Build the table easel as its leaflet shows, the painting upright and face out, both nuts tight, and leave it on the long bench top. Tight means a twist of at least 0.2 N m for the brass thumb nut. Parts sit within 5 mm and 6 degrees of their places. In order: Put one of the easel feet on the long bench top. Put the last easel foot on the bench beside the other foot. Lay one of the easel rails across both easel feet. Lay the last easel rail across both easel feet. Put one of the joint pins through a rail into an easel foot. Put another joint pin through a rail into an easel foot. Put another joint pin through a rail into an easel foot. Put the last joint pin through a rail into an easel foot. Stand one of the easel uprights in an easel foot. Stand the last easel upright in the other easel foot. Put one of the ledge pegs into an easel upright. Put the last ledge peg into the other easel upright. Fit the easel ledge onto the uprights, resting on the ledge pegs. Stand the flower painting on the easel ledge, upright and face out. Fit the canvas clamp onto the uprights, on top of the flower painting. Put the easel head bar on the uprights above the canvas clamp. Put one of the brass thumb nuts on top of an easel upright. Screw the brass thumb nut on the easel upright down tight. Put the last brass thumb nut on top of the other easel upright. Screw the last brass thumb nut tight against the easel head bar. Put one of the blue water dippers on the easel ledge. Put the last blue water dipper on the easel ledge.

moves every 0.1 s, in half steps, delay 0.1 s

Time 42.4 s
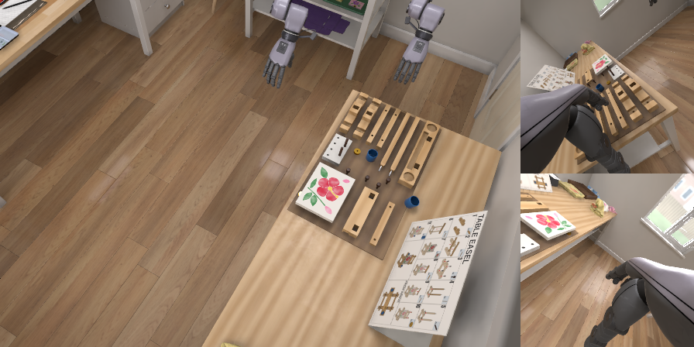C560 R526805539500600500452500412096t515488623i526605624m505606625r484606622l460602603e540722636 L648811556500600500548500588096t515512623i526395624m505394625r484394622l460398603e684727645

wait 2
Lr501511501l500502501
Lr504542494l505524507
Lr505562467l511553495
Lr503548448l512559467
Lr501519459l507535454
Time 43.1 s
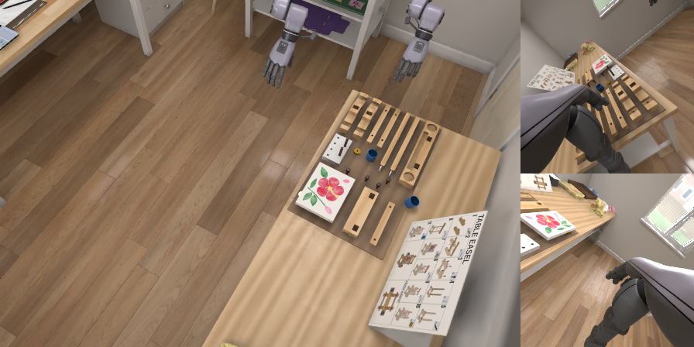C560 R526805539500600500452500412096t515488623i526605624m505606625r484606622l460602603e540722636 L648811556500600500548500588096t515512623i526395624m505394625r489452600l470442605e684727645

Lr500503479l501508468
Lr500500492l499498486
Ll500499494
R493510515500502500500 L499486502t500496501i500503501m500504500
R482524537502504501500 L496464507t500493501i499507501m500507500
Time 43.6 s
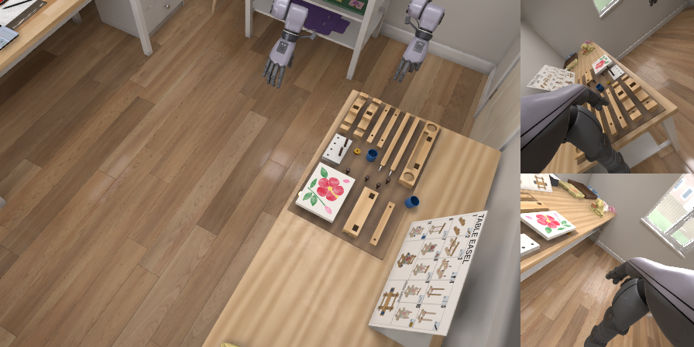C560 R526805539500600500452500413096t515488623i526605624m505606625r484606622l460602603e540722636 L648811556500600500548500588096t515512623i526395624m505394625r489460566l473462560e684727645

R472540563503508503500 L497442513t500491501i499510501m500510500
R468546578503508505500 L495428515t500490500i499510500m500510500
R467548588505508507500 L495420515t500490500i499509500m500510500
R466544595505508507500 L494420516t500494501i500501500m500503500r500500499
R469540597505508507500 L495430512t500481500i499508500m500510499r500500497l500500498
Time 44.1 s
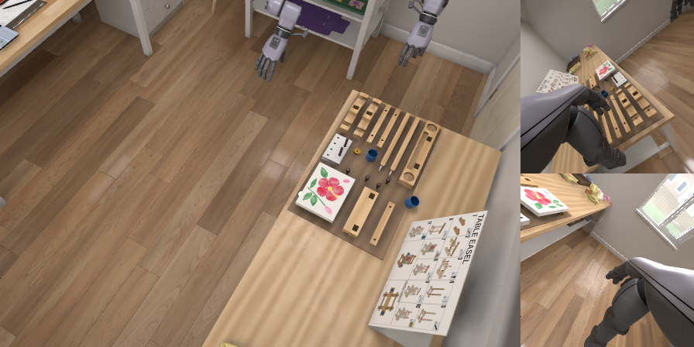C560 R518816559496600503446501416096t515488623i526605624m505606625r484606622l460602603e541730650 L647793559500600500548500588072t515497624i524410626m505409625r489460566l473462560e693720648

R471536599503508508500 L495444509t500498500i500502500m500502500r500500501l500501500
R474530599503506508500 L496464505t500496500i500502500m500504500r500500501l500501500
R476526605506504508500 Lt500507499m500498500l500500501
R478520605506504508500 L499498502i500499499
R481514608505504510500 Lm500498500
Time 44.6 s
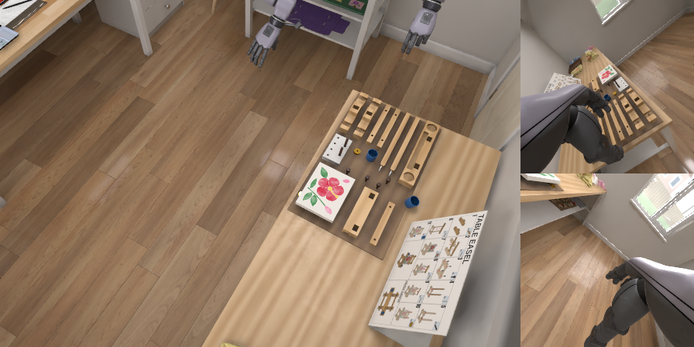C560 R511824586490599508441500419096t515488623i526605624m505606625r484606622l460602603e545738672 L646783561500600500548500588064t515492624i524413626m505413625r489460566l473463559e702713647

R486508609505502510500 Lt500502500i500499500
R490502607505500510500
R491496608507500511500
R496490610507498511500
R499482609506496508500
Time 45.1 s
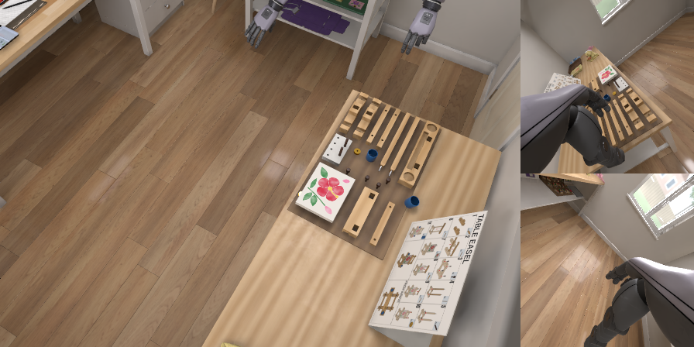C560 R507824615481597512440499420096t515488623i526605624m505606625r484606622l460602603e549739697 L646783561500600500548500587068t515495624i524411626m505412625r489460566l473463560e702713647

R503474608506496508500
R508466604505494510500
R514460601505494510500
R517454597506492508500
R520448588505490507500
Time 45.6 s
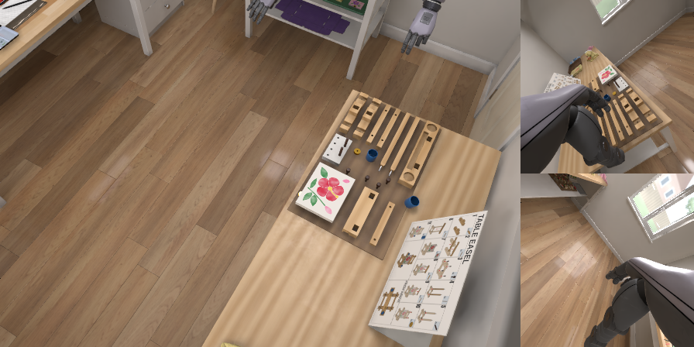C560 R509815644473595516445498417096t515488623i526605624m505606625r484606622l460602603e554731724 L646783561500600500548500587068t515495624i524411626m505412625r489460566l473463560e702713647

R521448574503490505500
R520456559503492503500
R514472533503496503500
R505488515502498501500
hold
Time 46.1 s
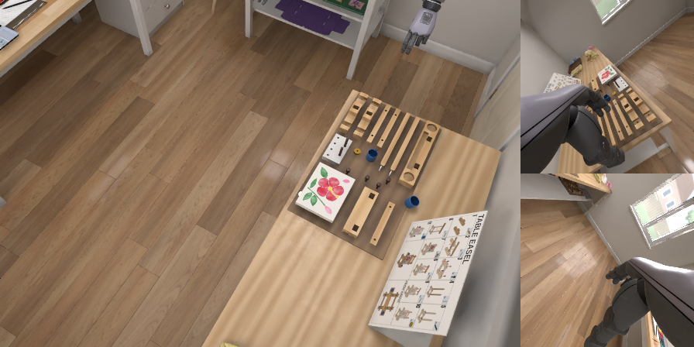C560 R513804659468593516451498413096t515488623i526605624m505606625r484606622l460602603e555719743 L646783561500600500548500587068t515495624i524411626m505412625r489460566l473463560e702713647

hold
hold
B504499500
B515498499
B530496499
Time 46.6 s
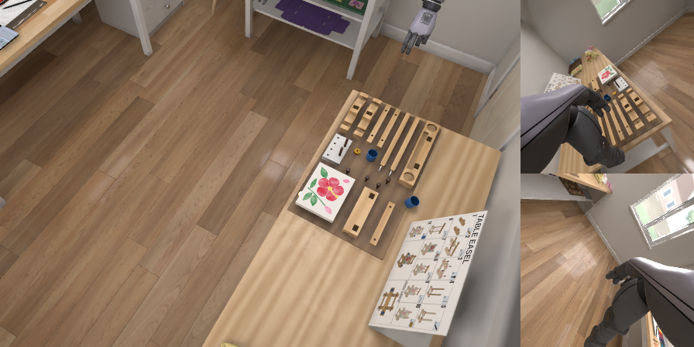C560 R513804659468593516451498413096t515488623i526605624m505606625r484606622l460602603e555718743 L645783561500600500548500587068t515495624i524411626m505412625r489460566l473463560e701713647

B544495498
B554494498
B557493498
B558492498
B554493498
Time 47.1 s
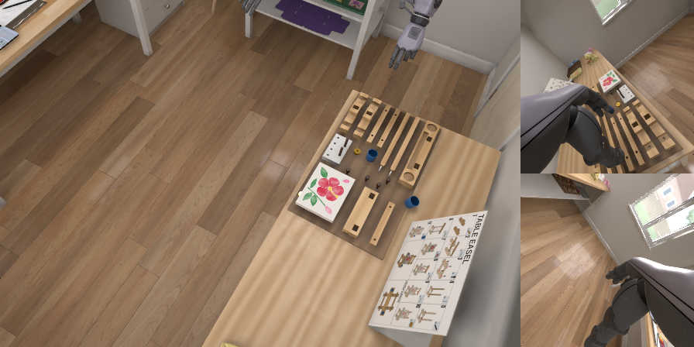C560 R497804638468593516450498413096t515488623i526605624m505606625r484606622l460602603e542718724 L629783539500600500549500587068t515495624i524411626m505412625r489460566l473463560e687713628

B547494498
B535496499
B520497499
hold
hold
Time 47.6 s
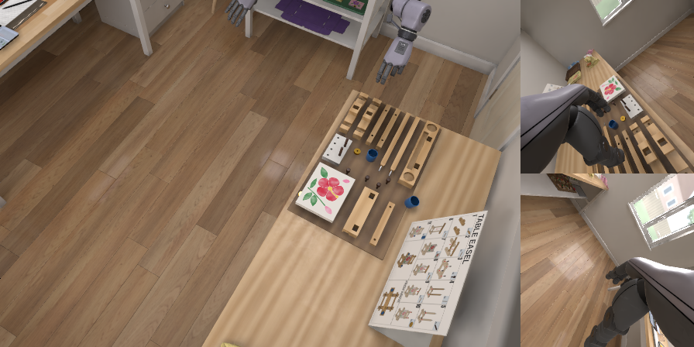C560 R485804622468593516450498414096t515488623i526605624m505606625r484606622l460602603e529718706 L616782523500600500550500587068t515495624i524411626m505412625r489460566l473463560e674713609

hold
hold
hold
hold
R500502500 L500502500
R500510500e500510500 L500508500e500510500
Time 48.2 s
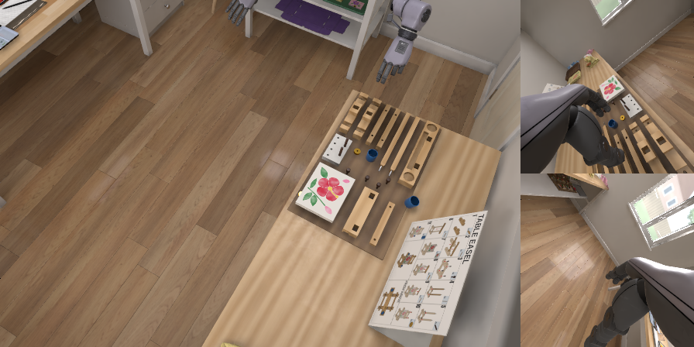C560 R486804623468593516450498414096t515488623i526605624m505606625r484606622l460602603e529718707 L617783524500600500550500587068t515495624i524411626m505412625r489460566l473463560e674713609

R500520500e500522500 L500520500e501520498
R500532500e499534502 L500532500e501532498
R500542500e500542500 L500544500e499542502
R500552500e501546496 L500552500e492550503
R500550500e501544496 L500550500e492548503
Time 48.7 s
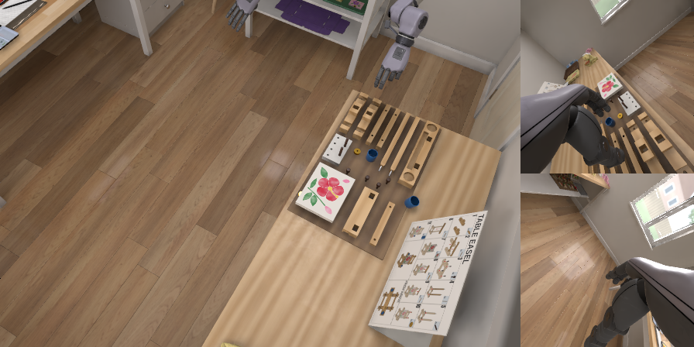C560 R486813623468593516450498414096t515488623i526605624m505606625r484606622l460602603e529725706 L617791524500600500549500587068t515495624i524411626m505412625r489460566l473463560e674720609

R500544500e501542498 L500544500e496544502
R500540500e500540500 L500540500e500540500
R500542500e500540500 L500540500e500542500
R500538500e499540502 L500538500e501540498
R500540500e499542502 L500540500e501540498
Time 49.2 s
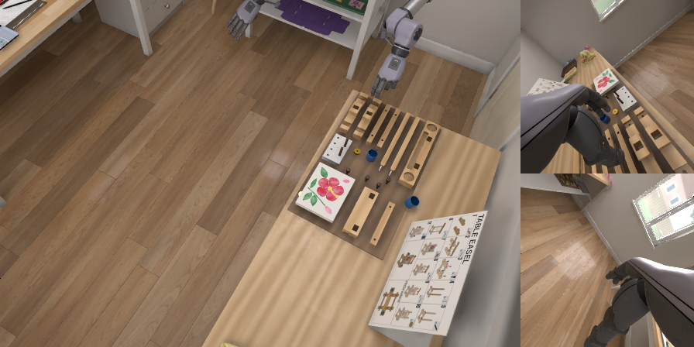C560 R486825623468593516450498414096t515488623i526605624m505606625r484606622l460602603e529736706 L617803524500600500550500587068t515495624i524411626m505412625r489460566l473463560e672732610

R500540500e500542500 L500542500e500542500
R500542500e500542500 L500542500e500542500
R500540500e500542500 L498540499e501540498
R500542500e500542500 L500540500e501542498
R500542500e500542500 L500542500e500542500
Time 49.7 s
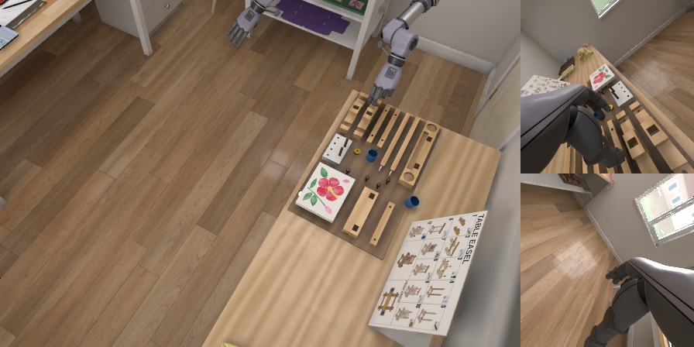C560 R486836623468593516450498414096t515488623i526605624m505606625r484606622l460602603e529748706 L617814524500600500550500587068t515495624i524411626m505412625r489460566l473463560e673743610

R500542500e500542500 L500542500e500542500
R500540500e500542500 L500542500e500542500
R500536500e497540503 L500536500e505538497
R500524500e498534506 L500524500e511528493
R500512500 L500512500
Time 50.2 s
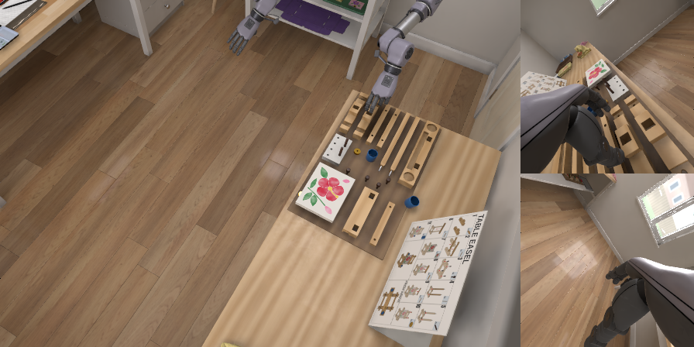C560 R486846623468593516450498414096t515488623i526605624m505606625r484606622l460602603e529759706 L617825524500600500549500587068t515495624i524411626m505412625r489460566l473463560e673754610

hold
hold
hold
hold
L502522501
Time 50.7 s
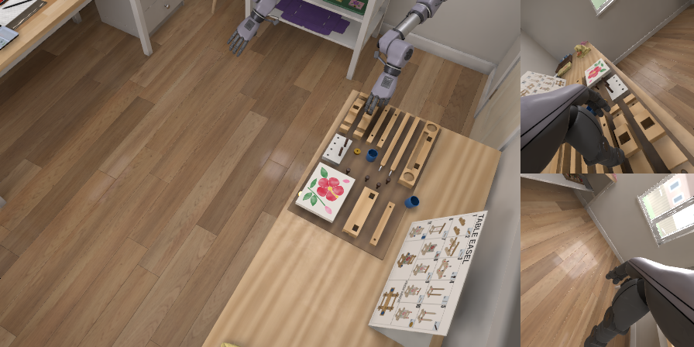C560 R486847623468593516450498414096t515488623i526605624m505606625r484606622l460602603e529761707 L617825524500600500550500587068t515495624i524411626m505412625r489460566l473463560e674756609

L500542503
L500544503
L500534503
L502518501
L502506501
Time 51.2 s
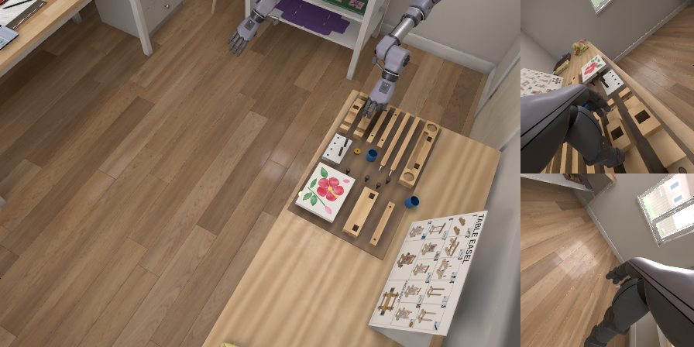C560 R486847623468593516450498414096t515488623i526605624m505606625r484606622l460602603e529761707 L617834524500600500550500587068t515495624i524411626m505412625r489460566l473463560e668760612

hold
hold
hold
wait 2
L500516500
L498532499
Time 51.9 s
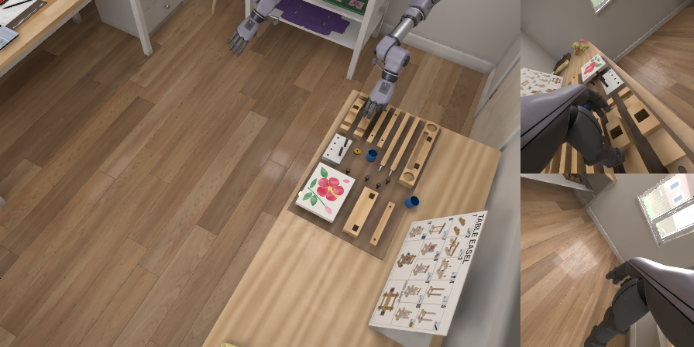C560 R486847623468593516450498414096t515488623i526605624m505606625r484606622l460602603e529761707 L617834524500600500550500587068t515495624i524411626m505412625r489460566l473463560e668761612

L498536499
L500532500
L500522500
L500514500t500497500i500501500m500502500
L500506500t500494500i500504500m500505500
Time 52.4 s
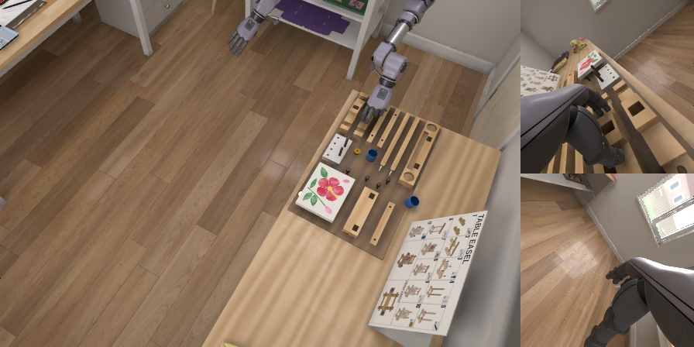C560 R486847623468593516450498414096t515488623i526605624m505606625r484606622l460602603e529761707 L617842524500600500550500587068t515495624i524411626m505412625r489460566l473463560e662765613

L500504500t500491500i499508500m500508500
Lt500490500i499510500m500510500
Lt500496500i499510500m500505500
Lt500501500i500500499m500501500
Lt501488499i500504499m500505499r500500499l500500499
Lt502474496i499509499m500510498r500500497l500500497
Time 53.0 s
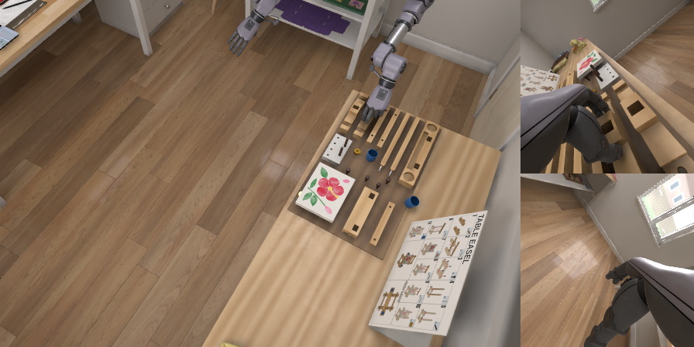C560 R486847623468593516450498414096t515488623i526605624m505606625r484606622l460602603e529761707 L617843524500600500550500587053t515489624i523420626m505420625r489460566l473463560e662765613

Lt503467492i499514498m500514496
Lt502469493i499515498m500515496r500500497l500500497
L501500498t503468492i499517497m500517495r500500497
L501498498r500500497l500500498
L500482500r500500497l500500498
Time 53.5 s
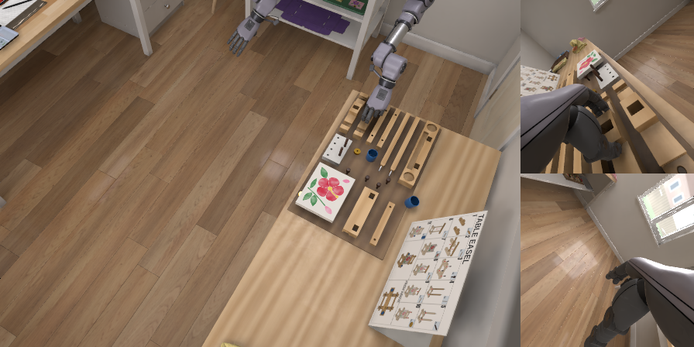C560 R486847623468593516450498414096t515488623i526605624m505606625r484606622l460602603e529761707 L617843524500600500550500587050t515485624i523420625m505420625r489460562l473463556e662765613

L500462500
L504440493500496500500t503470493i499516498m500516496r500499497l500499498
L506426484501490498500
L510422469503480497500t502471493i499515498m500515496l500499498
L515432458503470497500t502472494r500499499
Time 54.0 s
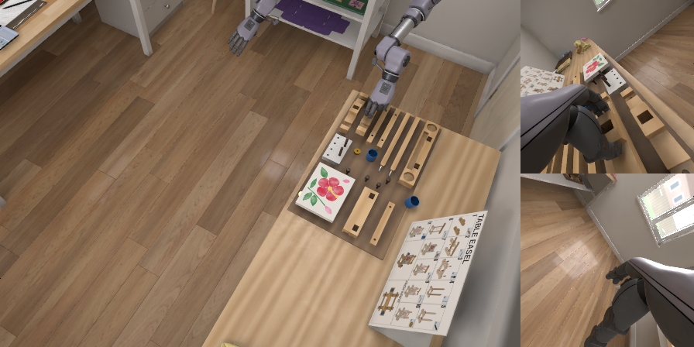C560 R486847623468593516450498414096t515488623i526605624m505606625r484606622l460602603e529761707 L618831523500600500546499589050t515485624i523420625m505420625r488459557l473462553e669760611

L516444451503464497500m500515497l500499499
L517454449503462497500t503473494i499514498r500498499l500499499
L519462450505464497500
L518462452504466495500
L515466458503470497500
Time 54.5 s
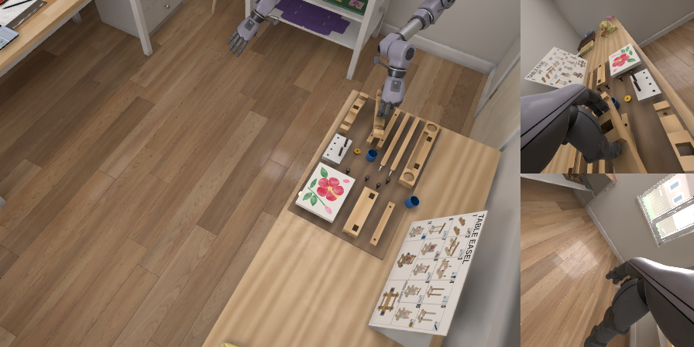C560 R486847623468593516450498414096t515488623i526605624m505606625r484606622l460602603e529761707 L622817511502600505516495599050t515485624i523420625m505420625r488457556l472460551e674756598

L510476469501478498500t502474494m500514496l500499500
L506486484501488498500
hold
Lt502473494
L500500500
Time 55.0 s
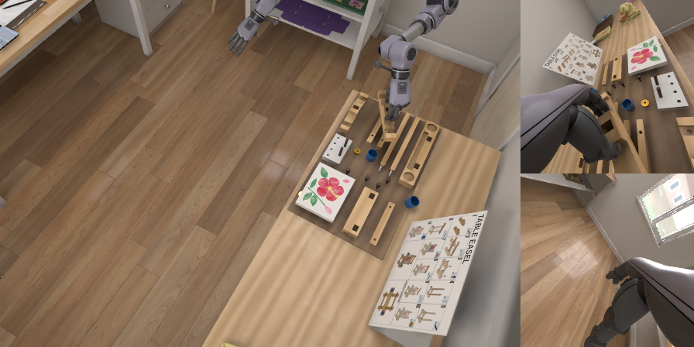C560 R486847623468593516450498414096t515488623i526605624m505606625r484606622l460602603e529761707 L625812504503600507499493600050t515486624i523421625m505420625r488457556l472460551e674757591

hold
B503500500
B510499500
B518498500
B526497500
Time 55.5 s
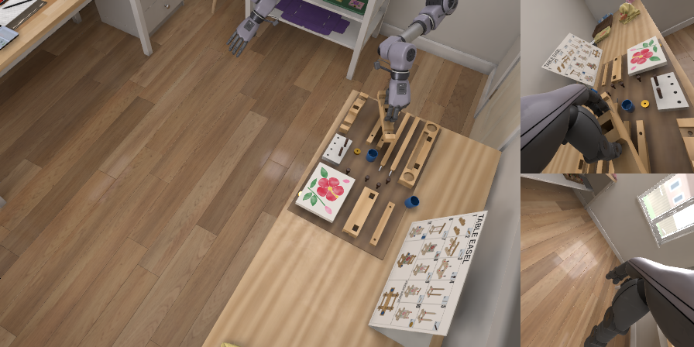C560 R485847622468593516450498414096t515488623i526605624m505606625r484606622l460602603e528761705 L624812502503600507499493600050t515486624i523421625m505420625r488457556l472460551e673757589

B533497500
B540496500
B546496500
B552495500
B558495500
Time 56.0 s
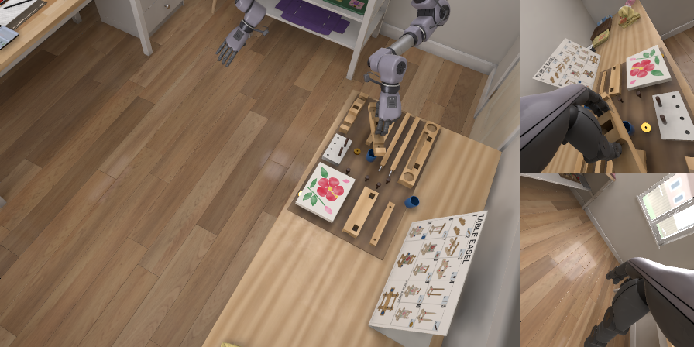C560 R473847605468593516450498414096t515488623i526605624m505606625r484606622l460602603e517761690 L612812485503600507499493600050t515486624i523421625m505420625r488457556l472460551e662757574

B561494500
B565494500
B567493499
B570493499
B572493500
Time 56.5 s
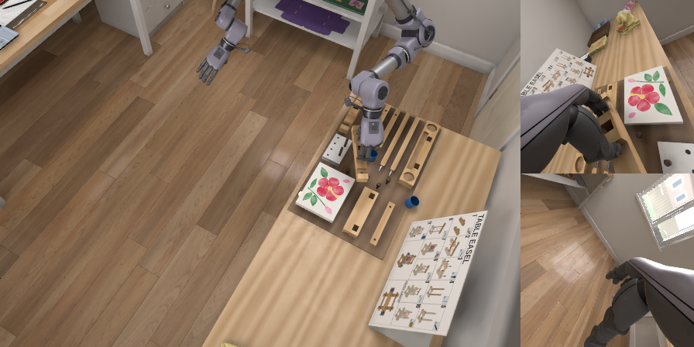C560 R453847576468593516450498414096t515488623i526605624m505606625r484606622l460602603e498761662 L591812457503600507500493600050t515486624i523421625m505420625r488457556l472460551e642757547

B572493500
B571493500
B571493500
B569494500
B566494500
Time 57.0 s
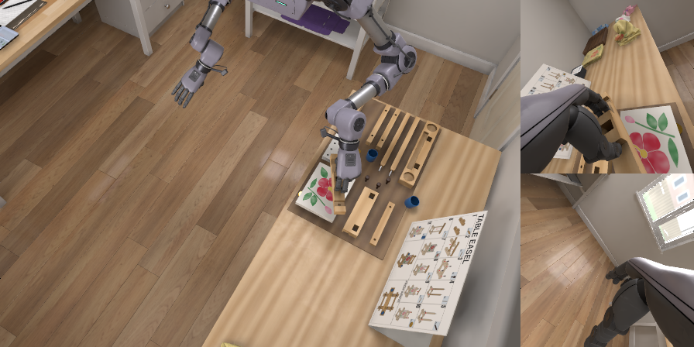C560 R430847544468593516450498414096t515488623i526605624m505606625r484606622l460602603e475761631 L569812424503600506499494600050t515486624i523421625m505420625r488457556l472460551e620757515

B562494500
B558494500
B553495500
B547495500
B543496500
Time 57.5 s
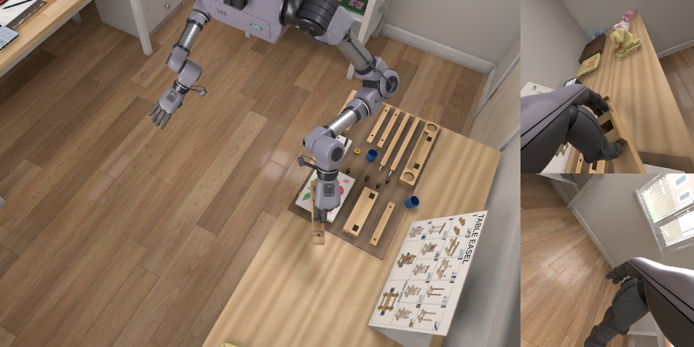C560 R411847518468593516450498414096t515488623i526605624m505606625r484606622l460602603e456761604 L550812398503600506500494600050t515486624i523421625m505420625r488457556l472460551e601757488

B537497500
B529497500
B521498500
B514499500
hold
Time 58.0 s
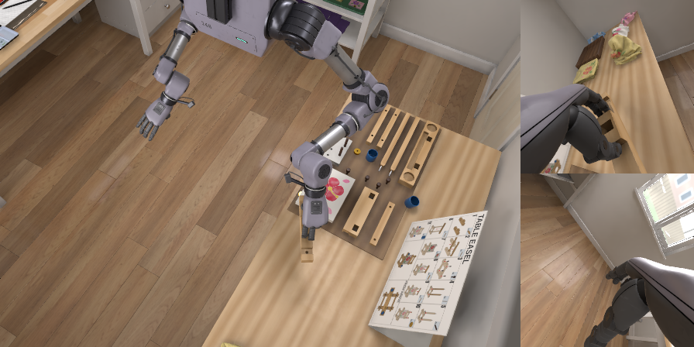C560 R402847505468593516450498414096t515488623i526605624m505606625r484606622l460602603e446761589 L541812385503600507500493600050t515486624i523421625m505420625r488457556l472460551e590757473

hold
hold
hold
hold
hold
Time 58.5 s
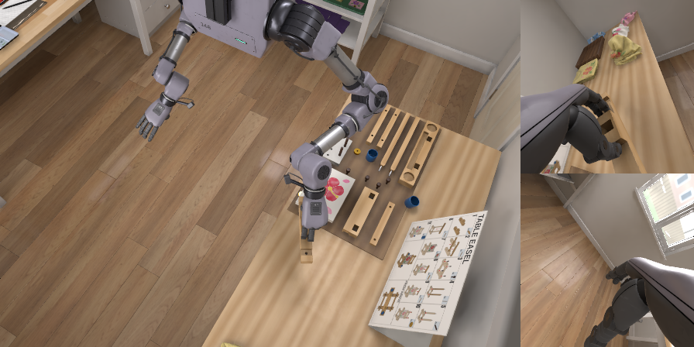C560 R402847504468593516450498414096t515488623i526605624m505606625r484606622l460602603e445761588 L541812385503600507499493600050t515486624i523421625m505420625r488457556l472460551e589757472

hold
L496508486498488499500t503472494
L492518469497474500500
L484528457497462500500
L485532450498454499500
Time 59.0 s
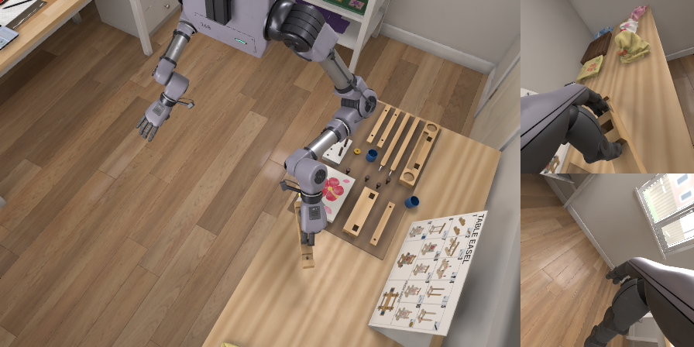C560 R402847504468593516450498414096t515488623i526605624m505606625r484606622l460602603e445761588 L540814380502600506487495599050t515486624i523420625m505420625r488457556l472460551e582763472

L480538443497448497500
L478540439496444499500
L477540438496442499500
L480540438494442498500
L480540438494444498500
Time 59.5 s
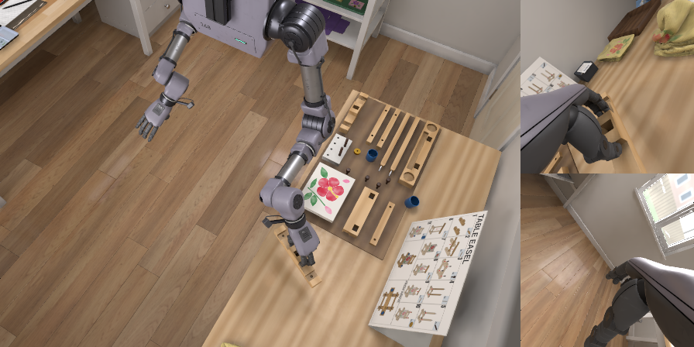C560 R402847504468593516450498414096t515488623i526605624m505606625r484606622l460602603e445761588 L534825365500600504441497581050t515486624i523420625m505420625r488457556l472460551e551778462

L480542441495446496500
L483544449497456497500
L487548460496466499500
L494546479497480500500
L498538493498492499500
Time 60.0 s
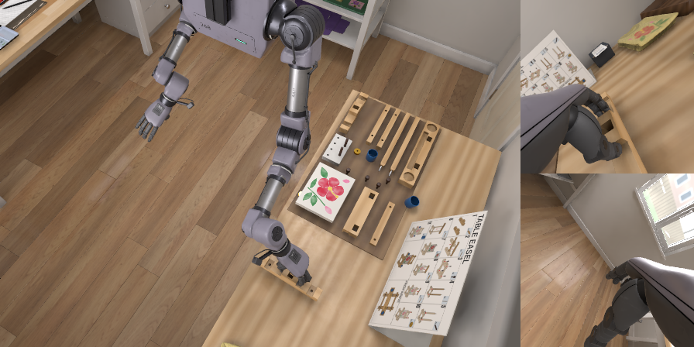C560 R402847504468593516450498414096t515488623i526605624m505606625r484606622l460602603e445761588 L530837352500600500414500552050t515486624i523420625m505420625r488457556l472460551e530776444

L500522500
hold
hold
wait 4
L500500500
L500502503500498500500
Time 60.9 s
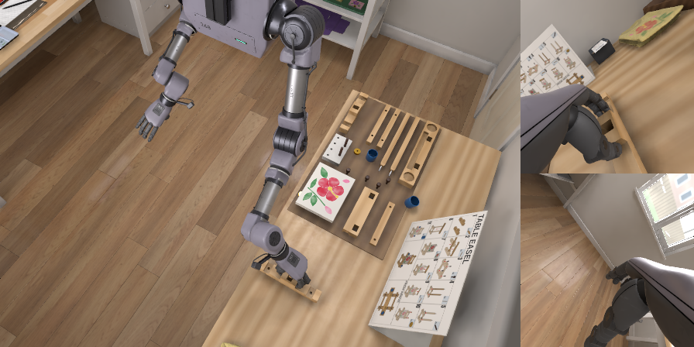C560 R402847504468593516450498414096t515488623i526605624m505606625r484606622l460602603e445761588 L530841351500600500414500550050t515486624i523420625m505420625r488457556l472460551e527774442

L499504504
L499508502502500501500
L500510500
L501508498
L500508500
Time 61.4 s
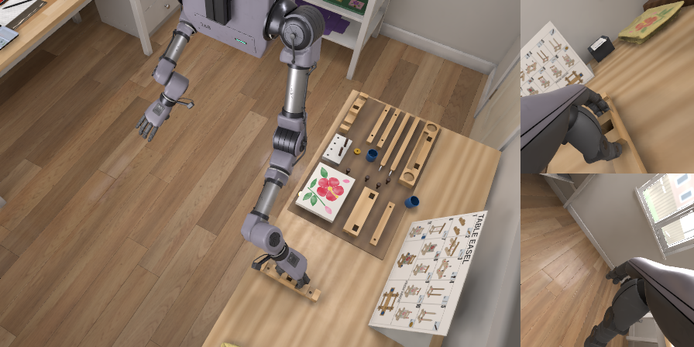C560 R402847504468593516450498414096t515488623i526605624m505606625r484606622l460602603e445761588 L530843352500600501413500550050t515486624i523420625m505420625r488457556l472460551e527774442

L500510500
L500508500
L500498500
hold
hold
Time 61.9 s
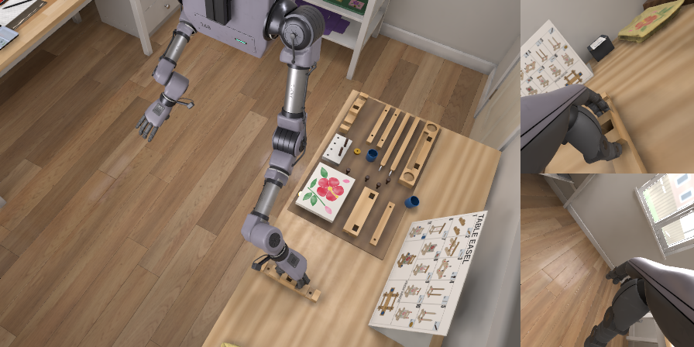C560 R402847504468593516450498414096t515488623i526605624m505606625r484606622l460602603e445761588 L530844352500600501413500550050t515486624i523421625m505420625r488457556l472460551e526774442

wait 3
Lt502476496i499511499m500512497
L500500500t501490499i500505500m500505499
Lt500501500i500499500m500499500
hold
Li500499500
L500498500t500500499i500499500m500499500
L500490500t500502500i500498500m500498500
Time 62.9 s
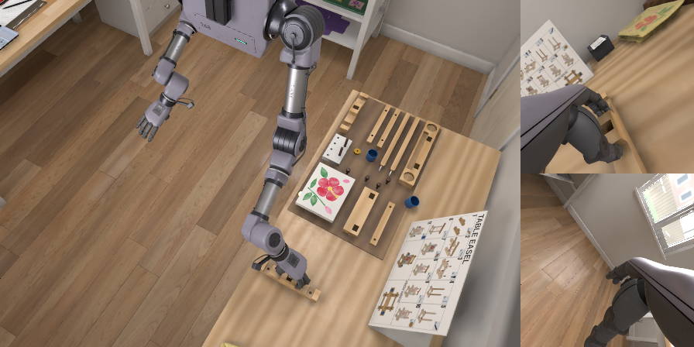C560 R402847504468593516450498414096t515488623i526605624m505606625r484606622l460602603e445761588 L530844352500600501413500550054t515488624i524419625m505419625r488457556l472460551e526774442

L503478500t500503500i500497500m500496500
L509464502500496500500t500507500i501494500m500494500r500502504l500501503
L517454504500490500500i501494500m500494500r500503506l501502505
L535452509500482500500i500497500m500497500r500503507l501502506
L551454512500476500500t500501500r500501506
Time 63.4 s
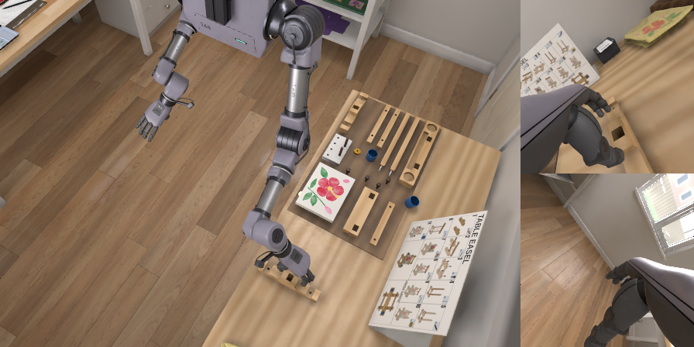C560 R402847504468593516450498414096t515488623i526605624m505606625r484606622l460602603e445761588 L532836353500600500411500545068t515495624i524412625m505412625r489460560l473461555e529775443

L562460514500472500500l500501503
L559466514501472498500
L551472512501476498500r500500501l500500502
L538478508500480500500l500500501
L522488505
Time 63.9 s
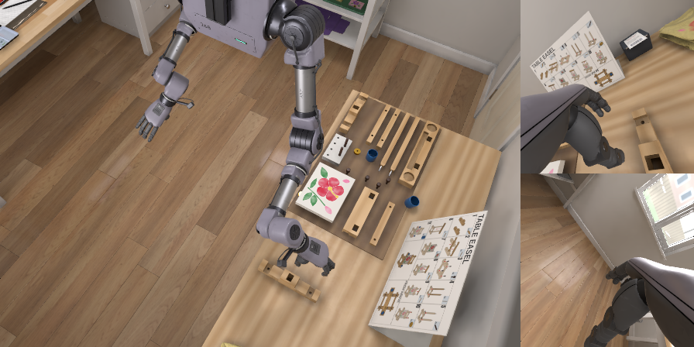C560 R402847504468593516450498414096t515488623i526605624m505606625r484606622l460602603e445761588 L547827356500600500403500523068t515495624i524412625m505411625r489460565l473462559e540774443

hold
hold
hold
hold
B500499504
B499497511
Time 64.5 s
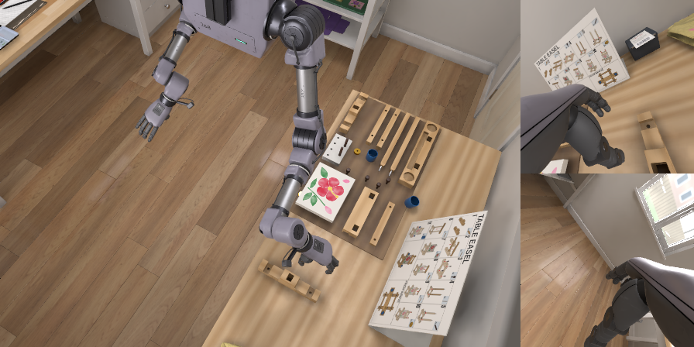C560 R402847504468593516450498414096t515488623i526605624m505606625r484606622l460602603e445761588 L549826357500600500402500521068t515495624i524412625m505411625r489460566l473463559e542774442

B499494519
B498492527
B498489535
B498487542
B497485550
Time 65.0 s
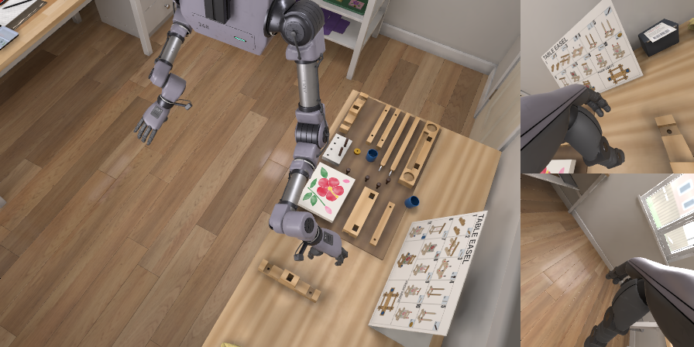C560 R400847500467593514457498410096t515488623i526605624m505606625r484606622l460602603e437761586 L558826364500600500401500513068t515495624i524412625m505411625r489460566l473463559e545774449

B497483557
B497482561
B497480566
B496479570
B496478575
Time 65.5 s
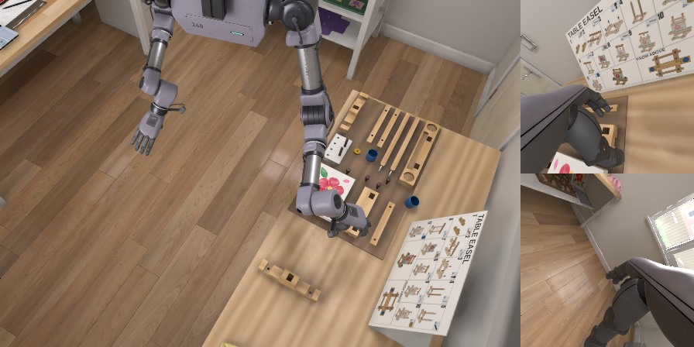C560 R398847488465593506477498403096t515488623i526605624m505606625r484606622l460602603e415761580 L581826389500600500400500491068t515495624i524412625m505411625r489460566l473463559e550774469

B497477578
B497475582
B496474583
B496475583
B496475585
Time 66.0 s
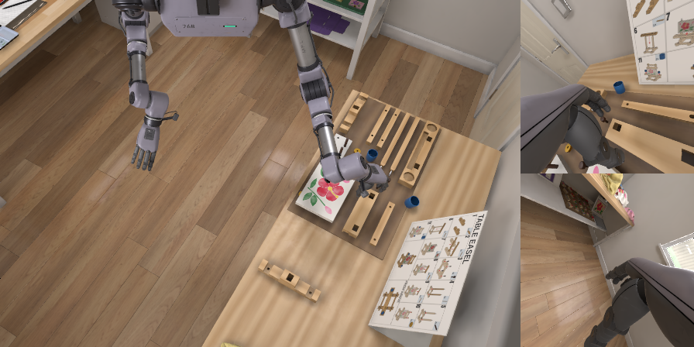C560 R398847470464593496506498400096t515488623i526605624m505606625r484606622l460602603e388761563 L602826429500600499407500463068t515495624i524412625m505411625r489460566l473463559e549774497

B496475583
B496475581
B497476580
B497477577
B497478573
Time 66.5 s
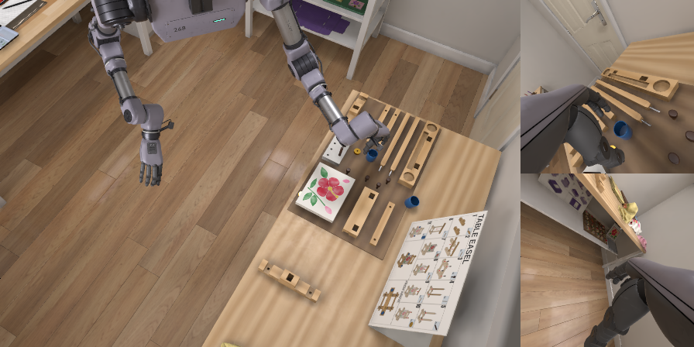C560 R404847453467593485537498407096t515488623i526605624m505606625r484606622l460602603e366761539 L611826477500600499423500436068t515495624i524412625m505411625r489460566l473463559e540774525

B496479569
B497481563
B497483557
L501500498 B497485551
B497487545
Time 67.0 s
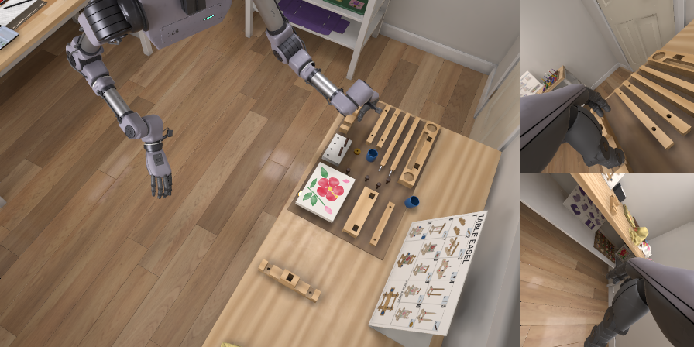C560 R413847441472593478559498419096t515488623i526605624m505606625r484606622l460602603e355761514 L607826515500600499441500419068t515495624i524412625m505411625r489460566l473463559e526774544

B498489538
B498491530
B499493522
B499495515
B500498507
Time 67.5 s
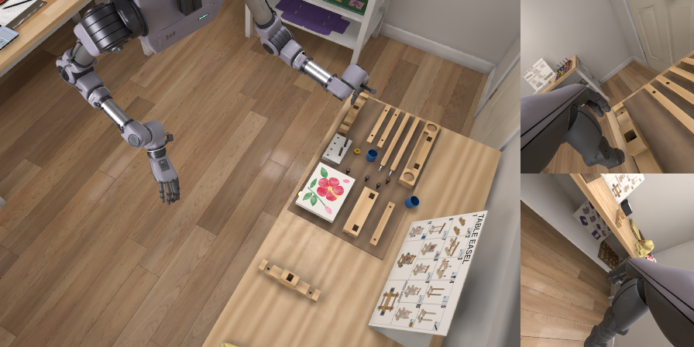C560 R419847436475593474569498427096t515488623i526605624m505606625r484606622l460602603e351761501 L602826535500600500453500412068t515495624i524412625m505411625r489460566l473463559e517774553

hold
hold
hold
hold
L509520487500502500500
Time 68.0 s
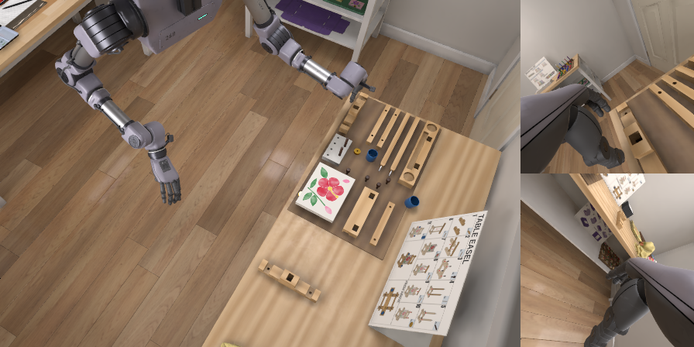C560 R419847435476593474570498428096t515488623i526605624m505606625r484606622l460602603e351761499 L601826537500600500454500411068t515495624i524412625m505411625r489460566l473463559e517774554

L516540475500506500500
L518542470500506500500
L512534476500506500500
L506518490
hold
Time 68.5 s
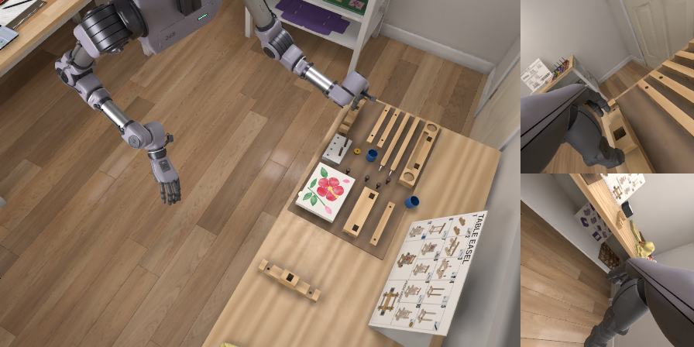C560 R419847435476593474570498428096t515488623i526605624m505606625r484606622l460602603e351761499 L604834532500600500450500413068t515495624i524412625m505411625r489460566l473463559e519773546

L500500500
hold
hold
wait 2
L500516500
L500530500
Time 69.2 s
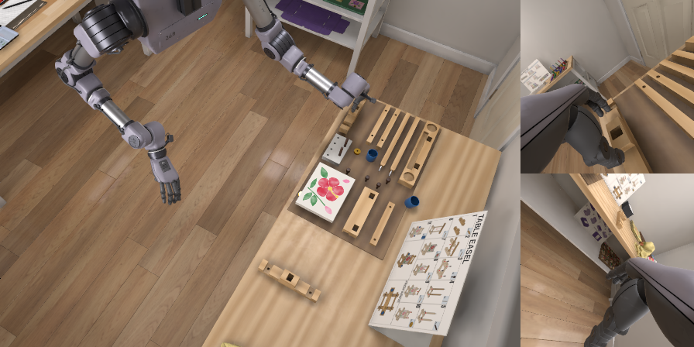C560 R419847435476593474570498428096t515488623i526605624m505606625r484606622l460602603e351761499 L605835532500600500450500413068t515495624i524412625m505411625r489460566l473463559e519772545

L498534499
L498530499
L500524500
L500514500t500497500i500501500m500502500
L500506500t500493500i500505500m500505500
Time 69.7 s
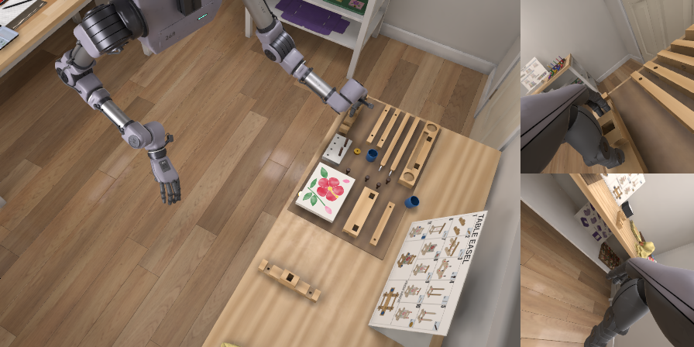C560 R419847435476593474570498428096t515488623i526605624m505606625r484606622l460602603e351761499 L604843531500600500450500413068t515495624i524412625m505411625r489460566l473463559e519772542

L500504500t500491500i499508500m500508500
Lt500489500i499510500m500510500
Lt500496500i500505500m500505500
Lt501496500i500502500m500502500
Lt502483498i500507499m500507498r500500498l500500498
Lt502471494i499513498m500512496r500500497
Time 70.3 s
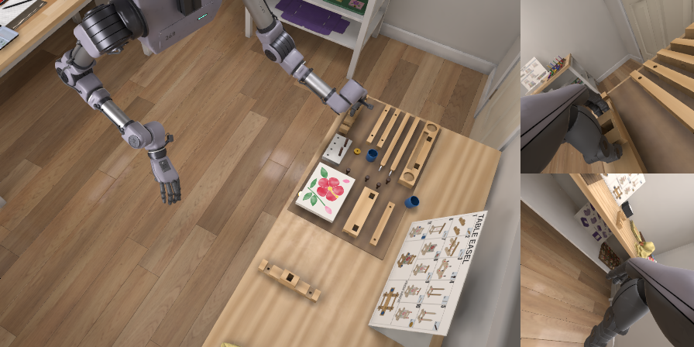C560 R419847435476593474570498428096t515488623i526605624m505606625r484606622l460602603e351761499 L604843531500600500450500413053t515487624i524420626m505419626r489460566l473463559e520772542

Lt503468493i499515498m500514496r500500497l500500497
Lt503467492i499517497m500516496r500500497
Lt503468492r500500497l500500498
L502496501r500500497l500500498
L502482501r500499497l500500498
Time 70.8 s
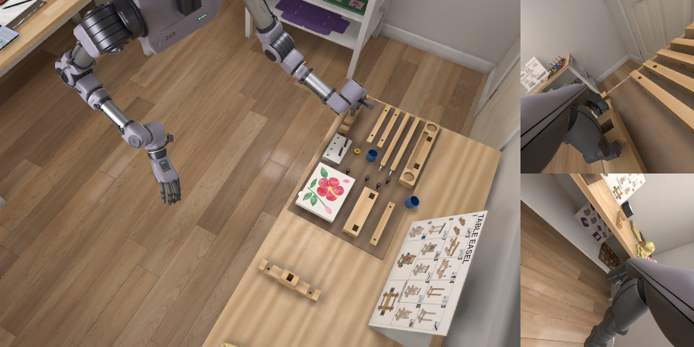C560 R419847435476593474570498428096t515488623i526605624m505606625r484606622l460602603e351761499 L604843531500600500450500413050t515485624i523420625m505420625r489460560l473462556e520772542

L502466501
L501446498500502500500t503469493r500499498l500499498
L503428497500506500500
L505414494500512500500t503471494i499515498m500515497r500499498l500499498
L505412491502518501500t503472494m500514497
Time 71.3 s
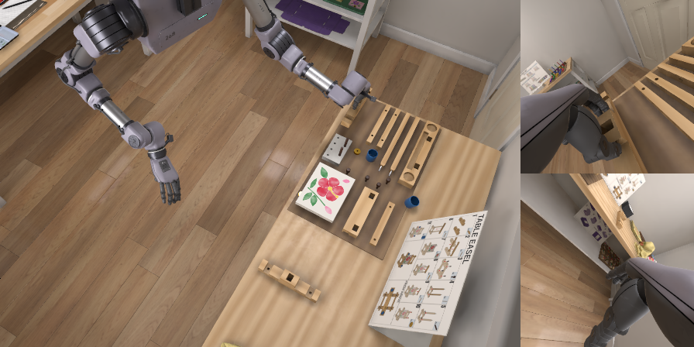C560 R419847435476593474570498428096t515488623i526605624m505606625r484606622l460602603e351761499 L605830531500600500447500415050t514485624i523420625m505420625r488459557l473462553e518773546

L506420490500520500500i499514498r500499499l500499499
L505438488500518500500t503473494m500513497
L504468493r500499500l500499499
L503490497500504500500
hold
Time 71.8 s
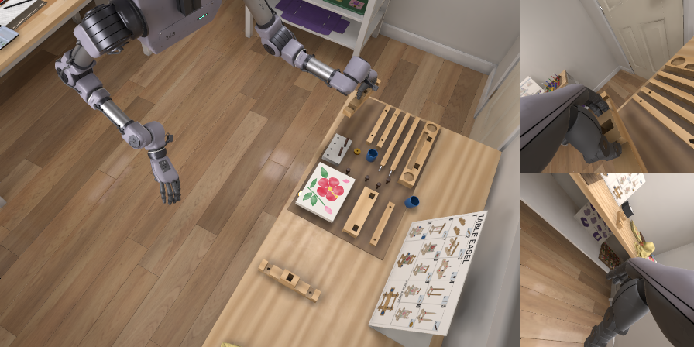C560 R419847435476593474570498428096t515488623i526605624m505606625r484606622l460602603e351761499 L606815529500600500436500423050t515485624i523420625m505420625r488457556l472460551e519773551

hold
hold
B500500495
B500501485
B500501474
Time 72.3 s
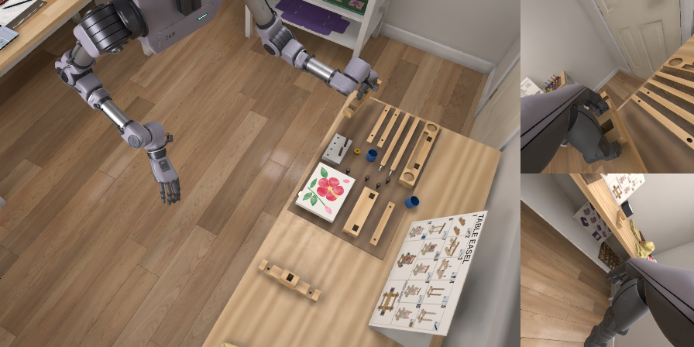C560 R419847436475593474569498428096t515488623i526605624m505606625r484606622l460602603e351761500 L606815527500600500435500424050t515485624i523420625m505420625r488457556l472460551e519773551

B500501463
B500501455
B499501446
B499502438
B500502431
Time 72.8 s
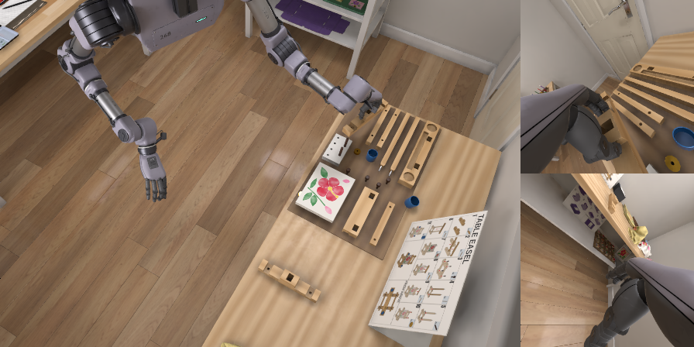C560 R406847440472593478557498418096t515488623i526605624m505606625r484606622l460602603e349761512 L606814500500600500424500435050t515485624i523420625m505420625r488457556l472460551e523773538

B500502426
B500502422
B499502419
B499502418
B499502421
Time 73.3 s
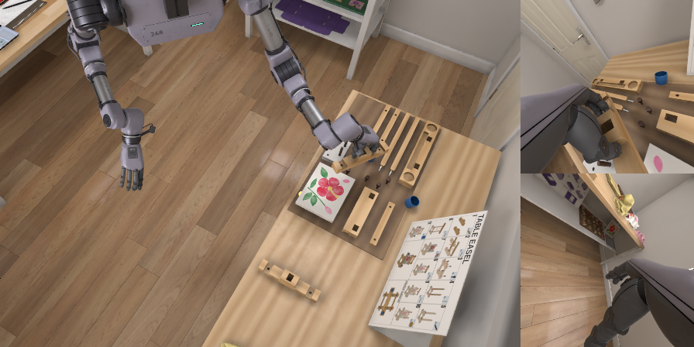C560 R385847451467593487531498405096t515488623i526605624m505606625r484606622l460602603e351761536 L594815452500600500409500459050t515485624i523420625m505420625r488457556l472460551e526773514

B500503423
B500503427
B500502430
B499501436
B499501444
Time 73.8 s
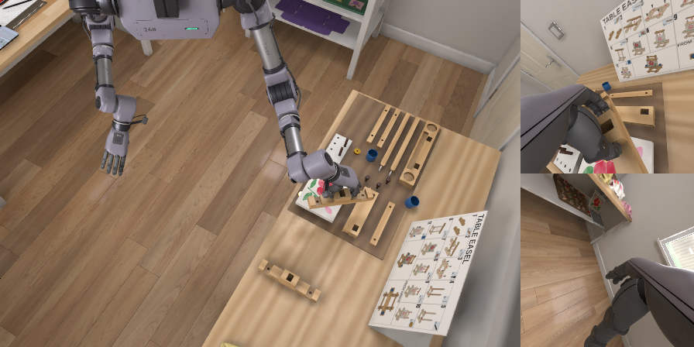C560 R370847468465593497504498400096t515488623i526605624m505606625r484606622l460602603e360761559 L570815412500600500401500486050t515485624i523420625m505420625r488457556l472460551e521773489

B500501453
B500501462
B500501472
B500501482
B500501493
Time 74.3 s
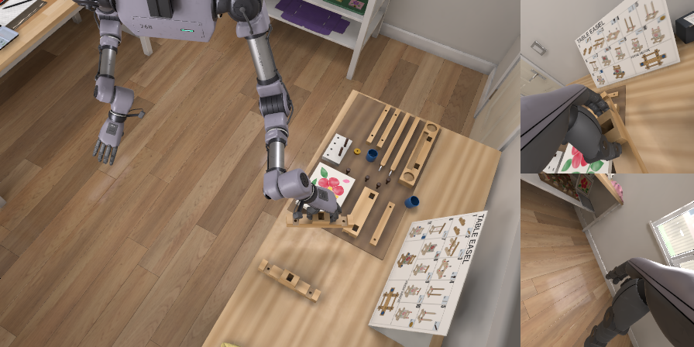C560 R363847478464593502489498401096t515488623i526605624m505606625r484606622l460602603e368761571 L553815393500600500400500501050t515485624i523420625m505420625r488457556l472460551e515773475

hold
hold
hold
hold
hold
L497514495500510500500
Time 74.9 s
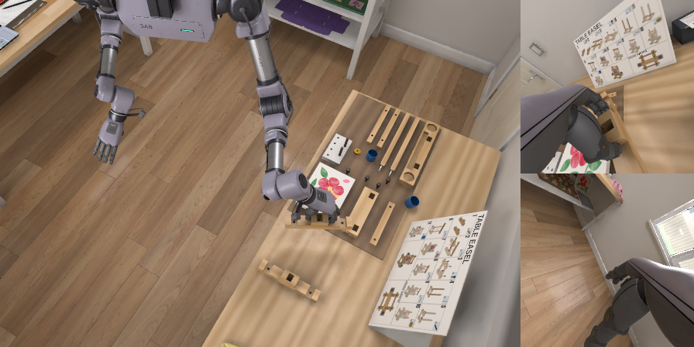C560 R363847479464593502488498401096t515488623i526605624m505606625r484606622l460602603e369761572 L553815393500600500400500501050t515485624i523420625m505420625r488457556l472460551e515773474

L495528488500522500500
L492540485500532500500
L492546482500536500500
L490552481500538500500
L490552478500538500500
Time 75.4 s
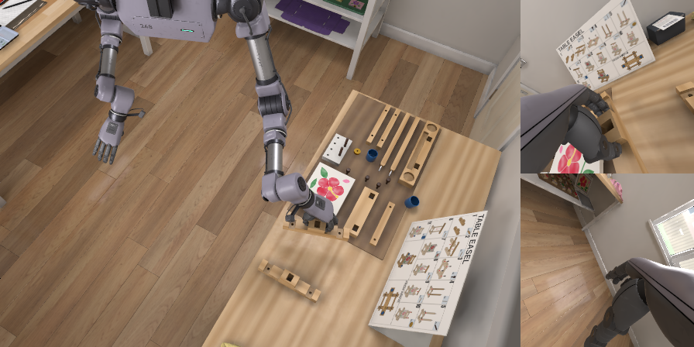C560 R363847479464593502488498401096t515488623i526605624m505606625r484606622l460602603e369761572 L551823389500600500403500523050t515485624i523420625m505420625r488457556l472460551e514774476

L490560481500536500500
L493562484499530502500
L495556490499518502500
L498544496497508500500
L498526499
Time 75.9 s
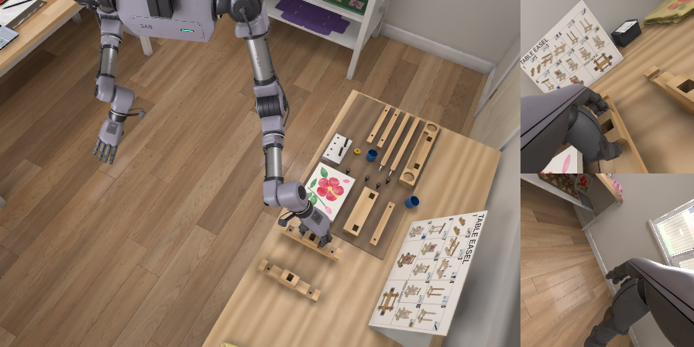C560 R363847479464593502488498401096t515488623i526605624m505606625r484606622l460602603e369761572 L549838385500600501413499549050t515485624i523420625m505420625r488457556l472460551e512774476

hold
L500498500500500500500
hold
hold
hold
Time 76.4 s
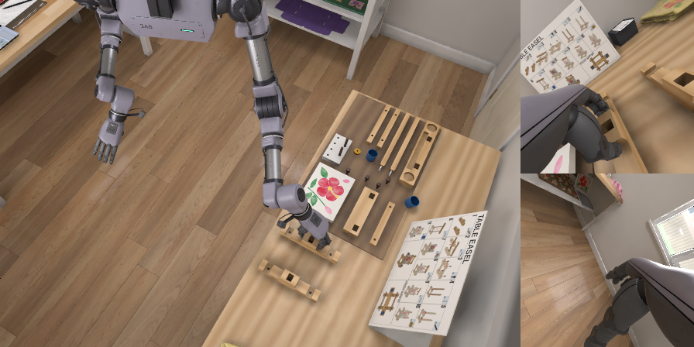C560 R363847479464593502488498401096t515488623i526605624m505606625r484606622l460602603e369761572 L549842385500600500413500550050t515485624i523420625m505420625r488457556l472460551e511774476

hold
L500500500
L498502499503500500500
L497504500
L498506499
L500508500
L501510498
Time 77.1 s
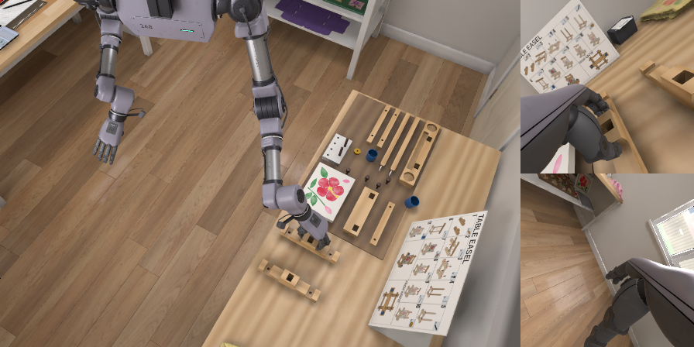C560 R363847479464593502488498401096t515488623i526605624m505606625r484606622l460602603e369761572 L549843385500600501413499550050t515485624i523420625m505420625r488457556l472460551e511774475

L501510498
L500508500
L500506500
L500504500
L500498500
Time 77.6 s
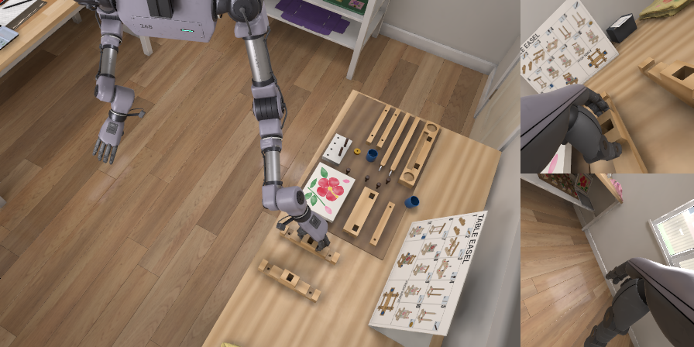C560 R363847479464593502488498401096t515488623i526605624m505606625r484606622l460602603e369761572 L549845385500600501413499550050t515485624i523420625m505420625r488457556l472460551e510774474

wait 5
L500500500t501483497i500508499m500508498
Lt500497500i500501500m500501500
L500500500500502500500t500501500i500499500m500499500
hold
Li500499500m500499500
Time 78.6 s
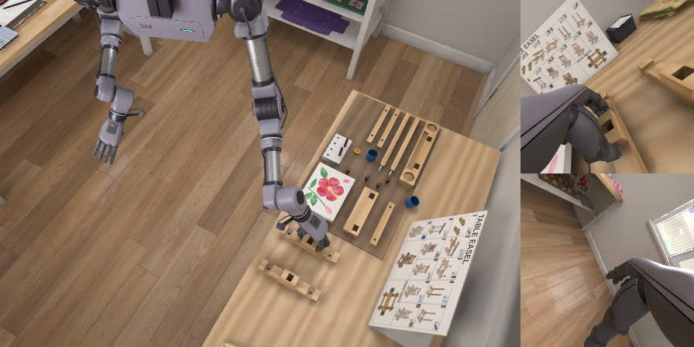C560 R363847479464593502488498401096t515488623i526605624m505606625r484606622l460602603e369761572 L549845385500600501414499551054t515488624i524419625m505419625r488457556l472460551e510774474

L500498500t500501500i500499500m500499500
L502486501t500504500i500496500m500496500
L503470503t500509500i501493500m500493500r500502504l500501503
L512452513497506497500t500506500r500503506l500501504
L522442527495514493500t500502500i500498500m500498500r500502507l500501505
L538450545492522491500i500501500r500501505l500501505
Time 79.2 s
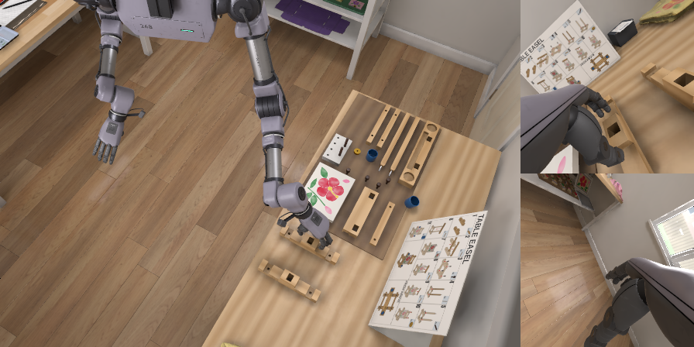C560 R363847478464593502488498401096t515488623i526605624m505606625r484606622l460602603e369761572 L550838386501600500415501552068t515495624i524412625m505412625r488459560l473461553e513775478

L545458555491528489500m500501500r500500504l500501504
L541468551489528491500l500501503
L531476537492522493500
L516488519495512496500
hold
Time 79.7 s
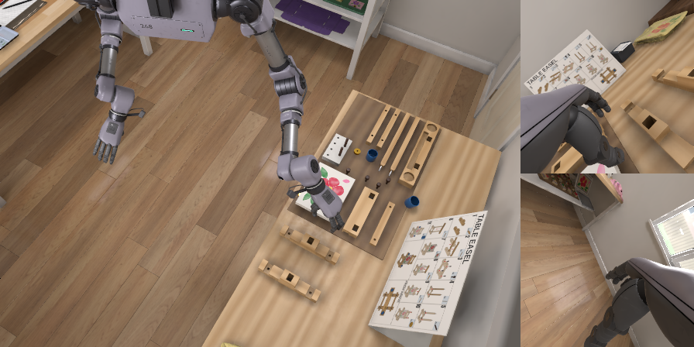C560 R363847479465593503488498401096t515488623i526605624m505606625r484606622l460602603e369761572 L560828397508599491429512569067t515494624i524413625m505412625r489460566l473463559e529773500

hold
L500500500
B499500501
B494504507
B484510519
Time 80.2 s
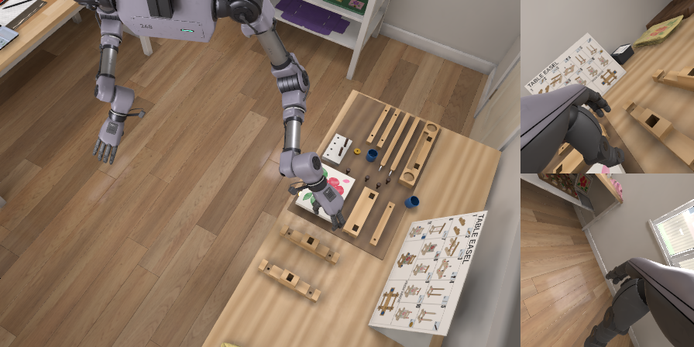C560 R363847479464593502488498401096t515488623i526605624m505606625r484606622l460602603e369761572 L560827398509599490430513570067t515494624i524413625m505412625r489460566l473463559e531772501

B473518533
B463524545
B454528555
B448531562
B445532565
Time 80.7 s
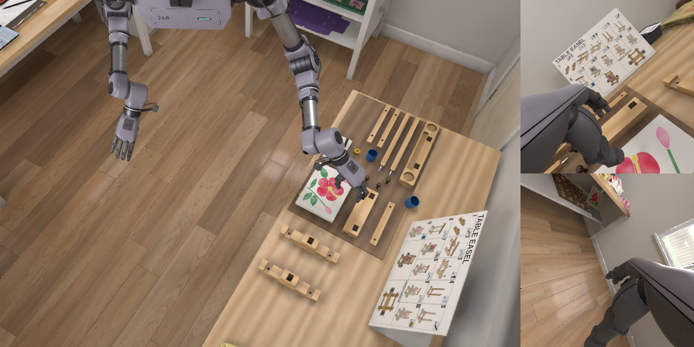C560 R380847484464593498501498400096t515488623i526605624m505606625r484606622l460602603e374761578 L587827430510599491421513560067t515494624i524413625m505412625r489460566l473463559e544772528

B447532563
B449531561
B454527555
B462522545
B474516532
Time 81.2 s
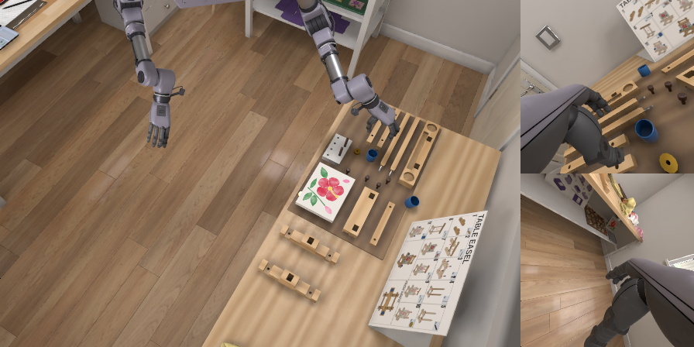C560 R409847500466593490524498403096t515488623i526605624m505606625r484606622l460602603e381761589 L622827495512599494410513541066t515494624i524413625m505412625r489460566l473463559e557772580

B485510519
hold
hold
hold
hold
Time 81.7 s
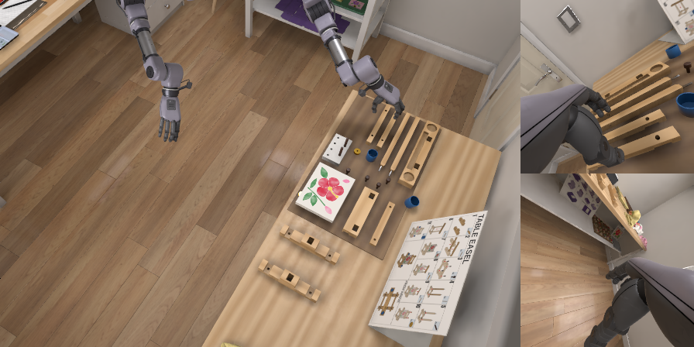C560 R415847504466593487530498405096t515488623i526605624m505606625r484606622l460602603e382761592 L628827513512599495407513535066t515494624i524413625m505412625r489460566l473463559e558772595

hold
hold
hold
L501510511500508497500
L500522524498518496500t500499500i500502500m500502500
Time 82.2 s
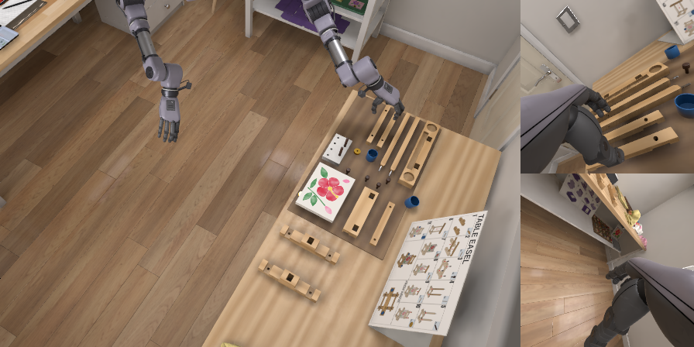C560 R415847504467593487530498405096t515488623i526605624m505606625r484606622l460602603e382761592 L628827512512599495407513535066t515494624i524413625m505412625r489460566l473463559e558772594

L501542530498522496500t500495500i500505500m500505500
L499556526498520496500t500492500i499508500m500508500
L498554514498512496500t500490500i499510500m500510500
L499542507t500489500i499510500m500511500
L500520500t500490500i499510500m500511500
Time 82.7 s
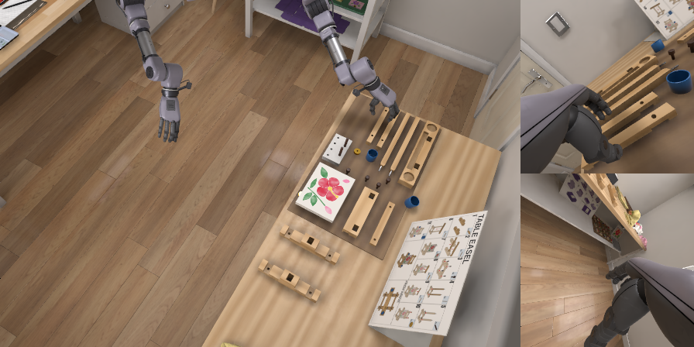C560 R415847505467593487530498405096t515488623i526605624m505606625r484606622l460602603e382761592 L628838518515599492414517549050t515487624i523421625m505421625r489460566l473463559e557771600

Lt500492500i500505500m500505500
L500500500t500497500i500504500m500503500
Lt500501500i500501500
Lt501496499i500504499m500504499
Lt500499500i500501500m500501500
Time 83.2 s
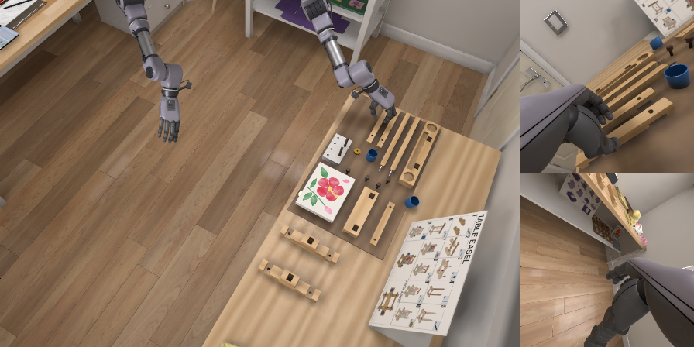C560 R415847504467593487530498405096t515488623i526605624m505606625r484606622l460602603e382761592 L628841518515598491414518549031t515477624i522431625m505431625r489460566l473463559e556772598

Lt500497500i500501500m500501500
Lt500500501i500499500m500499500
hold
hold
Lt500500499
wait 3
L500516500500502500500
L498530499
L497534497
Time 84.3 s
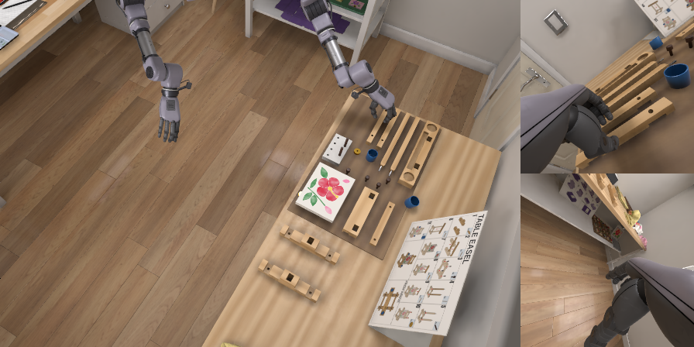C560 R415847505467593487530498405096t515488623i526605624m505606625r484606622l460602603e382761592 L628842518515598491415518549028t515475624i522432625m505432625r489460566l473463559e556772598

L498530499
L500522500
L500512500i500501500m500501500
L500508500t500496500i500504500m500505500
hold
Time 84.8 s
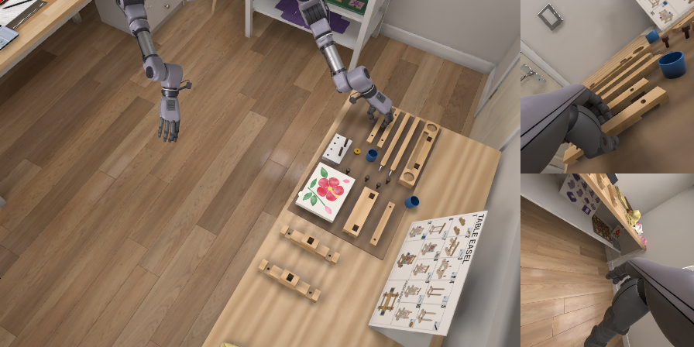C560 R415847504467593487530498405096t515488623i526605624m505606625r484606622l460602603e382761592 L628849518515598491415517549028t515475624i522432625m505432625r489460566l473463559e554774594

L500502500i500504500m500505500
Lt500497500i500504500m500505500
Lt500497500i500504500m500505500
Lt500501500i500504500m500499500
Lt501494498i500502499m500503498
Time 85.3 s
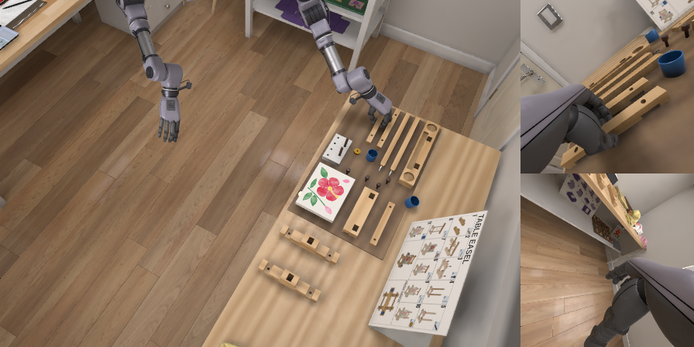C560 R415847504467593487530498405096t515488623i526605624m505606625r484606622l460602603e382761592 L628849518515598491415518549018t515471624i522438625m505439626r489460566l473463559e554774593

Lt502482495i499507498m500509496r500500498l500500498
Lt503472490i499512496m500514494r500500497
Lt503471489i499514495m500514494r500500497l500500497
Lt503471488i499515494m500516493r500500497
Lr500500497l500500498
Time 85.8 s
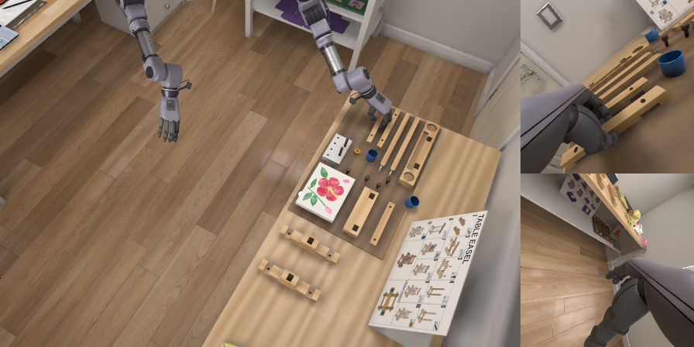C560 R415847504467593487530498405096t515488623i526605624m505606625r484606622l460602603e382761592 L628850518515598491415517549014t515468624i522439625m505439625r489460563l473463557e554774593

Lr500500497l500500498
Lr500499497l500500498
hold
Lr500499498l500499498
hold
Lm500515493r500499498l500499498
L498494499
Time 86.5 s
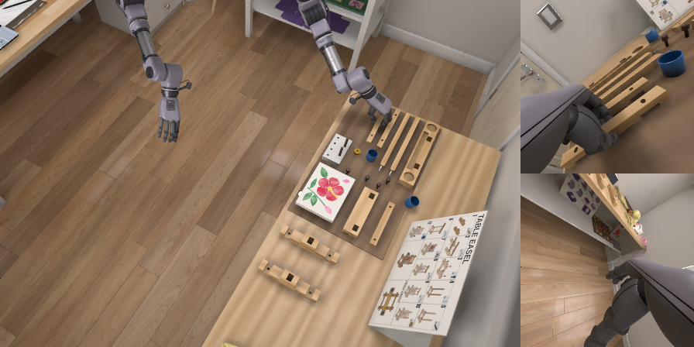C560 R415847504467593487530498405096t515488623i526605624m505606625r484606622l460602603e382761592 L628850518515598491415517549014t515469624i522439625m505440625r488458557l473462553e554774593

L498480499
L501464498r500499499l500499499
L500448497
L495436490500496500500
L490430481499490502500
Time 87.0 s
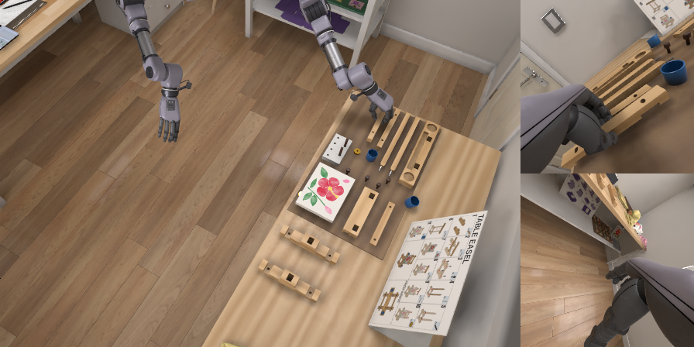C560 R415847504467593487530498405096t515488623i526605624m505606625r484606622l460602603e382761592 L628842518515598491415518549014t515469624i522439625m505440625r488457555l472461551e555773597

L485436471500488503500
L483452470502488501500
L487470478502492501500
L493486489
hold
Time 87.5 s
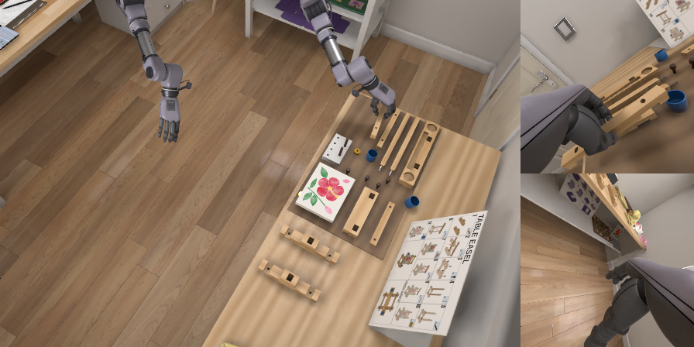C560 R415847504466593487530498405096t515488623i526605624m505606625r484606622l460602603e382761592 L624828512515599493410516541014t515469624i522439625m505440625r488457555l472460551e556773597

hold
hold
B503499498
B511497492
B522495483
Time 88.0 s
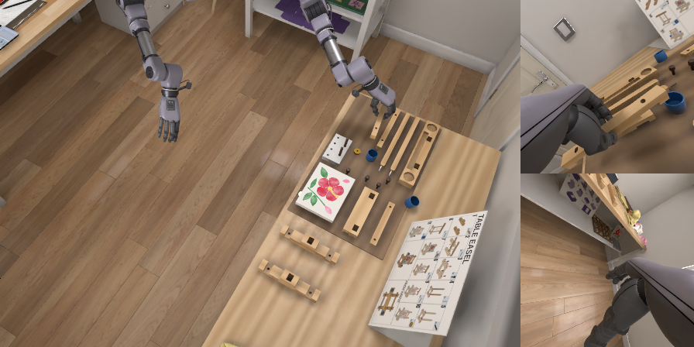C560 R414847504466593488530498405096t515488623i526605624m505606625r484606622l460602603e382761592 L624828510514599493411516542014t515469624i522439625m505440625r488457555l472460551e556773596

B532492474
B542489467
B551486460
B557484456
B562483451
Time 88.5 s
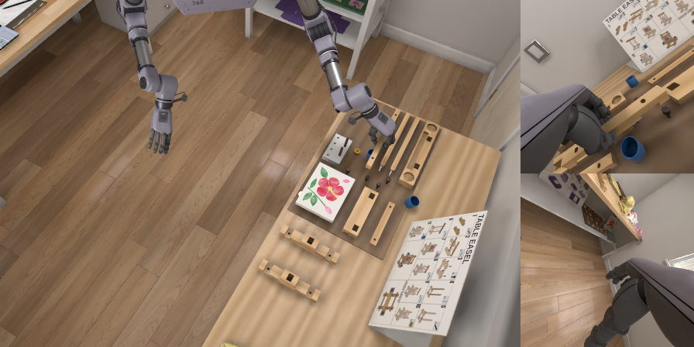C560 R408847488465593491519498402096t515488623i526605624m505606625r484606622l460602603e385761581 L616828470514599491416516552014t515469624i522439625m505440625r488457555l472460551e558773567

B564482449
B564482449
B562483451
B558484454
B552486459
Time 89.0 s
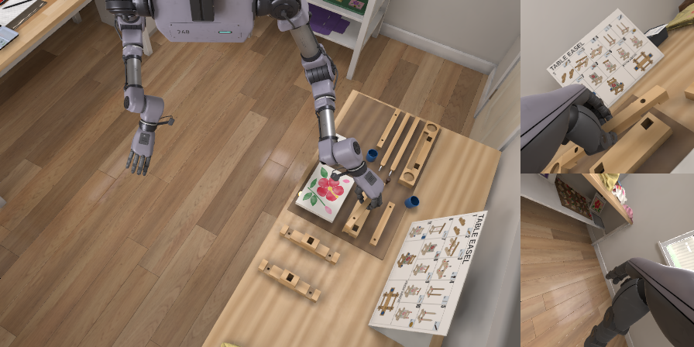C560 R393847465464593498500498400096t515488623i526605624m505606625r484606622l460602603e388761560 L594828408512599489427516567014t515469624i522439625m505440625r488457555l472460551e555773514

B544488465
B535491472
B526493479
B515496488
hold
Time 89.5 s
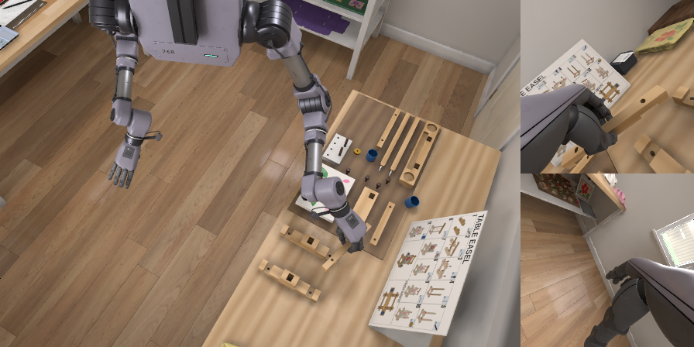C560 R381847452464593502489498401096t515488623i526605624m505606625r484606622l460602603e388761547 L576827373510599488435516574014t515469624i522439625m505440625r488457555l472460551e548773480

hold
hold
hold
hold
hold
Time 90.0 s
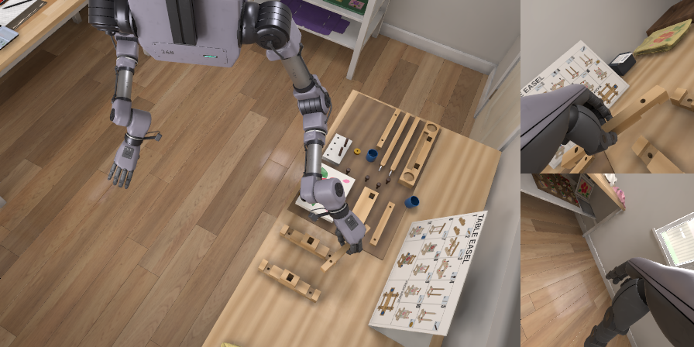C560 R382847453464593502489498401096t515488623i526605624m505606625r484606622l460602603e388761546 L575828373510599488435516574014t515469624i522439625m505440625r488457555l472460551e548773479

hold
L480510483502490501500
L459520465502480501500
L436528448502472501500
L429536442504468501500
L433544446504472501500
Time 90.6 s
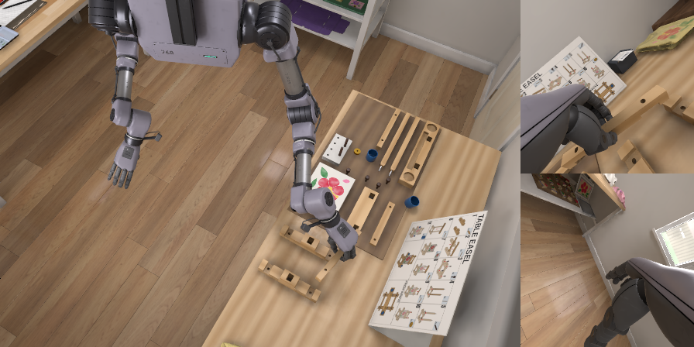C560 R381847452464593502489498401096t515488623i526605624m505606625r484606622l460602603e388761546 L568831367511599490426515566014t515469624i522439625m505440625r488457555l472460551e536777469

L447550457503478503500
L470548477502486501500
L488538492
L498522499
L500506500
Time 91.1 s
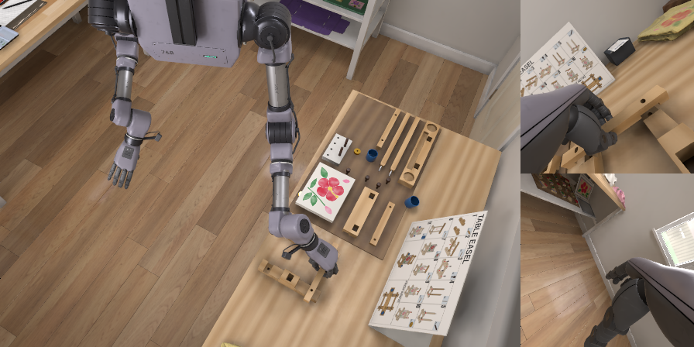C560 R381847452464593502489498401096t515488623i526605624m505606625r484606622l460602603e388761546 L557843358511599494416512552014t515469624i522439625m505440625r488457555l472460551e520777452

hold
hold
hold
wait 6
L502500501
hold
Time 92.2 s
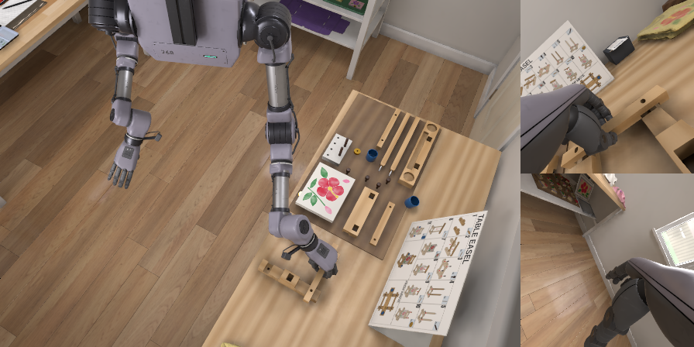C560 R381847452464593502489498401096t515488623i526605624m505606625r484606622l460602603e387761546 L557844358511599494416512552014t515469624i522439625m505440625r488457555l472460551e520777452

L502500501
hold
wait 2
L502502501502498501500
L503504503
L502506501
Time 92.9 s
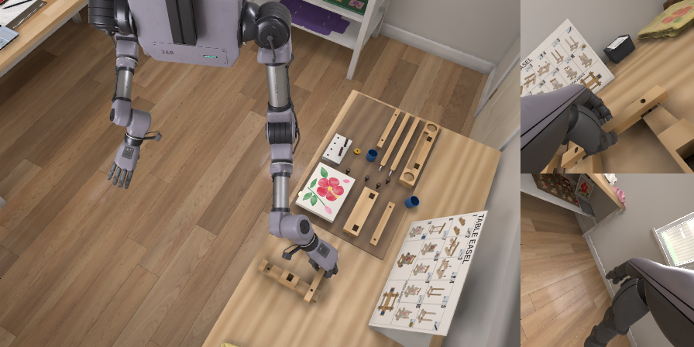C560 R381847453464593502489498401096t515488623i526605624m505606625r484606622l460602603e387761546 L557845359510599495415512552014t515469624i522439625m505440625r488457555l472460551e520777452

L500508500
L500510500
L500510500
L500508500
L500510500
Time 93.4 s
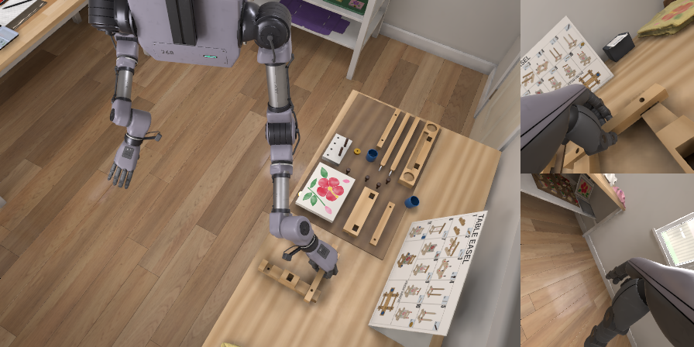C560 R382847453464593502489498401096t515488623i526605624m505606625r484606622l460602603e387761546 L557847359510599495415512552014t515469624i522439625m505440625r488457555l472460551e520777451

L500512500
L499512502
L499500502
hold
hold
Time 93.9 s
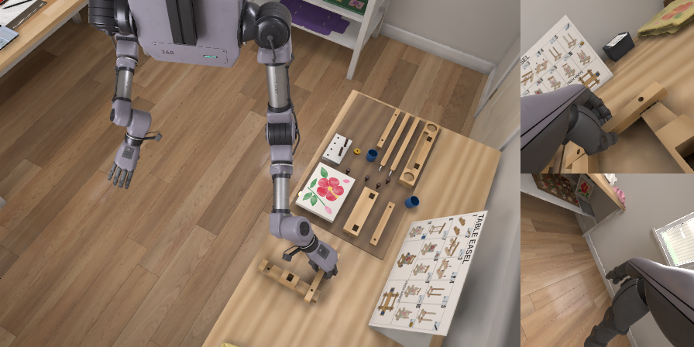C560 R382847452464593502489498401096t515488623i526605624m505606625r484606622l460602603e388761546 L557847359510599495415512552014t515469624i522440625m505440625r488457555l472460551e520777451

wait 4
L500504503
L500506503
hold
L500506503
hold
L499504502
hold
L500502503t504470487i499513495l500499500
L499500504
hold
L502502501
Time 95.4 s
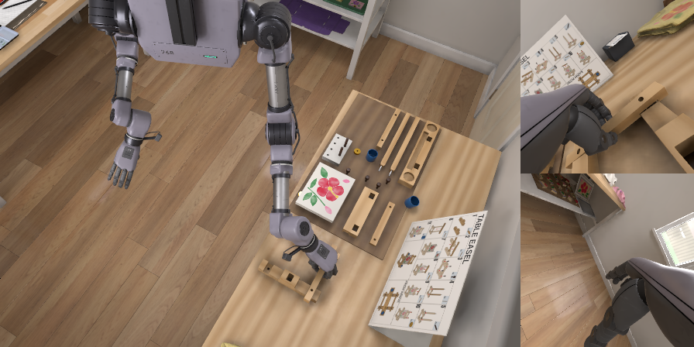C560 R382847452464593502489498401096t515488623i526605624m505606625r484606622l460602603e388761546 L557848359510599495415512552014t515469624i522439625m505440625r488457555l472460551e520777452

L501504498
L498506499
L498506499
L500508500
L500510500
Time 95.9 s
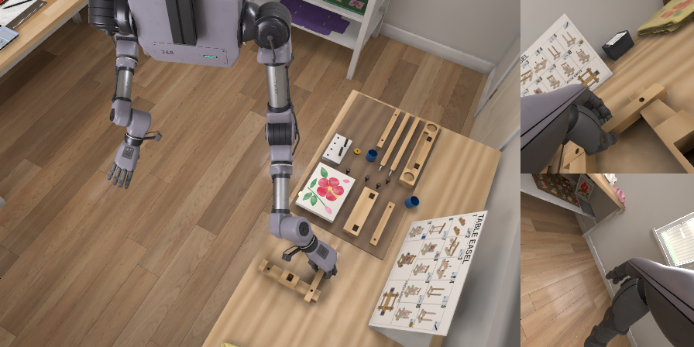C560 R382847453464593502489498401096t515488623i526605624m505606625r484606622l460602603e387761546 L557849359510599495415512552014t515469624i522439625m505440625r488457555l472460551e520777451

L500510500501502498500
L500506500503502500500
L499506502503500500500
L499508502503500500500
L499508502503500500500
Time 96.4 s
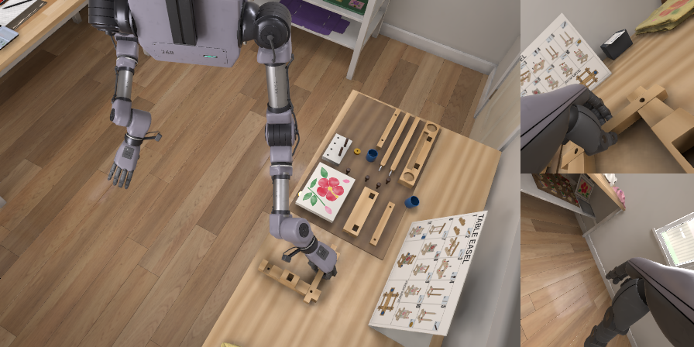C560 R382847452464593502489498401096t515488623i526605624m505606625r484606622l460602603e387761546 L557850359511599496416511553014t515469624i522439625m505440625r488457555l472460551e520776450

L500508503503500500500
L499508504503500500500
L499508504504500501500
L500500500500500500500
hold
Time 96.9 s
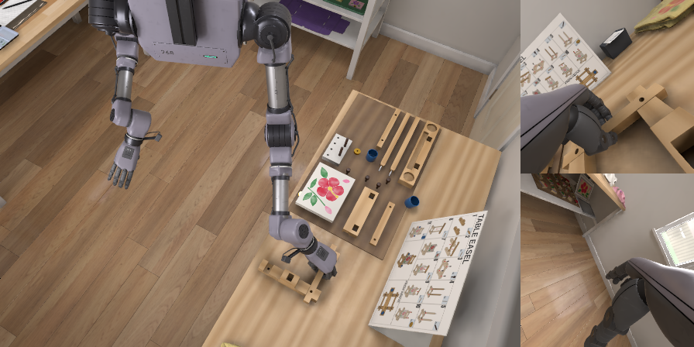C560 R382847452464593502489498401096t515488623i526605624m505606625r484606622l460602603e388761546 L557850359511599499416510553014t515469624i522439625m505440625r488457555l472460551e519776449

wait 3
Lt503474490i499512496m500512494
Lt501489497i500505499m500505498
Lt500501500i500499500m500501500
Lm500499500
hold
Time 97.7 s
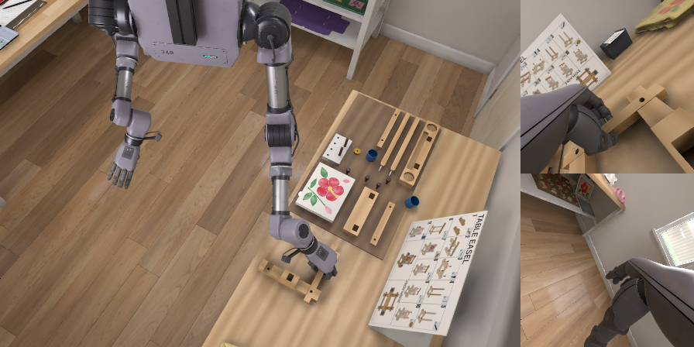C560 R382847452464593502489498401096t515488623i526605624m505606625r484606622l460602603e387761546 L557850359511599498416511553017t515471624i522438625m505439625r488457555l472460551e519776449

L499500502t500500499i500499500m500499500
L499486502t500502500i500498500m500498500
L497470503500502500500t500505500i501494500m500493500r500501502l500501502
L498452511498510499500t500507500i501491500m500491499r500502506l501502505
L499440523497518500500t500505500i501494500m500493500r500502507l501502506
L504444535497528500500m500497500r500502506l500501505
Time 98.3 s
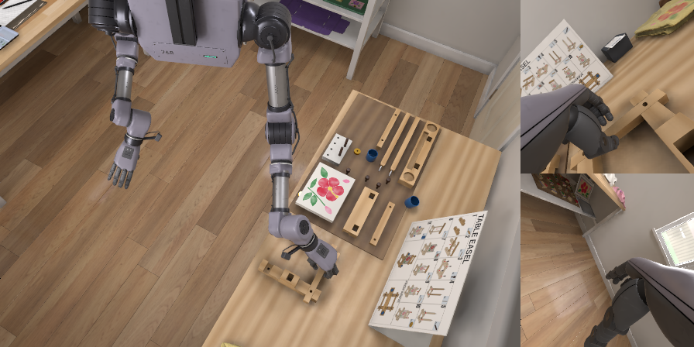C560 R381847452464593502489498401096t515488623i526605624m505606625r484606622l460602603e387761546 L557844360512599497418511555029t515476624i522431625m505432625r488458558l473461553e521778454

L507454541496534499500r500501505l500501503
L508458543496536499500l500500502
L506460542496536499500t500499500m500501500r500500502
L507466535497532500500i500499500l500500501
L505474528497524500500t500492499i500503500m500504499r500500499l500500499
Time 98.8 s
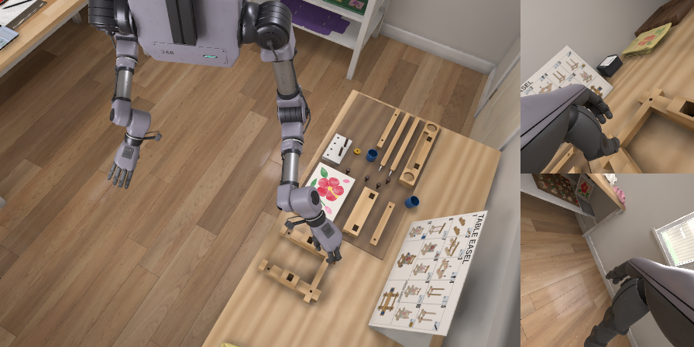C560 R381847453464593502489498401096t515488623i526605624m505606625r484606622l460602603e387761546 L558830370511599490438515577034t515478624i523429625m505429625r489460566l473462559e532779475

L504486514499512502500t500500501i500500501m500501500r500500501l500500501
L500496503499504502500r500500501
Lt501492498i500504499m500505499r500500499l500500499
Lt500499500i500503500m500501501r500500499l500501500
Lt500495499i500504499m500501500
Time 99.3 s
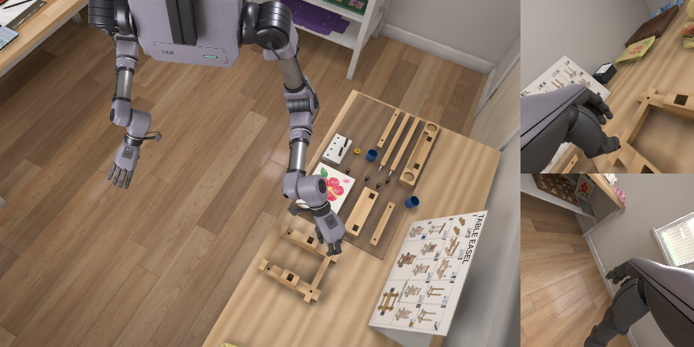C560 R382847452464593502489498401096t515488623i526605624m505606625r484606622l460602603e387761546 L558827374509599487447516583028t515474624i523430625m505432625r489460566l473462559e538777482

Lt499504501i500499500m500498500r500500501l500500501
Li500499500m500499500 B499501503
B494505512
B488511525
B481517538
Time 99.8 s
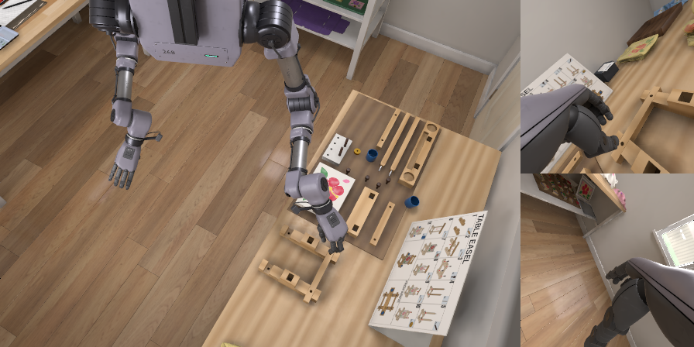C560 R383847452464593501491498400096t515488623i526605624m505606625r484606622l460602603e388761546 L562827377509599487445516582028t515475624i522432625m505432625r489460566l473462560e539777484

L505500504 B475522550
B470526560
B467528567
B464530572
B462531576
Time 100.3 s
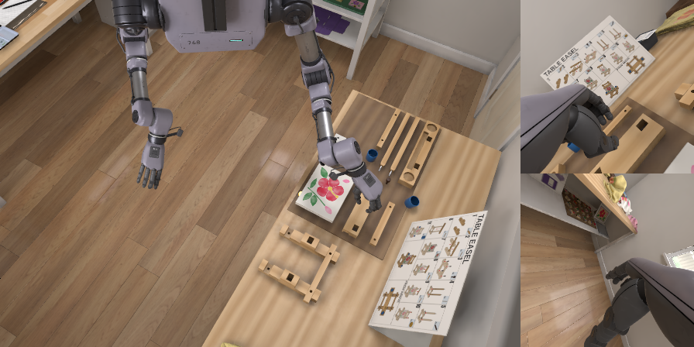C560 R408847452465593494512498401096t515488623i526605624m505606625r484606622l460602603e392761545 L599827417511599490429515569028t515475624i522432625m505432625r489460566l473462560e553777513

B461532577
B463530574
B465529571
B468527565
B473524556
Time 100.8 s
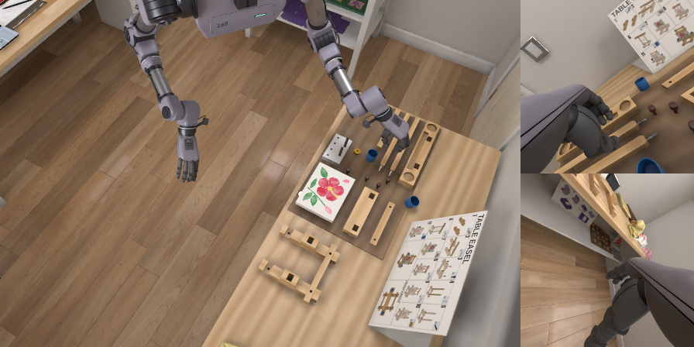C560 R439847461468593485539498408096t515488623i526605624m505606625r484606622l460602603e398761545 L631827479514599493413515547028t515475624i522432625m505432625r489460566l473462560e561777559

B478519546
B483514534
B490509521
hold
hold
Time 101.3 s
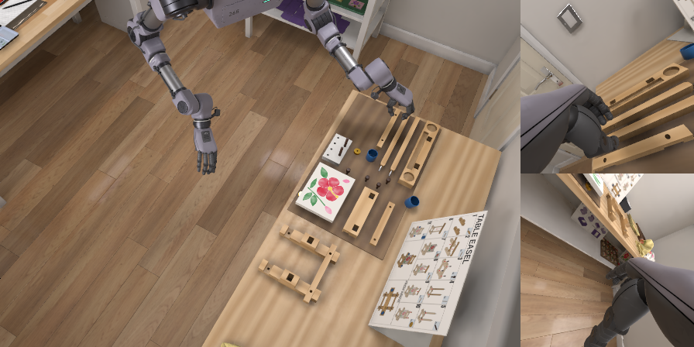C560 R452847468470593480551498414096t515488623i526605624m505606625r484606622l460602603e401761546 L641827512515599495407515535028t515475624i522432625m505432625r489460566l473462560e560777585

hold
hold
hold
hold
hold
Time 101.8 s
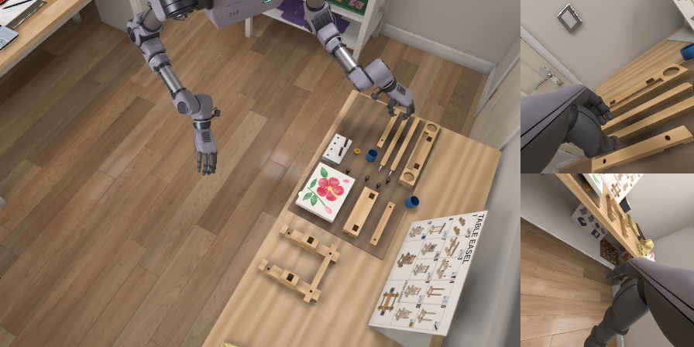C560 R452847467470593480550498414096t515488623i526605624m505606625r484606622l460602603e400761546 L641827510515599495408516535028t515475624i522432625m505432625r489460566l473462560e559777585

hold
L493510505498510499500
L489524509498518499500
L487544512498520499500
L488556508498520499500
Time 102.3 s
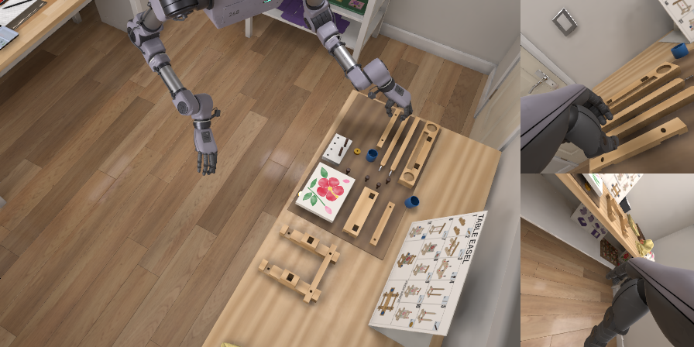C560 R452847468470593480550498414096t515488623i526605624m505606625r484606622l460602603e401761546 L639830512515599493411516542028t515475624i522432625m505432625r489460566l473462560e559776588

L490556505498514499500
L496540505
L500522500
hold
L500500500
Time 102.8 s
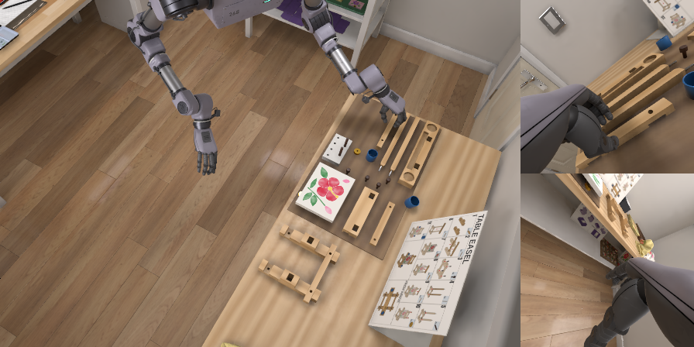C560 R452847467470593480550498414096t515488623i526605624m505606625r484606622l460602603e401761546 L638841512515598491415517549028t515475624i522432625m505432625r489460566l473462560e557777587

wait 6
L501500498
hold
hold
hold
L497516500
L497530500
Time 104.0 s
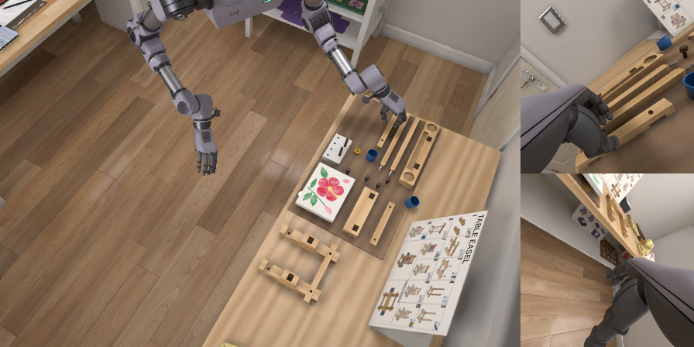C560 R452847467470593480550498414096t515488623i526605624m505606625r484606622l460602603e401761546 L638841512515598491415517549028t515475624i522432625m505432625r489460566l473462560e557777587

L498534499
L498530499
L498522499498500499500
L500514500t500498500i500501500m500502500
L502508501t500495500i500504500m500505500
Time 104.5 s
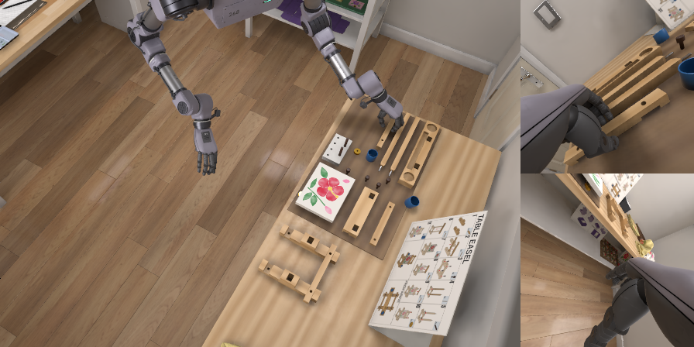C560 R452847467470593480550498414096t515488623i526605624m505606625r484606622l460602603e401761546 L637848512516598491415518549028t515475624i522432625m505432625r489460566l473462560e556778584

Li500504500
L500502500t500495500i500505500m500505500
Lt500496500i500505500m500505500
Lt500501500i500505500m500500499
Lt501494498i500502499m500503498l500500499
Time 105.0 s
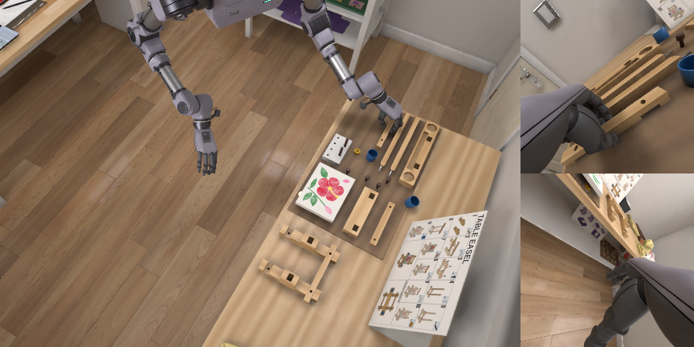C560 R452847467470593480550498414096t515488623i526605624m505606625r484606622l460602603e401761546 L638849512516598491415518549018t515470625i522437626m505437626r489460566l473462560e556778583

Lt502481494i499507497m500508496r500500497l500500498
Lt503471488i499512495m500513494l500500497
Lt504470488i499514495m500514494r500500497
Lm500515494r500500497l500500498
L500498500t504472488r500500497l500500498
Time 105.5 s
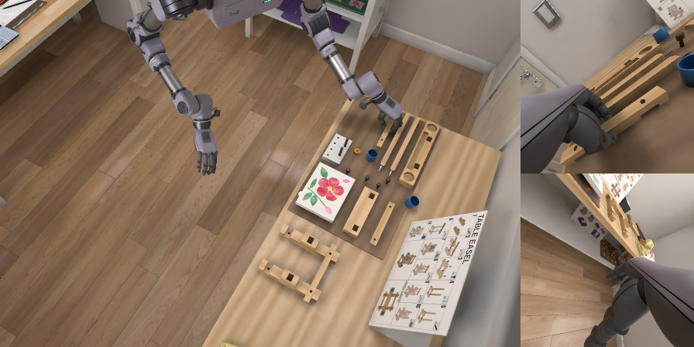C560 R452847467470593480550498414096t515488623i526605624m505606625r484606622l460602603e401761546 L637850512516598491415518549014t514467624i522438625m505438625r489460563l473462557e556778583

L500486500i499514495r500500497l500500498
L500472500r500499497l500500498
L500458500
L497446500r500499498l500499498
L491436498500496503500
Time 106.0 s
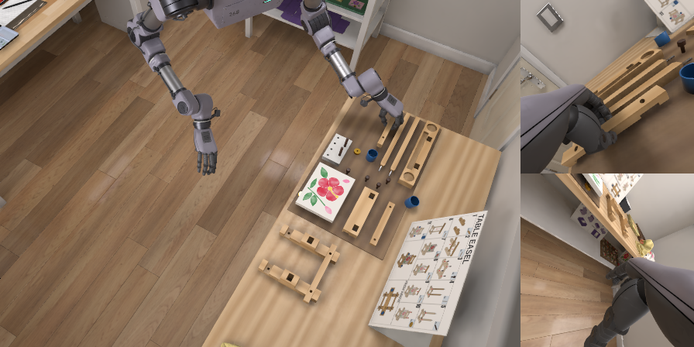C560 R452847467470593480550498414096t515488623i526605624m505606625r484606622l460602603e401761546 L637844512516598491415518549014t515467624i522438625m505438625r488459558l473462554e556777586

L484432497502490504500r500499498l500499498
L479444497502486504500
L477458496502486504500
L486478498r500499499l500499499
L496492499
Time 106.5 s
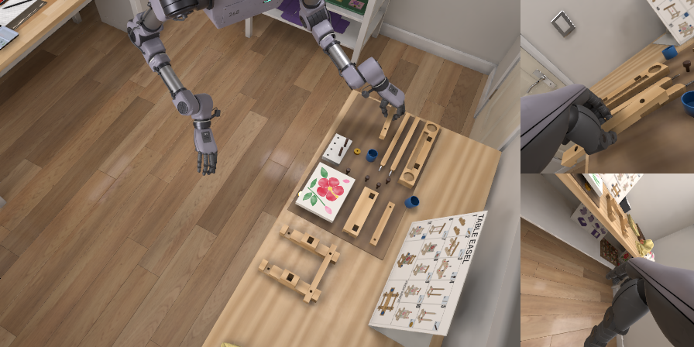C560 R452847467470593480550498414096t515488623i526605624m505606625r484606622l460602603e401761546 L633829512514599493410515541014t515467624i522438625m505438625r488458556l473461552e554777590

hold
hold
L500500500500498500500
hold
B501498499
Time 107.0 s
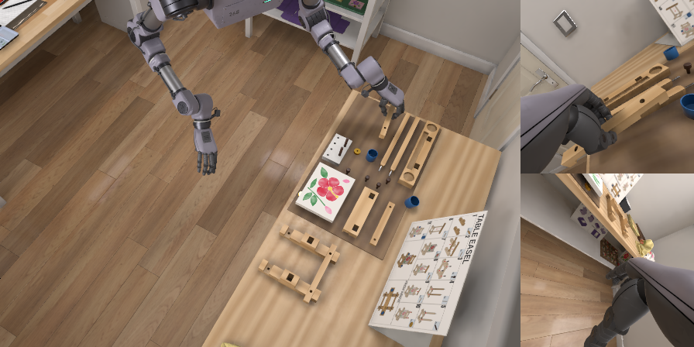C560 R452847467470593480550498414096t515488623i526605624m505606625r484606622l460602603e401761546 L632828512513599493410515540014t515467624i522438625m505438625r488457555l472460551e554777590

B503493498
B506486497
B509479495
B512472494
B514465492
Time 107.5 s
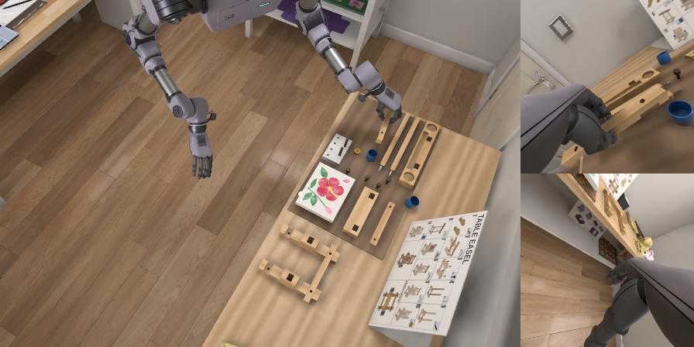C560 R447847462470593481549498413096t515488623i526605624m505606625r484606622l460602603e397761542 L628828504513599493410515541014t515467624i522438625m505438625r488457555l472460551e551777584

B517459490
B519453489
B521449488
B523444487
B524441486
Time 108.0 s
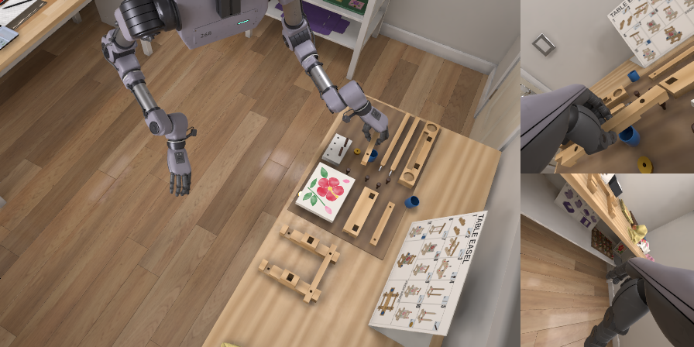C560 R427847443469593482546498411096t515488623i526605624m505606625r484606622l460602603e382761526 L610828478513599493412515545014t515467624i522438625m505438625r488457555l472460551e537777562

B525438485
B526435485
B527434485
B527433484
B527434484
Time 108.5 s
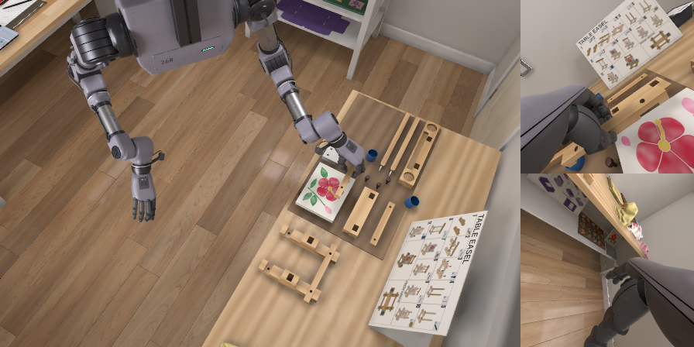C560 R399847416468593484541498409096t515488623i526605624m505606625r484606622l460602603e359761502 L583828441513599492414515549014t515467624i522438625m505438625r488457555l472460551e516777530

B527435485
B526438486
B525439486
L500500500 B523442486
B521448487
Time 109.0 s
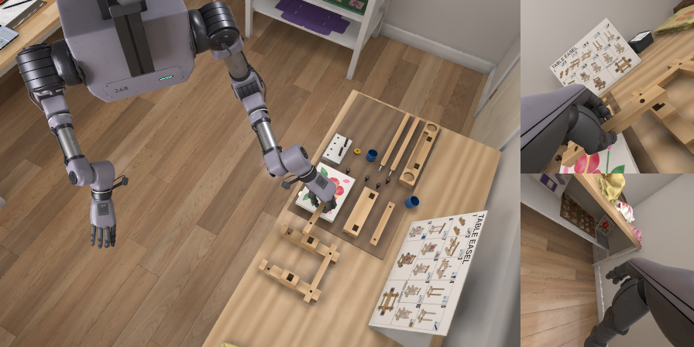C560 R369847392467593485536498407096t515488623i526605624m505606625r484606622l460602603e333761480 L554828406512599491417515554014t515467624i522438625m505438625r488457555l472460551e492777499

B520452488
B517459490
B515463492
B512470494
B510477495
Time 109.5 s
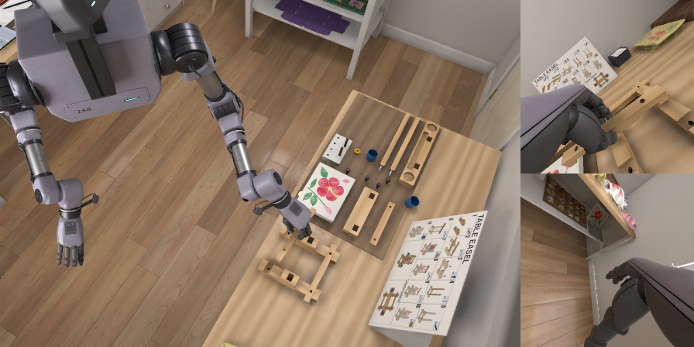C560 R348847377467593487532498405096t515488623i526605624m505606625r484606622l460602603e315761465 L533828384512599491419515557014t515467624i522438625m505438625r488457555l472460551e474777477

B507485496
B503492498
hold
hold
hold
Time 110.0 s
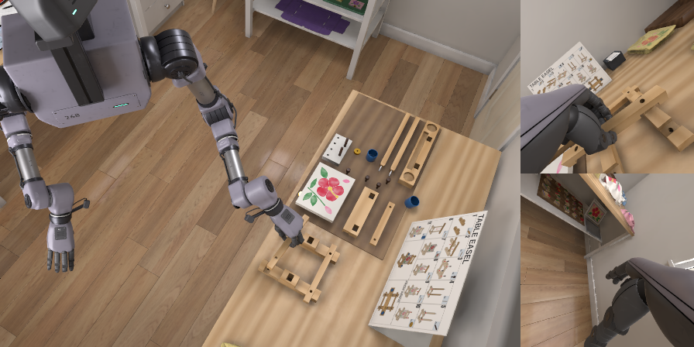C560 R343847374467593487531498405096t515488623i526605624m505606625r484606622l460602603e309761461 L528828379512599491420515558014t515467624i522438625m505438625r488457555l472460551e468777471

hold
hold
hold
hold
L484520500502494501500
L470540498504488501500
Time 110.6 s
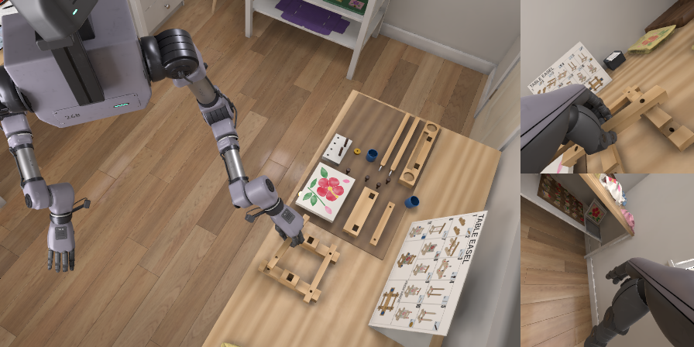C560 R343847373467593487531498405096t515488623i526605624m505606625r484606622l460602603e309761461 L529828379512599491420515558014t515467624i522438625m505438625r488457555l472460551e468777471

L463558497504486501500
L470562498503488500500
L483554498
L493538499500498500500
L500520500
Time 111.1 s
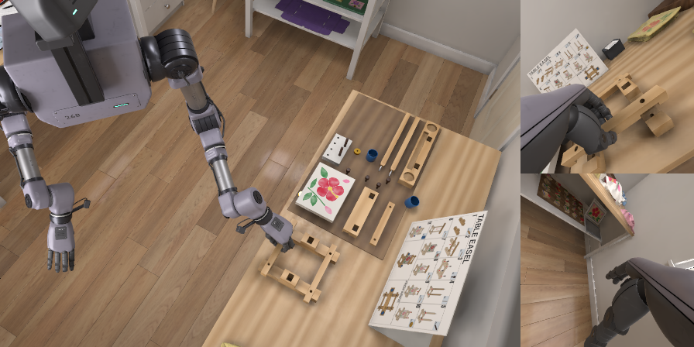C560 R343847373467593487531498405096t515488623i526605624m505606625r484606622l460602603e309761461 L521842379512599495415513550014t515467624i522438625m505438625r488457555l472460551e458780465

hold
hold
hold
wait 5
L500500500501498498500
L502500501
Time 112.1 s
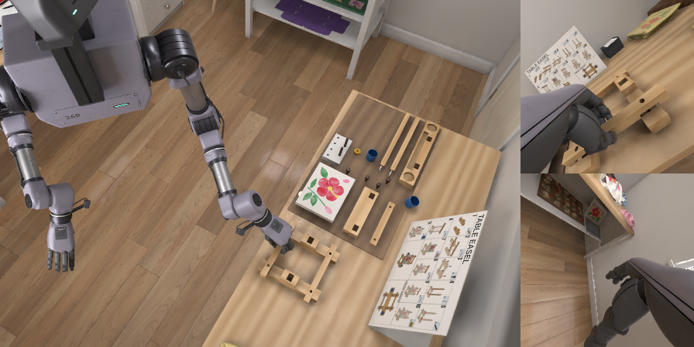C560 R343847373467593487531498405096t515488623i526605624m505606625r484606622l460602603e309761461 L521844379512599495414513550014t515467624i522438625m505438625r488457555l472460551e458780464

hold
L502502501501500498500
hold
L501502498
L501504498
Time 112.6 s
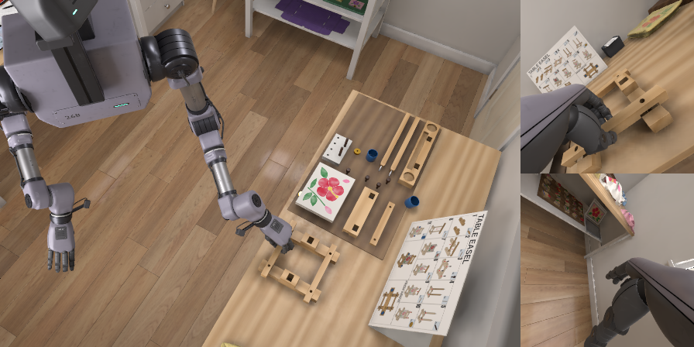C560 R343847373467593487531498405096t515488623i526605624m505606625r484606622l460602603e309761461 L522845379513599496414514550014t515467624i522438625m505438625r488457555l472460551e457781463

L500508500
L499510502
L500512500
L500512500
L500514500
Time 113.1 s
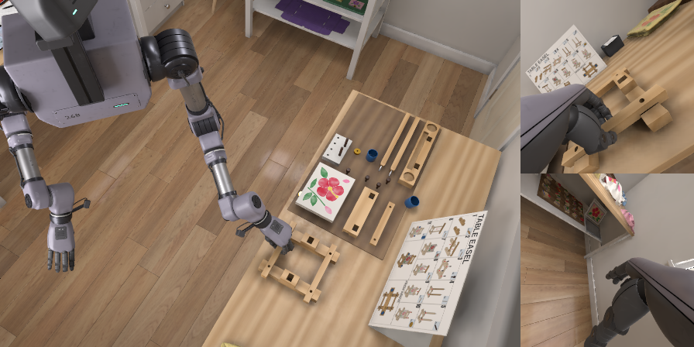C560 R343847374467593487531498405096t515488623i526605624m505606625r484606622l460602603e309761461 L522847379513599496414514550014t515467624i522438625m505438625r488457555l472460551e458781463

L500512500
L499514502
L499498502
L499498502
hold
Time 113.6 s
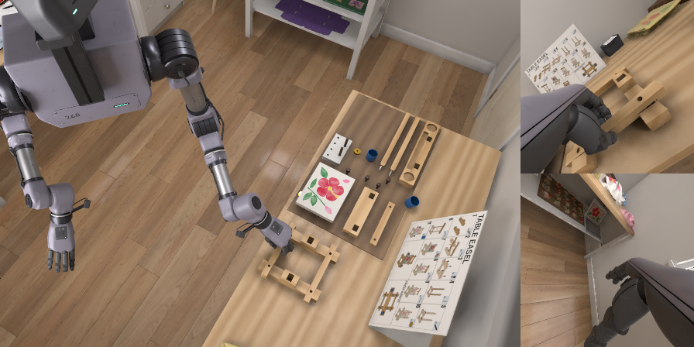C560 R343847373467593487531498405096t515488623i526605624m505606625r484606622l460602603e309761461 L522848379513599496414514550014t515467624i522438625m505438625r488457555l472460551e457781462

hold
hold
hold
L500502500
L500506500
L502508501
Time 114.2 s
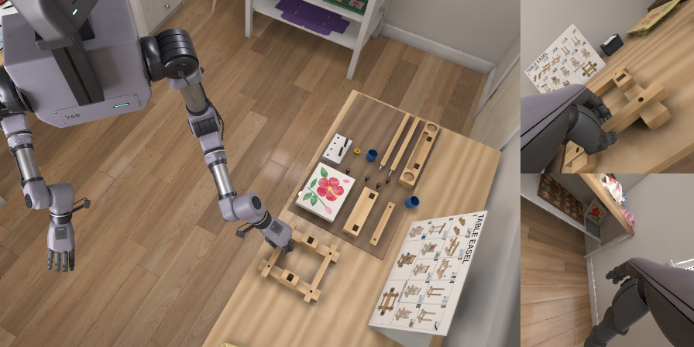C560 R343847373467593487531498405096t515488623i526605624m505606625r484606622l460602603e309761461 L522848379513599496414514550014t515467624i522438625m505438625r488457555l472460551e458781462

L502510501
hold
L499504502
hold
hold
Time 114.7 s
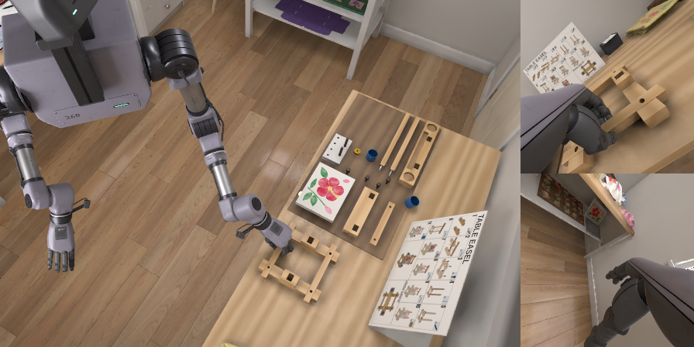C560 R343847373467593487531498405096t515488623i526605624m505606625r484606622l460602603e309761461 L522850379513599496414514550014t515467624i522438625m505438625r488457555l472460551e458781462

Lt503479492i499511496m500511495
Lt501493498i500504499m500504499
Lt500501500i500499500m500499500
hold
Li500499500
Lt500501500m500499500
Lt500503500i500498500m500498500
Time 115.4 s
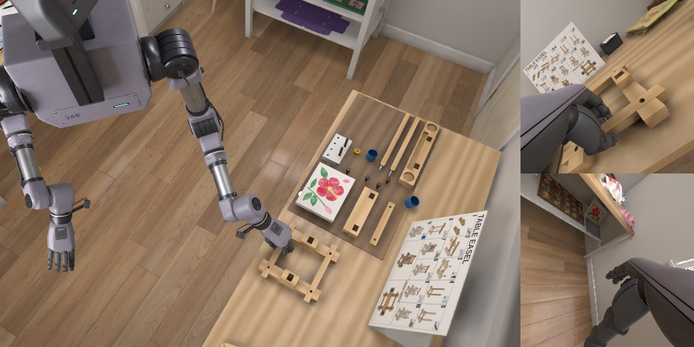C560 R343847373467593487531498405096t515488623i526605624m505606625r484606622l460602603e309761461 L522850379513599496414514550018t515469624i522436625m505436625r488457555l472460551e458781462

Lt500508500i501493500m500493500r500501503l500501502
Lt500508500i501492500m500493500r500503506l500501504
Lt500505500i500495500r500502507l500501505
L500494500t500498500i500503500m500502500r500501508l500501507
L503470505t501495500i500503500r500500505l500501505
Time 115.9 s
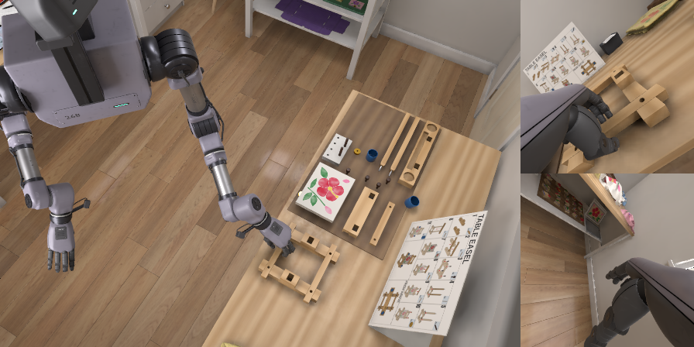C560 R343847373467593487531498405096t515488623i526605624m505606625r484606622l460602603e309761461 L522850379513599496414514550034t515478624i523428625m505429625r489460561l473461555e458781462

L508448518499498502500t501487498i500506499m500506498r500500501l500500501
L532444543500494503500t500499500i500501500m500501500r500500501l500500501
L555452565502492504500t500497499i500503499m500503499r500500499l500501500
L568460577502490504500t500505502i500499501m500499501r500500501l500500501
L570468581500490503500t500503501
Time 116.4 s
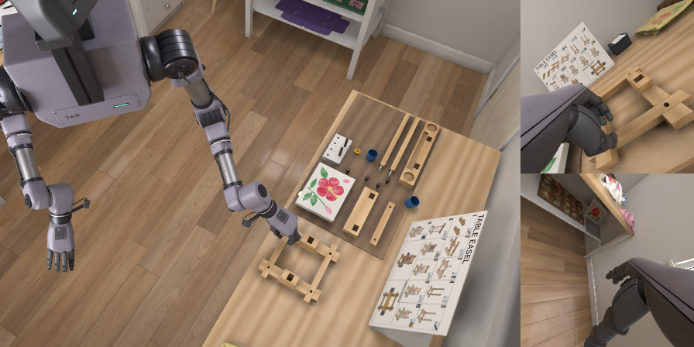C560 R343847373467593487531498405096t515488623i526605624m505606625r484606622l460602603e309761461 L528839388512599496412512547022t515470623i522434625m505434625r489460566l473462559e464778472

L569474580500490503500
L570474581502490504500
L573476581502490504500
L572480582502490504500
L572484582502488504500
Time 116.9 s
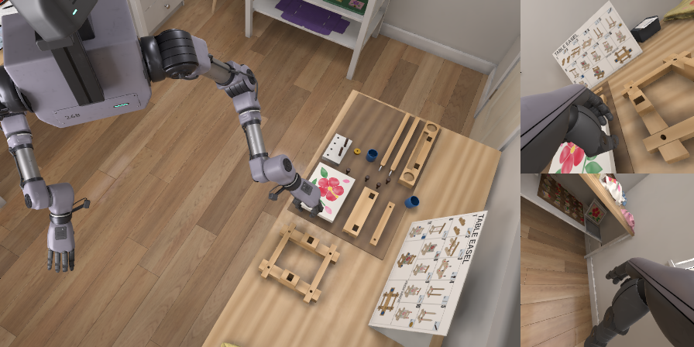C560 R343847373467593487531498405096t515488623i526605624m505606625r484606622l460602603e309761461 L547831410508600498408509538026t515473624i522432626m505433625r489460566l473462560e488760492

L573486584502488504500
L575490585500490503500
L573494584500490503500
L572498585500490506500
L572500582500490506500
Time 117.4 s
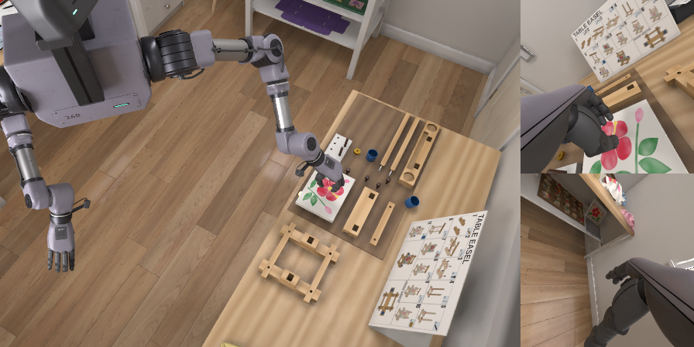C560 R343847373467593487531498405096t515488623i526605624m505606625r484606622l460602603e309761461 L566828432505600499404505529026t515473624i522432626m505433625r489460566l473462560e507735499

L572500582502488504500
L572504582502488504500
L564518573500490503500
L553534561502492501500
L528544538
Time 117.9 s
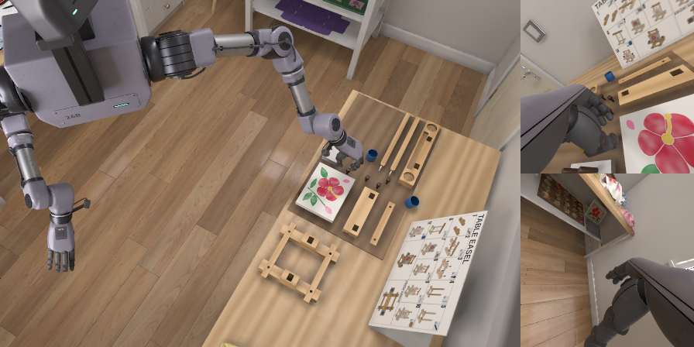C560 R343847374467593487531498405096t515488623i526605624m505606625r484606622l460602603e309761461 L586829454500600499402500519026t515473624i522432626m505433625r489460566l473462560e512729498

L509540511
L502526501
hold
L500502500
hold
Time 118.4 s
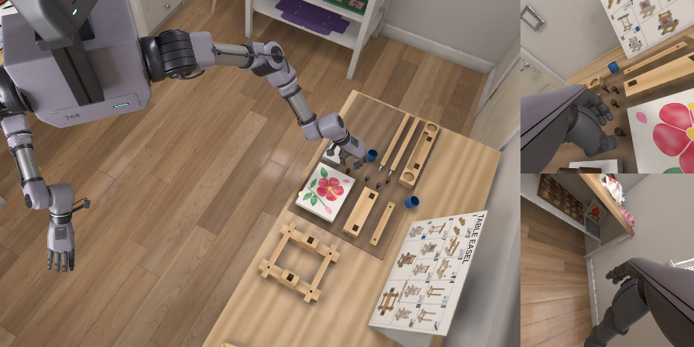C560 R343847373467593487531498405096t515488623i526605624m505606625r484606622l460602603e309761461 L589837459500600500402500518026t515473624i522432626m505433625r489460566l473462560e507741494

hold
hold
hold
L501522498
L503542497
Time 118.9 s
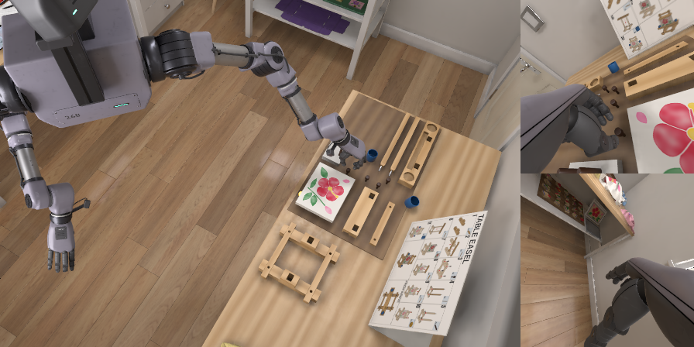C560 R343847373467593487531498405096t515488623i526605624m505606625r484606622l460602603e309761461 L589838459500600500402500518026t515473624i522432626m505433625r489460566l473462560e507741494

L498544496
L498528499t500498500i500503500m500502500
L502514501t500495500i499507500m500505500
Lt500495500m500505500
L498502499t500496500i499507499m500505500
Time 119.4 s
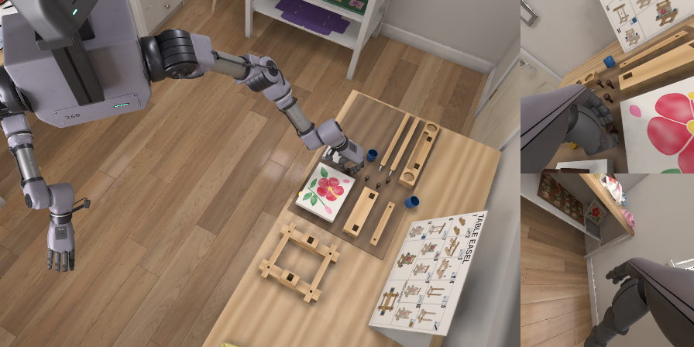C560 R343847374467593487531498405096t515488623i526605624m505606625r484606622l460602603e309761461 L590846458500600500402500518018t515470624i522437626m505436625r489460566l473462560e503750487

L500502500t500496500i499507499m500505500
Lt500496500i499506500m500505500
L500500500t500498500i500505500m500505500
Lt500496499i500501499m500502499
Lt501489497i500503498m500504498r500500497l500500498
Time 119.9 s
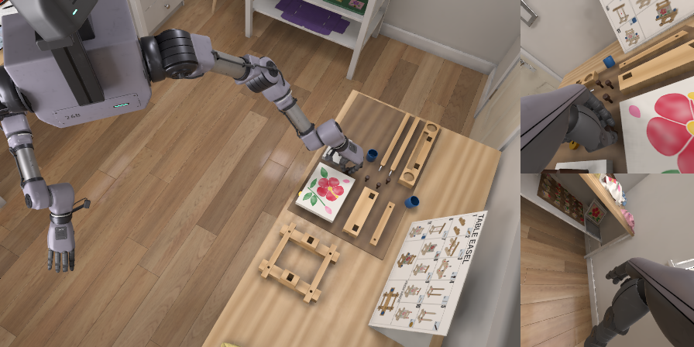C560 R343847373467593487531498405096t515488623i526605624m505606625r484606622l460602603e309761461 L590846458500600500402500518009t515468625i521445626m505442626r489460566l473462560e503751487

Lt502483494i500505497m500506496
Lm500507496r500500497l500500497
Lt501485495i499507498m500509496r500500497
Li499508498m500510496r500500497l500500498
L500496500r500500497l500500498
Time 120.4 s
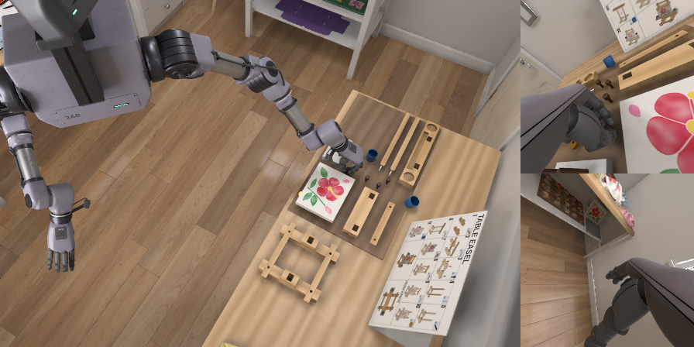C560 R343847373467593487531498405096t515488623i526605624m505606625r484606622l460602603e309761461 L589846458500600500402500518006t515464624i521445625m505441626r489460562l473462556e503751487

L500482500r500499497l500500498
L500462497
L497440485500502500500r500499497l500499498
L489432467499506502500
L477446435499512502500
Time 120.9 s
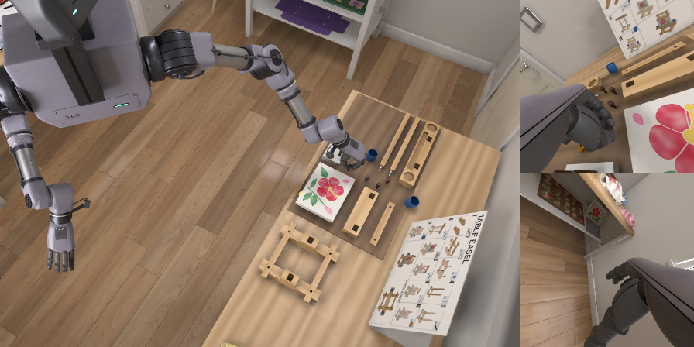C560 R343847374467593487531498405096t515488623i526605624m505606625r484606622l460602603e309761461 L589836456500600500402500518006t515465624i521445625m505442626r488458557l473461553e506743493

L465470409499516502500r500499499l500499498
L459490394500518500500
L459496391500518500500
L461500395499518502500
L462500397500518500500
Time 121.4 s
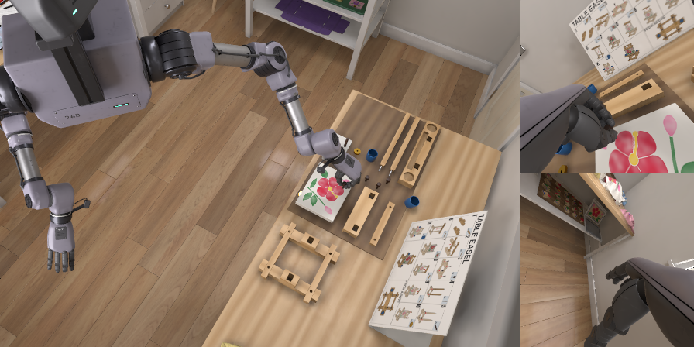C560 R343847373467593487531498405096t515488623i526605624m505606625r484606622l460602603e309761461 L579831431500600500405500533006t515465624i521445625m505442626r488457556l472460551e509740493

L462500391498520499500
L462500391498520499500
L462500394500518500500
L462500394500518500500
L462500397498518499500
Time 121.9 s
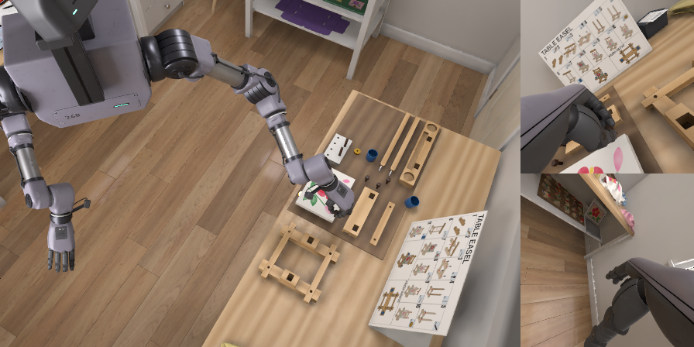C560 R343847373467593487531498405096t515488623i526605624m505606625r484606622l460602603e309761461 L569831403500600500413500548006t515465624i521445625m505442626r488457556l472460551e502756480

L461500395498518499500
L462500394500518500500
L463500392500518500500
L462500394500518500500
L461500395500518500500
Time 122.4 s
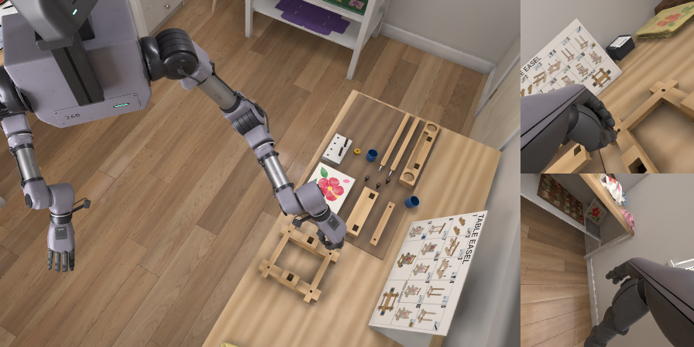C560 R343847373467593487531498405096t515488623i526605624m505606625r484606622l460602603e309761461 L559831374501600499422501563006t515465624i521445625m505442626r488457556l472460551e493769458

L461498395498518499500
L464502398498518499500
L466512405500516500500
L471522420500512500500
L480532449498508499500
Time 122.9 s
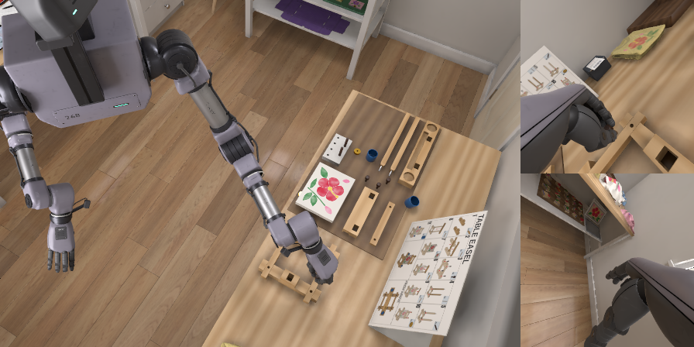C560 R343847373467593487531498405096t515488623i526605624m505606625r484606622l460602603e309761461 L549832348500600499433501574006t515465624i521445625m505442626r488457556l472460551e485771432

L491536479498504499500
L498524499
hold
L500500500
hold
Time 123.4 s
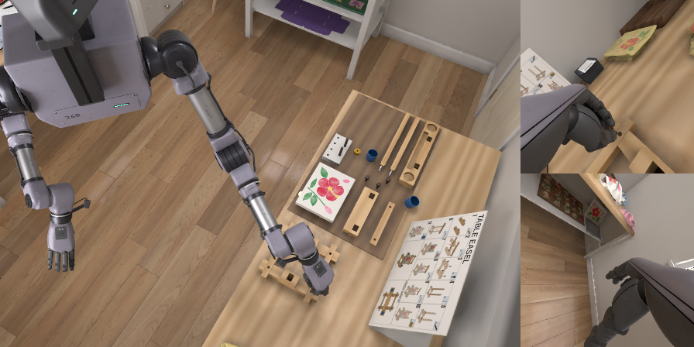C560 R343847373467593487531498405096t515488623i526605624m505606625r484606622l460602603e309761461 L547838343501600498435502576006t515465624i521445625m505442626r488457556l472460551e482770424

hold
hold
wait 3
L500500497503500500500
L495500493507500495500
L494500492507500495500
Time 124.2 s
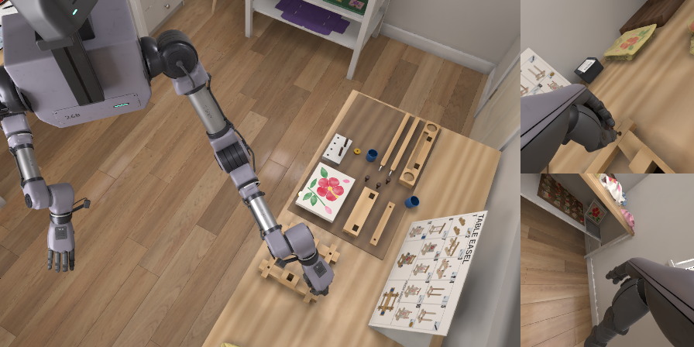C560 R343847374467593487531498405096t515488623i526605624m505606625r484606622l460602603e309761461 L547838343502600500435501576006t515465624i521445625m505442626r488457556l472460551e482770423

L495502496505500497500
L500504500
L500506500
L500510500
L500510500t500486495m500510495l500499500
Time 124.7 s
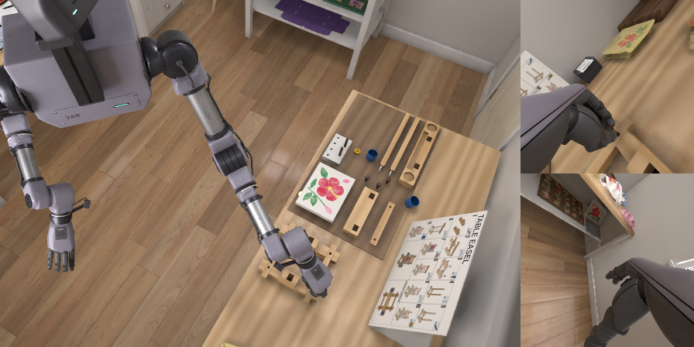C560 R343847373467593487531498405096t515488623i526605624m505606625r484606622l460602603e309761461 L547839342504600503435500576006t515465624i521445625m505442626r488457556l472460551e481770421

L500510500
L500510500
L498510499
L498510499
L500512500
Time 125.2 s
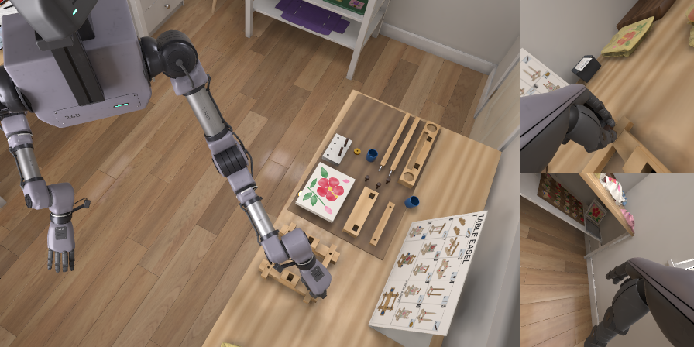C560 R343847373467593487531498405096t515488623i526605624m505606625r484606622l460602603e309761461 L547842342504600503435500576006t514465624i521446625m505442625r488457556l472459551e481769419

L500510500
L500510500
L500510500
L500508500
hold
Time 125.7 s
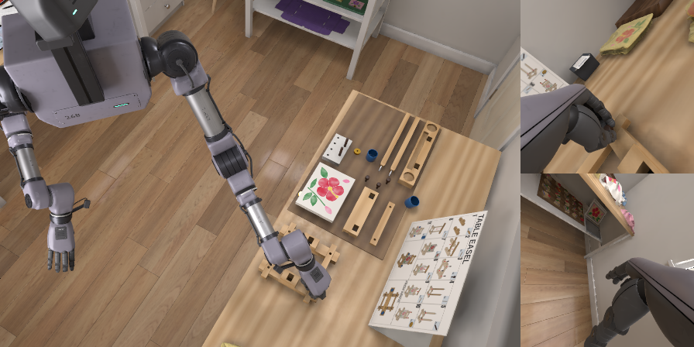C560 R343847373467593487531498405096t515488623i526605624m505606625r484606622l460602603e309761461 L547845342504600503435500576006t514465624i521446625m505442625r488457556l472459551e481768418

hold
hold
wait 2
Lt501493498i500503499m500505498
L500500500500502500500t500501500i500501500m500501500
Li500499500m500499500
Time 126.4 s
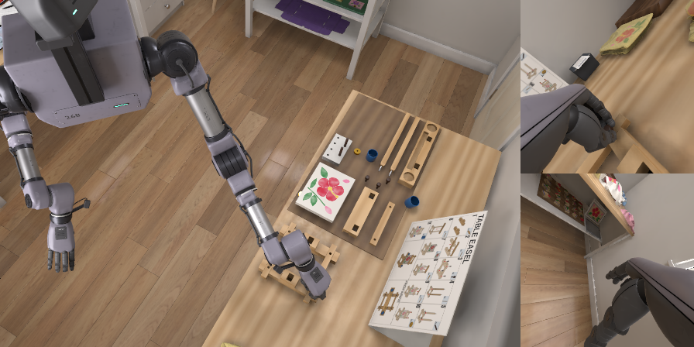C560 R343847373467593487531498405096t515488623i526605624m505606625r484606622l460602603e309761461 L547845342504600503435500576007t515466624i521446625m505442626r488457556l472459551e481768417

hold
Lt500500499i500498500m500499500
Lt500501500m500499500
Lt500505500i501494500m500495500
Lt500507500i501490500m500493499r500502505l500502504
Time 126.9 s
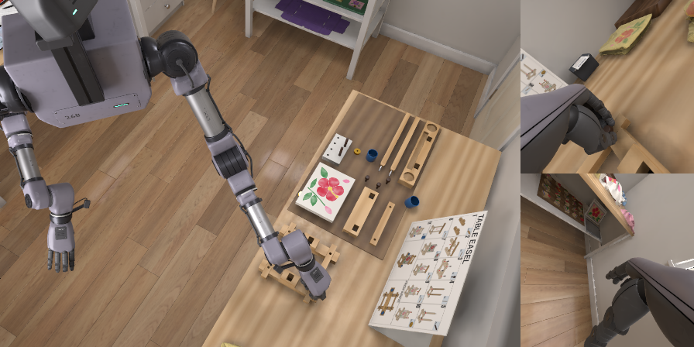C560 R343847373467593487531498405096t515488623i526605624m505606625r484606622l460602603e309761461 L547845342504600503436500577012t514468624i521444625m505439626r488457556l472459551e481768417

L500488500t501505500m500495499r500501505l500501504
L502474504500498500500t501499500i500497500m500500499r500500506l500501505
L507460516500496500500t500501500i500497500m500499500r500501505l500501504
L515456534500494500500t500501500r500501504l500501503
L529464559499490502500r500501503l500501502
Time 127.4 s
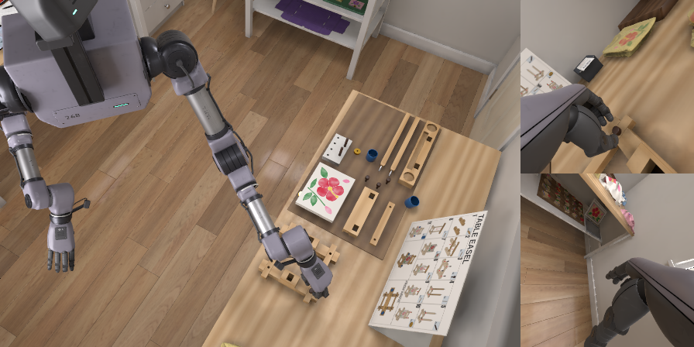C560 R343847373467593487531498405096t515488623i526605624m505606625r484606622l460602603e309761461 L547838344504600503434501575024t515473624i522434625m505434625r489459564l473462558e481770422

L539478581499486502500
L545486592499484502500
L546486594499484502500l500500501
L545486592497484503500
L547488593499484504500
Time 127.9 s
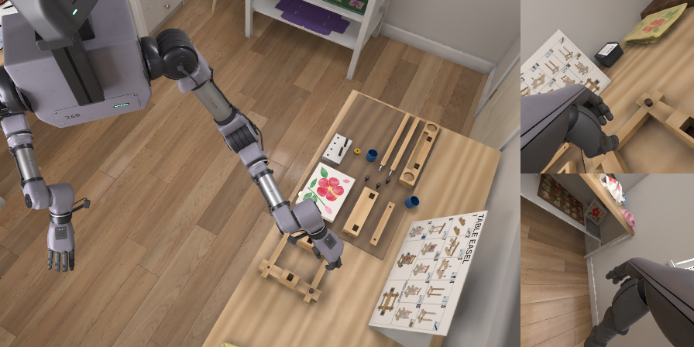C560 R343847373467593487531498405096t515488623i526605624m505606625r484606622l460602603e309761461 L558833366503600502425501566026t515474624i522433625m505433625r489460566l473462559e488771443

L547488593500484503500
L544486590499484502500
L542488589499484502500
L542490586499486502500
L537490571499488502500
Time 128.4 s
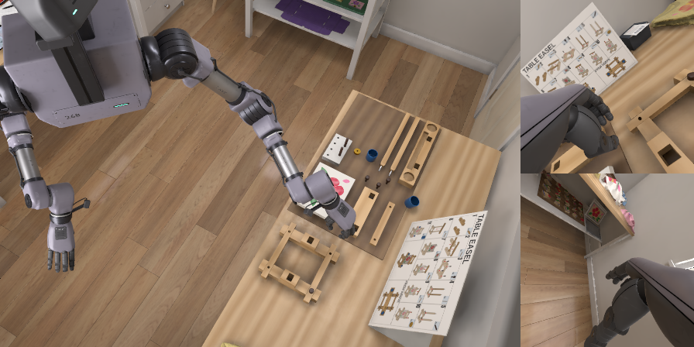C560 R343847374467593487531498405096t515488623i526605624m505606625r484606622l460602603e309761461 L570829391500600501416500554026t515474624i522433625m505433625r489460566l473462560e498764464

L527490555499490502500
L515494529
L505500510
L500502500
hold
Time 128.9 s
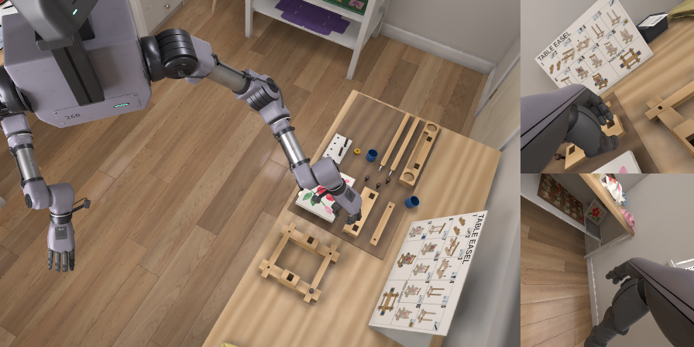C560 R343847373467593487531498405096t515488623i526605624m505606625r484606622l460602603e309761461 L575828400500600500413500549026t515474624i522433625m505433625r489460566l473462560e504757474

hold
hold
B499503500
B494510500
B488522499
B481534498
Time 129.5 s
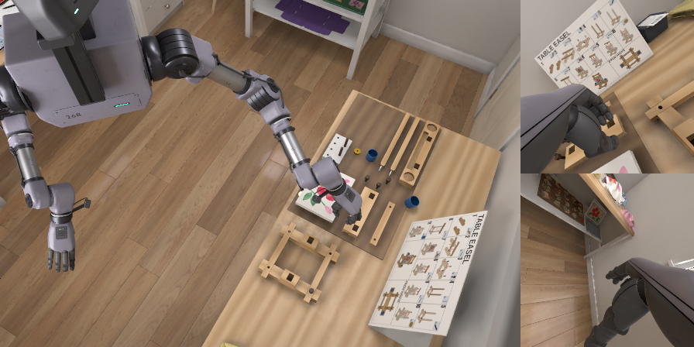C560 R343847374467593487531498405096t515488623i526605624m505606625r484606622l460602603e310761462 L576828401499600500413500549026t515474624i522433625m505433625r489460566l473462560e505757475

B476543498
B472550498
B470554497
B469556497
B470555497
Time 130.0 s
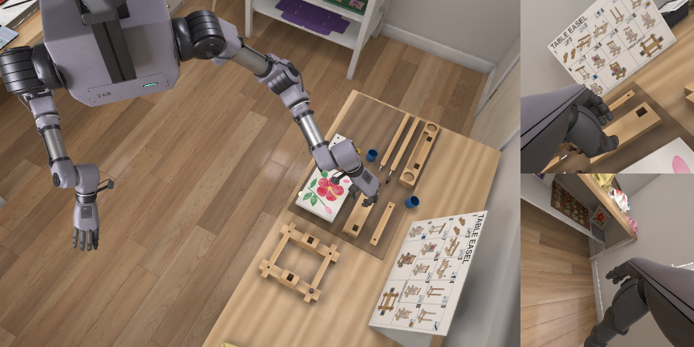C560 R361847395467593487531498405096t515488623i526605624m505606625r484606622l460602603e328761482 L593828420500600500413500550026t515474624i522433625m505433625r489460566l473462560e523757493

B472551498
B475545498
B480537498
B485527499
B492515499
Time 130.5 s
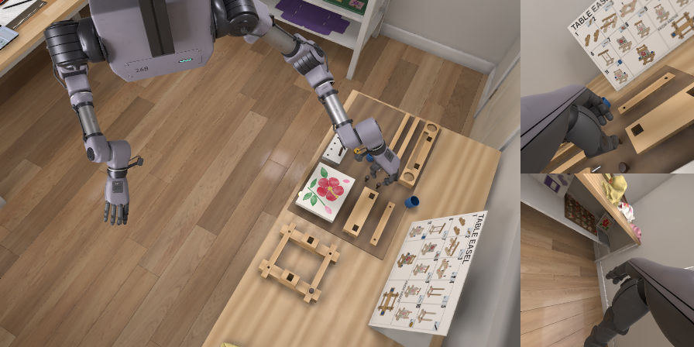C560 R381847417467593488530498405096t515488623i526605624m505606625r484606622l460602603e349761505 L614828440500600500414500551026t515474624i522433625m505433625r489460566l473462560e543757514

hold
hold
hold
hold
hold
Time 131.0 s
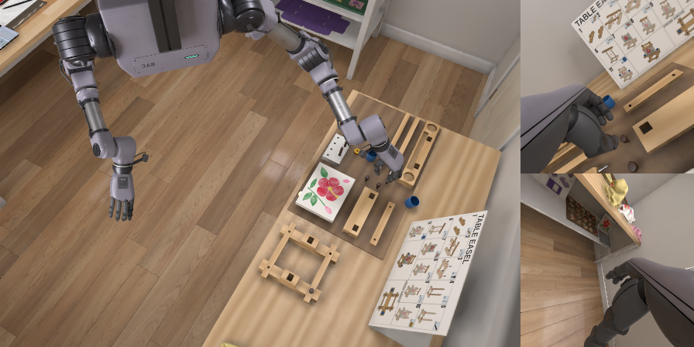C560 R383847420466593488530498404096t515488623i526605624m505606625r484606622l460602603e352761508 L616828442500600500414500551026t515474624i522433625m505433625r489460566l473462560e546757517

hold
L500522503
L502540507500498500500
L500544506
L500532503
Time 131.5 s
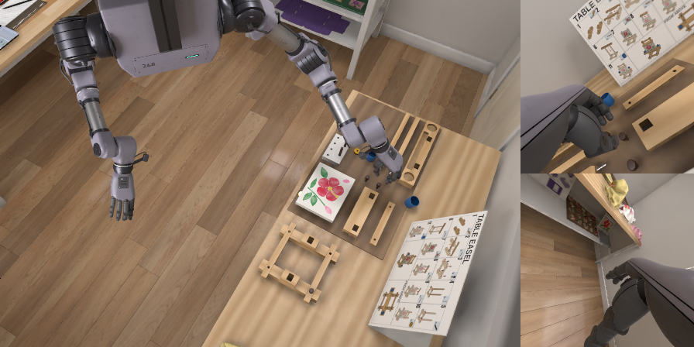C560 R384847420466593488530498404096t515488623i526605624m505606625r484606622l460602603e352761508 L617832443499600500414499550026t515474624i522433625m505433625r489460566l473462560e545759515

L503518503
L502506501
hold
hold
hold
hold
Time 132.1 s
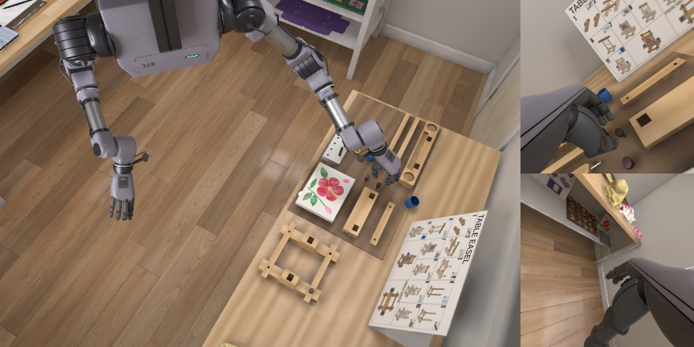C560 R384847420466593488530498404096t515488623i526605624m505606625r484606622l460602603e352761508 L617837444500600500413500550026t515474624i522433625m505433625r489460566l473462560e543762512

hold
L498516499
L500530497
L500536497
L501530498500500497500
L500522500
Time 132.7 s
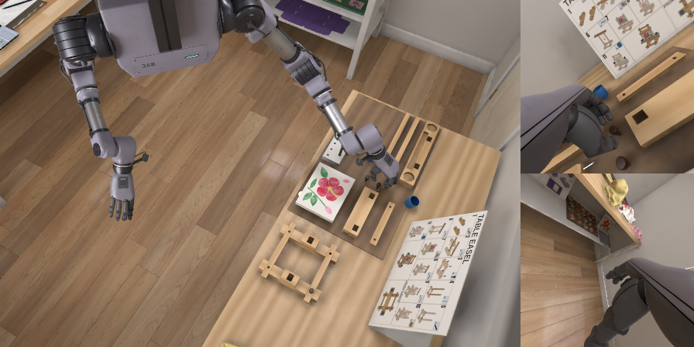C560 R384847420466593488530498404096t515488623i526605624m505606625r484606622l460602603e352761508 L617843443499600500413500550026t515474624i522433625m505433625r489460566l473462560e541764508

L499514502t500499500i500501500m500501500
L500508500t500496500i500505500m500504500
Lm500504500
L500502500t500496500i500505500m500504500
Lt500497500i500505500m500504500
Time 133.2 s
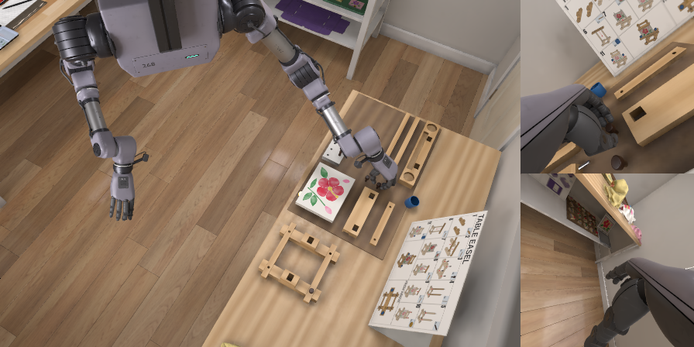C560 R384847420466593488529498404096t515488623i526605624m505606625r484606622l460602603e352761508 L617846443501600500413501550019t515471624i522437625m505436625r489460566l473462560e539766506

Lt500497500i500505500m500504500
Lt500497500i500505500m500505500
Lt500496500i500505500m500505500
Lt500501500i500501500m500505500
L500500500t500498499i500502499m500501499
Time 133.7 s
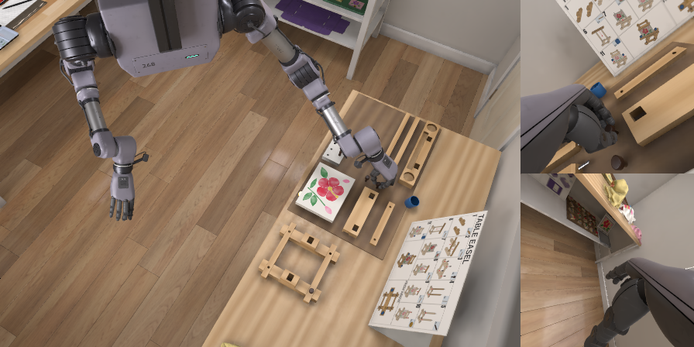C560 R384847420466593488530498404096t515488623i526605624m505606625r484606622l460602603e352761508 L617846443501600500413501550010t515468625i521443626m505443626r489460566l473462560e539766506

Lt501491497i500505498m500502498r500500499l500500498
Lt501486496i500506498m500503498r500500497
Lt501488497l500500497
L500496500m500504498r500500497
L498482499i499507498m500505498r500500497l500500498
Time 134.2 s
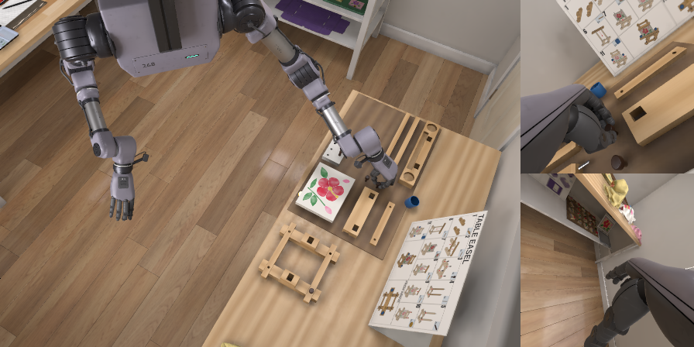C560 R384847420466593488530498404096t515488623i526605624m505606625r484606622l460602603e352761508 L617846443501600500413501550008t515466624i521443626m505443625r489460563l473462557e539766506

L497464497l500500498
L489442491500506500500r500500497l500500498
L473428479500514500500l500500498
L441438455499528502500t502488496i499508497m500505497r500499497l500499498
L411458432500542503500t502486496m500506497l500499498
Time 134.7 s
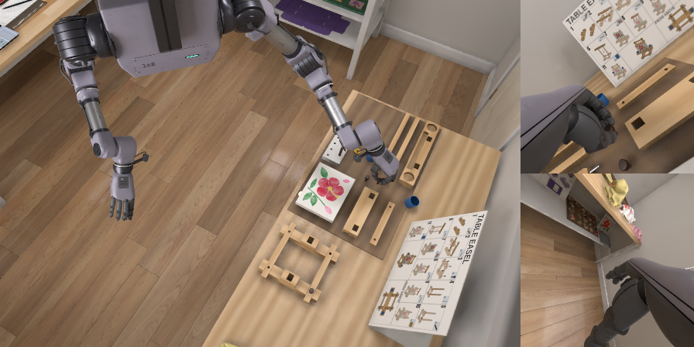C560 R384847420467593488530498404096t515488623i526605624m505606625r484606622l460602603e352761508 L613832440501600500417501556008t515466624i521443626m505443625r489460559l473462554e542761514

L394474417500550503500t502485495r500499498l500499498
L391482415499554502500r500499499
L393486416499554502500r500499499l500499499
L391488415500554500500
L388490409499554502500
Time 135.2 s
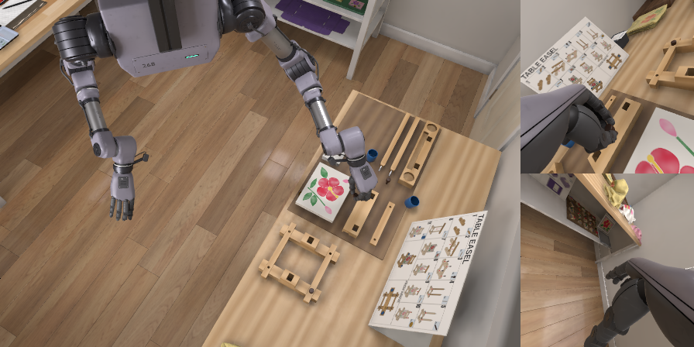C560 R384847420466593488529498404096t515488623i526605624m505606625r484606622l460602603e352761508 L585826419501600500451501587007t515466624i521443626m505443625r488458556l472460551e536766513

L390494411499552502500
L388496412499554502500
L391502415499554502500
L391504415499554502500
L391508412499554502500
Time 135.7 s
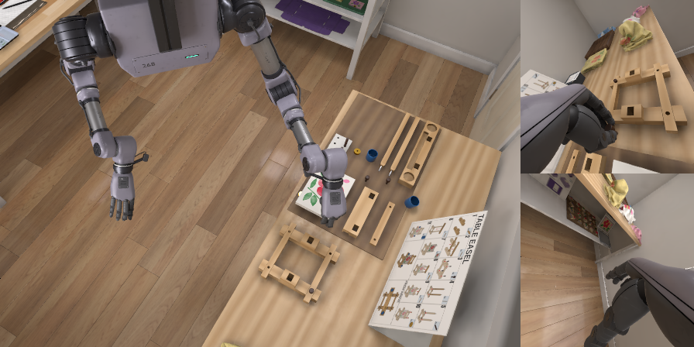C560 R384847420466593488530498404096t515488623i526605624m505606625r484606622l460602603e352761508 L555826396500600499499501600007t515466624i521443626m505443625r488458556l472460551e521776495

L394510415500552500500
L393512416500552500500
L391514415500552500500
L394516417499550502500
L408524429499544502500
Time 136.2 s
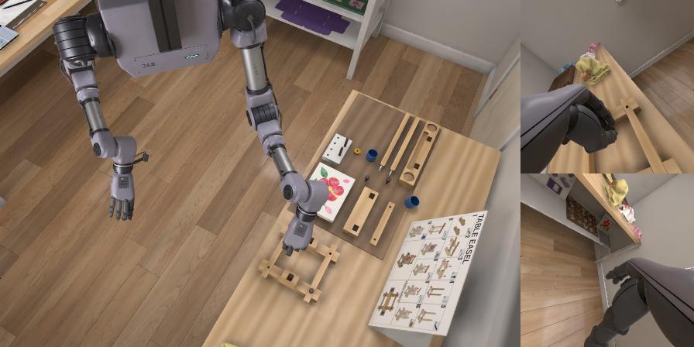C560 R384847420466593488530498404096t515488623i526605624m505606625r484606622l460602603e352761508 L526829373500600499545501589007t515466624i521443626m505443625r488458556l472460551e505776468

L431532446498534499500
L462538470498520499500i499509496r500499500
L484538489
L497526500
L500508500500500500500
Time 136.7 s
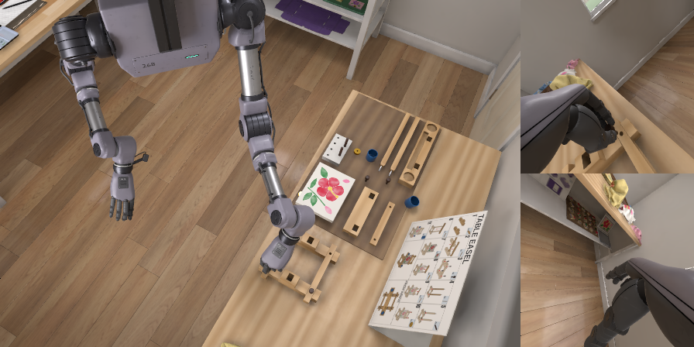C560 R384847420466593488530498404096t515488623i526605624m505606625r484606622l460602603e352761508 L513838363499600498564502577007t515466624i521443625m505443625r488457556l472460551e499769451

hold
hold
hold
hold
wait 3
L499500502
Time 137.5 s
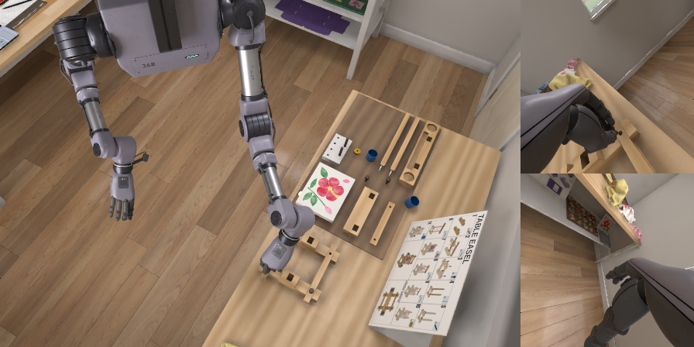C560 R384847420466593488530498404096t515488623i526605624m505606625r484606622l460602603e352761508 L513838363499600498564502577007t515466624i521443625m505443625r488457556l472460551e500769451

L496502502504500498500
L494504500
L496506499503500500500
L499510502
L499512502
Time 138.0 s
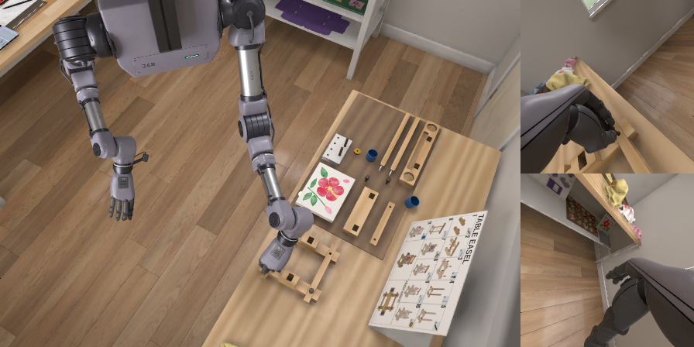C560 R384847420466593488530498404096t515488623i526605624m505606625r484606622l460602603e352761508 L513839363500600501564500577007t515466624i521443625m505443625r488457556l472460551e499769450

L500510500
L500510500
L500510500
L500510500
L500510500
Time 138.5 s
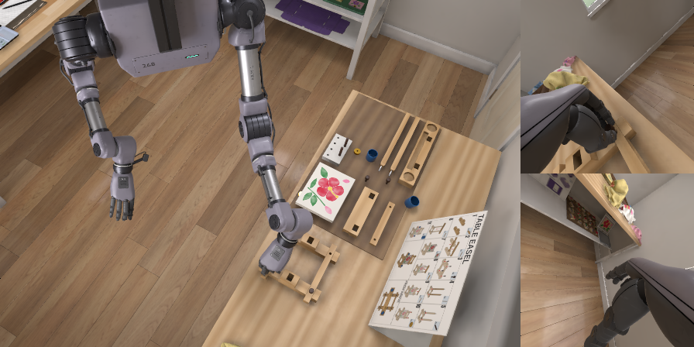C560 R384847420466593488530498404096t515488623i526605624m505606625r484606622l460602603e352761508 L513842363500600501564500577007t515466624i521443625m505443625r488457556l472460551e499768449

L500510500
L500510500
L500510500
L500508500
hold
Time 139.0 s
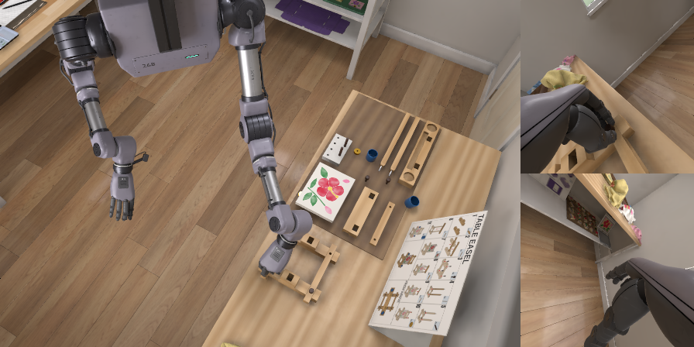C560 R384847420466593488530498404096t515488623i526605624m505606625r484606622l460602603e352761508 L512845363500600501564500577007t515466624i521443625m505443625r488457556l472460551e500767448

hold
hold
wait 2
Lt501493498i500504499m500503499
L500500500500502500500t500501500i500501500m500501500
Li500499500m500499500
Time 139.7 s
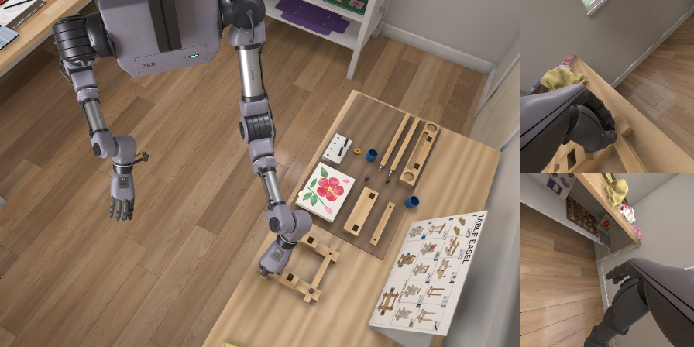C560 R384847420466593488530498404096t515488623i526605624m505606625r484606622l460602603e352761508 L512845363500600500564500577008t515466624i521443626m505443625r488457556l472460551e500767448

hold
Lt500500499i500499500m500499500
Lt500501500i500499500m500499500
Lt500505500i501495500m500494500
L500498500t500506501i501492500m500492500r500502504l500501504
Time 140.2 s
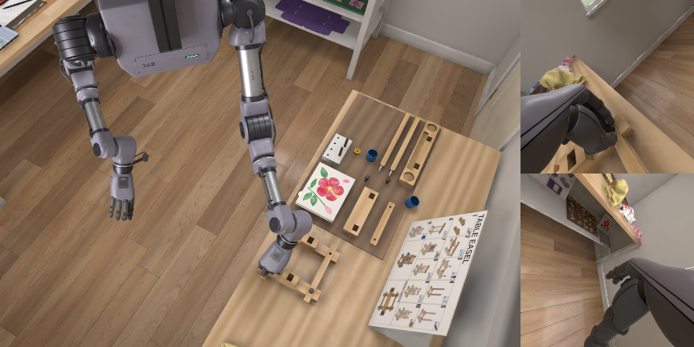C560 R384847420466593488530498404096t515488623i526605624m505606625r484606622l460602603e352761508 L512845363500600501564500577013t515469624i522441626m505441625r488457556l472460551e500767447

L502486501500498500500t500504500r500503507l501502505
L505474504500496500500t501500500i500498500m500499500r500503507l501502506
L517462514500490500500t500501500i500498500m500498500r500501505l500501504
L534456531500482500500t500501500r500500503l500500503
L561468558500468500500
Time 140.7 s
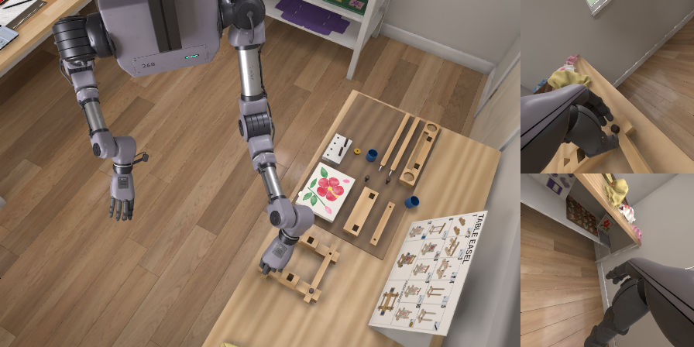C560 R384847420466593488529498404096t515488623i526605624m505606625r484606622l460602603e352761508 L515838365500600500560500580025t515473624i522433626m505434625r489460564l473463558e499770452

L583484579500456500500r500500501
L596492590500450500500
L599492593502448501500
L601492591500448500500
L599492590500448500500
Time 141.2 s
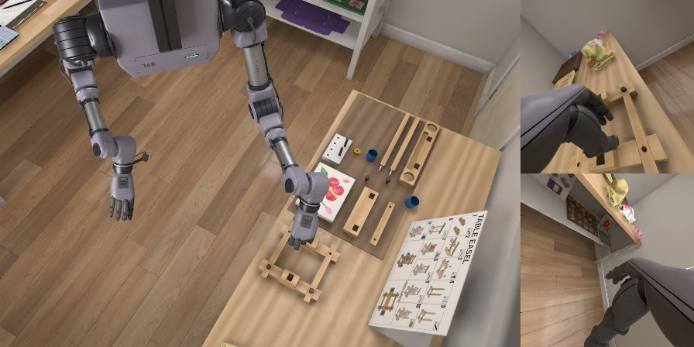C560 R384847420467593488530498404096t515488623i526605624m505606625r484606622l460602603e351761508 L538834386500600501522499597026t515474624i522432626m505432625r489460566l473462559e507778477

L599492593500448500500
L598492592500448500500
L599494593500448500500
L598494592500448500500
L598492592501448498500
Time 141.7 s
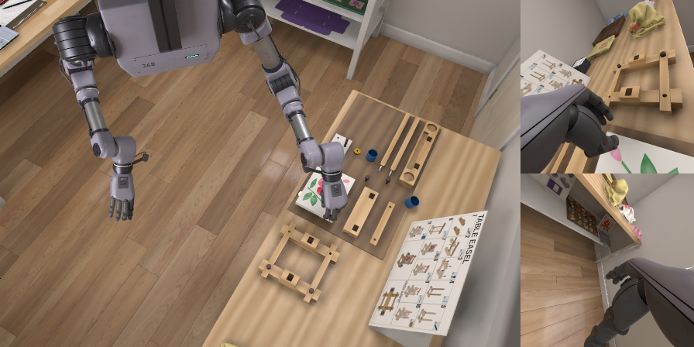C560 R384847420467593488530498404096t515488623i526605624m505606625r484606622l460602603e351761508 L564832411499600500474500597026t515474624i522432626m505432625r489460566l473462559e522775504

L598492592501448498500
L598492589498448499500
L601492591498446499500
L596492590501448498500
L593496588501450498500
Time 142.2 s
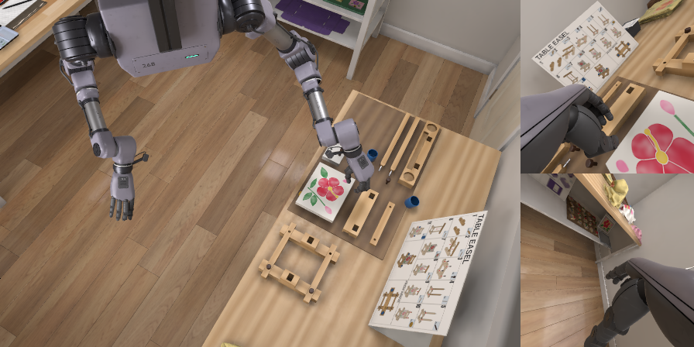C560 R384847420467593488530498404096t515488623i526605624m505606625r484606622l460602603e351761508 L591830436499600500432500573026t515474624i522432626m505432625r489460566l473462559e537763523

L578510572500458500500
L558526555500466500500
L532538533500480500500
L512540513501492498500
L502526501
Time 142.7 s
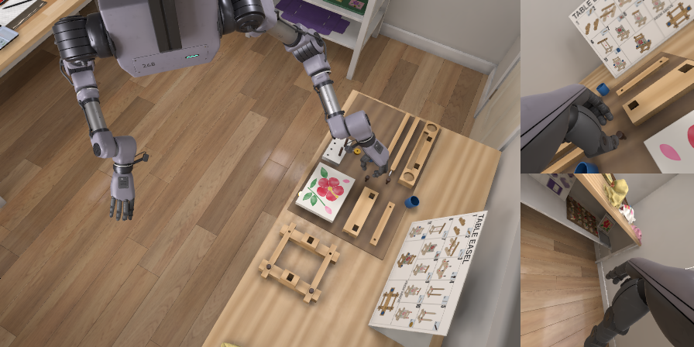C560 R384847420467593488530498404096t515488623i526605624m505606625r484606622l460602603e352761508 L607835451499600500414499550026t515474624i522432626m505432625r489460566l473462559e542756527

hold
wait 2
L500500500
hold
hold
L500516500
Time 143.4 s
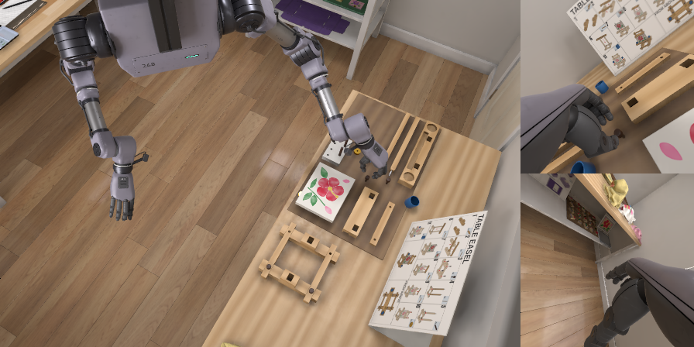C560 R384847420466593488530498404096t515488623i526605624m505606625r484606622l460602603e352761508 L607837451500600500413500550026t515474624i522432626m505432625r489460566l473462559e540759525

L500530500
L499536502
L500530500498500499500
L502522501
L500514500t500499500i500503500m500501500
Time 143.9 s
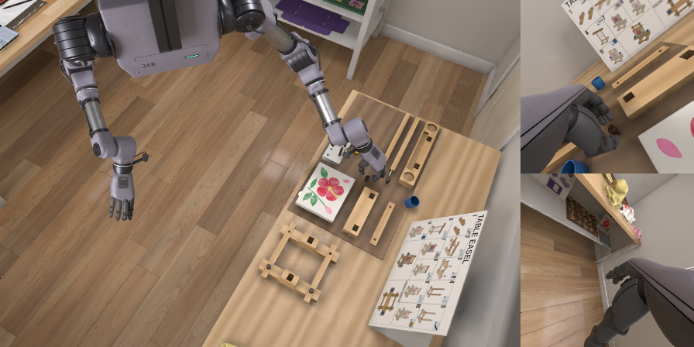C560 R384847420466593488530498404096t515488623i526605624m505606625r484606622l460602603e352761508 L607843451500600500413500550026t515474624i522432626m505432625r489460566l473462559e537763521

L500508500t500496500i499506500m500505500
hold
Lt500496500i499506499m500505500
Lt500497500i499506499m500505500
Lt500497500i500505500m500505500
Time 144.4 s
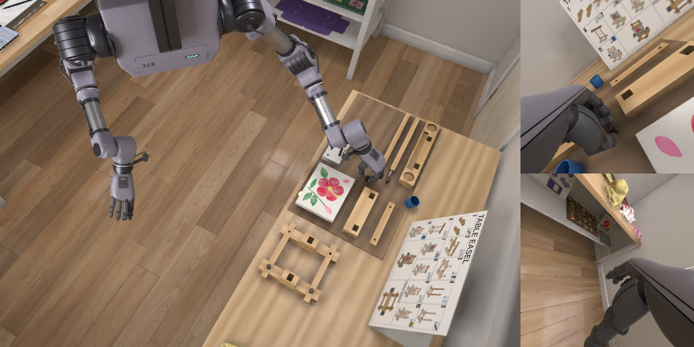C560 R384847420466593488530498404096t515488623i526605624m505606625r484606622l460602603e352761508 L607846451500600500413500550017t515470624i522439625m505438625r489460566l473462559e536764520

Lt500497500i500504500m500505500
Lt500496500i500504500m500505500
Lt500501500m500500499
Lt501494498i500502499m500502498
Lt501487496i500504498m500505497r500500497l500500498
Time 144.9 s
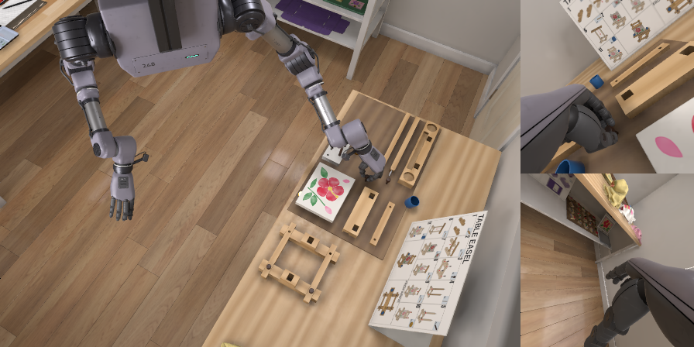C560 R384847420466593488530498404096t515488623i526605624m505606625r484606622l460602603e352761508 L607845451500600500413501550010t515469625i521445626m505443626r489460566l473462559e536764520

hold
Lt501490497r500500497l500500497
L500498500i500505498r500500497
L500482500l500500498
L500464497r500500497l500500498
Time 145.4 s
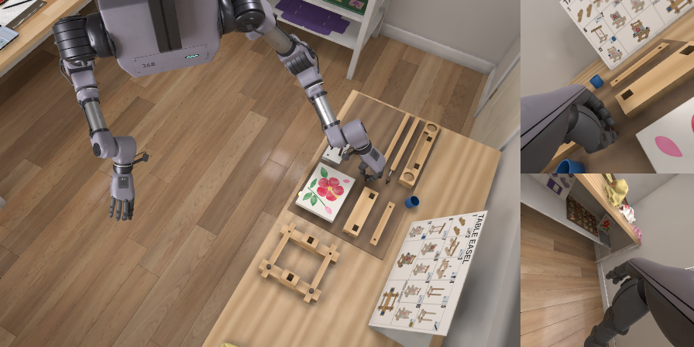C560 R384847420466593488530498404096t515488623i526605624m505606625r484606622l460602603e352761508 L607845451500600500413500550007t515466624i521445625m505442625r489460562l473462556e536764520

L495444485500504500500
L483434467500508500500r500499497l500499498
L467448440499516502500t501490497m500506498l500499498
L454470416499522502500t501488496i500506498m500507497l500499498
L447488405500524500500t501490497i500505498m500506497r500499499l500499498
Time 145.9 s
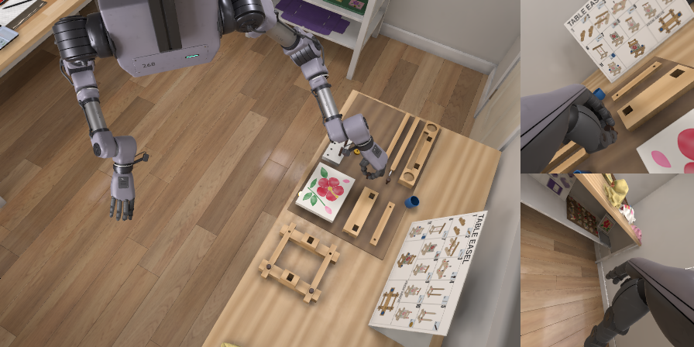C560 R384847420467593488530498404096t515488623i526605624m505606625r484606622l460602603e352761508 L603832444501600499417501556007t515466624i521445625m505442625r488459557l473461553e540759524

L445496401500526500500t500491498i500504499m500506498
L447500402500526500500r500499499l500499499
L447500402500526500500m500505498r500499499
L447498402500526500500
L445498401498526499500
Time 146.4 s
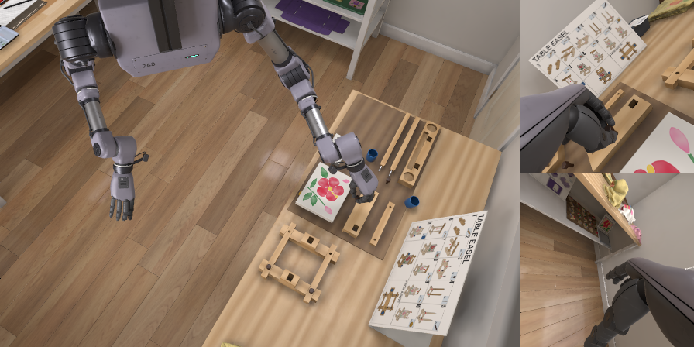C560 R384847420466593488530498404096t515488623i526605624m505606625r484606622l460602603e352761508 L589831418500600499432501573007t515466624i521445625m505442625r488458556l472460551e531771506

L445500401498526499500
L447500405500526500500
L447500405499526502500
L449502406499524502500t501490497i500505498m500506497
L452512414498522499500
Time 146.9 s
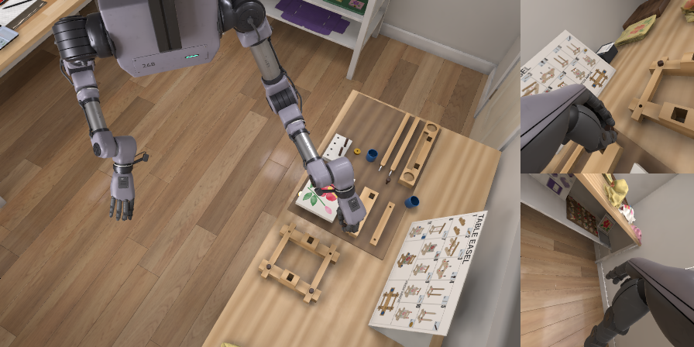C560 R384847420466593488530498404096t515488623i526605624m505606625r484606622l460602603e352761508 L574831391500600499452501588007t515466624i521445625m505442625r488457556l472460551e521775482

L460522426498520499500t501489496
L475532455500512500500t501487496i500505498m500507497
L492534482500504500500t502486495i500506497m500508496
L497524497
Lt501491498i500504499m500506498
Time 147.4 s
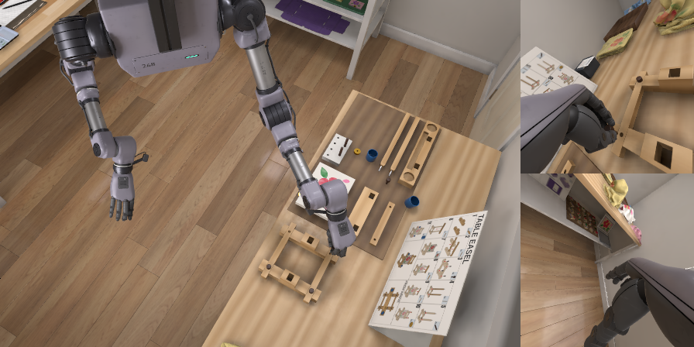C560 R384847420466593488530498404096t515488623i526605624m505606625r484606622l460602603e352761508 L566837376500600499465501594007t515466624i521445625m505443625r488457556l472460551e516773466

Lt500491497
hold
Lm500506497
hold
hold
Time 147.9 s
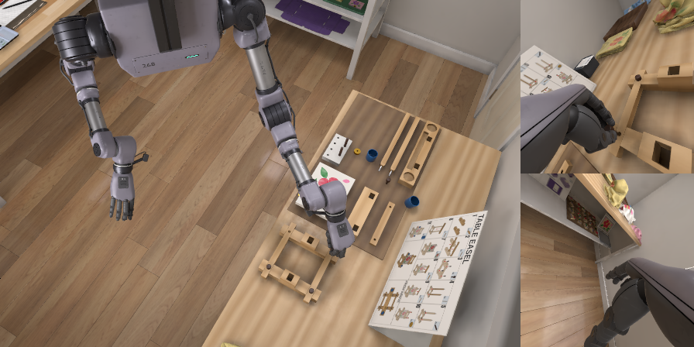C560 R384847420466593488530498404096t515488623i526605624m505606625r484606622l460602603e352761508 L566838376500600498465502594007t515466624i521445625m505442626r488457556l472460551e515773466

hold
hold
L498500499501500498500
L497502495505500494500
L495504493505500494500
L497508495504500495500
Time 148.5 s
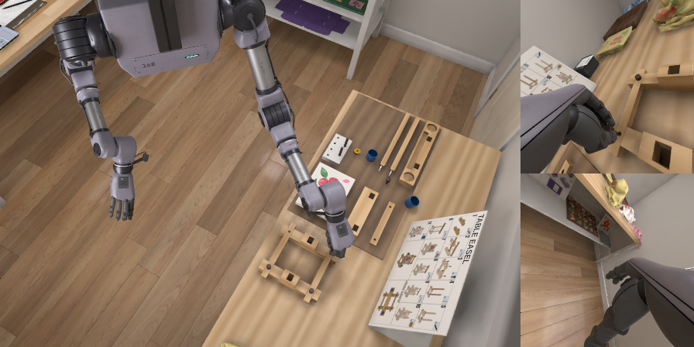C560 R384847420466593488530498404096t515488623i526605624m505606625r484606622l460602603e352761508 L566838376501600499465501594007t515466624i521445625m505443625r488457556l472460551e515773465

L500510500
L500510500
L500510500
L500510500
L500512500
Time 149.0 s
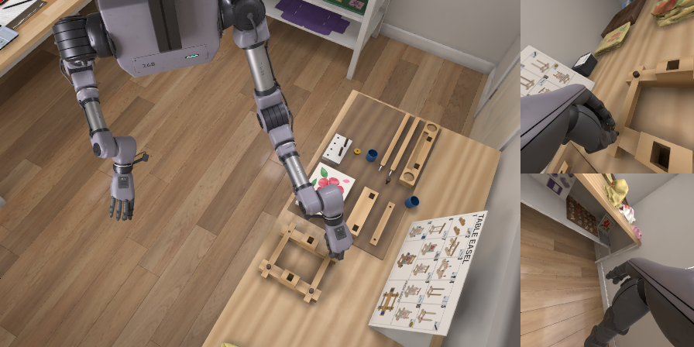C560 R384847420466593488530498404096t515488623i526605624m505606625r484606622l460602603e352761508 L565841375504600502465500594007t515466624i521445625m505443625r488457556l472460551e514772463

L500510500
L500510500
L500510500
L500510500
L500510500
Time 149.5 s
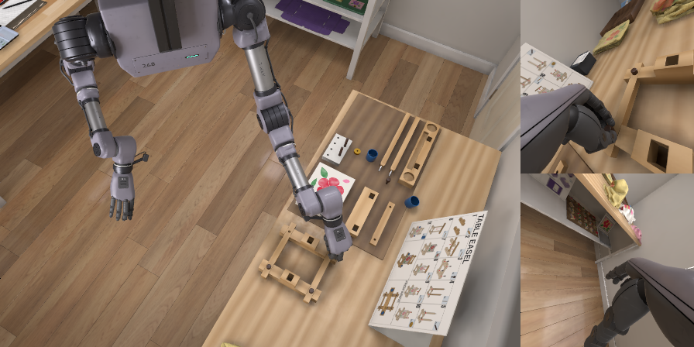C560 R384847420466593488530498404096t515488623i526605624m505606625r484606622l460602603e352761508 L565844375504600501465500594007t515466624i521445625m505443625r488457556l472460551e514772462

L500508500
L500504500
hold
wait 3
L500500500500502500500t500495499i500502500m500503499
Lt500501500i500501500m500501500
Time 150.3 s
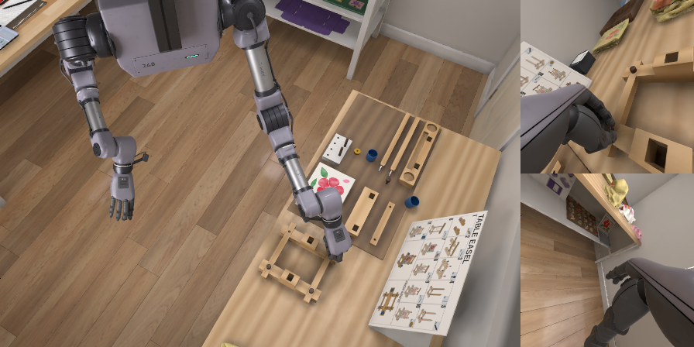C560 R384847420466593488530498404096t515488623i526605624m505606625r484606622l460602603e352761508 L565845375504600501465500594007t515466624i521445625m505443625r488457556l472460551e514771461

Li500499500m500499500
hold
Lt500500499i500498500m500499500
Lt500501500i500498500m500499500
Lt500505500i501493500m500494500r500500501
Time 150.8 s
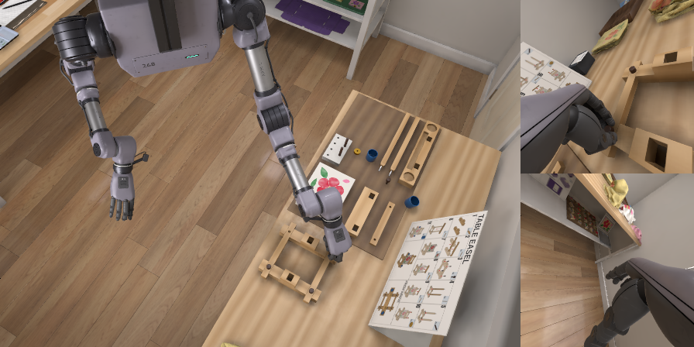C560 R384847420466593488530498404096t515488623i526605624m505606625r484606622l460602603e352761508 L565845375504600501466500594011t515468624i521444625m505441626r488457556l472460551e514771461

L500498500t500506501i501488500m500492500r500502505l500501504
L502486501i501491500m500494499r500501505
L503474505500498500500t501500500i500497500m500499499r500501505l500501505
L513462519500496500500t500501500i500499500m500499500r500501505l500501504
L527456533499496502500t501500500r500501505l500501504
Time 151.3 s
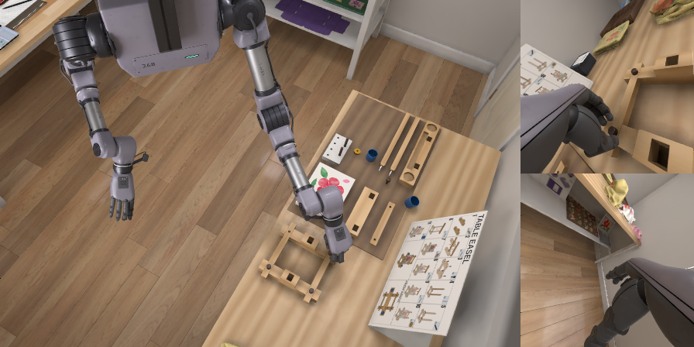C560 R384847420466593488529498404096t515488623i526605624m505606625r484606622l460602603e352761508 L566842375504600501465500594025t515474624i522433625m505434625r488459561l473461555e514772463

L547466556500492503500t500501500
L563480575500490503500
L569490583499490502500
L572490585500490500500
L570490581502490501500t500499500
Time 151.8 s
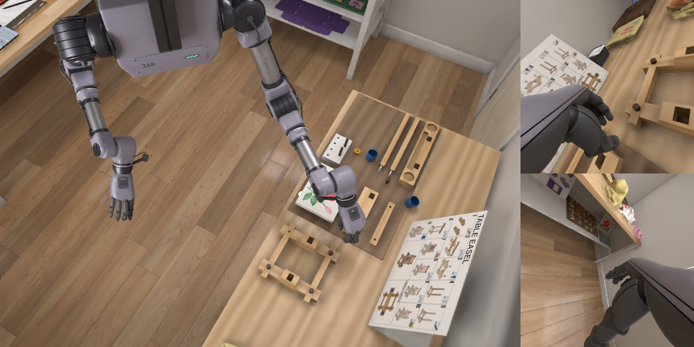C560 R384847420467593488530498404096t515488623i526605624m505606625r484606622l460602603e352761508 L579835391503600501458500591026t515474624i522433625m505433625r489460566l473462559e523774479

L570490581500488503500
L572492585499488502500
L571492587499488502500
L569490583499490502500
L572490582499490502500
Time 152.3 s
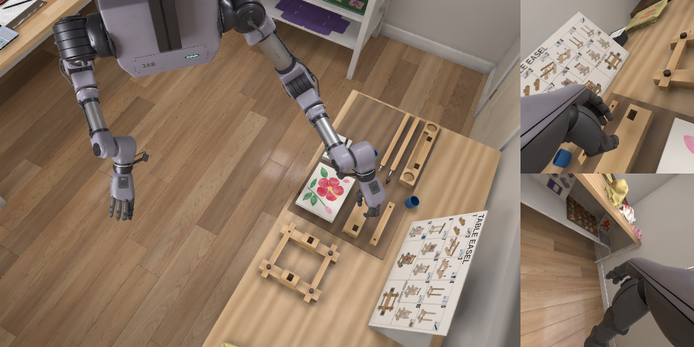C560 R384847420467593488530498404096t515488623i526605624m505606625r484606622l460602603e351761508 L597832413502600501449500586025t515473624i522433625m505433625r489460566l473462559e537768498

L570492584500488500500
L570492584500488500500
L569492583500490503500
L569494580500490503500
L562508572500490500500
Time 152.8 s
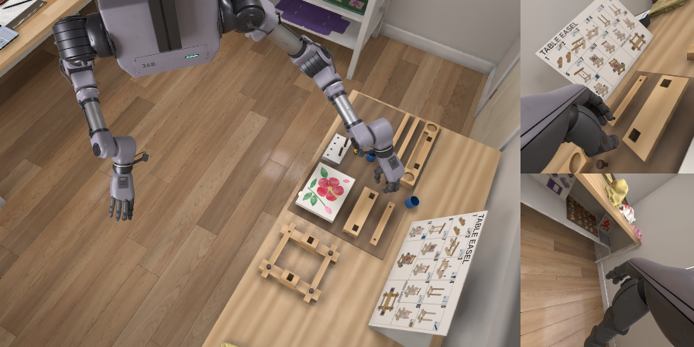C560 R384847420467593488530498404096t515488623i526605624m505606625r484606622l460602603e351761508 L616830436500600500441500581025t515473624i522433625m505433625r489460566l473462559e549756512

L547526559500492500500
L527536536
L512536513500498500500
L502524501
hold
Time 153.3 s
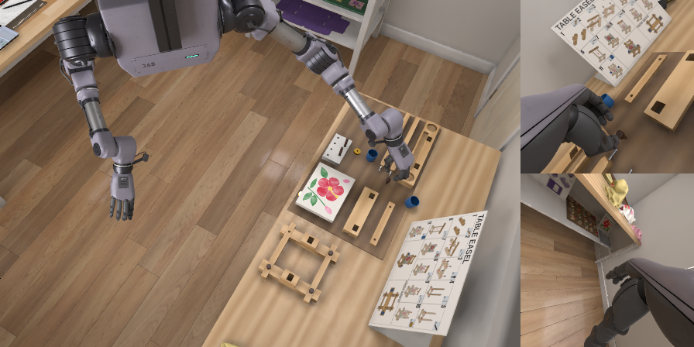C560 R384847420466593488530498404096t515488623i526605624m505606625r484606622l460602603e352761508 L627836449499600500436500577025t515473624i522433625m505433625r489460566l473462559e552754510

hold
hold
hold
L500500500
hold
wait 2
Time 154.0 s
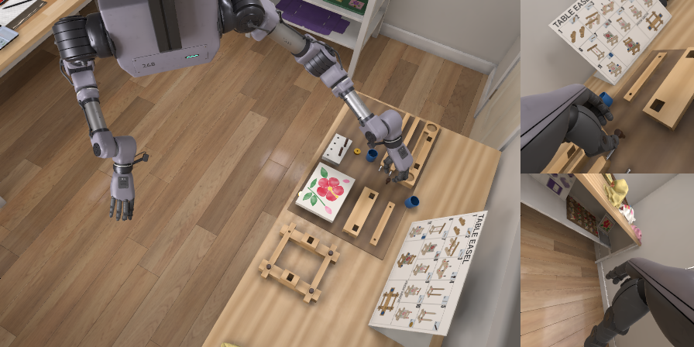C560 R384847420466593488530498404096t515488623i526605624m505606625r484606622l460602603e352761508 L627837449500600500436499577025t515473624i522433625m505433625r489460566l473462559e551755509

L502522501
L502542501
L498542499
L500528500t500498500i500501500m500502500
L502516501t500495500i500504500m500505500
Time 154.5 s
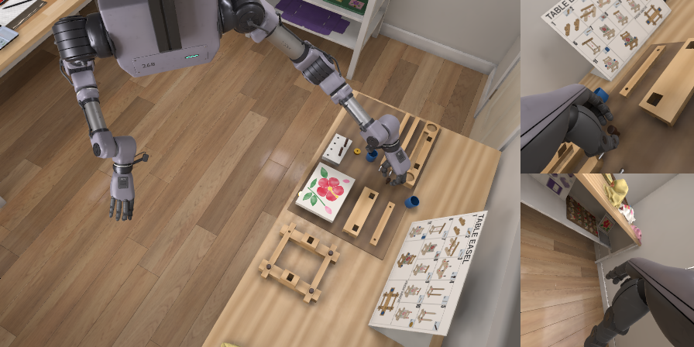C560 R384847420466593488530498404096t515488623i526605624m505606625r484606622l460602603e352761508 L627844448499600500436499577025t515473624i522433625m505433625r489460566l473462559e550757503

Lm500505500
Lt500496500i500504500m500505500
Lt500496500i500504500m500505500
Lt500496500i500504500m500505500
Lt500496500i500504500m500505500
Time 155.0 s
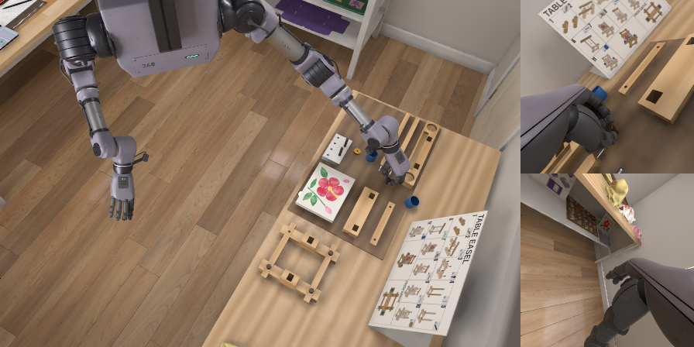C560 R384847420466593488530498404096t515488623i526605624m505606625r484606622l460602603e352761508 L627845449500600500436499577012t515467624i522439625m505441626r489460566l473462559e550758500

Lt499500500i500504500
Lt500496499i500501500m500502499
Lt501489497i500503499m500504498r500500498l500500499
Lt502483494i500505497m500506496r500500497l500500497
Lt502484494i499507497m500507496r500500497
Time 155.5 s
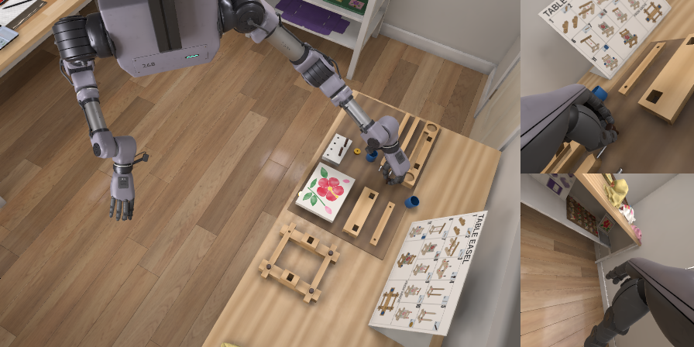C560 R384847420466593488530498404096t515488623i526605624m505606625r484606622l460602603e352761508 L627845449500600500436499577008t515465624i522441625m505443626r489460565l473462559e550758500

Lt501484494i499508497m500509496r500500497l500500498
L500498500t501486495i499510497m500508497r500500497l500500498
L500484500r500500497l500500498
L498464499i499509497r500499497l500500498
L485444493500504500500
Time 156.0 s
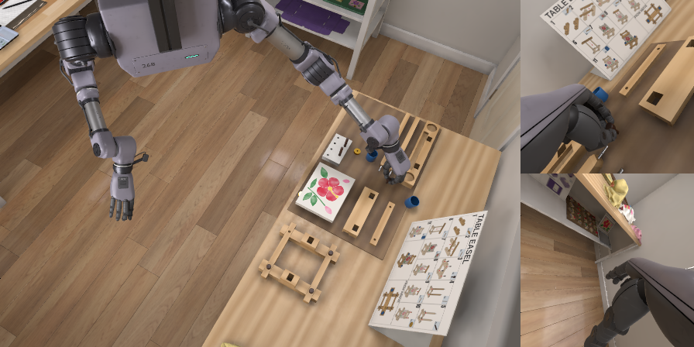C560 R384847420466593488530498404096t515488623i526605624m505606625r484606622l460602603e352761508 L627843448500600500436500577006t516464624i522440625m505444625r489460560l473462555e550757502

L467434483498510499500r500499497l500499498
L438448468498518499500
L417472455499526502500
L404488446500530503500r500499499l500499498
L401496444499532502500
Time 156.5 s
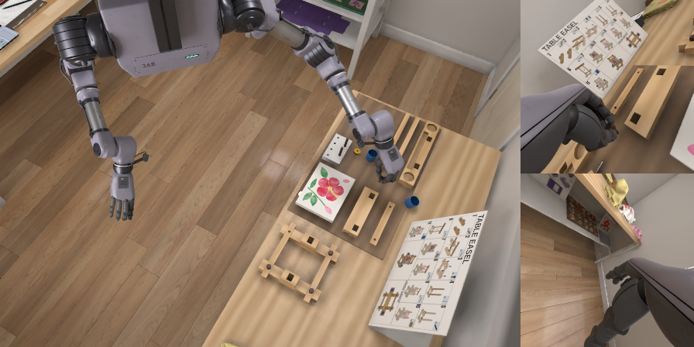C560 R384847420466593488530498404096t515488623i526605624m505606625r484606622l460602603e352761508 L613831441501600500448500586006t516464624i522440625m505444625r488458556l473461552e550753518

L401502444499532502500
L402502445499532502500
L403500444499530502500
L404500446500530500500
L404500446500530500500
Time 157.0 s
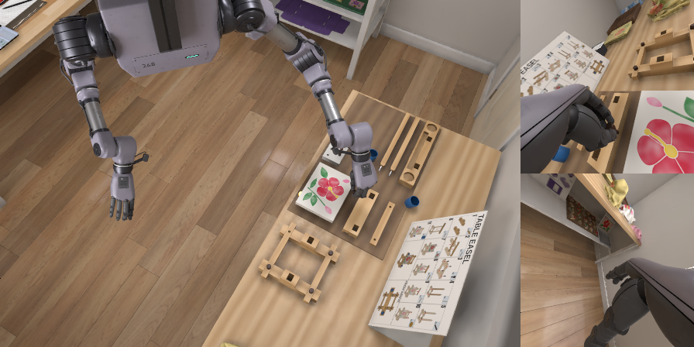C560 R384847420466593488529498404096t515488623i526605624m505606625r484606622l460602603e352761508 L586831426500600500475501597006t516464624i522440625m505444625r488457556l472460551e542760518

L402500445499532502500
L403500444500530503500
L403500444500530503500
L402500445500532500500
L404500446500530500500
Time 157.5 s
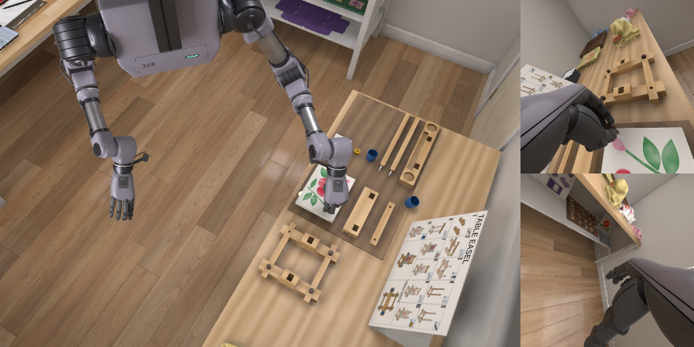C560 R384847420466593488529498404096t515488623i526605624m505606625r484606622l460602603e352761508 L560831411500600499503501600006t516464624i522440625m505444625r488457556l472460551e529771509

L406500446499530502500
L406500446499530502500
L414512453500526500500
L426524458500524500500
L452534472502516501500
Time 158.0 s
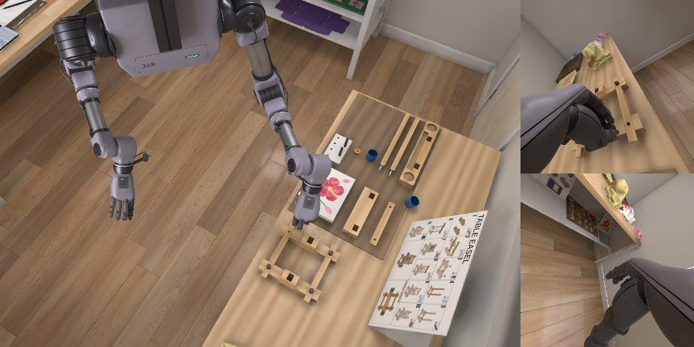C560 R384847420466593488529498404096t515488623i526605624m505606625r484606622l460602603e352761508 L536833398500600499529501596006t516464624i522440625m505444625r488457556l472460551e511779494

L481534489
L497524500
hold
hold
hold
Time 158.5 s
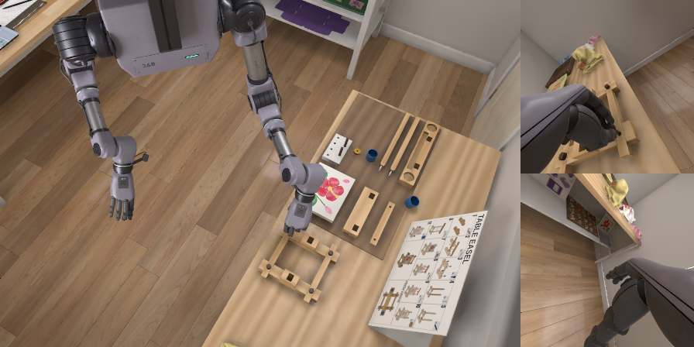C560 R384847420466593488530498404096t515488623i526605624m505606625r484606622l460602603e352761508 L531838395500600500534501594006t516464624i522440625m505444625r488457556l472460551e506780488

hold
L500500500
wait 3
L500500500497500500500
L500502503492500501500
L502506504492500501500
L502510504
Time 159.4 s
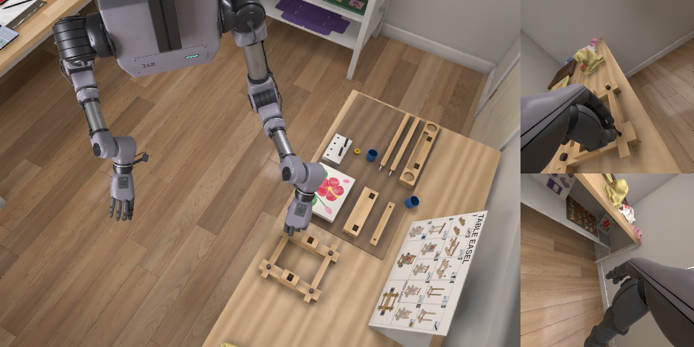C560 R384847420466593488530498404096t515488623i526605624m505606625r484606622l460602603e352761508 L531839396499600496534504594006t516464624i522440625m505444625r488457556l472460551e506780490

L500510500t500486496i499510497l500499500
L500510500
L500510500
L500510500
L501510498
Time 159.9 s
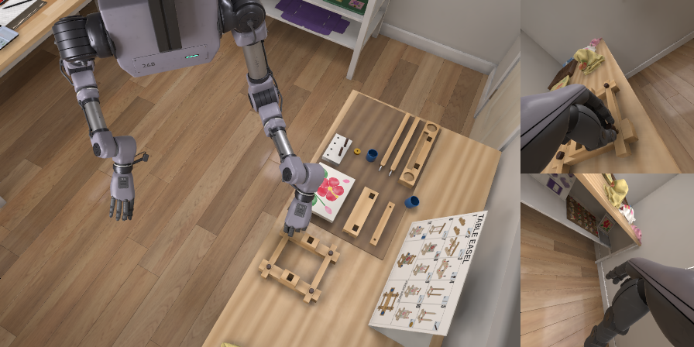C560 R384847420466593488530498404096t515488623i526605624m505606625r484606622l460602603e352761508 L532841396499600495534505594007t514465625i521441625m505444625r488457556l472459551e506780490

L501510498
L500508500
L500510500
L500510500t502484495i499508497m500507497
L500510500
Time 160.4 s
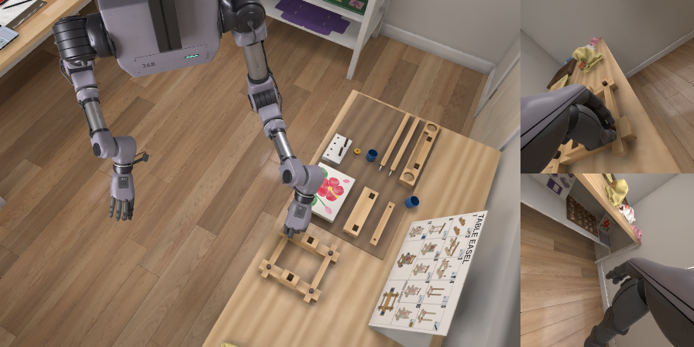C560 R384847420466593488530498404096t515488623i526605624m505606625r484606622l460602603e352761508 L532844396499600495534505594007t514465625i521441625m505444625r488457556l472459551e506780490

L500508500
hold
L500500500
hold
hold
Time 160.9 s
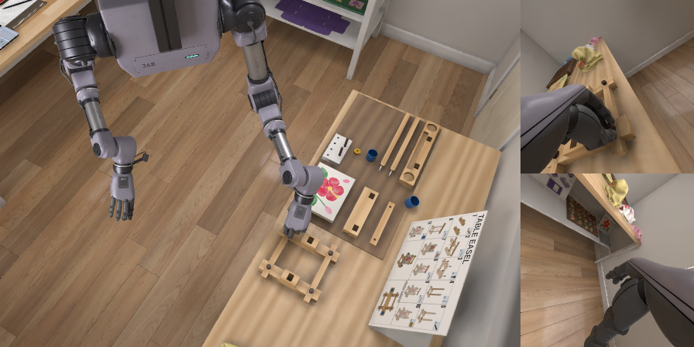C560 R384847420466593488530498404096t515488623i526605624m505606625r484606622l460602603e352761508 L532845396499600495534505594007t515464625i521441625m505444626r488457556l472459551e506780489

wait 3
Lt501491497i500505498m500504498
Lt500498500i500501500m500501500
L500500500500502500500t500501500i500499500m500499500
hold
Lt500501500i500499500m500499500
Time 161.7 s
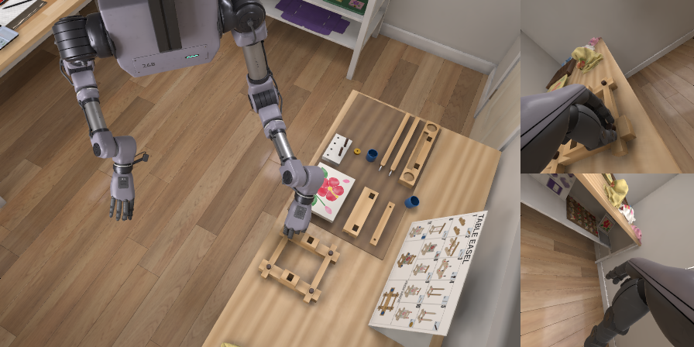C560 R384847420466593488530498404096t515488623i526605624m505606625r484606622l460602603e352761508 L532845396499600495535505594010t515466625i522439626m505442626r488457556l472459551e506780489

Lt500501500m500499500
Lt500504500i500496500m500496500
Lt500509499i501492499m500490499r500501504l500502503
L502490501500498500500t500509499i501494499m500492499r500501505l500501504
L503476503t500502500i500501500m500499500r500501505l500501504
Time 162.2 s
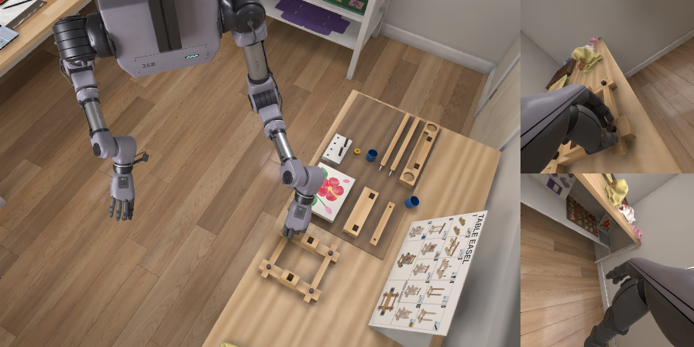C560 R384847420466593488530498404096t515488623i526605624m505606625r484606622l460602603e352761508 L532845396499600495534505594022t515472624i522433625m505435625r488458558l472461552e506780489

L512460505500494500500t500501500i500500501m500499500r500501505l500501504
L525452505497488500500r500501505l500501504
L544456506497480500500i500499500l500501503
L560464510497472500500l500501502
L569472509496466499500
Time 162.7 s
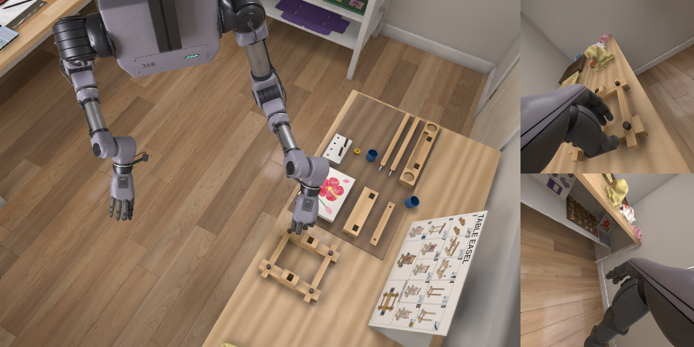C560 R384847420466593488530498404096t515488623i526605624m505606625r484606622l460602603e352761508 L539834397500600494523506597026t515474624i522433626m505433625r489460565l473462558e510780494

L570476510496466499500
L567478510496468499500
L566478509496470499500
L554482507496474499500
L540486505497480500500
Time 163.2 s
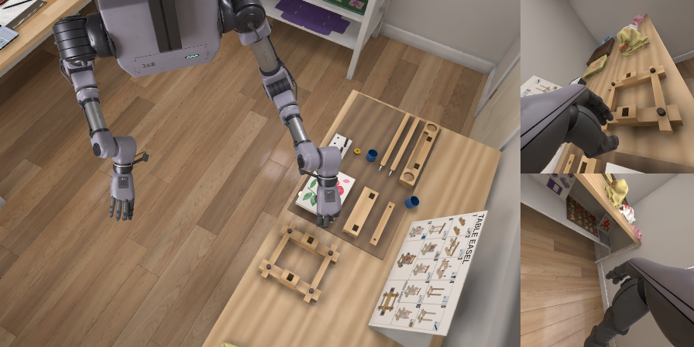C560 R384847420467593488530498404096t515488623i526605624m505606625r484606622l460602603e352761508 L557828399503599490494510599026t515474624i522433625m505433625r489460565l473463559e519777500

L521492503498488499500
hold
hold
hold
B500501501
B499506508
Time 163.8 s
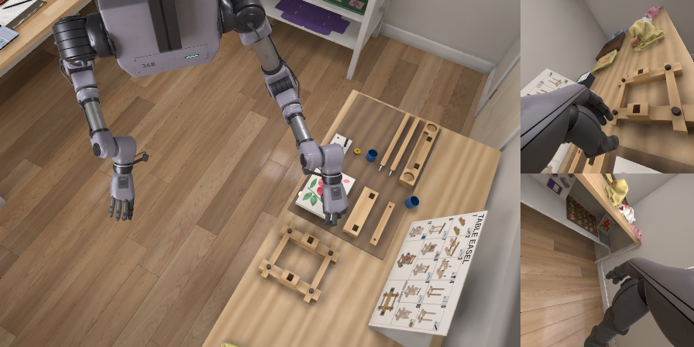C560 R384847420466593488530498404096t515488623i526605624m505606625r484606622l460602603e352761508 L561826400504599489486511598026t515474624i522433625m505433625r489460565l473463559e521776501

B496516522
L505500504 B493528539
B490539553
B488546562
L500500500 B487550569
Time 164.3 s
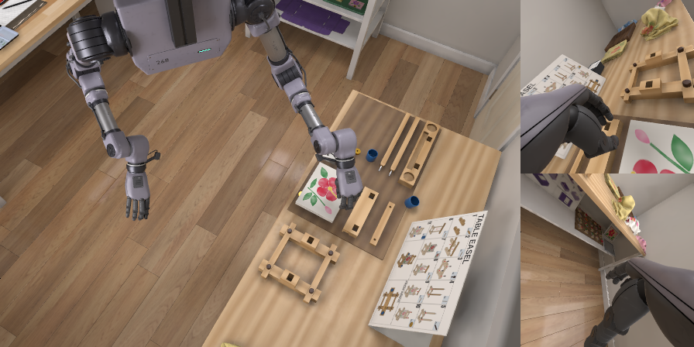C560 R400847421468593484539498408096t515488623i526605624m505606625r484606622l460602603e359761505 L579826419505599490476511596026t515474624i522433625m505433625r489460565l473463559e528776516

B487550570
B487548567
B488543560
B490536550
B493526537
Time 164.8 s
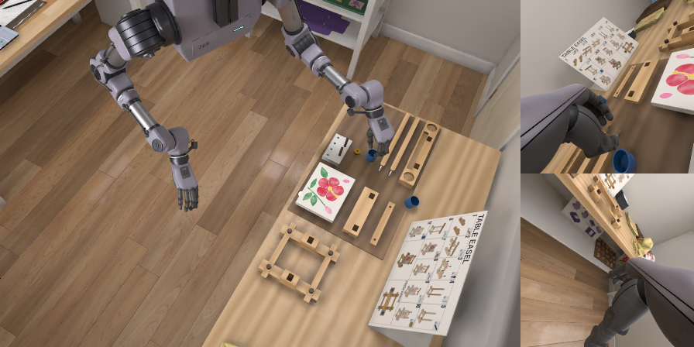C560 R440847431473593477561498421096t515488623i526605624m505606625r484606622l460602603e379761502 L613826474507599491453511588026t515474624i522433625m505433625r489460565l473463559e540776555

B497514521
hold
hold
hold
hold
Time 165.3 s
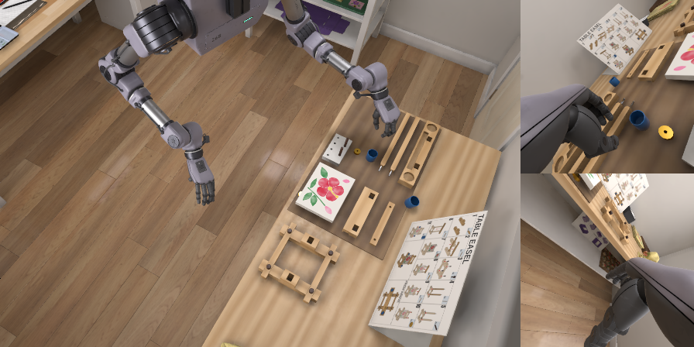C560 R450847435474593475566498425096t515488623i526605624m505606625r484606622l460602603e385761502 L620826490508599492447511584026t515474624i522433625m505433625r489460565l473463559e542776566

hold
hold
hold
L521504513498490499500
L542508525498478499500
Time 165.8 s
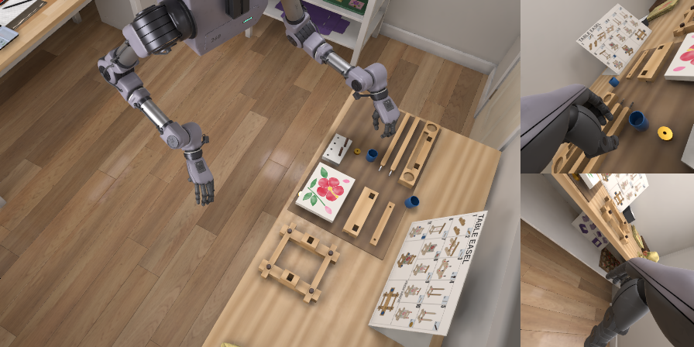C560 R450847435475593475566498425096t515488623i526605624m505606625r484606622l460602603e384761502 L620826490508599492447511584026t515474624i522433625m505433625r489460565l473463559e541776566

L558510537497470497500
L569512543494466498500
L573514547494464498500
L574516545495462496500
L564530539497466497500
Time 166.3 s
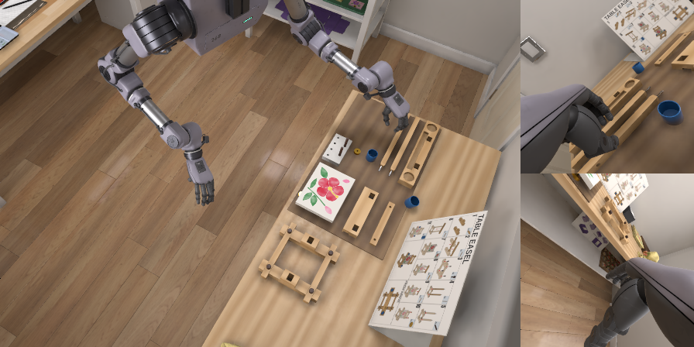C560 R450847435475593475566498425096t515488623i526605624m505606625r484606622l460602603e384761502 L635829500511599491427515566026t515474624i522433625m505433625r489460565l473463559e547774567

L552544531497472497500
L533548520500482497500
L512542508
L502526501
hold
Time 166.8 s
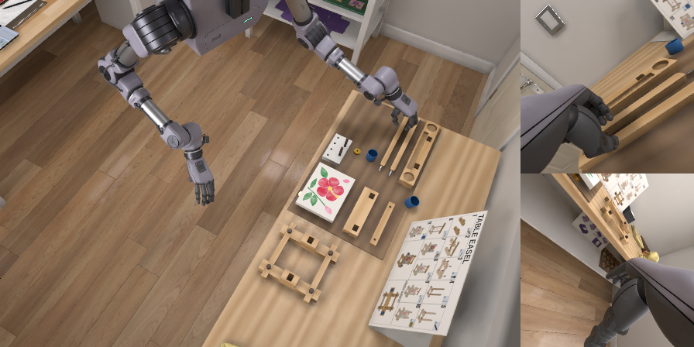C560 R450847435475593475566498425096t515488623i526605624m505606625r484606622l460602603e384761502 L647839507514599491415517550026t515474624i522433625m505433625r489460565l473463559e551773560

hold
hold
hold
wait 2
L498516499
L498530499
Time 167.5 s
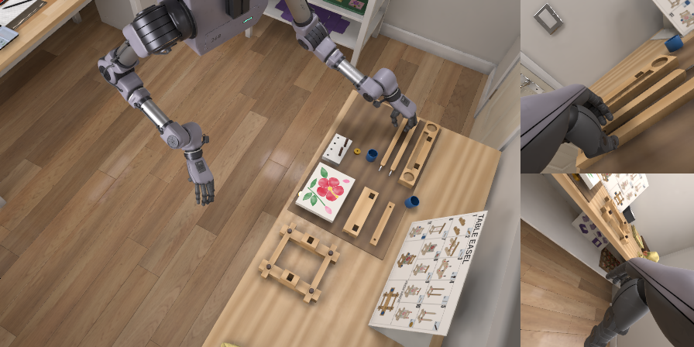C560 R450847435475593475566498425096t515488623i526605624m505606625r484606622l460602603e384761502 L647840507515599492415517550026t515474624i522433625m505433625r489460565l473463559e551774560

L498534499498500499500
L499530502
L499522502
L498514499t500499500i500502500m500502500
Lt500496500i500505500m500505500
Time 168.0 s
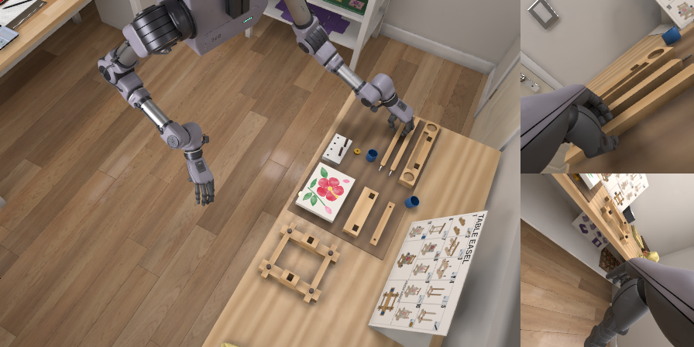C560 R450847435475593475566498425096t515488623i526605624m505606625r484606622l460602603e384761502 L647848507515598491415518550026t515474624i522433625m505433625r489460565l473463559e551774555

L500504500i500505500
Lt500496500i499506500m500505500
Lt500497500i499506500m500505500
Lt500497500i500504500m500505500
Lt501496499i500504499m500502499
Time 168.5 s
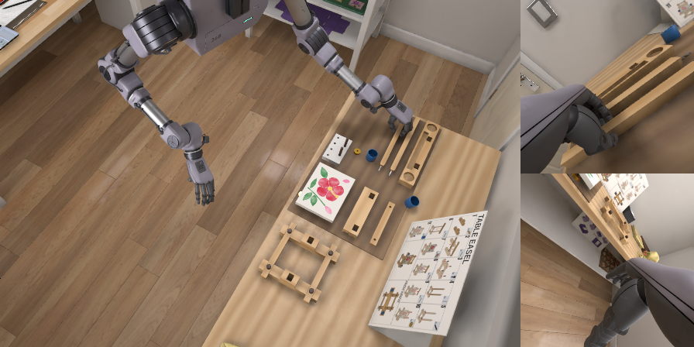C560 R450847435475593475566498425096t515488623i526605624m505606625r484606622l460602603e384761502 L647849507515598491415518550016t515470624i522439626m505439626r489460565l473463559e551774554

Lt502483495i499509497m500507497r500500498l500499498
Lt503473489i499514494m500512493r500500497l500500497
Lt503470487i499515493m500513493r500500497
Lt504470487i499517493m500514493r500500497l500500498
L500498500t504471488r500500497l500500498
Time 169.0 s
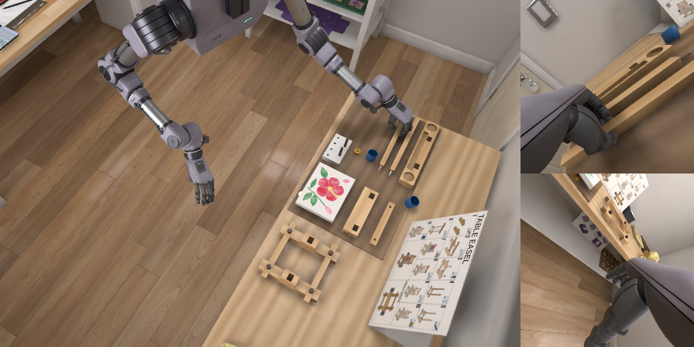C560 R450847435475593475566498425096t515488623i526605624m505606625r484606622l460602603e384761502 L647849507515598491415518550012t515468624i522441625m505441625r489460563l473463557e551774554

L500482500r500500497l500500498
L500464500r500499497l500499498
L497444495496500502500
L489428488492500506500r500499498l500499498
L475422476482500511500
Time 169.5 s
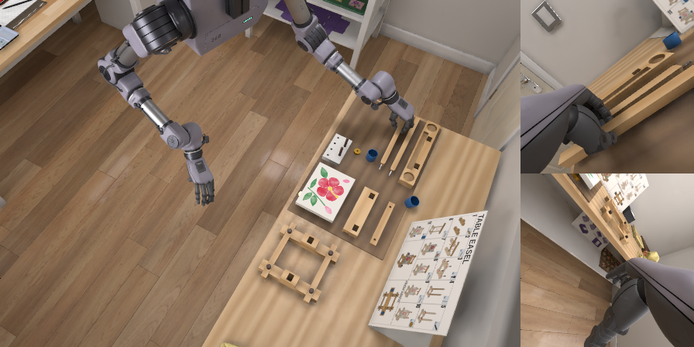C560 R450847435475593475566498425096t515488623i526605624m505606625r484606622l460602603e384761502 L646842506515598490415518549012t515468624i522441625m505441625r488459558l473462554e550774559

L462426465474500515500
L453438457470502517500r500499499l500499499
L451446453467502520500
L451452453466502521500
L451454453466502521500
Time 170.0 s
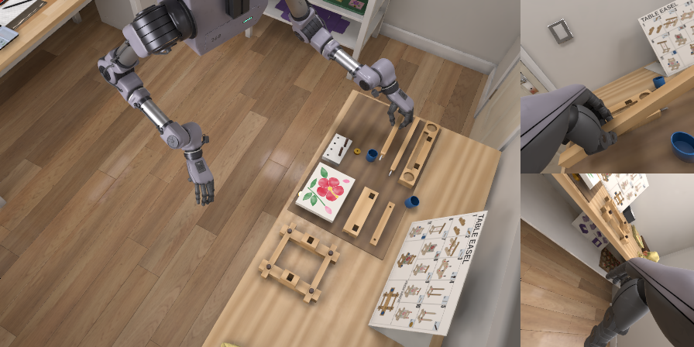C560 R450847435474593475566498425096t515488623i526605624m505606625r484606622l460602603e384761502 L636824496503595469413517546012t515468624i522441625m505441625r488457556l472460551e547773570

L449452451465502520500
L451454453467502520500
L451456453467502520500
L452456454467502520500
L459462462473500516500
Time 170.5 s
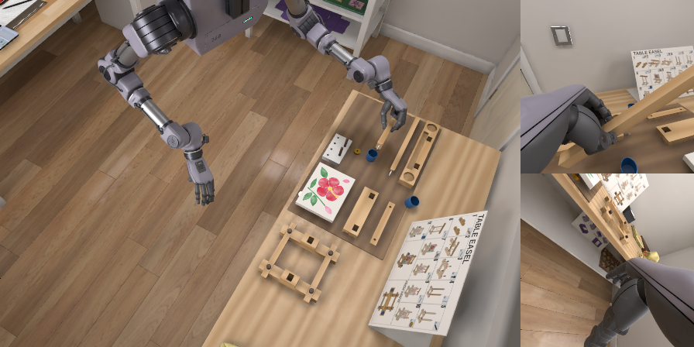C560 R450847435475593475566498425096t515488623i526605624m505606625r484606622l460602603e384761502 L622811483486581443411515542012t515468624i522441625m505441625r488457556l472460551e544773574

L469472471478500513500
L485486484
L497494495
hold
L500500500497500500500
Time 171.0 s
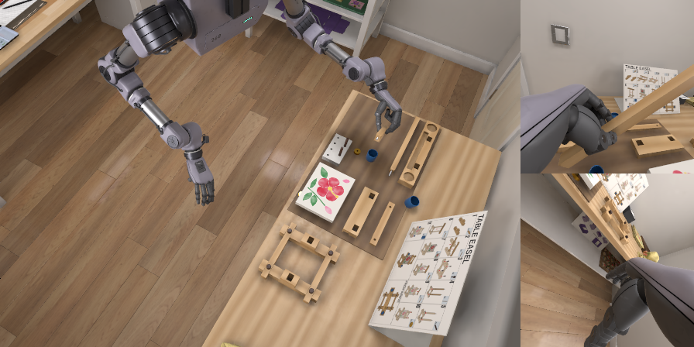C560 R450847435475593475566498425096t515488623i526605624m505606625r484606622l460602603e384761502 L615804476480570431409513540012t515468624i522441625m505441625r488457556l472460551e542773575

hold
hold
B500499500
B502495500
B504487500
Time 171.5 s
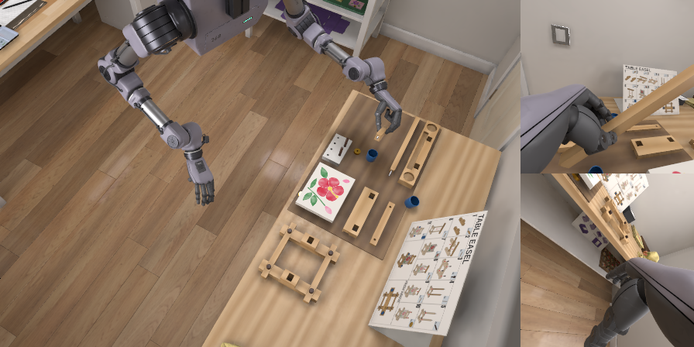C560 R450847435475593475566498425096t515488623i526605624m505606625r484606622l460602603e384761502 L615804476480569430409513540012t515468624i522441625m505441625r488457556l472460551e542773575

B507478500
B510468500
B513460500
B515453499
B518447499
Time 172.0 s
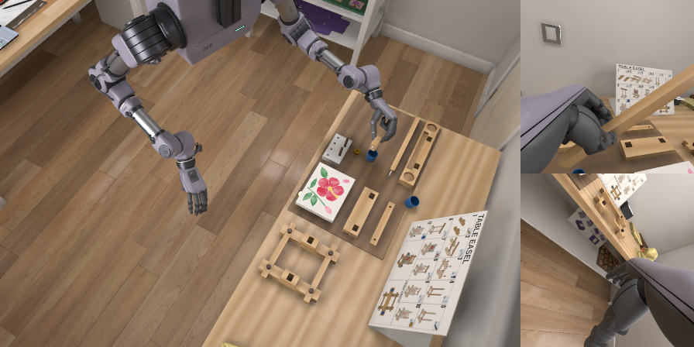C560 R443847424475593475566498425096t515488623i526605624m505606625r484606622l460602603e378761490 L608804464480569430409513540012t515468624i522441625m505441625r488457556l472460551e535773563

B519443500
B520437500
B521436500
B522434500
B522433500
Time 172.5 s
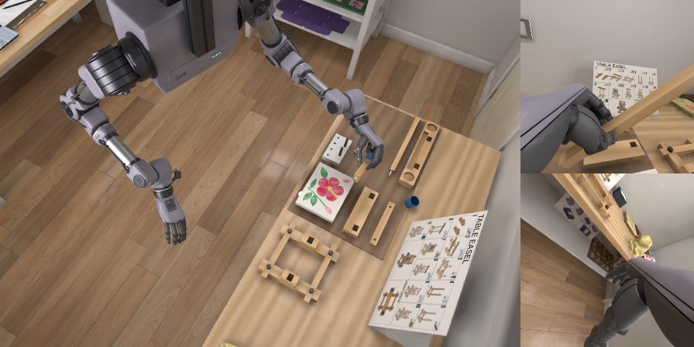C560 R426847395474593475566498425096t515488623i526605624m505606625r484606622l460602603e361761462 L591804435479569430409513540012t515468624i521441625m505441625r488457556l472460551e519773534

B521435500
B520437500
B518443499
B517447499
B515454500
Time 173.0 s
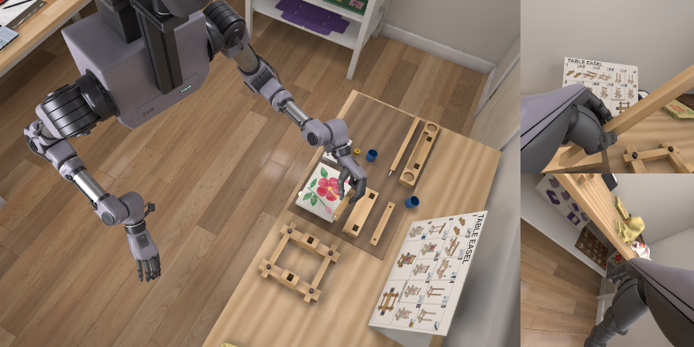C560 R408847363474593475566498425096t515488623i526605624m505606625r484606622l460602603e343761431 L573804404479569430409513540012t515468624i522441625m505441625r488457556l472460551e501773503

B512462500
L503498505 B510469500
B507478500
B504488500
hold
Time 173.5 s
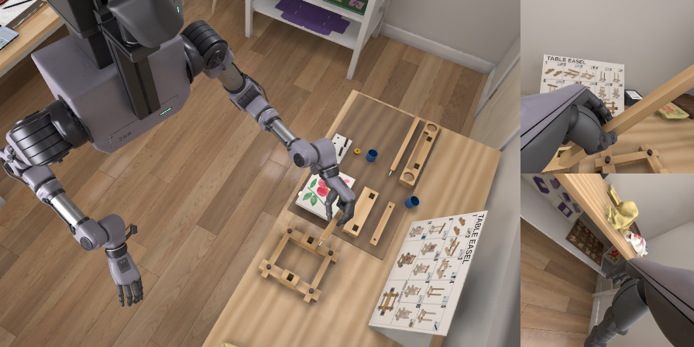C560 R398847345474593475566498425096t515488623i526605624m505606625r484606622l460602603e333761413 L563804386479569430409513540012t515468624i522441625m505441625r488457556l472460551e490773485

Lt505470487m500513494l500499499
hold
hold
hold
hold
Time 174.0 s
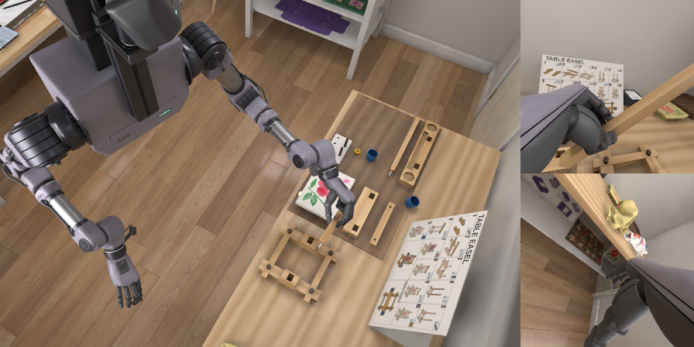C560 R398847345474593475566498425096t515488623i526605624m505606625r484606622l460602603e332761412 L562804385479569430409513540012t515468624i522441625m505441625r488457556l472459550e490773485

L473502495490500505500
L442504487480502512500
L412506477469502521500
L398506468461502524500
L393508456455502528500
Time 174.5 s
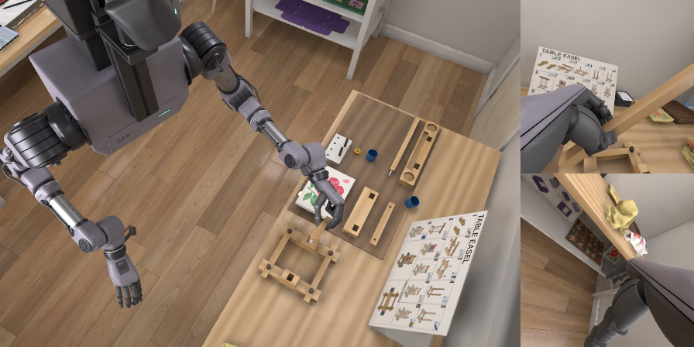C560 R398847345474593475566498425096t515488623i526605624m505606625r484606622l460602603e332761412 L551805382473557422409511539012t515468624i522441625m505441625r488457556l472459550e483775486

L398510447451504529500
L432508447461504524500
L467504453470502519500
L482504453474502515500
L486508451475504513500
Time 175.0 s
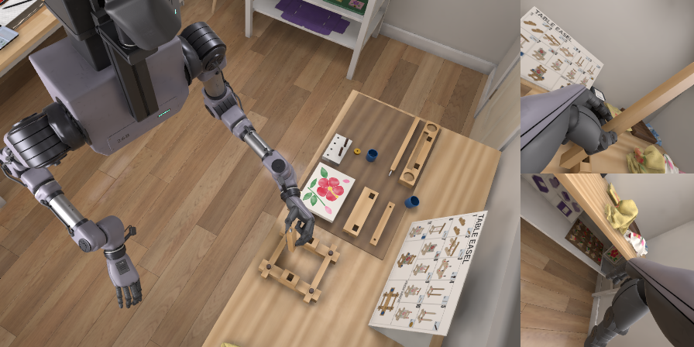C560 R398847345474593475566498425096t515488623i526605624m505606625r484606622l460602603e332761412 L529805369464518409408505538012t515468624i522441625m505441625r488457556l472459550e471779480

L503518442477504515500
L522528437481502513500
L523534454488502508500
L513534479495500503500
L504522498
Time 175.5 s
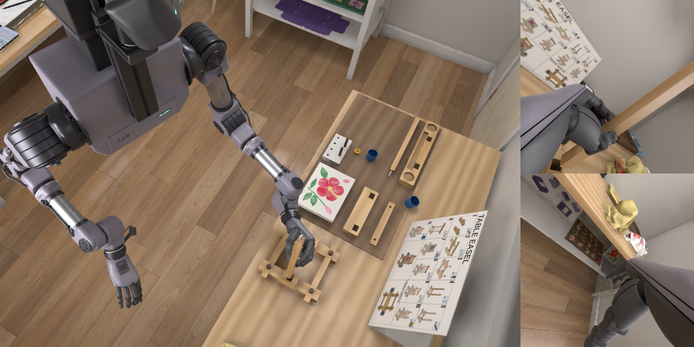C560 R398847345474593475566498425096t515488623i526605624m505606625r484606622l460602603e332761412 L531810355461497408408501539012t515468624i522441625m505441625r488457556l472459550e479780465

L500508503500500500500
hold
L501500498
hold
hold
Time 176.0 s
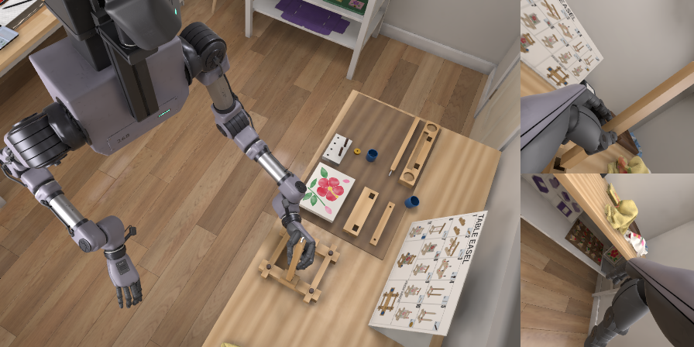C560 R398847345474593475566498425096t515488623i526605624m505606625r484606622l460602603e332761412 L531813354461496408408501539012t515468624i522441625m505441625r488457556l472459550e481780463

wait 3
L499502502503500497500
L499504502504500495500
hold
L500500500501500498500
hold
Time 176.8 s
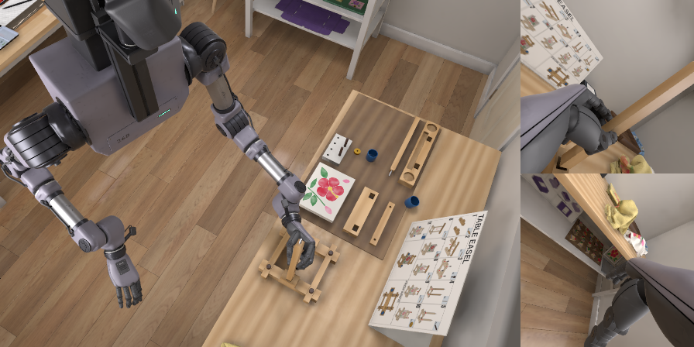C560 R398847345474593475566498425096t515488623i526605624m505606625r484606622l460602603e332761412 L531814355461498408408503539012t515468624i522441625m505441625r488457556l472459550e480780463

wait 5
L501502498
L501506498
L500508500
L500510500
L500510500
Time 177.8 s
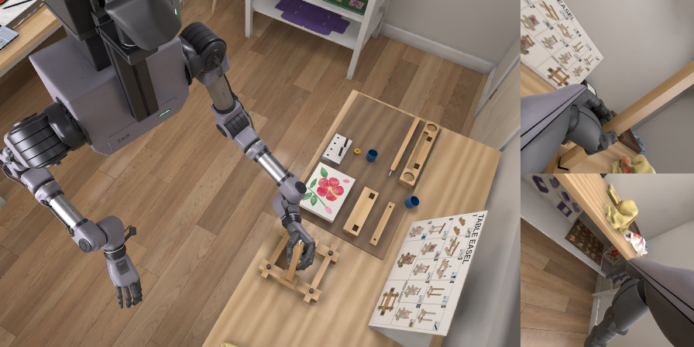C560 R398847345474593475566498425096t515488623i526605624m505606625r484606622l460602603e332761412 L531815354461499408408503539012t515468624i522441625m505441625r488457556l472459550e481780462

L500512500
L500512500
L500512500
L500510500
L500510500t503470487m500512495
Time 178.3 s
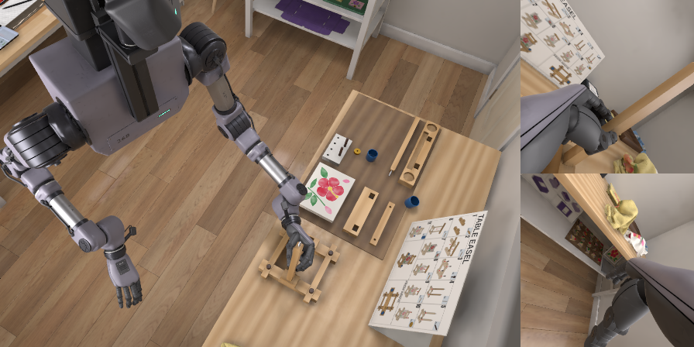C560 R398847345474593475566498425096t515488623i526605624m505606625r484606622l460602603e332761412 L531818354461499408408503539012t515468624i522441625m505441625r488457556l472459550e482780461

L500510500
L500510500502500501500
L500510500
L500512500
L500512500
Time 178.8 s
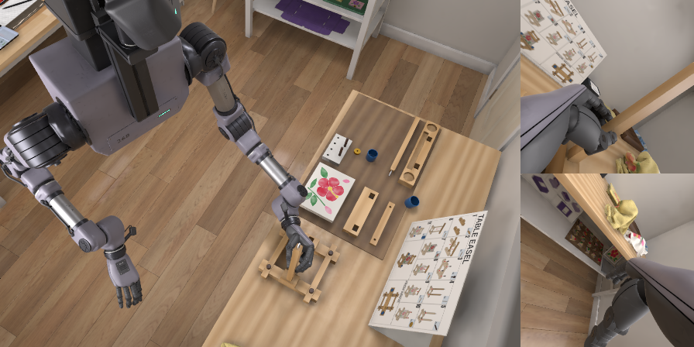C560 R398847345474593475566498425096t515488623i526605624m505606625r484606622l460602603e332761412 L531821355461499408408502539012t514468624i522441625m505441625r488457556l472459550e483780460

L503510500
L502510501
L500510500
L500512500
L501512498
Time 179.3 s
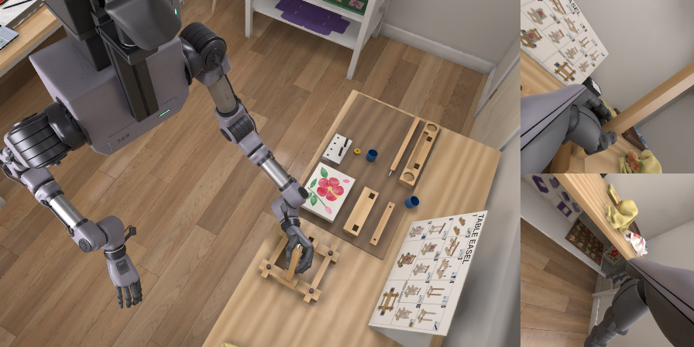C560 R398847345474593475566498425096t515488623i526605624m505606625r484606622l460602603e332761412 L531824355461499408408502539012t514468624i522441625m505441625r488457556l472459550e484780458

L500510500
L500508500
hold
hold
hold
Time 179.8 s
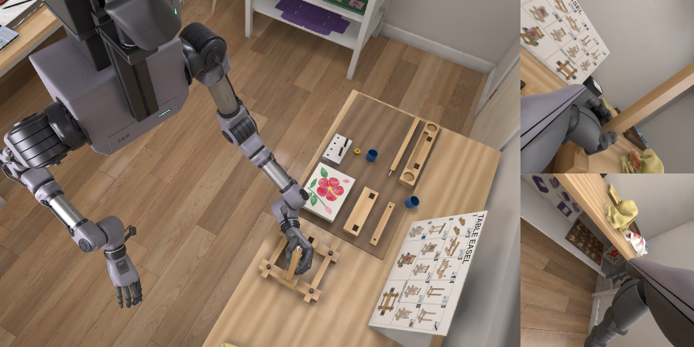C560 R398847345474593475566498425096t515488623i526605624m505606625r484606622l460602603e332761412 L531826355461499408408502538012t514468624i522441625m505441625r488457556l472459550e486779456

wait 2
Lt502484495i499509497m500507497
L500500500498500499500t499500500i500501500m500501500
Lt500501500i500499500m500499500
hold
Lt500500499i500499500m500499500
L502500501i500499500m500499500
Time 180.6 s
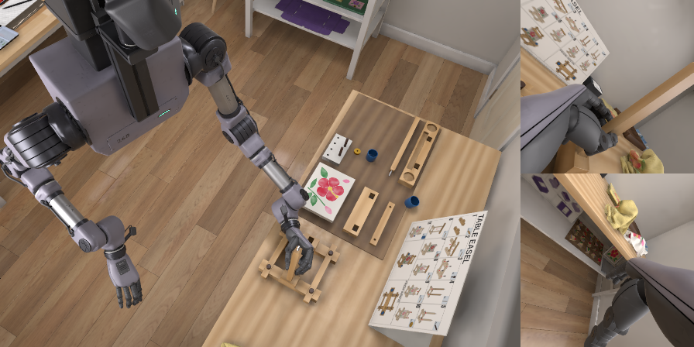C560 R398847345474593475566498425096t515488623i526605624m505606625r484606622l460602603e332761412 L531826355461499408408503538016t514470624i522439626m505439625r488457556l472459550e486779455

L505500512t500504500i500495500m500495500
L512498526503500500500t500508500i501491499m500491499r500502505l500501504
L520492544504500498500t500506501i501492500m500492500r500501505l501503505
L531484559507498495500r500501505l501502505
L544468569516498490500t501500500i500499500r500501505l500501504
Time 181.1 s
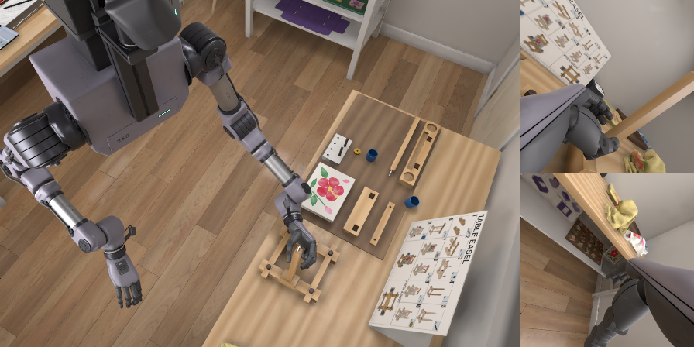C560 R398847345474593475566498425096t515488623i526605624m505606625r484606622l460602603e332761412 L535825361462501408408503538032t514477624i523430625m505430625r488459561l473462555e486779460

L551450573525500487500r500501504l500500504
L554442570527500484500r500501503
L556440567530498481500t500498500i500502500m500502500
L554452562531498482500i500501500r500500501
L554468562533498480500t501490498i500505499m500505498r500499499l500500499
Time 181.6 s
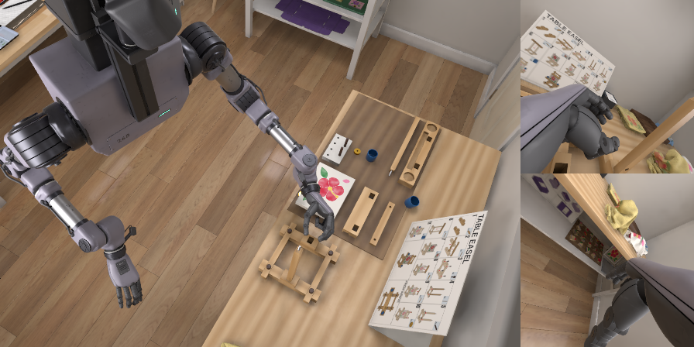C560 R398847345475593475566498425096t515488623i526605624m505606625r484606622l460602603e332761412 L549813380464529411408507539030t515476624i522431625m505431625r489460566l473462559e489774484

L556494561531498479500t500499500i500502500m500502500r500499500l500501500
L556514561530498481500t500497500i500502500m500502500
L554532562531498482500t500491498i500505499m500505499r500500498l500500498
L551540560531498482500t500501500i500500501m500501500r500501500l500500501
L542538549526498485500t500505501i500498501m500498501r500501501l500500501
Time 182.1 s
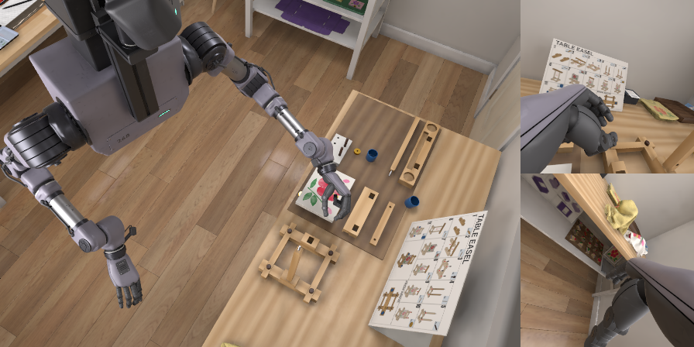C560 R398847345475593475566498425096t515488623i526605624m505606625r484606622l460602603e332761412 L564816398473559424409511541015t516467623i522436624m505436624r489459564l473462558e495766495

L534530537520498488500m500496501
L519516521511498493500
hold
hold
hold
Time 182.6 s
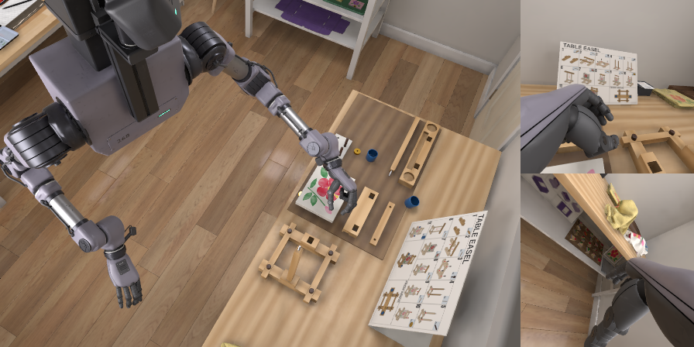C560 R398847345474593475566498425096t515488623i526605624m505606625r484606622l460602603e332761412 L570821405478569431410513541026t515474624i522433626m505433625r489460566l473463559e497765496

B500501500
B499506500
B498516500
B497528500
B496540500
B495549501
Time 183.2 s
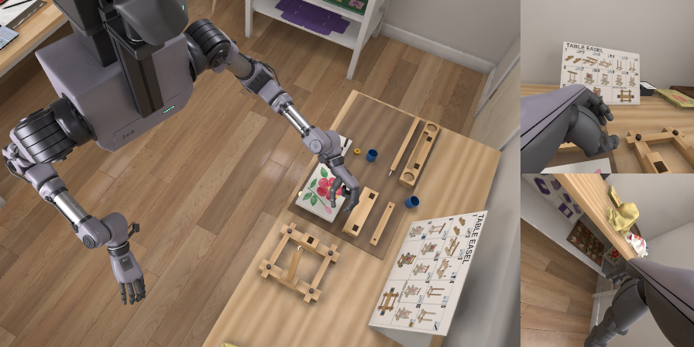C560 R401847349474593475566498425096t515488623i526605624m505606625r484606622l460602603e336761417 L573821409478569431410513541026t515474624i522433626m505432625r489460566l473463559e501765500

L502500501 B494556501
B493562500
B493565500
B493566501
B493564501
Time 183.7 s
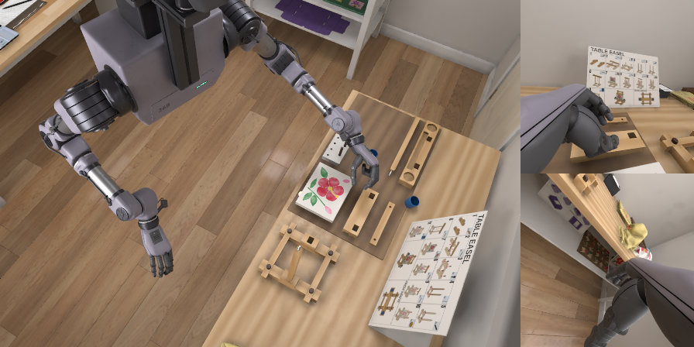C560 R422847373475593475566498425096t515488623i526605624m505606625r484606622l460602603e357761440 L594821432479569431410513541026t515474624i522433626m505432625r489460566l473463559e522765523

B493561500
B494555500
B495548500
B496540500
B497530500
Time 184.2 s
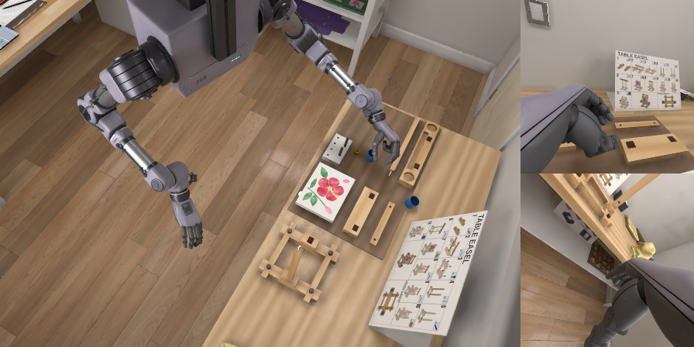C560 R444847396475593475566498425096t515488623i526605624m505606625r484606622l460602603e378761463 L616821456479569431410513541026t515474624i522433626m505432625r489460566l473463559e543765547

B498518501
hold
hold
hold
hold
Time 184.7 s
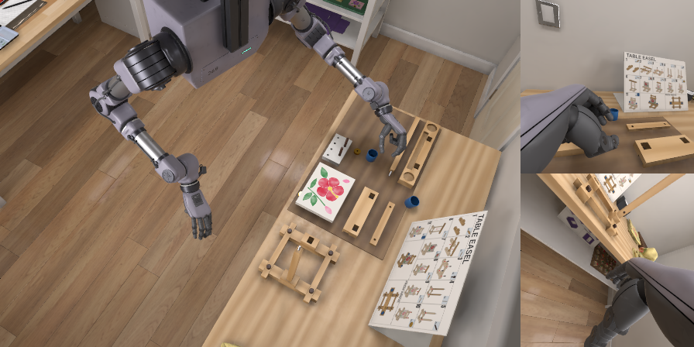C560 R450847403474593475567498425096t515488623i526605624m505606625r484606622l460602603e384761469 L621821463479569431409513541026t515474624i522433626m505432625r489460566l473463559e549765554

hold
hold
L503500503501500498500
L516504519510500495500
L531508534519500490500
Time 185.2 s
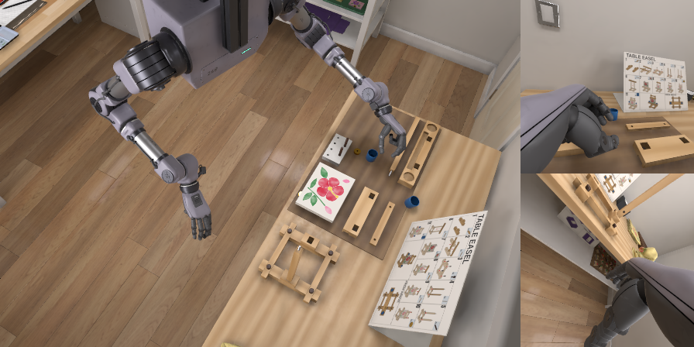C560 R449847402475593475567498425096t515488623i526605624m505606625r484606622l460602603e384761469 L622821463479569431410513541026t515474624i522433626m505432625r489460566l473463559e548765553

L545512549526500485500
L551512557530498481500
L556514564534498479500
L556516564535498480500
L557516562535498480500
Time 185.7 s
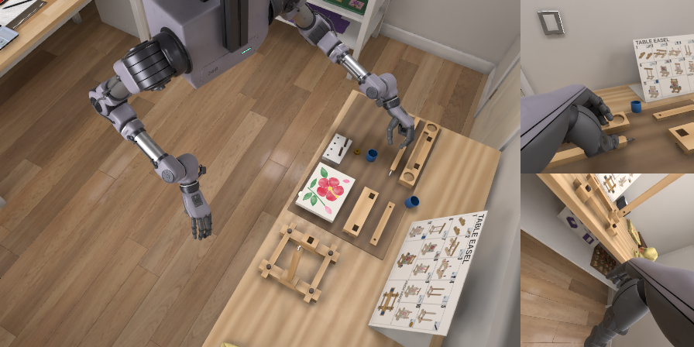C560 R450847403475593475567498425096t515488623i526605624m505606625r484606622l460602603e384761469 L632824475489584447411515543026t515474624i522433626m505432625r489460566l473463559e552762555

L557516562534498479500
L557518562534498479500
L554520560533500480500
L547532553531500482500
L542546546527498484500
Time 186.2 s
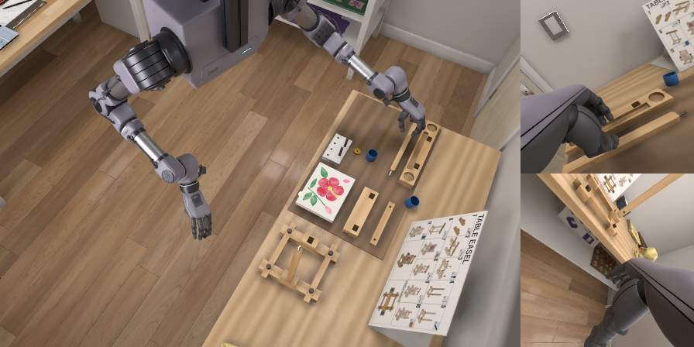C560 R450847403475593475567498425096t515488623i526605624m505606625r484606622l460602603e384761469 L650830495507597478414517548026t515474624i522433626m505432625r489460566l473463559e556762552

L525550526516498490500
L509544511
L502526501
L500510500501500498500
L500502500
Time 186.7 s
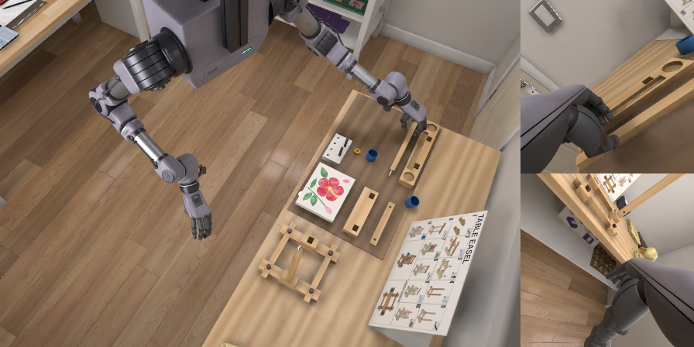C560 R450847403475593475567498425096t515488623i526605624m505606625r484606622l460602603e384761469 L656840502514599491415517549026t515474624i522433626m505432625r489460566l473463559e558765543

hold
hold
hold
hold
L500516500
L498530499
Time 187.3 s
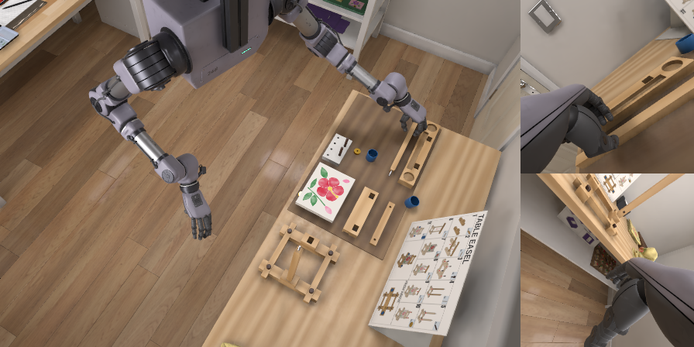C560 R450847403475593475567498425096t515488623i526605624m505606625r484606622l460602603e384761469 L656841502515598491415517549026t515474624i522433626m505432625r489460566l473463559e558766543

L500534497
L501530498
L500522500
L500514500t500498500i500503499m500502500
Lt500495500i499506499m500505500
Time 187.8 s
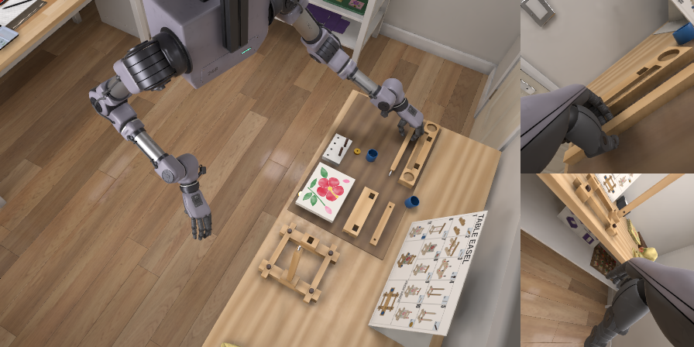C560 R450847402475593475567498425096t515488623i526605624m505606625r484606622l460602603e384761469 L656848502515598491415517549026t515474624i522433626m505433625r489460566l473463559e559767536

L500504500
Lt500496500i500499500m500505500
Lt499497500m500505500
L500500500t500501500i500499500m500501500
Lt501490497i499507499m500505498r500499499l500500499
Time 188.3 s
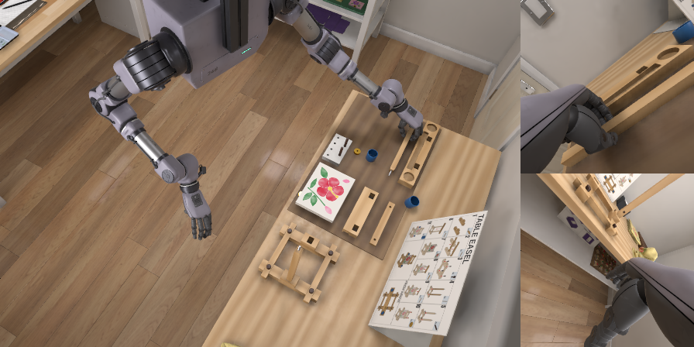C560 R450847403475593475566498425096t515488623i526605624m505606625r484606622l460602603e384761469 L656849501515598491415517549017t515469624i522435625m505438626r489460566l473463559e559767535

Lt502478492i499513497m500510495r500500497l500500497
Lt503471488i499515495m500514493
Li499513495m500514493r500500497l500500497
Lt504472488i499514495m500515493r500500497
L500496500r500500497l500500498
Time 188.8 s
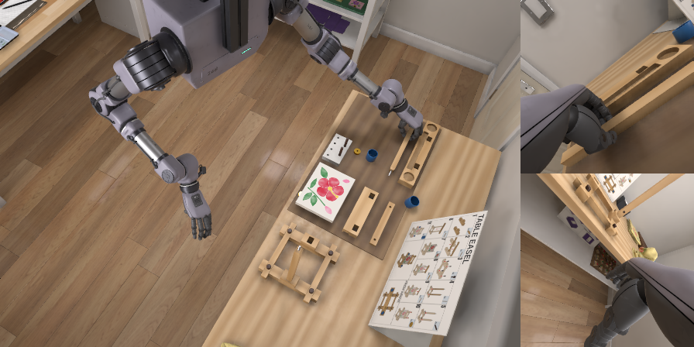C560 R450847403475593475567498425096t515488623i526605624m505606625r484606622l460602603e384761469 L656849502515598491415517549012t515466624i522439625m505439625r489460562l473463556e559767535

L500482500r500500497l500500498
L500466500
L495444493496500502500r500499497l500499498
L487428484493502505500
L470428464485502511500
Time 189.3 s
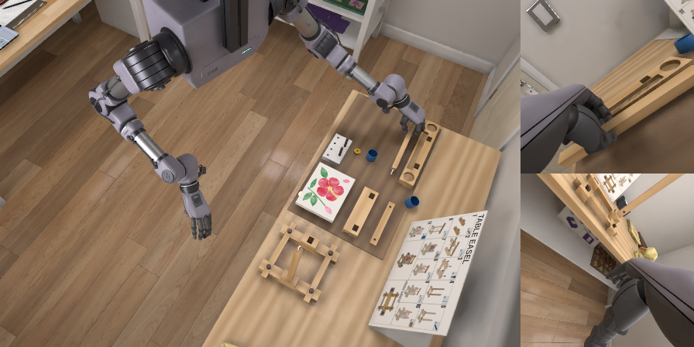C560 R450847403475593475567498425096t515488623i526605624m505606625r484606622l460602603e384761469 L655840500514598490415517549012t515466624i522439625m505439625r488459558l473462553e557766541

L457434445477504517500r500499499l500499499
L448448435472506521500
L442456429469506521500
L441460428468504522500r500499499l500499499
L442462426469506524500
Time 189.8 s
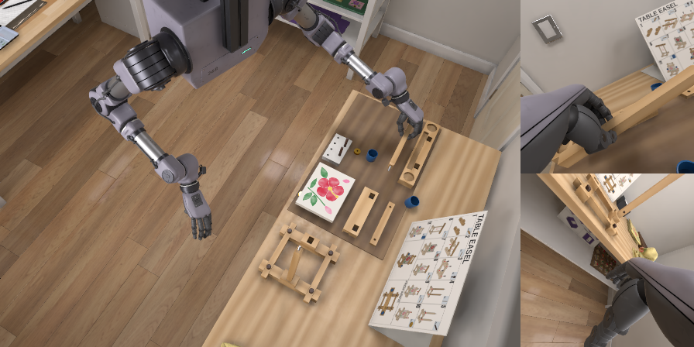C560 R450847403475593475566498425096t515488623i526605624m505606625r484606622l460602603e384761469 L641825484498595468414515549012t515466624i522439625m505439625r488458556l472461552e555762553

L442462426469506524500
L442462426469506524500
L440464425468506522500
L440462422468506522500
L440464425469506524500
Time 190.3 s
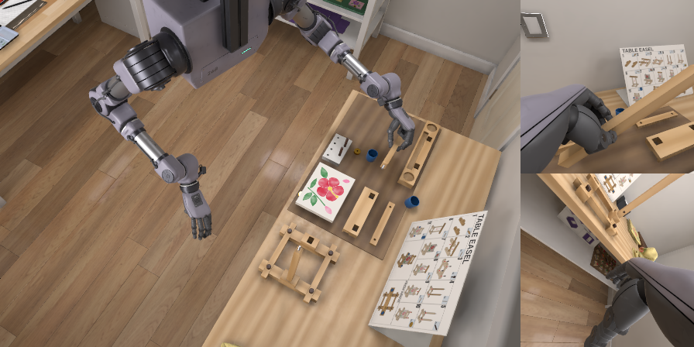C560 R450847403475593475566498425096t515488623i526605624m505606625r484606622l460602603e384761469 L625814463478580444414511550012t515466624i522439625m505439625r488457555l472460551e553763554

L440462425469506524500
L442464424468504522500
L442464424468504522500
L442464426471506522500
L445464429472506521500
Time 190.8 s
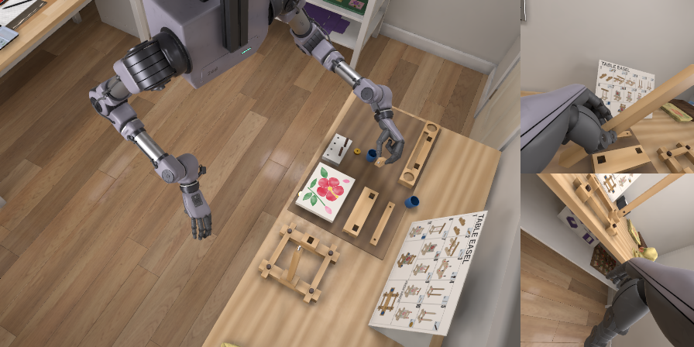C560 R450847403474593475566498425096t515488623i526605624m505606625r484606622l460602603e384761469 L608804443461555426414507551012t515466624i522439625m505439625r488457555l472460551e548768548

L454472440474504518500
L462480455480504514500
L480488475
L495494493497500503500
hold
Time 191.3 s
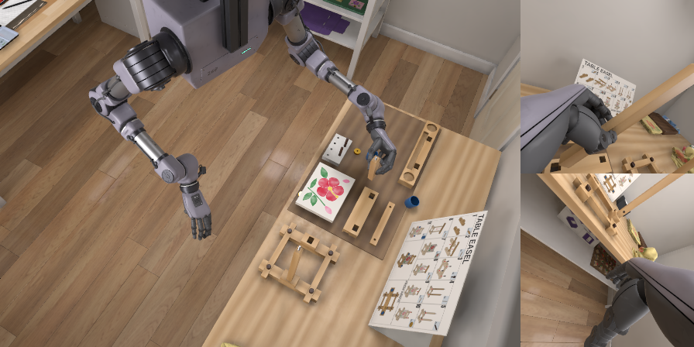C560 R450847402474593475566498425096t515488623i526605624m505606625r484606622l460602603e384761469 L598797430453538420415505553012t515466624i522439625m505439625r488457555l472460551e543774540

hold
B500499500
B500492503
B499481509
B499467517
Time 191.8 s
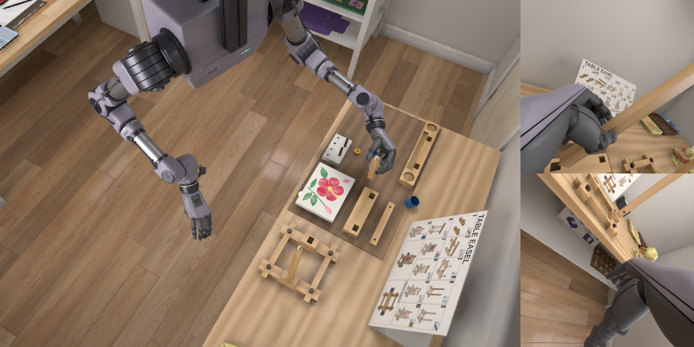C560 R449847402475593475567498426096t515488623i526605624m505606625r484606622l460602603e383761468 L598797431453537420415505552012t515466624i522439625m505439625r488457555l472460551e542774540

B499455523
Li499515494 B499446527
B499440529
B499438531
B499438531
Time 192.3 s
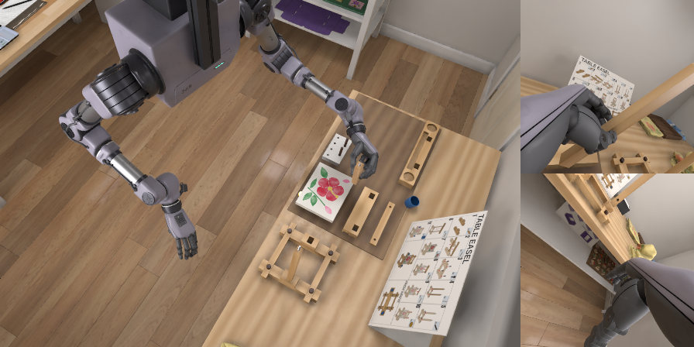C560 R437847382477593472573498432096t515488623i526605624m505606625r484606622l460602603e367761445 L582797425461537416410505544012t515467624i522439625m505440625r488457555l472460551e519773530

B499440530
B499448526
B499457522
B499469516
B499483509
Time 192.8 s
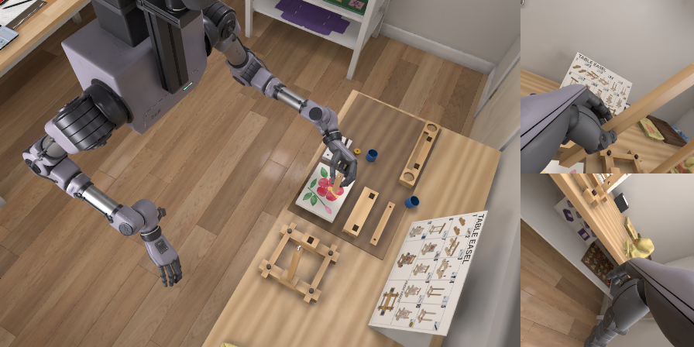C560 R426847360480593470580498440096t515488623i526605624m505606625r484606622l460602603e349761415 L566797417470537412406505535012t515467624i522439625m505440625r488457555l472460551e492774514

hold
hold
hold
hold
hold
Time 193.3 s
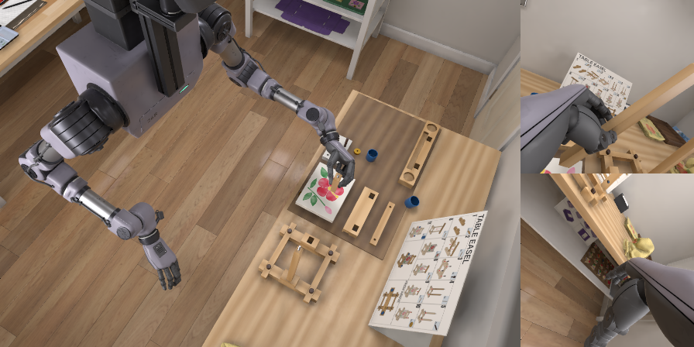C560 R425847359480593470580498441096t515488623i526605624m505606625r484606622l460602603e347761410 L565797417470537412406505534012t515467624i522439625m505440625r488457555l472460551e488774512

hold
L490506478492502503500
L475516455482502508500
L465522433474502512500
L462526425471504512500
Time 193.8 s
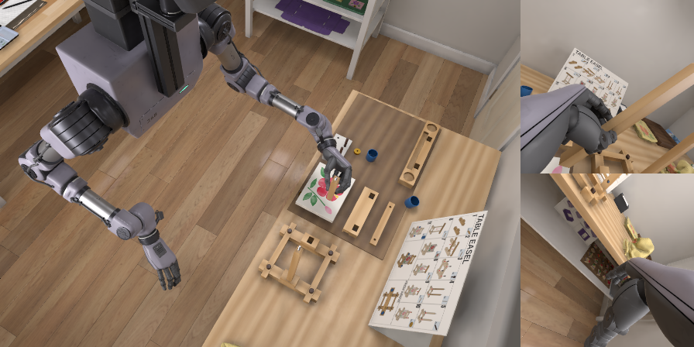C560 R425847358480593470580498441096t515488623i526605624m505606625r484606622l460602603e347761410 L561799410468528410406504534012t515467624i522439625m505440625r488457555l472460551e486775508

L458526420470504514500
L458530420470504514500
L464540432474504512500
L472546447479502509500
L485542471488502505500
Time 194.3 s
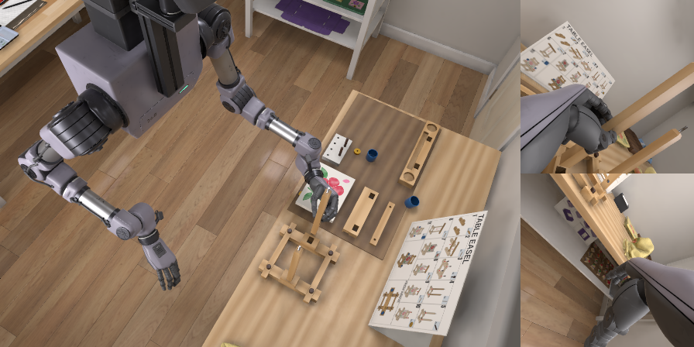C560 R425847358480593470580498441096t515488623i526605624m505606625r484606622l460602603e347761410 L551807390464499407407503536012t515467624i522439625m505440625r488457555l472460551e484780489

L493538489
L500522497
hold
hold
hold
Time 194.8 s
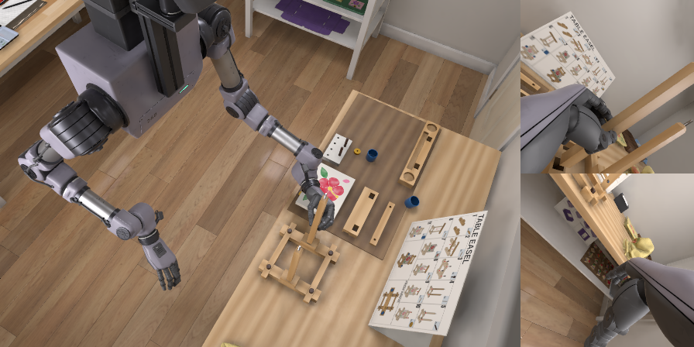C560 R425847358480593470580498441096t515488623i526605624m505606625r484606622l460602603e347761410 L549813387463495407407503537012t515467624i522439625m505440625r488457555l472460551e487779483

Lt505472488
hold
hold
hold
hold
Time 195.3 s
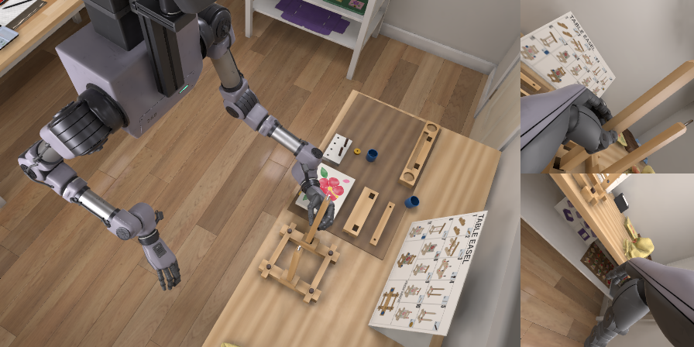C560 R425847358480593470580498441096t515488623i526605624m505606625r484606622l460602603e347761410 L549813387463496407407502537012t516467624i522439625m505440625r488457555l472460551e487780483

L502506501500502497500
L503512503498504496500
hold
L503502500498502499500
hold
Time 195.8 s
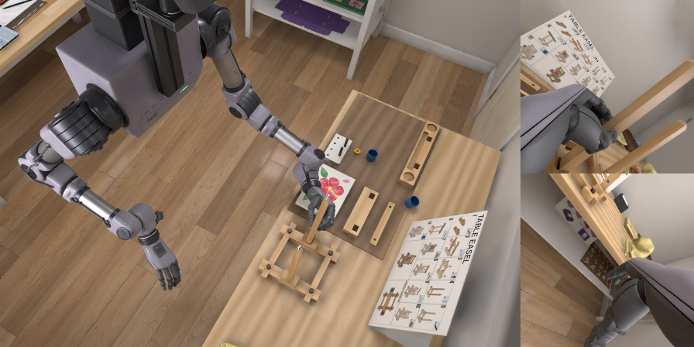C560 R425847358480593470580498441096t515488623i526605624m505606625r484606622l460602603e347761410 L550814387461496408408505539012t516467624i522439625m505440625r488457555l472460551e489779482

hold
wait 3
L500500500501500498500t503472488m500512494
L500500500501498496500
L500500500501498496500
L498500499500500497500
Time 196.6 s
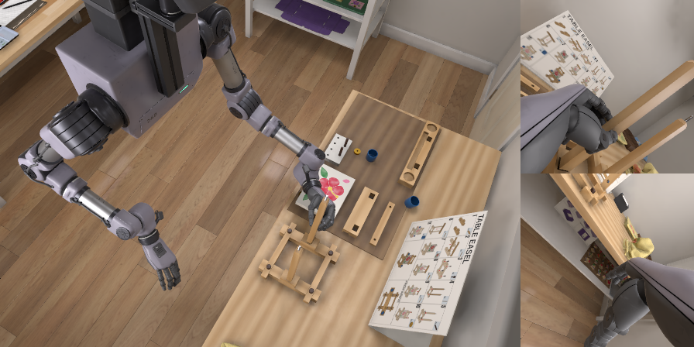C560 R425847358480593470580498441096t515488623i526605624m505606625r484606622l460602603e347761410 L550815387461497408408506539012t516467624i522439625m505440625r488457555l472460551e490779482

hold
L500502500501500498500
L500506500
L500508500
L500510500
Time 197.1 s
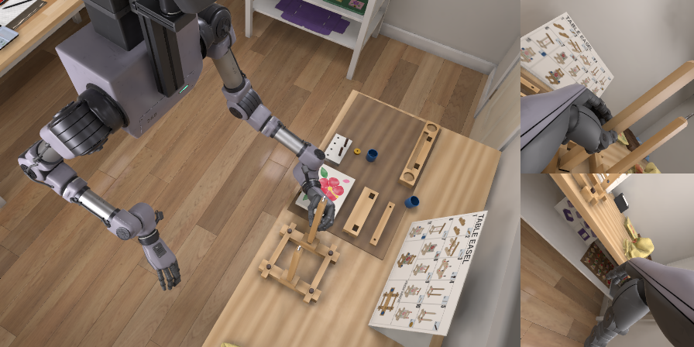C560 R425847358480593470580498441096t515488623i526605624m505606625r484606622l460602603e347761410 L550816387461498408408507539012t516467624i522439625m505440625r488457555l472460551e490779481

L500510500
L501510498
L501512498
L500512500
L499512502
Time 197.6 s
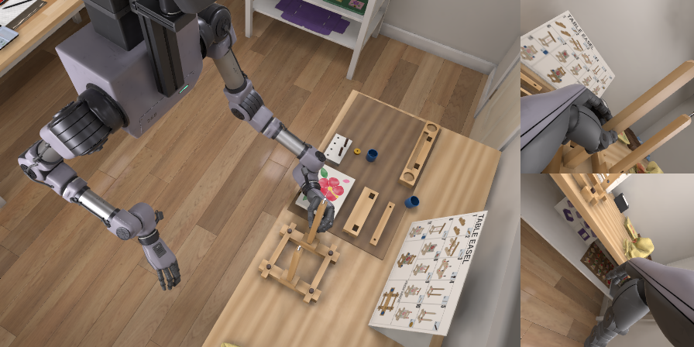C560 R425847358480593470580498441096t515488623i526605624m505606625r484606622l460602603e347761410 L550818387461498408408507539012t516467624i522439625m505440625r488457555l472460551e492778480

L502510501
L503510500t502472488
L500512500
L500512500
L500510500
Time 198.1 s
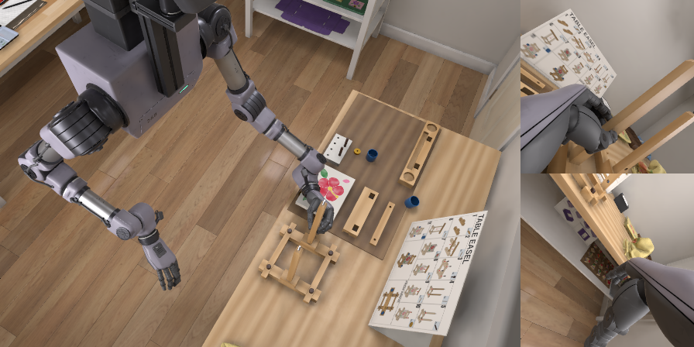C560 R425847358480593470580498441096t515488623i526605624m505606625r484606622l460602603e347761410 L550822387461498408408507539012t516467624i522439625m505440625r488457555l472460551e494777478

L501510498
L500512500
L500510500
L500510500
L500510500
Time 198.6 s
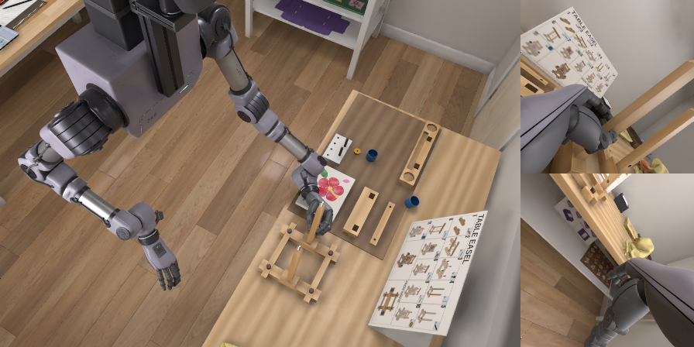C560 R425847358480593470580498441096t515488623i526605624m505606625r484606622l460602603e347761410 L550825387461498408408507538012t516467624i522439625m505440625r488457555l472460551e497776476

L500510500
hold
hold
hold
hold
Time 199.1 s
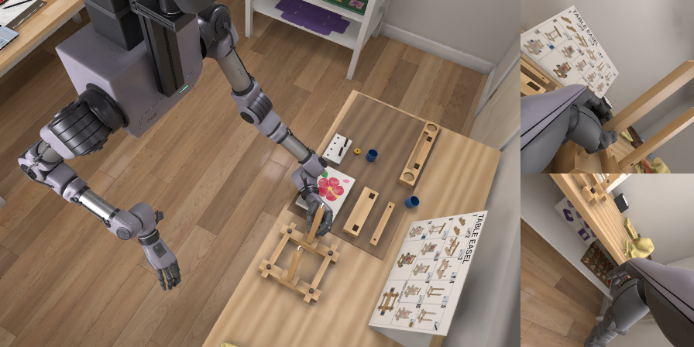C560 R425847358480593470580498441096t515488623i526605624m505606625r484606622l460602603e347761410 L550826387461498408408507539012t516467624i522439625m505440625r488457555l472460551e499775474

hold
Lt501485495i499508497m500506497
Lt499500500i500501500m500501500
Lt500501500i500499500m500499500
hold
Lt500500499i500499500m500499500
L502500501i500499500m500499500
L507500511t500505500i500495500m500495500r500500501
L510500525t499509500i501492500m500492500r500502505l500501504
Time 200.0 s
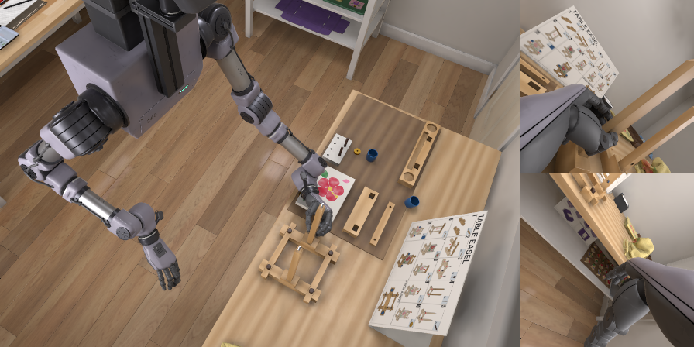C560 R425847358480593470580498441096t515488623i526605624m505606625r484606622l460602603e347761410 L550826388461498408408507539017t516469624i522437625m505438625r488457555l472460551e499775474

L518500544504500498500t499507501r500503506
L525498563510500495500i500497500r500502506l500501505
L532494583522500490500r500500505l500501504
L536490594536500483500t500499500r500500504l500501504
L535486598545500478500t500499500
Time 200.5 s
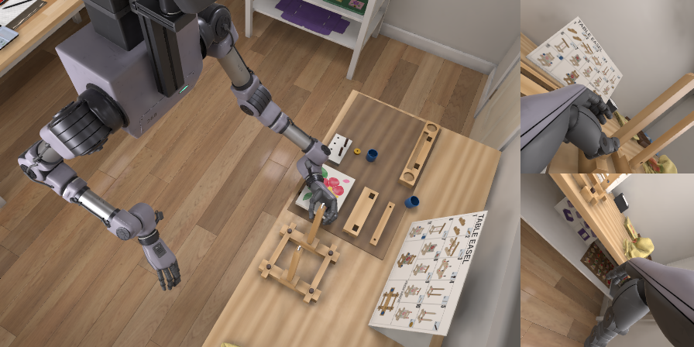C560 R425847358480593470580498441096t515488623i526605624m505606625r484606622l460602603e347761410 L555826401461507408408508539033t515478625i523429625m505430625r489460563l473462557e497776486

L534482595549500476500t500497500i500501500m500502500
L534480592549500476500t500495500i500504500m500505500r500500501
L534482592551500475500
L534482592551500475500t500499500i500501500m500501500
L534484590549500474500t500495499i500502500m500502499r500500499
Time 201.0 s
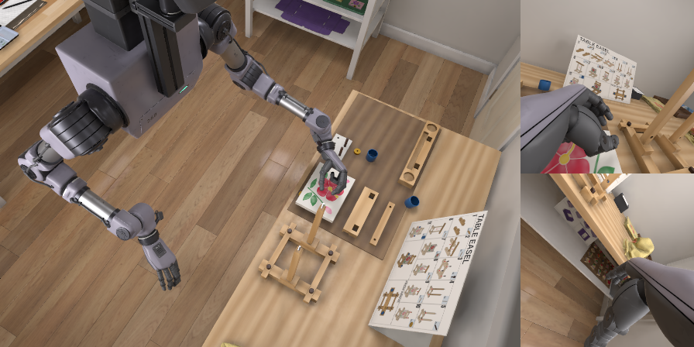C560 R425847358480593470580498441096t515488623i526605624m505606625r484606622l460602603e347761410 L565824428467554423410508544024t515473624i522432625m505434625r489460566l473462559e491773511

L534486590551500475500t500499500i500501500m500501500r500499500
L533488591551500475500t500499500r500499500
L533488591551500475500t500502500i500501500r500500501
L531490590552500473500t500501500m500499500
L531492590553500475500
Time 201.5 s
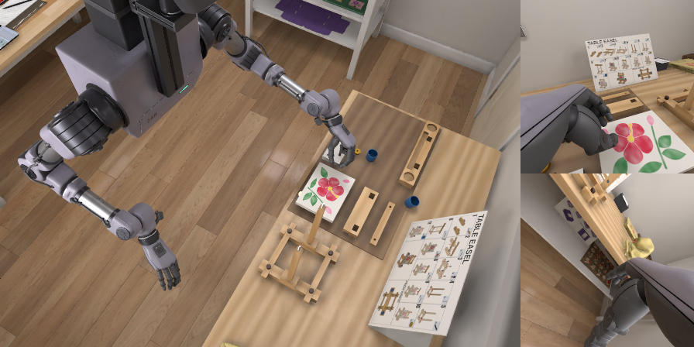C560 R425847358480593470580498441096t515488623i526605624m505606625r484606622l460602603e347761410 L573821451483586453412509547021t515471624i522434625m505435625r489459566l473462559e491766526

L531496587551498478500
L525514572543498481500
L520532557531500485500
L510542532518500492500
L504540514508500497500
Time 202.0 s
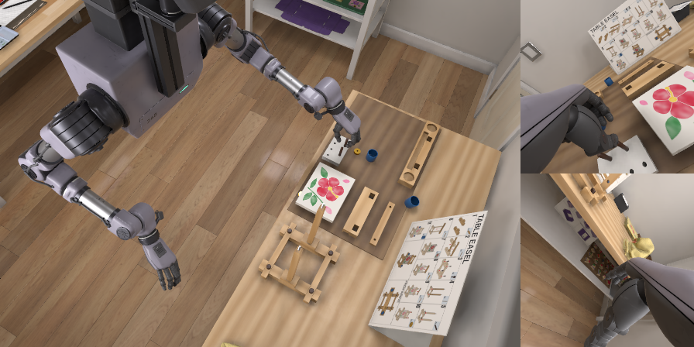C560 R425847358480593470580498441096t515488623i526605624m505606625r484606622l460602603e347761410 L582822475504600495414506550022t515472624i522434625m505434625r489460567l473462559e490763530

L500526503
hold
hold
hold
hold
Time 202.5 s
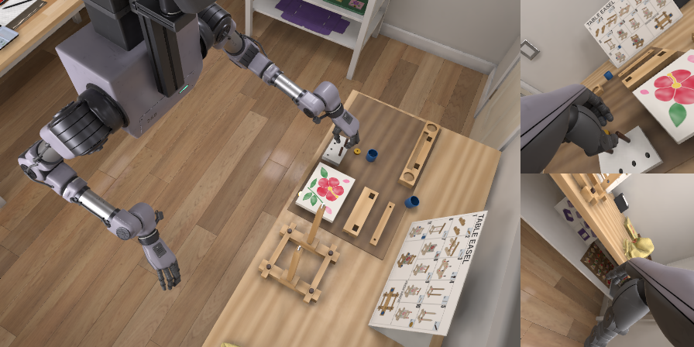C560 R425847358480593470580498441096t515488623i526605624m505606625r484606622l460602603e347761410 L583828477506600498414506550022t515472624i522435625m505434625r489460567l473462559e488766527

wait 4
L502500501
hold
hold
hold
L499516502
L499532502503500500500
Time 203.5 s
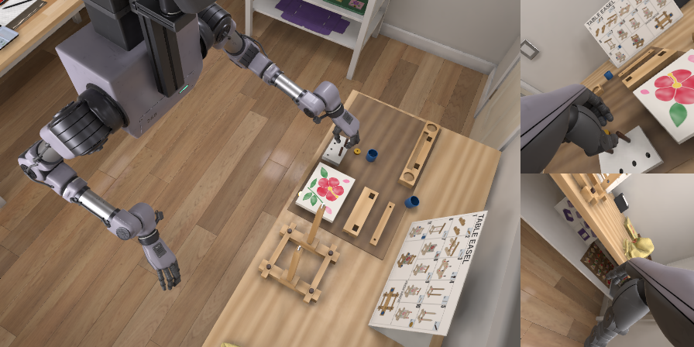C560 R425847358480593470580498441096t515488623i526605624m505606625r484606622l460602603e347761410 L583828477506600498414506550022t515472624i522435625m505434625r489460567l473462559e489766527

L500536500
L498530499
L500522500
L500514500t500499500i500501500m500501500
L500508500t500496500i500504500m500505500
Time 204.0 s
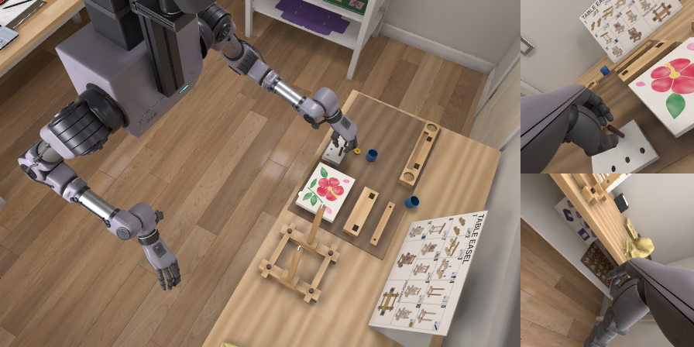C560 R425847358480593470580498441096t515488623i526605624m505606625r484606622l460602603e347761410 L583836477506600499414505551022t515472624i522435625m505434625r489460567l473462559e488769522

Lt500496500
Lt500496500i500504500m500505500
Lt500496500i500504500m500505500
Lt500496500i500504500m500505500
Lt500496500i500505500m500505500
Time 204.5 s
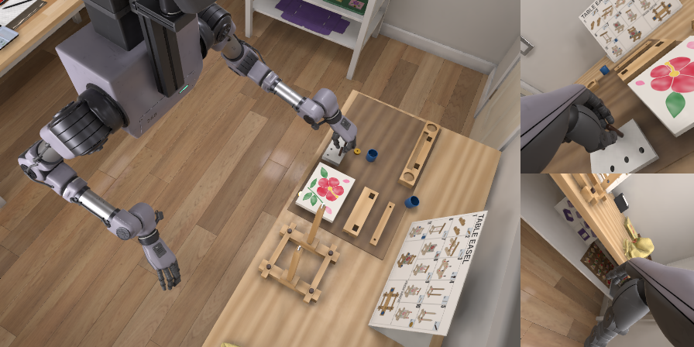C560 R425847358480593470580498441096t515488623i526605624m505606625r484606622l460602603e347761410 L583836477506600499414505550009t515466624i522441625m505442625r489460567l473462559e487769521

Lt500496500i500505500m500505500
Lt500496500i500505500m500505500
Lt500497499i500501499m500501499r500500499
Lt501491497i500503498m500503498r500500498l500500499
Lt501485494i500506497m500505496r500500497l500500497
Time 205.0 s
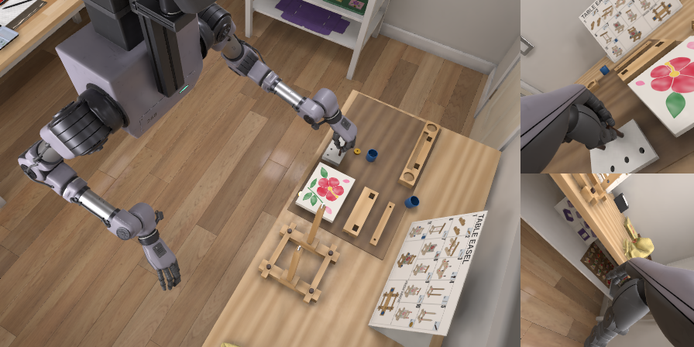C560 R425847358480593470580498441096t515488623i526605624m505606625r484606622l460602603e347761410 L583836477506600499414505550003t515463625i521444625m505446626r489460566l473462559e487769521

Lt501485494i499508497m500507496r500500497
Li499509497r500500497l500500498
L500490500m500507497r500500497l500500498
L500478500r500500497l500500498
L502468501r500500497l500500498
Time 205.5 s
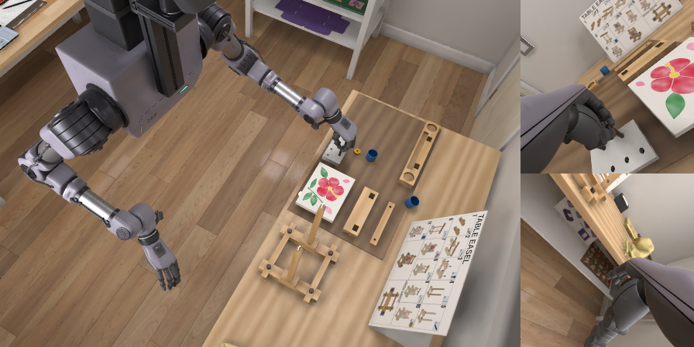C560 R425847358480593470580498441096t515488623i526605624m505606625r484606622l460602603e347761410 L583835477506600499414505550000t515461624i521444625m505447625r489460561l473462555e487769522

L503462500
L501446498r500499497l500499498
L501430498
L502426501
L500436500t502487495r500499499l500499499
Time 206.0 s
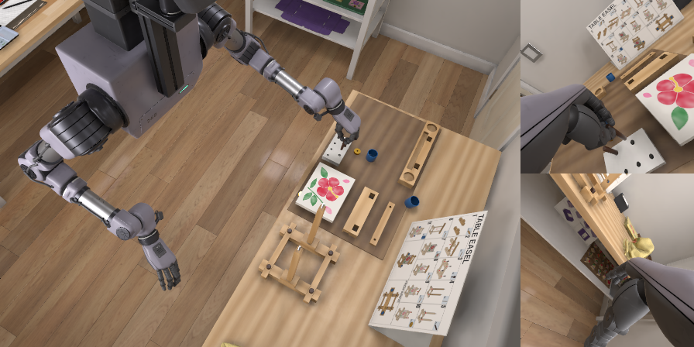C560 R425847358480593470580498441096t515488623i526605624m505606625r484606622l460602603e347761410 L583821477506600499414505550000t515461624i521445625m505447625r488459557l473461552e489764529

L498460499499500502500
hold
hold
hold
B499500499
B493495492
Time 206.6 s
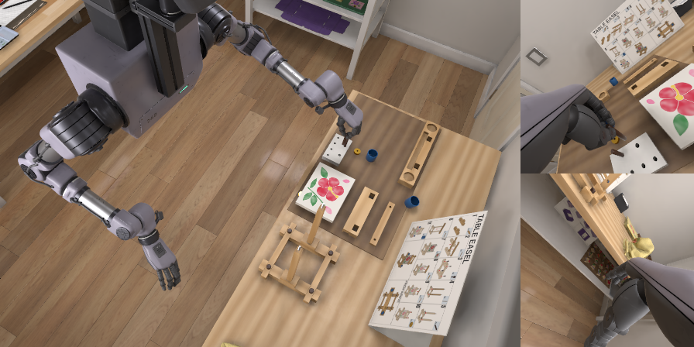C560 R425847358480593470580498441096t515488623i526605624m505606625r484606622l460602603e347761410 L583814477505600499414505550000t515461624i521445625m505447625r488458556l472460552e492758535

L500500500 B482486480
B470477467
B461470458
B456467454
B458469455
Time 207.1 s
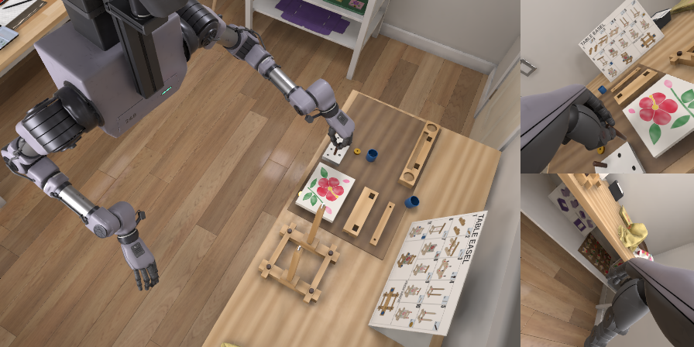C560 R403847359478593472575498434096t515488623i526605624m505606625r484606622l460602603e330761417 L571814462505600498419505558000t515461624i521445625m505447625r488458556l472460552e486758529

B464473461
B473480471
B486490485
hold
hold
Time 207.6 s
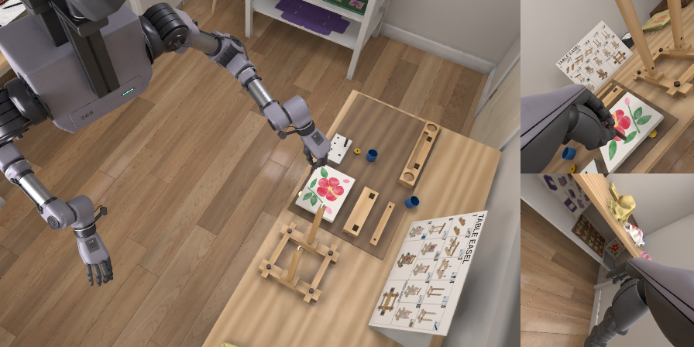C560 R371847362474593475566498425096t515488623i526605624m505606625r484606622l460602603e307761430 L550815445505600498426505567000t515461624i521445625m505447625r488458556l472460552e475758521

hold
hold
hold
hold
L497500492495492509500
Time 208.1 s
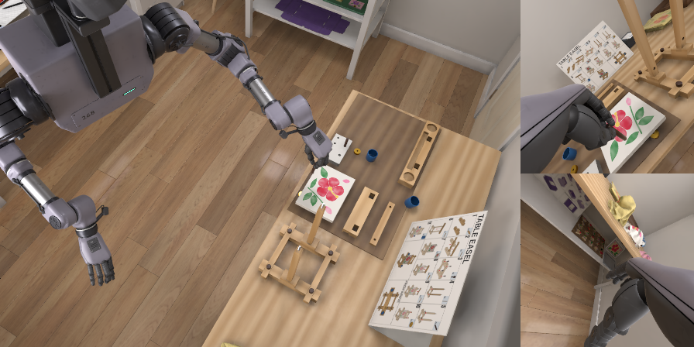C560 R373847362474593475566498425096t515488623i526605624m505606625r484606622l460602603e307761429 L552814445505600498426505567000t515461624i521445625m505447625r488458556l472460552e475758521

L489500482486484520500
L485498471481478528500
L483498467477472533500
L480500465473468538500
L477502465471466541500
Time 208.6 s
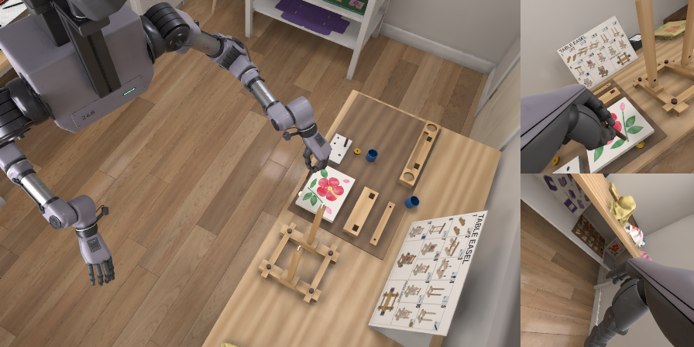C560 R373847362474593475566498425096t515488623i526605624m505606625r484606622l460602603e307761429 L549814439488598484416498555000t515461624i521445625m505447625r488458556l472460552e476760518

L477500462472468542500
L477502462472468542500
L476502464472466539500
L475502465472466539500
L473504464472468542500
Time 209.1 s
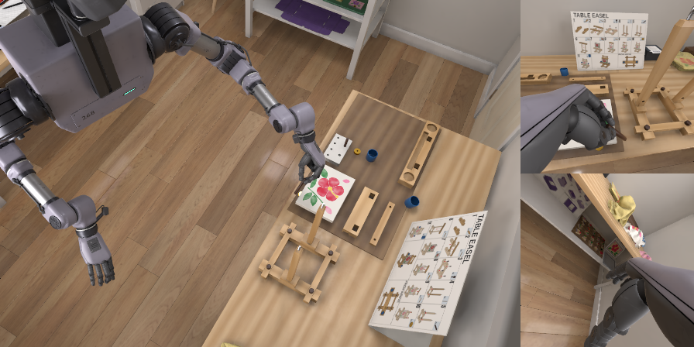C560 R373847362474593475566498425096t515488623i526605624m505606625r484606622l460602603e307761429 L541814428463580452408475530000t515461624i521445625m505447625r488458556l472460552e476762515

L476504461472466542500
L476504461471466541500
L472506462472468539500
L470506464473466540500
L470506461472466542500
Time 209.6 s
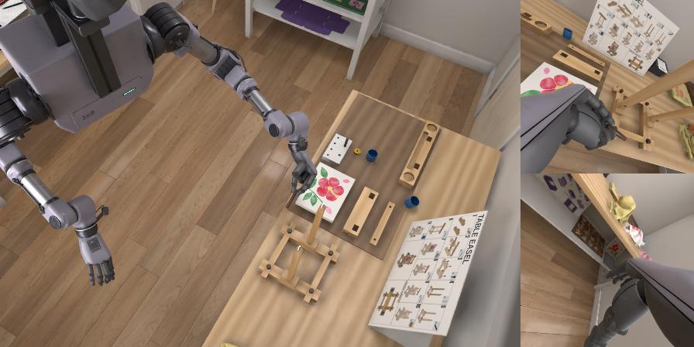C560 R373847362474593475566498425096t515488623i526605624m505606625r484606622l460602603e307761430 L534813416458547422416447513000t515461623i521445625m505447625r488458556l472460552e471766512

L472506462472468542500
L472508462474468543500
L472510462475470544500
L472512462475472544500
L474514462477472546500t501487496i499509497m500505498r500499500l500499499
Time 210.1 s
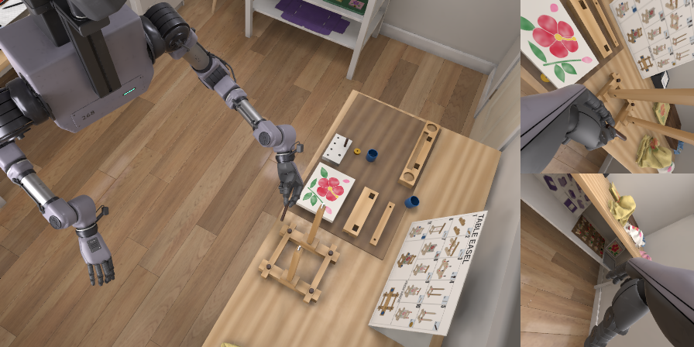C560 R373847362474593475566498425096t515488623i526605624m505606625r484606622l460602603e307761430 L527814405473511404441419507000t515461623i521445625m505447625r488458556l472460552e462772507

L474516462478474547500
L474516462477474549500
L475516465477474549500
L476518466477476551500
L476520466479480553500
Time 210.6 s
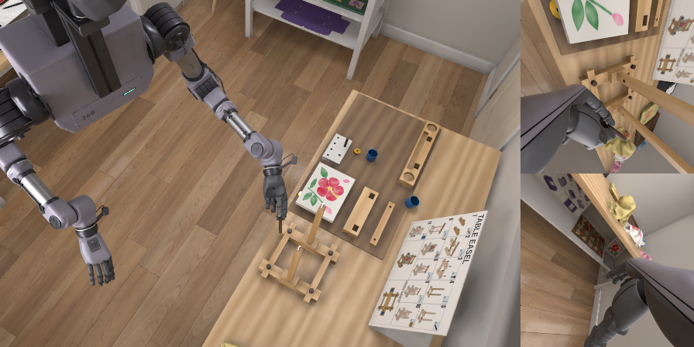C560 R373847362474593475566498425096t515488623i526605624m505606625r484606622l460602603e307761430 L521817395500483401478404517001t515461624i521445625m505447625r488457556l472459551e453777498

L478520468480480551500
L478518468478480550500
L477518465478480550500
L477520465479480553500
L477518465480480551500
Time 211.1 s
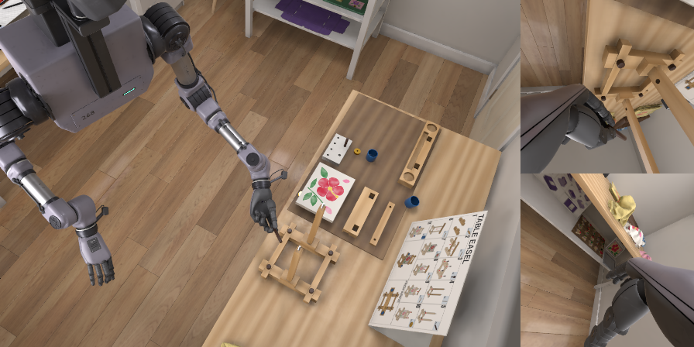C560 R373847362474593475566498425096t515488623i526605624m505606625r484606622l460602603e307761430 L516822386531470410520409537001t515461624i521445625m505447625r488457556l472459551e448780489

L476518466479480553500
L476516464479480553500
L477516465479480553500
L477516465478480550500
L479514466478480550500
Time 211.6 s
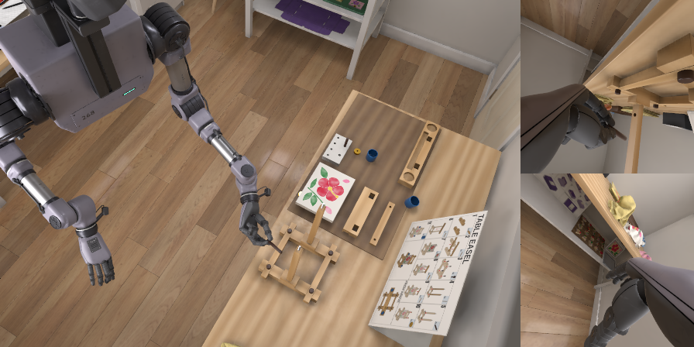C560 R373847362474593475566498425096t515488623i526605624m505606625r484606622l460602603e307761430 L511827377561477424549437559001t515461624i521445625m505447625r488457556l472459551e442782481

L480514465478480550500
L483514464478482550500
L494518464482484543500
L510522464487488534500
L523522470493494520500
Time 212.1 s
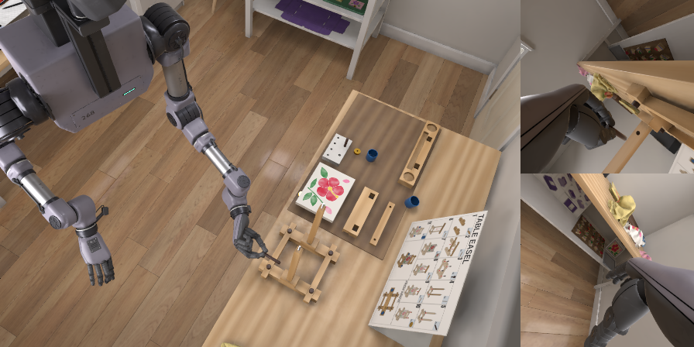C560 R373847362474593475566498425096t515488623i526605624m505606625r484606622l460602603e307761430 L507832369580495440557475578001t515461624i521445625m505447625r488457556l472459551e440782472

L528520479498498509500
L519512490
L505504497500500500500
hold
hold
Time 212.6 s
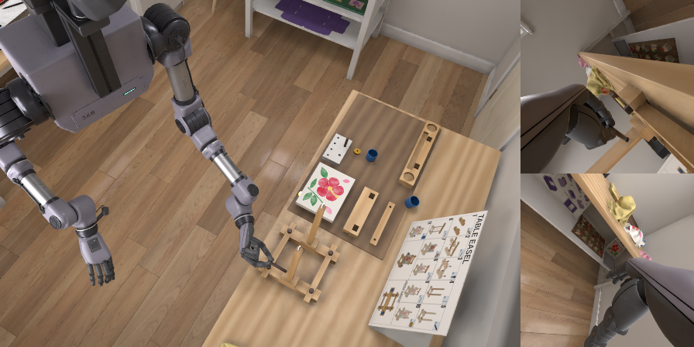C560 R373847362474593475566498425096t515488623i526605624m505606625r484606622l460602603e307761429 L512836364582501443556483581001t515461624i521445625m505447625r488457556l472459551e447781465

hold
hold
hold
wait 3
L501502498498500499500
L504502498498500496500
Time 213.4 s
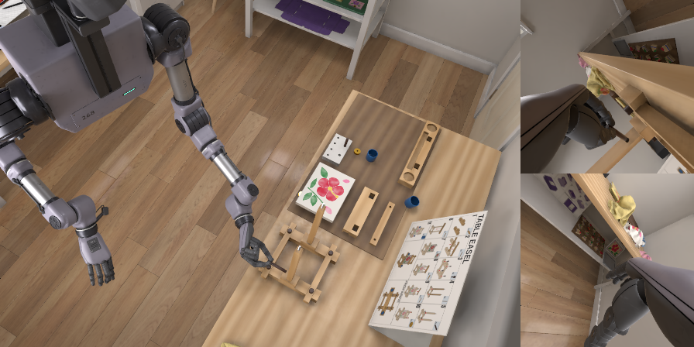C560 R373847362474593475566498425096t515488623i526605624m505606625r484606622l460602603e307761429 L512836364582501443556483581001t515461624i521445625m505447625r488457556l472459551e447781466

L508500497
L511502496
L512500495
L511500493
L511500493
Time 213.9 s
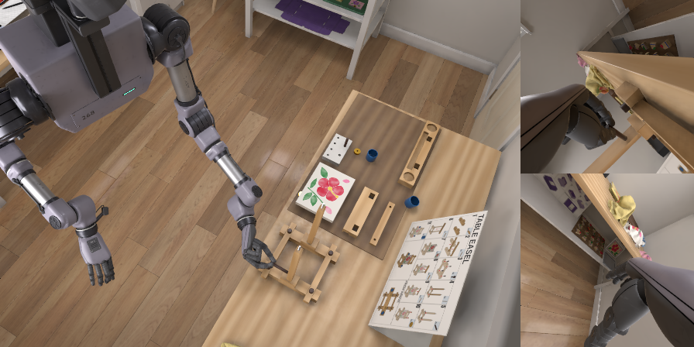C560 R373847362474593475566498425096t515488623i526605624m505606625r484606622l460602603e307761429 L514836363582499443556482581001t515461624i521445625m505447625r488457556l472459551e450781464

L507500495
hold
L500500500
hold
hold
L510500495
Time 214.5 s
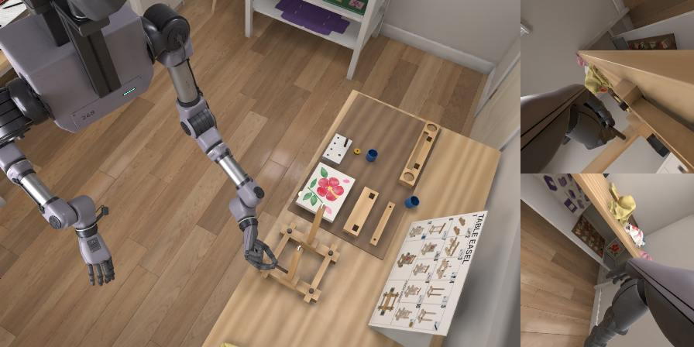C560 R373847362474593475566498425096t515488623i526605624m505606625r484606622l460602603e307761429 L515836362582499443556482581001t515461624i521445625m505447625r488457556l472459551e452780463

L516500490
L522498487t503487495i499510496
L520500488
L519500490
L519500490t501489497i499508497m500504498
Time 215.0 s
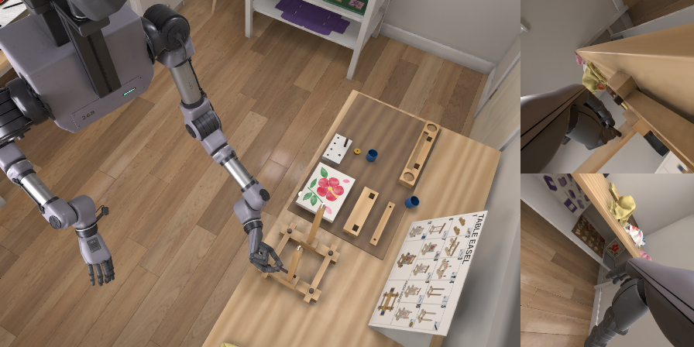C560 R373847362474593475566498425096t515488623i526605624m505606625r484606622l460602603e307761429 L520836359582499443556482581000t516462624i521445625m505447625r488457556l472459551e456779459

L516500490t501492497i499507497m500503498
L515500492
hold
Lm500502499
L500500500
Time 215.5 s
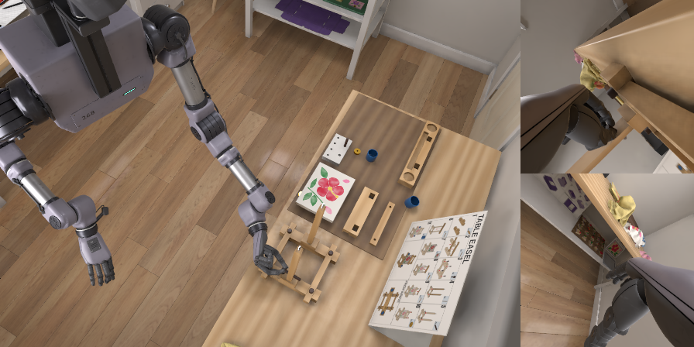C560 R373847362474593475566498425096t515488623i526605624m505606625r484606622l460602603e307761429 L523836357582499443556482581001t515462624i521445625m505447625r488457556l472459551e461777456

hold
hold
Lt501495499i500503499m500501500
Lt500501500i500501500m500501500
Li500499500m500499500
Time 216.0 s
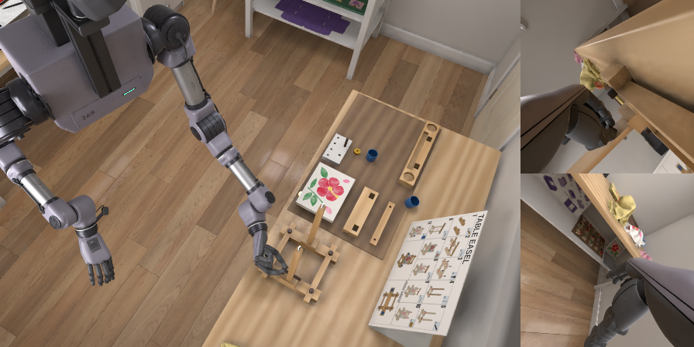C560 R373847362474593475566498425096t515488623i526605624m505606625r484606622l460602603e307761429 L523836357582499443556482581002t515463624i521445625m505447625r488457556l472459551e461777456

hold
Lt500501500i500499500m500498500
Li500499500
Lt500505500i501495500m500494500
L499500502t500506500i501493500m500491500r500502504l500502504
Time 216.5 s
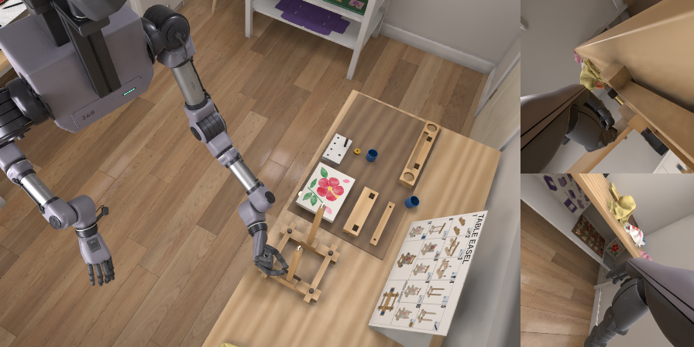C560 R373847362474593475566498425096t515488623i526605624m505606625r484606622l460602603e307761429 L523836357582499443556482581006t515465624i521443625m505445625r488457556l472459551e461777456

L488500508t500504500m500493500r500503506l500501504
L479500519501502498500t500500501i500499500m500498500r500502507l500501504
L473496535505506491500t500502500i500498500m500497500r500501505l500501504
L478488550510508482500r500500504l500501504
L500480558519512472500l500501503
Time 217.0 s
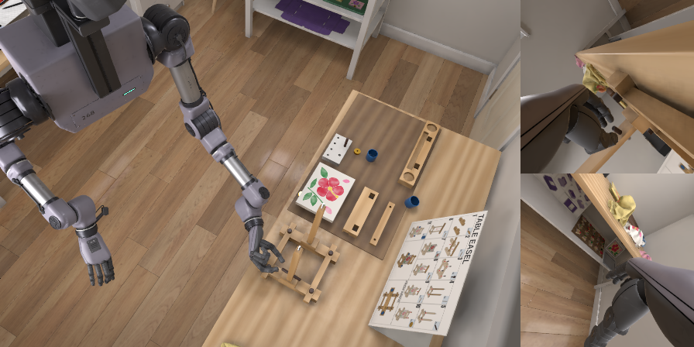C560 R373847362474593475566498425096t515488623i526605624m505606625r484606622l460602603e307761429 L519835363580497441557478579019t515470624i522436625m505436625r489460564l473462557e455779461

L523474559524518463500
L537468561526520457500
L538468564528520455500l500500501
L536468565529520454500
L538468564529520454500
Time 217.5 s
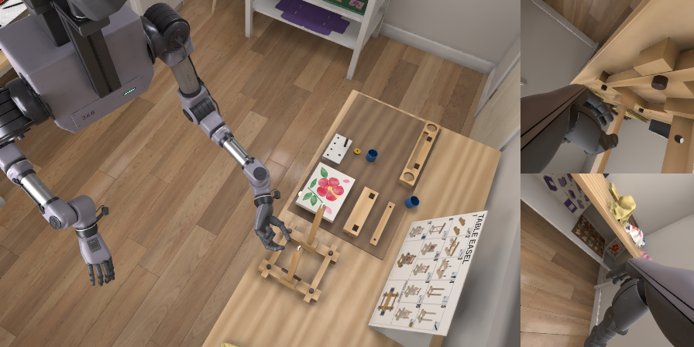C560 R373847362475593475566498425096t515488623i526605624m505606625r484606622l460602603e307761429 L525827379565486425554440559022t515472624i522435625m505434625r489460566l473462559e452781478

L539466562529520454500
L539466562528520455500
L538466564528522455500
L539466565529522454500
L539466562529520454500
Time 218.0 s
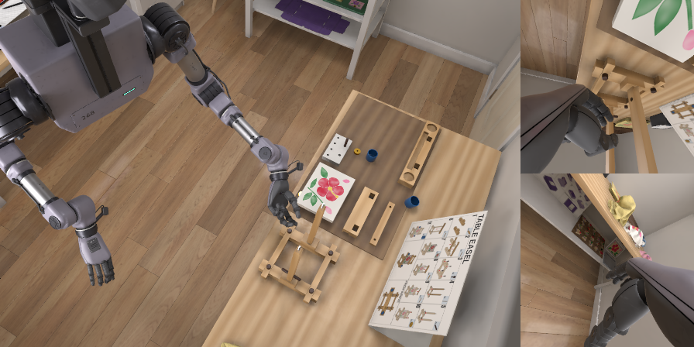C560 R373847362475593475566498425096t515488623i526605624m505606625r484606622l460602603e307761429 L534818396542486410530409529022t515472624i522435625m505434625r489460566l473462560e459777493

L539464562529520454500
L539466562529522454500
L539468562528524455500
L540472564529524457500
L541476566531526458500
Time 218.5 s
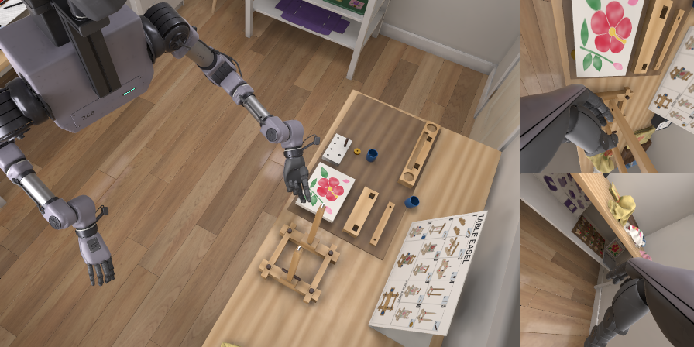C560 R373847362475593475566498425096t515488623i526605624m505606625r484606622l460602603e307761429 L544809412518499402492400500022t515472624i522435625m505434625r489460566l473462560e469769509

L541480566532528459500
L542484565531528461500
L543490563533530462500
L543494563534530466500
L542498565536530467500
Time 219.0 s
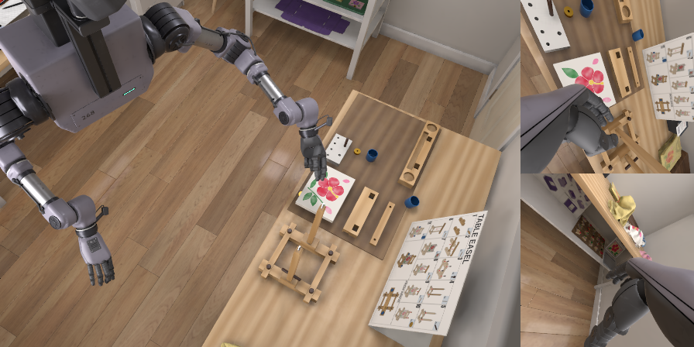C560 R373847362475593475566498425096t515488623i526605624m505606625r484606622l460602603e307761429 L554806430495527404453414479022t515472624i522435625m505434625r489460566l473462560e480755522

L540502564536532467500
L542508562537532469500
L545510562539534470500
L545512562538534472500
L540512561538532472500
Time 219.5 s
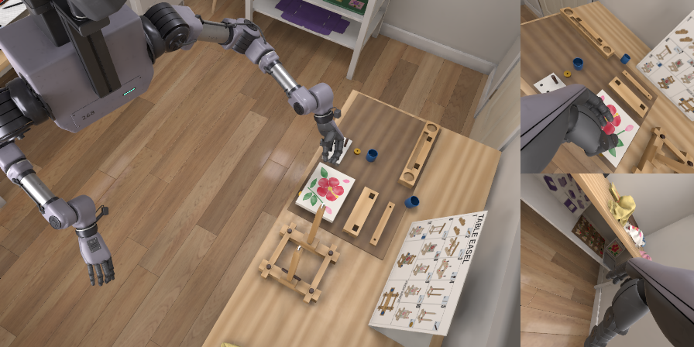C560 R373847362475593475566498425096t515488623i526605624m505606625r484606622l460602603e307761429 L565809448481561423424441473022t515472624i522435625m505434625r489460566l473462560e488746525

L539512562539532470500
L539514559538532472500
L540516561539534470500
L539514559539534470500
L537516561539534470500
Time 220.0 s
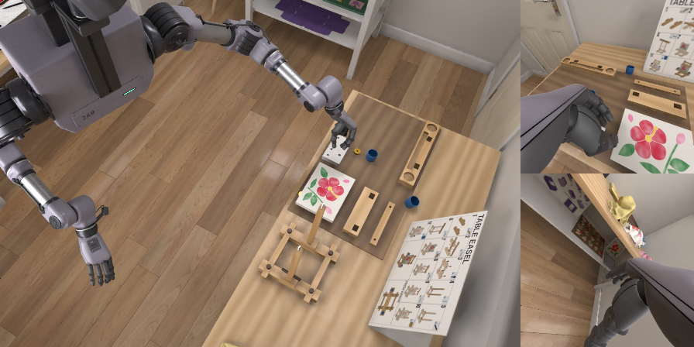C560 R373847362475593475566498425096t515488623i526605624m505606625r484606622l460602603e307761429 L576814466482588456405473485022t515472624i522435625m505434625r489460566l473462560e490745523

L536516560538532472500
L537516558538532472500
L536518557538530472500
L529532549531526476500
L521546537524520481500
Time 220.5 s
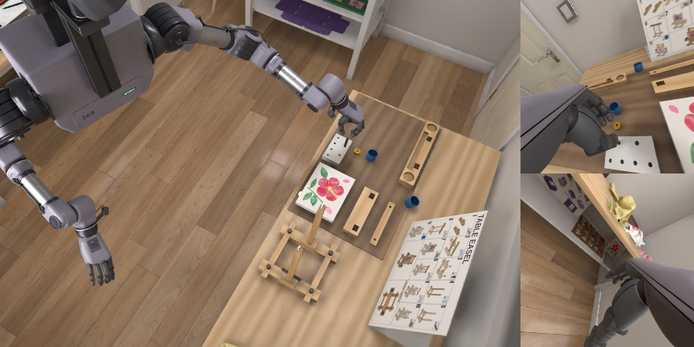C560 R373847362474593475566498425096t515488623i526605624m505606625r484606622l460602603e307761429 L587819483499600493401499510022t515472624i522435625m505434625r489460566l473462560e489749520

L510548519513512488500
L503540505
L500524500
hold
hold
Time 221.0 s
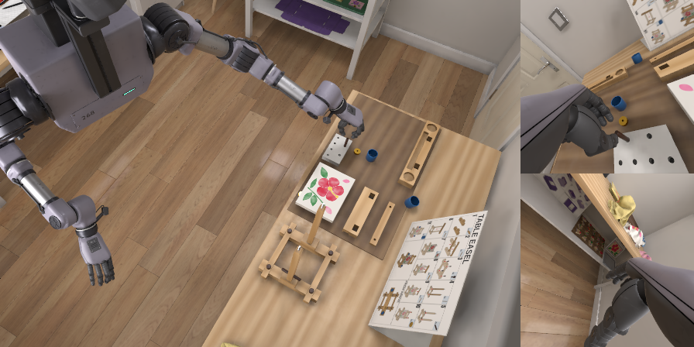C560 R373847362474593475566498425096t515488623i526605624m505606625r484606622l460602603e307761429 L589828487505600500402505518022t515472624i522435625m505434625r489460566l473462560e488755513

hold
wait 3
L502522501
L503542503
L501542498
L501526498501500498500t500499500i500502500m500501500
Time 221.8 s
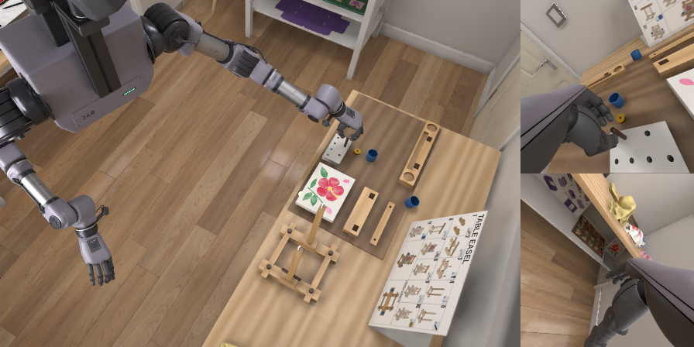C560 R373847362474593475566498425096t515488623i526605624m505606625r484606622l460602603e307761429 L589834488505600500402505518022t515472624i522435625m505434625r489460566l473462560e488757509

L500514500t500496500i500505500m500505500
hold
L500502500t500496500i500505500m500505500
Lt500496500i500505500m500505500
Li500505500m500505500
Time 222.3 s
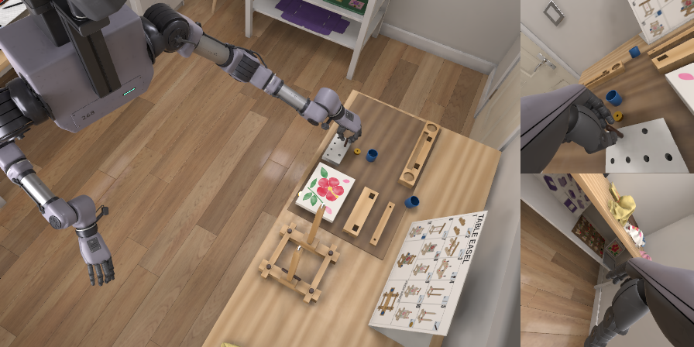C560 R373847362474593475566498425096t515488623i526605624m505606625r484606622l460602603e307761429 L589836488506600501402505518011t515467624i522441625m505440625r489460566l473462560e488759505

L500500500t500496500i499506500m500505500
Lt500496500i499506500m500505500
Lt499500500m500505500
Lt500496499i500503499m500502499
Lt501489496i500504497m500503497r500500498l500500498
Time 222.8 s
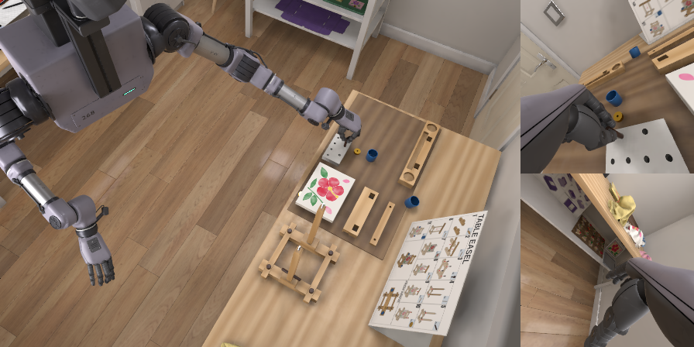C560 R373847362474593475566498425096t515488623i526605624m505606625r484606622l460602603e307761429 L590836487506600501402506518003t515466625i521447626m505447626r489460566l473462560e488759505

Lt502483494i500506497m500505496r500500497
Lr500500497l500500497
L500498500i499507497m500507497r500500497
L500488500r500500497l500500498
L500478500r500500497l500500498
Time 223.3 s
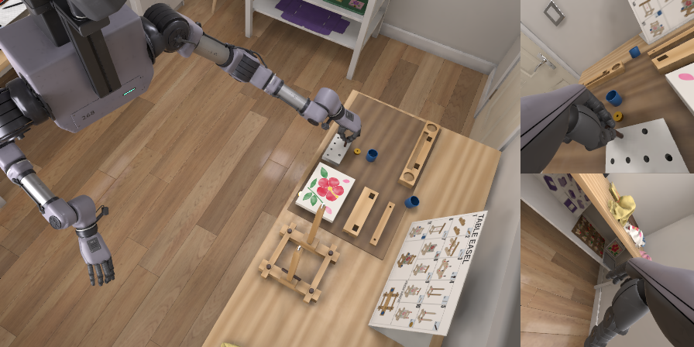C560 R373847362474593475566498425096t515488623i526605624m505606625r484606622l460602603e307761429 L589836487506600501402505518000t515462624i521448625m505446625r489460562l473462556e488759505

L499472502r500500497l500500498
L498468499499500502500
L497454495496496505500r500499497l500499498
L493438486491492508500
L481442473480482517500
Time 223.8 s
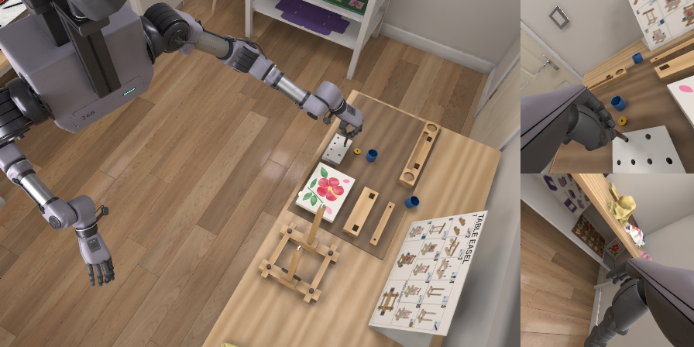C560 R373847362474593475566498425096t515488623i526605624m505606625r484606622l460602603e307761429 L589826486504600499401504515000t515462624i521448625m505446625r488459557l473462553e488755512

L470458461469474524500r500498499l500499498
L464470450462468528500
L462478449461466530500
L461482451460466531500
L461482451460466531500
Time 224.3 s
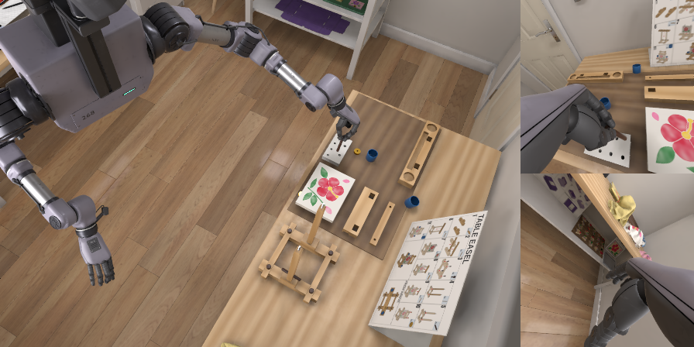C560 R373847362474593475566498425096t515488623i526605624m505606625r484606622l460602603e307761429 L580816474486594469402483491000t515462624i521448625m505446625r488457556l472460551e489747522

L461482451460466531500
L459482449461466530500
L459484449461466530500
L458484448460466531500
L459484449460466531500
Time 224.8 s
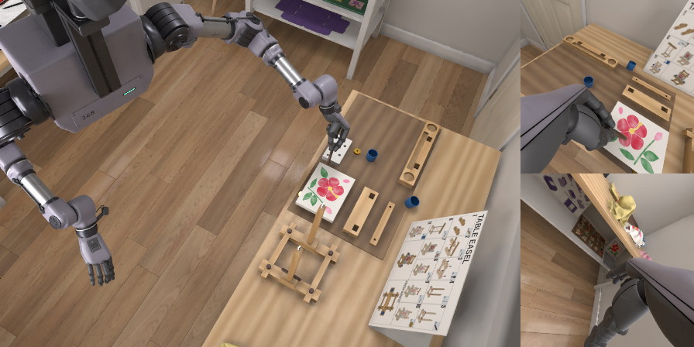C560 R373847362474593475566498425096t515488623i526605624m505606625r484606622l460602603e307761429 L568811459479571432417450474000t515462624i521448625m505446625r488457556l472460551e490741527

L458484451461466530500
L458488451461468530500
L458490451463468531500
L459494449464468533500m500508496l500499500
L458498451464468535500
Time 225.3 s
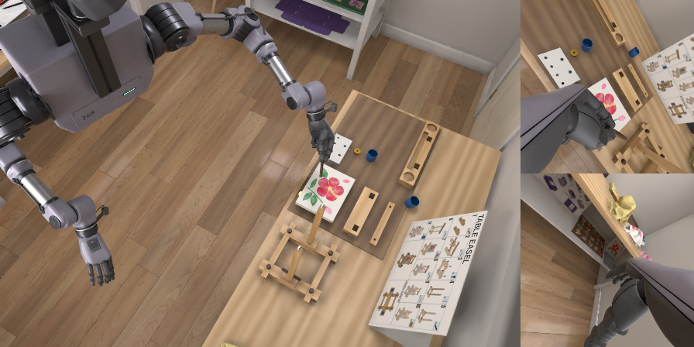C560 R373847362474593475566498425096t515488623i526605624m505606625r484606622l460602603e307761429 L557806444489537408445421475000t515462624i521448625m505446625r488457556l472460551e488739531

L461504453466470537500
L461508453465470538500
L462512455466470540500
L464516456468472541500
L466522460471474541500
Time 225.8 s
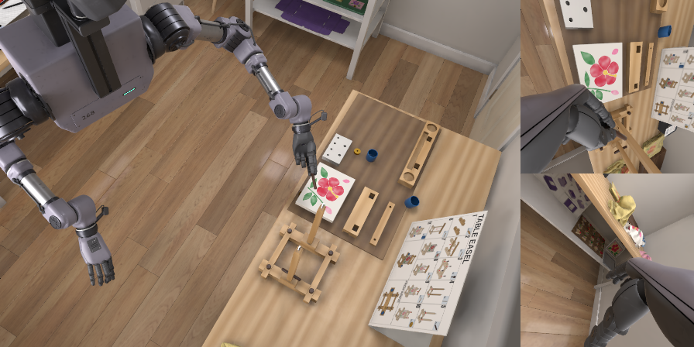C560 R373847362474593475566498425096t515488623i526605624m505606625r484606622l460602603e307761430 L548807432510506401482402493000t515462624i521448625m505446625r488457556l472460551e480748529

L466526460471474543500
L469530463472476545500
L469532463471478546500
L469532463470478548500
L470530464471478546500
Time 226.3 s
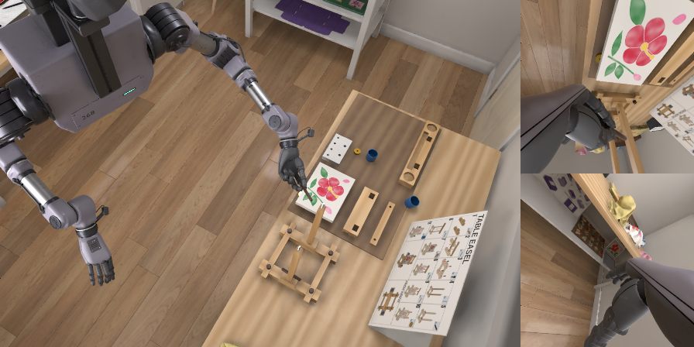C560 R373847362474593475566498425096t515488623i526605624m505606625r484606622l460602603e307761430 L540814421535488407522405521000t515462624i521448625m505446625r488457556l472460551e471761521

L470532464472480545500
L470532464472480545500
L470530464472478545500
L472530462471478546500
L470530461471478546500
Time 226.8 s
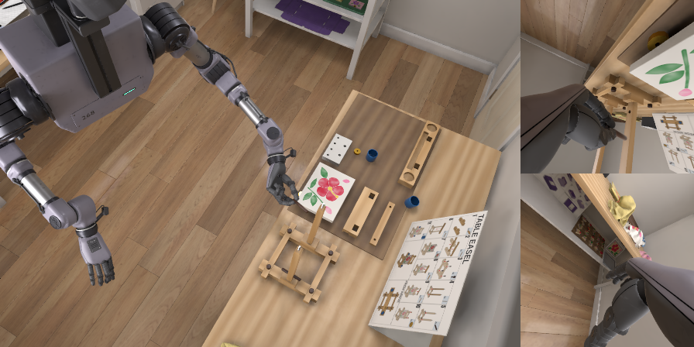C560 R373847362474593475566498425096t515488623i526605624m505606625r484606622l460602603e307761430 L533822412560485421550430551000t515462624i521448625m505446625r488457556l472460551e463770512

L470530461471478546500
L469528463472480545500
L473528464474480543500
L490530462477482539500
L506532463481486531500
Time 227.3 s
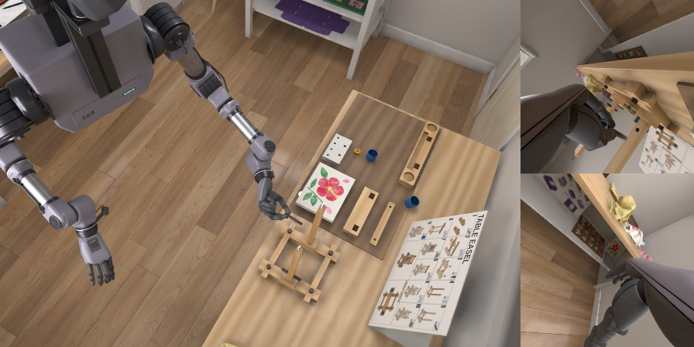C560 R373847362474593475566498425096t515488623i526605624m505606625r484606622l460602603e307761430 L526830402579495439558471576000t515462624i521448625m505446625r488457556l472460551e457776501

L519526469489492516500
L525520480498498506500
L518512489500500503500i500506498
hold
hold
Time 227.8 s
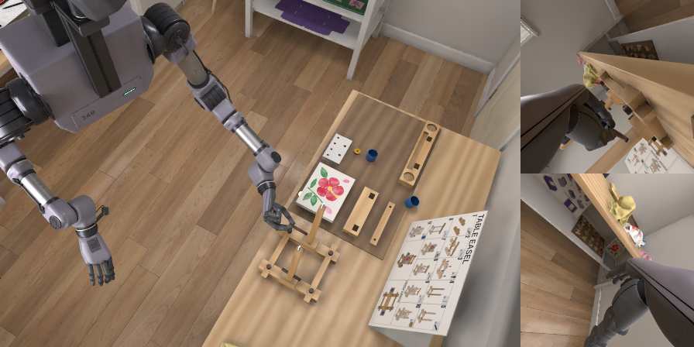C560 R373847362475593475566498425096t515488623i526605624m505606625r484606622l460602603e307761430 L531836396582501443556483581000t515462624i521447625m505446625r488457556l472459551e460778489

hold
hold
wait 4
L500500500500500497500
L501504498497500495500
L504504498497500495500
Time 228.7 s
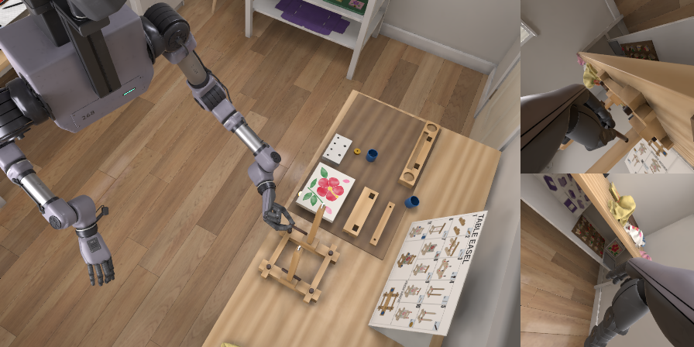C560 R373847362474593475566498425096t515488623i526605624m505606625r484606622l460602603e307761429 L531836396582500443556482581000t515462624i521447625m505446625r488457556l472459551e460778489

L508502497
L510500495
L511500493
L511500493
L511500493
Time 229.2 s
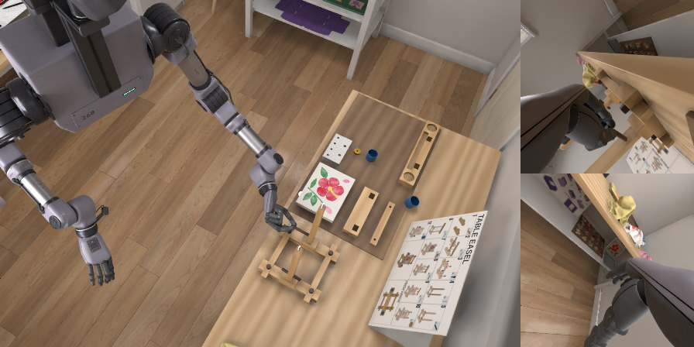C560 R373847362474593475566498425096t515488623i526605624m505606625r484606622l460602603e307761429 L532836395582497443556482581000t515462624i521447625m505446625r488457556l472459551e463778486

L507500495
hold
L500500500
hold
hold
L510500495
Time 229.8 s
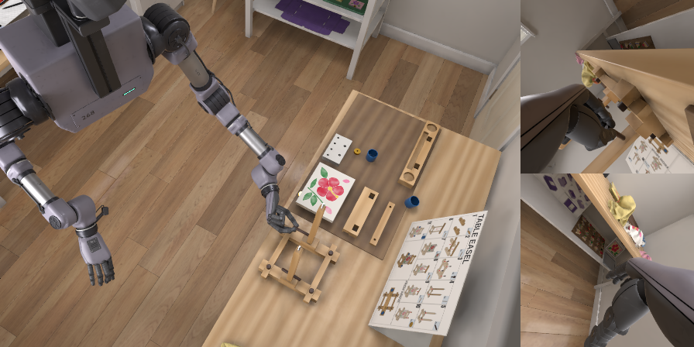C560 R373847362474593475566498425096t515488623i526605624m505606625r484606622l460602603e307761429 L534836394582497443556482581000t515462624i521447625m505446625r488457556l472459551e464778485

L516500490
L522498487498500499500t500487495m500509495
L520500488
L520500488
L519500490
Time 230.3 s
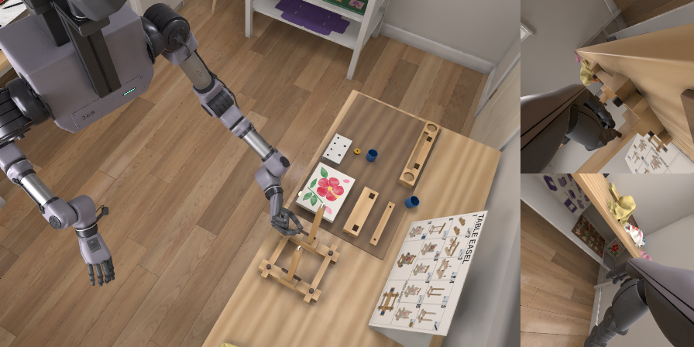C560 R373847362474593475566498425096t515488623i526605624m505606625r484606622l460602603e307761429 L538836392582497443556482581000t515462624i521448625m505446625r488457556l472460551e467777481

L516500490
L515500492
hold
hold
hold
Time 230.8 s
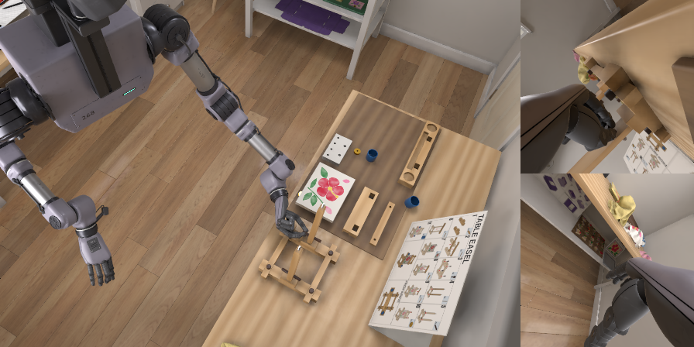C560 R373847362474593475566498425096t515488623i526605624m505606625r484606622l460602603e307761429 L542836390582497443556482581000t515462623i521448625m505446625r488457556l472460551e471776477

hold
hold
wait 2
Lt500493498i500503499m500504498
Lt501500500i500501500m500501500
Lt500501500i500499500m500499500
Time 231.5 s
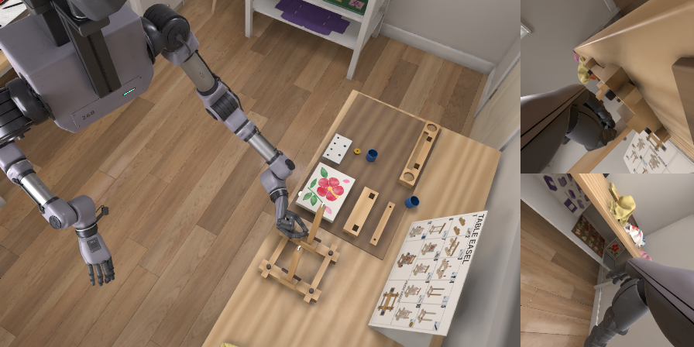C560 R373847362474593475566498425096t515488623i526605624m505606625r484606622l460602603e307761429 L542836390582497443556482581001t515463624i521447625m505446625r488457556l472459551e471776477

hold
Lt500500499i500499500m500499500
Lt500501500i500498500m500499500
Lt500505500i501494500m500495500
L499500502t500507500i501488500m500492499r500502505l500502504
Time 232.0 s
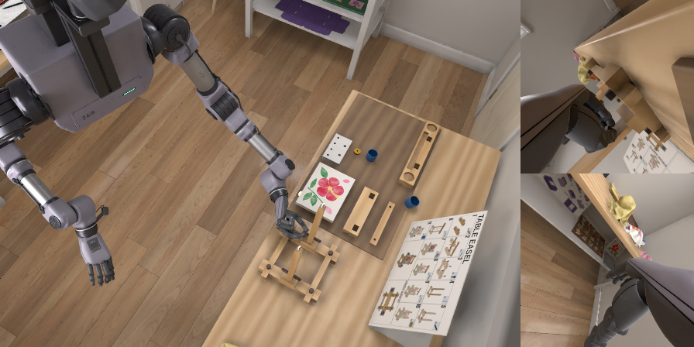C560 R373847362474593475566498425096t515488623i526605624m505606625r484606622l460602603e307761429 L542836390582497443556482581006t515465624i521445625m505443625r488457556l472459551e471776477

L489500507501502498500i501492500m500494500r500503506l500501504
L479500516t500501500i500498500m500498500r500502507l500501505
L468498525505506491500t500503501i500498500m500497501r500501505l500501504
L467492530508510481500t500506501i501494500m500494500r500500504l500501503
L481486526515516468500t500509500i501491500m500491500l500501502
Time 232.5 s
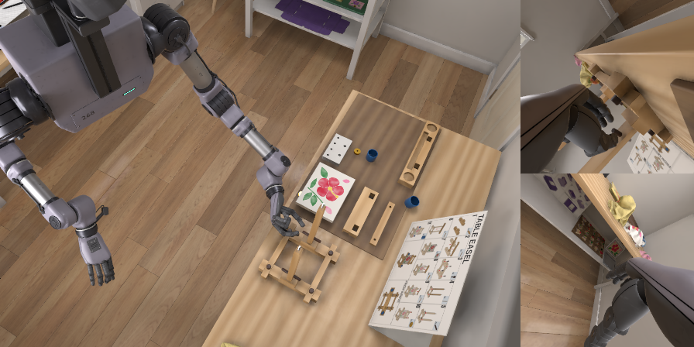C560 R373847362474593475566498425096t515488623i526605624m505606625r484606622l460602603e307761429 L537836394580494440557477579022t515472624i522435625m505435625r489460564l473462558e468777482

L498480517520520459500t500511500i501490500m500490500
L508474512521524454500t500511500i501490500m500489500
L507474511523526451500t500511500i501489500m500489500l500500501
L507474514523524451500t500511500i501489500m500489500
L508472512523524451500t500509500i501491500m500491500
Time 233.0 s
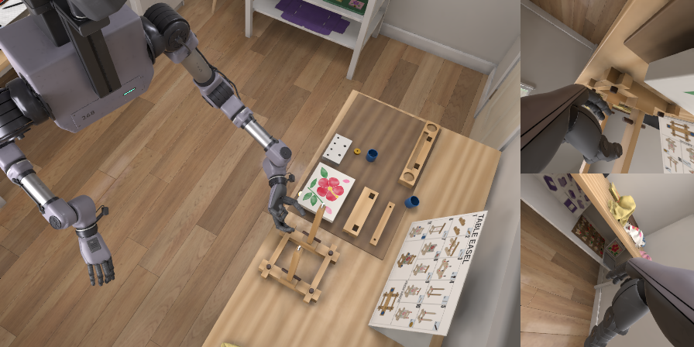C560 R373847362474593475566498425096t515488623i526605624m505606625r484606622l460602603e307761429 L535829397560479423555441559055t515489624i524419625m505418625r489460566l473462559e467776490

L509472511523524451500t500504500m500495500
L509472511523524451500
L508472512523524451500
L508470512523524451500
L508470509523524454500
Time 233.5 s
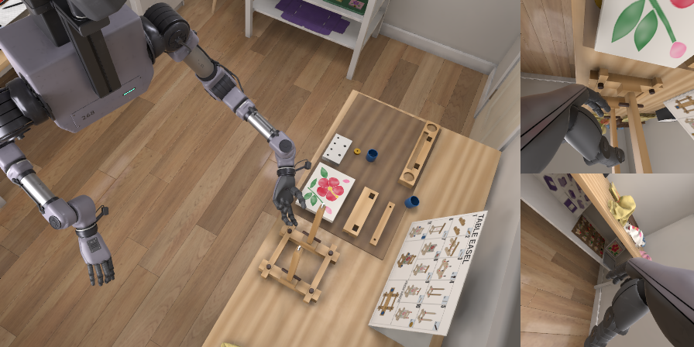C560 R373847362474593475566498425096t515488623i526605624m505606625r484606622l460602603e307761429 L536822400529477407531411532067t515494624i524412625m505412625r489460566l473462560e469773497

L508470509523524454500
L509470511522526453500
L511472512523526451500
L514476515523526454500
L515482516525528456500
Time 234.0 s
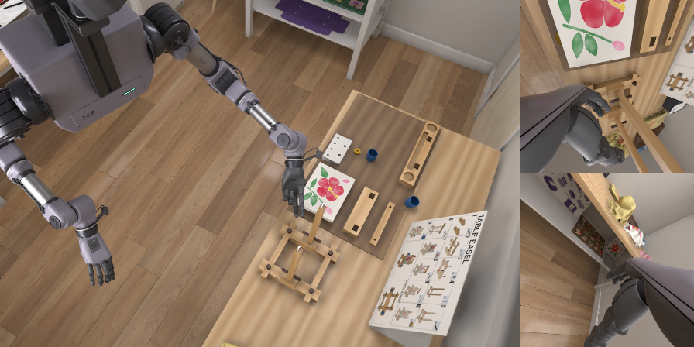C560 R373847362475593475566498425096t515488623i526605624m505606625r484606622l460602603e307761429 L538815403499492400493401508067t515494624i524412625m505412625r489460566l473462560e471771501

L518486518526530454500
L521490518526528457500
L525494524528530458500
L528498526528532458500
L530504526528532461500
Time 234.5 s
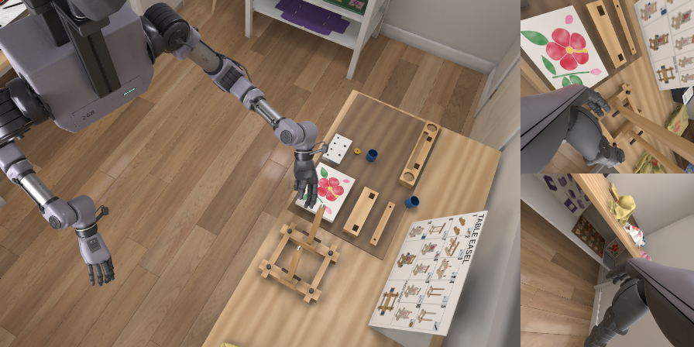C560 R373847362474593475566498425096t515488623i526605624m505606625r484606622l460602603e307761429 L542813409474523406453412491067t515494624i524412625m505412625r489460566l473462560e476768502

L532510527530532462500
L532512530531532464500
L534516531533534462500
L535518530531532464500
L535518530531532464500
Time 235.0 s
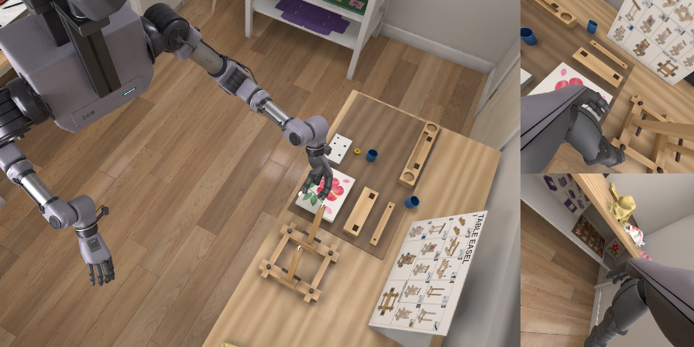C560 R373847362474593475566498425096t515488623i526605624m505606625r484606622l460602603e307761429 L551817418462559429423437489067t515494624i524412625m505412625r489460566l473462560e481767498

L534518531534534463500
L531520532534534463500
L531520529531532464500
L531522529531532464500
L529522530533532462500
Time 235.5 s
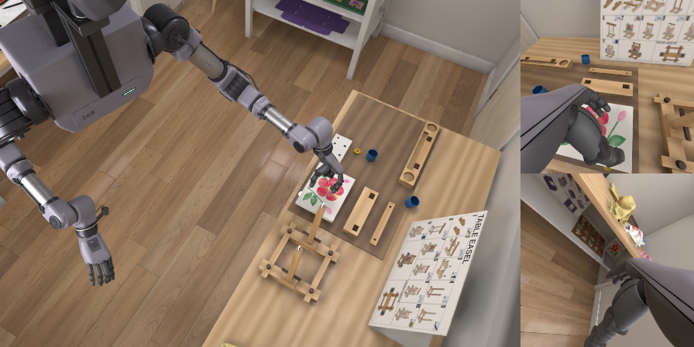C560 R373847362474593475566498425096t515488623i526605624m505606625r484606622l460602603e307761429 L560824428470587462405468502067t515494624i524412625m505412625r489460566l473462560e481769492

L529520530533532462500
L528522529530532465500
L525520526527528468500
L520516523522522474500
L513512516516516482500
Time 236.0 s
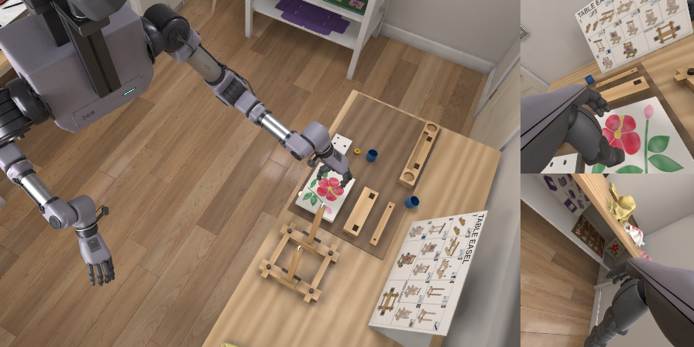C560 R373847362474593475566498425096t515488623i526605624m505606625r484606622l460602603e307761429 L569829437494600494403495526067t515494624i524412625m505412625r489460566l473462560e479771488

L506508508509508489500
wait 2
L500500500500500500500
hold
B500505499
B500512497
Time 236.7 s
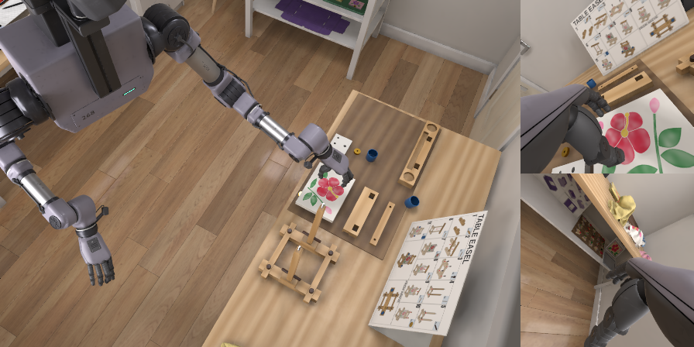C560 R373847362474593475566498425096t515488623i526605624m505606625r484606622l460602603e307761429 L570831439500600500405500531067t515494624i524412625m505412625r489460566l473462560e477772488

B499521495
B499529493
L503498503 B499537492
B498544490
B498550488
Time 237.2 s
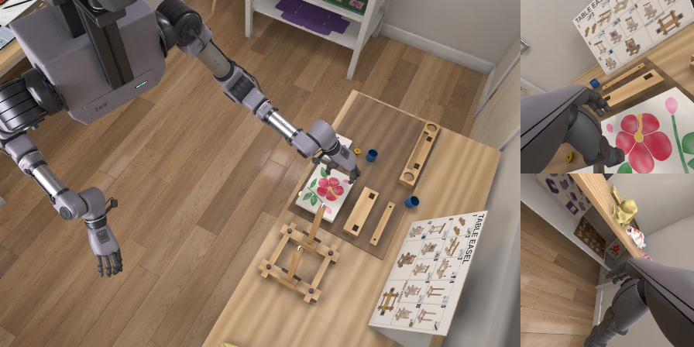C560 R380847371474593476565498424096t515488623i526605624m505606625r484606622l460602603e316761440 L579831443500600500405500533067t515494624i524412625m505412625r489460566l473462560e487772494

B498557486
B498562485
B498564484
B498568484
B498571483
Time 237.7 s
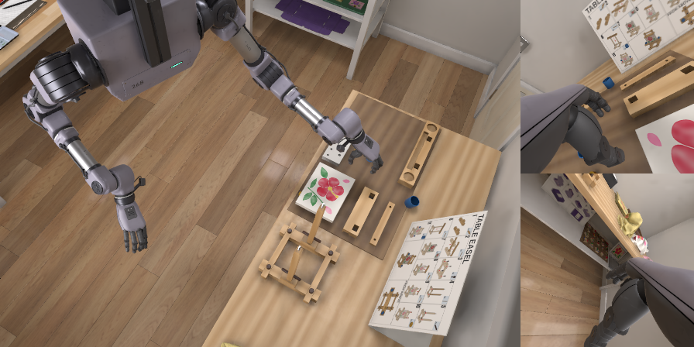C560 R398847393473593477561498421096t515488623i526605624m505606625r484606622l460602603e338761464 L601831455500600500407500537067t515494624i524412625m505412625r489460566l473462560e512772510

B498571483
B498571483
B498571483
B498567484
B498564484
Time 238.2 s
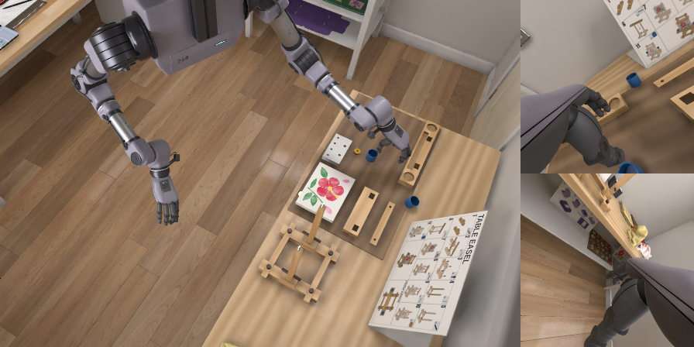C560 R424847419472594479555498417096t515488623i526605624m505606625r484606622l460602603e368761494 L630831468500600500410500543067t515494624i524412625m505412625r489460566l473462560e544772528

B498560485
B498555487
B498549489
B498544490
B498536491
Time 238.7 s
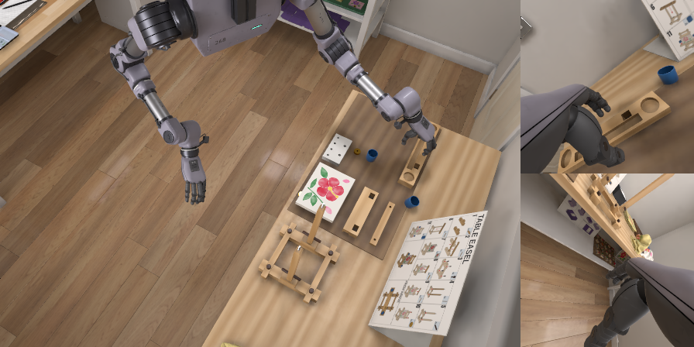C560 R445847438470593480551498414096t515488623i526605624m505606625r484606622l460602603e393761516 L654831476500600500412500548067t515494624i524412625m505412625r489460566l473462560e571772542

B499527493
B499520495
B500512497
hold
hold
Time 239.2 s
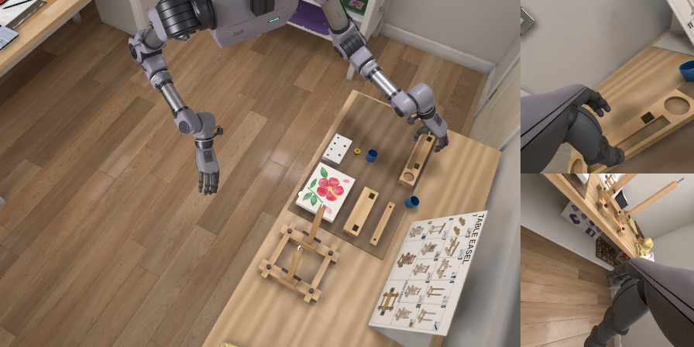C560 R455847447470593481549498413096t515488623i526605624m505606625r484606622l460602603e405761526 L665830480500600500413500550067t515494624i524412625m505412625r489460566l473462560e584772547

hold
hold
hold
hold
hold
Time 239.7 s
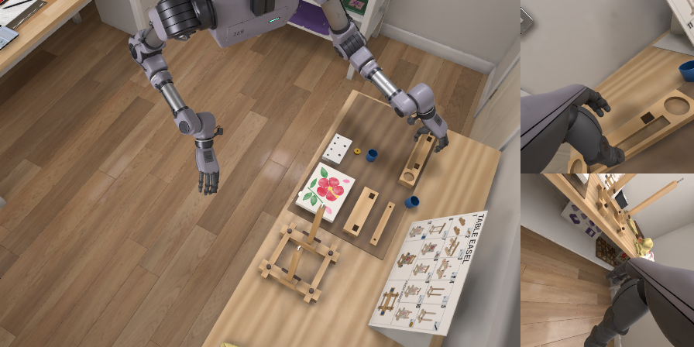C560 R455847447470593481549498413096t515488623i526605624m505606625r484606622l460602603e405761526 L664831480500600500413500550067t515494624i524412625m505412625r489460566l473462560e584772547

L500522503
L499540507
L498542509
L499534504
L500518503
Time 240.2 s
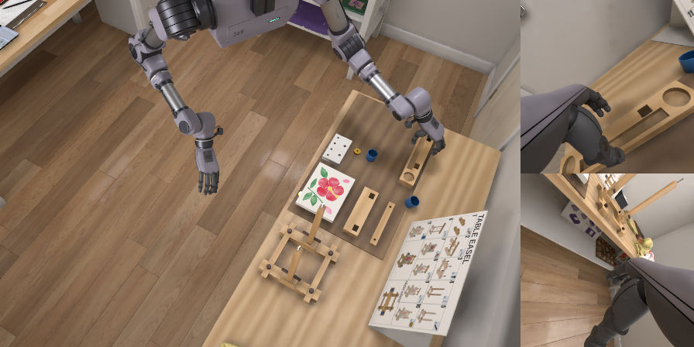C560 R455847447470593481549498413096t515488623i526605624m505606625r484606622l460602603e405761526 L664838481500600500413500550067t515494624i524412625m505412625r489460566l473462560e583772546

hold
hold
L500500500
hold
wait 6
L498516499
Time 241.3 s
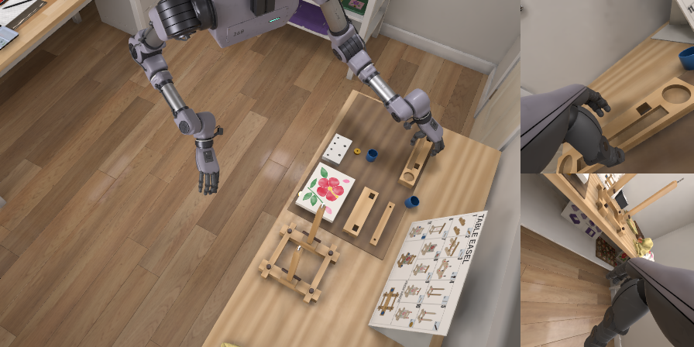C560 R455847447470593481549498413096t515488623i526605624m505606625r484606622l460602603e405761526 L664839481500600500413500550067t515494624i524412625m505412625r489460566l473462560e582772545

L498532499
L498536499
L498530499
L500522500
L500514500t500498500i500502500m500502500
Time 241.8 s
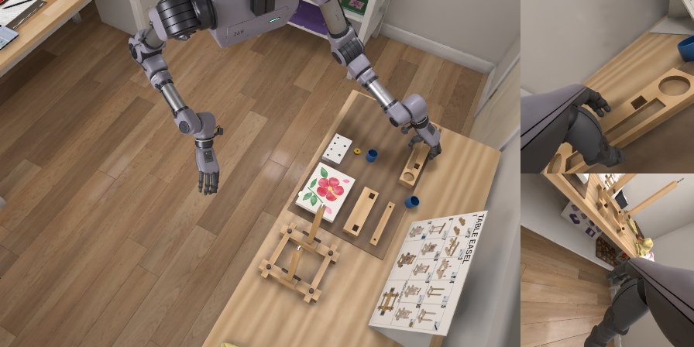C560 R455847447470593481549498413096t515488623i526605624m505606625r484606622l460602603e405761526 L664847481500600500413500550067t515494624i524412625m505412625r489460566l473462560e582773541

L500506500t500494500i499505500m500505500
L500504500t500491500i499508500m500508500
Lt500489500i499510500m500510500
Lt500498500i500501500m500501500
Lt501489499i500505500m500505499r500500498l500500498
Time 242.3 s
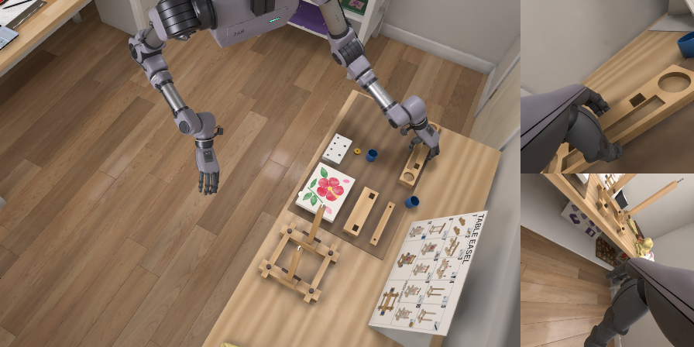C560 R455847447470593481549498413096t515488623i526605624m505606625r484606622l460602603e405761526 L664848481500600500413500550053t515487624i524419625m505419625r489460566l473462560e582773539

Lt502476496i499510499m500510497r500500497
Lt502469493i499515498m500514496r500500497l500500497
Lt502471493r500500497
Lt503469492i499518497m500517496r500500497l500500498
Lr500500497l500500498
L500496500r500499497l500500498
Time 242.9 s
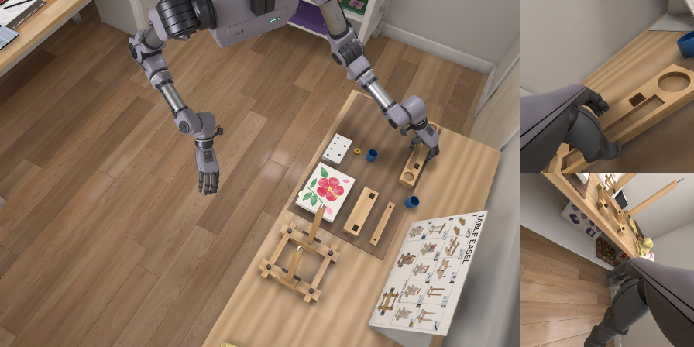C560 R455847447470593481549498413096t515488623i526605624m505606625r484606622l460602603e405761526 L664848481500600500413500550050t515484624i524419625m505419625r489460561l473462556e581773539

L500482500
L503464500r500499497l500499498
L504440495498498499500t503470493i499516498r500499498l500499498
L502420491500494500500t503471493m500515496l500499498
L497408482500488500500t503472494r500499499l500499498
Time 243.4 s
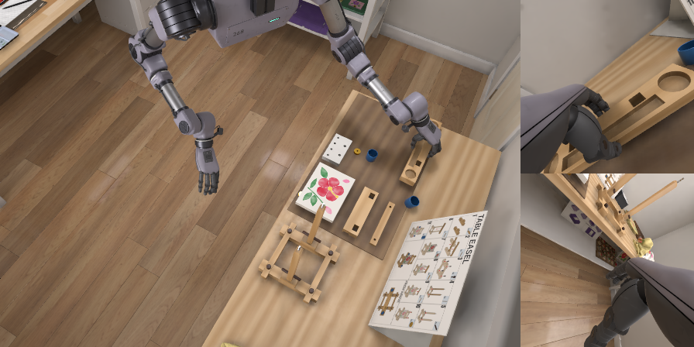C560 R455847447470593481549498413096t515488623i526605624m505606625r484606622l460602603e405761526 L664841481500600500413500549050t515485624i524420625m505420625r488458557l473461553e582773543

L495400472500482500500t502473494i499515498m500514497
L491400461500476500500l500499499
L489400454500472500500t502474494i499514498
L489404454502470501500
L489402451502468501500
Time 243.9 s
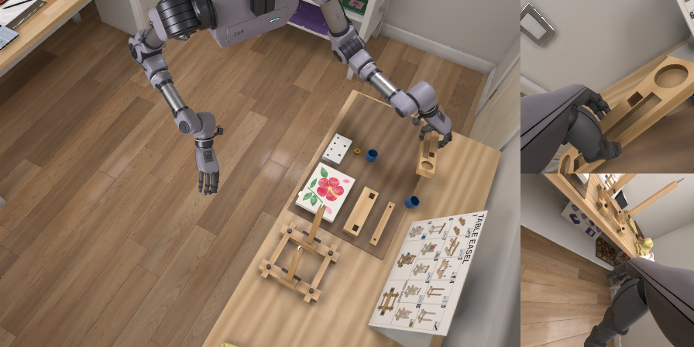C560 R455847447470593481549498413096t515488623i526605624m505606625r484606622l460602603e405761526 L662816473501600500406501533050t514485624i523420625m505420625r488457556l472460551e582772541

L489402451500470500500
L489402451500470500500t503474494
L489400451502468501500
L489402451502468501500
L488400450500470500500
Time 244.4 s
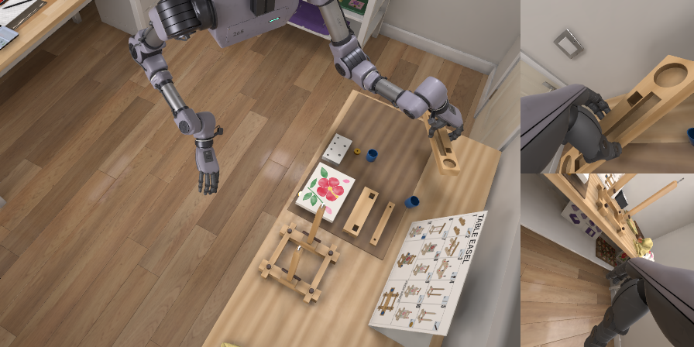C560 R455847447470593481549498413096t515488623i526605624m505606625r484606622l460602603e405761526 L659791461500600500400500505050t515485624i523420625m505420625r488457556l472460551e583769520

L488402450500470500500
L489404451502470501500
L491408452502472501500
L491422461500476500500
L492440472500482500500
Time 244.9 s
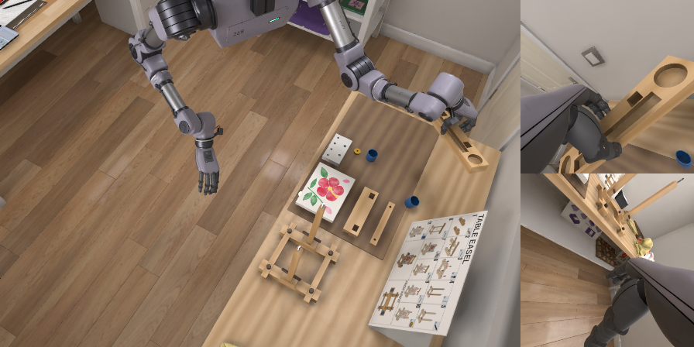C560 R455847447470593481549498413096t515488623i526605624m505606625r484606622l460602603e405761526 L656765448500600500403500477050t515485624i523420625m505420625r488457556l472460551e583756496

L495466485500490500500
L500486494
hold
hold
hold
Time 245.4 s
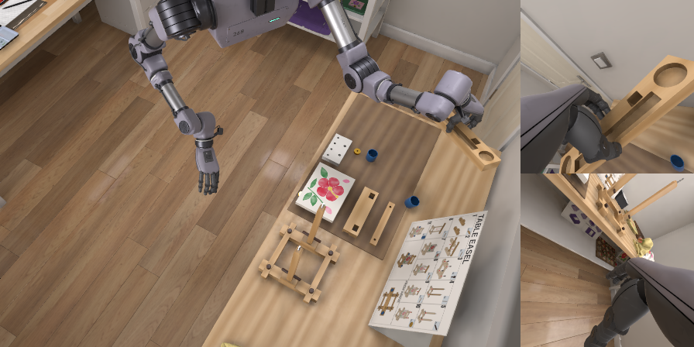C560 R455847447470593481549498413096t515488623i526605624m505606625r484606622l460602603e405761526 L654757445500600500405500468050t515485624i523420625m505420625r488457556l472460551e583750489

B499500494
B497499485
B495499473
L498500499 B493499462
B491499452
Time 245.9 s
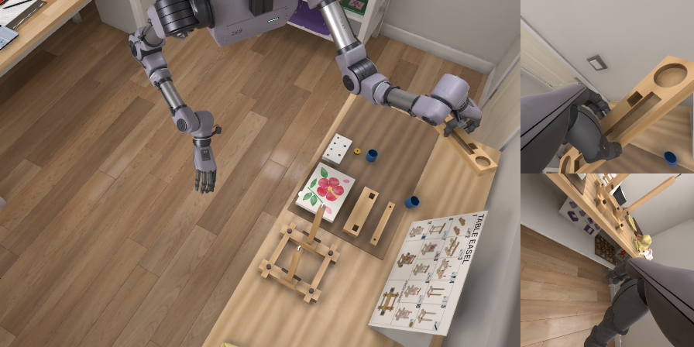C560 R451847449469593482545498411096t515488623i526605624m505606625r484606622l460602603e404761530 L650757439500600500404500473050t515485624i523420625m505420625r488457556l472460551e581750486

B489499443
B488499437
B486499430
B485499424
B485499422
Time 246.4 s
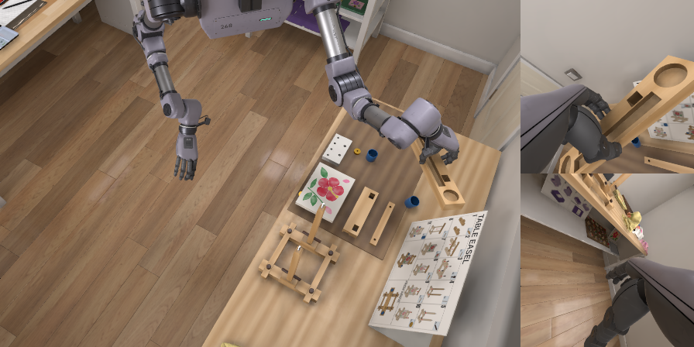C560 R433847464466593489525498403096t515488623i526605624m505606625r484606622l460602603e405761553 L625757411500600500400500494050t515485624i523420625m505420625r488457556l472460551e568750472

B485500422
B485500420
L502498501500500500500 B485499421
B486499425
B487499430
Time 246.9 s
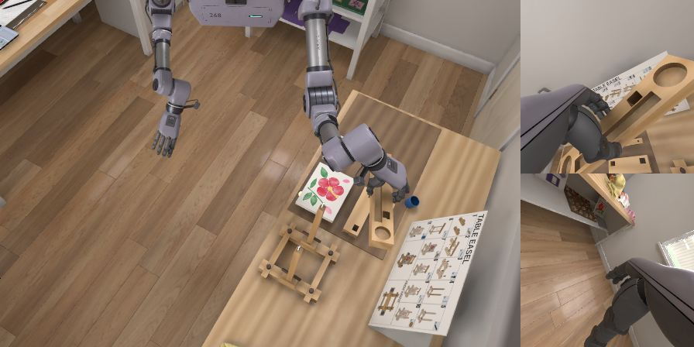C560 R414847490464593500496498400096t515488623i526605624m505606625r484606622l460602603e413761584 L583757383500600500403500523050t515485624i523420625m505420625r488457556l472460551e545750458

B488499437
B489499444
B491499454
B493499462
B495500473
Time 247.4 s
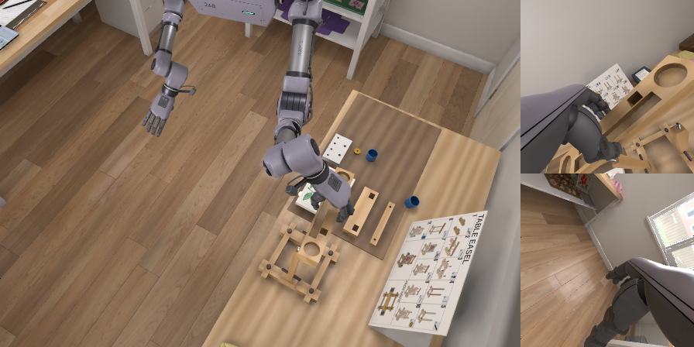C560 R405847513465593508473498404096t515488623i526605624m505606625r484606622l460602603e426761605 L546757371500600500410500544050t515485624i523420625m505420625r488457556l472460551e526750453

B497500486
hold
hold
hold
hold
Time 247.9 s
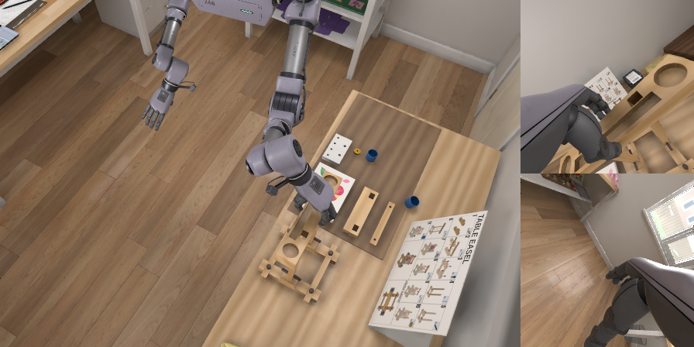C560 R404847519466593510468498405096t515488623i526605624m505606625r484606622l460602603e429761609 L537757370500600500413500549050t515485624i523420625m505420625r488457556l472460551e522750452

hold
L498494496508500494500
L498494493516502490500
L495502490520502488500
L495514493522502487500
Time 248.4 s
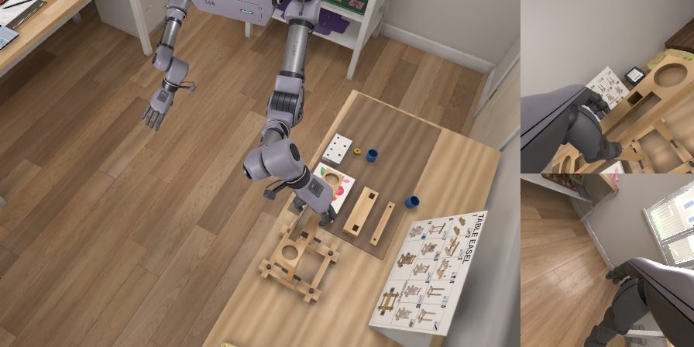C560 R404847519466593509468498405096t515488623i526605624m505606625r484606622l460602603e429761609 L537757369505600507413500550050t515485624i523420625m505420625r488457556l472460551e520747450

L497526495516502490500
L500530497507500495500
L500522500
hold
hold
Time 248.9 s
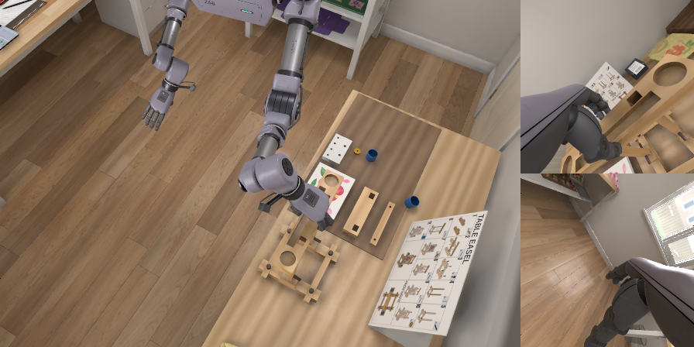C560 R404847519466593510468498405096t515488623i526605624m505606625r484606622l460602603e429761609 L537763369511598517413501550050t515485624i523420625m505420625r488457556l472460551e518744449

hold
hold
hold
hold
hold
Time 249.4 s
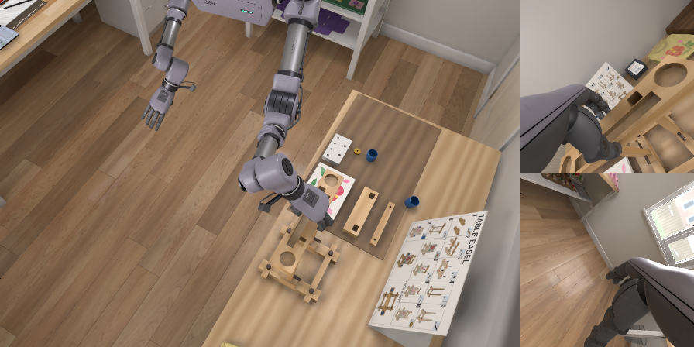C560 R404847519466593510468498405096t515488623i526605624m505606625r484606622l460602603e429761609 L536763369510598517413501550050t515485624i523420625m505420625r488457556l472460551e518745449

hold
hold
L501498498
hold
hold
hold
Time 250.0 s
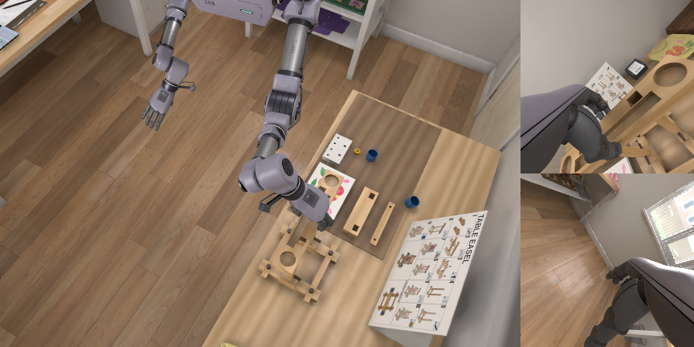C560 R404847519466593510468498405096t515488623i526605624m505606625r484606622l460602603e429761609 L537763369510598517413501550050t515485624i523420625m505420625r488457556l472460551e518744449

L498498499501498498500
L497502497
L497506497
L500512500
L500516500
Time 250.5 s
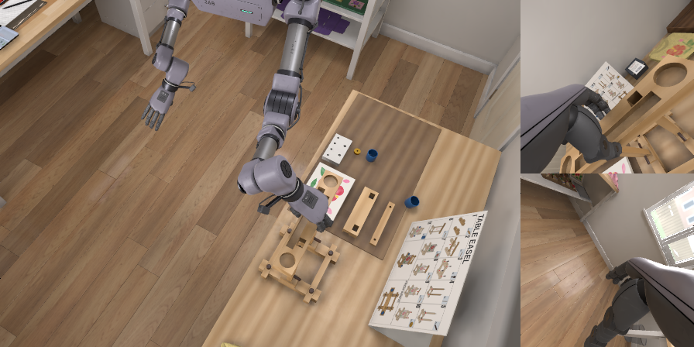C560 R404847519466593510468498405096t515488623i526605624m505606625r484606622l460602603e429761609 L536764368511598517413501549050t515485624i523420625m505420625r488457556l472460551e518744448

L500518500
L500520500
L500522500
L498520499
L498514499
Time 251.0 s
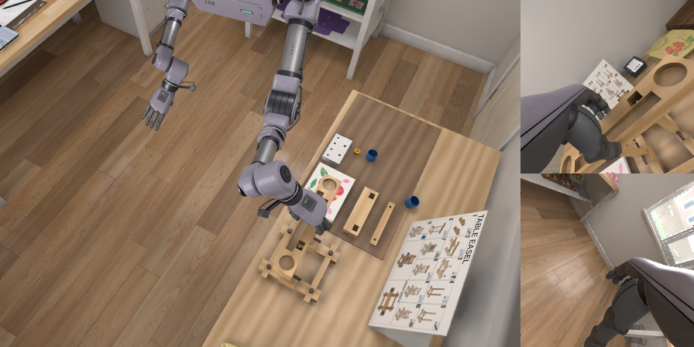C560 R404847519466593510468498405096t515488623i526605624m505606625r484606622l460602603e429761609 L536770368511598517413501549050t515485624i523420625m505420625r488457556l472460551e518746450

L500512500
L500510500
L500510500
L501510498
L501512498
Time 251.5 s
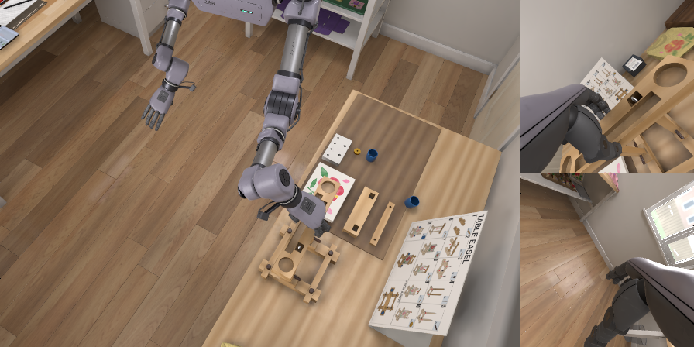C560 R404847519466593510468498405096t515488623i526605624m505606625r484606622l460602603e429761609 L536774368511598517413501549050t515485624i523420625m505420625r488457556l472460551e518747451

L500510500
hold
hold
hold
hold
hold
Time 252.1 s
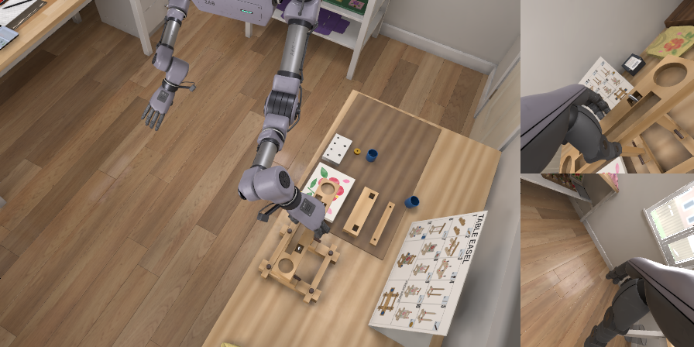C560 R404847519466593510468498405096t515488623i526605624m505606625r484606622l460602603e429761609 L536776368511598517413501549050t515485624i523420625m505420625r488457556l472460551e518748451

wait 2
R500504500 L501504498
R500518500e500518500 L501516498e500516497
R500534500e500536500 L500532500e498534499
R500546500e501546498 L500546500e498544499
R500550500e503544497 L500548500e500542500
R501548498e503544497 L500546500e500540500
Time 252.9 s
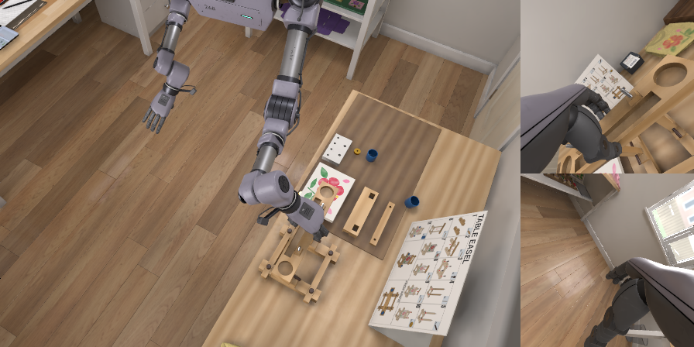C560 R404854519466593510468498405096t515488623i526605624m505606625r484606622l460602603e429767609 L536782368511598517413501549050t515485624i523420625m505420625r488457556l472460551e518754451

R501538498e500540500 L500536500e498538499
R498524499e496534505 L498522499e498532496
hold
hold
R501500498
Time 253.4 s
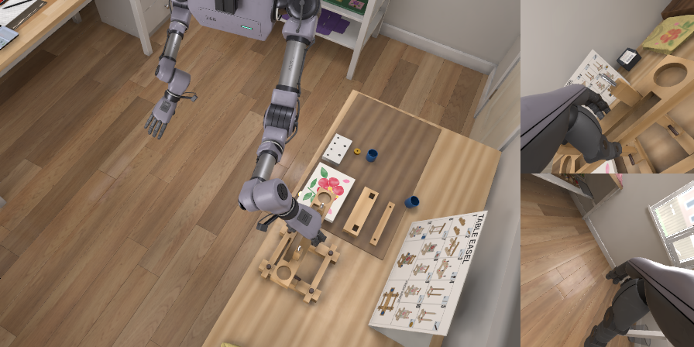C560 R404862519465593510468498405096t515488623i526605624m505606625r484606622l460602603e429776609 L536791369511598517413501549050t515485624i523420625m505420625r488457556l472460551e518763451

hold
hold
R500500500 L502500501
L502504501501500498500
L502516501
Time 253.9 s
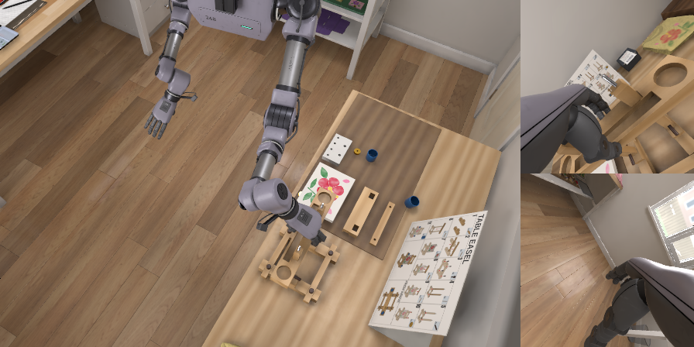C560 R404862519466593510468498405096t515488623i526605624m505606625r484606622l460602603e429776609 L536791369511598517413501549050t515485624i523420625m505420625r488457556l472460551e518763451

L500530500
L500544500
L500552500
L500556500
L500554500
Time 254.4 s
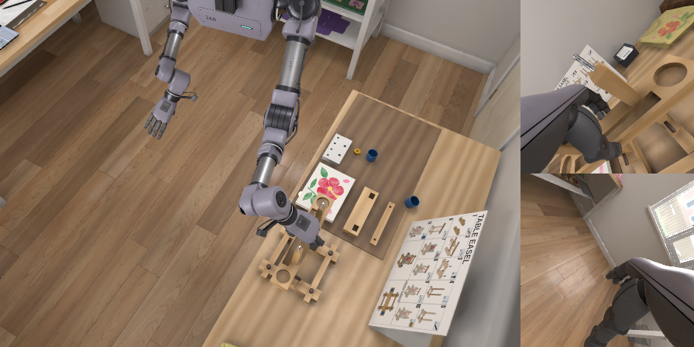C560 R404862519466593510468498405096t515488623i526605624m505606625r484606622l460602603e429776609 L536802369511598518413501549050t515485624i523420625m505420625r488457556l472460551e519765453

L500554500
L500556500
L500554500
L500554500
L500552500500502500500
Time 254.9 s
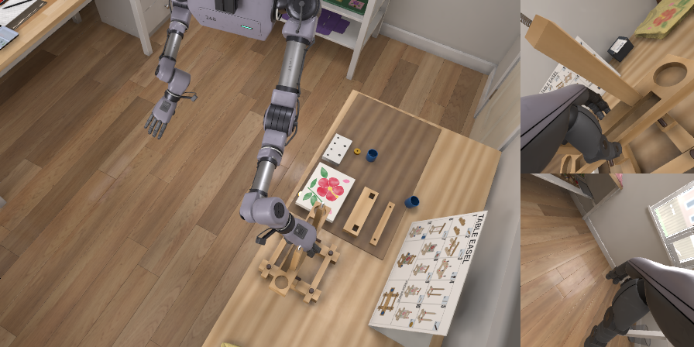C560 R404862519466593510468498405096t515488623i526605624m505606625r484606622l460602603e429776609 L536817369512598518413501549050t515485624i523420625m505420625r488457556l472460551e518766454

L500544500
L500532500
L500520500
hold
hold
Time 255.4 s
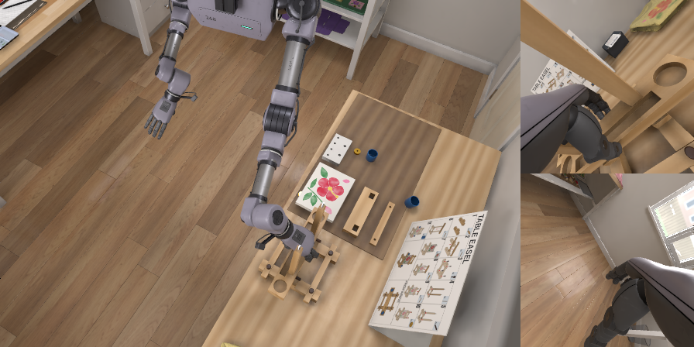C560 R404862519466593510468498405096t515488623i526605624m505606625r484606622l460602603e429776609 L536826369512598518414501550050t515485624i523420625m505420625r488457556l472460551e518765453

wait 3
L501500498t501486498i500507499m500507499
Lt500501500i500501500m500501500
Li500499500m500499500
hold
Lt500499500i500499500m500499500
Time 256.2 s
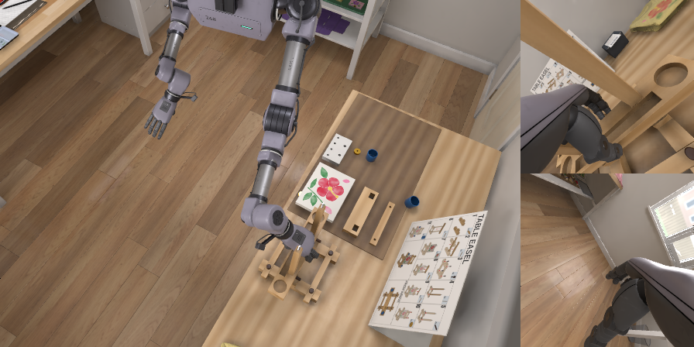C560 R404862519466593510468498405096t515488623i526605624m505606625r484606622l460602603e429776609 L536826369512598518414501550054t515488624i524419625m505419626r488457556l472460551e518765453

L500498500t500500499i500499500m500499500
L499488502t500504500i500495500m500495500
L497478503t500505500i500497500m500497500r500501503l500501502
L490464505t500506500i501495500m500495500r500501505l500501504
L480454512t500506500i501493500m500493500r500501505l500501504
L458452522t500508500i501490500m500490500r500501505l500501505
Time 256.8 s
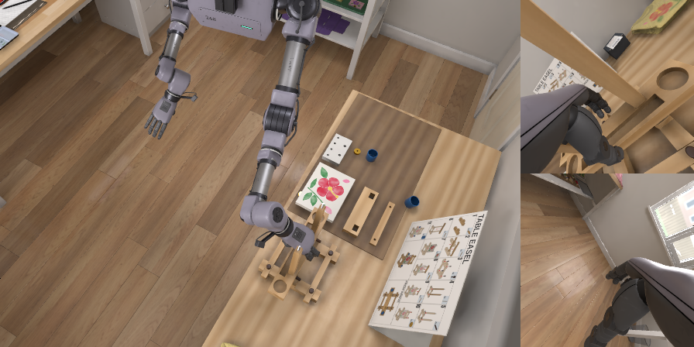C560 R404862519466593510468498405096t515488623i526605624m505606625r484606622l460602603e429776609 L536822369512598518413501550063t515493624i524414626m505414626r488458559l473461553e518767454

L440456533r500501505l500501504
L429462540i500498500m500498500r500501504l500501503
L431468538i500501500l500501502
L440474533
L458480525
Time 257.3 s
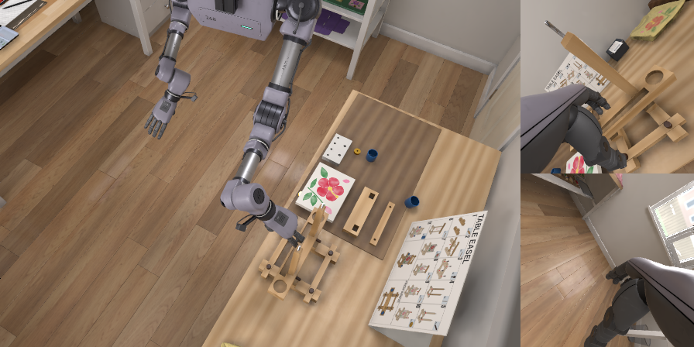C560 R404862519466593510468498405096t515488623i526605624m505606625r484606622l460602603e429776609 L520810378512598517414501550080t515501624i525405626m505405626r489460566l473462559e510771462

L477488515
hold
hold
hold
B499501499
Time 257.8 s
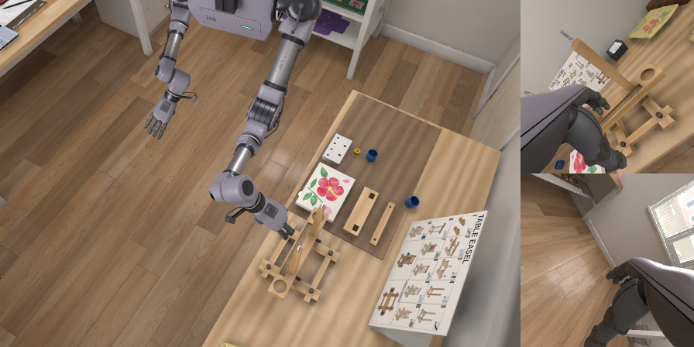C560 R404862519466593510468498405096t515488623i526605624m505606625r484606622l460602603e429776609 L515808381512598518414501550080t515501624i525406626m505406626r489460566l473463559e506772464

B493505492
B481513478
L502502504 B468522464
B459529454
B456531450
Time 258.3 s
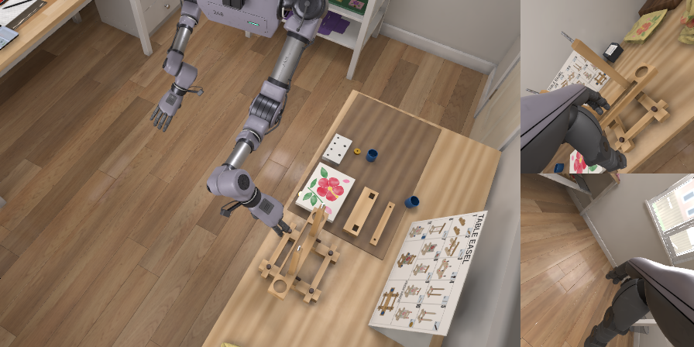C560 R411862532466593512461498408096t515488623i526605624m505606625r484606622l460602603e440776617 L511808386513598517417501556080t515501624i525406626m505406626r489460566l473463559e508771468

B458529453
B467523463
B479515476
hold
hold
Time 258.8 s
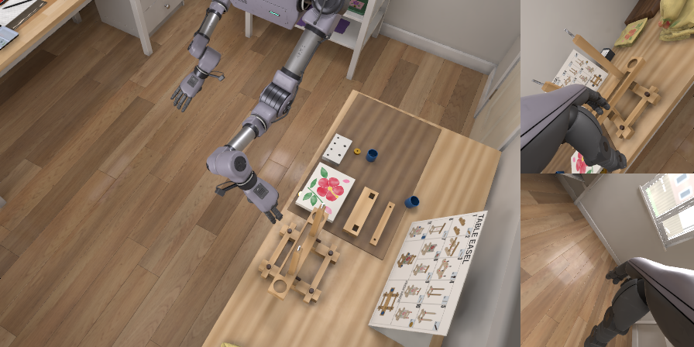C560 R429862555469593517449498414096t515488623i526605624m505606625r484606622l460602603e471776637 L508808397516598515426501567080t515501624i525406626m505406626r489460566l473463559e515771479

hold
hold
hold
hold
hold
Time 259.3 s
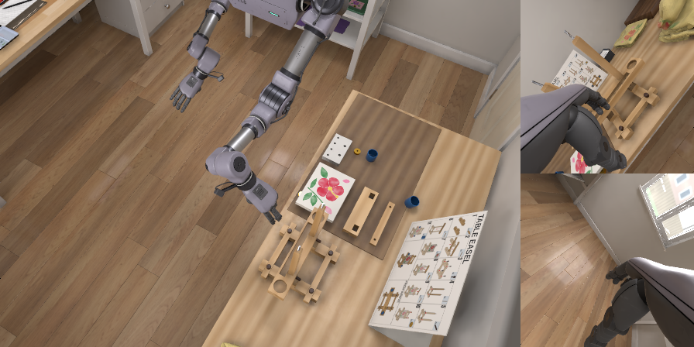C560 R427862553468593517449498414096t515488623i526605624m505606625r484606622l460602603e471776636 L507808396515598515426501567080t515501624i525406626m505406626r489460566l473463559e515771478

hold
hold
R500494500e500494500 L500494500e500494500
R500478500e500478500 L500478500e500478500
R500462500e500462500 L500462500e500462500
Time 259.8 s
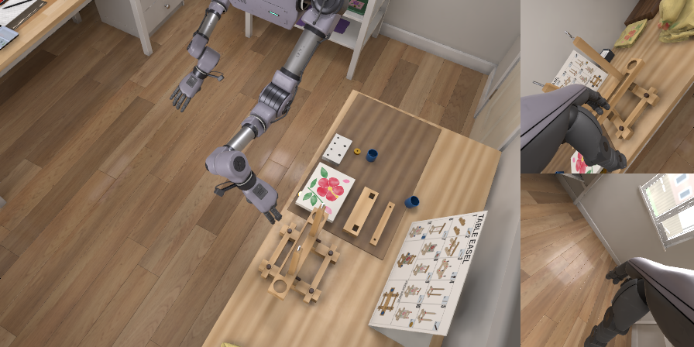C560 R427861554468593517449498414096t515488623i526605624m505606625r484606622l460602603e471776637 L507807396515598515426501567080t515501624i525406626m505406626r489460566l473463559e515771479

R500452500e499454502 L500452500e500456500
R500450500e497454503 L500450500e498456499
R500454500e499458502 L500454500e498458499
R500464500e500462497 L500464500e500460500
R500482500e502474494 L500482500e502472501
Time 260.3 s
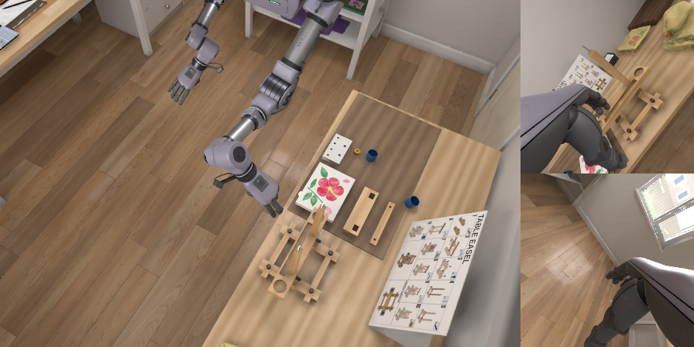C560 R427849554468593516449498414096t515488623i526605624m505606625r484606622l460602603e471764637 L507794396515598515426501567080t515501624i525406626m505406626r489460566l473463559e515760478

hold
R500500500
hold
hold
L523508510500498506500
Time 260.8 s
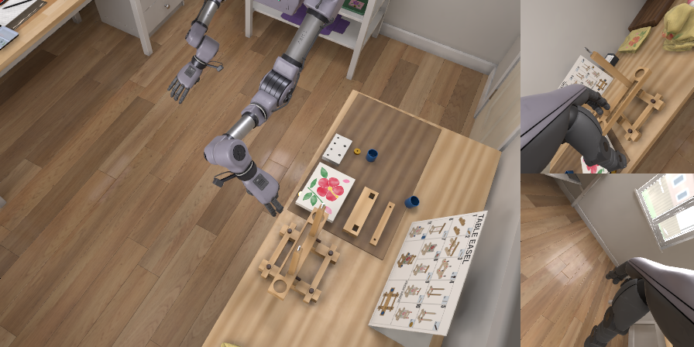C560 R427847554468593516449498414096t515488623i526605624m505606625r484606622l460602603e471761636 L507793396515598515426501567080t515501624i525406626m505406626r489460566l473463559e515757479

L550520522502494510500
L575532532504492514500
L584536537506492518500
L591540541504490520500
L591538541504490520500
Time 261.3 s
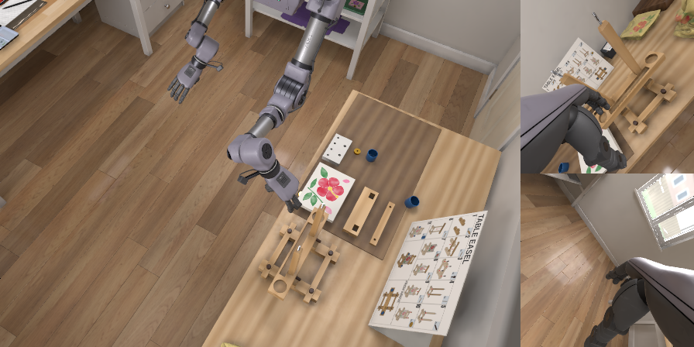C560 R427847554468593516449498414096t515488623i526605624m505606625r484606622l460602603e471761637 L523800403502598518423490563080t515501624i525406626m505406626r489460566l473463559e528766484

L594540541506490521500
L592538540504490520500
L592538540506490518500
L591540541506492518500
L594540541504492520500
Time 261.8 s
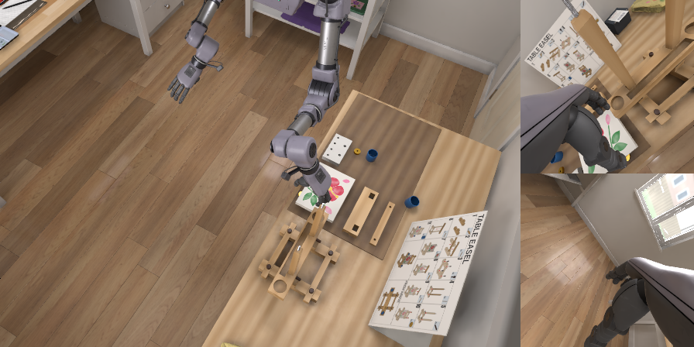C560 R427847554469593516449498414096t515488623i526605624m505606625r484606622l460602603e471761637 L547811414483596522420473554080t515501624i525406626m505406626r489460566l473463559e557776493

L594540541506490521500
L592540540506490521500
L588542539504490520500
L574550534504492517500
L554558526502494513500
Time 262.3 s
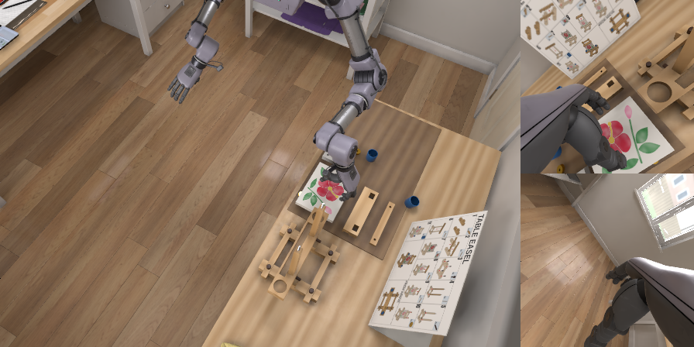C560 R428847554469594516449498414096t515488623i526605624m505606625r484606622l460602603e471761637 L570822425464590523422457547080t515501624i525406626m505406626r489460566l473463559e597767502

L528552513501496508500
L513542506
L504522501
L500508500
hold
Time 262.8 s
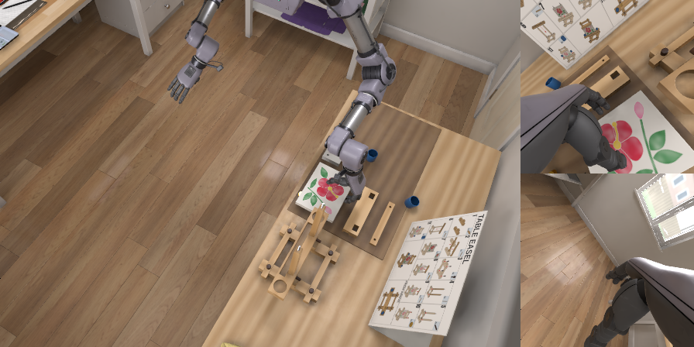C560 R427847554468593516449498414096t515488623i526605624m505606625r484606622l460602603e471761637 L575832428459588523424453544080t515501624i525406626m505406626r489460566l473463559e603764506

hold
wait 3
L501518498502500501500
L503534497503500503500
L501542498502500504500
L501540498502500504500
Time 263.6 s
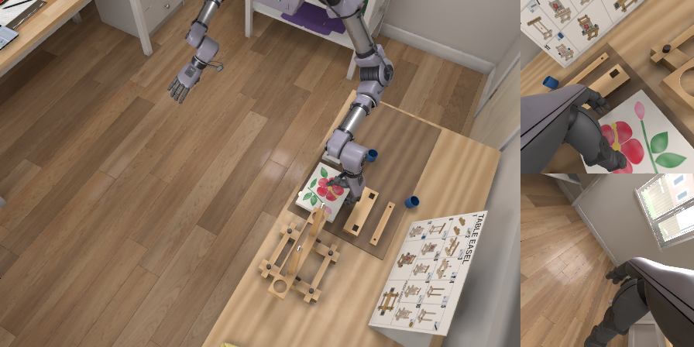C560 R427847554468593516449498414096t515488623i526605624m505606625r484606622l460602603e471761637 L576836428458588524424452544080t515501624i525406626m505406626r489460566l473463559e601766506

L499534502505500510500
L496526502510500516500
L496512502510500519500
L496502502510500519500
L499496502511500518500
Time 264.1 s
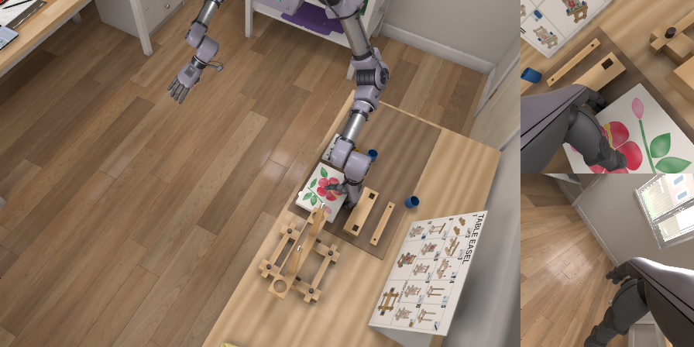C560 R427847554468593516449498414096t515488623i526605624m505606625r484606622l460602603e471761637 L575844428449581530430441541080t515501624i525406626m505406626r489460566l473463559e598766503

L499496502510500516500t500497500m500501500
L500496500507500511500i500501500
L501496498t500491501i500504501m500504500r500500499l500499499
L501494498502500504500t501482501i499509501m500508500r500500497l500500498
L504492498502500504500t501481500i499510501m500509499l500500497
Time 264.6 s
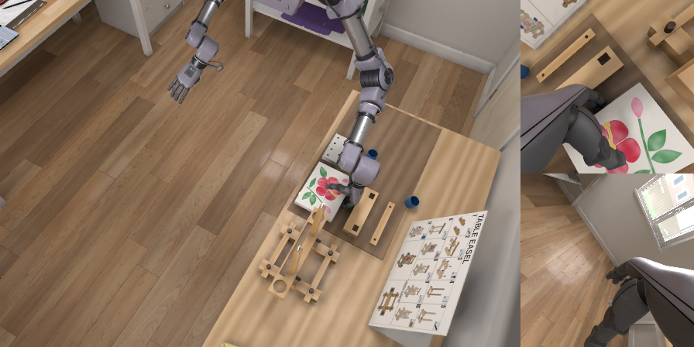C560 R427847554468593516449498414096t515488623i526605624m505606625r484606622l460602603e471761637 L574842429440572535438431536075t515497624i525406626m505407626r489460566l473463559e601764499

L507492498503500505500t501479498i499511500m500510499r500500497
L505494497506500508500t500489498i500506500m500505499r500500497l500500498
L504494495505500510500t499512500i500501499m500500501r500500504l500500503
L504494495505500510500t499514501i500502499m500501501
L505496497505500510500i500502499r500500504
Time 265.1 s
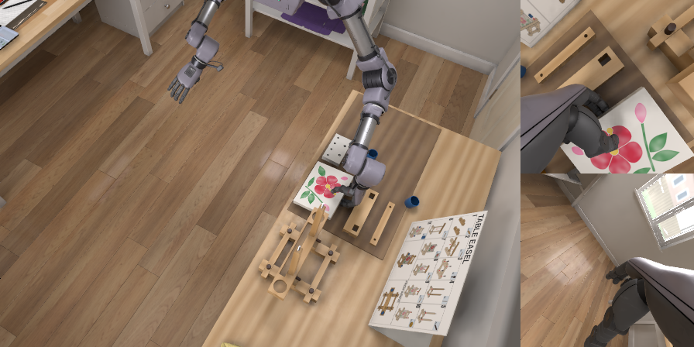C560 R427847554468593516449498414096t515488623i526605624m505606625r484606622l460602603e471761637 L575840428435566537442425533043t516476624i524418626m505418625r489460562l473463557e602762497

L504496498505500510500t499500500i500499500
L504496498505500510500t500498500i500501500
L504494498506500508500t501493499i500503500m500503499r500500499
L504494498506500508500t501484497i499509499m500508498r500500497l500500498
L503496497505500510500t501483497i499509499m500509498
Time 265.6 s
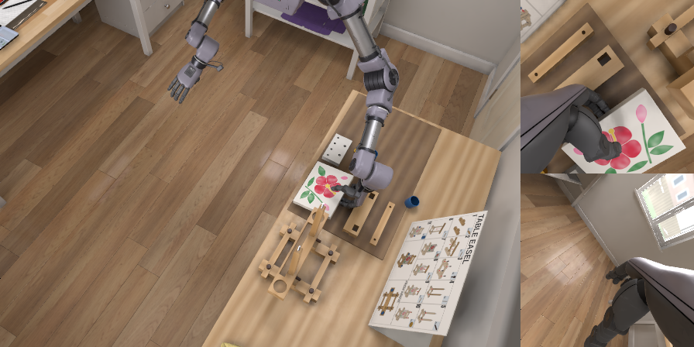C560 R427847554468593516449498414096t515488623i526605624m505606625r484606622l460602603e471761637 L576839428430559541449419529048t515483624i524420625m505420625r489460566l473463559e602760493

L504498498505500510500t501480495i499510498m500510497r500500497l500500497
L501498498505500510500t501488497i500506499m500506498r500500497
L504502498506500508500r500500497l500500498
L505504497506500508500t501495498i500503499m500503499r500500497l500500498
L505506497505500510500t501493497i500504499m500504499r500499497l500500498
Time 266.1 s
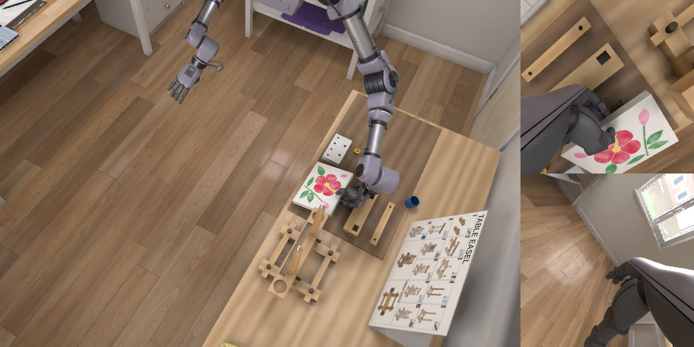C560 R427847554468593516449498414096t515488623i526605624m505606625r484606622l460602603e471761637 L576838427425550543456413525016t516462620i523431624m505430623r489460561l473462556e601759490

L505506497503500508500t501486495i499513498m500513498r500499497l500499498
L505506497503500508500t501486495l500499498
L505506497505500507500t502484494i499513497m500513497r500499498l500499498
L503506497503500505500t502480492i499512497m500512496
L501506498t502478492i499512497m500512496r500499499l500499499
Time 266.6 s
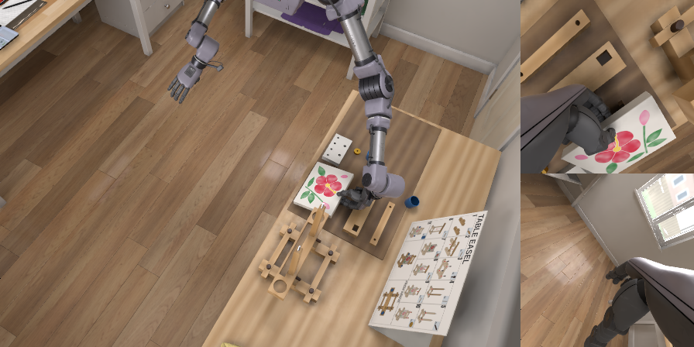C560 R427847554468593516449498414096t515488623i526605624m505606625r484606622l460602603e471761637 L578840427421542545464409521013t516462621i522435624m505434624r488459557l473461552e596759484

Lt503478491r500499499l500499499
Li499513496m500513495l500499499
Lt502481491
Lt502480491
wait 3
L500482500
L500460500
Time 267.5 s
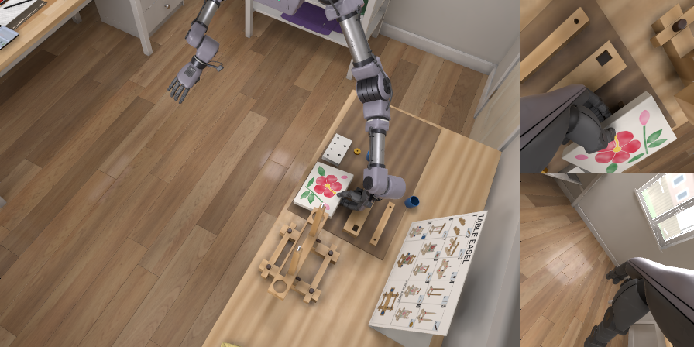C560 R427847554468593516449498414096t515488623i526605624m505606625r484606622l460602603e471761637 L578840426421541546465409521012t516461622i522434625m505434625r488457555l472460551e595759482

L500436500500502500500
L495414503500506500500t503478490
L479392509502514501500
L463378516502522501500
L446376514499526502500
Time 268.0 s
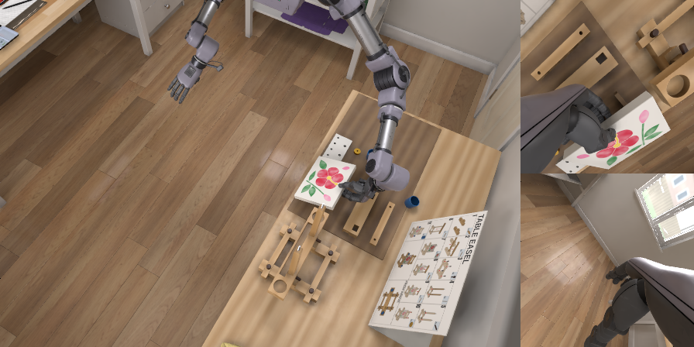C560 R427847554468593517449498414096t515488623i526605624m505606625r484606622l460602603e471761637 L576822428424542549465409523012t516462622i522435625m505435624r488457555l472460551e610750488

L431380510492526501500
L418402485477510499500
L406424462463494497500
L402444445453480497500
L400456438449472498500
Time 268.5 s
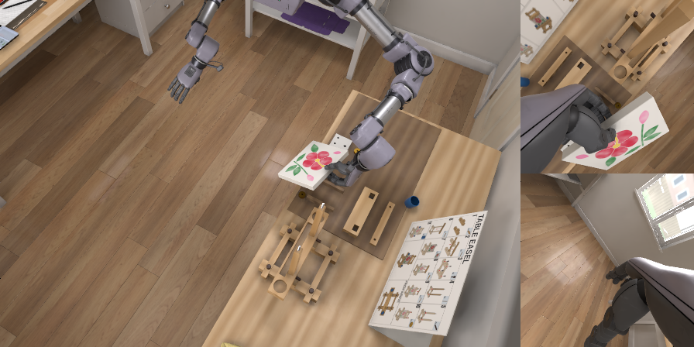C560 R428847553468593516449498414096t515488623i526605624m505606625r484606622l460602603e471761637 L557795426432553551465416541012t516463622i522435625m505435624r488457555l472460551e620736486

L401462434444470497500
L405466432447470494500
L423472439459476489500t503477489i499511497
L442478451473482485500
L456484457477484483500
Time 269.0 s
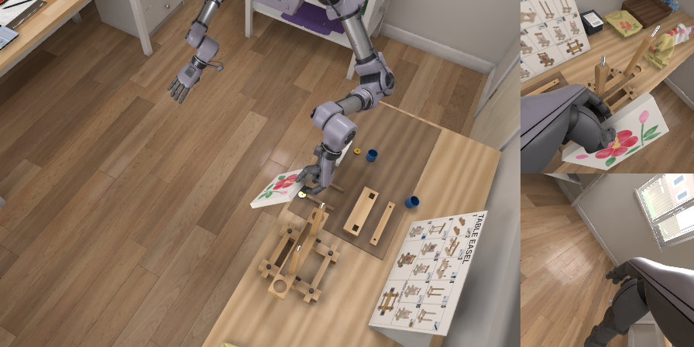C560 R427847554468593517449498414096t515488623i526605624m505606625r484606622l460602603e471761637 L533786408429571506448443564012t516462622i522435625m505435624r488457555l472460551e595763490

L457486455480484480500
L457488442485484466500
L459488431490484450500
L466492432498486441500
L480498441508488438500
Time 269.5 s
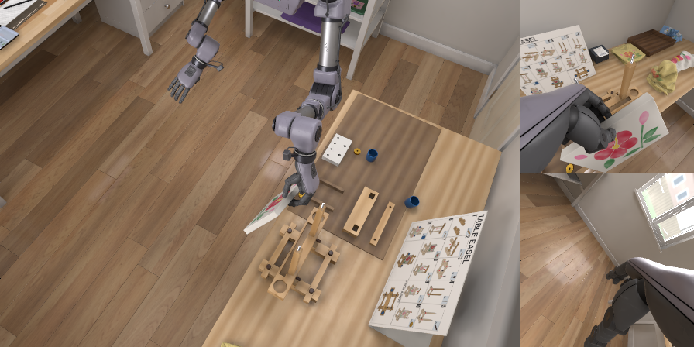C560 R427847554468593517449498414096t515488623i526605624m505606625r484606622l460602603e471761636 L524782393451586485428470562012t516462622i522435625m505435624r488457555l472460551e553772485

L490500444514488438500
L494502445514490441500
L507512446512492449500
L523522451510494461500
L534526460505498478500
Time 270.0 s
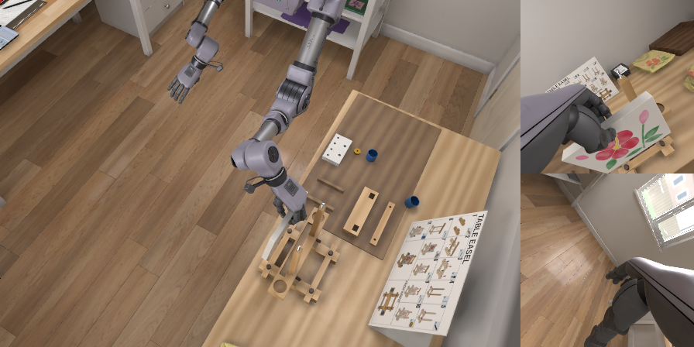C560 R427847553468593516449498414096t515488623i526605624m505606625r484606622l460602603e471761637 L523783380498600491416503554012t516462622i522435625m505435624r488457555l472460551e528756471

L531522474502500491500
L519514487
L505504497
hold
hold
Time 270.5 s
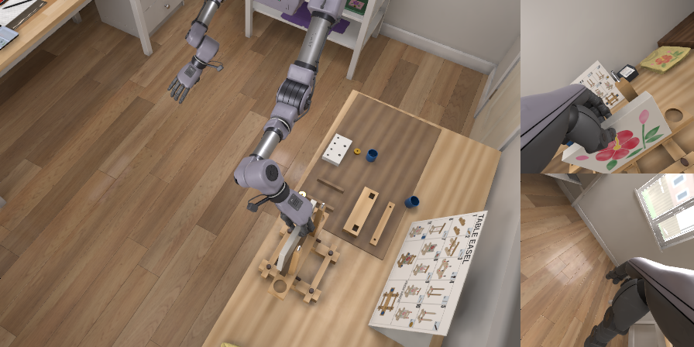C560 R427847554468593516449498414096t515488623i526605624m505606625r484606622l460602603e471761637 L530788372512599495416512553012t516462622i522435625m505435624r488457555l472460551e528752465

hold
hold
hold
L508506494497498497500
L516512490494496498500
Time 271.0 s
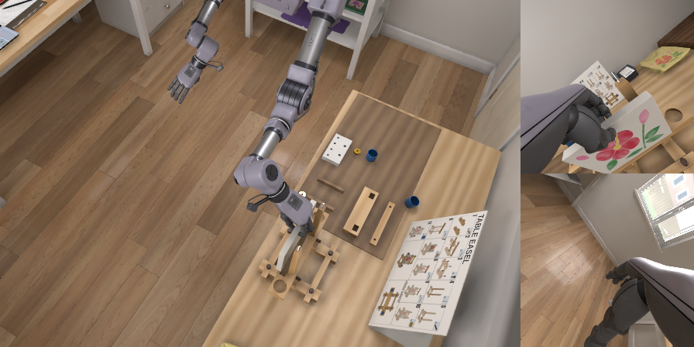C560 R427847554468593517449498414096t515488623i526605624m505606625r484606622l460602603e471761637 L530788372512599495416513553012t516462622i522435625m505435624r488457555l472460551e528752466

L514508493
L505502497t503476489m500512496
hold
hold
hold
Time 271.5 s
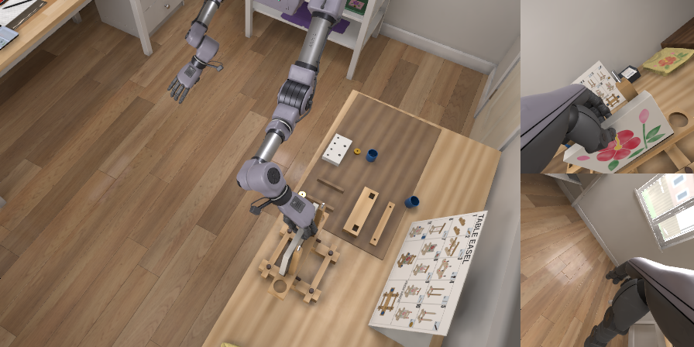C560 R427847554468593516449498414096t515488623i526605624m505606625r484606622l460602603e471761637 L532790371513599493415515551012t516462622i522435625m505435625r488457555l472460551e529752465

hold
hold
L500500500501500498500
L500502500501500496500
L498504499501500496500
L500506500
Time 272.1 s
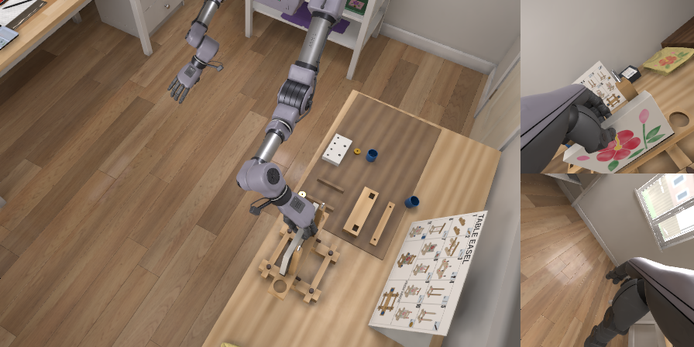C560 R427847554468593516449498414096t515488623i526605624m505606625r484606622l460602603e471761637 L532790371514599493415516551012t516462622i522435625m505435625r488457555l472460551e529751465

L500508500
L502510501
L500508500
L500508500
L501508498
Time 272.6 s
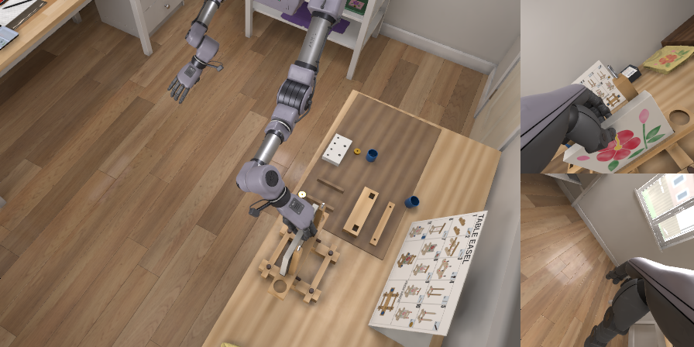C560 R427847554468593517449498414096t515488623i526605624m505606625r484606622l460602603e471761637 L532793371515599494416516551012t516462622i522435625m505435625r488457555l472460551e529751465

L501508498
L500506500
hold
hold
L500500500
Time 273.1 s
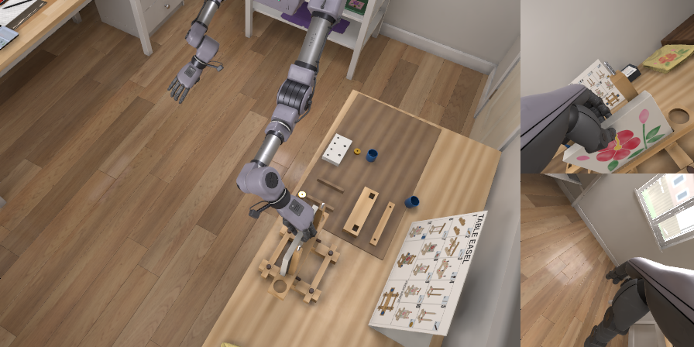C560 R427847554468593516449498414096t515488623i526605624m505606625r484606622l460602603e471761637 L532794371515599493416516551012t516462622i522435625m505435625r488457555l472460551e529751465

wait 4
L500502500
hold
hold
Lt501488495i500506499m500507498
Lt501500500i500501500m500501500
Lt500501500i500499500m500499500
hold
Lt500500499i500499500m500499500
L500500500t500501500i500499500m500499500
L496486502t500505501i500495500m500495500r500500501
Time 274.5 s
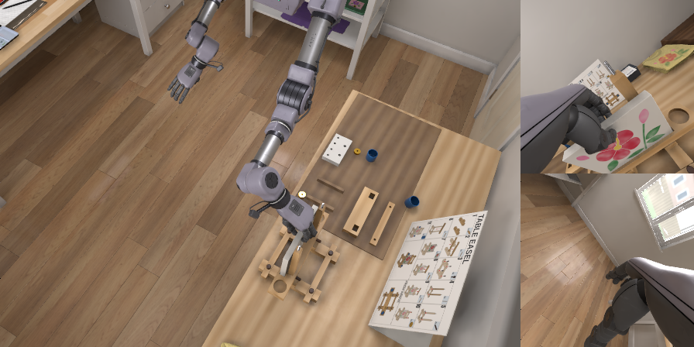C560 R427847554468593516449498414096t515488623i526605624m505606625r484606622l460602603e471761637 L532795371515599494416516551016t516464622i522433625m505433625r488457555l472460551e529751465

L493470505501500498500t499507501i500497500m500497500r500501503l500501502
L484452515504500495500t499510501i500495500m500495500r500501505l500501504
L475438529508500494500t499512501i501493500m500493500r500502506l501502505
L467438551516502490500t500513501i501491500m500490500r500502506l500501505
L467448572519504484500t500513501i501490500m500490500r500501505l500501504
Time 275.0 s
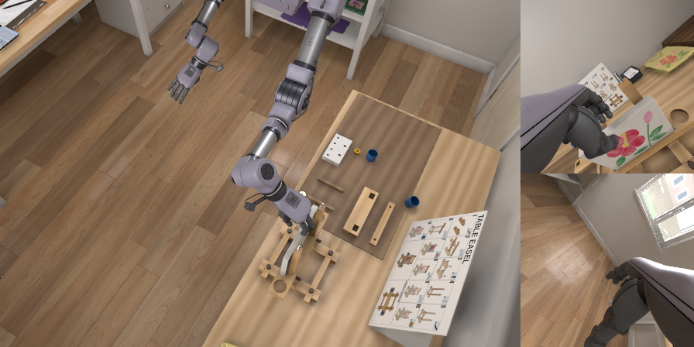C560 R427847554468593517449498414096t515488623i526605624m505606625r484606622l460602603e471761637 L529785374518598496416517552034t515475624i523426625m505426625r488459560l473462555e526751466

L493482589509502484500t500512500i501489500m500490500l500500503
L524514595495498488500t500511500i501490500m500490500
L550538593487498491500i501495500m500494500r500500501
L561548586482498493500i500499500m500499500
L567554578481498494500i500501500
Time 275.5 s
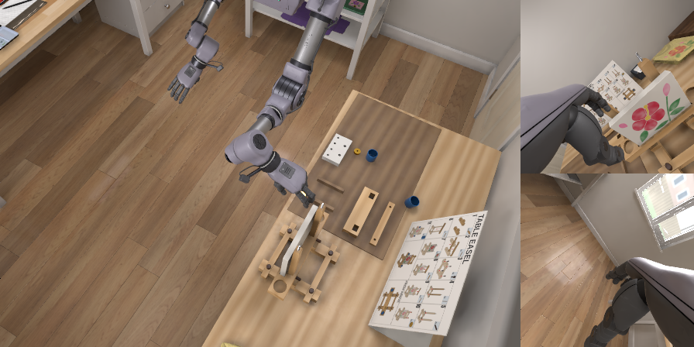C560 R427847554468593517449498414096t515488623i526605624m505606625r484606622l460602603e471761637 L531782397528596498419525553068t515493624i524410626m505410625r489460565l473462559e527765483

L571558571481498497500
L576560559486498501500i500501500
L580562548492498503500
L588564536496498507500
L591564523501500511500
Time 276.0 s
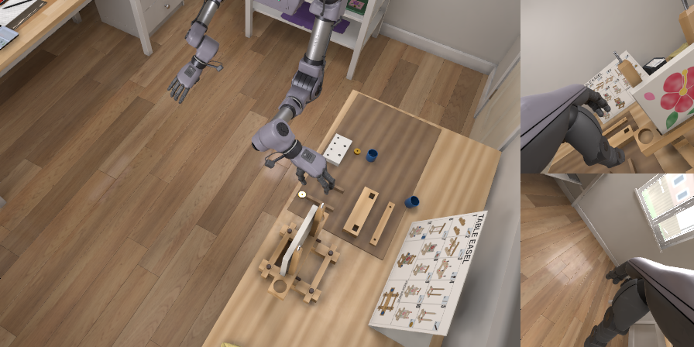C560 R427847554468593517449498414096t515488623i526605624m505606625r484606622l460602603e471761637 L550797414529595484418533547068t515495624i524412625m505411625r489460566l473462559e547779506

L593566508507500514500
L594566501510500516500
L592564497511500518500
L593566496513500519500
L593564496513500519500
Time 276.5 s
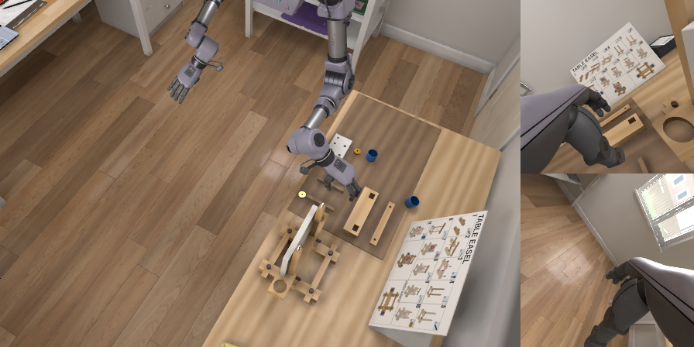C560 R427847554468593516449498414096t515488623i526605624m505606625r484606622l460602603e471761637 L574815417516598490415519549068t515495624i524412626m505411625r489460566l473462559e575778510

L590566496511500518500
L576570497510500513500
L555572497507500511500
L528562498
L513546500500502503500
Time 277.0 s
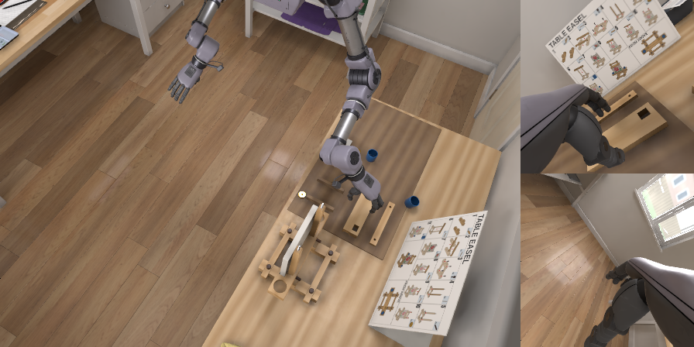C560 R428847554468593516449498414096t515488623i526605624m505606625r484606622l460602603e471761637 L595834416502600500413501550068t515495624i524412626m505411625r489460566l473462559e593771507

L502524501
L500508500500500500500
hold
hold
hold
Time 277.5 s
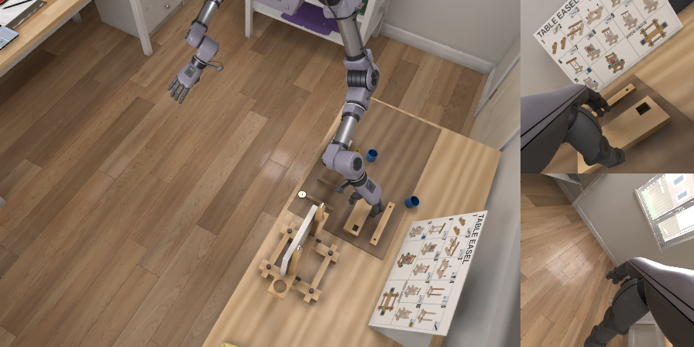C560 R427847554468593516449498414096t515488623i526605624m505606625r484606622l460602603e471761637 L597840416500600500413500550068t515495624i524412626m505411625r489460566l473462559e591771507

hold
hold
L500522500
L500542500
L499540502
L500526500t500498500i500501500m500502500
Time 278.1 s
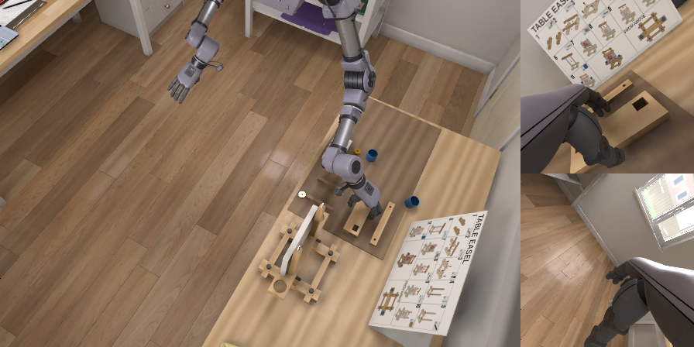C560 R427847554468593517449498414096t515488623i526605624m505606625r484606622l460602603e471761637 L597846416500600500413500550068t515495624i524412626m505411625r489460566l473462559e589773506

L503514500t500494500i500505500m500505500
L503506500t500491500i499508500m500508500
L500502500t500489500i499510500m500510500
Lt500496500i500505500m500505500
Lt500496500i500502500
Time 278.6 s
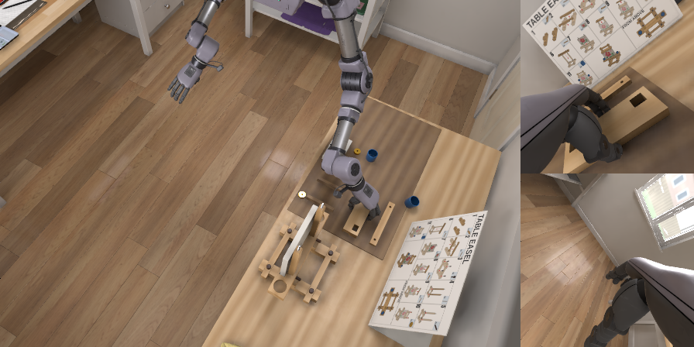C560 R427847554468593516449498414096t515488623i526605624m505606625r484606622l460602603e471761637 L597849416500600500413500550053t515487624i524419626m505419626r489460566l473462559e586773505

Lt501483498i500507499m500507498r500500498l500500498
Lt502471494i499513498m500513496r500500497
Lt503468493i499515498m500515496r500500497l500500497
Lt503468492i499517497m500517496r500500497
Lt503468492r500500497l500500498
L500496500r500500497l500500498
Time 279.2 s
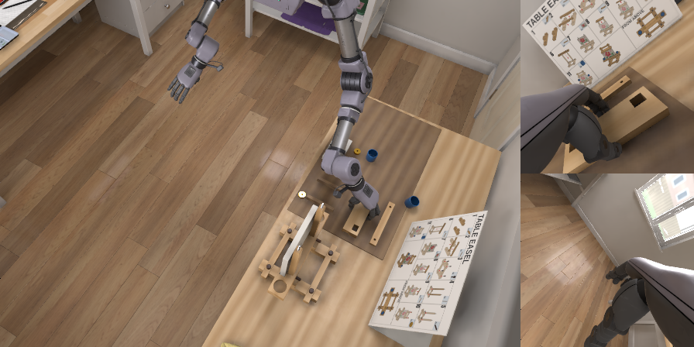C560 R427847554468593516449498414096t515488623i526605624m505606625r484606622l460602603e471761637 L597849416500600500413500550050t515485624i523420625m505420625r489460562l473462556e586773505

L500482500r500500497l500500498
L500462497
L501438493t503470493i499516498m500516496r500499498l500499498
L497422485503498500500t503471493i499515498m500515496r500499498l500499498
L493408471504496501500t503472494l500499498
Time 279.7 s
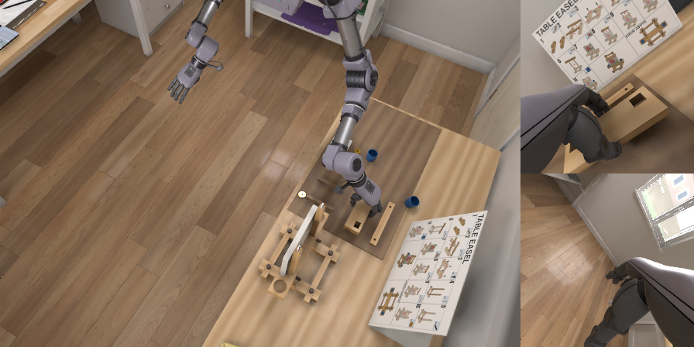C560 R427847554468593517449498414096t515488623i526605624m505606625r484606622l460602603e471761637 L597839415500600500413500550050t515485624i523420625m505420625r488459558l473462553e591772506

L487404457504494501500m500514497r500499499
L483402446507494501500t502473494i499514498l500499499
L481404439509494502500
L481406436509492502500
L481406436507492501500
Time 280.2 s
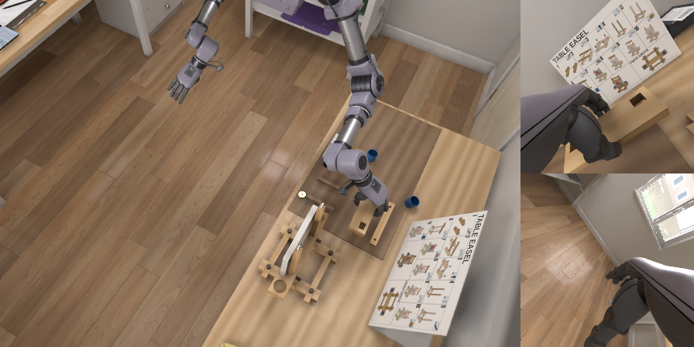C560 R427847554468593516449498414096t515488623i526605624m505606625r484606622l460602603e471761637 L593814403499600505411496545050t515485624i523420625m505420625r488458556l472460551e593766494

L480410438507492501500t503474494r500499499
L477408438507492501500
L470408440507494501500
L462412443504496501500t502473494
L448416447
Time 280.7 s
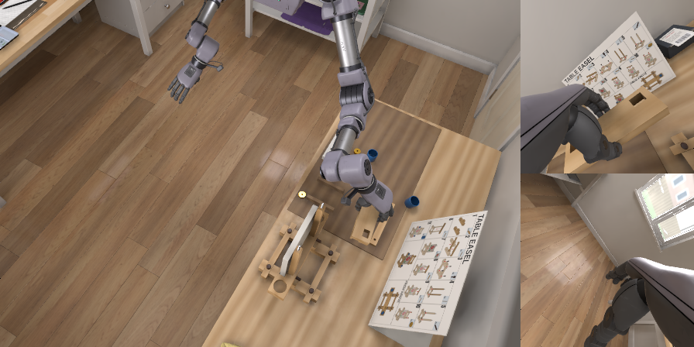C560 R427847554468593516449498414096t515488623i526605624m505606625r484606622l460602603e471761637 L586790387497599512408492538050t515485624i523420625m505420625r488457555l472460551e579759473

L437422451
L427430459497502497500
L418438467494504498500
L409448474494508498500
L403452478491510498500
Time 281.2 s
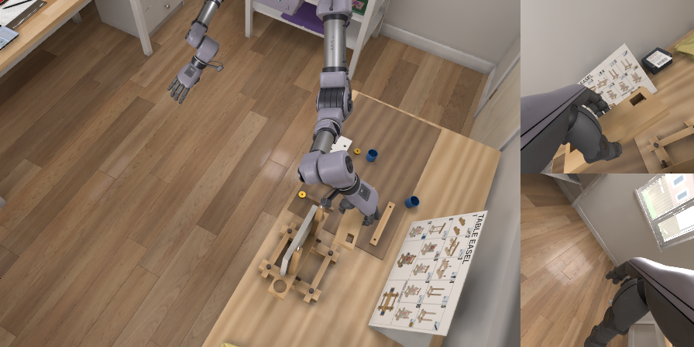C560 R427847554468593517449498414096t515488623i526605624m505606625r484606622l460602603e471761637 L567771376498600509408494540050t515485624i523420625m505420625r488457555l472460551e558749458

L401456481491510498500
L401460484491510498500
L405474485491510498500
L417490487491508498500
L448512493
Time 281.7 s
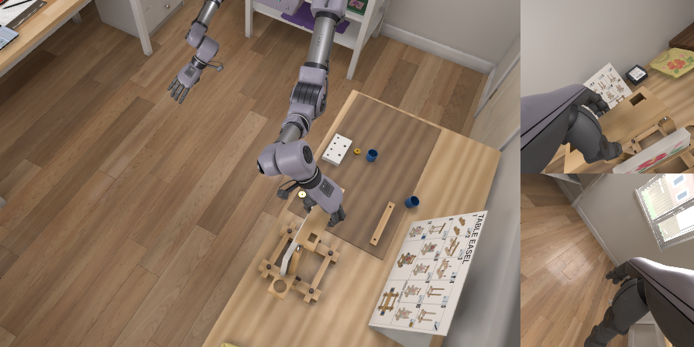C560 R427847554468593517449498414096t515488623i526605624m505606625r484606622l460602603e471761637 L541762371500600502413499549050t515485624i523420625m505420625r488457555l472460551e537744456

L477526496497502500500
L496522499
hold
hold
hold
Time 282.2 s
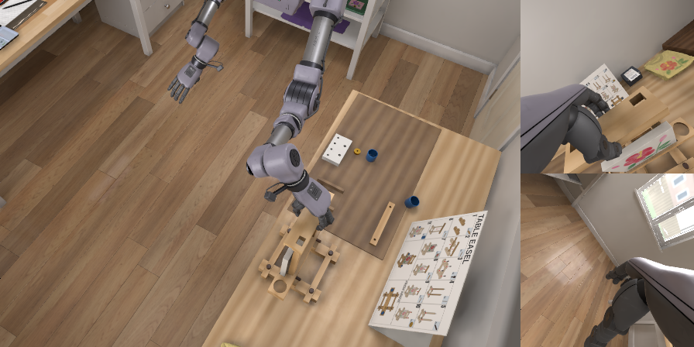C560 R427847554468593517449498414096t515488623i526605624m505606625r484606622l460602603e471761637 L537766370501600500413501550050t515485624i523420625m505420625r488457555l472460551e533744457

L500500500
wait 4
L500500497
L498504496503500500500
L500508497
L500512500
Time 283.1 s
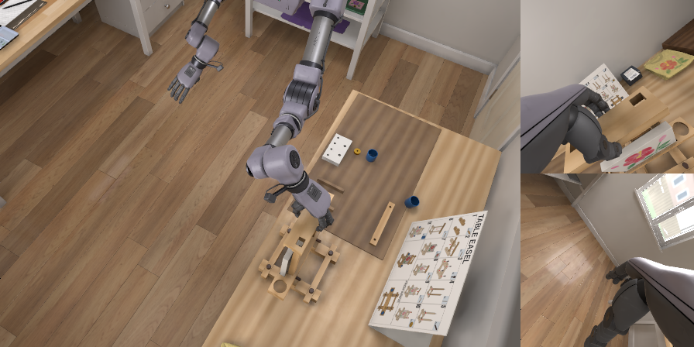C560 R427847554468593516449498414096t515488623i526605624m505606625r484606622l460602603e471761637 L536766369501600501413500550050t515485624i523420625m505420625r488457555l472460551e533743457

L500516500
L500520500
L500524500
L500530500
L500532500
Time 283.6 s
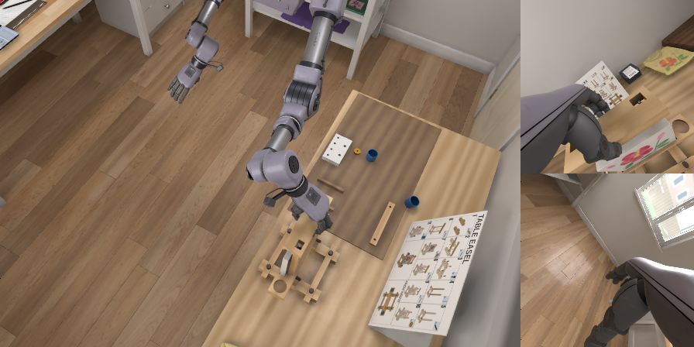C560 R427847554468593517449498414096t515488623i526605624m505606625r484606622l460602603e471761637 L536772369501600501413500550050t515485624i523420625m505420625r488457555l472460551e533745458

L500532500
L500534500
L500534500
L498532499
L498530499
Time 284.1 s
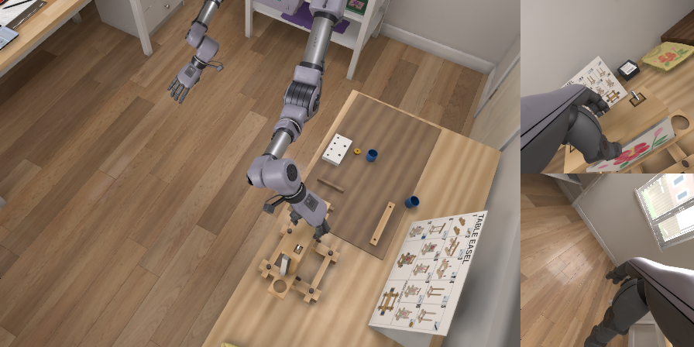C560 R427847554468593517449498414096t515488623i526605624m505606625r484606622l460602603e471761637 L536781369501600501413500550050t515485624i523420625m505420625r488457555l472460551e533747460

L500524500
L500520500
hold
hold
L500498500
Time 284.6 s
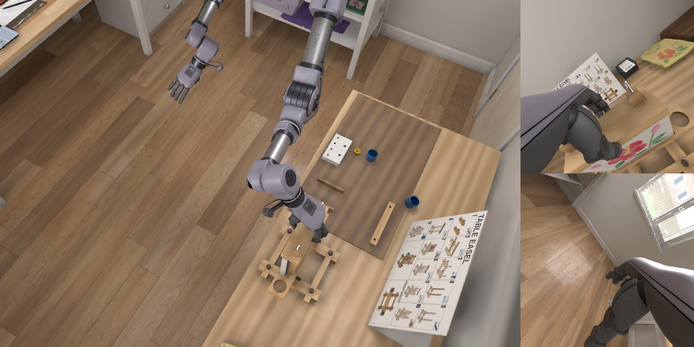C560 R427847554468593517449498414096t515488623i526605624m505606625r484606622l460602603e471761637 L536786369501600501413500550050t515485624i523420625m505420625r488457555l472460551e533748460

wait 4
L500500500
L497502500
L497504500
L497506500
L499508502
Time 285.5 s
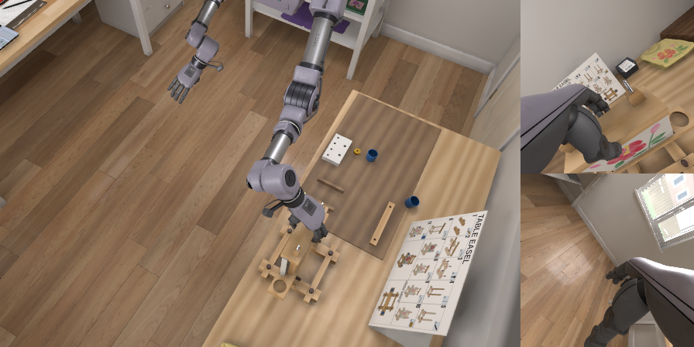C560 R427847554468593516449498414096t515488623i526605624m505606625r484606622l460602603e471761637 L536787369501600501413500550050t515485624i523420625m505420625r488457555l472460551e533748461

L499510502
L499510502
L500508500
L500506500
hold
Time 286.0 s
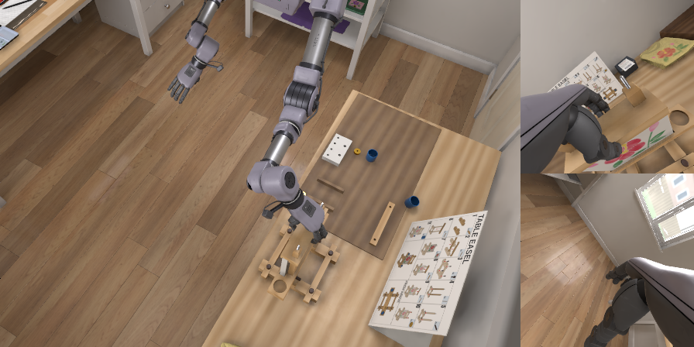C560 R427847554468593516449498414096t515488623i526605624m505606625r484606622l460602603e471761637 L536789370501600501413500550050t515485624i523420625m505420625r488457555l472460551e533749461

L497500500
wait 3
Lt502486498i500507499m500507498
Lt500501500i500501500m500501500
Li500499500m500499500
L500500500
Lt500501500
L500498500i500499500m500499500
L500486500t500505500i500496500m500496500r500500501
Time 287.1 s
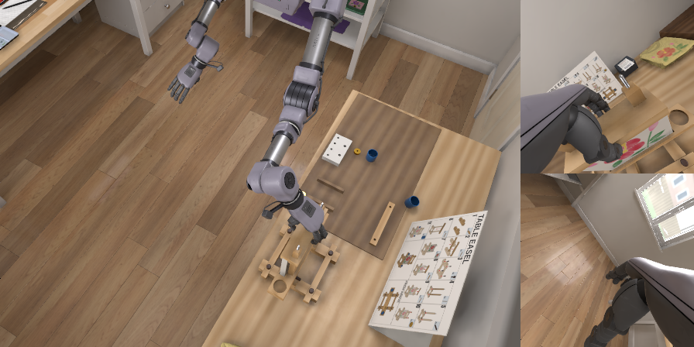C560 R427847554468593516449498414096t515488623i526605624m505606625r484606622l460602603e471761637 L536789370501600501413500550055t515488624i524418625m505418626r488457555l472460551e533749461

L504472498t500508500i501491500m500492500r500502505l500501504
L523458491499500502500i501493500r500503506l501502505
L547454485496502505500t500503500i500498500m500497500r500502507l501502506
L582468481492502509500i500502500m500501500r500501505l500501504
L609492483487502510500r500500504l500500503
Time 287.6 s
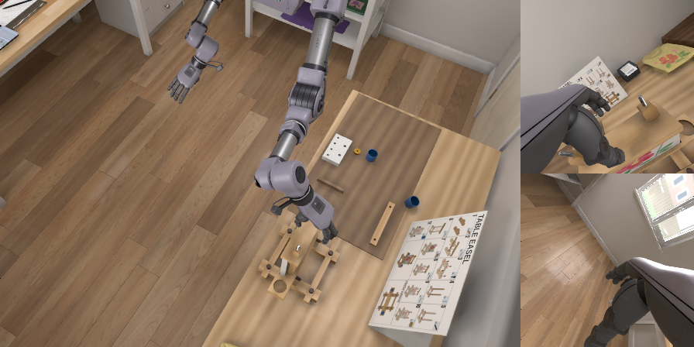C560 R427847553468593516449498414096t515488623i526605624m505606625r484606622l460602603e471761637 L543780367498600499414499550070t515495624i524410626m505410626r489460563l473463557e537748459

L622516505479496503500
L619536531471490497500t500498500i500501500m500501500l500500501
L614554548471490494500t500495500i500504500m500505500
L609562554475490492500t500492500i499508500m500508500
L602568556487492494500t500490500i499510500m500510500
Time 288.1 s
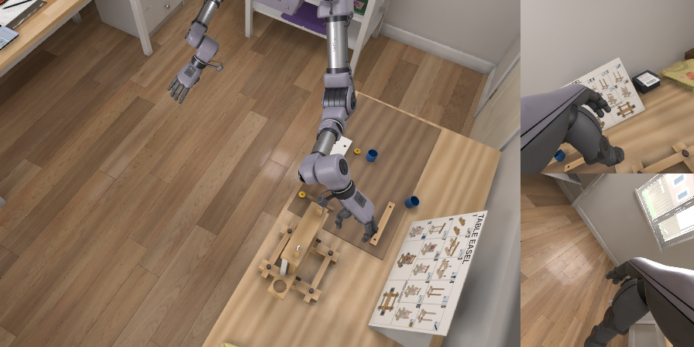C560 R427847554468593517449498414096t515488623i526605624m505606625r484606622l460602603e471761637 L574788372499597477411510545062t515492624i524414625m505415626r489460566l473462559e565761470

L591574560t500489500i499511500m500510500
L583582563507500498500t500492500i500505500m500506500
L577586564517504499500t500497500i500504500m500505500
L573588565520506501500t500502500i500501500m500501500
L573590565520506501500t500496499i500505499m500504499r500500499
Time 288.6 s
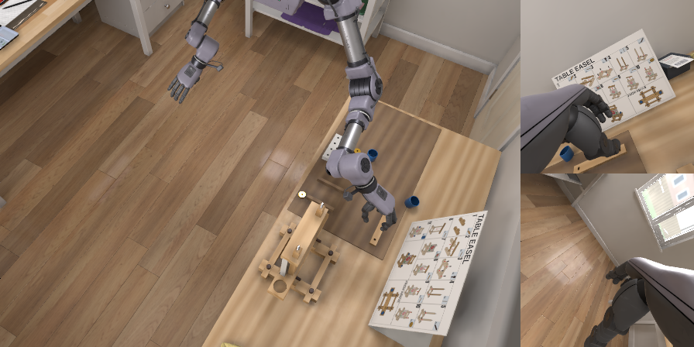C560 R427847554468593516449498414096t515488623i526605624m505606625r484606622l460602603e471761637 L597810388502598481411510545039t515480625i523426626m505427626r489460566l473463559e590765488

L573590565521504500500t500499500i500501500m500501500r500500501
L567586560521504500500t500497500i500501500m500502500r500500501
L553584548517504502500t500500501i500499500m500499500
L538578535511502502500
L518564518506502500500
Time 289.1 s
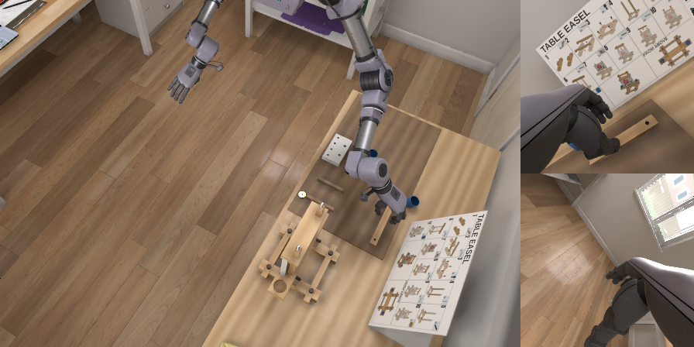C560 R428847554468593516449498414096t515488623i526605624m505606625r484606622l460602603e471761637 L614833404500600498413501550035t515479625i523428625m505428625r489460566l473463559e600763497

L506546508t500500499
L499524502
L500508500
hold
hold
hold
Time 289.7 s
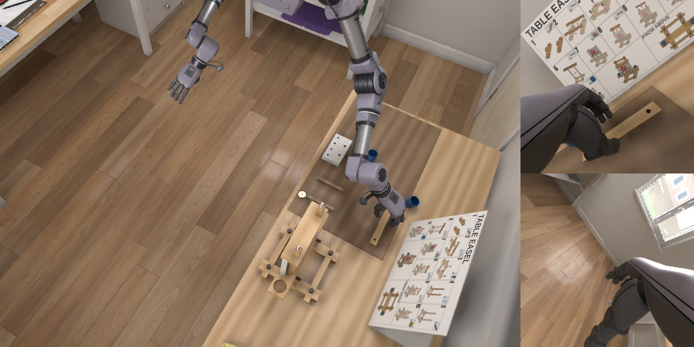C560 R427847554468593516449498414096t515488623i526605624m505606625r484606622l460602603e471761637 L616842406501600500413501550036t515479624i523428625m505428625r489460566l473463559e595766497

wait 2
L500514500
L501530498
L500534500
L500530500
L500522500
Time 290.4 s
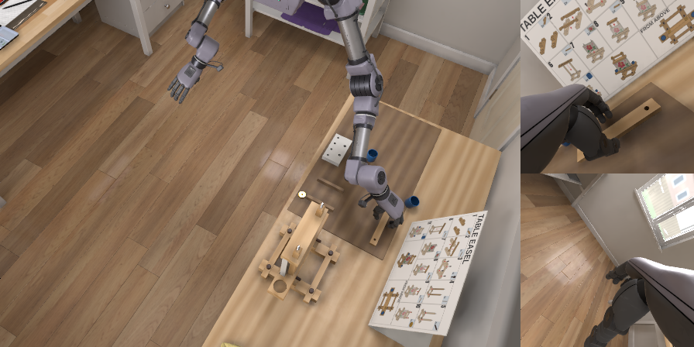C560 R427847554468593516449498414096t515488623i526605624m505606625r484606622l460602603e471761637 L616846406501600500413501550036t515479624i523428625m505428625r489460566l473463559e591767495

L500514500t500499500i500501500m500502500
L500508500t500496500i500504500m500505500
Lt500492500i499508500m500508500
L500502500t500490500i499510500m500510500
Lt500490500i499510500m500505500
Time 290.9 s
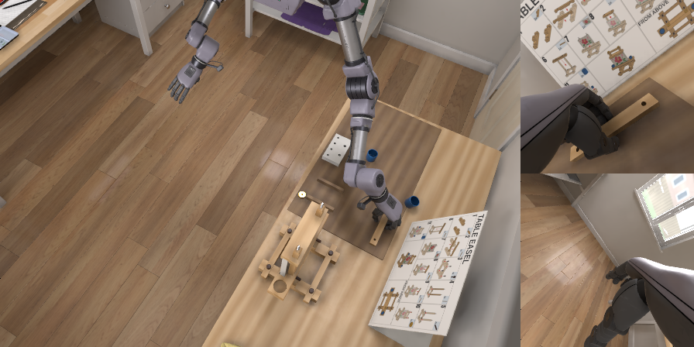C560 R427847554468593516449498414096t515488623i526605624m505606625r484606622l460602603e471761637 L616850406501600500413501550027t515475624i522432625m505433625r489460566l473463559e589768493

Lt500501500i500499500m500501499
Lt501493498i500503499m500504498r500500498l500500499
Lt502484494i499507497m500508496r500500497l500500497
Lt502478492i499511496m500511495r500500497
Lt502480493r500500497l500500498
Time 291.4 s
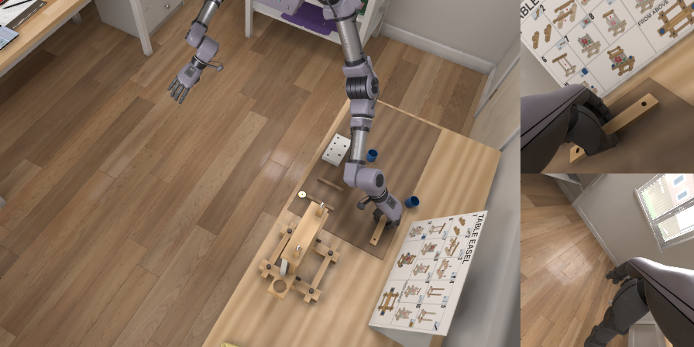C560 R427847554468593516449498414096t515488623i526605624m505606625r484606622l460602603e471761637 L616850406501600500413501550019t515471624i522436625m505436625r489460565l473462558e588768493

Lt502479493i499511496m500512496r500500497l500500498
L500496500i499511497r500500497l500500498
L500482500m500511496r500500497l500500498
L498462499
L494440495r500499497l500499498
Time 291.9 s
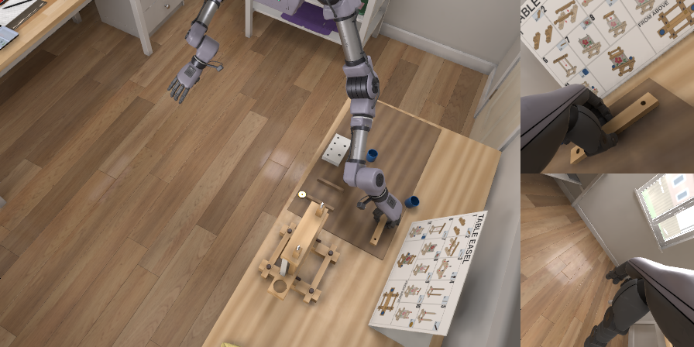C560 R427847554468593516449498414096t515488623i526605624m505606625r484606622l460602603e471761637 L616849406501600500413501550018t515470624i522437625m505437625r489460560l473462554e590768494

L486420488
L465404476
L445394463r500499499l500499499
L428392452500498500500
L421396448
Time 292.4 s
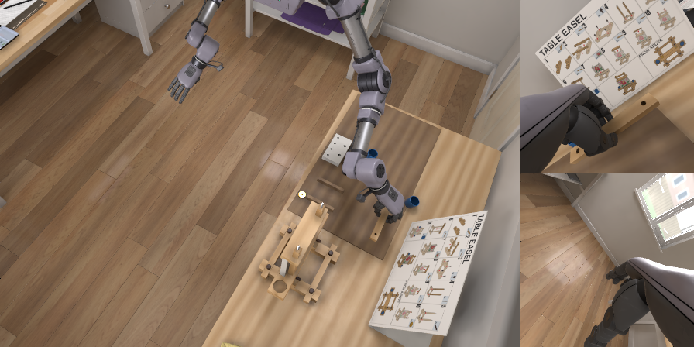C560 R428847554468593517449498414096t515488623i526605624m505606625r484606622l460602603e471761637 L609827401501600499413501550018t515470624i522437625m505437625r488459557l473461552e598764495

L418400445r500499499l500499499
L421404448503500500500
L415400448
L414402450501498498500
L413410454
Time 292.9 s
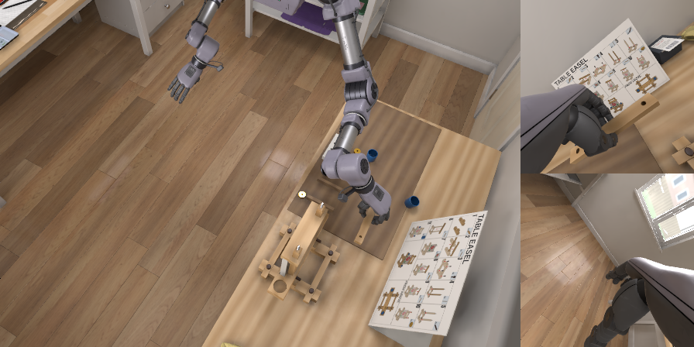C560 R427847554468593517449498414096t515488623i526605624m505606625r484606622l460602603e471761637 L588800388501600500413501549018t515470624i522437625m505437625r488457556l472460551e583763480

L404410455500500500500
L400414459
L398416463
L394418464
L395424466
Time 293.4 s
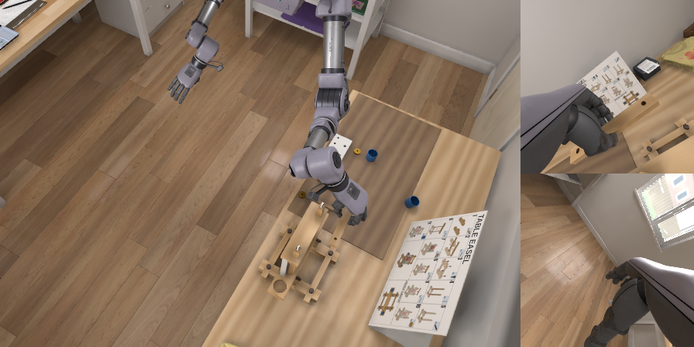C560 R427847554468593517449498414096t515488623i526605624m505606625r484606622l460602603e471761637 L562776376501600500413501549018t515470624i522437625m505437625r488457556l472460551e556756464

L404442471499502502500
L422464478
L451496487
L477522493
L496524499
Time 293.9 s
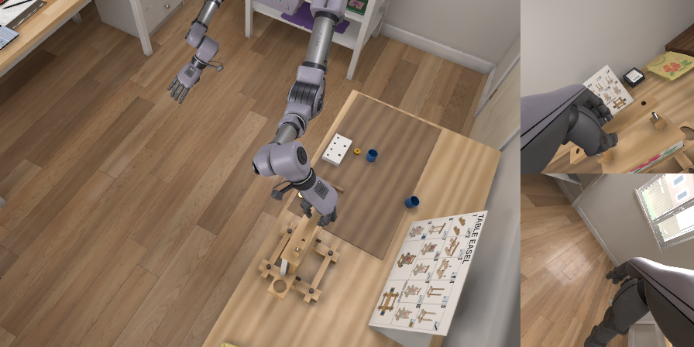C560 R427847553468593516449498414096t515488623i526605624m505606625r484606622l460602603e471761637 L540764369501600500413501549018t515470624i522437625m505437625r488457556l472460551e535744457

L500510500
hold
hold
hold
hold
hold
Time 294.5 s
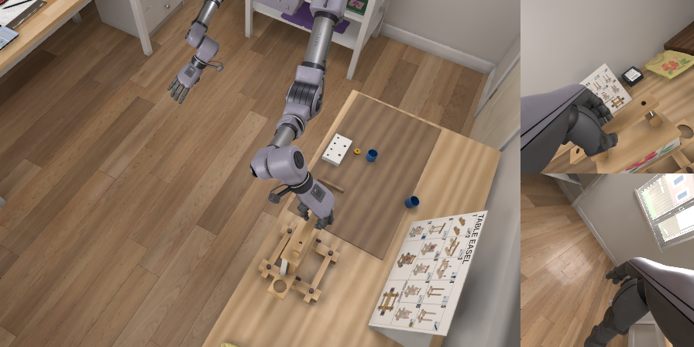C560 R427847554468593516449498414096t515488623i526605624m505606625r484606622l460602603e471761637 L539767369501600499413501549018t515470624i522437625m505437625r488457556l472460551e535745458

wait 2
L500500500502500501500
L501500498503502503500
L501500498502504501500
L501500498
hold
L500502500
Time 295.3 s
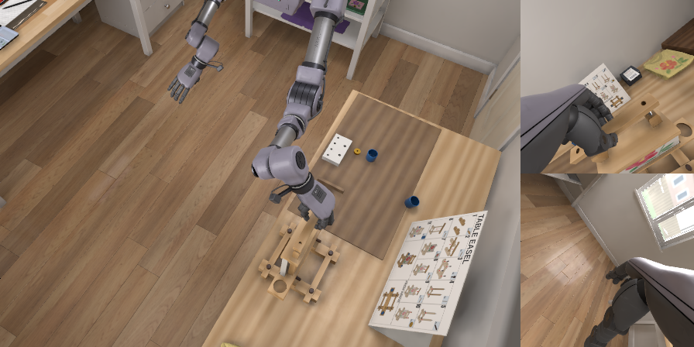C560 R427847554468593516449498414096t515488623i526605624m505606625r484606622l460602603e471761637 L539767369500600500414499551018t515470624i522437625m505437625r488457556l472460551e535745457

L500504500
L500508500
L500510500
L500510500
L500510500
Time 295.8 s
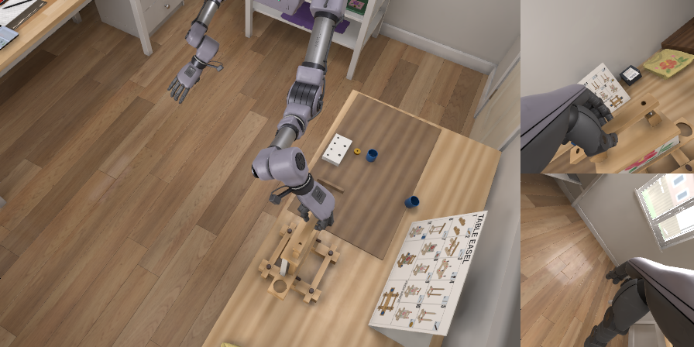C560 R427847554468593516449498414096t515488623i526605624m505606625r484606622l460602603e471761637 L539769369500600500414500551018t515470624i522437625m505437625r488457556l472460551e535745458

L500510500
L500512500
L500512500
L500510500
L500510500
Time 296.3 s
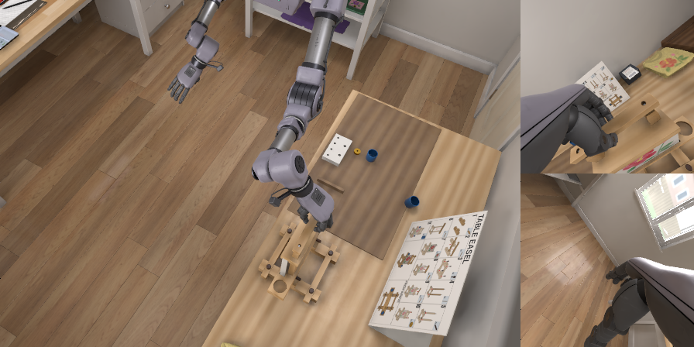C560 R427847554468593516449498414096t515488623i526605624m505606625r484606622l460602603e471761637 L539772369500600501414500551018t515470624i522437625m505437625r488457556l472460551e536746458

L500510500
L500510500
L500510500
L500510500
L500508500
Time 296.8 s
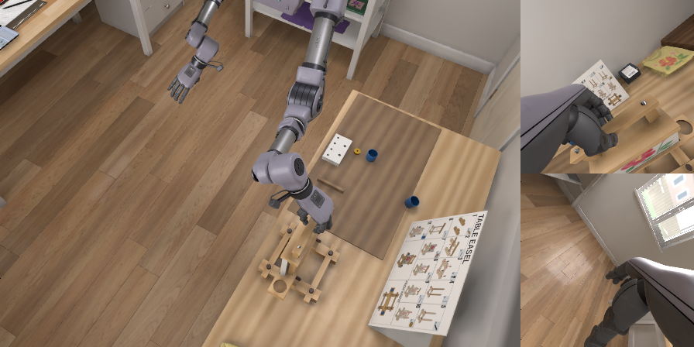C560 R427847554468593516449498414096t515488623i526605624m505606625r484606622l460602603e471761637 L539774369500600501414499551018t515470624i522437625m505437625r488457556l472460551e536747459

hold
hold
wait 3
Lt501489497i500506498m500506498
L500500500502502501500t499500500i500501500m500501500
Lt500501500i500499500m500499500
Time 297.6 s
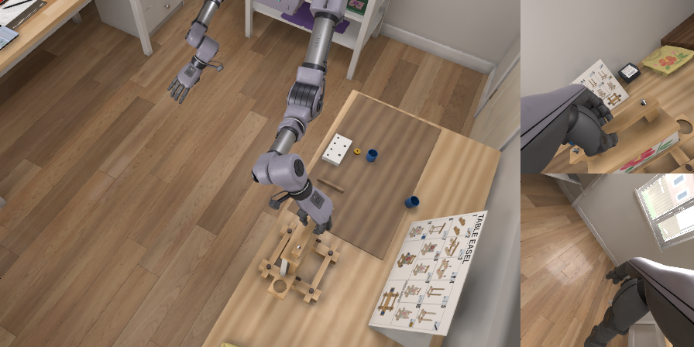C560 R427847554468593516449498414096t515488623i526605624m505606625r484606622l460602603e471761637 L539775369500600501414499551019t515471624i522436625m505437625r488457556l472460551e536747459

hold
Lt500500499i500499500m500499500
L500498500i500499500m500499500
L500488500t500504500i501495500m500494500
L499476504t500507501i501494500m500493500r500502505l500501504
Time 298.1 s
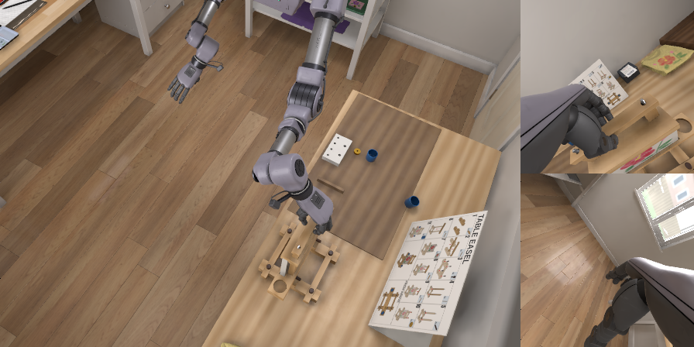C560 R427847554468593516449498414096t515488623i526605624m505606625r484606622l460602603e471761637 L539775369499600501414499552024t515473623i522434625m505434626r488457556l472460551e536747459

L494464519498508499500t500504501m500495500r500503506
L487466539500518500500r500502507l500501505
L478488568501532498500r500501505l500501504
L472512592500546500500r500500504l500501504
L473540606502552501500
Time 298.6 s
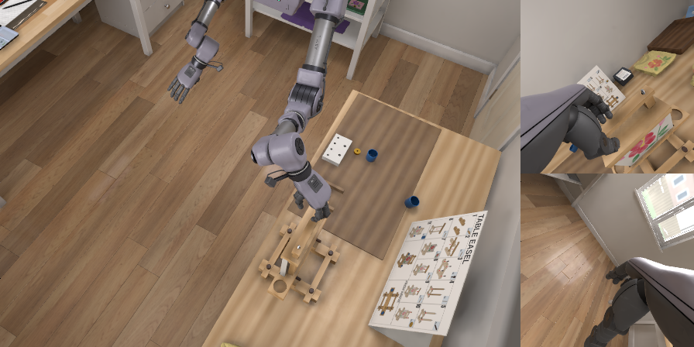C560 R427847553468593516449498414096t515488623i526605624m505606625r484606622l460602603e471761637 L536769380500600500425500566034t515478624i523429625m505428626r489460564l473462557e537754464

L479556608503554500500
L484574602502554501500
L490586594500552500500
L494596590500550500500
L497600587502550501500
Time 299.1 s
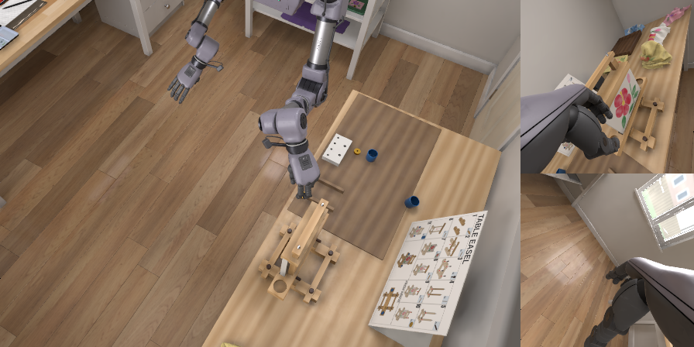C560 R427847554468593517449498414096t515488623i526605624m505606625r484606622l460602603e471761637 L531786406501600500464500593034t515478624i523429625m505428626r489460566l473462559e547775493

L498598582502548501500
L500600579502546501500
L514604573500546503500
L530608563500548503500
L549606547500544503500
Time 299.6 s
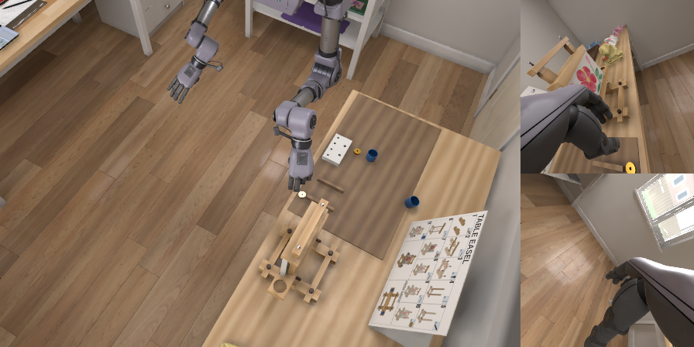C560 R427847554468593517449498414096t515488623i526605624m505606625r484606622l460602603e471761637 L532810425501600500503500600034t515478624i523429625m505428626r489460566l473462559e563782522

L556600533500536503500
L550594522499528502500
L534584513499518502500
L516566506
L507544501500504500500
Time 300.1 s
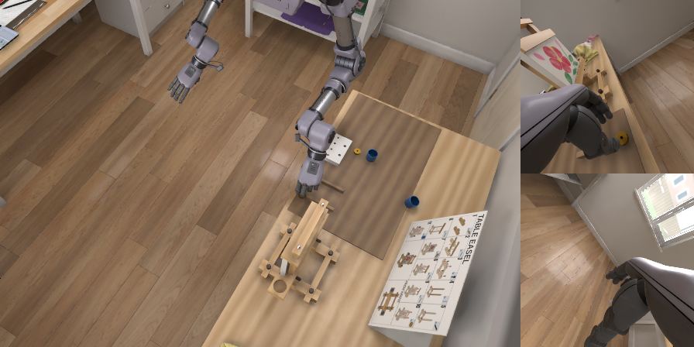C560 R427847554468593516449498414096t515488623i526605624m505606625r484606622l460602603e471761637 L544837434500600500534500594034t515478624i523429625m505428626r489460566l473462559e584777531

L503522500
L500508500500500500500
L500502500
hold
hold
hold
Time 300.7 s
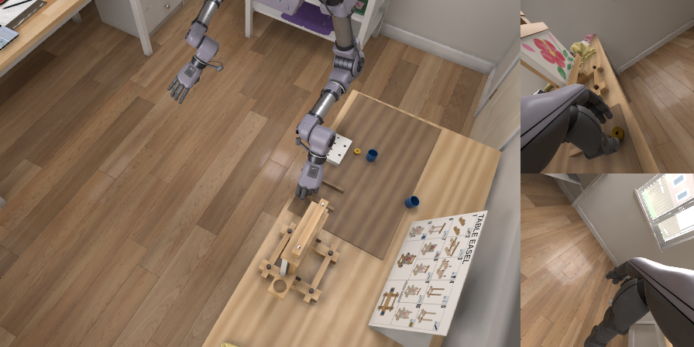C560 R427847554468593516449498414096t515488623i526605624m505606625r484606622l460602603e471761637 L544842434500600500535500594034t515478624i523429625m505428626r489460566l473462559e583777530

hold
L500522500
L501542498
L500542500
L500528500t500498500i500502500m500502500
L500514500t500495500i500505500m500506500
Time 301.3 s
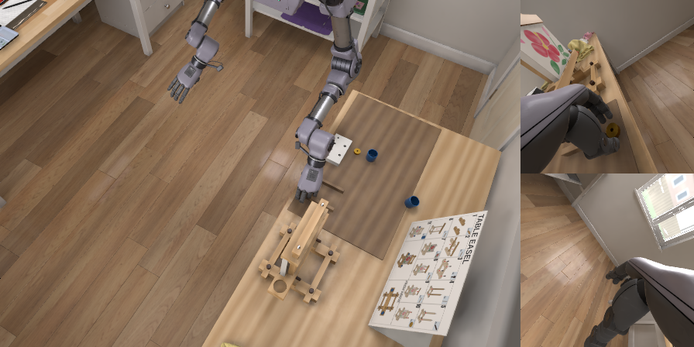C560 R427847554468593516449498414096t515488623i526605624m505606625r484606622l460602603e471761637 L545848434500600500535500594034t515478624i523429625m505428626r489460566l473462559e581778530

L500506500t500495500i500505500
Lt500495500i499505500m500506500
Lt500495500i499505500m500506500
Lt500495500i499505500m500506500
Lt500497499i500502499m500502499
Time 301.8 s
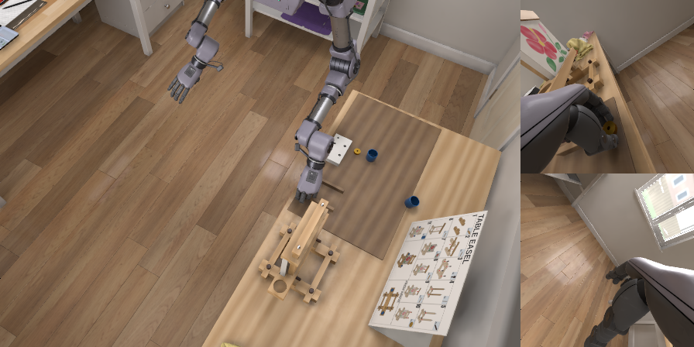C560 R427847554468593516449498414096t515488623i526605624m505606625r484606622l460602603e471761637 L545850434500600500535500594022t515472625i522435626m505436626r489460566l473462559e580778529

Lt501490497i500504498m500504497r500500499l500500499
Lt502484495i499507498m500507497r500500497l500500497
Lt502482495i499508498m500508497
L501500498i499509498m500509497r500500497l500500498
Li499510497r500500497l500500498
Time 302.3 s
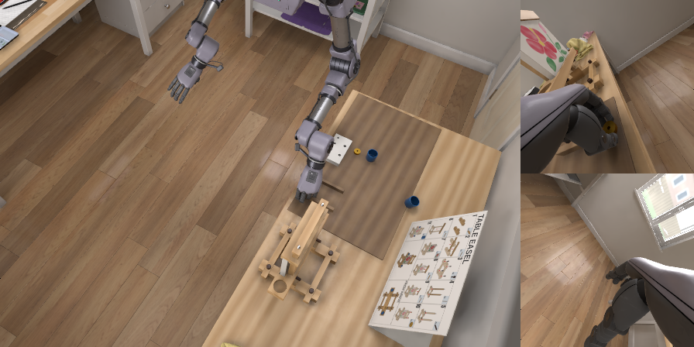C560 R427847554468593516449498414096t515488623i526605624m505606625r484606622l460602603e471761637 L545850434500600500535500594019t515470624i522436626m505437626r489460563l473462557e580778529

Ll500500498
L500498500r500500497l500500498
L500482500
L498464499500498500500r500499497l500499498
L497442495500496500500
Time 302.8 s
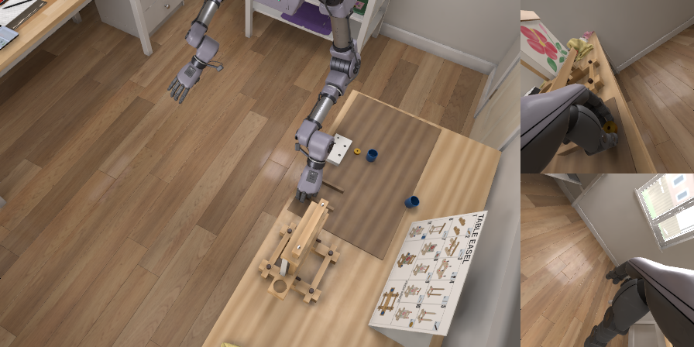C560 R427847554468593517449498414096t515488623i526605624m505606625r484606622l460602603e471761637 L545849434500600500535500594018t515470624i522436625m505437626r489460559l473462554e580778529

L489424488500490500500
L474408475500478500500r500499499l500499498
L459398459500466500500
L445396445500456500500
L440396438501450498500
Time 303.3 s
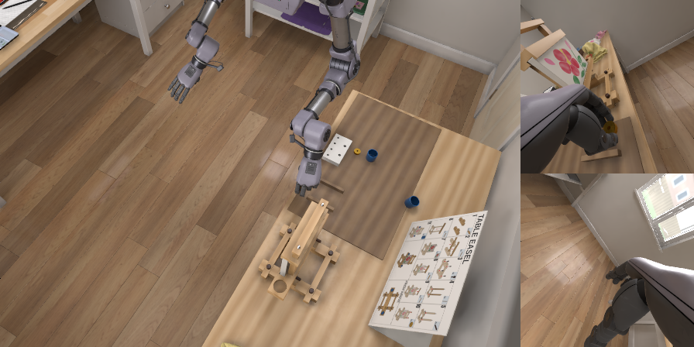C560 R428847554468593517449498414096t515488623i526605624m505606625r484606622l460602603e471761637 L540828429500600500519500598018t515470624i522436625m505437626r488458556l472460551e577779527

L442400435501446498500
L448398432501446498500
L454396424500446500500
L462396418500446500500
L476400414501446498500
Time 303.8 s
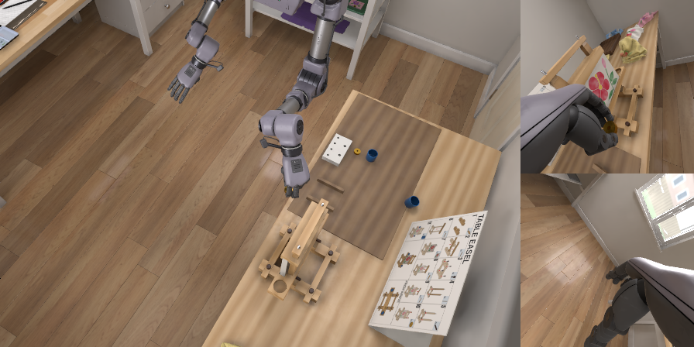C560 R427847554468593517449498414096t515488623i526605624m505606625r484606622l460602603e471761637 L526800411499600500471500596018t515470624i522436625m505437626r488458556l472460551e547780507

L486400412501448498500
L496402410500450497500
L501404409498450499500
L503412413500454500500
L504420422500458500500
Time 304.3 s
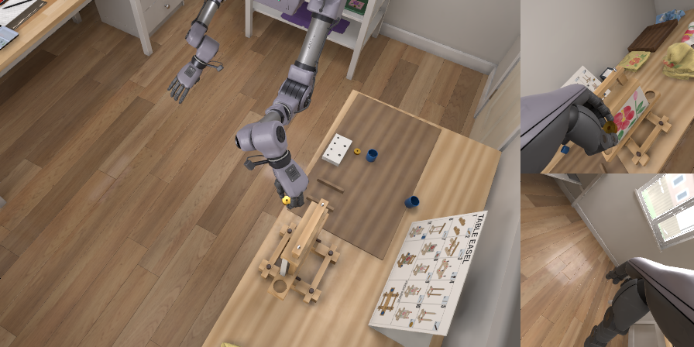C560 R427847554468593516449498414096t515488623i526605624m505606625r484606622l460602603e471761637 L523774387500600500430500571018t515470624i522436625m505437626r488458556l472460551e530761475

L504436437498468499500
L504454456498476499500
L502474476
L501490490500496500500
hold
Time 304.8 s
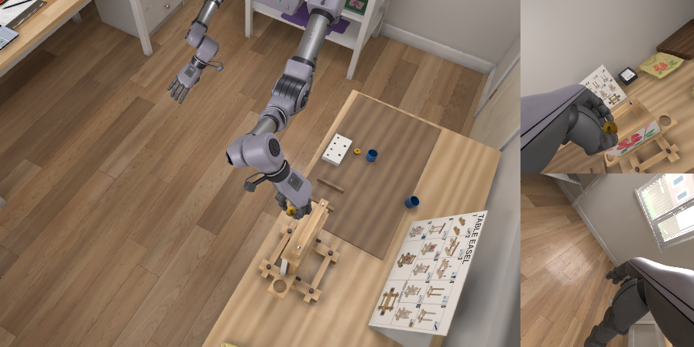C560 R427847553468593516449498414096t515488623i526605624m505606625r484606622l460602603e471761637 L524759373500600500413500549018t515470624i522436625m505437626r488458556l472460551e524740458

hold
B501501500
Lt501483494r500499499 B507507500
B516519499
B524529497
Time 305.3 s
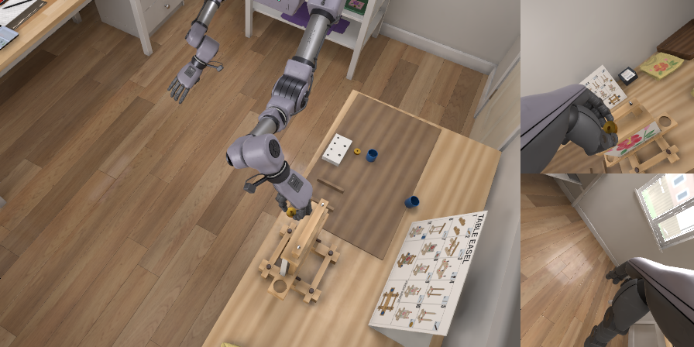C560 R428847553468593517449498414096t515488623i526605624m505606625r484606622l460602603e471761635 L524760372500600501413500549018t515470624i522436625m505437626r488458556l472460551e524739457

B529534497
B525530498
B516519498
hold
hold
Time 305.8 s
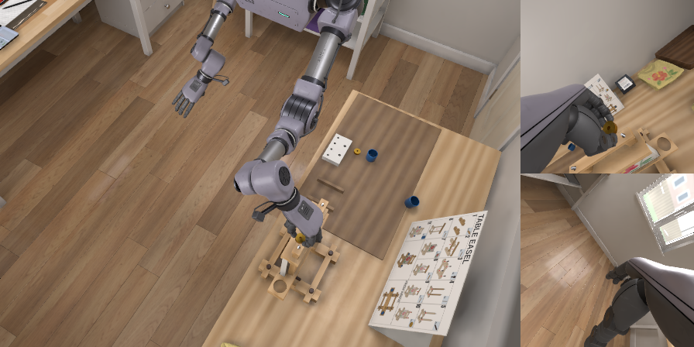C560 R435847534469593517449498414096t515488623i526605624m505606625r484606622l460602603e478761618 L529759352500600500413500550018t514470624i522436625m505437626r488457555l472460551e530739438

hold
hold
hold
hold
hold
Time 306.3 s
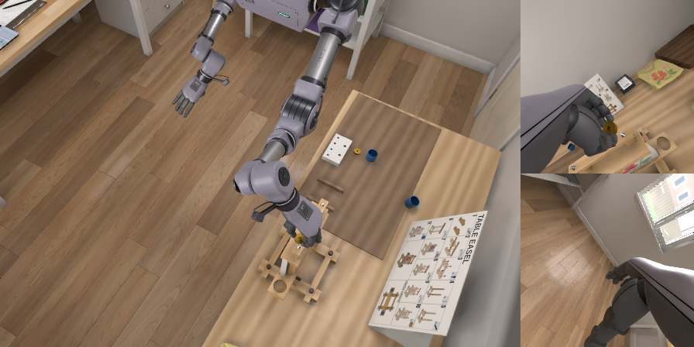C560 R434847535468593517449498414096t515488623i526605624m505606625r484606622l460602603e478761618 L529759353500600500413500550018t514470624i522436625m505437626r488457555l472460551e530739439

hold
L503518500498500499500
L507536498
L507540498498498499500
L506528500
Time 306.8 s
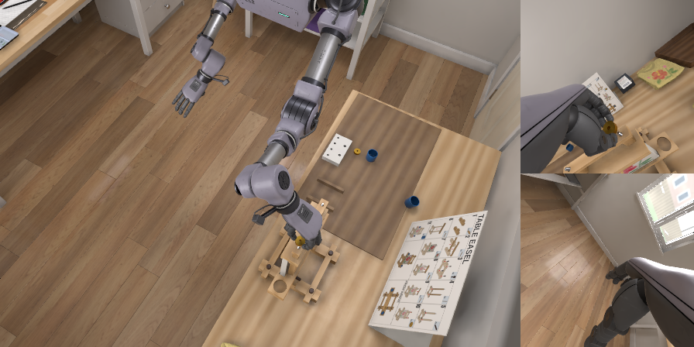C560 R434847535468593517449498414096t515488623i526605624m505606625r484606622l460602603e478761618 L530764353500600500413501550018t514470624i522436625m505437626r488457555l472460551e530741440

L503516500498500499500
hold
hold
hold
hold
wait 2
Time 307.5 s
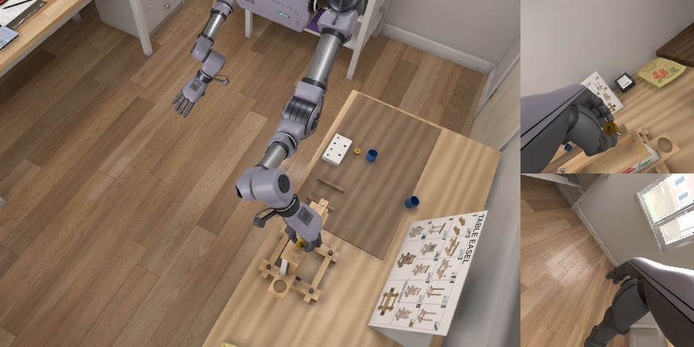C560 R434847535468593517449498414096t515488623i526605624m505606625r484606622l460602603e478761618 L530767353501600499413502550018t514470624i522436625m505437626r488457555l472460551e531743440

hold
Lt502484495m500509496
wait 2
L498500499
L496500499500500497500
L496500499
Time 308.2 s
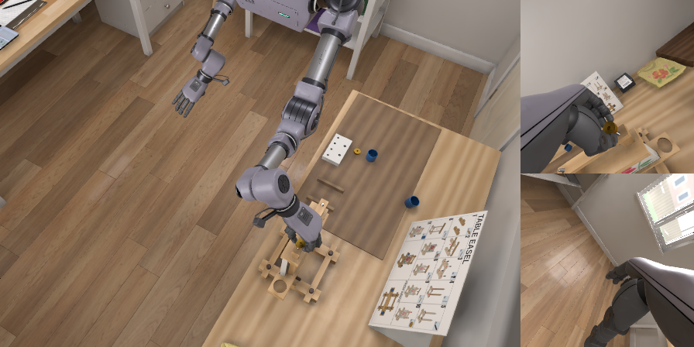C560 R434847535468593517449498414096t515488623i526605624m505606625r484606622l460602603e478761618 L530767353501600499413502550018t514470624i522436625m505438625r488457555l472460551e531743440

L497500500500500497500
L500502500
hold
L500504500
L500508500
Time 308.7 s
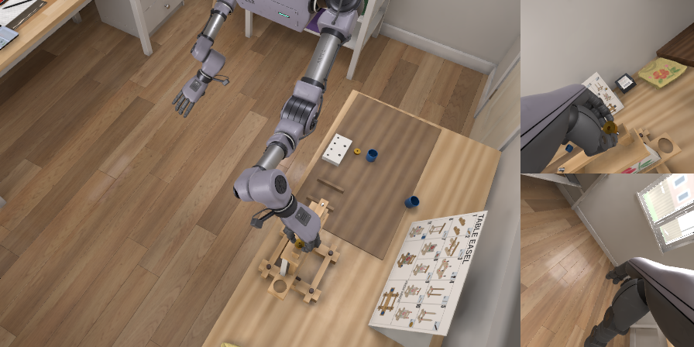C560 R434847535468593517449498414096t515488623i526605624m505606625r484606622l460602603e478761618 L529767353503600499413503550018t514470624i522436625m505438625r488457555l472460551e530743441

L500512500
L500512500
L500510500
L500510500
L500508500
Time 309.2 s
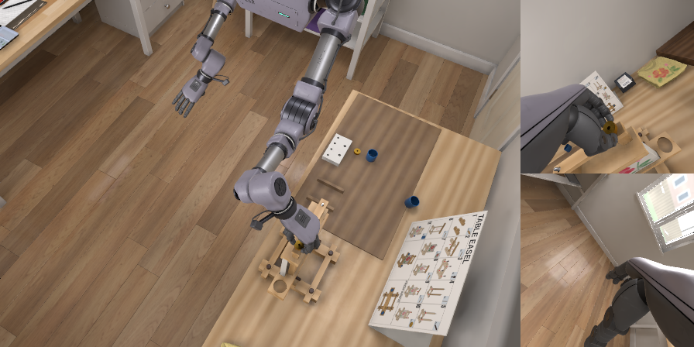C560 R434847535468593517449498414096t515488623i526605624m505606625r484606622l460602603e478761618 L529770353503600499413503550018t514470624i522436625m505438625r488457555l472460551e530743441

hold
hold
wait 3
L500500500500532500500
L500500500503564500500
L502500501504586498500
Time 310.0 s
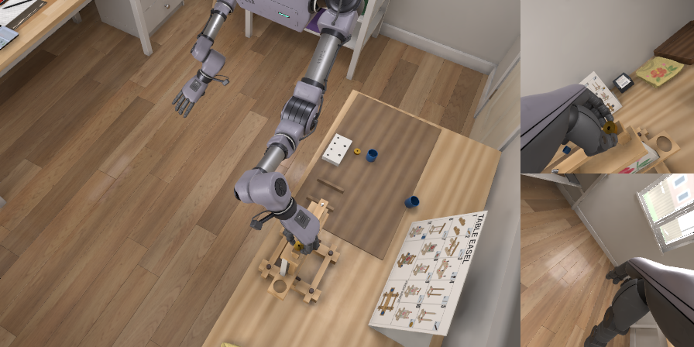C560 R434847535468593517449498414096t515488623i526605624m505606625r484606622l460602603e478761618 L529771353503600499418503557018t515470624i522436625m505438625r488457555l472460551e532746442

L500500500503598500500
L500500500503604500500
L502500501503606500500
L502500501503606500500
L502500501503604500500
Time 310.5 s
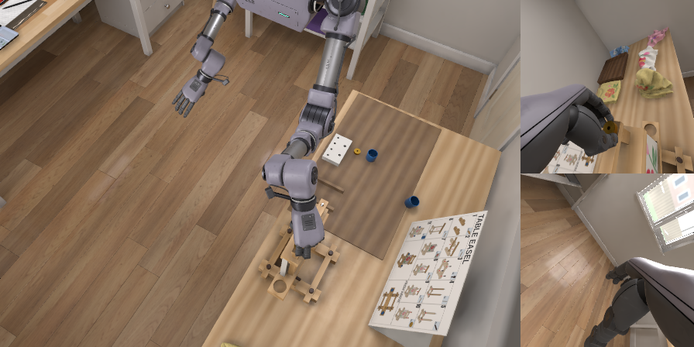C560 R434847535469593517449498414096t515488623i526605624m505606625r484606622l460602603e478761618 L529771353504600499493501600018t515471624i522436625m505438625r488457555l472460551e548758448

L500500500504608501500
L500500500504608501500
L502500501504604501500
L503500500504604501500
L503500500504598501500
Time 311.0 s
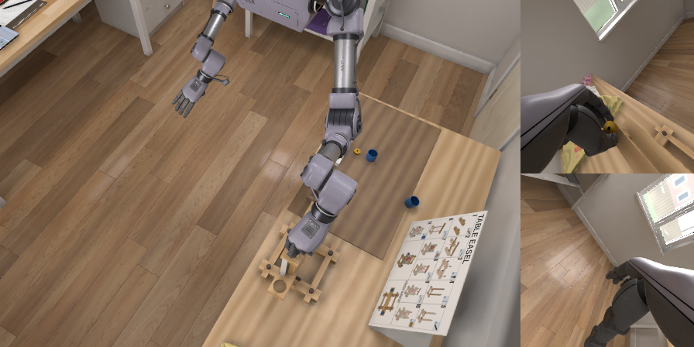C560 R434847535469593517449498414096t515488623i526605624m505606625r484606622l460602603e478761618 L529771353504600498578498562018t515471624i522437625m505438625r488457555l472460551e565751440

L501500498506590500500
L500500500506578500500
L499500502503566500500
L500500503500538500500
hold
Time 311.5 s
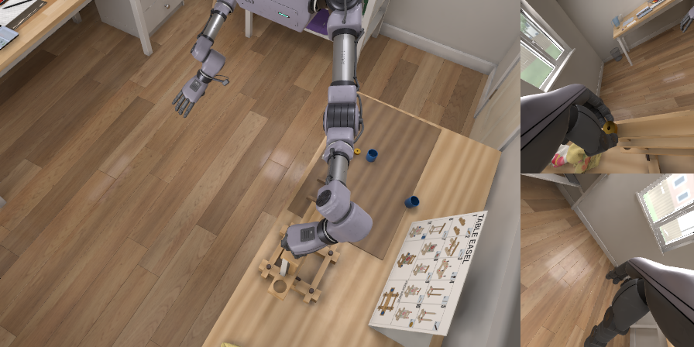C560 R434847535468593517449498414096t515488623i526605624m505606625r484606622l460602603e478761618 L530771353503600499599497489018t515471624i522437625m505438625r488457555l472460551e557729427

L500498500501502498500
hold
hold
hold
L500498500500498500500t501487497i500507498m500505498
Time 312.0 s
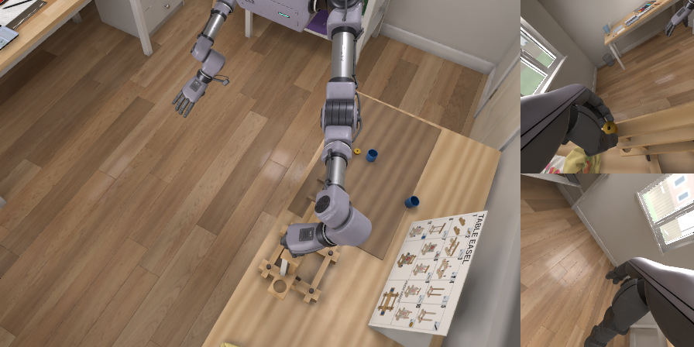C560 R434847535468593517449498414096t515488623i526605624m505606625r484606622l460602603e478761618 L530771353503600499598497483018t515471624i522437625m505438625r488457555l472460551e555726425

L500498500500490500500t500496499i500502499m500502499
L501496498498466499500t500500499i500499500m500499500
L501496498497440500500t500500499
L499498502496416502500t501500500i500499500
L499500502496406502500t501500500i500499500m500499500
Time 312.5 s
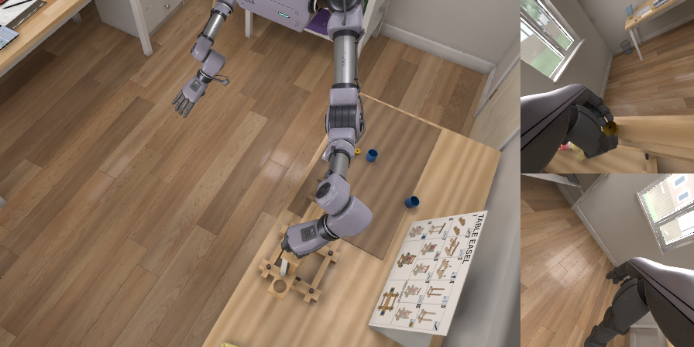C560 R434847535469593517449498414096t515488623i526605624m505606625r484606622l460602603e478761618 L530770353504600499599496516022t515473624i522435625m505436625r488457555l472460551e560736430

L499500502497400503500t500502500i500497500m500497500
L497500500497396503500t500503500i500497500
L497502500496396502500t500502500m500496500r500501502l500501502
L497502500496396502500i500498500r500501505l500501504
L498502499497396500500i500499500r500501505l500501504
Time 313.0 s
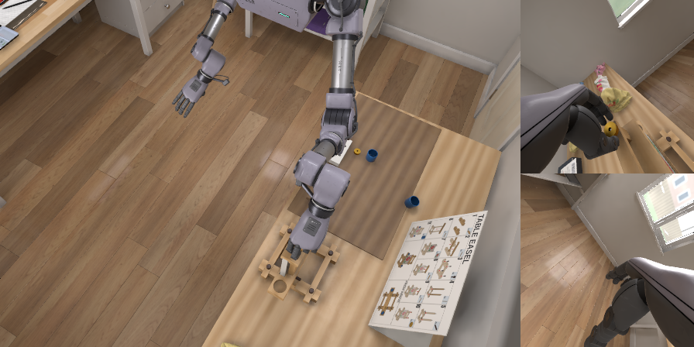C560 R434847535468593517449498414096t515488623i526605624m505606625r484606622l460602603e478761618 L529770353502600499545500589028t515475624i522432625m505432625r488458557l473461552e562755444

L500500497498396499500r500501505l500501505
L498500499497394497500r500501505l500501504
L498500499497394497500r500501505l500501503
L498502499497396497500l500500502
L498500499498398499500
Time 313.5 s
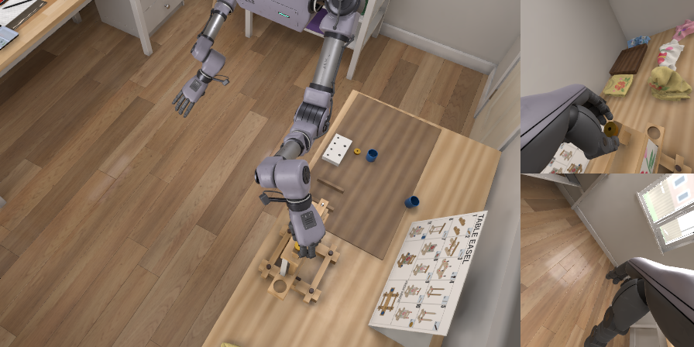C560 R434847535468593517449498414096t515488623i526605624m505606625r484606622l460602603e478761618 L529770353502600499453502588029t515476624i522431625m505431625r489460565l473463558e542755447

L498502499498394499500
L500502500498402499500i500501500m500502500
L499502502500436497500t500496501i500505500m500505500
L499502502500478497500m500505500
L500502503501496498500t500496500i500505500m500505500
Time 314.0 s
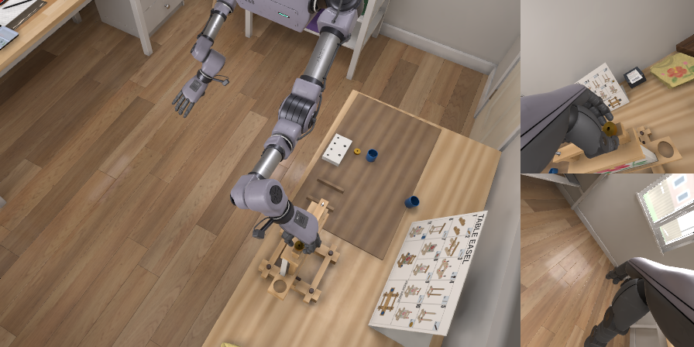C560 R434847535468593517449498414096t515488623i526605624m505606625r484606622l460602603e478761618 L529771352503600499405503531024t515474624i522434625m505434626r489460566l473462559e528738438

Lt500494500i500505500m500501500
L500502500500498500500t500497499i500501500m500502499
L500502500500504500500t501490497i500504498m500505497r500500498l500500499
L500502500503530500500t501485495i500506497m500508496r500500497l500500497
L500502500503558500500i499507498m500508497r500500497
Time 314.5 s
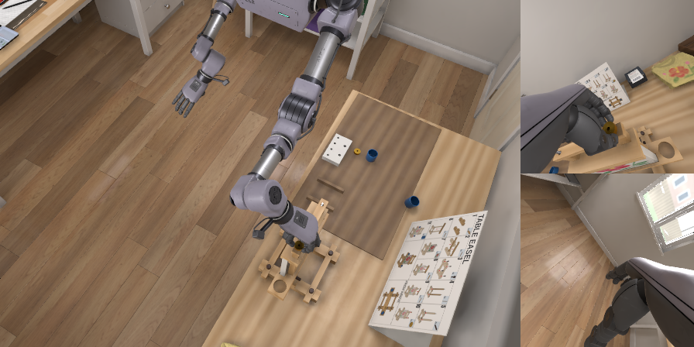C560 R434847535468593517449498414096t515488623i526605624m505606625r484606622l460602603e478761618 L529771353503600499406503534019t515471624i522437625m505436625r489460565l473462559e528738438

L502500501503578500500t501486496r500500497l500500498
L500500503501590498500t501485496m500508497r500500497l500500498
L499500502501596498500i499508498m500509497r500500497l500500498
L500500500503602500500t500484495r500499497l500500498
L503500500503602500500r500499497l500499498
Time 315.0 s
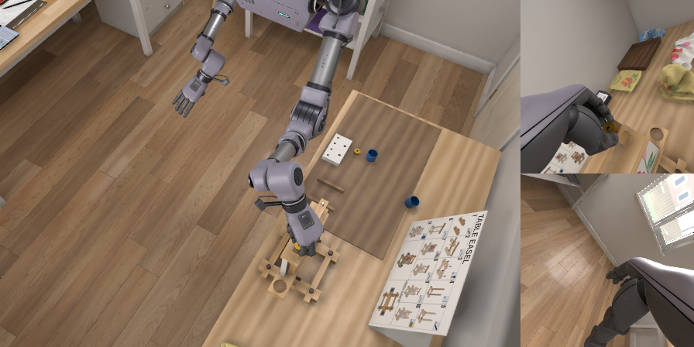C560 R434847535469593517449498414096t515488623i526605624m505606625r484606622l460602603e478761618 L529771353503600499457502590018t516470624i522438625m505436625r489460560l473462555e538754447

L502500501503600500500
L499500502503598500500r500499498l500499498
L500500500504602501500
L503500500504602501500
L503500500504600501500r500499499l500499499
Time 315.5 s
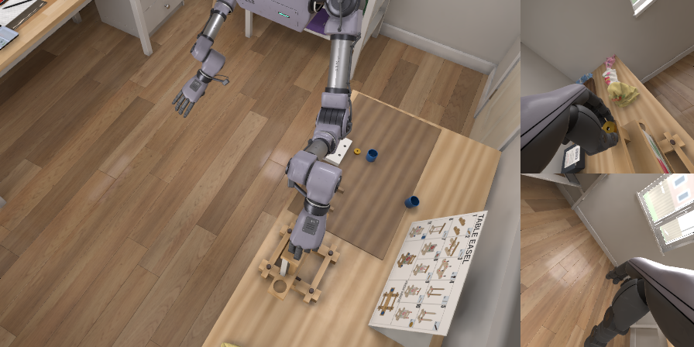C560 R434847535469593517449498414096t515488623i526605624m505606625r484606622l460602603e478761618 L529771353504600499548499588018t516470624i522438625m505436625r488458556l472461552e558757446

L502500501504598501500
L500500500506596500500
L501500498506594500500
L501500498504586501500
L501500498504572501500
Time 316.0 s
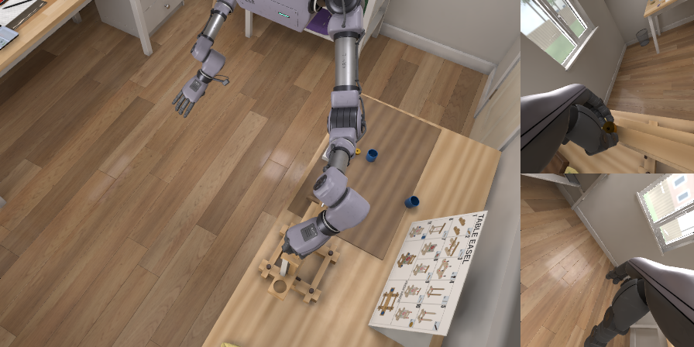C560 R434847535468593517449498414096t515488623i526605624m505606625r484606622l460602603e478761618 L530771353504600498598497518018t516470624i522438625m505436625r488457556l472460551e563743434

L500500500503558500500
L500500503501536498500
hold
Lt499487496i500506498m500507497
L500500500t498490497i500504498m500506498
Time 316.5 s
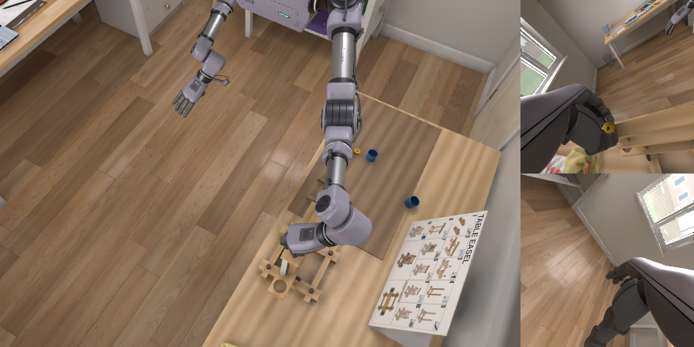C560 R434847535468593517449498414096t515488623i526605624m505606625r484606622l460602603e478761618 L530771353503600498598497483018t516470624i522438625m505436625r488457556l472460551e555726426

Lt499492498i500503499m500504499
L500498500500498500500t500497499i500501500m500501500
L500498500500490500500t501500500i500500501m500499500
L501498498500466500500i500499500
L500496500499440502500t501500500m500499500
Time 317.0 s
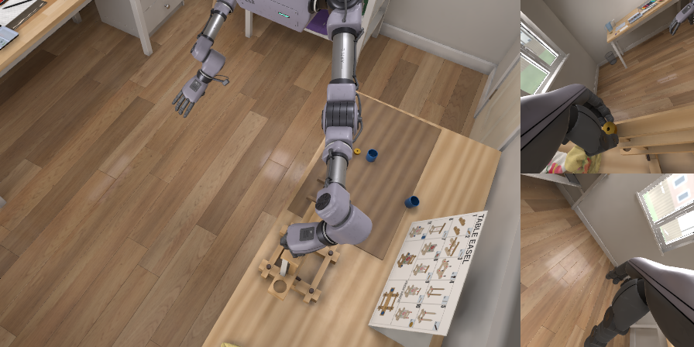C560 R434847535468593517449498414096t515488623i526605624m505606625r484606622l460602603e478761618 L530771353503600499599497489021t516472624i522437626m505435625r488457556l472460551e556728426

L499498502497416500500i500499500
L499498502497404500500t500502500i500497500m500498500
L497500500497400503500t500503500i500496500m500497500
L497500500496398502500r500501501l500500501
L498500499496396502500r500501505l500501504
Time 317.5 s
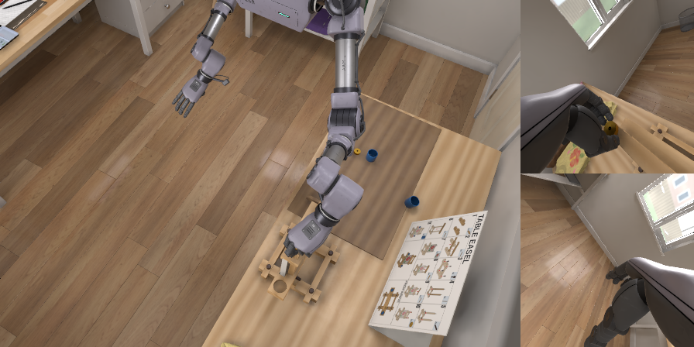C560 R434847535469593517449498414096t515488623i526605624m505606625r484606622l460602603e478761618 L530770353503600499576498565027t516475624i522433625m505432626r488457556l472460551e565750439

L498500499496396502500t499500500i500499500r500503506l501502505
L498502499497396500500r500502507l501502506
L498502499497396500500r500501505
L498500499496394499500r500500504
L498500499497394497500l500500501
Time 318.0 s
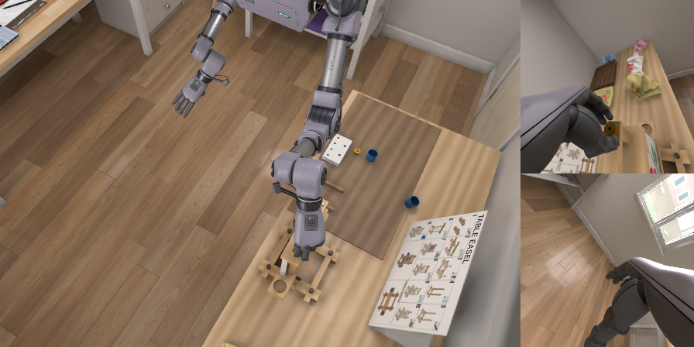C560 R434847535468593517449498414096t515488623i526605624m505606625r484606622l460602603e478761618 L530770353501600499489501599029t515475624i522431625m505431626r489460564l473462558e550758447

L497500500498396499500l500500501
L498500499498396499500
L498502499498394499500
L498502499500402497500t500498500i500502500m500503500
L499502502500438497500t500494500i500505500m500506500
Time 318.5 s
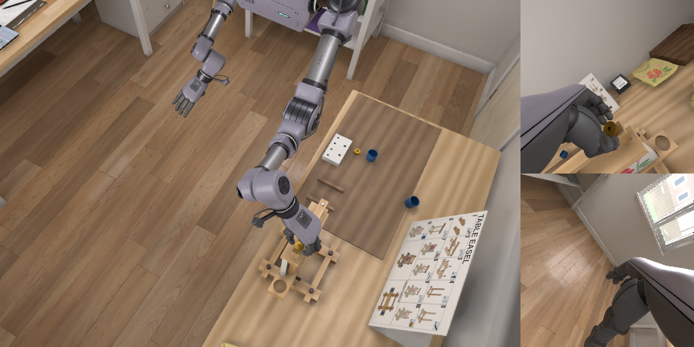C560 R434847535468593517449498414096t515488623i526605624m505606625r484606622l460602603e478761618 L529771353502600498412502548029t515475624i522431625m505431626r489460566l473462559e532746442

hold
L502504501501496498500t500495500i499505500m500506500
L500502500t500501500i499505500m500501499
Lt500496499i500502500m500503499
L499502502500504500500t501488497i500503499m500505498r500500498l500500499
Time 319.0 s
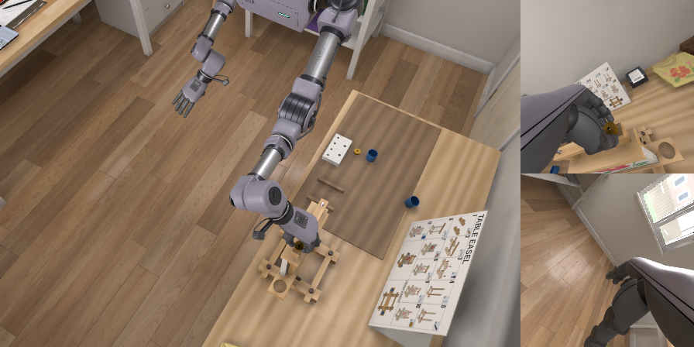C560 R434847535468593517449498414096t515488623i526605624m505606625r484606622l460602603e478761618 L530771352503600499405504530021t515473625i522437626m505436626r489460566l473462559e528737438

L499502502502528501500t502482495i500506498m500508497r500500497l500500497
L500502500503558500500t502481494i499508497m500509496r500500497
L502502501503578500500i499509497m500510496r500500497l500500498
L502502501503592500500r500500497l500500498
L502502501501596498500r500500497l500500498
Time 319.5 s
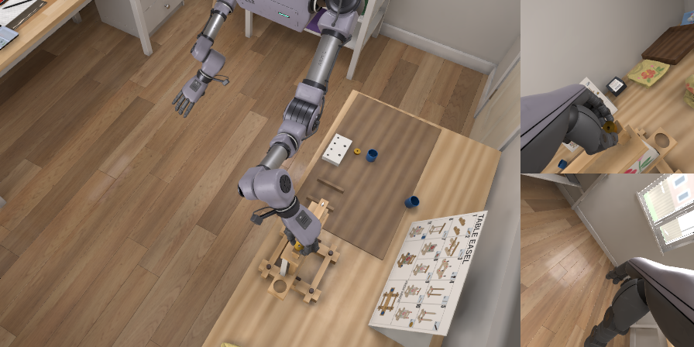C560 R434847535469593517449498414096t515488623i526605624m505606625r484606622l460602603e478761618 L529771353503600499427502569018t516470624i522437625m505437626r489460562l473462556e533747443

L500502503501600498500r500500497l500500498
L500502503503602500500
L502502501503602500500t500482494r500499498l500499498
L502502501503602500500
L500500500504600501500
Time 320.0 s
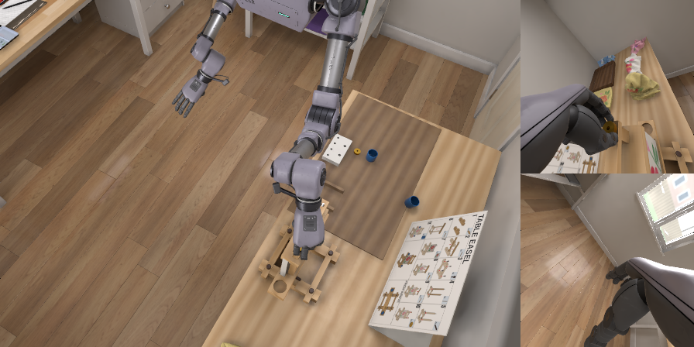C560 R434847535469593517449498414096t515488623i526605624m505606625r484606622l460602603e478761618 L529771353504600498511501599018t515470624i522437625m505437626r488459558l473462553e550758448

L500500500504600501500r500499499l500499498
L502500501504600501500
L503502500504602501500
L503500500504598501500r500499499l500499499
L503500500504592501500
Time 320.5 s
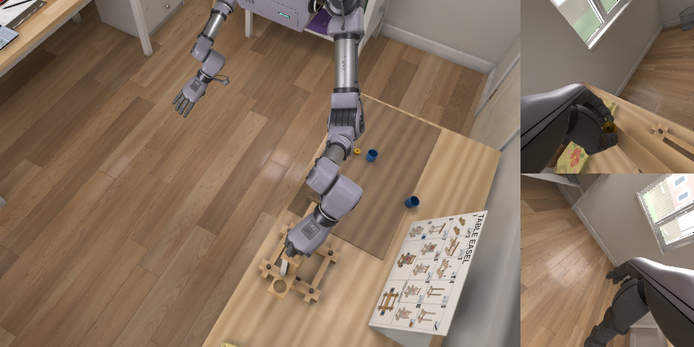C560 R434847535469593517449498414096t515488623i526605624m505606625r484606622l460602603e478761618 L530771353504600498586498550018t515470624i522438625m505437625r488458557l472461551e565750439

L500502500503586500500
L500500500503576500500
L500500500504560498500
L499500502503534500500
L499500502501512498500
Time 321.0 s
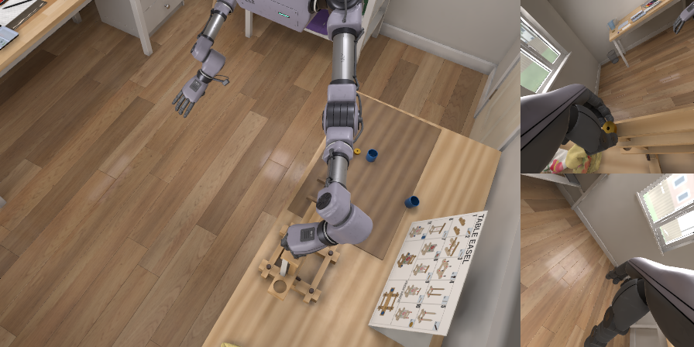C560 R434847535468593517449498414096t515488623i526605624m505606625r484606622l460602603e478761618 L530771353503600499599497485018t515470624i522438625m505437625r488457556l472460550e557729427

hold
hold
L500500500500498500500t501486496i500506498m500507497
L500498500500492500500t500495499i500502499m500503499
L501498498498466499500t500501500i500499500m500499500
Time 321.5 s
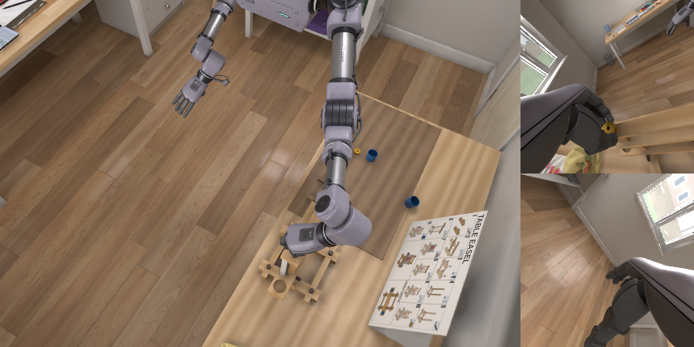C560 R434847535468593517449498414096t515488623i526605624m505606625r484606622l460602603e478761618 L530771353503600499599497485018t515470624i522437625m505436625r488457556l472460550e555726426

L500496500497438500500
L500496503496418502500i500499500m500499500
L499498502496406502500t501500500i500499500
L497500500497398503500t501502500i500497500m500498500
L497502500497396503500t500504500i500496500m500497500
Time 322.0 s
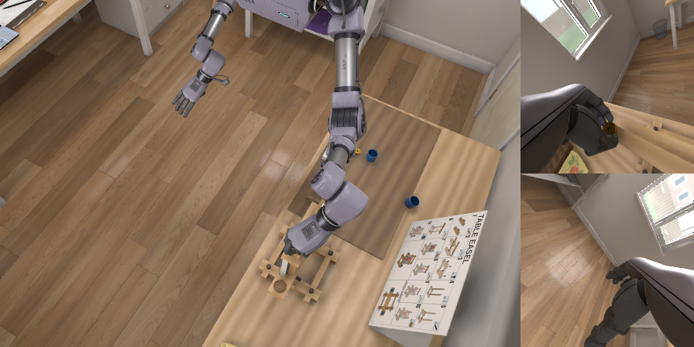C560 R434847535469593517449498414096t515488623i526605624m505606625r484606622l460602603e478761618 L530770353504600499587497550023t515473625i522435625m505434626r488457556l472460550e565746436

L498502499496396502500i500496500r500500501l500500501
L498500499496396502500t500501500i500498500r500501505l500501504
L498500499497394500500m500500499l500501504
L498500499497396500500r500501505l500501504
L498500499497396497500r500501505l500501504
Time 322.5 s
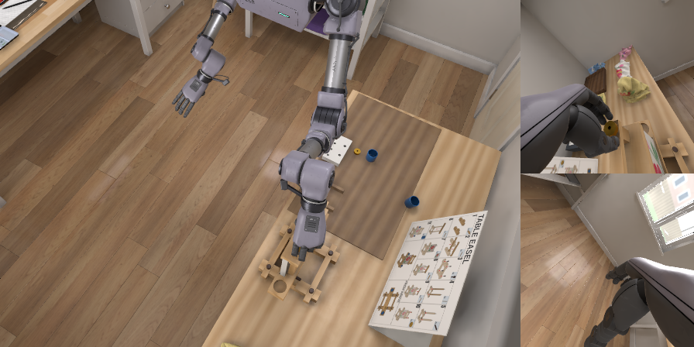C560 R434847535468593517449498414096t515488623i526605624m505606625r484606622l460602603e478761618 L530770353502600499508501600029t515475625i522431625m505431625r488458560l473461554e555758447

L498502499497396497500r500501504l500501504
L496500499498396499500r500501503l500501503
L498500499498394499500
L498500499498394499500
L500502500498402499500t500497500i500501500m500501500l500500501
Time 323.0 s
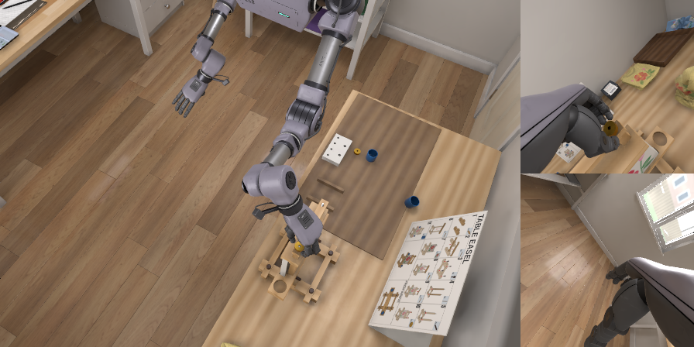C560 R434847535468593517449498414096t515488623i526605624m505606625r484606622l460602603e478761618 L530771353502600498422502563029t515475625i522431625m505431625r489460566l473462559e535750444

L499502502500440497500t500494500i500505500m500504500
L500502500500478497500t500494500m500504500
L502502501501496498500t500495500i500505500m500504500
Lt500500499i500499500m500502500
L500502500500498500500t501493498i500503499m500502499l500500499
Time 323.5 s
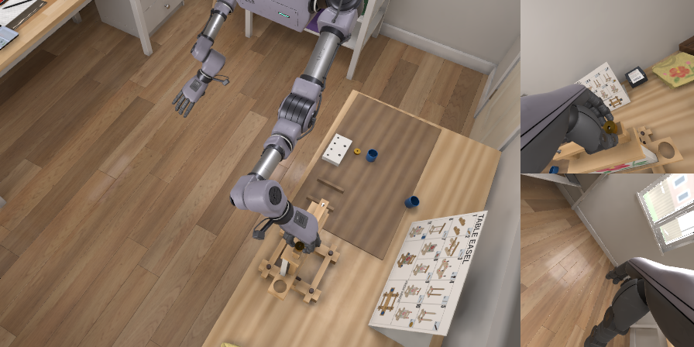C560 R434847535468593517449498414096t515488623i526605624m505606625r484606622l460602603e478761618 L530771353503600499405503530021t515471625i522435626m505435625r489460566l473462560e528737438

L499502502500502500500t501486496i499506498m500505498r500500497l500500497
L499500502503530500500t502481494i499509497m500507497
L500500500503558500500r500500497l500500497
L502500501503578500500t502484495r500500497
L500500500503590500500i499510497l500500498
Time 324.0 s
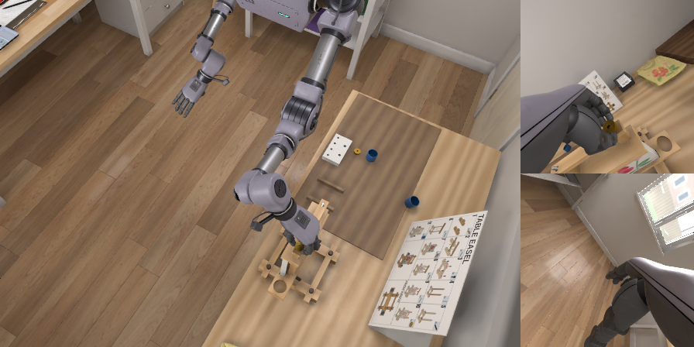C560 R434847535469593517449498414096t515488623i526605624m505606625r484606622l460602603e478761618 L529771353503600499417503556018t515469624i522435625m505436625r489460562l473462556e531744441

L500500500501598498500t501484495r500500497l500500498
L502500501501600498500
L502500501503600500500r500499497l500499498
L500500500504600501500
L500500500504600501500
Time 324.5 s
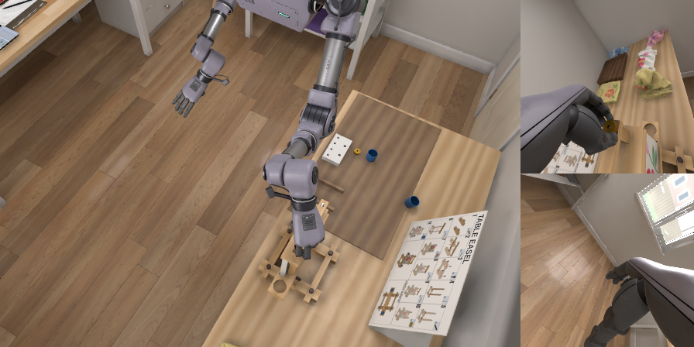C560 R434847535469593517449498414096t515488623i526605624m505606625r484606622l460602603e478761618 L529771353504600499493501600018t515469624i522435625m505436625r488459558l473462553e546758448

L500500500503600500500r500499499l500499498
L502500501503600500500
L502500501504600501500
L501500498506598502500r500499499l500499500
L501500498506598502500
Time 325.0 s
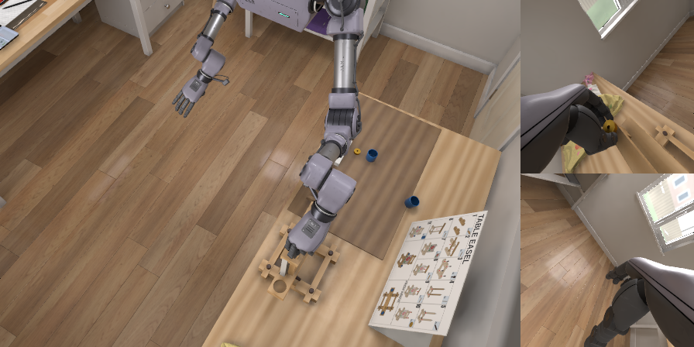C560 R434847535469593517449498414096t515488623i526605624m505606625r484606622l460602603e478761618 L530771353504600498576498565018t515469624i522435625m505436625r488458557l472460551e564753442

L500500500504592501500
L502500501504584498500
L500500500504574498500
L500500500503558500500
L499500502502534501500
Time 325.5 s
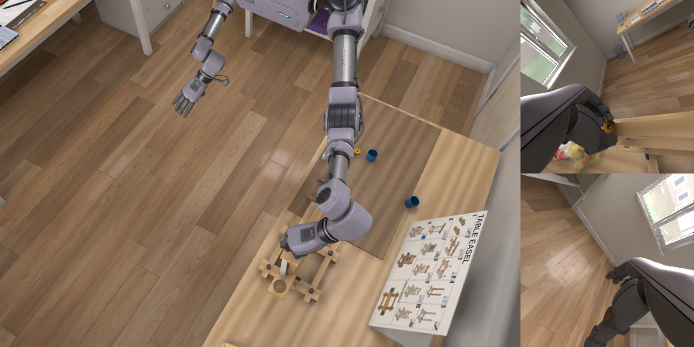C560 R434847535468593517449498414096t515488623i526605624m505606625r484606622l460602603e478761618 L530771353503600499600497493018t515469624i522435625m505436624r488457556l472460551e559734429

L499500502500512500500t501486496i499508498m500505498
Lt500489497i500507499m500504499
hold
Lt500491498i500505499m500503499
L500500500501498498500t500497499i500502499m500501499
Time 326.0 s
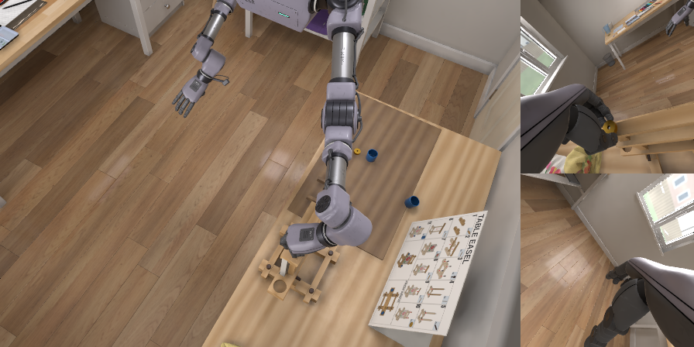C560 R434847535468593517449498414096t515488623i526605624m505606625r484606622l460602603e478761618 L530771353503600499599497483019t515470624i522435625m505436625r488457556l472460551e555726426

L500498500500492500500t501500500i500499500m500499500
L500498500498466499500i500499500
L500496500497438500500t500500499i500499500m500499500
L500498503499418502500i500499500m500499500
L499498502497404503500t500502500i500497500m500497500
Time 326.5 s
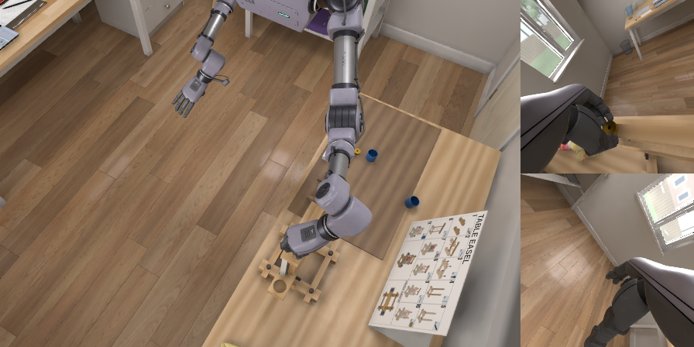C560 R434847535468593517449498414096t515488623i526605624m505606625r484606622l460602603e478761618 L530771353504600499599497515023t515472624i522434625m505434625r488457556l472460551e560737430

L497500500496398502500
L497502500496398502500i500499500
L498500499496398502500t500502500r500502504l500501503
L498500499496396502500r500503506l501502505
L498500499497394500500r500502507l501502506
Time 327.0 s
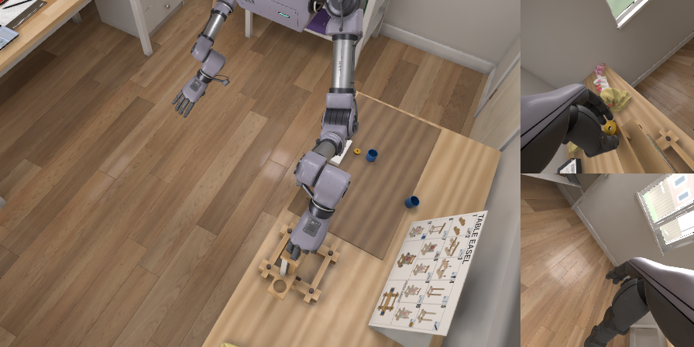C560 R434847535468593517449498414096t515488623i526605624m505606625r484606622l460602603e478761618 L530770353502600499546500589028t515474624i522431625m505432625r488459558l472461553e562755444

L498502499496394499500r500501506
L498500499497396497500r500500504l500501503
L498500499498394499500
L498498499497394497500l500500501
L498500499497394497500
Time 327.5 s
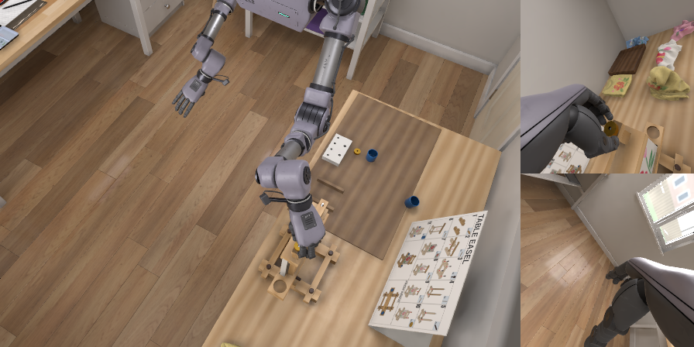C560 R434847535468593517449498414096t515488623i526605624m505606625r484606622l460602603e478761618 L530771353501600499452501588028t515475624i522432625m505432625r489460566l473463559e542756447

L498502499498396499500
L500502500498404499500t500498500i500502500m500501500
L500500500500436497500t500495500i500505500m500504500
L500502500500476497500
L502502501501496498500t500496500i500505500m500504500
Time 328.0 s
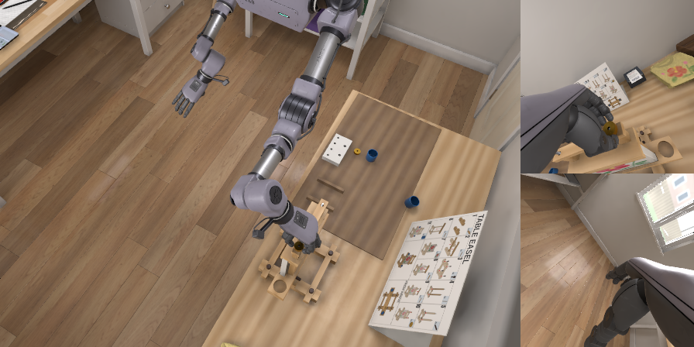C560 R434847535468593517449498414096t515488623i526605624m505606625r484606622l460602603e478761618 L529771352503600499405503531023t515472624i522435625m505434625r489460566l473462559e528738438

Lt500501500i500501500m500504501
L500502500500498500500t500497499i500502499m500501500
L500502500500504500500t501489497i500505498m500502498r500500499l500500499
L499500502500530500500t502483495i499507498m500504497r500500497l500500497
L500500500503558500500t501488497i500506499m500504498
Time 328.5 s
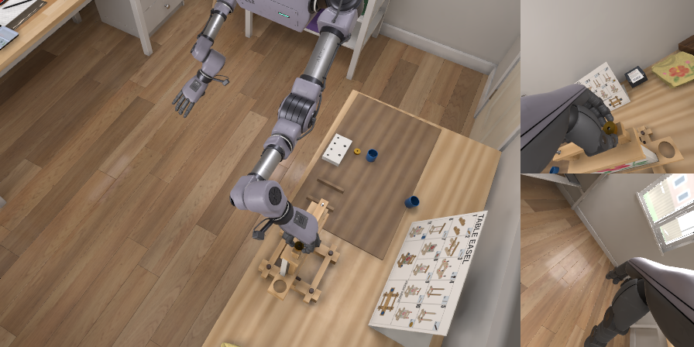C560 R434847535468593517449498414096t515488623i526605624m505606625r484606622l460602603e478761618 L529771353503600499406503533020t515471624i522436625m505436625r489460565l473462559e528737438

L502500501503580500500i499507498r500500497l500500498
L500500500503590500500t501488497i499508498m500505498r500500497l500500498
L500502503501596498500t501486496i499509497m500506498l500500498
L502502501501600498500t501484495i499509497r500500497l500500498
L502500501503602500500l500499498
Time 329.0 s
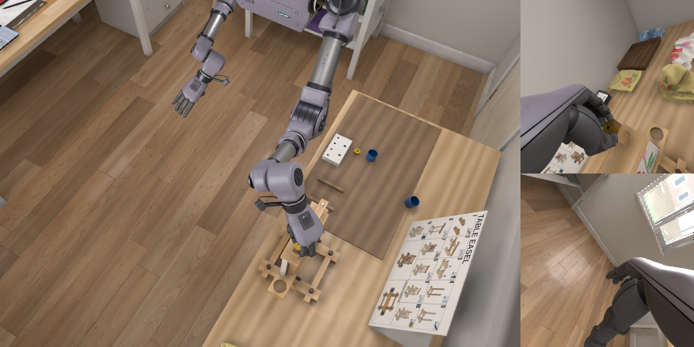C560 R434847535469593517449498414096t515488623i526605624m505606625r484606622l460602603e478761618 L529771353503600499458503591019t515470624i522436625m505436624r489460560l473462555e538754447

L500500500504600501500m500506498r500499497l500499498
L500500500504600501500l500499498
L502500501503600500500
L502500501503600500500r500499499l500499499
L500500500504602501500
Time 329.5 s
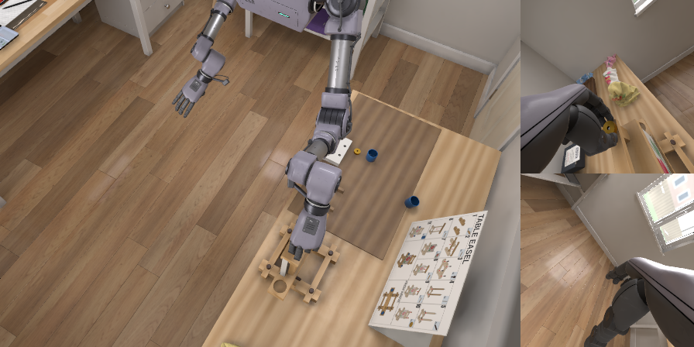C560 R434847535469593517449498414096t515488623i526605624m505606625r484606622l460602603e478761618 L530772353504600498547500588018t515470624i522436625m505436625r488459557l473461552e558757446

L501500498506600502500
L501500498506598500500
L503500500504592501500
L502500501504586501500
L500500500503572500500
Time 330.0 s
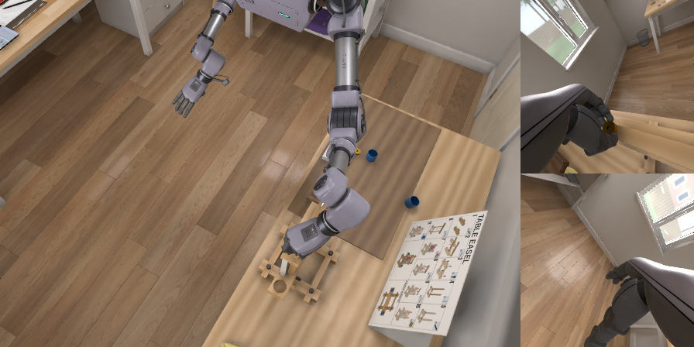C560 R434847535468593517449498414096t515488623i526605624m505606625r484606622l460602603e478761618 L530772353503600498598497519018t515470624i522436625m505436625r488458556l472460551e564743434

L499500502503560500500
L500500500501534498500
L500500500501512498500
hold
hold
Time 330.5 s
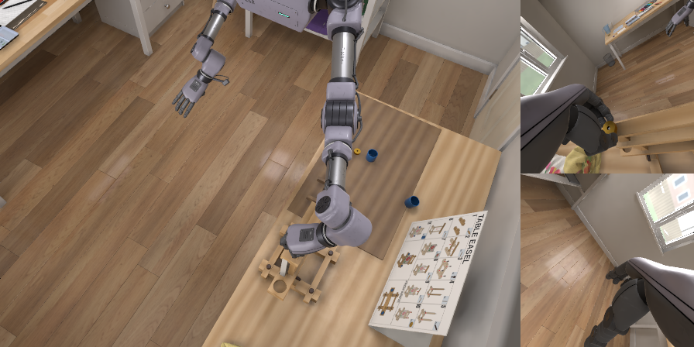C560 R434847535468593517449498414096t515488623i526605624m505606625r484606622l460602603e478761618 L530772353502600499599497483018t515470624i522436625m505436625r488458556l472460551e555726426

L500498500498498499500t501488497i500507498m500505498r500499500
L500498500498492499500t500496499i500502499m500502499
L501498498498466499500t500501500i500499500m500499500r500501500
L501496498499438502500r500501500
L500496503499416502500i500499500m500499500
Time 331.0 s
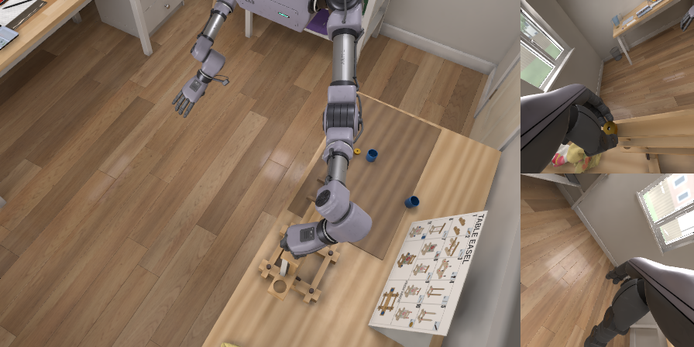C560 R434847535468593517449498414096t515488623i526605624m505606625r484606622l460602603e478761618 L530771353504600498600496494021t515472624i522435625m505436625r488458556l472460551e558731428

L499498502497406500500t501500500i500499500m500499500
L496500502496398502500t501502500i500498500m500497500
L496500502495396503500
L500502500496396502500m500499500
L498502499496396502500i500499500m500499500r500501504l500501503
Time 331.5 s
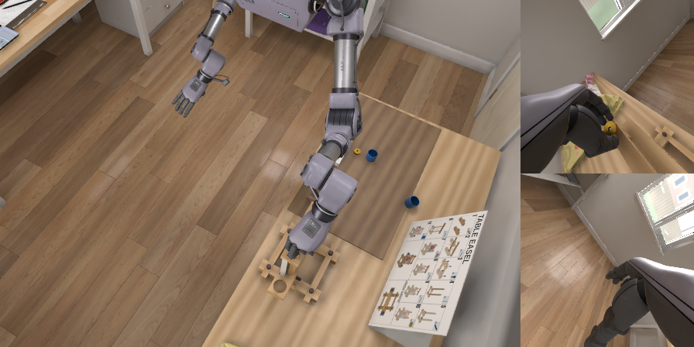C560 R434847535469593517449498414096t515488623i526605624m505606625r484606622l460602603e478761618 L530771353503600499561499579026t515474624i522433625m505432625r488458556l472460551e564753442

L497500497497396500500t500501500i500499500r500501505l500502505
L498500499497394500500i500499500r500501507l500502505
L498500499497394500500r500501506l500501504
L498502499497396497500l500500503
L498500499497396497500r500500502
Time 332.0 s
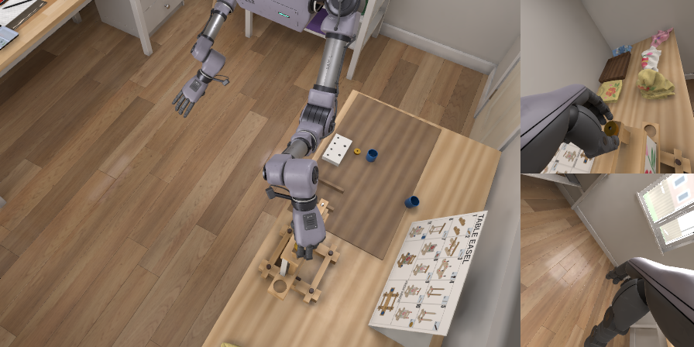C560 R434847535468593517449498414096t515488623i526605624m505606625r484606622l460602603e478761618 L530771353501600499470502595028t515475624i522432625m505432625r489460565l473463558e546757448

L498500499498396499500
L498502499498398499500l500500501
L498502499500404497500t500499500i500501500m500501500
L499502502500436497500t500496500i500504500m500504500
hold
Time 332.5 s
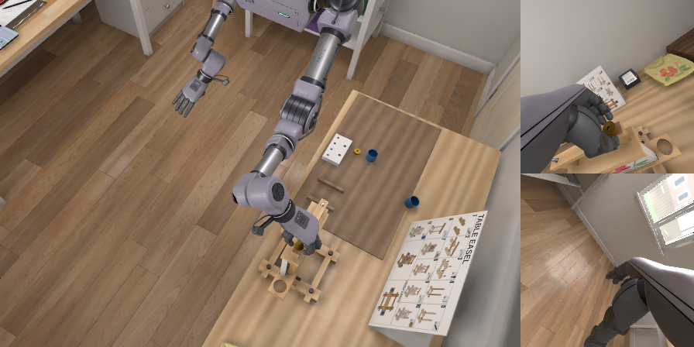C560 R434847535468593517449498414096t515488623i526605624m505606625r484606622l460602603e478761618 L529771352503600499406503535027t515474624i522432625m505432625r489460566l473462560e530741440

L500504503501496498500t500496500i500504500m500504500
L500502500t500501500i500504500m500504500
L498500499500498500500t499500500i500499500m500499500
L500500500502504501500t500493498i500502499m500502499r500500499l500500499
L499502502502530501500t501486496i500504498m500504498r500500497l500500497
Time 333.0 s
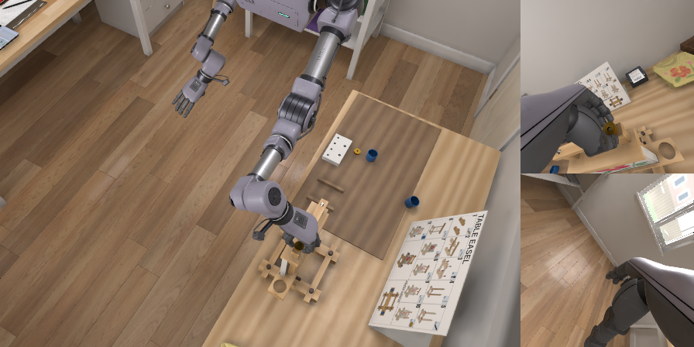C560 R434847535468593517449498414096t515488623i526605624m505606625r484606622l460602603e478761618 L530771353503600499405504530022t515473624i522436625m505435625r489460566l473462560e528737438

L500502500501558498500t502483495i499508498m500508497
L502500501501580498500r500500497l500500497
L502500501503592500500t501486496m500508497r500500497
L502500501503596500500l500500498
L500500500503600500500r500500497l500500498
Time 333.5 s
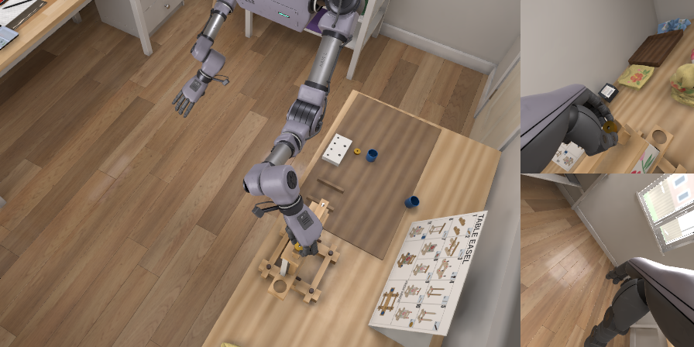C560 R434847535469593517449498414096t515488623i526605624m505606625r484606622l460602603e478761618 L529772353503600499441503581018t516469624i522437625m505436625r489460561l473462555e536751445

L500500500503602500500l500499498
L502500501503600500500t500486496r500499497l500499498
L502500501503600500500
L500500500503600500500l500499498
L500500500504602501500r500499499
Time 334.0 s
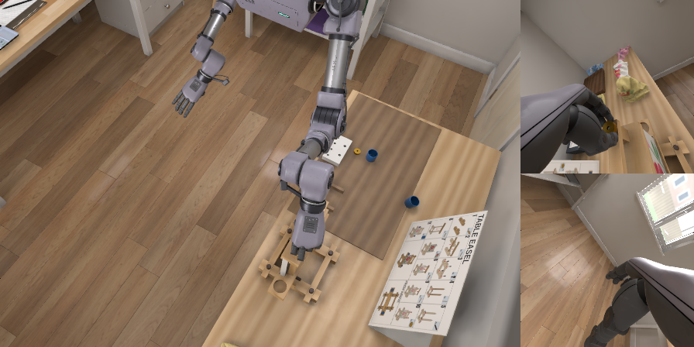C560 R434847535469593517449498414096t515488623i526605624m505606625r484606622l460602603e478761618 L530772353504600499529500596018t516470624i522437625m505436625r488459557l473461553e554758447

L502500501504604501500
L503500500504602501500
L501500498504598501500r500499499l500499499
L500500500504594501500
L503500500506586500500
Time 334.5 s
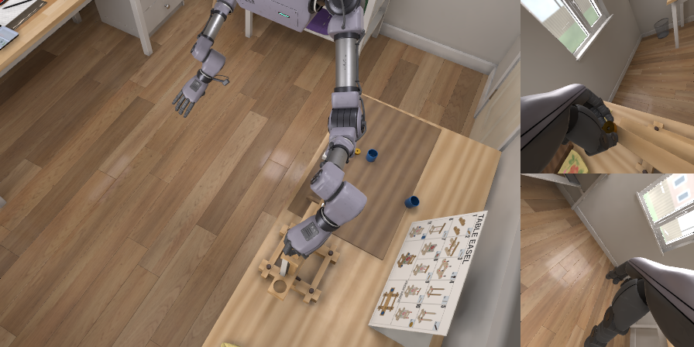C560 R434847535469593517449498414096t515488623i526605624m505606625r484606622l460602603e478761618 L530772353504600498594497533018t516470624i522437625m505436624r488458556l472460551e565747437

L500500500506572500500
L499500502503558500500
L499500502500532500500
L499500502501512498500t500488496i500505498m500506498
L500500500t499491498i500504499m500504499
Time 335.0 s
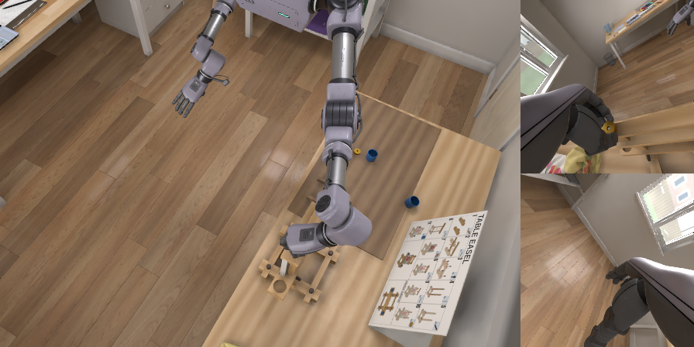C560 R434847535468593517449498414096t515488623i526605624m505606625r484606622l460602603e478761618 L530772353503600499599497483018t516470624i522437625m505436624r488457556l472460550e556727426

hold
hold
Lt500490497
Lt500492498i500503499m500504499
L500500500500498500500t500497500i500501500m500501500
L500498500500492500500t500501500i500499500m500499500
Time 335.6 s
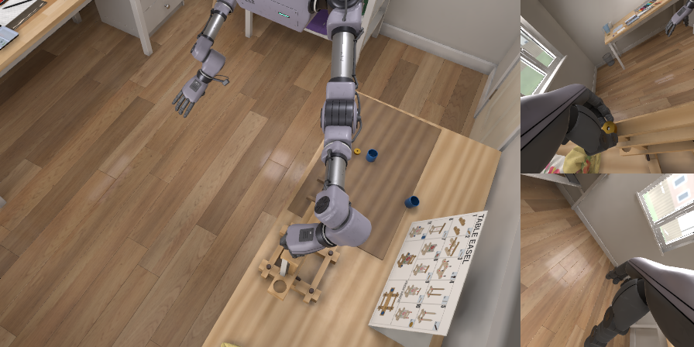C560 R434847535468593517449498414096t515488623i526605624m505606625r484606622l460602603e478761618 L530772353503600499599497483019t515470624i522437625m505436625r488457556l472460550e555726425

L501498498497466500500
L500498500497438500500t500501500i500499500m500499500
L499498504499418502500i500499500m500499500
L499498502497406503500t500502500i500497500m500497500
L499500502496398502500t500502500m500498500
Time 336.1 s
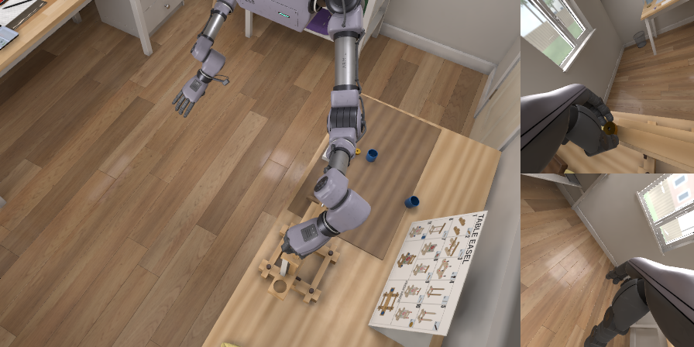C560 R434847535469593517449498414096t515488623i526605624m505606625r484606622l460602603e478761618 L530771353504600499595497532024t515473625i522434625m505434625r488457556l472460550e563741433

L497500500496396502500r500500501
L496500499496396502500i500499500r500502505l500501504
L498500499496394502500i500499500r500503506
L498500499494394500500m500499500r500502506l500501504
L498500499496396499500i500499500r500500505l500501504
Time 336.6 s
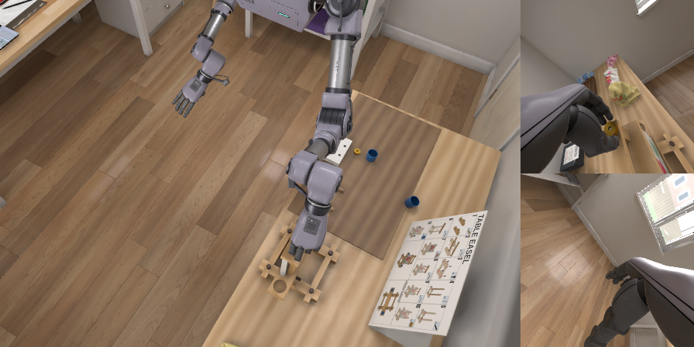C560 R434847535468593517449498414096t515488623i526605624m505606625r484606622l460602603e478761618 L530771353502600499528500596028t515475625i522432625m505432625r489460561l473461554e559757445

L497500500497394500500r500500504l500501504
L498500499498396499500l500501504
L498500499497396497500
L498500499497396497500
L498502499498396499500
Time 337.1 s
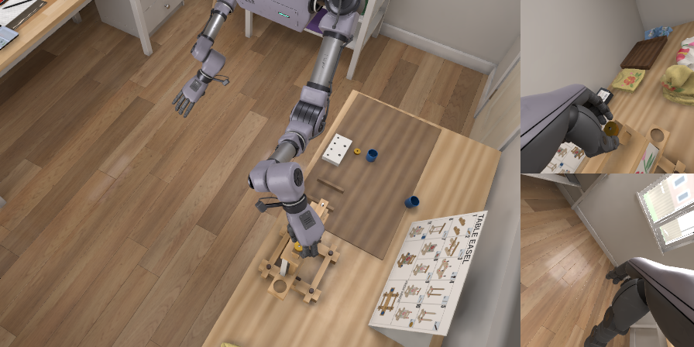C560 R434847535468593517449498414096t515488623i526605624m505606625r484606622l460602603e478761618 L530771353502600499436502577029t515475625i522431625m505431625r489460566l473462559e538753446

L498500499498404499500t500497500i500501500m500502500
L499500502498438499500t500494500i500504500m500505500
L499502502500476497500
Lt500495500i500504500m500505500
Lt500500499i500505500m500499500
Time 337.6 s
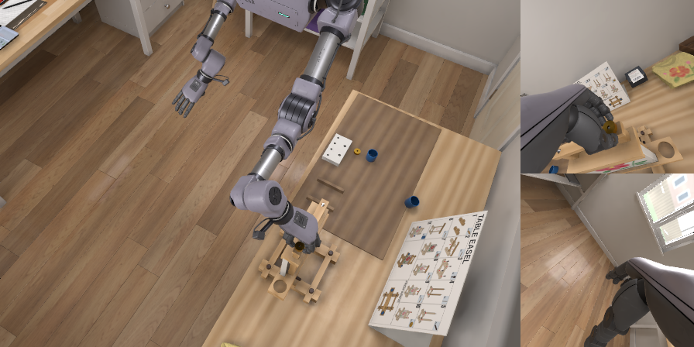C560 R434847535468593517449498414096t515488623i526605624m505606625r484606622l460602603e478761618 L530772353503600498405504530021t515471625i522434625m505435626r489460566l473462560e528738438

Lt501493498i500502500m500503499l500500499
L502502501502504501500t501486496i500504499m500506498r500500497l500500497
L500502500502528501500t501483495i500505498m500507497
L500500500501558498500t501488497i500505498m500506498r500500497l500500498
L500502503501580498500t501488496r500500497l500500498
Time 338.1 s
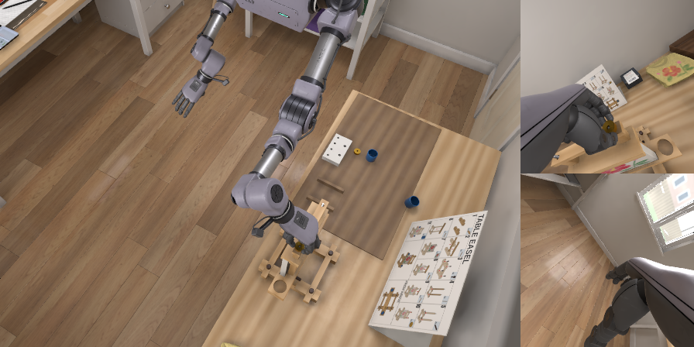C560 R434847535468593517449498414096t515488623i526605624m505606625r484606622l460602603e478761618 L529772352503600499410503543019t515469624i522435625m505435625r489460563l473462557e529740439

L502502501503592500500t501486496i500506498m500507497l500500498
L502500501503600500500t501484495i499507498m500508497r500500497l500500498
L500500500503602500500r500499497l500499498
L500500500503600500500l500499498
L500500500503600500500r500499498l500499498
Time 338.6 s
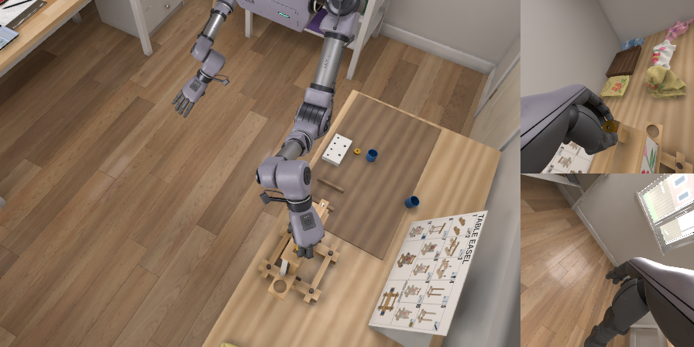C560 R434847535469593517449498414096t515488623i526605624m505606625r484606622l460602603e478761618 L529772353503600499475502597018t515469624i522435625m505435625r488459558l473462554e542756448

L502500501503602500500
L502500501503600500500
L500500500504600501500r500499499l500499499
L500500500504600501500
L503500500504600501500
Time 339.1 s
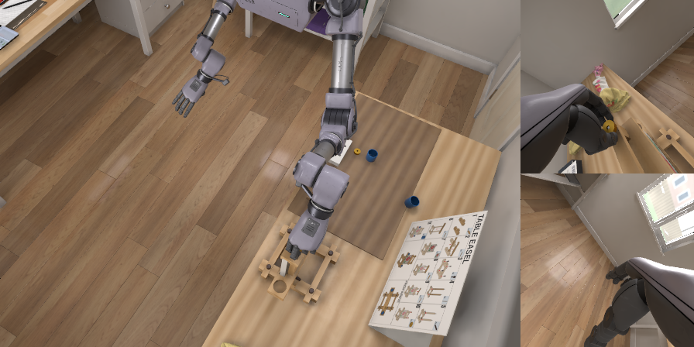C560 R434847535469593517449498414096t515488623i526605624m505606625r484606622l460602603e478761618 L529772353504600498564498577018t515469624i522436625m505435625r488458556l472460552e562756444

L503500500504598501500
L501500498506594502500
L501500498506584500500
L500500500504570498500
L499500502503556500500
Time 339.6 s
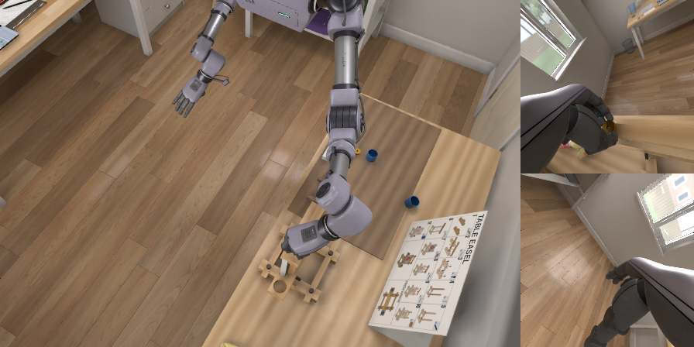C560 R434847535468593517449498414096t515488623i526605624m505606625r484606622l460602603e478761618 L530772353503600498600497504018t515469624i522436625m505435625r488458556l472460551e561738431

L499500502503534500500
L499500502
hold
L500500500498500499500
L500500500
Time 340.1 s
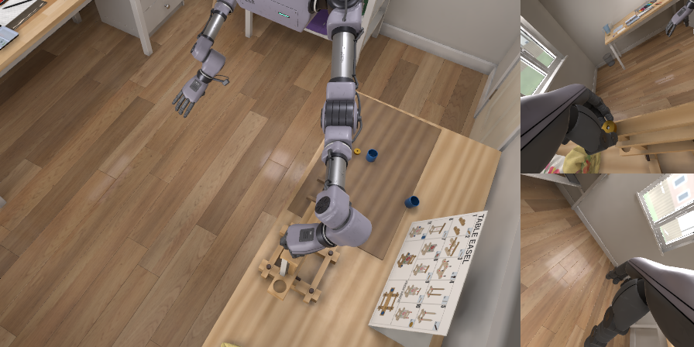C560 R434847535468593517449498414096t515488623i526605624m505606625r484606622l460602603e478761618 L530772353503600499599497483018t515469624i522436625m505435625r488458556l472460551e555726426

hold
hold
L500500500500498500500t500488497i500505499m500506498r500499500
L500498500500492500500t500496499i500502499m500502499r500499500
L500496500500466500500t500501500i500499500m500499500r500501500
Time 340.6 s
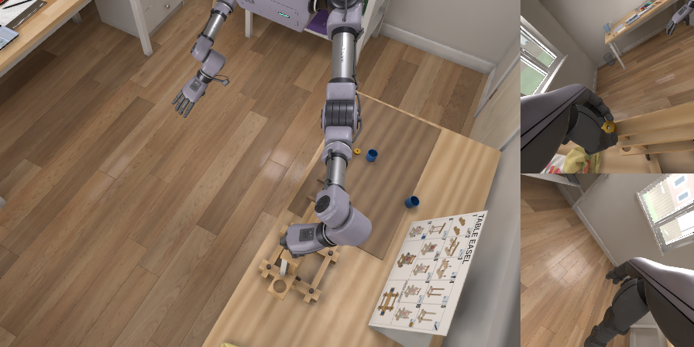C560 R434847535468593517449498414096t515488623i526605624m505606625r484606622l460602603e478761618 L530772353503600499599497484019t515470624i522436625m505435625r488457556l472460551e555727426

L500496500497438500500r500501500
L499498502497418500500i500499500m500499500
L499498502497406503500t501500500i500498500
L497500500497400503500t501502500i500497500m500498500
L497502500496398502500t501503500i500497500
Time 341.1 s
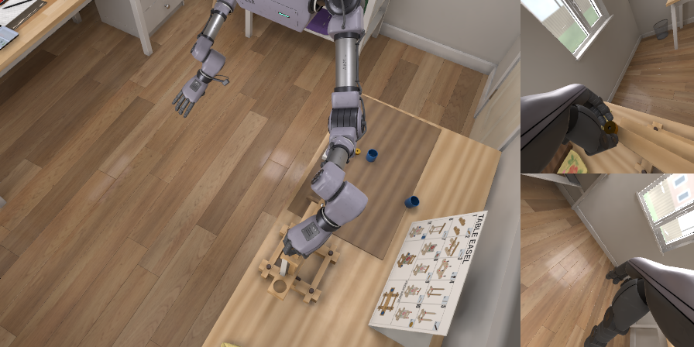C560 R434847535469593517449498414096t515488623i526605624m505606625r484606622l460602603e478761618 L530771353504600499587497550023t515471624i522433625m505433625r488458556l472460551e565746436

L498500499496396502500t500502500i500499500
L498500499496396502500t499502500r500501505l500501504
L498500499497396500500r500502506l501502505
L498502499497396500500r500502506l501502506
L498500499497396497500r500501505l500501504
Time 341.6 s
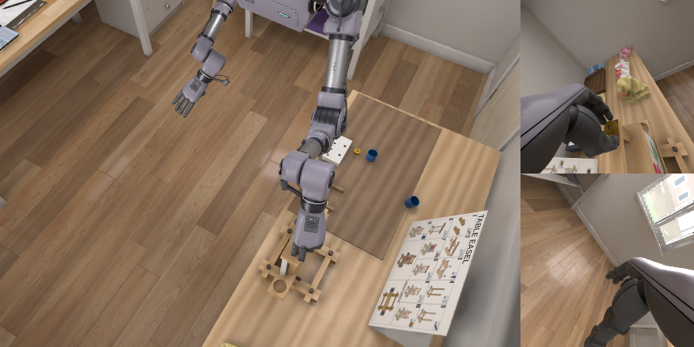C560 R434847535468593517449498414096t515488623i526605624m505606625r484606622l460602603e478761618 L530771353502600499509501600028t515475624i522432625m505431625r489460561l473462556e555758447

L498500499497394497500
L498500499498396499500l500500501
L498500499498396499500l500500501
L498502499498396499500r500500501
L498502499498402499500t500498500m500502500
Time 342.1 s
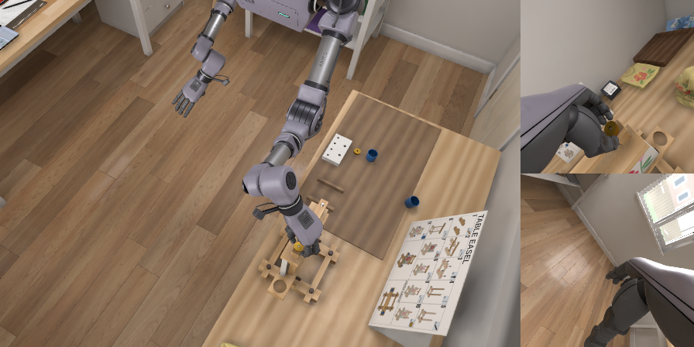C560 R434847535468593517449498414096t515488623i526605624m505606625r484606622l460602603e478761618 L530771353502600498423502564028t515475624i522432625m505431625r489460565l473462559e535750445

L499502502500438497500t500495500i500503501m500505500
L502500501500474497500t500495500m500505500
L502504501501494498500t500495500i500505500m500505500
Lt500500499i499507500m500501500
Lt501496499i500503499m500502499
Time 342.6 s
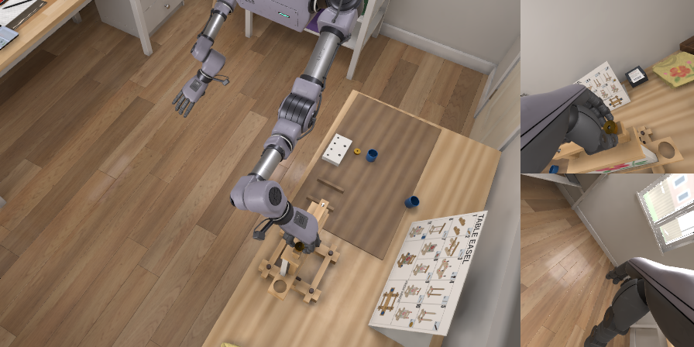C560 R434847535468593517449498414096t515488623i526605624m505606625r484606622l460602603e478761618 L530772353503600499405503530021t515471625i522435626m505436626r489460566l473462559e528737438

L499502502500504500500t501489497i500504498m500504498r500499498l500500498
L499500502501528498500t502482495i500506497m500506497r500500497
L500500500503558500500t501487496i500506498m500505498r500500497l500500497
L502500501503580500500t501488497r500500497
L502500501503590500500t501488497i499508498m500506498r500500497l500500498
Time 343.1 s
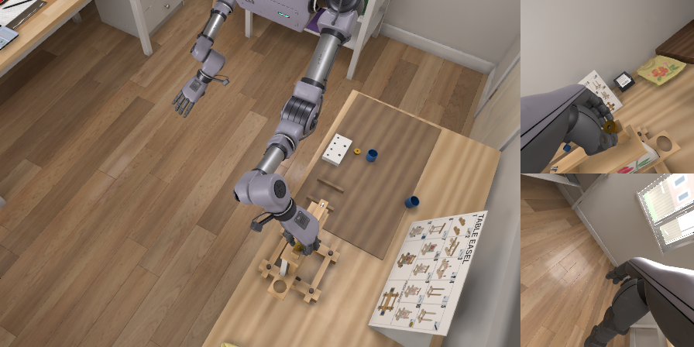C560 R434847535468593517449498414096t515488623i526605624m505606625r484606622l460602603e478761618 L529772353503600499417503556018t515470624i522435625m505437625r489460563l473462557e531744441

L500500500503598500500t501486496i499509498r500500497l500500498
L500500500503600500500t501484495m500507497r500500497l500500498
L502500501503600500500t501483495r500499497l500499498
L502500501503600500500i499509497l500499498
L500500500503600500500r500499498l500499498
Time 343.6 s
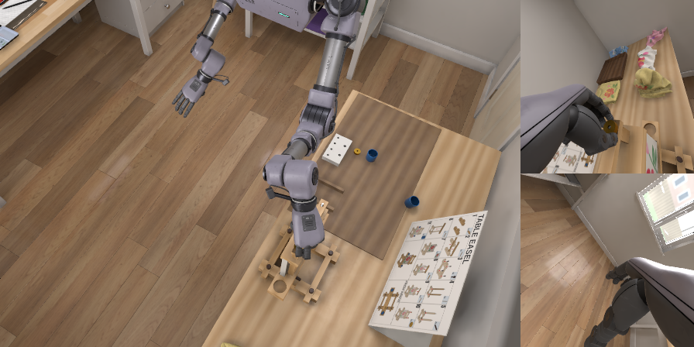C560 R434847535469593517449498414096t515488623i526605624m505606625r484606622l460602603e478761618 L530772353504600499493501600018t515470624i522435626m505438625r488459558l473462553e546758448

L500500500504600501500
L500500500504602501500
L502500501504600501500r500498499l500499499
L502500501504600501500
L500500500504596501500
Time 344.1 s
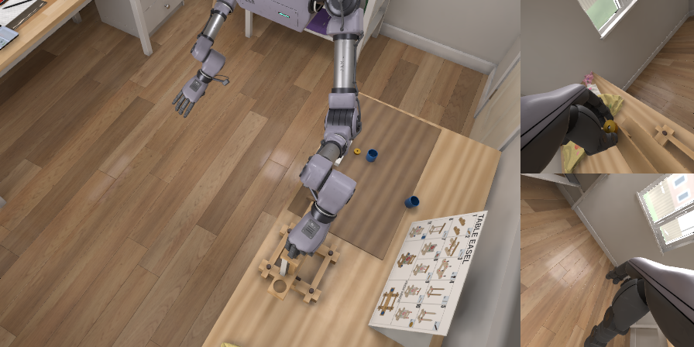C560 R434847535469593517449498414096t515488623i526605624m505606625r484606622l460602603e478761618 L530772353505600498576498565018t515470624i522436625m505438625r488457556l472461551e564753442

L500500500504592501500
L501500498504586501500
L500500500504574501500
L500500500503558500500
L500500503501536498500
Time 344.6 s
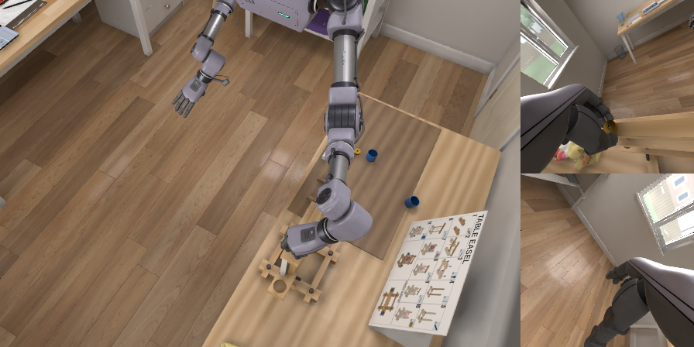C560 R434847535468593517449498414096t515488623i526605624m505606625r484606622l460602603e478761618 L530772353502600499600497493018t515470624i522436625m505438624r488457556l472460551e559734429

hold
hold
L500500500
Lt501487496i500507498m500505498
L500498500500498500500t500496499i500502500m500502500
L500498500500492500500t500501500i500499500m500499500
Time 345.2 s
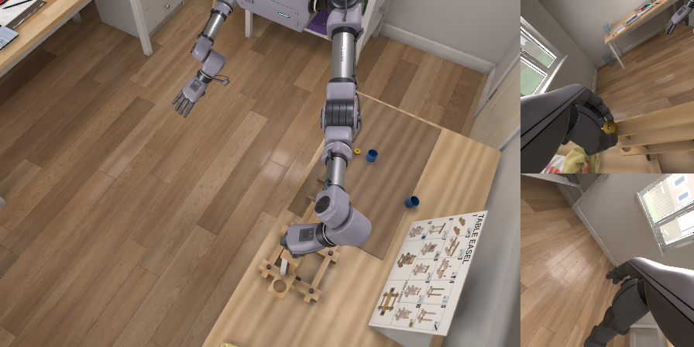C560 R434847535468593517449498414096t515488623i526605624m505606625r484606622l460602603e478761618 L530772353503600499599497483018t515470624i522436625m505438625r488457556l472460551e555726426

L501496498498466499500
L501496498497438500500i500499500
L500498503499416502500t500500499i500499500m500499500
L499500502497406503500t501502500i500497500m500497500
L497500500496398502500t501503500m500497500
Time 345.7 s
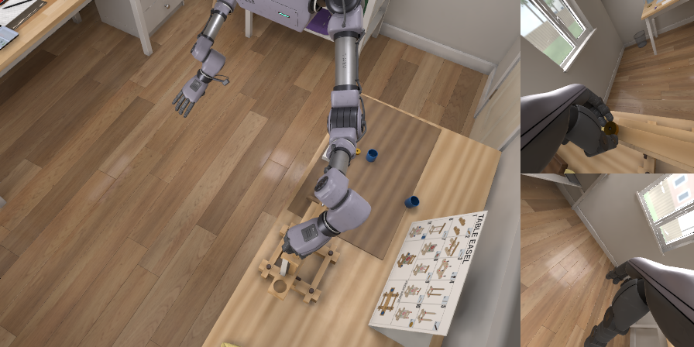C560 R434847535469593517449498414096t515488623i526605624m505606625r484606622l460602603e478761618 L530771353504600499594497533023t515473624i522434625m505435625r488457556l472460551e563742433

L496502502496396502500i500499500
L497500500496398502500m500498500r500502504l500501504
L498500499496398502500r500501505l501502505
L500500497496396502500i500499500r500501505l501502506
L498502499496396499500r500501505l500501504
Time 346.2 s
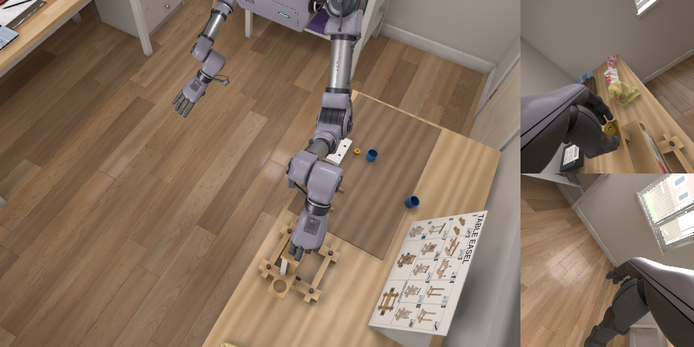C560 R434847535468593517449498414096t515488623i526605624m505606625r484606622l460602603e478761618 L530771353502600499527500596028t515475624i522432625m505432625r488458560l473462555e559757446

L498500499497396497500r500501505l500500503
L498500499498396499500r500501504
L498498499498394499500
L498500499497394497500
L498502499497396497500
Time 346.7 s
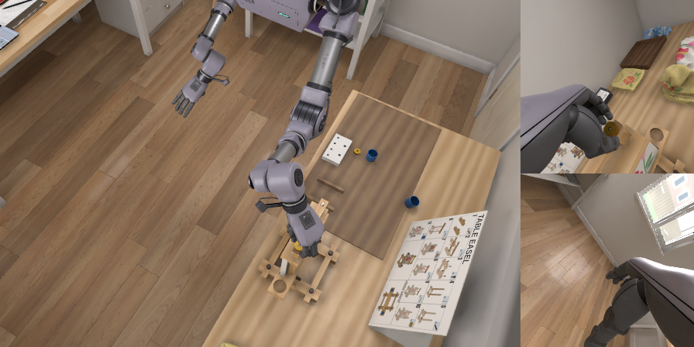C560 R434847535468593517449498414096t515488623i526605624m505606625r484606622l460602603e478761618 L530771353501600499437502577029t515475624i522431625m505432625r489460566l473462559e538753446

L500502500498402499500
L500500500500436497500
L500500500500474497500
hold
hold
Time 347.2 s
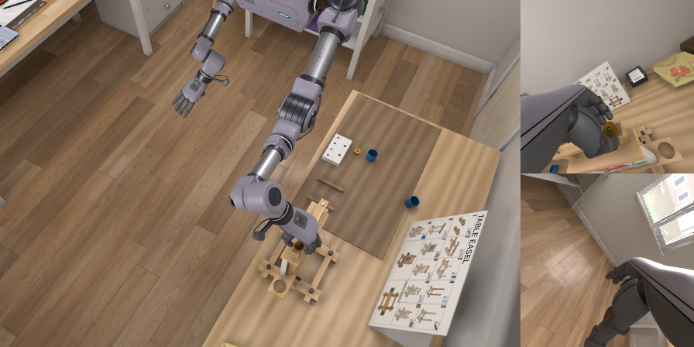C560 R434847535468593517449498414096t515488623i526605624m505606625r484606622l460602603e478761618 L530772353503600499404503529029t515475624i522431625m505432625r489460566l473462559e528737438

hold
L499502502500502500500
Lt500499500i500502500m500501500
L500502503t500495500i500505500m500504500
hold
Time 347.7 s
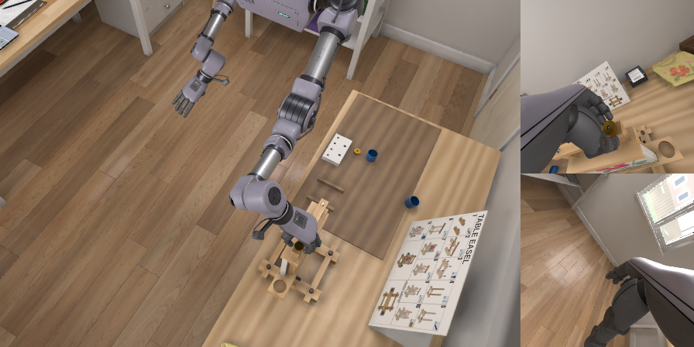C560 R434847535468593517449498414096t515488623i526605624m505606625r484606622l460602603e478761618 L529772353503600499405504530028t515475624i522432625m505432625r489460566l473462559e528738438

Lt500496500i500505500m500504500
Lt500501500i500501500m500504500
Lm500504500
L500500500500498500500t500494499i500504499m500502500
Lt501482495i499510497m500505497r500500498l500500498
Lt501481494i499510497m500506496r500500497
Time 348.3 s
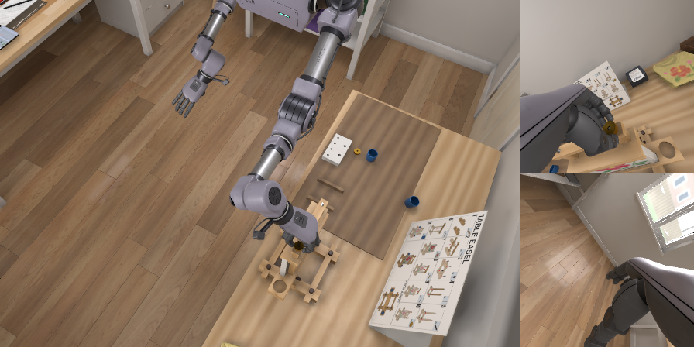C560 R434847535468593517449498414096t515488623i526605624m505606625r484606622l460602603e478761618 L530772353503600499405504530020t515472624i522436625m505437626r489460566l473462559e528738438

Lt502480493i499511496m500508496r500500497l500500497
Lt503480493i499512496r500500497
Lr500500497l500500498
Lm500509497r500500497l500500498
L500498500r500499497l500500498
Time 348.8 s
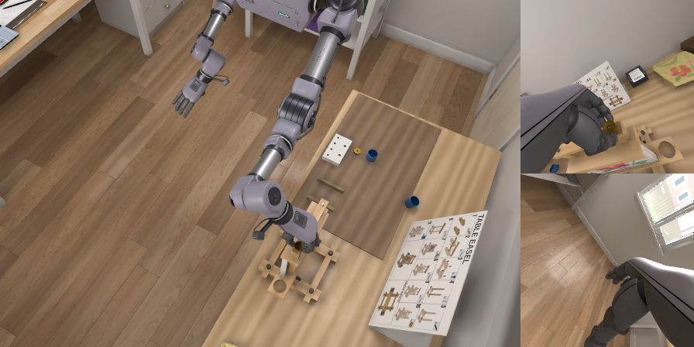C560 R434847535468593517449498414096t515488623i526605624m505606625r484606622l460602603e478761618 L530772353503600499405504529018t515470624i522436625m505437624r489460561l473462555e528738438

hold
L500498500r500499497l500499498
hold
hold
L500498500503532500500r500499499l500499499
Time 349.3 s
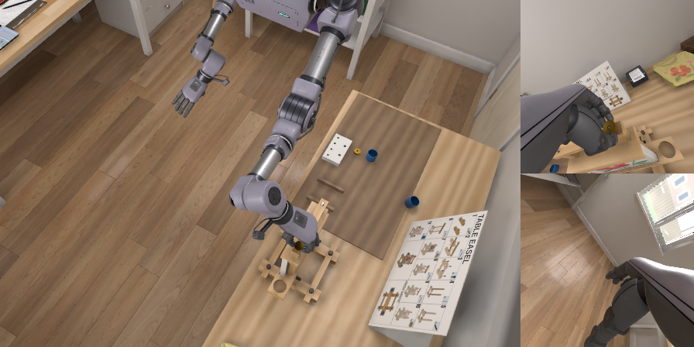C560 R434847535468593517449498414096t515488623i526605624m505606625r484606622l460602603e478761618 L530772353503600499405504529018t515470624i522436625m505438625r488458556l473461552e528738438

L500498500503562500500
L500498503501574498500
L500498500501572498500t502477492i499514496m500510496l500499499
L500498500503572500500t502474490i499516495m500511495
L500498500503576500500t503472489i499517494m500512494
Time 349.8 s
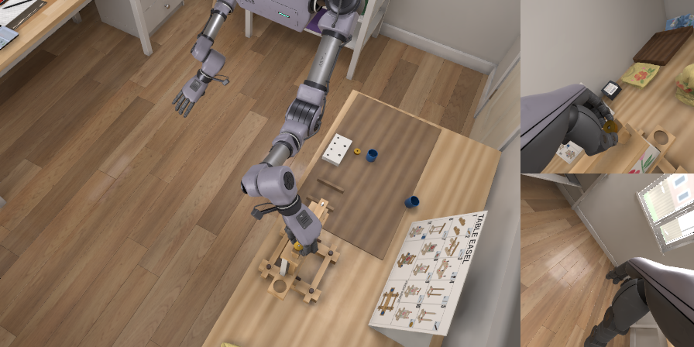C560 R434847535469593517449498414096t515488623i526605624m505606625r484606622l460602603e478761618 L529772353504600499435503576018t516470624i522436625m505438625r488457556l472460551e534751445

L500498500503576500500
L500498500502574501500
L500498500502574501500
L500498500503574500500
L500498500503574500500
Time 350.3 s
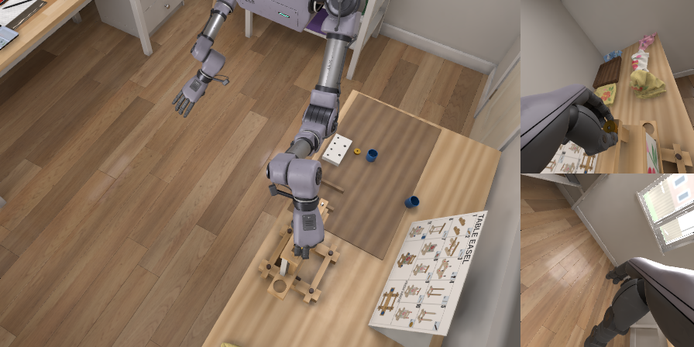C560 R434847535469593517449498414096t515488623i526605624m505606625r484606622l460602603e478761618 L529772353503600499500501600017t516470624i522436625m505438625r488457556l472460551e548759449

L500498500503574500500
L502498501503574500500
L502498501504570501500
L500498500504554501500
L500498500502536501500
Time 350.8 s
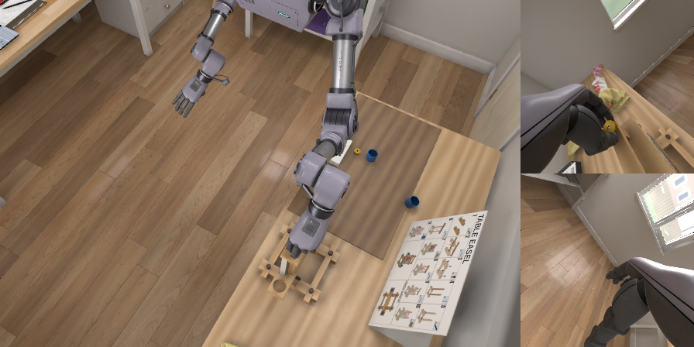C560 R434847535469593517449498414096t515488623i526605624m505606625r484606622l460602603e478761618 L529772354504600498561499579017t516470624i522436625m505438624r488457556l472460551e563756444

L500498500502526501500
L501498498502524501500
L501498498503524500500
L500498500503528500500
L500498500503544500500
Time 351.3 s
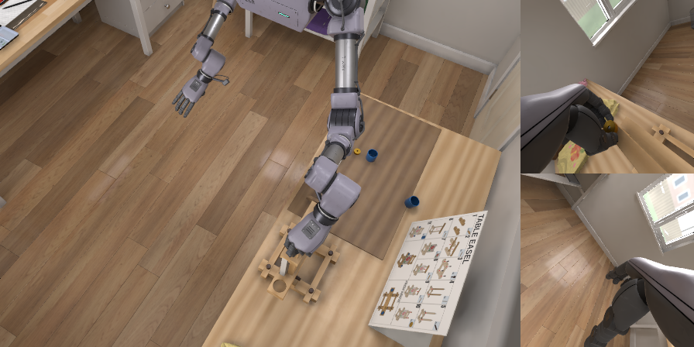C560 R434847535468593517449498414096t515488623i526605624m505606625r484606622l460602603e478761618 L529772354503600499579498561017t516470624i522436625m505439624r488457556l472460551e566752441

L502498501501562498500
L502498501501572498500t501471488
L500498500503574500500
L501498498503572500500
L501498498501562498500
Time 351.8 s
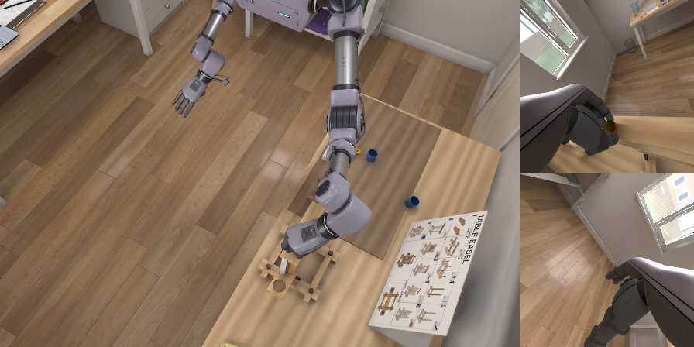C560 R434847535468593517449498414096t515488623i526605624m505606625r484606622l460602603e478761618 L530772353503600499600497506017t517469624i522436625m505439624r488457556l472460551e562739432

L502498501501538498500
L500500500500494500500
hold
hold
hold
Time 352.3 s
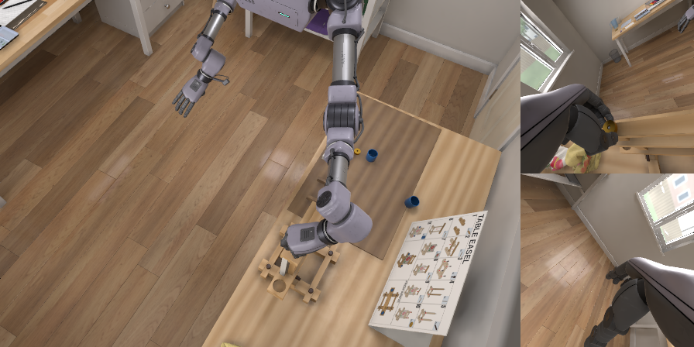C560 R434847535468593517449498414096t515488623i526605624m505606625r484606622l460602603e478761618 L530772353502600499600498492017t516469624i522436625m505438624r488457556l472460551e558731428

hold
L502498501500498500500t500477492i499514496m500509496
L500498500500490500500t500491498i500505499m500504499
L500496500498468499500t500501500i500499500m500500499
L500496500498442499500m500499500
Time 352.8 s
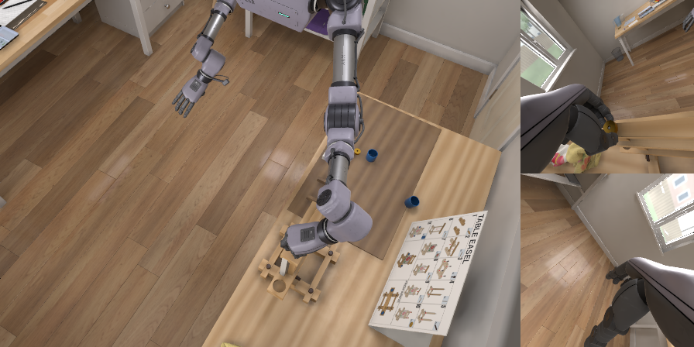C560 R434847535468593517449498414096t515488623i526605624m505606625r484606622l460602603e478761618 L530772353502600499600498498019t516471624i522435626m505438625r488457556l472460551e559733428

L502496501499422502500i500499500
L500498500497410503500t501500500m500499500
L499502502497404503500t501502500i500498500m500498500
L496504502499412502500t501504499i500496499m500497499
L497506500499440502500t500503499i500498499m500497499
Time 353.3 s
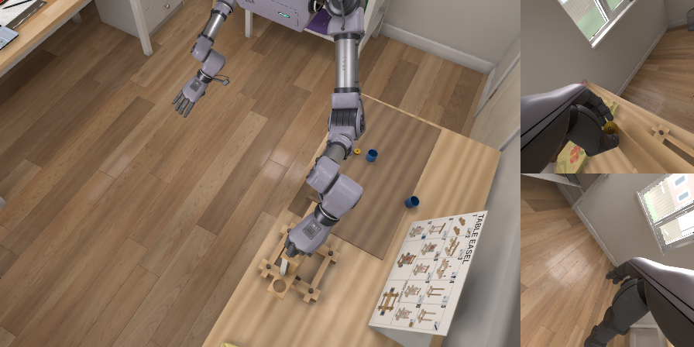C560 R434847535469593517449498414096t515488623i526605624m505606625r484606622l460602603e478761618 L530771353502600499573499568024t516473624i522433626m505434625r488457556l472460551e566751440

L498504499497476500500t500502500i500499500m500498500r500501502l500501501
L501504498498494499500t499500501r500501505l500501504
L500502500r500501505l501502505
Lr500501506l500502505
Lr500501505l500501504
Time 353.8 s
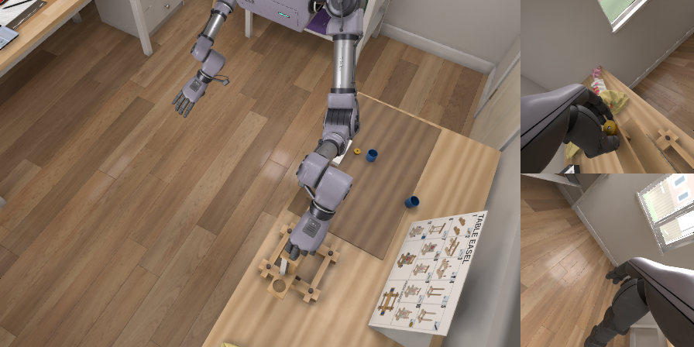C560 R434847535468593517449498414096t515488623i526605624m505606625r484606622l460602603e478761618 L529772353502600498559500581029t515475625i522431625m505432625r488459561l473462555e564755444

Lr500501503
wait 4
L500502500
Lt499500499
hold
hold
hold
L500500500500502500500
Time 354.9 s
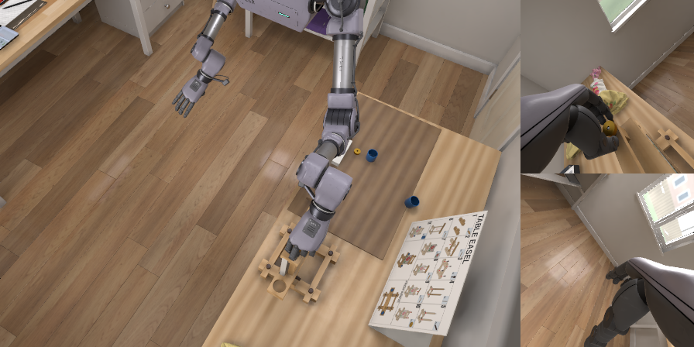C560 R434847535468593517449498414096t515488623i526605624m505606625r484606622l460602603e478761618 L529772353502600499559500580029t515476624i522431625m505432625r489460565l473462558e563755444

Lt500500501i500502500m500500501r500500501l500500501
Lt500497501i500505500m500504501
Lt501496500r500500501
L502502501t501495500i500500499m500505500
Lt500495500i500498500m500506500
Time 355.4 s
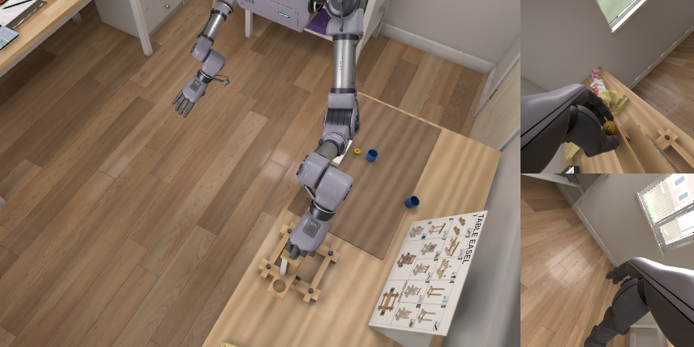C560 R434847535468593517449498414096t515488623i526605624m505606625r484606622l460602603e478761618 L529772353502600499560500580023t515473624i522435625m505435626r489460566l473462559e564755444

L500502500500498500500t500495500m500501499
Lt500494498i500502500m500503498
Lt502483495i499508498m500509496r500500498l500500498
Lt503474490i499513496m500515494r500500497
Lt503472489i499514496m500516493r500500497l500500497
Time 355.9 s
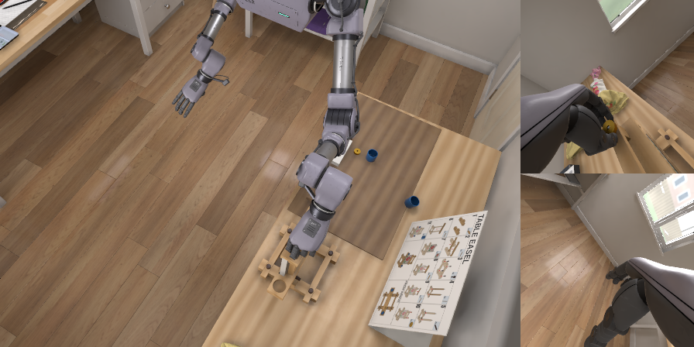C560 R434847535468593517449498414096t515488623i526605624m505606625r484606622l460602603e478761618 L530772353502600499559500580019t515470624i522435625m505437625r489460565l473462558e564755444

Lt503471489i499514496m500516493r500500497
L499502502500502500500r500500497l500500498
L500502500500514500500t504471488r500500497l500500498
L502502501500528500500i499514495r500499497l500500498
L502502501500534500500
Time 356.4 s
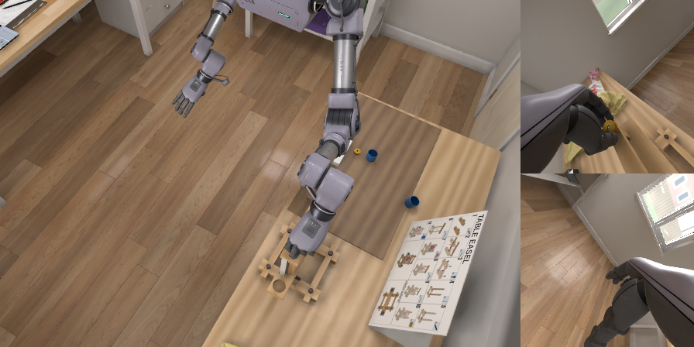C560 R434847535468593517449498414096t515488623i526605624m505606625r484606622l460602603e478761618 L529772353502600499565500576017t515469624i522436625m505438625r489460560l473462555e564755443

L502502501501534498500r500499498l500499498
L500502500503534500500
L500502500502534501500t500472489r500499498l500499498
L499502502500526500500
L499500502500518500500t497472488m500513494r500499499l500499499
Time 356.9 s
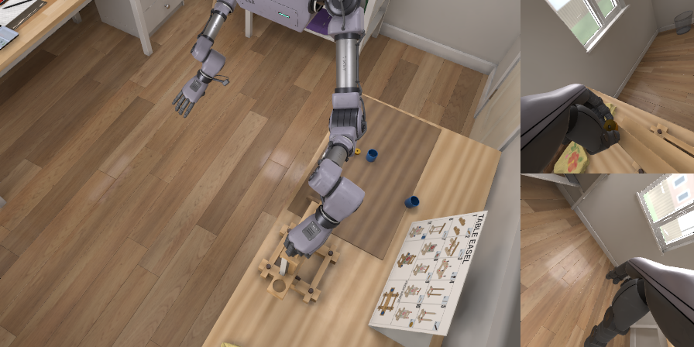C560 R434847535468593517449498414096t515488623i526605624m505606625r484606622l460602603e478761618 L530772353502600499585499553016t520468624i522435625m505440625r488458557l473461552e566750439

L499502502500514500500
L500502503501512498500
L500502503501514498500t495473488
L499502502500512500500
L499500502500496500500
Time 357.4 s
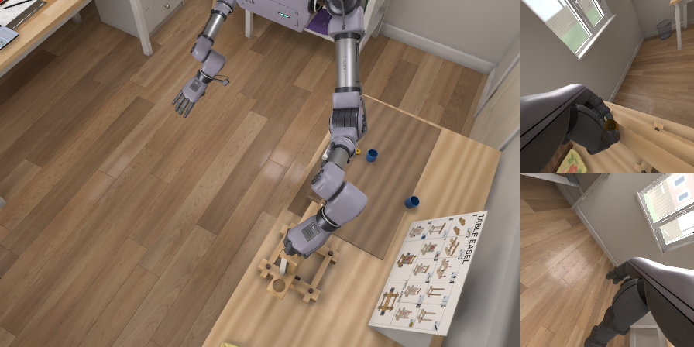C560 R434847535468593517449498414096t515488623i526605624m505606625r484606622l460602603e478761618 L530772353502600498590499543016t520468624i522434625m505440625r488457556l472460551e566748437

Lt494473489i499516495
L499500502
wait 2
Lt495473488
Lt496483494i499510497m500508497
Lt500497500i500502500m500501500
Lt501500500i500499500m500499500
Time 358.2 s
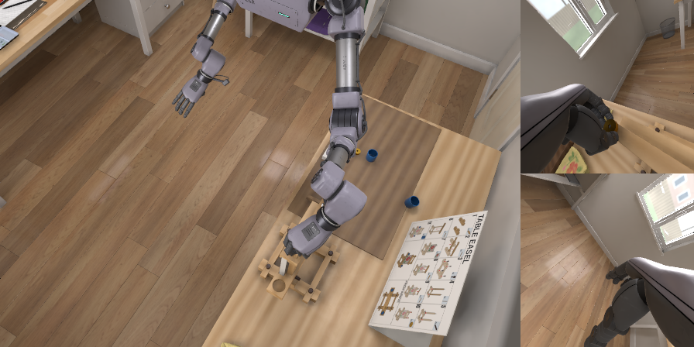C560 R434847535468593517449498414096t515488623i526605624m505606625r484606622l460602603e478761618 L530772353502600498589499546017t517469624i522434625m505439625r488457556l472460551e566748438

Lt500500499
Lt499500499i500500499m500499499
Lt499501500i500499500m500499500
Lt499503500i500496500m500496500
Lt498506500i501494500m500491500r500501504l500501503
Lt498505500m500491500r500501505l500501504
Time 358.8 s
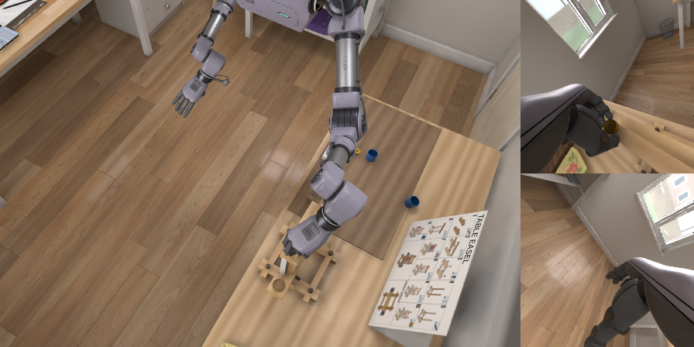C560 R434847535468593517449498414096t515488623i526605624m505606625r484606622l460602603e478761618 L530772353502600499589499545025t518473624i523430625m505435625r488457556l472460551e566748438

Lt498502500i500499500m500495500r500501505l500501505
Li500502500m500500501r500501505l500501505
Li500503500m500502500r500501505
L502498501t500501500i500501500m500500499
L499482510m500499500l500500501
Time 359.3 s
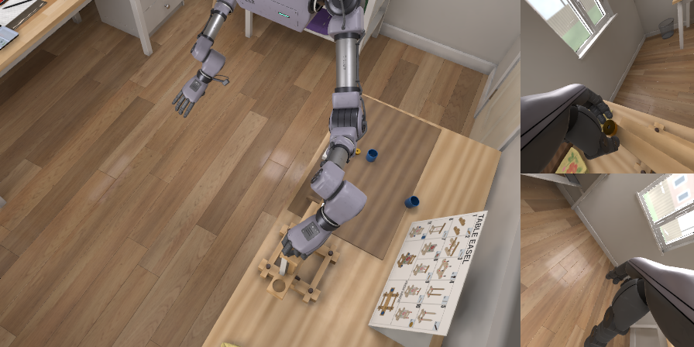C560 R434847535468593517449498414096t515488623i526605624m505606625r484606622l460602603e478761618 L530772353502600499589498545032t515476624i523429625m505430625r489460565l473462559e566748438

L496462526500498500500
L494480553500494500500
L492522580502490501500
L491550597502488501500
L489554599502488501500
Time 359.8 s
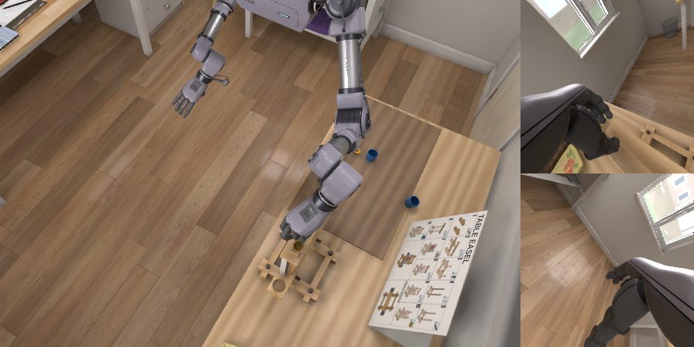C560 R434847535469593517449498414096t515488623i526605624m505606625r484606622l460602603e478761618 L528771367502600498587499550034t515477624i523429625m505428625r489460566l473462559e572755444

L489554596502488501500
L491558597502488501500
L495558595502488501500
L502558593503488500500
L509560592502488501500
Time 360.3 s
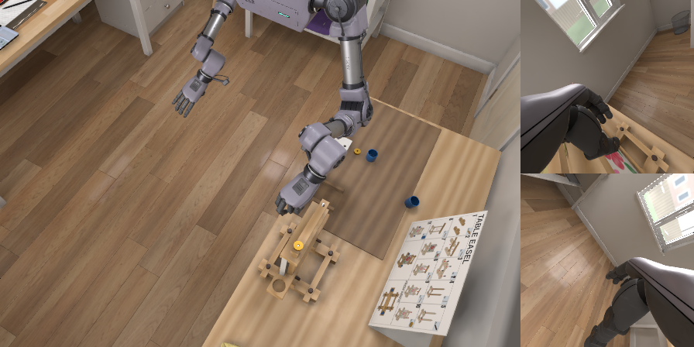C560 R434847535468593517449498414096t515488623i526605624m505606625r484606622l460602603e478761618 L526786393502600499580499560034t515477624i523429625m505428625r489460566l473462559e581770468

L517564591502486501500
L528564587502486501500
L536564584502486501500
L547564577500486500500
L554564572500486500500
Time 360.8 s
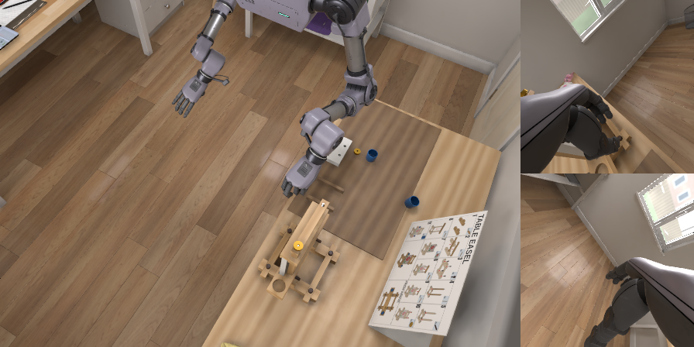C560 R434847535469593517449498414096t515488623i526605624m505606625r484606622l460602603e478761618 L533803416501600499572500570034t515477624i523429625m505428625r489460566l473462559e590776496

L562564569502486501500
L570564563502488501500
L574562555500488500500
L575560554500486500500
L577560555500486500500
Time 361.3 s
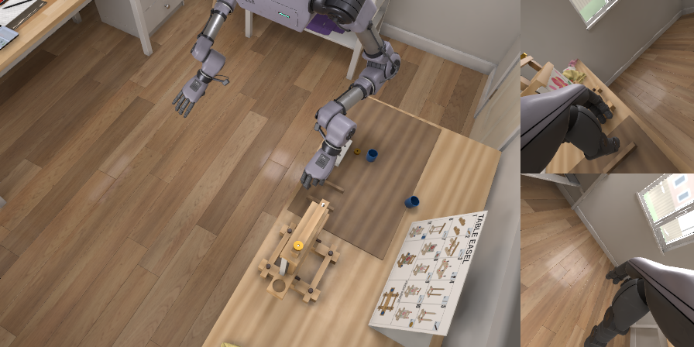C560 R434847535469593517449498414096t515488623i526605624m505606625r484606622l460602603e478761618 L551820433501600500563500578034t515477624i523429625m505428625r489460566l473462559e610766517

L576558552500488500500
L564550542500490500500
L552540534500492500500
L530524520500494500500
hold
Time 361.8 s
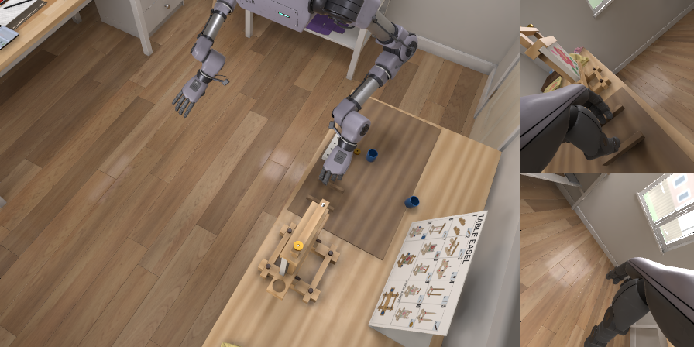C560 R434847535469593517449498414096t515488623i526605624m505606625r484606622l460602603e478761618 L568833445500600500555500584034t515477624i523429625m505428625r489460566l473462559e622753527

L500502500
hold
hold
B493501508
B479502523
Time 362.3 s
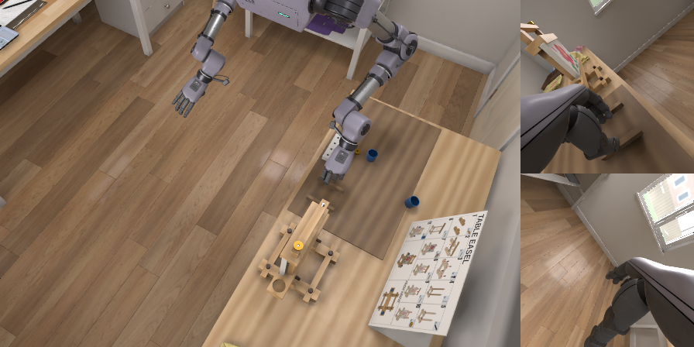C560 R434847535468593517449498414096t515488623i526605624m505606625r484606622l460602603e478761618 L568833445500600500554500584034t515477624i523429625m505428625r489460566l473462559e622753528

B463502539
B451502551
B447503555
B453503549
B465502538
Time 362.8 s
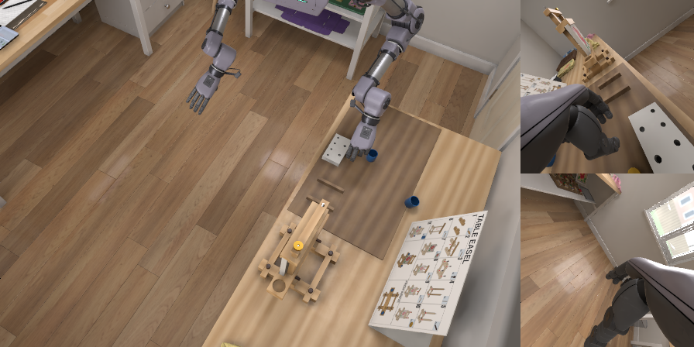C560 R449848541466593512463498407096t515488623i526605624m505606625r484606622l460602603e478761628 L596833474500600501540499592034t515477624i523429625m505428625r489460566l473462559e634753560

B482501520
hold
hold
hold
hold
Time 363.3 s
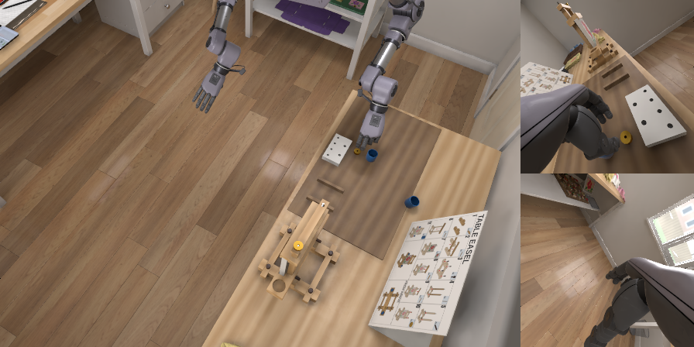C560 R452847542466593509468498405096t515488623i526605624m505606625r484606622l460602603e478761633 L602833483500600500535500594034t515477624i523429625m505428625r489460566l473462559e637753576

hold
hold
L500504500
L499520502
L499538502
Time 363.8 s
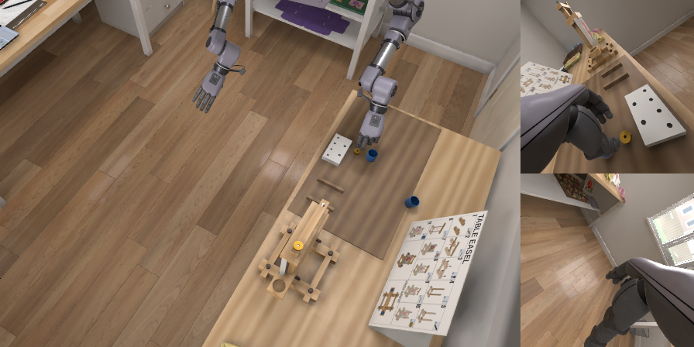C560 R452847543466593510468498405096t515488623i526605624m505606625r484606622l460602603e478761633 L603834484500600500535500594034t515477624i523429625m505428625r489460566l473462559e637753576

L499542502
L500532500500498500500
L502518501
hold
L500500500
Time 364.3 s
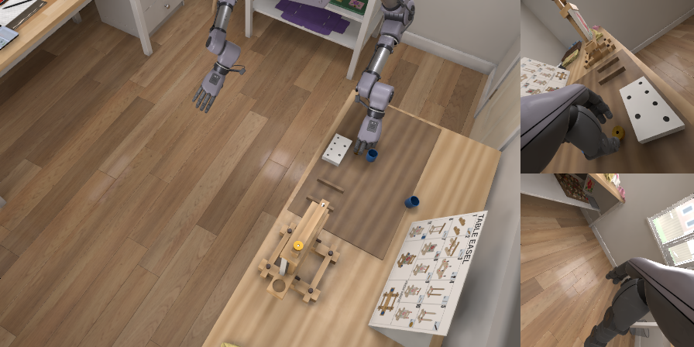C560 R452847543466593510468498405096t515488623i526605624m505606625r484606622l460602603e478761633 L602842484500600500534500594034t515477624i523429625m505428625r489460566l473462559e631758577

hold
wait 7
L498514499
L498530499
L498534499
L498532499
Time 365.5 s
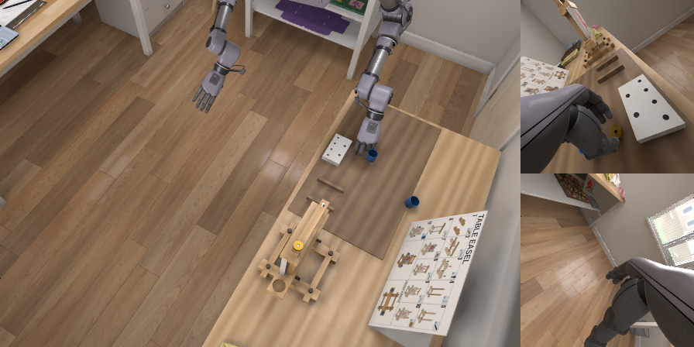C560 R452847543466593510468498405096t515488623i526605624m505606625r484606622l460602603e478761633 L602845484500600500534500594034t515477624i523429625m505428625r489460566l473462559e628760576

L500522500
L500514500i500501501m500502500
L501508498t500496501i500504501m500505500
Li500505500m500505500
L500502500t500496500i499507499m500506500
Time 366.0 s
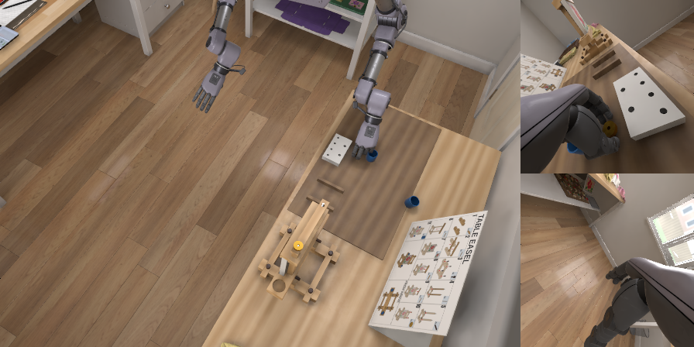C560 R452847543466593510468498405096t515488623i526605624m505606625r484606622l460602603e478761633 L602850484500600500534500594031t515476624i523430626m505431626r489460566l473462559e625763575

Lt500494500i499507500m500506500
Lm500506500
Lt500499500i500501500m500501500
Lt500493498i500503498m500503498
Lt501486496i500506498m500506497r500500497l500500497
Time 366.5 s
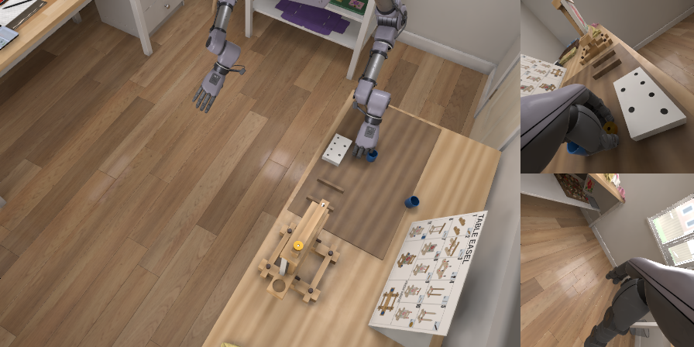C560 R452847543466593510468498405096t515488623i526605624m505606625r484606622l460602603e478761633 L602850483500600500534500594021t515473625i522437626m505437626r489460566l473462559e625763575

Lt501482494i499508497m500509496
Lr500500497
Lt501483495i499509497m500510496r500500497l500500498
Ll500500498
L500496500r500500497l500500498
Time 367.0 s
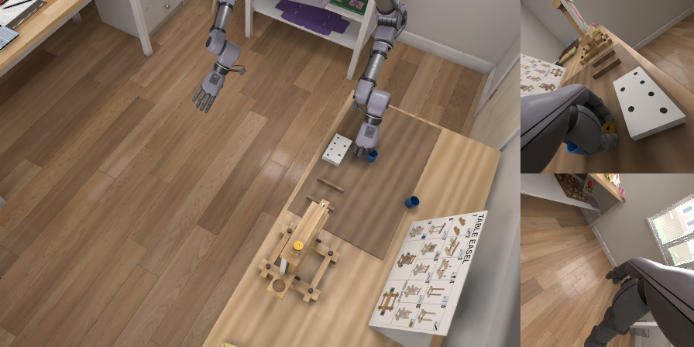C560 R452847543466593510468498405096t515488623i526605624m505606625r484606622l460602603e478761633 L602851484500600500534500594018t515471624i522438625m505437625r489460562l473462556e625763575

L500482500
L498464499r500499497l500499498
L498442490500498500500
L495426478500492500500
L493416449500482500500r500499498l500499498
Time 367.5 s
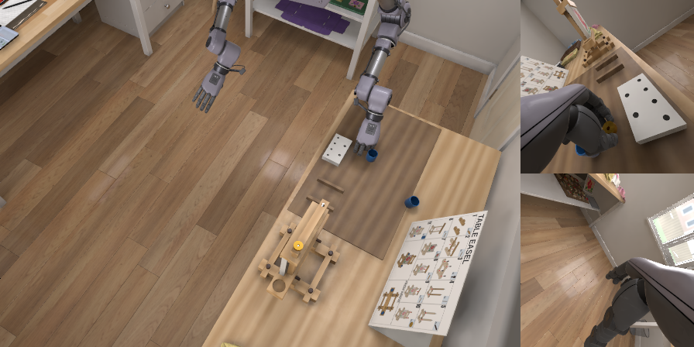C560 R452847543466593510468498405096t515488623i526605624m505606625r484606622l460602603e478761633 L602843483500600500533500594018t515471624i522438625m505437625r488459557l473461553e629760576

L487416420501472498500
L481422399503466497500
L479426390503460497500
L480430385503458497500
L480430385503458497500
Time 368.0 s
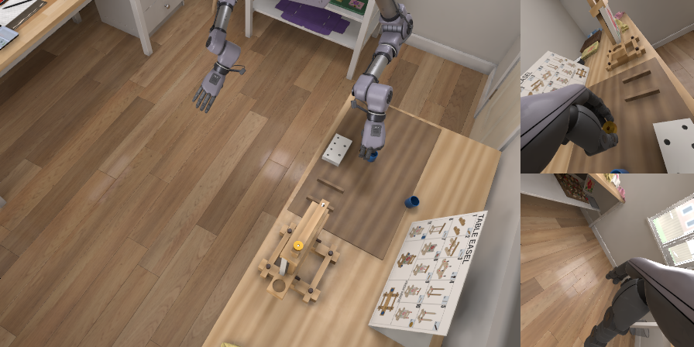C560 R452847543466593510468498405096t515488623i526605624m505606625r484606622l460602603e478761633 L598822462501600502508498600018t515471624i522438625m505437625r488458556l472460551e627767562

L474428389504460498500
L469428389503460497500
L462426391503460497500
L454428397503460497500
L447426402500460497500
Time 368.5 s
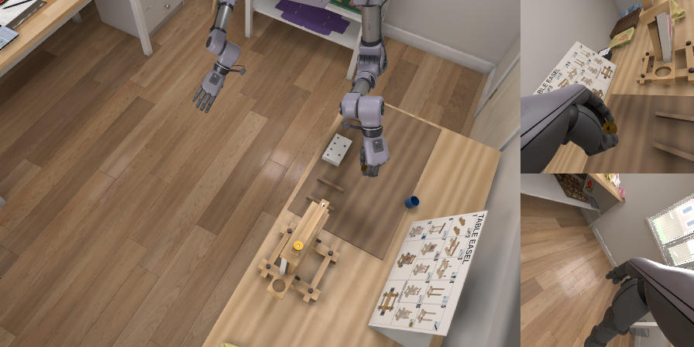C560 R452847543465593510468498405096t515488623i526605624m505606625r484606622l460602603e478761633 L592803433501600505470495595018t515471624i522438625m505437625r488458556l472460551e601779529

L437422404500462497500
L431424412500464497500
L424424417498464499500
L417424421496466499500
L415424424496466499500
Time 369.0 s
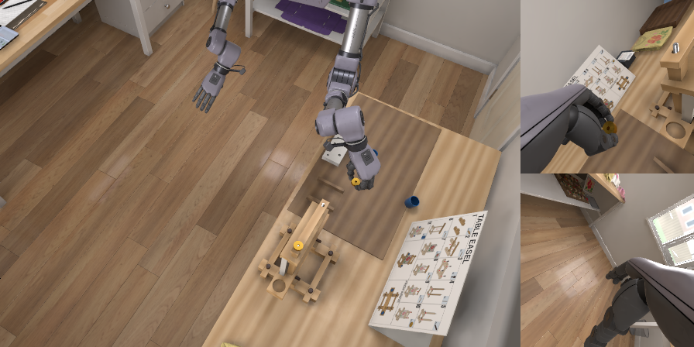C560 R452847543465593510468498405096t515488623i526605624m505606625r484606622l460602603e478761633 L575783408500600505438496578018t515471624i522438625m505437625r488458556l472460551e570769498

L415424427496466499500
L419430431496468499500
L427446438494472500500
L439468448494476500500
L462500470497484500500
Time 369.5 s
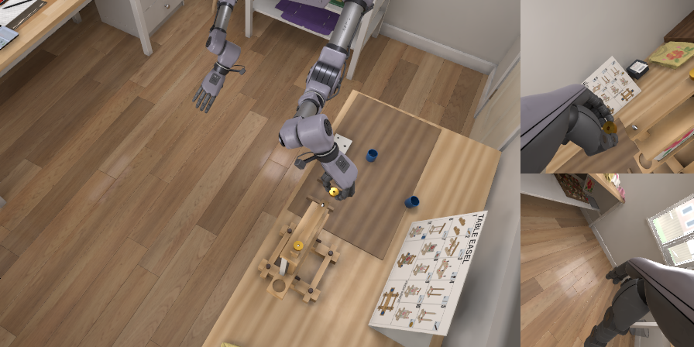C560 R452847543465593510468498405096t515488623i526605624m505606625r484606622l460602603e478761633 L554764389500600501417499556018t515471624i522438625m505437625r488458556l472460551e550744478

L485524490
L497524497
hold
hold
hold
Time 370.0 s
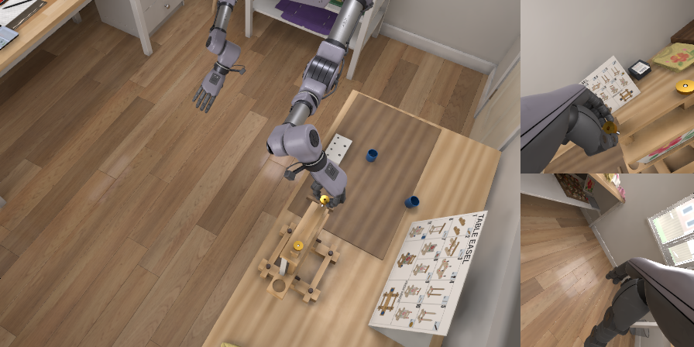C560 R452847543466593510468498405096t515488623i526605624m505606625r484606622l460602603e478761633 L549766385500600500414500550018t515471624i522438625m505437625r488458556l472460551e547737474

hold
hold
L500500500
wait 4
L498500499501500498500
L498502499503500497500
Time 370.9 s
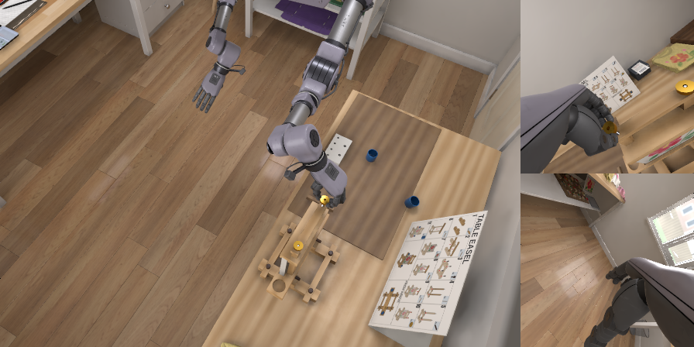C560 R452847543466593510468498405096t515488623i526605624m505606625r484606622l460602603e478761633 L549767385500600500414500550018t515471624i522438625m505437625r488458556l472460551e547737475

L498506499t502482495i499508498r500499500l500499500
L500510500
L502510501
L502510501
L500510500
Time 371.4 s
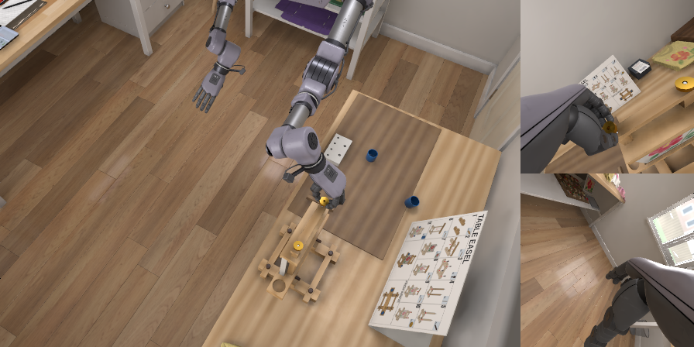C560 R452847543466593510468498405096t515488623i526605624m505606625r484606622l460602603e478761633 L549768385501600501414500550018t515471624i522438625m505437625r488457556l472459551e547737474

L500510500
L500510500
L500508500
L500504500
hold
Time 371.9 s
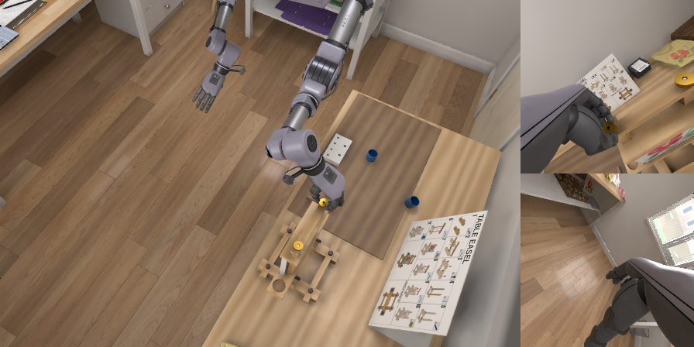C560 R452847543466593510468498405096t515488623i526605624m505606625r484606622l460602603e478761633 L549771385501600501414500550018t515471624i522438625m505437625r488457556l472459551e547738475

hold
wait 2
L500500500500532500500
L500500500502566501500
L500500503502590501500
L500500500502602501500
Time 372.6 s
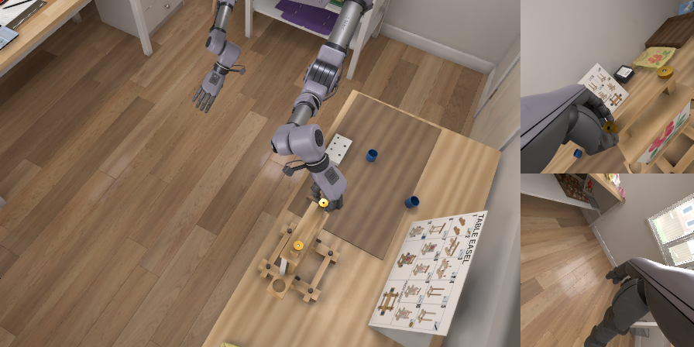C560 R452847543466593510468498405096t515488623i526605624m505606625r484606622l460602603e478761633 L548771385501600502433499575018t516471624i522438625m505437625r488457556l472459551e549744478

L502500501500608503500
L502500501500610503500
L502500501500612503500
L500500500500612503500
L500500500500612503500
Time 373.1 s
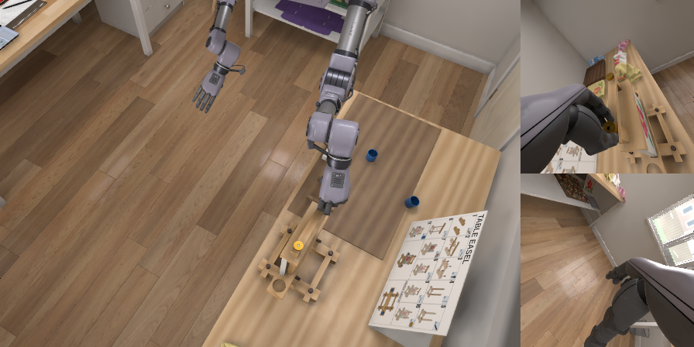C560 R452847543466593510468498405096t515488623i526605624m505606625r484606622l460602603e478761633 L549771385502600501527498596018t516471624i522438625m505438625r488457556l472459551e563754481

L502498501503612503500
L502500501503608503500
L503500500502604504500
L503498500502594504500
L503498500503576503500
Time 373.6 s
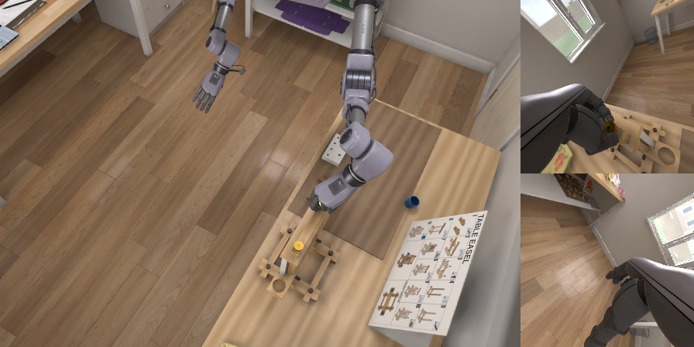C560 R452847543466593510468498405096t515488623i526605624m505606625r484606622l460602603e478761633 L549771385502600500595498531018t516471624i522438625m505438625r488457556l472459551e576742469

L499498502502544501500t500483494
L499498502502516501500
hold
hold
hold
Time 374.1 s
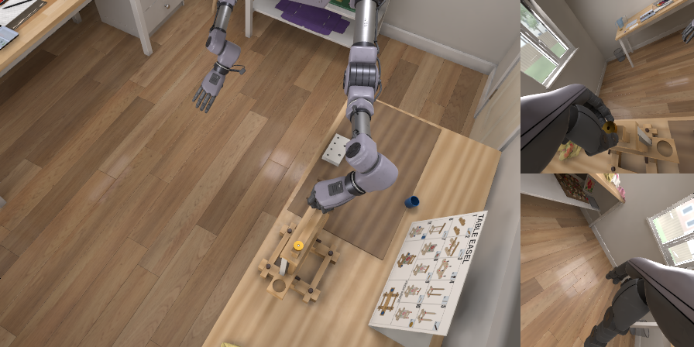C560 R452847543466593510468498405096t515488623i526605624m505606625r484606622l460602603e478761633 L549771386501600501600499504018t516471624i522438625m505438625r488457556l472459551e574728462

hold
L500498500498498499500t500491498i500505499m500505498
L501496498498490499500t501500500i500500501m500501500
L500496500500466500500t500501500i500499500m500499500
L500496500500440500500
L499498502501418498500t500500499i500499499m500499499
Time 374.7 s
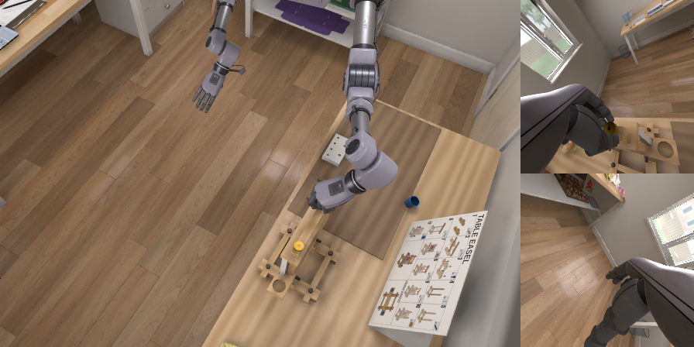C560 R452847542466593510468498405096t515488623i526605624m505606625r484606622l460602603e478761633 L549771385501600501599499516021t516473625i522437626m505436626r488457556l472459551e575734464

L499500502498404499500i500499500
L498500499498400499500t500504500i500496500m500496500
L500502500498396499500i500496500m500496500
L498500499498396499500t500502500
L497502500498398499500t500499500i500498500r500502505l500502504
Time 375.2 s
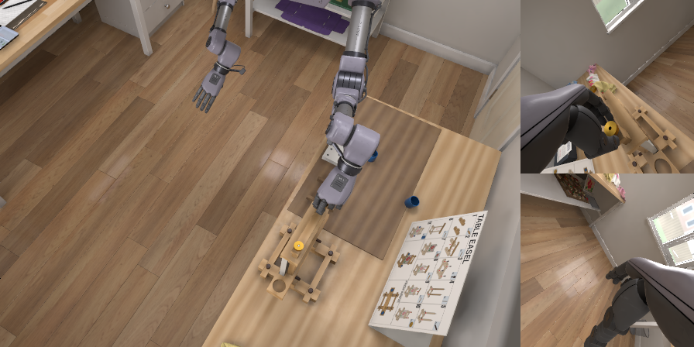C560 R452847543466593510468498405096t515488623i526605624m505606625r484606622l460602603e478761633 L549770385501600501552499586028t516476624i522432626m505432625r488457556l472459551e570753478

L498500499500396497500r500501505l500501504
L498502499501398496500r500501505l500501504
L498500499500396497500t499500500r500501505l500501504
L496500499500394497500r500501505l500501504
L498502499501396496500r500501504l500501503
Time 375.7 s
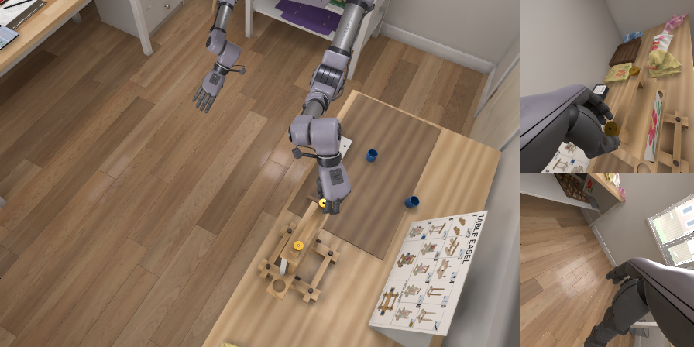C560 R452847543465593510468498405096t515488623i526605624m505606625r484606622l460602603e478761633 L549770385499600501460499592029t515475624i522431626m505431625r489459562l473461556e554751482

L498504499501402496500t500499500i500503500m500502500
L500504500501438496500t500496500i499506500m500505500
L500502500500476497500i499506499
L502504501t500496500i499506499m500505500
Lt500501500i500501500m500505500
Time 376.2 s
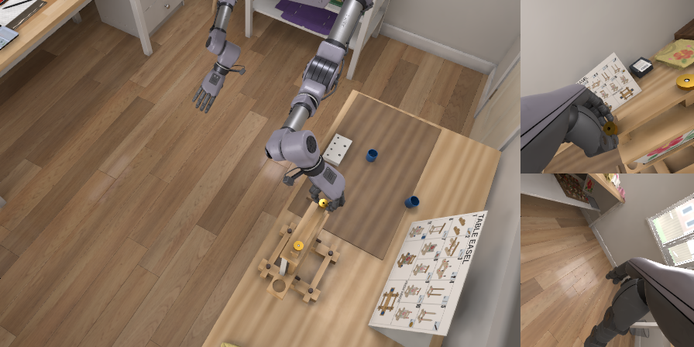C560 R452847543466593510468498405096t515488623i526605624m505606625r484606622l460602603e478761633 L549771385501600501412500547022t515473624i522435626m505435625r489460566l473462559e547737474

Lt500497499i500502499m500501499
L499502502503504500500t501489497i500505499m500503498r500500497l500500498
L499502502502528501500t501487497m500504498
L499500502500556500500r500500497l500500497
L500502503500580500500i500506498m500506498r500500497
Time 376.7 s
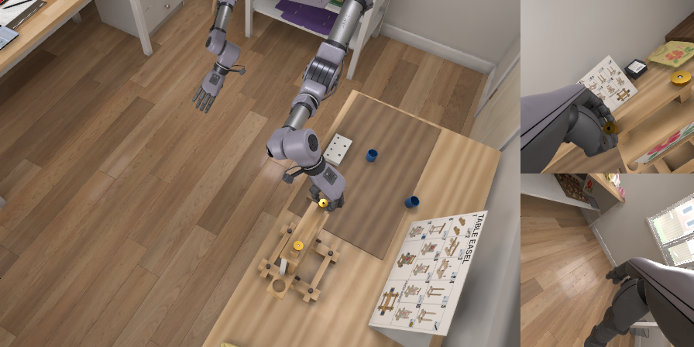C560 R452847542466593510468498405096t515488623i526605624m505606625r484606622l460602603e478761633 L548771385501600501419500559019t515471624i522437626m505436625r489460563l473462557e548739475

L502502501502592501500t500488497i499508498l500500498
L502502501502598501500t500486496i499508497m500508497r500500497l500500498
L502502501502600501500t501484496i499509498r500499497l500500498
L502502501500600503500i499508497l500499498
L502500501500600503500r500499497l500499498
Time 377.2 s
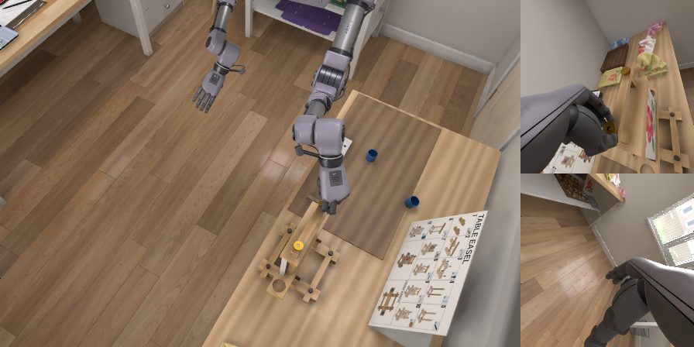C560 R452847543466593510468498405096t515488623i526605624m505606625r484606622l460602603e478761633 L548771385502600501492499600018t516471624i522437625m505437625r488459559l473462554e557753482

L502500501502600501500l500499498
L502502501503602503500
L502502501502600504500t500485495r500499499l500499499
L502500501502598504500
L502500501503596503500
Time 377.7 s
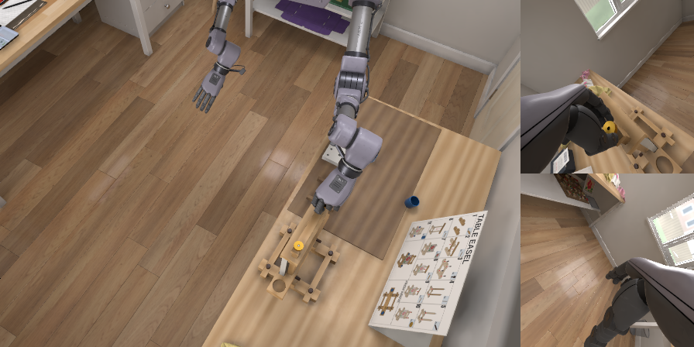C560 R452847543466593509468498405096t515488623i526605624m505606625r484606622l460602603e478761633 L549771385502600500575498566018t516470624i522437625m505437625r488458556l472461551e573751476

L503500500503592503500
L503500500503580503500
L500500500502560501500
L500500500502534501500
hold
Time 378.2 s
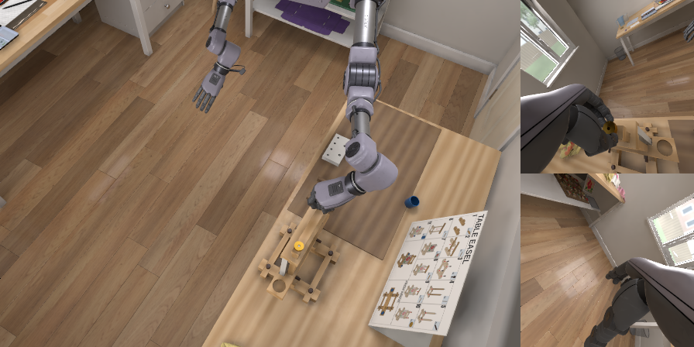C560 R452847543466593509468498405096t515488623i526605624m505606625r484606622l460602603e478761633 L549771385501600501600499502018t515471624i522437625m505437625r488457556l472460551e574729462

hold
hold
L499500502500498500500t500488497i500506499m500506498
L500498500500490500500t500496499i500502499m500502499
L500496500498466499500t500501500i500500499m500499500
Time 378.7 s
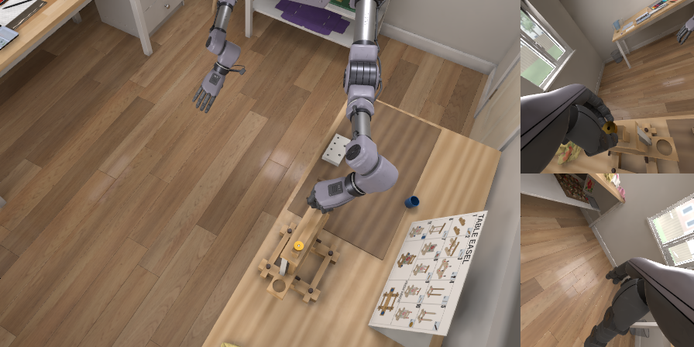C560 R452847543466593510468498405096t515488623i526605624m505606625r484606622l460602603e478761633 L549771385501600501600499501019t515471624i522437625m505437625r488457556l472460551e574726461

L500496500498438499500i500499500
L499496502498416499500
L499498502500404500500t501500500i500499500m500499500
L497500500500398500500t501503500i500498500m500497500
L498502499498394499500
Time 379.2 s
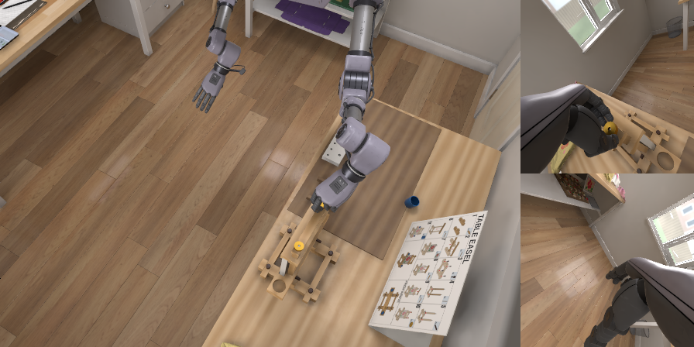C560 R452847543466593510468498405096t515488623i526605624m505606625r484606622l460602603e478761633 L549770385501600502577498564023t515473624i522435625m505434625r488457556l472460551e575746472

L498502499498394499500t500501500
L498500499498394499500i500499500
L498500499498394496500t499500500m500499500r500502505l500501504
L498500499498392496500i500499500r500501505
L498500499500392497500i500499500r500500506l500501505
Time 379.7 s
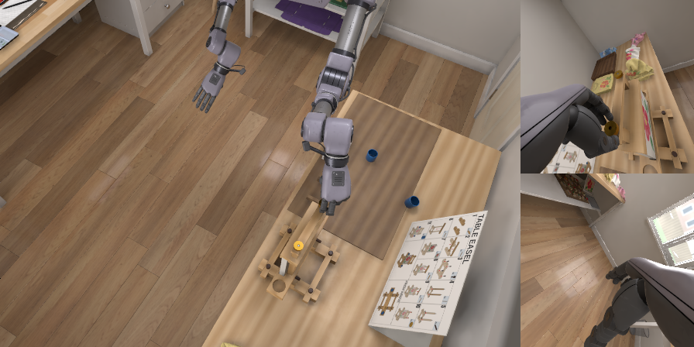C560 R452847543465593510468498405096t515488623i526605624m505606625r484606622l460602603e478761633 L549770385500600501490499599027t515475624i522433625m505432625r488459559l473461554e560754482

L498500499501394496500i500499500r500501505l500501504
L497502497501394496500r500501504l500501504
L498502499501402496500t500499500i500502500m500502500r500501503
L500502500500436497500t500496500i500505500m500505500
L500502500500476497500m500505500
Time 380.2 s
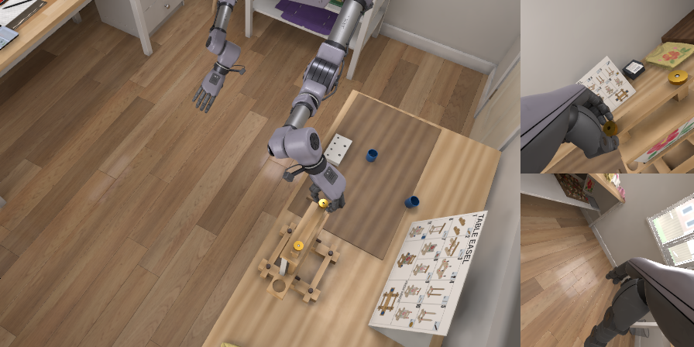C560 R452847543465593510468498405096t515488623i526605624m505606625r484606622l460602603e478761633 L548771385500600501414500551026t515474624i522433625m505433625r489460565l473462559e548740476

L500504503501496498500t500496500i500505500m500505500
Lt500501500i500500499m500505500
L500502500500498500500t500497499i500502499m500502499
L500502500500504500500t501490498i500505499m500503498r500500498l500500498
L500500500500530500500t501486497i500506499m500504498r500500497
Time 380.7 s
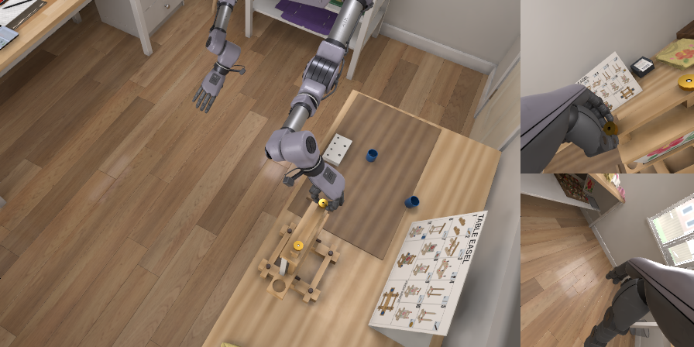C560 R452847543466593510468498405096t515488623i526605624m505606625r484606622l460602603e478761633 L549771385501600501411500546021t515473624i522436625m505437625r489460566l473462559e547737474

L500502500502558501500t501488497r500500497l500500497
L502502501502578501500t501488497i499508498m500506498r500500497
L502502501500590500500t501486496i499509498m500507497r500500497l500500498
L500502503500598500500t501484495i499509497m500507497r500500497l500500498
L499502502502600501500t501483495i499509497m500507497r500499497l500500498
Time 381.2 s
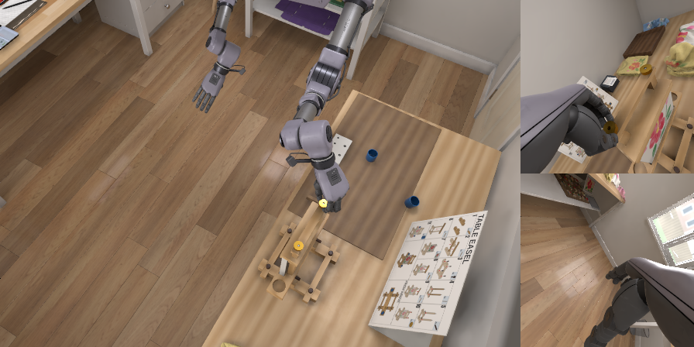C560 R452847543466593510468498405096t515488623i526605624m505606625r484606622l460602603e478761633 L548771385501600501457499590018t515471624i522436625m505438625r489460561l473462556e552749481

L500502500502600501500r500499497l500499498
L502500501500600503500l500499498
L502500501502600504500
L502502501503600503500r500499499l500499498
L502500501503600503500
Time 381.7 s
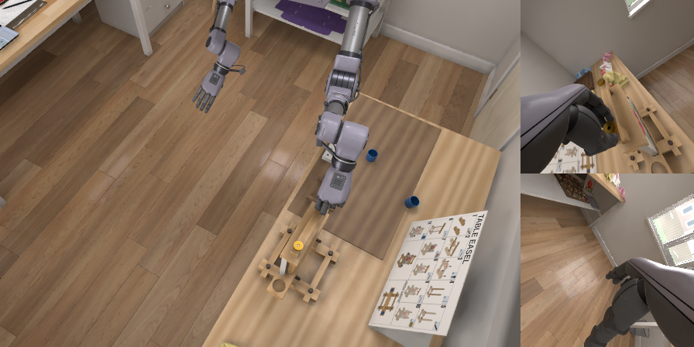C560 R452847543466593510468498405096t515488623i526605624m505606625r484606622l460602603e478761633 L549771385502600501547498588018t515471624i522436625m505438625r488459557l473461553e567754480

L502500501503600503500
L503500500503596503500
L503500500503590503500
L503500500503576503500r500499499l500499499
L500500500502558501500
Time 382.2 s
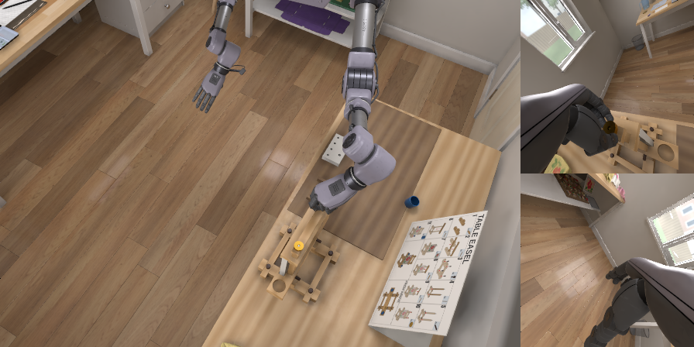C560 R452847542466593509468498405096t515488623i526605624m505606625r484606622l460602603e478761633 L549771385502600501598498521018t515471624i522436625m505438625r488458557l472461551e576738467

L500500503502534501500
hold
L502500501500502500500
L500500500
hold
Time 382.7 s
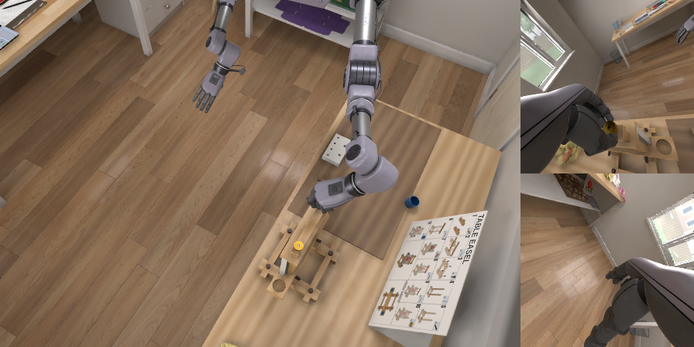C560 R452847543466593510468498405096t515488623i526605624m505606625r484606622l460602603e478761633 L549771385501600501600499500018t515471624i522436625m505438625r488457556l472460550e574726461

Lt501487496i499507498m500505498
L500500500500498500500t500496499i500502499m500502499
L500498500500490500500t500501500i500499500m500499500
L500498500498466499500
L500496500498438499500i500499500
L499498502500416500500t500501500i500499500m500499500
L499500502500402500500t500503500i500497500m500497500
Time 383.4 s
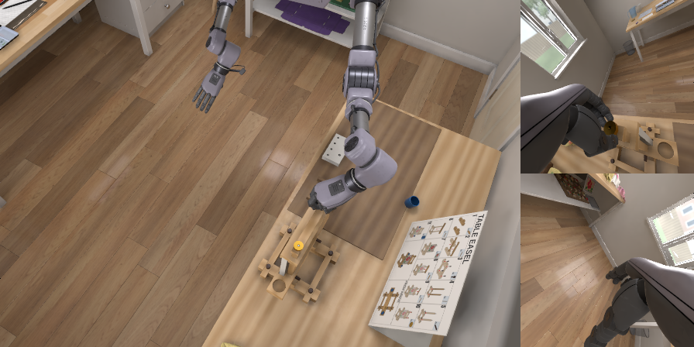C560 R452847543466593510468498405096t515488623i526605624m505606625r484606622l460602603e478761633 L549771385502600501597498524022t514473624i522435625m505436625r488457556l472460550e576737466

L497500500498398499500t500503500m500497500
L498500499498394499500t500502500m500498499
L498500499498396499500m500498500r500501503l500501503
L498500499498394499500t501500500r500503506l500501504
L498502499498392496500r500503507l500501504
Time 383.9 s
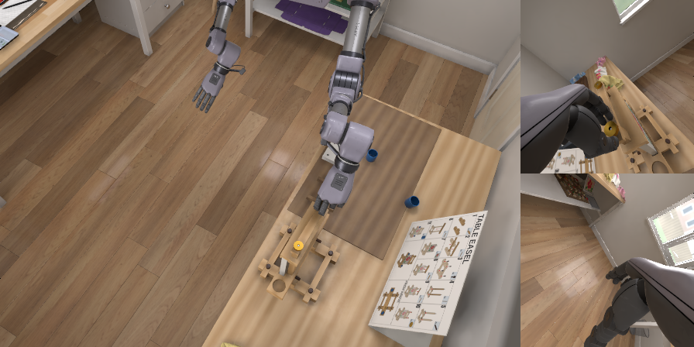C560 R452847543466593510468498405096t515488623i526605624m505606625r484606622l460602603e478761633 L549770385500600502538498592028t514476624i522432625m505432625r488457556l472460551e568754479

L498502499498392496500i500499500r500501506l500501505
L498500499500394497500r500500504
L498500499501396496500l500501504
L498502499501394496500
L498502499500400494500t500498500i500502500m500502500r500500501
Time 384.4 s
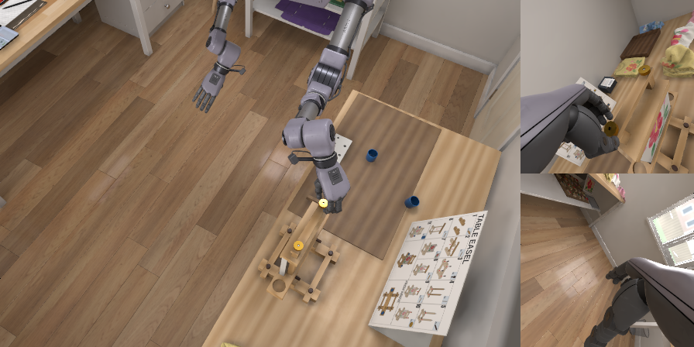C560 R452847543465593510468498405096t515488623i526605624m505606625r484606622l460602603e478761633 L549771385499600501444499583029t515476624i522431625m505432625r489460565l473462558e552748480

L500502500500438497500t500495500i500505500m500505500
L500502500500476497500m500505500
L502502501501496498500t500496500i500505500m500505500
Lt500501500i500505500m500501500
L500502500500498500500t500499500i500501500
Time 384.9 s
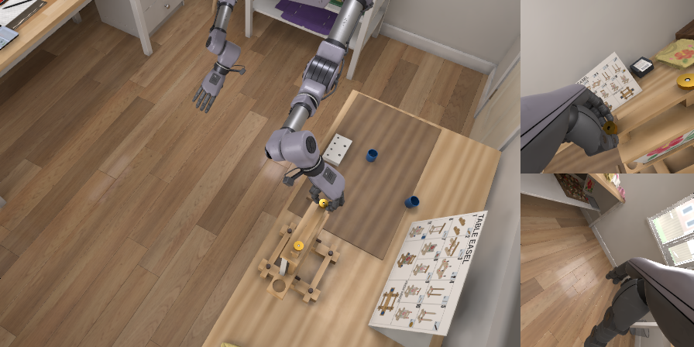C560 R452847543466593510468498405096t515488623i526605624m505606625r484606622l460602603e478761633 L549771385501600501412500547021t515472625i522436625m505436626r489460566l473462560e547737474

L500502500500504500500t500491498i500502499m500503498r500500499l500500499
L499502502500530500500t501484496i500505498m500506497r500500497l500500497
L499502502502558501500t501487496m500506498
L502500501502580501500t501488496m500507498r500500497l500500498
L502500501500592500500t501486496i499507498r500500497l500500498
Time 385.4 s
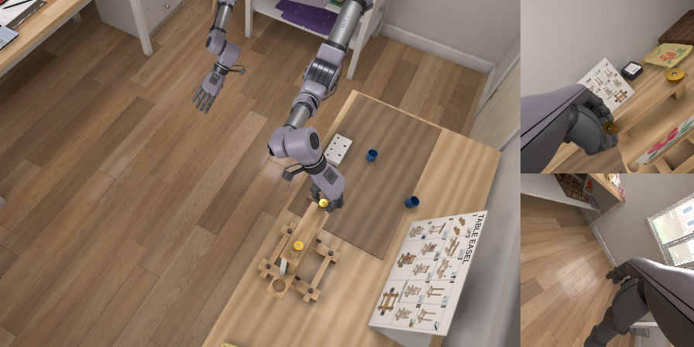C560 R452847543466593510468498405096t515488623i526605624m505606625r484606622l460602603e478761633 L548771385501600501424500564019t516471624i522437625m505437625r489460564l473462557e549743477

L502500501500598500500t501485496i499508498m500508497r500500497l500500498
L502500501502598501500t500484496r500500497l500500498
L502500501500600503500r500499497l500499498
L502502501500602503500t500484495r500499497l500499498
L500502500502600501500
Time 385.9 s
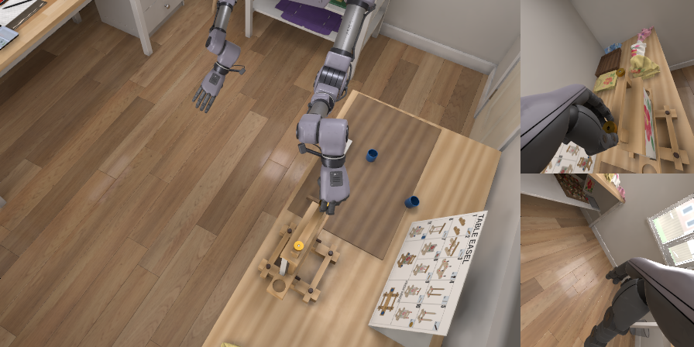C560 R452847543466593510468498405096t515488623i526605624m505606625r484606622l460602603e478761633 L548771385502600501502499600018t516470624i522437625m505437625r489460559l473462554e560754482

L500500500503600503500r500499498l500499498
L502500501503600503500
L503500500503598503500
L503500500503596503500
L503500500503590503500
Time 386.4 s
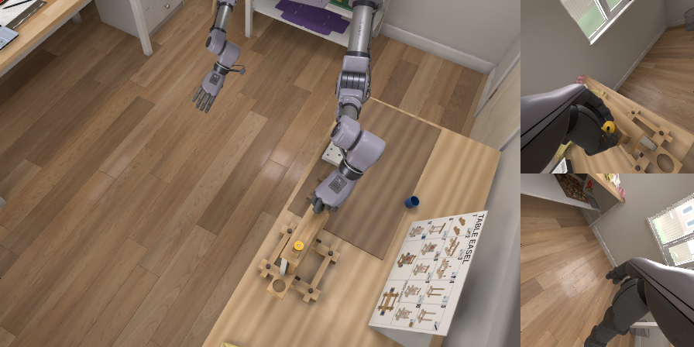C560 R452847543466593510468498405096t515488623i526605624m505606625r484606622l460602603e478761633 L549771385502600501581498558018t515471624i522437625m505437625r488458556l472460551e574747473

L502500501503576503500
L500500500503560503500
L500500500502536501500
hold
hold
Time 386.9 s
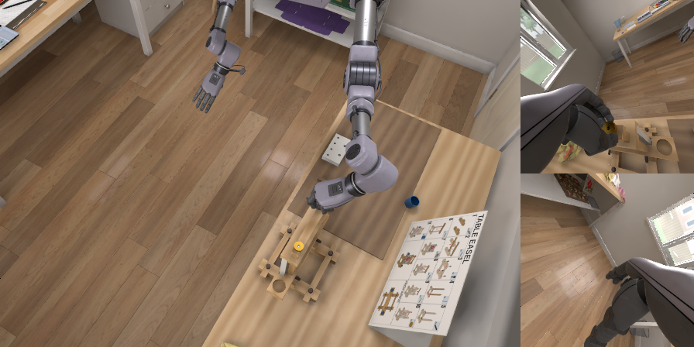C560 R452847542466593509468498405096t515488623i526605624m505606625r484606622l460602603e478761633 L549771385501600501600499500018t515471624i522437625m505437625r488458556l472460551e574726461

hold
L500500500
hold
Lt501488497i500506498m500506498r500499500
L500500500500498500500t500496499i500502499m500502499
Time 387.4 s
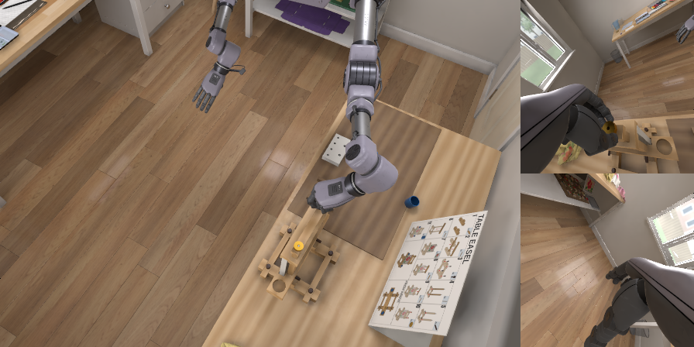C560 R452847543466593510468498405096t515488623i526605624m505606625r484606622l460602603e478761633 L549771385501600501600499500018t515471624i522437625m505437625r488458556l472460551e574726461

L500498500500492500500t500501500i500499500m500499500r500501500
L500498500500466500500r500501500
L500496500500438500500i500499500m500499500
L500498503498416499500t500501500i500499500
L499498502498404499500t500503500i500497500m500498500
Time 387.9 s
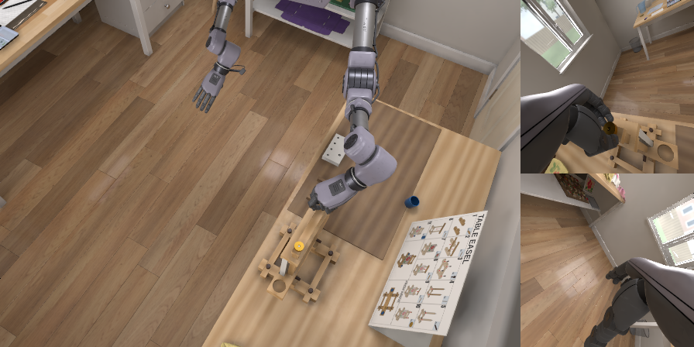C560 R452847543466593510468498405096t515488623i526605624m505606625r484606622l460602603e478761633 L549771385501600501595499531022t515472624i522436625m505434626r488458556l472460551e576737466

L497500500498396499500t500504500i500496500m500497500
L498500499498392499500t500502500r500500501l500500501
L498500499498394499500r500501505l500501504
L498500499498394499500r500502506l500501504
L498502499500394497500r500502506l500501505
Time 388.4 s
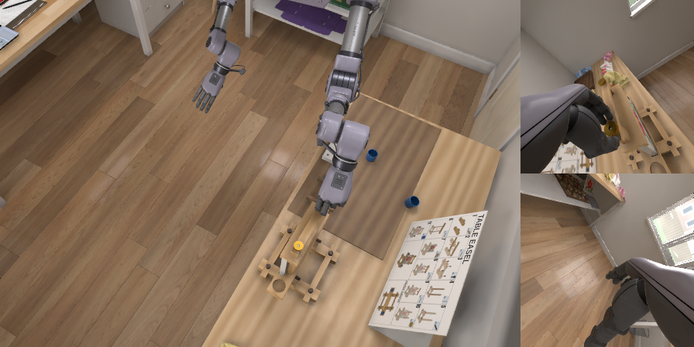C560 R452847543466593510468498405096t515488623i526605624m505606625r484606622l460602603e478761633 L549770385500600502528499596029t515476624i522431625m505431626r488459559l473461554e567754480

L498502499500394497500r500500505l500501504
L498500499498392496500l500501503
L498500499500396494500r500500502
L497502497501394496500r500500501l500500501
L498502499501402496500t500498500i500502500m500502500r500500501
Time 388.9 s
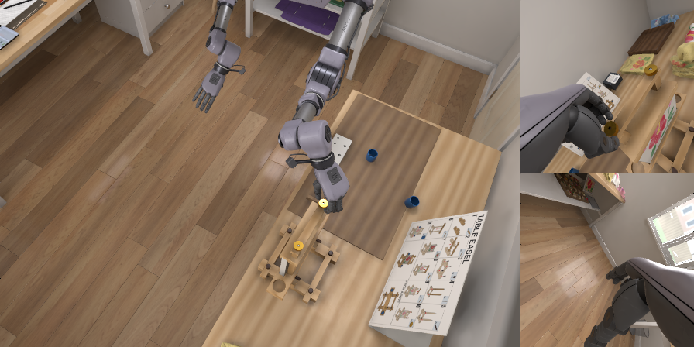C560 R452847543465593510468498405096t515488623i526605624m505606625r484606622l460602603e478761633 L549771385500600501436499577029t515476624i522431625m505431626r489460565l473462559e552748481

L500500500500436497500t500495500i500505500m500506500
L500502500500476497500t500495500i500505500
Lt500495500i499505500m500506500
L500502500t500501500i499506500m500501500
L500502500500500500500t500495498i500502499m500503498
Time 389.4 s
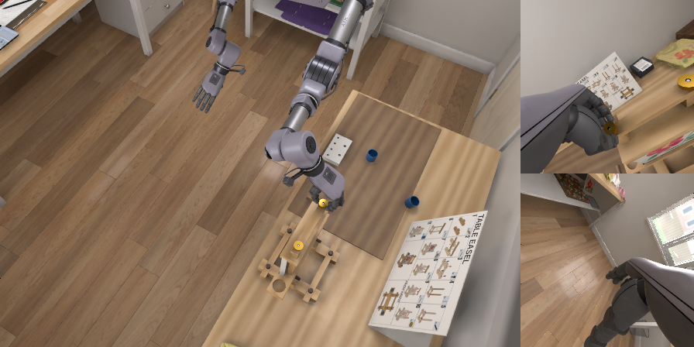C560 R452847543466593510468498405096t515488623i526605624m505606625r484606622l460602603e478761633 L548771385501600501412500547021t515472625i522436626m505436626r489460566l473462559e547737474

L500502500500504500500t501488497i500504498m500506497r500500497l500500498
L499502502500528500500t501486496i500504498
L499500502502556501500r500500497l500500497
L500500503502578501500t501487497i500506499m500507498r500500497
L502502501502592501500t501486496i499507498m500508497l500500498
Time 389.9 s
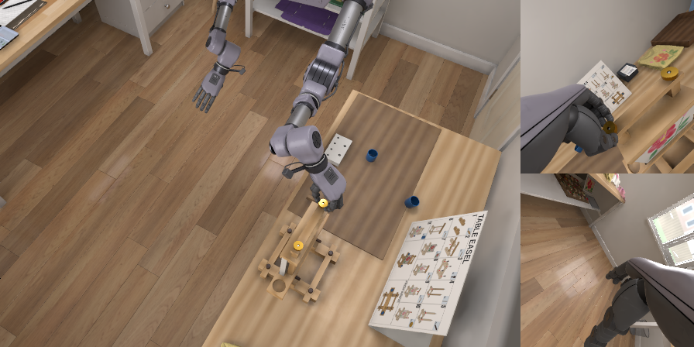C560 R452847543466593510468498405096t515488623i526605624m505606625r484606622l460602603e478761633 L548771385501600501428499570019t515471624i522437625m505437625r489460563l473462557e549743477

L502502501500598500500t501485496i499508498m500509497r500500497l500500498
L502502501500598500500t500484495m500509496r500499497l500500498
L502502501500600503500l500499498
L502500501503600503500r500499497l500499498
L502500501502602501500
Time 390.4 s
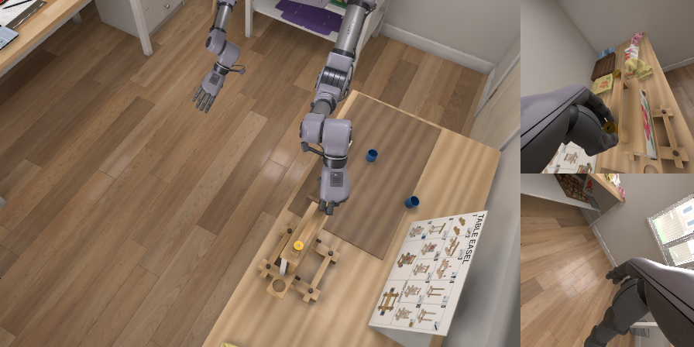C560 R452847543466593510468498405096t515488623i526605624m505606625r484606622l460602603e478761633 L548771385501600501511499599018t516471624i522438625m505437625r488459558l473462553e560754482

L502502501502600504500m500508497r500499498l500499498
L502500501503600503500
L503500500503598503500
L503500500503594503500
L503500500503590503500
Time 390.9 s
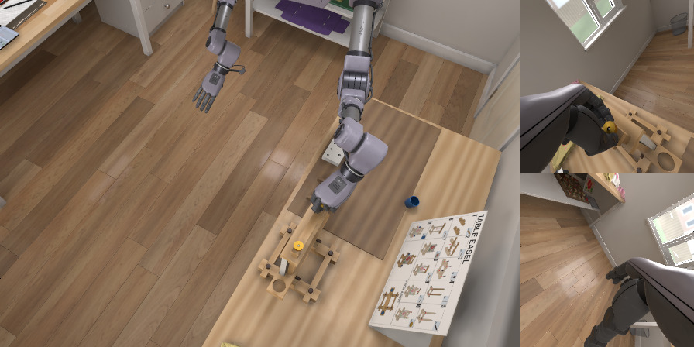C560 R452847543466593510468498405096t515488623i526605624m505606625r484606622l460602603e478761633 L549772385502600500586498551018t516471624i522438625m505437625r488458556l472461551e575748473

L502500501503578503500
L502500501503562503500
L502500501502536501500
hold
Lt499487496i500506497m500507497r500499500l500499499
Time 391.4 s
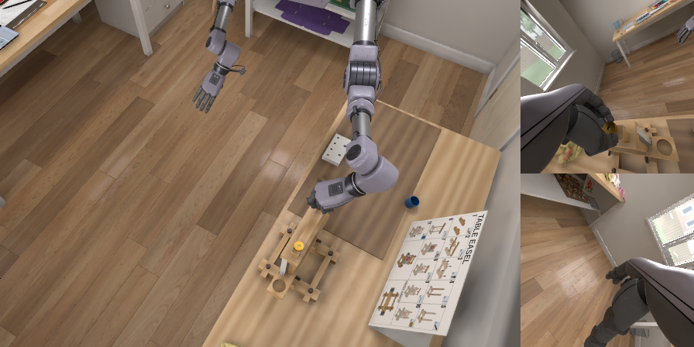C560 R452847542466593510468498405096t515488623i526605624m505606625r484606622l460602603e478761633 L549772385501600501600499500018t516470624i522437625m505437625r488458556l472461551e574726461

Lt498489497i500505498m500506498
Lt499492498i500504499m500505498
L500498500500498500500t500497499i500501500m500502499l500501501
L500498500500492500500t501500500i500500501m500501500r500501500
L500498500498466499500t501500500m500499500
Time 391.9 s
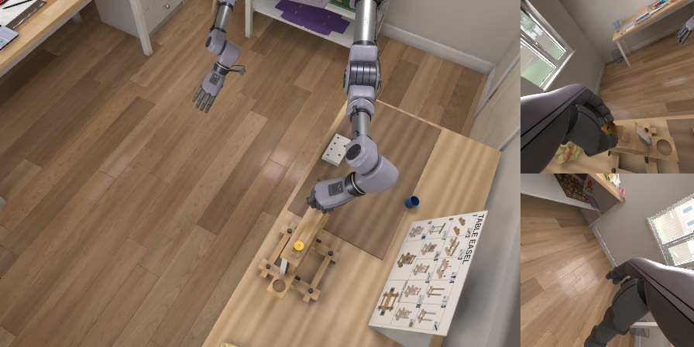C560 R452847543466593510468498405096t515488623i526605624m505606625r484606622l460602603e478761633 L549771385501600501600499501020t515472624i522437625m505436625r488457556l472460551e574726461

L500496500498438499500t501500500i500499500
L499498502500416500500t500500499m500499499
L498498499500404500500t500503499i500497499m500498499
L497500500498398499500t500504500i500497499m500497500
L497502500498394499500t500502500i500496499m500497500r500500501l500500501
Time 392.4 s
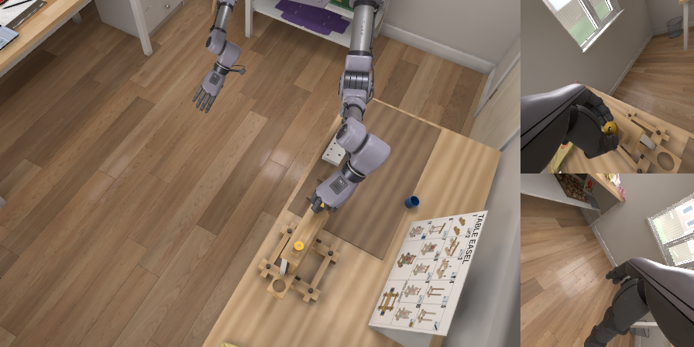C560 R452847543466593510468498405096t515488623i526605624m505606625r484606622l460602603e478761633 L549771385501600501577498564025t515474624i522434625m505433625r488458556l472461551e575746472

L497502500498394499500i500498500r500501503l500501502
L498500499498394499500t500499500m500499500r500501505l500501504
L498500499500394497500r500501505l500501505
L498502499501392496500r500501506l500501505
L498500499501396496500r500501505
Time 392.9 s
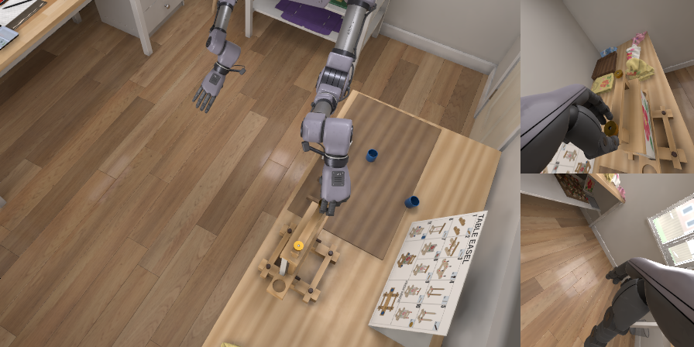C560 R452847543465593510468498405096t515488623i526605624m505606625r484606622l460602603e478761633 L549771385500600502488498599029t515475624i522431625m505431625r489459561l473462556e560754482

L498500499498396496500l500500502
L498502499498396496500
L498502499501402496500i500501500m500501500r500500501
L498502499501438496500t500497500i500504500m500505500
L501502498500476497500
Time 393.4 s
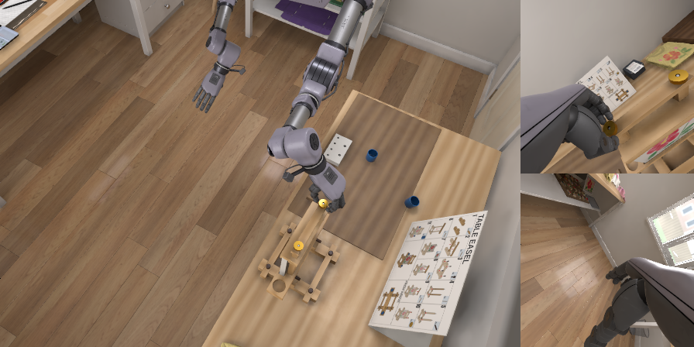C560 R452847543465593510468498405096t515488623i526605624m505606625r484606622l460602603e478761633 L548771385500600501414500551028t515475624i522432625m505432625r489460566l473462559e548740476

Li500504500m500505500
Lt500497500i500504500m500505500
Lt500502500i500504500m500505500
L500500500500504500500t500497499i500501499m500501499
L499500502502528501500t501490498i500503499m500503498r500500498l500500498
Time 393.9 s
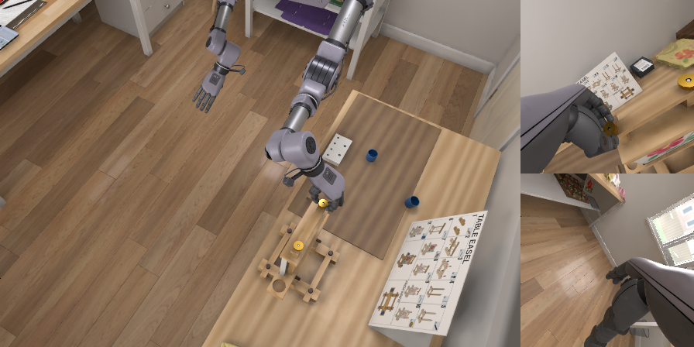C560 R452847543466593510468498405096t515488623i526605624m505606625r484606622l460602603e478761633 L549771385501600501412501547022t515474624i522437625m505438626r489460566l473462559e547737474

L499500502502558501500t501483496i500505498m500505497r500500497
L500500503502578501500t501484496i499507498m500507497r500500497l500500497
L502500501500592500500t501485496i499509498m500508497r500500497
L500500500500598500500r500500497l500500498
L500500500502598501500r500500497l500500498
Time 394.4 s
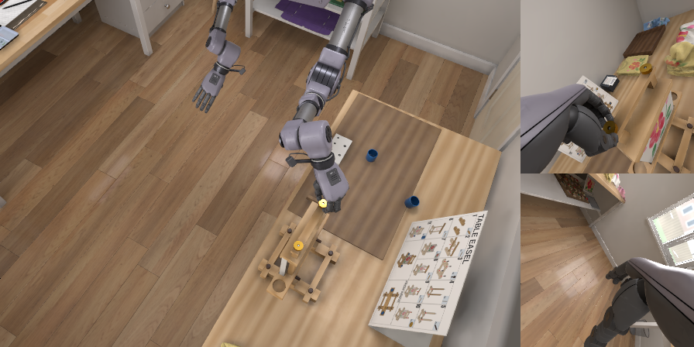C560 R452847543466593510468498405096t515488623i526605624m505606625r484606622l460602603e478761633 L548772385501600501457499590018t516471624i522436625m505438625r489460562l473462556e552749481

L502500501500598503500i499509497r500500497l500500498
L502500501500600503500
L502500501502602501500t500485495r500499497l500499498
L502500501503602503500
L502500501503600503500
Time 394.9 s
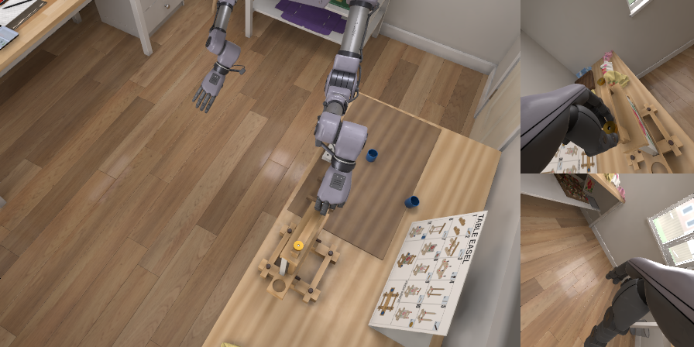C560 R452847543466593510468498405096t515488623i526605624m505606625r484606622l460602603e478761633 L548772385502600501546498589018t516471624i522436625m505438625r488459557l473461553e567754480

L503500500503600503500r500499499l500499499
L503500500503596503500
L502500501503590503500
L502500501503576503500
L502500501503560503500
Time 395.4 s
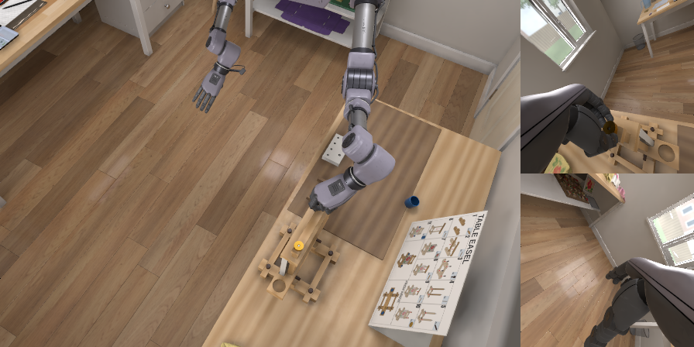C560 R452847543466593509468498405096t515488623i526605624m505606625r484606622l460602603e478761633 L549772385501600500598498522018t515471624i522437625m505438625r488458556l472460552e576739467

L502500501502536501500
hold
hold
hold
L500498500500498500500t501488497i500506498m500506498r500499500l500499499
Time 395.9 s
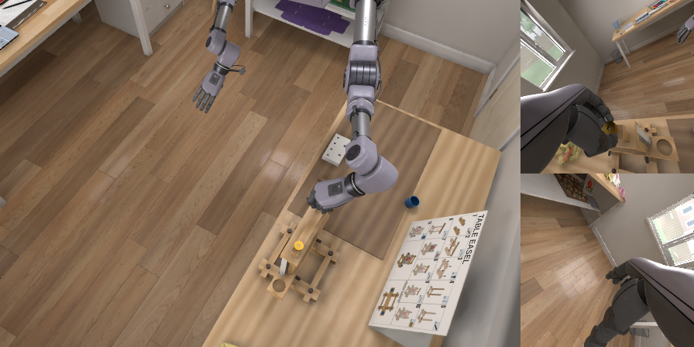C560 R452847543466593510468498405096t515488623i526605624m505606625r484606622l460602603e478761633 L549772385501600501600499500018t515471624i522437625m505438625r488458556l472460552e574726461

L500498500500492500500t500496499i500502499m500502499l500500499
L500496500501466498500t500501500i500499500m500499500r500501500l500501500
L500496500500438497500r500501500l500501501
L499496502498416499500i500499500
L499498502497404500500t501500500i500499500m500500499
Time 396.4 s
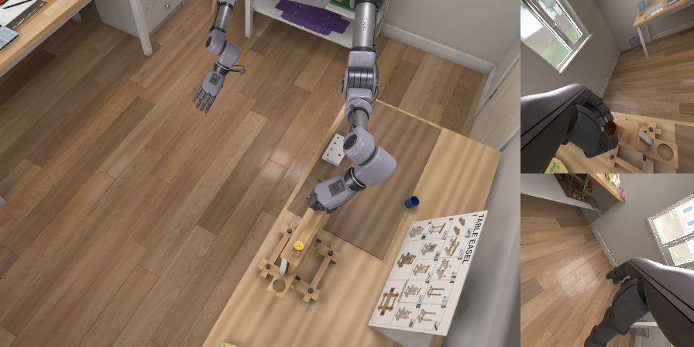C560 R452847543466593510468498405096t515488623i526605624m505606625r484606622l460602603e478761633 L549771385502600501595498532022t514473624i522435625m505436626r488458556l472461552e575737466

L499500502498398499500t500503500i500497500m500498499
L500502500498396499500
L498502499498394499500t500501500
L498500499498394499500i500499500m500497500r500501503l500501502
L497500497498394499500i500499500r500501505l500501505
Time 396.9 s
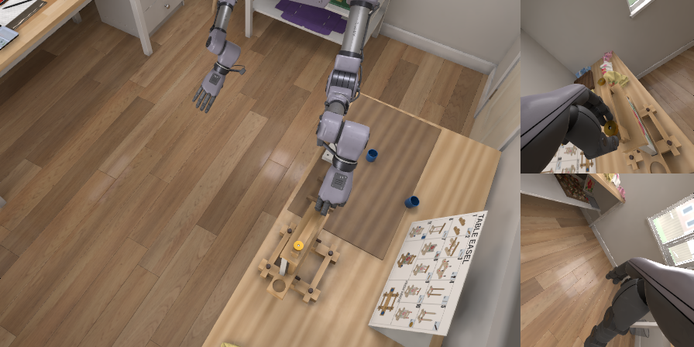C560 R453847543466593510468498405096t515488623i526605624m505606625r484606622l460602603e478761633 L549771386500600502528498596027t515475624i522432625m505434625r488458556l472461552e567754480

L498502499500394497500r500501505
L498500499501392496500r500501506l500501504
L497500497500394494500t500501500l500501503
L497502497500394494500r500500503
L498502499500400497500t500500501i500501500r500500502
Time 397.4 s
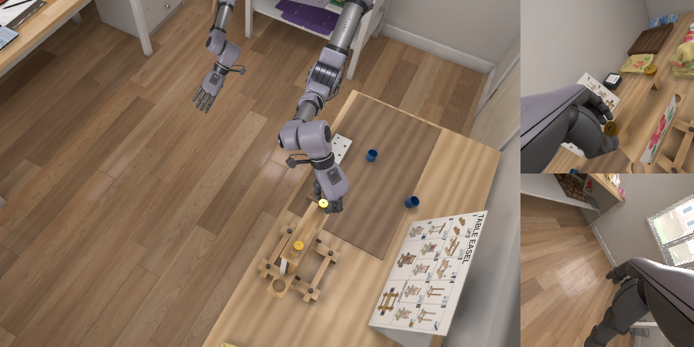C560 R452847543465593510468498405096t515488623i526605624m505606625r484606622l460602603e478761633 L549771385500600501436499577028t515475624i522431625m505431625r489460565l473463559e552748481

L500502500500436497500t500497500i500504500m500504500l500500501
Lt500496500
L500504503501496498500t500495500i500504500m500504500
L500502500i500504500m500504500
Lt500501500i500499500m500504500
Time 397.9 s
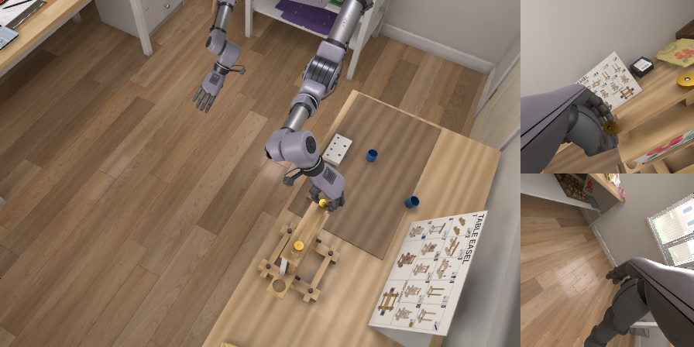C560 R452847543466593510468498405096t515488623i526605624m505606625r484606622l460602603e478761633 L548772385501600501412500547022t515472624i522435625m505435625r489460566l473463560e547737474

L500502500500504500500t501496499i500501500m500501500
L500502500500528500500t501489497i500504499m500502499r500499498l500499498
L500502500502558501500t501486496i500506498m500503498r500500497l500500497
L500502503502580501500i499507498m500505498r500500497
L502500501502592501500t501487497r500500497l500500498
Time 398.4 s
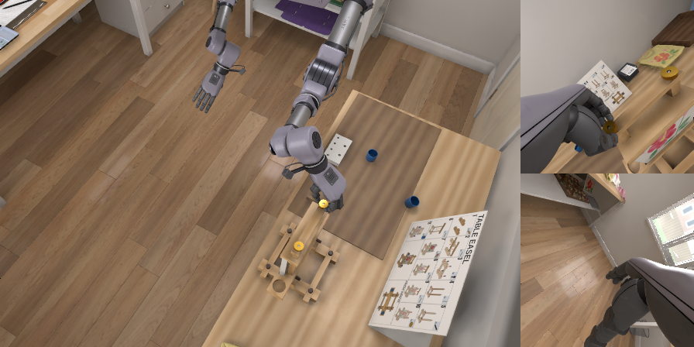C560 R452847543466593510468498405096t515488623i526605624m505606625r484606622l460602603e478761633 L548772385501600501429499570019t515470624i522436625m505436625r489460564l473462557e549742477

L502500501500596500500t501485496i499508498m500506498r500500497l500500498
L500500500499598502500m500507497r500500497l500500498
L502500501500600503500i499509497r500500497l500500498
L502500501502602501500t501485495r500499497l500499498
L500500500502600501500
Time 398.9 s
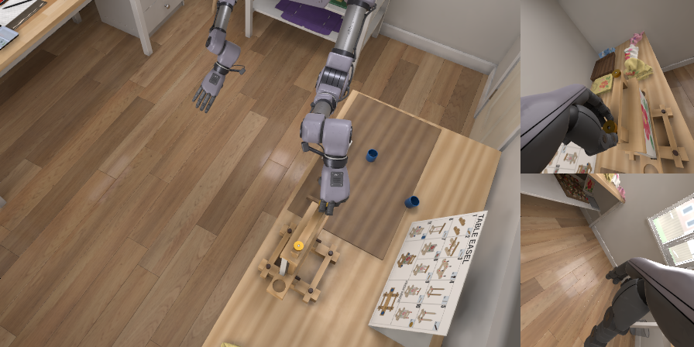C560 R452847543466593510468498405096t515488623i526605624m505606625r484606622l460602603e478761633 L549772385502600501511499599019t515470624i522436625m505437624r489460559l473462554e560755482

L500500500503600503500m500506498r500499498l500499498
L500500500503598503500
L503500500502600504500
L503500500502596504500r500499499l500499499
L503500500503590503500
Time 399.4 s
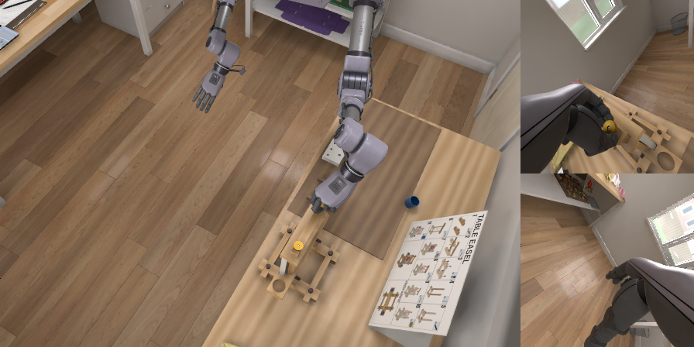C560 R452847543466593510468498405096t515488623i526605624m505606625r484606622l460602603e478761633 L549772385502600500586498551019t515470624i522436625m505437624r488458556l473461552e575748473

L500500500503578503500
L500500500503562503500
L502500501502536501500
hold
L499500502t499490498i500506499m500504499r500499500l500499499
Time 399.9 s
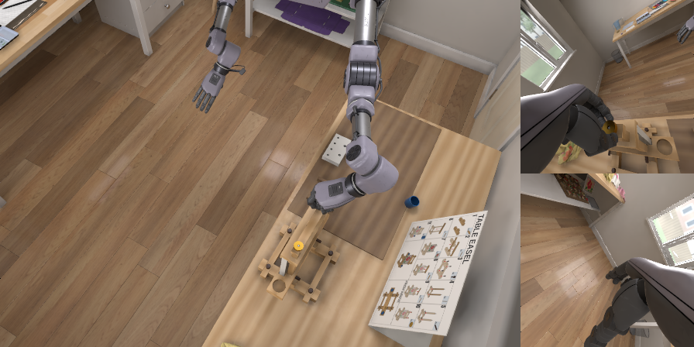C560 R452847542466593510468498405096t515488623i526605624m505606625r484606622l460602603e478761633 L549772385500600501600500500019t515470624i522436625m505437625r488458556l472460551e574726461

hold
hold
hold
hold
L500500500500498500500t500494499i500503499m500502499
L500498500500490500500t501500500i500499500m500501500
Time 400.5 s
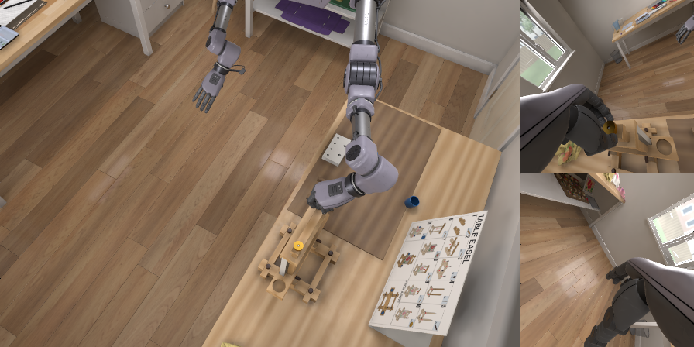C560 R452847543466593510468498405096t515488623i526605624m505606625r484606622l460602603e478761633 L549772385501600501600499500019t514471624i522436625m505436625r488457556l472459550e574726461

L500498500498466499500t500501500m500499500
L500496500498438499500i500499500
L499498502500418500500t500500499i500499500m500499500
L499498502500406500500t500501500i500499500m500499500
L499500502498396499500t500503500i500497500m500497500
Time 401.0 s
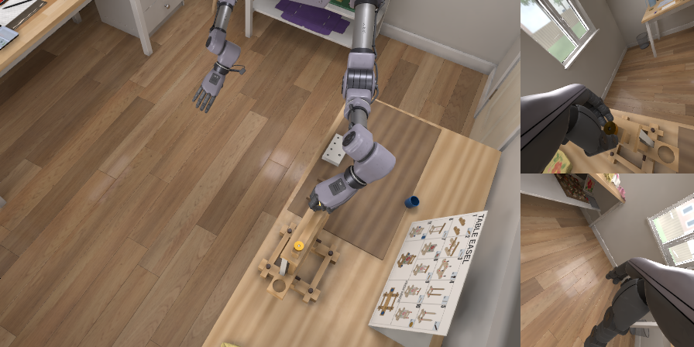C560 R452847543466593510468498405096t515488623i526605624m505606625r484606622l460602603e478761633 L549771385501600501592499540023t514473624i522434626m505434625r488457556l472459550e576742469

L498502499498396499500
L498502499498394499500i500498500r500501502l500501502
L498500499500394497500r500502506l500501504
L498500499500392497500r500503507l500501504
L498500499498394496500t501500500r500502506l500501505
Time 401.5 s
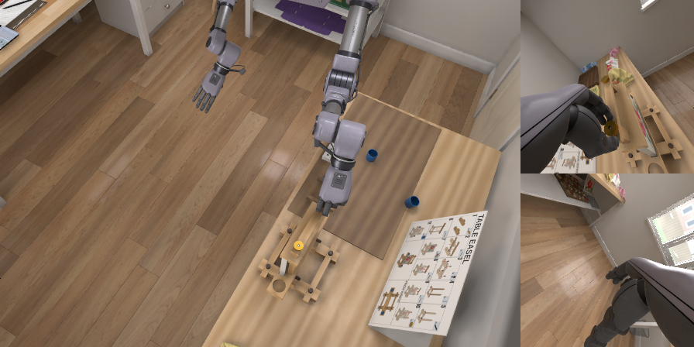C560 R452847543466593510468498405096t515488623i526605624m505606625r484606622l460602603e478761633 L549771385500600502519498598029t514475624i522431626m505432625r488458558l472460552e564755481

L498500499498396496500r500501504l500501504
L497500497500394494500l500501504
L497500497501396496500r500500502l500501502
L498500499500402497500t500498500i500503500m500502500
L501502498500438497500t500495500i499506500m500505500
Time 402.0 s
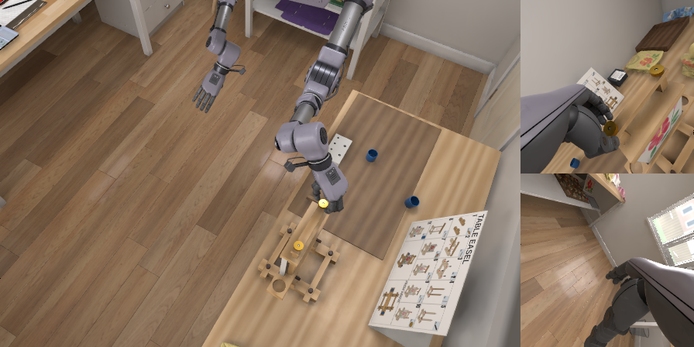C560 R452847543465593510468498405096t515488623i526605624m505606625r484606622l460602603e478761633 L548771385500600501428499570029t515475624i522431626m505432625r489460565l473462559e550744478

L502502501500474497500m500505500l500500501
Lt500496500i499506500m500505500
L500502500501500498500t500499500i500502500m500501500
Lt500492498i500504498m500503498r500500499l500500499
L500502500500504500500t501485496i500507497m500506497r500500497l500500497
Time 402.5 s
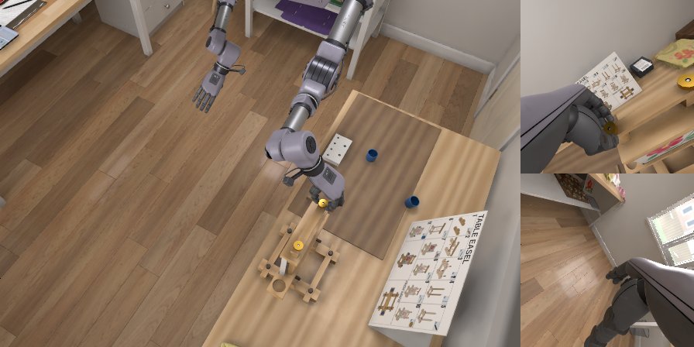C560 R452847543466593510468498405096t515488623i526605624m505606625r484606622l460602603e478761633 L548771385501600501412500547021t515473625i522437626m505436626r489460566l473462560e547737474

L499502502500528500500t502482494i499508497m500508496
L499500502502556501500m500507497r500500497l500500498
L502500501502580501500t501484495i499509497m500508497r500500497l500500498
L502500501502592501500r500500497l500500498
L502500501500598500500r500500497l500500498
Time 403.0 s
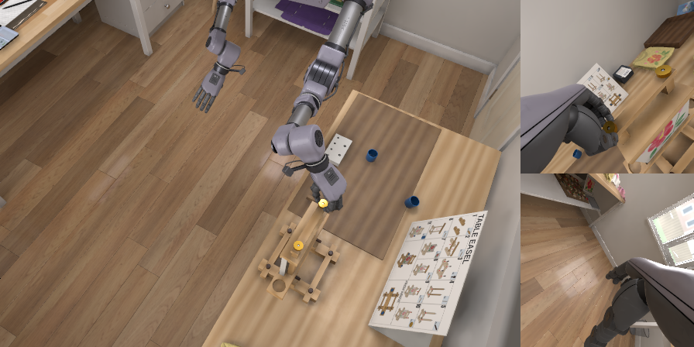C560 R452847543466593510468498405096t515488623i526605624m505606625r484606622l460602603e478761633 L548772385501600502435499576018t516470624i522437625m505437625r489460562l473462556e550746479

L502502501499600502500
L502500501500600503500t500484495r500499497l500499498
L502500501503600503500
L502500501502600501500
L502500501500600503500r500499499l500499498
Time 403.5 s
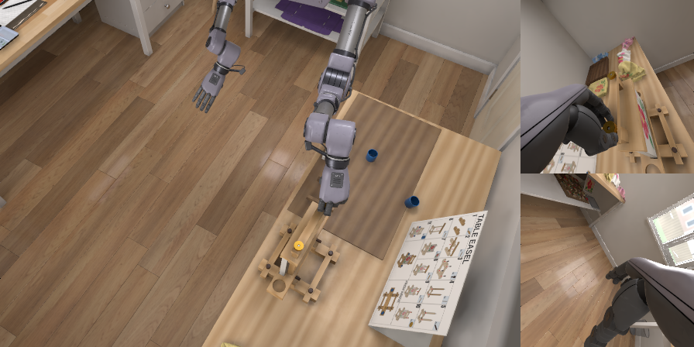C560 R452847543466593510468498405096t515488623i526605624m505606625r484606622l460602603e478761633 L548772385502600501520498598018t516470624i522437625m505437625r488459557l473461553e563755481

L502500501502600504500
L503500500503600503500
L503500500503596503500r500499499l500499499
L503500500503590503500
L503500500503576503500
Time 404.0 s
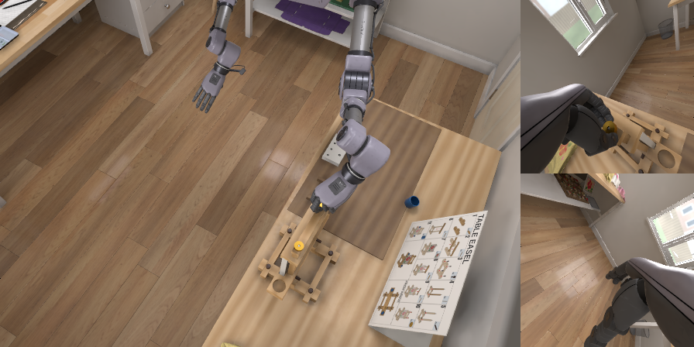C560 R452847543466593510468498405096t515488623i526605624m505606625r484606622l460602603e478761633 L549772385502600500590498543018t516470624i522438625m505437625r488458556l472460551e576744470

L500500500503558503500
L499500502502534501500
hold
hold
hold
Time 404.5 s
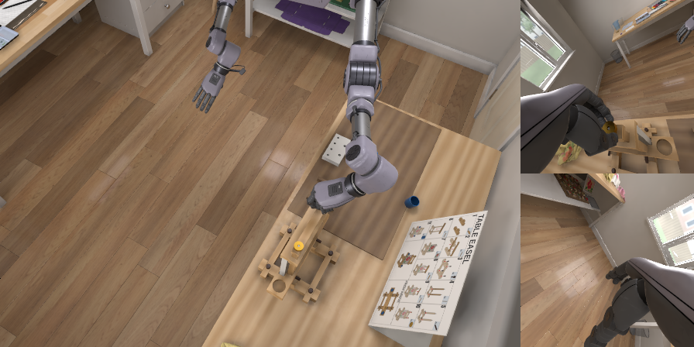C560 R452847543466593510468498405096t515488623i526605624m505606625r484606622l460602603e478761633 L549772385501600501600499500018t516470624i522438625m505437625r488457556l472460551e574726461

hold
L500498500500498500500t500488496i500507498m500506498
L500498500500492500500t500496499i500502499m500502499
L501498498500466500500t501500500i500499500m500499500
L501496498498438499500t501500500
L499496502498416499500t501500500i500499500
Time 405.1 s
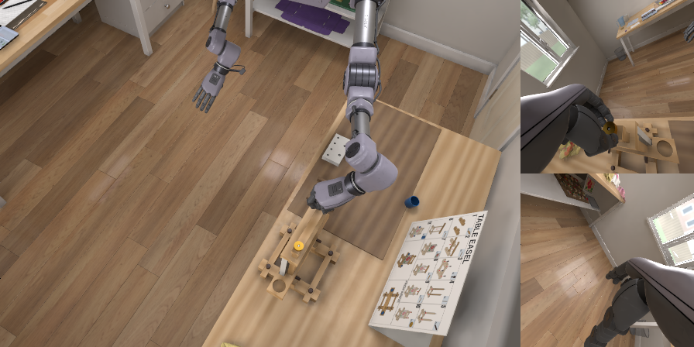C560 R452847542466593510468498405096t515488623i526605624m505606625r484606622l460602603e478761633 L549772385501600501599499511020t515472624i522437625m505436625r488457556l472460551e575732463

L497498500500404500500t500501500i500499500m500500499
L498500499500398500500t500502500i500497500m500498500
L500500500498396499500t500503500m500497500
L497500500498396499500t500502500i500498500r500500501
L498500499500394497500r500501504l500501503
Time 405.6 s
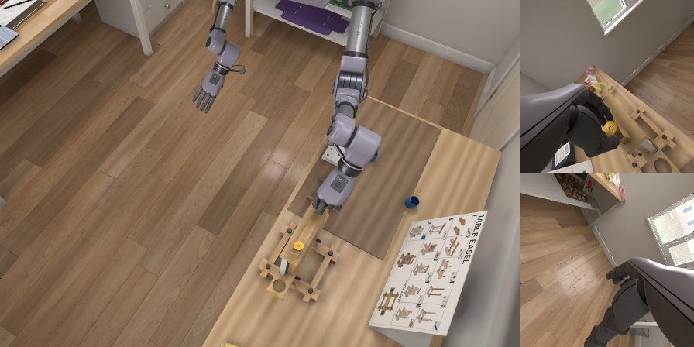C560 R452847543466593510468498405096t515488623i526605624m505606625r484606622l460602603e478761633 L549771385501600501555499584026t516474624i522433625m505433625r488457556l472460551e571753478

L498500499500394497500i500499500m500499500r500502506l501502505
L498500499498394496500i500499500r500502506l501502506
L498500499500396494500r500501505l500501505
L497500497501396496500r500500504l500501503
L497502497500394497500r500500503l500500502
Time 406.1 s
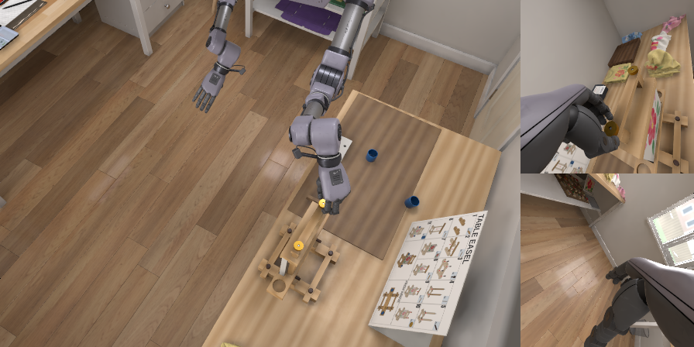C560 R452847543465593510468498405096t515488623i526605624m505606625r484606622l460602603e478761633 L549771385500600501461499592029t516475624i522432625m505431625r489460563l473462557e554751482

L498502499500402497500t499498500i500501500m500501500l500500501
L500502500500436497500t499495500i500504500m500504500l500500501
L502502501500476497500i500504500
L500504503501494498500t500496500i500505500m500504500
Lt500501500i500505500m500499500
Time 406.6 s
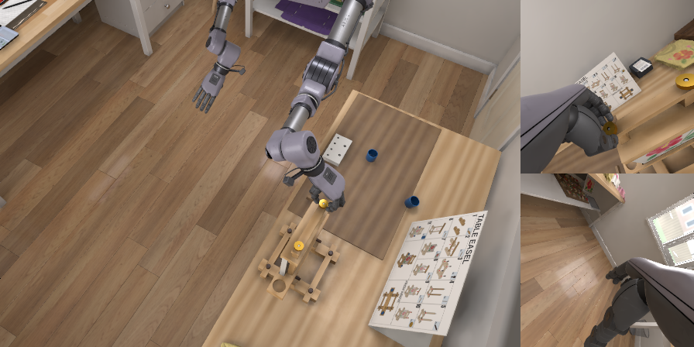C560 R452847542466593510468498405096t515488623i526605624m505606625r484606622l460602603e478761633 L549772385501600500412500547022t515472624i522435625m505434625r489460566l473462560e547737475

Lt501496499i500501500m500501500
L500502500501504498500t501489497i500503498m500504498r500500498l500500498
L500502500500528500500t501487496i500504498m500505498r500500497
L500502500502558501500t501490498r500500497l500500497
L502502501502580501500t501490498i500505499r500500497
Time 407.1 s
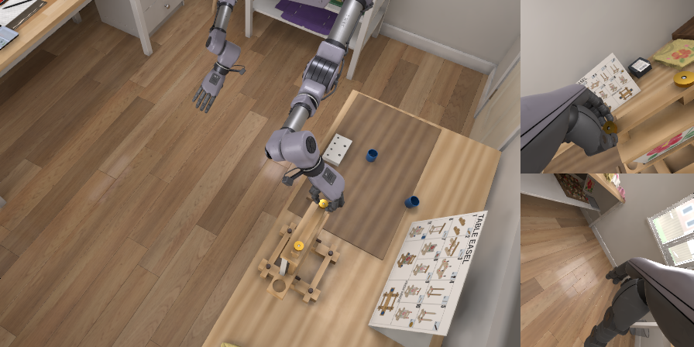C560 R452847542466593510468498405096t515488623i526605624m505606625r484606622l460602603e478761633 L548772385501600501416500554019t515470624i522436625m505435625r489460564l473462558e548739475

L502500501502590501500t500489497i500506498m500506498r500500497l500500498
L502500501502598501500t500487496i499507498r500500497l500500498
L500502503500598503500t500485495m500507498r500500497l500500498
L502500501500598503500r500499497l500499498
L502500501500600503500l500499498
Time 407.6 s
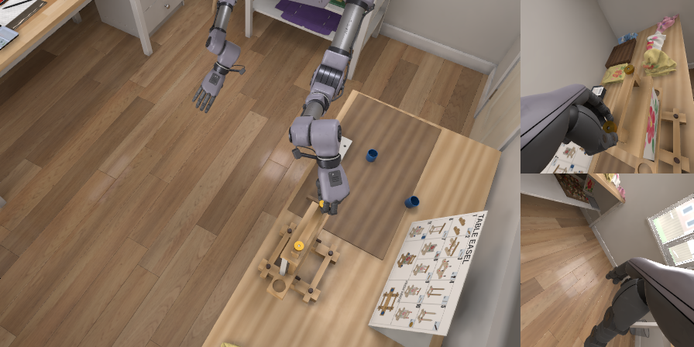C560 R452847543466593510468498405096t515488623i526605624m505606625r484606622l460602603e478761633 L548772385501600502483499599018t516469624i522436625m505435625r489460559l473462555e557753483

L500500500500602503500r500499498l500499498
L502502501502602501500
L502500501503602503500
L503500500503602503500r500499499l500499499
L501500498502596504500
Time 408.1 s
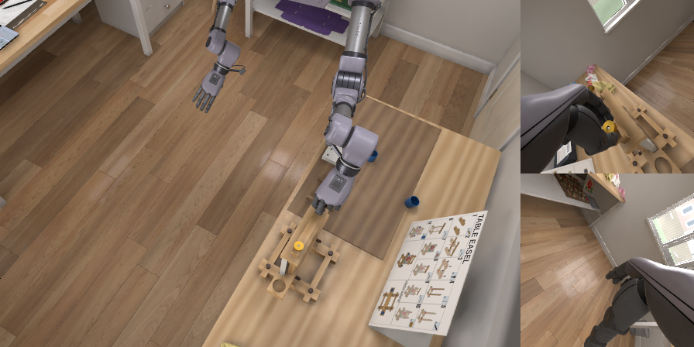C560 R452847543466593510468498405096t515488623i526605624m505606625r484606622l460602603e478761633 L548772386502600501569498573018t515469624i522436625m505435625r488458556l473461552e573751476

L501500498502590504500
L502500501503578503500
L500500500504560501500
L500500500503536500500
hold
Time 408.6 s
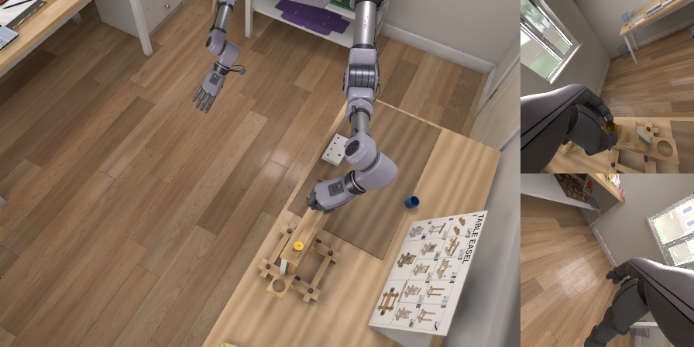C560 R452847543466593510468498405096t515488623i526605624m505606625r484606622l460602603e478761633 L549772385501600501600499505018t516469624i522436625m505435625r488457556l472460551e574729462

L500500503500502500500
hold
L500500500
Lt499489497i500505499m500506498
L500500500500498500500t500496499i500502499m500502499
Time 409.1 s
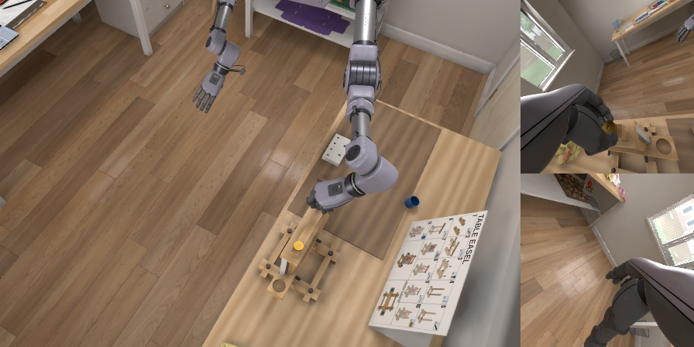C560 R452847543466593510468498405096t515488623i526605624m505606625r484606622l460602603e478761633 L549772385501600501600499500018t515469624i522436625m505435625r488457556l472460551e574726461

L500498500500490500500t500501500i500499500m500499500
L500498500500466500500
L500496500500438500500i500499500m500499500
L499498502498416499500t500500499i500499500m500499500
L497498500498404499500t500502500i500498500m500498500
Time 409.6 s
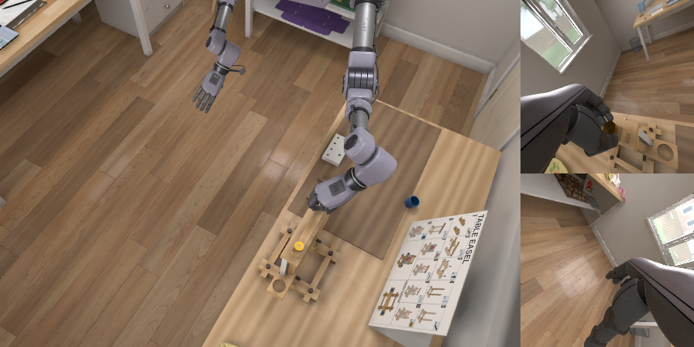C560 R452847543466593510468498405096t515488623i526605624m505606625r484606622l460602603e478761633 L549771385501600501595498532023t515471624i522434625m505434625r488457556l472460551e576737466

L497500500500396500500
L498500499498396499500
L498502499498394499500t500502500r500501504l500501503
L498502499498394499500r500501505l500501504
L498500499498396496500i500499500r500501505l500502505
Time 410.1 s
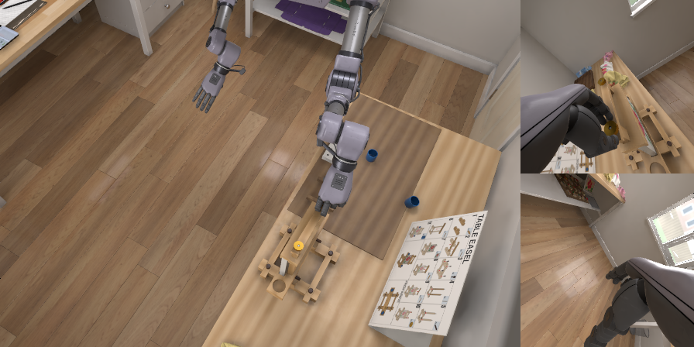C560 R452847543466593510468498405096t515488623i526605624m505606625r484606622l460602603e478761633 L549771385500600501527499596027t515474624i522432625m505432625r488458558l473461553e567754480

L498500499500396494500r500501505l500501504
L496500499500394497500r500501505l500501504
L497500497500394497500
L498502499501396496500
L500502500501400496500
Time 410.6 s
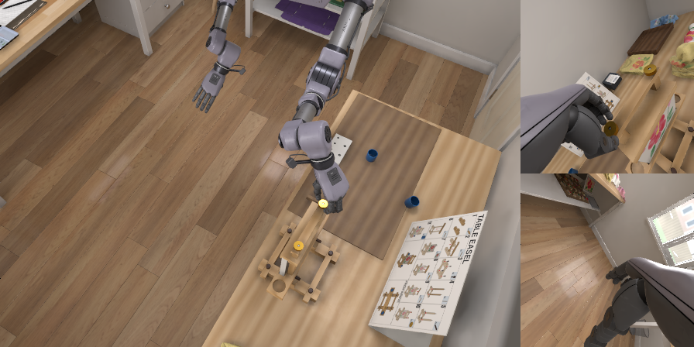C560 R452847543465593510468498405096t515488623i526605624m505606625r484606622l460602603e478761633 L548771385499600501444499583028t515475624i522431625m505432625r489460565l473463559e552749481

L500502500501438496500
L500502500500476497500r500500501
hold
hold
hold
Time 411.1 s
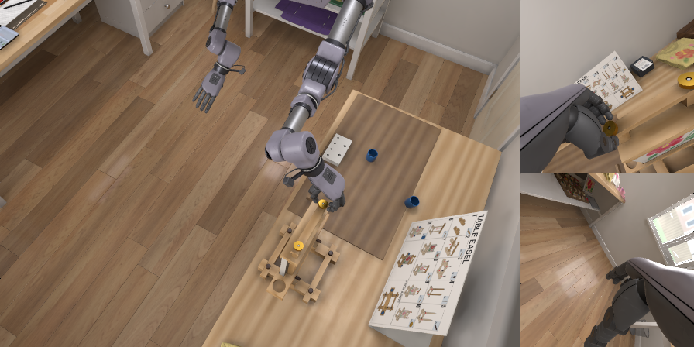C560 R452847543466593510468498405096t515488623i526605624m505606625r484606622l460602603e478761633 L548772385501600501411500546028t515475624i522431625m505432625r489460566l473463559e547737474

hold
L499500502500502500500i500501500m500501500
Lt500497500i500504500m500505500
hold
Lt500497500i500504500m500505500
Lt500497500i500504500m500505500
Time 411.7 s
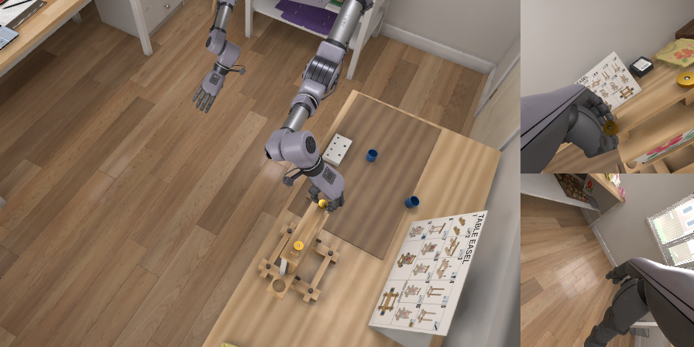C560 R452847543466593510468498405096t515488623i526605624m505606625r484606622l460602603e478761633 L548772385501600501412500547023t515473624i522434625m505436625r489460566l473463559e547737475

L500500500500498500500t500501500i500499500m500501500
Lt501489498i500504499m500504498r500500498l500500499
Lt502477492i499510496m500509495r500500497l500500497
Lt503470489i499515495m500513494r500500497
Lt503473489m500513494r500500497l500500498
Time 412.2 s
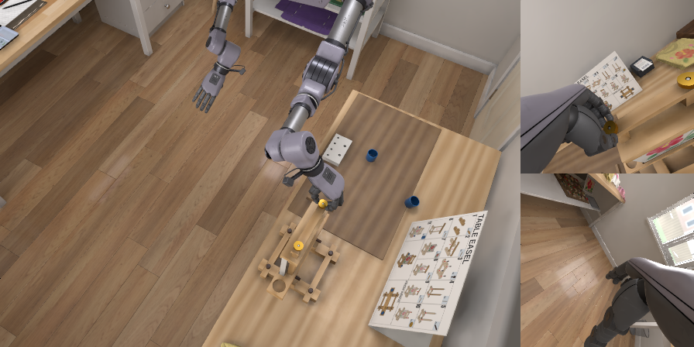C560 R452847543466593510468498405096t515488623i526605624m505606625r484606622l460602603e478761633 L548772385501600501411500546018t515470624i522436625m505438625r489460564l473463558e547737474

Lt504472489i499516495m500514494r500500497l500500498
L498500499500504500500r500500497l500500498
L498500499500530500500t504473489r500500497l500500498
L500500500502558501500
L502500501502570501500t504472489r500499497l500499498
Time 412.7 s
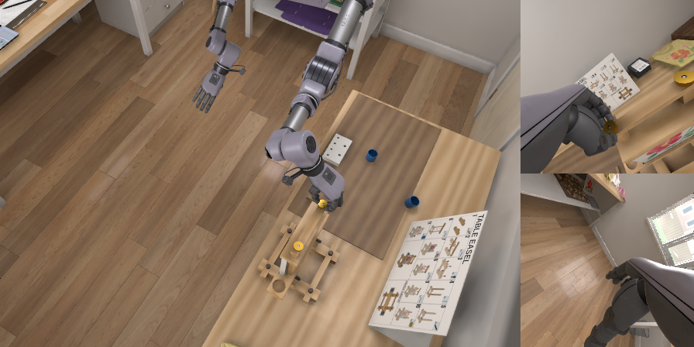C560 R452847542466593510468498405096t515488623i526605624m505606625r484606622l460602603e478761633 L548772385501600501416500554017t514469624i522436625m505439625r489459560l473463554e548740476

L500500500500574500500
L500500500500572500500
L500500500500572500500r500499499l500499499
L500500500502574501500
L500500500502574501500
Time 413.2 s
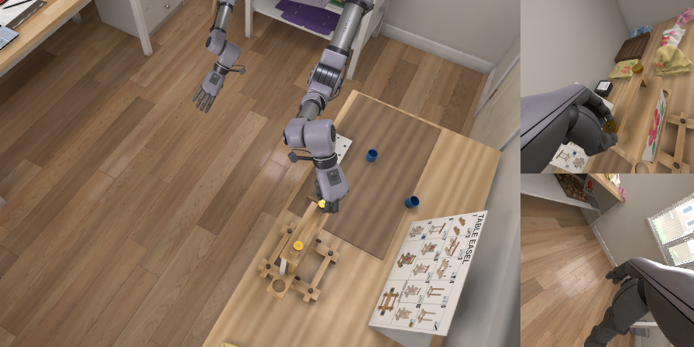C560 R452847543466593510468498405096t515488623i526605624m505606625r484606622l460602603e478761633 L548772385501600501467499594017t515469624i522436625m505439625r488458557l473461552e554752483

L500500500502574501500r500499499l500499499
L500500500500572503500
L502500501500572503500
L502500501502572501500
L502500501502574501500
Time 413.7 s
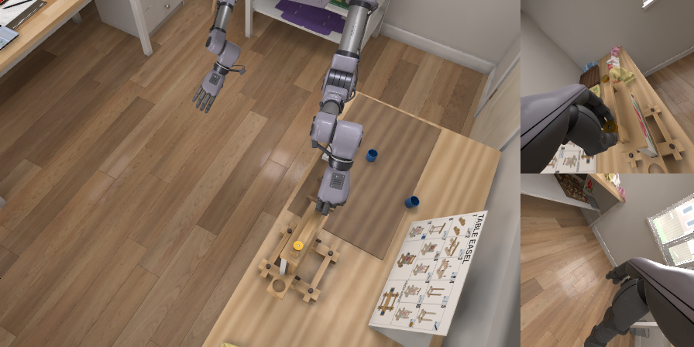C560 R452847543466593510468498405096t515488623i526605624m505606625r484606622l460602603e478761633 L548772385501600501533499594017t515469624i522436625m505439625r488457555l472460551e566755481

L502500501502574501500
L502500501502572501500
L501500498503572503500
L503500500504572501500
L502500501502572501500
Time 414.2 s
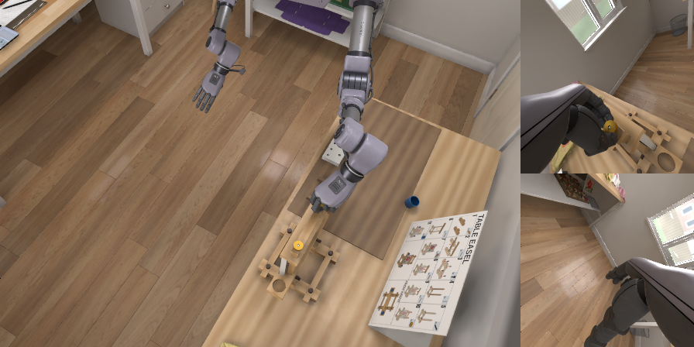C560 R452847543466593510468498405096t515488623i526605624m505606625r484606622l460602603e478761633 L548772385501600501585499552017t515470624i522436625m505439625r488457555l472460551e575746472

L500500500502568501500
L500500500500560500500
L502500501500534500500
L500500503500512500500
hold
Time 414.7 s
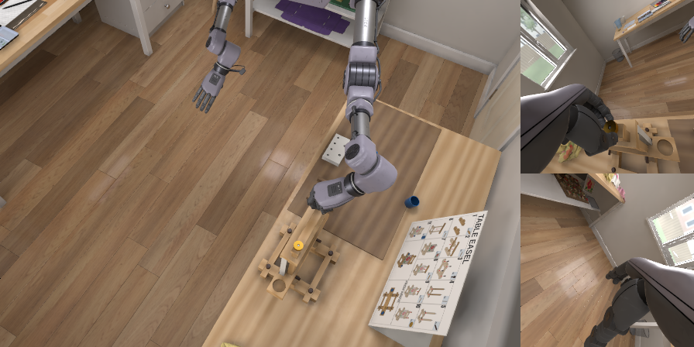C560 R452847542466593509468498405096t515488623i526605624m505606625r484606622l460602603e478761633 L548772385501600501600499501017t516470624i522436625m505439625r488457555l472460551e574727462

hold
Lt502478492i499512496m500509496
L502498501500492500500t501492498i500504499m500503499
L500498500501466498500t500501500i500499500m500499500
L500496500501438498500
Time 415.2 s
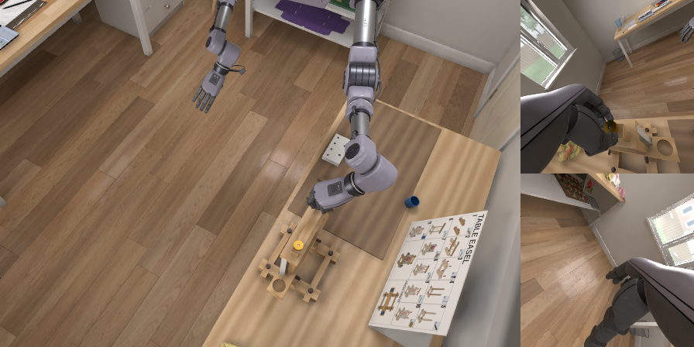C560 R452847542466593510468498405096t515488623i526605624m505606625r484606622l460602603e478761633 L548772385501600501600499506019t516470624i522435625m505438625r488457555l472460551e574728462

L499496502498416499500i500499500
L499498502497402500500t501500500m500500499
L499500502497398500500t501502500i500497500m500499499
L498500499498396499500t501504500m500497499
L498500499498394499500
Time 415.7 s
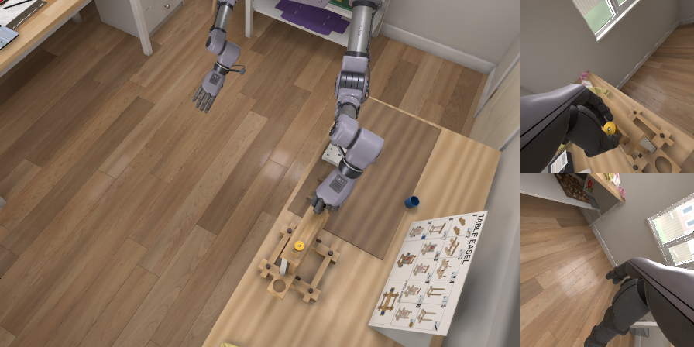C560 R452847543466593510468498405096t515488623i526605624m505606625r484606622l460602603e478761633 L548771386501600501563499578025t516473624i522432625m505435625r488457555l472460551e573750475

L498500499500394497500t500501500m500497500r500501503l500501502
L498500499500394497500t499500500r500501505l500501504
L498500499498396496500m500499501r500501505l500501504
L498500499498396496500r500501505l500501505
L497500497501394496500r500501505l500501504
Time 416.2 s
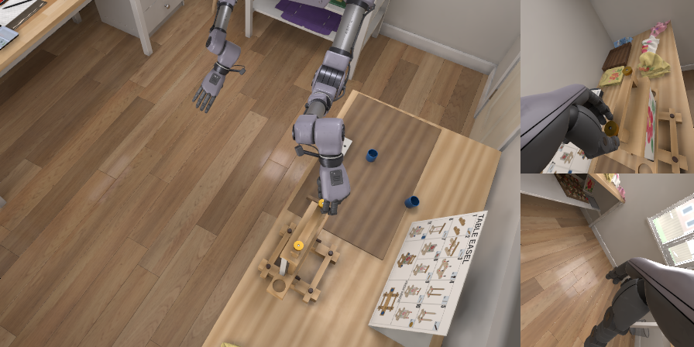C560 R452847543465593510468498405096t515488623i526605624m505606625r484606622l460602603e478761633 L548771386500600501470499595029t515476624i522431625m505431625r488458561l473461555e557753483

L498502496501394496500r500501504l500501503
L500502497500400494500r500501503
L500502500498436496500l500500501
L500502500500474497500
hold
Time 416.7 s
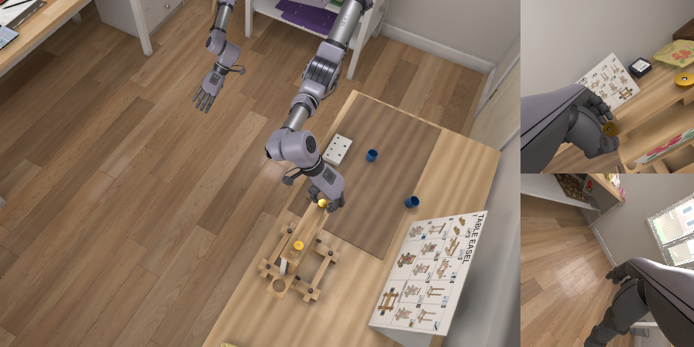C560 R452847542466593510468498405096t515488623i526605624m505606625r484606622l460602603e478761633 L548772385501600501412500547029t515476624i522431625m505431625r489460566l473462559e547738475

hold
hold
L499500502500502500500
L500500503t500499500i500502500m500502500
L500500503500502500500t500495500i499505500m500505500
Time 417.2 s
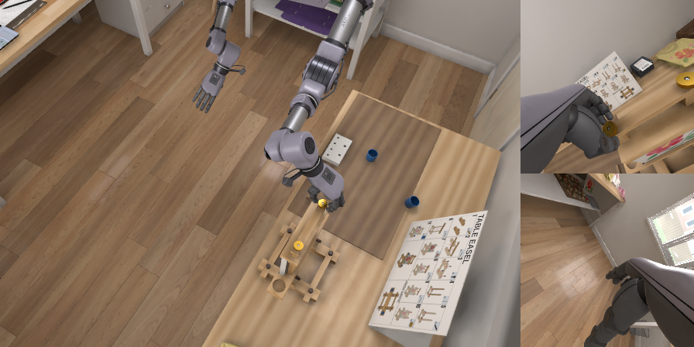C560 R452847543466593510468498405096t515488623i526605624m505606625r484606622l460602603e478761633 L548772385501600501412501547029t515476624i522431625m505432625r489460566l473462559e547737474

Li499505500m500505500
Lt500496500i499506500m500506500
L500500500500498500500t500501500i500501500m500506500
Lt500495499i500503499m500503499
Lt501481495i499508497m500506496r500500498l500500498
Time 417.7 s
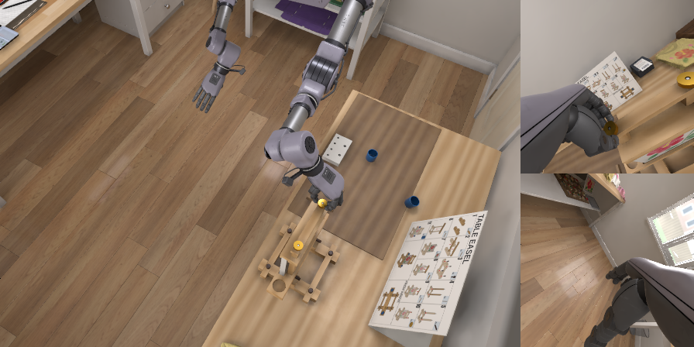C560 R452847543466593510468498405096t515488623i526605624m505606625r484606622l460602603e478761633 L548772385501600501412501547022t515474625i522436626m505438626r489460566l473462559e547737475

Lt503471490i499513496m500511494r500500497
Lt503478493i499511497m500509496r500500497l500500497
Li499511496m500510496r500500497
Li499512496r500500497l500500498
L500500500500504500500r500500497l500500498
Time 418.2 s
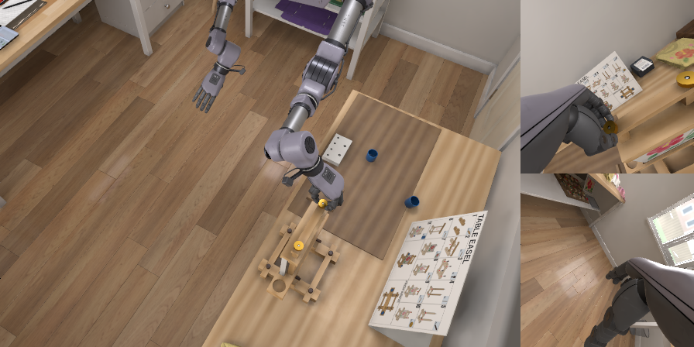C560 R452847543466593510468498405096t515488623i526605624m505606625r484606622l460602603e478761633 L548772385501600501412501547018t515471624i522437625m505438625r489460562l473462556e547737475

L500500500502530501500
L500500500502556501500r500499497l500499498
L500500500500570500500
L497500500500572500500t501479493m500507497r500499498l500499498
L498500499500572503500
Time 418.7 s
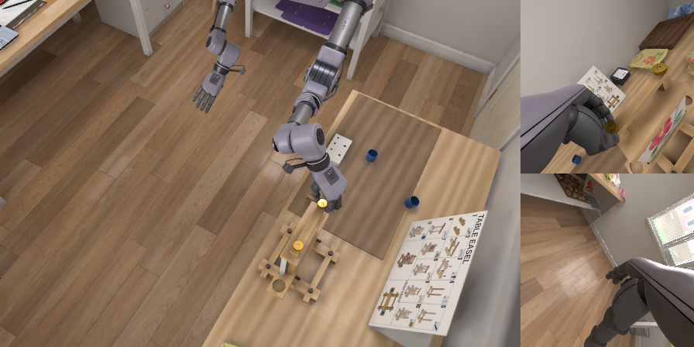C560 R453847543466593510468498405096t515488623i526605624m505606625r484606622l460602603e478761633 L548772386501600501438500578017t517471624i522437625m505440625r488459558l473461553e550746480

L500500500500572503500t499478492i499513496r500499499l500499498
L499500502502574501500t499475491i499515495m500508496r500499499
L498500499500482500500t498474490i499516494r500499499l500499499
Li499517494
hold
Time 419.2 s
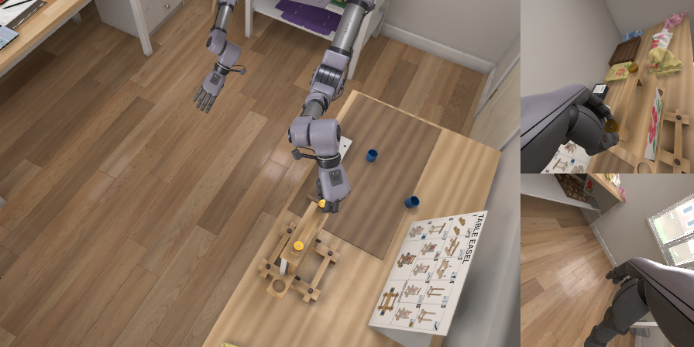C560 R453847543466593510468498405096t515488623i526605624m505606625r484606622l460602603e478761633 L548772386501600501462499592016t515470624i522436625m505441624r488457556l472460551e555753483

hold
hold
Lt503472488i499517494m500510495
L498498499500504500500
L500498500500518500500
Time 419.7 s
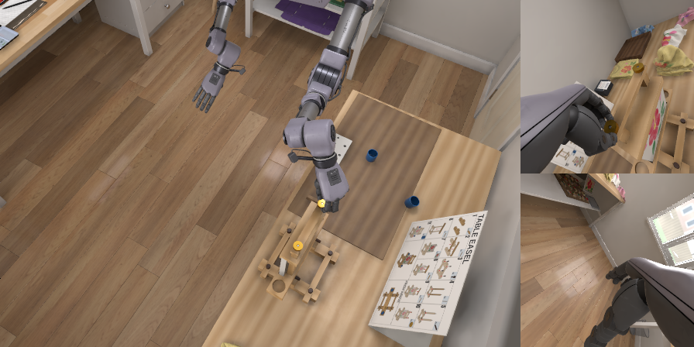C560 R452847543466593510468498405096t515488623i526605624m505606625r484606622l460602603e478761633 L548772386501600501460499592016t514469624i522436625m505440624r488457556l472460551e553752482

L500498500500530500500t503472489
L498498499500534500500
L498498499500530500500
L500500500500496500500
hold
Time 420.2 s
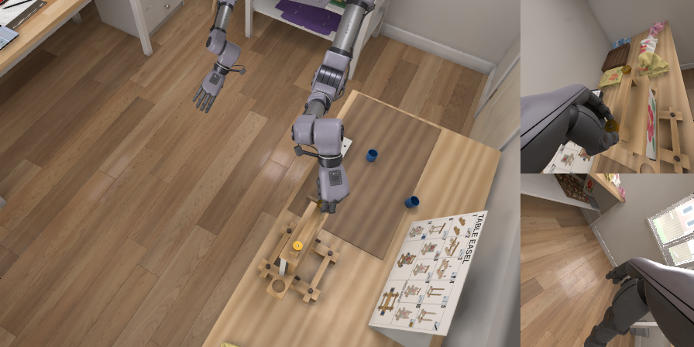C560 R453847543466593510468498405096t515488623i526605624m505606625r484606622l460602603e478761633 L549772386501600501481500598016t518469624i522435625m505441624r488457556l472460551e557754483

hold
hold
hold
L498498499500514500500
L498498499500530500500t500472488i499519493m500508496
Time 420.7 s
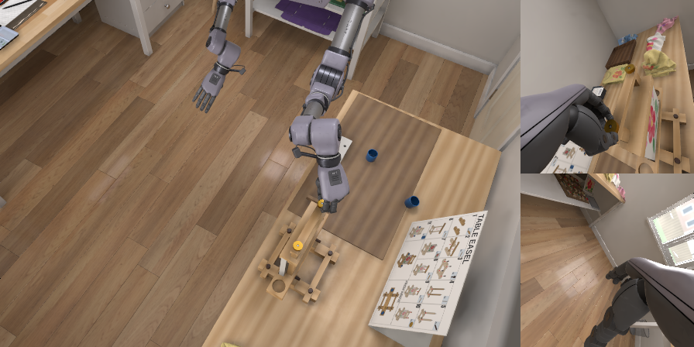C560 R452847543466593510468498405096t515488623i526605624m505606625r484606622l460602603e478761633 L548772386501600501476500597016t516469624i522435625m505441624r488457556l472460551e556753483

L500500500500536500500
L498500499500534500500
L498498499502522501500
L500500500500490500500
Lt498473489m500507497
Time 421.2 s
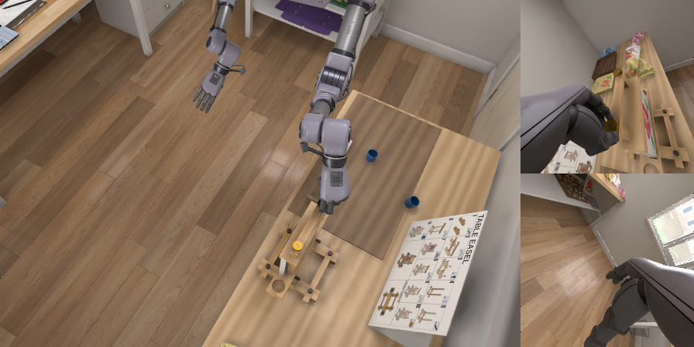C560 R453847543466593510468498405096t515488623i526605624m505606625r484606622l460602603e478761633 L549772386501600501498499600016t518469624i522434626m505441624r488457556l472460551e560755483

hold
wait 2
Lt498485495i499511497m500504498
Lt500499500i500501500m500501500
Lt500501500i500499500m500499500
hold
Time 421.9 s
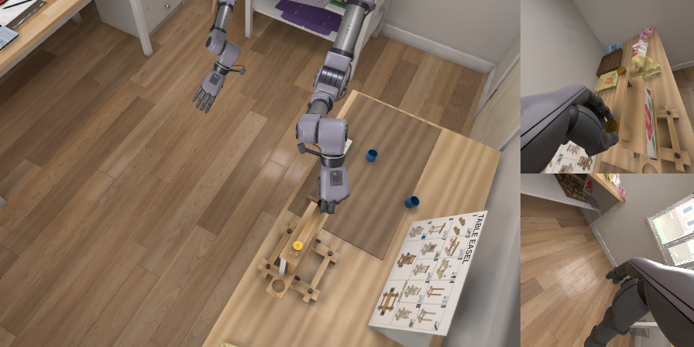C560 R452847543466593510468498405096t515488623i526605624m505606625r484606622l460602603e478761633 L549772386502600500492500600017t517470624i522434626m505441624r488457556l472460551e558755483

L500500500500502500500t499500500i500499500m500499500
Li500499500m500499500
Lt500504500i500496500m500495500
Lt499506500i500496500m500490500r500502504l500502504
Lt499505500m500490500r500503506l500501504
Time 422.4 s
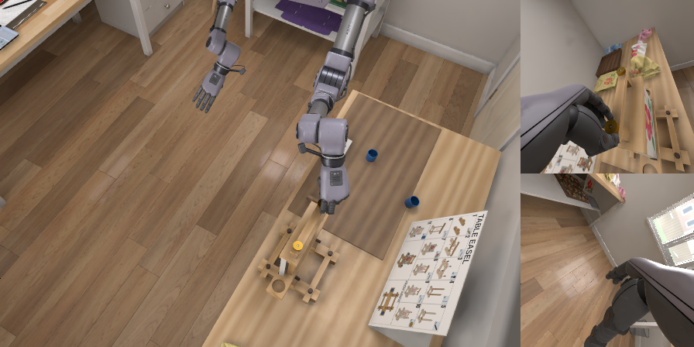C560 R452847543466593510468498405096t515488623i526605624m505606625r484606622l460602603e478761633 L549772386502600500493500600023t517472624i522431626m505438625r488457556l472460551e558755483

L500500500t499502500i500500499m500495500r500502507l500501505
Lt499500500i500501499m500500501r500500505l500501504
Li500501500r500500504l500501504
L497500500
L496500499500502500500
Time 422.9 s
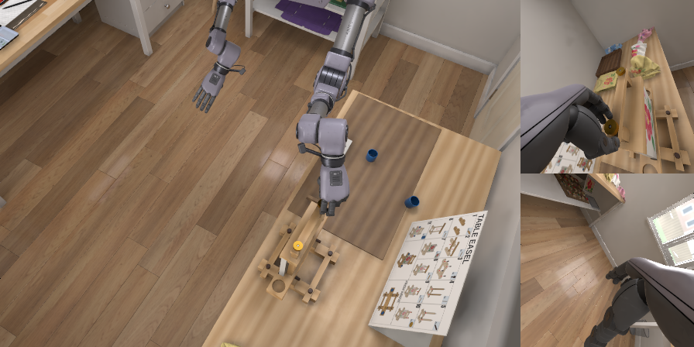C560 R452847543466593510468498405096t515488623i526605624m505606625r484606622l460602603e478761633 L549772386502600500493500600032t515477624i523429625m505430625r489460565l473462558e558755483

L496500499t500497500i500503500m500504500
Lt500496500i499506500m500506500
Lt500496500m500506500
Lt500496500i499506500m500506500
Lt500496500i500501499m500501499
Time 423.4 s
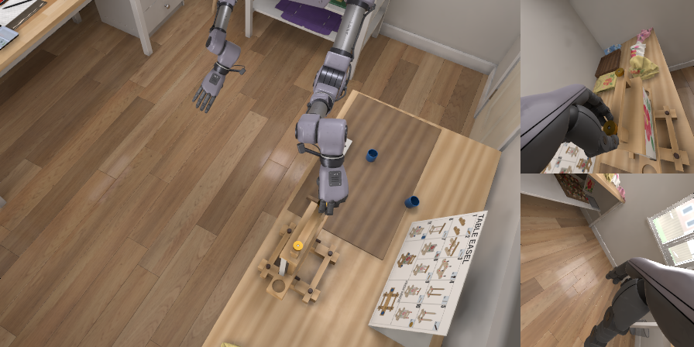C560 R452847543466593510468498405096t515488623i526605624m505606625r484606622l460602603e478761633 L548772386502600500494500600023t515473624i522434626m505435626r489460566l473462559e558755483

L500500500500498500500t499500500i500502499m500502499
Lt501489497i499507498m500507497r500500499l500500499
Lt502478493i499514497m500513495r500500497l500500497
Lt503471488i499517494m500516493
Li499516494r500500497l500500498
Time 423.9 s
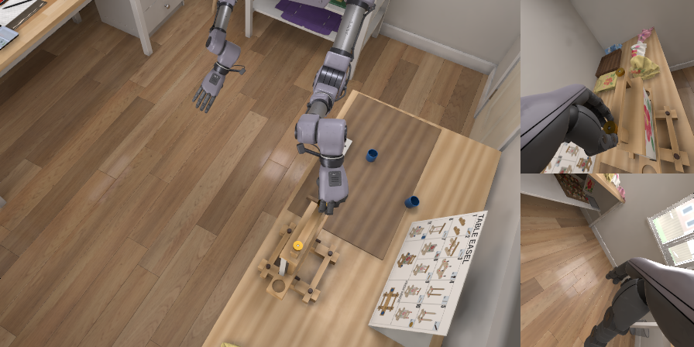C560 R452847543466593510468498405096t515488623i526605624m505606625r484606622l460602603e478761633 L548772385502600500493500600019t515471624i522437625m505437625r489460565l473462558e558754483

Lt503471488i499517494m500516493r500500497l500500498
Ll500500498
Lr500500497l500500498
L500500503
Lm500515493r500499497l500499498
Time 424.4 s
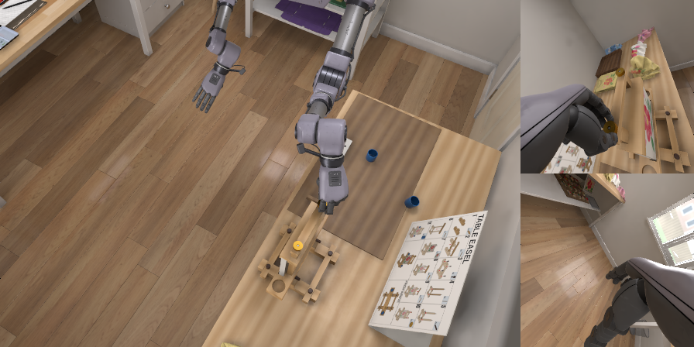C560 R452847543466593510468498405096t515488623i526605624m505606625r484606622l460602603e478761633 L548772385502600500493500600017t515470624i522437625m505438625r489460559l473462554e558755483

hold
hold
L500498500502512501500r500499499l500499499
L500498500502524501500
L502500501500530500500
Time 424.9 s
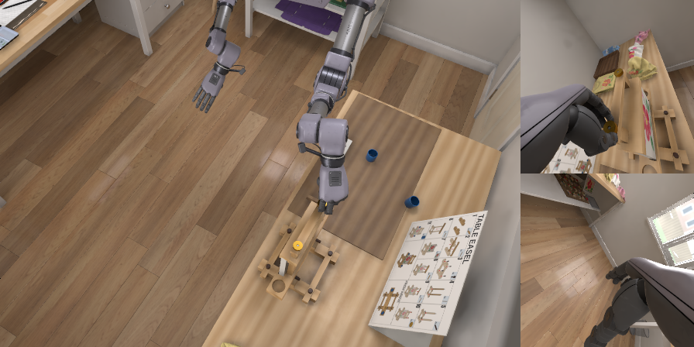C560 R452847543466593510468498405096t515488623i526605624m505606625r484606622l460602603e478761633 L548772386501600500498500600017t516470624i522437626m505438625r488459557l472461552e559755483

L500500503500530500500r500499499l500499499
L499498502501530498500
L500500500503530500500
L500500500502530501500
L500498503502530501500t498472489
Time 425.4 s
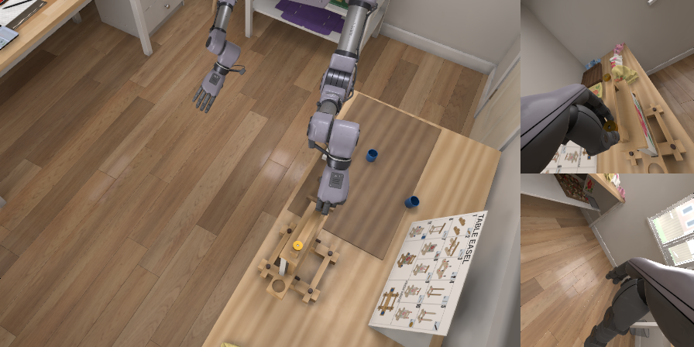C560 R452847543466593510468498405096t515488623i526605624m505606625r484606622l460602603e478761633 L548772386502600500526499597016t520469624i522437626m505439625r488457556l472459551e563755482

L500498503502530501500
L499500502500530500500t495472489
L499500502500518500500
hold
hold
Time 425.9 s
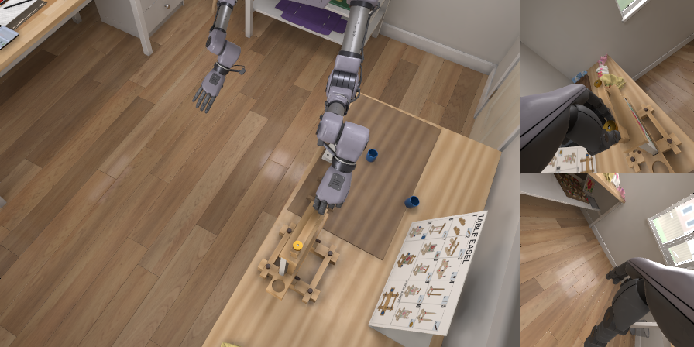C560 R452847543466593510468498405096t515488623i526605624m505606625r484606622l460602603e478761633 L548772386502600500545499589016t520469624i522437626m505439625r488457556l472459551e568754480

L500500500500500500500t494473489
hold
Lt493472489m500514494
hold
hold
Lt495476491i499515495m500512495
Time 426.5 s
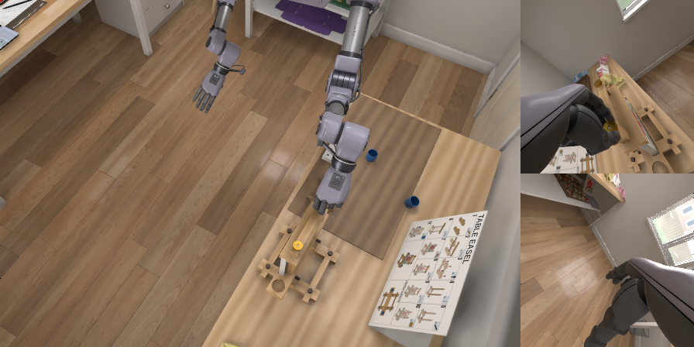C560 R452847543466593510468498405096t515488623i526605624m505606625r484606622l460602603e478761633 L548772386502600500544499590016t519469624i522437626m505439625r488457556l472459551e568754480

Lt497490497i500506498m500505498
Lt501500500i500499500m500501500
Lt500501500m500499500
hold
L500502500500502500500t499501500i500499500m500499500
Lt499502500i500498500m500498500
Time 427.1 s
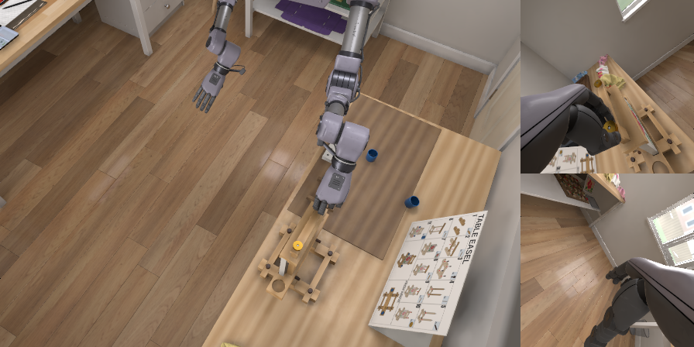C560 R452847543466593510468498405096t515488623i526605624m505606625r484606622l460602603e478761633 L548772386502600500545499589020t520471624i522435626m505437626r488457556l472459551e568754480

L502500501t498506499i501494499m500493499r500501502l500501502
Lt496507500i501493500m500492499r500501505l501502505
Lt496503500i500496500m500496500r500502507l501503506
L500496500t497502500m500498500r500502506l500501505
L510474503501498498500t499504500i500497500m500496500r500501505l500500503
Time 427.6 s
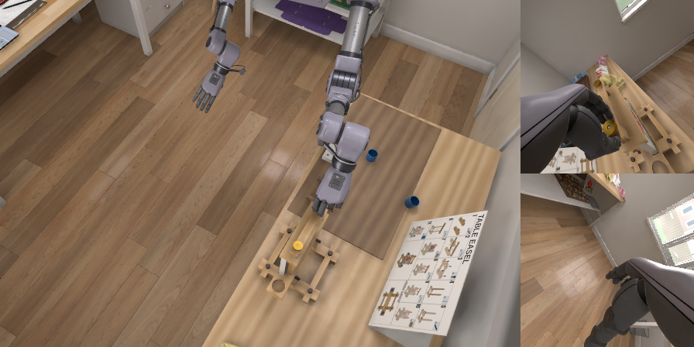C560 R452847543466593510468498405096t515488623i526605624m505606625r484606622l460602603e478761633 L548772386502600500545499589034t517478624i523428626m505429625r488459561l473462555e568755480

L526452506503494500500t499507500i501493500m500492500l500500502
L559464514507484498500t500507500i501493500m500493500
L591490523510476495500r500500501
L603512527512474495500l500500501
L606518527511474496500
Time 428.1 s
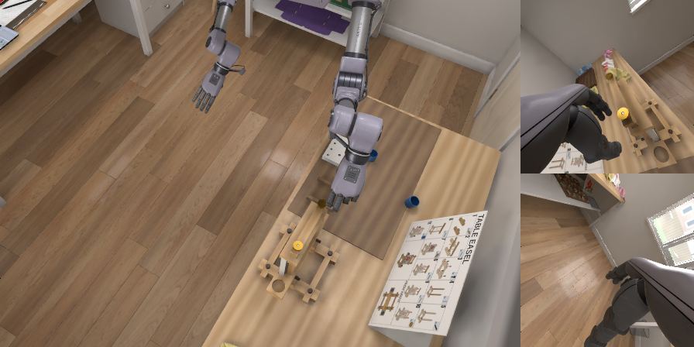C560 R452847542466593510468498405096t515488623i526605624m505606625r484606622l460602603e478761633 L560766389504600504535495593048t515485624i523421626m505421625r489460566l473462559e575755479

L606522527511474496500
L604528529511476493500
L600536531511476493500
L597544531510476495500
L595552534507478495500
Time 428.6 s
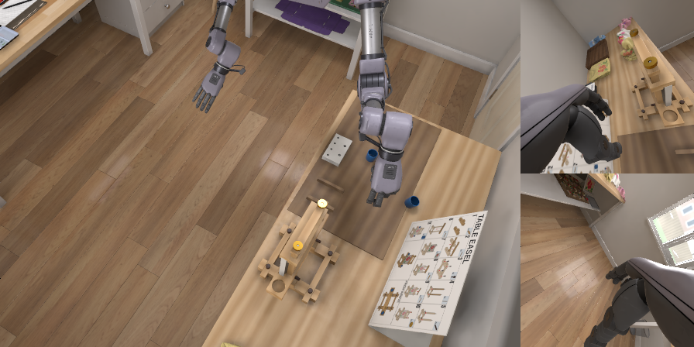C560 R452847543466593510468498405096t515488623i526605624m505606625r484606622l460602603e478761633 L588772397506599515512484598049t515485624i523421626m505421625r489460566l473462560e596759484

L592560534505480494500
L582566533505484494500
L576572534504486493500
L574576534502486494500
L572580536502486494500
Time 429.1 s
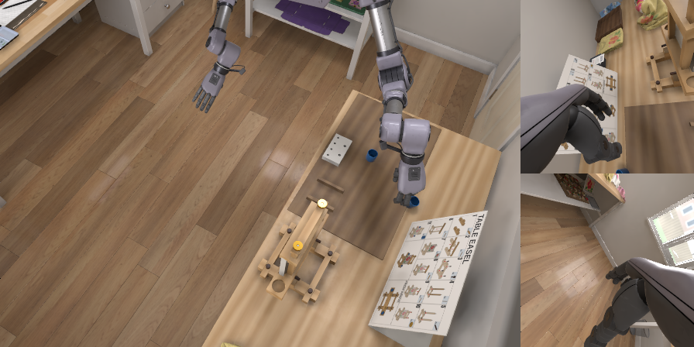C560 R452847543466593510468498405096t515488623i526605624m505606625r484606622l460602603e478761633 L612789406508597522494479598049t515485624i523421626m505421625r489460566l473462560e615762497

L574580534502486494500
L571580534502486494500
L571580534501486493500
L571580534501486493500
L572580536502486491500
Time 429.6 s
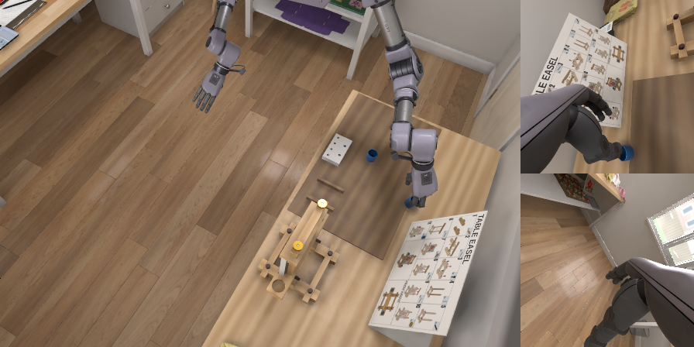C560 R452847543466593510468498405096t515488623i526605624m505606625r484606622l460602603e478761633 L631810416510596525480477595049t515485624i523421626m505421625r489460566l473462560e626762508

L571580534504488493500
L556582527501490496500
L541582520501492496500
L522568511
L507548504498498499500
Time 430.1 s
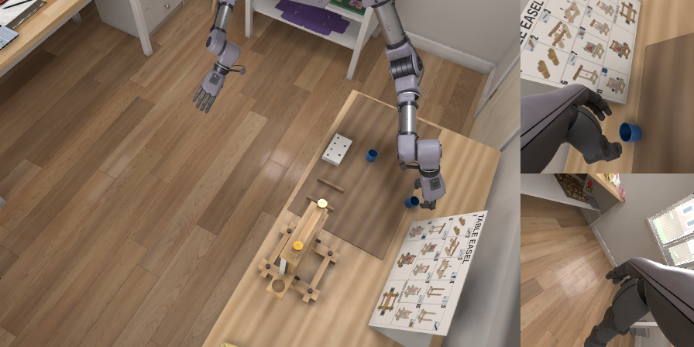C560 R453847543466593510468498405096t515488623i526605624m505606625r484606622l460602603e478761633 L648832424512595529469476592049t515485624i523421626m505421625r489460566l473462560e626764512

L500524500
hold
hold
L500500500
hold
hold
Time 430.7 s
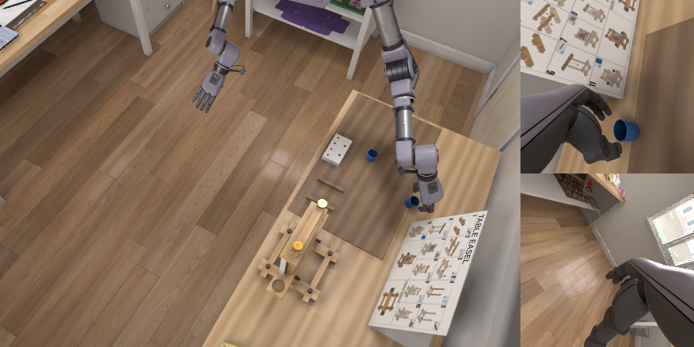C560 R452847543466593510468498405096t515488623i526605624m505606625r484606622l460602603e478761633 L649839424512595528468477592049t515485624i523421626m505421625r489460566l473462560e623765511

hold
L496520505497498503500
L489538509495498506500
L489538509
L493524505t500498500i500502500m500502500
L497512500499500502500t500494500i499505500m500505500
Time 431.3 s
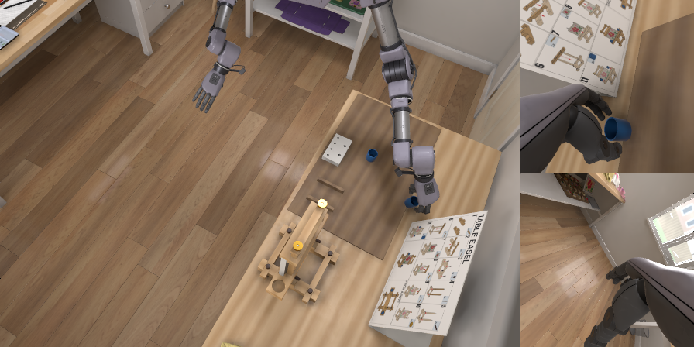C560 R452847543466593510468498405096t515488623i526605624m505606625r484606622l460602603e478761633 L647845426509596527468478592049t515485624i523421626m505421625r489460566l473462560e621767511

Lt500491500i499508500m500508500
Lt500490500i499510500m500510500
L500500500t500492500i499506500m500505500
Lt500499499i500502499m500501499
Lt501492498i500504498m500503498r500500498l500500498
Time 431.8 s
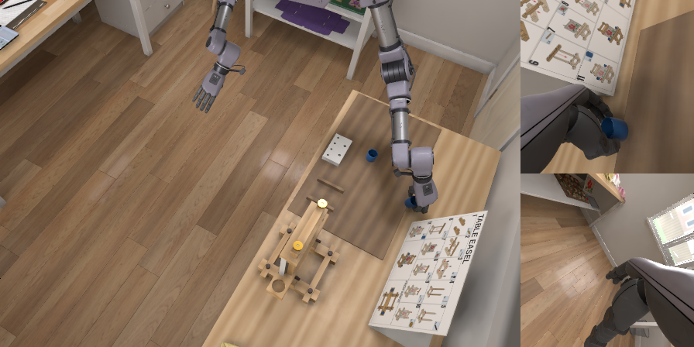C560 R452847543466593510468498405096t515488623i526605624m505606625r484606622l460602603e478761633 L647846426509596526468478592035t515479625i523429626m505429626r489460566l473462560e620767511

Lt501485496i499507498m500506497r500500497
Lt501483496i499508498m500507498r500500497l500500497
Li499509498m500507498r500500497
Lt502484497r500500497l500500498
L501498498r500500497l500500498
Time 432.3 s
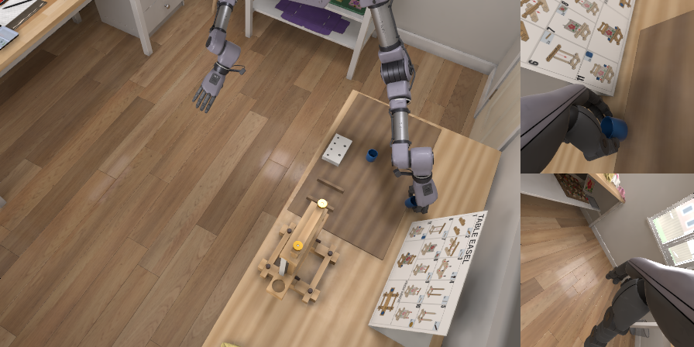C560 R452847543466593510468498405096t515488623i526605624m505606625r484606622l460602603e478761633 L647846426509596526468478592033t515478624i523429625m505429625r489460562l473462557e620767511

L504484498r500500497l500500498
L508466494
L513444490501498498500r500499498l500499498
L516426487500496497500
L520410486498494496500
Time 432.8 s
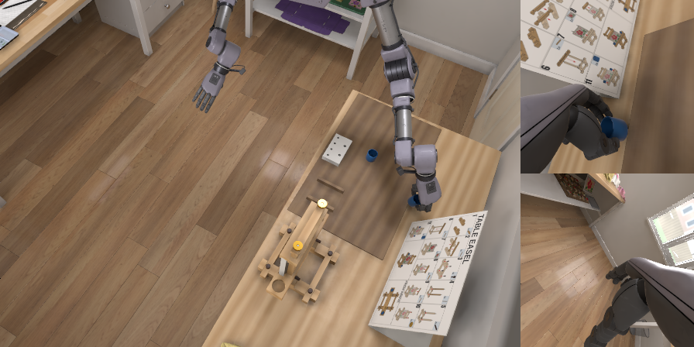C560 R452847543466593510468498405096t515488623i526605624m505606625r484606622l460602603e478761633 L648840425509596526467478592033t515478624i523429625m505429625r489460558l473462554e624765512

L520402486498490493500r500499499l500499498
L520398483498486493500
L520396480498484490500
L520396480496484489500r500499499l500499499
L518398482496484489500
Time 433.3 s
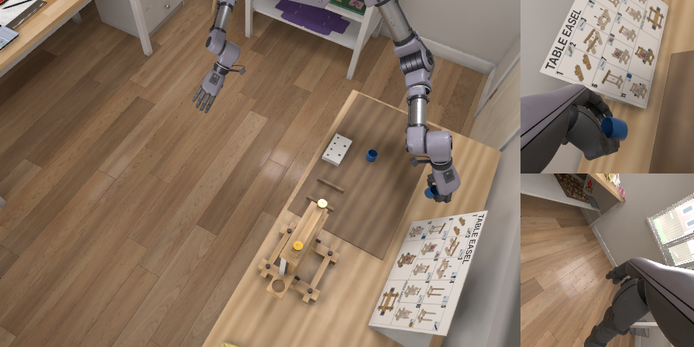C560 R452847543466593510468498405096t515488623i526605624m505606625r484606622l460602603e478761633 L654814420513596525457483588033t515477624i523429625m505429625r488458557l472460551e635758512

L518396482496484489500
L518394482498484487500
L518398482498484487500
L517400480496484489500
L517400480498484490500
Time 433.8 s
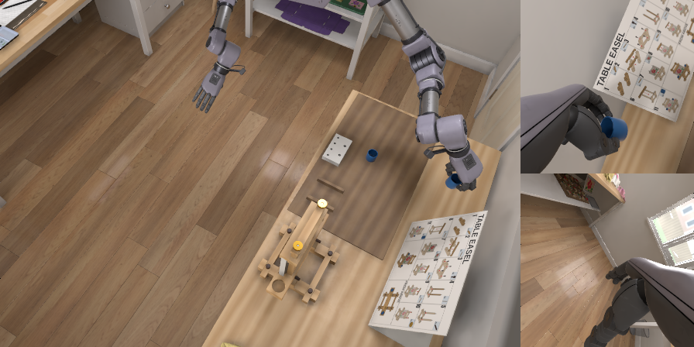C560 R452847543466593510468498405096t515488623i526605624m505606625r484606622l460602603e478761633 L659786415520595524442492581033t515477624i523429625m505429625r488457556l472460550e640749506

L518402482498484490500
L515420486498488490500
L511440491499490492500
L504468495
hold
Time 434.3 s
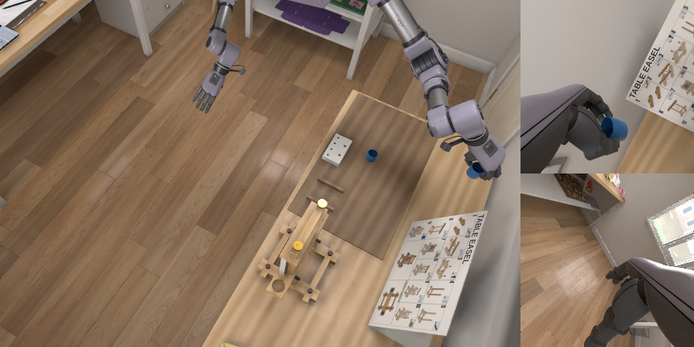C560 R452847543466593510468498405096t515488623i526605624m505606625r484606622l460602603e478761633 L663763411525594524432499573033t515477624i523429625m505429625r488457556l472460550e636744495

hold
hold
L501500498
hold
B503499497
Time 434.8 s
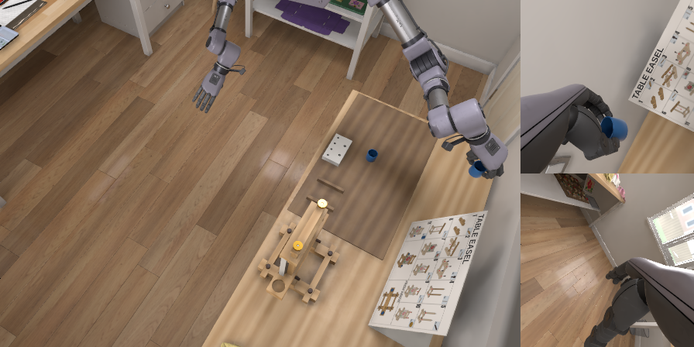C560 R452847543466593510468498405096t515488623i526605624m505606625r484606622l460602603e478761633 L664761411525594524432499573033t515477624i523429625m505429625r488457556l472460550e636744494

B510495490
B521489480
B532483469
B541477460
B548473453
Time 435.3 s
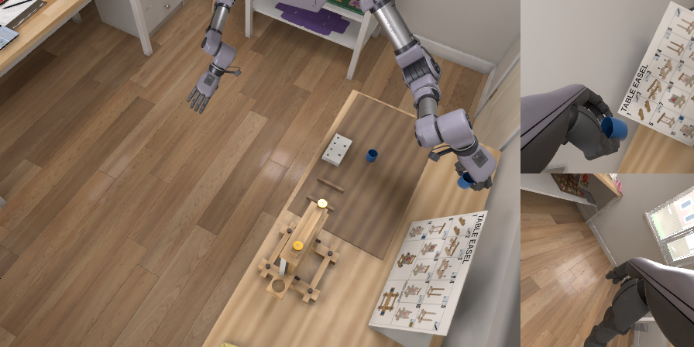C560 R445848541466593512463498407096t515488623i526605624m505606625r484606622l460602603e475761629 L648761398526594523436499577033t515477624i523429625m505429625r488457556l472460550e625744482

B553470447
B555469445
B556468444
B555469445
B552471448
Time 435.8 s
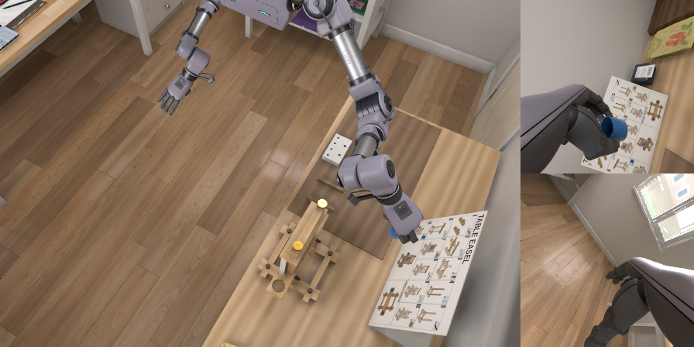C560 R416847538469593518446498416096t515488623i526605624m505606625r484606622l460602603e463761619 L589761358530594517452499588033t515477624i523429625m505429625r488457556l472460550e582744445

B544475456
B536480464
B527485473
B517491483
B507497493
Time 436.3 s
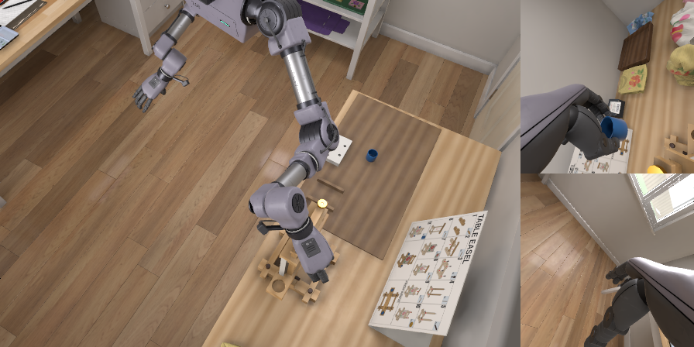C560 R393847539472593522433498425096t515488623i526605624m505606625r484606622l460602603e452761612 L535761335533594512466499594033t515477624i523429625m505429625r488457556l472460550e542744422

hold
hold
hold
hold
hold
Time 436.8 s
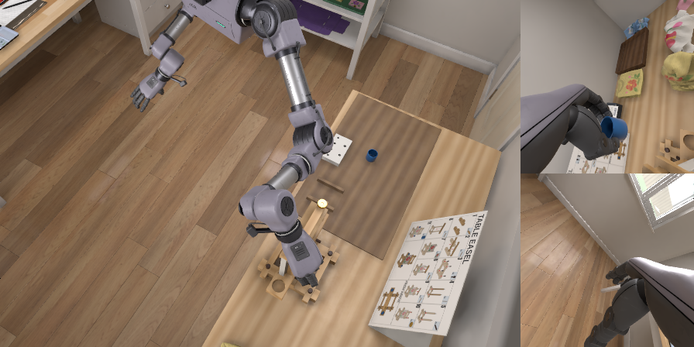C560 R392847540472593523432498426096t515488623i526605624m505606625r484606622l460602603e451761612 L531761334533594512467499594033t515477624i523429625m505429625r488457556l472460550e539744421

L498504499
L487524497
L475546495498500499500
L465568491497498500500
L459582489496498499500t503483496i499508499
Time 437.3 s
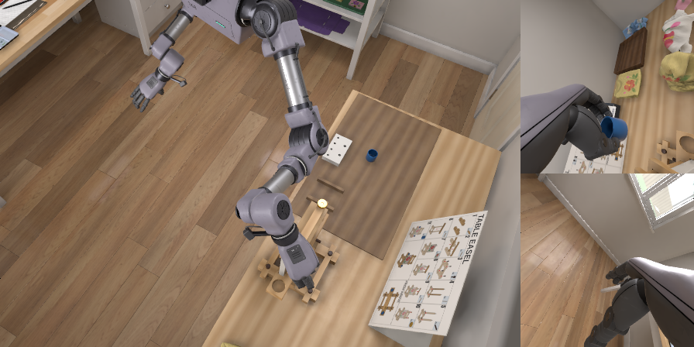C560 R392847540472593523432498426096t515488623i526605624m505606625r484606622l460602603e451761612 L529766333533594512467500594033t515477624i523429625m505429625r488457556l472460550e536747422

L457588489
L458592493496498499500
L468594504497500500500
L479592519
L493592533503502503500
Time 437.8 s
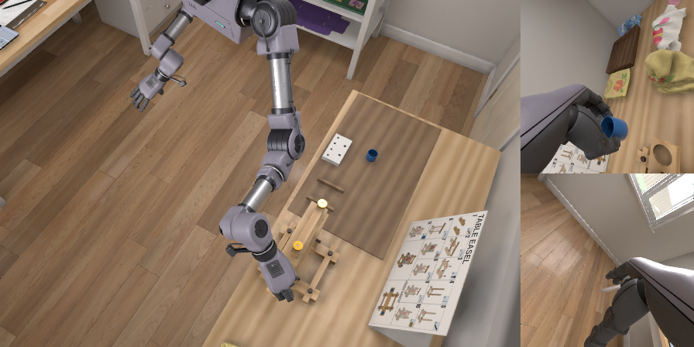C560 R391847540472593523432498426096t515488623i526605624m505606625r484606622l460602603e451761612 L518789331533594510466502594033t516477624i523428626m505429625r488457556l472460550e521757426

L503590542503502505500
L507580538503502505500t501484496i499510498m500507499
L507572529
L503558515
L500540506
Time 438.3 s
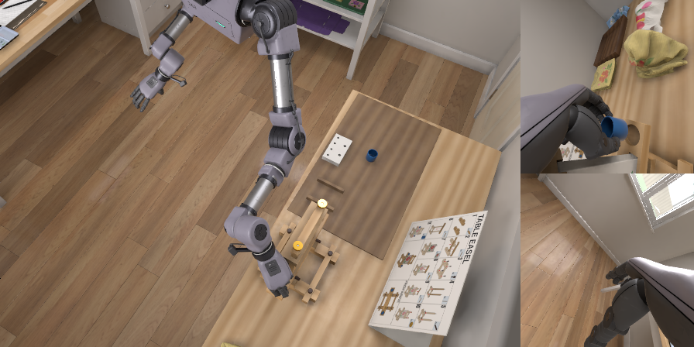C560 R392847540472593523432498426096t515488623i526605624m505606625r484606622l460602603e451761612 L518812340531594512467499594033t516477624i523429626m505429625r488457556l472460550e523764435

L500520500
hold
hold
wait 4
L502500501
L503502503500500497500t500484496i499509498
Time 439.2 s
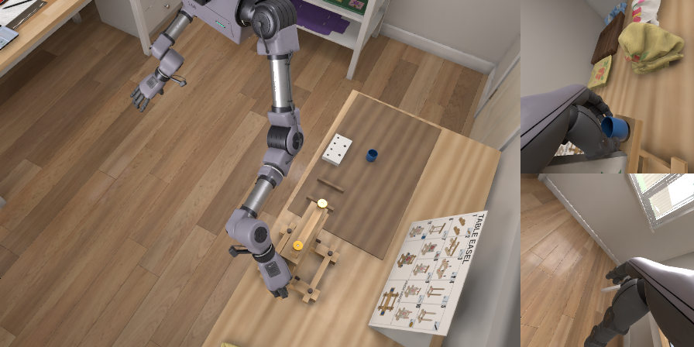C560 R392847540472593523432498426096t515488623i526605624m505606625r484606622l460602603e451761612 L518818341530595512467499594033t516477624i523429626m505429626r488457556l472460550e522765436

L503506503498500496500
L500508500
L500510500
L500510500
L499510502
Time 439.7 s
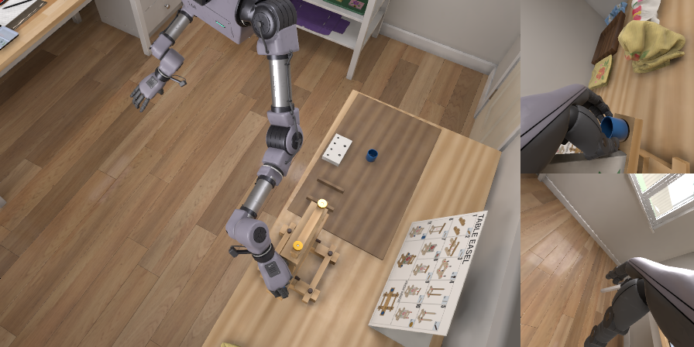C560 R392847540472593523432498426096t515488623i526605624m505606625r484606622l460602603e451761612 L519819341532594511467500594033t515477624i523429626m505429626r488457556l472460550e522765436

L499510502
L500510500
L502512501
L502512501
L500498503
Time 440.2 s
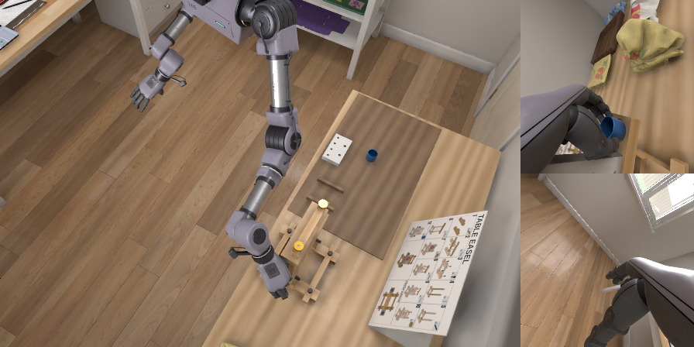C560 R391847539472593523432498426096t515488623i526605624m505606625r484606622l460602603e451761612 L519821341532594511467500594033t514477624i523429626m505429626r488457556l472460550e521766436

hold
L502500501
hold
hold
Lt503484497m500508497
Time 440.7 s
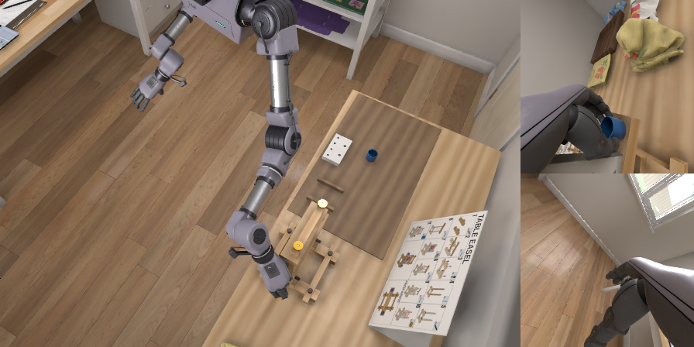C560 R392847540472593523432498426096t515488623i526605624m505606625r484606622l460602603e451761612 L519821341532594511467500594033t514477624i523429626m505429626r488457556l472460550e521766436

hold
L502502501
L502506501
L502506501
L500504500
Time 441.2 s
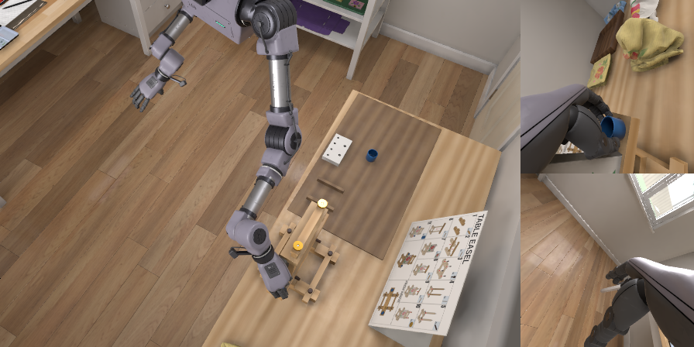C560 R392847540472593523432498426096t515488623i526605624m505606625r484606622l460602603e451761612 L519822341532594511467500594033t516477624i523429626m505430625r488457556l472460550e521766437

hold
L500502500
hold
hold
hold
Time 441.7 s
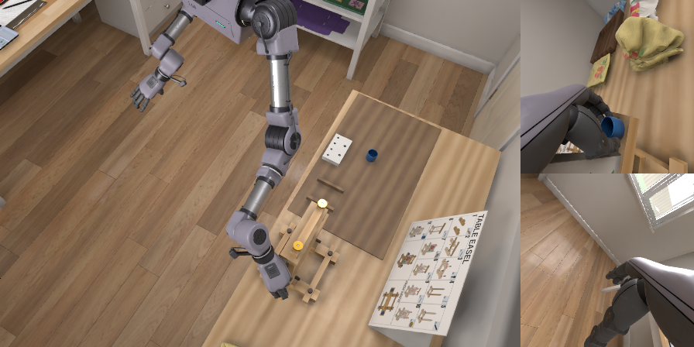C560 R392847540472593523432498426096t515488623i526605624m505606625r484606622l460602603e451761612 L519822341532594511467500594033t516477624i523429625m505430625r488457556l472460550e520766437

hold
L500502500
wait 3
Lt501490498i500505499m500504499
L500502500500502500500t500498500i500501500m500501500
Lt500501500i500499500m500499500
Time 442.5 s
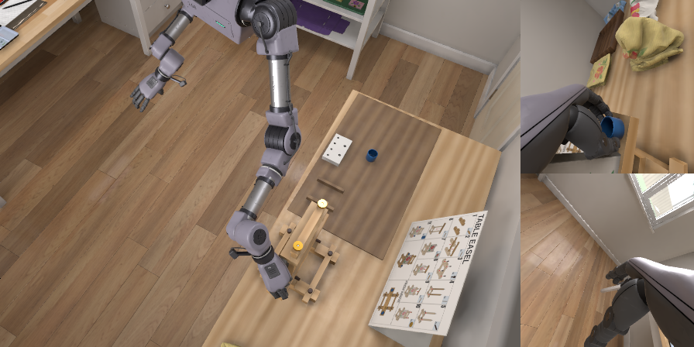C560 R392847540472593523432498426096t515488623i526605624m505606625r484606622l460602603e451761612 L519822341532594511467500594034t516478624i523429625m505429625r488457556l472460550e520766437

hold
Lt500501500i500499500m500499500
L499500502i500499500m500499500
L497490500t500504500i500496500m500496500
L490478499499498502500t500501500i500499500m500498500r500501502l500501502
L473466501496498502500t500504500i500496500m500496500r500502504l500502504
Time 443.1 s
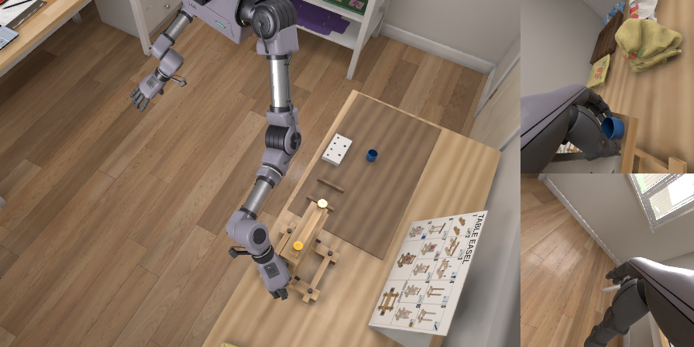C560 R392847540472593523432498426096t515488623i526605624m505606625r484606622l460602603e451761612 L518821341532594511468500595041t515482624i523425626m505426625r488457556l472460551e521766437

L457466510495498503500t500504500i500496500m500495500r500502506l501502505
L439486532491496508500r500501506l500501505
L435508552487494510500r500500505l500501504
L451518576489494509500l500500503
L474516591493492508500r500500502l500500502
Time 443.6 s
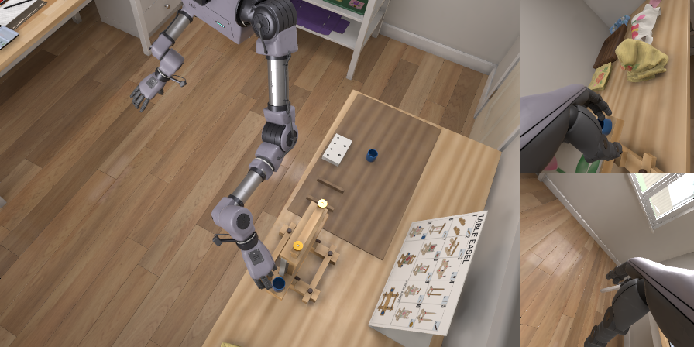C560 R391847540472593523432498426096t515488623i526605624m505606625r484606622l460602603e451761612 L504817349526596503464507593050t515486624i523421626m505420626r489460564l473462558e518770443

L492516598495492506500
L496516600495492506500
L495516601498492506500
L495516604498492506500
L495516601496492505500
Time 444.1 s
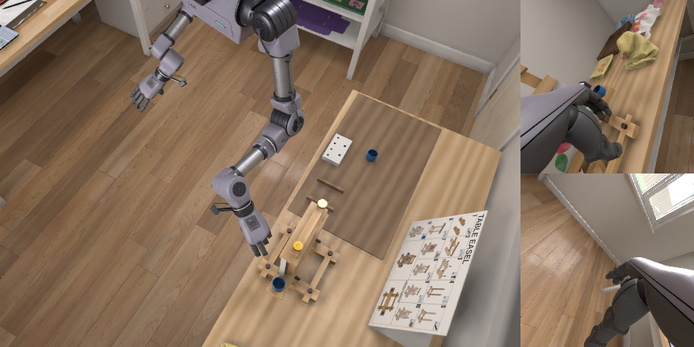C560 R392847540472593523432498426096t515488623i526605624m505606625r484606622l460602603e451761612 L501821375520598500457509590050t515486624i523421626m505420626r489460566l473462559e526778464

L497516602496490505500
L495516598498492506500
L496514591498492506500
L497512577498494506500
L496510560497496503500
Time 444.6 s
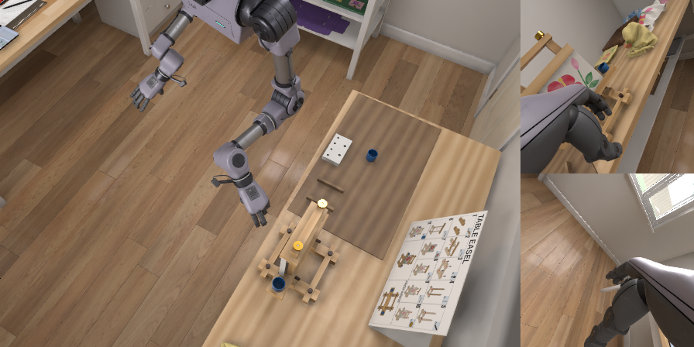C560 R392847540472593523432498426096t515488623i526605624m505606625r484606622l460602603e451761612 L500825401515599497450510586050t515486624i523421626m505420626r489460566l473462559e527780489

L498506533
hold
hold
hold
B499500501
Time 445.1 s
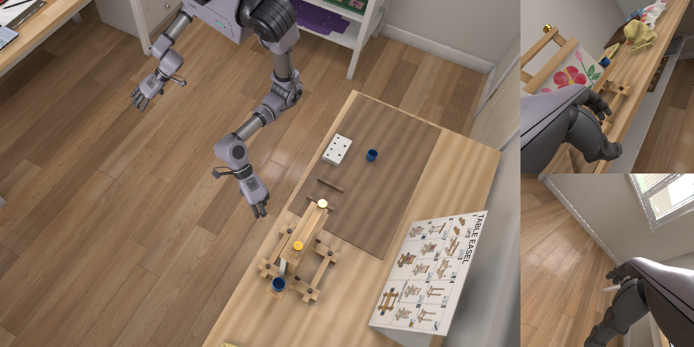C560 R392847540472593523432498426096t515488623i526605624m505606625r484606622l460602603e451761612 L500826407515599496449511585050t515486624i523421626m505420626r489460566l473462559e526780498

B493500509
B482500523
B468499540
B456499554
B448498564
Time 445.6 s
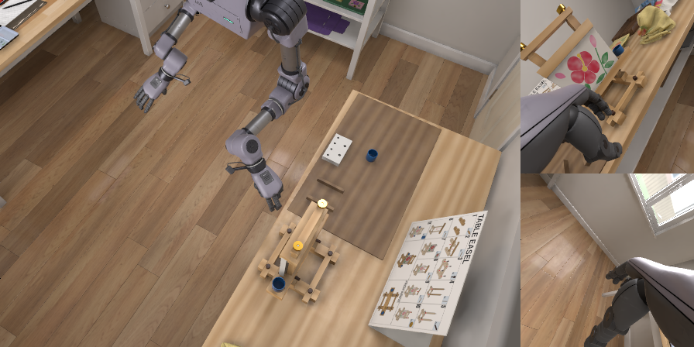C560 R397847539471593520439498421096t515488623i526605624m505606625r484606622l460602603e451761615 L516826416515599498442511581050t515486624i523421626m505420626r489460566l473462559e533780506

B444498570
B445497569
B447497566
L499500502500498500500 B455498557
B464499546
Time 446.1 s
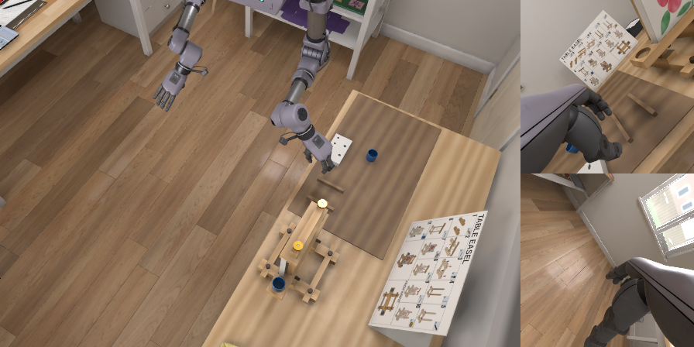C560 R415847544466593513460498408096t515488623i526605624m505606625r484606622l460602603e448761630 L560826455515599502424510564050t515486624i523421626m505420626r489460566l473462559e554780545

B475500532
B488500515
hold
hold
hold
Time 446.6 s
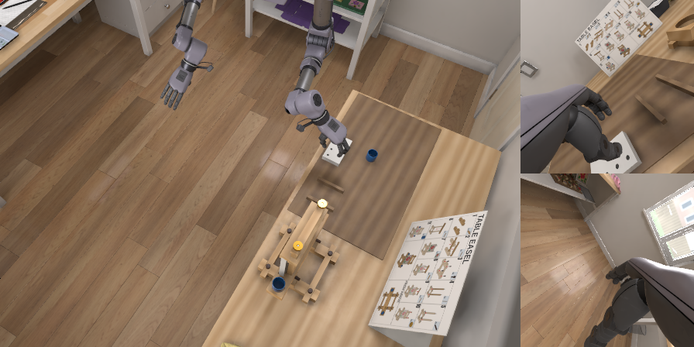C560 R419847545466593510468498405096t515488623i526605624m505606625r484606622l460602603e445761636 L571826468514599502418510557050t515486624i523421626m505420626r489460566l473462559e560780562

hold
hold
hold
L525502505500498503500
L555504513499498504500
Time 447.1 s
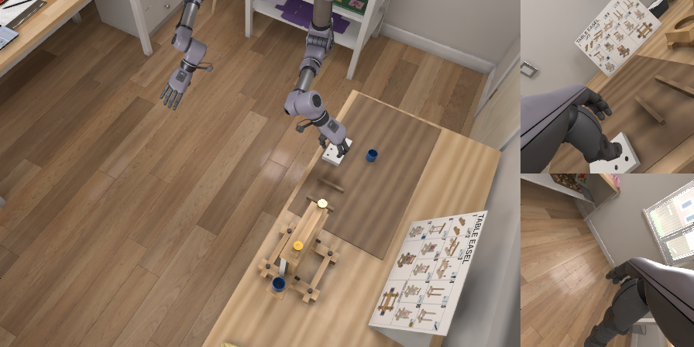C560 R419847545466593510468498405096t515488623i526605624m505606625r484606622l460602603e445761635 L571826468514599503418510557050t515486624i523421626m505420626r489460566l473462559e559780561

L581504516498496506500
L592504521498496509500
L597504522498496509500
L600504522498494509500
L600506522498494509500
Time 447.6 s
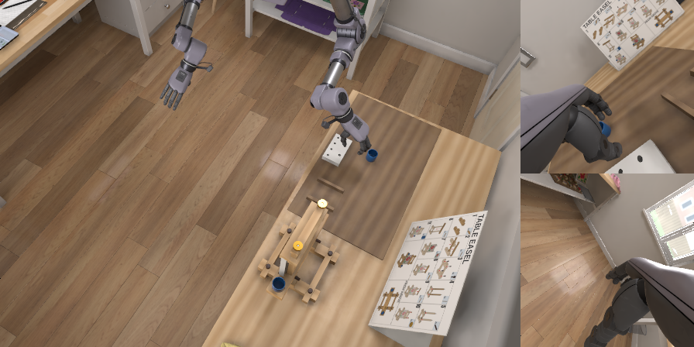C560 R419847546466593510468498405096t515488623i526605624m505606625r484606622l460602603e445761636 L594827473508600501416506554050t515486624i523421626m505420626r489460566l473462559e587771564

L597510519498496509500
L581524516498496509500
L562538514499496507500
L532542509
L512536505
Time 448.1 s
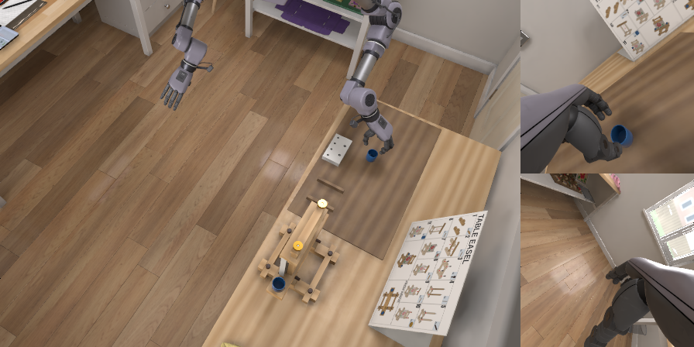C560 R419847545466593510468498405096t515488623i526605624m505606625r484606622l460602603e445761635 L615834477500600500414500550050t515486624i523421626m505420626r489460566l473462559e613751562

L502520501
hold
L500500500
hold
hold
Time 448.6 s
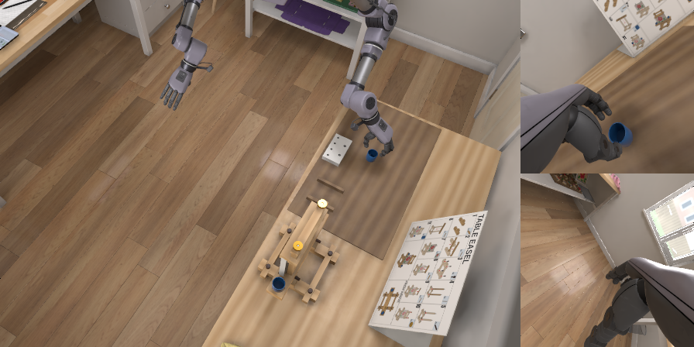C560 R419847545466593510468498405096t515488623i526605624m505606625r484606622l460602603e445761635 L615837477500600500414500550050t515486624i523421626m505420626r489460566l473462559e611753562

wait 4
L501500498
hold
hold
hold
L498514499
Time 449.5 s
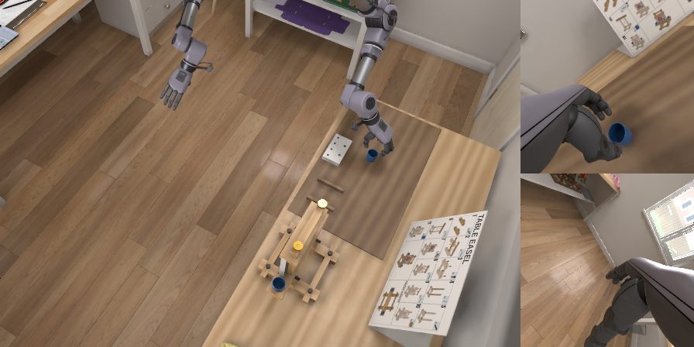C560 R419847545466593510468498405096t515488623i526605624m505606625r484606622l460602603e445761635 L615838477500600500414500550050t515486624i523421626m505420626r489460566l473462559e611754562

L500528497
L498534499
L500530500
L500522500
L500514500t500498500i500502500m500502500
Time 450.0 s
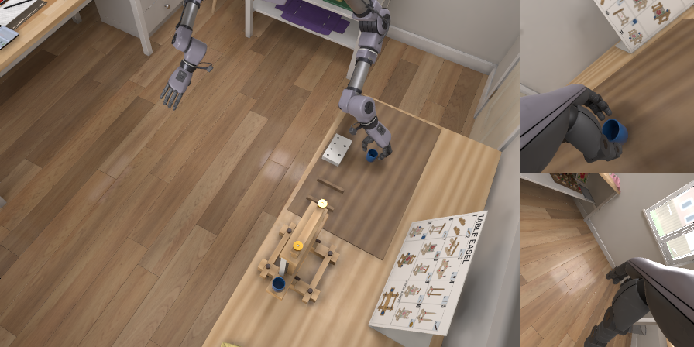C560 R419847546466593510468498405096t515488623i526605624m505606625r484606622l460602603e445761635 L615844477500600500414500550050t515486624i523421626m505420626r489460566l473462559e605759562

L500506500t500495500i499505500m500506500
L500504500t500491500i499509500m500509500
Lt500489500i499510500m500510500
Lt500491500i499506500m500506500
Lt500498499i500502499m500502499
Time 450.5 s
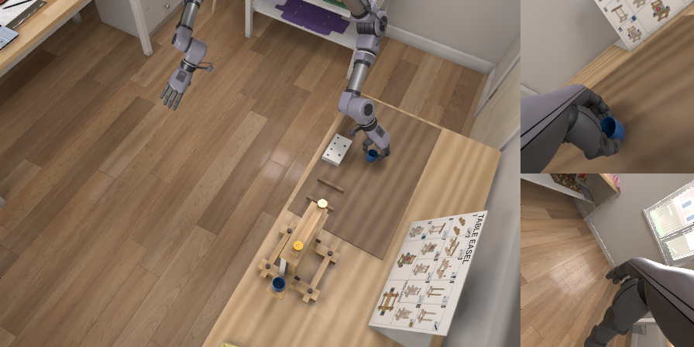C560 R419847546466593510468498405096t515488623i526605624m505606625r484606622l460602603e445761635 L615846477500600500414500550035t515479625i523429626m505429626r489460566l473462559e604760562

Lt501492498i500505499m500504498r500500499l500500499
Lt501485496i499508498m500507497r500500497l500500497
Lt501482496i499509498m500508497
Lt501482496i499510498m500509498r500500497l500500498
Lr500500497l500500498
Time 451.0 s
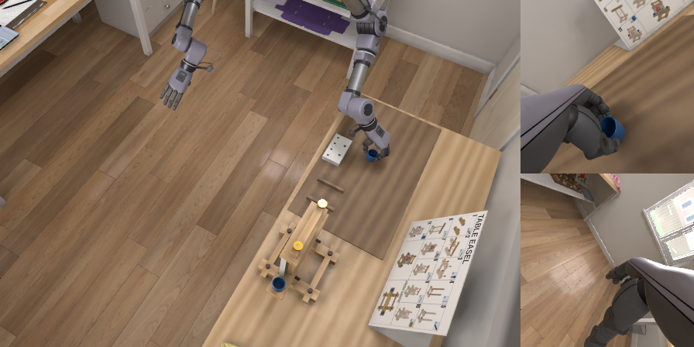C560 R419847546466593510468498405096t515488623i526605624m505606625r484606622l460602603e445761635 L615846477500600500414500550032t515478624i522430625m505430625r489460563l473462557e604760562

L500496500t502482496l500500498
L500482500m500509497r500500497l500500498
L500464497
L492442488r500499497l500499498
L479430472
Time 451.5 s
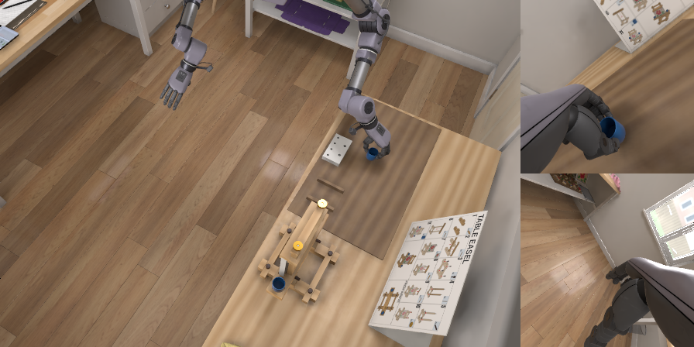C560 R419847546466593510468498405096t515488623i526605624m505606625r484606622l460602603e445761635 L615843477500600500414500550032t515478624i522431626m505430626r489460559l473462554e607758562

L456434444
L434446417r500499499l500499498
L419460401
L415468393
L417472394
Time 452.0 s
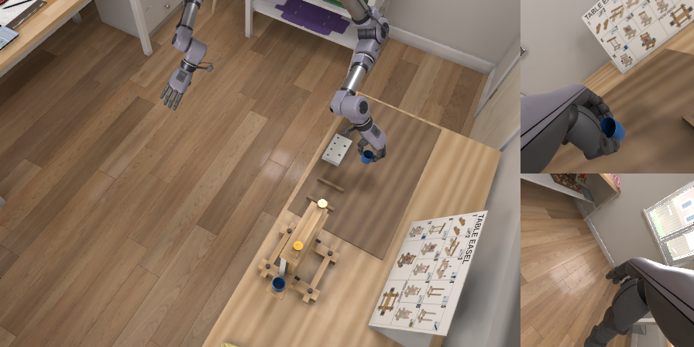C560 R419847546466593510468498405096t515488623i526605624m505606625r484606622l460602603e445761635 L602827460500600500413500550032t515478624i522431626m505430626r488458556l472460551e601764552

L415472396
L415472396
L415470393
L417470394
L414470395
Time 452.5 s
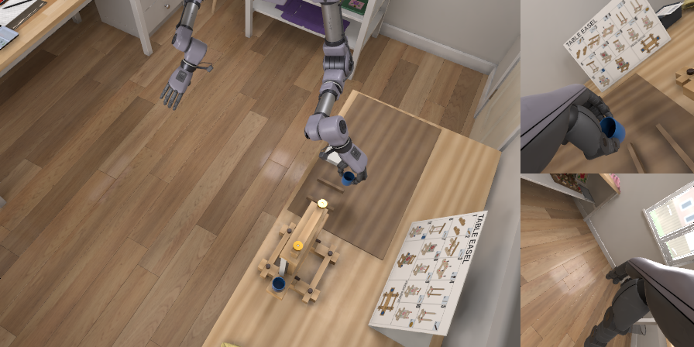C560 R419847546465593510468498405096t515488623i526605624m505606625r484606622l460602603e445761635 L580819432500600501414500550032t515478624i522431626m505430626r488458556l472460551e570778526

L418472399
L421474401
L428486409
L441502428
L464522459
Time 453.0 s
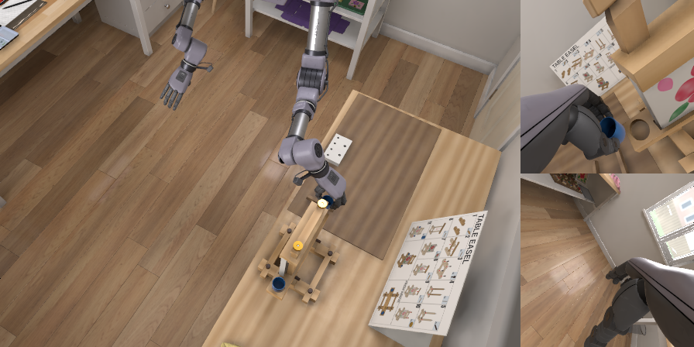C560 R419847545465593510468498405096t515488623i526605624m505606625r484606622l460602603e445761635 L558812405500600501413500550032t515478624i522431626m505430626r488458556l472460551e545769499

L486534483
L500526497
L502510501t503482496r500499499l500499500
hold
hold
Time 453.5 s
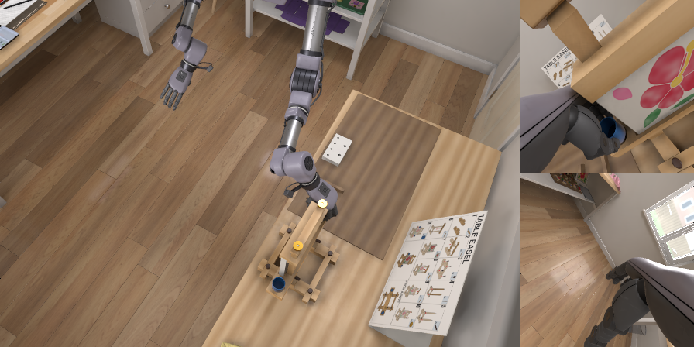C560 R419847546466593510468498405096t515488623i526605624m505606625r484606622l460602603e445761635 L553817399500600500414500550032t515478624i522431626m505430625r488457556l472460551e540765493

L502502501500502500500
hold
hold
hold
L502500501499500502500
L504500501
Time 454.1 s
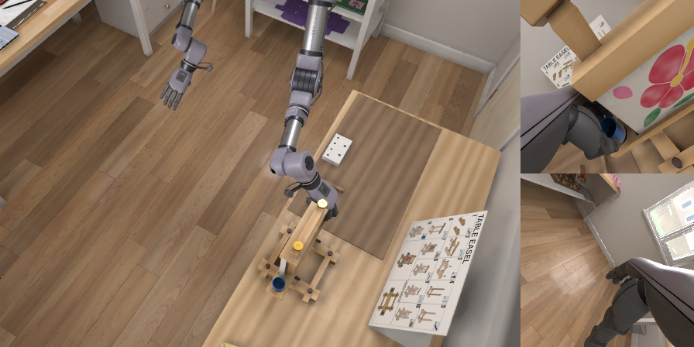C560 R419847545466593510468498405096t515488623i526605624m505606625r484606622l460602603e445761635 L553817399500600500414500551032t516478624i522431626m505430625r488457555l472460551e541766494

L504504501499500502500
L503508500
L500510500
L500510500
L500510500
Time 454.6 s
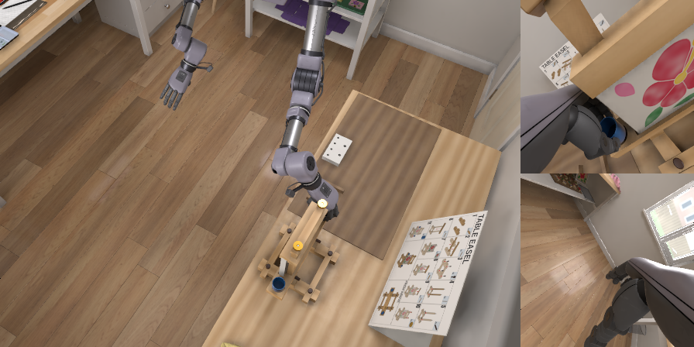C560 R419847546466593510468498405096t515488623i526605624m505606625r484606622l460602603e445761635 L554819399499600499414500551032t516478624i522431626m505430625r488457555l472460551e541766494

L500512500
L500512500
L500512500
L500508500
hold
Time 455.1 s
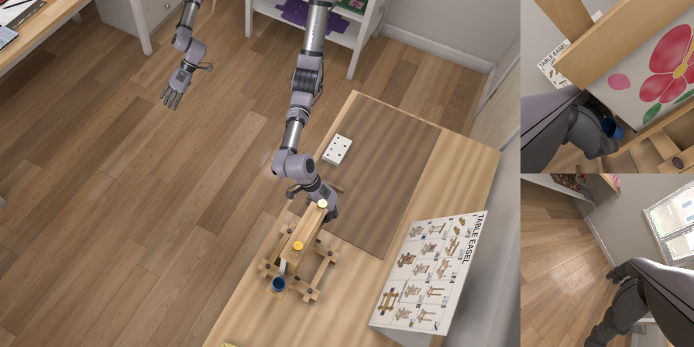C560 R419847546466593510468498405096t515488623i526605624m505606625r484606622l460602603e445761635 L554822399499600499414500551032t516478624i522431626m505430625r488457555l472460551e541766494

hold
hold
Lt501482496
hold
hold
hold
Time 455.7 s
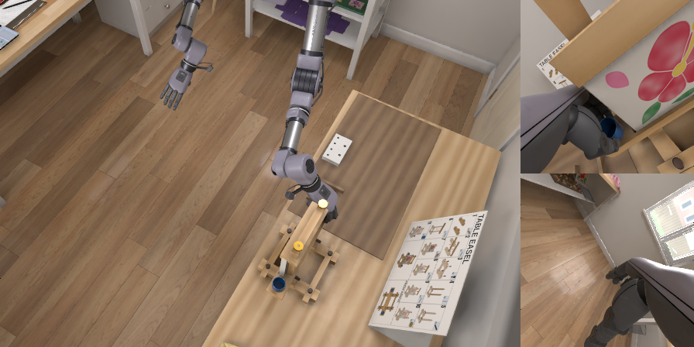C560 R419847545466593510468498405096t515488623i526605624m505606625r484606622l460602603e445761635 L554822399499600499414500551032t516478624i522431626m505430625r488457555l472460551e541766494

Lt500491498i500505499m500504499
Lt501500500i500501500m500501500
Lt500501500i500499500m500499500
hold
Lt500499500i500499500m500499500
L500500500t500501500i500499500m500498500
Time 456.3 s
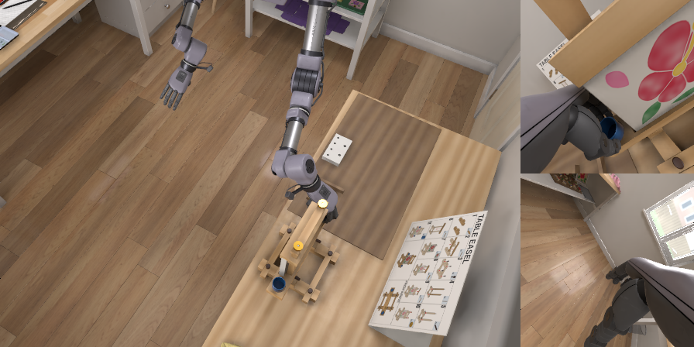C560 R419847545466593510468498405096t515488623i526605624m505606625r484606622l460602603e445761635 L554822399499600499414500551036t516480625i523430626m505429625r488457555l472459551e541766494

L500490500t500504500i501494500m500494500r500500501
L503478503t500507500i501492500m500493500r500502505l500501504
L509464508500504500500t500504500i501494500r500501505
L520454514500508500500t499500500i500498500m500498500r500501505l500501504
L541454529503516500500r500501505l500501504
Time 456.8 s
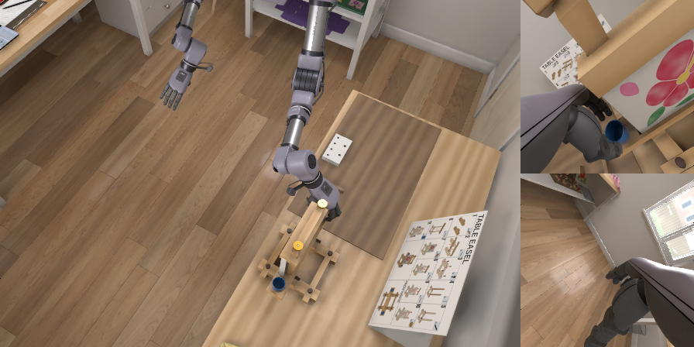C560 R419847545466593510468498405096t515488623i526605624m505606625r484606622l460602603e445761635 L555817401499600499415500553049t515486625i523422626m505422626r488458560l472460554e542767495

L557460544506522500500t500499500r500501504l500501504
L568466553507528501500r500501503l500501503
L568472553507528501500r500501502l500501502
L569472551507528501500
L565474550504528501500
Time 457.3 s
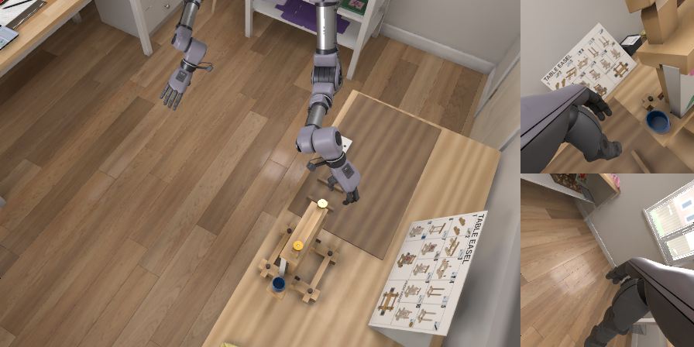C560 R419847545466593510468498405096t515488623i526605624m505606625r484606622l460602603e445761635 L571807413499600504429497570047t515484625i523422626m505422626r489460566l473462559e560773507

L554478541504522501500
L542484534504518501500
L523490517
hold
hold
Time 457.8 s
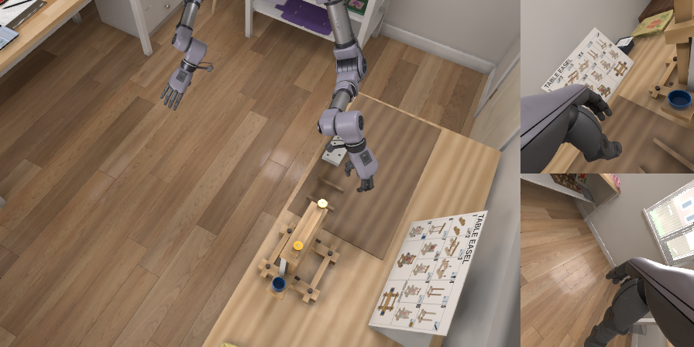C560 R419847546466593510468498405096t515488623i526605624m505606625r484606622l460602603e445761635 L582802422500600507441495580047t515484625i523422626m505422626r489460566l473462560e582771517

hold
hold
hold
hold
hold
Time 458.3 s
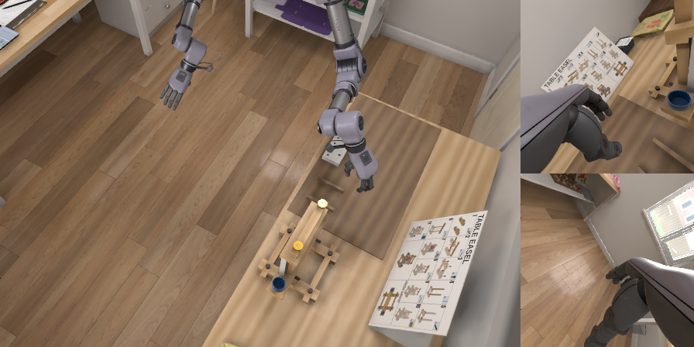C560 R419847546466593510468498405096t515488623i526605624m505606625r484606622l460602603e445761635 L582802421500600507441494580047t515484625i523422626m505422626r489460566l473462560e582771517

hold
hold
hold
hold
hold
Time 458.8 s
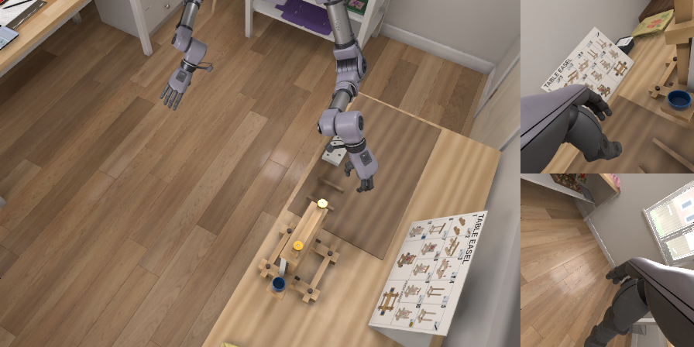C560 R419847546466593510468498405096t515488623i526605624m505606625r484606622l460602603e445761635 L582802421500600507441494580047t515484625i523422626m505422626r489460566l473462560e582771517

done
